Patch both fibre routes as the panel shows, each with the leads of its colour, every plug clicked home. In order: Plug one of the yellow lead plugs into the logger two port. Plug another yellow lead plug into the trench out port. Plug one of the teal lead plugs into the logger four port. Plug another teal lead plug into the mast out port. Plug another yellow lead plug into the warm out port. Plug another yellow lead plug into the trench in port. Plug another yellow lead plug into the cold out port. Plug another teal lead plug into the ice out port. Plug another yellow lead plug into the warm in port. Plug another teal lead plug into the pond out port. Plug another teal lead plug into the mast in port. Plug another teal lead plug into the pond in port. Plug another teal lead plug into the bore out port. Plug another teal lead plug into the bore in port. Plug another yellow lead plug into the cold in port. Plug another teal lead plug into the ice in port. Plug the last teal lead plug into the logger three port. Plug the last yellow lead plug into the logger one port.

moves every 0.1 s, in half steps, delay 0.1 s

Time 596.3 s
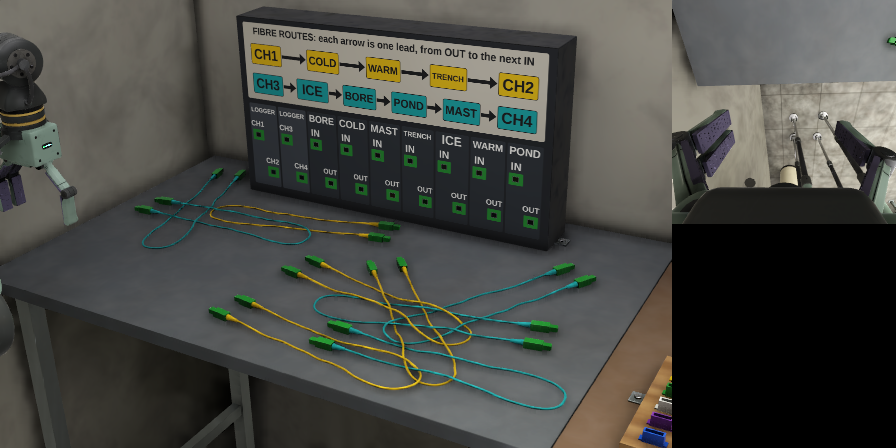C525 R381646590500600500584500445120e316603530

hold
B503500500
B512499500
B524498500
B536497501
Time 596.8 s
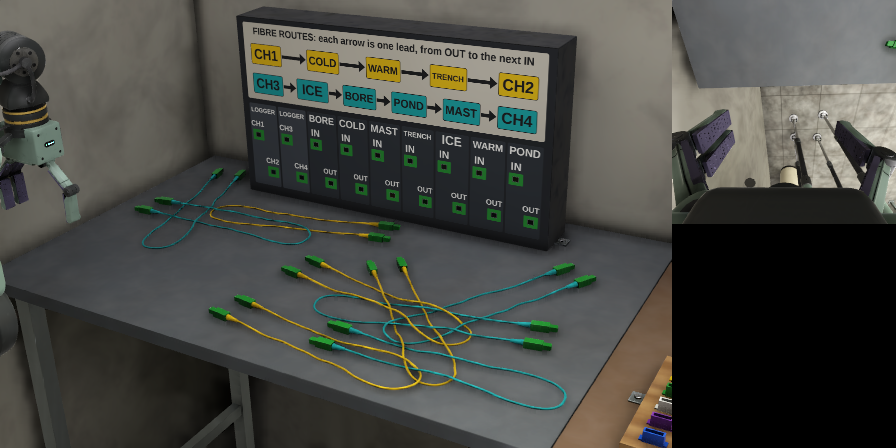C525 R383646594500600500584500445120e318603534

B546497501
B555496501
B560495501
B565495501
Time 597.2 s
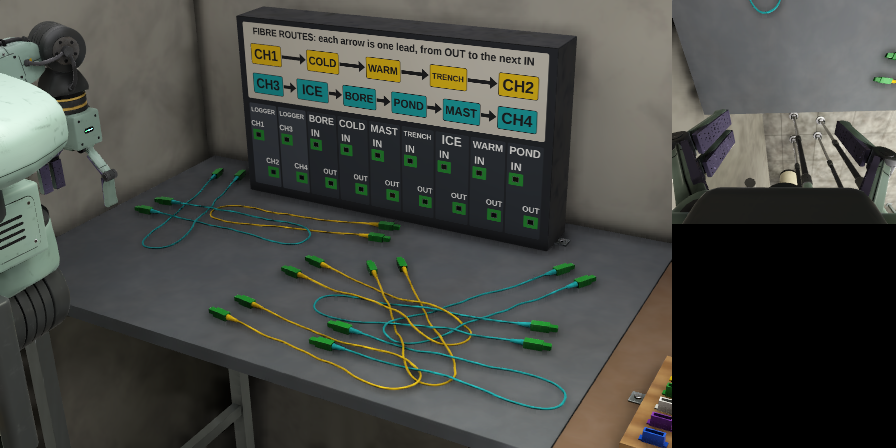C525 R396646612500600500584500445120e331603551

B567495501
B565495501
B562495501
B557496500
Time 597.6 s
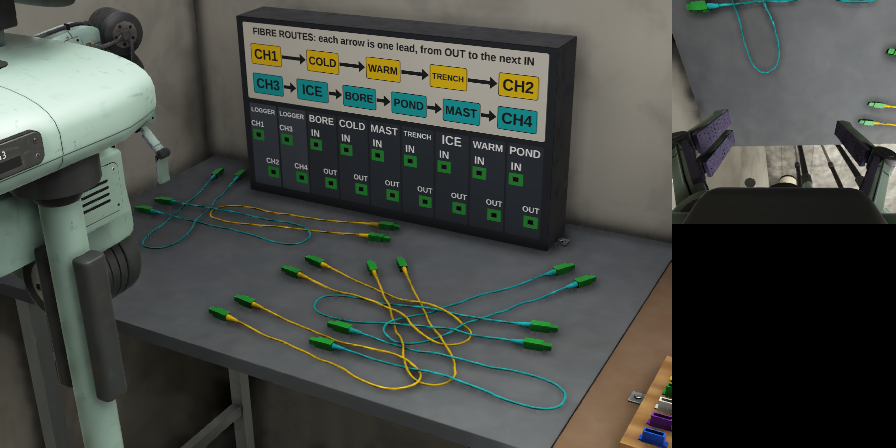C525 R413646634500600500584500446120e348603573

B551496500
B541497501
B530497501
B518498500
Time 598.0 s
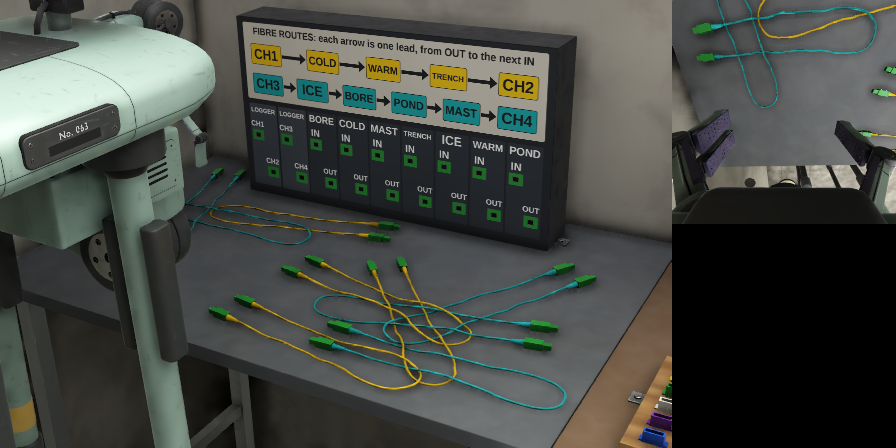C525 R423646648500600500584500446120e358603586

hold
hold
hold
hold
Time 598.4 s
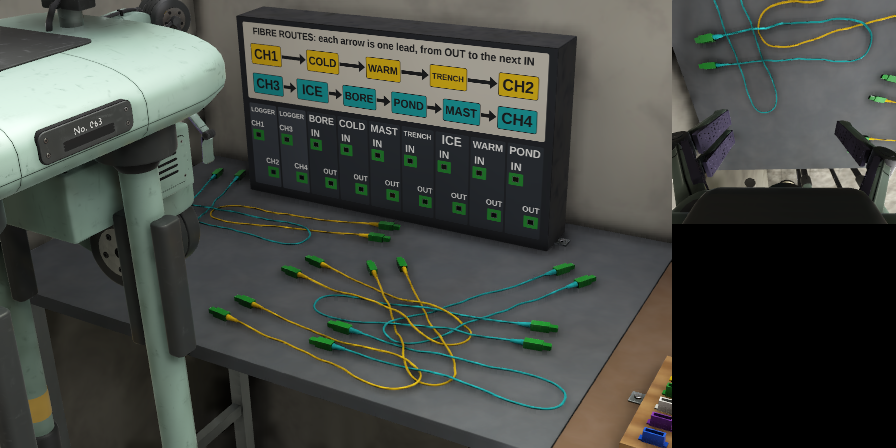C525 R425646650500600500584500446120e360603589

hold
hold
hold
E497509
E491530
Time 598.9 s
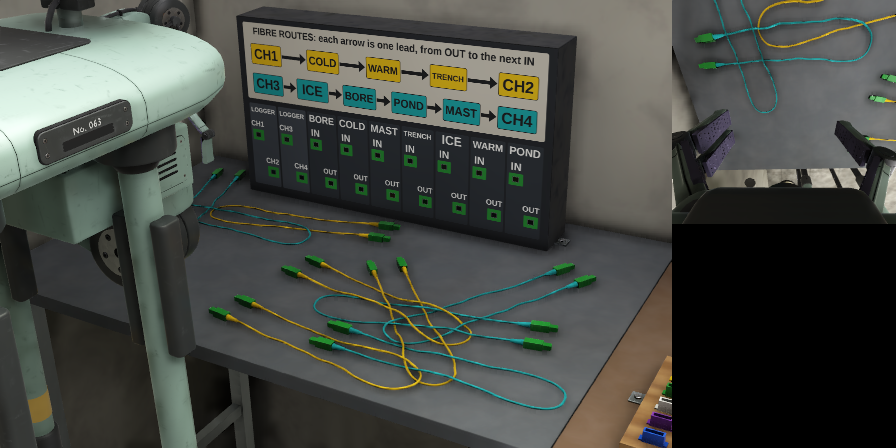C525 R425646650500600500584500446120e360603589

E485550
E483555
E488540
hold
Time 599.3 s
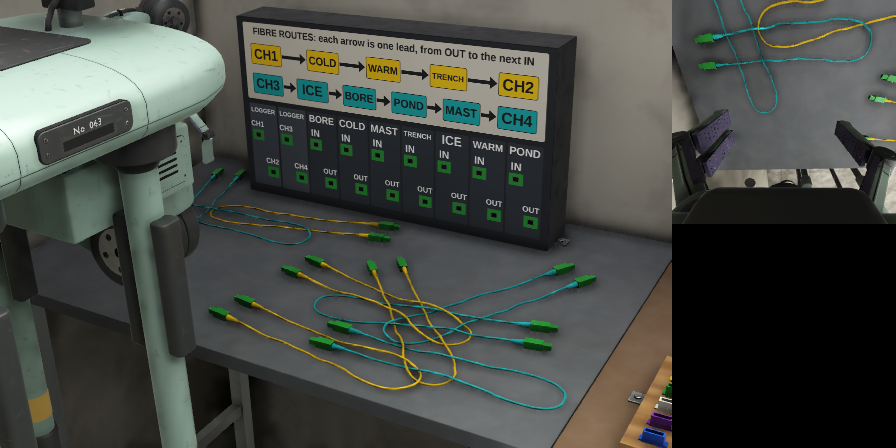C525 R425646650500600500584500446120e360603589

hold
hold
hold
hold
hold
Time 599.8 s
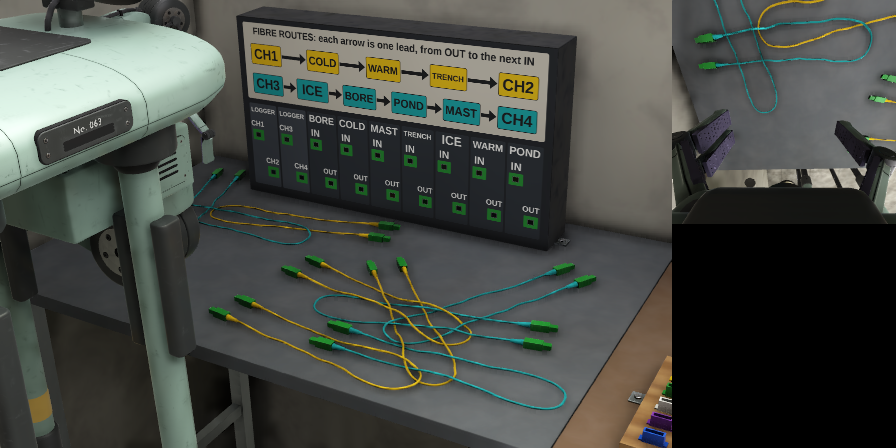C525 R425646650500600500584500446120e360603589

R514512500500500500460
R532528498500502500460
R555542497502514499460
R573550497503528498460e521524542
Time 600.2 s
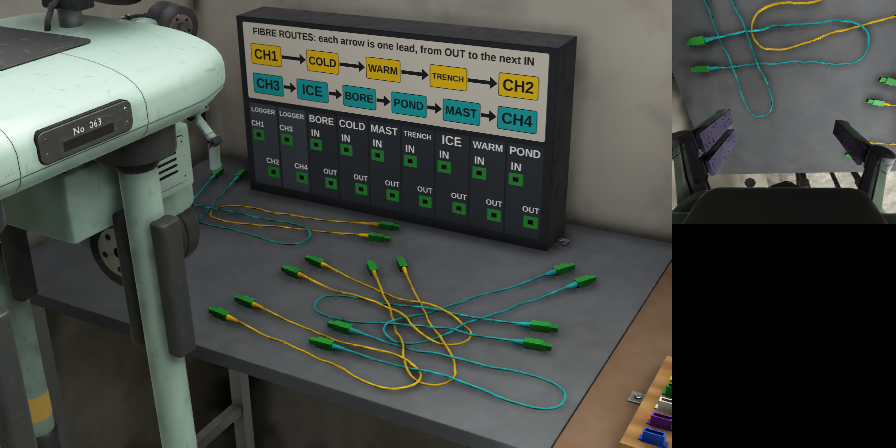C525 R429650650500600500583500445114e361604591

R589552496504540495460e528526549
R594548497506550494460e532528551
R596538496506556494460e534530552
R596528496506558491460e543532553
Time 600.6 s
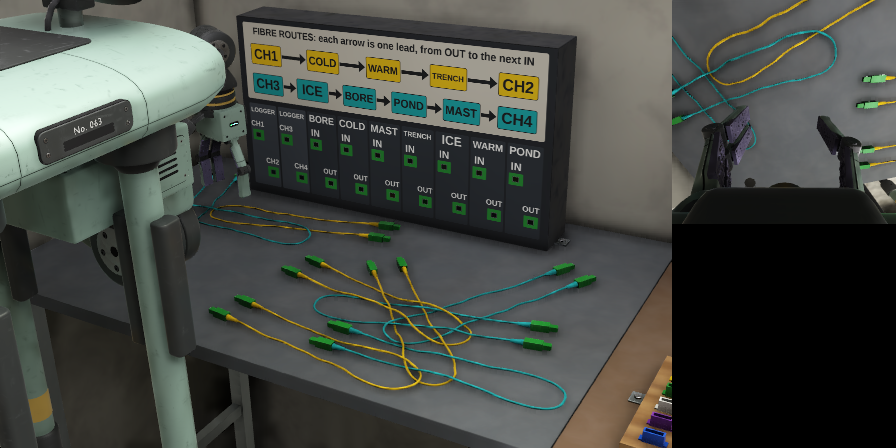C525 R448660649504600503562500422080e367609601

R596520496505560489460e543532550
R593512495503560491467e551528550
R594508497503560491500e558524550
R596504496503560491500e561524548
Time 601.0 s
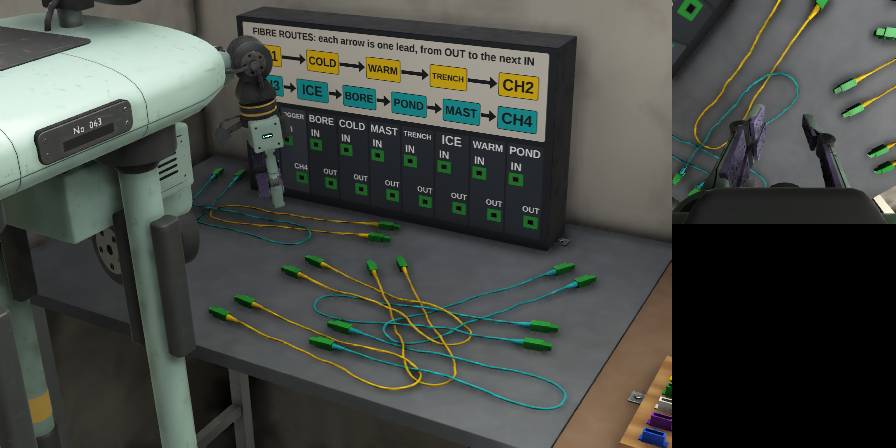C525 R471664648512599502517500401039e380616615

R598502495501560490500e567522547
R600502495499556491500e577524547
R606510494499554491500e586526546
R605518495499548491500e586522539
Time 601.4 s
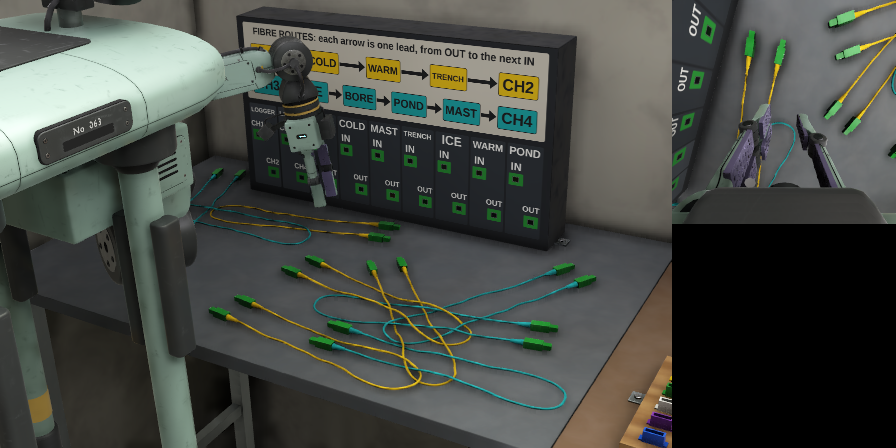C525 R489665647517599496480499402033e392620622

R588536494498534494500
R563552497499518496500
R533552499
R514540500502500499500
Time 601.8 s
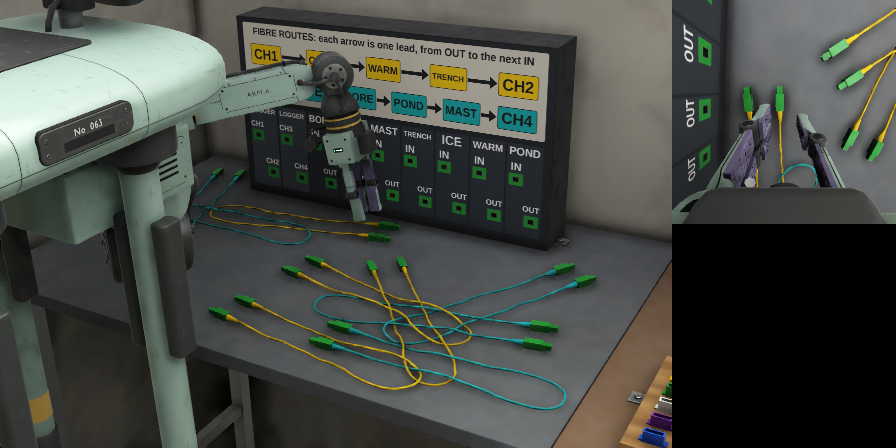C525 R506673646519598491459499409033e407626629

R503522501
R500510500
hold
hold
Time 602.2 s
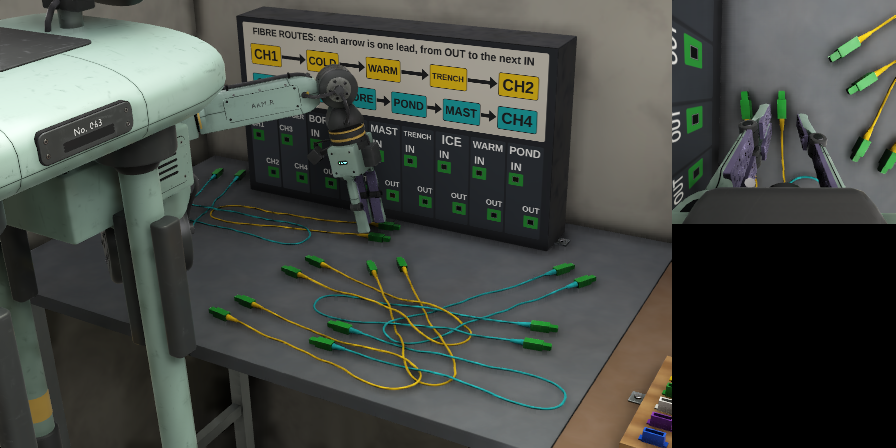C525 R507678646519598491459500409033e408629630

hold
R498502501500500500491
R499506503
R498510504
R498510504e500498500
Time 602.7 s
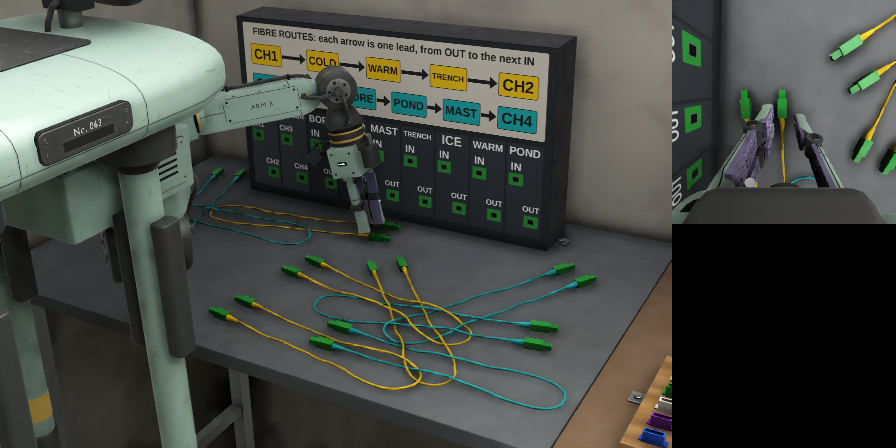C525 R507679647519598491459500409024e408630630

R498510504
R499510503
R498510501
R500508500
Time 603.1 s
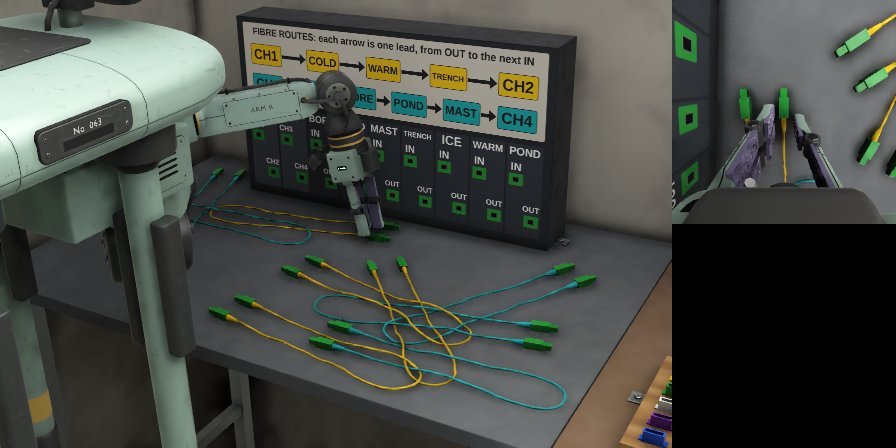C525 R506681647519598492459500409024e408630630

R500508500
R500508500
R500508500
R500506500
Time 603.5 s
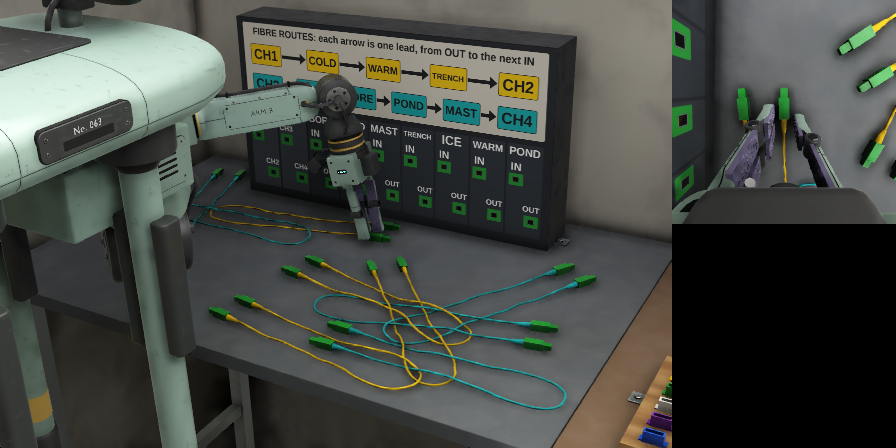C525 R506682647519598491459500409024e408631630

R500506500
R500506500
R500510500
R500500500
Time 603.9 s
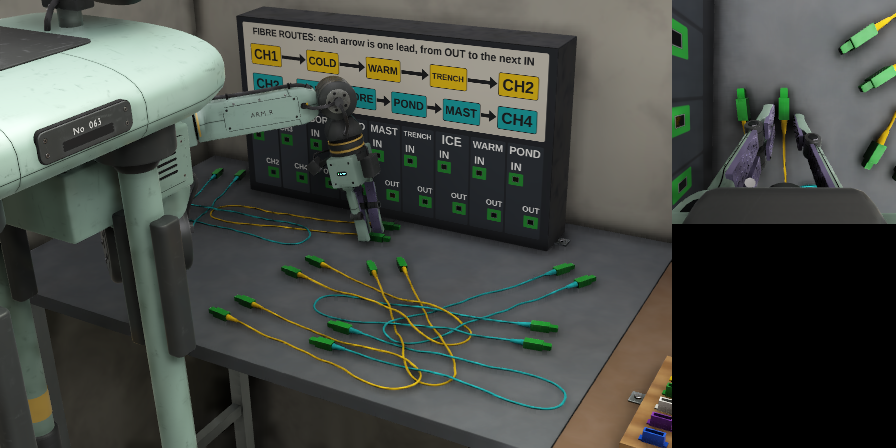C525 R506683647519598492459500409024e408631630

hold
hold
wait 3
R500502500
R500504500500500500476
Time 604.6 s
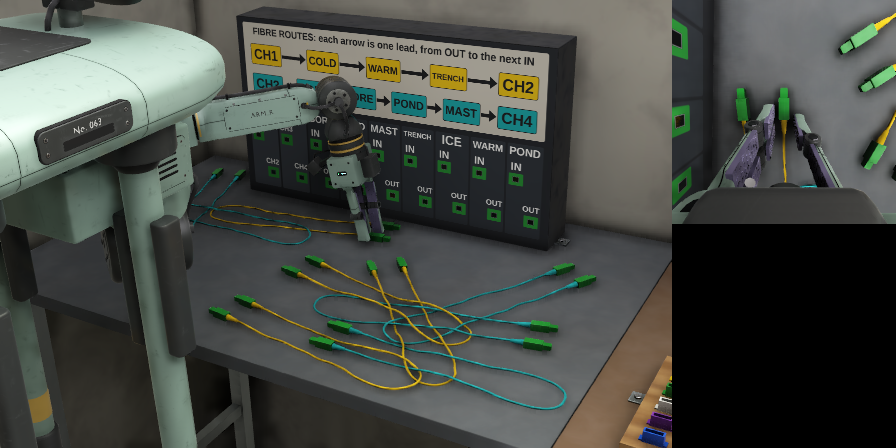C525 R506683647519598492459500409024e408631630

hold
hold
hold
hold
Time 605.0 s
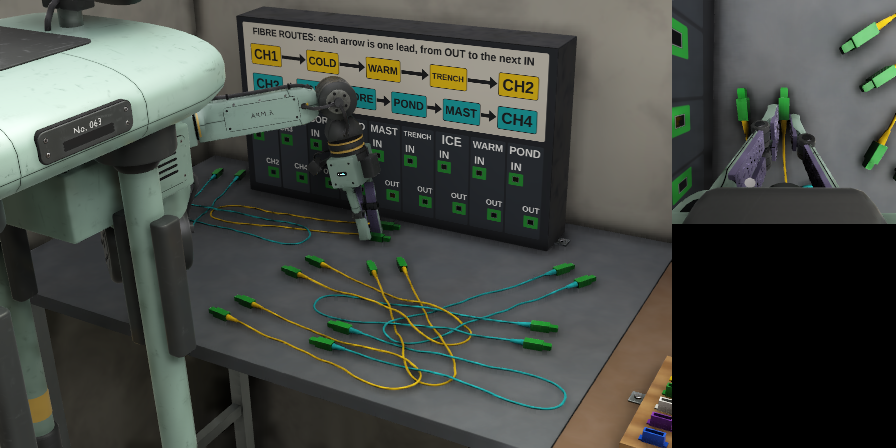C525 R506683648519598492459500409013e408632630

hold
hold
hold
R497484499
R494464502500496500500
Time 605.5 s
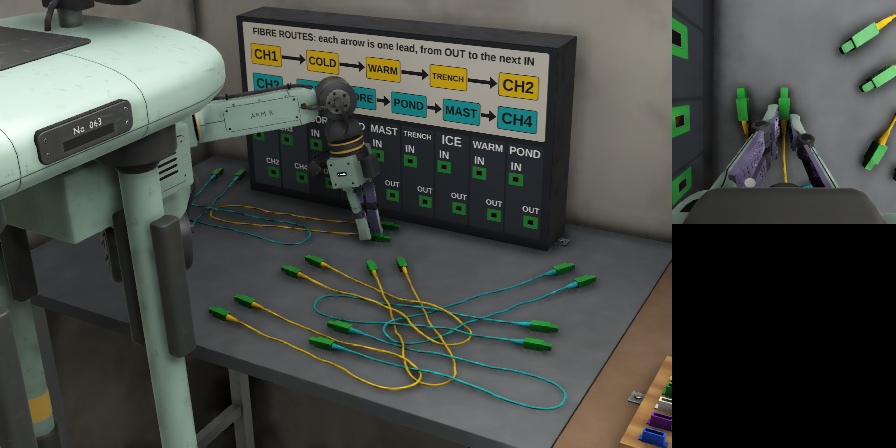C525 R506683647519598492459500409012e408632630

R481438508500484500500
R464430514500472500500e471460488
R443436526499460498500e451460480
R427452532499450498500e436470473
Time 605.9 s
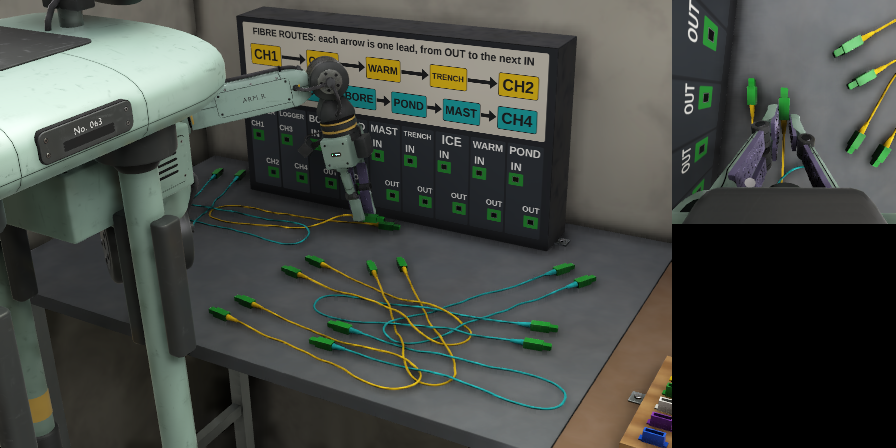C525 R501670650520598495473501404012e401624627

R420472534498444501500e434478470
R418484536498442501500e437480467
R419494537500440500500e438482465
R421500536500440500500
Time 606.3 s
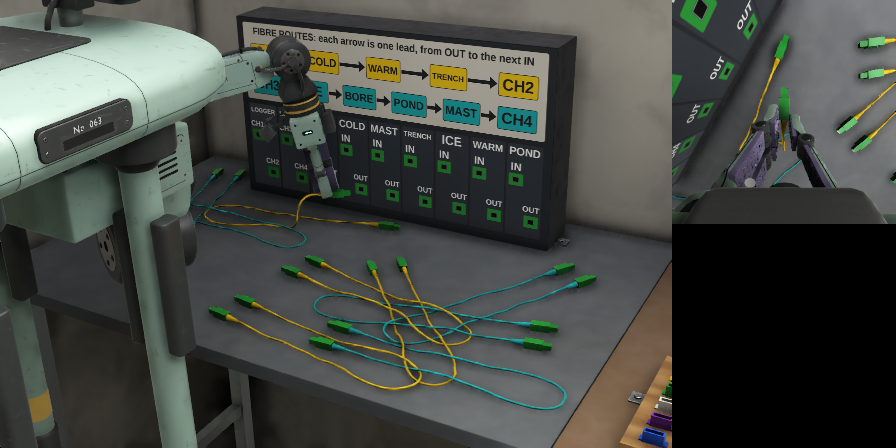C525 R486665656521598502509500400012e390621622

R419500537501438502500
R418502536499440503500
R418504536498440501500e459488467
R416508539500442500500e461488466
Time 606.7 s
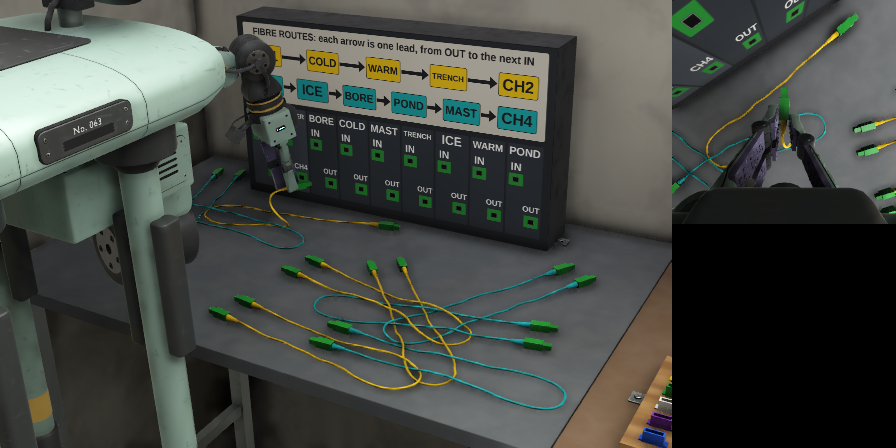C525 R467665665517598511555500417012e377618613

R413512546501446502500e466494470
R419518552501450502500e474502479
R448526559500466500500e497506499
R479532562500480500500
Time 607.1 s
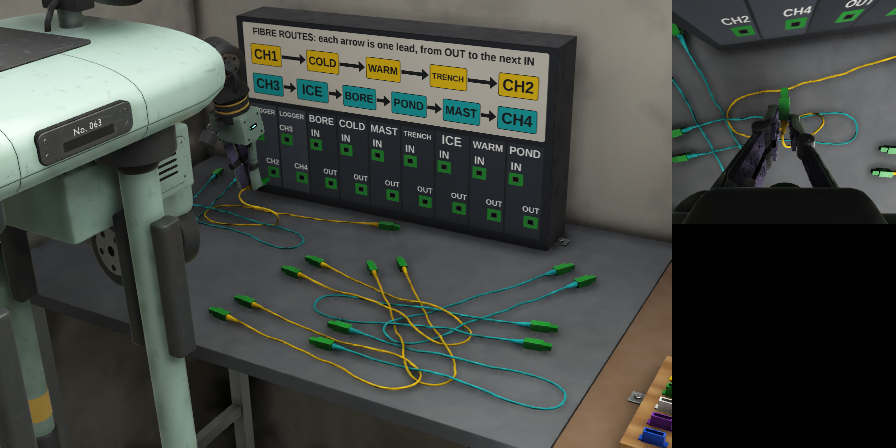C525 R451667673512598517581500441012e372618609

R503524551
R514512536
R513502520
R507500510
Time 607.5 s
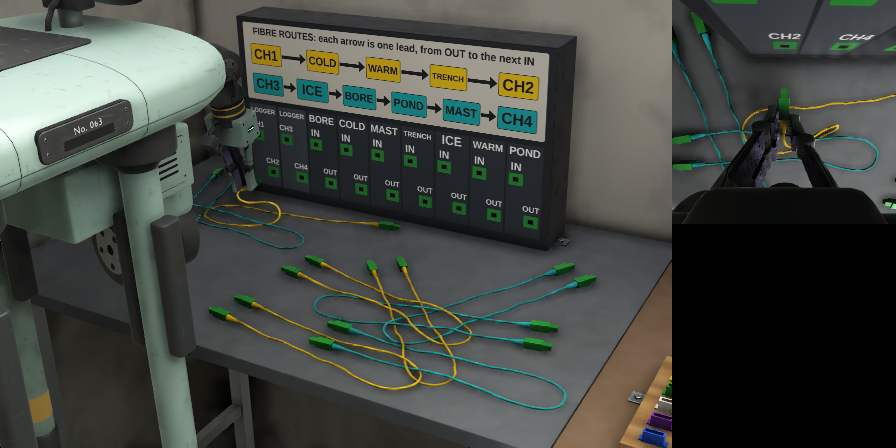C525 R450672684511598517586500448012e377620613

hold
hold
hold
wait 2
R507500510
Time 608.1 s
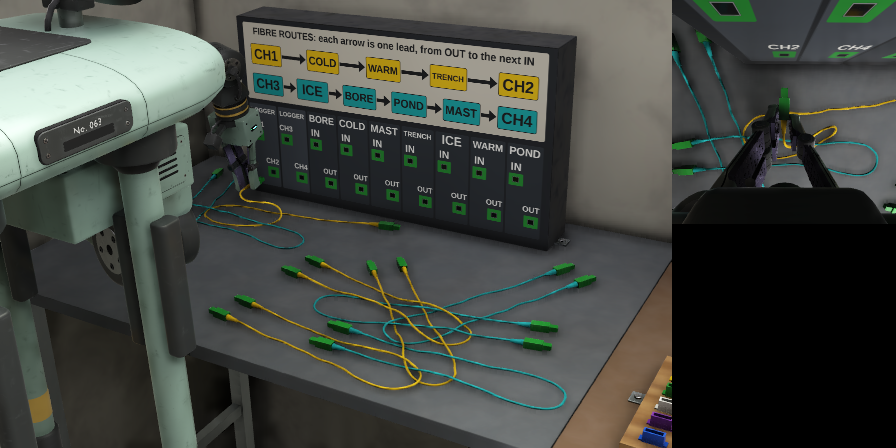C525 R450672685511598518585500448012e377620614

R513500520500498500500
R517502529
R518500531
R515500526e521498513
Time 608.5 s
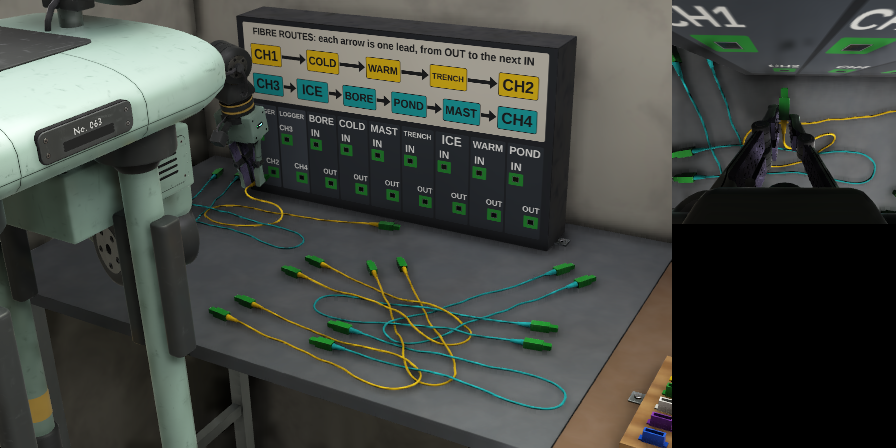C525 R454672691511598517586500449012e382621617

R512500518503500501500e516494509
R509500513
R508500512
hold
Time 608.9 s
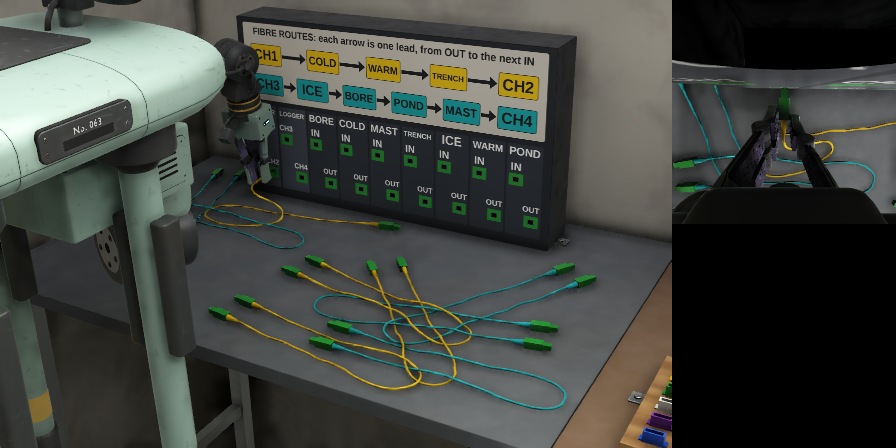C525 R456672694510598518586500449012e385620619

hold
hold
R504500507
R508500512
R510500515
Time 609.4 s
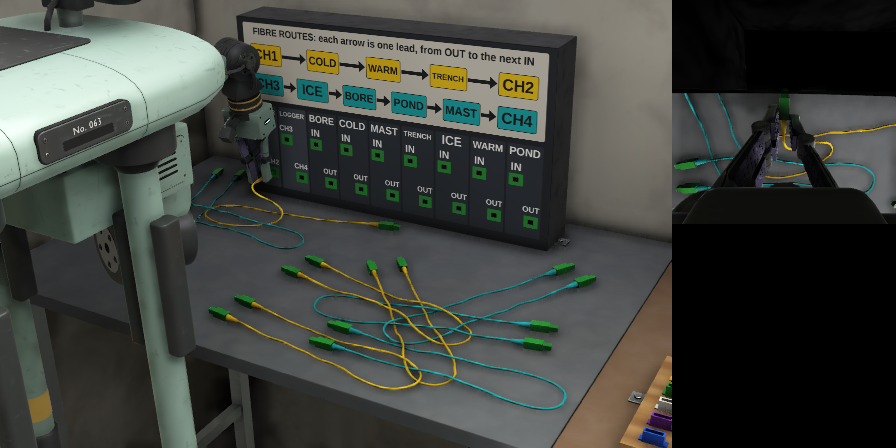C525 R456672695510598518586500449012e386621620

R510502515
R511502517
R510502515
hold
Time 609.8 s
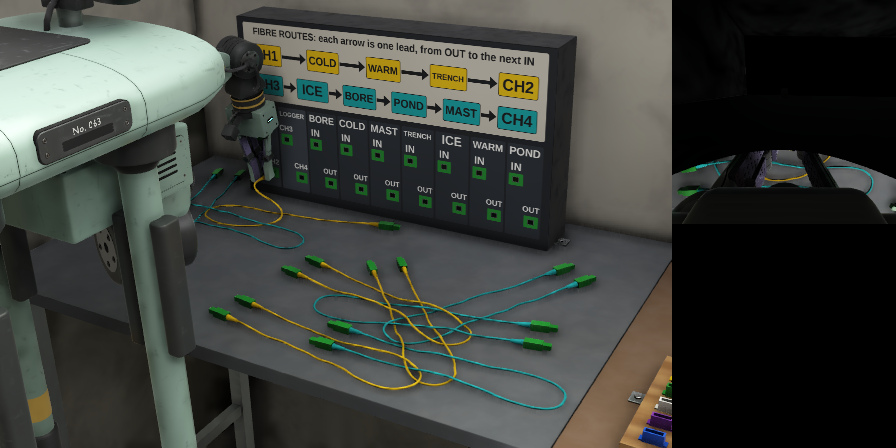C525 R457672696510598517586500449012e388621621

hold
R504502507
R501500502
R500500500
R499500498
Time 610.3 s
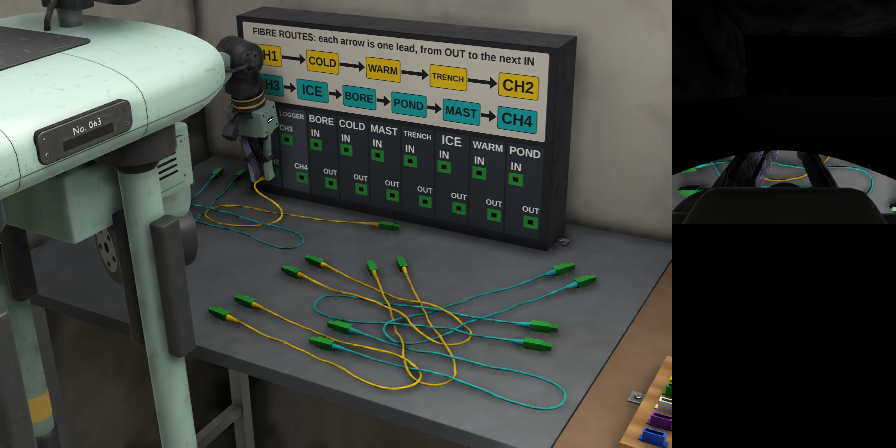C525 R457672696510598518586500449012e388621621

R499500498
hold
hold
R499500498499500498510
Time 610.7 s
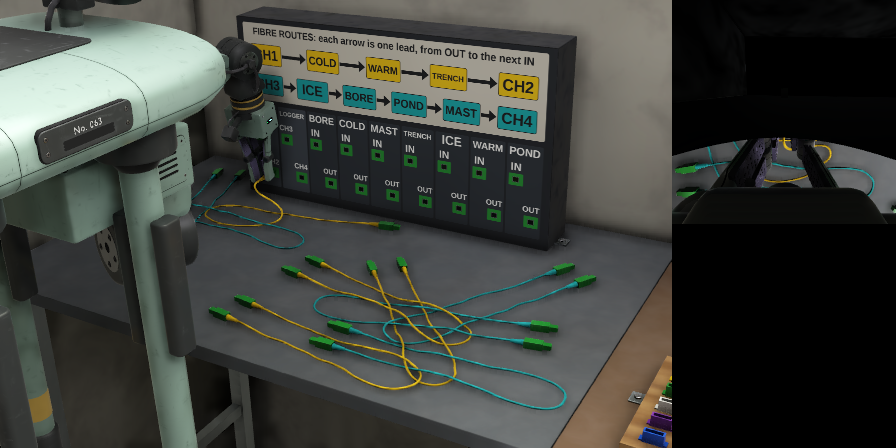C525 R457672696511598519586500449012e387621620

R499500498499500498505
hold
hold
R501492494500500500516
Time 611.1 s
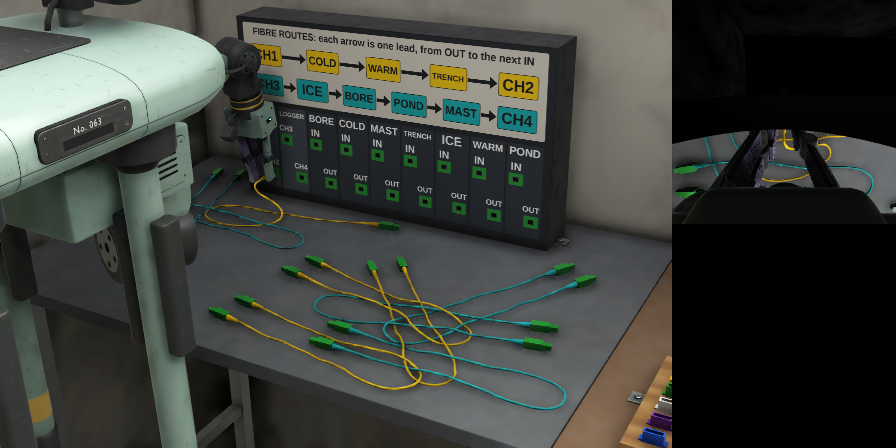C525 R457672696511598518586500449017e387621620

R506478484
R519468468501510502500e494476492
R542468451500528500500e499478496
R560476438500544500500e506490501
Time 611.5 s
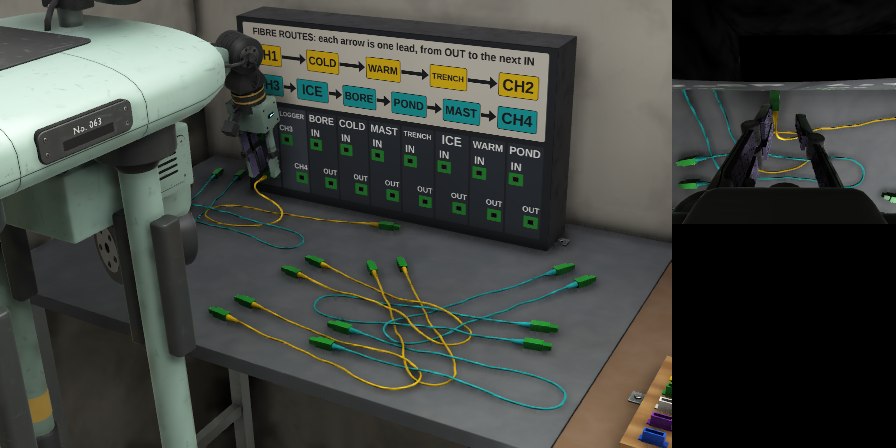C525 R459668691512598518583500445033e386619619

R570486436498554501500e512502507
R573494439498560501500e521506513
R573496447500564500500e524508515
R572500449499566498500e532514519
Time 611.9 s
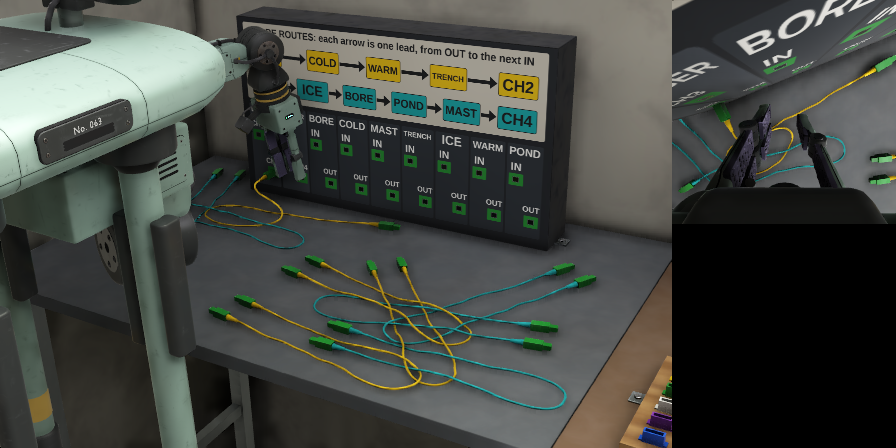C525 R476665677518598511550501413033e390618621

R573500451497566499500e542514523
R575502454498564501500e547514524
R578504458502564499500e556512525
R582510457504564499500e556512523
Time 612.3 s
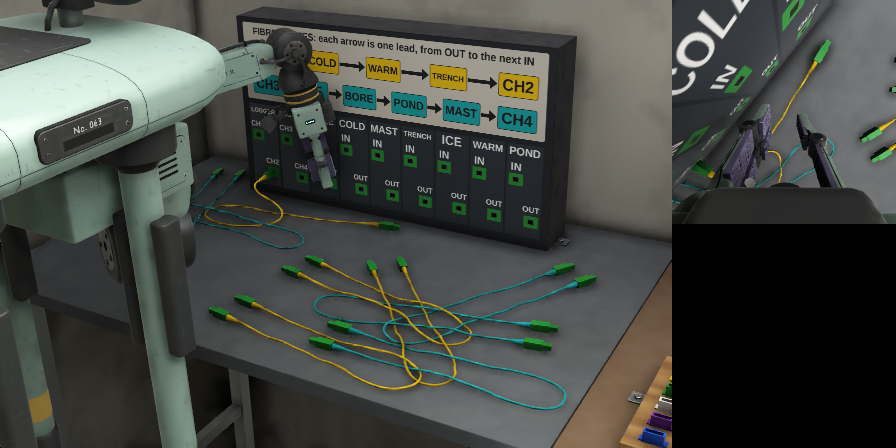C525 R490665668521598502510500401033e397620625

R585518458511562498500e558514522
R579528464513548498500e550518517
R567542470512534497500e541524514
R547548481508520497500e523524509
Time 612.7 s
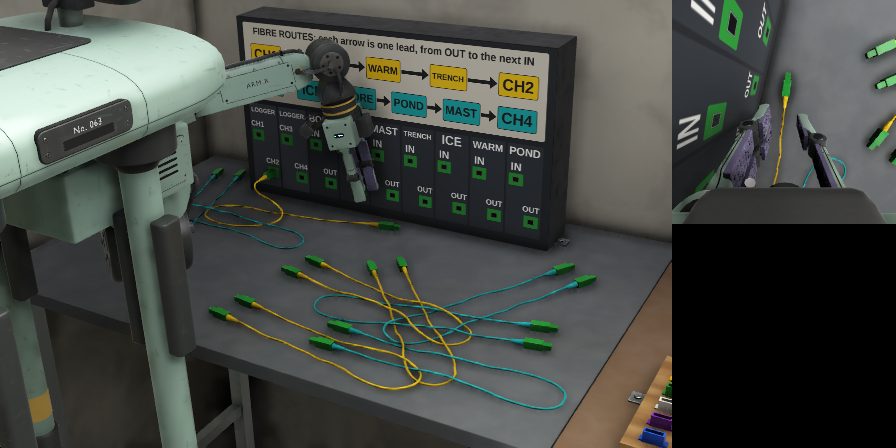C525 R508671659522598501468508406033e410625630

R525544491e507522503
R509530496
R502516499
hold
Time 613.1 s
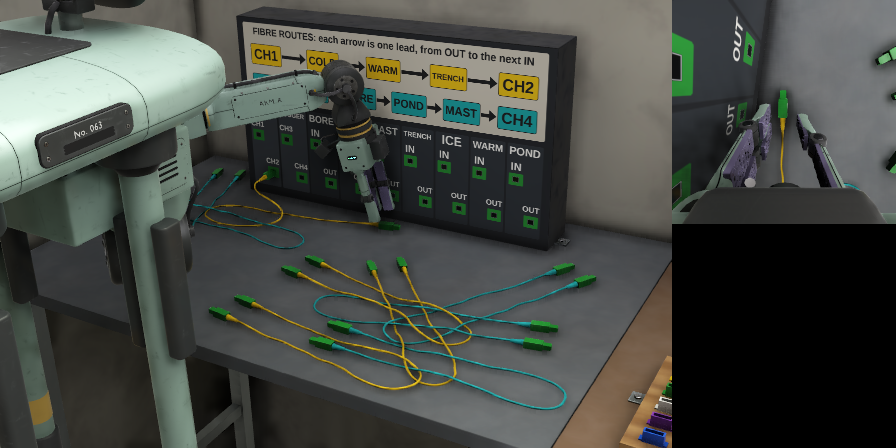C525 R512678658523597502465510407033e412628630

R498502501
hold
hold
R500500500502500499500
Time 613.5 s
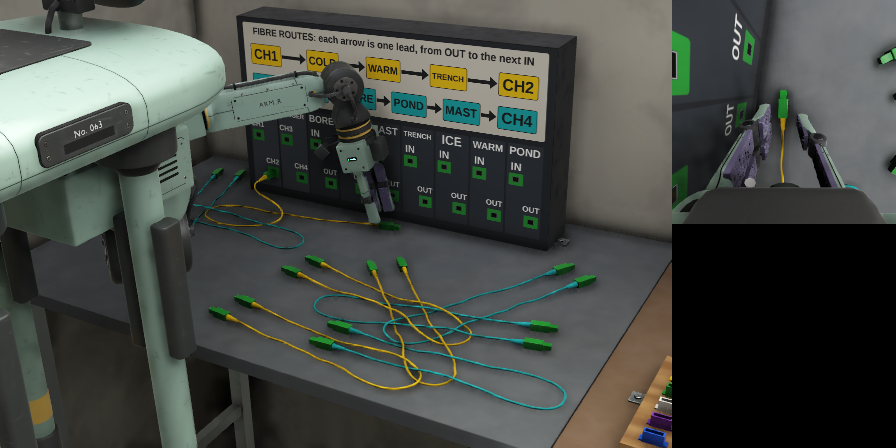C525 R512678658523597502465510407033e412628630

hold
hold
R501508502500502500491
R501516504502506499500
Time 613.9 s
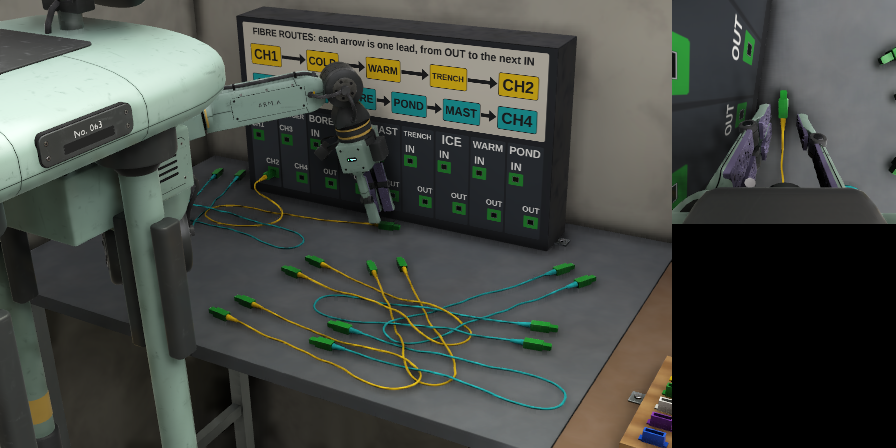C525 R512678658523597502465511407033e411628630

R501522504
R499522503502504499500
R501516502
R500510500
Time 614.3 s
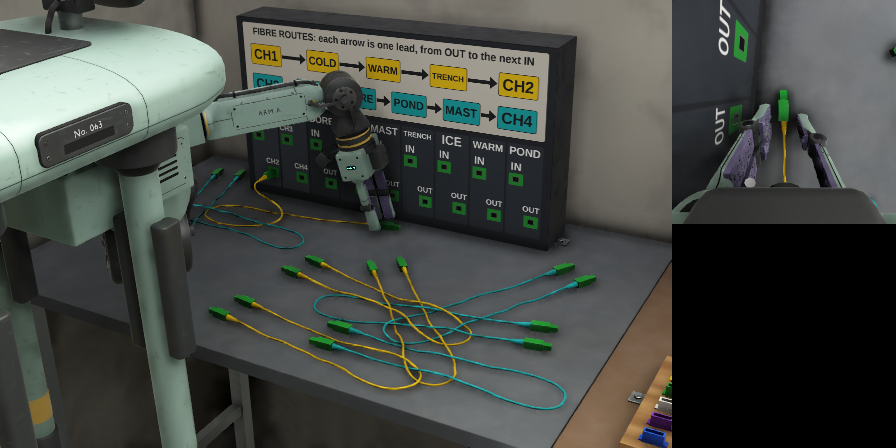C525 R512683658524597502462512408029e411632630

R497504495498500501487
R491500487495500503500
R488500479489500505500
R485498474486500504500e497494499
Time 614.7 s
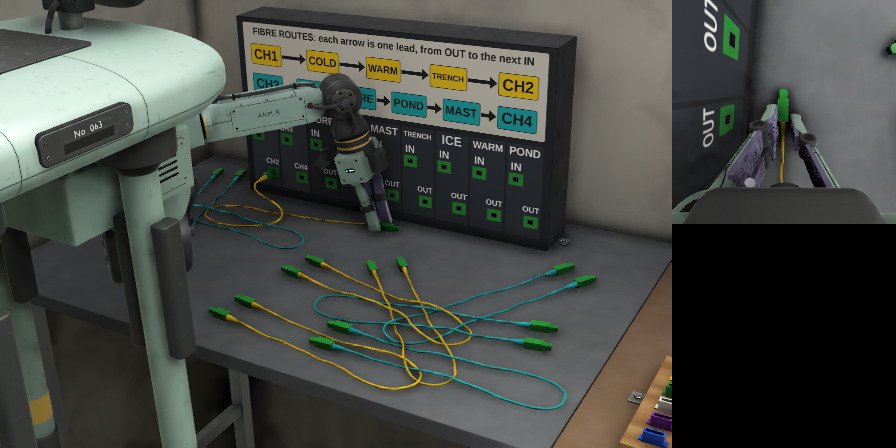C525 R511683657523597500462509408016e411632630

R487500477487500506500
R489500483491500504500
R493502490
R498504497
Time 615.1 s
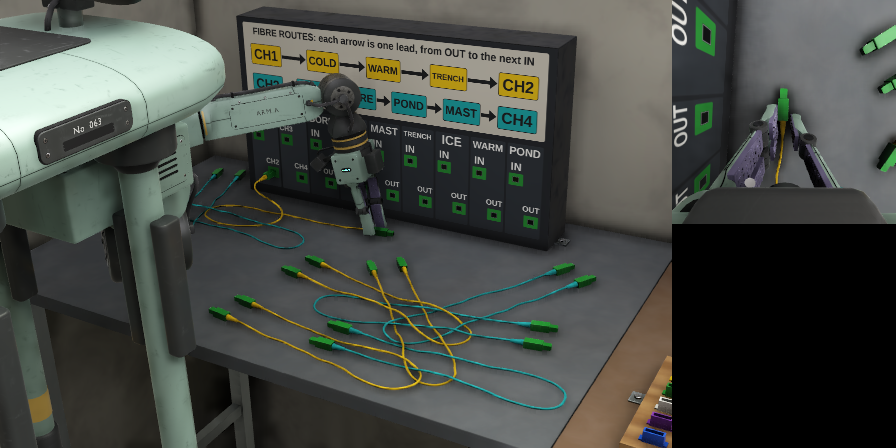C525 R508683652520598492462500408016e410631630

hold
hold
R500504500498500501484
hold
hold
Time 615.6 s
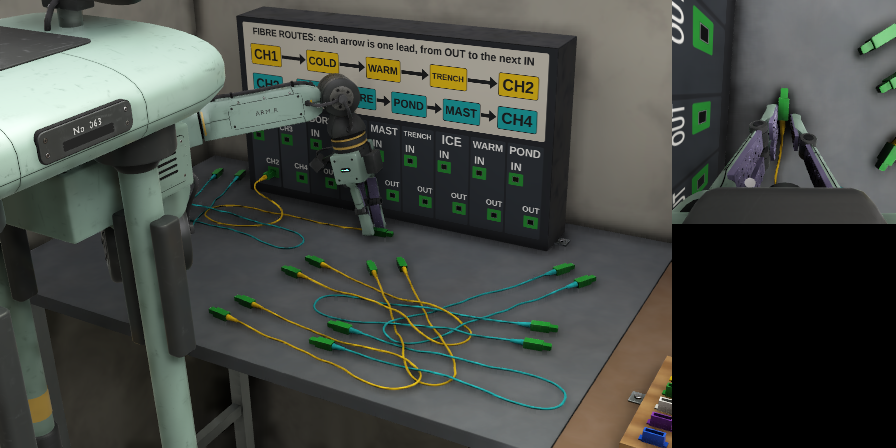C525 R508683652520598492462500408016e410632630

hold
hold
hold
hold
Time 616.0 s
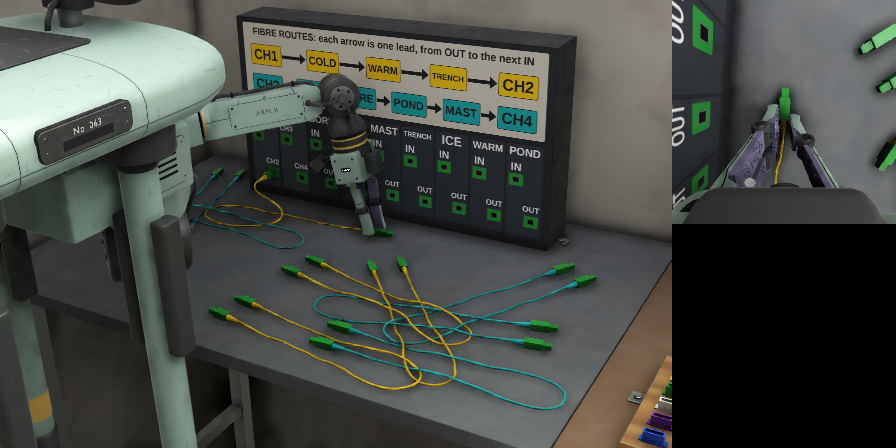C525 R508683652519598492461500408012e410632630

hold
R502488499500494500500
R501470497500488500500
R502454496500472500500
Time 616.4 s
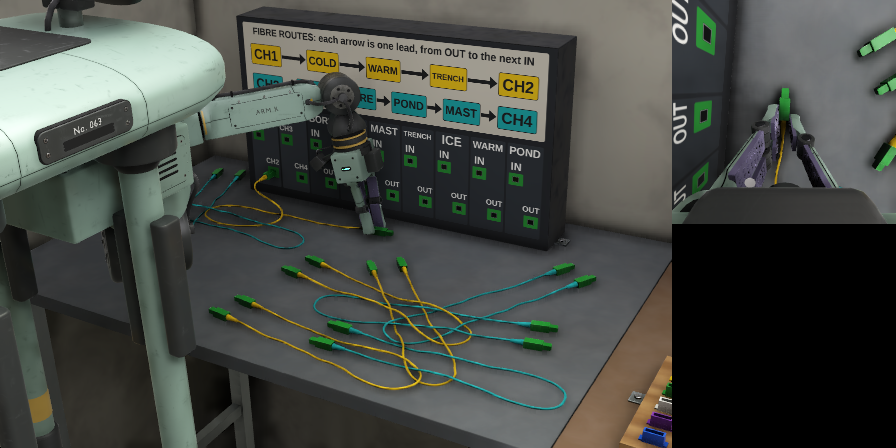C525 R508682652520598492464500407012e410631630

R506448491500454500500e495462496
R509450484500440500500e497454495
R512456478500434500500e498454494
R515468473500432500500e507460496
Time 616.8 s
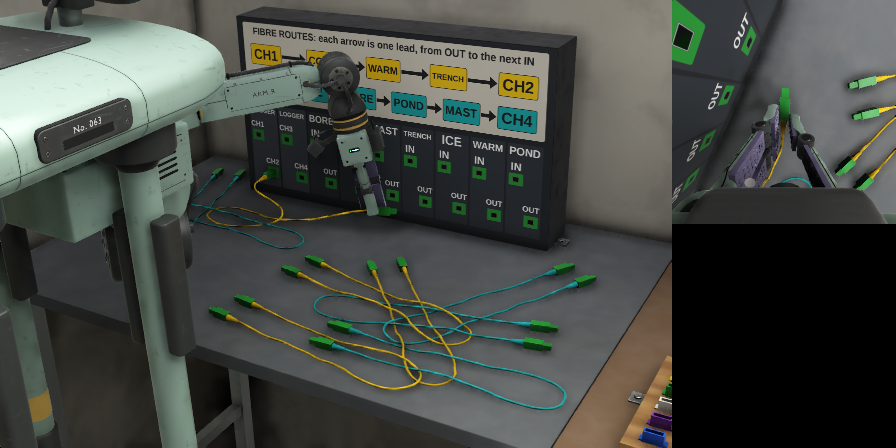C525 R509671650521598500499500400012e409624630

R519476468500432500500e514458496
R523486463500430500500e519460497
R523496463497430499500e528466498
R529508464497432499500e539470501
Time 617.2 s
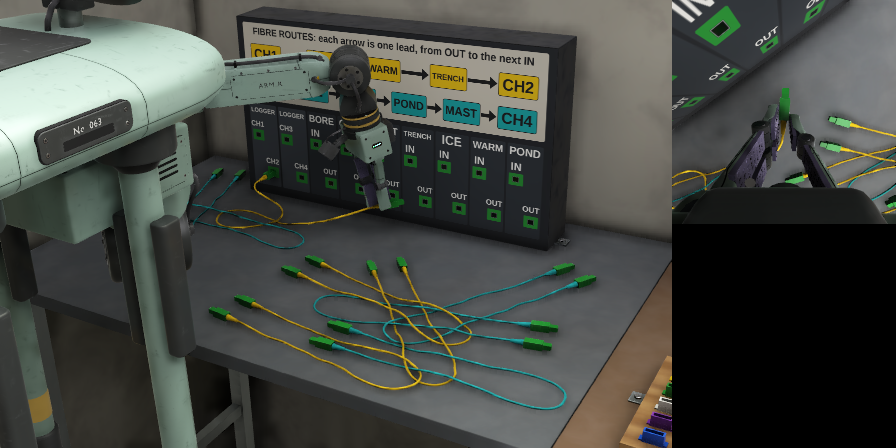C525 R514667642518598511553500415012e413613629

R533516471500434500500e547476502
R537522490500440500500e553484503
R534524511500452500500
R527516525500474500500
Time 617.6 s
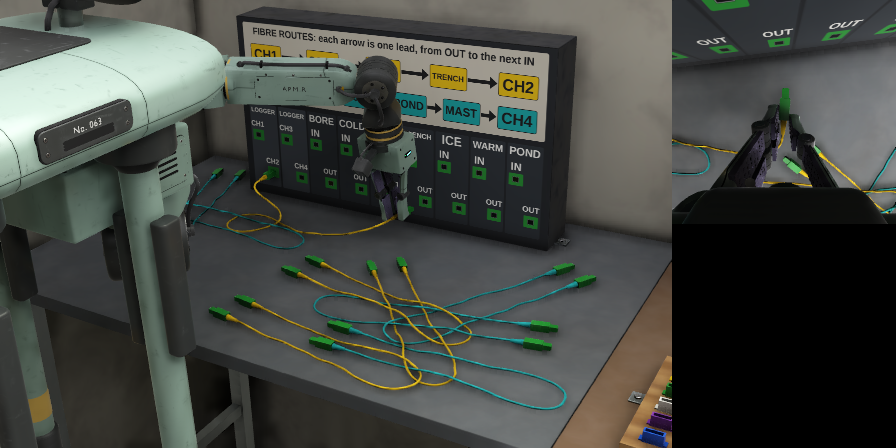C525 R521671639511598517583500445012e424610629

R519508525
R511502519
R504502509
R501500502502498499500
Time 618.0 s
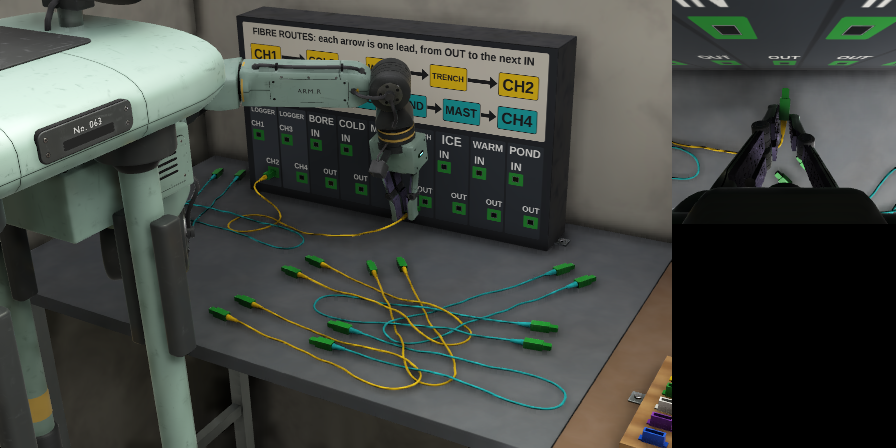C525 R524672643511598518585500448012e427611630

R500500500
R500500500500500500500
hold
hold
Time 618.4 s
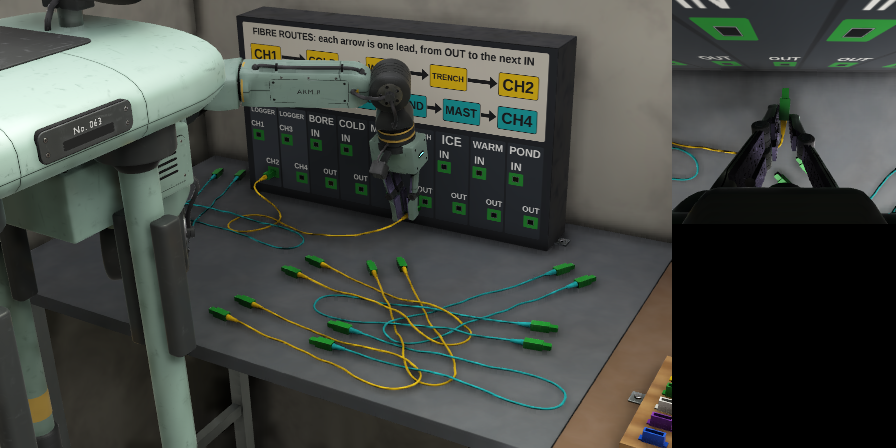C525 R524672643511598518586500448012e427611630

R506500508500498500500
R509500518500494500500
R513500523500494500500
R514500522500496500500
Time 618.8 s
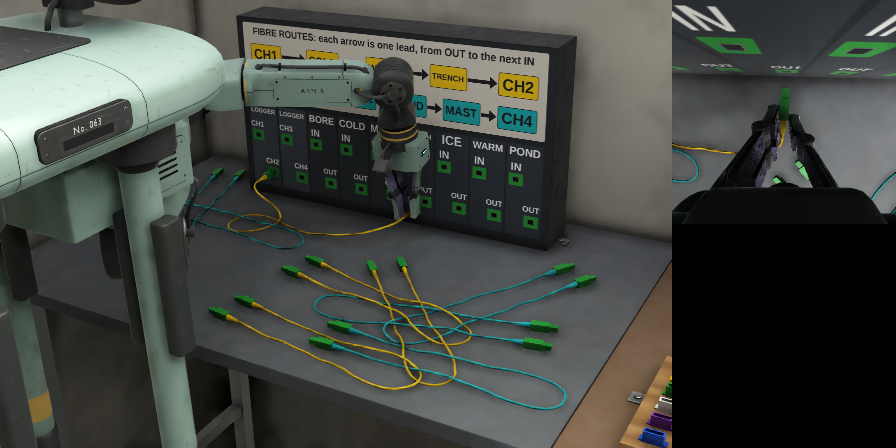C525 R526672646510598518587500451012e429612630

R512500518
R510500515e509496499
R509498513
R507498510
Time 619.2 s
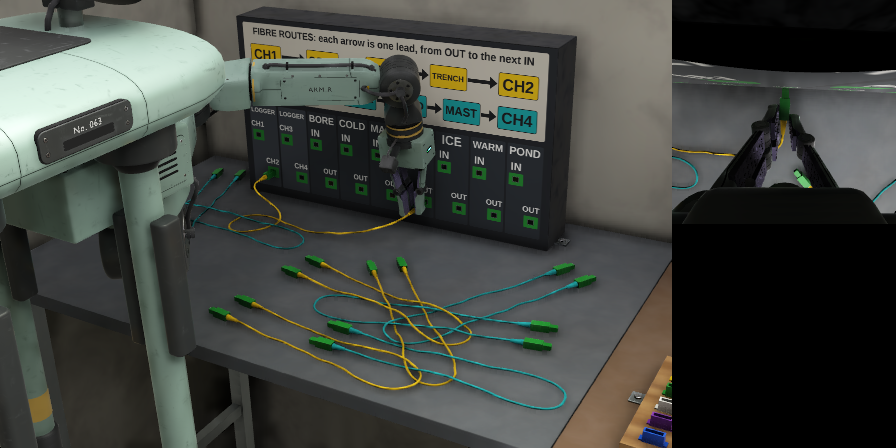C525 R528672650510598518587500451012e432612630

R504500507502500499500
hold
hold
hold
R503500508
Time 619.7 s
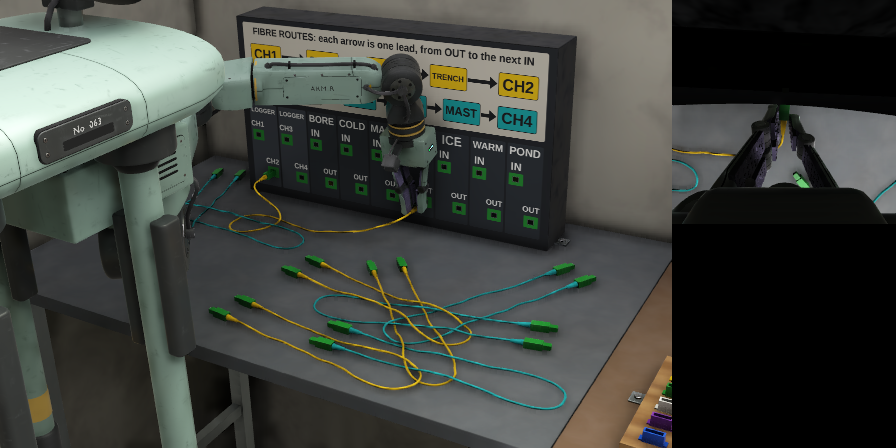C525 R529672650510598518587500451012e432612630

R506500513
R508502516
R509502518
R508502516
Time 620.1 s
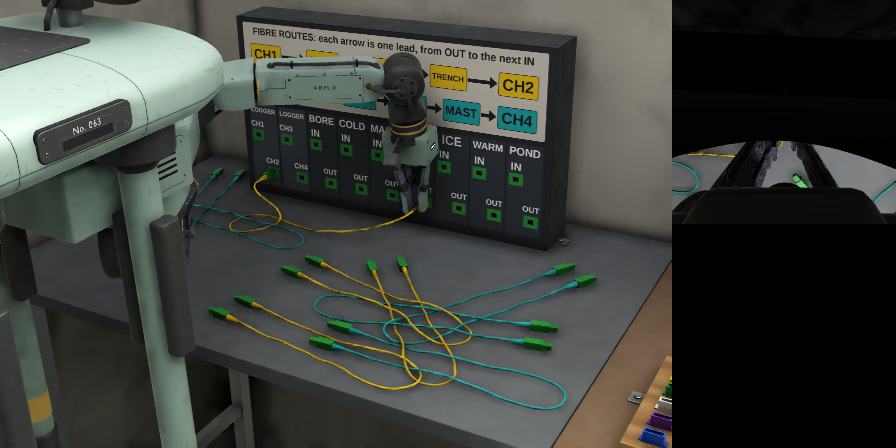C525 R530672652510598518587500451012e434612630

R508502516
hold
hold
hold
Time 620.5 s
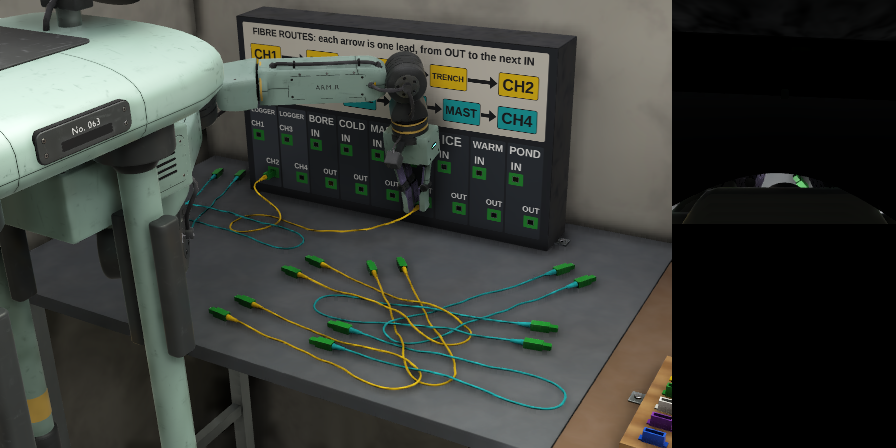C525 R530672652509598517587500451012e435613630

R503502508
R501500502
R500500500
R499500498
hold
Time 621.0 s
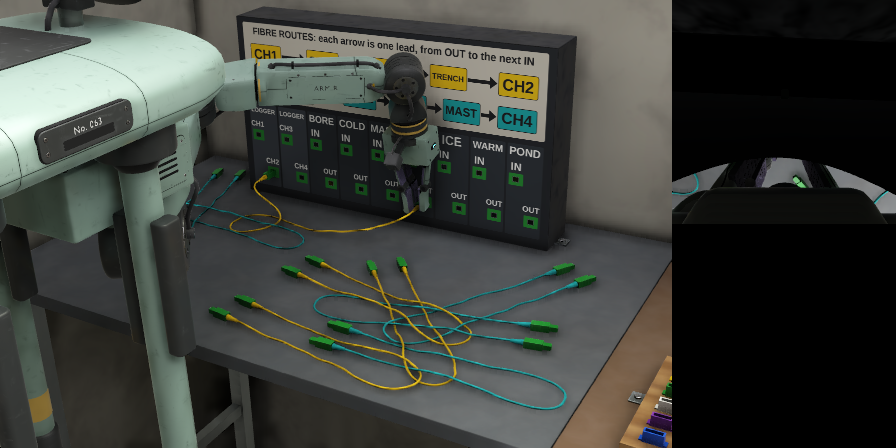C525 R530672652510598518587500451012e434613630

hold
R499498498500500500510
R499498498500500500505
hold
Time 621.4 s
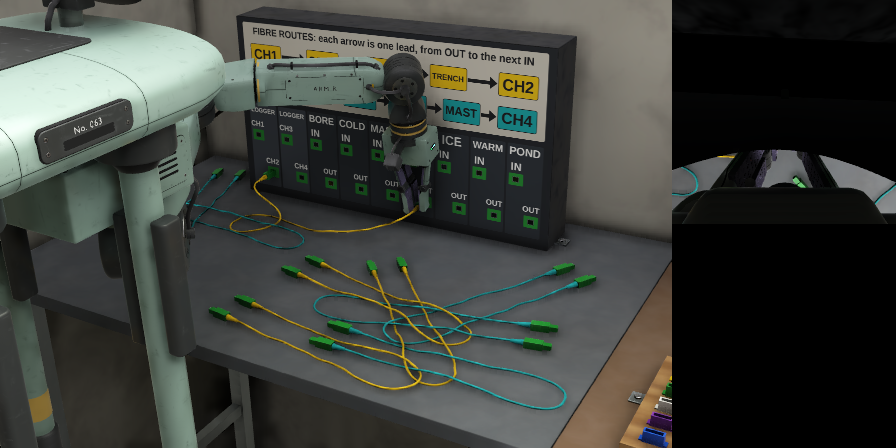C525 R530672652510598519587500451013e433613630

hold
R494494499500500500516
R484480494
R459470493e462478494
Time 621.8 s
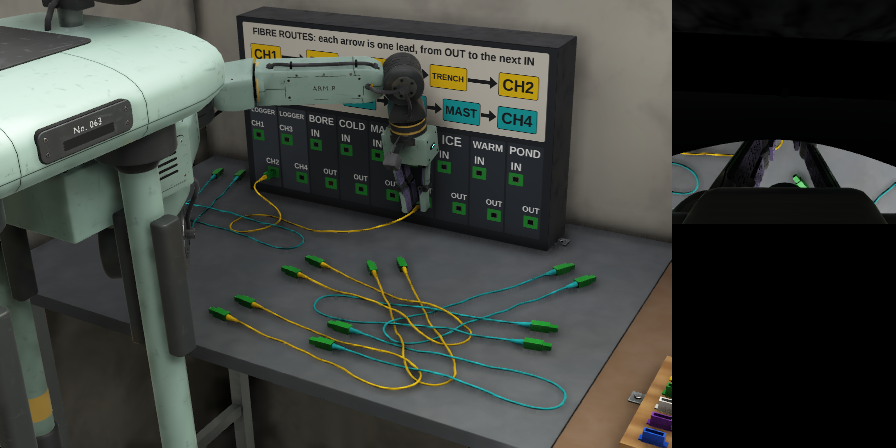C525 R529671651510598519587500451020e432612630

R430468496e431476491
R404474504498498501500e409482486
R391484513e397492482
R381492524498498501500e393500477
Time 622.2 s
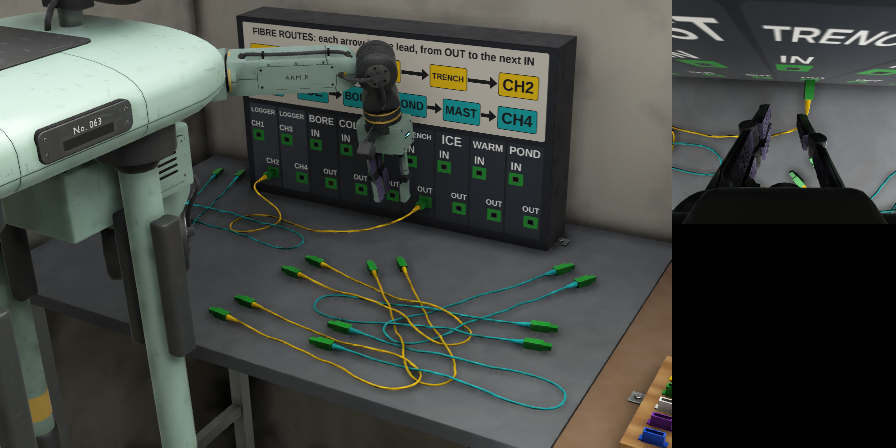C525 R516665651510598519588500452033e420608628

R382496533500496500500e397504472
R385500543498494501500e408508470
R390500552498492501500e420510470
R397500559498492501500e432512471
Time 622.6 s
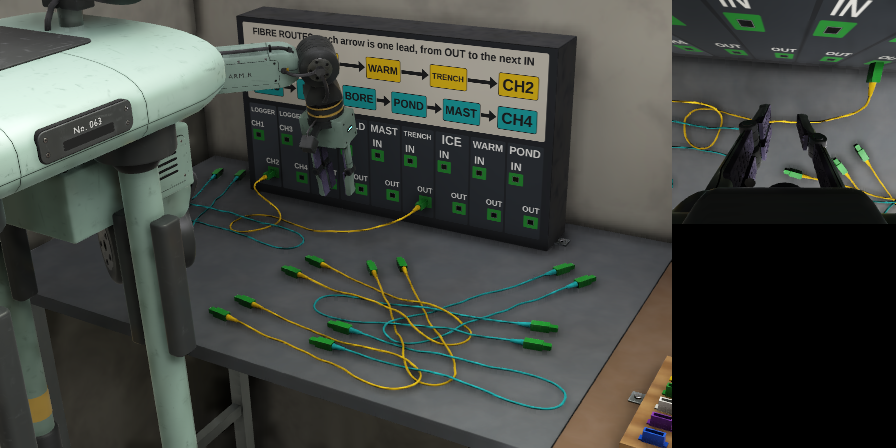C525 R488664659510598519589500455033e394609621

R399500568501492502500e441512472
R404500572501492502500e454514478
R406500579500490500500e463512481
R411502583500490500500e478510488
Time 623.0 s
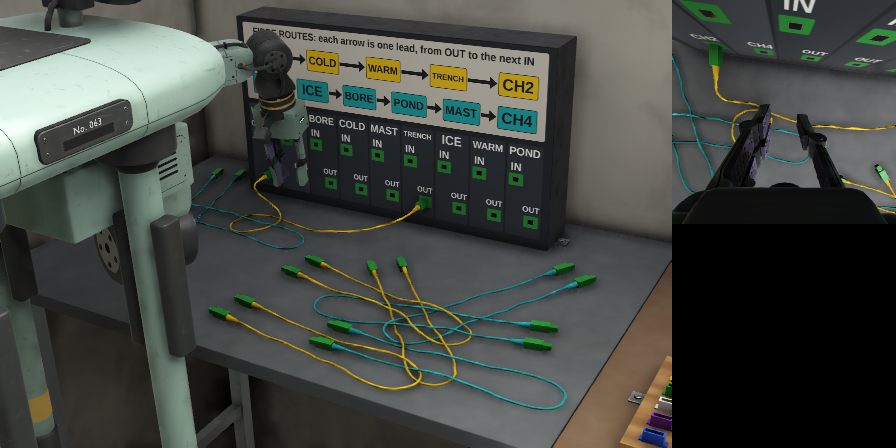C525 R470664671509598519591500459033e385612617

R415502588501490502500e487512494
R420502589501492502500e499512503
R424500592501492502500e508512509
R429502595501494502500e520512516
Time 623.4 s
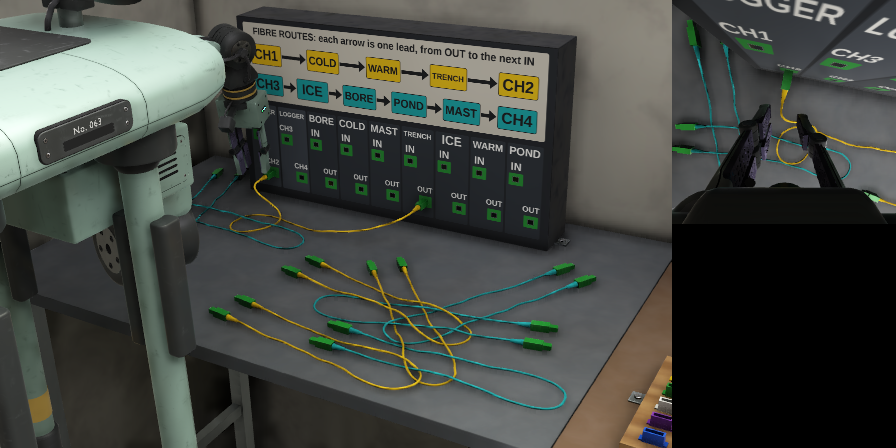C525 R451664690507598519594500466033e382614616

R430504600501494502500e532512522
R434510599502494499500e539516527
R438518602e554520534
R447530590e559526535
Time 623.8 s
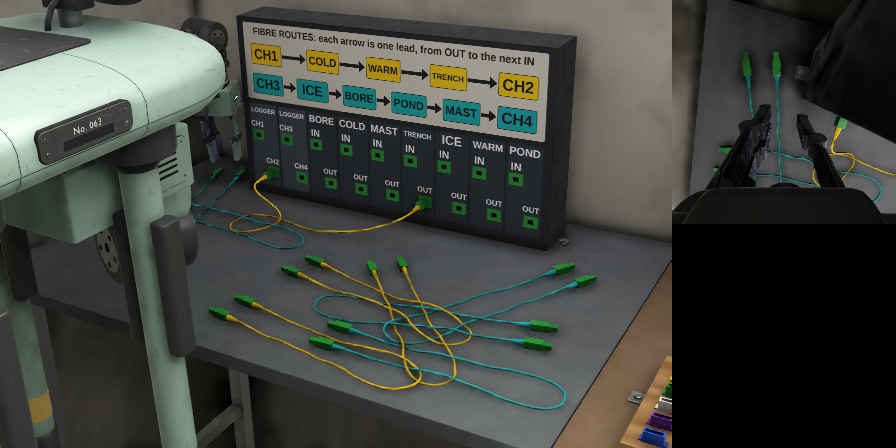C525 R434666712507598519595499470033e391619622

R459544575e560528532
R476548550
R491542526
R498530511
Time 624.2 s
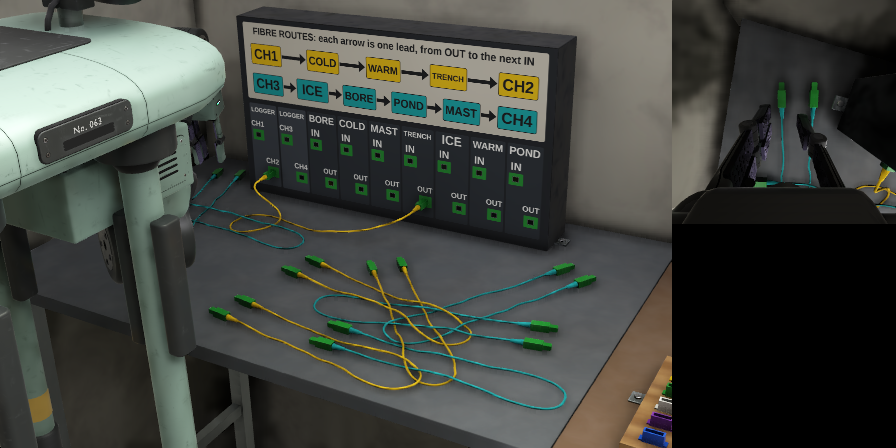C525 R427673725507598519595499470033e400623627

R501516504
R502504503501500502500
R503502501
hold
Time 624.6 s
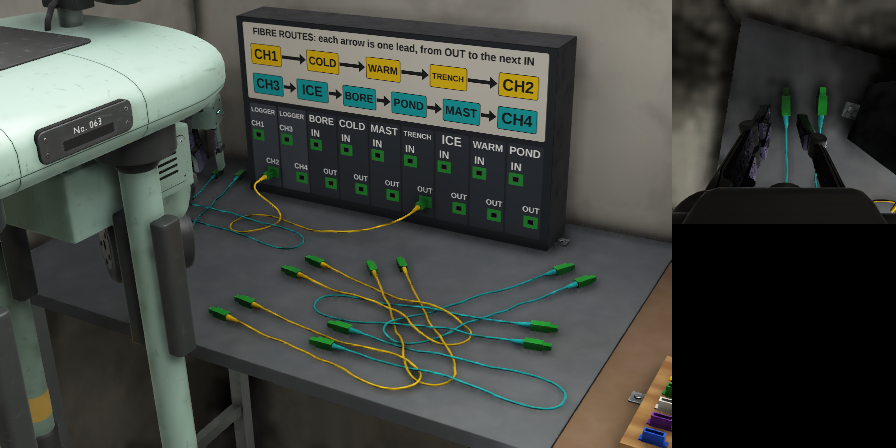C525 R426678727506598520595500470033e401625627

hold
hold
R502502499497500502491
R502504499492498503500
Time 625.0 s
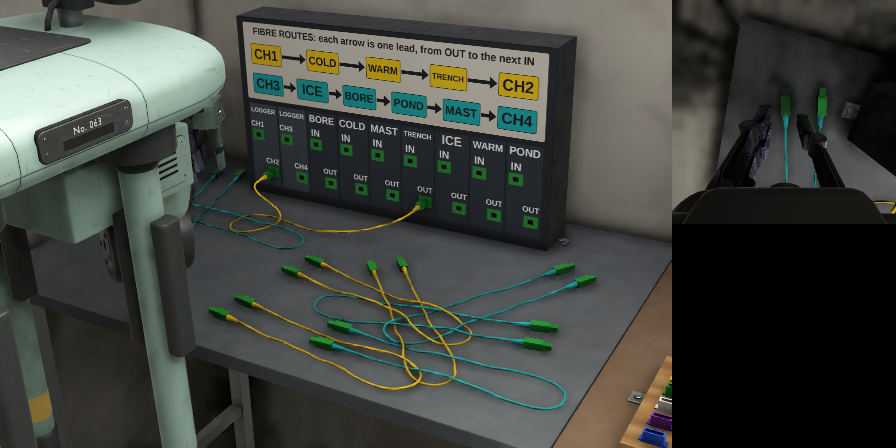C525 R426678727506598519595500470033e402625627

R504504499492498503500
R503506498494500502493
R501514497496500501500
R499520498
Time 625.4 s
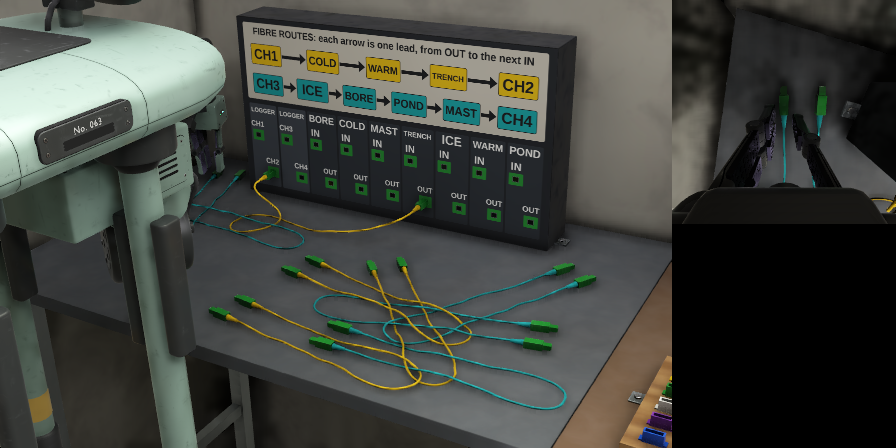C525 R427679726505599514596500471022e407626629

R500518500
R500510500
hold
R500502500
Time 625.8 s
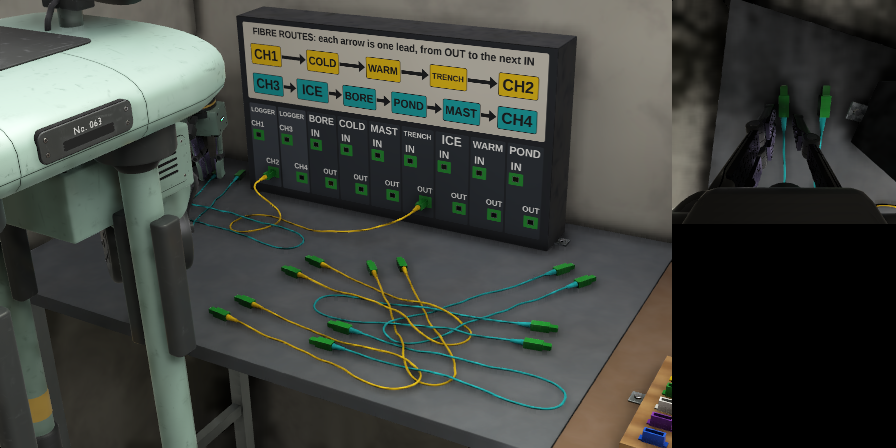C525 R427682726505599514596500471022e407627629

hold
R500500500500500500478
hold
hold
hold
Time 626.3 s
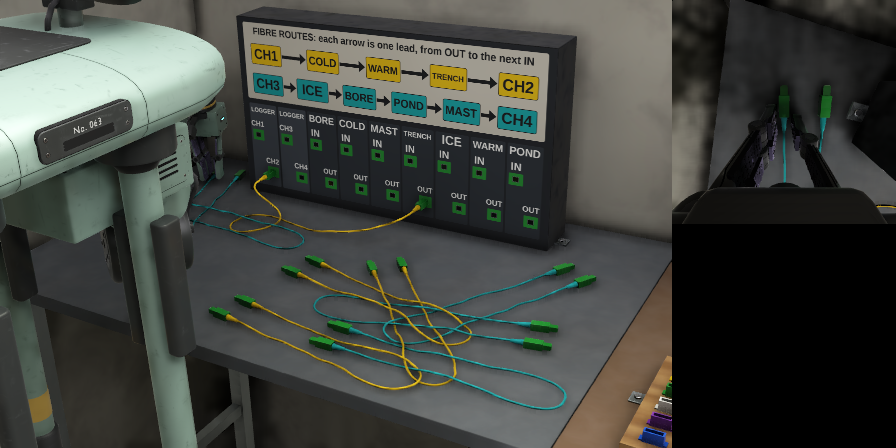C525 R427682726505599514596500471015e407628629

hold
hold
hold
hold
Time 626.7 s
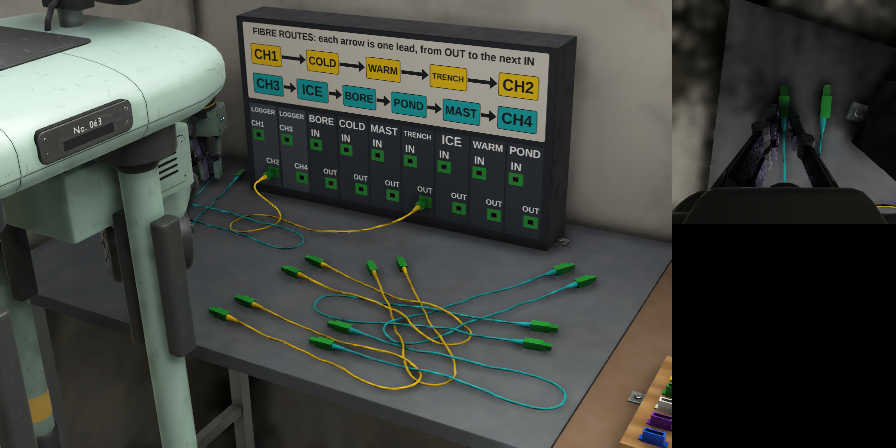C525 R427682726505599514596500471012e407628629

R501482497
R501460494
R502434477
R504424456500502500500e444454475
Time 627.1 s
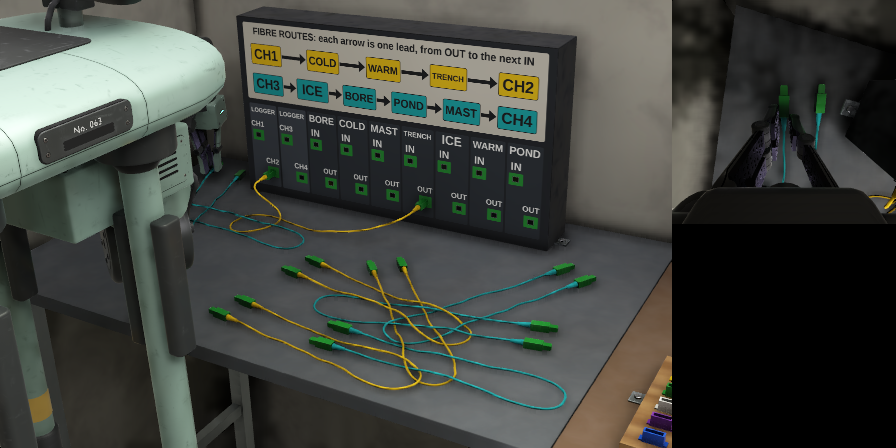C525 R427675724504599514596500471012e404624628

R507436428500504500500
R513456405500508500500
R522478389501512497500
R531490385501514497500e412488441
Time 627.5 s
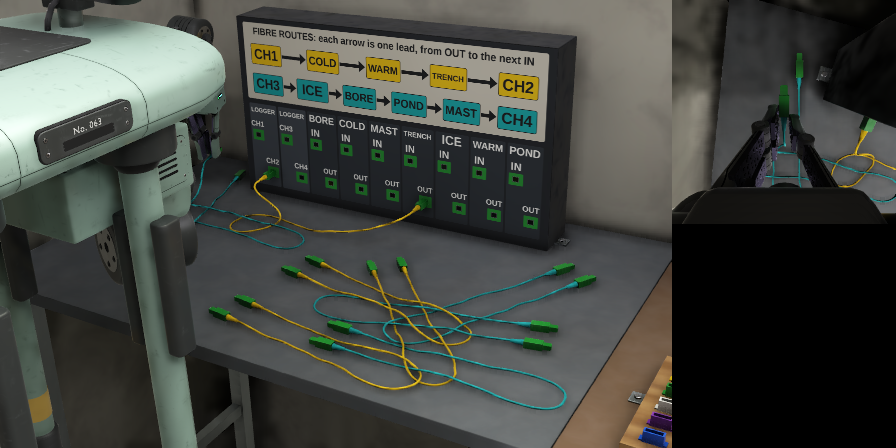C525 R429665709504599516595501467012e389618621

R541500381501516497500e428490447
R548502388501518497500e451490458
R560502392501518497500e463494467
R572504399501516497500e479494480
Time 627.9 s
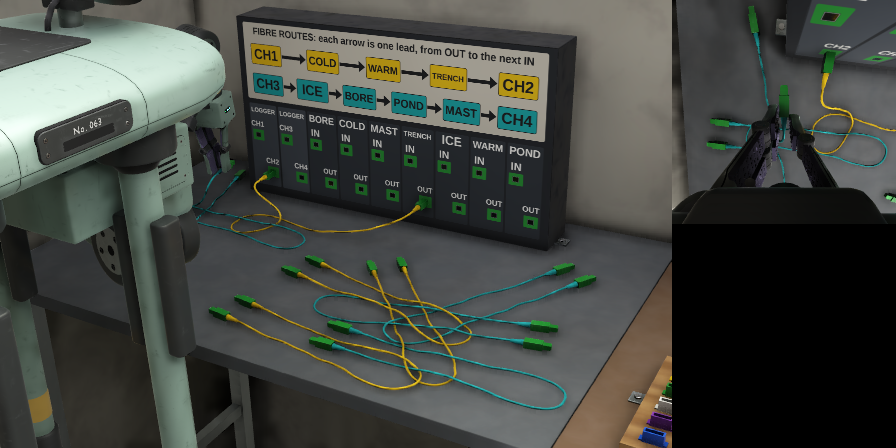C525 R440664683508598518589501455012e372615608

R588512419501512497500
R600522445501510497500
R592532487499508498500
R573538523e554512545
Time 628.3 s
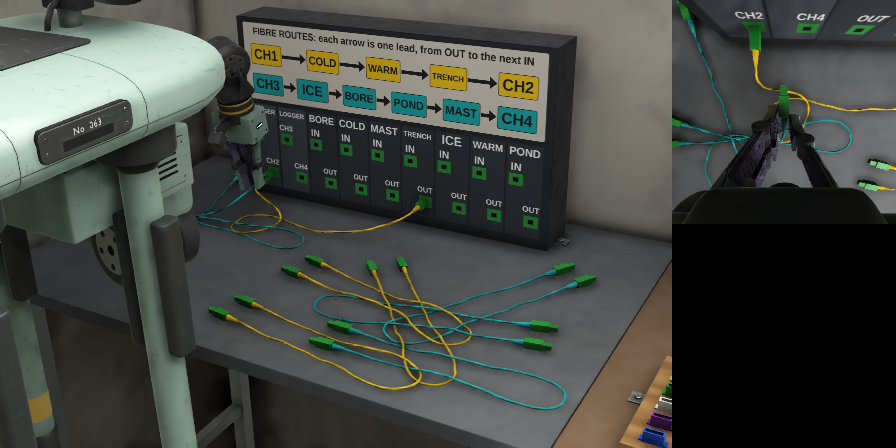C525 R457667671510598518586500449012e374615609

R544528538
R529516536
R514506524
R506502513
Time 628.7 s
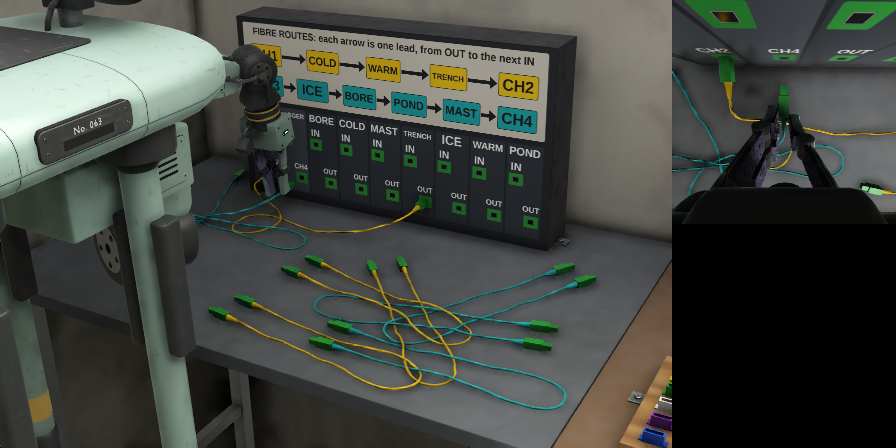C525 R466672678511598517586500448012e384618618

hold
R500498500
hold
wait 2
R504500507498500501500
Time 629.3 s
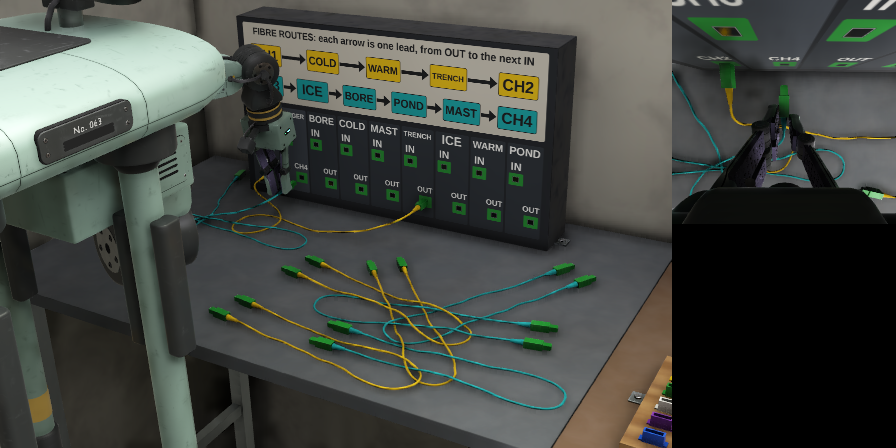C525 R466672679511598518586500448012e384618618

R510500515497500502500
R513500520497500502500
R514500522
R512500521
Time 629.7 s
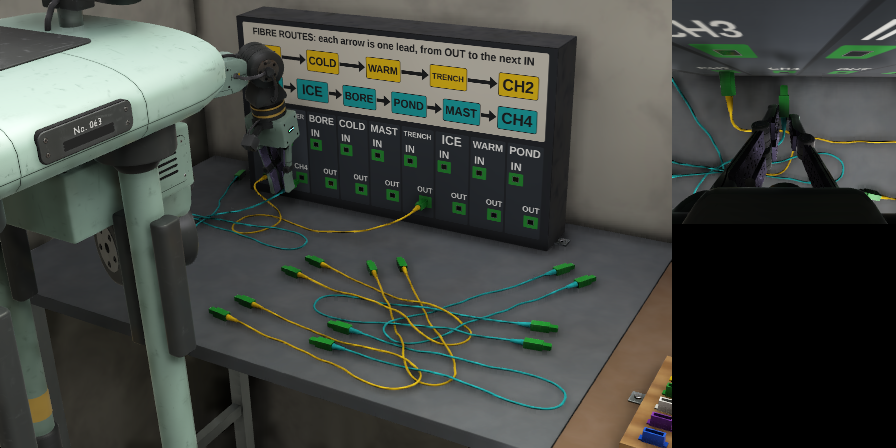C525 R468672682510598516585500448012e389618621

R509500518
R506500513
R508500512
R509500513
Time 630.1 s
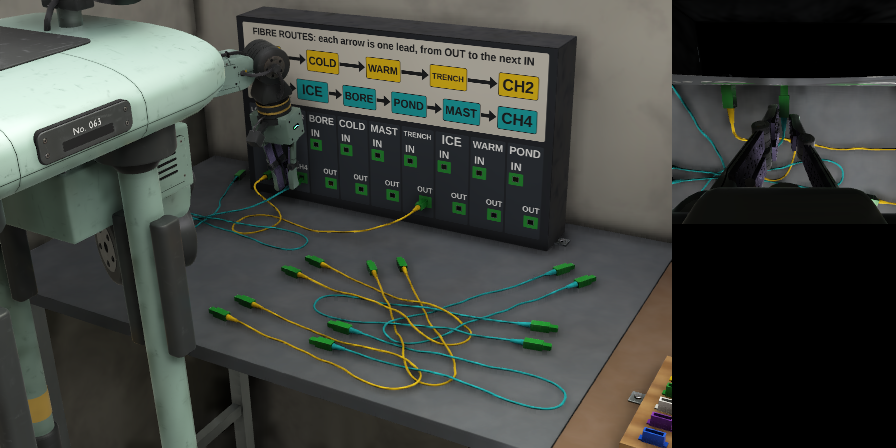C525 R469672684509598515585500448012e391619622

hold
hold
hold
R502502503e492496496
R498502497e488492493
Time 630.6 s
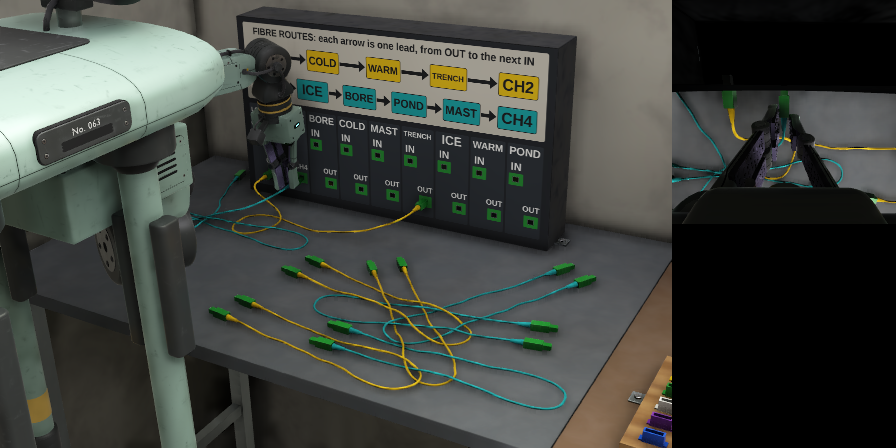C525 R470672684508599514586500448012e392619622

R497500495
R499496496
R503496501
R503498505
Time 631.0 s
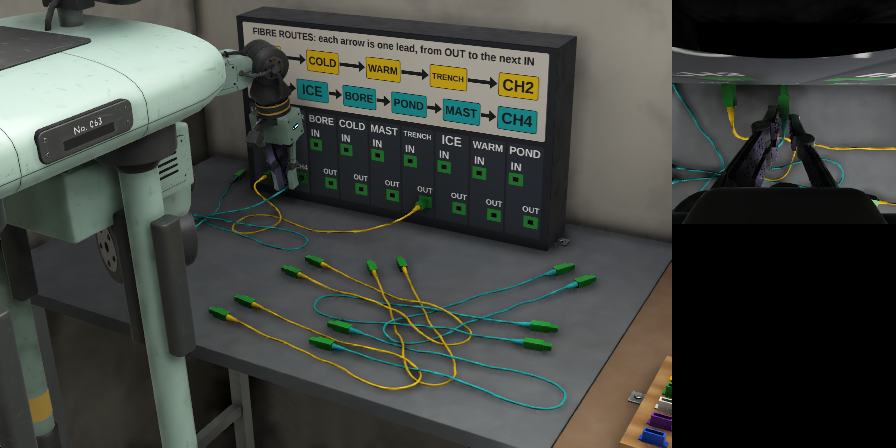C525 R470672683510598516585500448012e390618621

R504500509
R506500508
R504500507
hold
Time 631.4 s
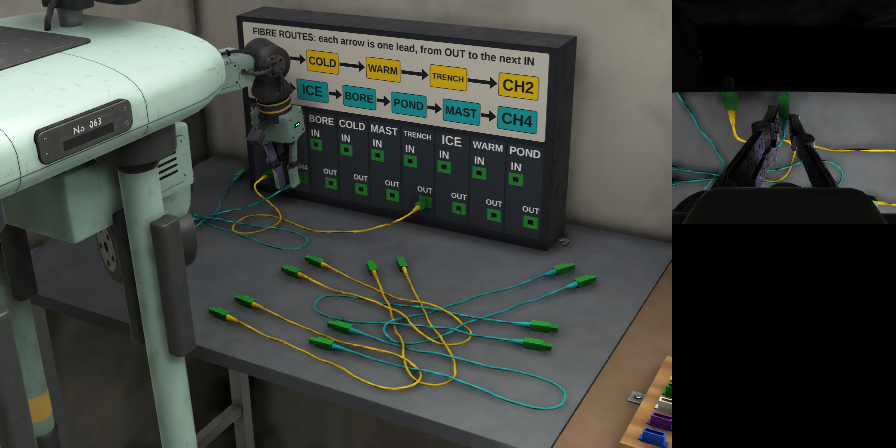C525 R470672685509598515586500448012e392618622

hold
hold
R504502507
R508502512
R509502513
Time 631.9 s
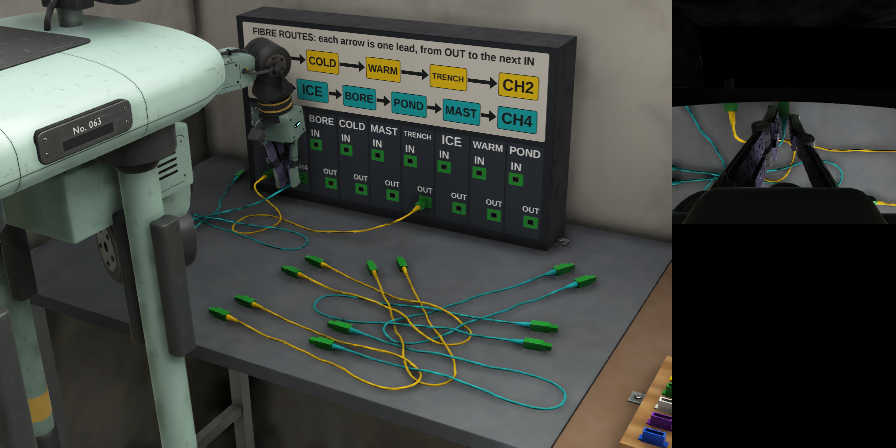C525 R470672685509598515586500448012e392618622

R511502517
R511502517502500499500
R511504517
hold
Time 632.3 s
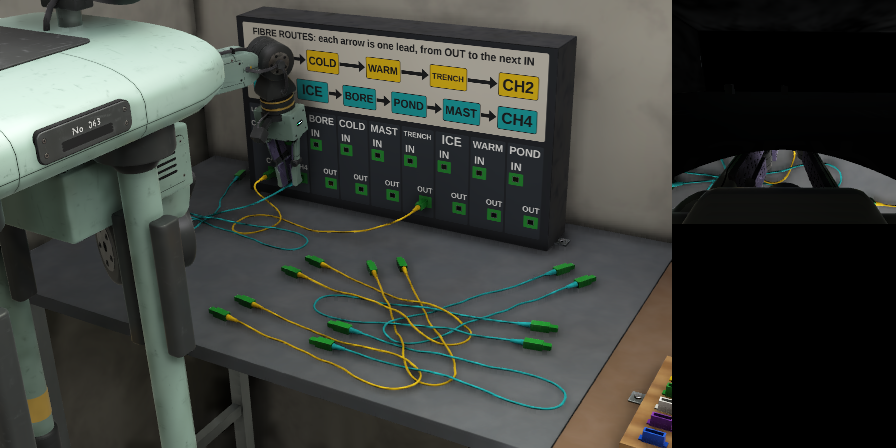C525 R471671687509599514586500448012e394618623

hold
R504502507
R501500502
R500500500
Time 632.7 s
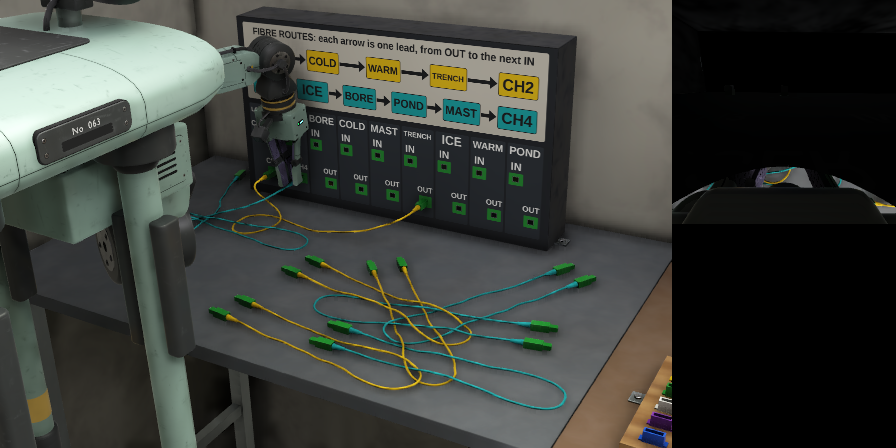C525 R471671687509599514586500448012e394618623

R499500498
R499500498
hold
hold
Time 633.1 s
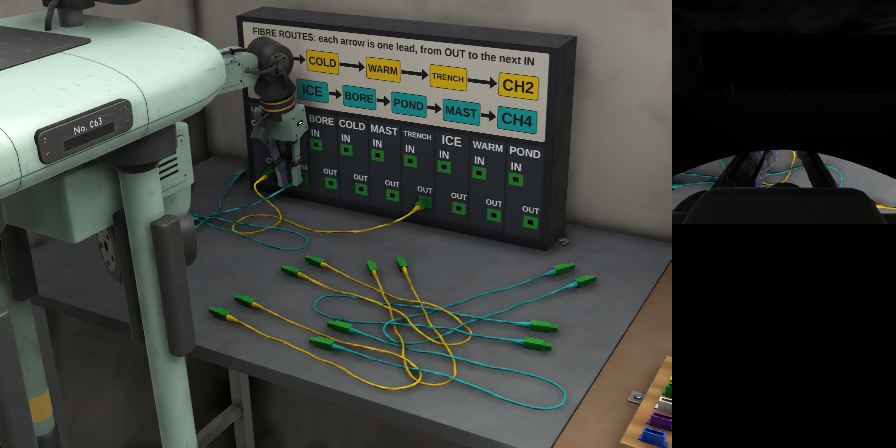C525 R471672687509598516586500448012e393618623

R499500498500500500510
R499500498500500500505
hold
hold
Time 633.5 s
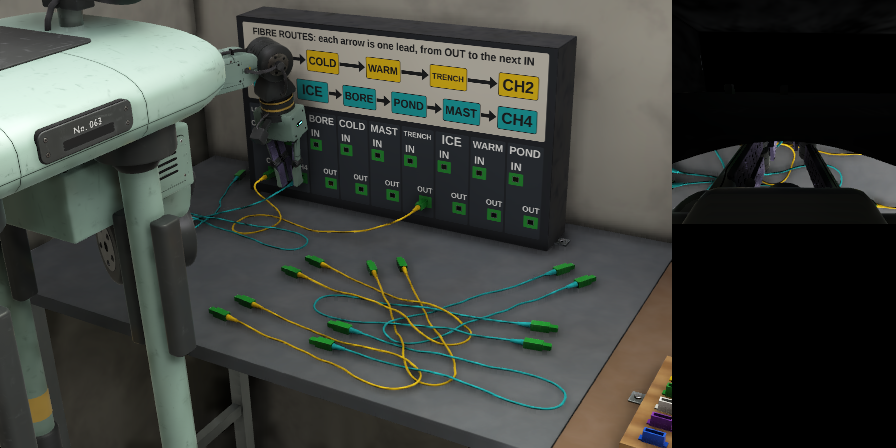C525 R471672686510598516586500448019e393618623

R495490496500500500516
R486476490
R463466484e469478480
R432466481e445480465
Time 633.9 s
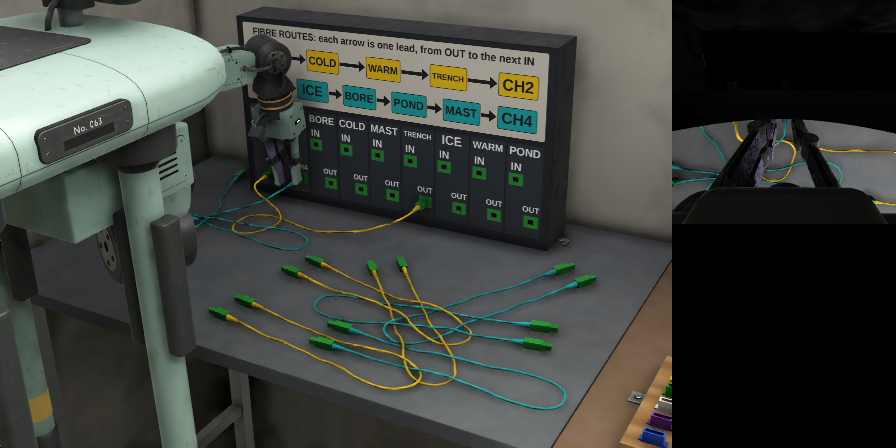C525 R469668685510598516586500448026e390616621

R404476490500498500500e432490456
R386488509500496500500e435500457
R389498536500496500500e452510467
R401502564500496500500e481514489
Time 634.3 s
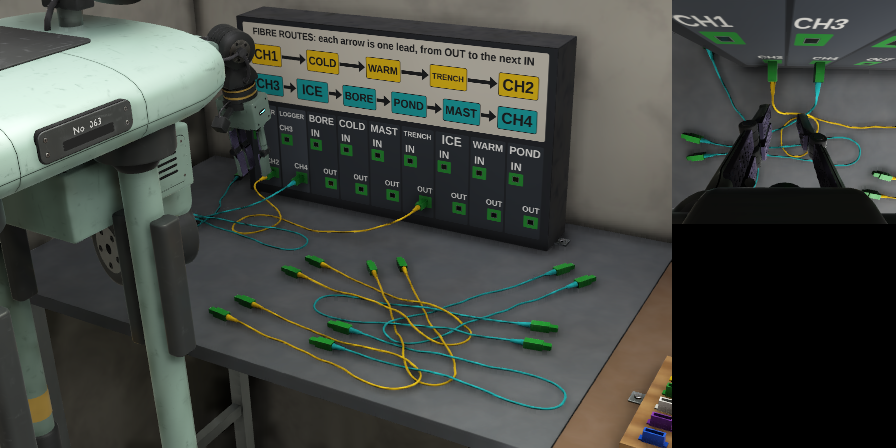C525 R448664685509598517587500450033e377616612

R425502589502496499500e514510514
R442502608502494499500e541510533
R468506618503494501500e569512550
R493514623503494501500e599514561
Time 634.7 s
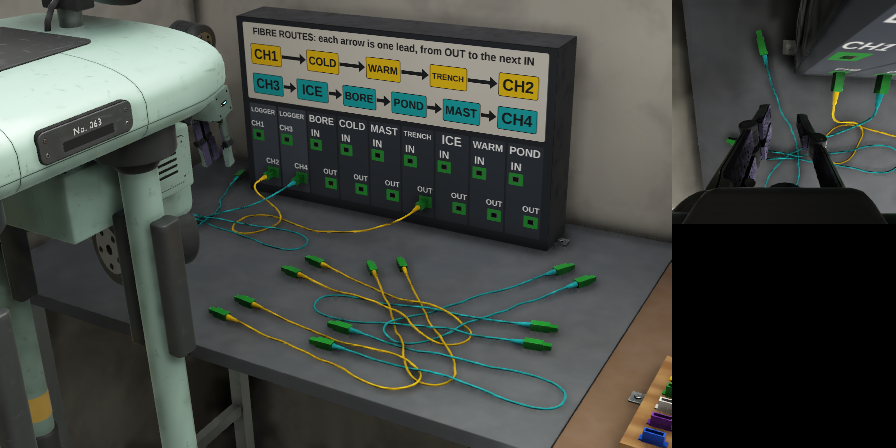C525 R434664701510598517588499452033e380617615

R515530605
R527548573
R528556542504498502500
R521548517
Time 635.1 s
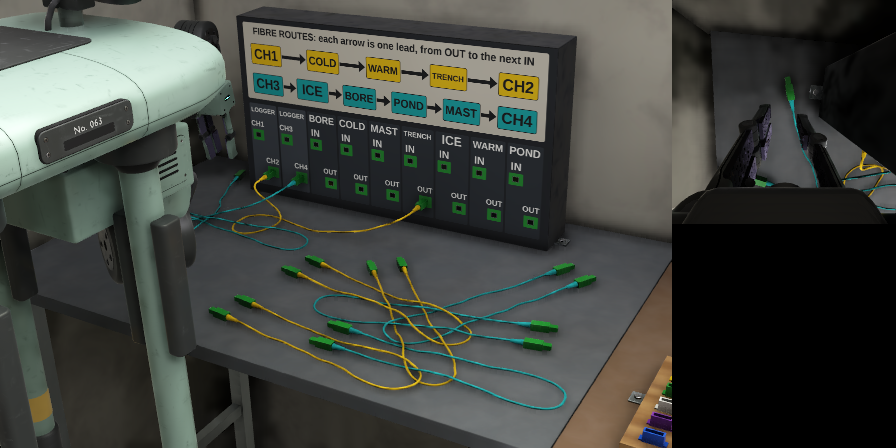C525 R435670722510598517589499454033e400622626

R513532506
R506516501
hold
R502502499
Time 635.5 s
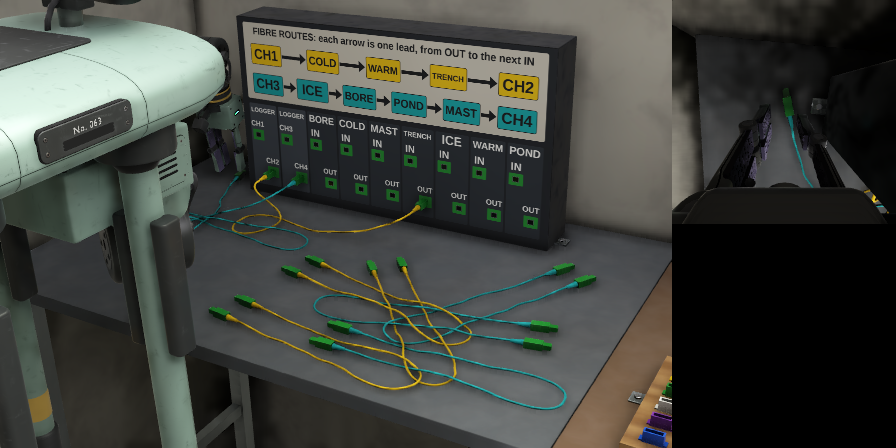C525 R438678724509598518589500455033e402626628

hold
hold
hold
R503502501500510500504
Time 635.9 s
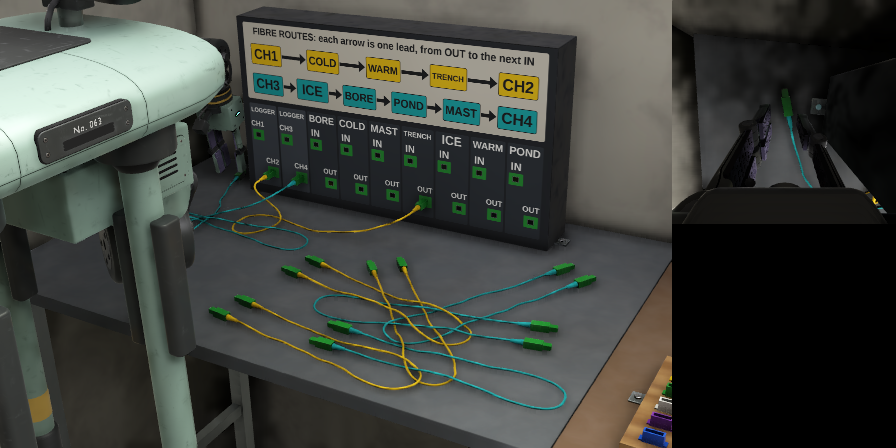C525 R438678724509598519589500455033e402626628

R504504502500520500500
R504510502500524500500
R503516501500520500500
R503518501500514500500
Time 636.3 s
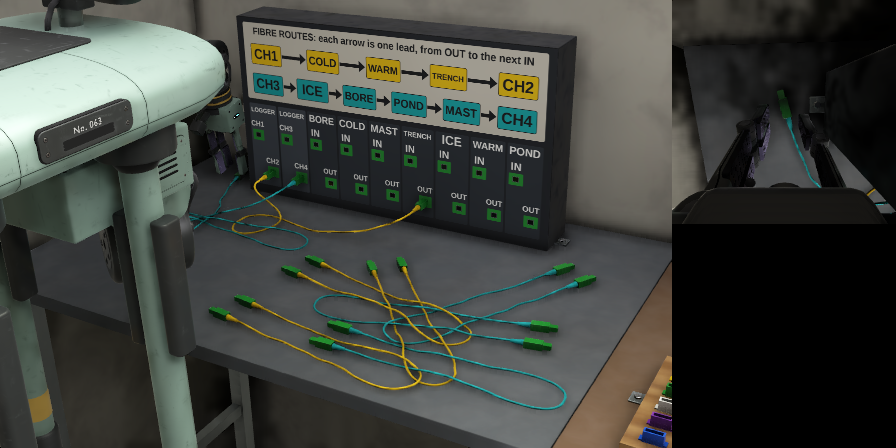C525 R438680724512598517582500443037e403628628

R503520501
R502518499e497502499
R500514500
hold
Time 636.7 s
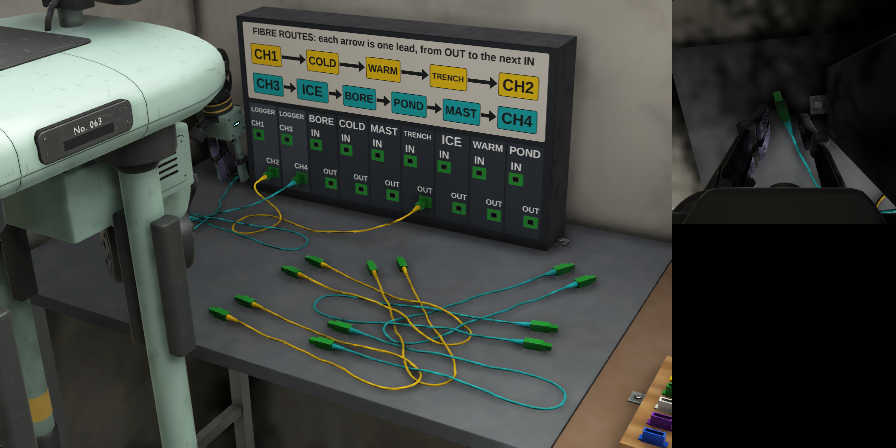C525 R439683724512598517580500440037e403629628

hold
R500504500500500500463
hold
hold
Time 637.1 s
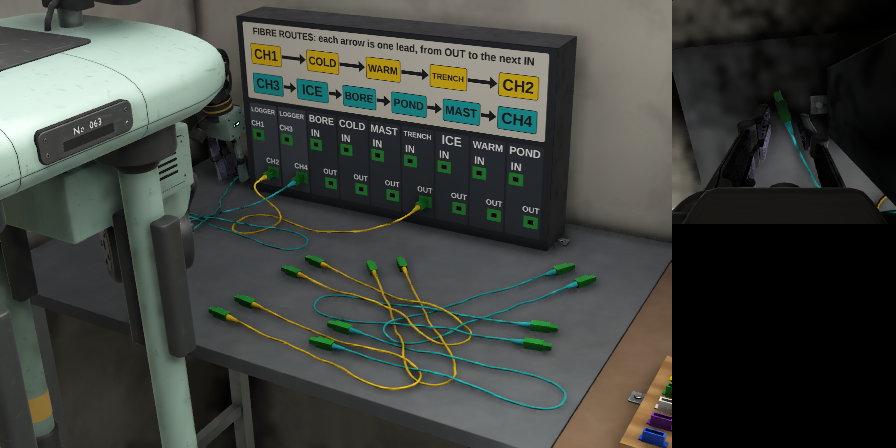C525 R438683724512598517580501440031e403629628

R502504499499500498500
hold
hold
hold
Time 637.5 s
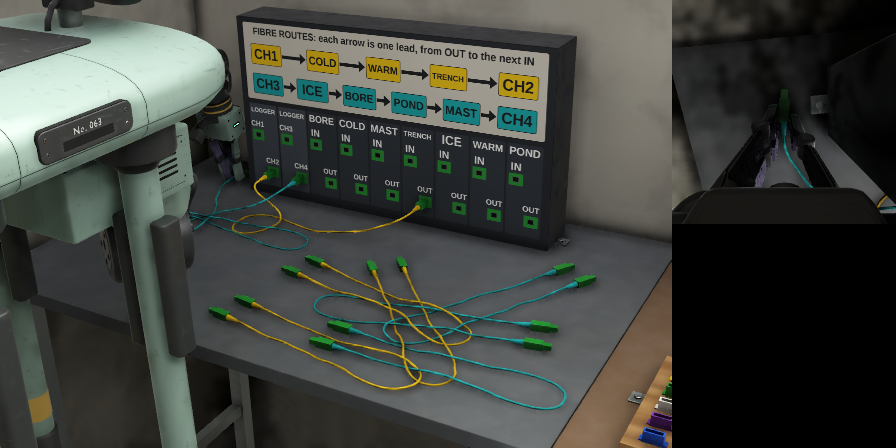C525 R439683724512598517580500440012e403629628

hold
hold
hold
R497484499
R492462496
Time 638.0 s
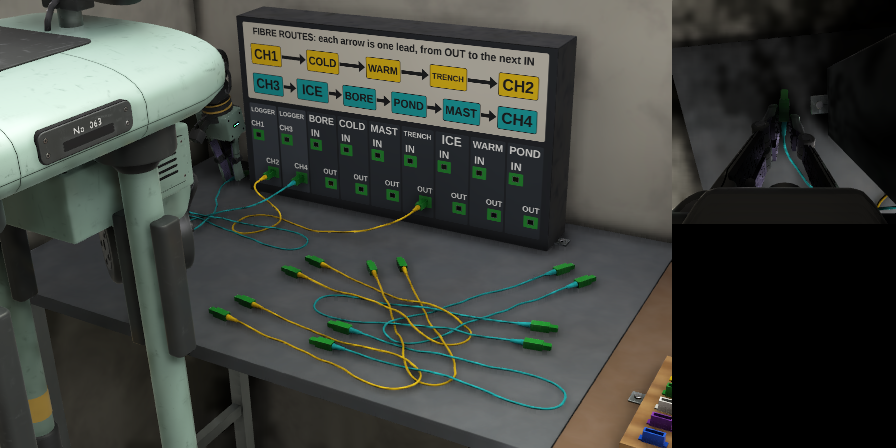C525 R439683724512598517580500440012e403629628

R484436479
R480422456
R482434426e415460456
R488452400e402464443
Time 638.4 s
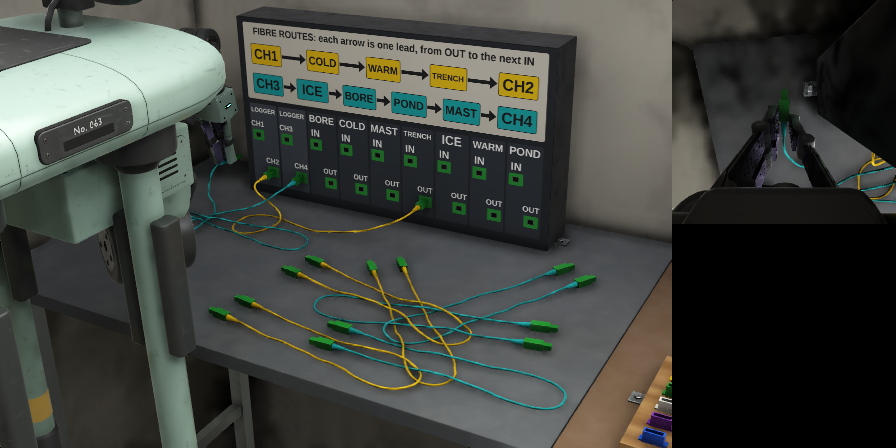C525 R435668716512598518580501440012e392622623

R497472380497498499500
R509486376497496499500
R523496379e432490445
R535498383497498499500e450486454
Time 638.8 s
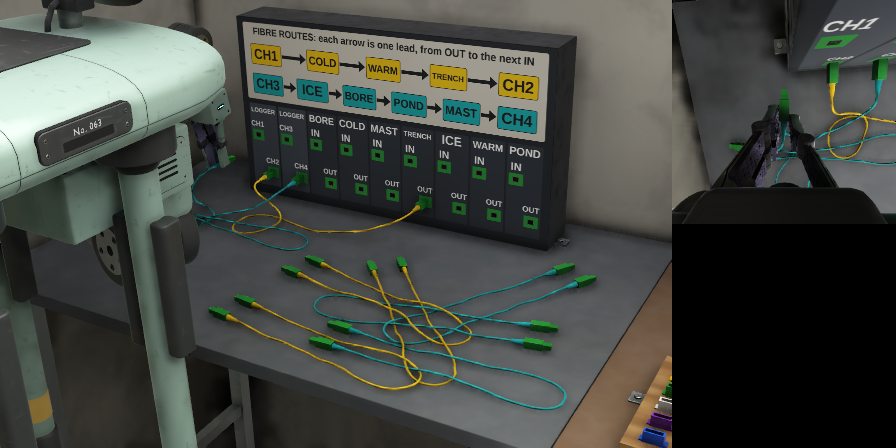C525 R437664690512598518581501442012e373618610

R547498387497496499500e467484465
R558500389e479488476
R571502395497496499500e496482491
R579502402e509482503
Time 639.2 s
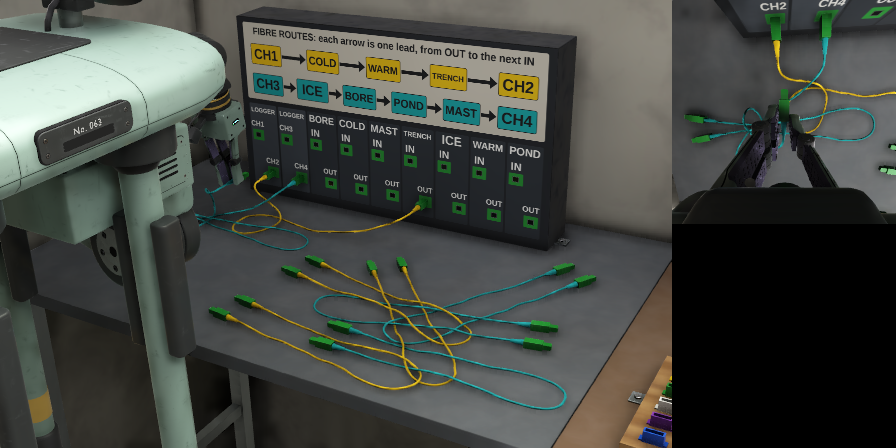C525 R446664670511598519583501444012e368615604

R586502409497496499500e523480516
R593502416e538480528
R603502427499498498500e553478539
R609504439499498498500e568480548
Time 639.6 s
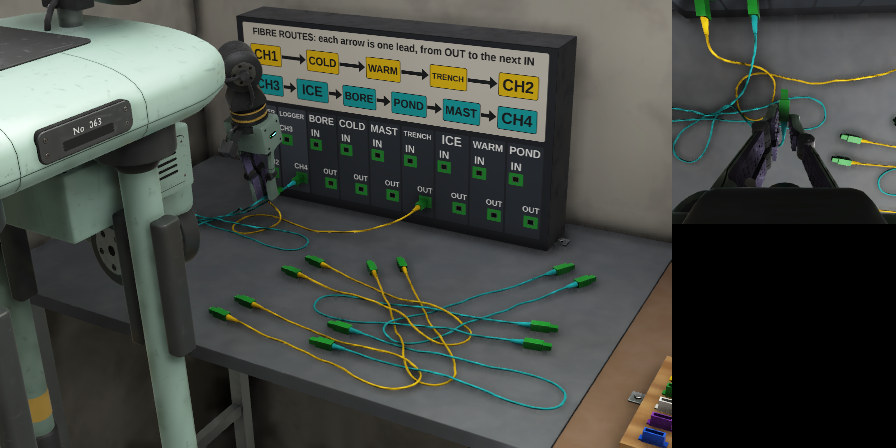C525 R465665651511598518584501446012e372611607

R614504455499496498500e587480555
R616508468e599484554
R619514488499498498500e606496554
R617520506e610502549
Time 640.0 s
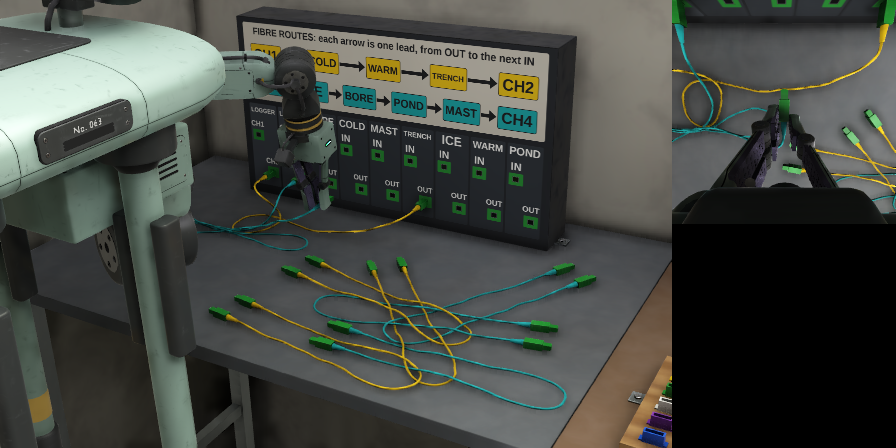C525 R489666643511598518585500448012e390606618

R595526528
R573528540502500499500
R545520542
R525510534
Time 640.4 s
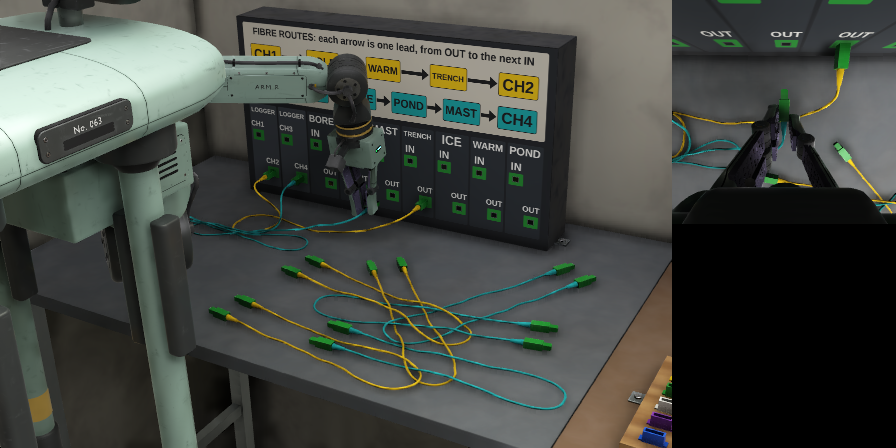C525 R508672649510598517586500448012e412609627

R511502524
hold
R501500504
hold
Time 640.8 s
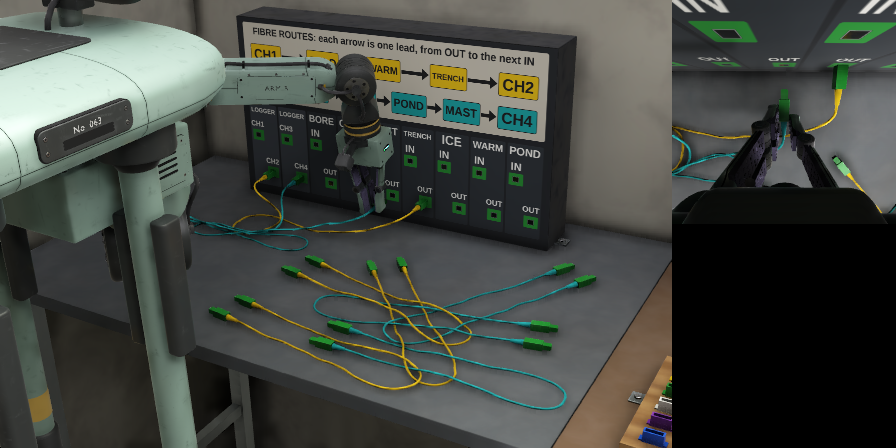C525 R510672652511598518585500448012e414611628

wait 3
R503500508
R509500518e513498501
R514502522e518498502
R516500523
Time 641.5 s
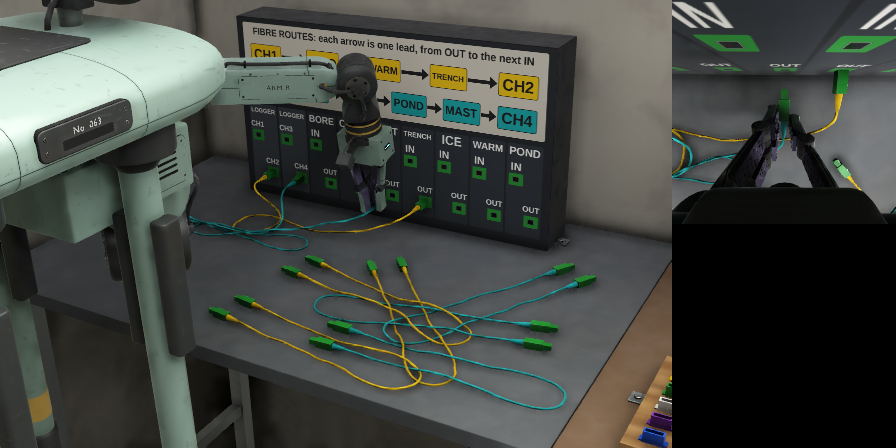C525 R511672654511598518586500448012e415611628

R512498521
R509500518
R509500513
R507500510
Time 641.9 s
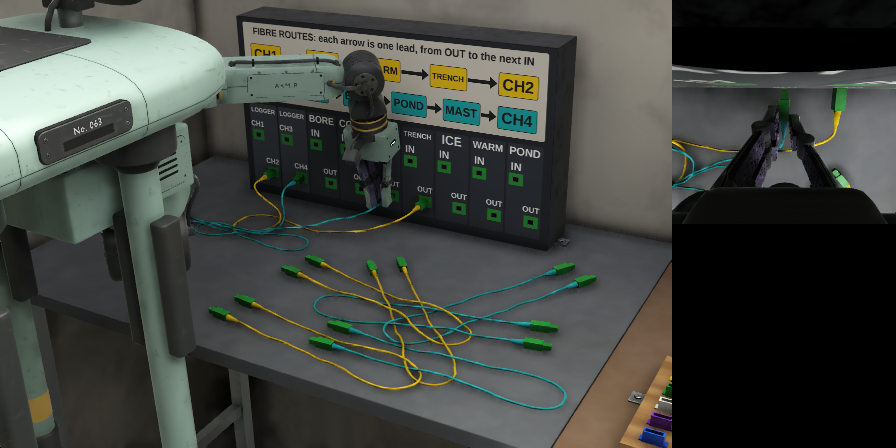C525 R513672658511598518585500448012e418611629

R504500507
hold
hold
hold
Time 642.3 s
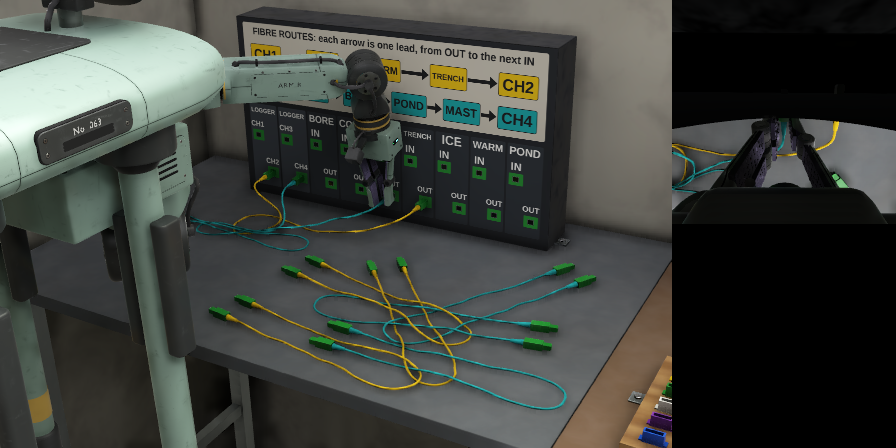C525 R514672659510598518585500448012e420612629

R504500507
R507500510
R509500513
R510502515
R509502513
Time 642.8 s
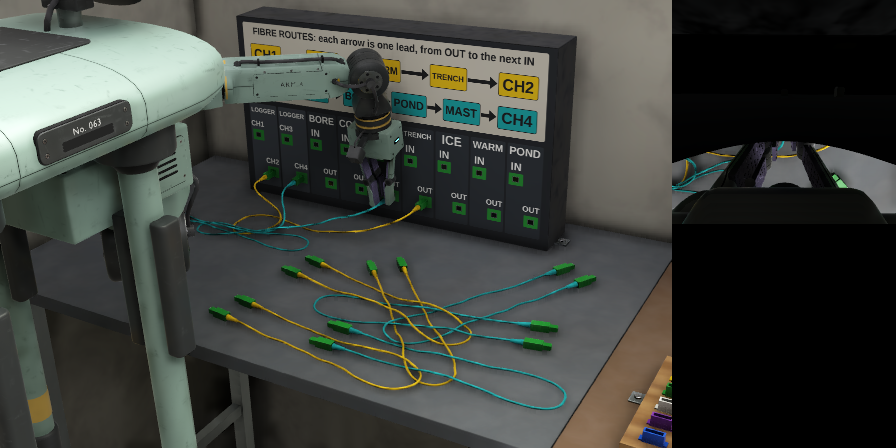C525 R515672660510598517585500448012e421612629

R507502514
hold
hold
R504502507
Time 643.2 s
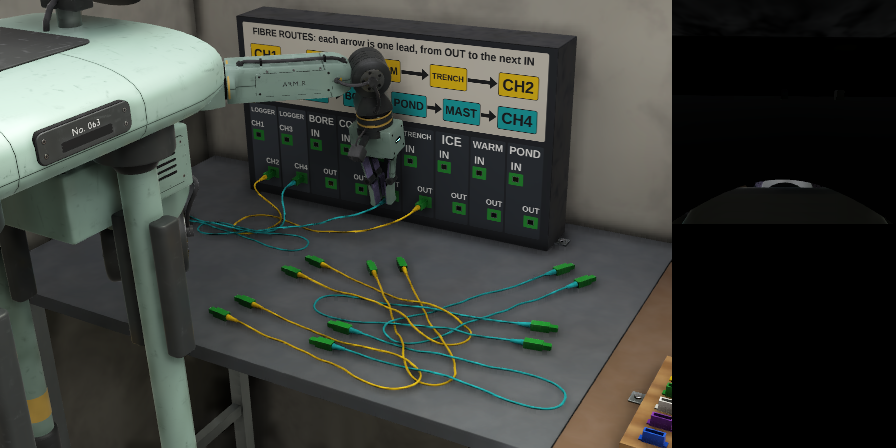C525 R515672661509598516586500448012e422612630

R501500502
R499500498
R498498497
hold
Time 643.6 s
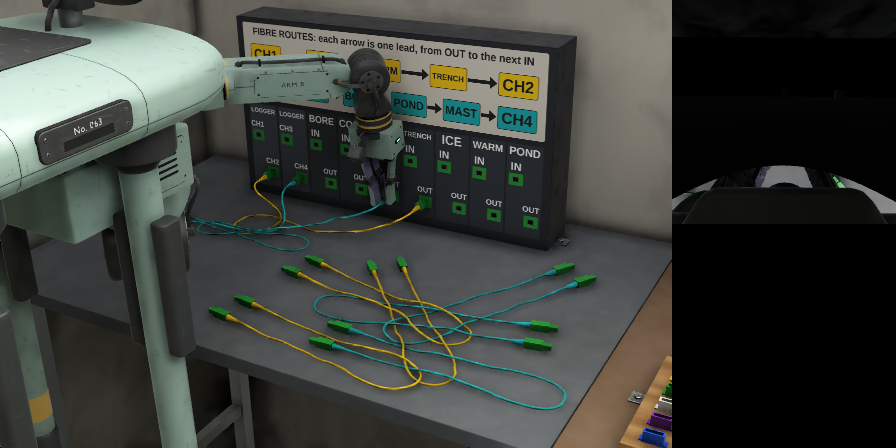C525 R515672661510598518586500448012e420612630

hold
R500500500
hold
hold
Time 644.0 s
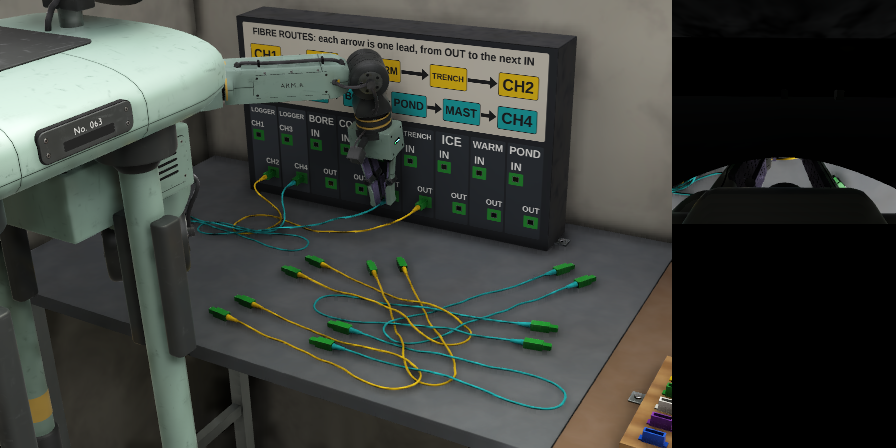C525 R515672661511598518585500448012e420612630

hold
R499500498500500500510
R499500498500500500505
hold
hold
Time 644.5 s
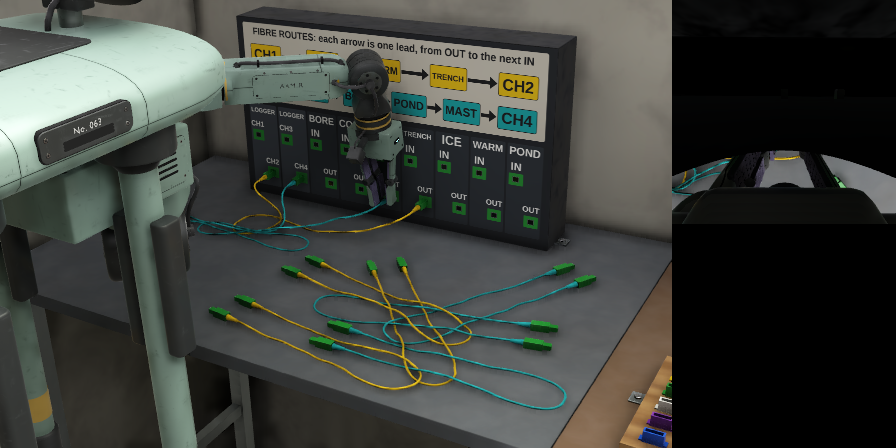C525 R515672661511598518585500448020e420613629

R499494496500500500516
R497482485500498500500
R498472468500492500500
R501468444500482500500
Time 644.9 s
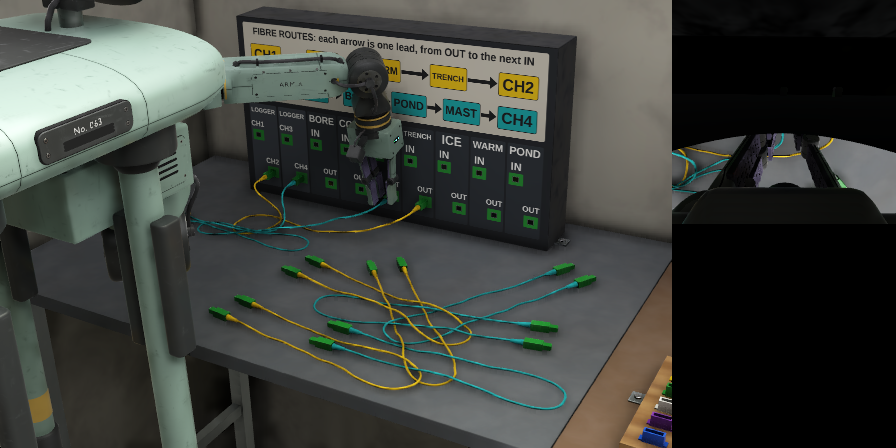C525 R515671659511598518586500449024e420612629

R507474423500472500500e508464490
R512484410500462500500e520474494
R513492405498454501500e530496502
R515500403498452501500
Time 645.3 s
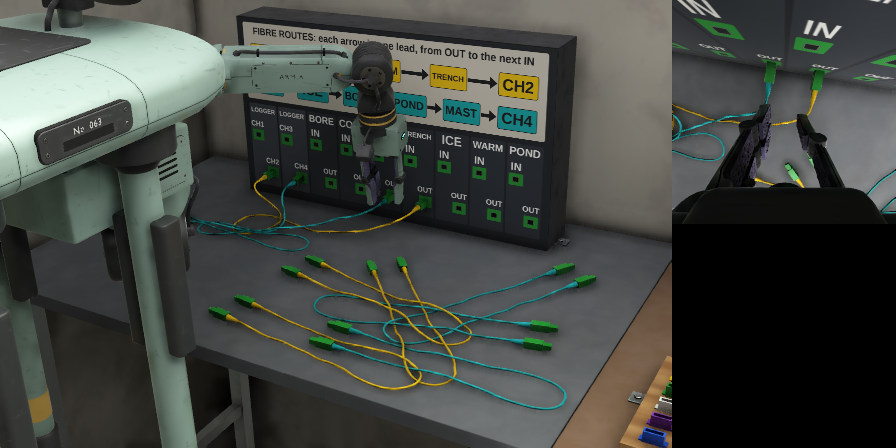C525 R516665645507598520594500466033e421606628

R514506406498452501500
R514516406500454500500
R514528413500458500500
R513542429497470499500
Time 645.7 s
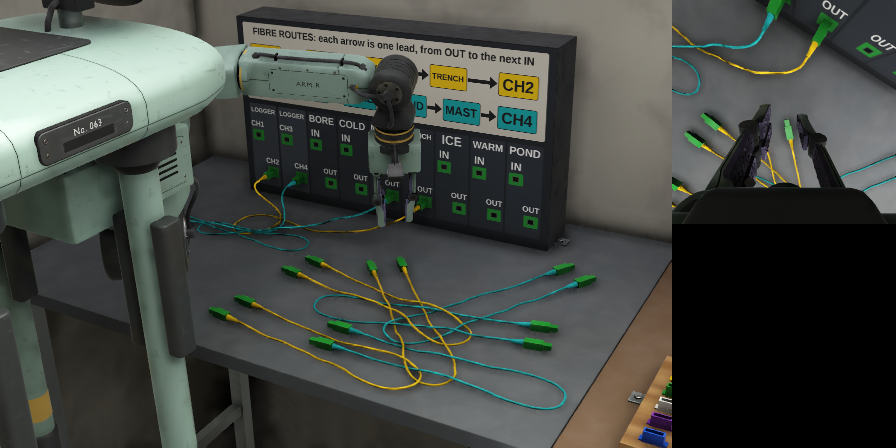C525 R519667622499598522600500504033e433604627

R509548448497482499500e534508501
R506542472500492500500
R502530489
R501518497
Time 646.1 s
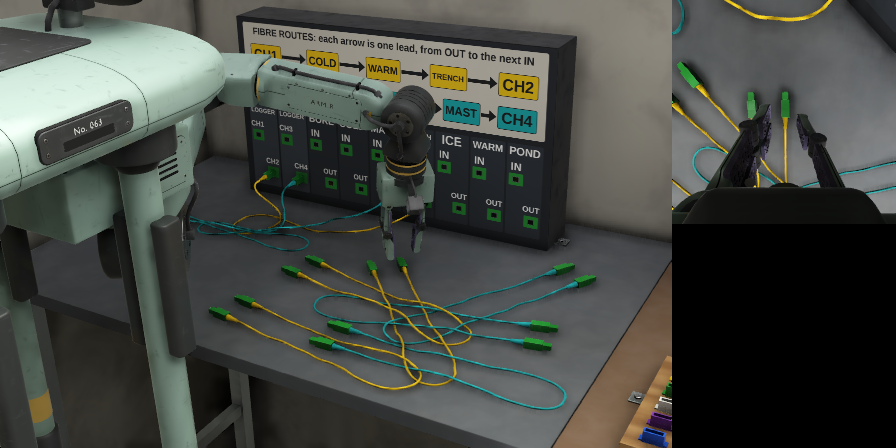C525 R521676613496598521599500516033e438606628

hold
hold
R500500500
hold
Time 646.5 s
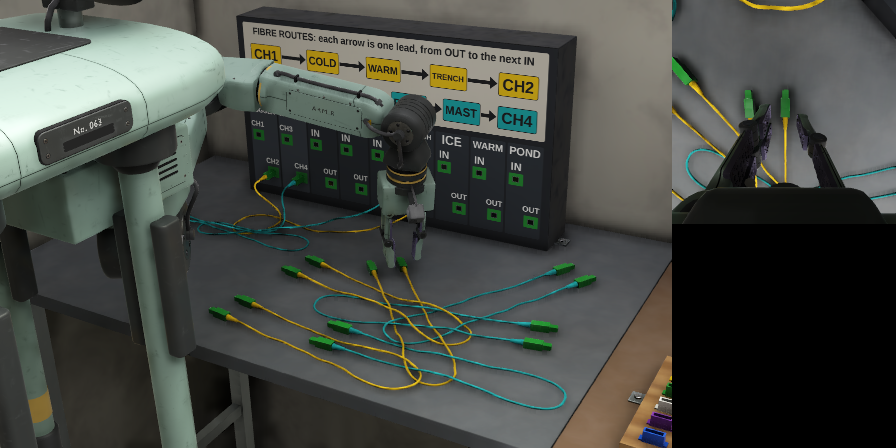C525 R521678613497598521599500516033e438606628

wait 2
R501508502500500500491
R501516502
R501522502
R500522500
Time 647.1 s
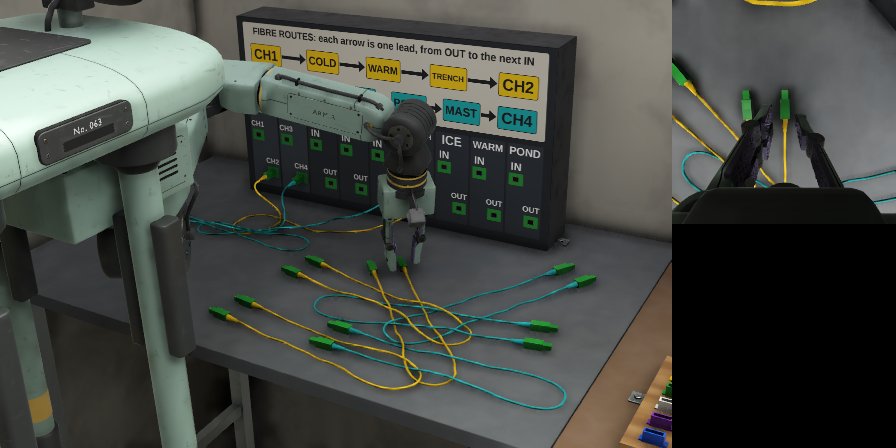C525 R521680613497598521599500516026e438607628

R498518501
R498514501
hold
R500504500500500500476
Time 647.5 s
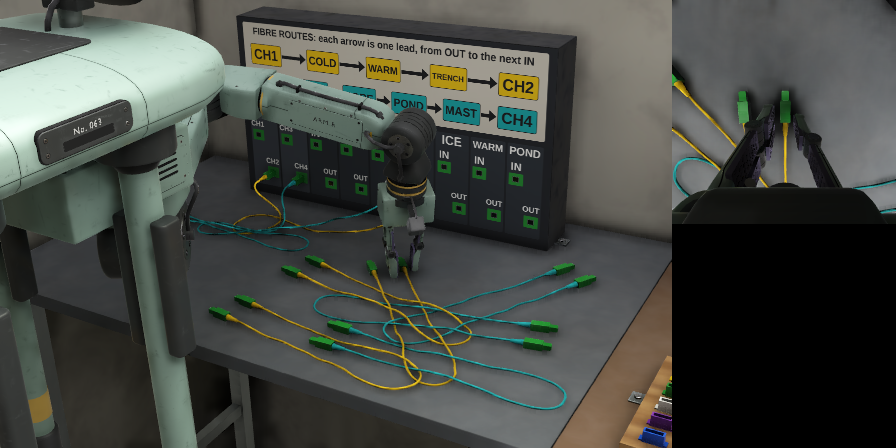C525 R521683613497598521599500516024e438609629

hold
hold
hold
hold
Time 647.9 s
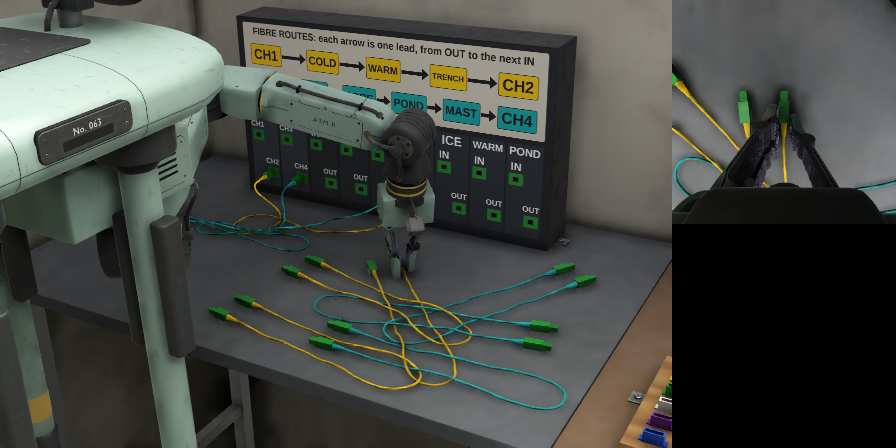C525 R521683613496598521599501516013e438609629

hold
hold
hold
R504484499499502498500
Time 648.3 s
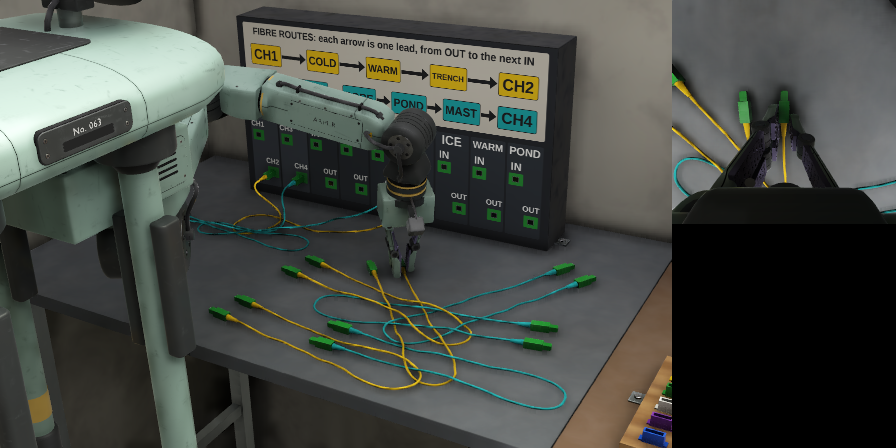C525 R521683613496598521599500516012e438609629

R507462500499508498500e498482494
R517438501500520500500e501468490
R533426499500534500500
R562438499500546500500
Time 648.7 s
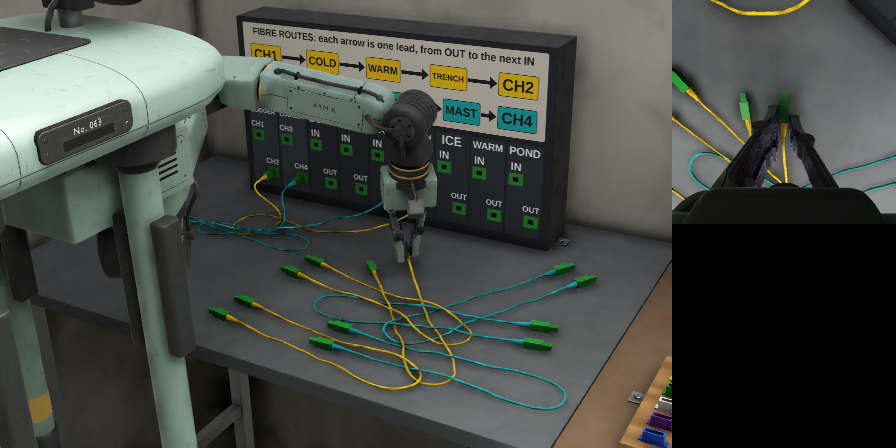C525 R524674613499598521600500505012e438606628

R583466505500554500500
R595494513500558500500
R594514526502556499500e558526497
R577524540502546499500e544524497
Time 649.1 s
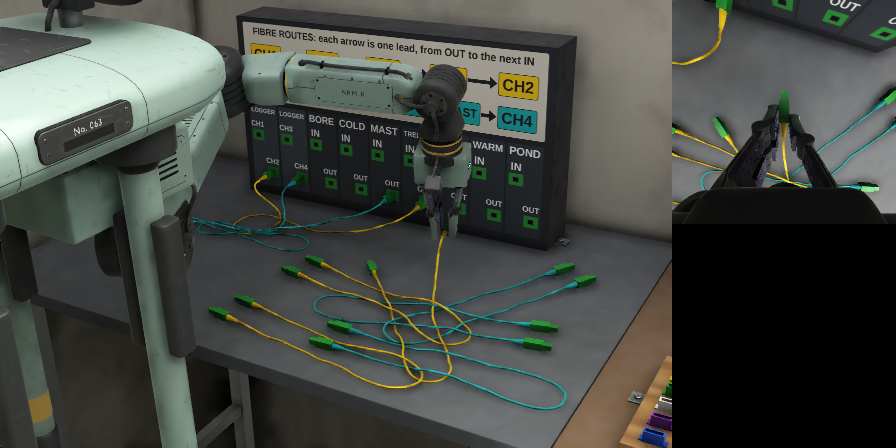C525 R543668616507598519593501462012e451608627

R561522551502534499500
R541518547501518497500
R527510537
R513504520
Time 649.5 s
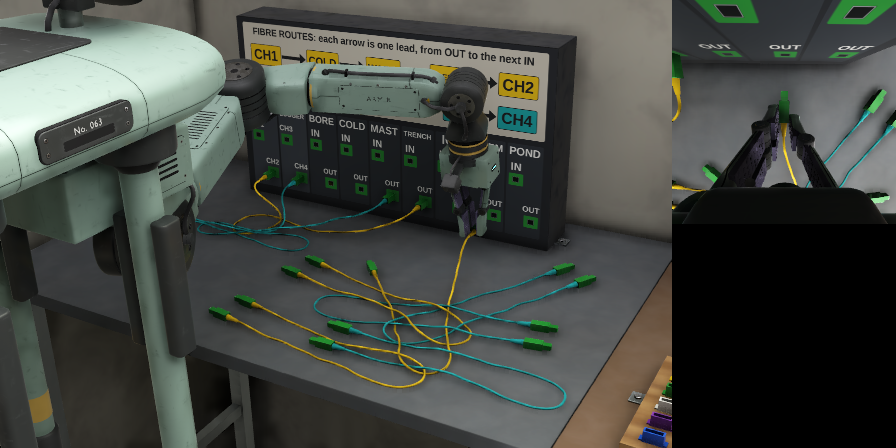C525 R552672624511598517585500448012e456612626

R504502509
R501500504
hold
hold
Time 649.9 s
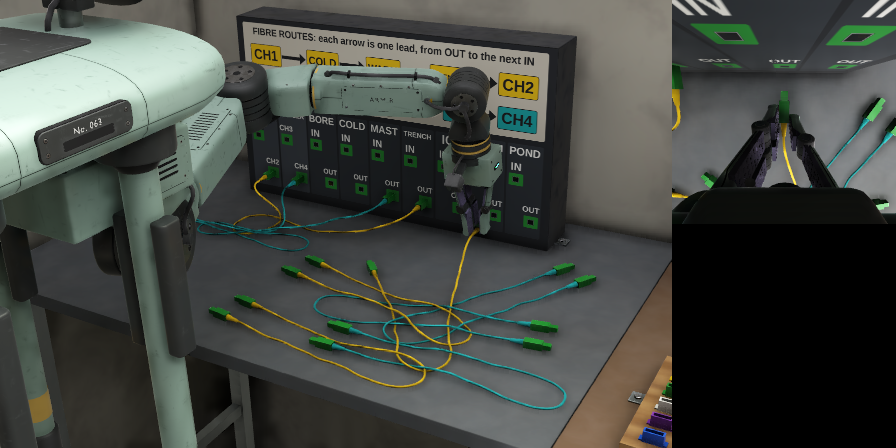C525 R554672626511598518586500448012e457613626

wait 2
R506500508
R511500517
R513502523
R513502523
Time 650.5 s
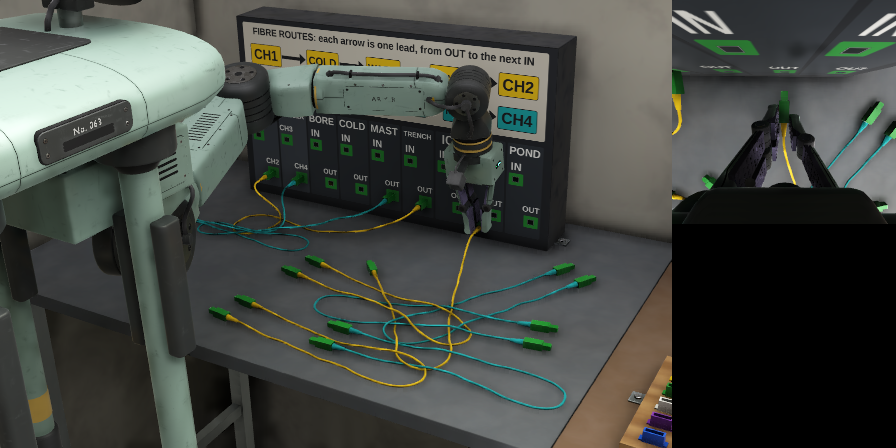C525 R555672628511598518586500448012e459614626

R511500519
R510500515502500499500
R508500512e505494497
R507500510
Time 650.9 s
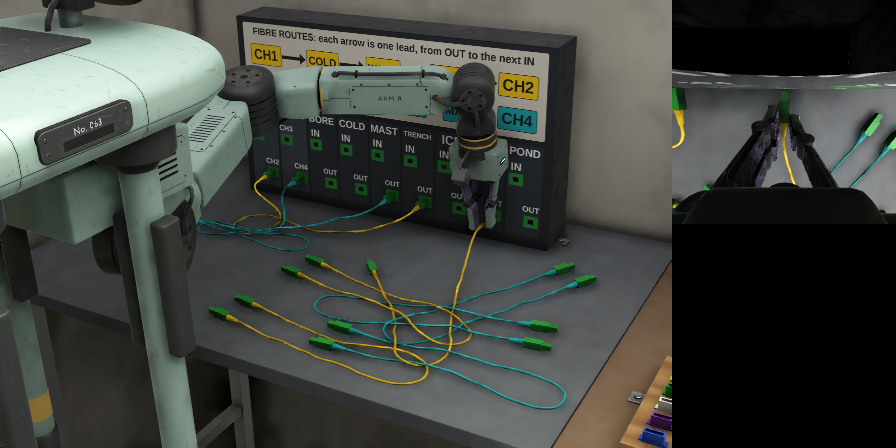C525 R557672632511598518586500448012e460615626

hold
R503500505
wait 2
R503500505
R503500508
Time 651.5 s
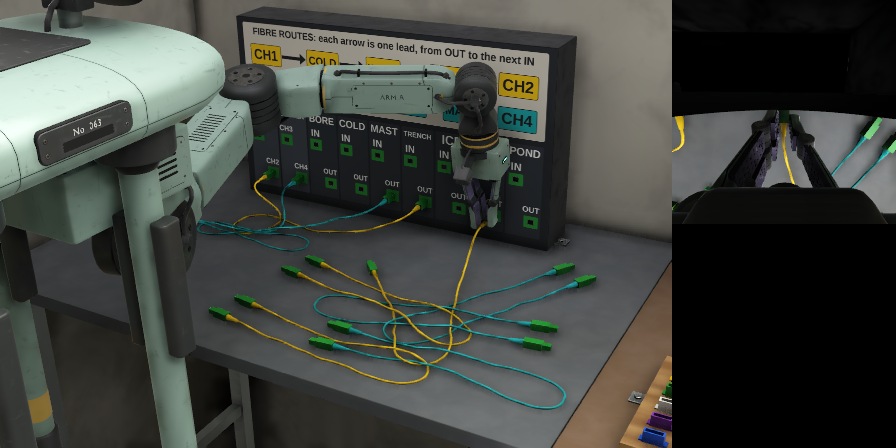C525 R558672633511598518586500448012e461614625

hold
hold
R506500508
R506500513
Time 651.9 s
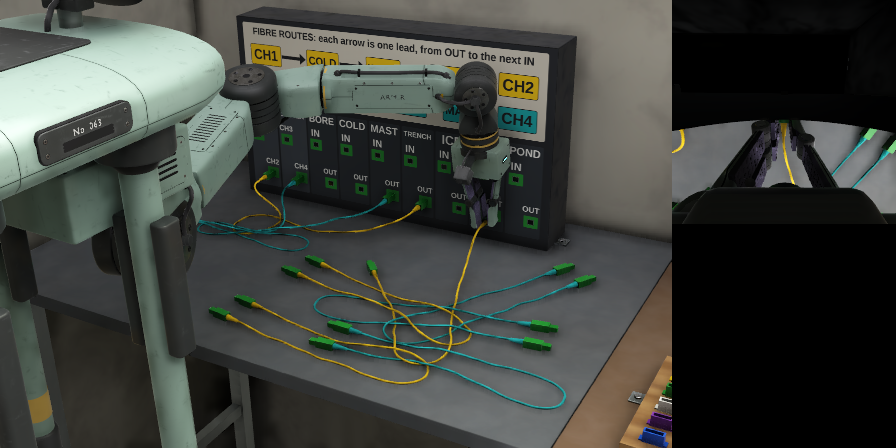C525 R558672633511598518586500448012e461614625

R508500516
R509502518
R509502518
R509502518
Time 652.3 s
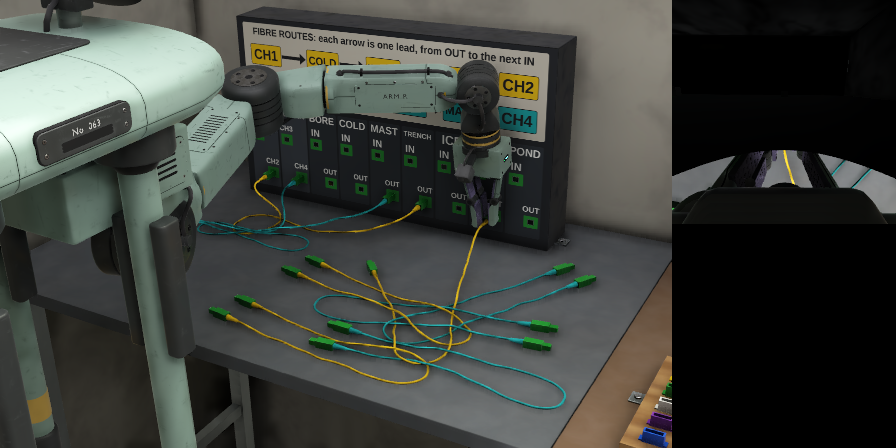C525 R558672634510598517586500448012e462615625

R507502514
hold
hold
R503502508
R499500503
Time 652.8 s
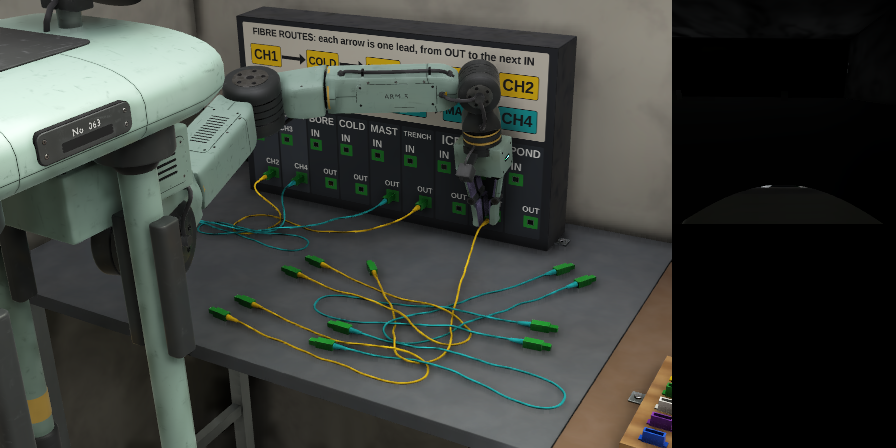C525 R559672635510598517586500448012e462615625

R499500498
hold
R499498498
hold
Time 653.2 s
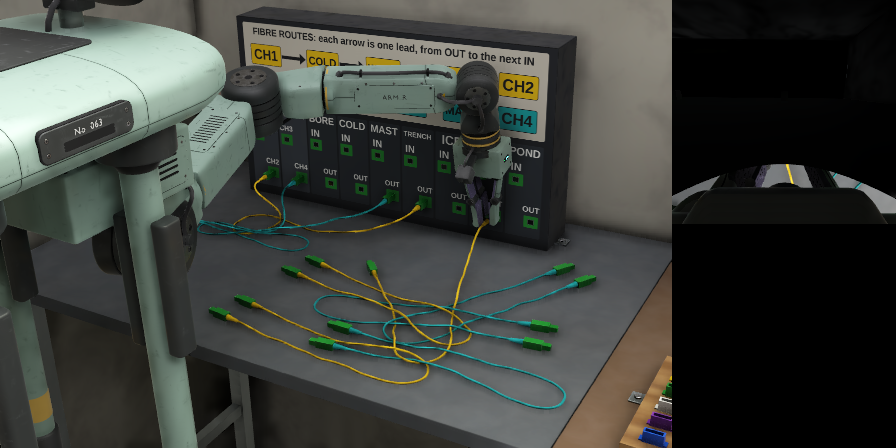C525 R559672635511598518586500448012e461615625

hold
R498498497500500500510
R498498497500500500505
hold
hold
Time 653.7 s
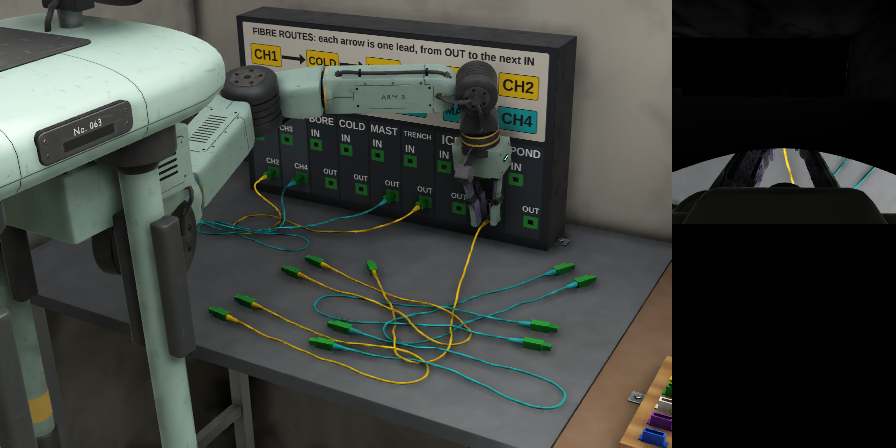C525 R559672634512598518586500448017e461615625

R495494496500498500516
R488480489
R467468476500492500500e475472502
R440466461501480502500e455464504
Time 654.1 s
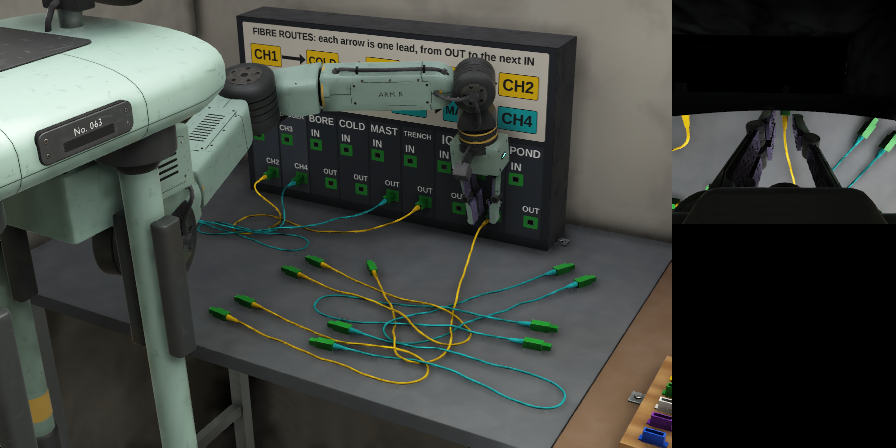C525 R555668632511598519587500451029e458612626

R419476451498468501500e440466507
R408486449498458501500e434470506
R399494450498452501500e435470503
R397500451498448501500e435478503
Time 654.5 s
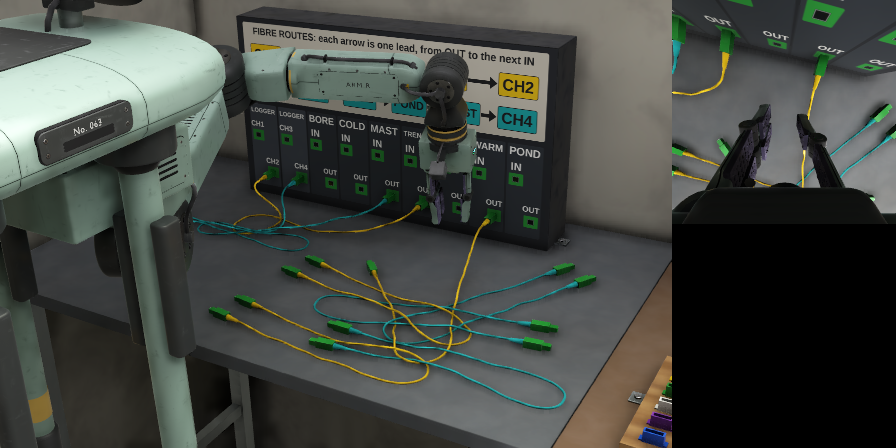C525 R537665621506598521597499477033e445605627

R395508455498448501500e437508511
R393514459498450501500e433518511
R404528468497460502500
R420544474497470502500
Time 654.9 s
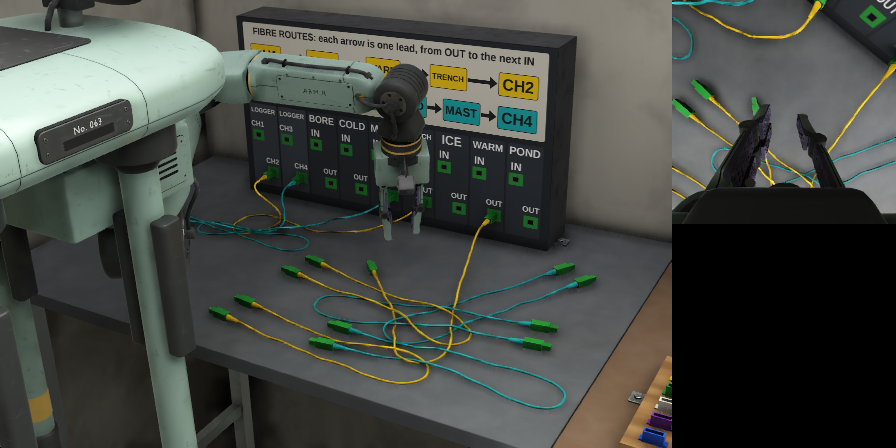C525 R515667613499598522599499510033e430606628

R448552484498482501500
R476548492
R491534497
R497518499
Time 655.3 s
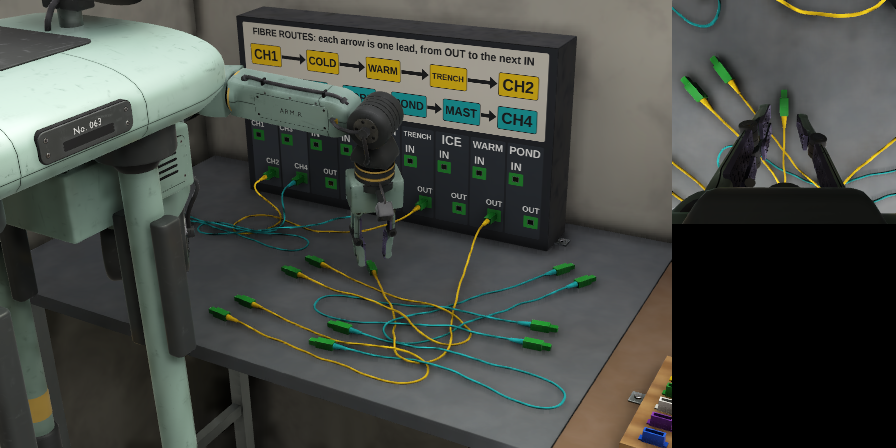C525 R508677610497598521598499518033e426611629

hold
hold
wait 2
R500508500500498500491
R501516502
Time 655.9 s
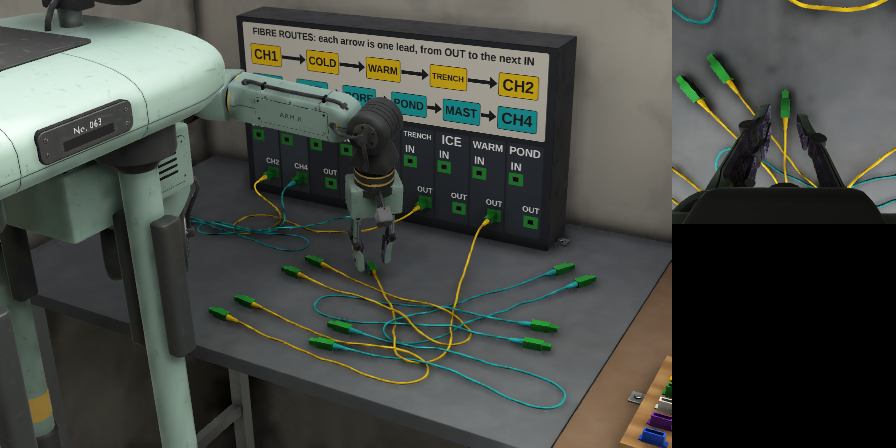C525 R508678610497598521598500518033e426611630

R501522502
R501522502e507504500
R500518500
R500512500
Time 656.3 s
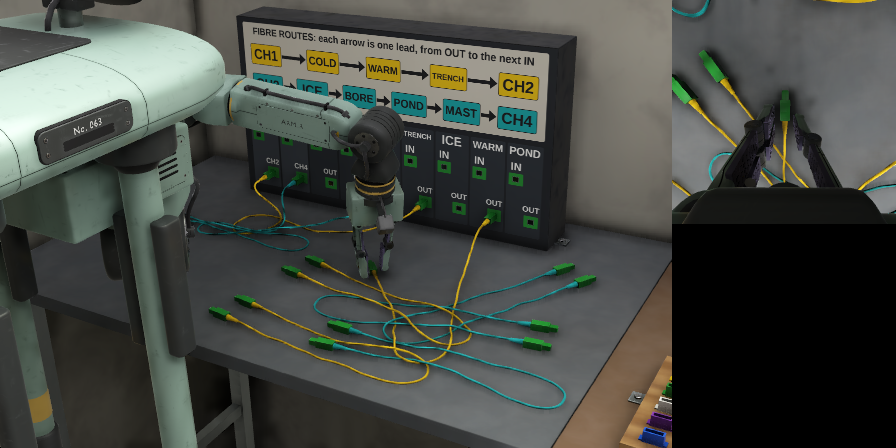C525 R508682611496598521598500519024e427612630

R500508500
R500504500
R500504500500500500476
hold
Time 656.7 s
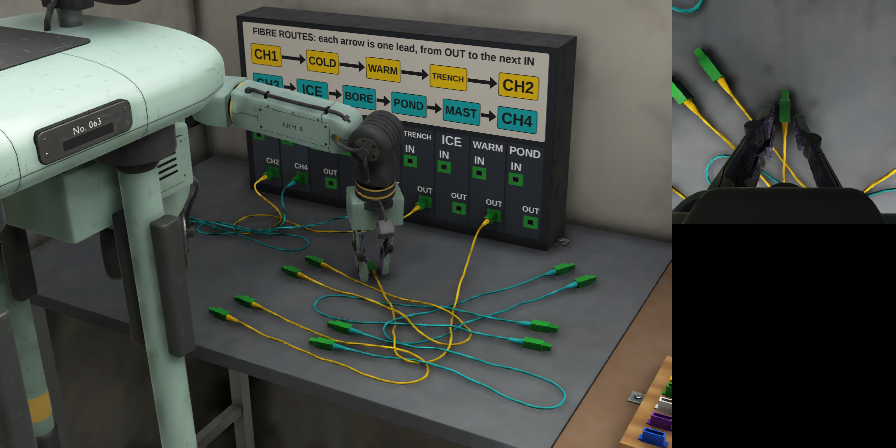C525 R508683611496598521598500519024e427613630

hold
hold
hold
hold
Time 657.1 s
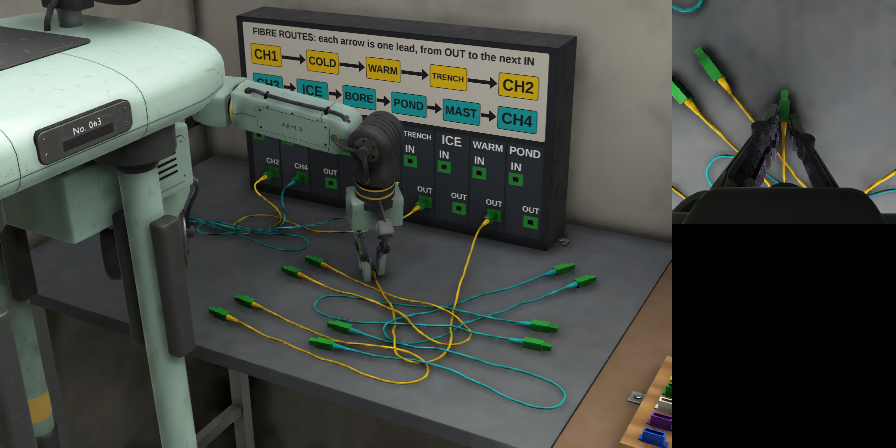C525 R508683611496598520598500519012e427613630

hold
hold
R501484502
R501460502500504500500
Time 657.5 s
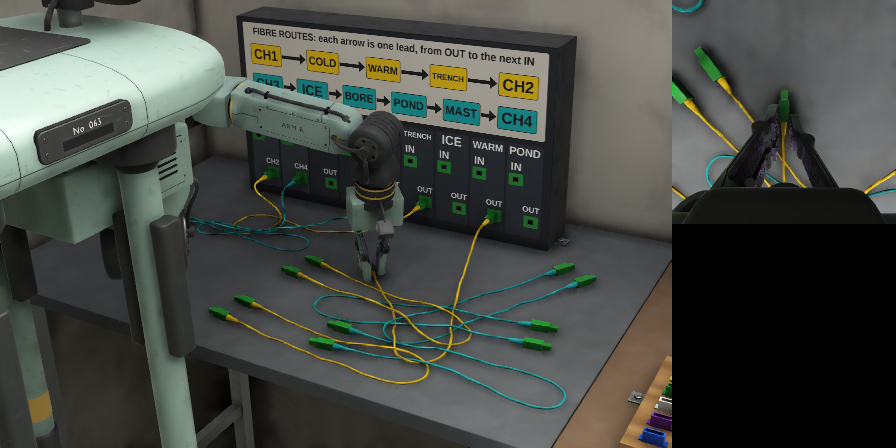C525 R508682611496598521598500519012e426613630

R501430504500514500500
R501412509500526500500e482464488
R502402521501538502500e475466488
R502400532501546502500e471472488
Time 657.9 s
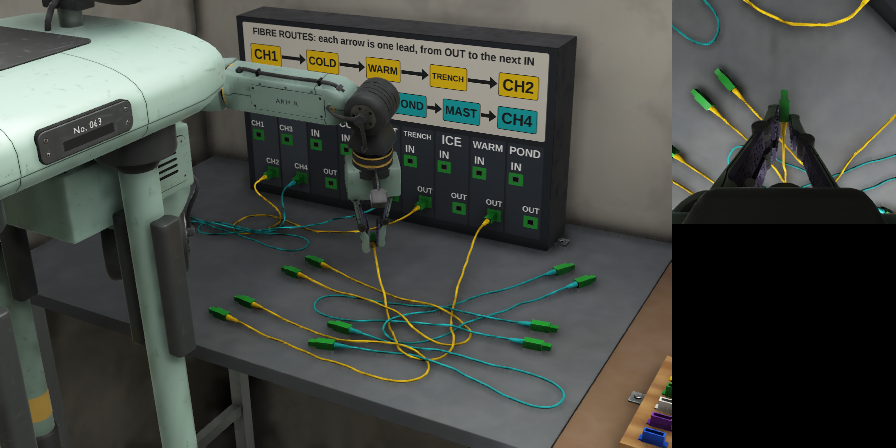C525 R508668612499598521600499506012e424608629

R505412554500552500500
R507434575500552500500
R515464594500550500500
R521492604501546502500e498528508
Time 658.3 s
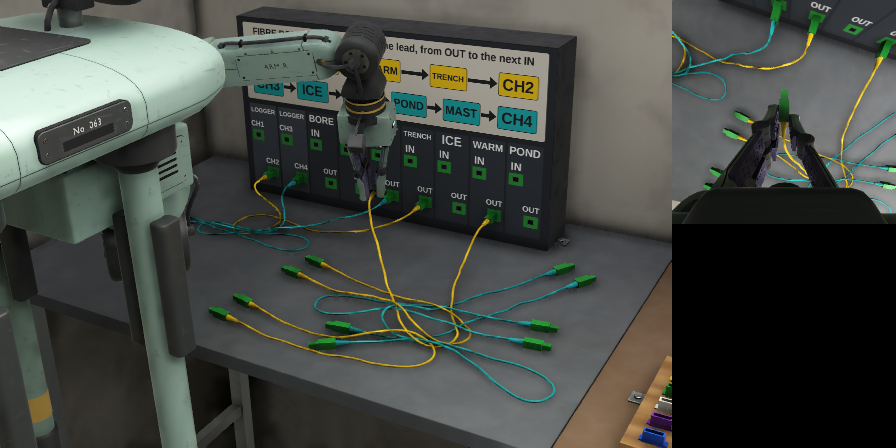C525 R510650627508598519594499465012e418607628

R529512594501534502500e511526509
R533518582502524499500e523520509
R530514559
R521508539
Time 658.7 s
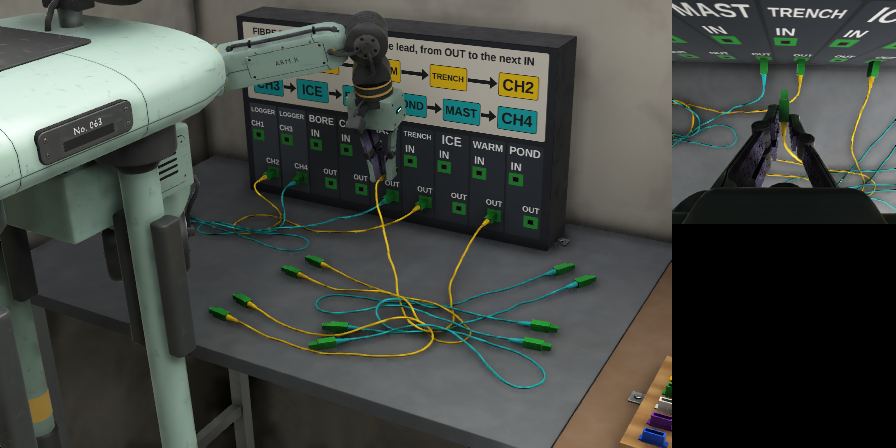C525 R516653644511598517586500448012e421612629

R512504521
R506502508
hold
hold
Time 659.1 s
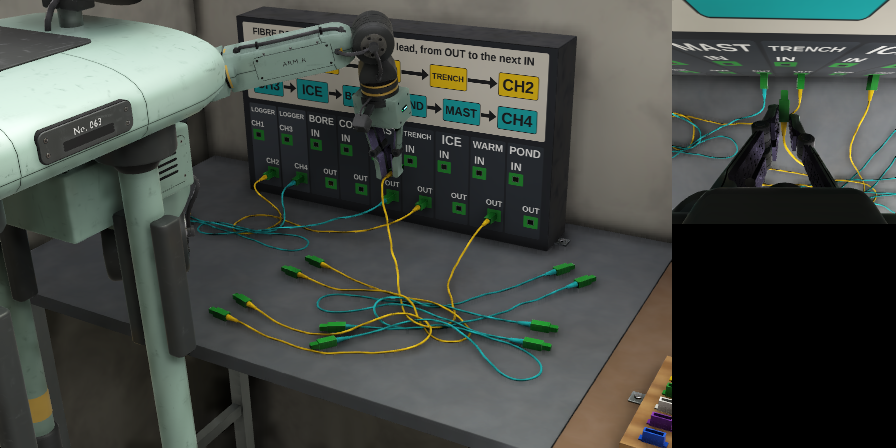C525 R518653647511598518586500449012e423612630

R500500500
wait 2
R506500508
R511500517
R514502522
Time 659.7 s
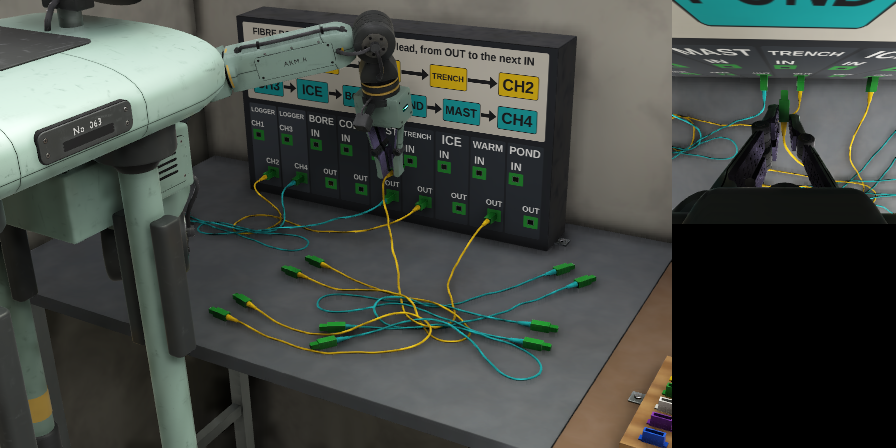C525 R519653649511598518586500449012e424613630

R513502523
R512500521
R511498517
R509500513
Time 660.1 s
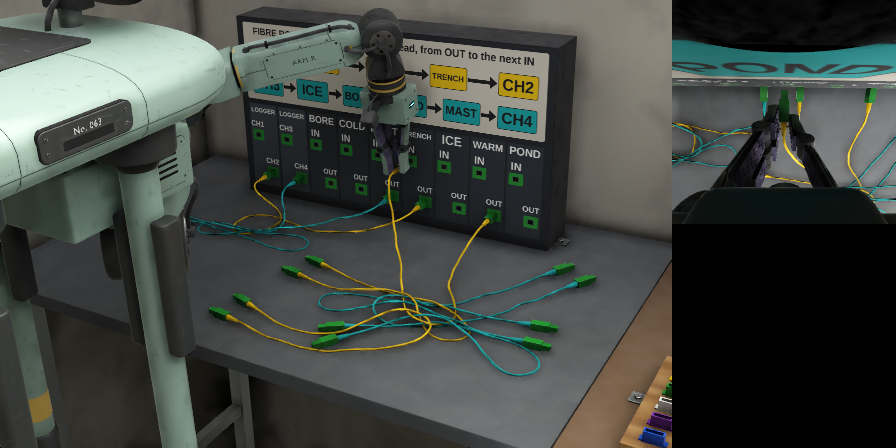C525 R521653653511598517586500449012e427613630

R505500511
hold
hold
R502500503
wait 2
R503500508
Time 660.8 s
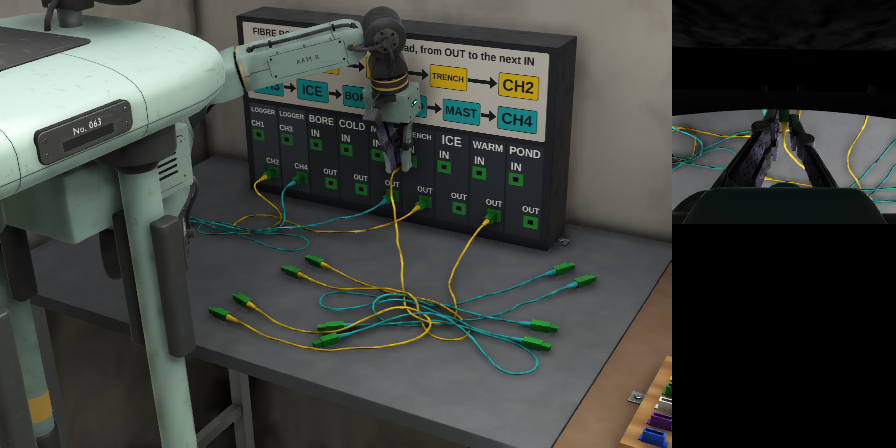C525 R522653654511598517586500449012e429613630

R506502513
R508502516
R508502516
R509502518503500498500
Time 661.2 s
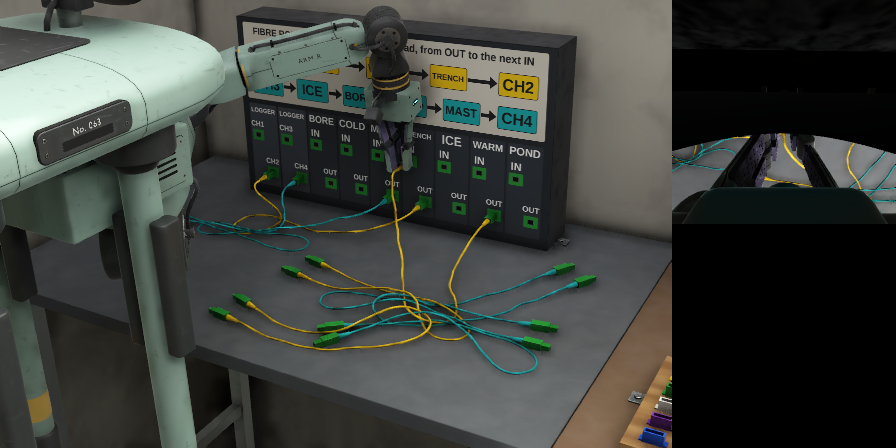C525 R523653655510598517586500449012e430614630

R509502518e502496499
R509504518e502494499
hold
hold
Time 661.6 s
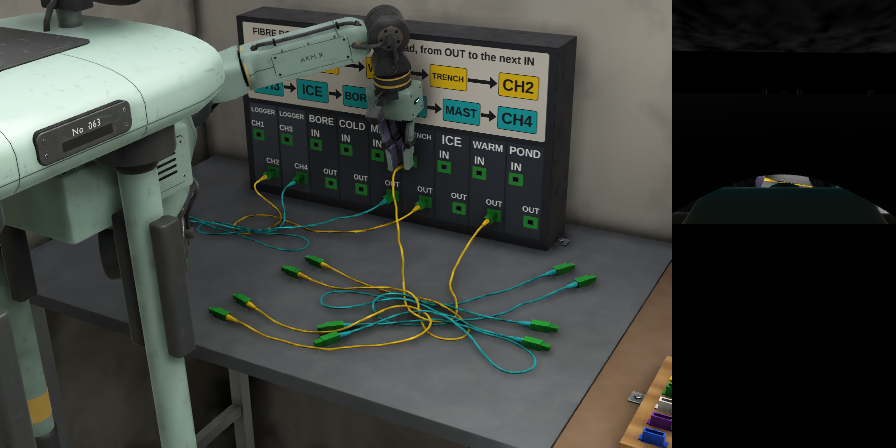C525 R523653656510598516586500448012e431613630

R504502507
R501500502
R500500500
R499498498
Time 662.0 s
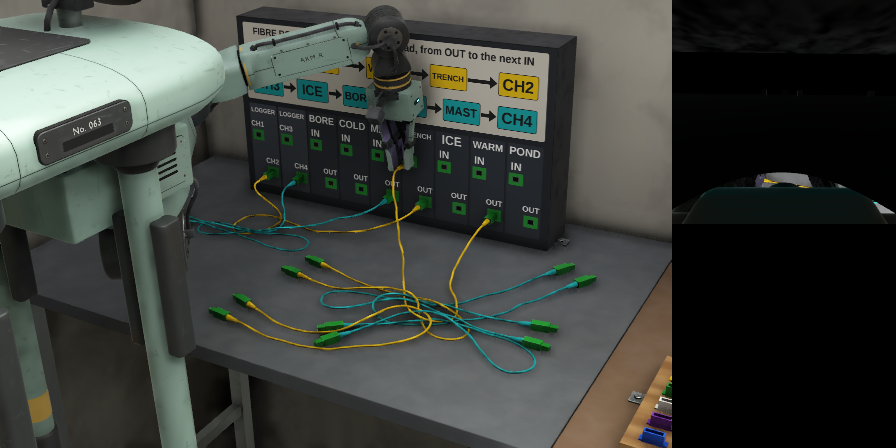C525 R523653656510598517586500449012e430613630

R499498498
hold
hold
R499498498500500500510
R499498498500500500505
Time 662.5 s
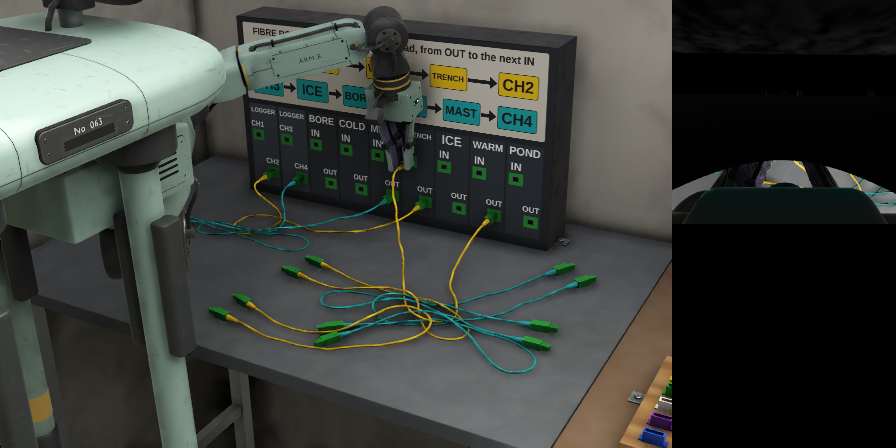C525 R523653656511598518586500449012e429613630

hold
hold
R495494496500500500516
R488482486
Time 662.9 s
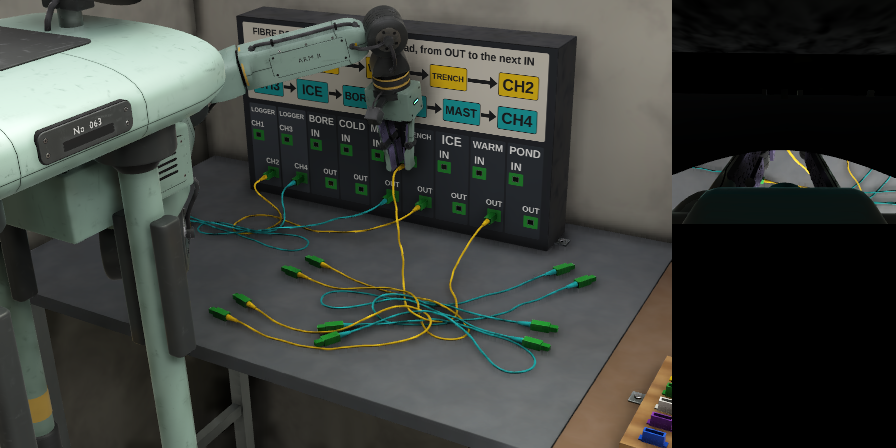C525 R523653656511598518586500449017e429613630

R474476472500490500500
R457478454500474500500e463476491
R445488443500460500500e453472488
R440498439500448500500
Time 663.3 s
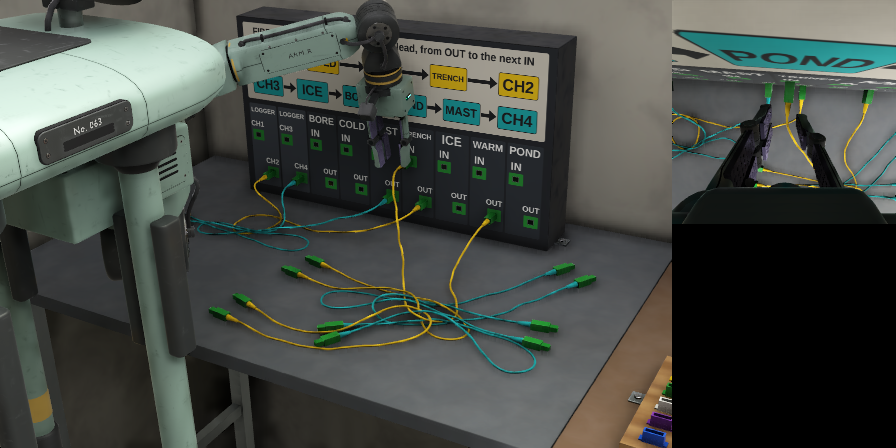C525 R516649648509598520591500460033e422608628

R439506442498442501500
R442510445498438501500
R446514447498438501500e472480487
R447520449498438501500e474478486
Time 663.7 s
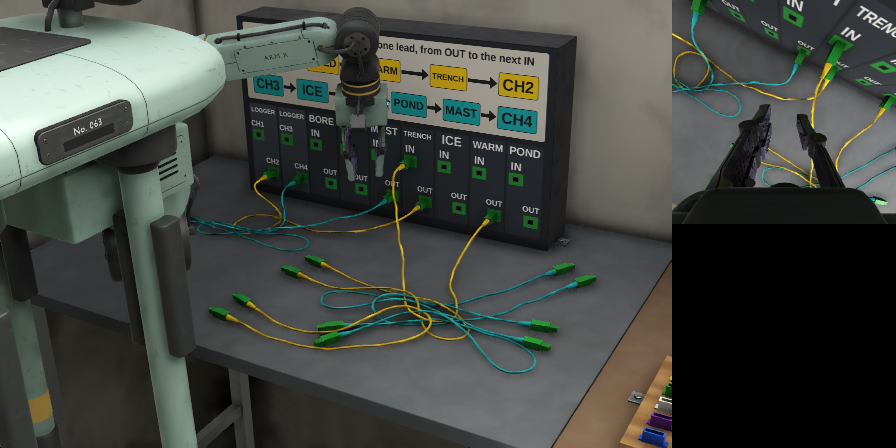C525 R505650638502598522600499495033e415606627

R448528451498438501500e475484488
R451538451498436501500e477490491
R456550455498438501500e479498494
R459566460498440501500e482504498
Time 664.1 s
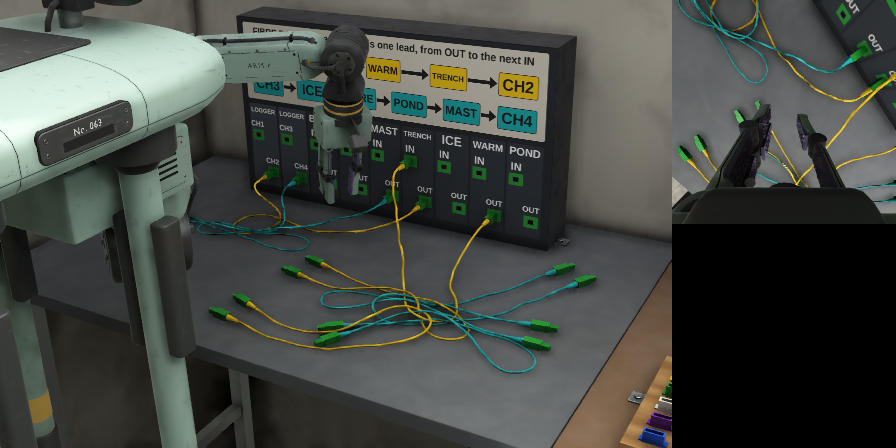C525 R493657626491598520589499545033e409602624

R467572469498452501500
R479572480497466499500
R489564488499480498500
R497550495500492500500
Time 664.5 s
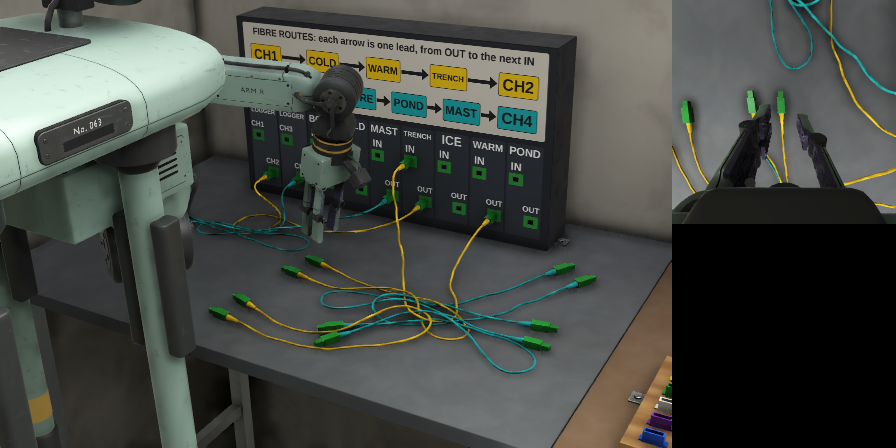C525 R487670620485598515572500569033e407605624

R498532497
R500514500
R500504500
hold
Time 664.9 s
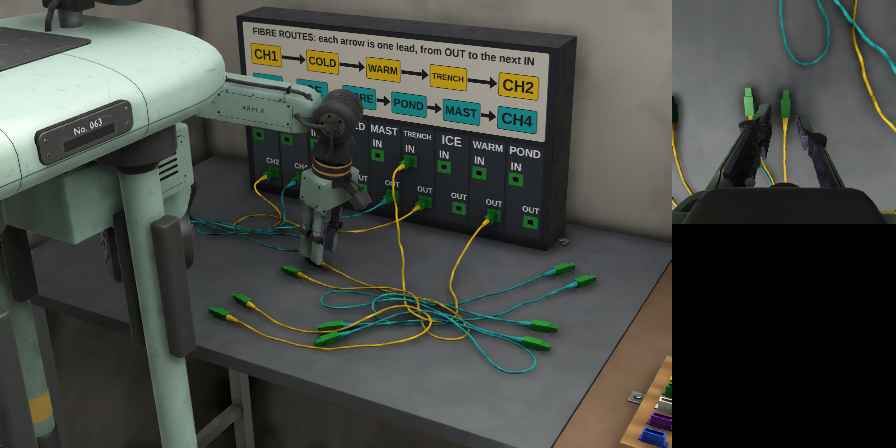C525 R487677620485598515570500572033e407608626

hold
hold
R501508502500502500491
R499516503
R499522503500502500500e501504502
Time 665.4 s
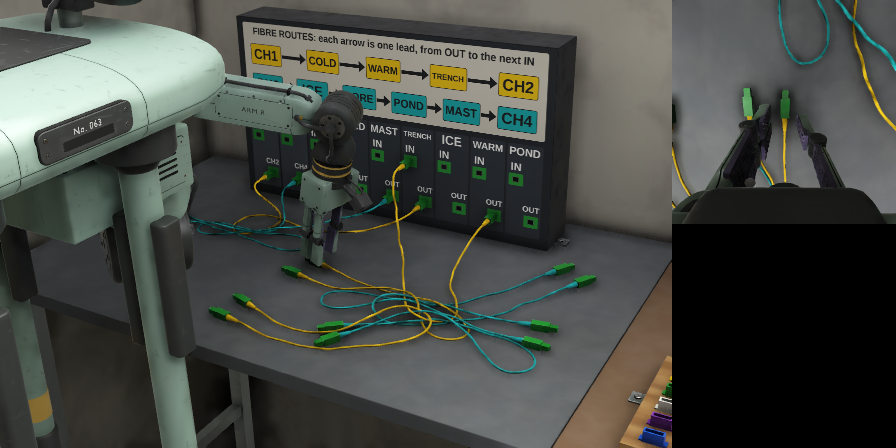C525 R487679620485598515571500571030e407609626

R500522500
R500518500
R500514500
hold
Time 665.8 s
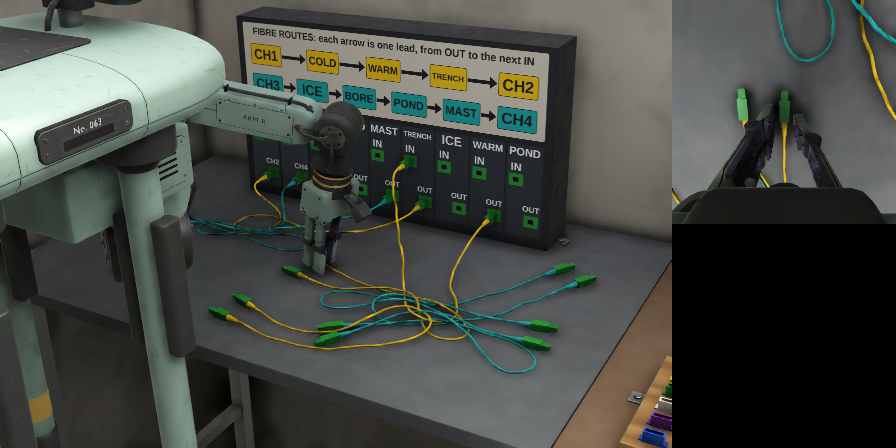C525 R487683620485598515571500571024e408610626

R500504500500500500476
hold
hold
hold
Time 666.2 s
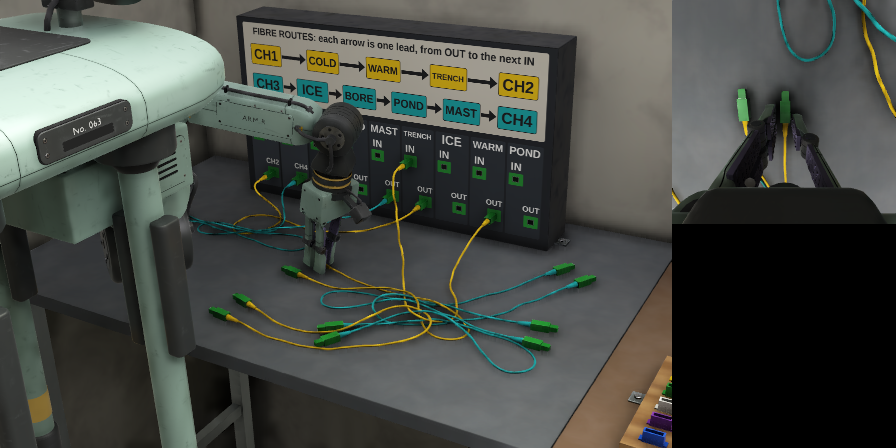C525 R487683620485598514571501570016e408611626

hold
hold
hold
hold
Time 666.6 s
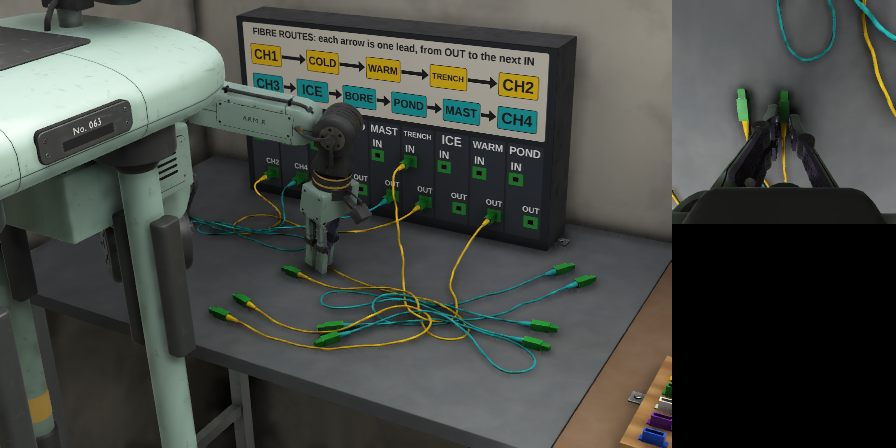C525 R487683620485598515571501570012e408611626

R501484502
R501464502502504499500
R499438506500518500500
R499422510500534500500
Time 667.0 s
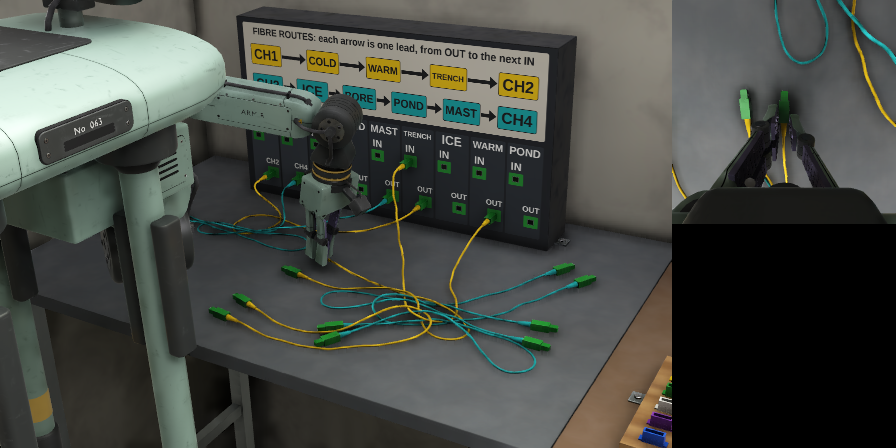C525 R487678620486598516573500569012e407609626

R501414519500546500500e479472483
R502420528500554500500e477480484
R501428540500560500500e478494488
R501442552500560500500e477508494
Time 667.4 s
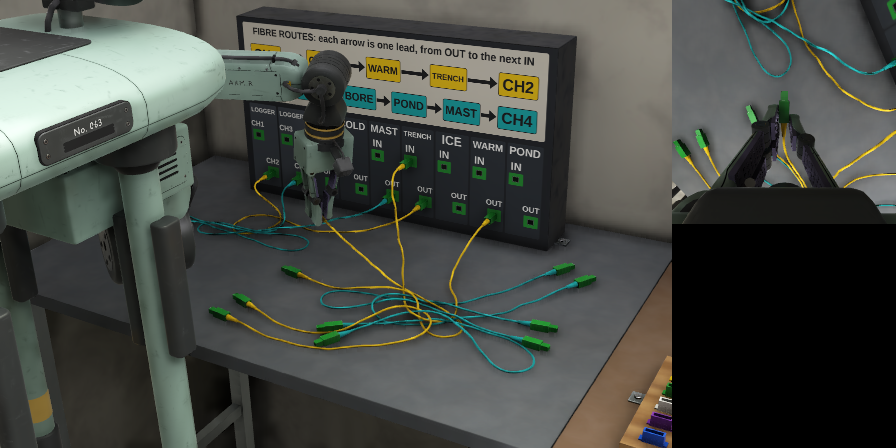C525 R487659626493598520594500534012e401604622

R500462565501562502500e480520499
R503486573501562502500e483530504
R507510575500562500500e487542509
R512530572500562500500e488550511
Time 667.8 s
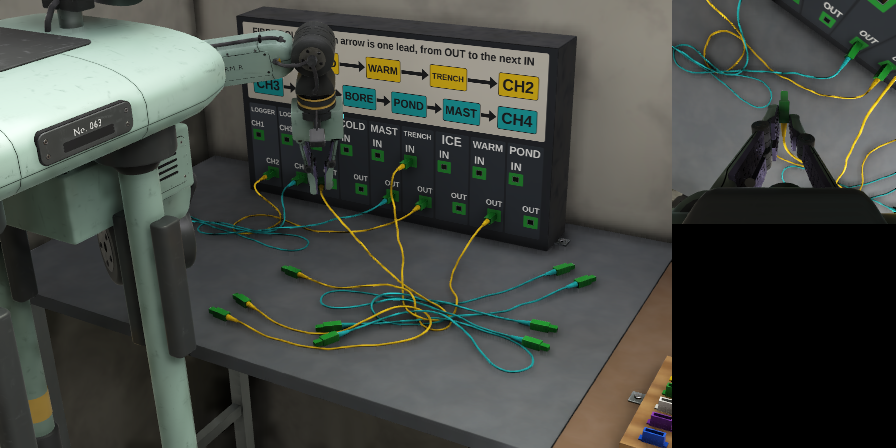C525 R487654639501598520600500495012e398608622

R517550568502560499500e495550511
R519562564502556499500
R522562558502540499500
R524556551503526501500
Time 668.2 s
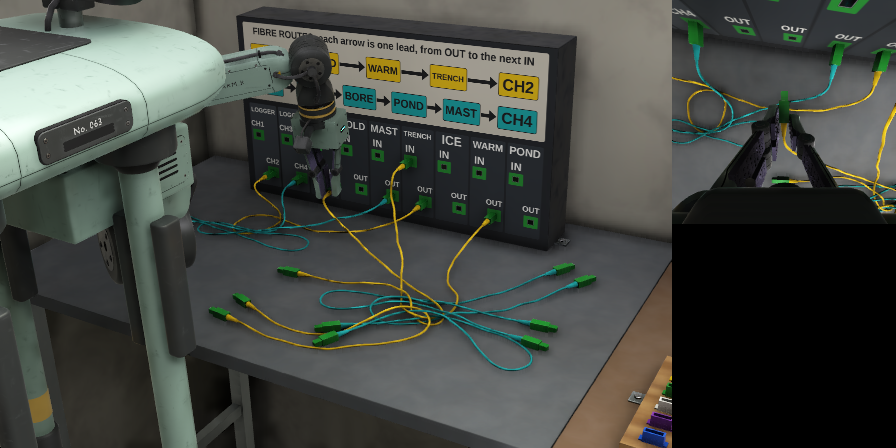C525 R491665653509598518590500456012e397619625

R523538538503514501500
R519522528
R511510517
R506504508
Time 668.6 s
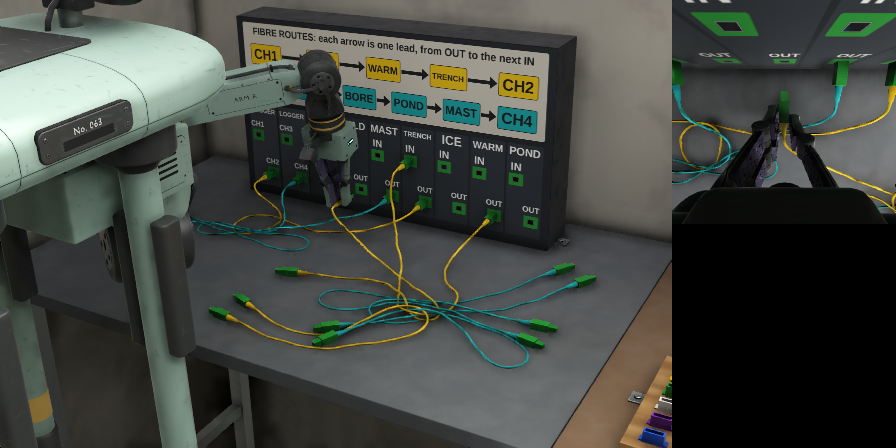C525 R495672661511598518585500448012e402625628

hold
hold
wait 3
R506500508
R509500518
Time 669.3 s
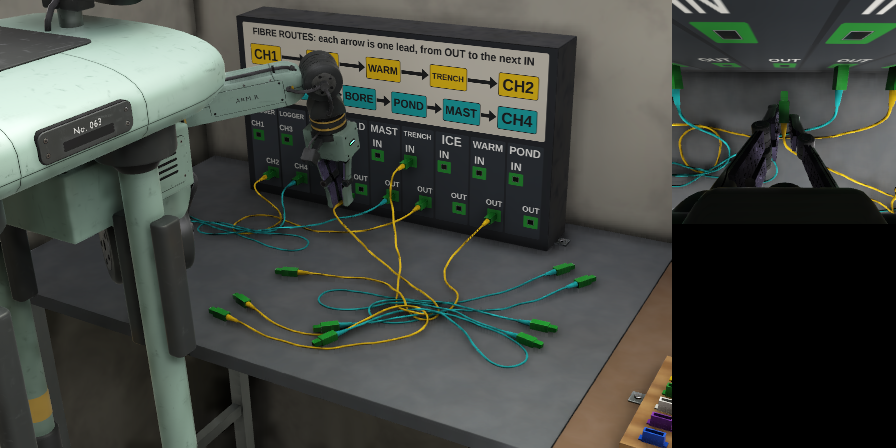C525 R495672661511598518585500448012e402625628

R513500523
R516500523e518496505
R513500520e514492503
R510500515
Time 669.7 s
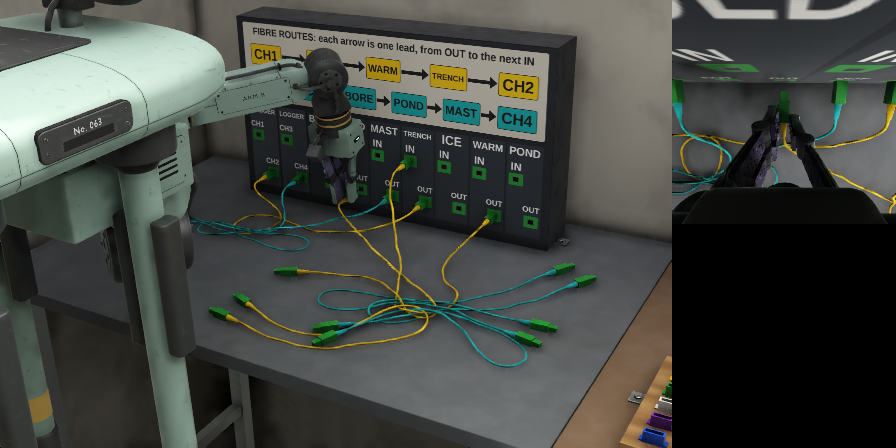C525 R498672666511598518585500448012e407624629

R508500512
R506498513
hold
R502500506502498499500
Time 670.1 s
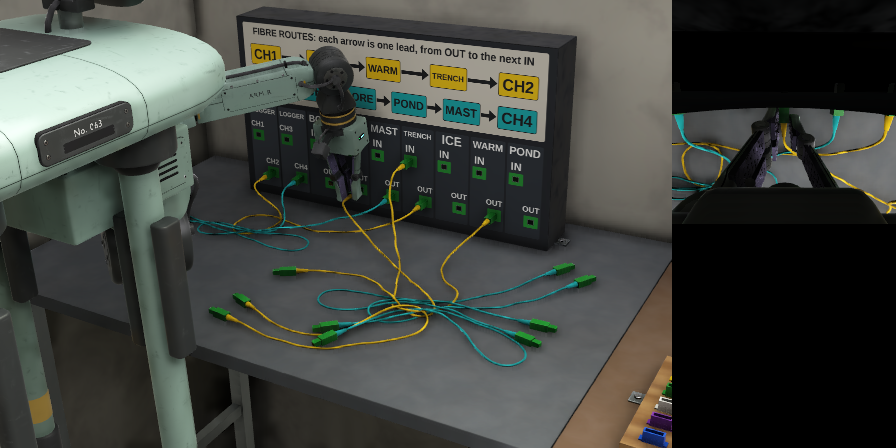C525 R500672668510598518585500448012e408624629

hold
hold
R503500508
R506500513
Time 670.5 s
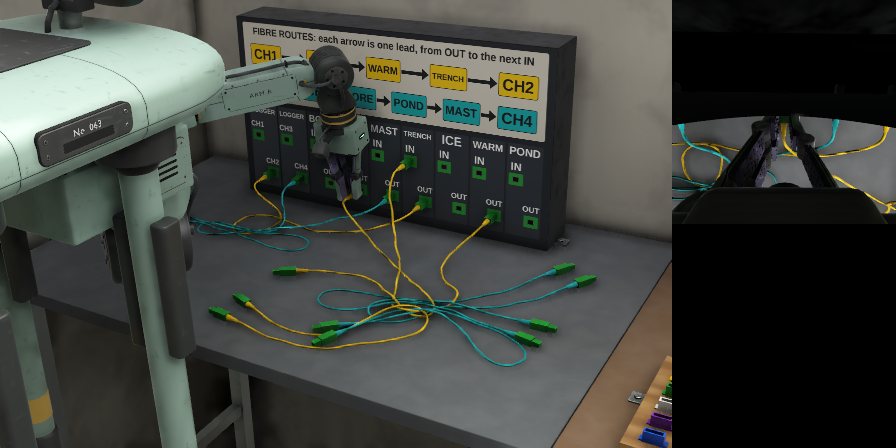C525 R500672668511598518586500449012e408624629

R508502516
R508502516
R509502518
R511502519
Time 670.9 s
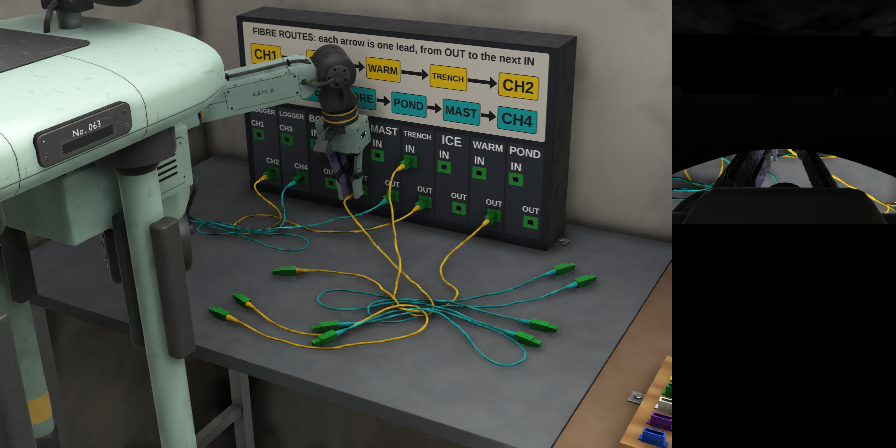C525 R500672669510598517586500448012e410625630

hold
hold
R503502508
R501500502
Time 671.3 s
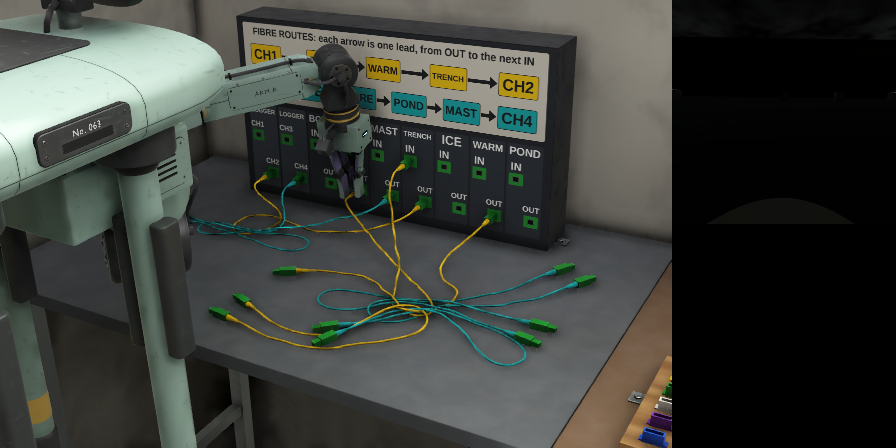C525 R501672670510598517586500449012e411625630

R500500500
R499498498
hold
hold
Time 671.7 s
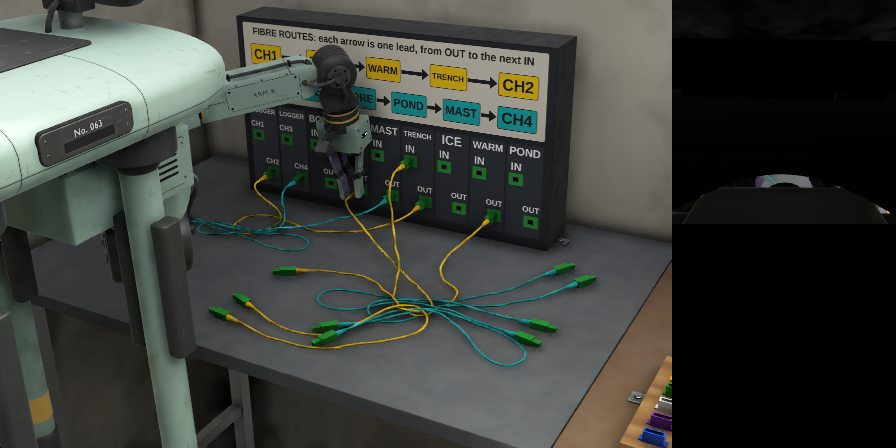C525 R501672670511598518586500449012e410625630

R499498498500500500510
R499498498500500500505
hold
hold
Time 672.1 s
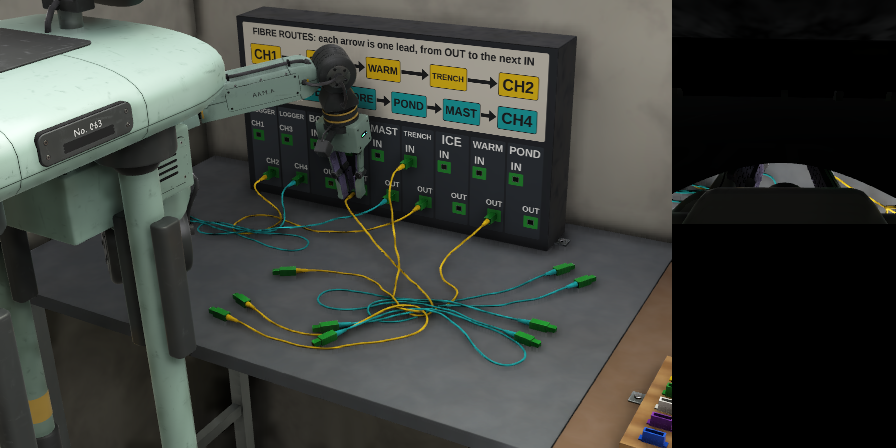C525 R501672670511598518586500449017e410625630

R496492498500500500516
R488476493
R468456488500496500500e471472488
R446440483500488500500
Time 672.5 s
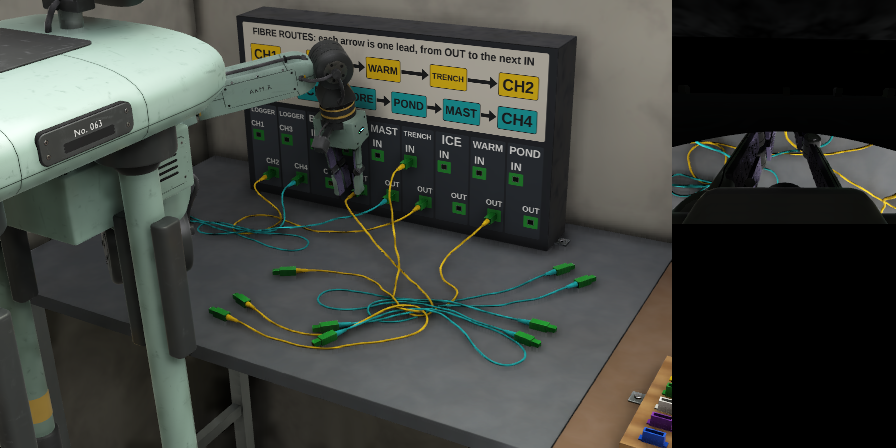C525 R498667669510598518586500450031e407622629

R422432485500476500500
R406436488500464500500
R397444494498456501500e432468463
R394454496497452499500e434466460
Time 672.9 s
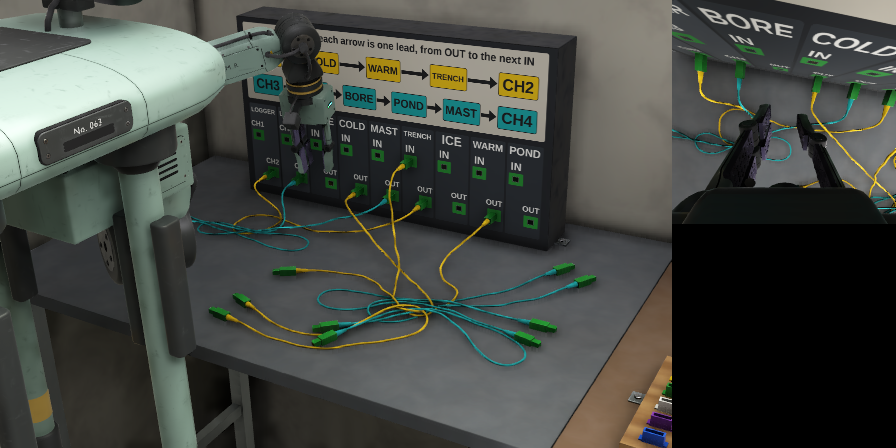C525 R482655666507598521594500467033e397617624

R392462505498448501500
R391470510498444501500
R390478516500442500500
R392486519500442500500e453486462
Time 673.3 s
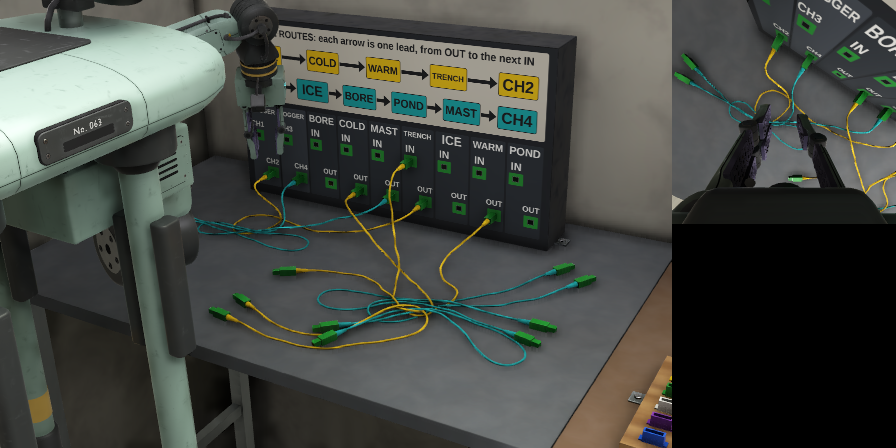C525 R459647667499598521600500505033e383611616

R396492524498442501500e461482463
R395496527498444501500
R395502530499446503500
R395504530501446502500
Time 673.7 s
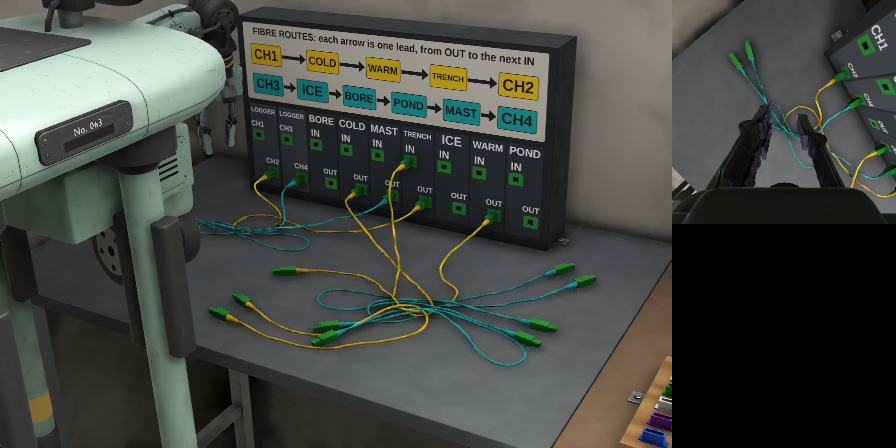C525 R434646673490598518587500550033e373609607

R395516530501446502500e473500475
R395532530500448500500e472510476
R413558525500456500500e477526487
R434590520501460502500e478542493
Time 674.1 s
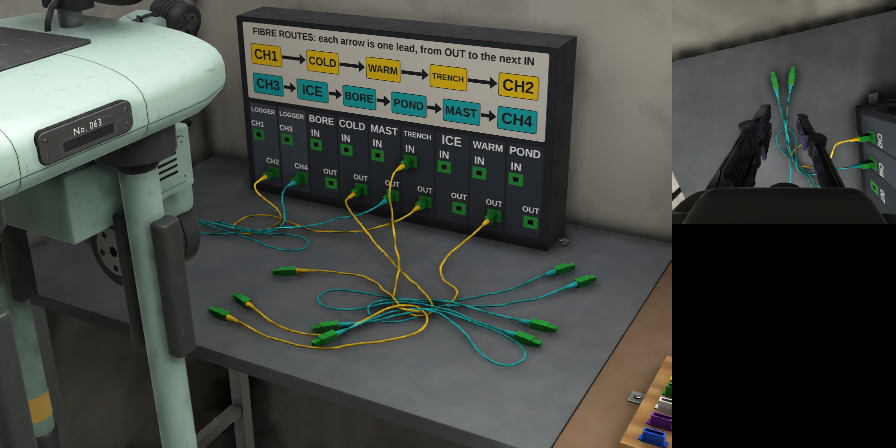C525 R415651678485598514566500575033e368610603

R458604513501470502500e483546497
R478598507500484500500e486546497
R491578501e493534500
R497556499e496524501
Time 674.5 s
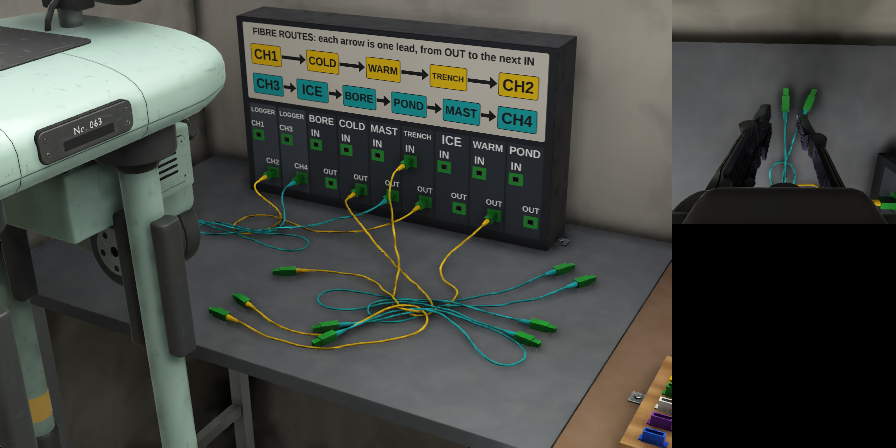C525 R407671681482598510551500586033e365620602

R500534500e498516501
R500516500e498510501
hold
hold
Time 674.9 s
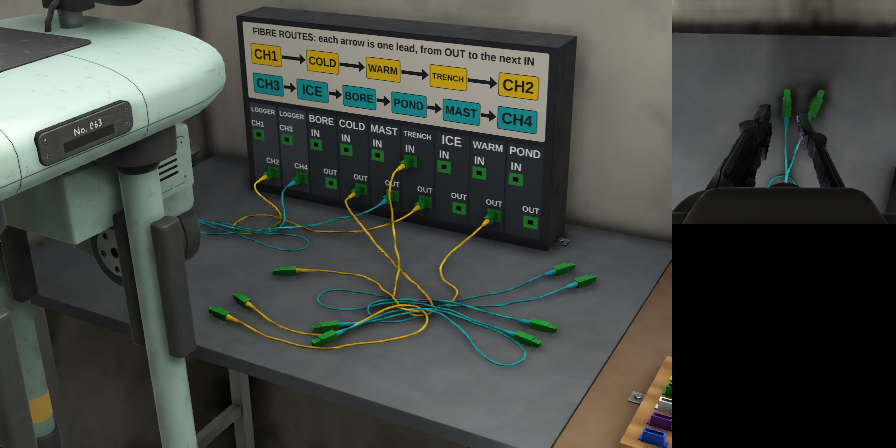C525 R406678681482598510551500586033e364624602

hold
hold
R501508502500502500485
R501516504
R501522504500502500500
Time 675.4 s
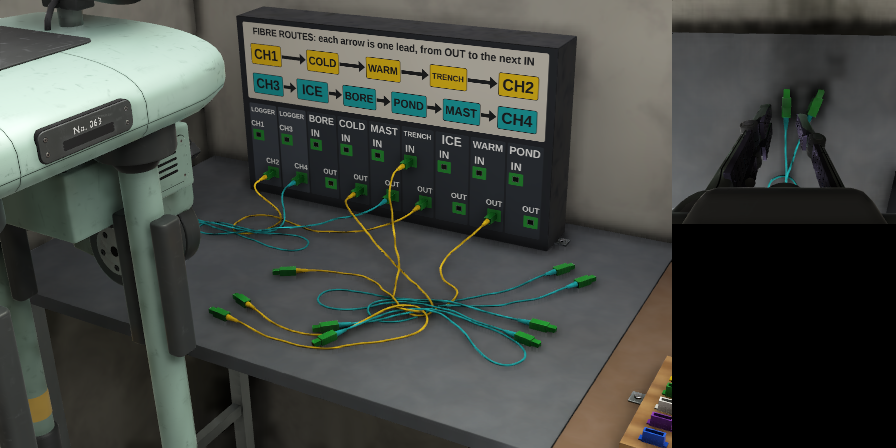C525 R407679681482598511552500586029e364624602

R501522504
R501520502
R500514500
hold
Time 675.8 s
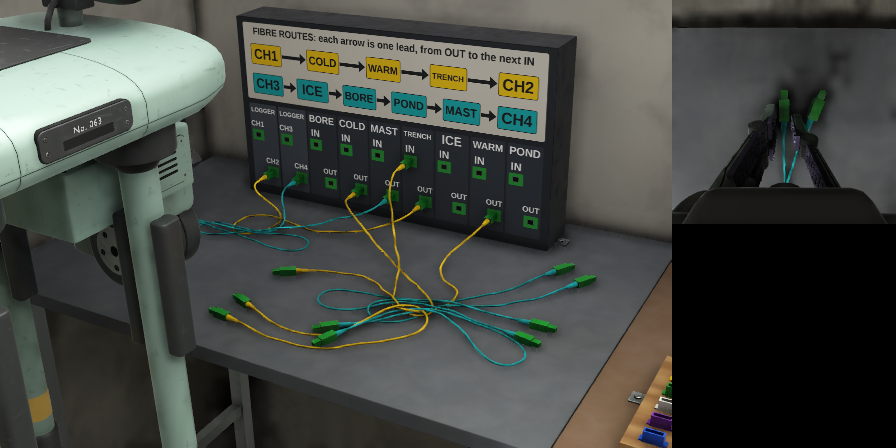C525 R407683682482598511552500585018e364626602

hold
R500504500500500500482
hold
hold
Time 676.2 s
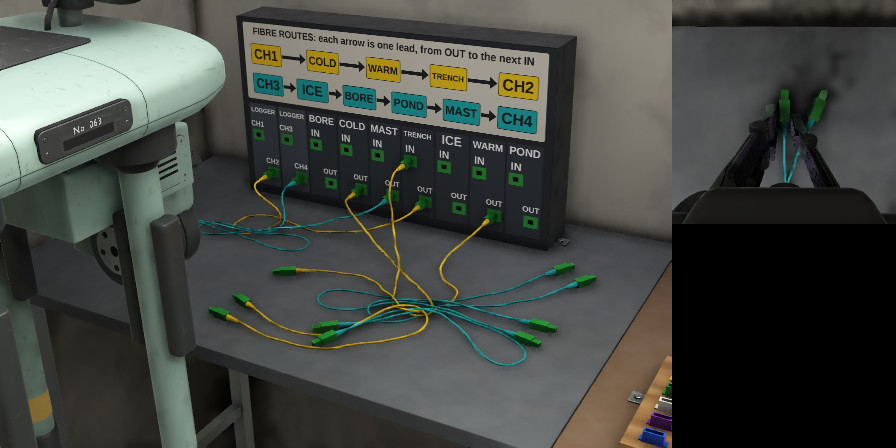C525 R407683681482598511552500585014e364627602

hold
hold
hold
hold
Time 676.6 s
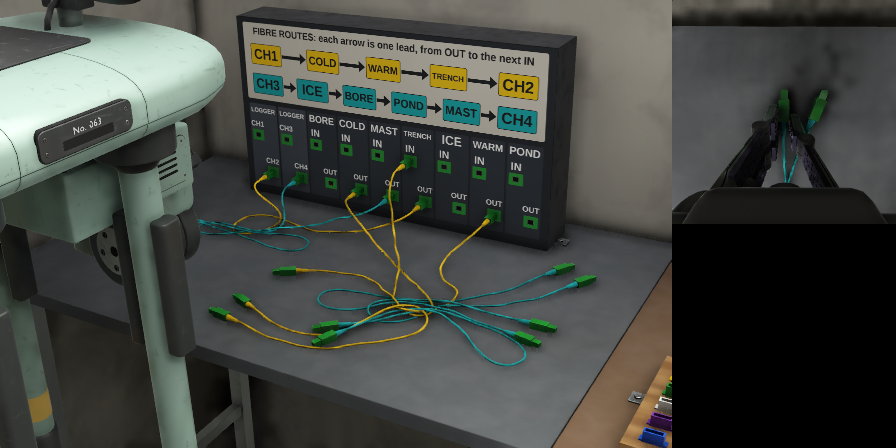C525 R407683681482598511552500585012e364627602

hold
R501482502
R503460501500502500500
R505426497501504502500e506456498
R512406492500508500500e508448497
R525388488500514500500e511444498
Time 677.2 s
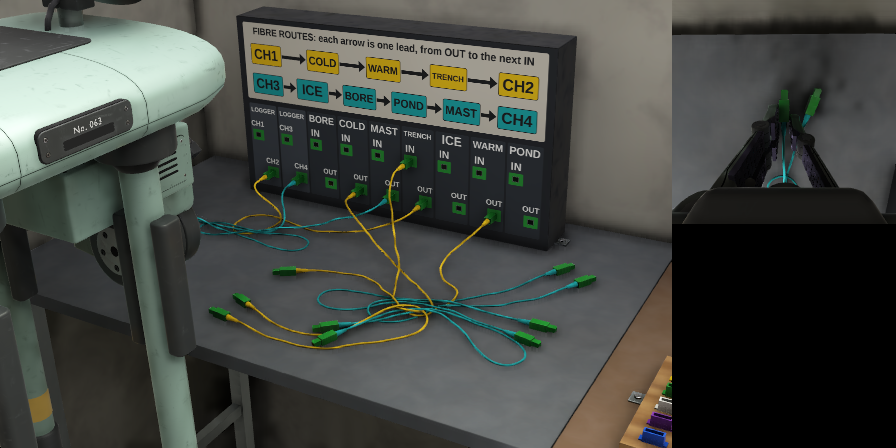C525 R407672681482598512554500584012e365620602

R542392479500522500500e514448500
R564408469500528500500e517456503
R583426459498532501500e522460507
R596454453498534501500e523474513
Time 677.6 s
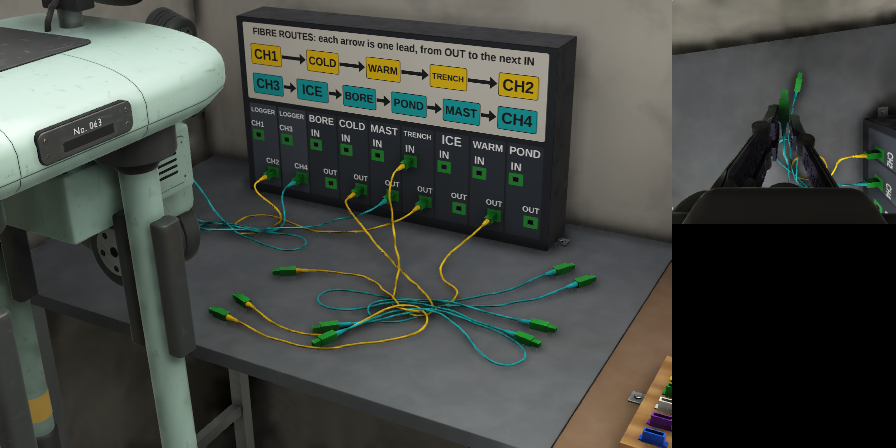C525 R418651676485598515568499574012e368610602

R604474447500536500500e525486519
R604490447499536498500e527492523
R610496445499540498500e533494528
R609500447499542498500e537498530
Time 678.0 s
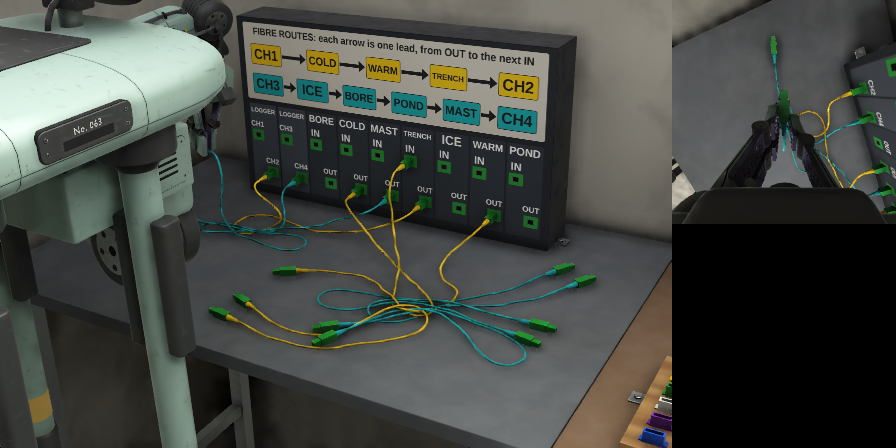C525 R440646665488598518585500553012e374607607

R607500448499542498500e541498533
R609500447499542498500e548498535
R608500445500544500500e554498538
R604500447500542500500e558498536
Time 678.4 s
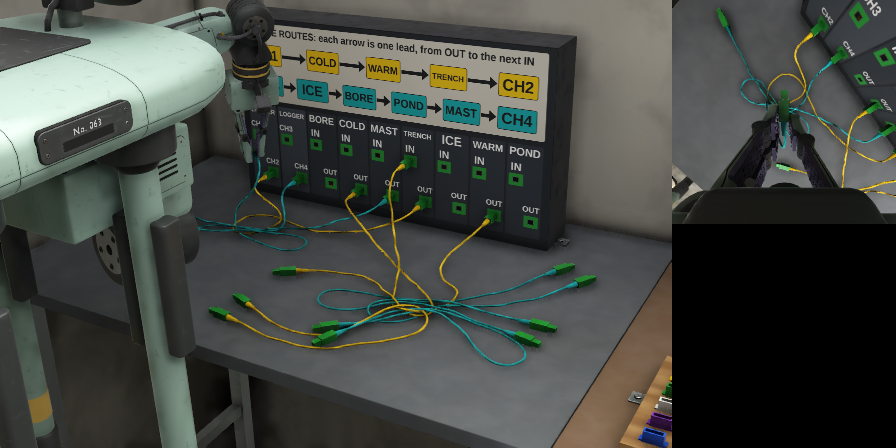C525 R463646654494598521597500525012e384606614

R609500447499544498500e566498538
R607500448499542498500e571496534
R608502445499540498500e577494533
R608502445500538500500e582498532
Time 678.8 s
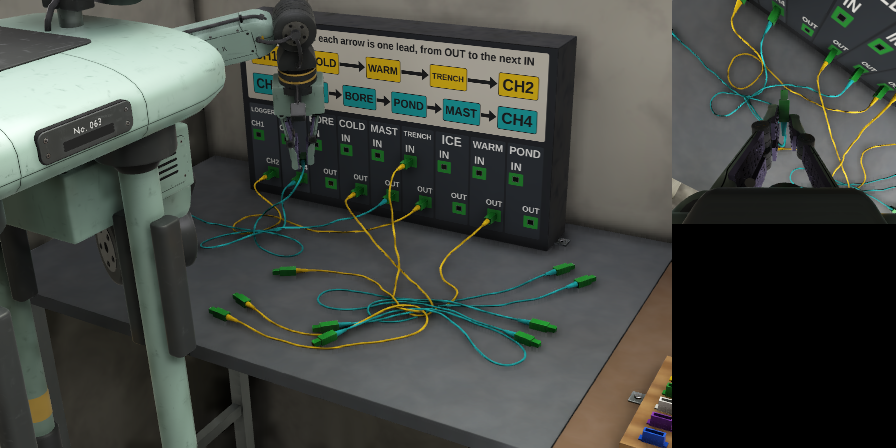C525 R485646642501598521600500494012e399605622

R608504445500538500500e587498529
R610508446499538498500e593500524
R608512452499534498500e592502518
R611526457499532498500e598510517
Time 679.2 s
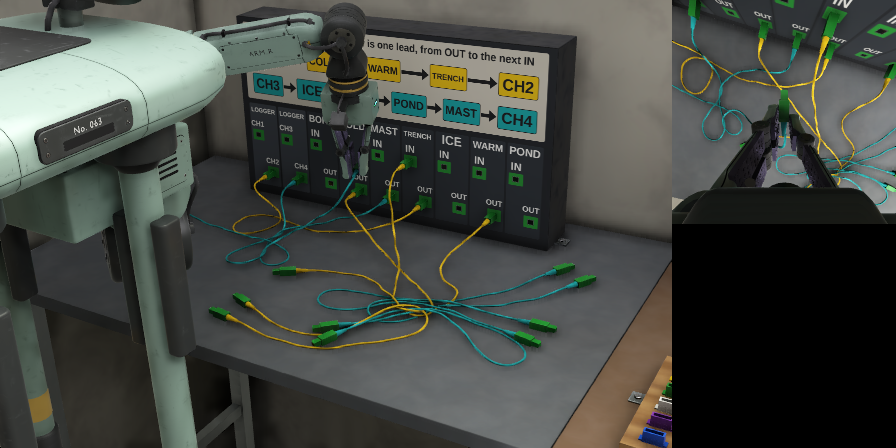C525 R505647632506598520595501470012e413605626

R606544468502526499500e591520514
R593570488501522497500e578534513
R577588511501516497500
R556588530
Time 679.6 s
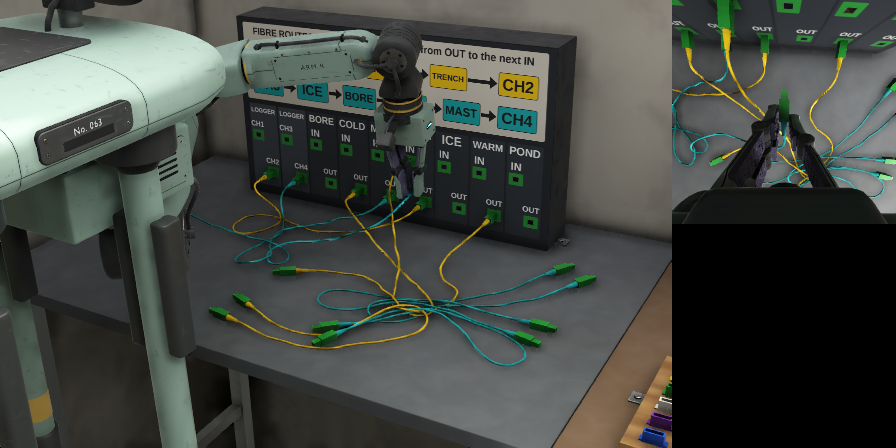C525 R530658625510598518587501450012e436611630

R541574540
R528546539
R519526533
R507510522
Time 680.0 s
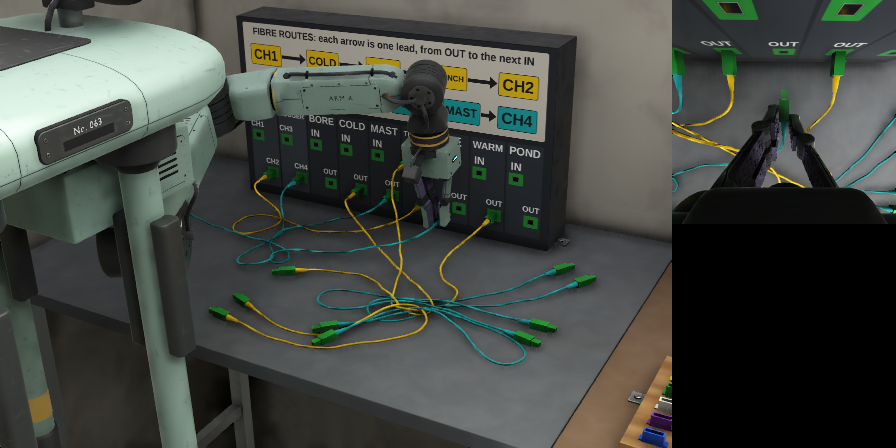C525 R538671632511598518586500448012e442618631

R502504511500500500500e502496499
R501500504
hold
hold
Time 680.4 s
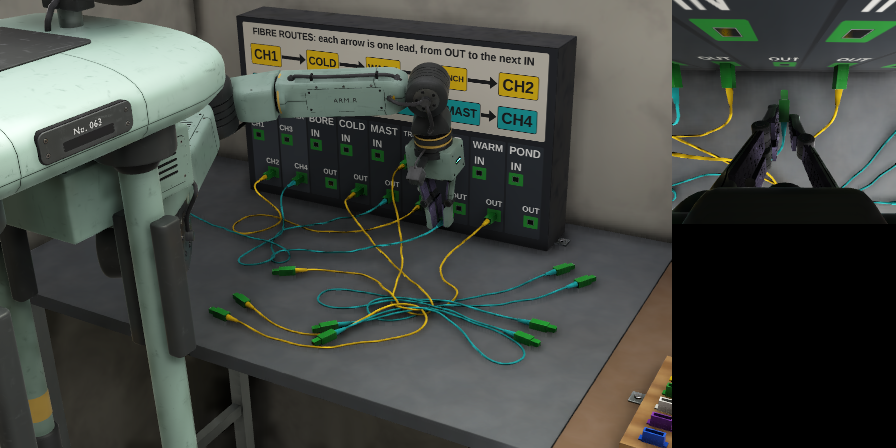C525 R539672634511598518586500448012e442618631

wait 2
R506500508
R511500517
R514500522
R514500524
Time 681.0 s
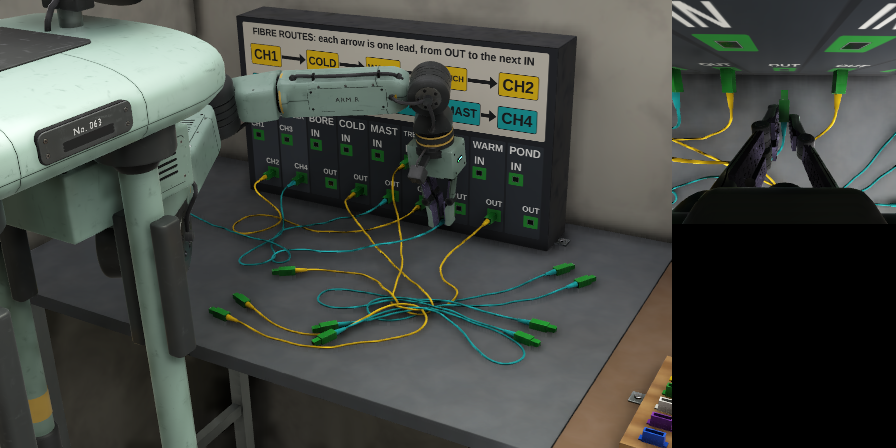C525 R540672637511598518586500448012e444618630

R512500521
R511500517
R509500513
R507500510
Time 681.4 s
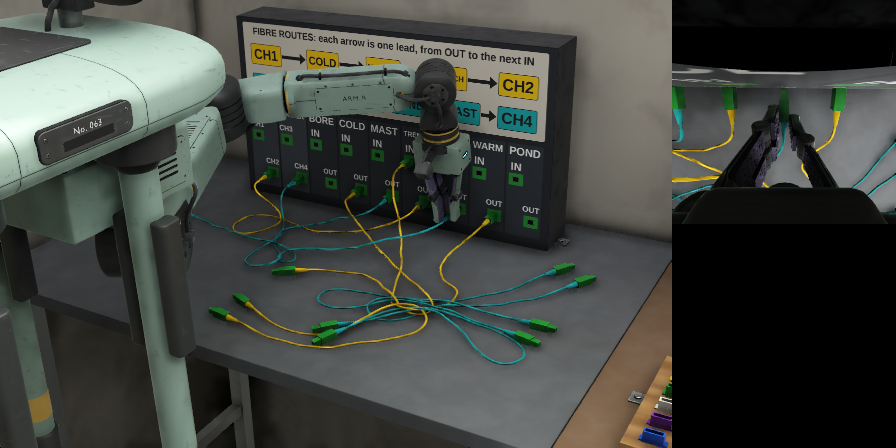C525 R543672640511598518586500448012e446619630

R503500508
R503500505
hold
hold
R506500508
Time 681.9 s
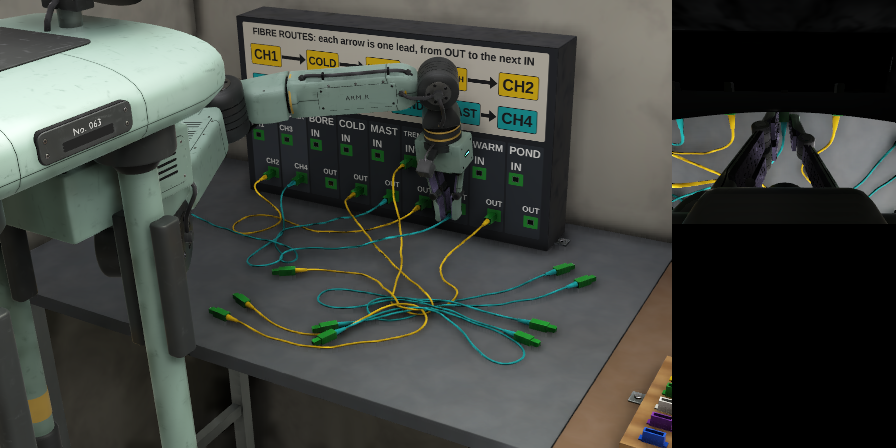C525 R543672641510598517586500448012e447619630

R509500513
R510500515
R510502515
R511502517
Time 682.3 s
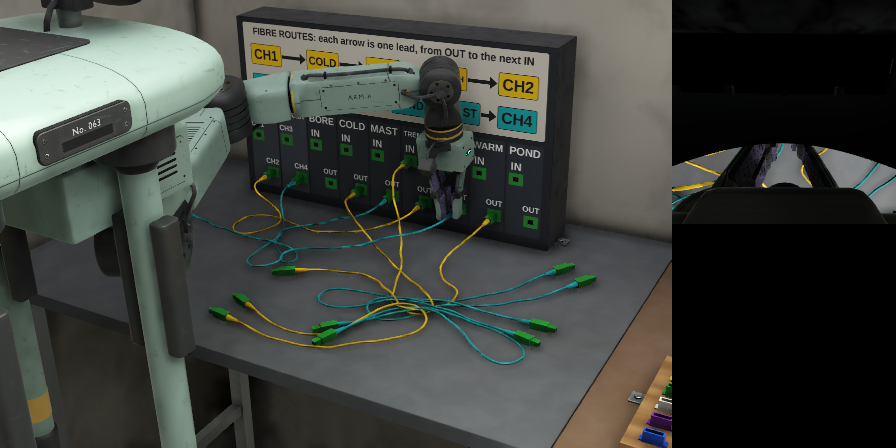C525 R544672642509598516586500448012e448619630

R512502518
hold
hold
R504500507e493494500
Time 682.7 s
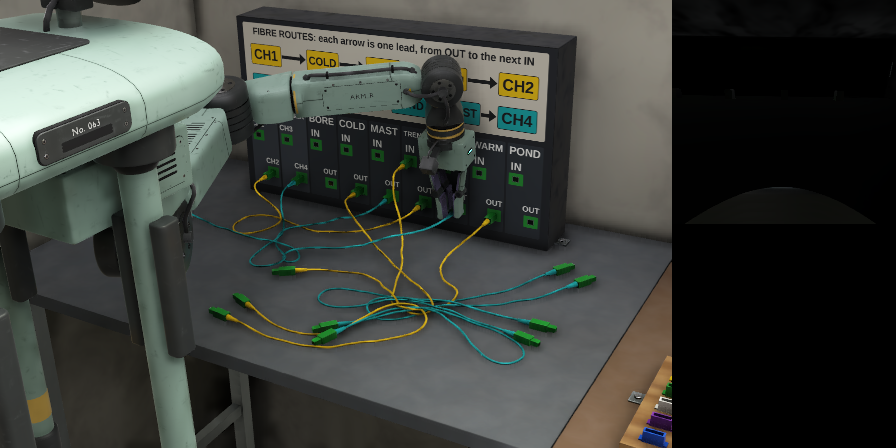C525 R544672643509598516586500449012e449620630

R502500503e493492500
R500500500
R499498498
R499498498
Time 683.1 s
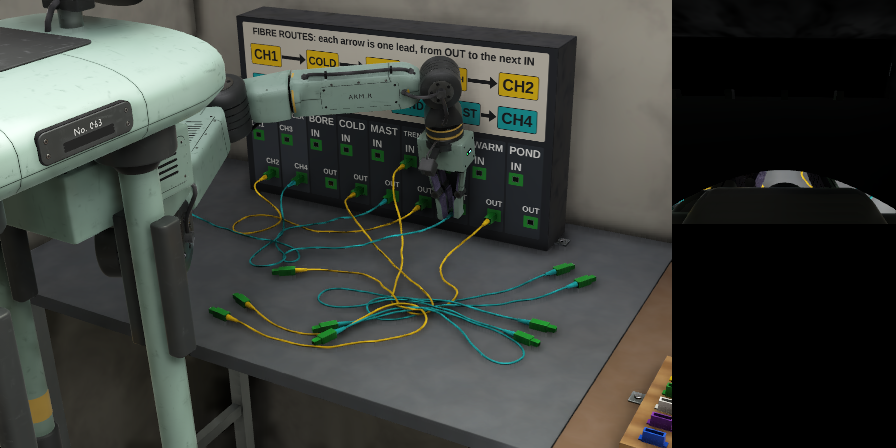C525 R544672643511598518586500448012e448619630

R499498498502500499500
hold
hold
R499498498500500500510
R499498498500500500505
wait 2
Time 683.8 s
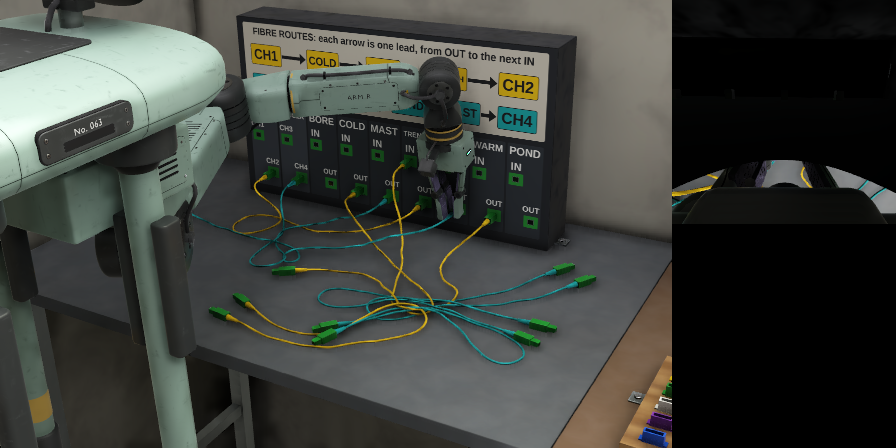C525 R544672643511598518586500449012e447619630

hold
hold
hold
hold
R496490498500500500516
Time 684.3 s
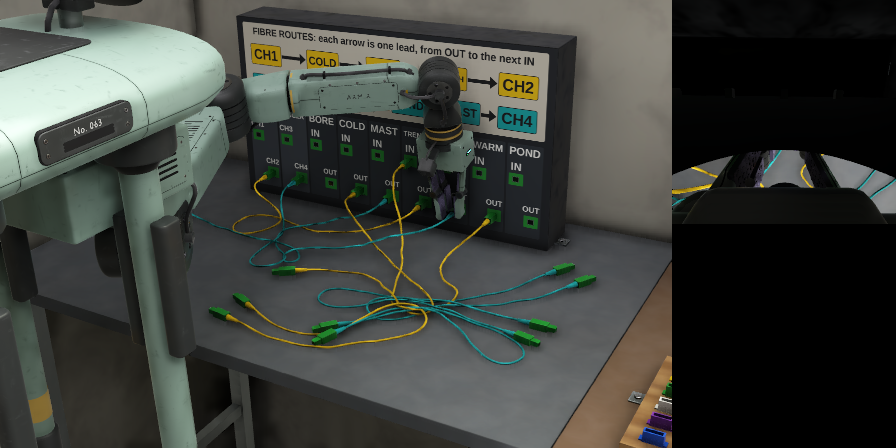C525 R544672643511598518586500449017e447619630

R493474493
R482454488500490500500
R469436482500474500500e481458493
R454426482500460500500e477448491
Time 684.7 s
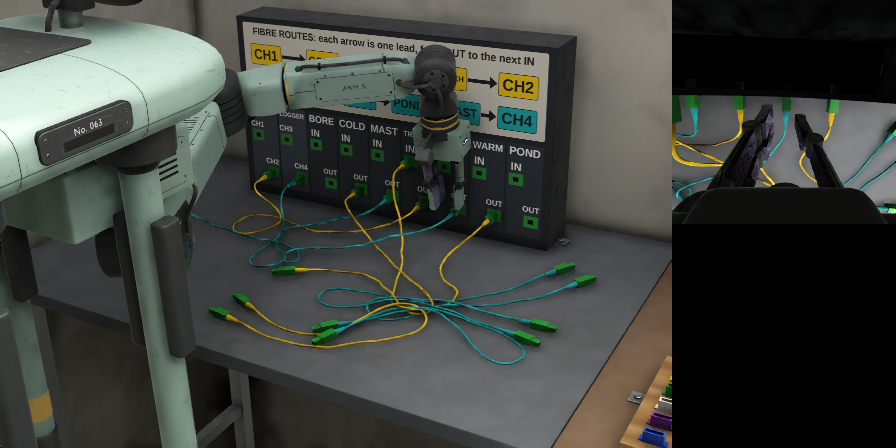C525 R540663641510598519590500456033e445614629

R447424482500450500500e473448489
R438430486498442501500e469452489
R434438491498440501500e468456488
R430448499498440501500e461460488
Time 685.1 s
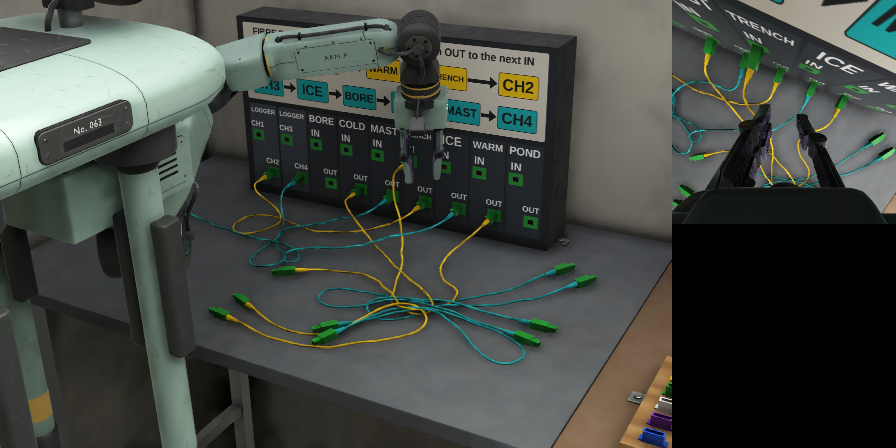C525 R528648638502598521600500494033e438603627

R423458508498440501500e453466488
R416472515498440501500
R407488523500442500500
R414508529501454502500
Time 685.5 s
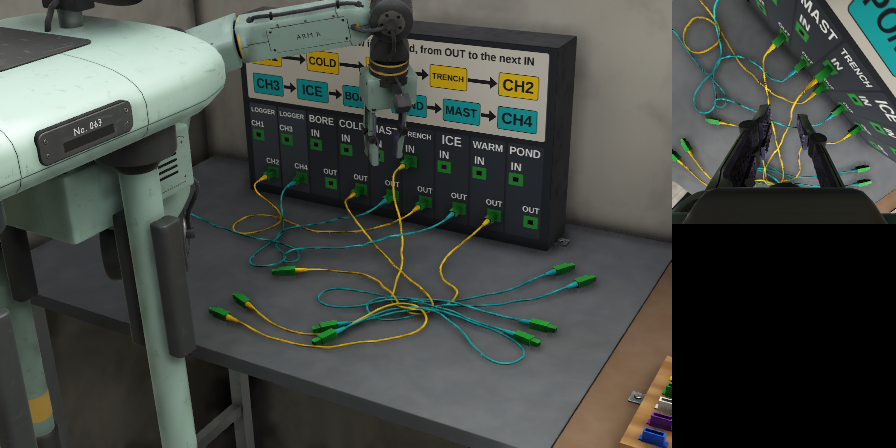C525 R513642640494598520595499532033e429598625

R420524532499466503500e437506496
R437532525498480501500e447508497
R458528516
R475518509
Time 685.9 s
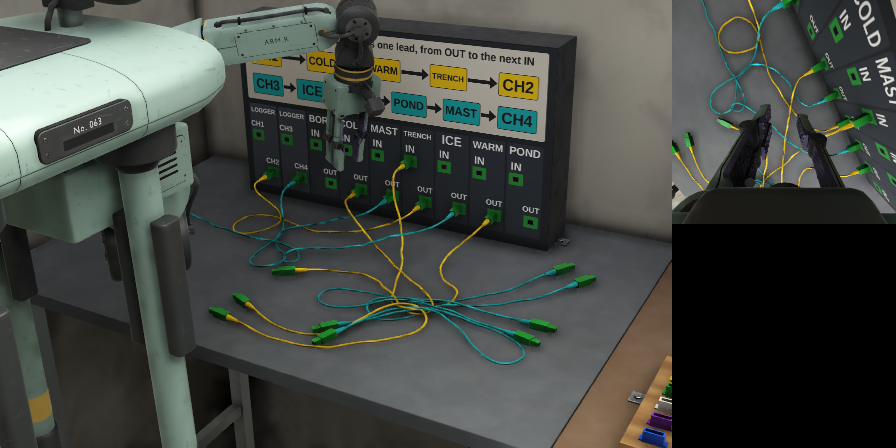C525 R497647645490598518586500552033e414600624

hold
hold
hold
hold
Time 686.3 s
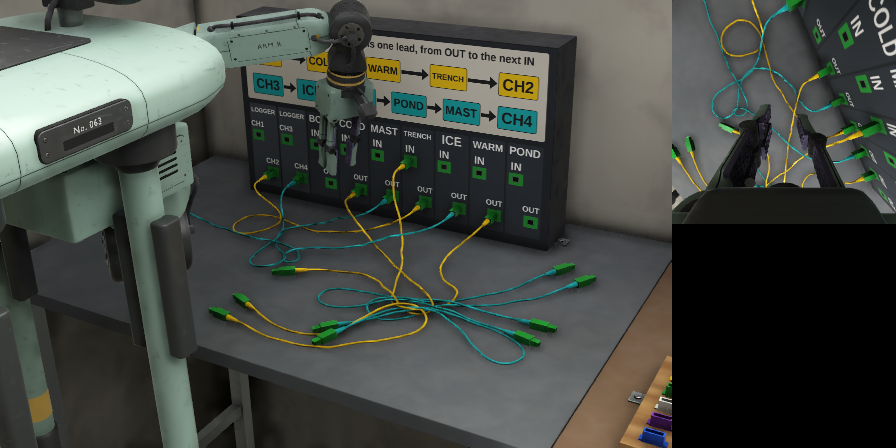C525 R496648646489598518586500551033e413601624

hold
B497496500
B492489500
B486482500
B481475499
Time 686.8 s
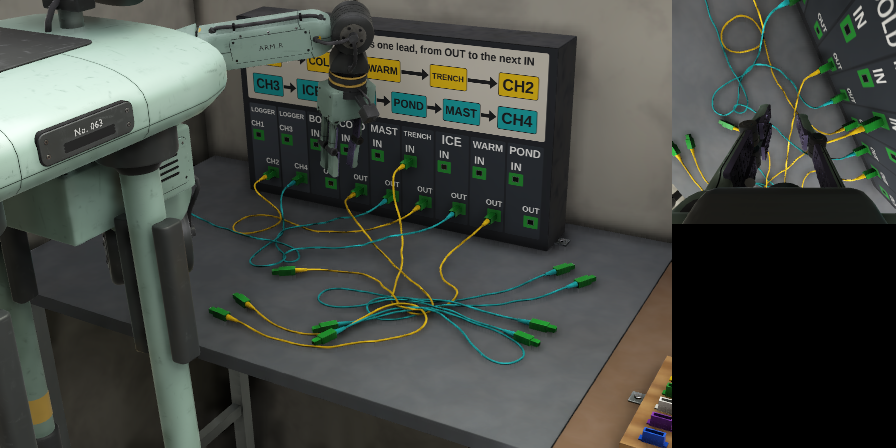C525 R497648643489598518586500551033e414600622

B476469499
B473464500
B470460500
B469459500
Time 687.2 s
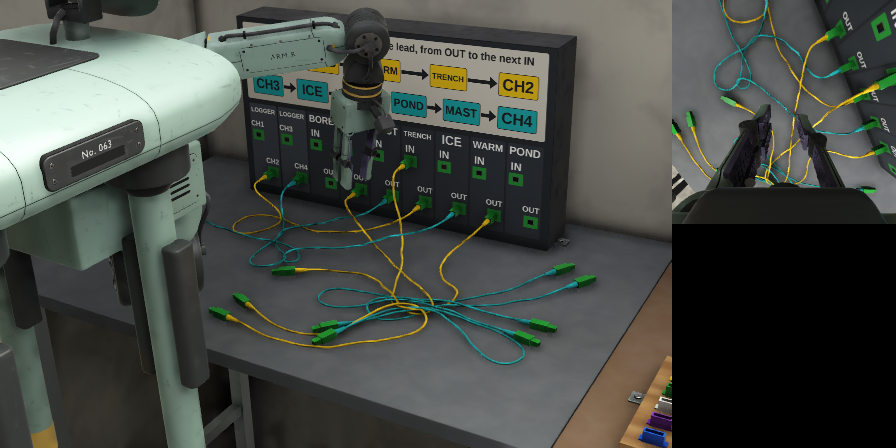C525 R503648627489598518586500551033e419600608

B469460499
R500500500 B471462499
B473465500
B477470500
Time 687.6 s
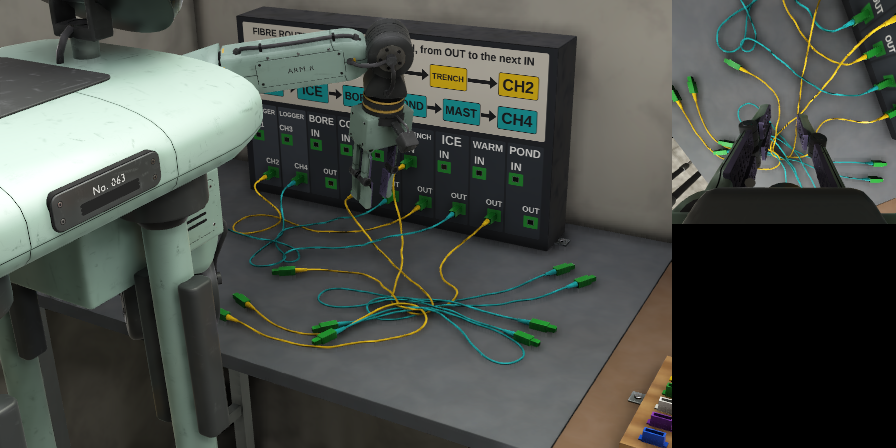C525 R511648604489598518586500551033e428600583

B482477500
B487483500
B492490500
hold
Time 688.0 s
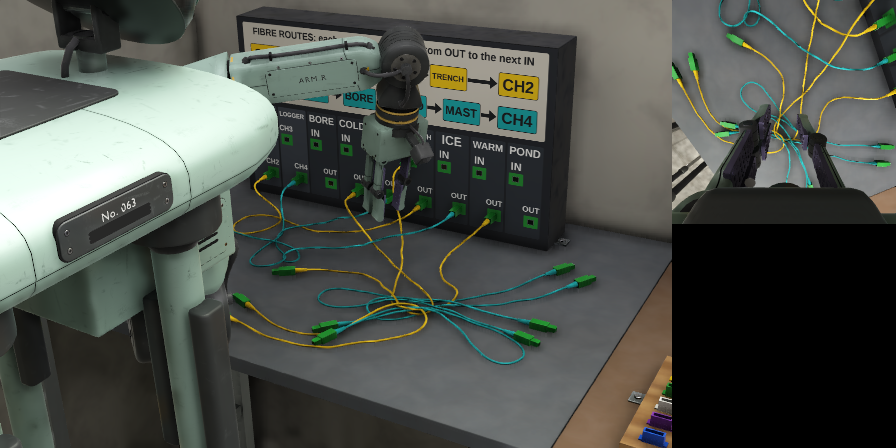C525 R514648595489598518586500551033e432600574

hold
hold
hold
hold
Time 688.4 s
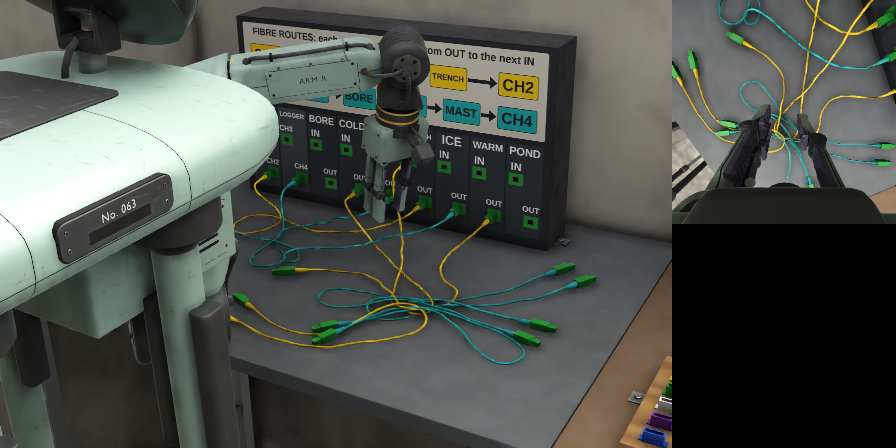C525 R514648595489598518586500551033e432600574

R484508508500498500500
R465516519500492500500
R444524531500476500500
R429530538500458500500e453510491
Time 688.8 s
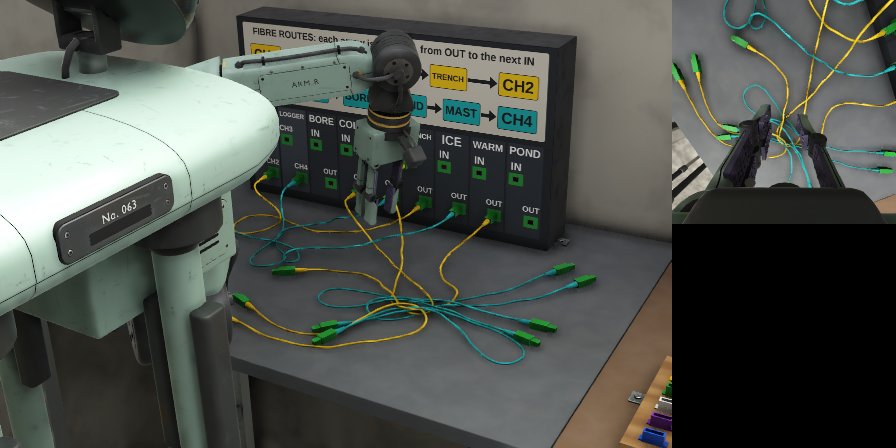C525 R508651599488598517582500558033e426602573

R421532541500444500500e453506488
R419530540500436500500e458506487
R419524540500430500500e462506487
R421522541500428500500e465506487
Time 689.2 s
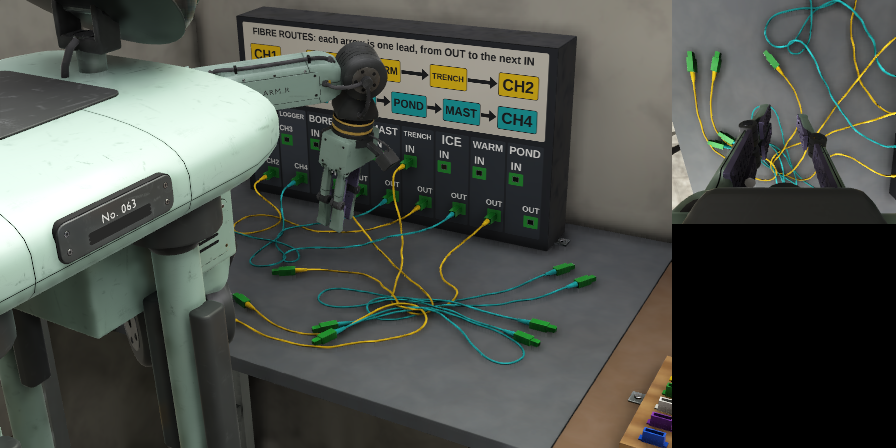C525 R491657607482598510549500587033e417604570

R426530537500430500500e470510491
R433548533500436500500e472518495
R452566525500448500500e481528501
R473572513500464500500e489532505
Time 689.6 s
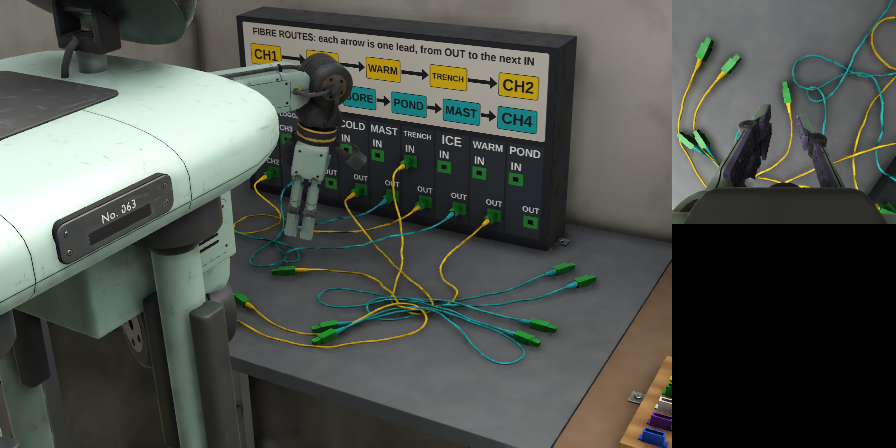C525 R477667614480598501504500600033e411608569

R489564505501480502500
R497546502
R500524500500500500500
R500510500
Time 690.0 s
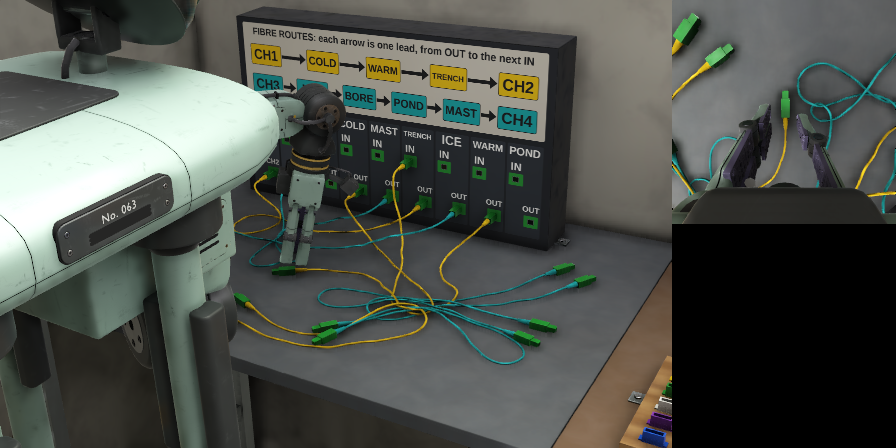C525 R476677615479598499495500600033e410613570

hold
hold
hold
R501508502500500500491
R501516502500498500500
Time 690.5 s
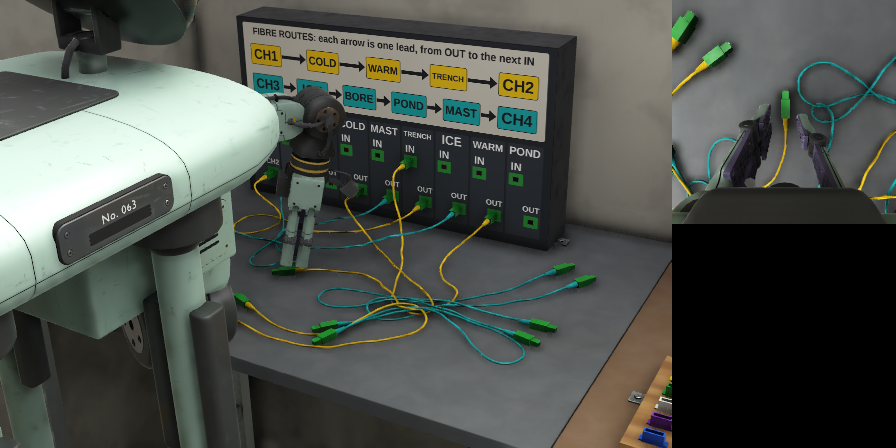C525 R476678615479598499495500600032e410613570

R501522502
R501524502
R501520502
R500514500
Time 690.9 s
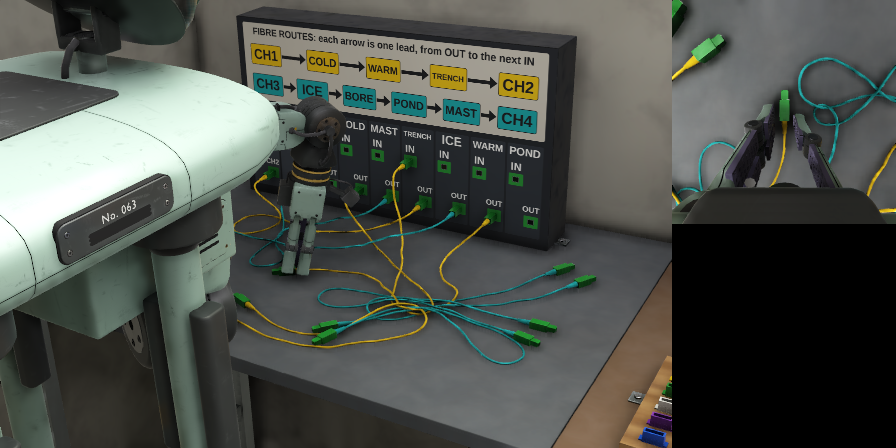C525 R476683615479598498495500600024e411616571

hold
hold
R500502500500500500476
hold
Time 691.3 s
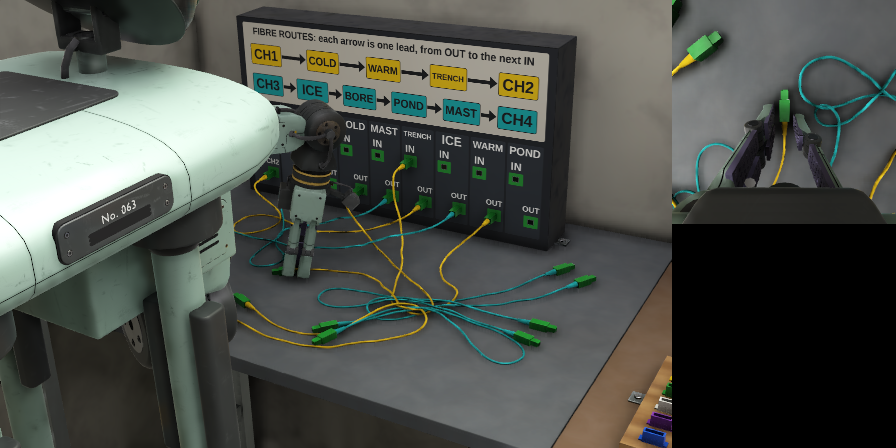C525 R476683615480598498494500600023e410616571

hold
hold
hold
hold
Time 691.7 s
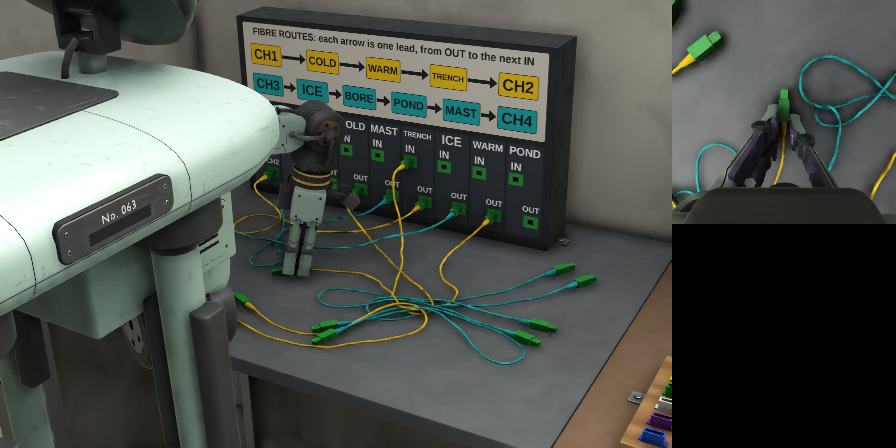C525 R476683615479598498494500600012e410616571

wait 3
R500502500
R498502501
hold
hold
R501484502
R503462501500502500500e505474497
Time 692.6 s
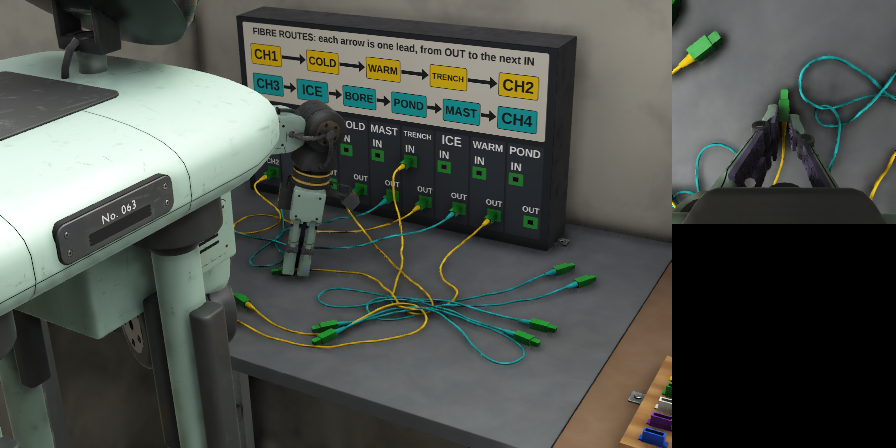C525 R476683615479598498494500600012e410616571

R510434501500518500500
R519420499500534500500
R531420499500550500500
R542424498501560502500e526464499
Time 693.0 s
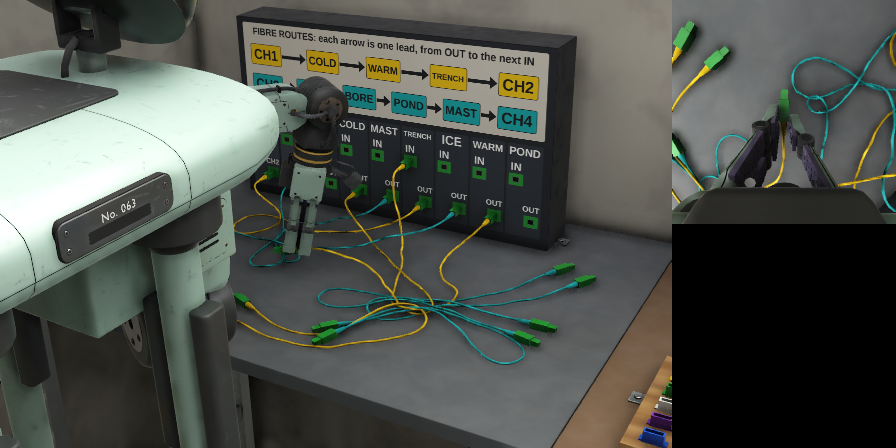C525 R478671616480598501507500600012e412610570

R555434499501566502500e534470504
R562448499500566500500e536480507
R565462500500566500500e534492511
R568470500500568500500e534496511
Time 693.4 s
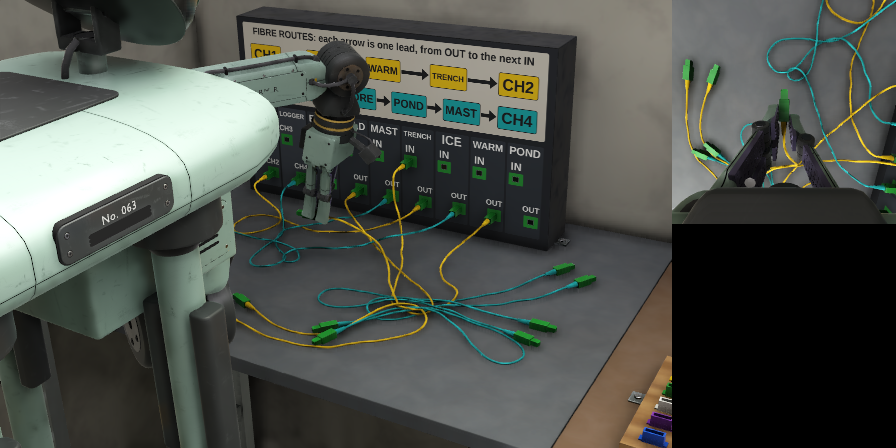C525 R489657615482598511551500586012e418605571

R569478499500568500500e535502513
R569482499500570500500e535504513
R569484499500570500500e534504511
R569488499500568500500e534508511
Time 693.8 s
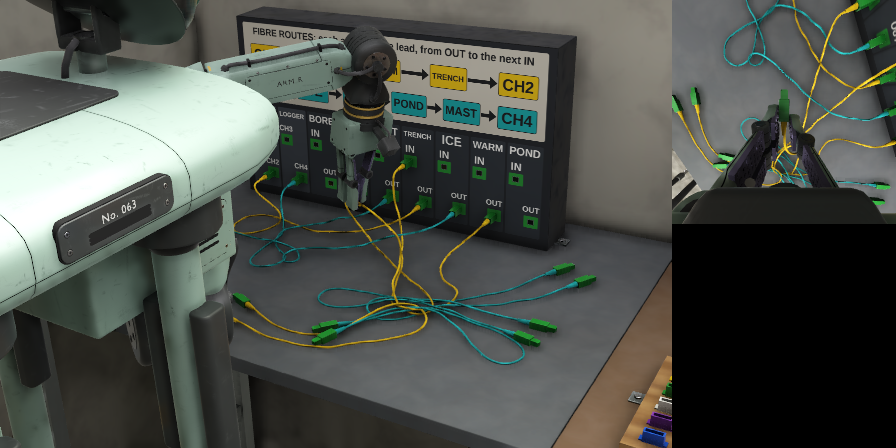C525 R503652615489598518586500550012e426604574

R574490499499568498500e539510512
R577492499499568498500e542512513
R579494502502568499500e547512512
R582498507502566499500e554514512
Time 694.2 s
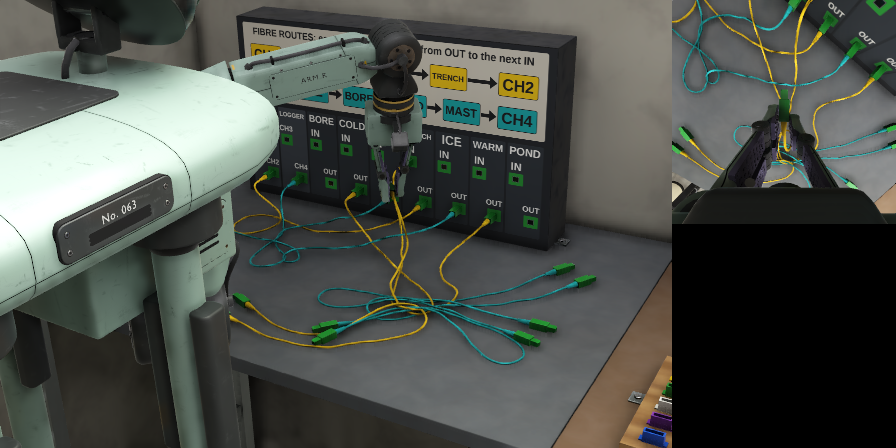C525 R521649615500598520600500496012e437607577

R584506518502564499500e564518512
R588514530500558500500e572522510
R574520542500540500500e572524507
R559520552502524499500e567520503
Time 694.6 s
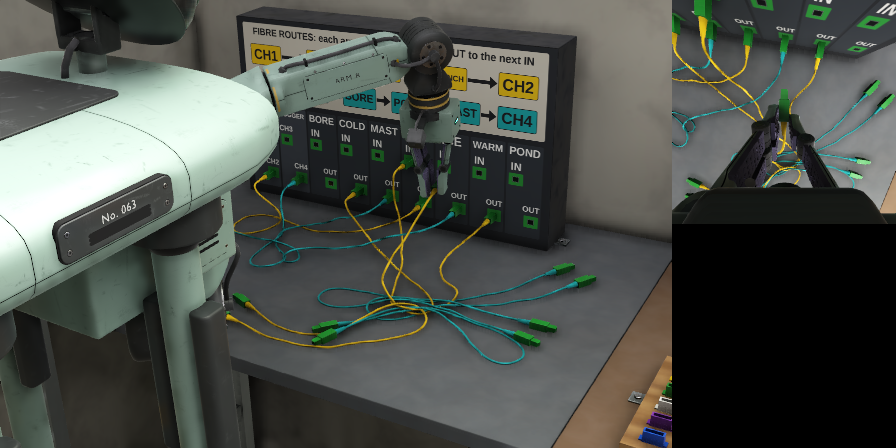C525 R539651620509598518589500454012e453611579

R540516548e549510498
R525508536502502499500e537506497
R512500521
R504500509
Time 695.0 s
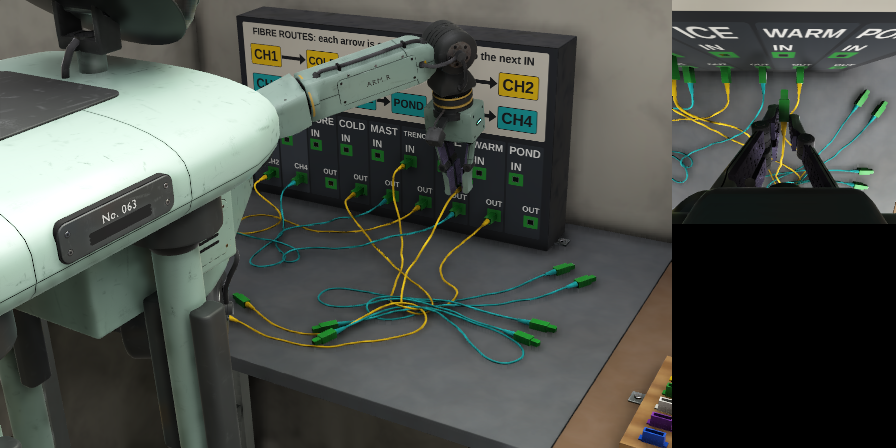C525 R547653629510598517585500448012e462613579

hold
hold
R498500501
hold
hold
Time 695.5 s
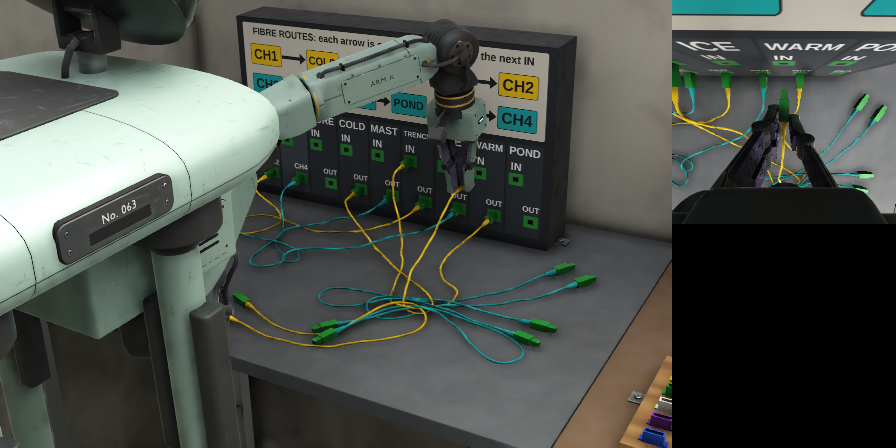C525 R547653629511598518585500448012e462613579

hold
R506500508
R510500518
R513500523
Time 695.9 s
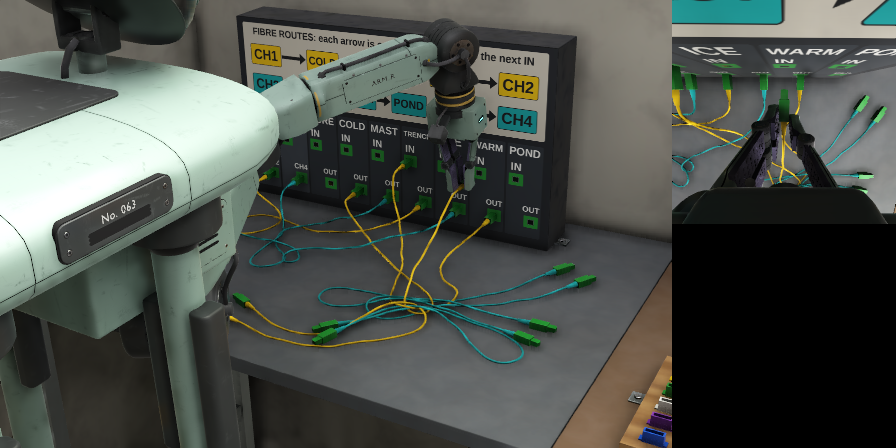C525 R548653630511598517585500448012e462613579

R514500524
R513500523
R511500517
R508500512
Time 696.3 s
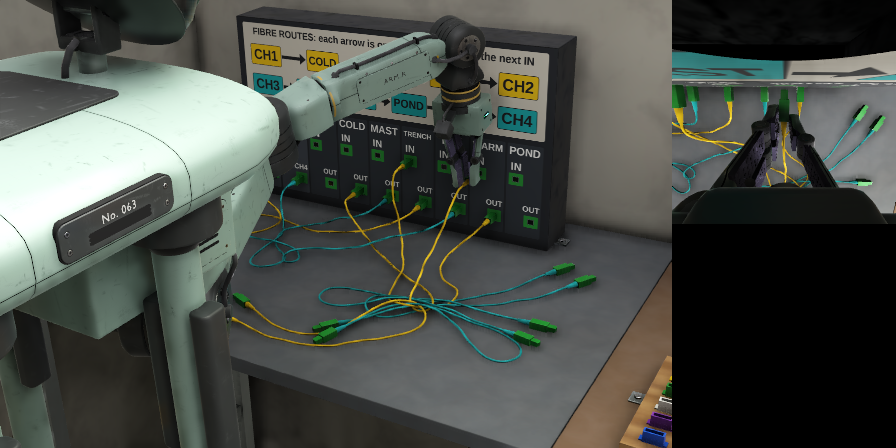C525 R550653635510598517585500448012e470614577

R507500510
hold
hold
hold
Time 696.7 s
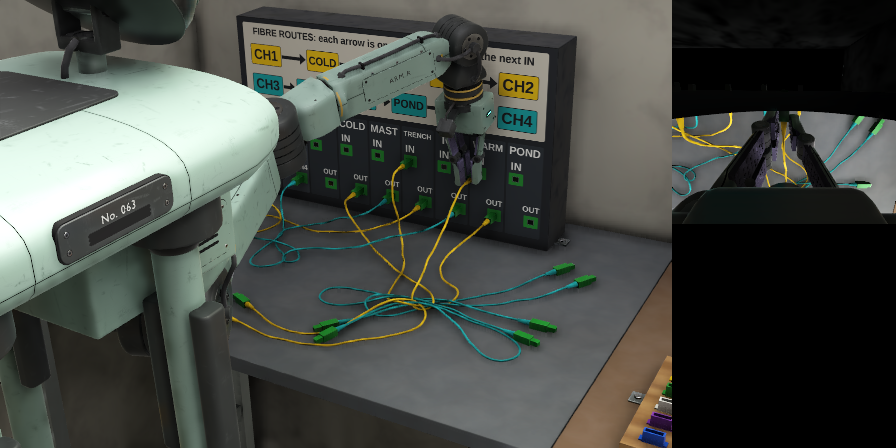C525 R551653636510598517585500448012e472614577

R503500508
R506500513
R508502516
R508502516
R510502518
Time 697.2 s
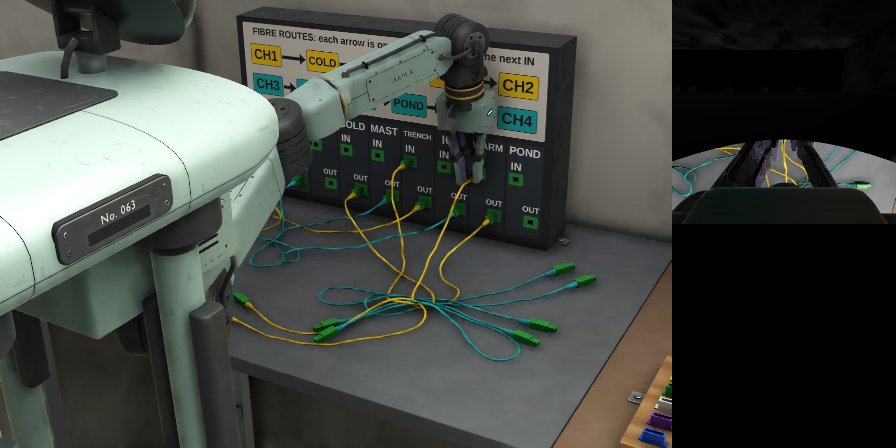C525 R552653637510598516585500448012e475614576

R508502516
R506502513
hold
hold
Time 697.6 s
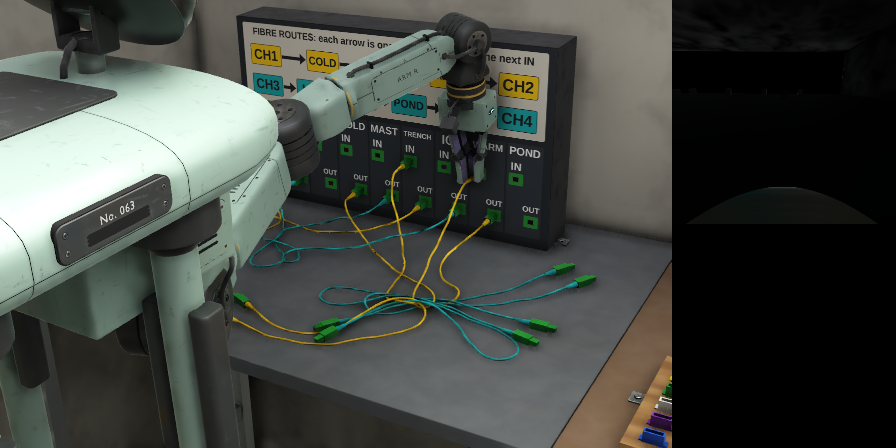C525 R552653638509598516585500448012e477614575

R504502507
R501500502
R500500500
R499500498
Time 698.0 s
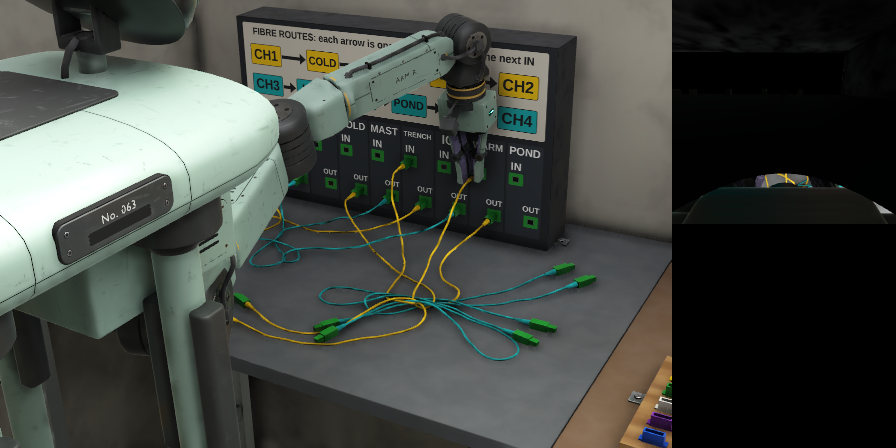C525 R552653638510598517586500448012e475614576

hold
hold
R499498498500500500510
R499498498498500501505
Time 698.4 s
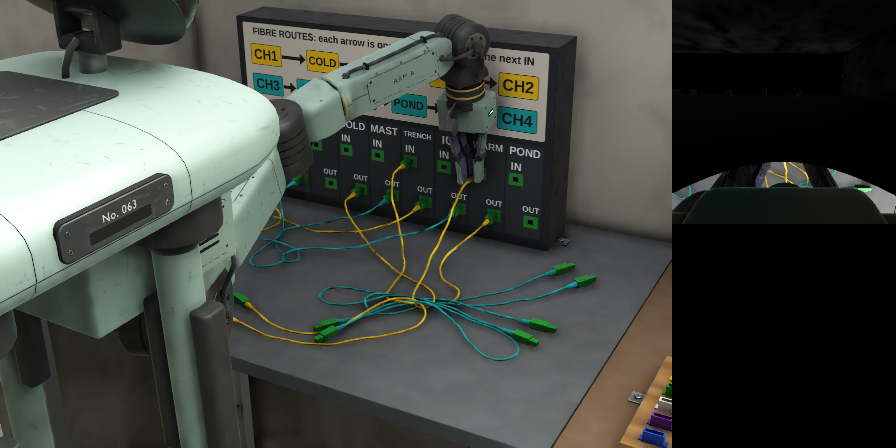C525 R552653638511598518586500448012e474614576

hold
R500502500500500500500
R501498497500500500516
R501484490
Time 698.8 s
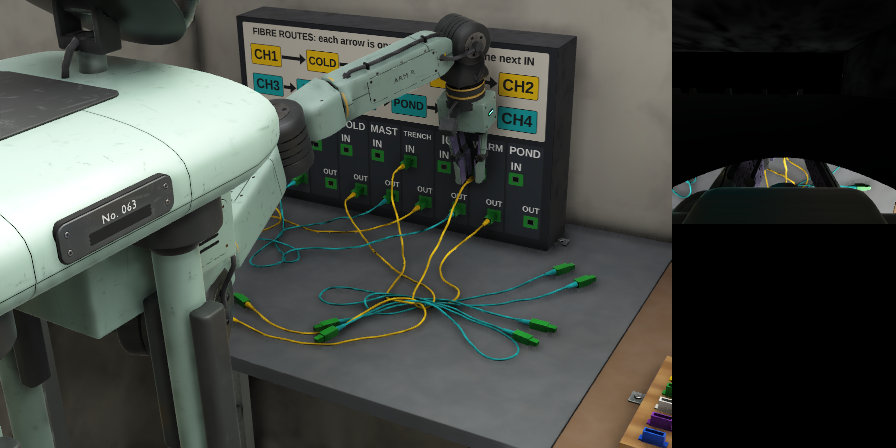C525 R552653638510598517586500448017e474614576

R507468474500502500500e492478496
R525464447502510499500e491474497
R546470421500518500500e501482494
R567484409500526500500e519492492
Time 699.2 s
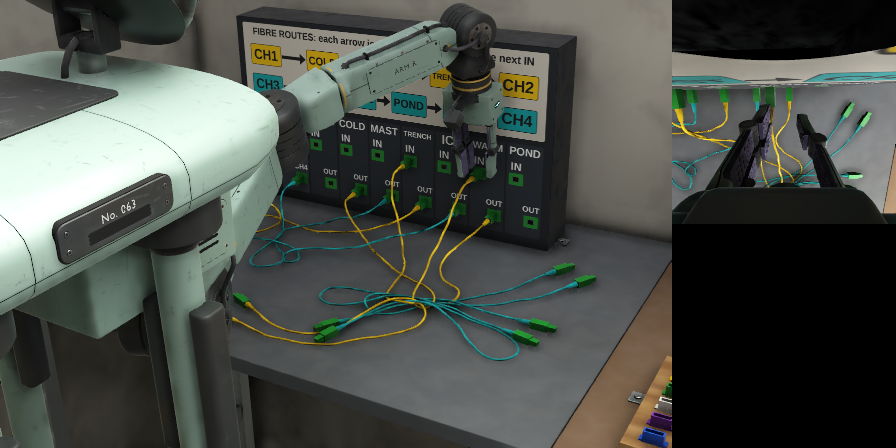C525 R556647630511598517583500444033e473611576

R581498409500532500500e538500489
R589518418500538500500e550510485
R592540429499540498500e558522485
R573576451499536498500e540540495
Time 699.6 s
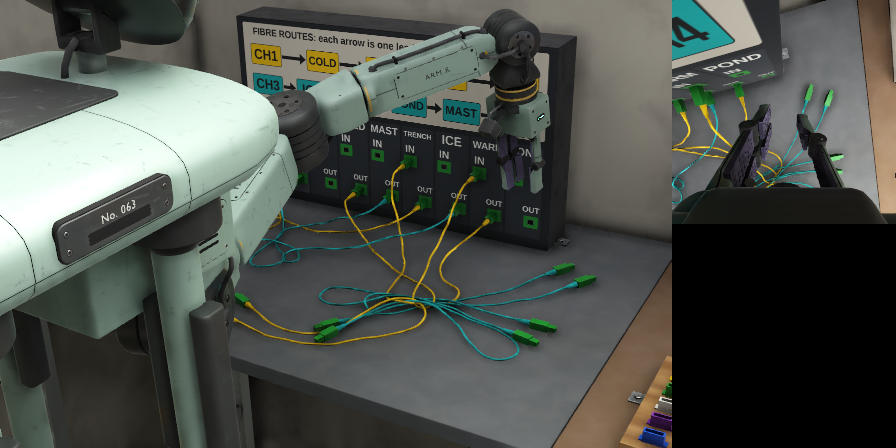C525 R575650610516598514564500423033e483612572

R551602468500532500500e524554503
R529606485500522500500e507556507
R514596493499514498500e497550509
R504572499499506498500
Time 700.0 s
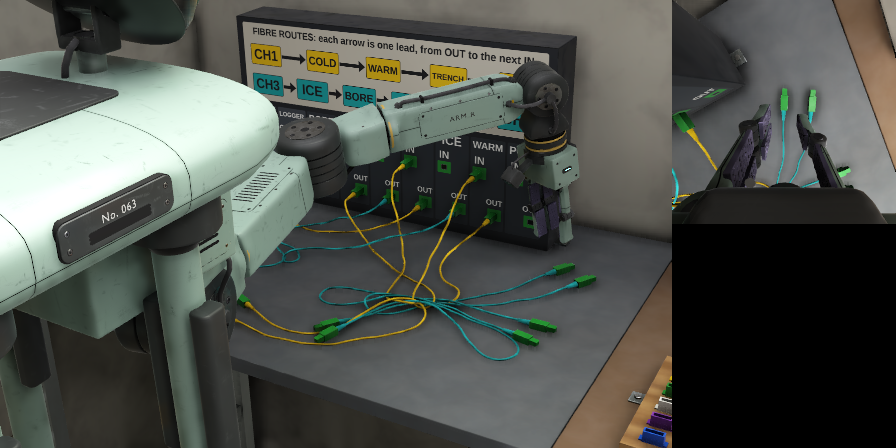C525 R583671605518598510550500413033e486623573

R500546500
R500524500
R500510500
hold
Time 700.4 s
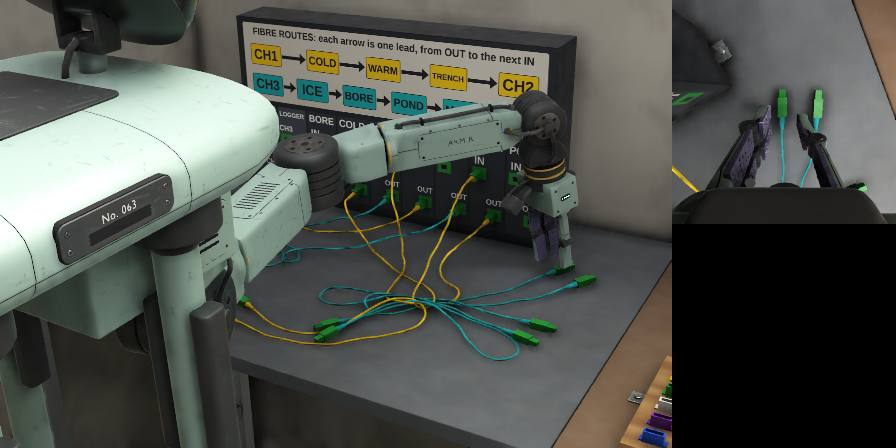C525 R583678606518598510549500413033e485626574

hold
hold
R498508501500502500491
R498516504
R498522504500502500500
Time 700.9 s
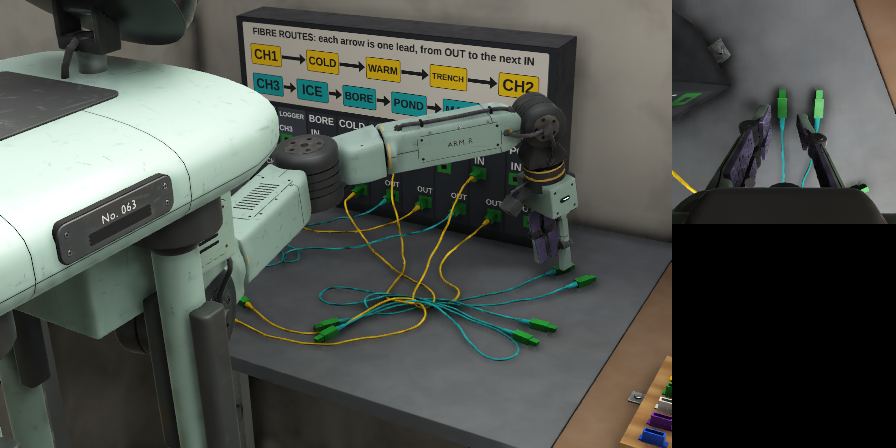C525 R583679606518598510549500413031e485627574

R499522503
R498518501
R500514500
hold
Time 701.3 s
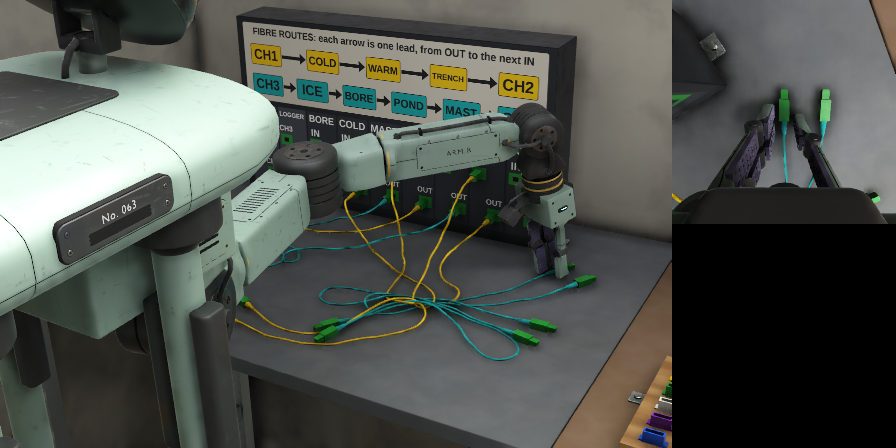C525 R582683606518598510548500412024e485629575

hold
R500504500500502500476
hold
R500504500500500500500
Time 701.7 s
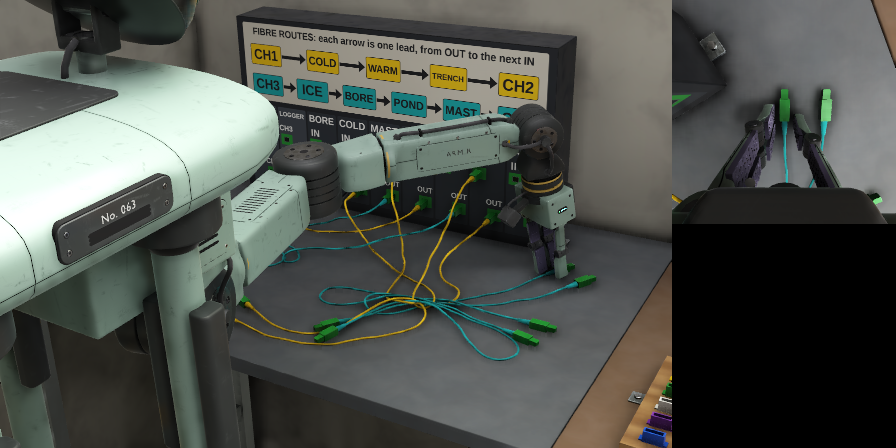C525 R582683606518598510547500412018e485629575

hold
hold
hold
hold
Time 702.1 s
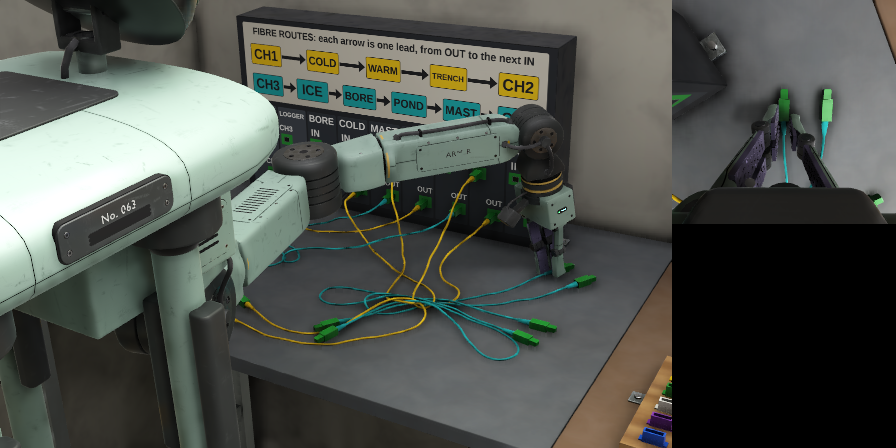C525 R582683606518598510548500412012e485630575

hold
R502484499
R501462497500498500500
R497428499500490500500e504458495
R493408500500482500500e504444492
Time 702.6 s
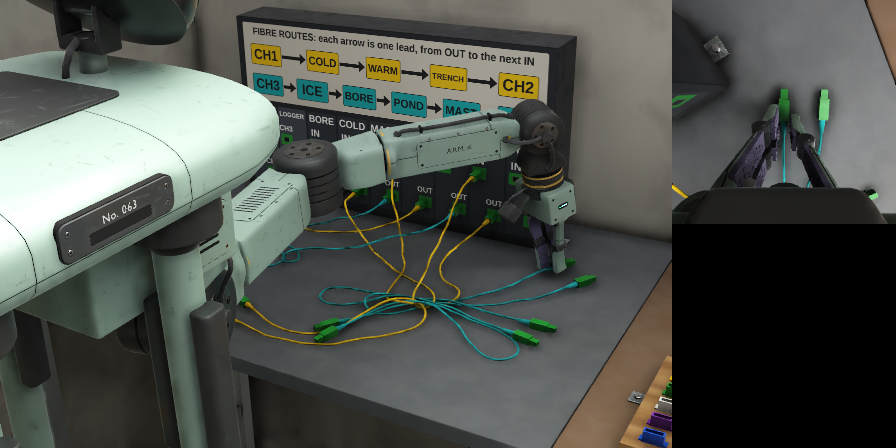C525 R582678606518598510549500413012e485626574

R484390501500472500500e499438491
R474392501500466500500e490442492
R447416504500462500500e465452505
R428454508498462501500e442468515
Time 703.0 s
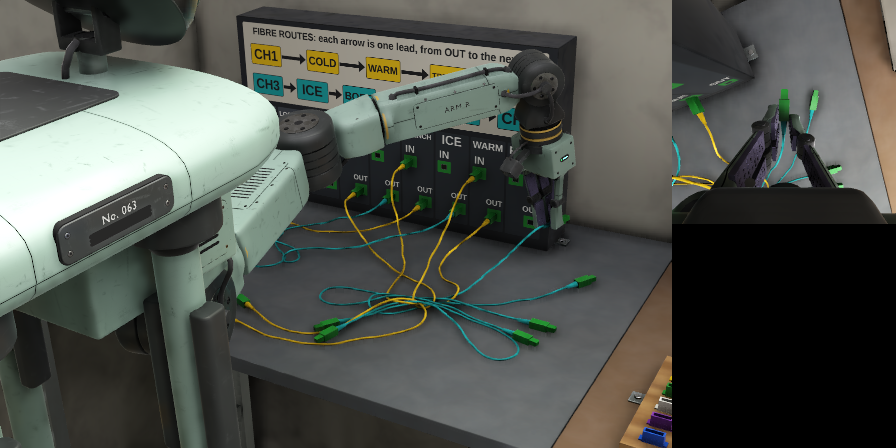C525 R579658606516598514563500423012e484616573

R429518516498464501500
R448572523498468501500
R477596530498476501500
R501580533500484500500
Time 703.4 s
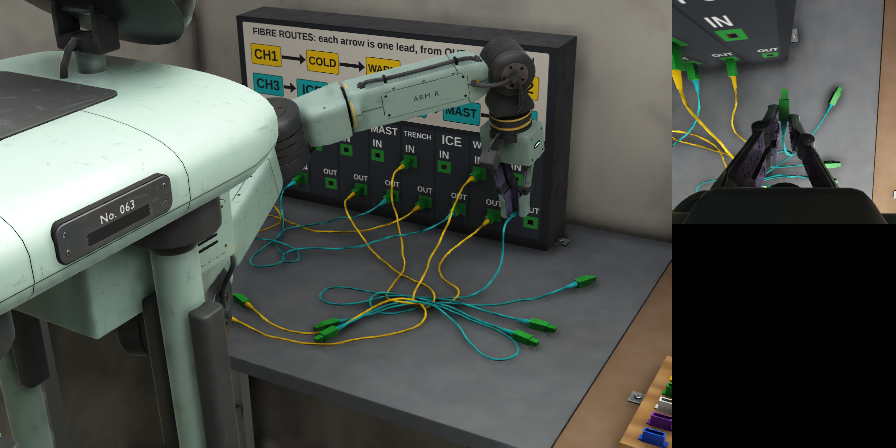C525 R565662610511598517583500444012e472618578

R512552533
R513528527e521508495
R510510518
R506502508
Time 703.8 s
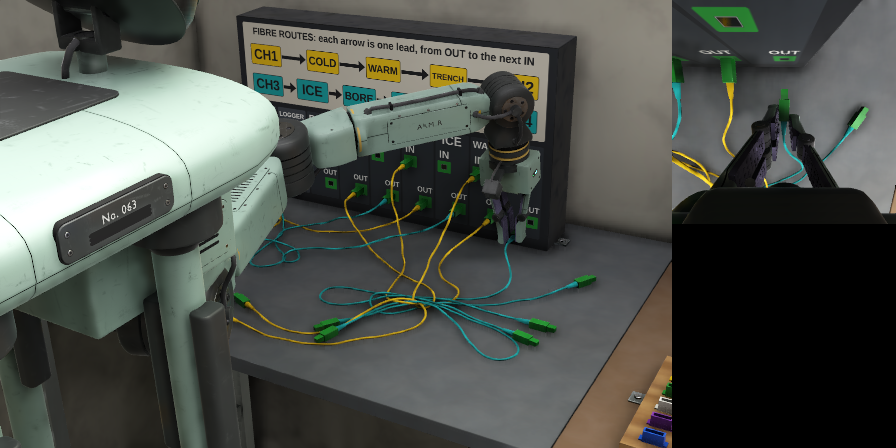C525 R567672616511598517585500448012e475621577

hold
hold
hold
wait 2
R504500507
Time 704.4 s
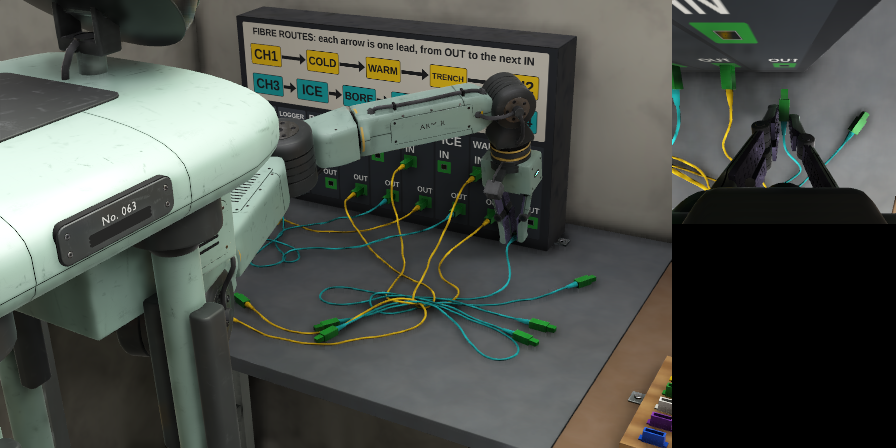C525 R568672617511598518585500448012e476621577

R510500515500498500500
R515500522
R516500523
R512500521
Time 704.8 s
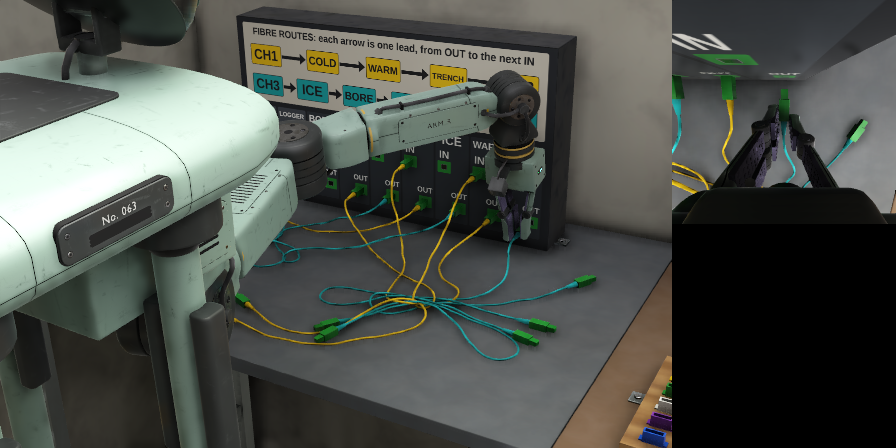C525 R570672620510598518586500448012e480622576

R510500515
R508500512
R506500508
R502500506
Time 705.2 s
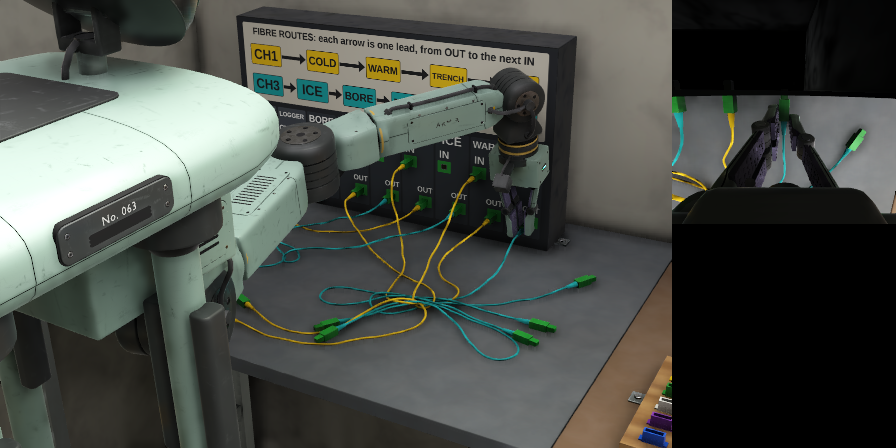C525 R572672623510598518586500448012e485622574

hold
R502500503
hold
hold
hold
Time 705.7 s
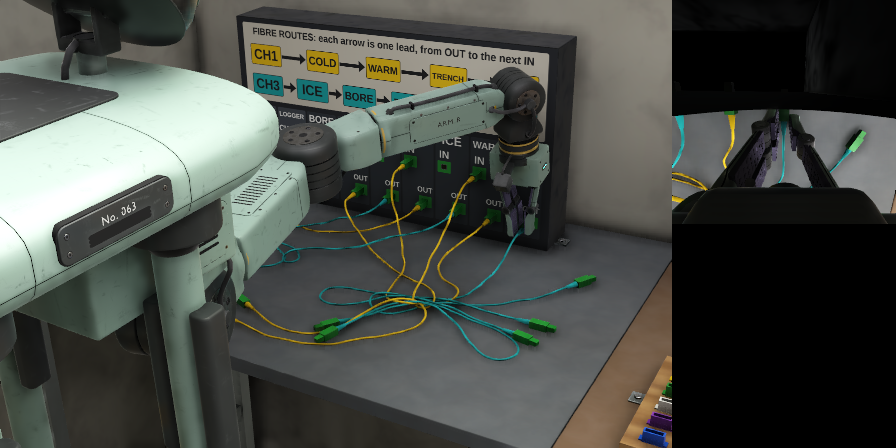C525 R572672624510598518586500448012e485623574

R503500505
R505500511
R507502514
R508502516
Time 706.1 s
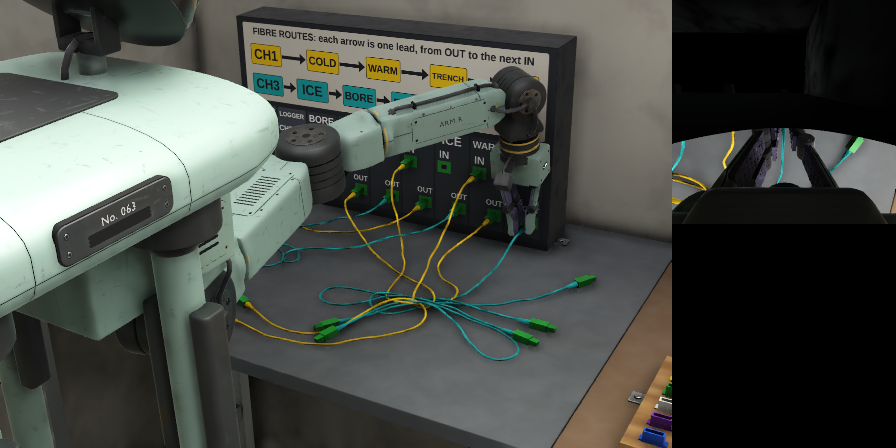C525 R573672625510598517586500448012e487623573

R510502515
R509502513
hold
hold
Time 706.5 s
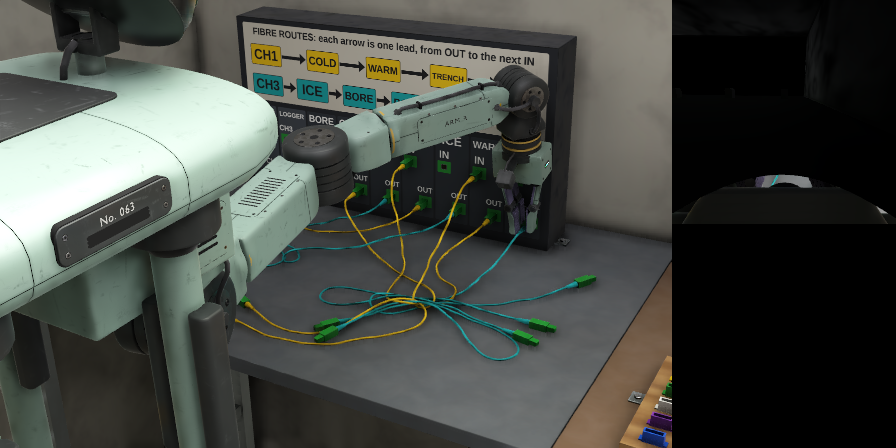C525 R573672625509598516586500449012e489623572

R503502508
R501500502
R499500498
hold
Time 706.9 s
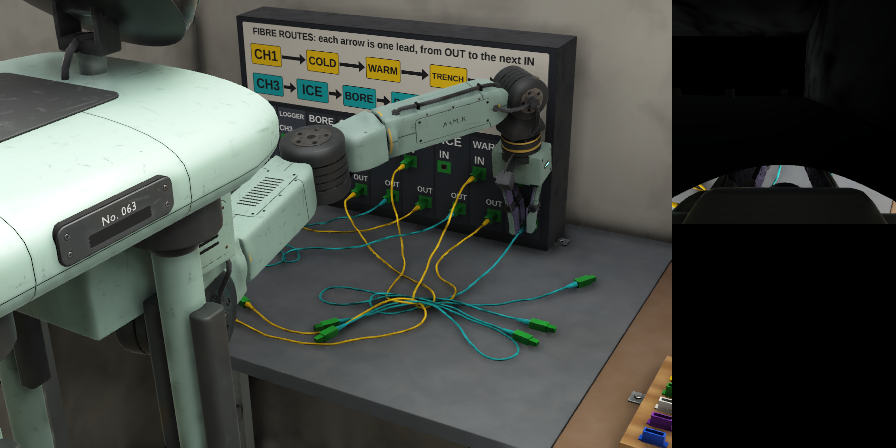C525 R573672625510598518586500448012e487623573

R499498498
hold
hold
R499498498500500500510
R499498498500500500505
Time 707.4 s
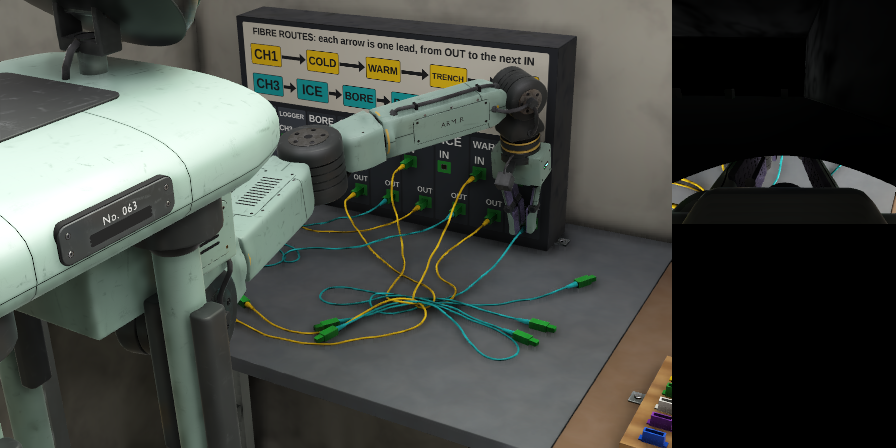C525 R573672625511598518586500448012e487623573

hold
hold
R499492496500500500516
R499478488
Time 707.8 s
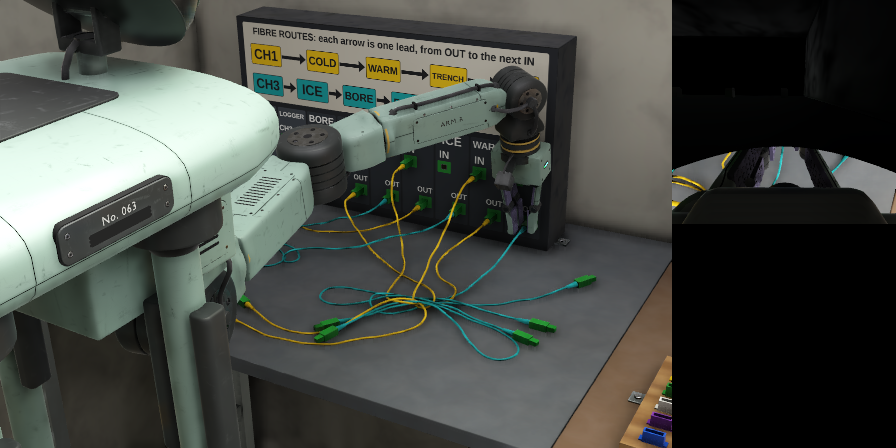C525 R573671625511598518586500448018e486623573

R504460473500506500500e496476501
R516446456500514500500e497466495
R530438437500524500500
R541440424500532500500
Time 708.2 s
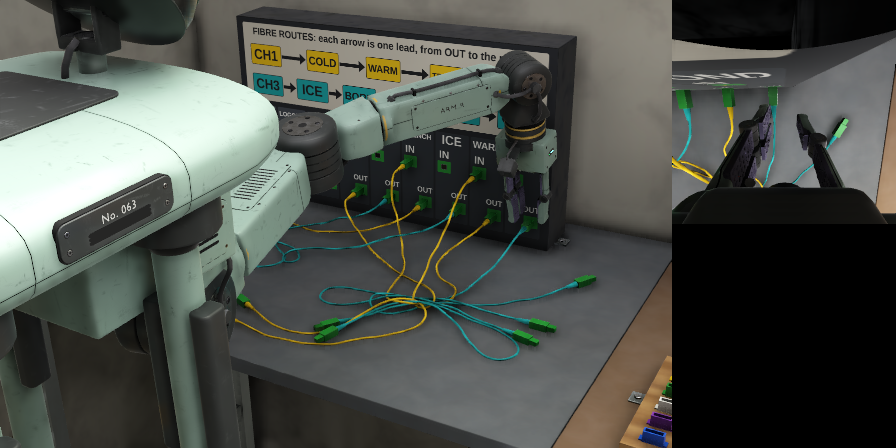C525 R575663618512598518582500443033e485618573

R546456418498536501500
R550478416498538501500
R545516424500538500500e516506494
R532560444500534500500e505526504
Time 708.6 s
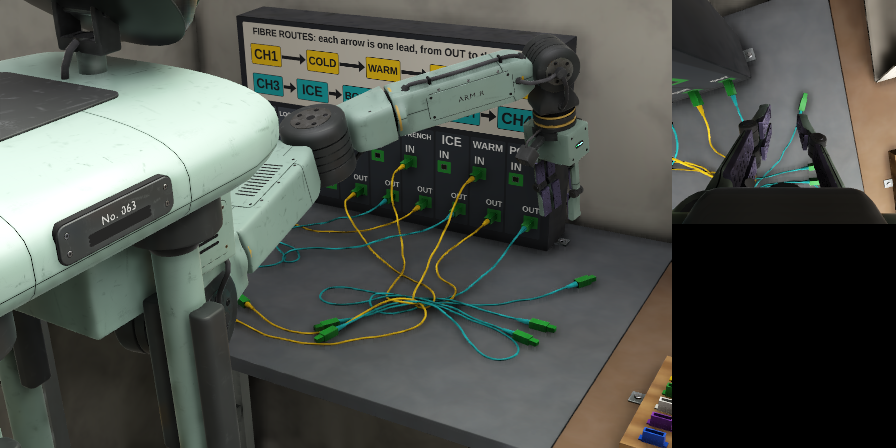C525 R586656599516598513562500421033e490615570

R520586465500528500500e502542511
R512588482499520498500e496546512
R506572491499512498500e492538510
R501550497e497526507
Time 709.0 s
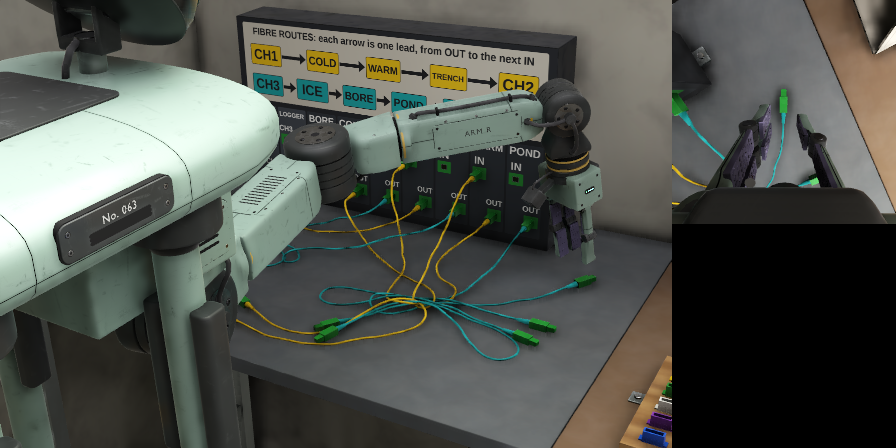C525 R589672594518598511549500413033e490622572

R500530500e499512503
R499516503e501506502
hold
hold
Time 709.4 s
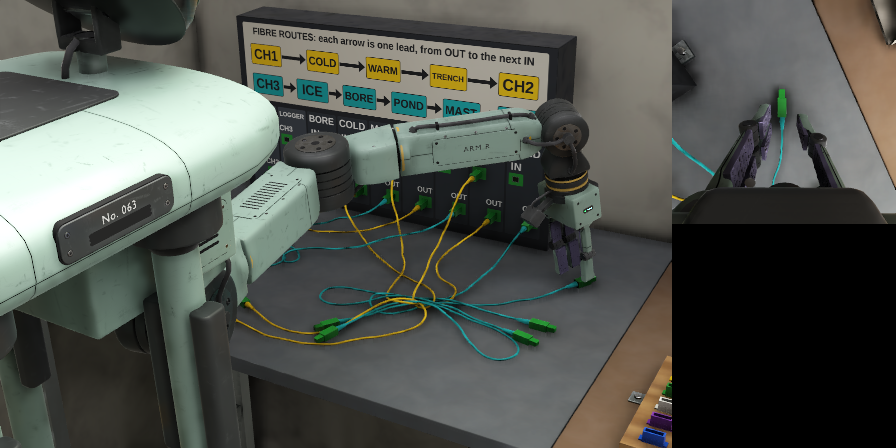C525 R589678594518598510548500412033e489625572

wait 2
R499508503500500500491
R501516504
R499524506
R499522503
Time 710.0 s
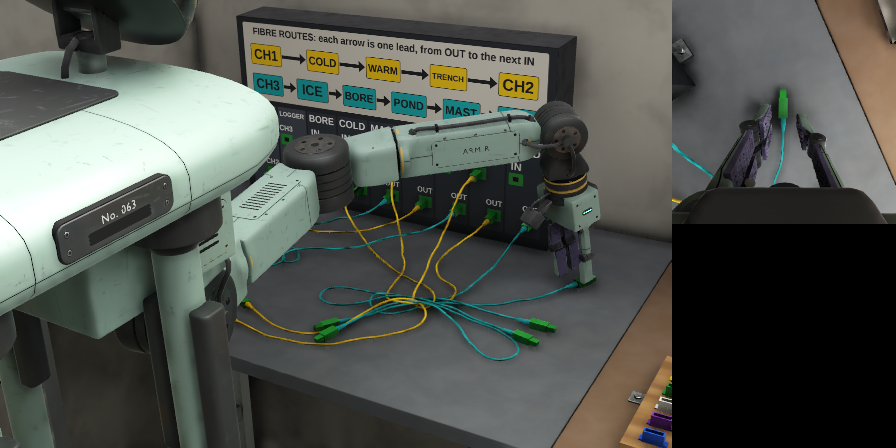C525 R589679595518598510548500412029e489626572

R498518501
R500512500
R500508500
hold
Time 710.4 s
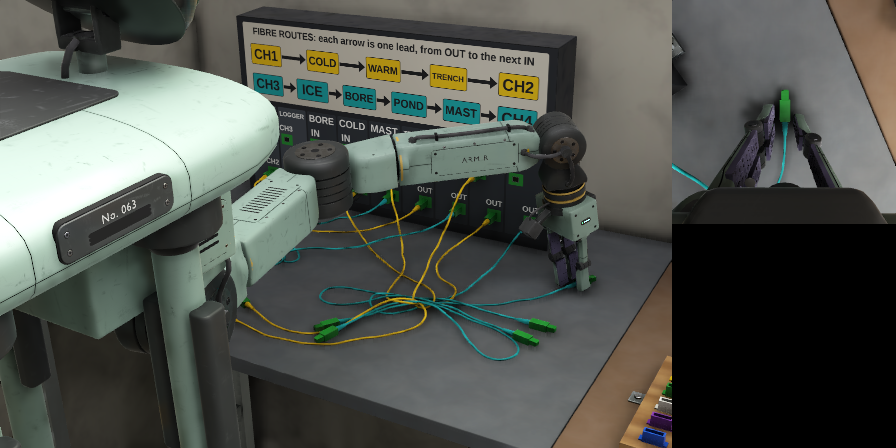C525 R589683595518598510548500412024e489628573

R502504499500500500476
hold
hold
R502504499
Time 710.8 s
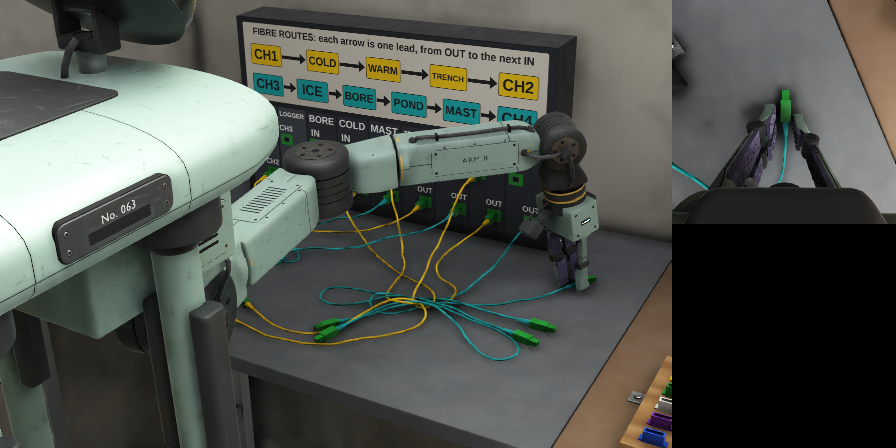C525 R589683595518598511548501413017e489628573

hold
hold
hold
hold
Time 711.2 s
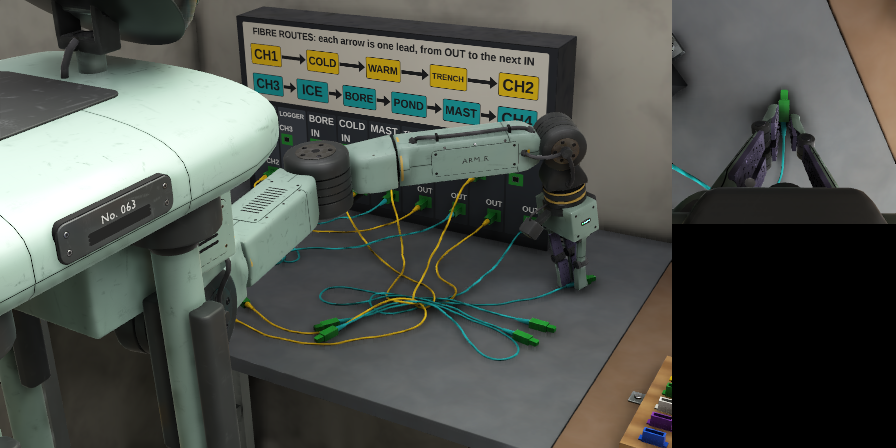C525 R589683595518598511548501412012e489629573

R500482500
R500458500
R497424502500498500500
R491402504500494500500e500446493
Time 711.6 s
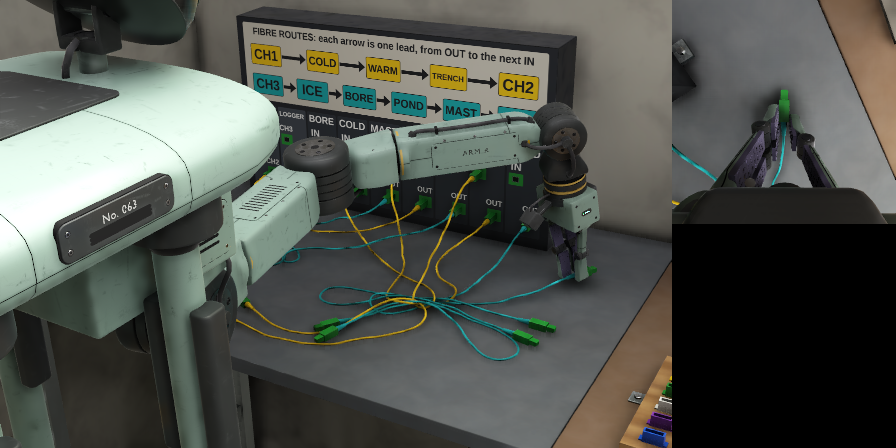C525 R589677595518598510548500413012e489627573

R477386513500490500500e491436494
R463386520498488501500e481440496
R439398534498486501500e460448505
R416424547500484500500e436462516
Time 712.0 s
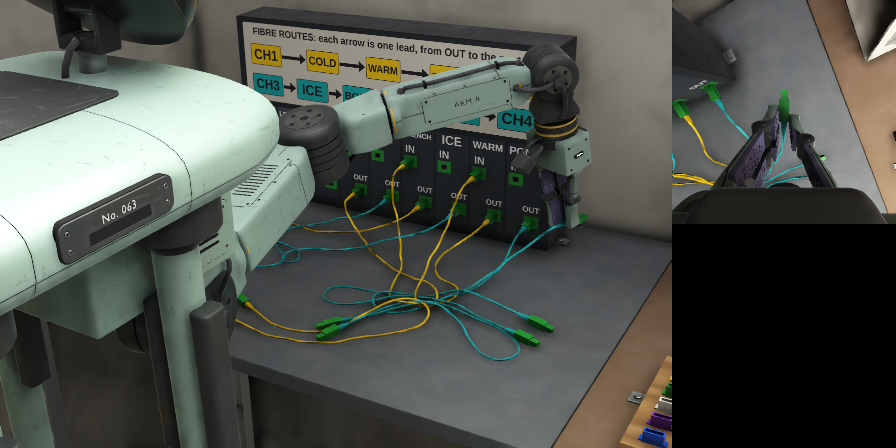C525 R581652599517598512556500417012e484612572

R398458556500482500500e416482525
R390480562498480501500e410488524
R385494563498480501500e406496522
R385500563498480501500e407500516
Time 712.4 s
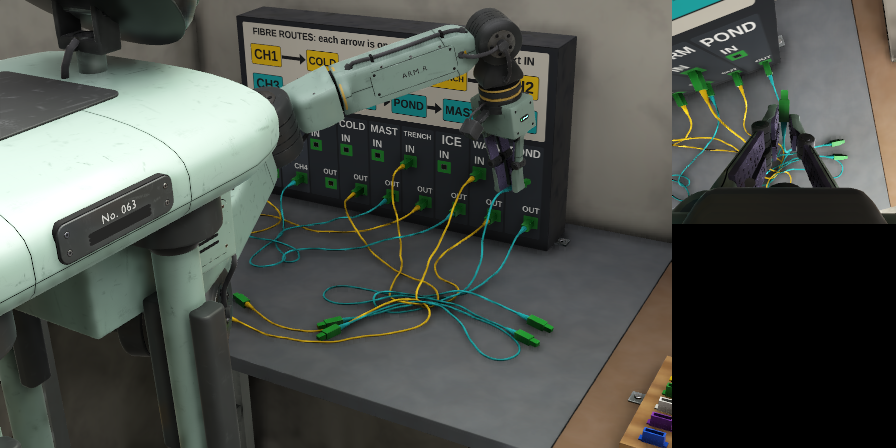C525 R561646610516598514566500424012e470610576

R384502564501480502500e410504513
R385502563501480502500e415502506
R385500563500480500500e420502503
R385502563498482501500e424504498
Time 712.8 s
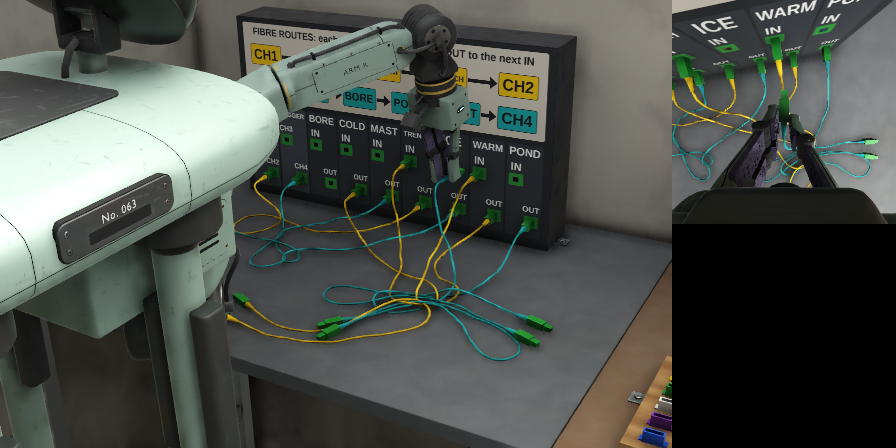C525 R534646625514598516577500436012e447610579

R385504565498482501500e429506495
R387506564500484500500e433506494
R389510568501486502500e442510493
R402516569501490502500e458512495
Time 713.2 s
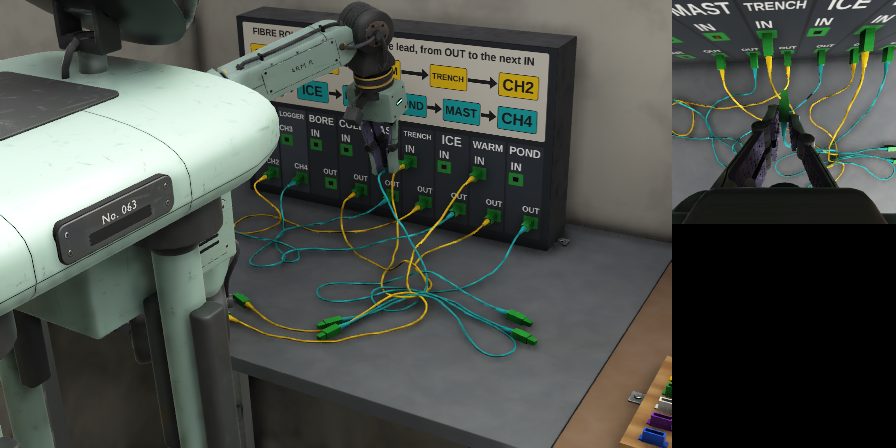C525 R510647639512598517584500445012e432612578

R434528574e488516501
R474534573500498500500e526516509
R505526557
R515514540
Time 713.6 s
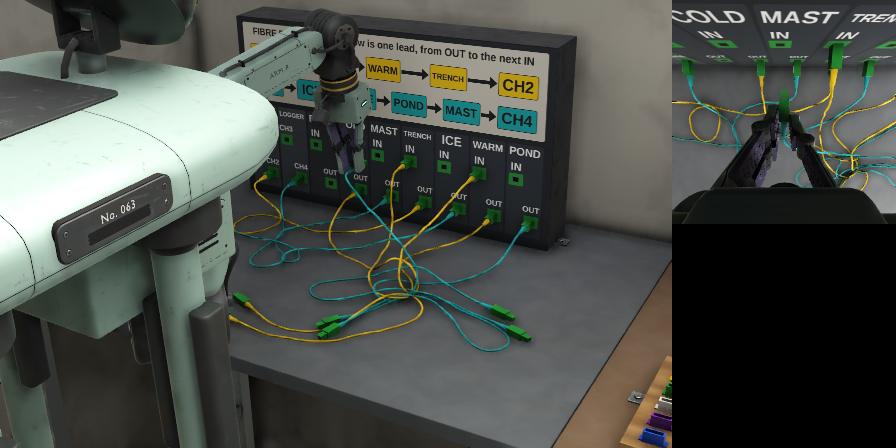C525 R501652652511598517585499448012e432615578

R515504522
R508500509
hold
hold
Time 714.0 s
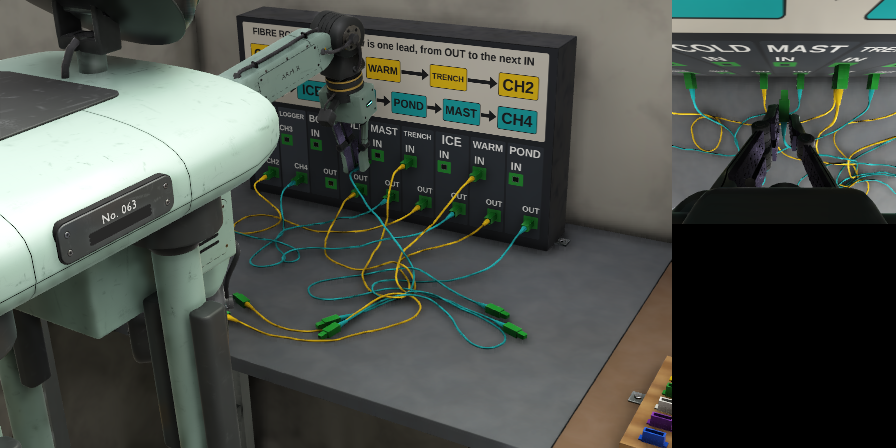C525 R503653656511598517585500448012e439616579

hold
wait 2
R506500508
R511500517
R515500522
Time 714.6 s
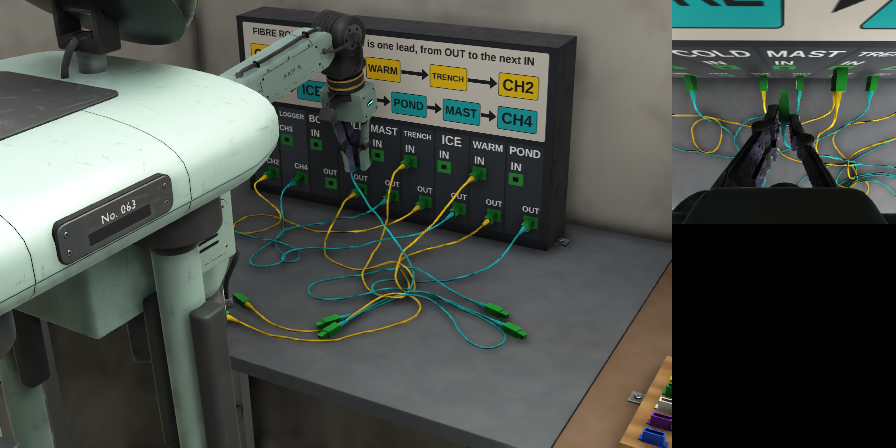C525 R505653658511598517585500448012e442616580

R515500522
R512500521
R508500516
R508500512
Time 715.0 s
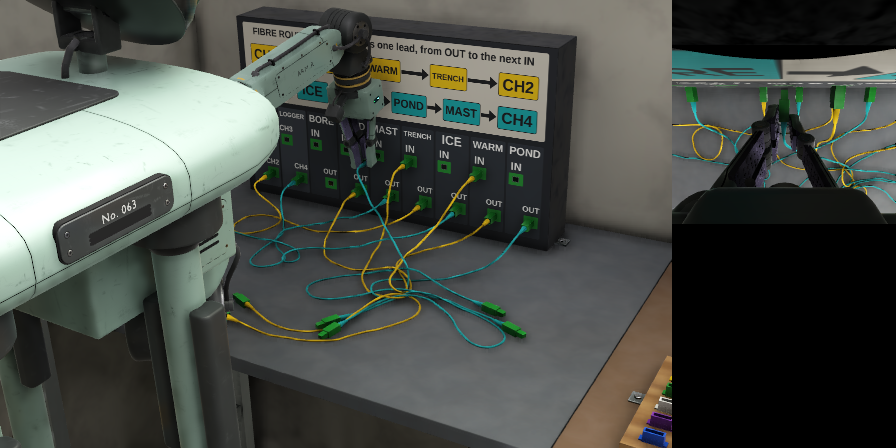C525 R507653662511598517585499448012e450616580

R507500510
hold
R503500505
R502500503502500499500
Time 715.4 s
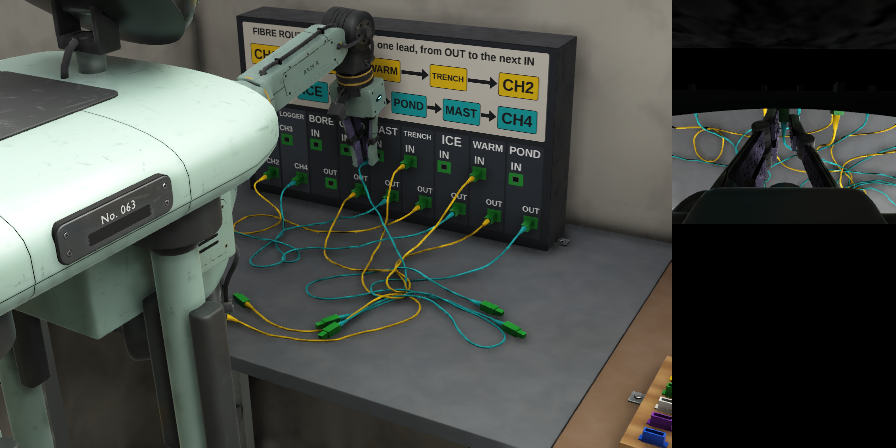C525 R508653663511598517585500448012e452615580

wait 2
R506500506
R508500512
R510502515
R510502515
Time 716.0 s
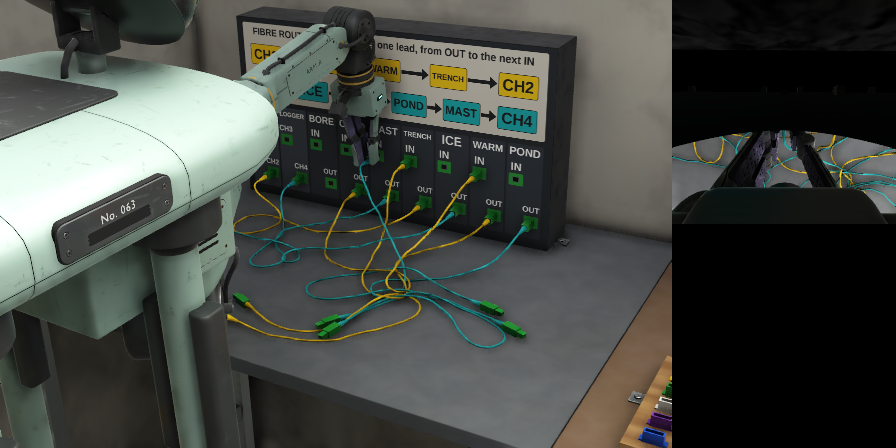C525 R508653664510598516585500448012e455615580

R513502515
R513504515
R512504514
hold
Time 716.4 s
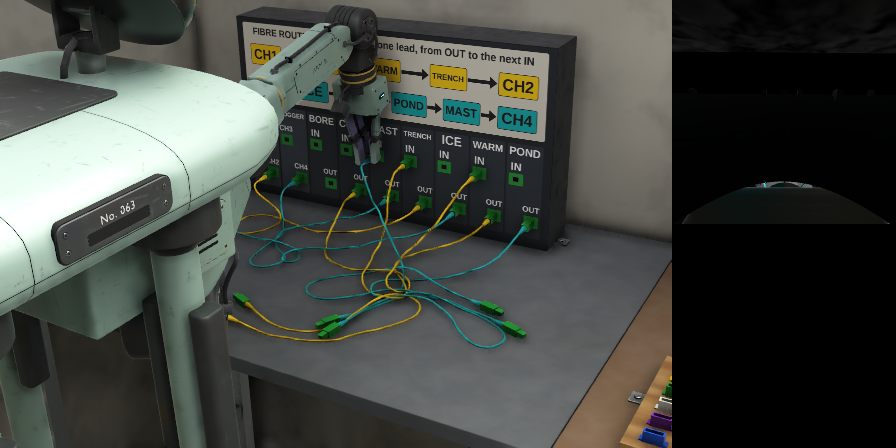C525 R509653665510598516586500448012e459615579

hold
R504502507
R501500502
R500500500
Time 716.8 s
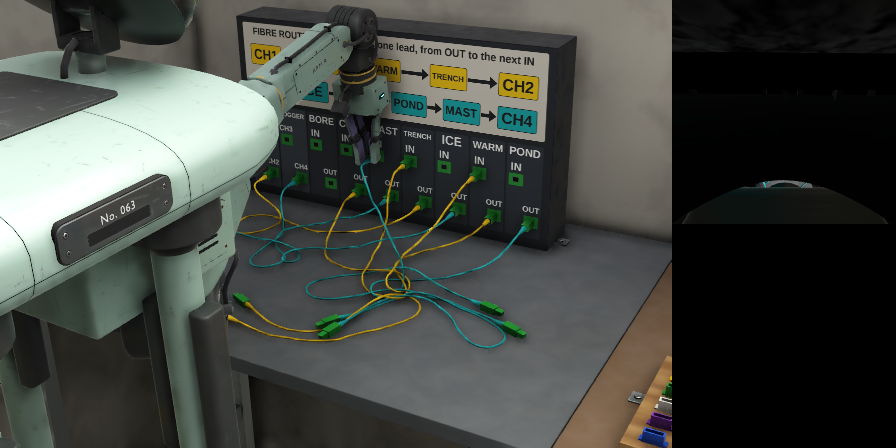C525 R509653665510598517585500448012e458615580

R499500498
hold
hold
R499498498
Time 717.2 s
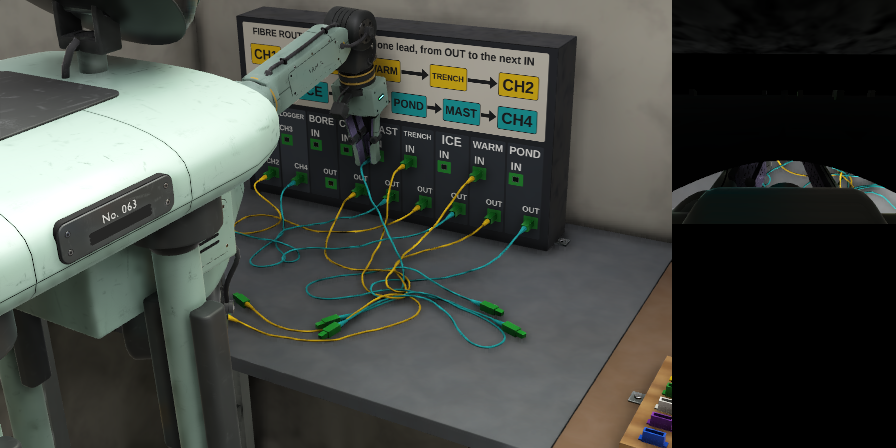C525 R509653665511598518585500448012e455616580

hold
R499498498500500500510
R499498498500500500505
hold
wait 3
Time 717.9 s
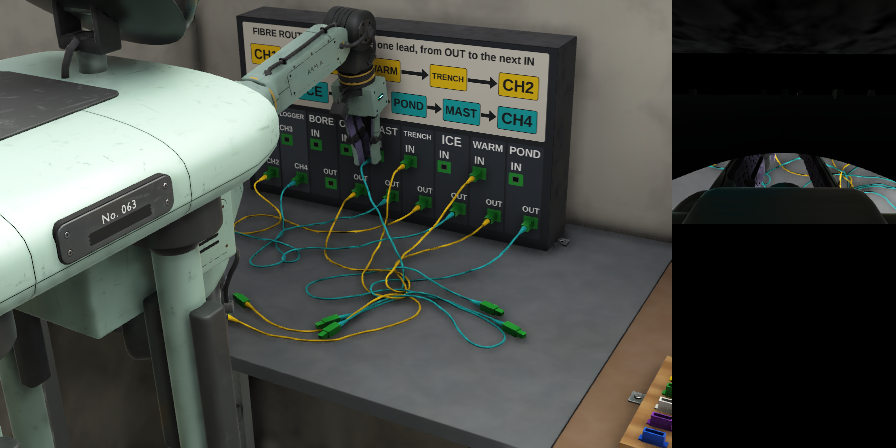C525 R509653665511598518585500448017e455615580

R500494493500500500516
R498478482
R501466458500506500500e457480497
R509468431500518500500e433480494
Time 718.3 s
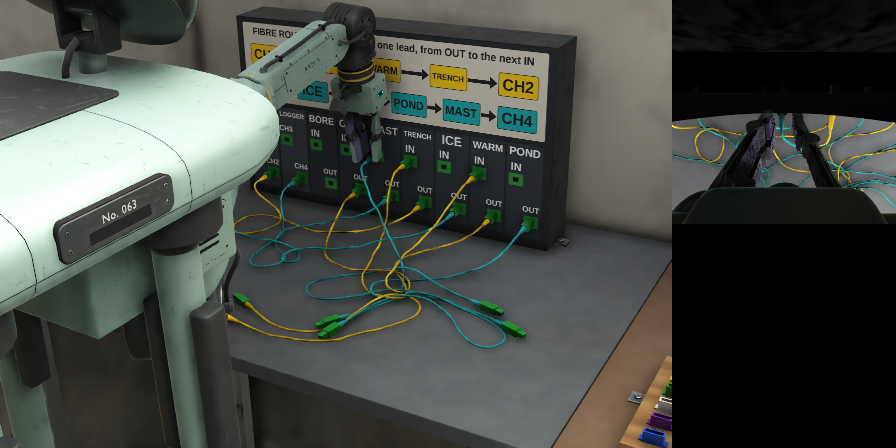C525 R509649661511598518585500447029e450613580

R516478410498530501500
R524488399498542501500
R532496397498552501500
R536500399497558499500e464512497
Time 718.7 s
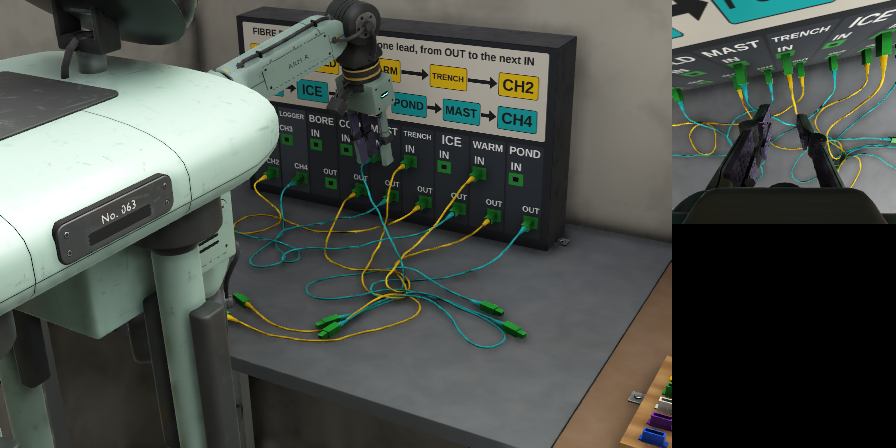C525 R513646640515598515566501425033e436613578

R540504406497562499500e480510499
R543506410497564499500e490510499
R547506413497564499500
R546506418498562501500
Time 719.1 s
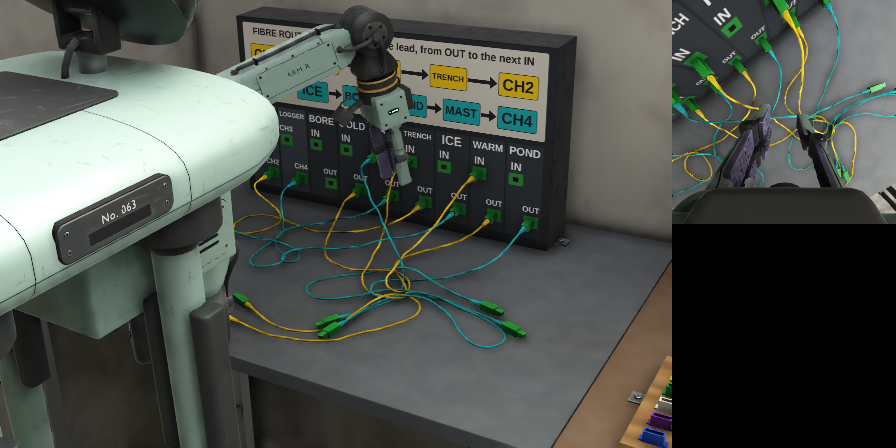C525 R521647623520598507533501405033e433614578

R550508420498564501500
R552510419499564498500e530516509
R553512421499562498500e533510507
R554512423500560500500
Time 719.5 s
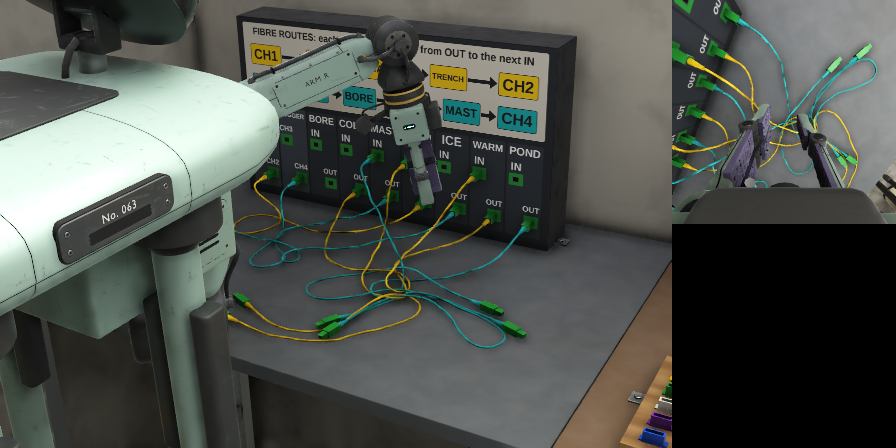C525 R531648606521598498487501401033e437618580

R556520419498560501500
R557530420498558501500
R552550427499556498500e545530506
R542572438499550498500e532540505
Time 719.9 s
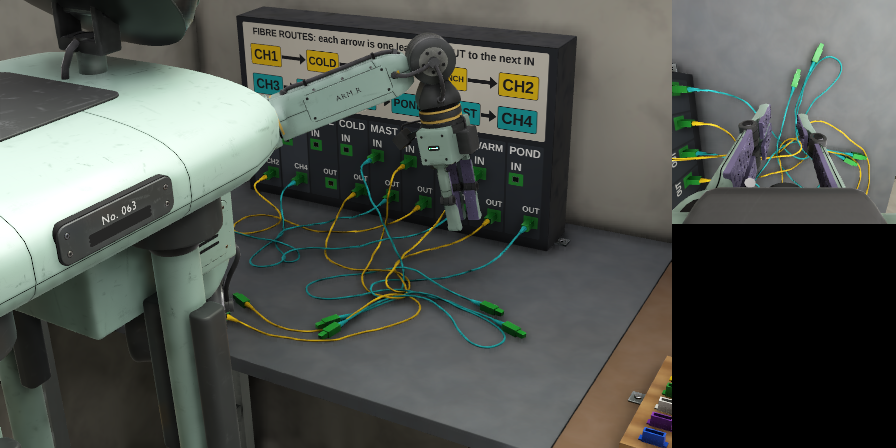C525 R543654590517598489446500416033e447622581

R529586454500538500500e522548504
R518590473500520500500e509548503
R508576487e501540502
R504556495e498530501
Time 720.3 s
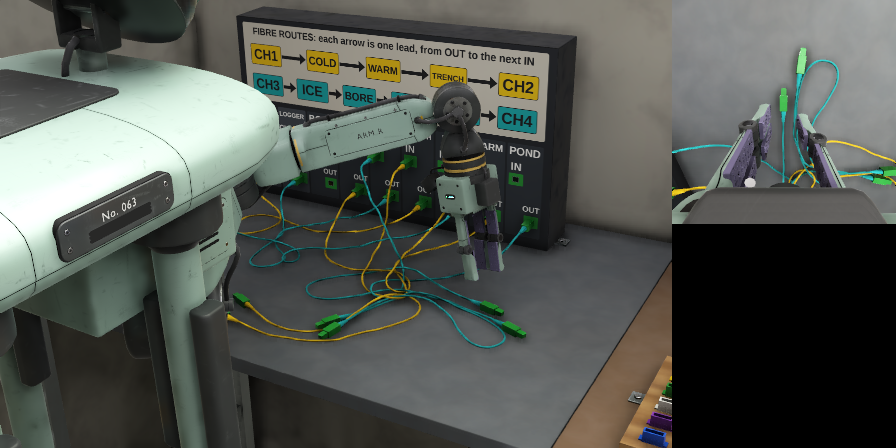C525 R549671581514598485428500430033e452630582

R502532499500500500500e496516501
R498514501
R498506501
hold
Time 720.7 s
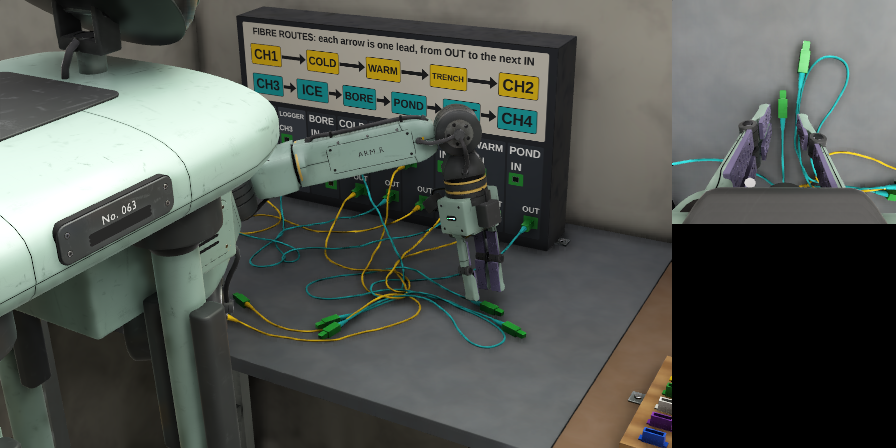C525 R549678581514598485428500430033e452635582

hold
hold
R501506502500502500491
R501516502
R500522500
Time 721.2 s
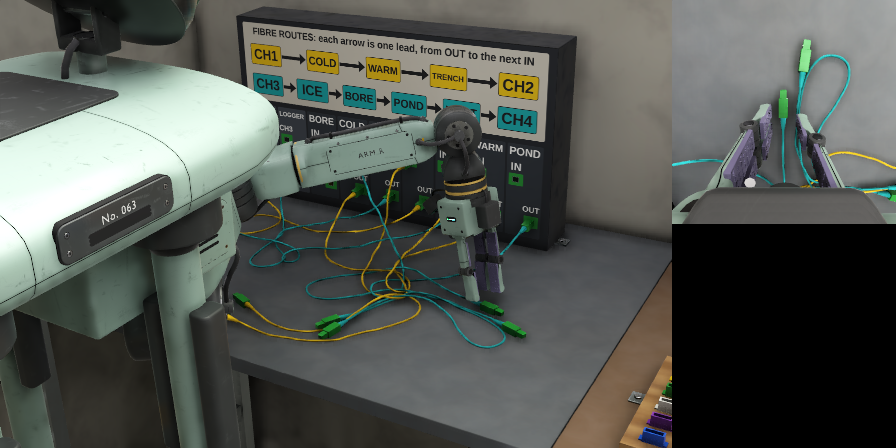C525 R549679581514598485428500431025e452636582

R498524501
R498520501
R500512500
R500506500
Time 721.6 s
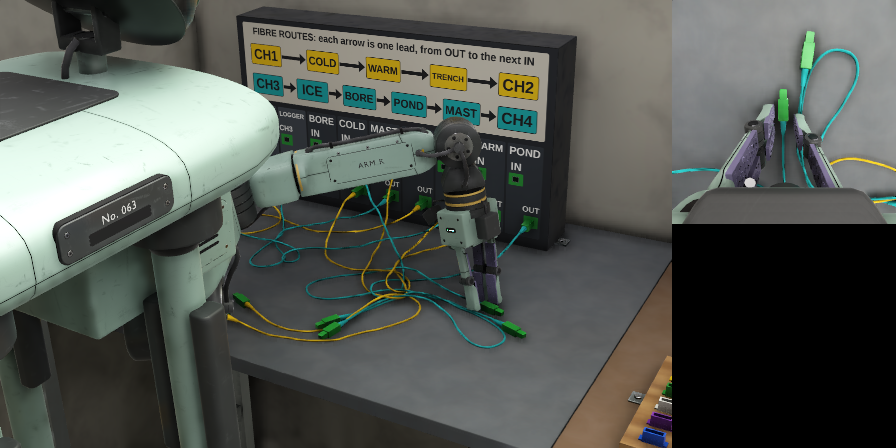C525 R549683581514598485428500431024e451638582

R500504500500502500476
hold
hold
hold
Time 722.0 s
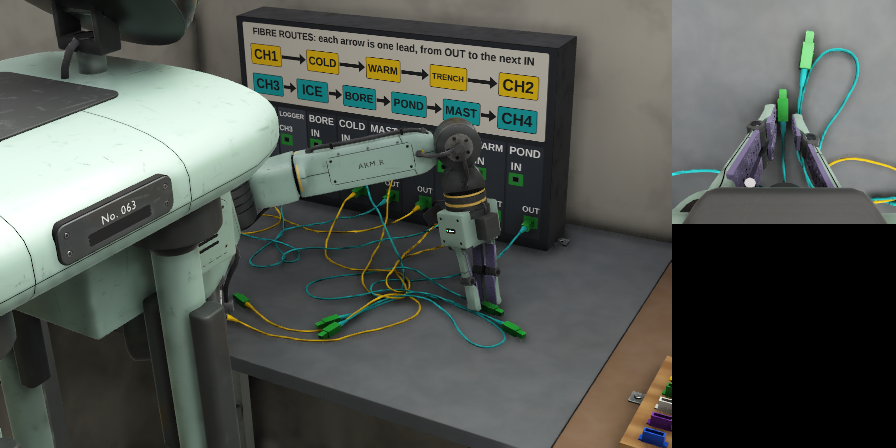C525 R549683581514598485427500432013e452638582

hold
hold
hold
hold
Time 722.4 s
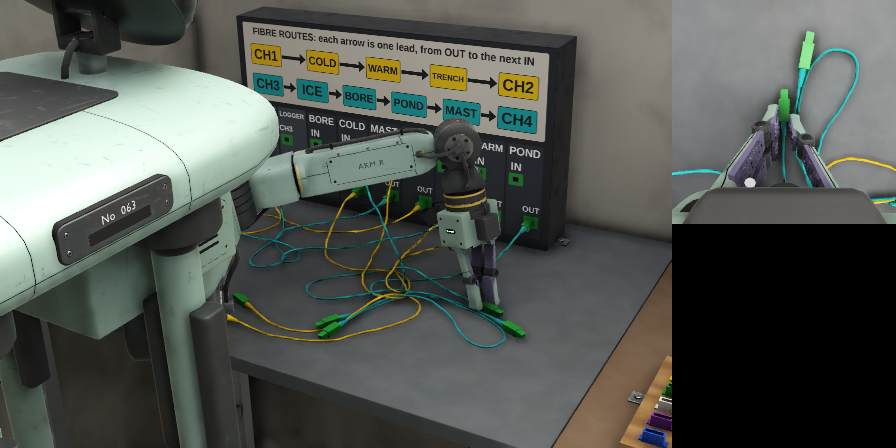C525 R549683581514598485427500432012e452638582

R501484502500498500500
R501464502500492500500
R502444503500476500500e493466500
R502432506500458500500e490456499
R502430513500444500500e494456499
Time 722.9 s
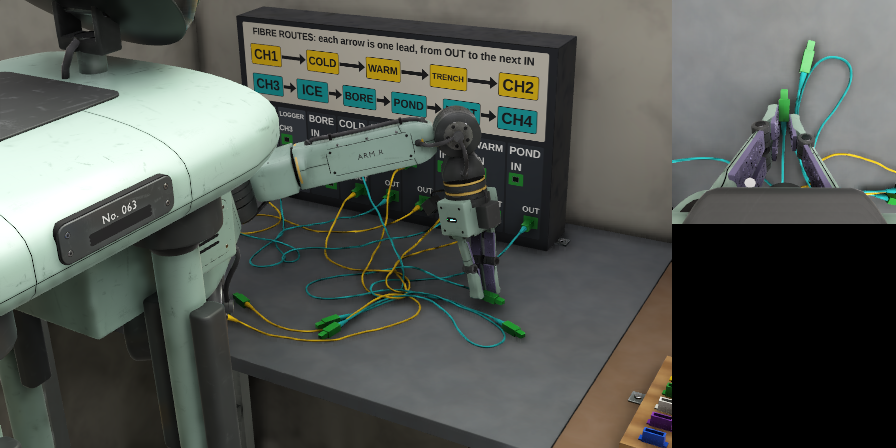C525 R549677581515598486433500426012e451634582

R504432517500434500500e493456497
R505438521500432500500e495454496
R504446524500432500500e499458496
R505452533500432500500e504462495
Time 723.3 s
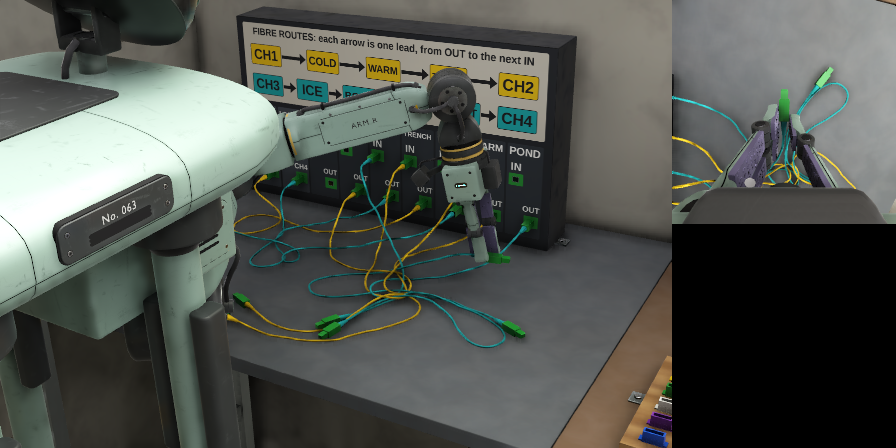C525 R550662585520598495472500404012e450625581

R507458539500430500500e507458493
R509466545500430500500
R509474549500432500500
R514482556500430500500
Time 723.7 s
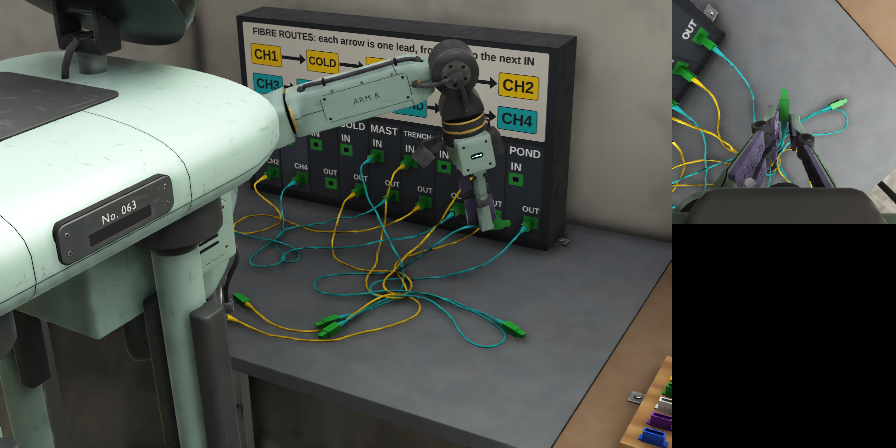C525 R551652594520598506529500404012e453615580

R516492559502432499500e529476493
R519500564502432499500e538478492
R521504568502436499500
R526510564502448499500
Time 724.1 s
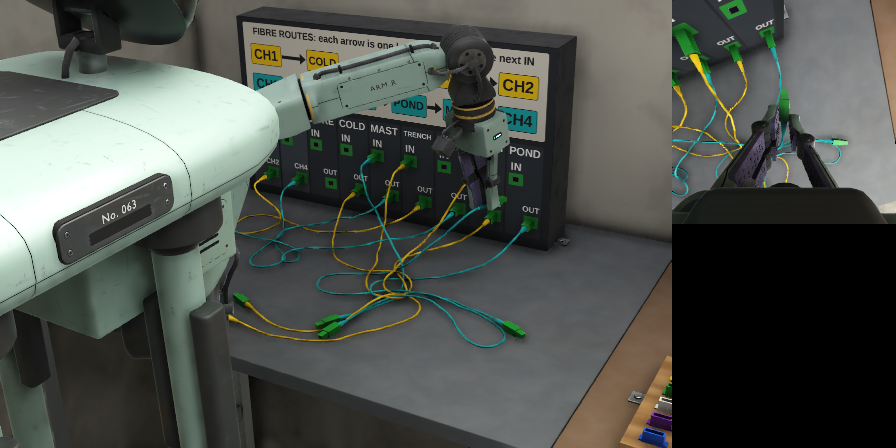C525 R554651605515598513567500426012e459612579

R530512562502462499500
R526512550501480502500
R521506534
R513504520
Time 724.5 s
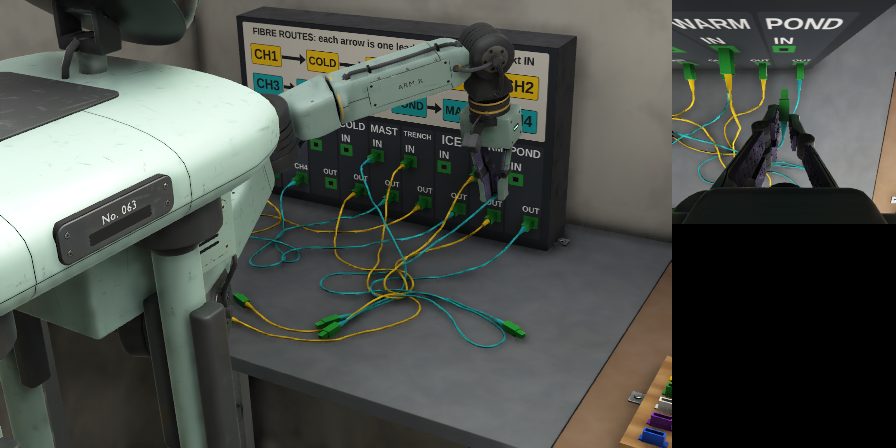C525 R560653619510598517586500448012e473613576

R506502508502502499500
hold
hold
R500500500
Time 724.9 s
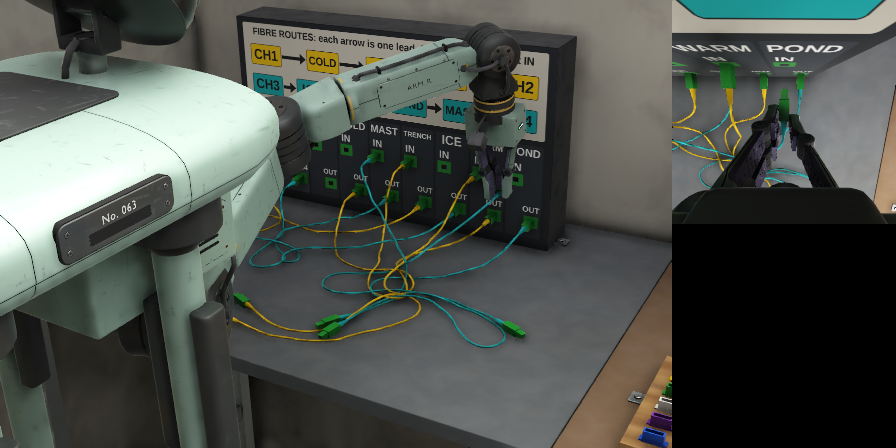C525 R561653621511598518585500448012e473613576

hold
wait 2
R506500508
R510500518
R513500523
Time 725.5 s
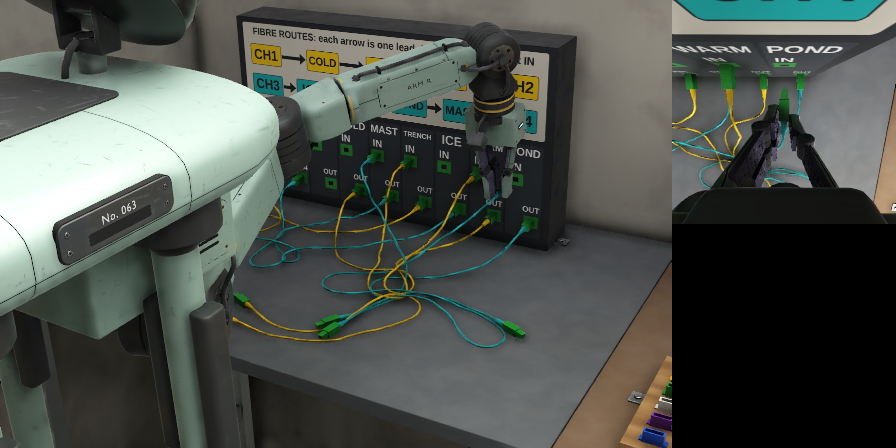C525 R562653622511598518585500448012e476613576

R514500524502498499500
R513500520
R510500515
R508500512
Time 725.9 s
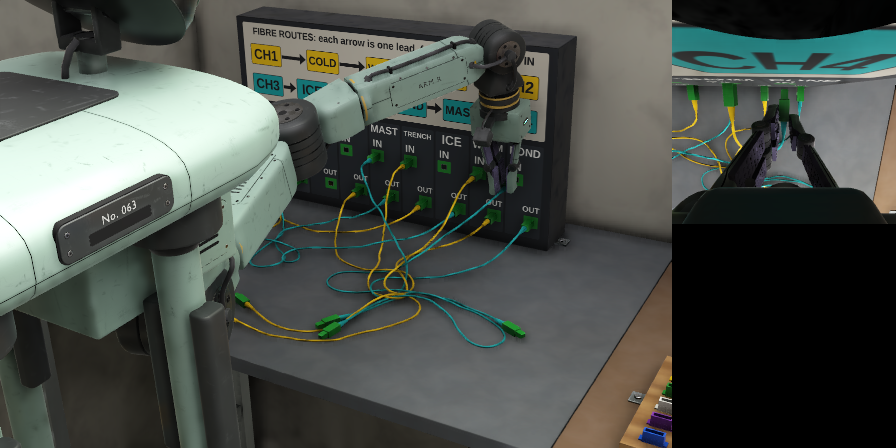C525 R565653626511598518586500448012e481614574

R505500511500500500500
R504500507
hold
hold
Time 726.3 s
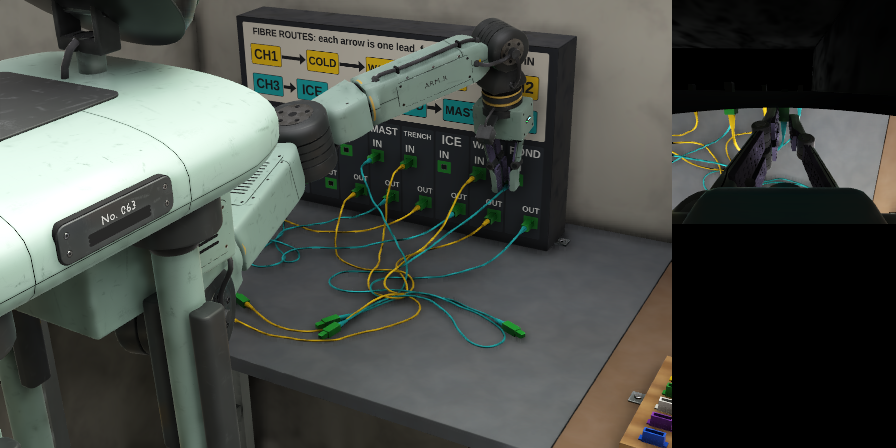C525 R566653628510598517586500448012e483614573

R504500507
R505500511
R507502514
R508502516
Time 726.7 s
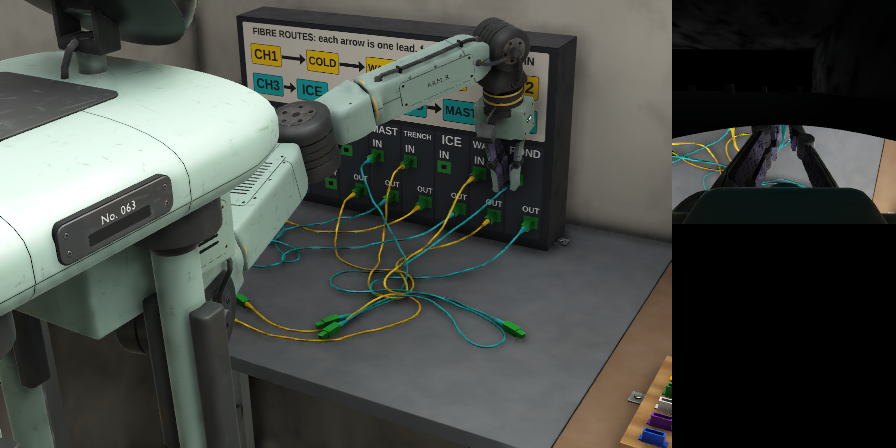C525 R566653628510598517586500448012e485614572

R511502517
R510502515
hold
hold
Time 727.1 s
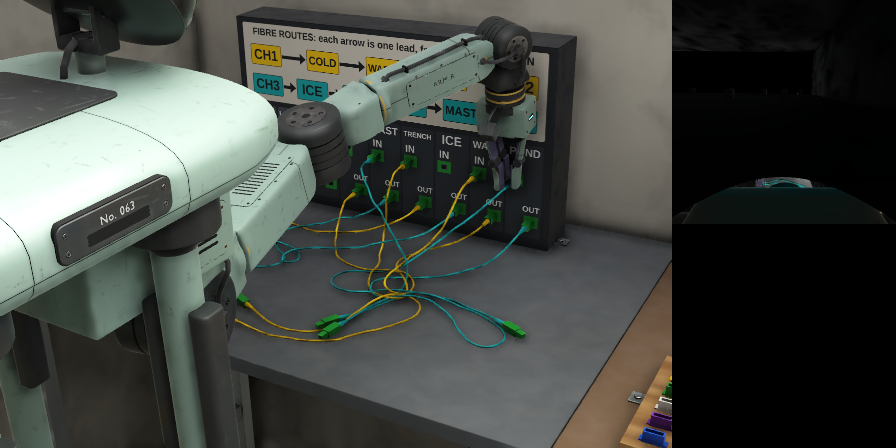C525 R567653629509598516586500449012e488614571

R503502508
R501500502e481492508
R500500500
R499500498
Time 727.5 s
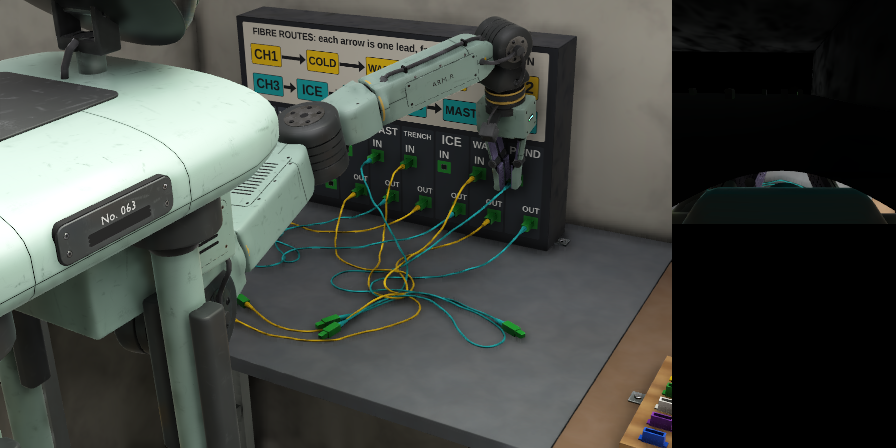C525 R567653629510598517586500448012e486613572

R499498498
R499498498
hold
hold
R499498498500500500510
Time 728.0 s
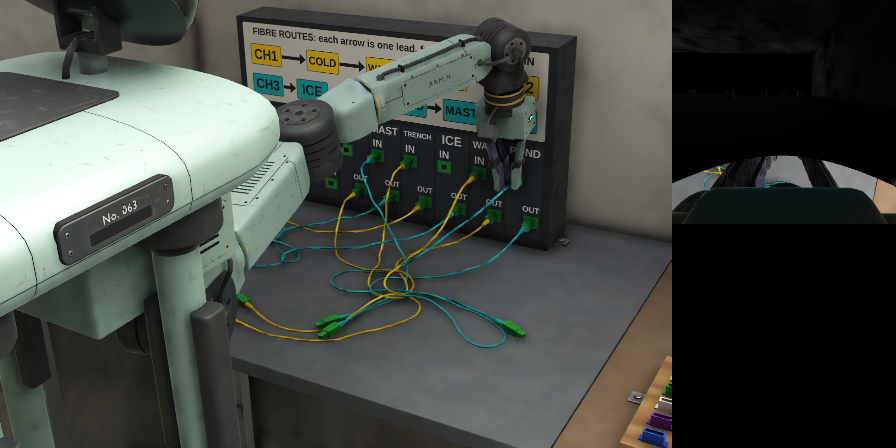C525 R567653629511598518586500448012e485613572

R499498498500500500505
hold
hold
R500494493500502500516
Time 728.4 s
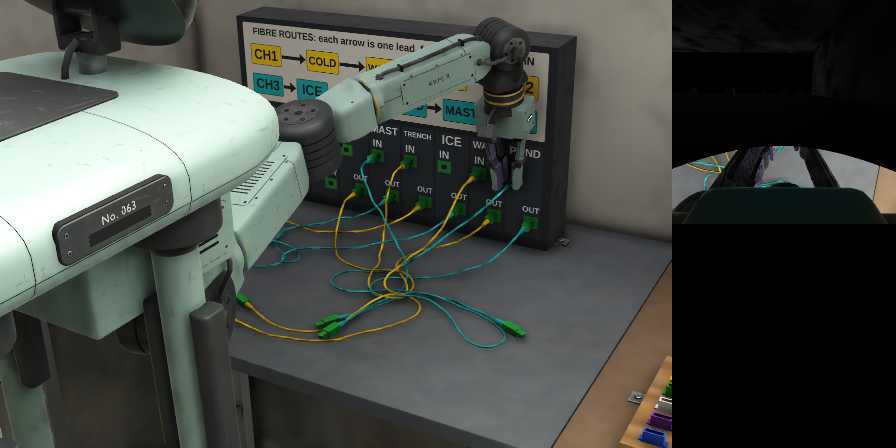C525 R567653629511598518586500449017e485613572

R498484482500504500500
R498476465500516500500
R500478447500532500500
R503484433498546501500
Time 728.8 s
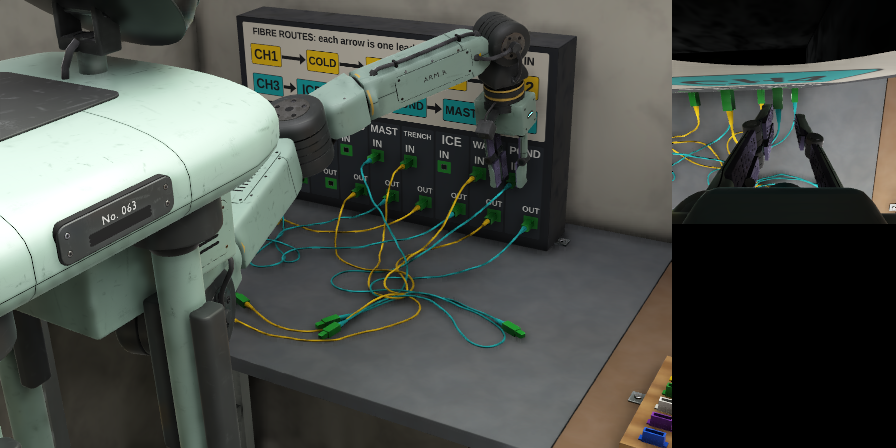C525 R567649622513598517579500439033e480612574

R505490429498556501500e466494511
R506494433500560500500
R505498432500564500500
R506500431498562501500
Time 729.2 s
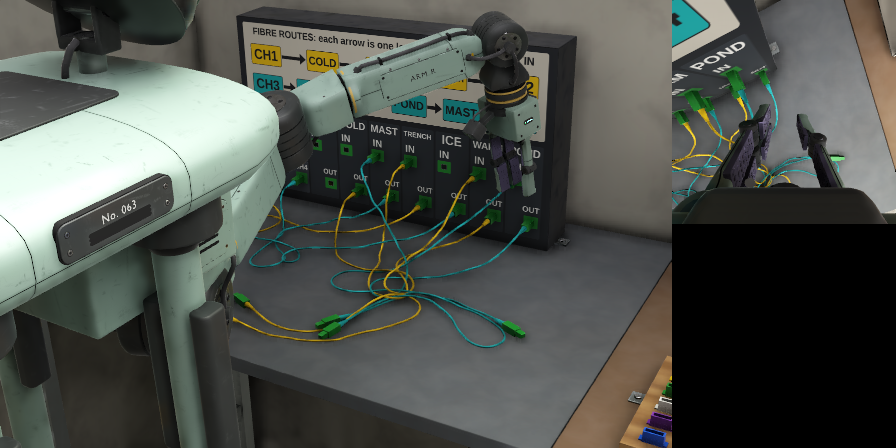C525 R568648608519598511546501411033e473612576

R507500428498562501500
R508500430498554501500e492506503
R506504431497544499500e492504503
R506502441497528499500
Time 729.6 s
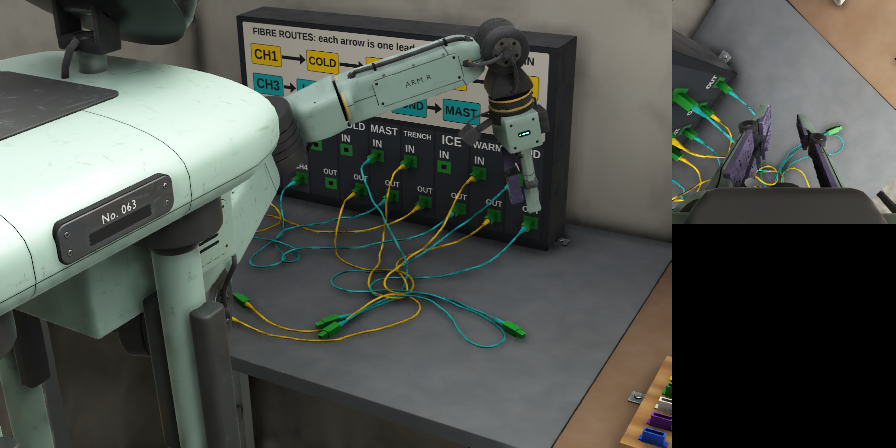C525 R569648593521598502508501400033e471613577

R505502453498512501500
R503502469
R501502487500500500500
hold
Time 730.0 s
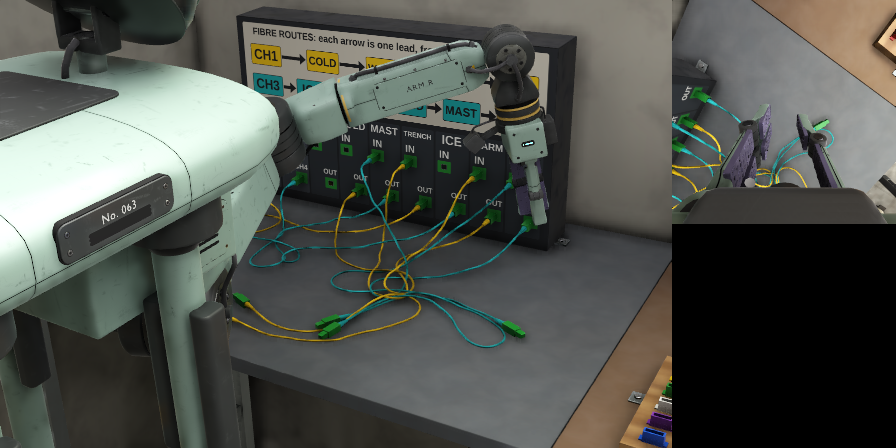C525 R570648585521598501503500400033e471614577

hold
hold
B501503500
B503509500
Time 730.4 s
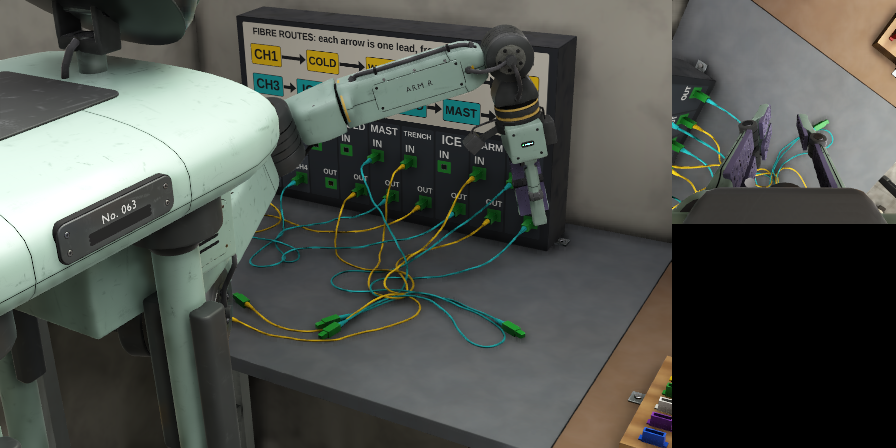C525 R570648586521598501503500400033e470614577

B507518500
B510526501
B512533501
B513536501
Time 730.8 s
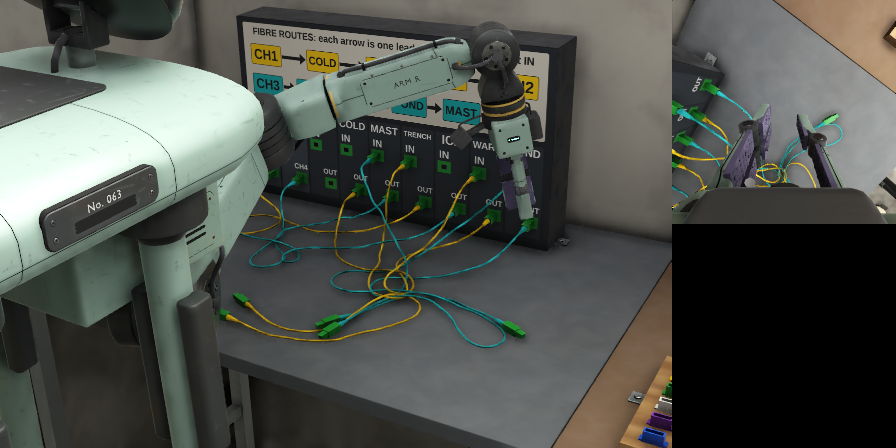C525 R564648593521598501503500400033e466614583

B514536500
B513534500
B511529500
B508521500
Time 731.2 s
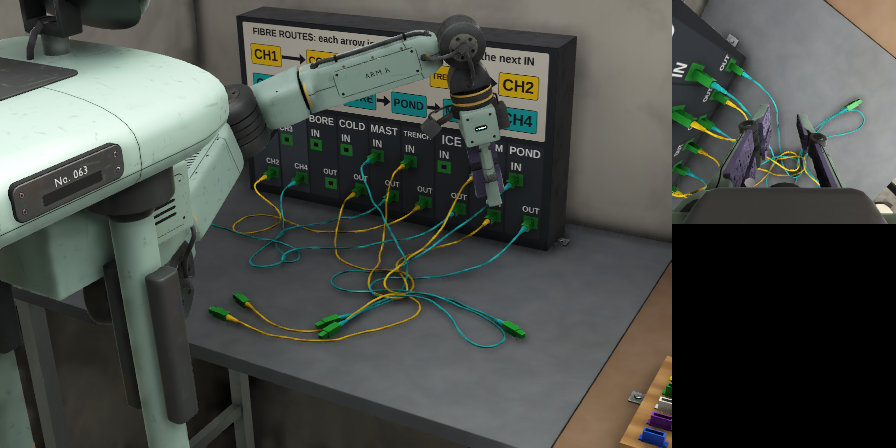C525 R554648607521598501503500400033e455614598

B504511500
hold
hold
hold
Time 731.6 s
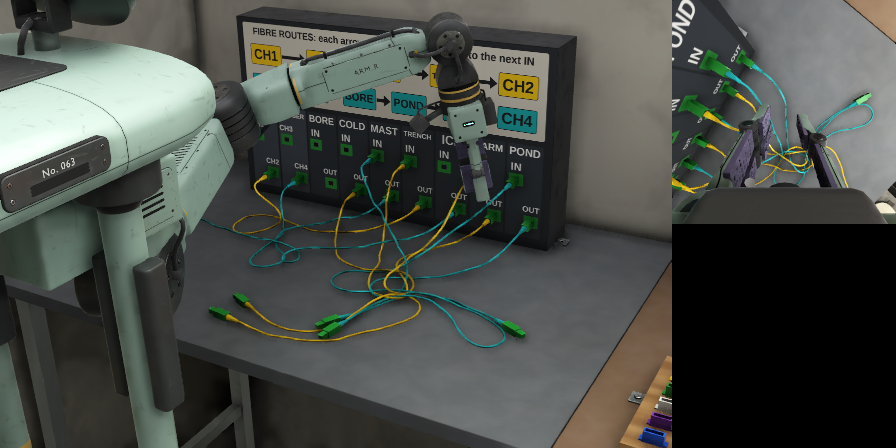C525 R552648610521598501503500400033e453614601

hold
hold
hold
R501500480500502500500
R503500457500506500500
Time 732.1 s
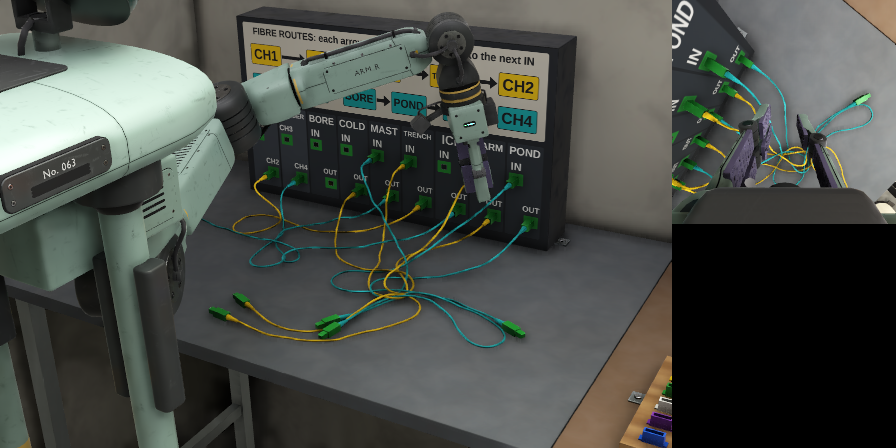C525 R552648610521598501503500400033e453614601

R507504431500522500500
R509508412500538500500
R509514402500552500500e516512499
R508520401498560501500e522514497
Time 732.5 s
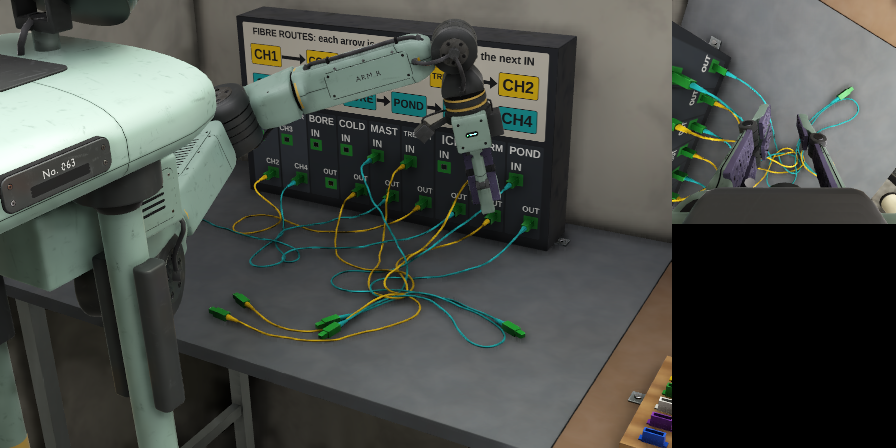C525 R553649594521598497484501401033e455616601

R508528403498566501500e527520497
R506538412498568501500e529534497
R506556423498566501500e529542497
R504574435499562498500e523546499
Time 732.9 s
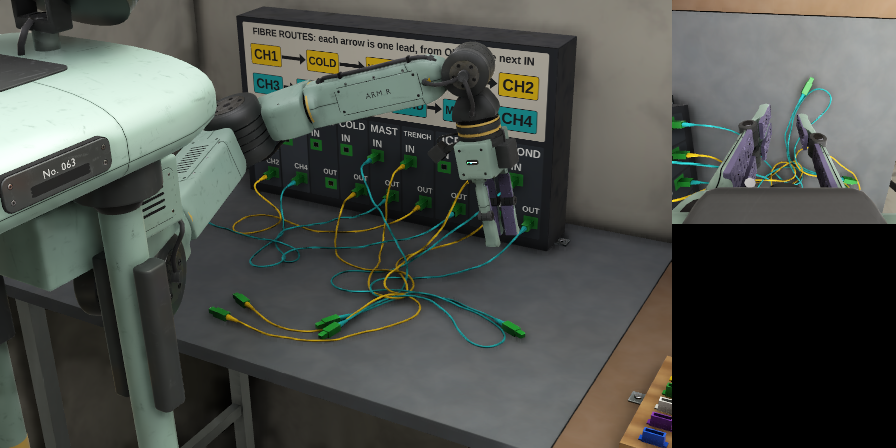C525 R555656574516598488440500420033e460622600

R504580456499548498500
R501578473500532500500
R501566487498518501500
R499544496
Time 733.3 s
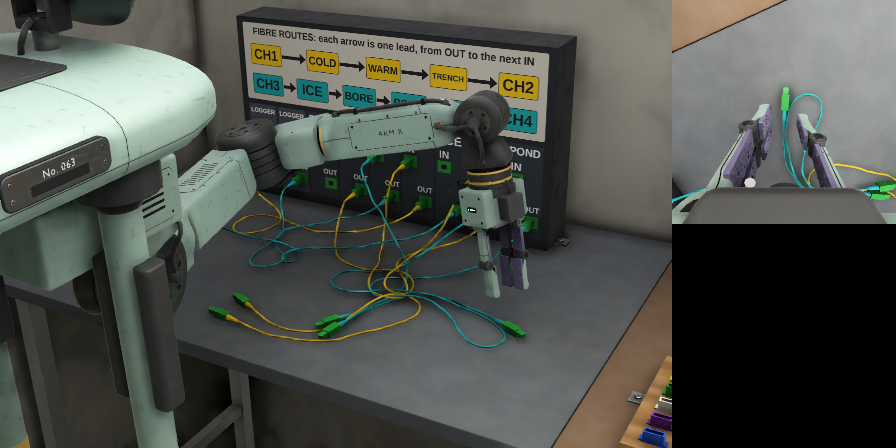C525 R555671566512598483419500442033e463630600

R500524500500500500500
R500512500
hold
hold
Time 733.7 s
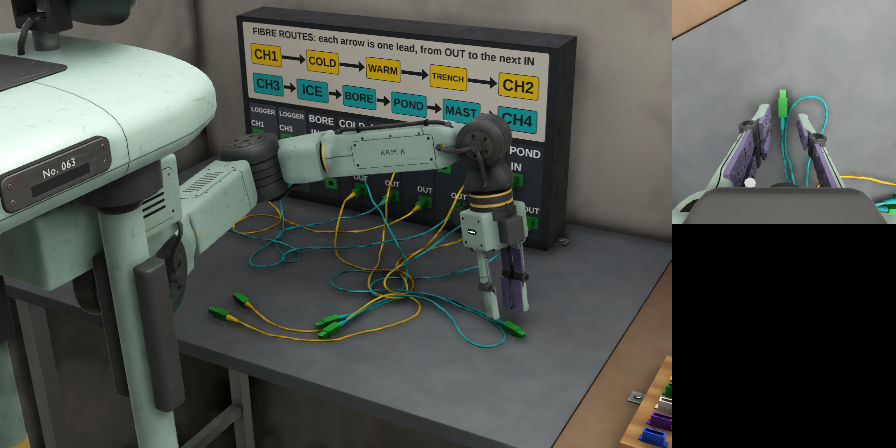C525 R555678565511598483417500444033e463634600

hold
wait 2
R500498500
R502498499
hold
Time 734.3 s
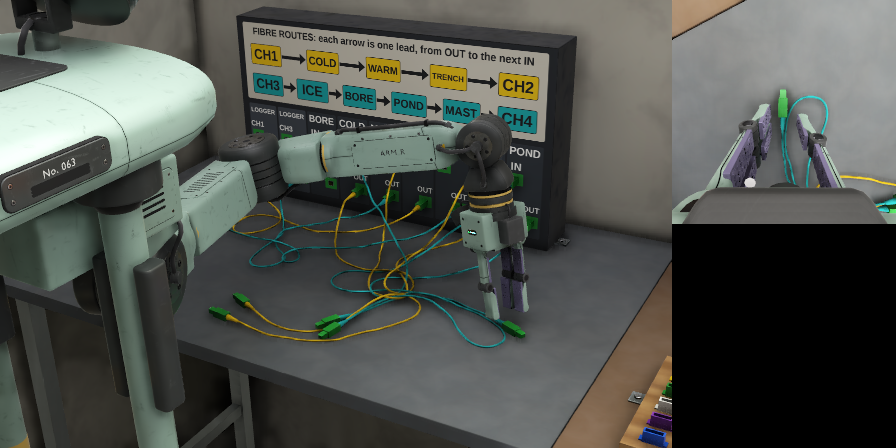C525 R555677565512598483417500444033e463634600

hold
hold
R502508499500502500491
R503518498
R503524498500502500500
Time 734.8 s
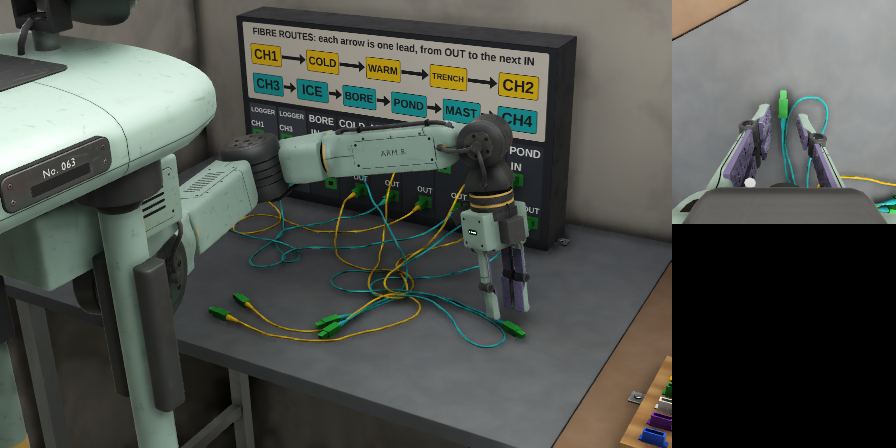C525 R556678565511598483417500444032e463635600

R502524499500502500500e500506500
R501520497
R500512500
R500506500
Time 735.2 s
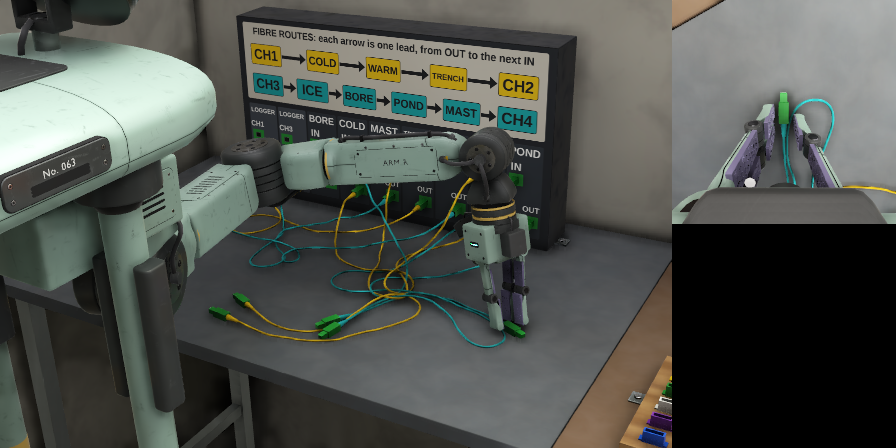C525 R556683565511598483416500445024e463636600

hold
R500504500500500500476
hold
hold
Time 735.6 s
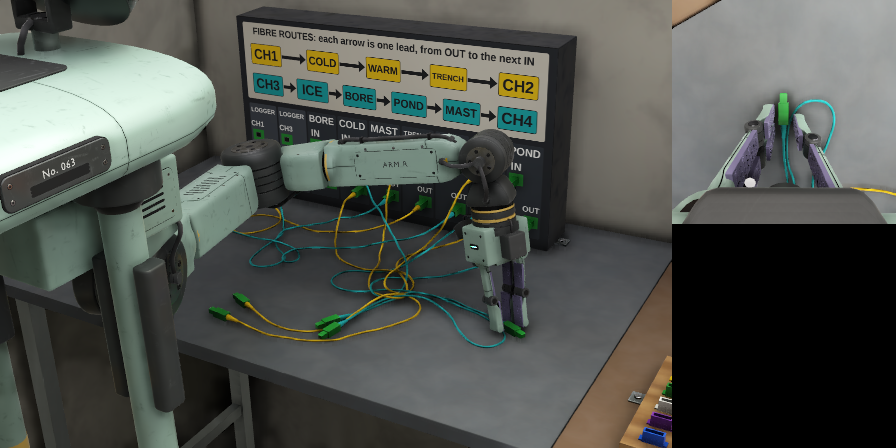C525 R556683565512598483416500445023e463636600

hold
hold
hold
hold
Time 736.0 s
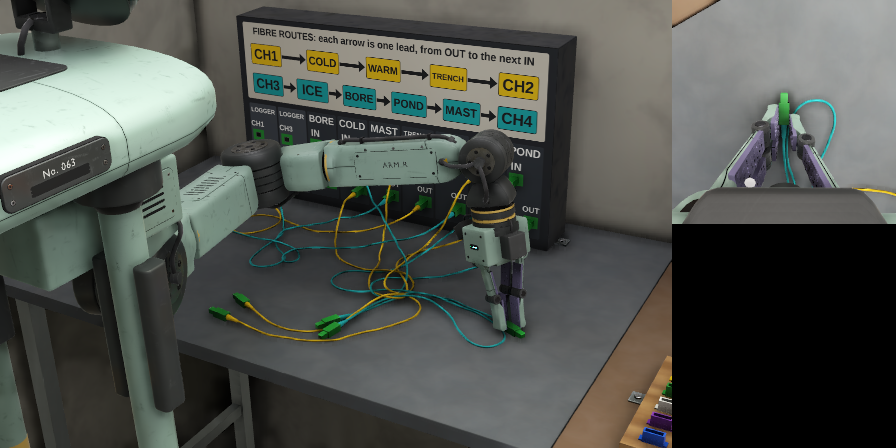C525 R556683565512598483416500445012e463636600

hold
R497502499500500500510
R497502499500500500505
R500502500
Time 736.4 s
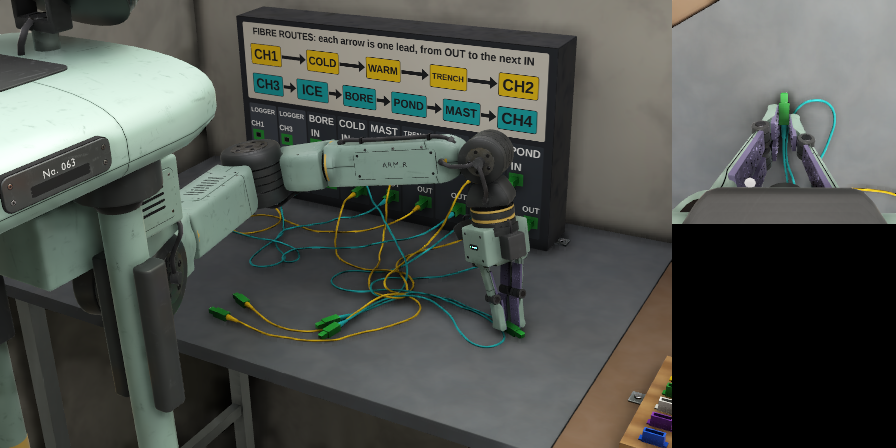C525 R556683565512598483416500445013e463636600

hold
R499502503
R496500505
R497500507
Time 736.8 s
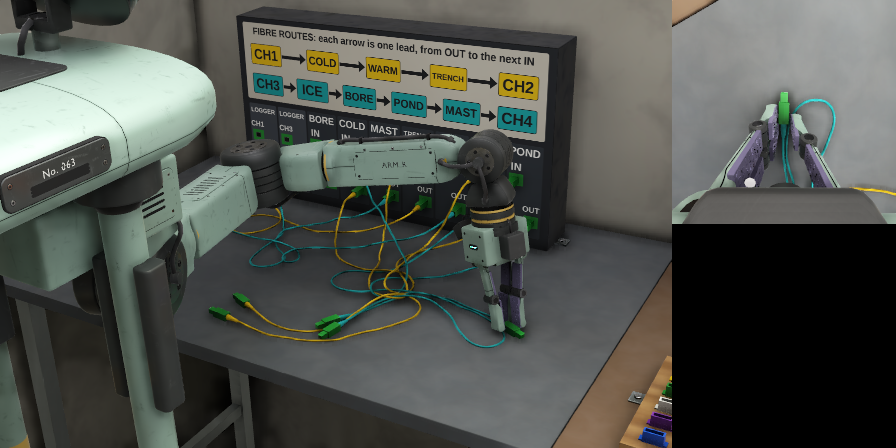C525 R556683565512598483416500445017e463636600

hold
R500502500
R500502500500500500483
hold
hold
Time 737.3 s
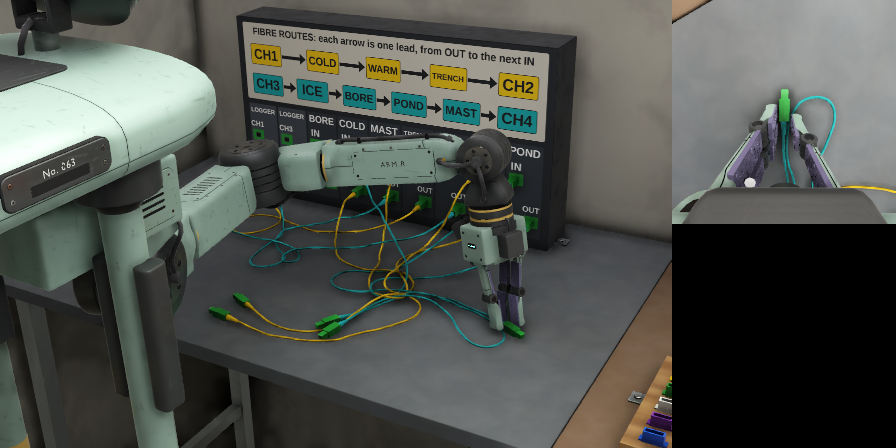C525 R556683566512598483416500445017e462636600

hold
hold
hold
hold
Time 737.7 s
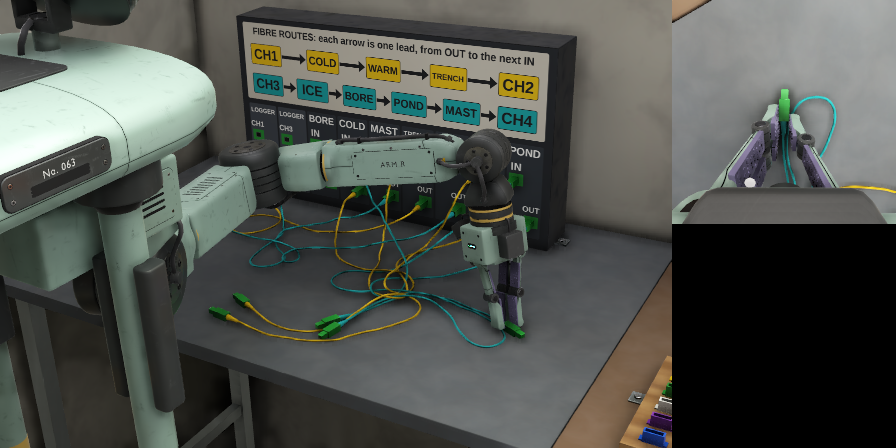C525 R556683566512598483416500445012e462636600

hold
R498482501
R497458502
R489428509500494500500e492460503
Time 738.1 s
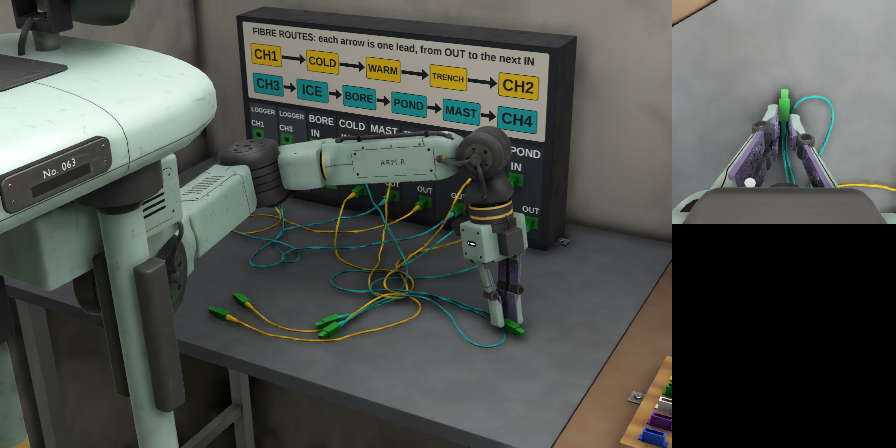C525 R555681566512598483416500445012e462636600

R480410521500486500500e482452505
R465408541500474500500e461448510
R447418557498466501500e440460514
R434440571498460501500e423468515
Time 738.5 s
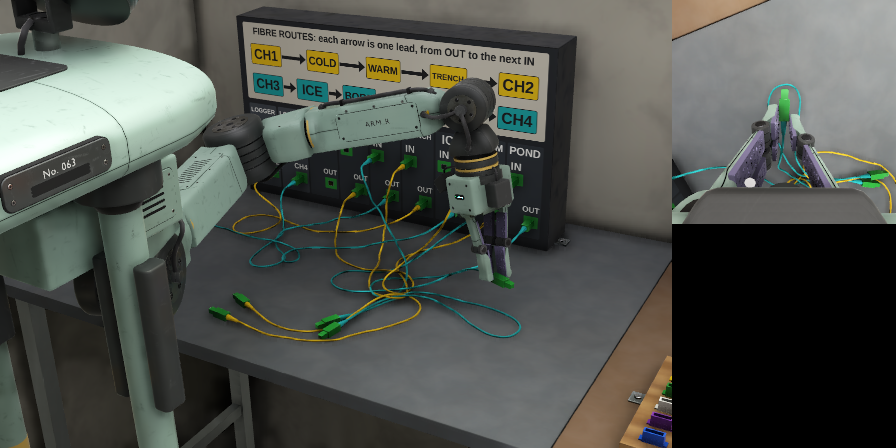C525 R548661574514598485427500432012e454625602

R427456578500454500500
R424472580500452500500
R423480583498448501500e408490506
R425484579499448503500e416488501
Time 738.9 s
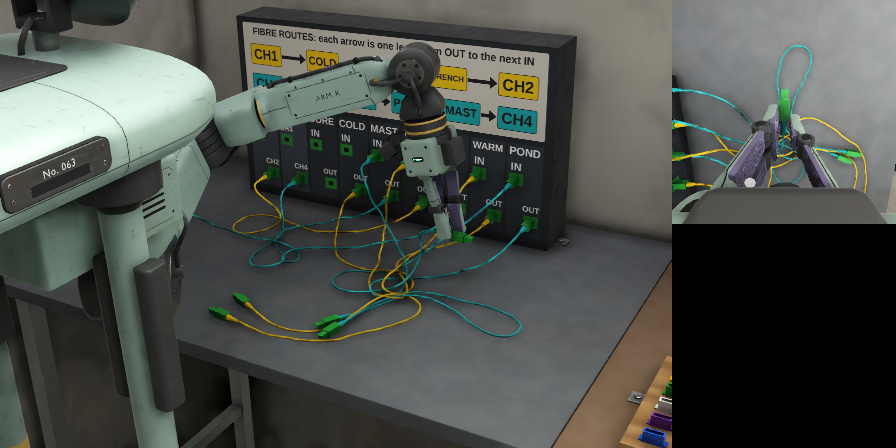C525 R534654588519598490450500413012e440622605

R426484581501444502500e420484496
R425484579501444502500e422484492
R427484578500444500500e426488490
R427486578500444500500e432490488
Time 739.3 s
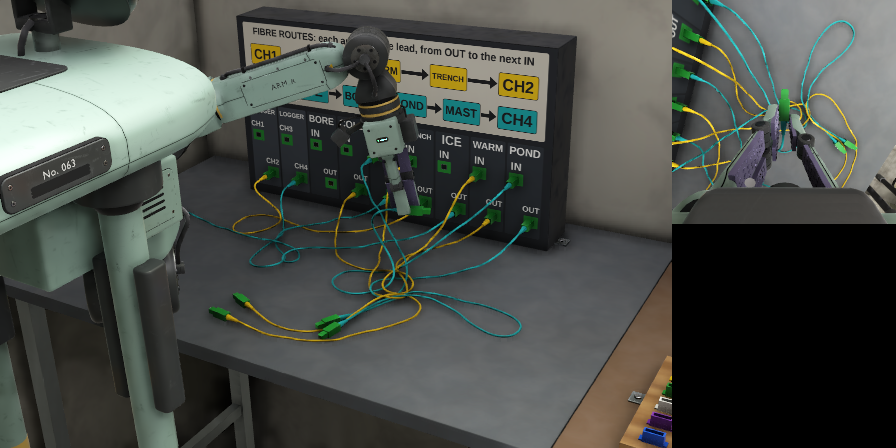C525 R519651605521598498489500401012e422620604

R427488578500444500500e437488485
R427488578501444502500e443486483
R425488579501444502500e447486482
R425490582500446500500e452484482
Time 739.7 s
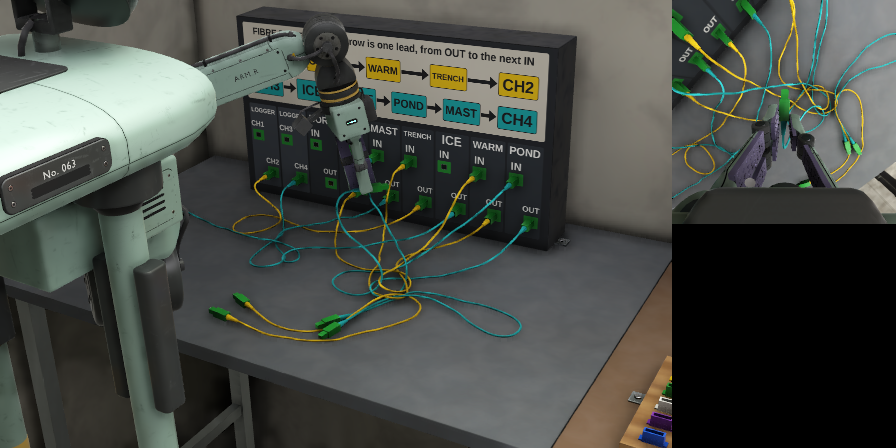C525 R503648621520598506530500405012e408618601

R423494583500448500500
R421498584500448500500
R424506584501450502500
R433524586501454502500e481504493
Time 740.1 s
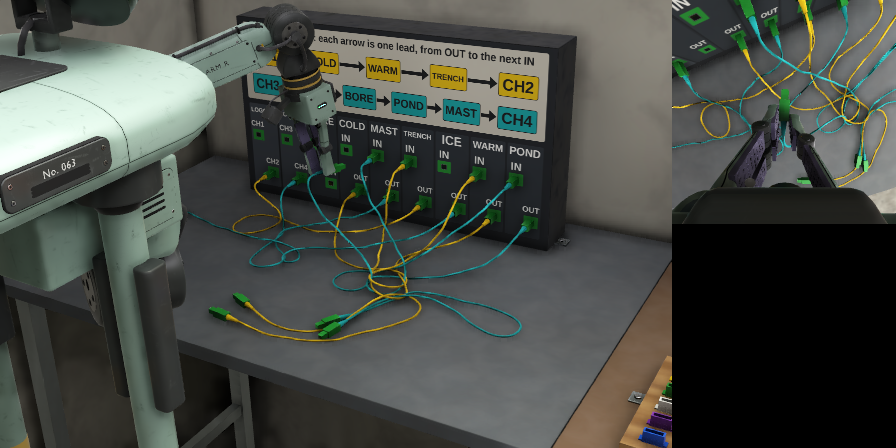C525 R487647639517598513564499423012e399616597

R442544587501458502500e489510498
R463568585500464500500e501522504
R486586577502472499500
R508588567503484501500
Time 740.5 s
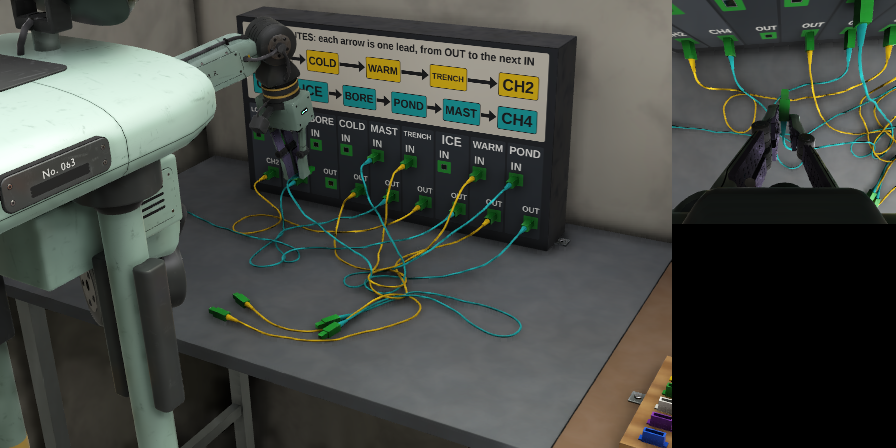C525 R476658657512598516583499444012e396618597

R520574554
R523548542
R521526532
R514510517
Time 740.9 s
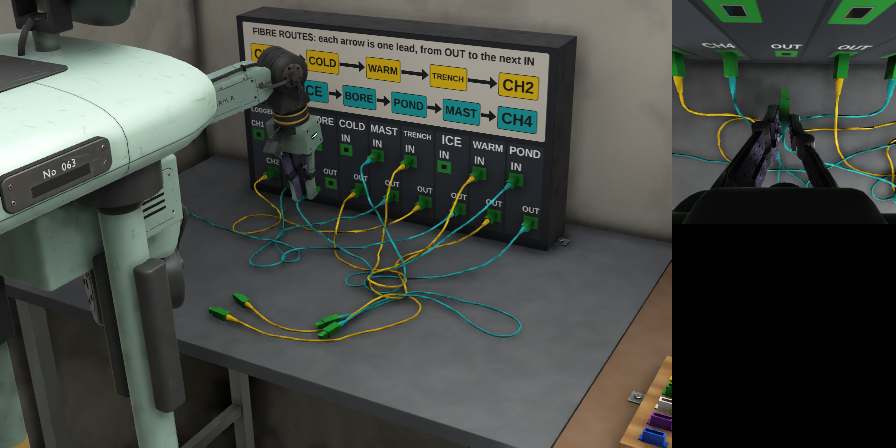C525 R479671668511598517586500448012e403626601

R507504507
hold
hold
hold
hold
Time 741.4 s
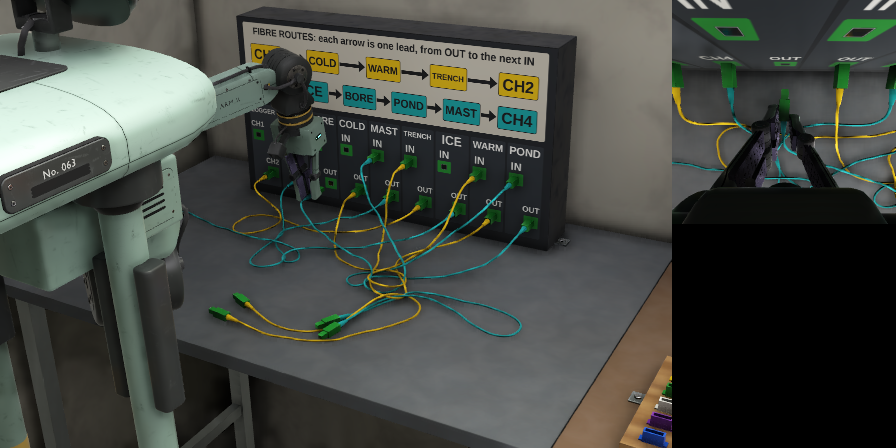C525 R481672670511598518585500448012e406627601

hold
R506500508
R511500517500498500500e521490506
R516500520
R514498522
R512498521
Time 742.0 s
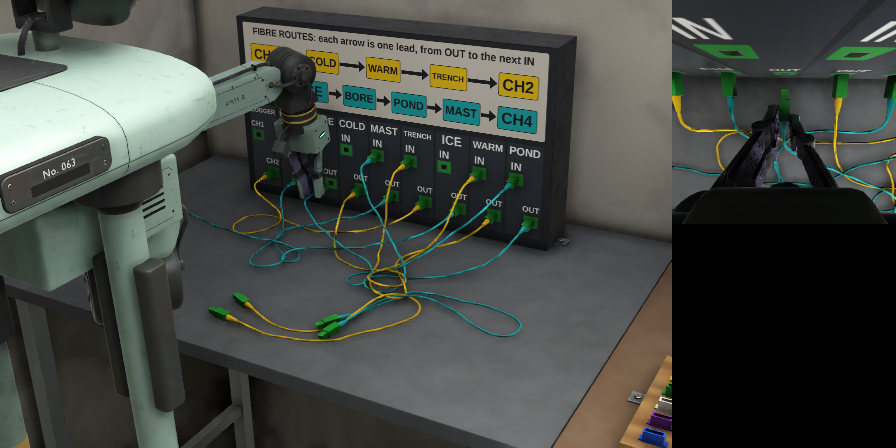C525 R483672673511598518586500449012e409626602

R511500517
R509500513
R507500510
R503500505502500499500
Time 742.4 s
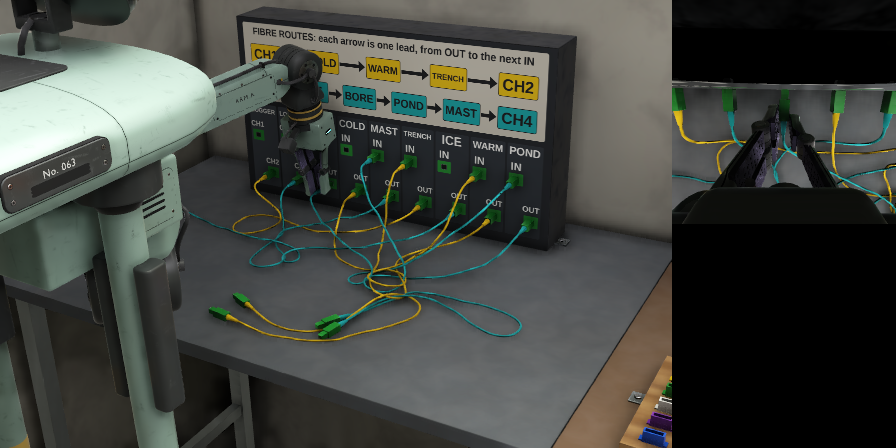C525 R485672676510598518586500449012e414626603

hold
R501500502
hold
hold
R504500507
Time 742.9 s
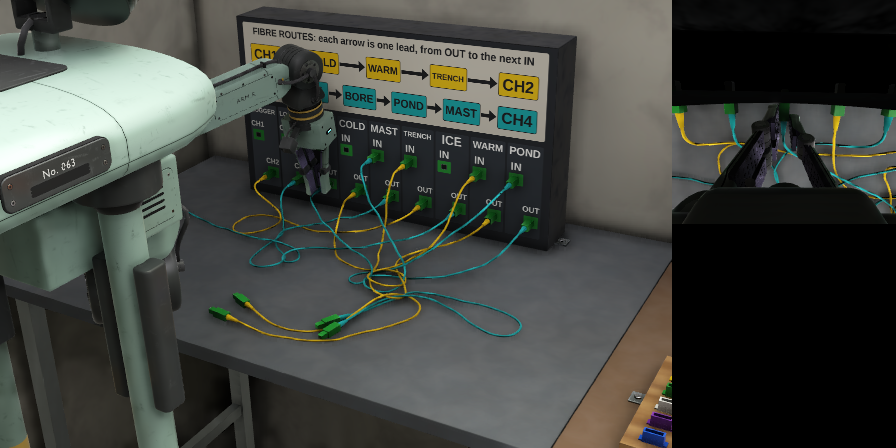C525 R485672677511598518586500449012e414626604

R507500510
R508500512
R509500513
R510500515
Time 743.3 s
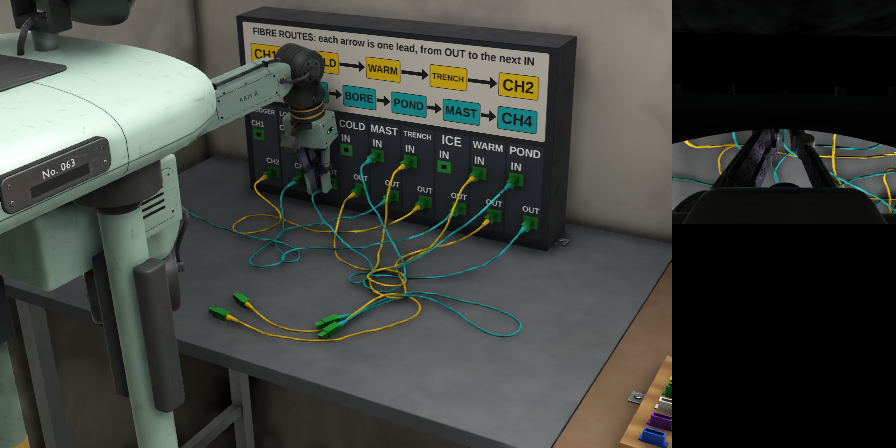C525 R486672678510598518586500449012e416626604

R508502512
R508502512
hold
hold
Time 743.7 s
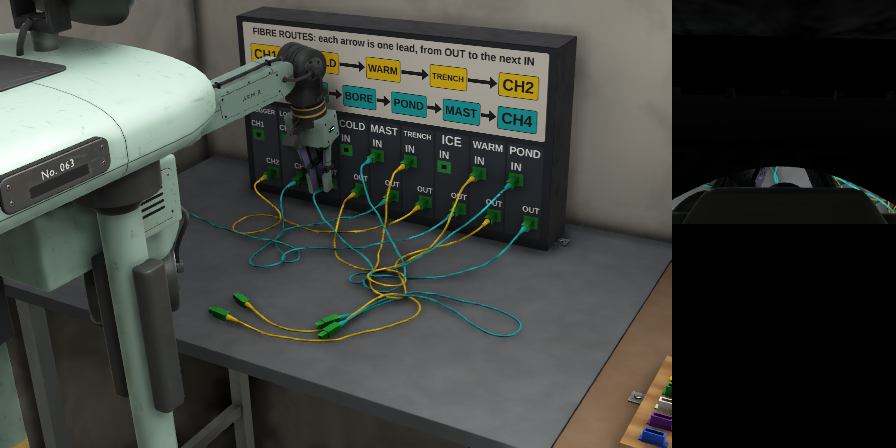C525 R486672679510598517586500449012e418626604

R504500507
R501500502
R500498500
R499498498
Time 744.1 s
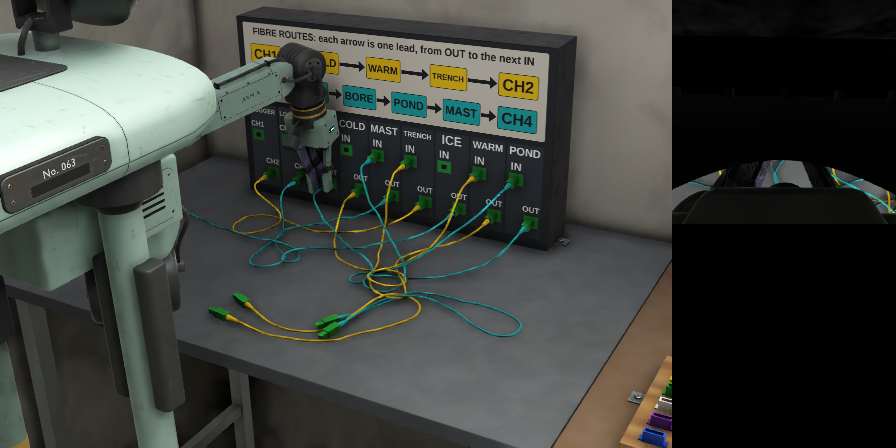C525 R486672678510598518586500449012e417626604

hold
R499498498
hold
hold
R499498498500500500510
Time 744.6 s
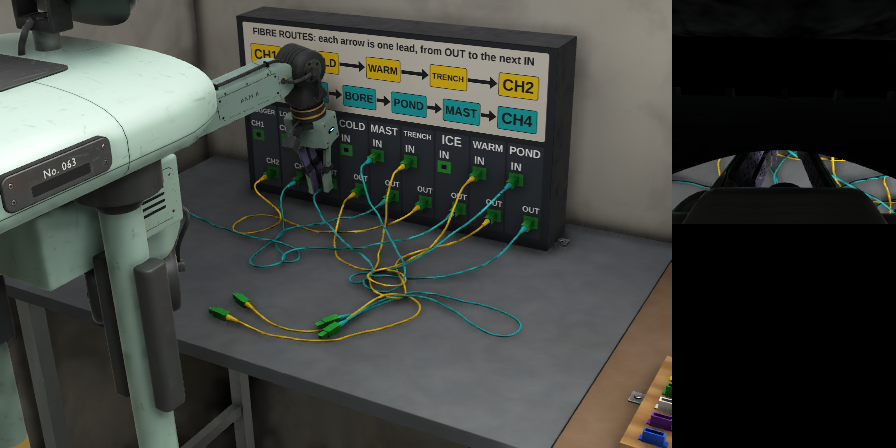C525 R486672678511598518586500449012e416626604

R499498498500500500505
hold
hold
R494492499500500500516
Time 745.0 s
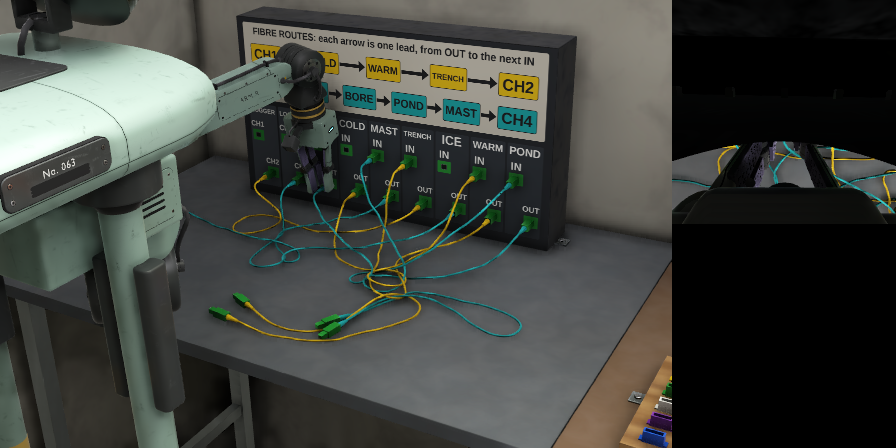C525 R486672678511598518586500449017e416626604

R486476493
R466458492500494500500e474476493
R441444491500482500500e457466486
R419442494499468498500e447464482
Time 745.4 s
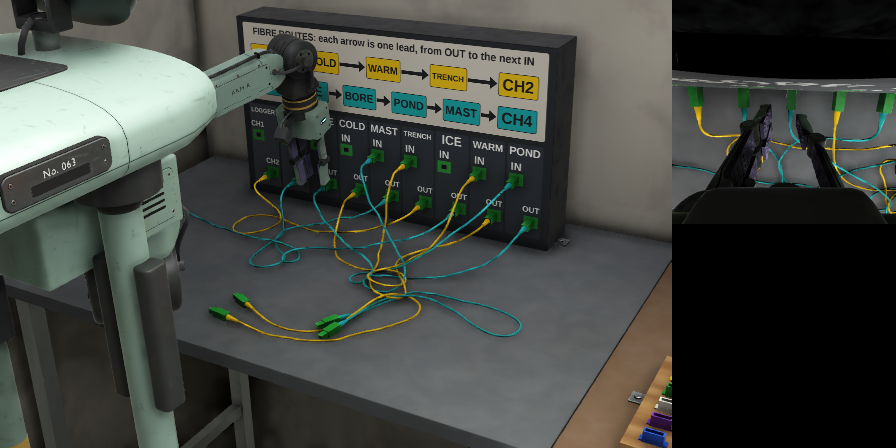C525 R481666677510598519588500452033e413624603

R404444497499458498500
R399452500498450501500
R398460503498444501500
R400466509498442501500e465474480
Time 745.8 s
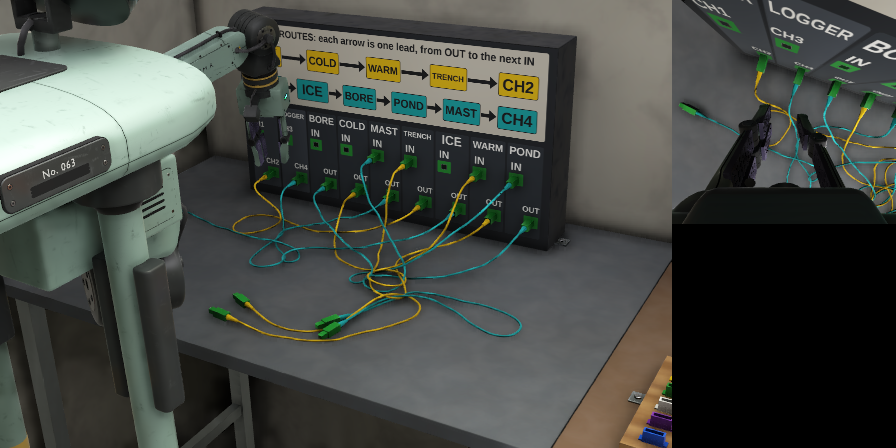C525 R461655676504598521598500482033e401617599

R400472512500442500500e468474481
R401480514500442500500e476478485
R397486516500440500500
R401502518498442501500
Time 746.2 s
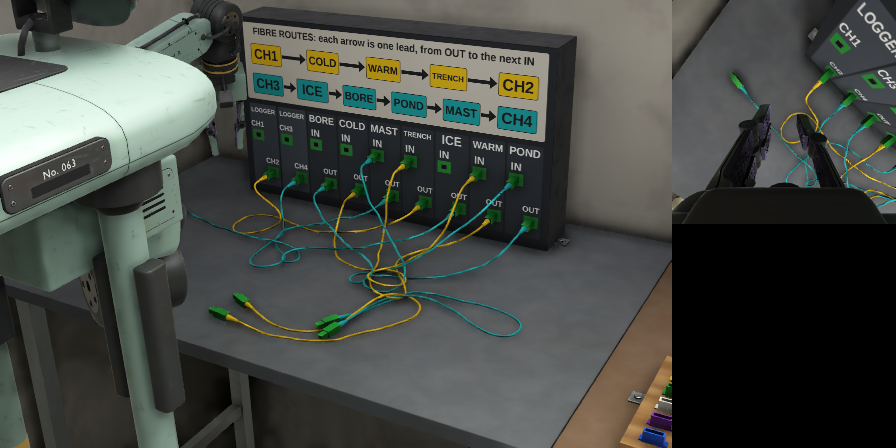C525 R440649679495598521597499525033e394613594

R402524522498444501500
R414552522500446500500
R433580518501452502500e486530500
R453594512501462502500
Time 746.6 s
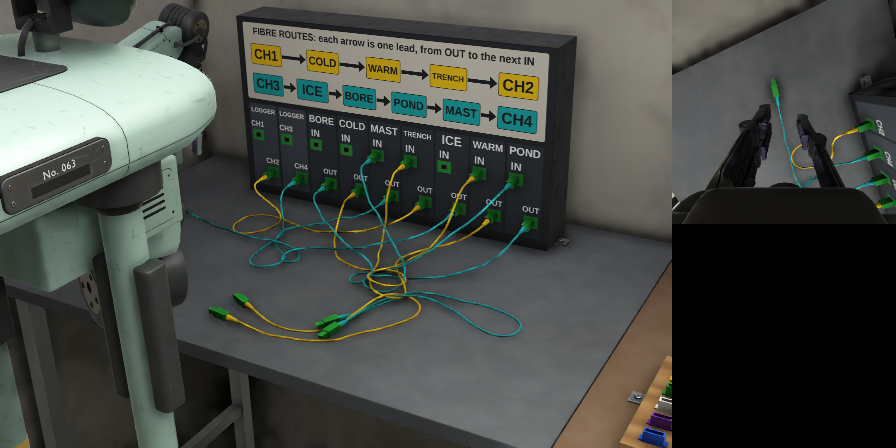C525 R419659684487598516576500565033e390617593

R474594508500478500500
R488578503500490500500
R497556502
R500532500
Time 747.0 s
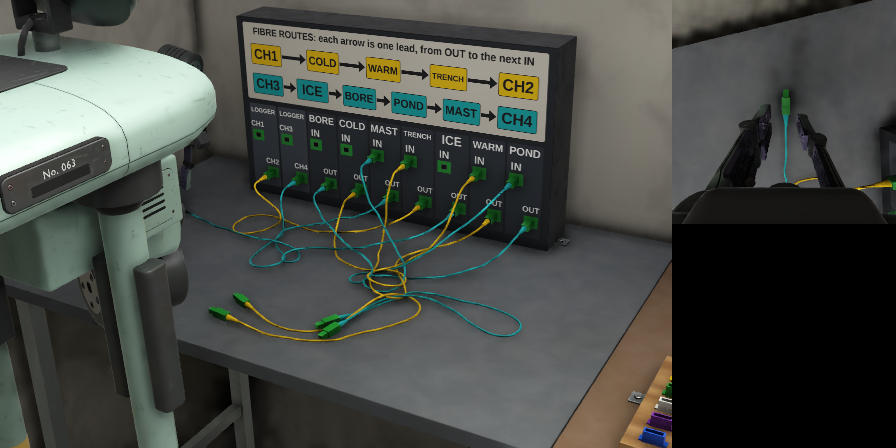C525 R415675685485598514569500573033e388625594

R500516500
R500506500
hold
hold
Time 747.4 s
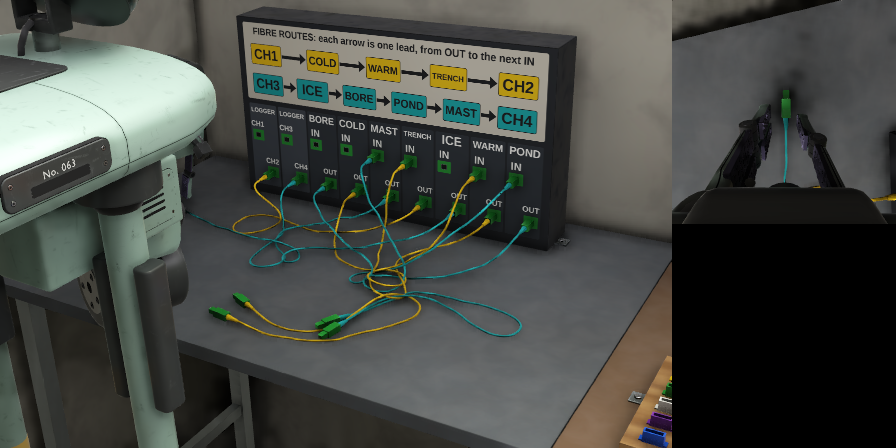C525 R415678685485598514569500572033e388626594

hold
R499508503500498500491
R501516504
R502522503500500500500e501504502
R501522502
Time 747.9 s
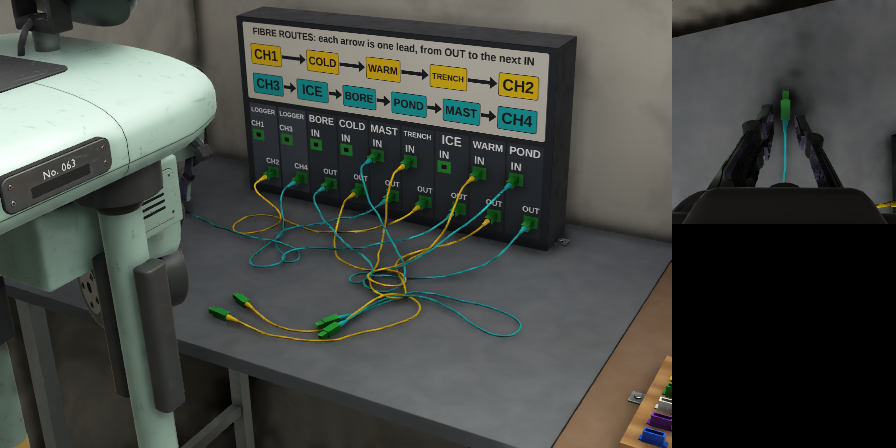C525 R415680686485598514569500573024e388627594

R500518500
R500514500
hold
R500504500
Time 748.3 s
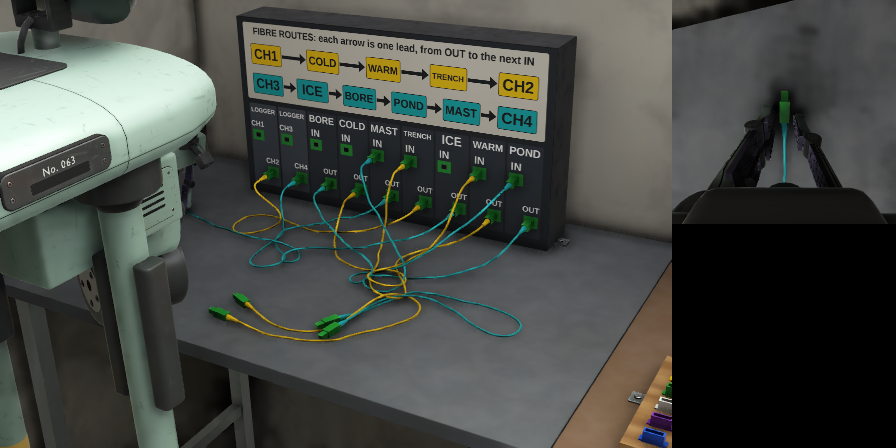C525 R415683686485598514569500573024e388628594

R500504500500500500476
hold
hold
hold
hold
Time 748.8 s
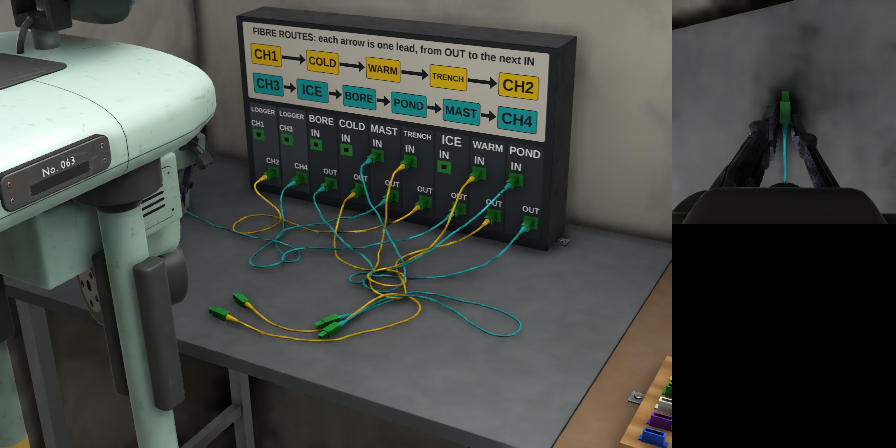C525 R415683685485598514569500573013e388629594

hold
hold
hold
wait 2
R503482501
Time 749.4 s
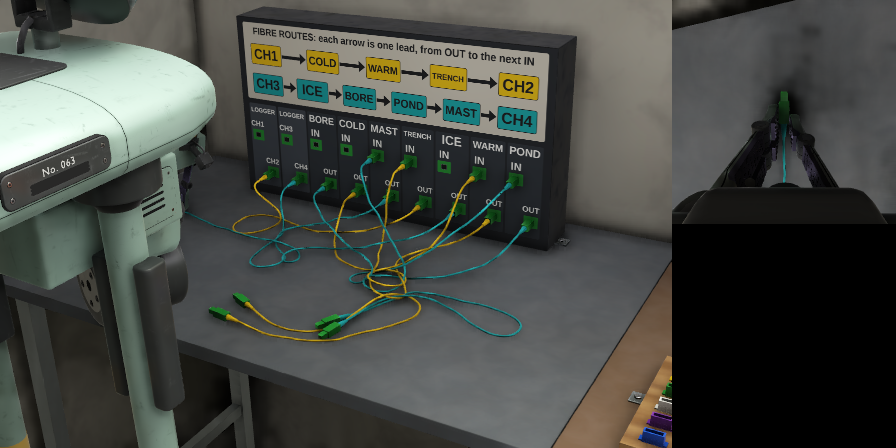C525 R415683685485598514569500573012e388629594

R503460501500502500500
R504430499500512500500
R509410496500526500500e501454494
R516398492500538500500e499448491
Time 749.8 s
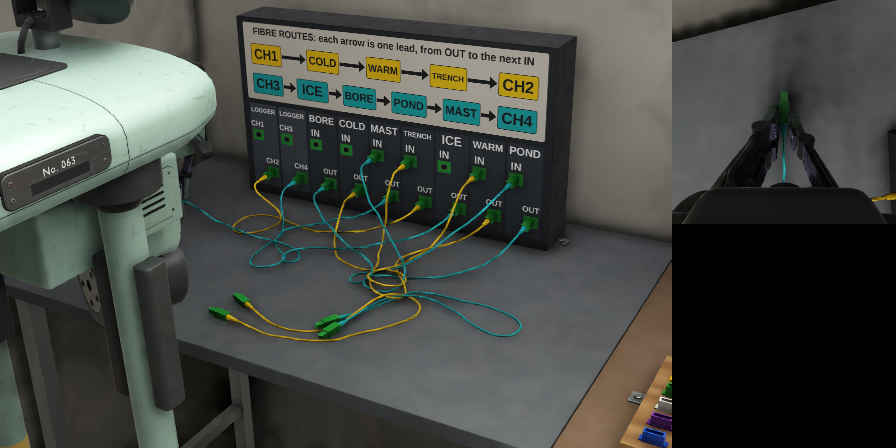C525 R416673685486598515573500568012e388622594

R526398485500546500500e498452489
R542406479500552500500e499456488
R556420472500558500500e499466491
R569446463500560500500e496480493
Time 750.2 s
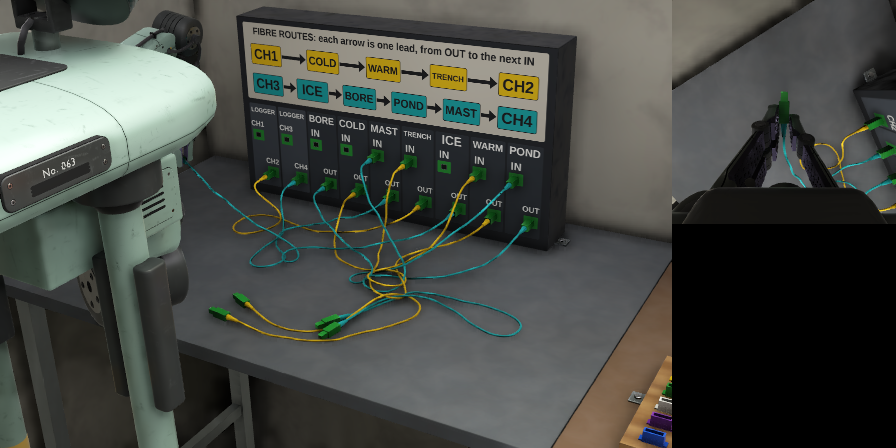C525 R423652682492598520592500539012e388613591

R580468458498560501500e498486494
R587488454498560501500
R591496453499558498500
R593504455499556498500
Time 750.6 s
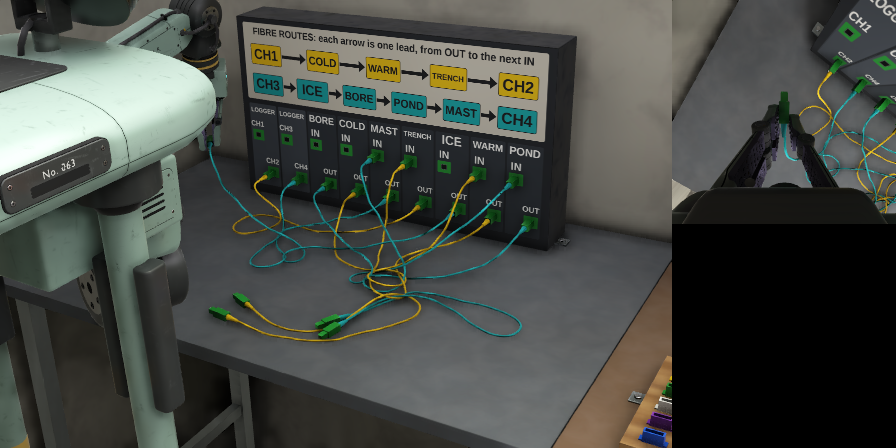C525 R440646673500598521600501496012e387613591

R595508458499554498500e519506514
R600516469499552498500
R601522485500544500500
R589528515500532500500
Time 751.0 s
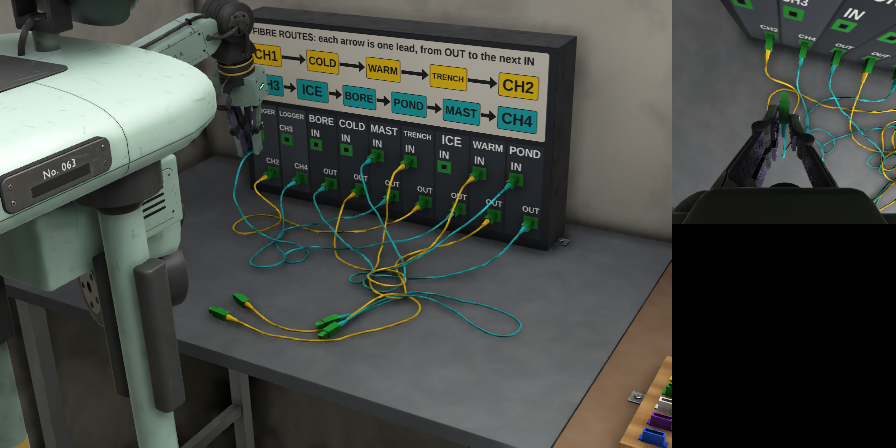C525 R461648665509598519591500458012e394615595

R567528542500518500500
R543520546e555504521
R526510535
R512500521
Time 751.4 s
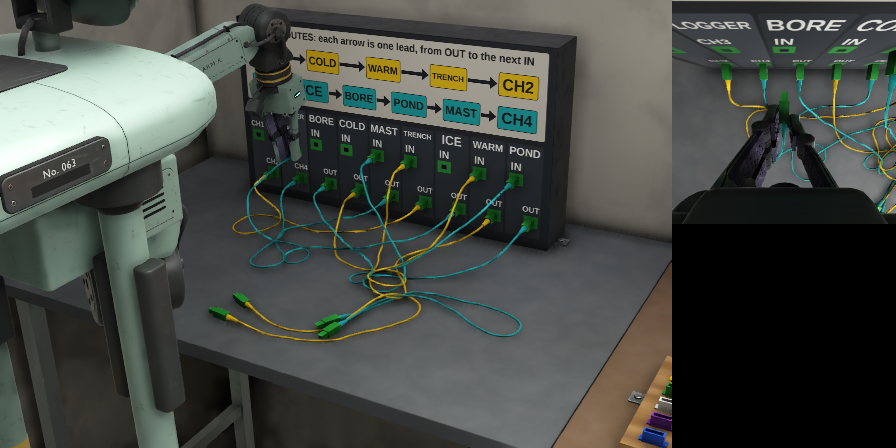C525 R473653671511598517585500447012e404617600

R502500511
hold
hold
hold
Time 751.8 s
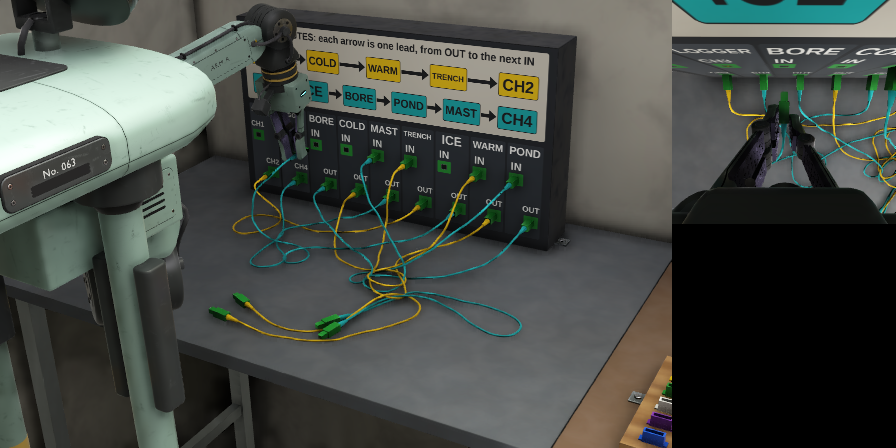C525 R475653674511598518585500448012e407617600

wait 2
R506500508
R509500518
R514500524
R512500525
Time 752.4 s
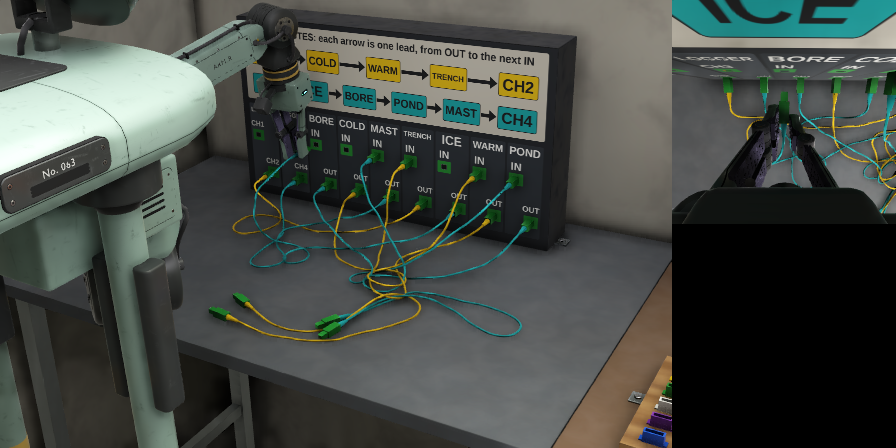C525 R476653677511598518585500448012e411617601

R512500521500500500500
R511500517
R509500513
R507498510
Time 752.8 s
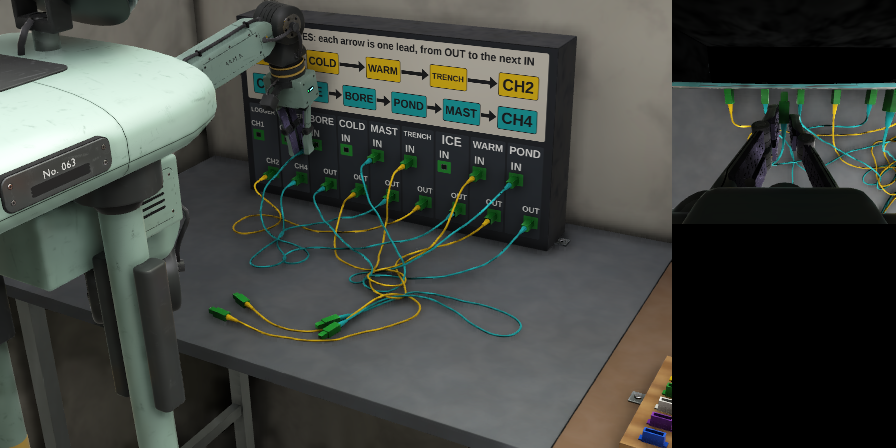C525 R478653681511598517585500448012e417617603

R503498508
hold
hold
hold
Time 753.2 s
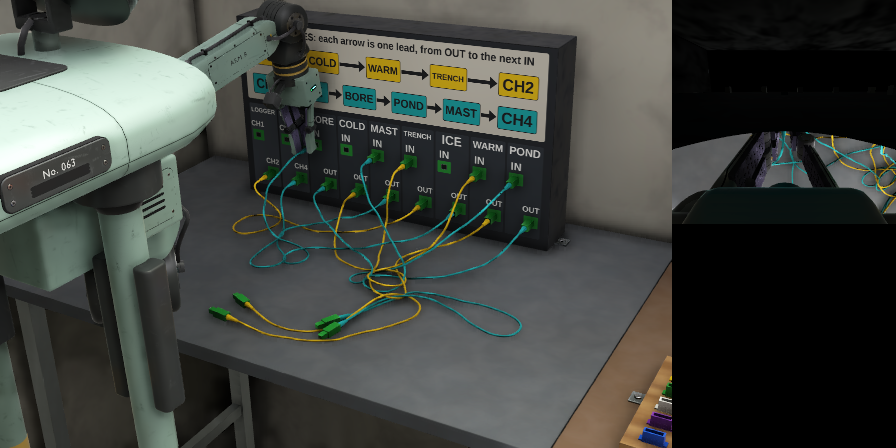C525 R479653682511598517585500448012e418617603

R502500506
R505500511
R507500514
R508500516
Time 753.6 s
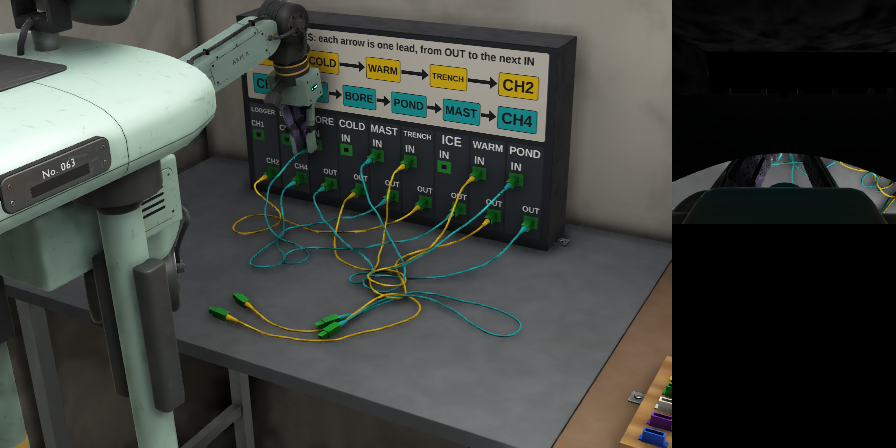C525 R480653683510598516585500448012e421617603

R508502516
R506502513
hold
R504502514
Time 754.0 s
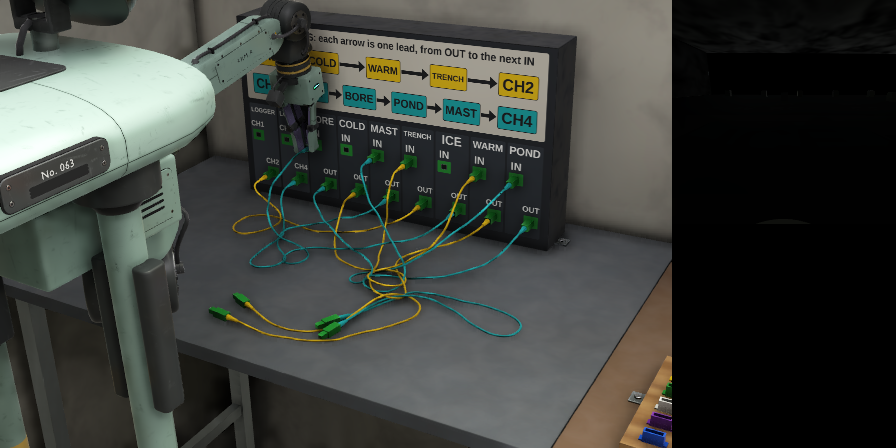C525 R480653683510598516585500448012e422617603

hold
hold
R503500508
R501500502
R500498500
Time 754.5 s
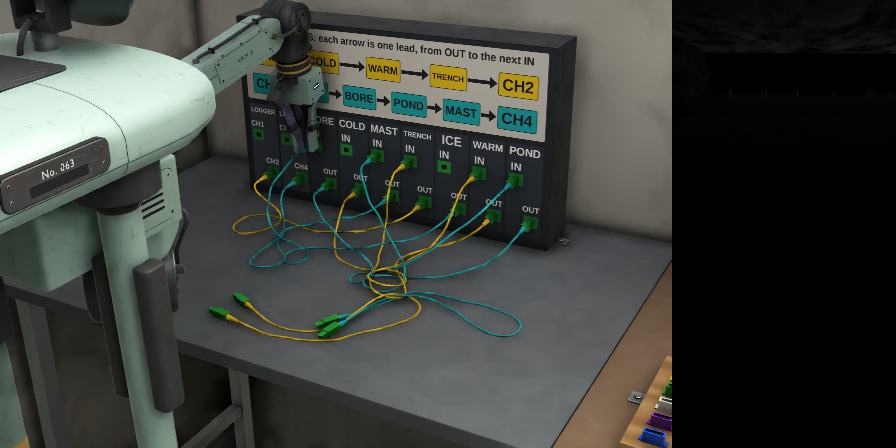C525 R480653683510598516585500448012e421617603

R499498498
hold
hold
R499498498500500500510
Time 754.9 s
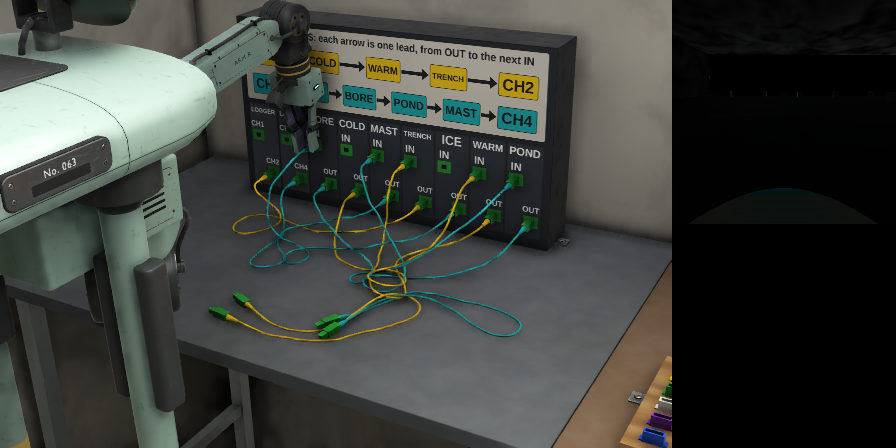C525 R480653683511598517585500448012e420617603

R499498498500500500505
hold
hold
R499498498500500500516
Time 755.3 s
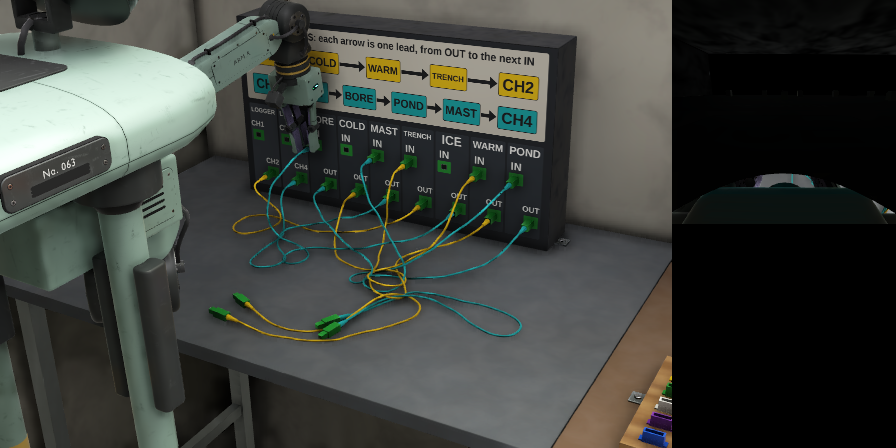C525 R480653683511598517585500448017e420617603

R495486489e487486494
R489474476500498500500
R480470448500492500500
R474474421500484500500
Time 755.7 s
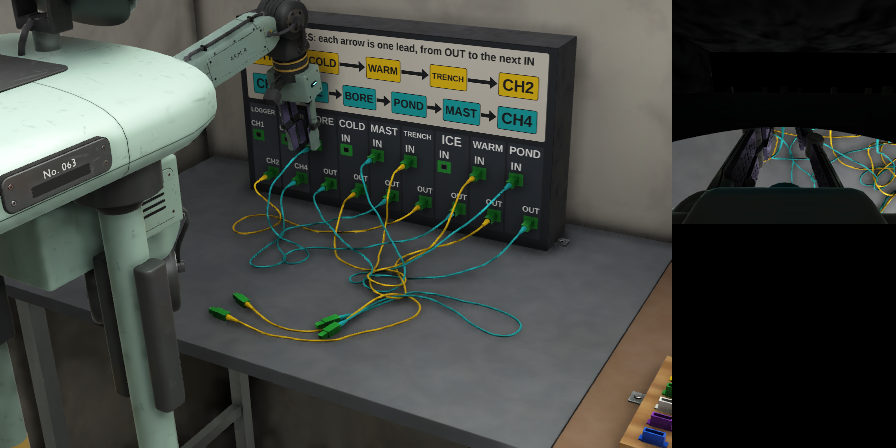C525 R479650680510598518586500448032e417615602

R468486406500474500500e413490474
R467500397497466499500e414490469
R469512393497462499500e423494467
R470518395497458499500e433496468
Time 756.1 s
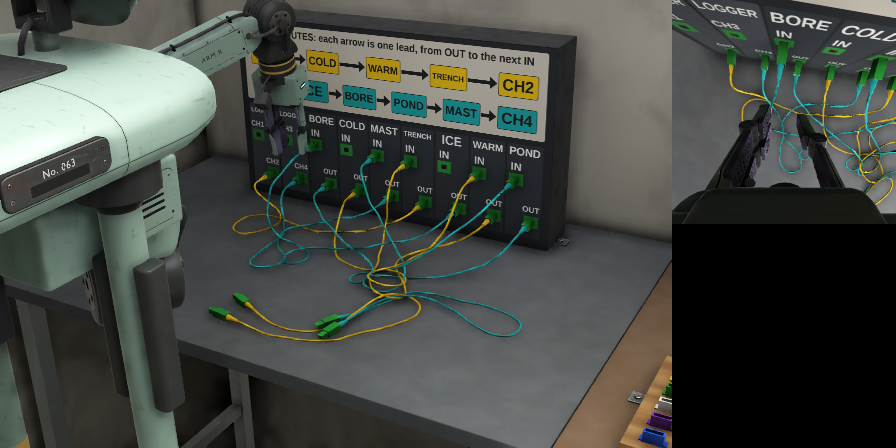C525 R473647662507598520593500464033e399613597

R474524397497454499500e444498470
R475530399497452499500e449498471
R478534399497452499500e459498475
R480536402497452499500e464496476
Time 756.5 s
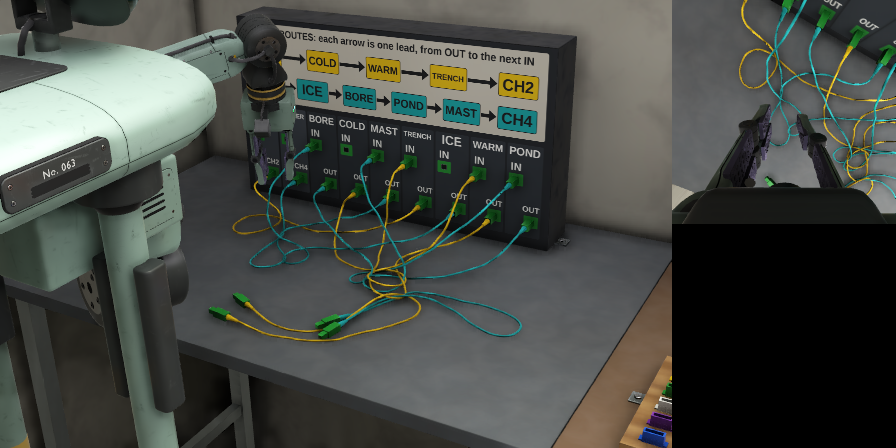C525 R467652640501598522600500495033e386612590

R480540402498454501500
R480540402498454501500
R481540397497454499500
R481538397497458499500e483490482
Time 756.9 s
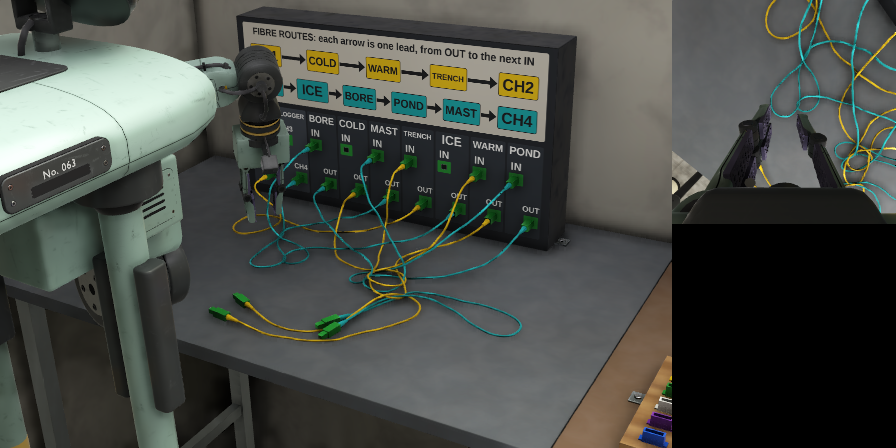C525 R462661617493598521594499533033e378611584

R482536394498464501500
R482536394498468501500
R486540408497478499500
R488544428
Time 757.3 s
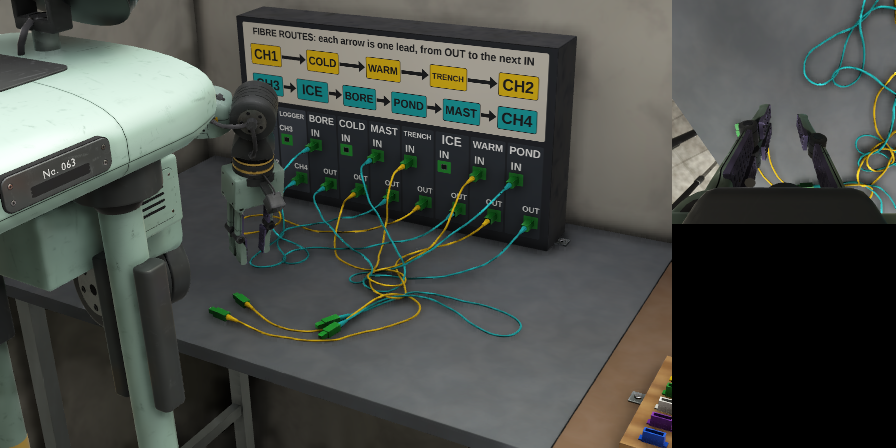C525 R458669595488598519583499555033e375610581

R494542458
R498536479e499508503
R500522493
R501510497
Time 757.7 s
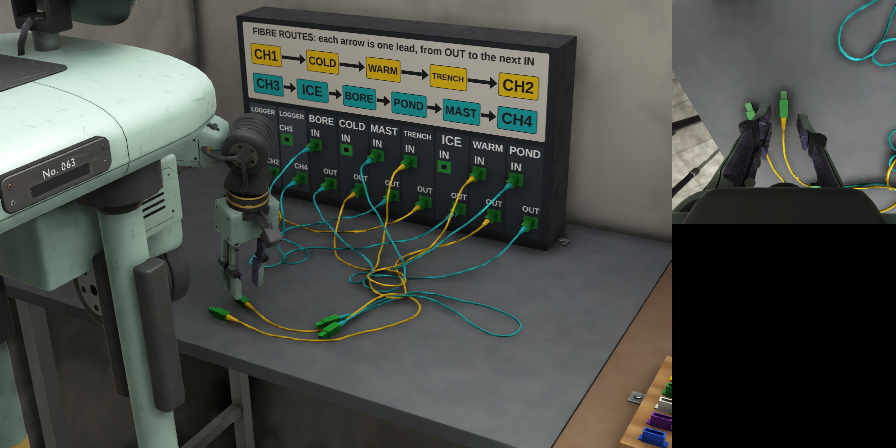C525 R457676587488598518582500557033e374612581

hold
hold
hold
R500508500500500500491
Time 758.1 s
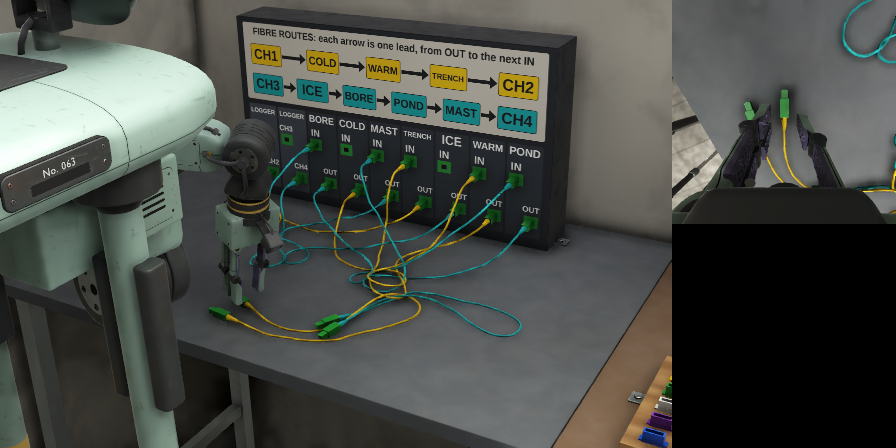C525 R457677587488598517582500557033e374612582

R500518500
R500522500
R500522500500502500500
R500518500
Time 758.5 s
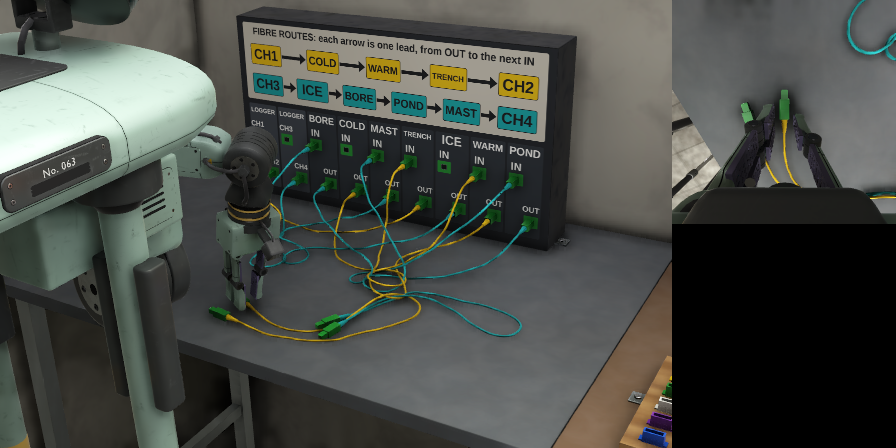C525 R457681587488598517582500557024e375614582

R500514500
hold
hold
R500504500500500500476
hold
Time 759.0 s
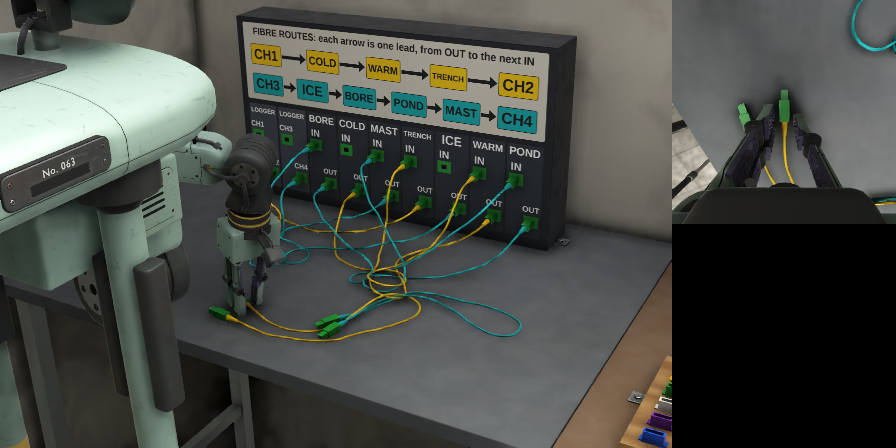C525 R457683587488598517583500556024e375615583

hold
hold
hold
hold
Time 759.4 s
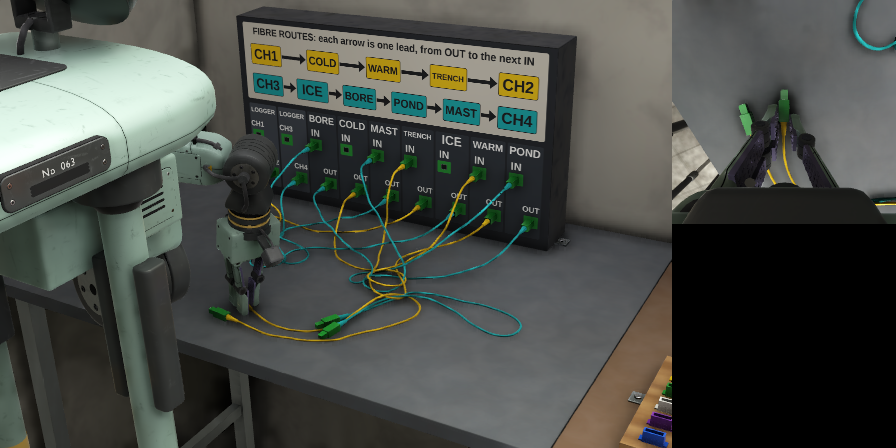C525 R457683587488598517583500556013e375615583

hold
hold
hold
hold
R503484505
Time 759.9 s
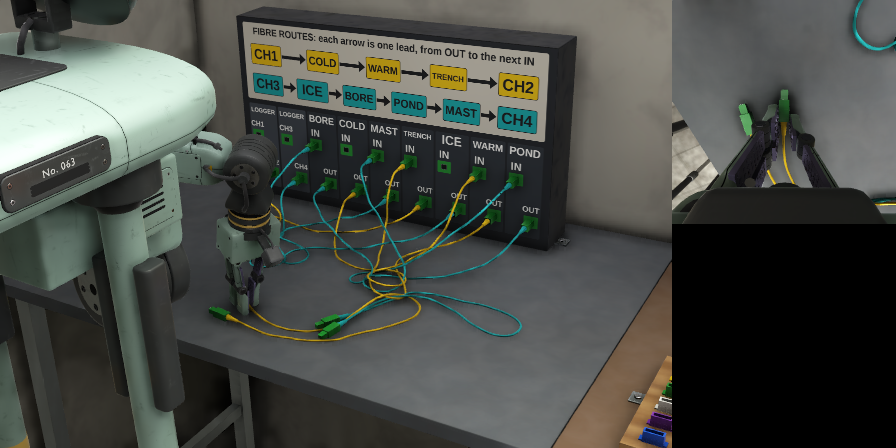C525 R457683587488598517583500556012e375615583

R504462509
R508440526500508500500
R515430543500520500500
R525432565500532500500e512482504
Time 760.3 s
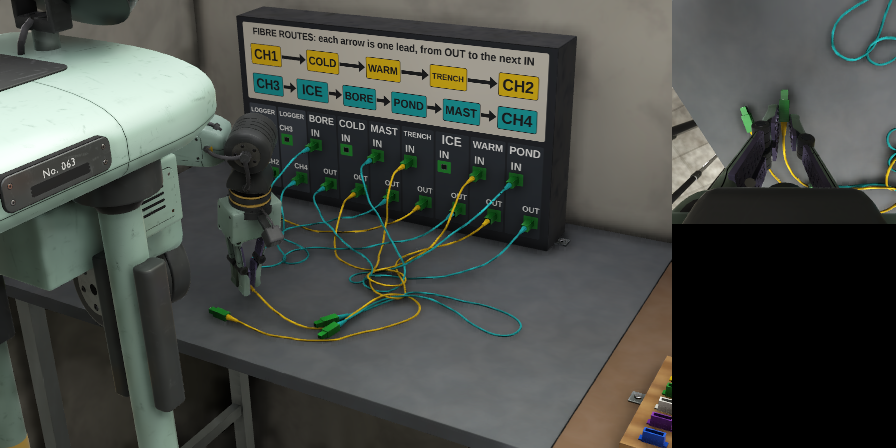C525 R459672592490598518586500550012e375612582

R528442582500540500500e517492511
R533452593500546500500e522502519
R533462593502548499500e523508520
R535468595503550501500e526512524
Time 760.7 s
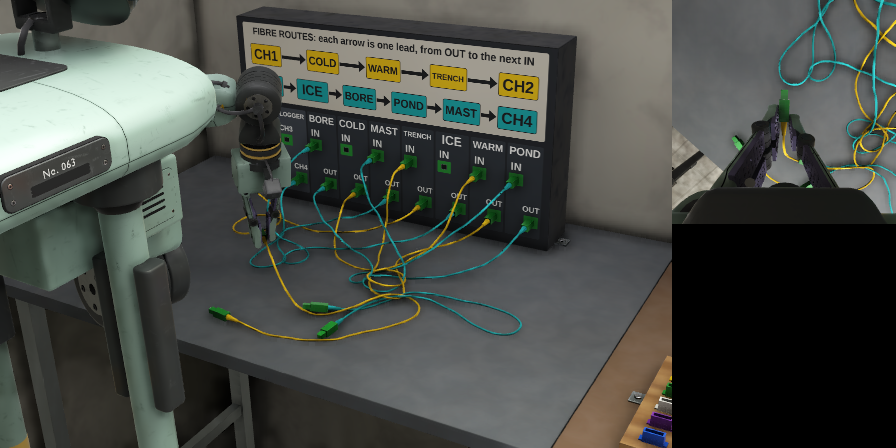C525 R466661611496598519598500521012e379611585

R533470593503552501500e528512524
R533470593502552499500e533508524
R533472593502552499500
R536474594502550499500
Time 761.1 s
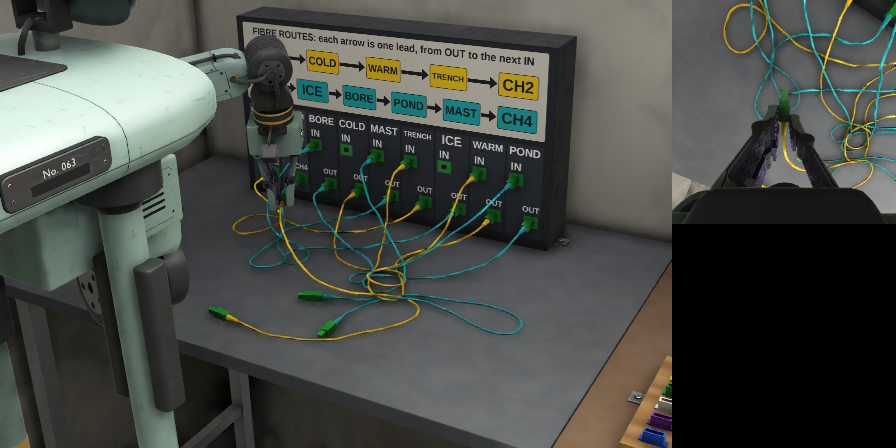C525 R472655628503598519599500488012e385613589

R538476597503546501500
R542484599503542501500e558502529
R545496600503538498500e566504530
R544506591503526498500e567508528
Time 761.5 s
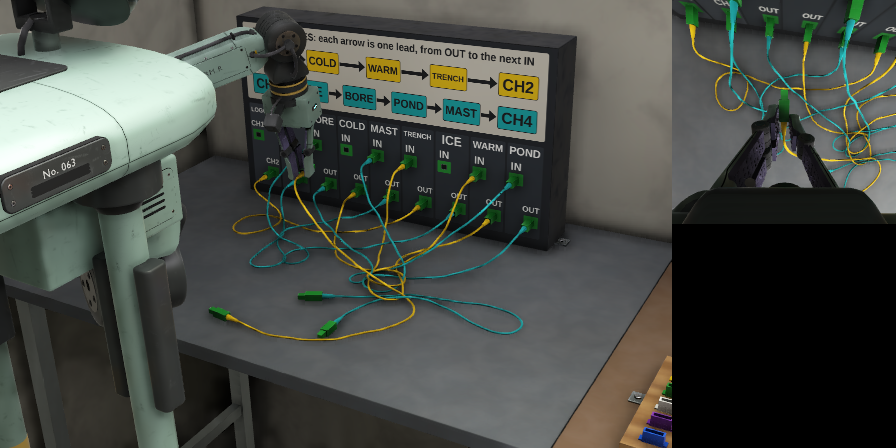C525 R480651648509598517590500456012e396615596

R540514577503514501500e563508523
R532512555
R524506539
R513504520
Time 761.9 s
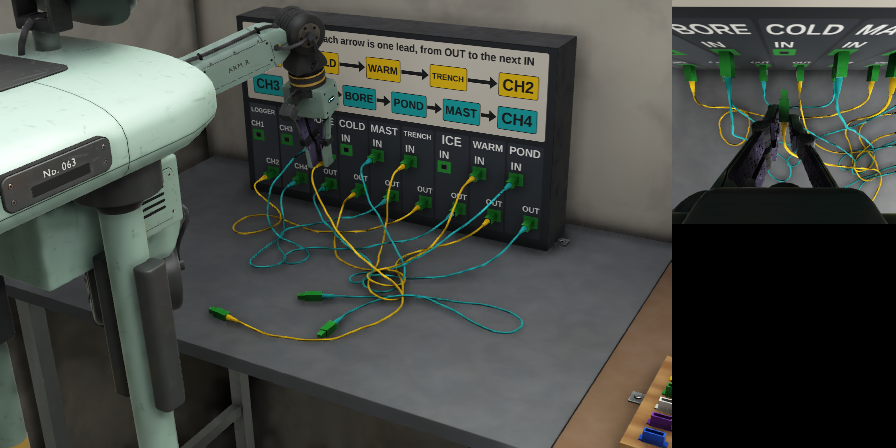C525 R488653664510598517585500448012e411616601

R506502508
hold
hold
hold
hold
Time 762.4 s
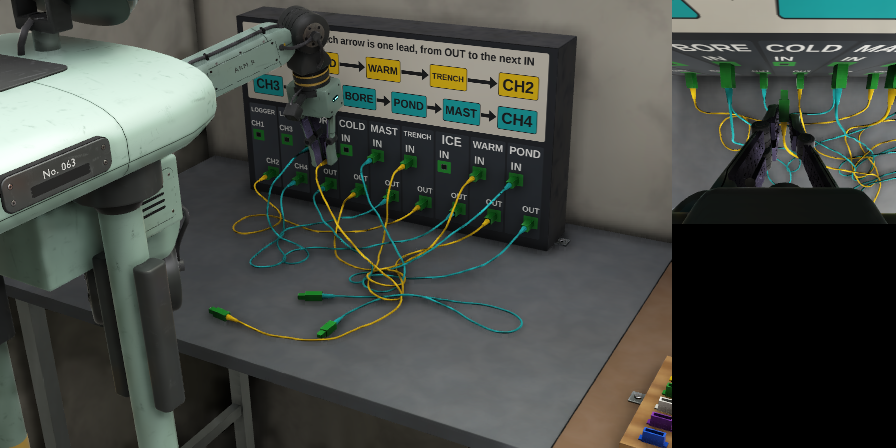C525 R489653665511598518585500448012e412616602

hold
R506500508
R509500518
R513502523
R514502524502500499500
R513500520
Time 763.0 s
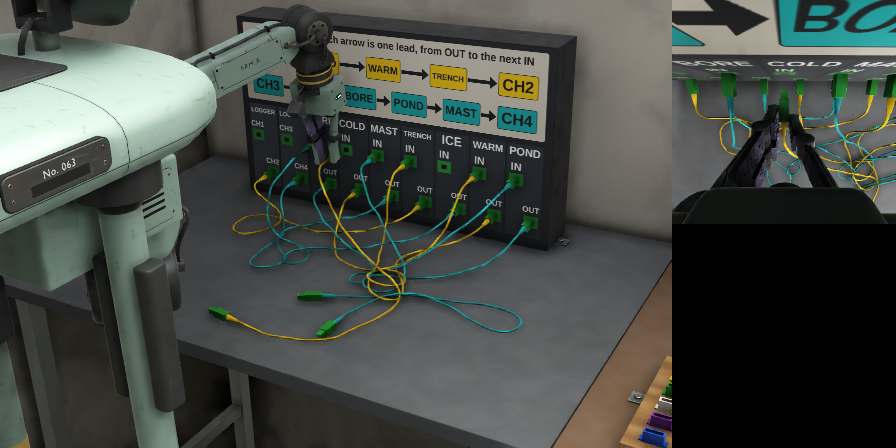C525 R491653668511598517585500448012e417617603

R510500515
R509498513
R505500511
R504500507
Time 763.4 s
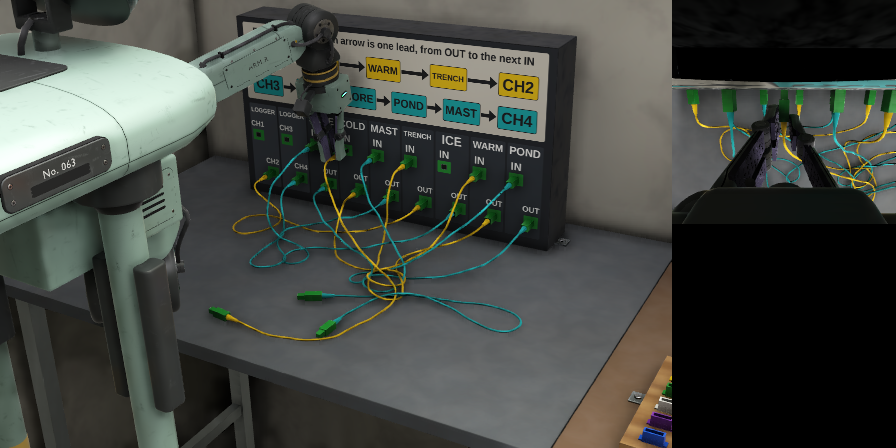C525 R493653671511598518585500448012e420617603

hold
hold
hold
R503498505
R507500510
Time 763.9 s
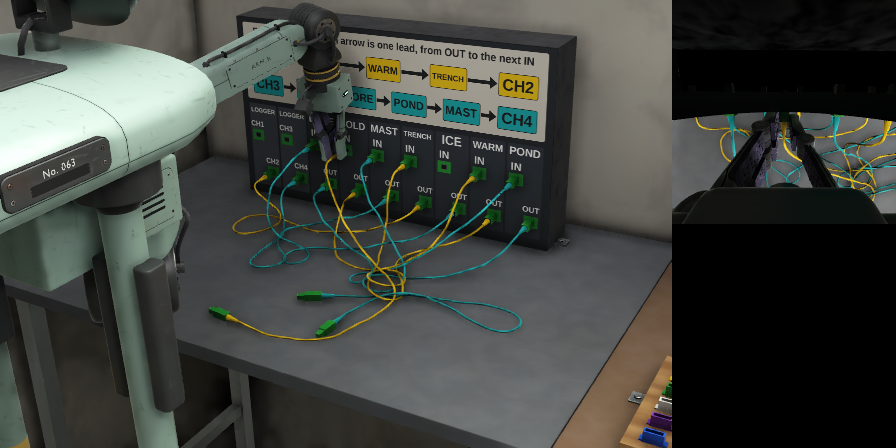C525 R493653672511598518585500448012e422617603

R508500512
R509500513
R509500513
R508500512
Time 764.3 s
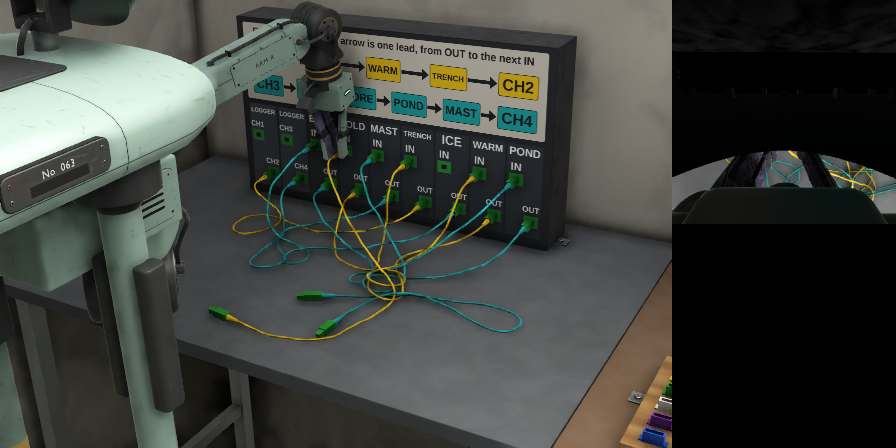C525 R494653674510598517585500448012e424617604

hold
hold
hold
R504500507
R501500502e490494499
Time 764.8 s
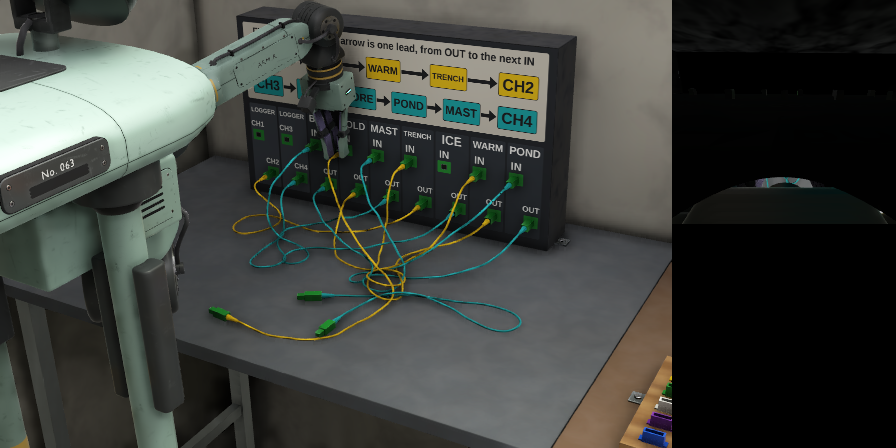C525 R494653674510598517586500448012e425617604

R500498500
R499498498
hold
hold
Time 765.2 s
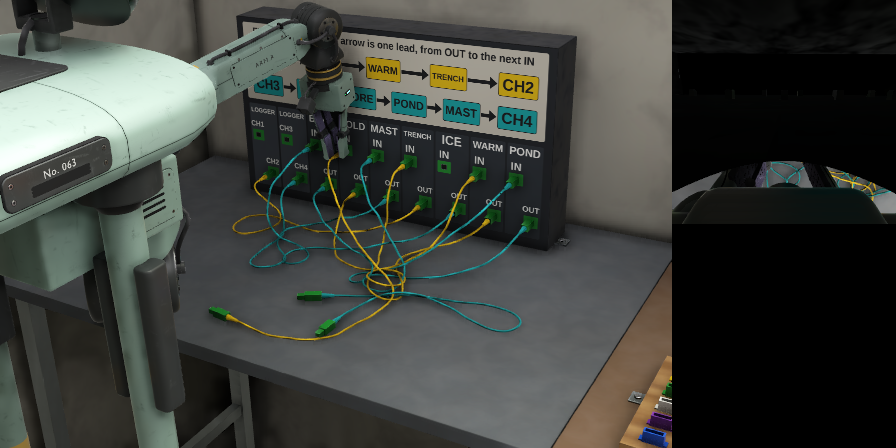C525 R494653674511598518585500448012e423616603

R499498498500500500510
R499498498500500500505
hold
hold
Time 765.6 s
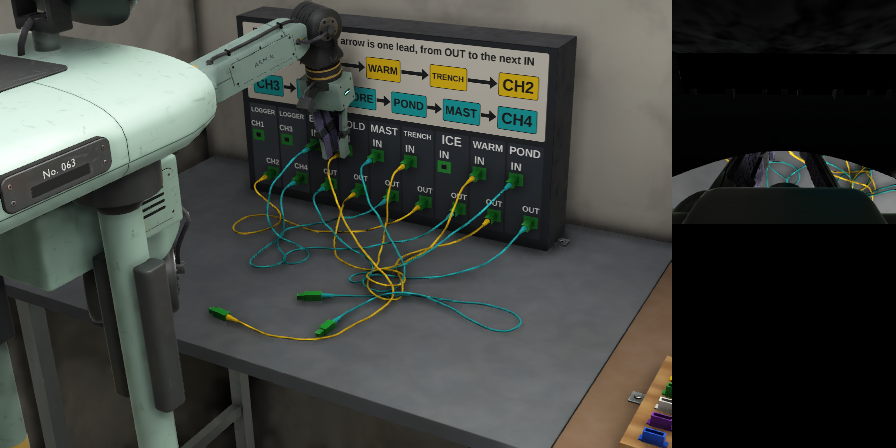C525 R494653673511598518585500448017e423616603

R499498498500500500516
R497486488
R493474476500502500500
R489470452500516500500
R487474430500532500500e442492488
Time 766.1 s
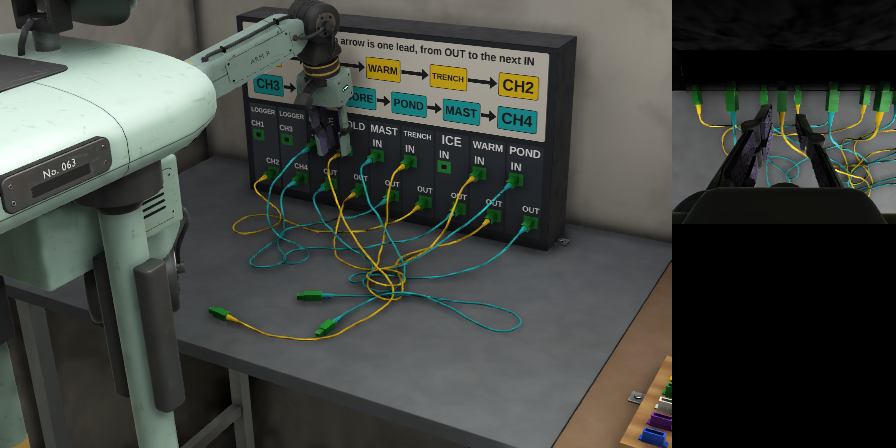C525 R493649668512598518583500444033e418614602

R487486420500548500500e436500487
R489494418497560499500e441508487
R491502422497568499500
R493506425498570501500
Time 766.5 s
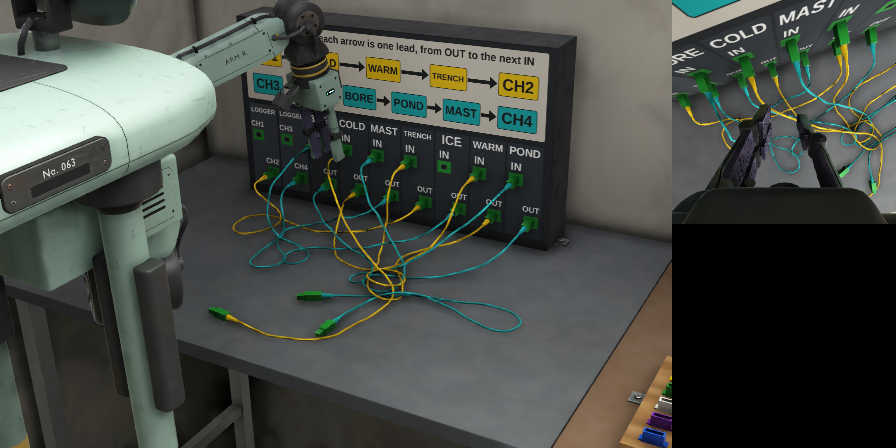C525 R491647653517598513560500420033e408615600

R494510430498570501500
R496512433498570501500e475522495
R495514436497570499500
R499512438497570499500
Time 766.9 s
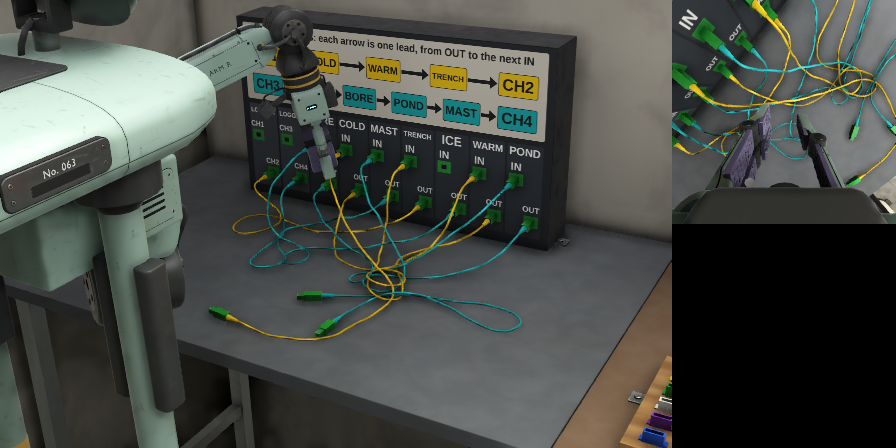C525 R489649637521598502508501400033e400621599

R498514439498572501500
R499516441498570501500e491502497
R499516445500568500500e492488496
R500518442500570500500e496494498
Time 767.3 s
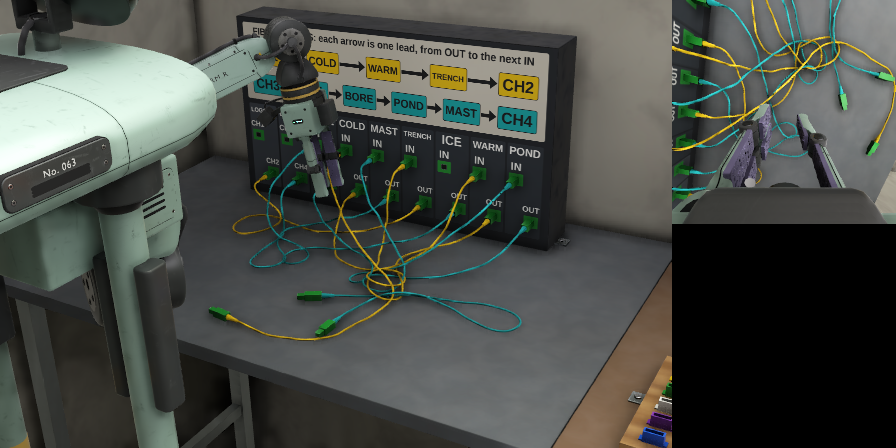C525 R489652625519598492458500409033e398623598

R502520441498572501500e499492498
R501520444498570501500e506492501
R501518444500570500500e502488499
R503520443499570498500e504486499
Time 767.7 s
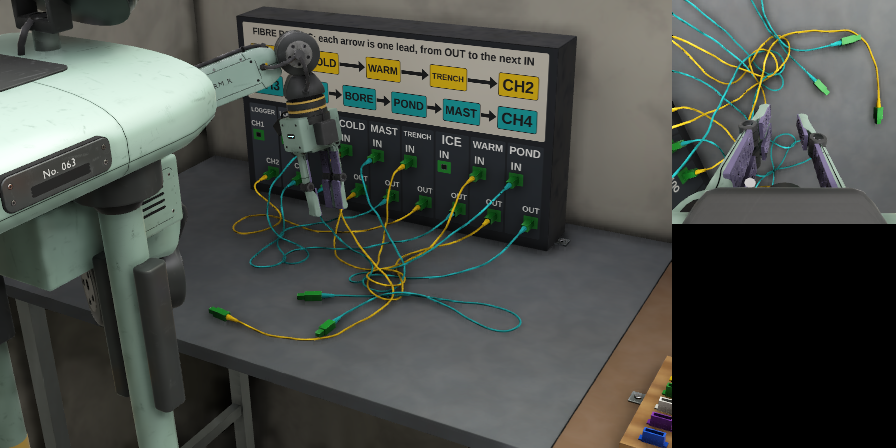C525 R489656612512598483418500443033e398621598

R501520444500568500500e511490502
R503520440498570501500e514484503
R502522438498570501500e518490505
R504522437500568500500e519498507
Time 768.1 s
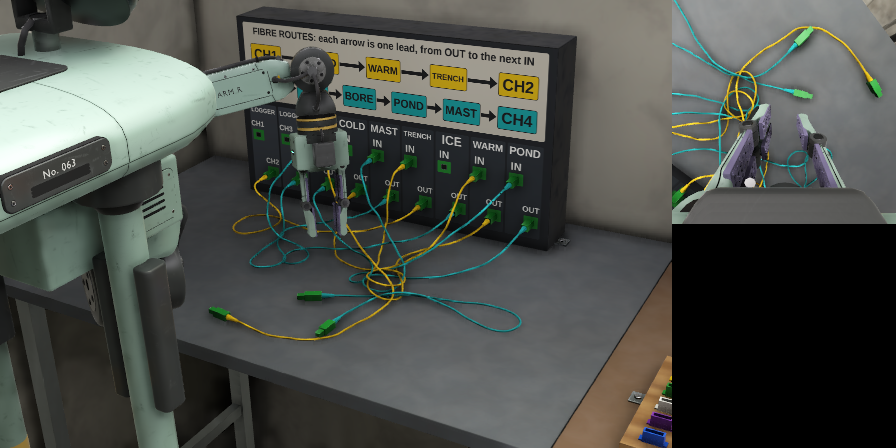C525 R490661600502598479401500490033e401618599

R503522433500568500500e519486504
R504522430500566500500e522484504
R504524423499562498500e524500508
R506530419497558499500e532514512
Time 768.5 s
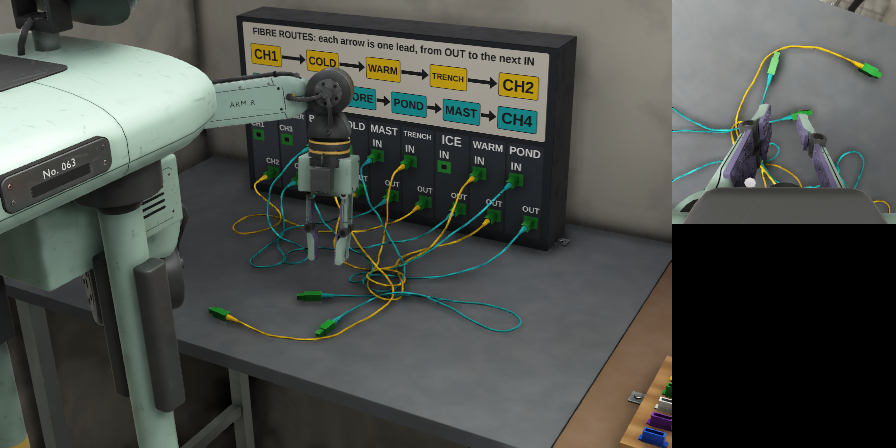C525 R491666585492598481407500537033e406617600

R505538425498538501500
R504544437500518500500
R502542460
R503536479
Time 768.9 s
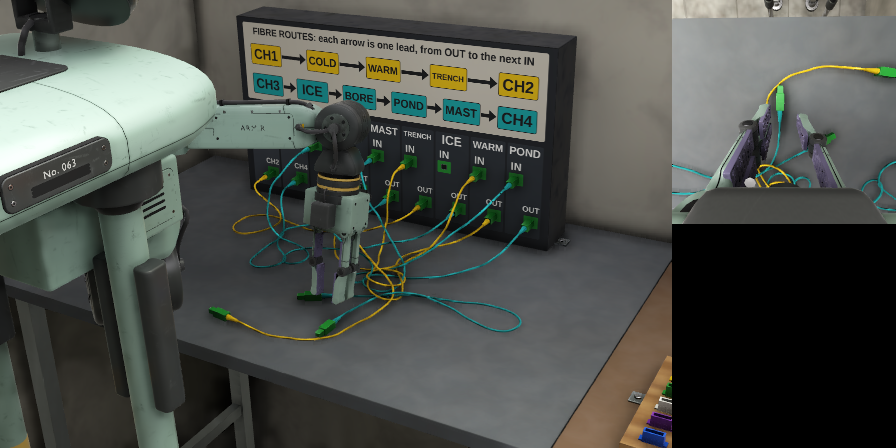C525 R491673572489598483416500554033e410620602

R501522494
R500510500
R500502500500500500500
R500500500
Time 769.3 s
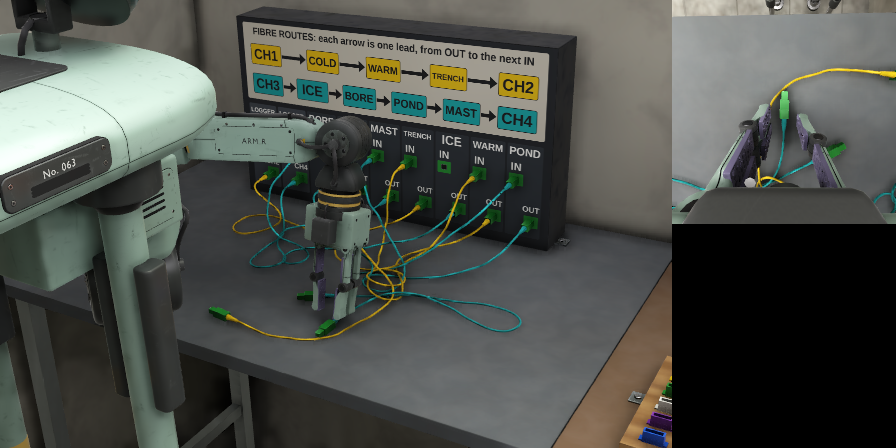C525 R491677571489598483416500554033e411623602

hold
hold
R498508501500502500491
R498518501500504500500e500504500
R500522500e498506501
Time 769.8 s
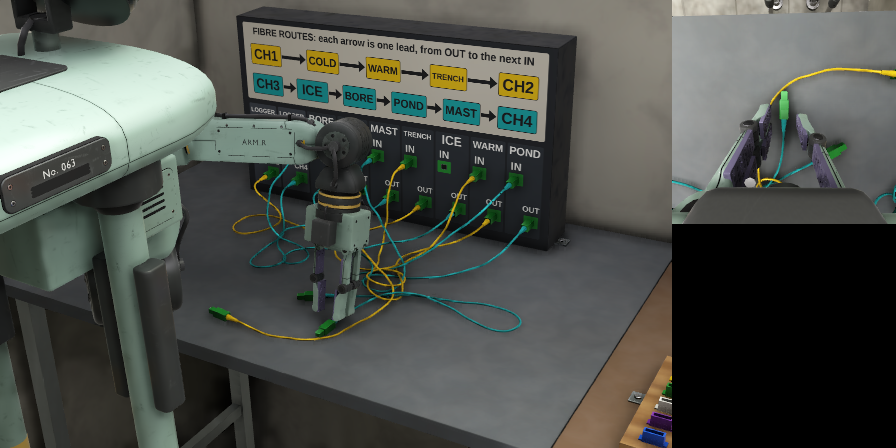C525 R491679571488598483417500555027e411624602

R500522500500502500500e503506501
R500518500
R500514500
hold
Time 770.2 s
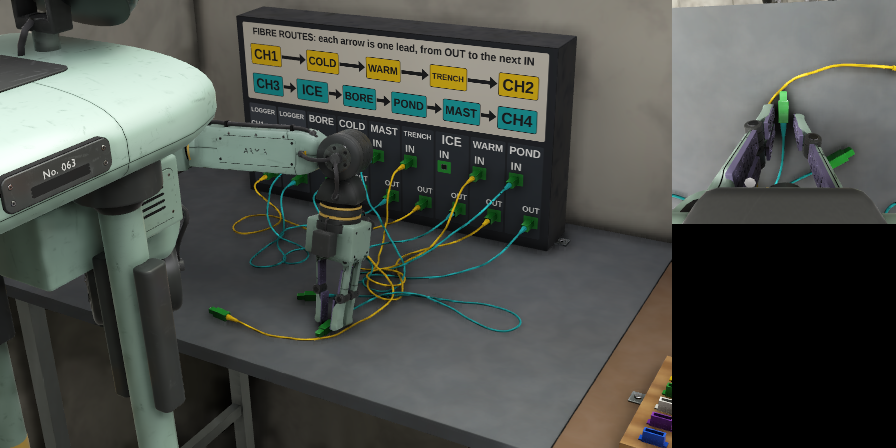C525 R491683571488598483417500556024e411625603

hold
hold
R500504500498500501476
hold
hold
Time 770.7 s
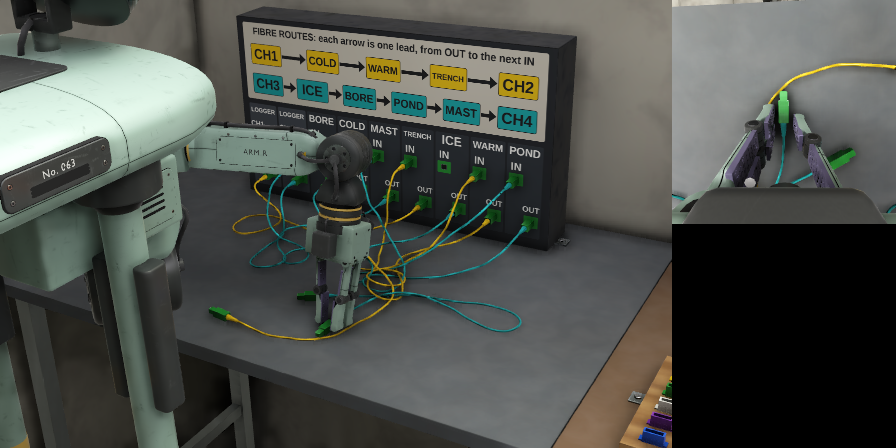C525 R492683571489598483417500556021e411626603

hold
hold
hold
hold
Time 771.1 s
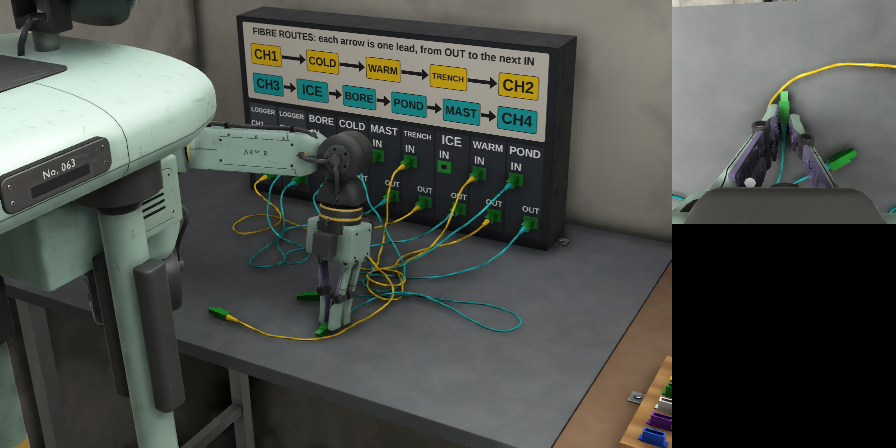C525 R492683571488598482417500556012e411626603

hold
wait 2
R499482503
R502462506500496500500
R510444515500478500500
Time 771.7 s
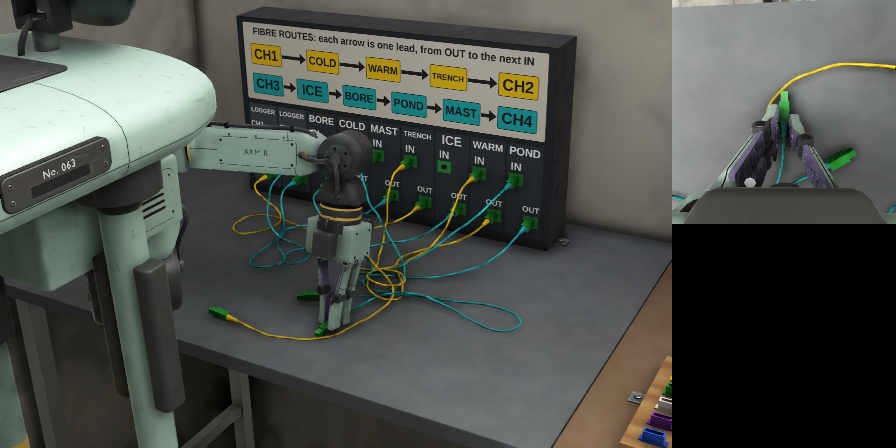C525 R492681571488598482417500556012e411624603

R515440526500458500500e493464493
R522444536500442500500e493456490
R527452540500434500500e489462491
R529462543500428500500e493464490
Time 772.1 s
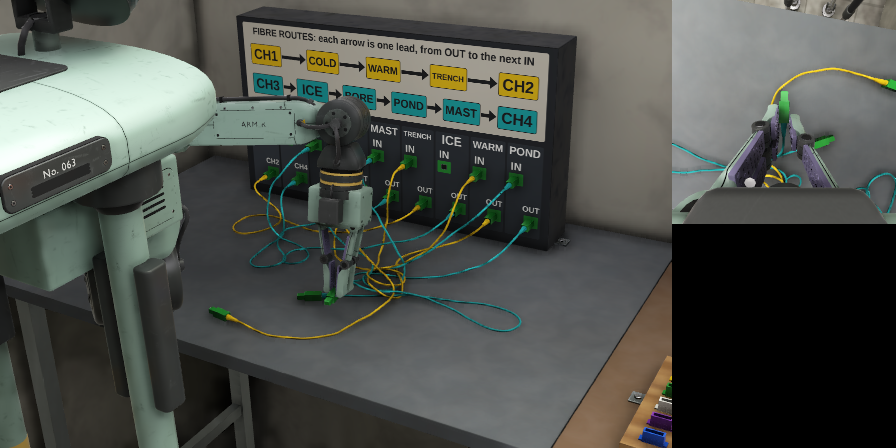C525 R494670576493598480405500532012e409618601

R529468543500428500500e492470491
R526474543500428500500e493470490
R527478544502426499500e493472490
R526480543502426499500e495468489
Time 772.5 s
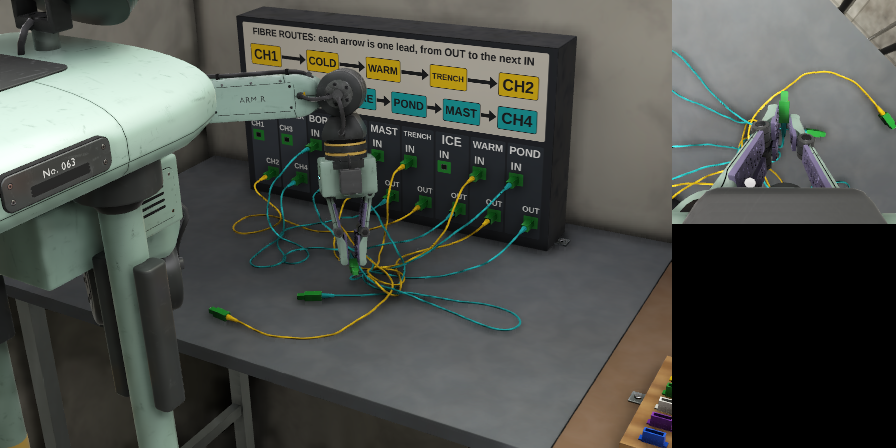C525 R501662586505598479403500474012e408610599

R526482543500428500500e497466488
R525482541500426500500e501470490
R525484541500426500500e502496499
R524484539502428499500e507496500
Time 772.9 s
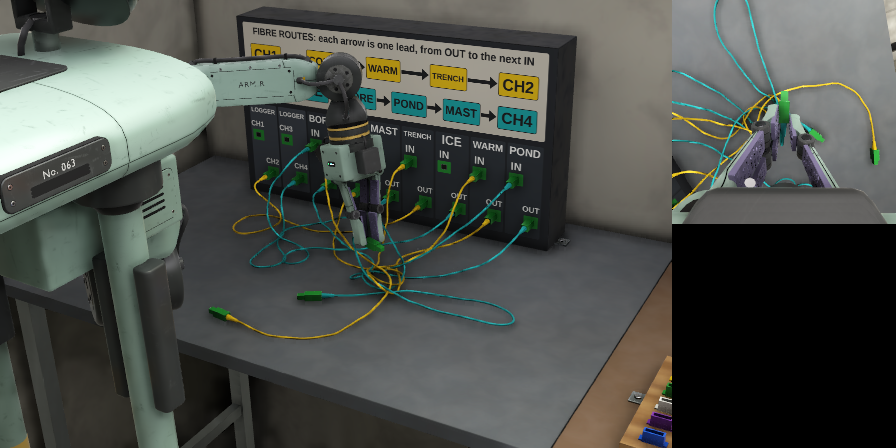C525 R507658595515598485431499428012e408605597

R525486541500428500500e511498502
R525484541500428500500e514498503
R525484541500428500500e519504507
R526486543502426499500e522504507
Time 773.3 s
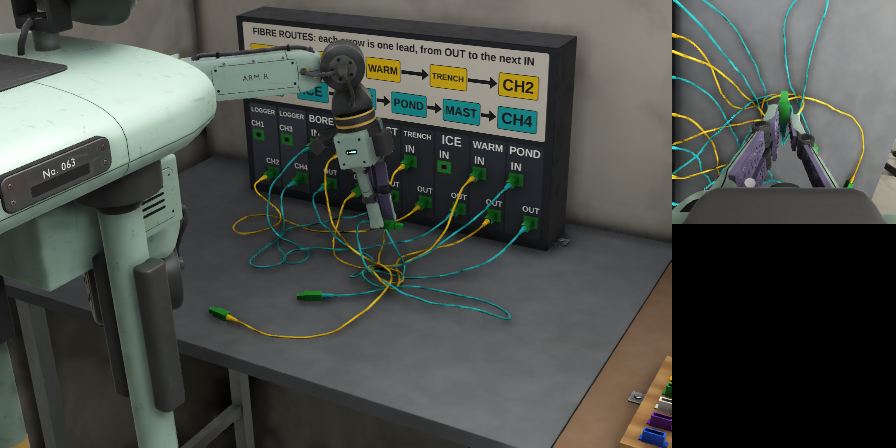C525 R511656603520598493470499405012e410605598

R527486544502426499500e527492504
R527486544500426500500e532496505
R527486547500428500500e537494504
R528490549501428502500e543500507
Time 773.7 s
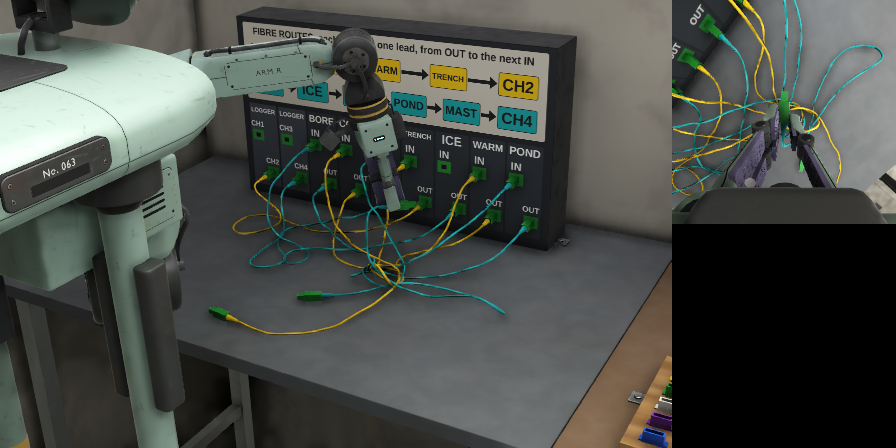C525 R518652613520598505530499405012e417604599

R530492552501428502500e552504509
R535498559502428499500e557498505
R537504562502434499500e560492500
R538508564502452499500e560498500
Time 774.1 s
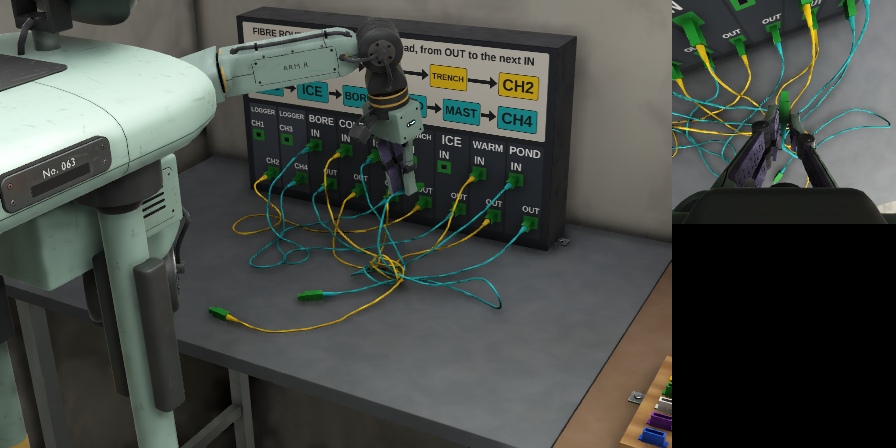C525 R523651623515598514570500428012e426604600

R537510562502470499500e556506501
R530510552e547508502
R522506536
R513502520502500499500
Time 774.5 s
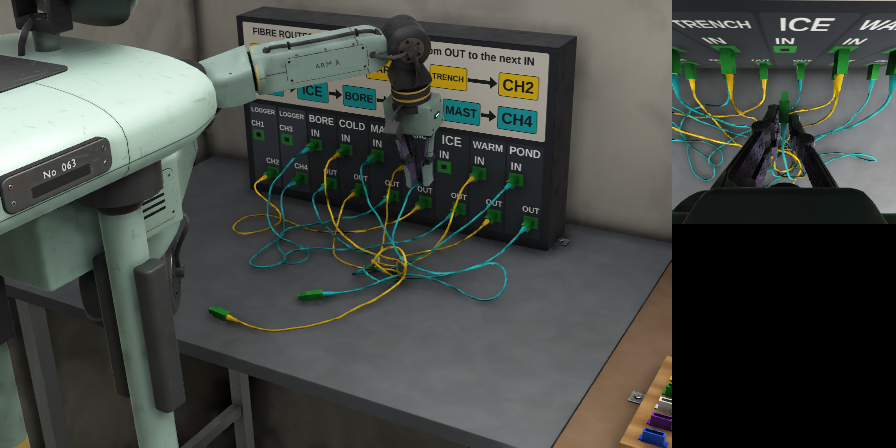C525 R531653636511598517585500448012e438605601

R507502510
hold
R500500500
hold
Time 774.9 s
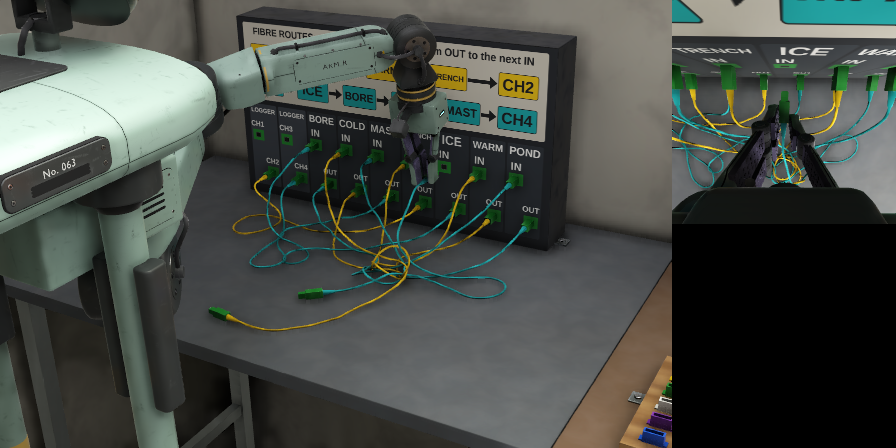C525 R533653639511598518586500448012e440606601

hold
hold
R506500508
R511500517
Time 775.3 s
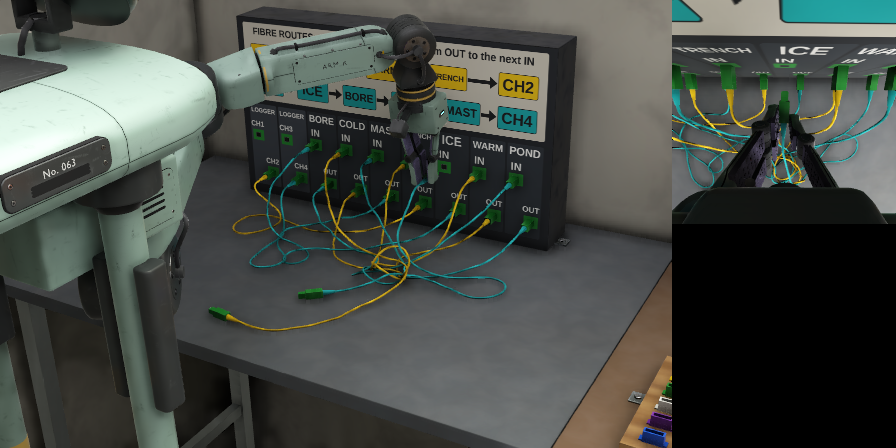C525 R533653639511598518585500448012e441606601

R514500522
R514500524500498500500
R512500521
R509500518
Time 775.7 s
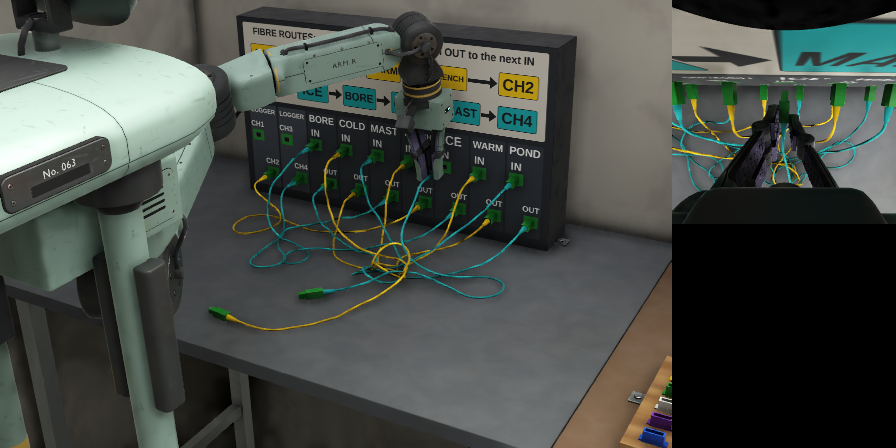C525 R536653644511598517586499449012e446608600

R509500513
R507500510
hold
hold
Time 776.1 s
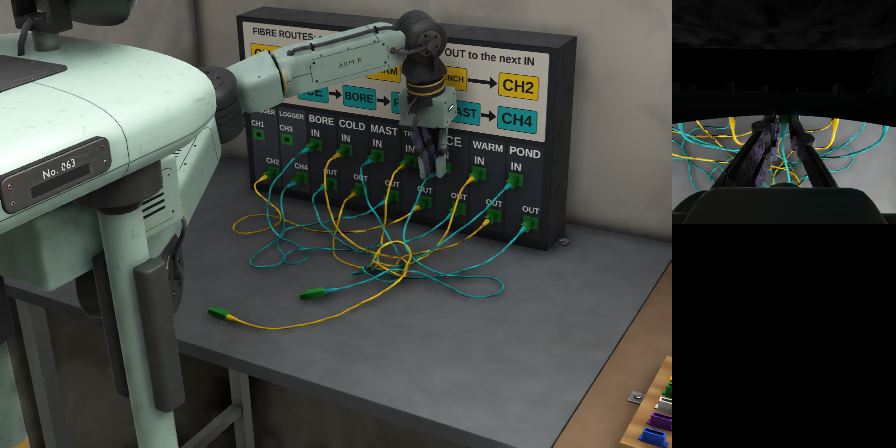C525 R537653646511598517586500449012e448608600

R502500503
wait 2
R504500507
R508500512
R510500515
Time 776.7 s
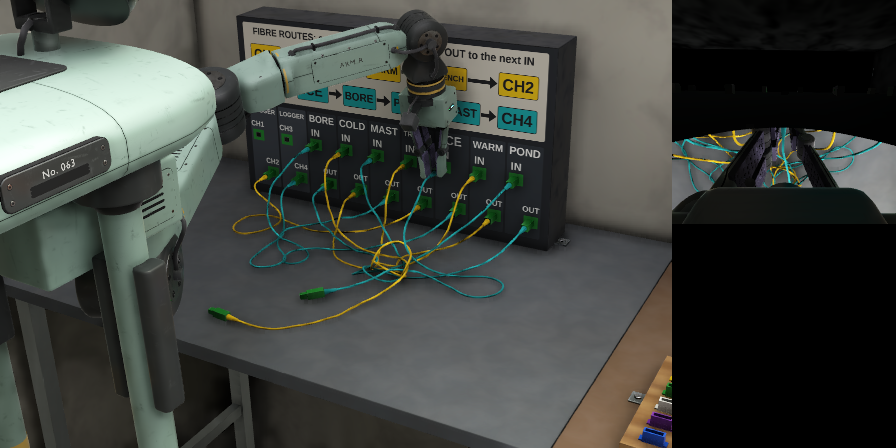C525 R537653646510598517586500449012e449608600

R508502516
R509502518
R511502517
R509502513
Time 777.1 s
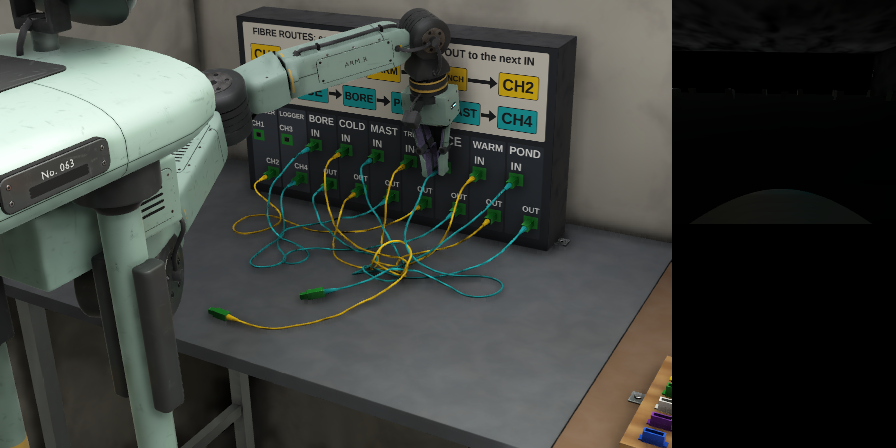C525 R538653648510598516586500449012e452609600

hold
hold
R503500508
R499500503
R500498500e486492500
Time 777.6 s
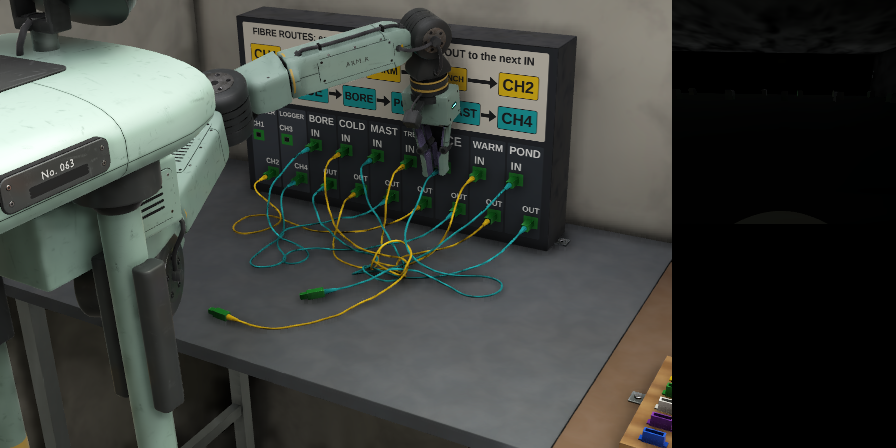C525 R538653647510598516586500449012e452609600

R499498498e492490498
hold
hold
hold
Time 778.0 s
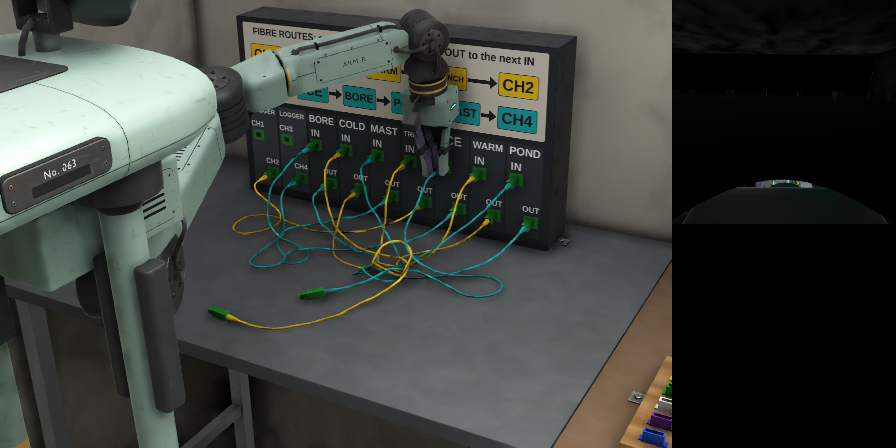C525 R538653647511598517586500449012e450608600

R499498498500500500510
R499498498500500500505
hold
hold
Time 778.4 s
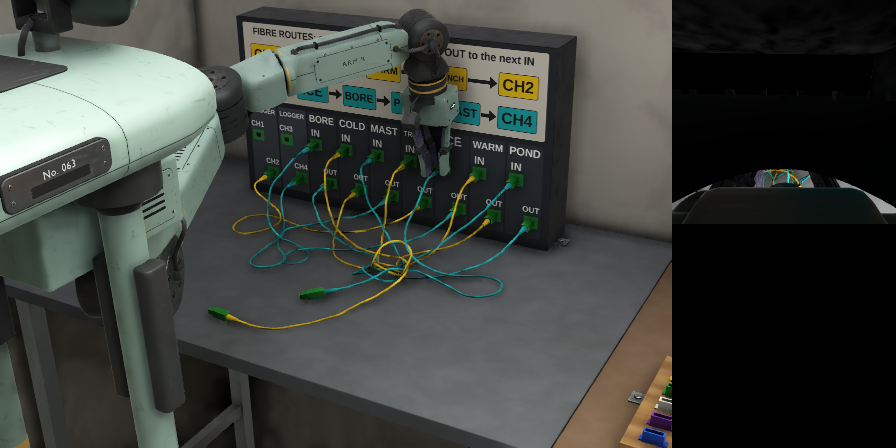C525 R538653647511598517586500449017e450608600

R494494494500500500516
R486480483
R477472472500514500500
R470478462500538500500
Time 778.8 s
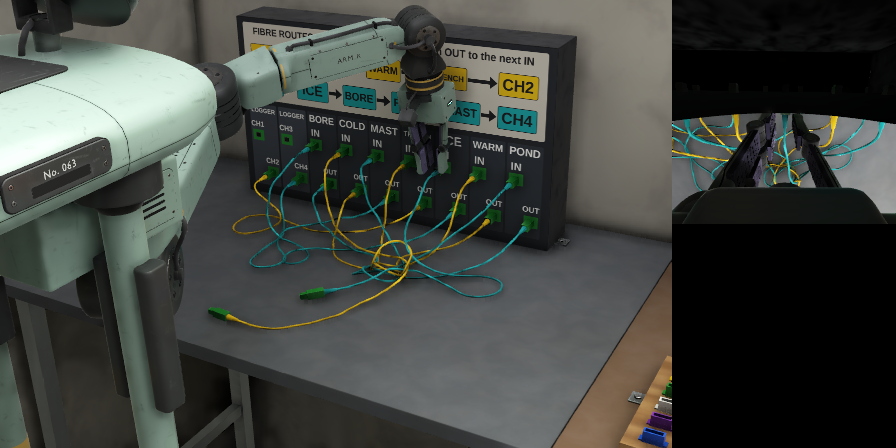C525 R536650645511598518585500448024e448607600

R464488457500558500500
R461496456500568500500e433508508
R465500458498574501500e444510506
R467502462498578501500e453516505
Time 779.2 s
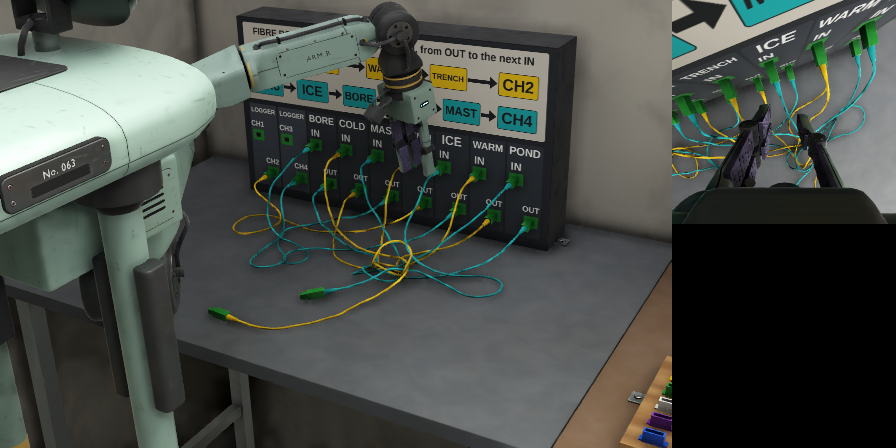C525 R528648636518598512556500417033e435606601

R469504465498576501500e463522506
R469506465498576501500e467526505
R472506466500576500500e476528507
R474508469500576500500e479524504
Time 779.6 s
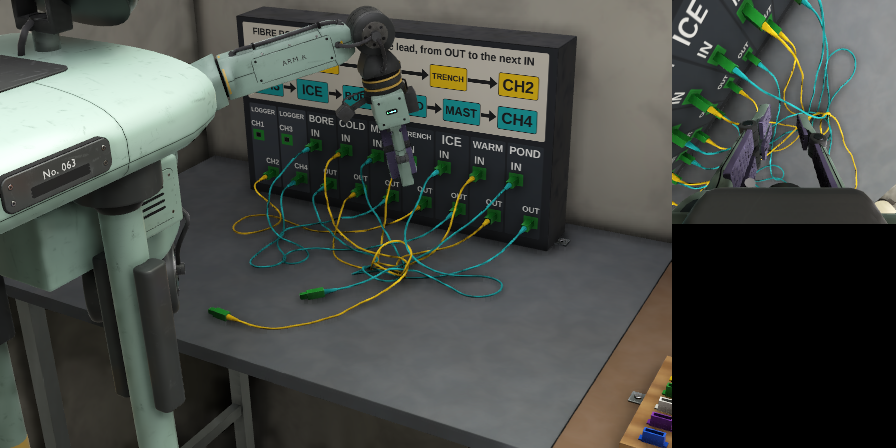C525 R521649627521598500497500400033e425612603

R473508470498578501500
R473508470498576501500
R473508470500576500500e493522504
R474510472500578500500e495520503
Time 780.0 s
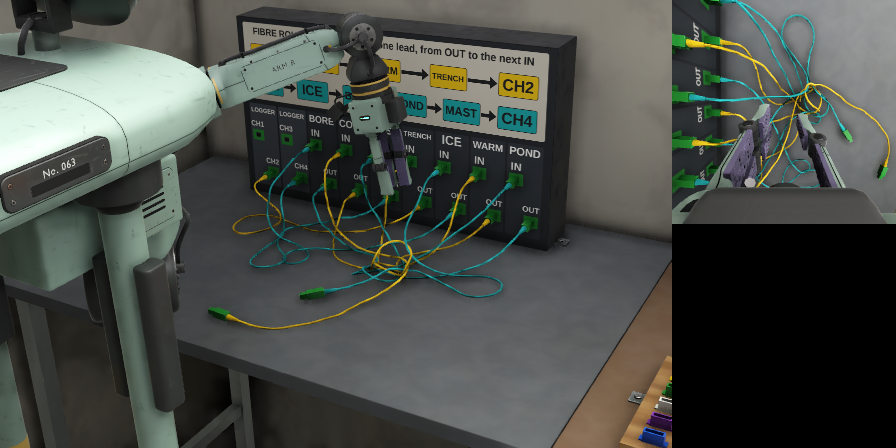C525 R516650622518598490450500413033e423616603

R474510472500578500500e499516503
R475512473500576500500e496492498
R473510475501576502500e494476494
R472510473501576502500e494474494
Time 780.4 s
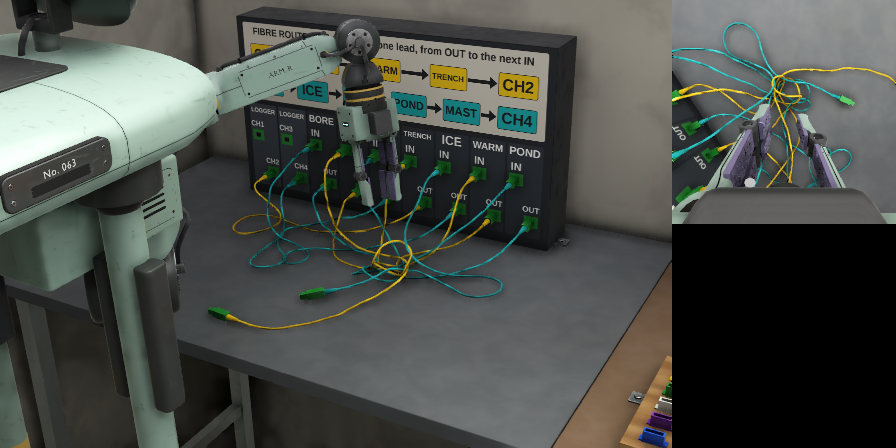C525 R510653615508598481408500460033e421617603

R474512472498576501500e493472493
R472514473498576501500e496474493
R472512476500576500500e495488496
R471516474500578500500e494484494
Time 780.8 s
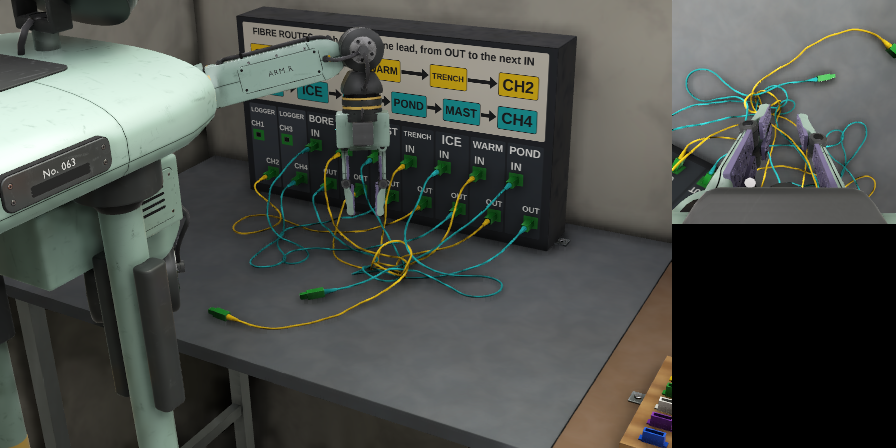C525 R504655610497598480401500515033e419612602

R473518475500576500500e492488496
R472518473500576500500e492488496
R472520473498574501500e489488495
R469524472498576501500e486498497
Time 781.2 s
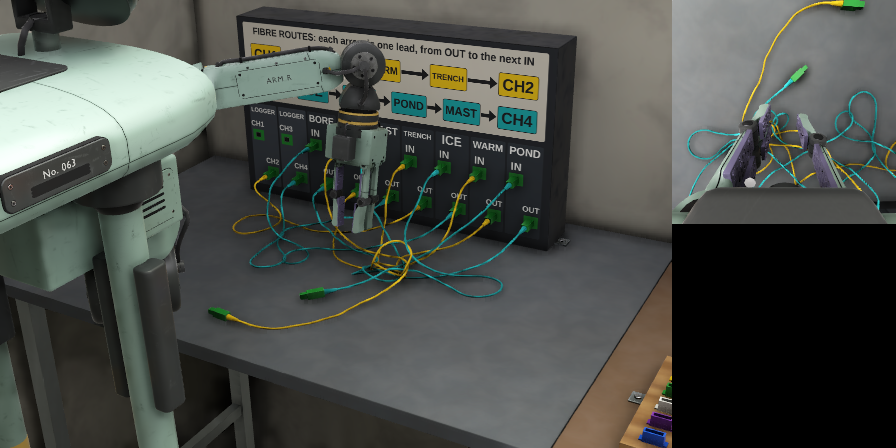C525 R498660604486598485424500565033e417609601

R468530471500574500500e481514501
R468536471500574500500e478524503
R469544472500564500500e478528503
R472552476498546501500e478532503
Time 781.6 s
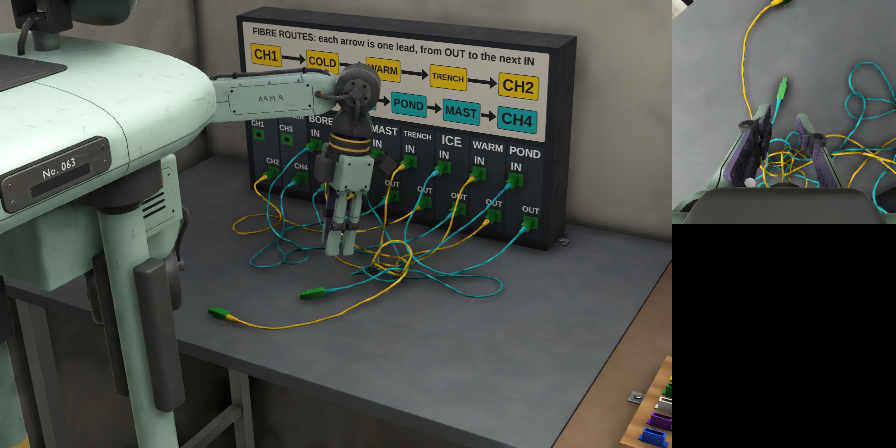C525 R492666598481598493463500593033e414612601

R478554481498528501500e482530502
R488546489e489524502
R496532493e494516502
R499516498e498506501
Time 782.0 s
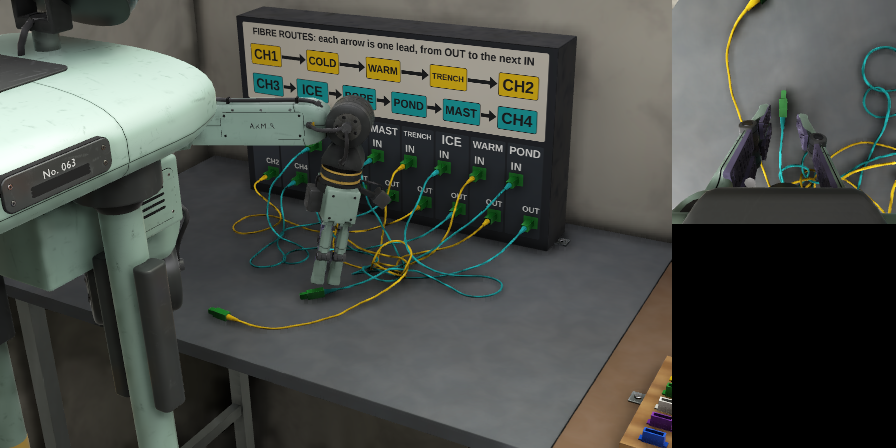C525 R488677595479598496479500598033e410619602

R500506500
hold
hold
hold
R507500503494500492482
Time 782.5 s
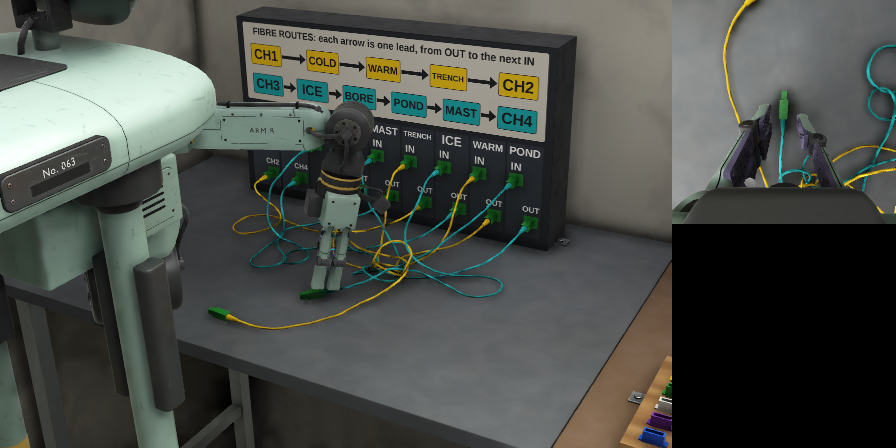C525 R488678595479598495479500598033e410619602

R513504506488502482500
R519506507485502474500
R519504507484500472500
R518504505484498477500
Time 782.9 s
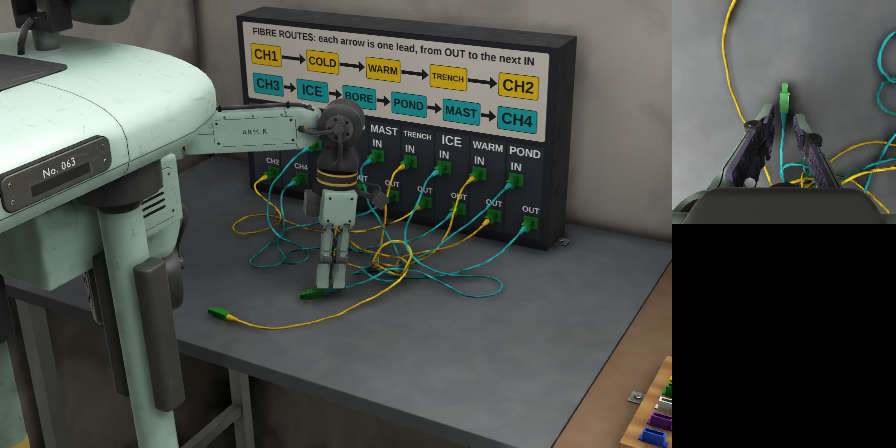C525 R491678596493599487481511597017e405627601

R515504504485498481500e478532496
R508508502491500489500e488516496
R503510501
R500516500
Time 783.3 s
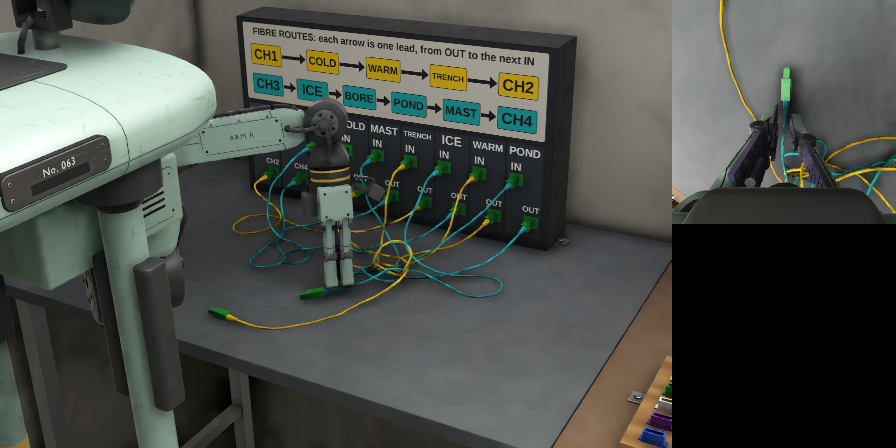C525 R494680597504598479482522596015e402632600

R500518500
R499520498
R500510500
hold
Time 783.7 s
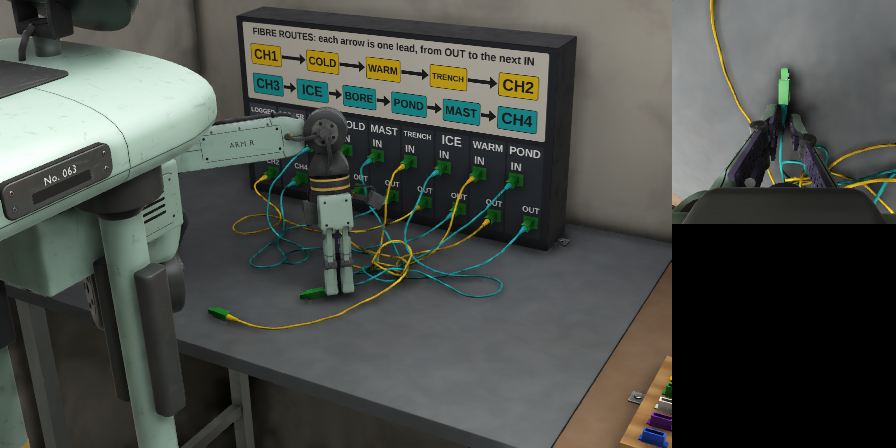C525 R493683596504598479482522596015e402633600

hold
R500502500500500500485
hold
hold
R500500500
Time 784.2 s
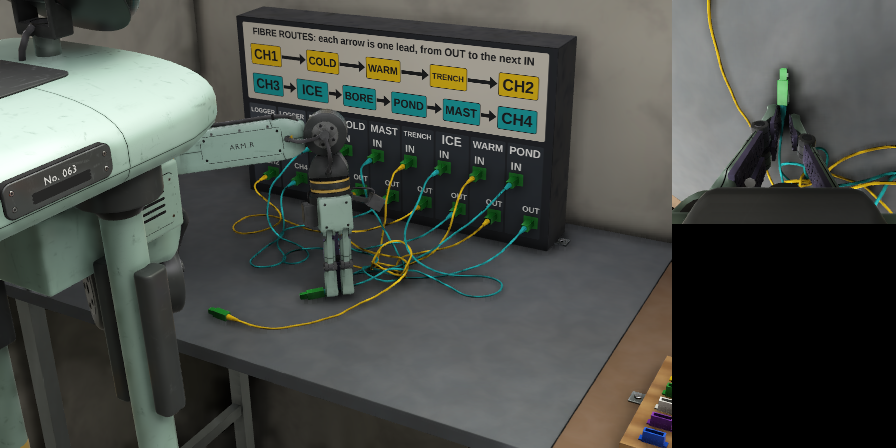C525 R494683597504598479482522596007e402634600

hold
hold
hold
hold
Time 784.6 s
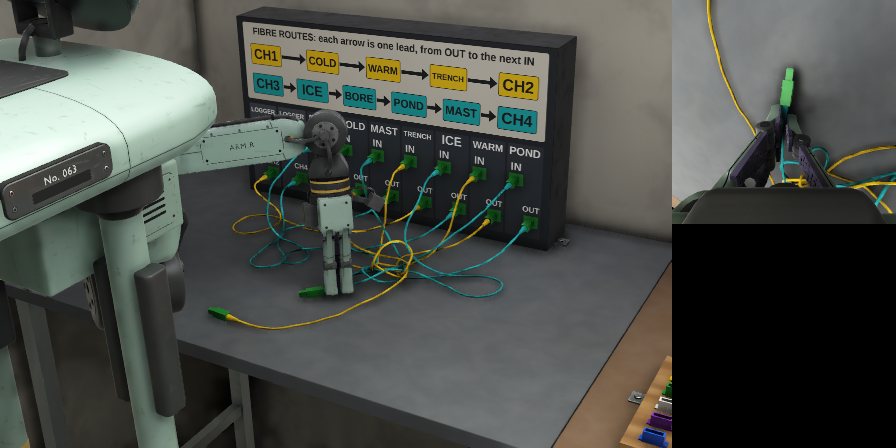C525 R494683597504598479482522596004e402634600

R500498500511500502500
R501494497527500504500
R500490493548500504500
R501490490568498505500
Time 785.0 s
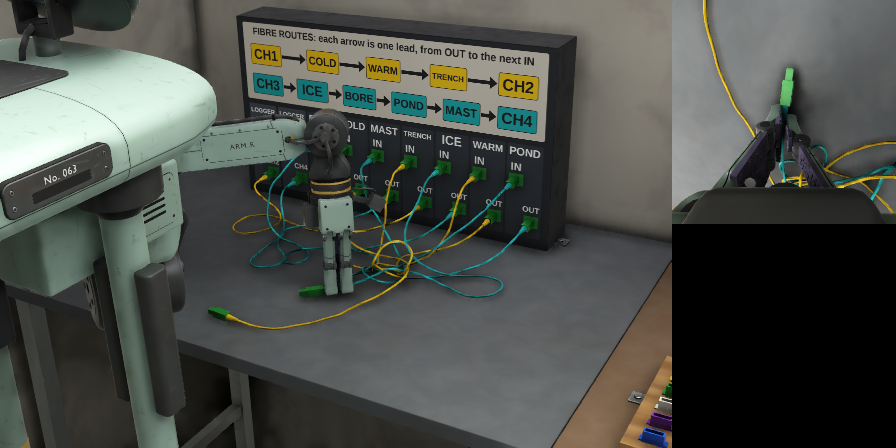C525 R494683596503599487482513597004e402631600

R501490490578496505500e538412499
R501492490583496505500
R501496490585494505500
R502500492583492505500
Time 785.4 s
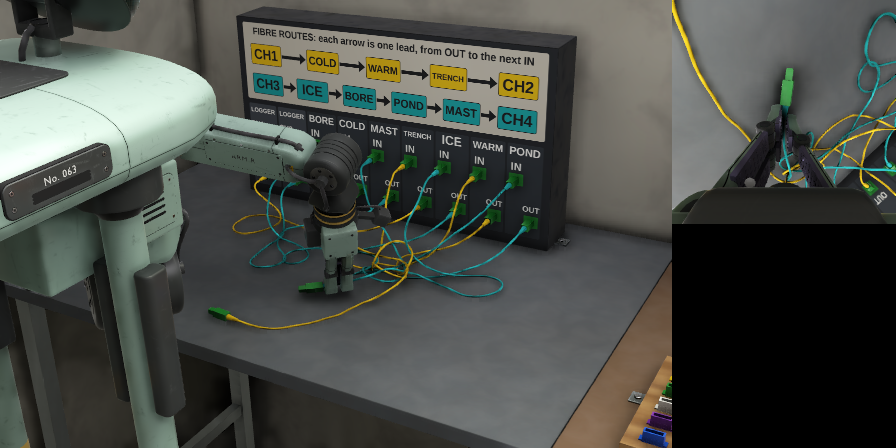C525 R493681594498588548480453586004e417610601

R503504493574492506500
R502506496564492505500e660488491
R501504497544492504500e621490484
R502502499527494504500e578490487
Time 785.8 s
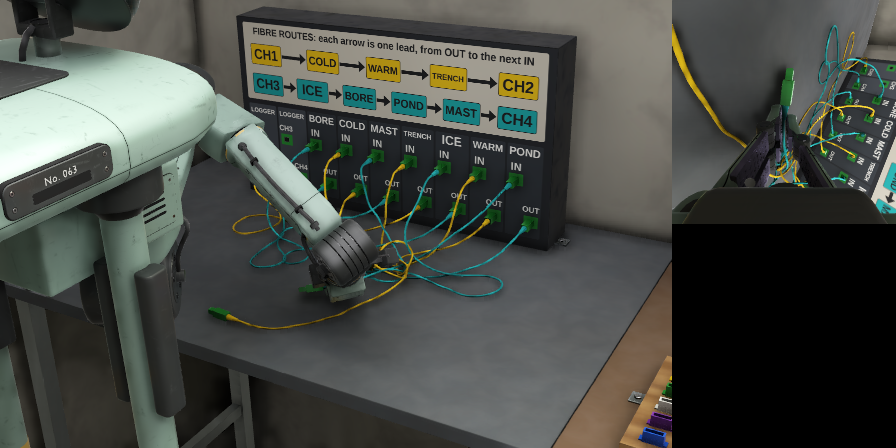C525 R494682593492553584479417551004e447606599

R500498500e538486484
R500496500504498502510e518478488
R500496500498500501508
hold
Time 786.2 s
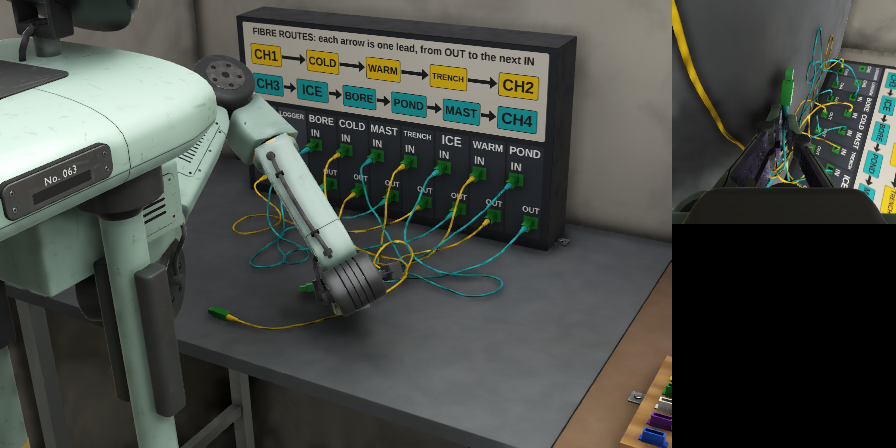C525 R494681593490546588479412543007e452603597

R500500500500500500500
hold
R500496493
R502492484497500499504
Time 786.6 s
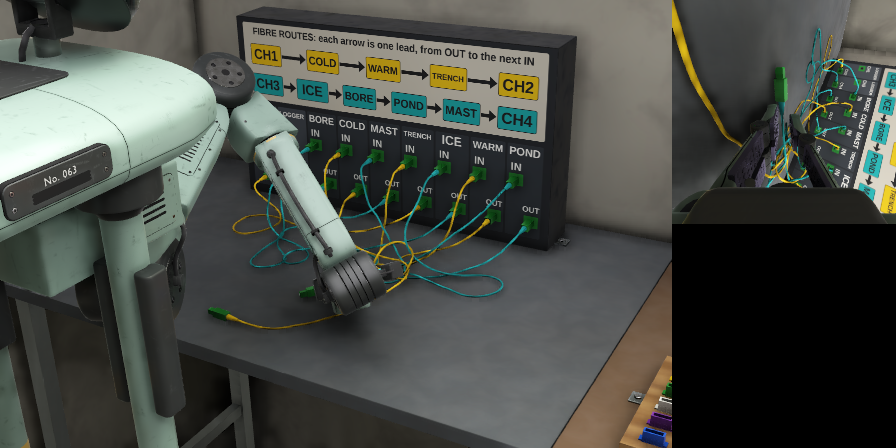C525 R494681593490546588479412544014e452602597

R501484480489502498500
R499478484474502498519
R493480497454500500500
R488484511440498504500
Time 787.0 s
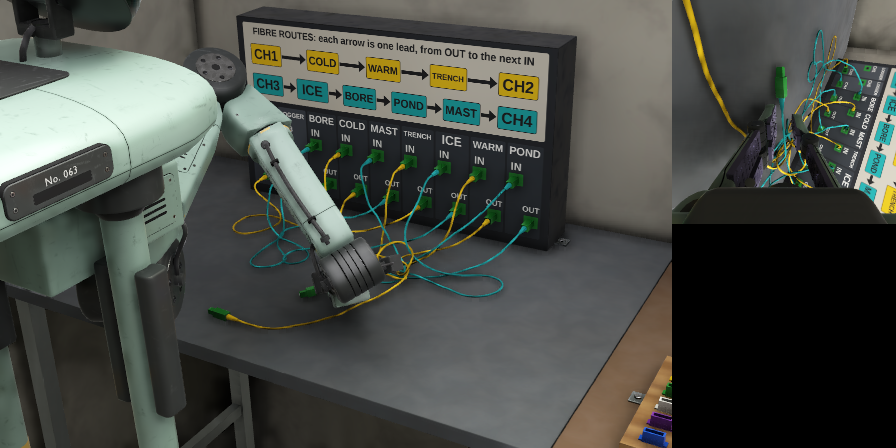C525 R494678589491554584479417552023e447600597

R485488517430498506500
R485494517423498508500
R485502517423498508500
R486506514426498508500
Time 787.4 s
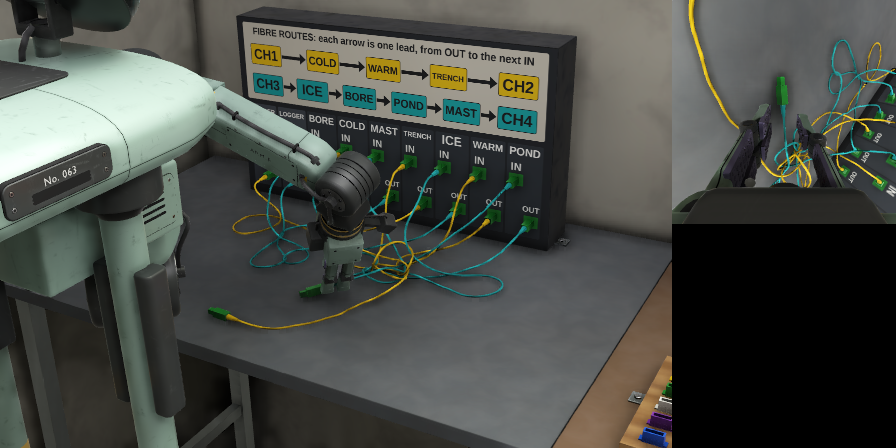C525 R491675592486590542481456588033e415604598

R486510512436500509500
R489510509452500508500
R494508506470500506500
R497504502483500504500e502510503
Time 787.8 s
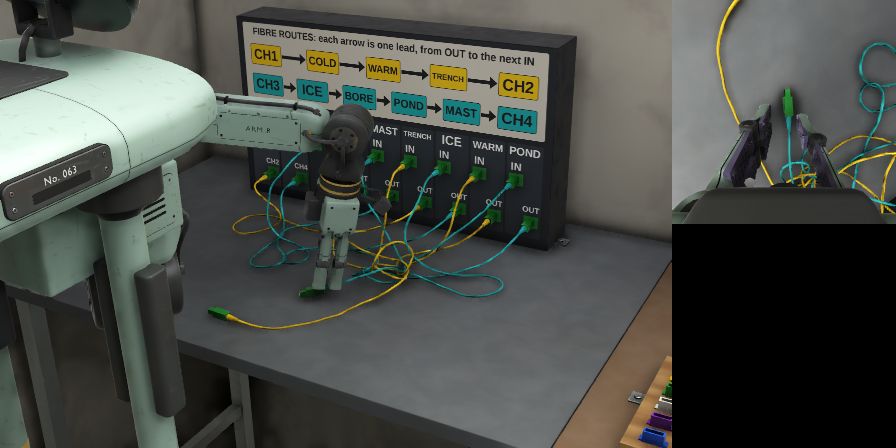C525 R488677595480598501481496598033e410615600

R498502501494500502500
hold
hold
hold
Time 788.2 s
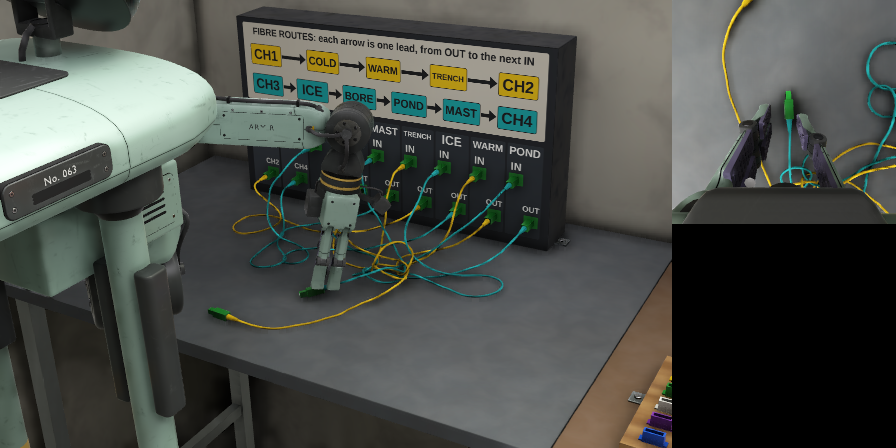C525 R488678595480598496481500598033e410615601

R497502502501498494491
R496502505502496489500
R494504506505496482500
R497504507506496479500
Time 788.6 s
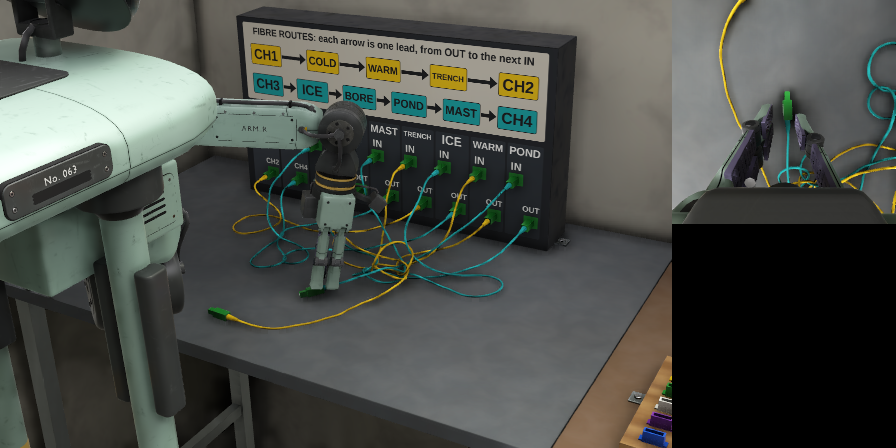C525 R488678596487599498479500598024e405617599

R496504505504496481500
R496504505503496486500
R498512504
R502520503
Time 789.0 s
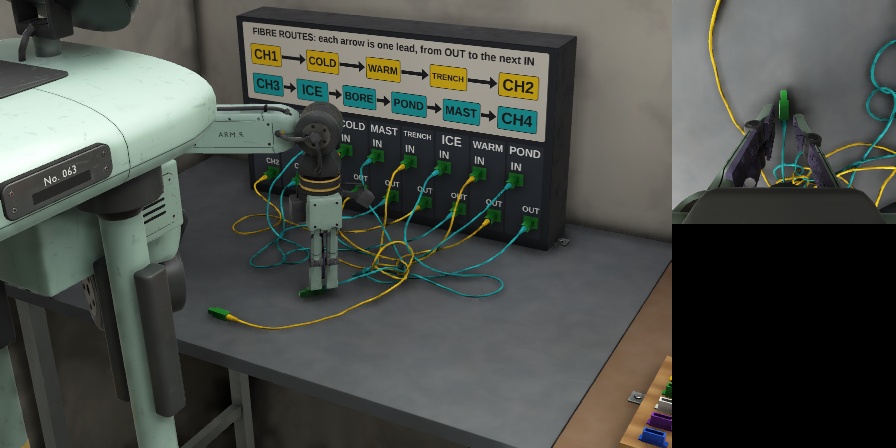C525 R487679597497600500477500597024e398620598

R503520501500500500497e501504502
R503512501
hold
hold
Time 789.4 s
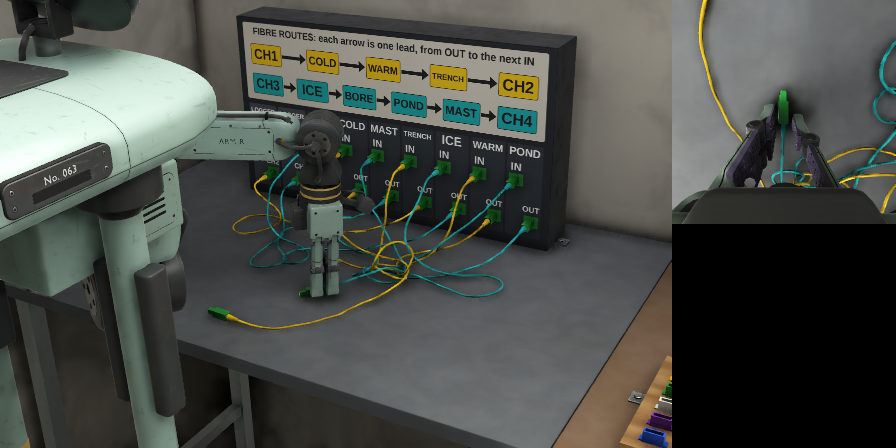C525 R487682597497600500477500597021e399621598

R500500500500500500479
hold
hold
hold
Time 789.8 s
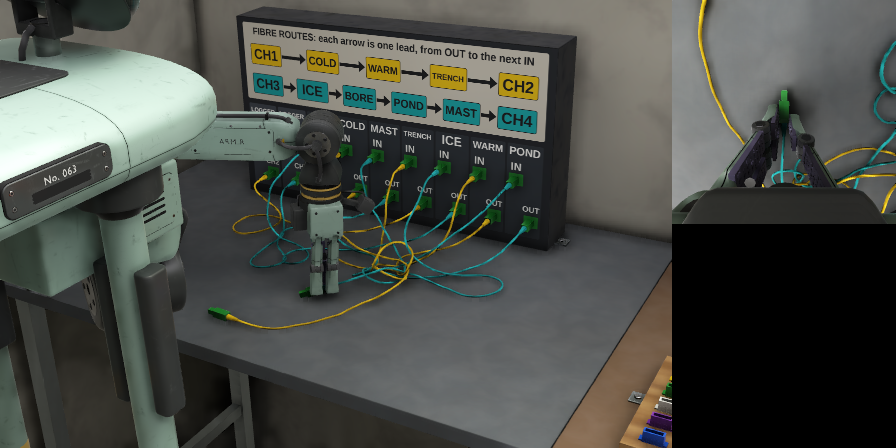C525 R487682597497600500477500597012e399621598

hold
hold
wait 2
R497490495498500501500
R493482486498500504500
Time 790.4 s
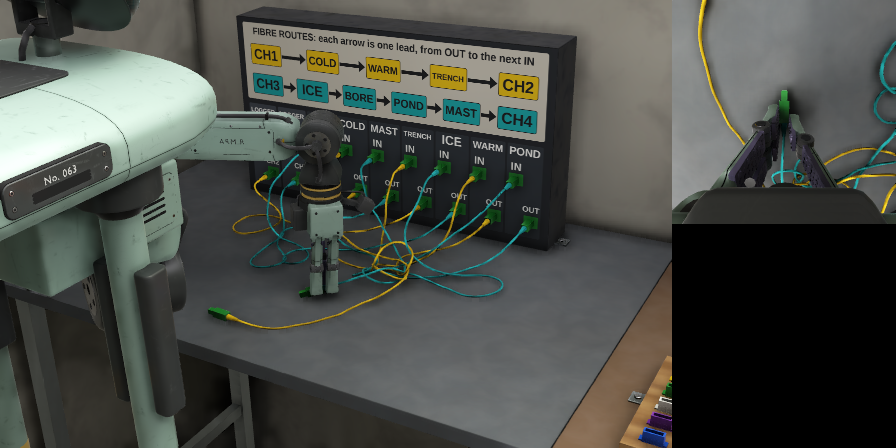C525 R487682597497600500477500597011e399621598

R483482468498500511500
R473490453496500519500e517472501
R470500448496500522500e518474502
R473508453494500521500e518488505
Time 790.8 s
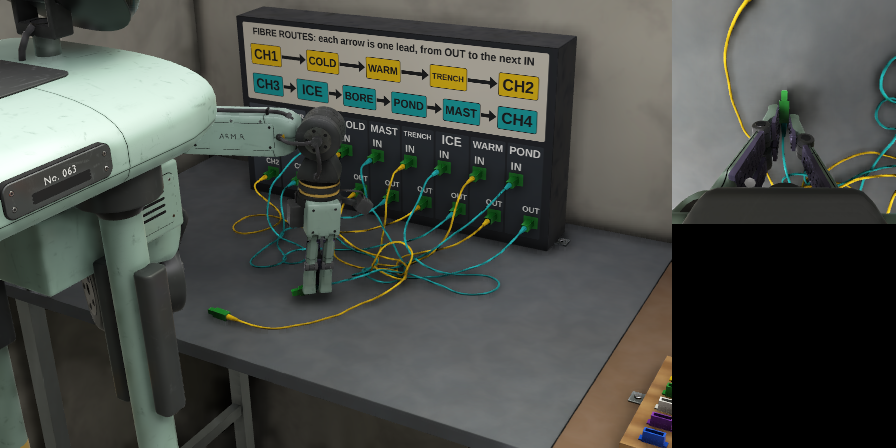C525 R483679589487599498477499597011e401616598

R482514469496500512500e512498504
R491518482497500507500
R497514492
R501508497500500500510
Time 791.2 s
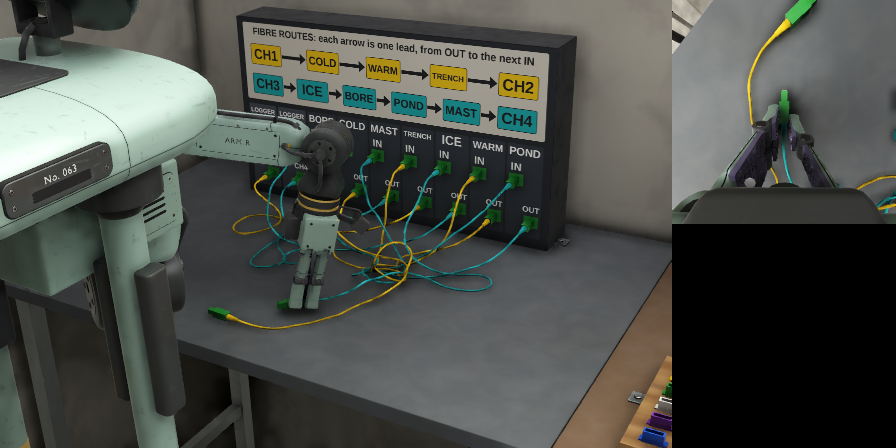C525 R480682583479598495477500597011e403616599

R501502502500500500507
hold
R500500500
R500500500500500500515
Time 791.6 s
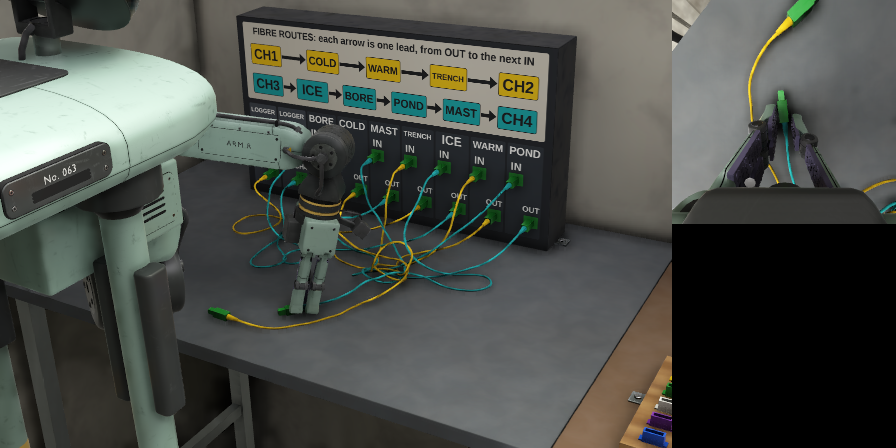C525 R480683584479598495477500597018e403616599

R500490500
R500480500
R500474500
R500476500
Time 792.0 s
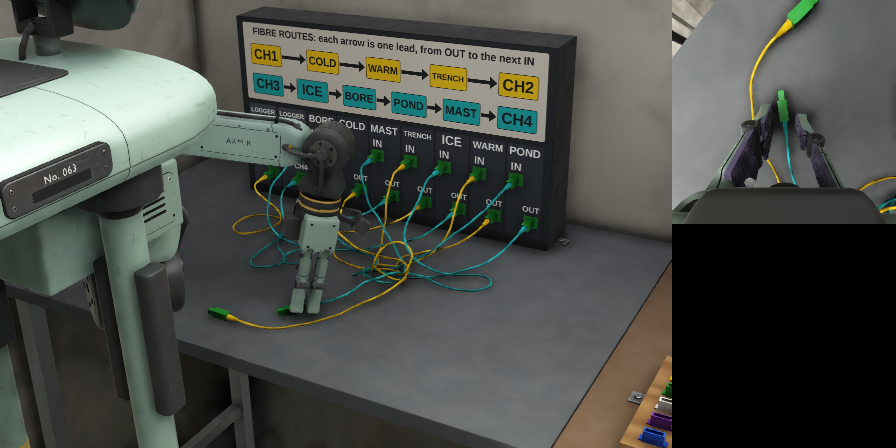C525 R480680583479598495477500597033e403615598

hold
R500496500
hold
hold
R505502504493494490482e484506494
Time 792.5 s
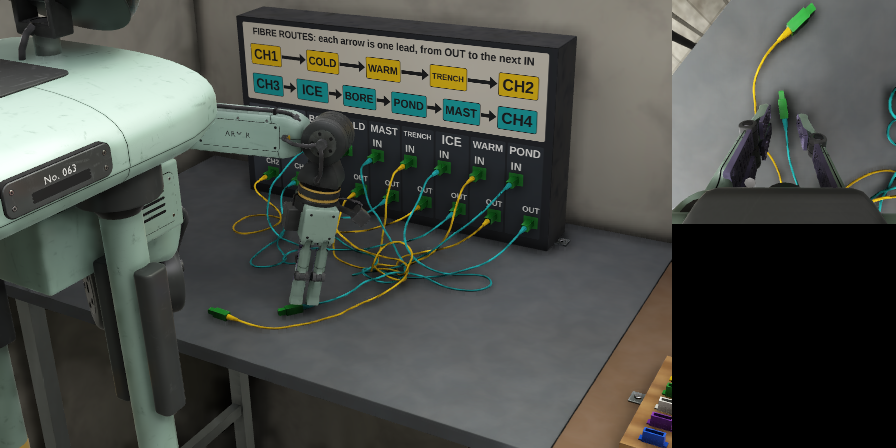C525 R480678583479598495477500597033e403614598

R510504508488488482500
R512504511487484473500
R515506512487482470500
R514506510488484475500
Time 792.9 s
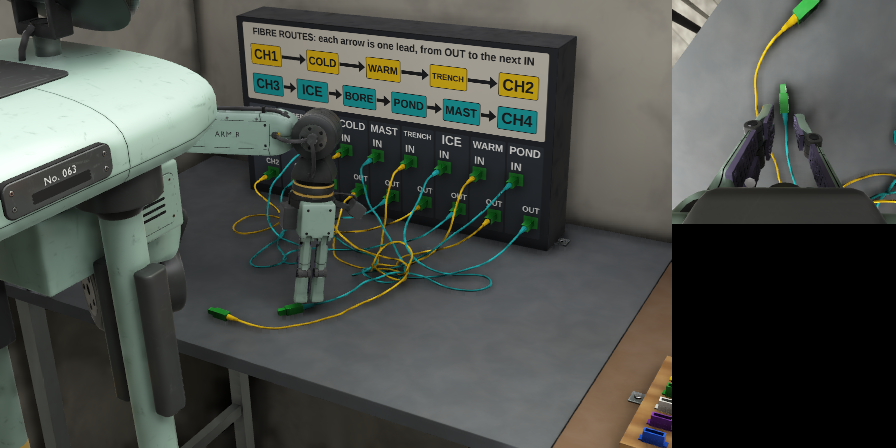C525 R482678585491599488471509595021e397619597

R511504509488486479500
R506506506492492488500
R501510502497498495500
R500518500
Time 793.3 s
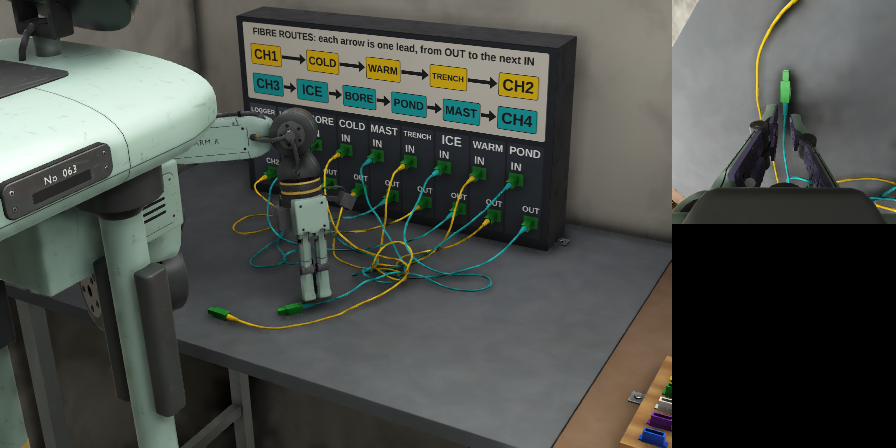C525 R484679587508598480464522591015e389627595

R500522500e500506500
R500518500
R500510500
hold
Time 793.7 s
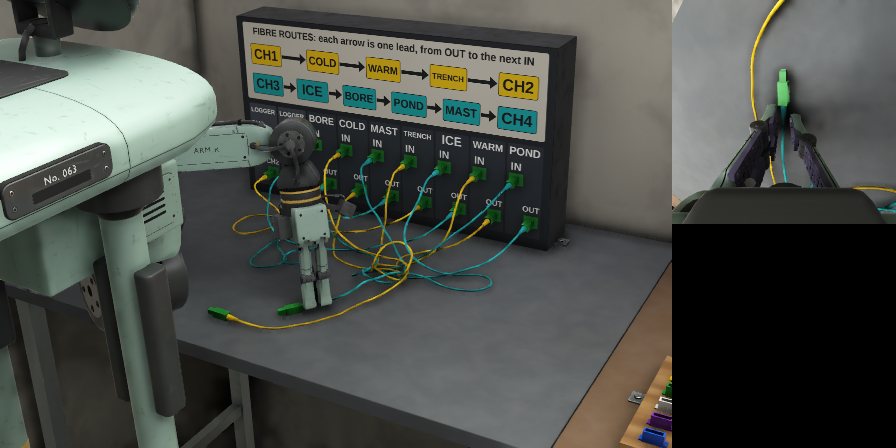C525 R484683587508598480464522591015e389629594

hold
R500502500500500500485
hold
hold
hold
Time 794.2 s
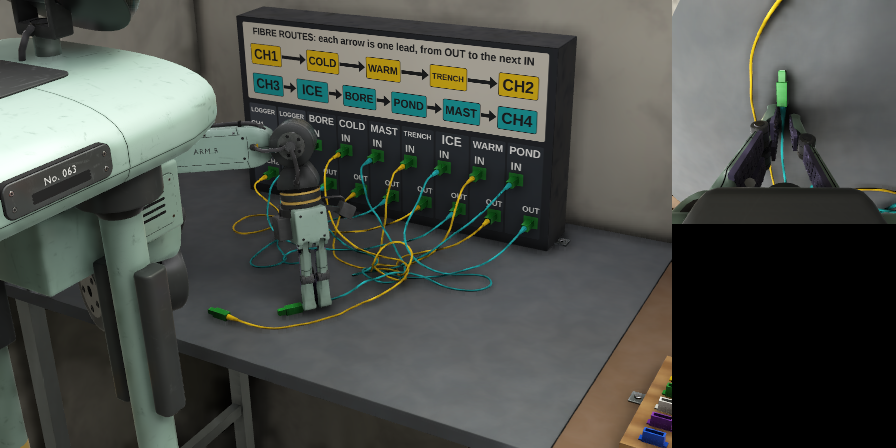C525 R484683587508598480464522591011e389629594

hold
hold
hold
hold
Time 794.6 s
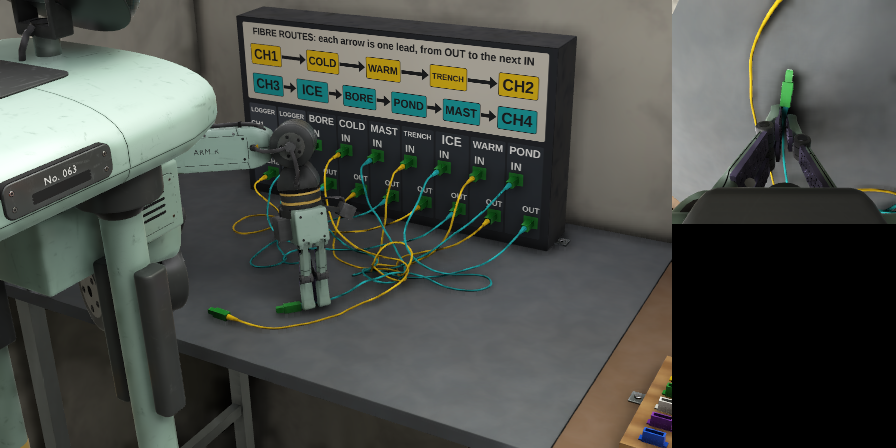C525 R484684587508598480464522591005e389629594

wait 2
R501496497511500505500
R502492496526500509500
R503490493548498514500
R502490492567498518500e560398508
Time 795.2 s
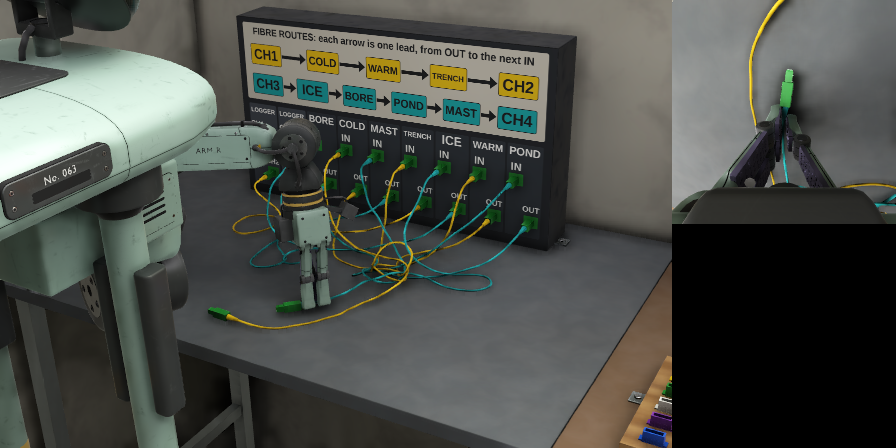C525 R484683586504600492463509593005e393622596

R501492490577498521500
R501492490579496521500e634426521
R503496491578494520500e666450521
R504500492577492518500e696460508
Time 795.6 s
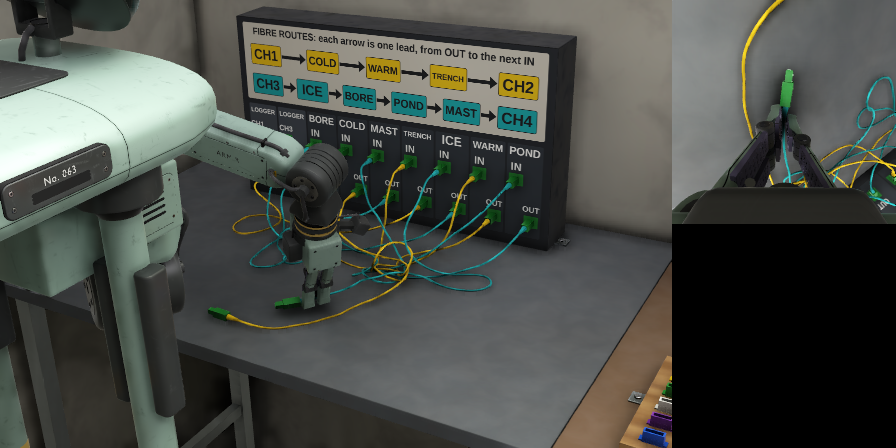C525 R484681584489588546464454581005e419604599

R504502495570492518500e704464484
R502504496563492518500
R502506496543492514500e640502471
R501506497527494511500e595496470
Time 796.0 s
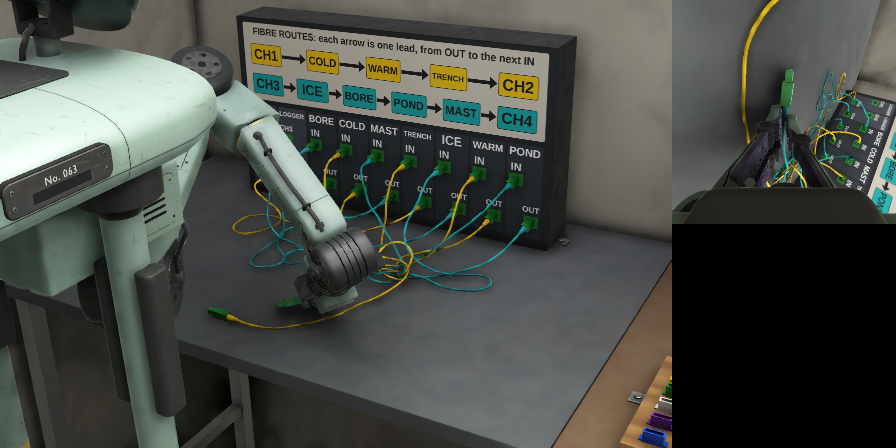C525 R485682583477555581469417547005e456601595

R499498498513496506500
R499494498504498502510
R500496500500500500508
hold
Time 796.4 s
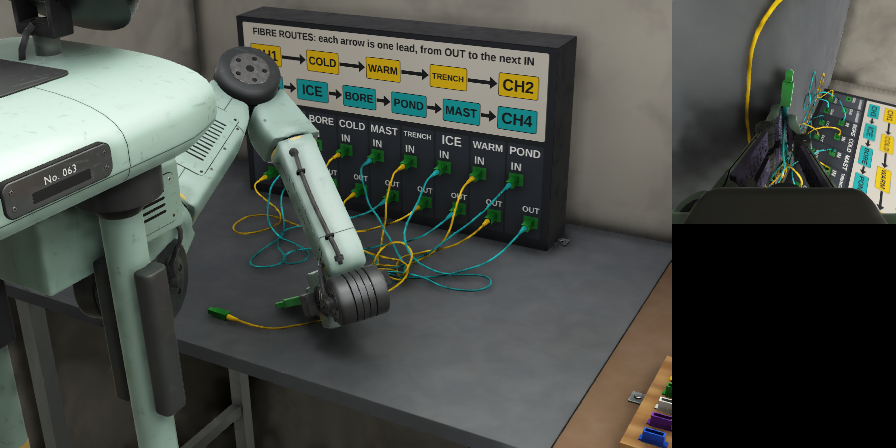C525 R485681583473546585471412539006e462599592

hold
hold
R501498494e506492494
R503492486498500501504e509488489
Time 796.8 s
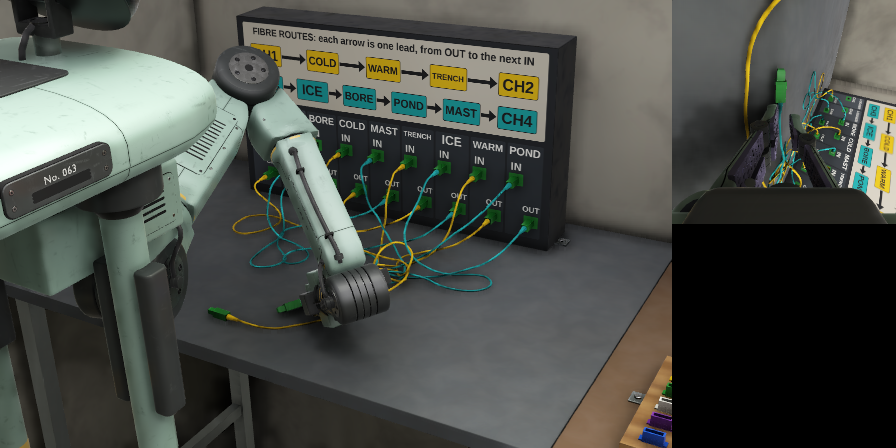C525 R485681583474546585471413539014e462599592

R505484482491502497500e487478492
R505480482478502493518
R496480493460500491500
R488484503442498493500e333490530
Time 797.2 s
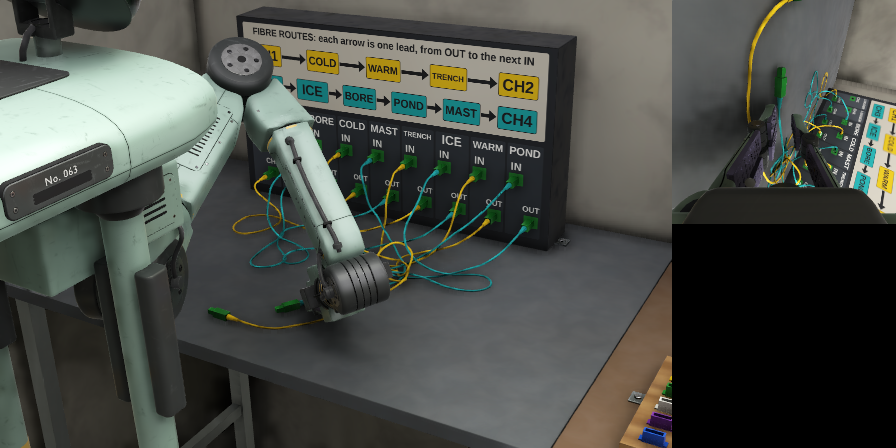C525 R486678579476556579469418548025e452593592

R482488512428498493500e300540540
R481492515423498493500e309572531
R481500515423498494500e342576512
R483506514425498495500e381564498
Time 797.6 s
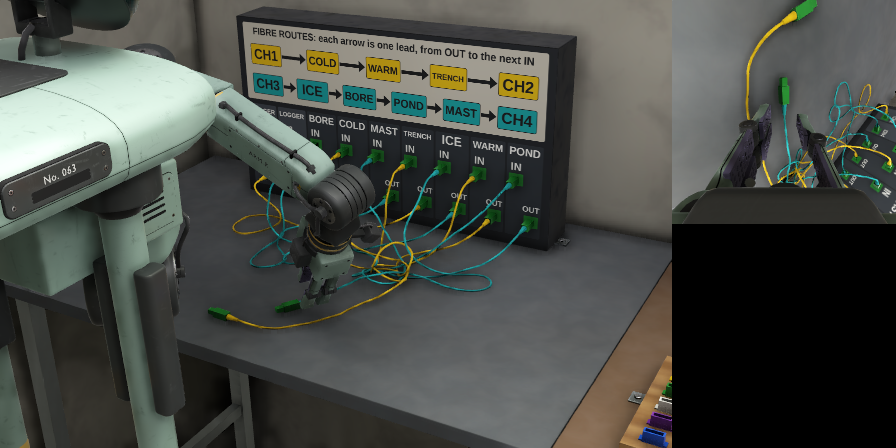C525 R482675581478589541465454582033e414604598

R484508513435498496500e418558497
R487510509447498497500e450554500
R491510504466500499500
R495506503481500501500
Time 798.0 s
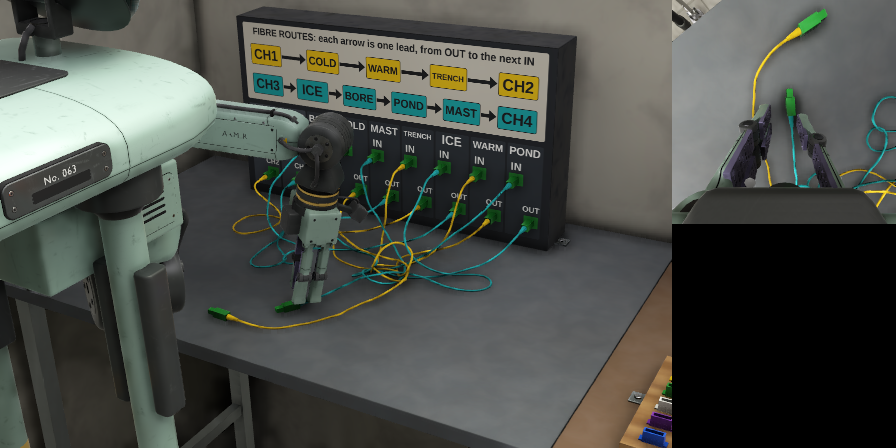C525 R479677584481598498463495593033e401615598

R498502501491500501500
hold
hold
R497502507502494499491
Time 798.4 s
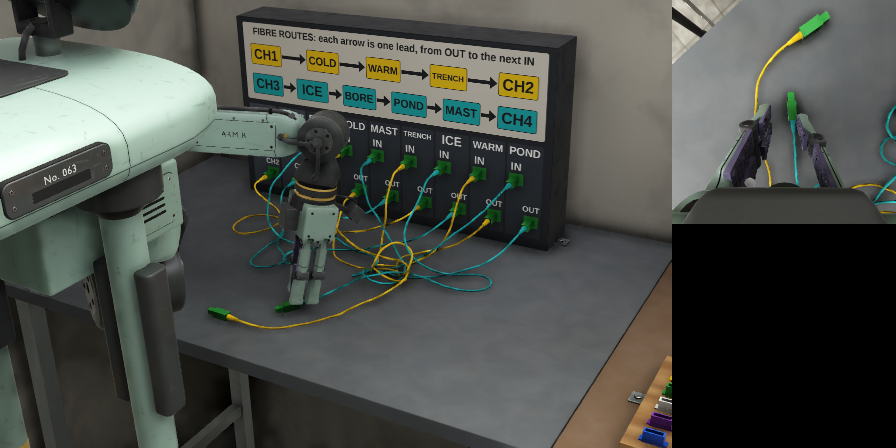C525 R479678584480598492463500593033e401616598

R496504512500488500500
R496510515500486500500
R497516514500488500500
R498518508500492500500
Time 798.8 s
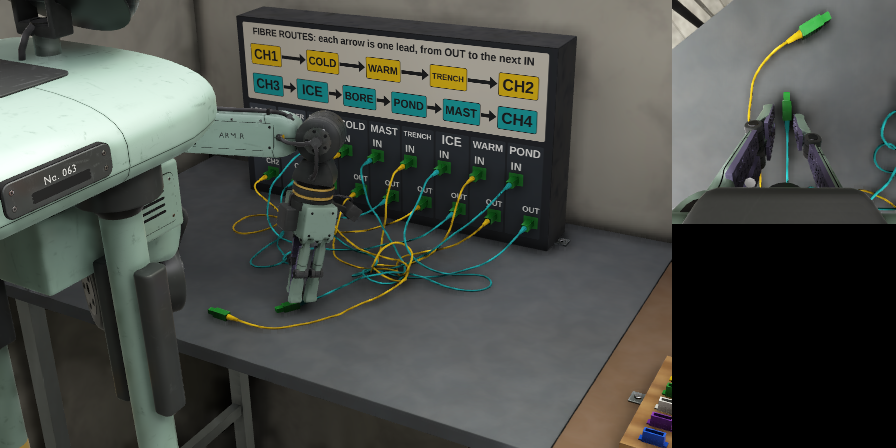C525 R478680586481598491455500589024e399618598

R499520503
R500518500
R500512500e500500500
R500506500
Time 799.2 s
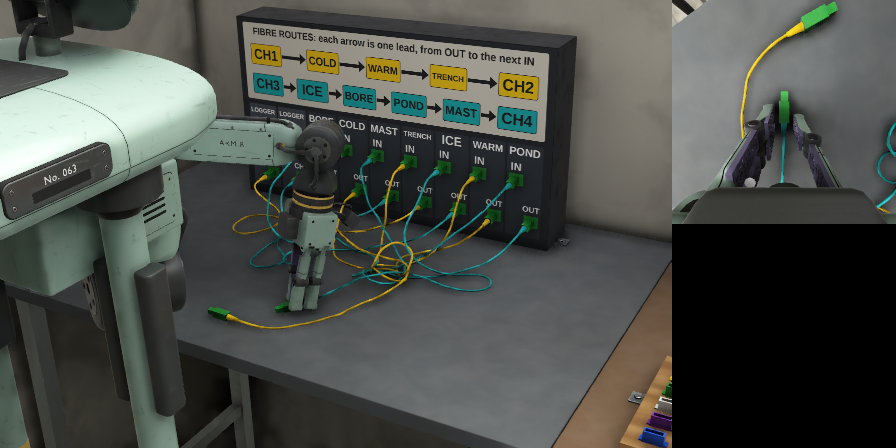C525 R478683587482598490454500589024e399619598

hold
hold
R500504500500500500476
hold
hold
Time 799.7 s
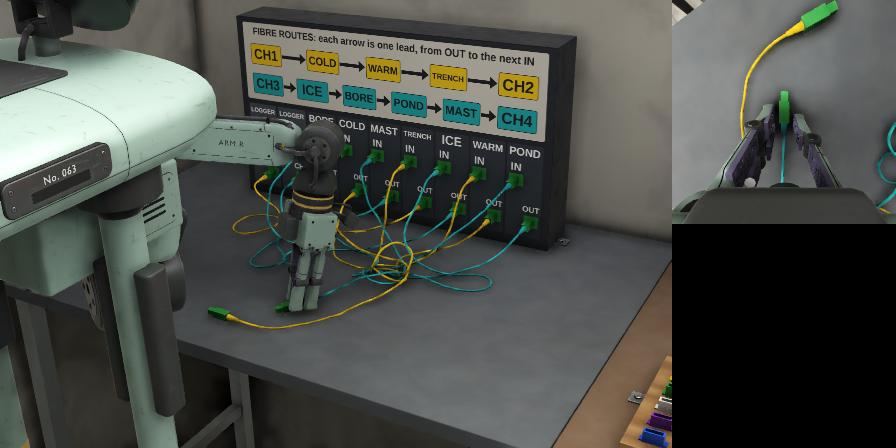C525 R478683587482598490454501589021e399619598

hold
hold
hold
hold
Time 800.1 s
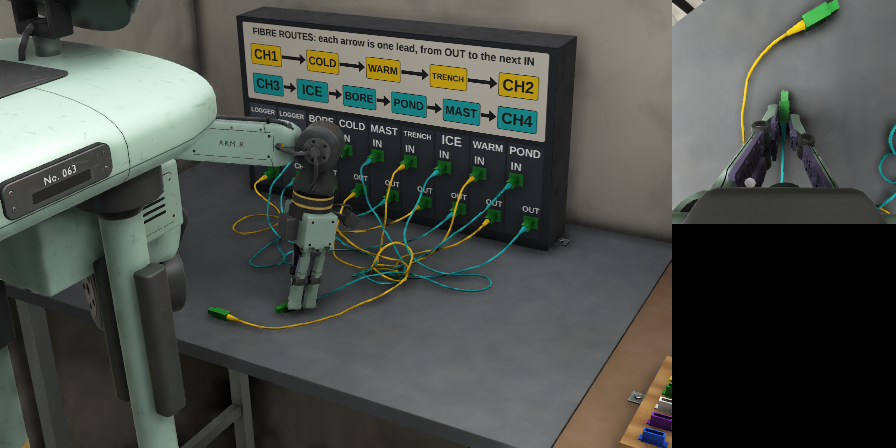C525 R478683587482598490454501589012e399619598

hold
R498484504
R496462508501496502500
R493440519501482502500e489466488
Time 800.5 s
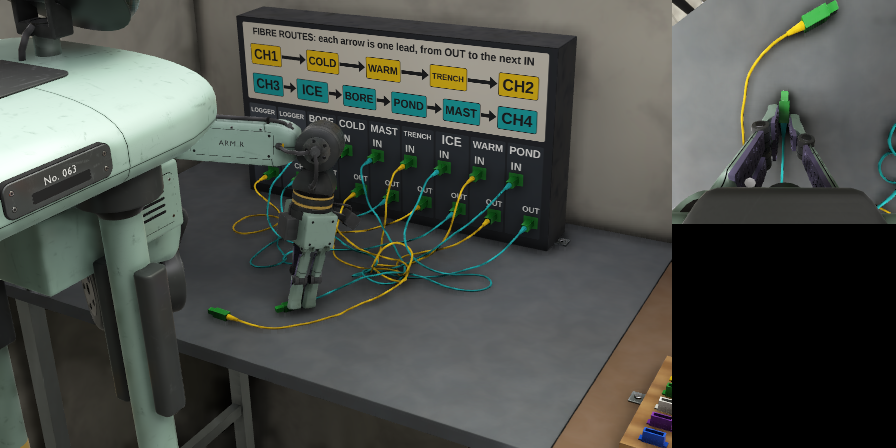C525 R478681587482598490454500589012e399618597

R490432531500464500500e481460482
R485440546500446500500e474466479
R480454557500434500500e471474478
R480468559500430500500e472480480
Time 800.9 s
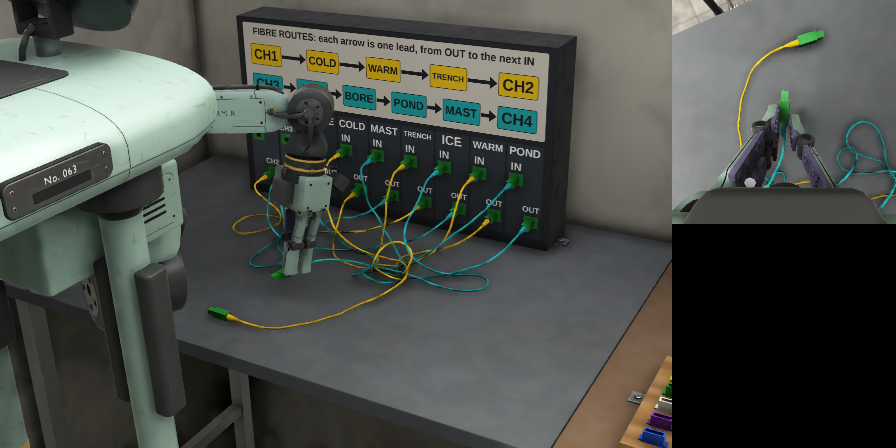C525 R475668595485598485430500571012e394611593

R480472559500428500500e475480481
R480480557500428500500e478482481
R482482556500428500500e481482482
R482482556500426500500e481482482
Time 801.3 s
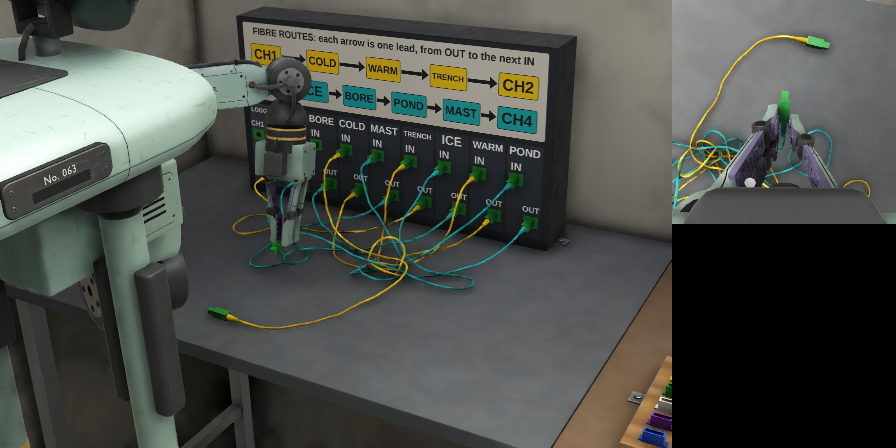C525 R471663607495598479403500525012e389607589

R484482552501428502500e483482482
R484484552501426502500
R483484550500426500500e482508491
R485484549502426499500e480510492
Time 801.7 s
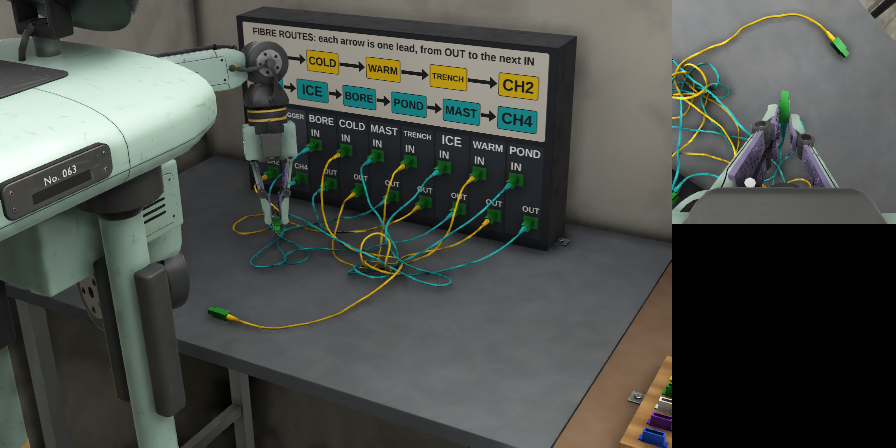C525 R468659618506598480404500472012e385605586

R483484550500426500500
R485482549501426502500e486506493
R485482549501424502500
R485484549500426500500
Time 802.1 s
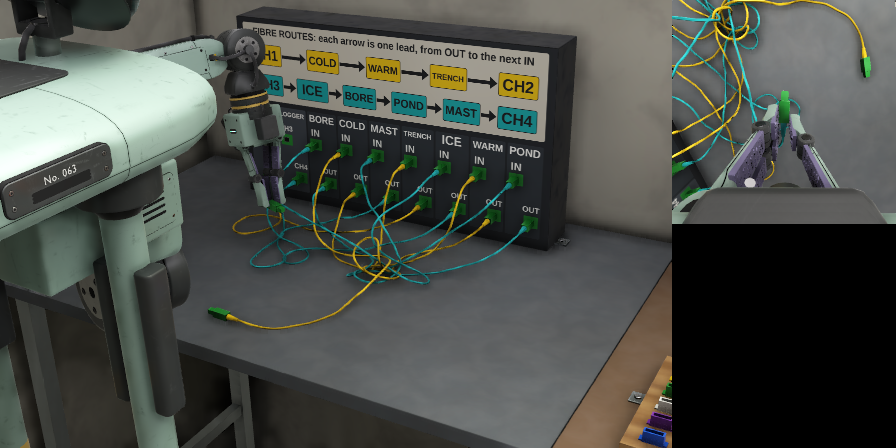C525 R464655629515598486433500426012e382606585

R484484552500426500500e489506495
R482484553502426499500
R482484553500426500500
R481484554501424502500e500500500
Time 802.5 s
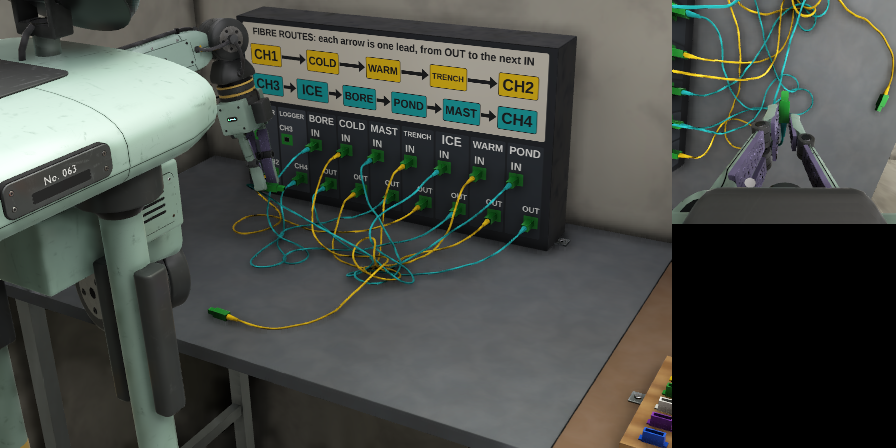C525 R461652638520598494474500404012e381606584

R482486556501426502500e504498502
R481488558500426500500e508492502
R481490561500428500500e513500508
R481494565501426502500e519504514
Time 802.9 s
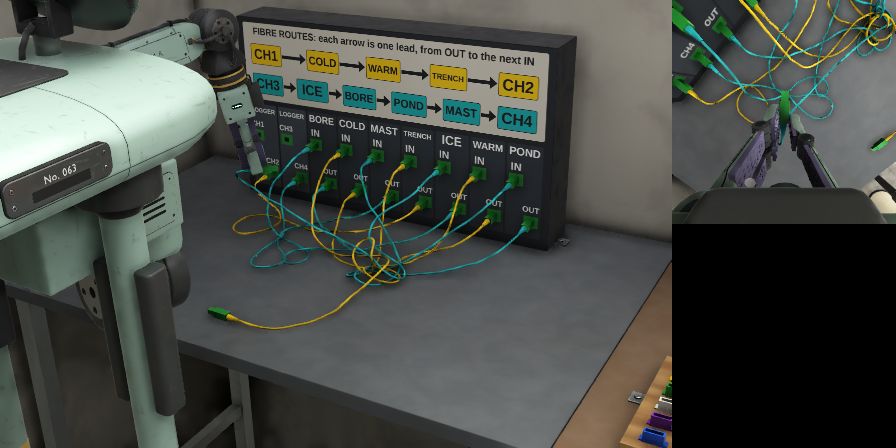C525 R457649650520598505527499404012e382605584

R483500572501428502500e527494515
R491506576503432501500e538490520
R501512581503436501500e551496529
R516522578502456499500e561508536
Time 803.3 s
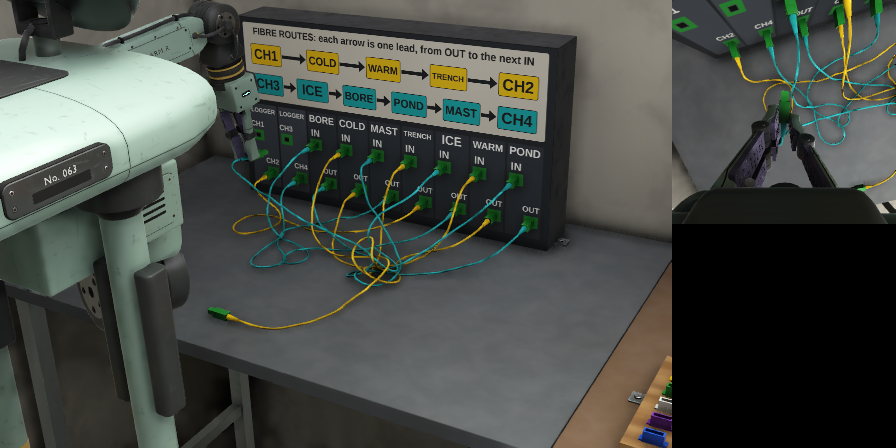C525 R454649665514598514572500431012e388605588

R527524573500478500500e568516536
R527518559
R521508539503498501500
R514502522
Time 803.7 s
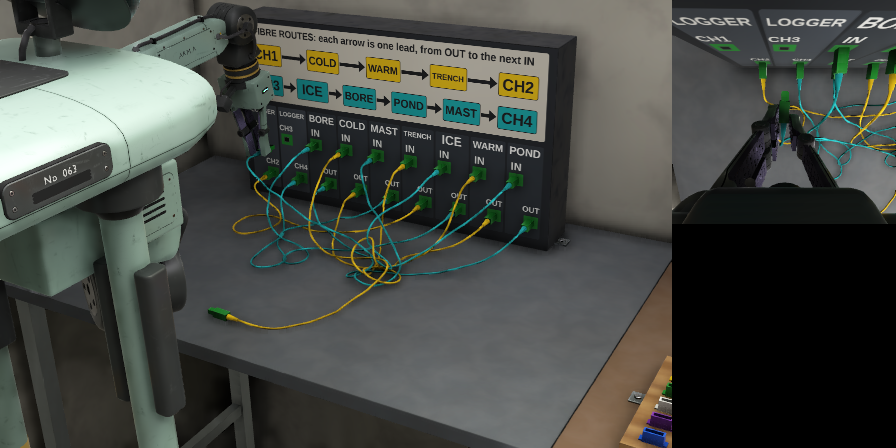C525 R458653680511598516585499448012e402607596

hold
R502502503
hold
R500500500
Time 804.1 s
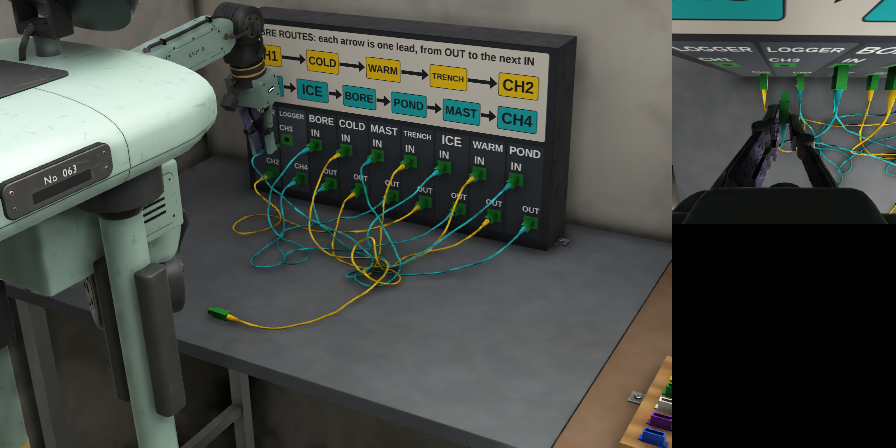C525 R460653683511598518585500448012e405608597

hold
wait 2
R506500508
R511500517500498500500
R514500522
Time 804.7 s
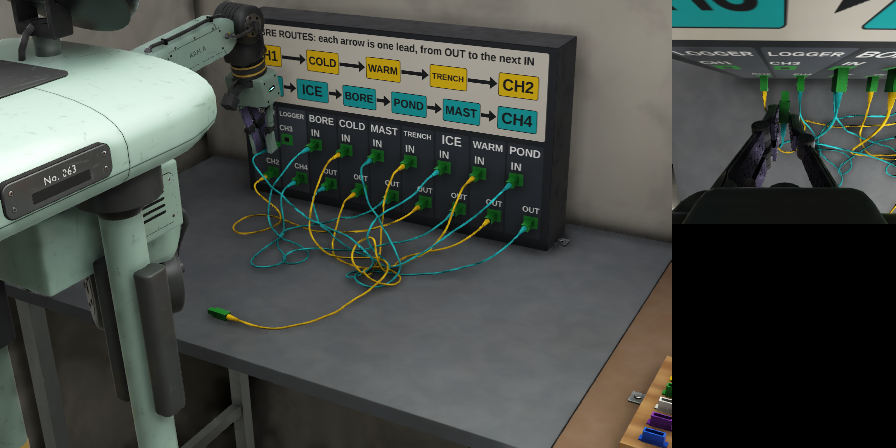C525 R461653684511598518586499448012e407609598

R514500524501498502500
R512500521
R511500517
R509500513
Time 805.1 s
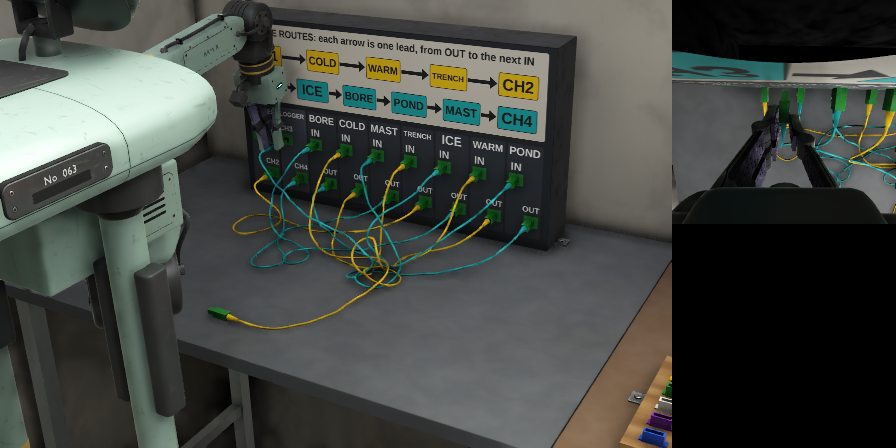C525 R464653689510598518586500449012e414610600

R507500510
hold
R502500503
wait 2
R504500507
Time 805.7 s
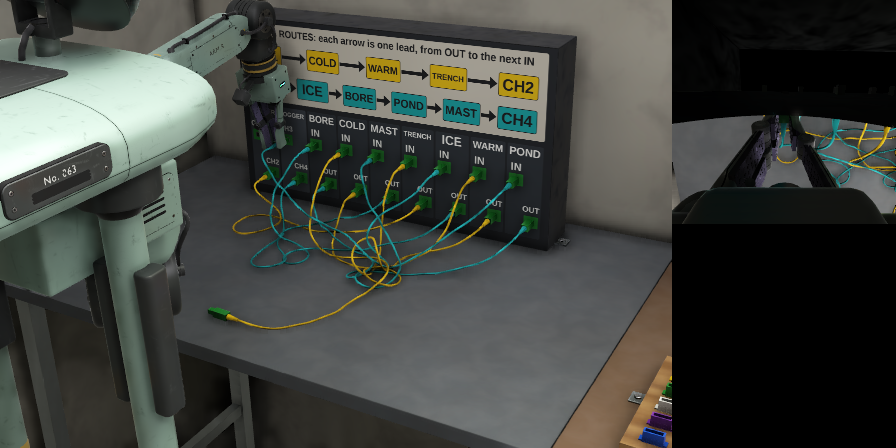C525 R464653690510598518586500449012e416611601

R508500512
R510502515
R510502515
R510502515
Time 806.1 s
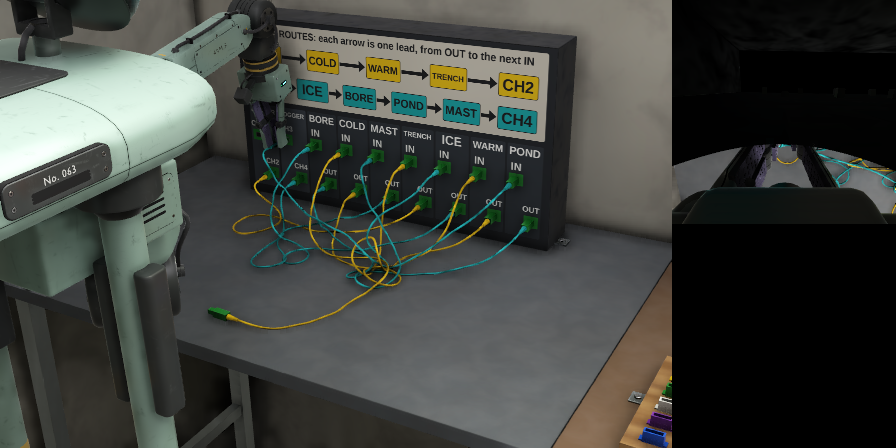C525 R465653691510598517586500449012e421611601

R509502518
hold
hold
hold
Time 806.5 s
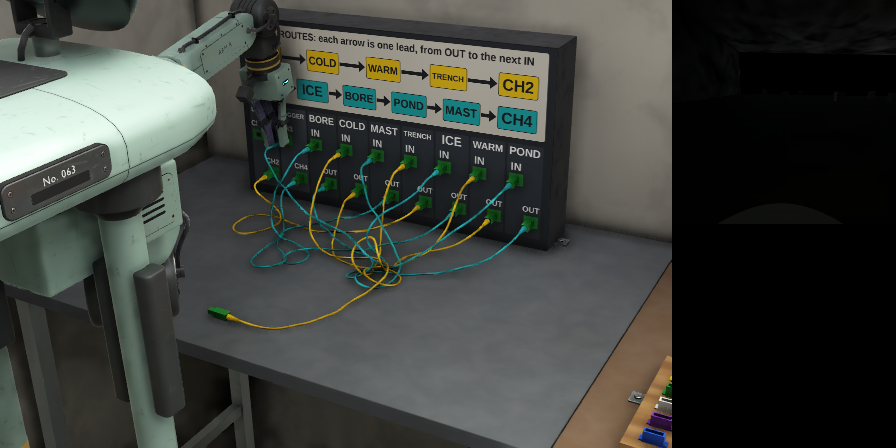C525 R465653692510598516586500449012e423612602

R504502507
R501500502
R500500500
R499500498
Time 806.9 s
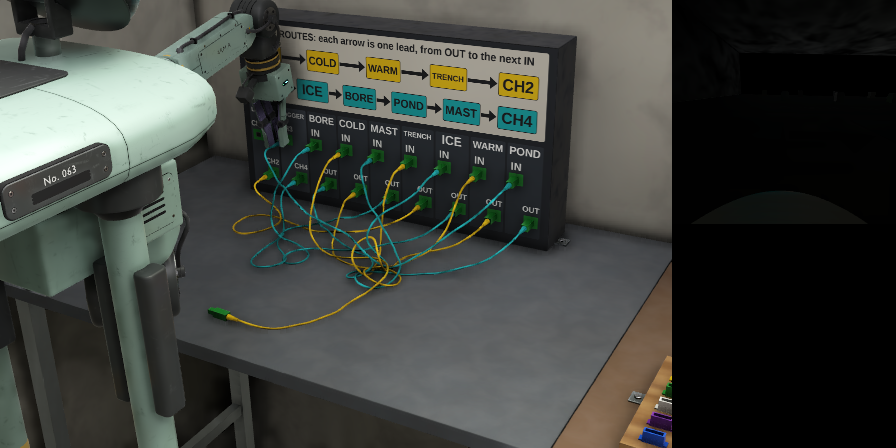C525 R465653692510598517586500449012e421611602

hold
hold
R499500498499500498510
R499500498499500498505
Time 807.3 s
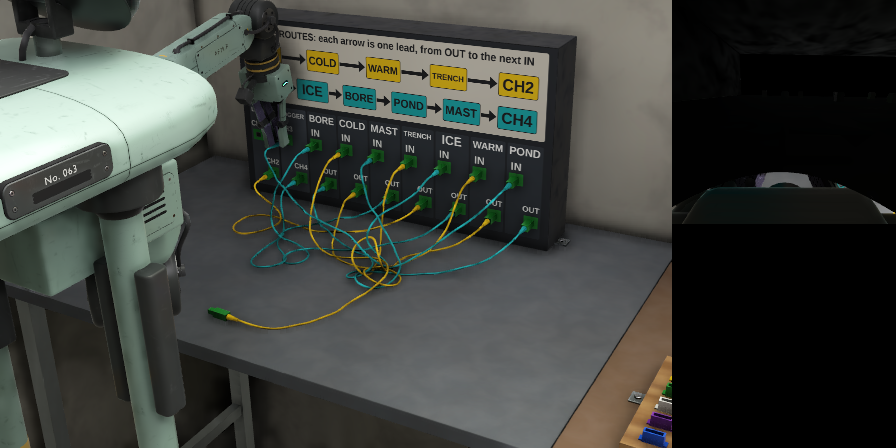C525 R465653692510598518586500449012e419611601

R499498498500500500500
hold
R499498498500500500516
R496488491500496500500e489486495
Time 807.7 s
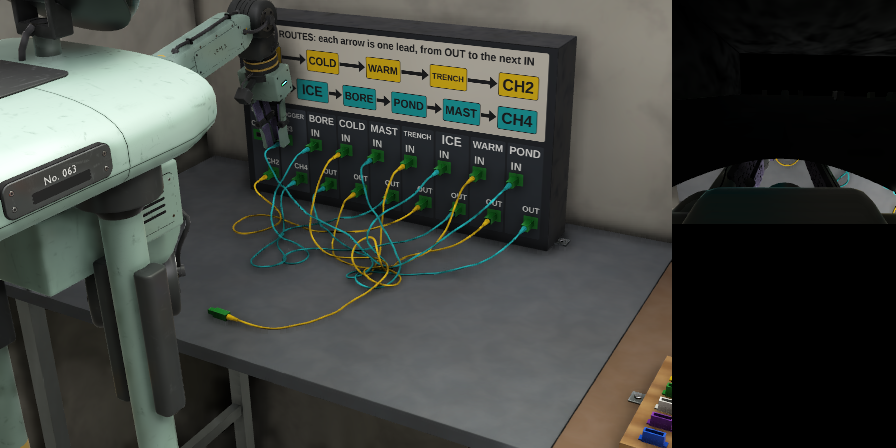C525 R465653691511598518586500449017e419611601

R496476479500490500500e478474488
R497470456500478500500e456466481
R498478436500468500500
R498490429500466500500e437482477
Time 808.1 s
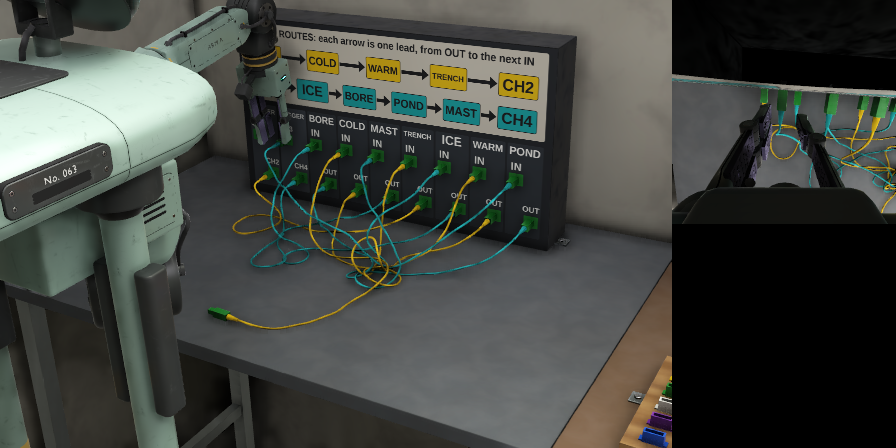C525 R465649685509598519591500459033e410605597

R500498432497470499500e449494481
R502500448497480499500e464498486
R503502464e476496490
R501502480
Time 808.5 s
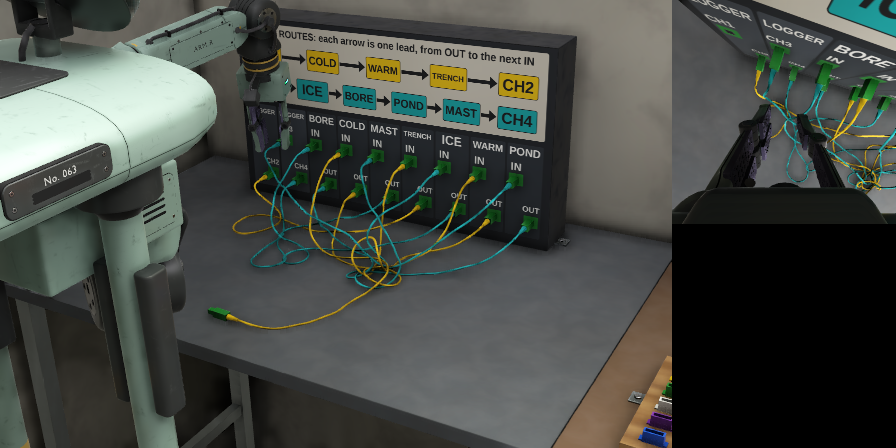C525 R465648672505598521597500477033e401604594

hold
R500500500
hold
B499500500
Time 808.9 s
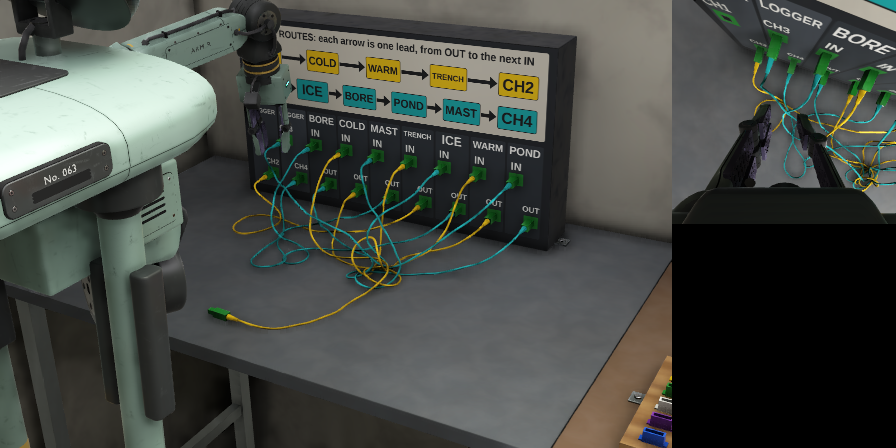C525 R465648671505598520597500477033e400603594

B491504500
B478510500
B467514500
B465515500
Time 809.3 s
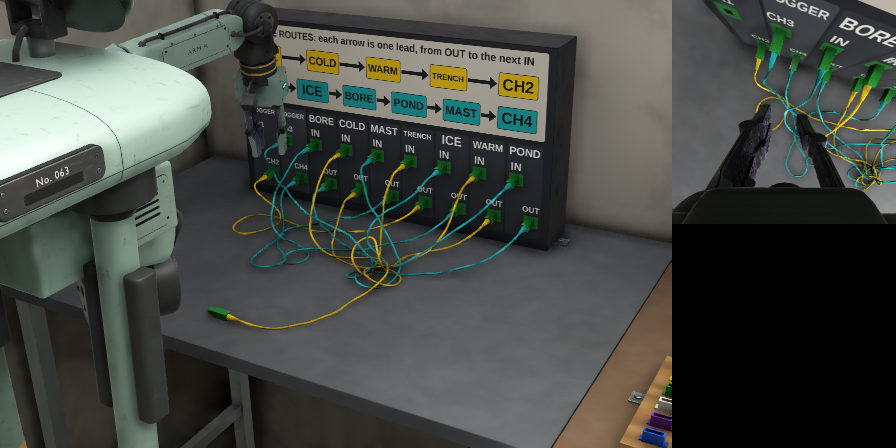C525 R462649669505598520597500477033e397603591

B473511500
hold
hold
hold
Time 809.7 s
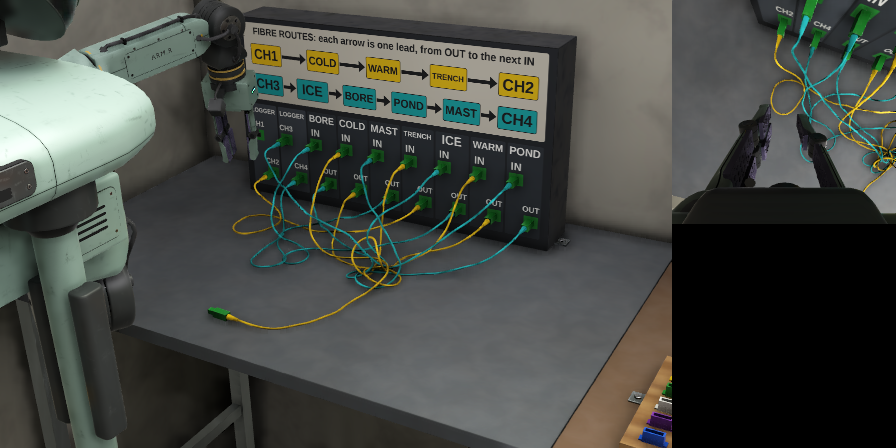C525 R451648661505598520597500477033e387603584

hold
hold
hold
hold
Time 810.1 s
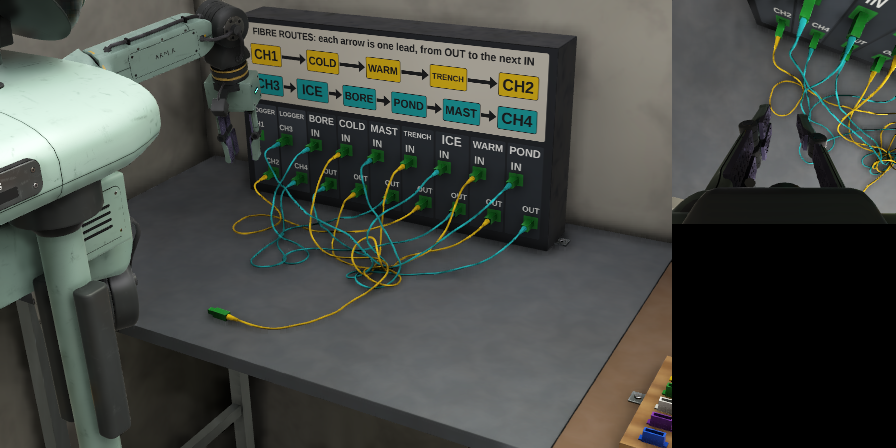C525 R452648662505598520597500477033e388603585

hold
R499504481e484510498
R500510461500498500500e471520496
R499516438500490500500
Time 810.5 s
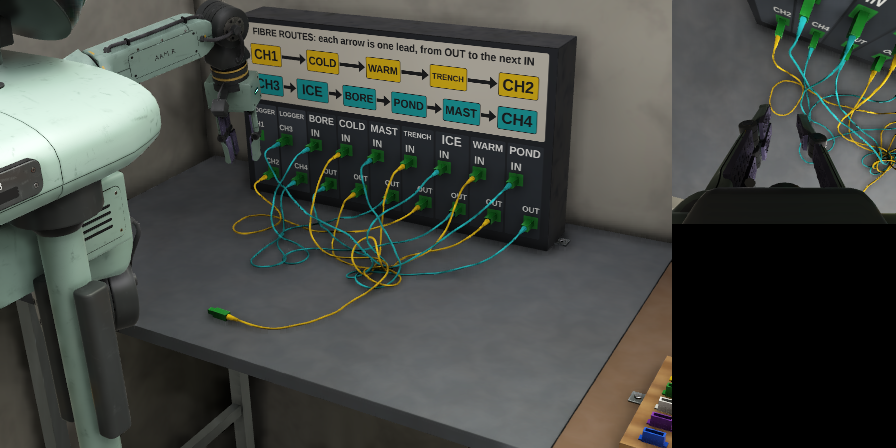C525 R452648661505598520597500476033e387604585

R499520419500478500500
R499524405500466500500
R497528398498458501500e461500478
R498528403497454499500e469512487
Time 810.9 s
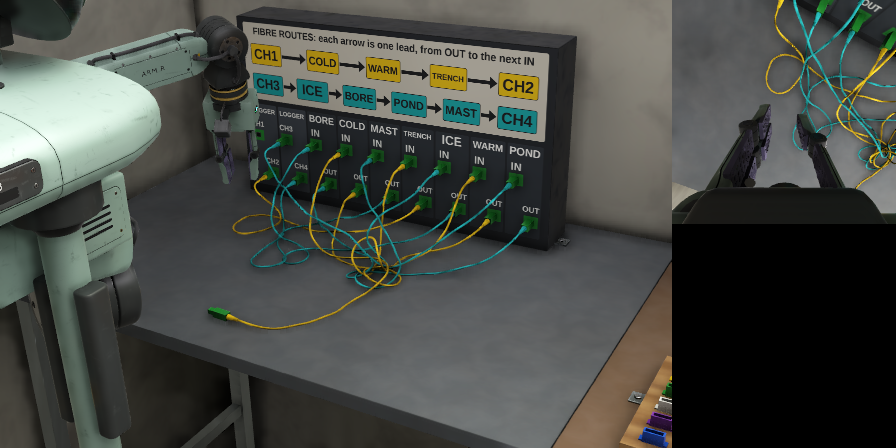C525 R452653642501598522600500495033e375605579

R499530405497450499500e477504487
R499528405497446499500e483490485
R498526407498446501500e491482487
R500526406498446501500e496484491
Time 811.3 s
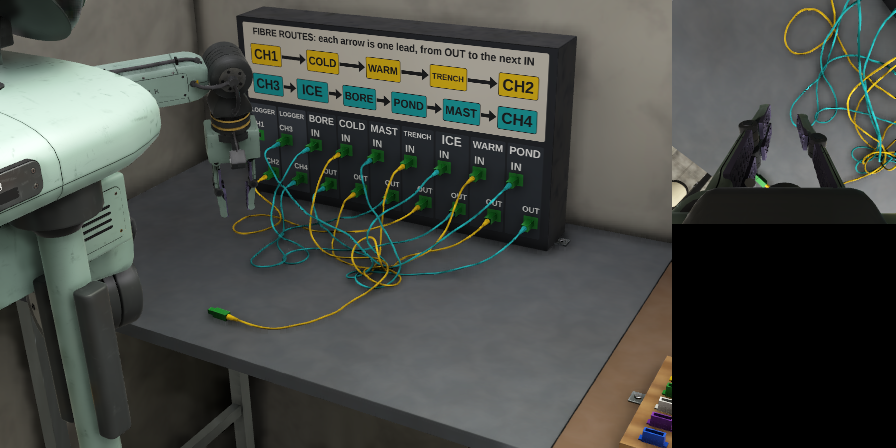C525 R451659624495598521596500526033e371605577

R499528405497446499500e496510501
R497524406497448499500e495514503
R498524403497450499500
R499526397498454501500
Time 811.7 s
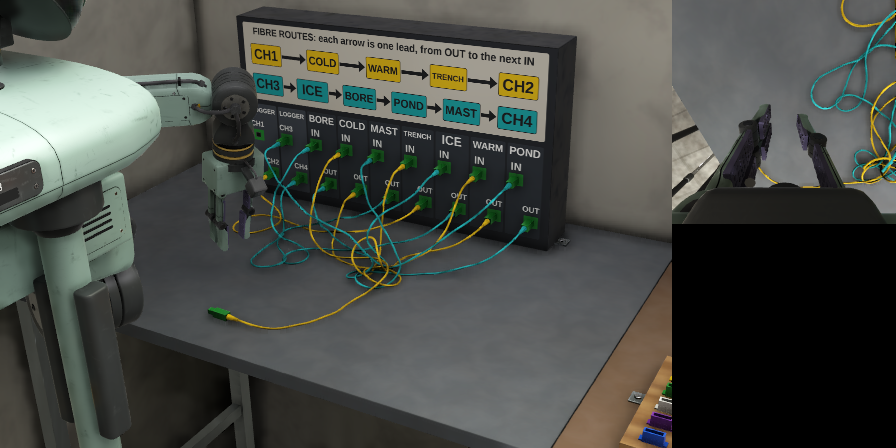C525 R451665602487598516577499564033e370604576

R499528397498460501500
R499534409498472501500
R501540430499484498500
R502542456
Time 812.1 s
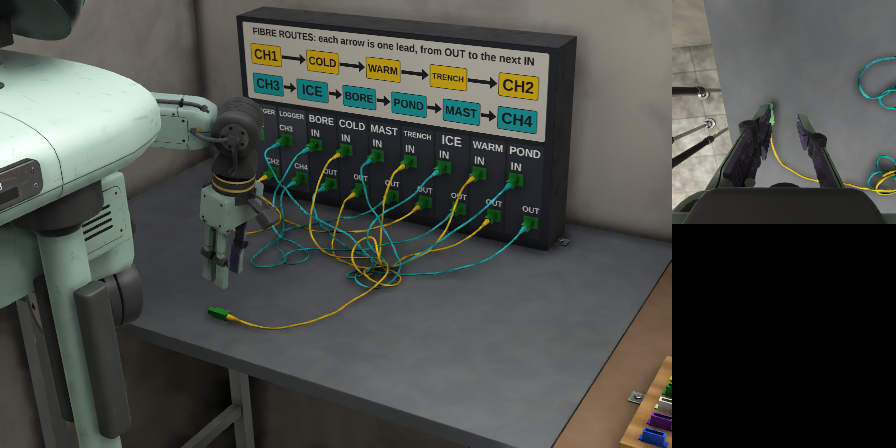C525 R451671582483598513558499581033e371603576

R501534480e506506506
R500522493
R499510498498500501500
hold
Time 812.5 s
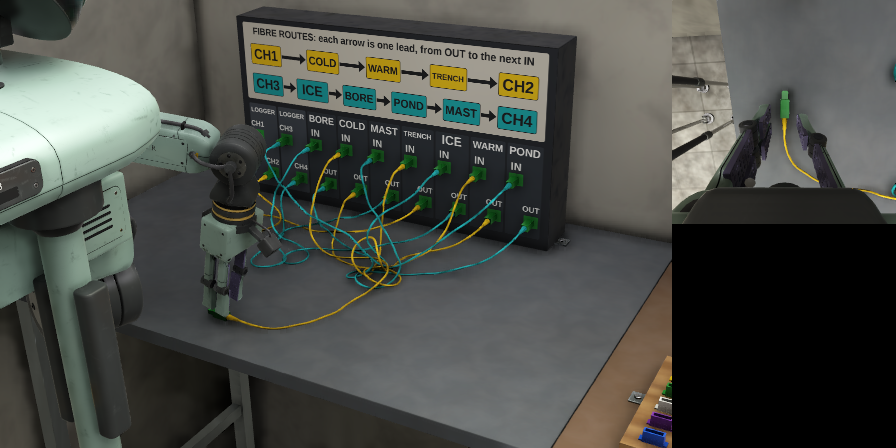C525 R451677578483598513557499582033e372604577

hold
hold
R502508499500502500491
R502516499
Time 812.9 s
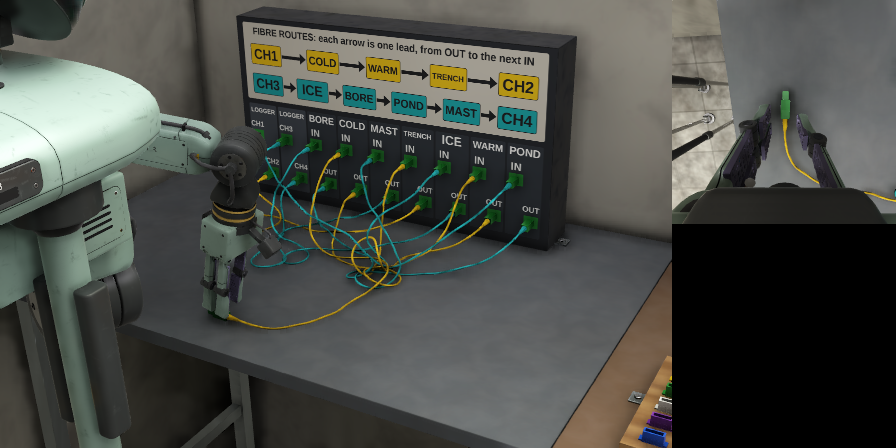C525 R451678578483598512557500582033e372604577

R502522499500502500500
R500522500
R500518500
R500512500
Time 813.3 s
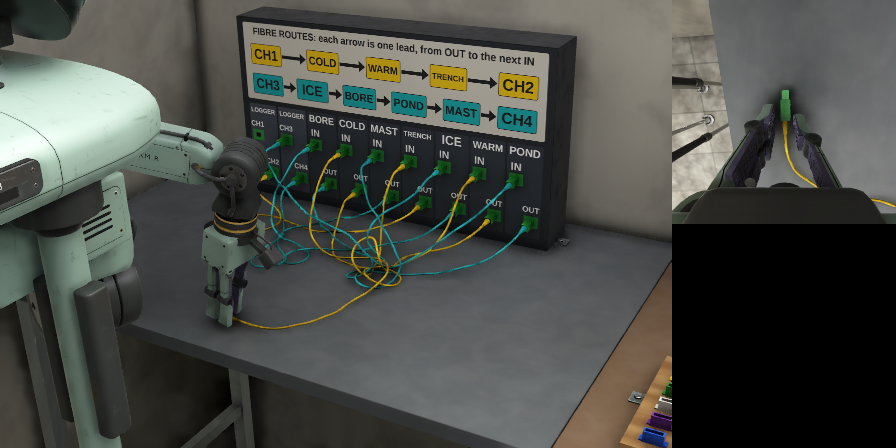C525 R451683578483598512558500581024e373607579

R500506500
R500504500500500500476
hold
hold
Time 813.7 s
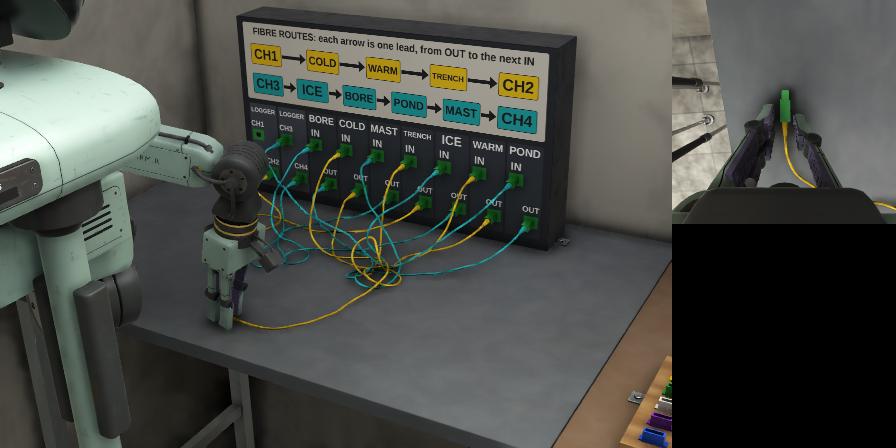C525 R451683577483598512558500581023e373607579

hold
hold
hold
hold
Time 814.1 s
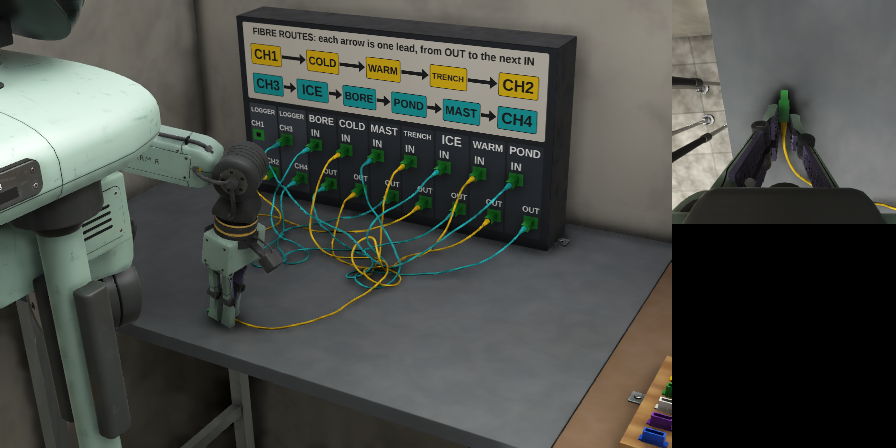C525 R451683577483598512558500581012e373607579

hold
R499484503
R500462507500504500500
R499438524500516500500
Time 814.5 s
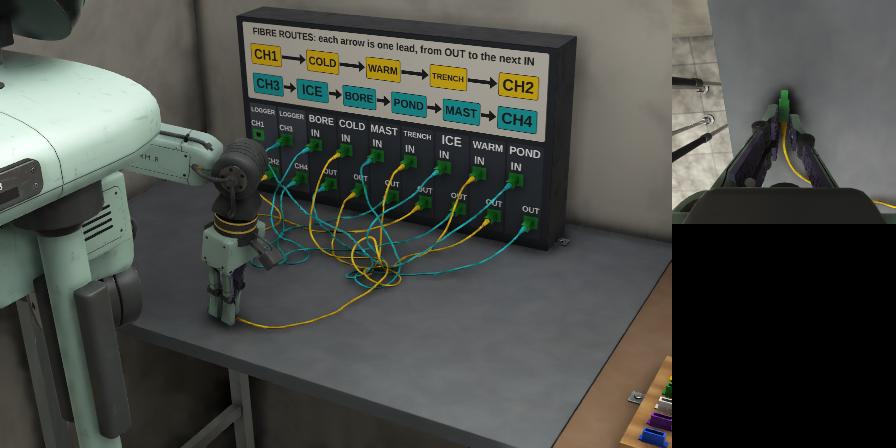C525 R451679578483598512559500581012e372606578

R498428544500528500500
R497442572500538500500e480496485
R496462594500546500500e483512492
R497468603500552500500e487520499
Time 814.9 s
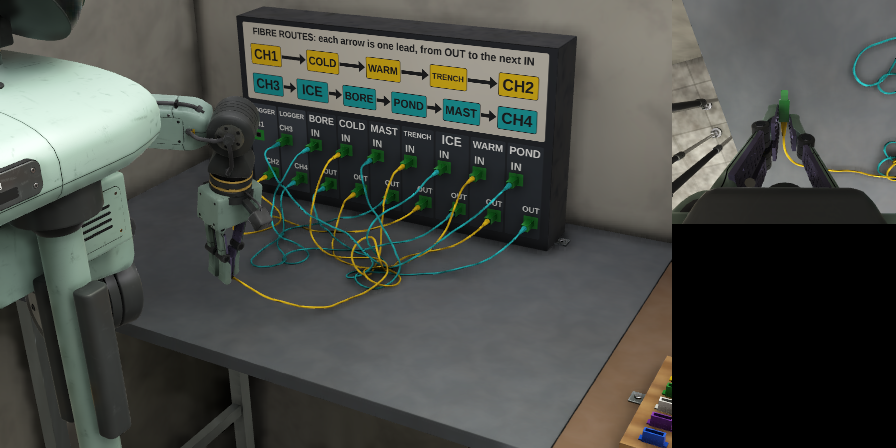C525 R450668589486598515575500566012e369604575

R496460602502554499500e490518499
R496450599503552501500e497510502
R497442596503548501500e503506505
R498444583503536501500e512498507
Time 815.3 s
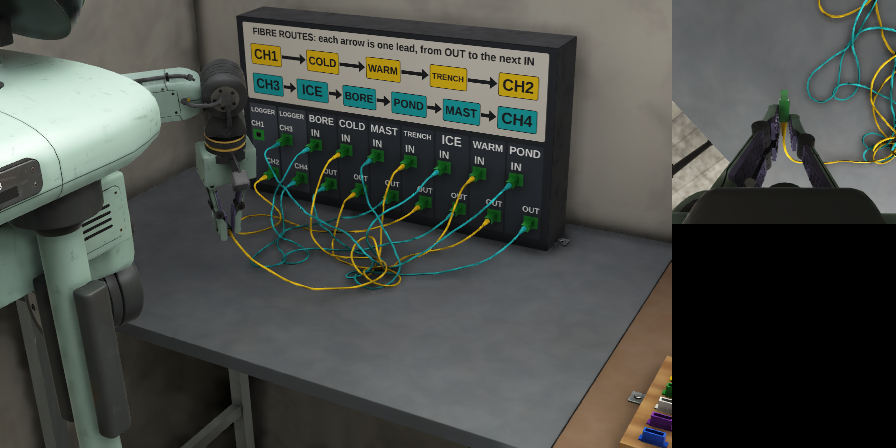C525 R450659610493598519594500534012e367608575

R497448572502522499500e514492507
R498460554500512500500
R499474534
R499488517503500501500
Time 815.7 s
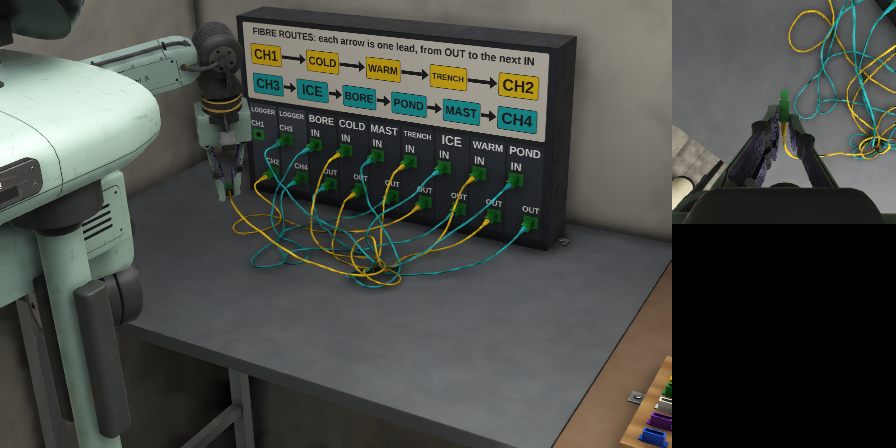C525 R449649624496598519598500520012e370607577

hold
hold
R500500500 B501501500
B508506500
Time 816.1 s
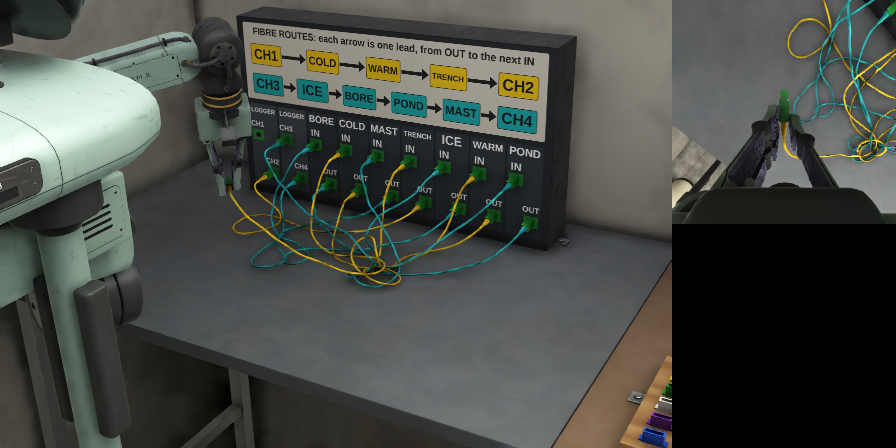C525 R449648625496598521598500520012e370606577

B518515500
B528523500
R501504504 B532527500
B528523501
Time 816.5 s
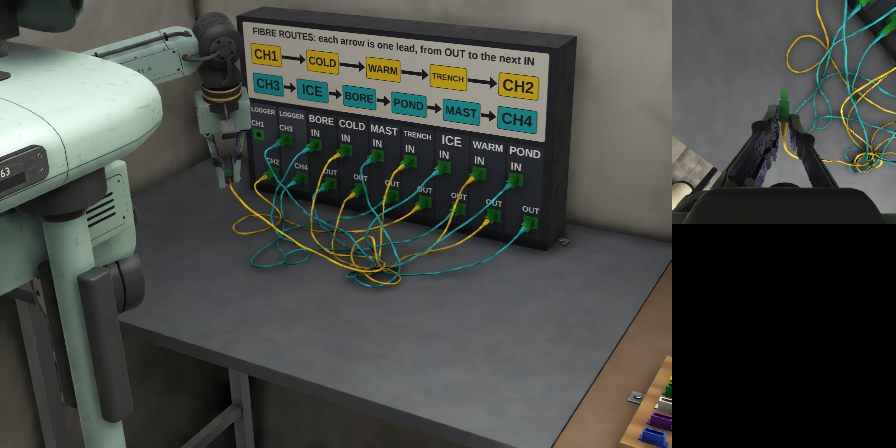C525 R448648639496598521598500520012e369606590

B516513501
hold
hold
hold
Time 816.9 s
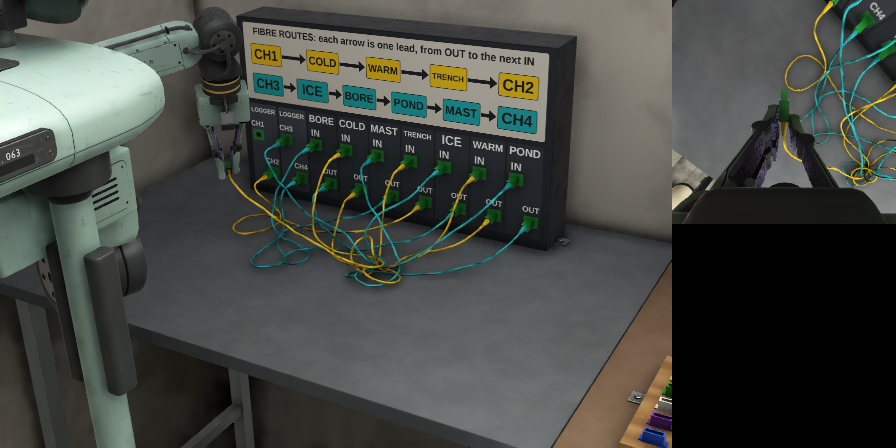C525 R447648644496598520598500520012e368606596

hold
hold
hold
R499500503
R493500519500502500500
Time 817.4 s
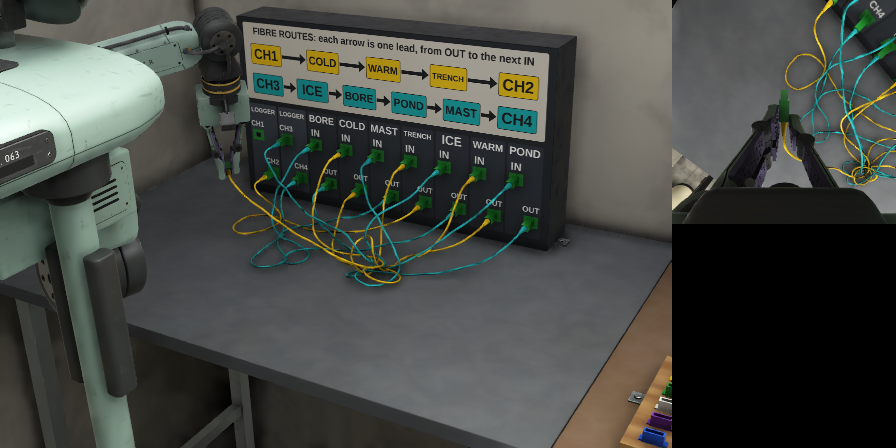C525 R447648644496598521598500520012e368606595

R488500539500508500500
R480500564500522500500
R476500586500536500500
R472502595500550500500e509522513
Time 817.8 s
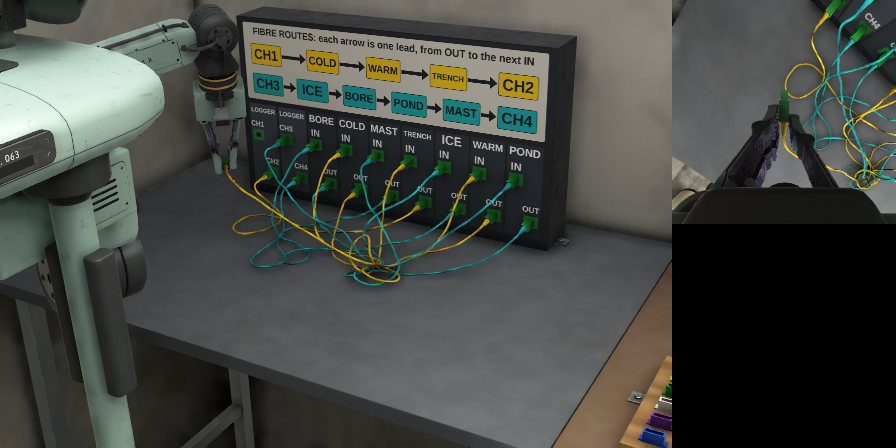C525 R444648652498598521599500513012e369609596

R476504600503558501500e517522518
R483508600503562501500e527524523
R492514599503560501500e542524530
R511520592502550499500e558518536
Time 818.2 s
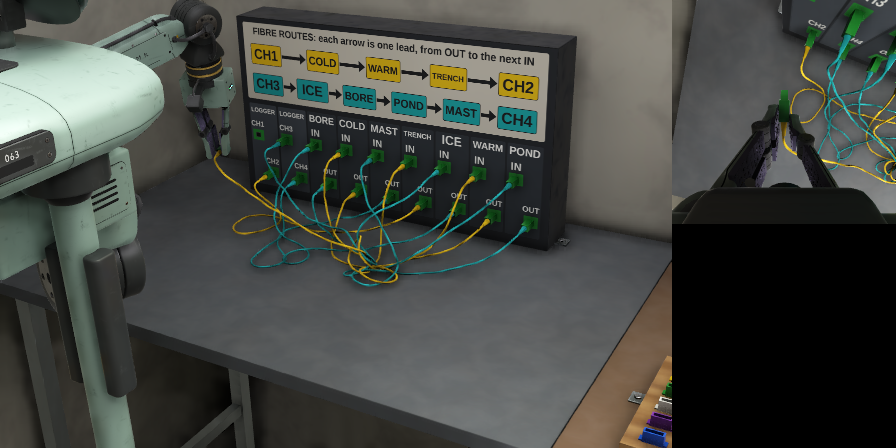C525 R440649672506598519596500473012e373614601

R528524575503534501500
R532516555503518501500
R527508540
R516502523
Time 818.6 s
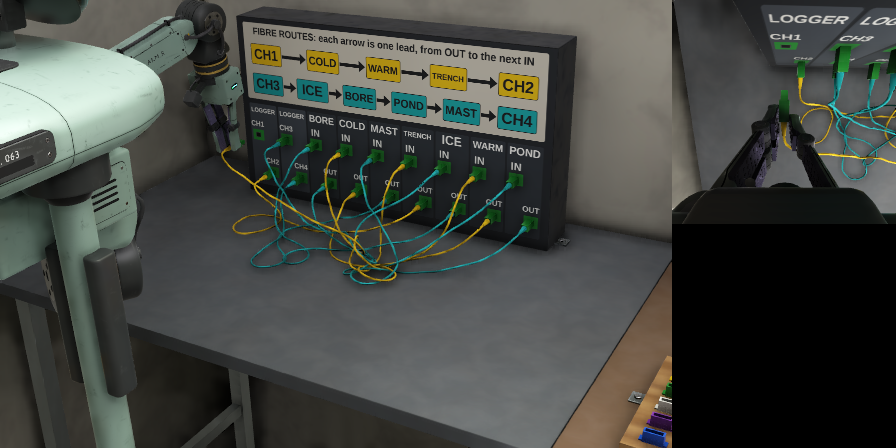C525 R444653689511598517585499448012e388617608

R507500510
hold
R500500500
hold
hold
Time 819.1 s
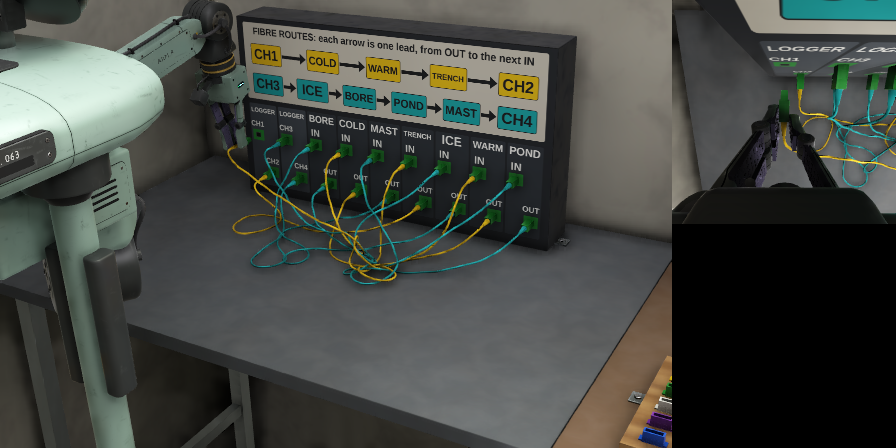C525 R445653691511598517586500448012e389617609

hold
R506500508
R511500517502500499500
R514500522
R513500523
R512500521
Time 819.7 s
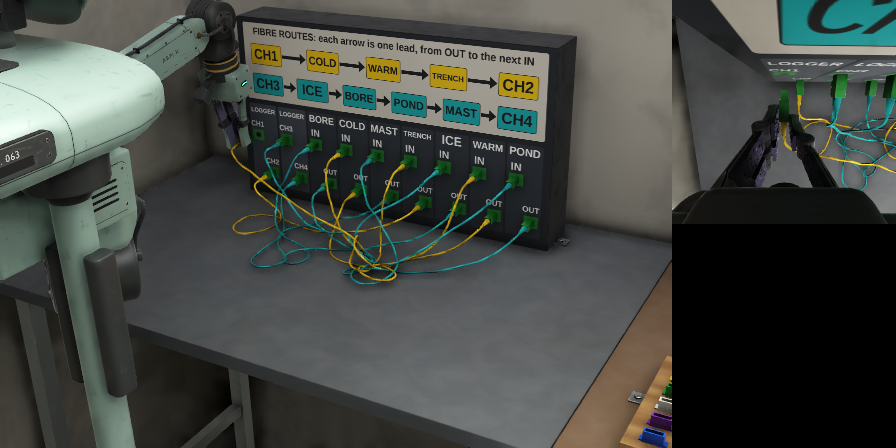C525 R447653694512598518586499448012e393618610

R511500517
R508500512
R507500510
hold
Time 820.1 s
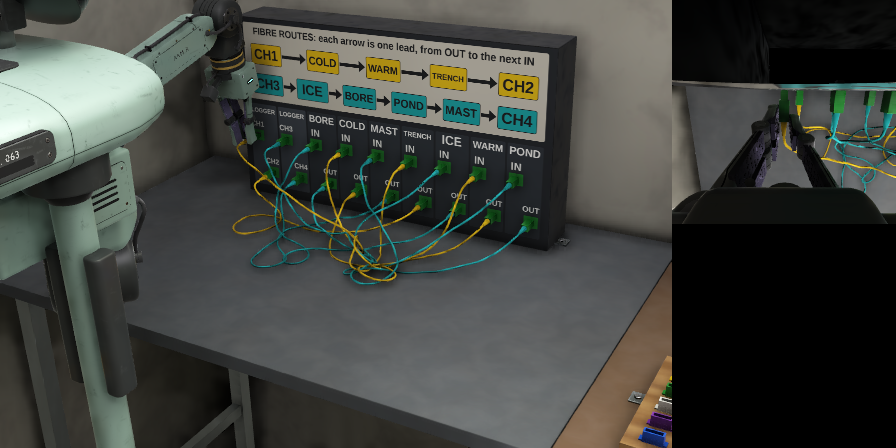C525 R450653698511598518586500448012e400617612

hold
R501500502503500501500
hold
hold
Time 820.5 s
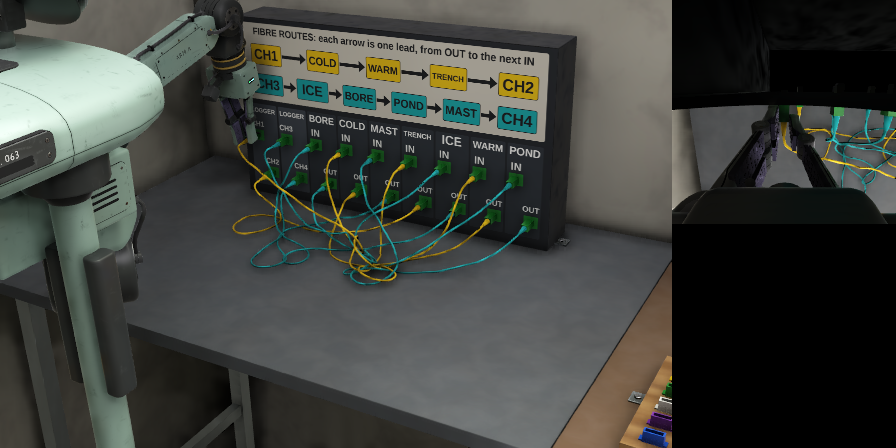C525 R450653699511598518586500448012e400617612

R504500507
R507500510
R509500513
R509500513
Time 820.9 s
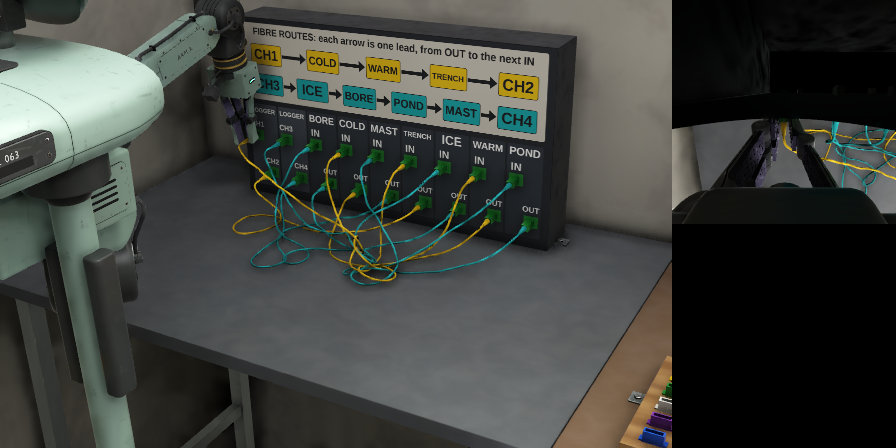C525 R450653699511598518586500448012e401617612

R510502515
R510502515
hold
hold
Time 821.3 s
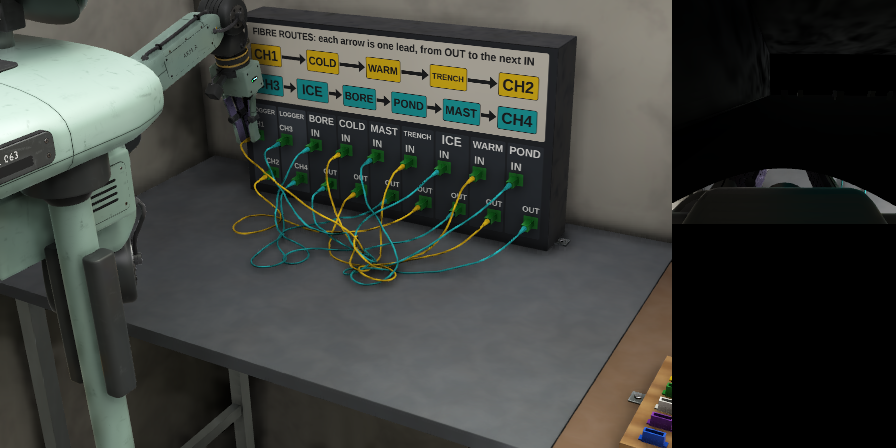C525 R451653700510598517586500448012e405617612

R504500507
R501500502
R500500500
R498500497
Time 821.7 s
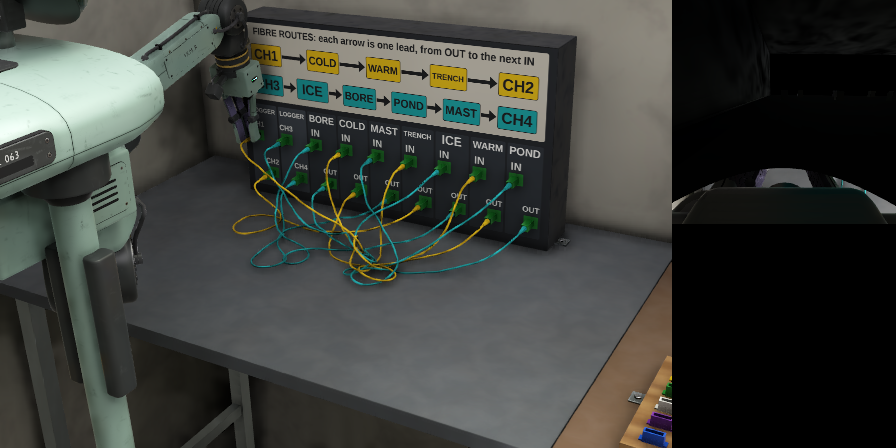C525 R451653700510598518586500448012e404617612

hold
hold
R499498498497502499510
R499498498497500499505
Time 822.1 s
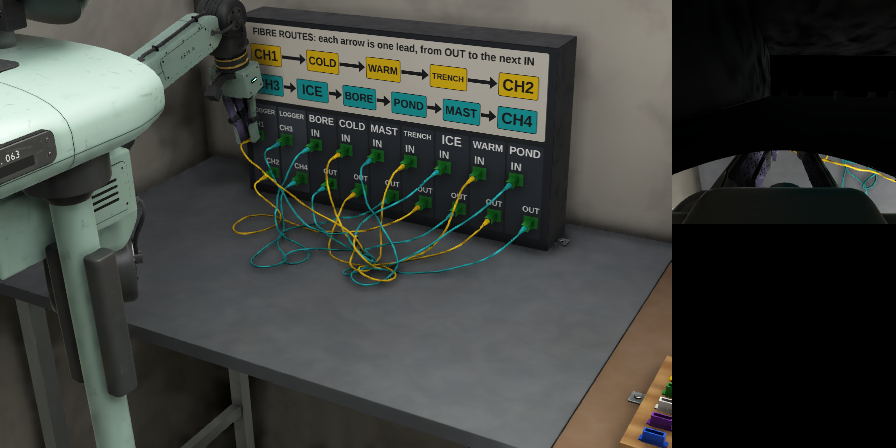C525 R451653700511598519586500448012e403618612

R499498498500500500500
R499500498
R499498498500500500528
R497486495e495486496
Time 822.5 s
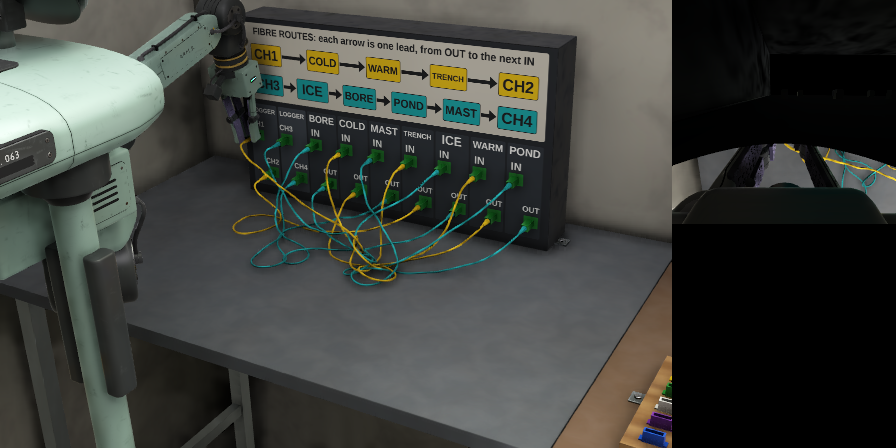C525 R450653700511598519585500448017e402617612

R493472486e486478493
R481456467
R468452449
R457452432
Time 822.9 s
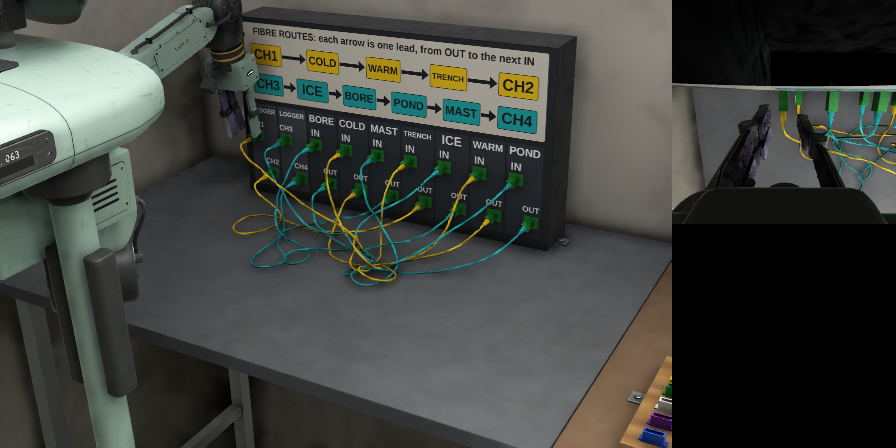C525 R449648697511598519586500448038e398614610

R452462424e414482468
R454474427e419486465
R461482435
R471490450496500501500
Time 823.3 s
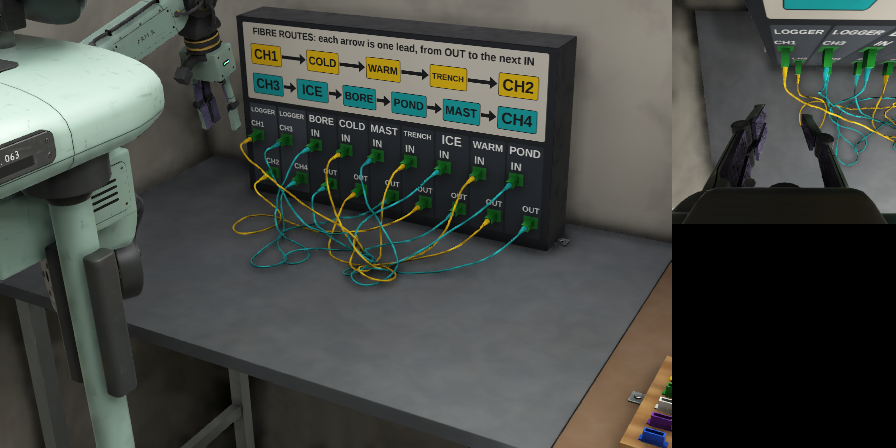C525 R438639680511597519586501448045e376611602

R481496467
R490500485
R497500495
hold
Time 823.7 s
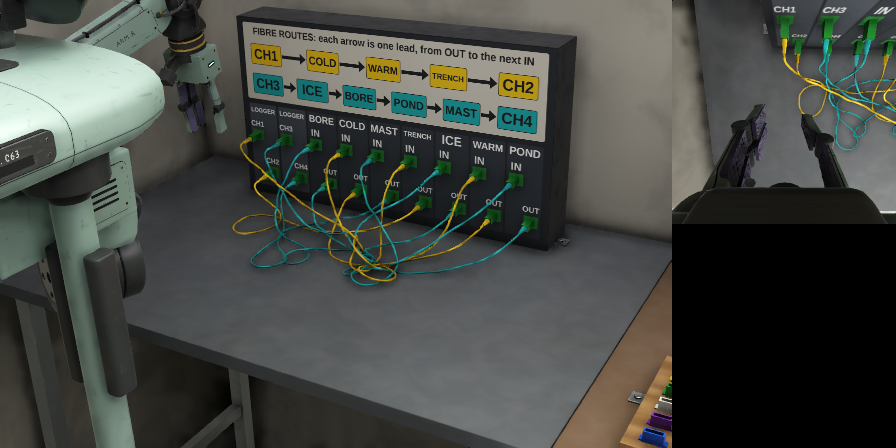C525 R435638674511598518586500448045e373611600

hold
hold
hold
hold
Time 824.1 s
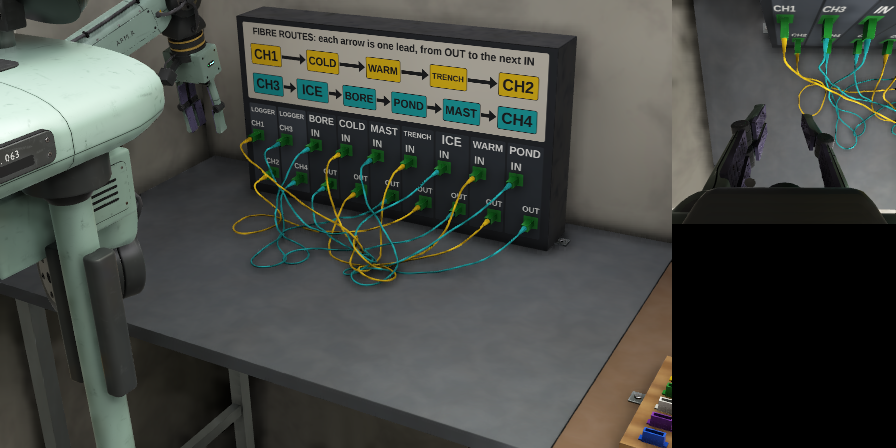C525 R435638674511598517586500448045e373611600

hold
hold
hold
hold
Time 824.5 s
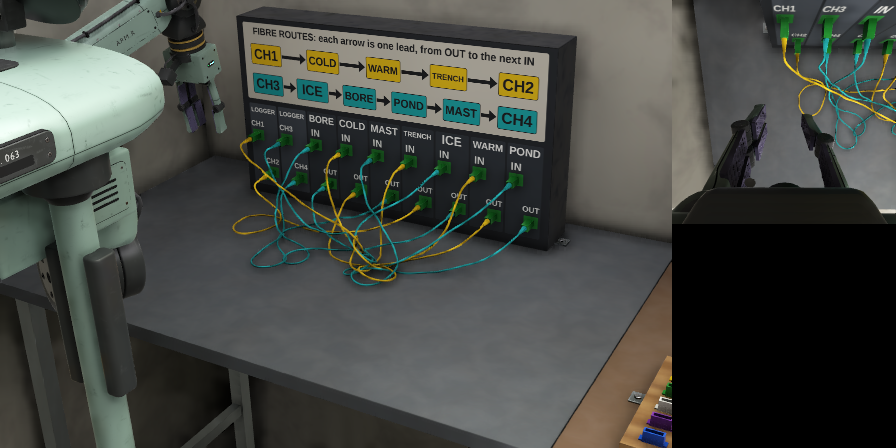C525 R435638674511598517586500448045e373611600

hold
hold
hold
hold
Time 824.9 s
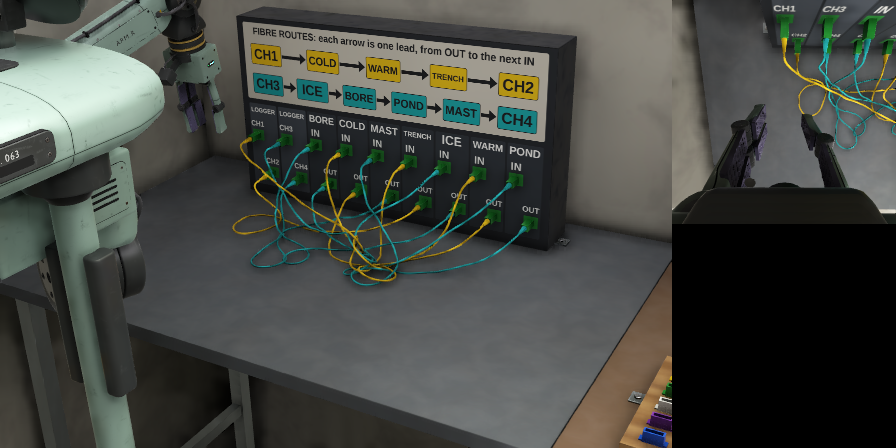C525 R435638674511598517586500448045e373611600

done
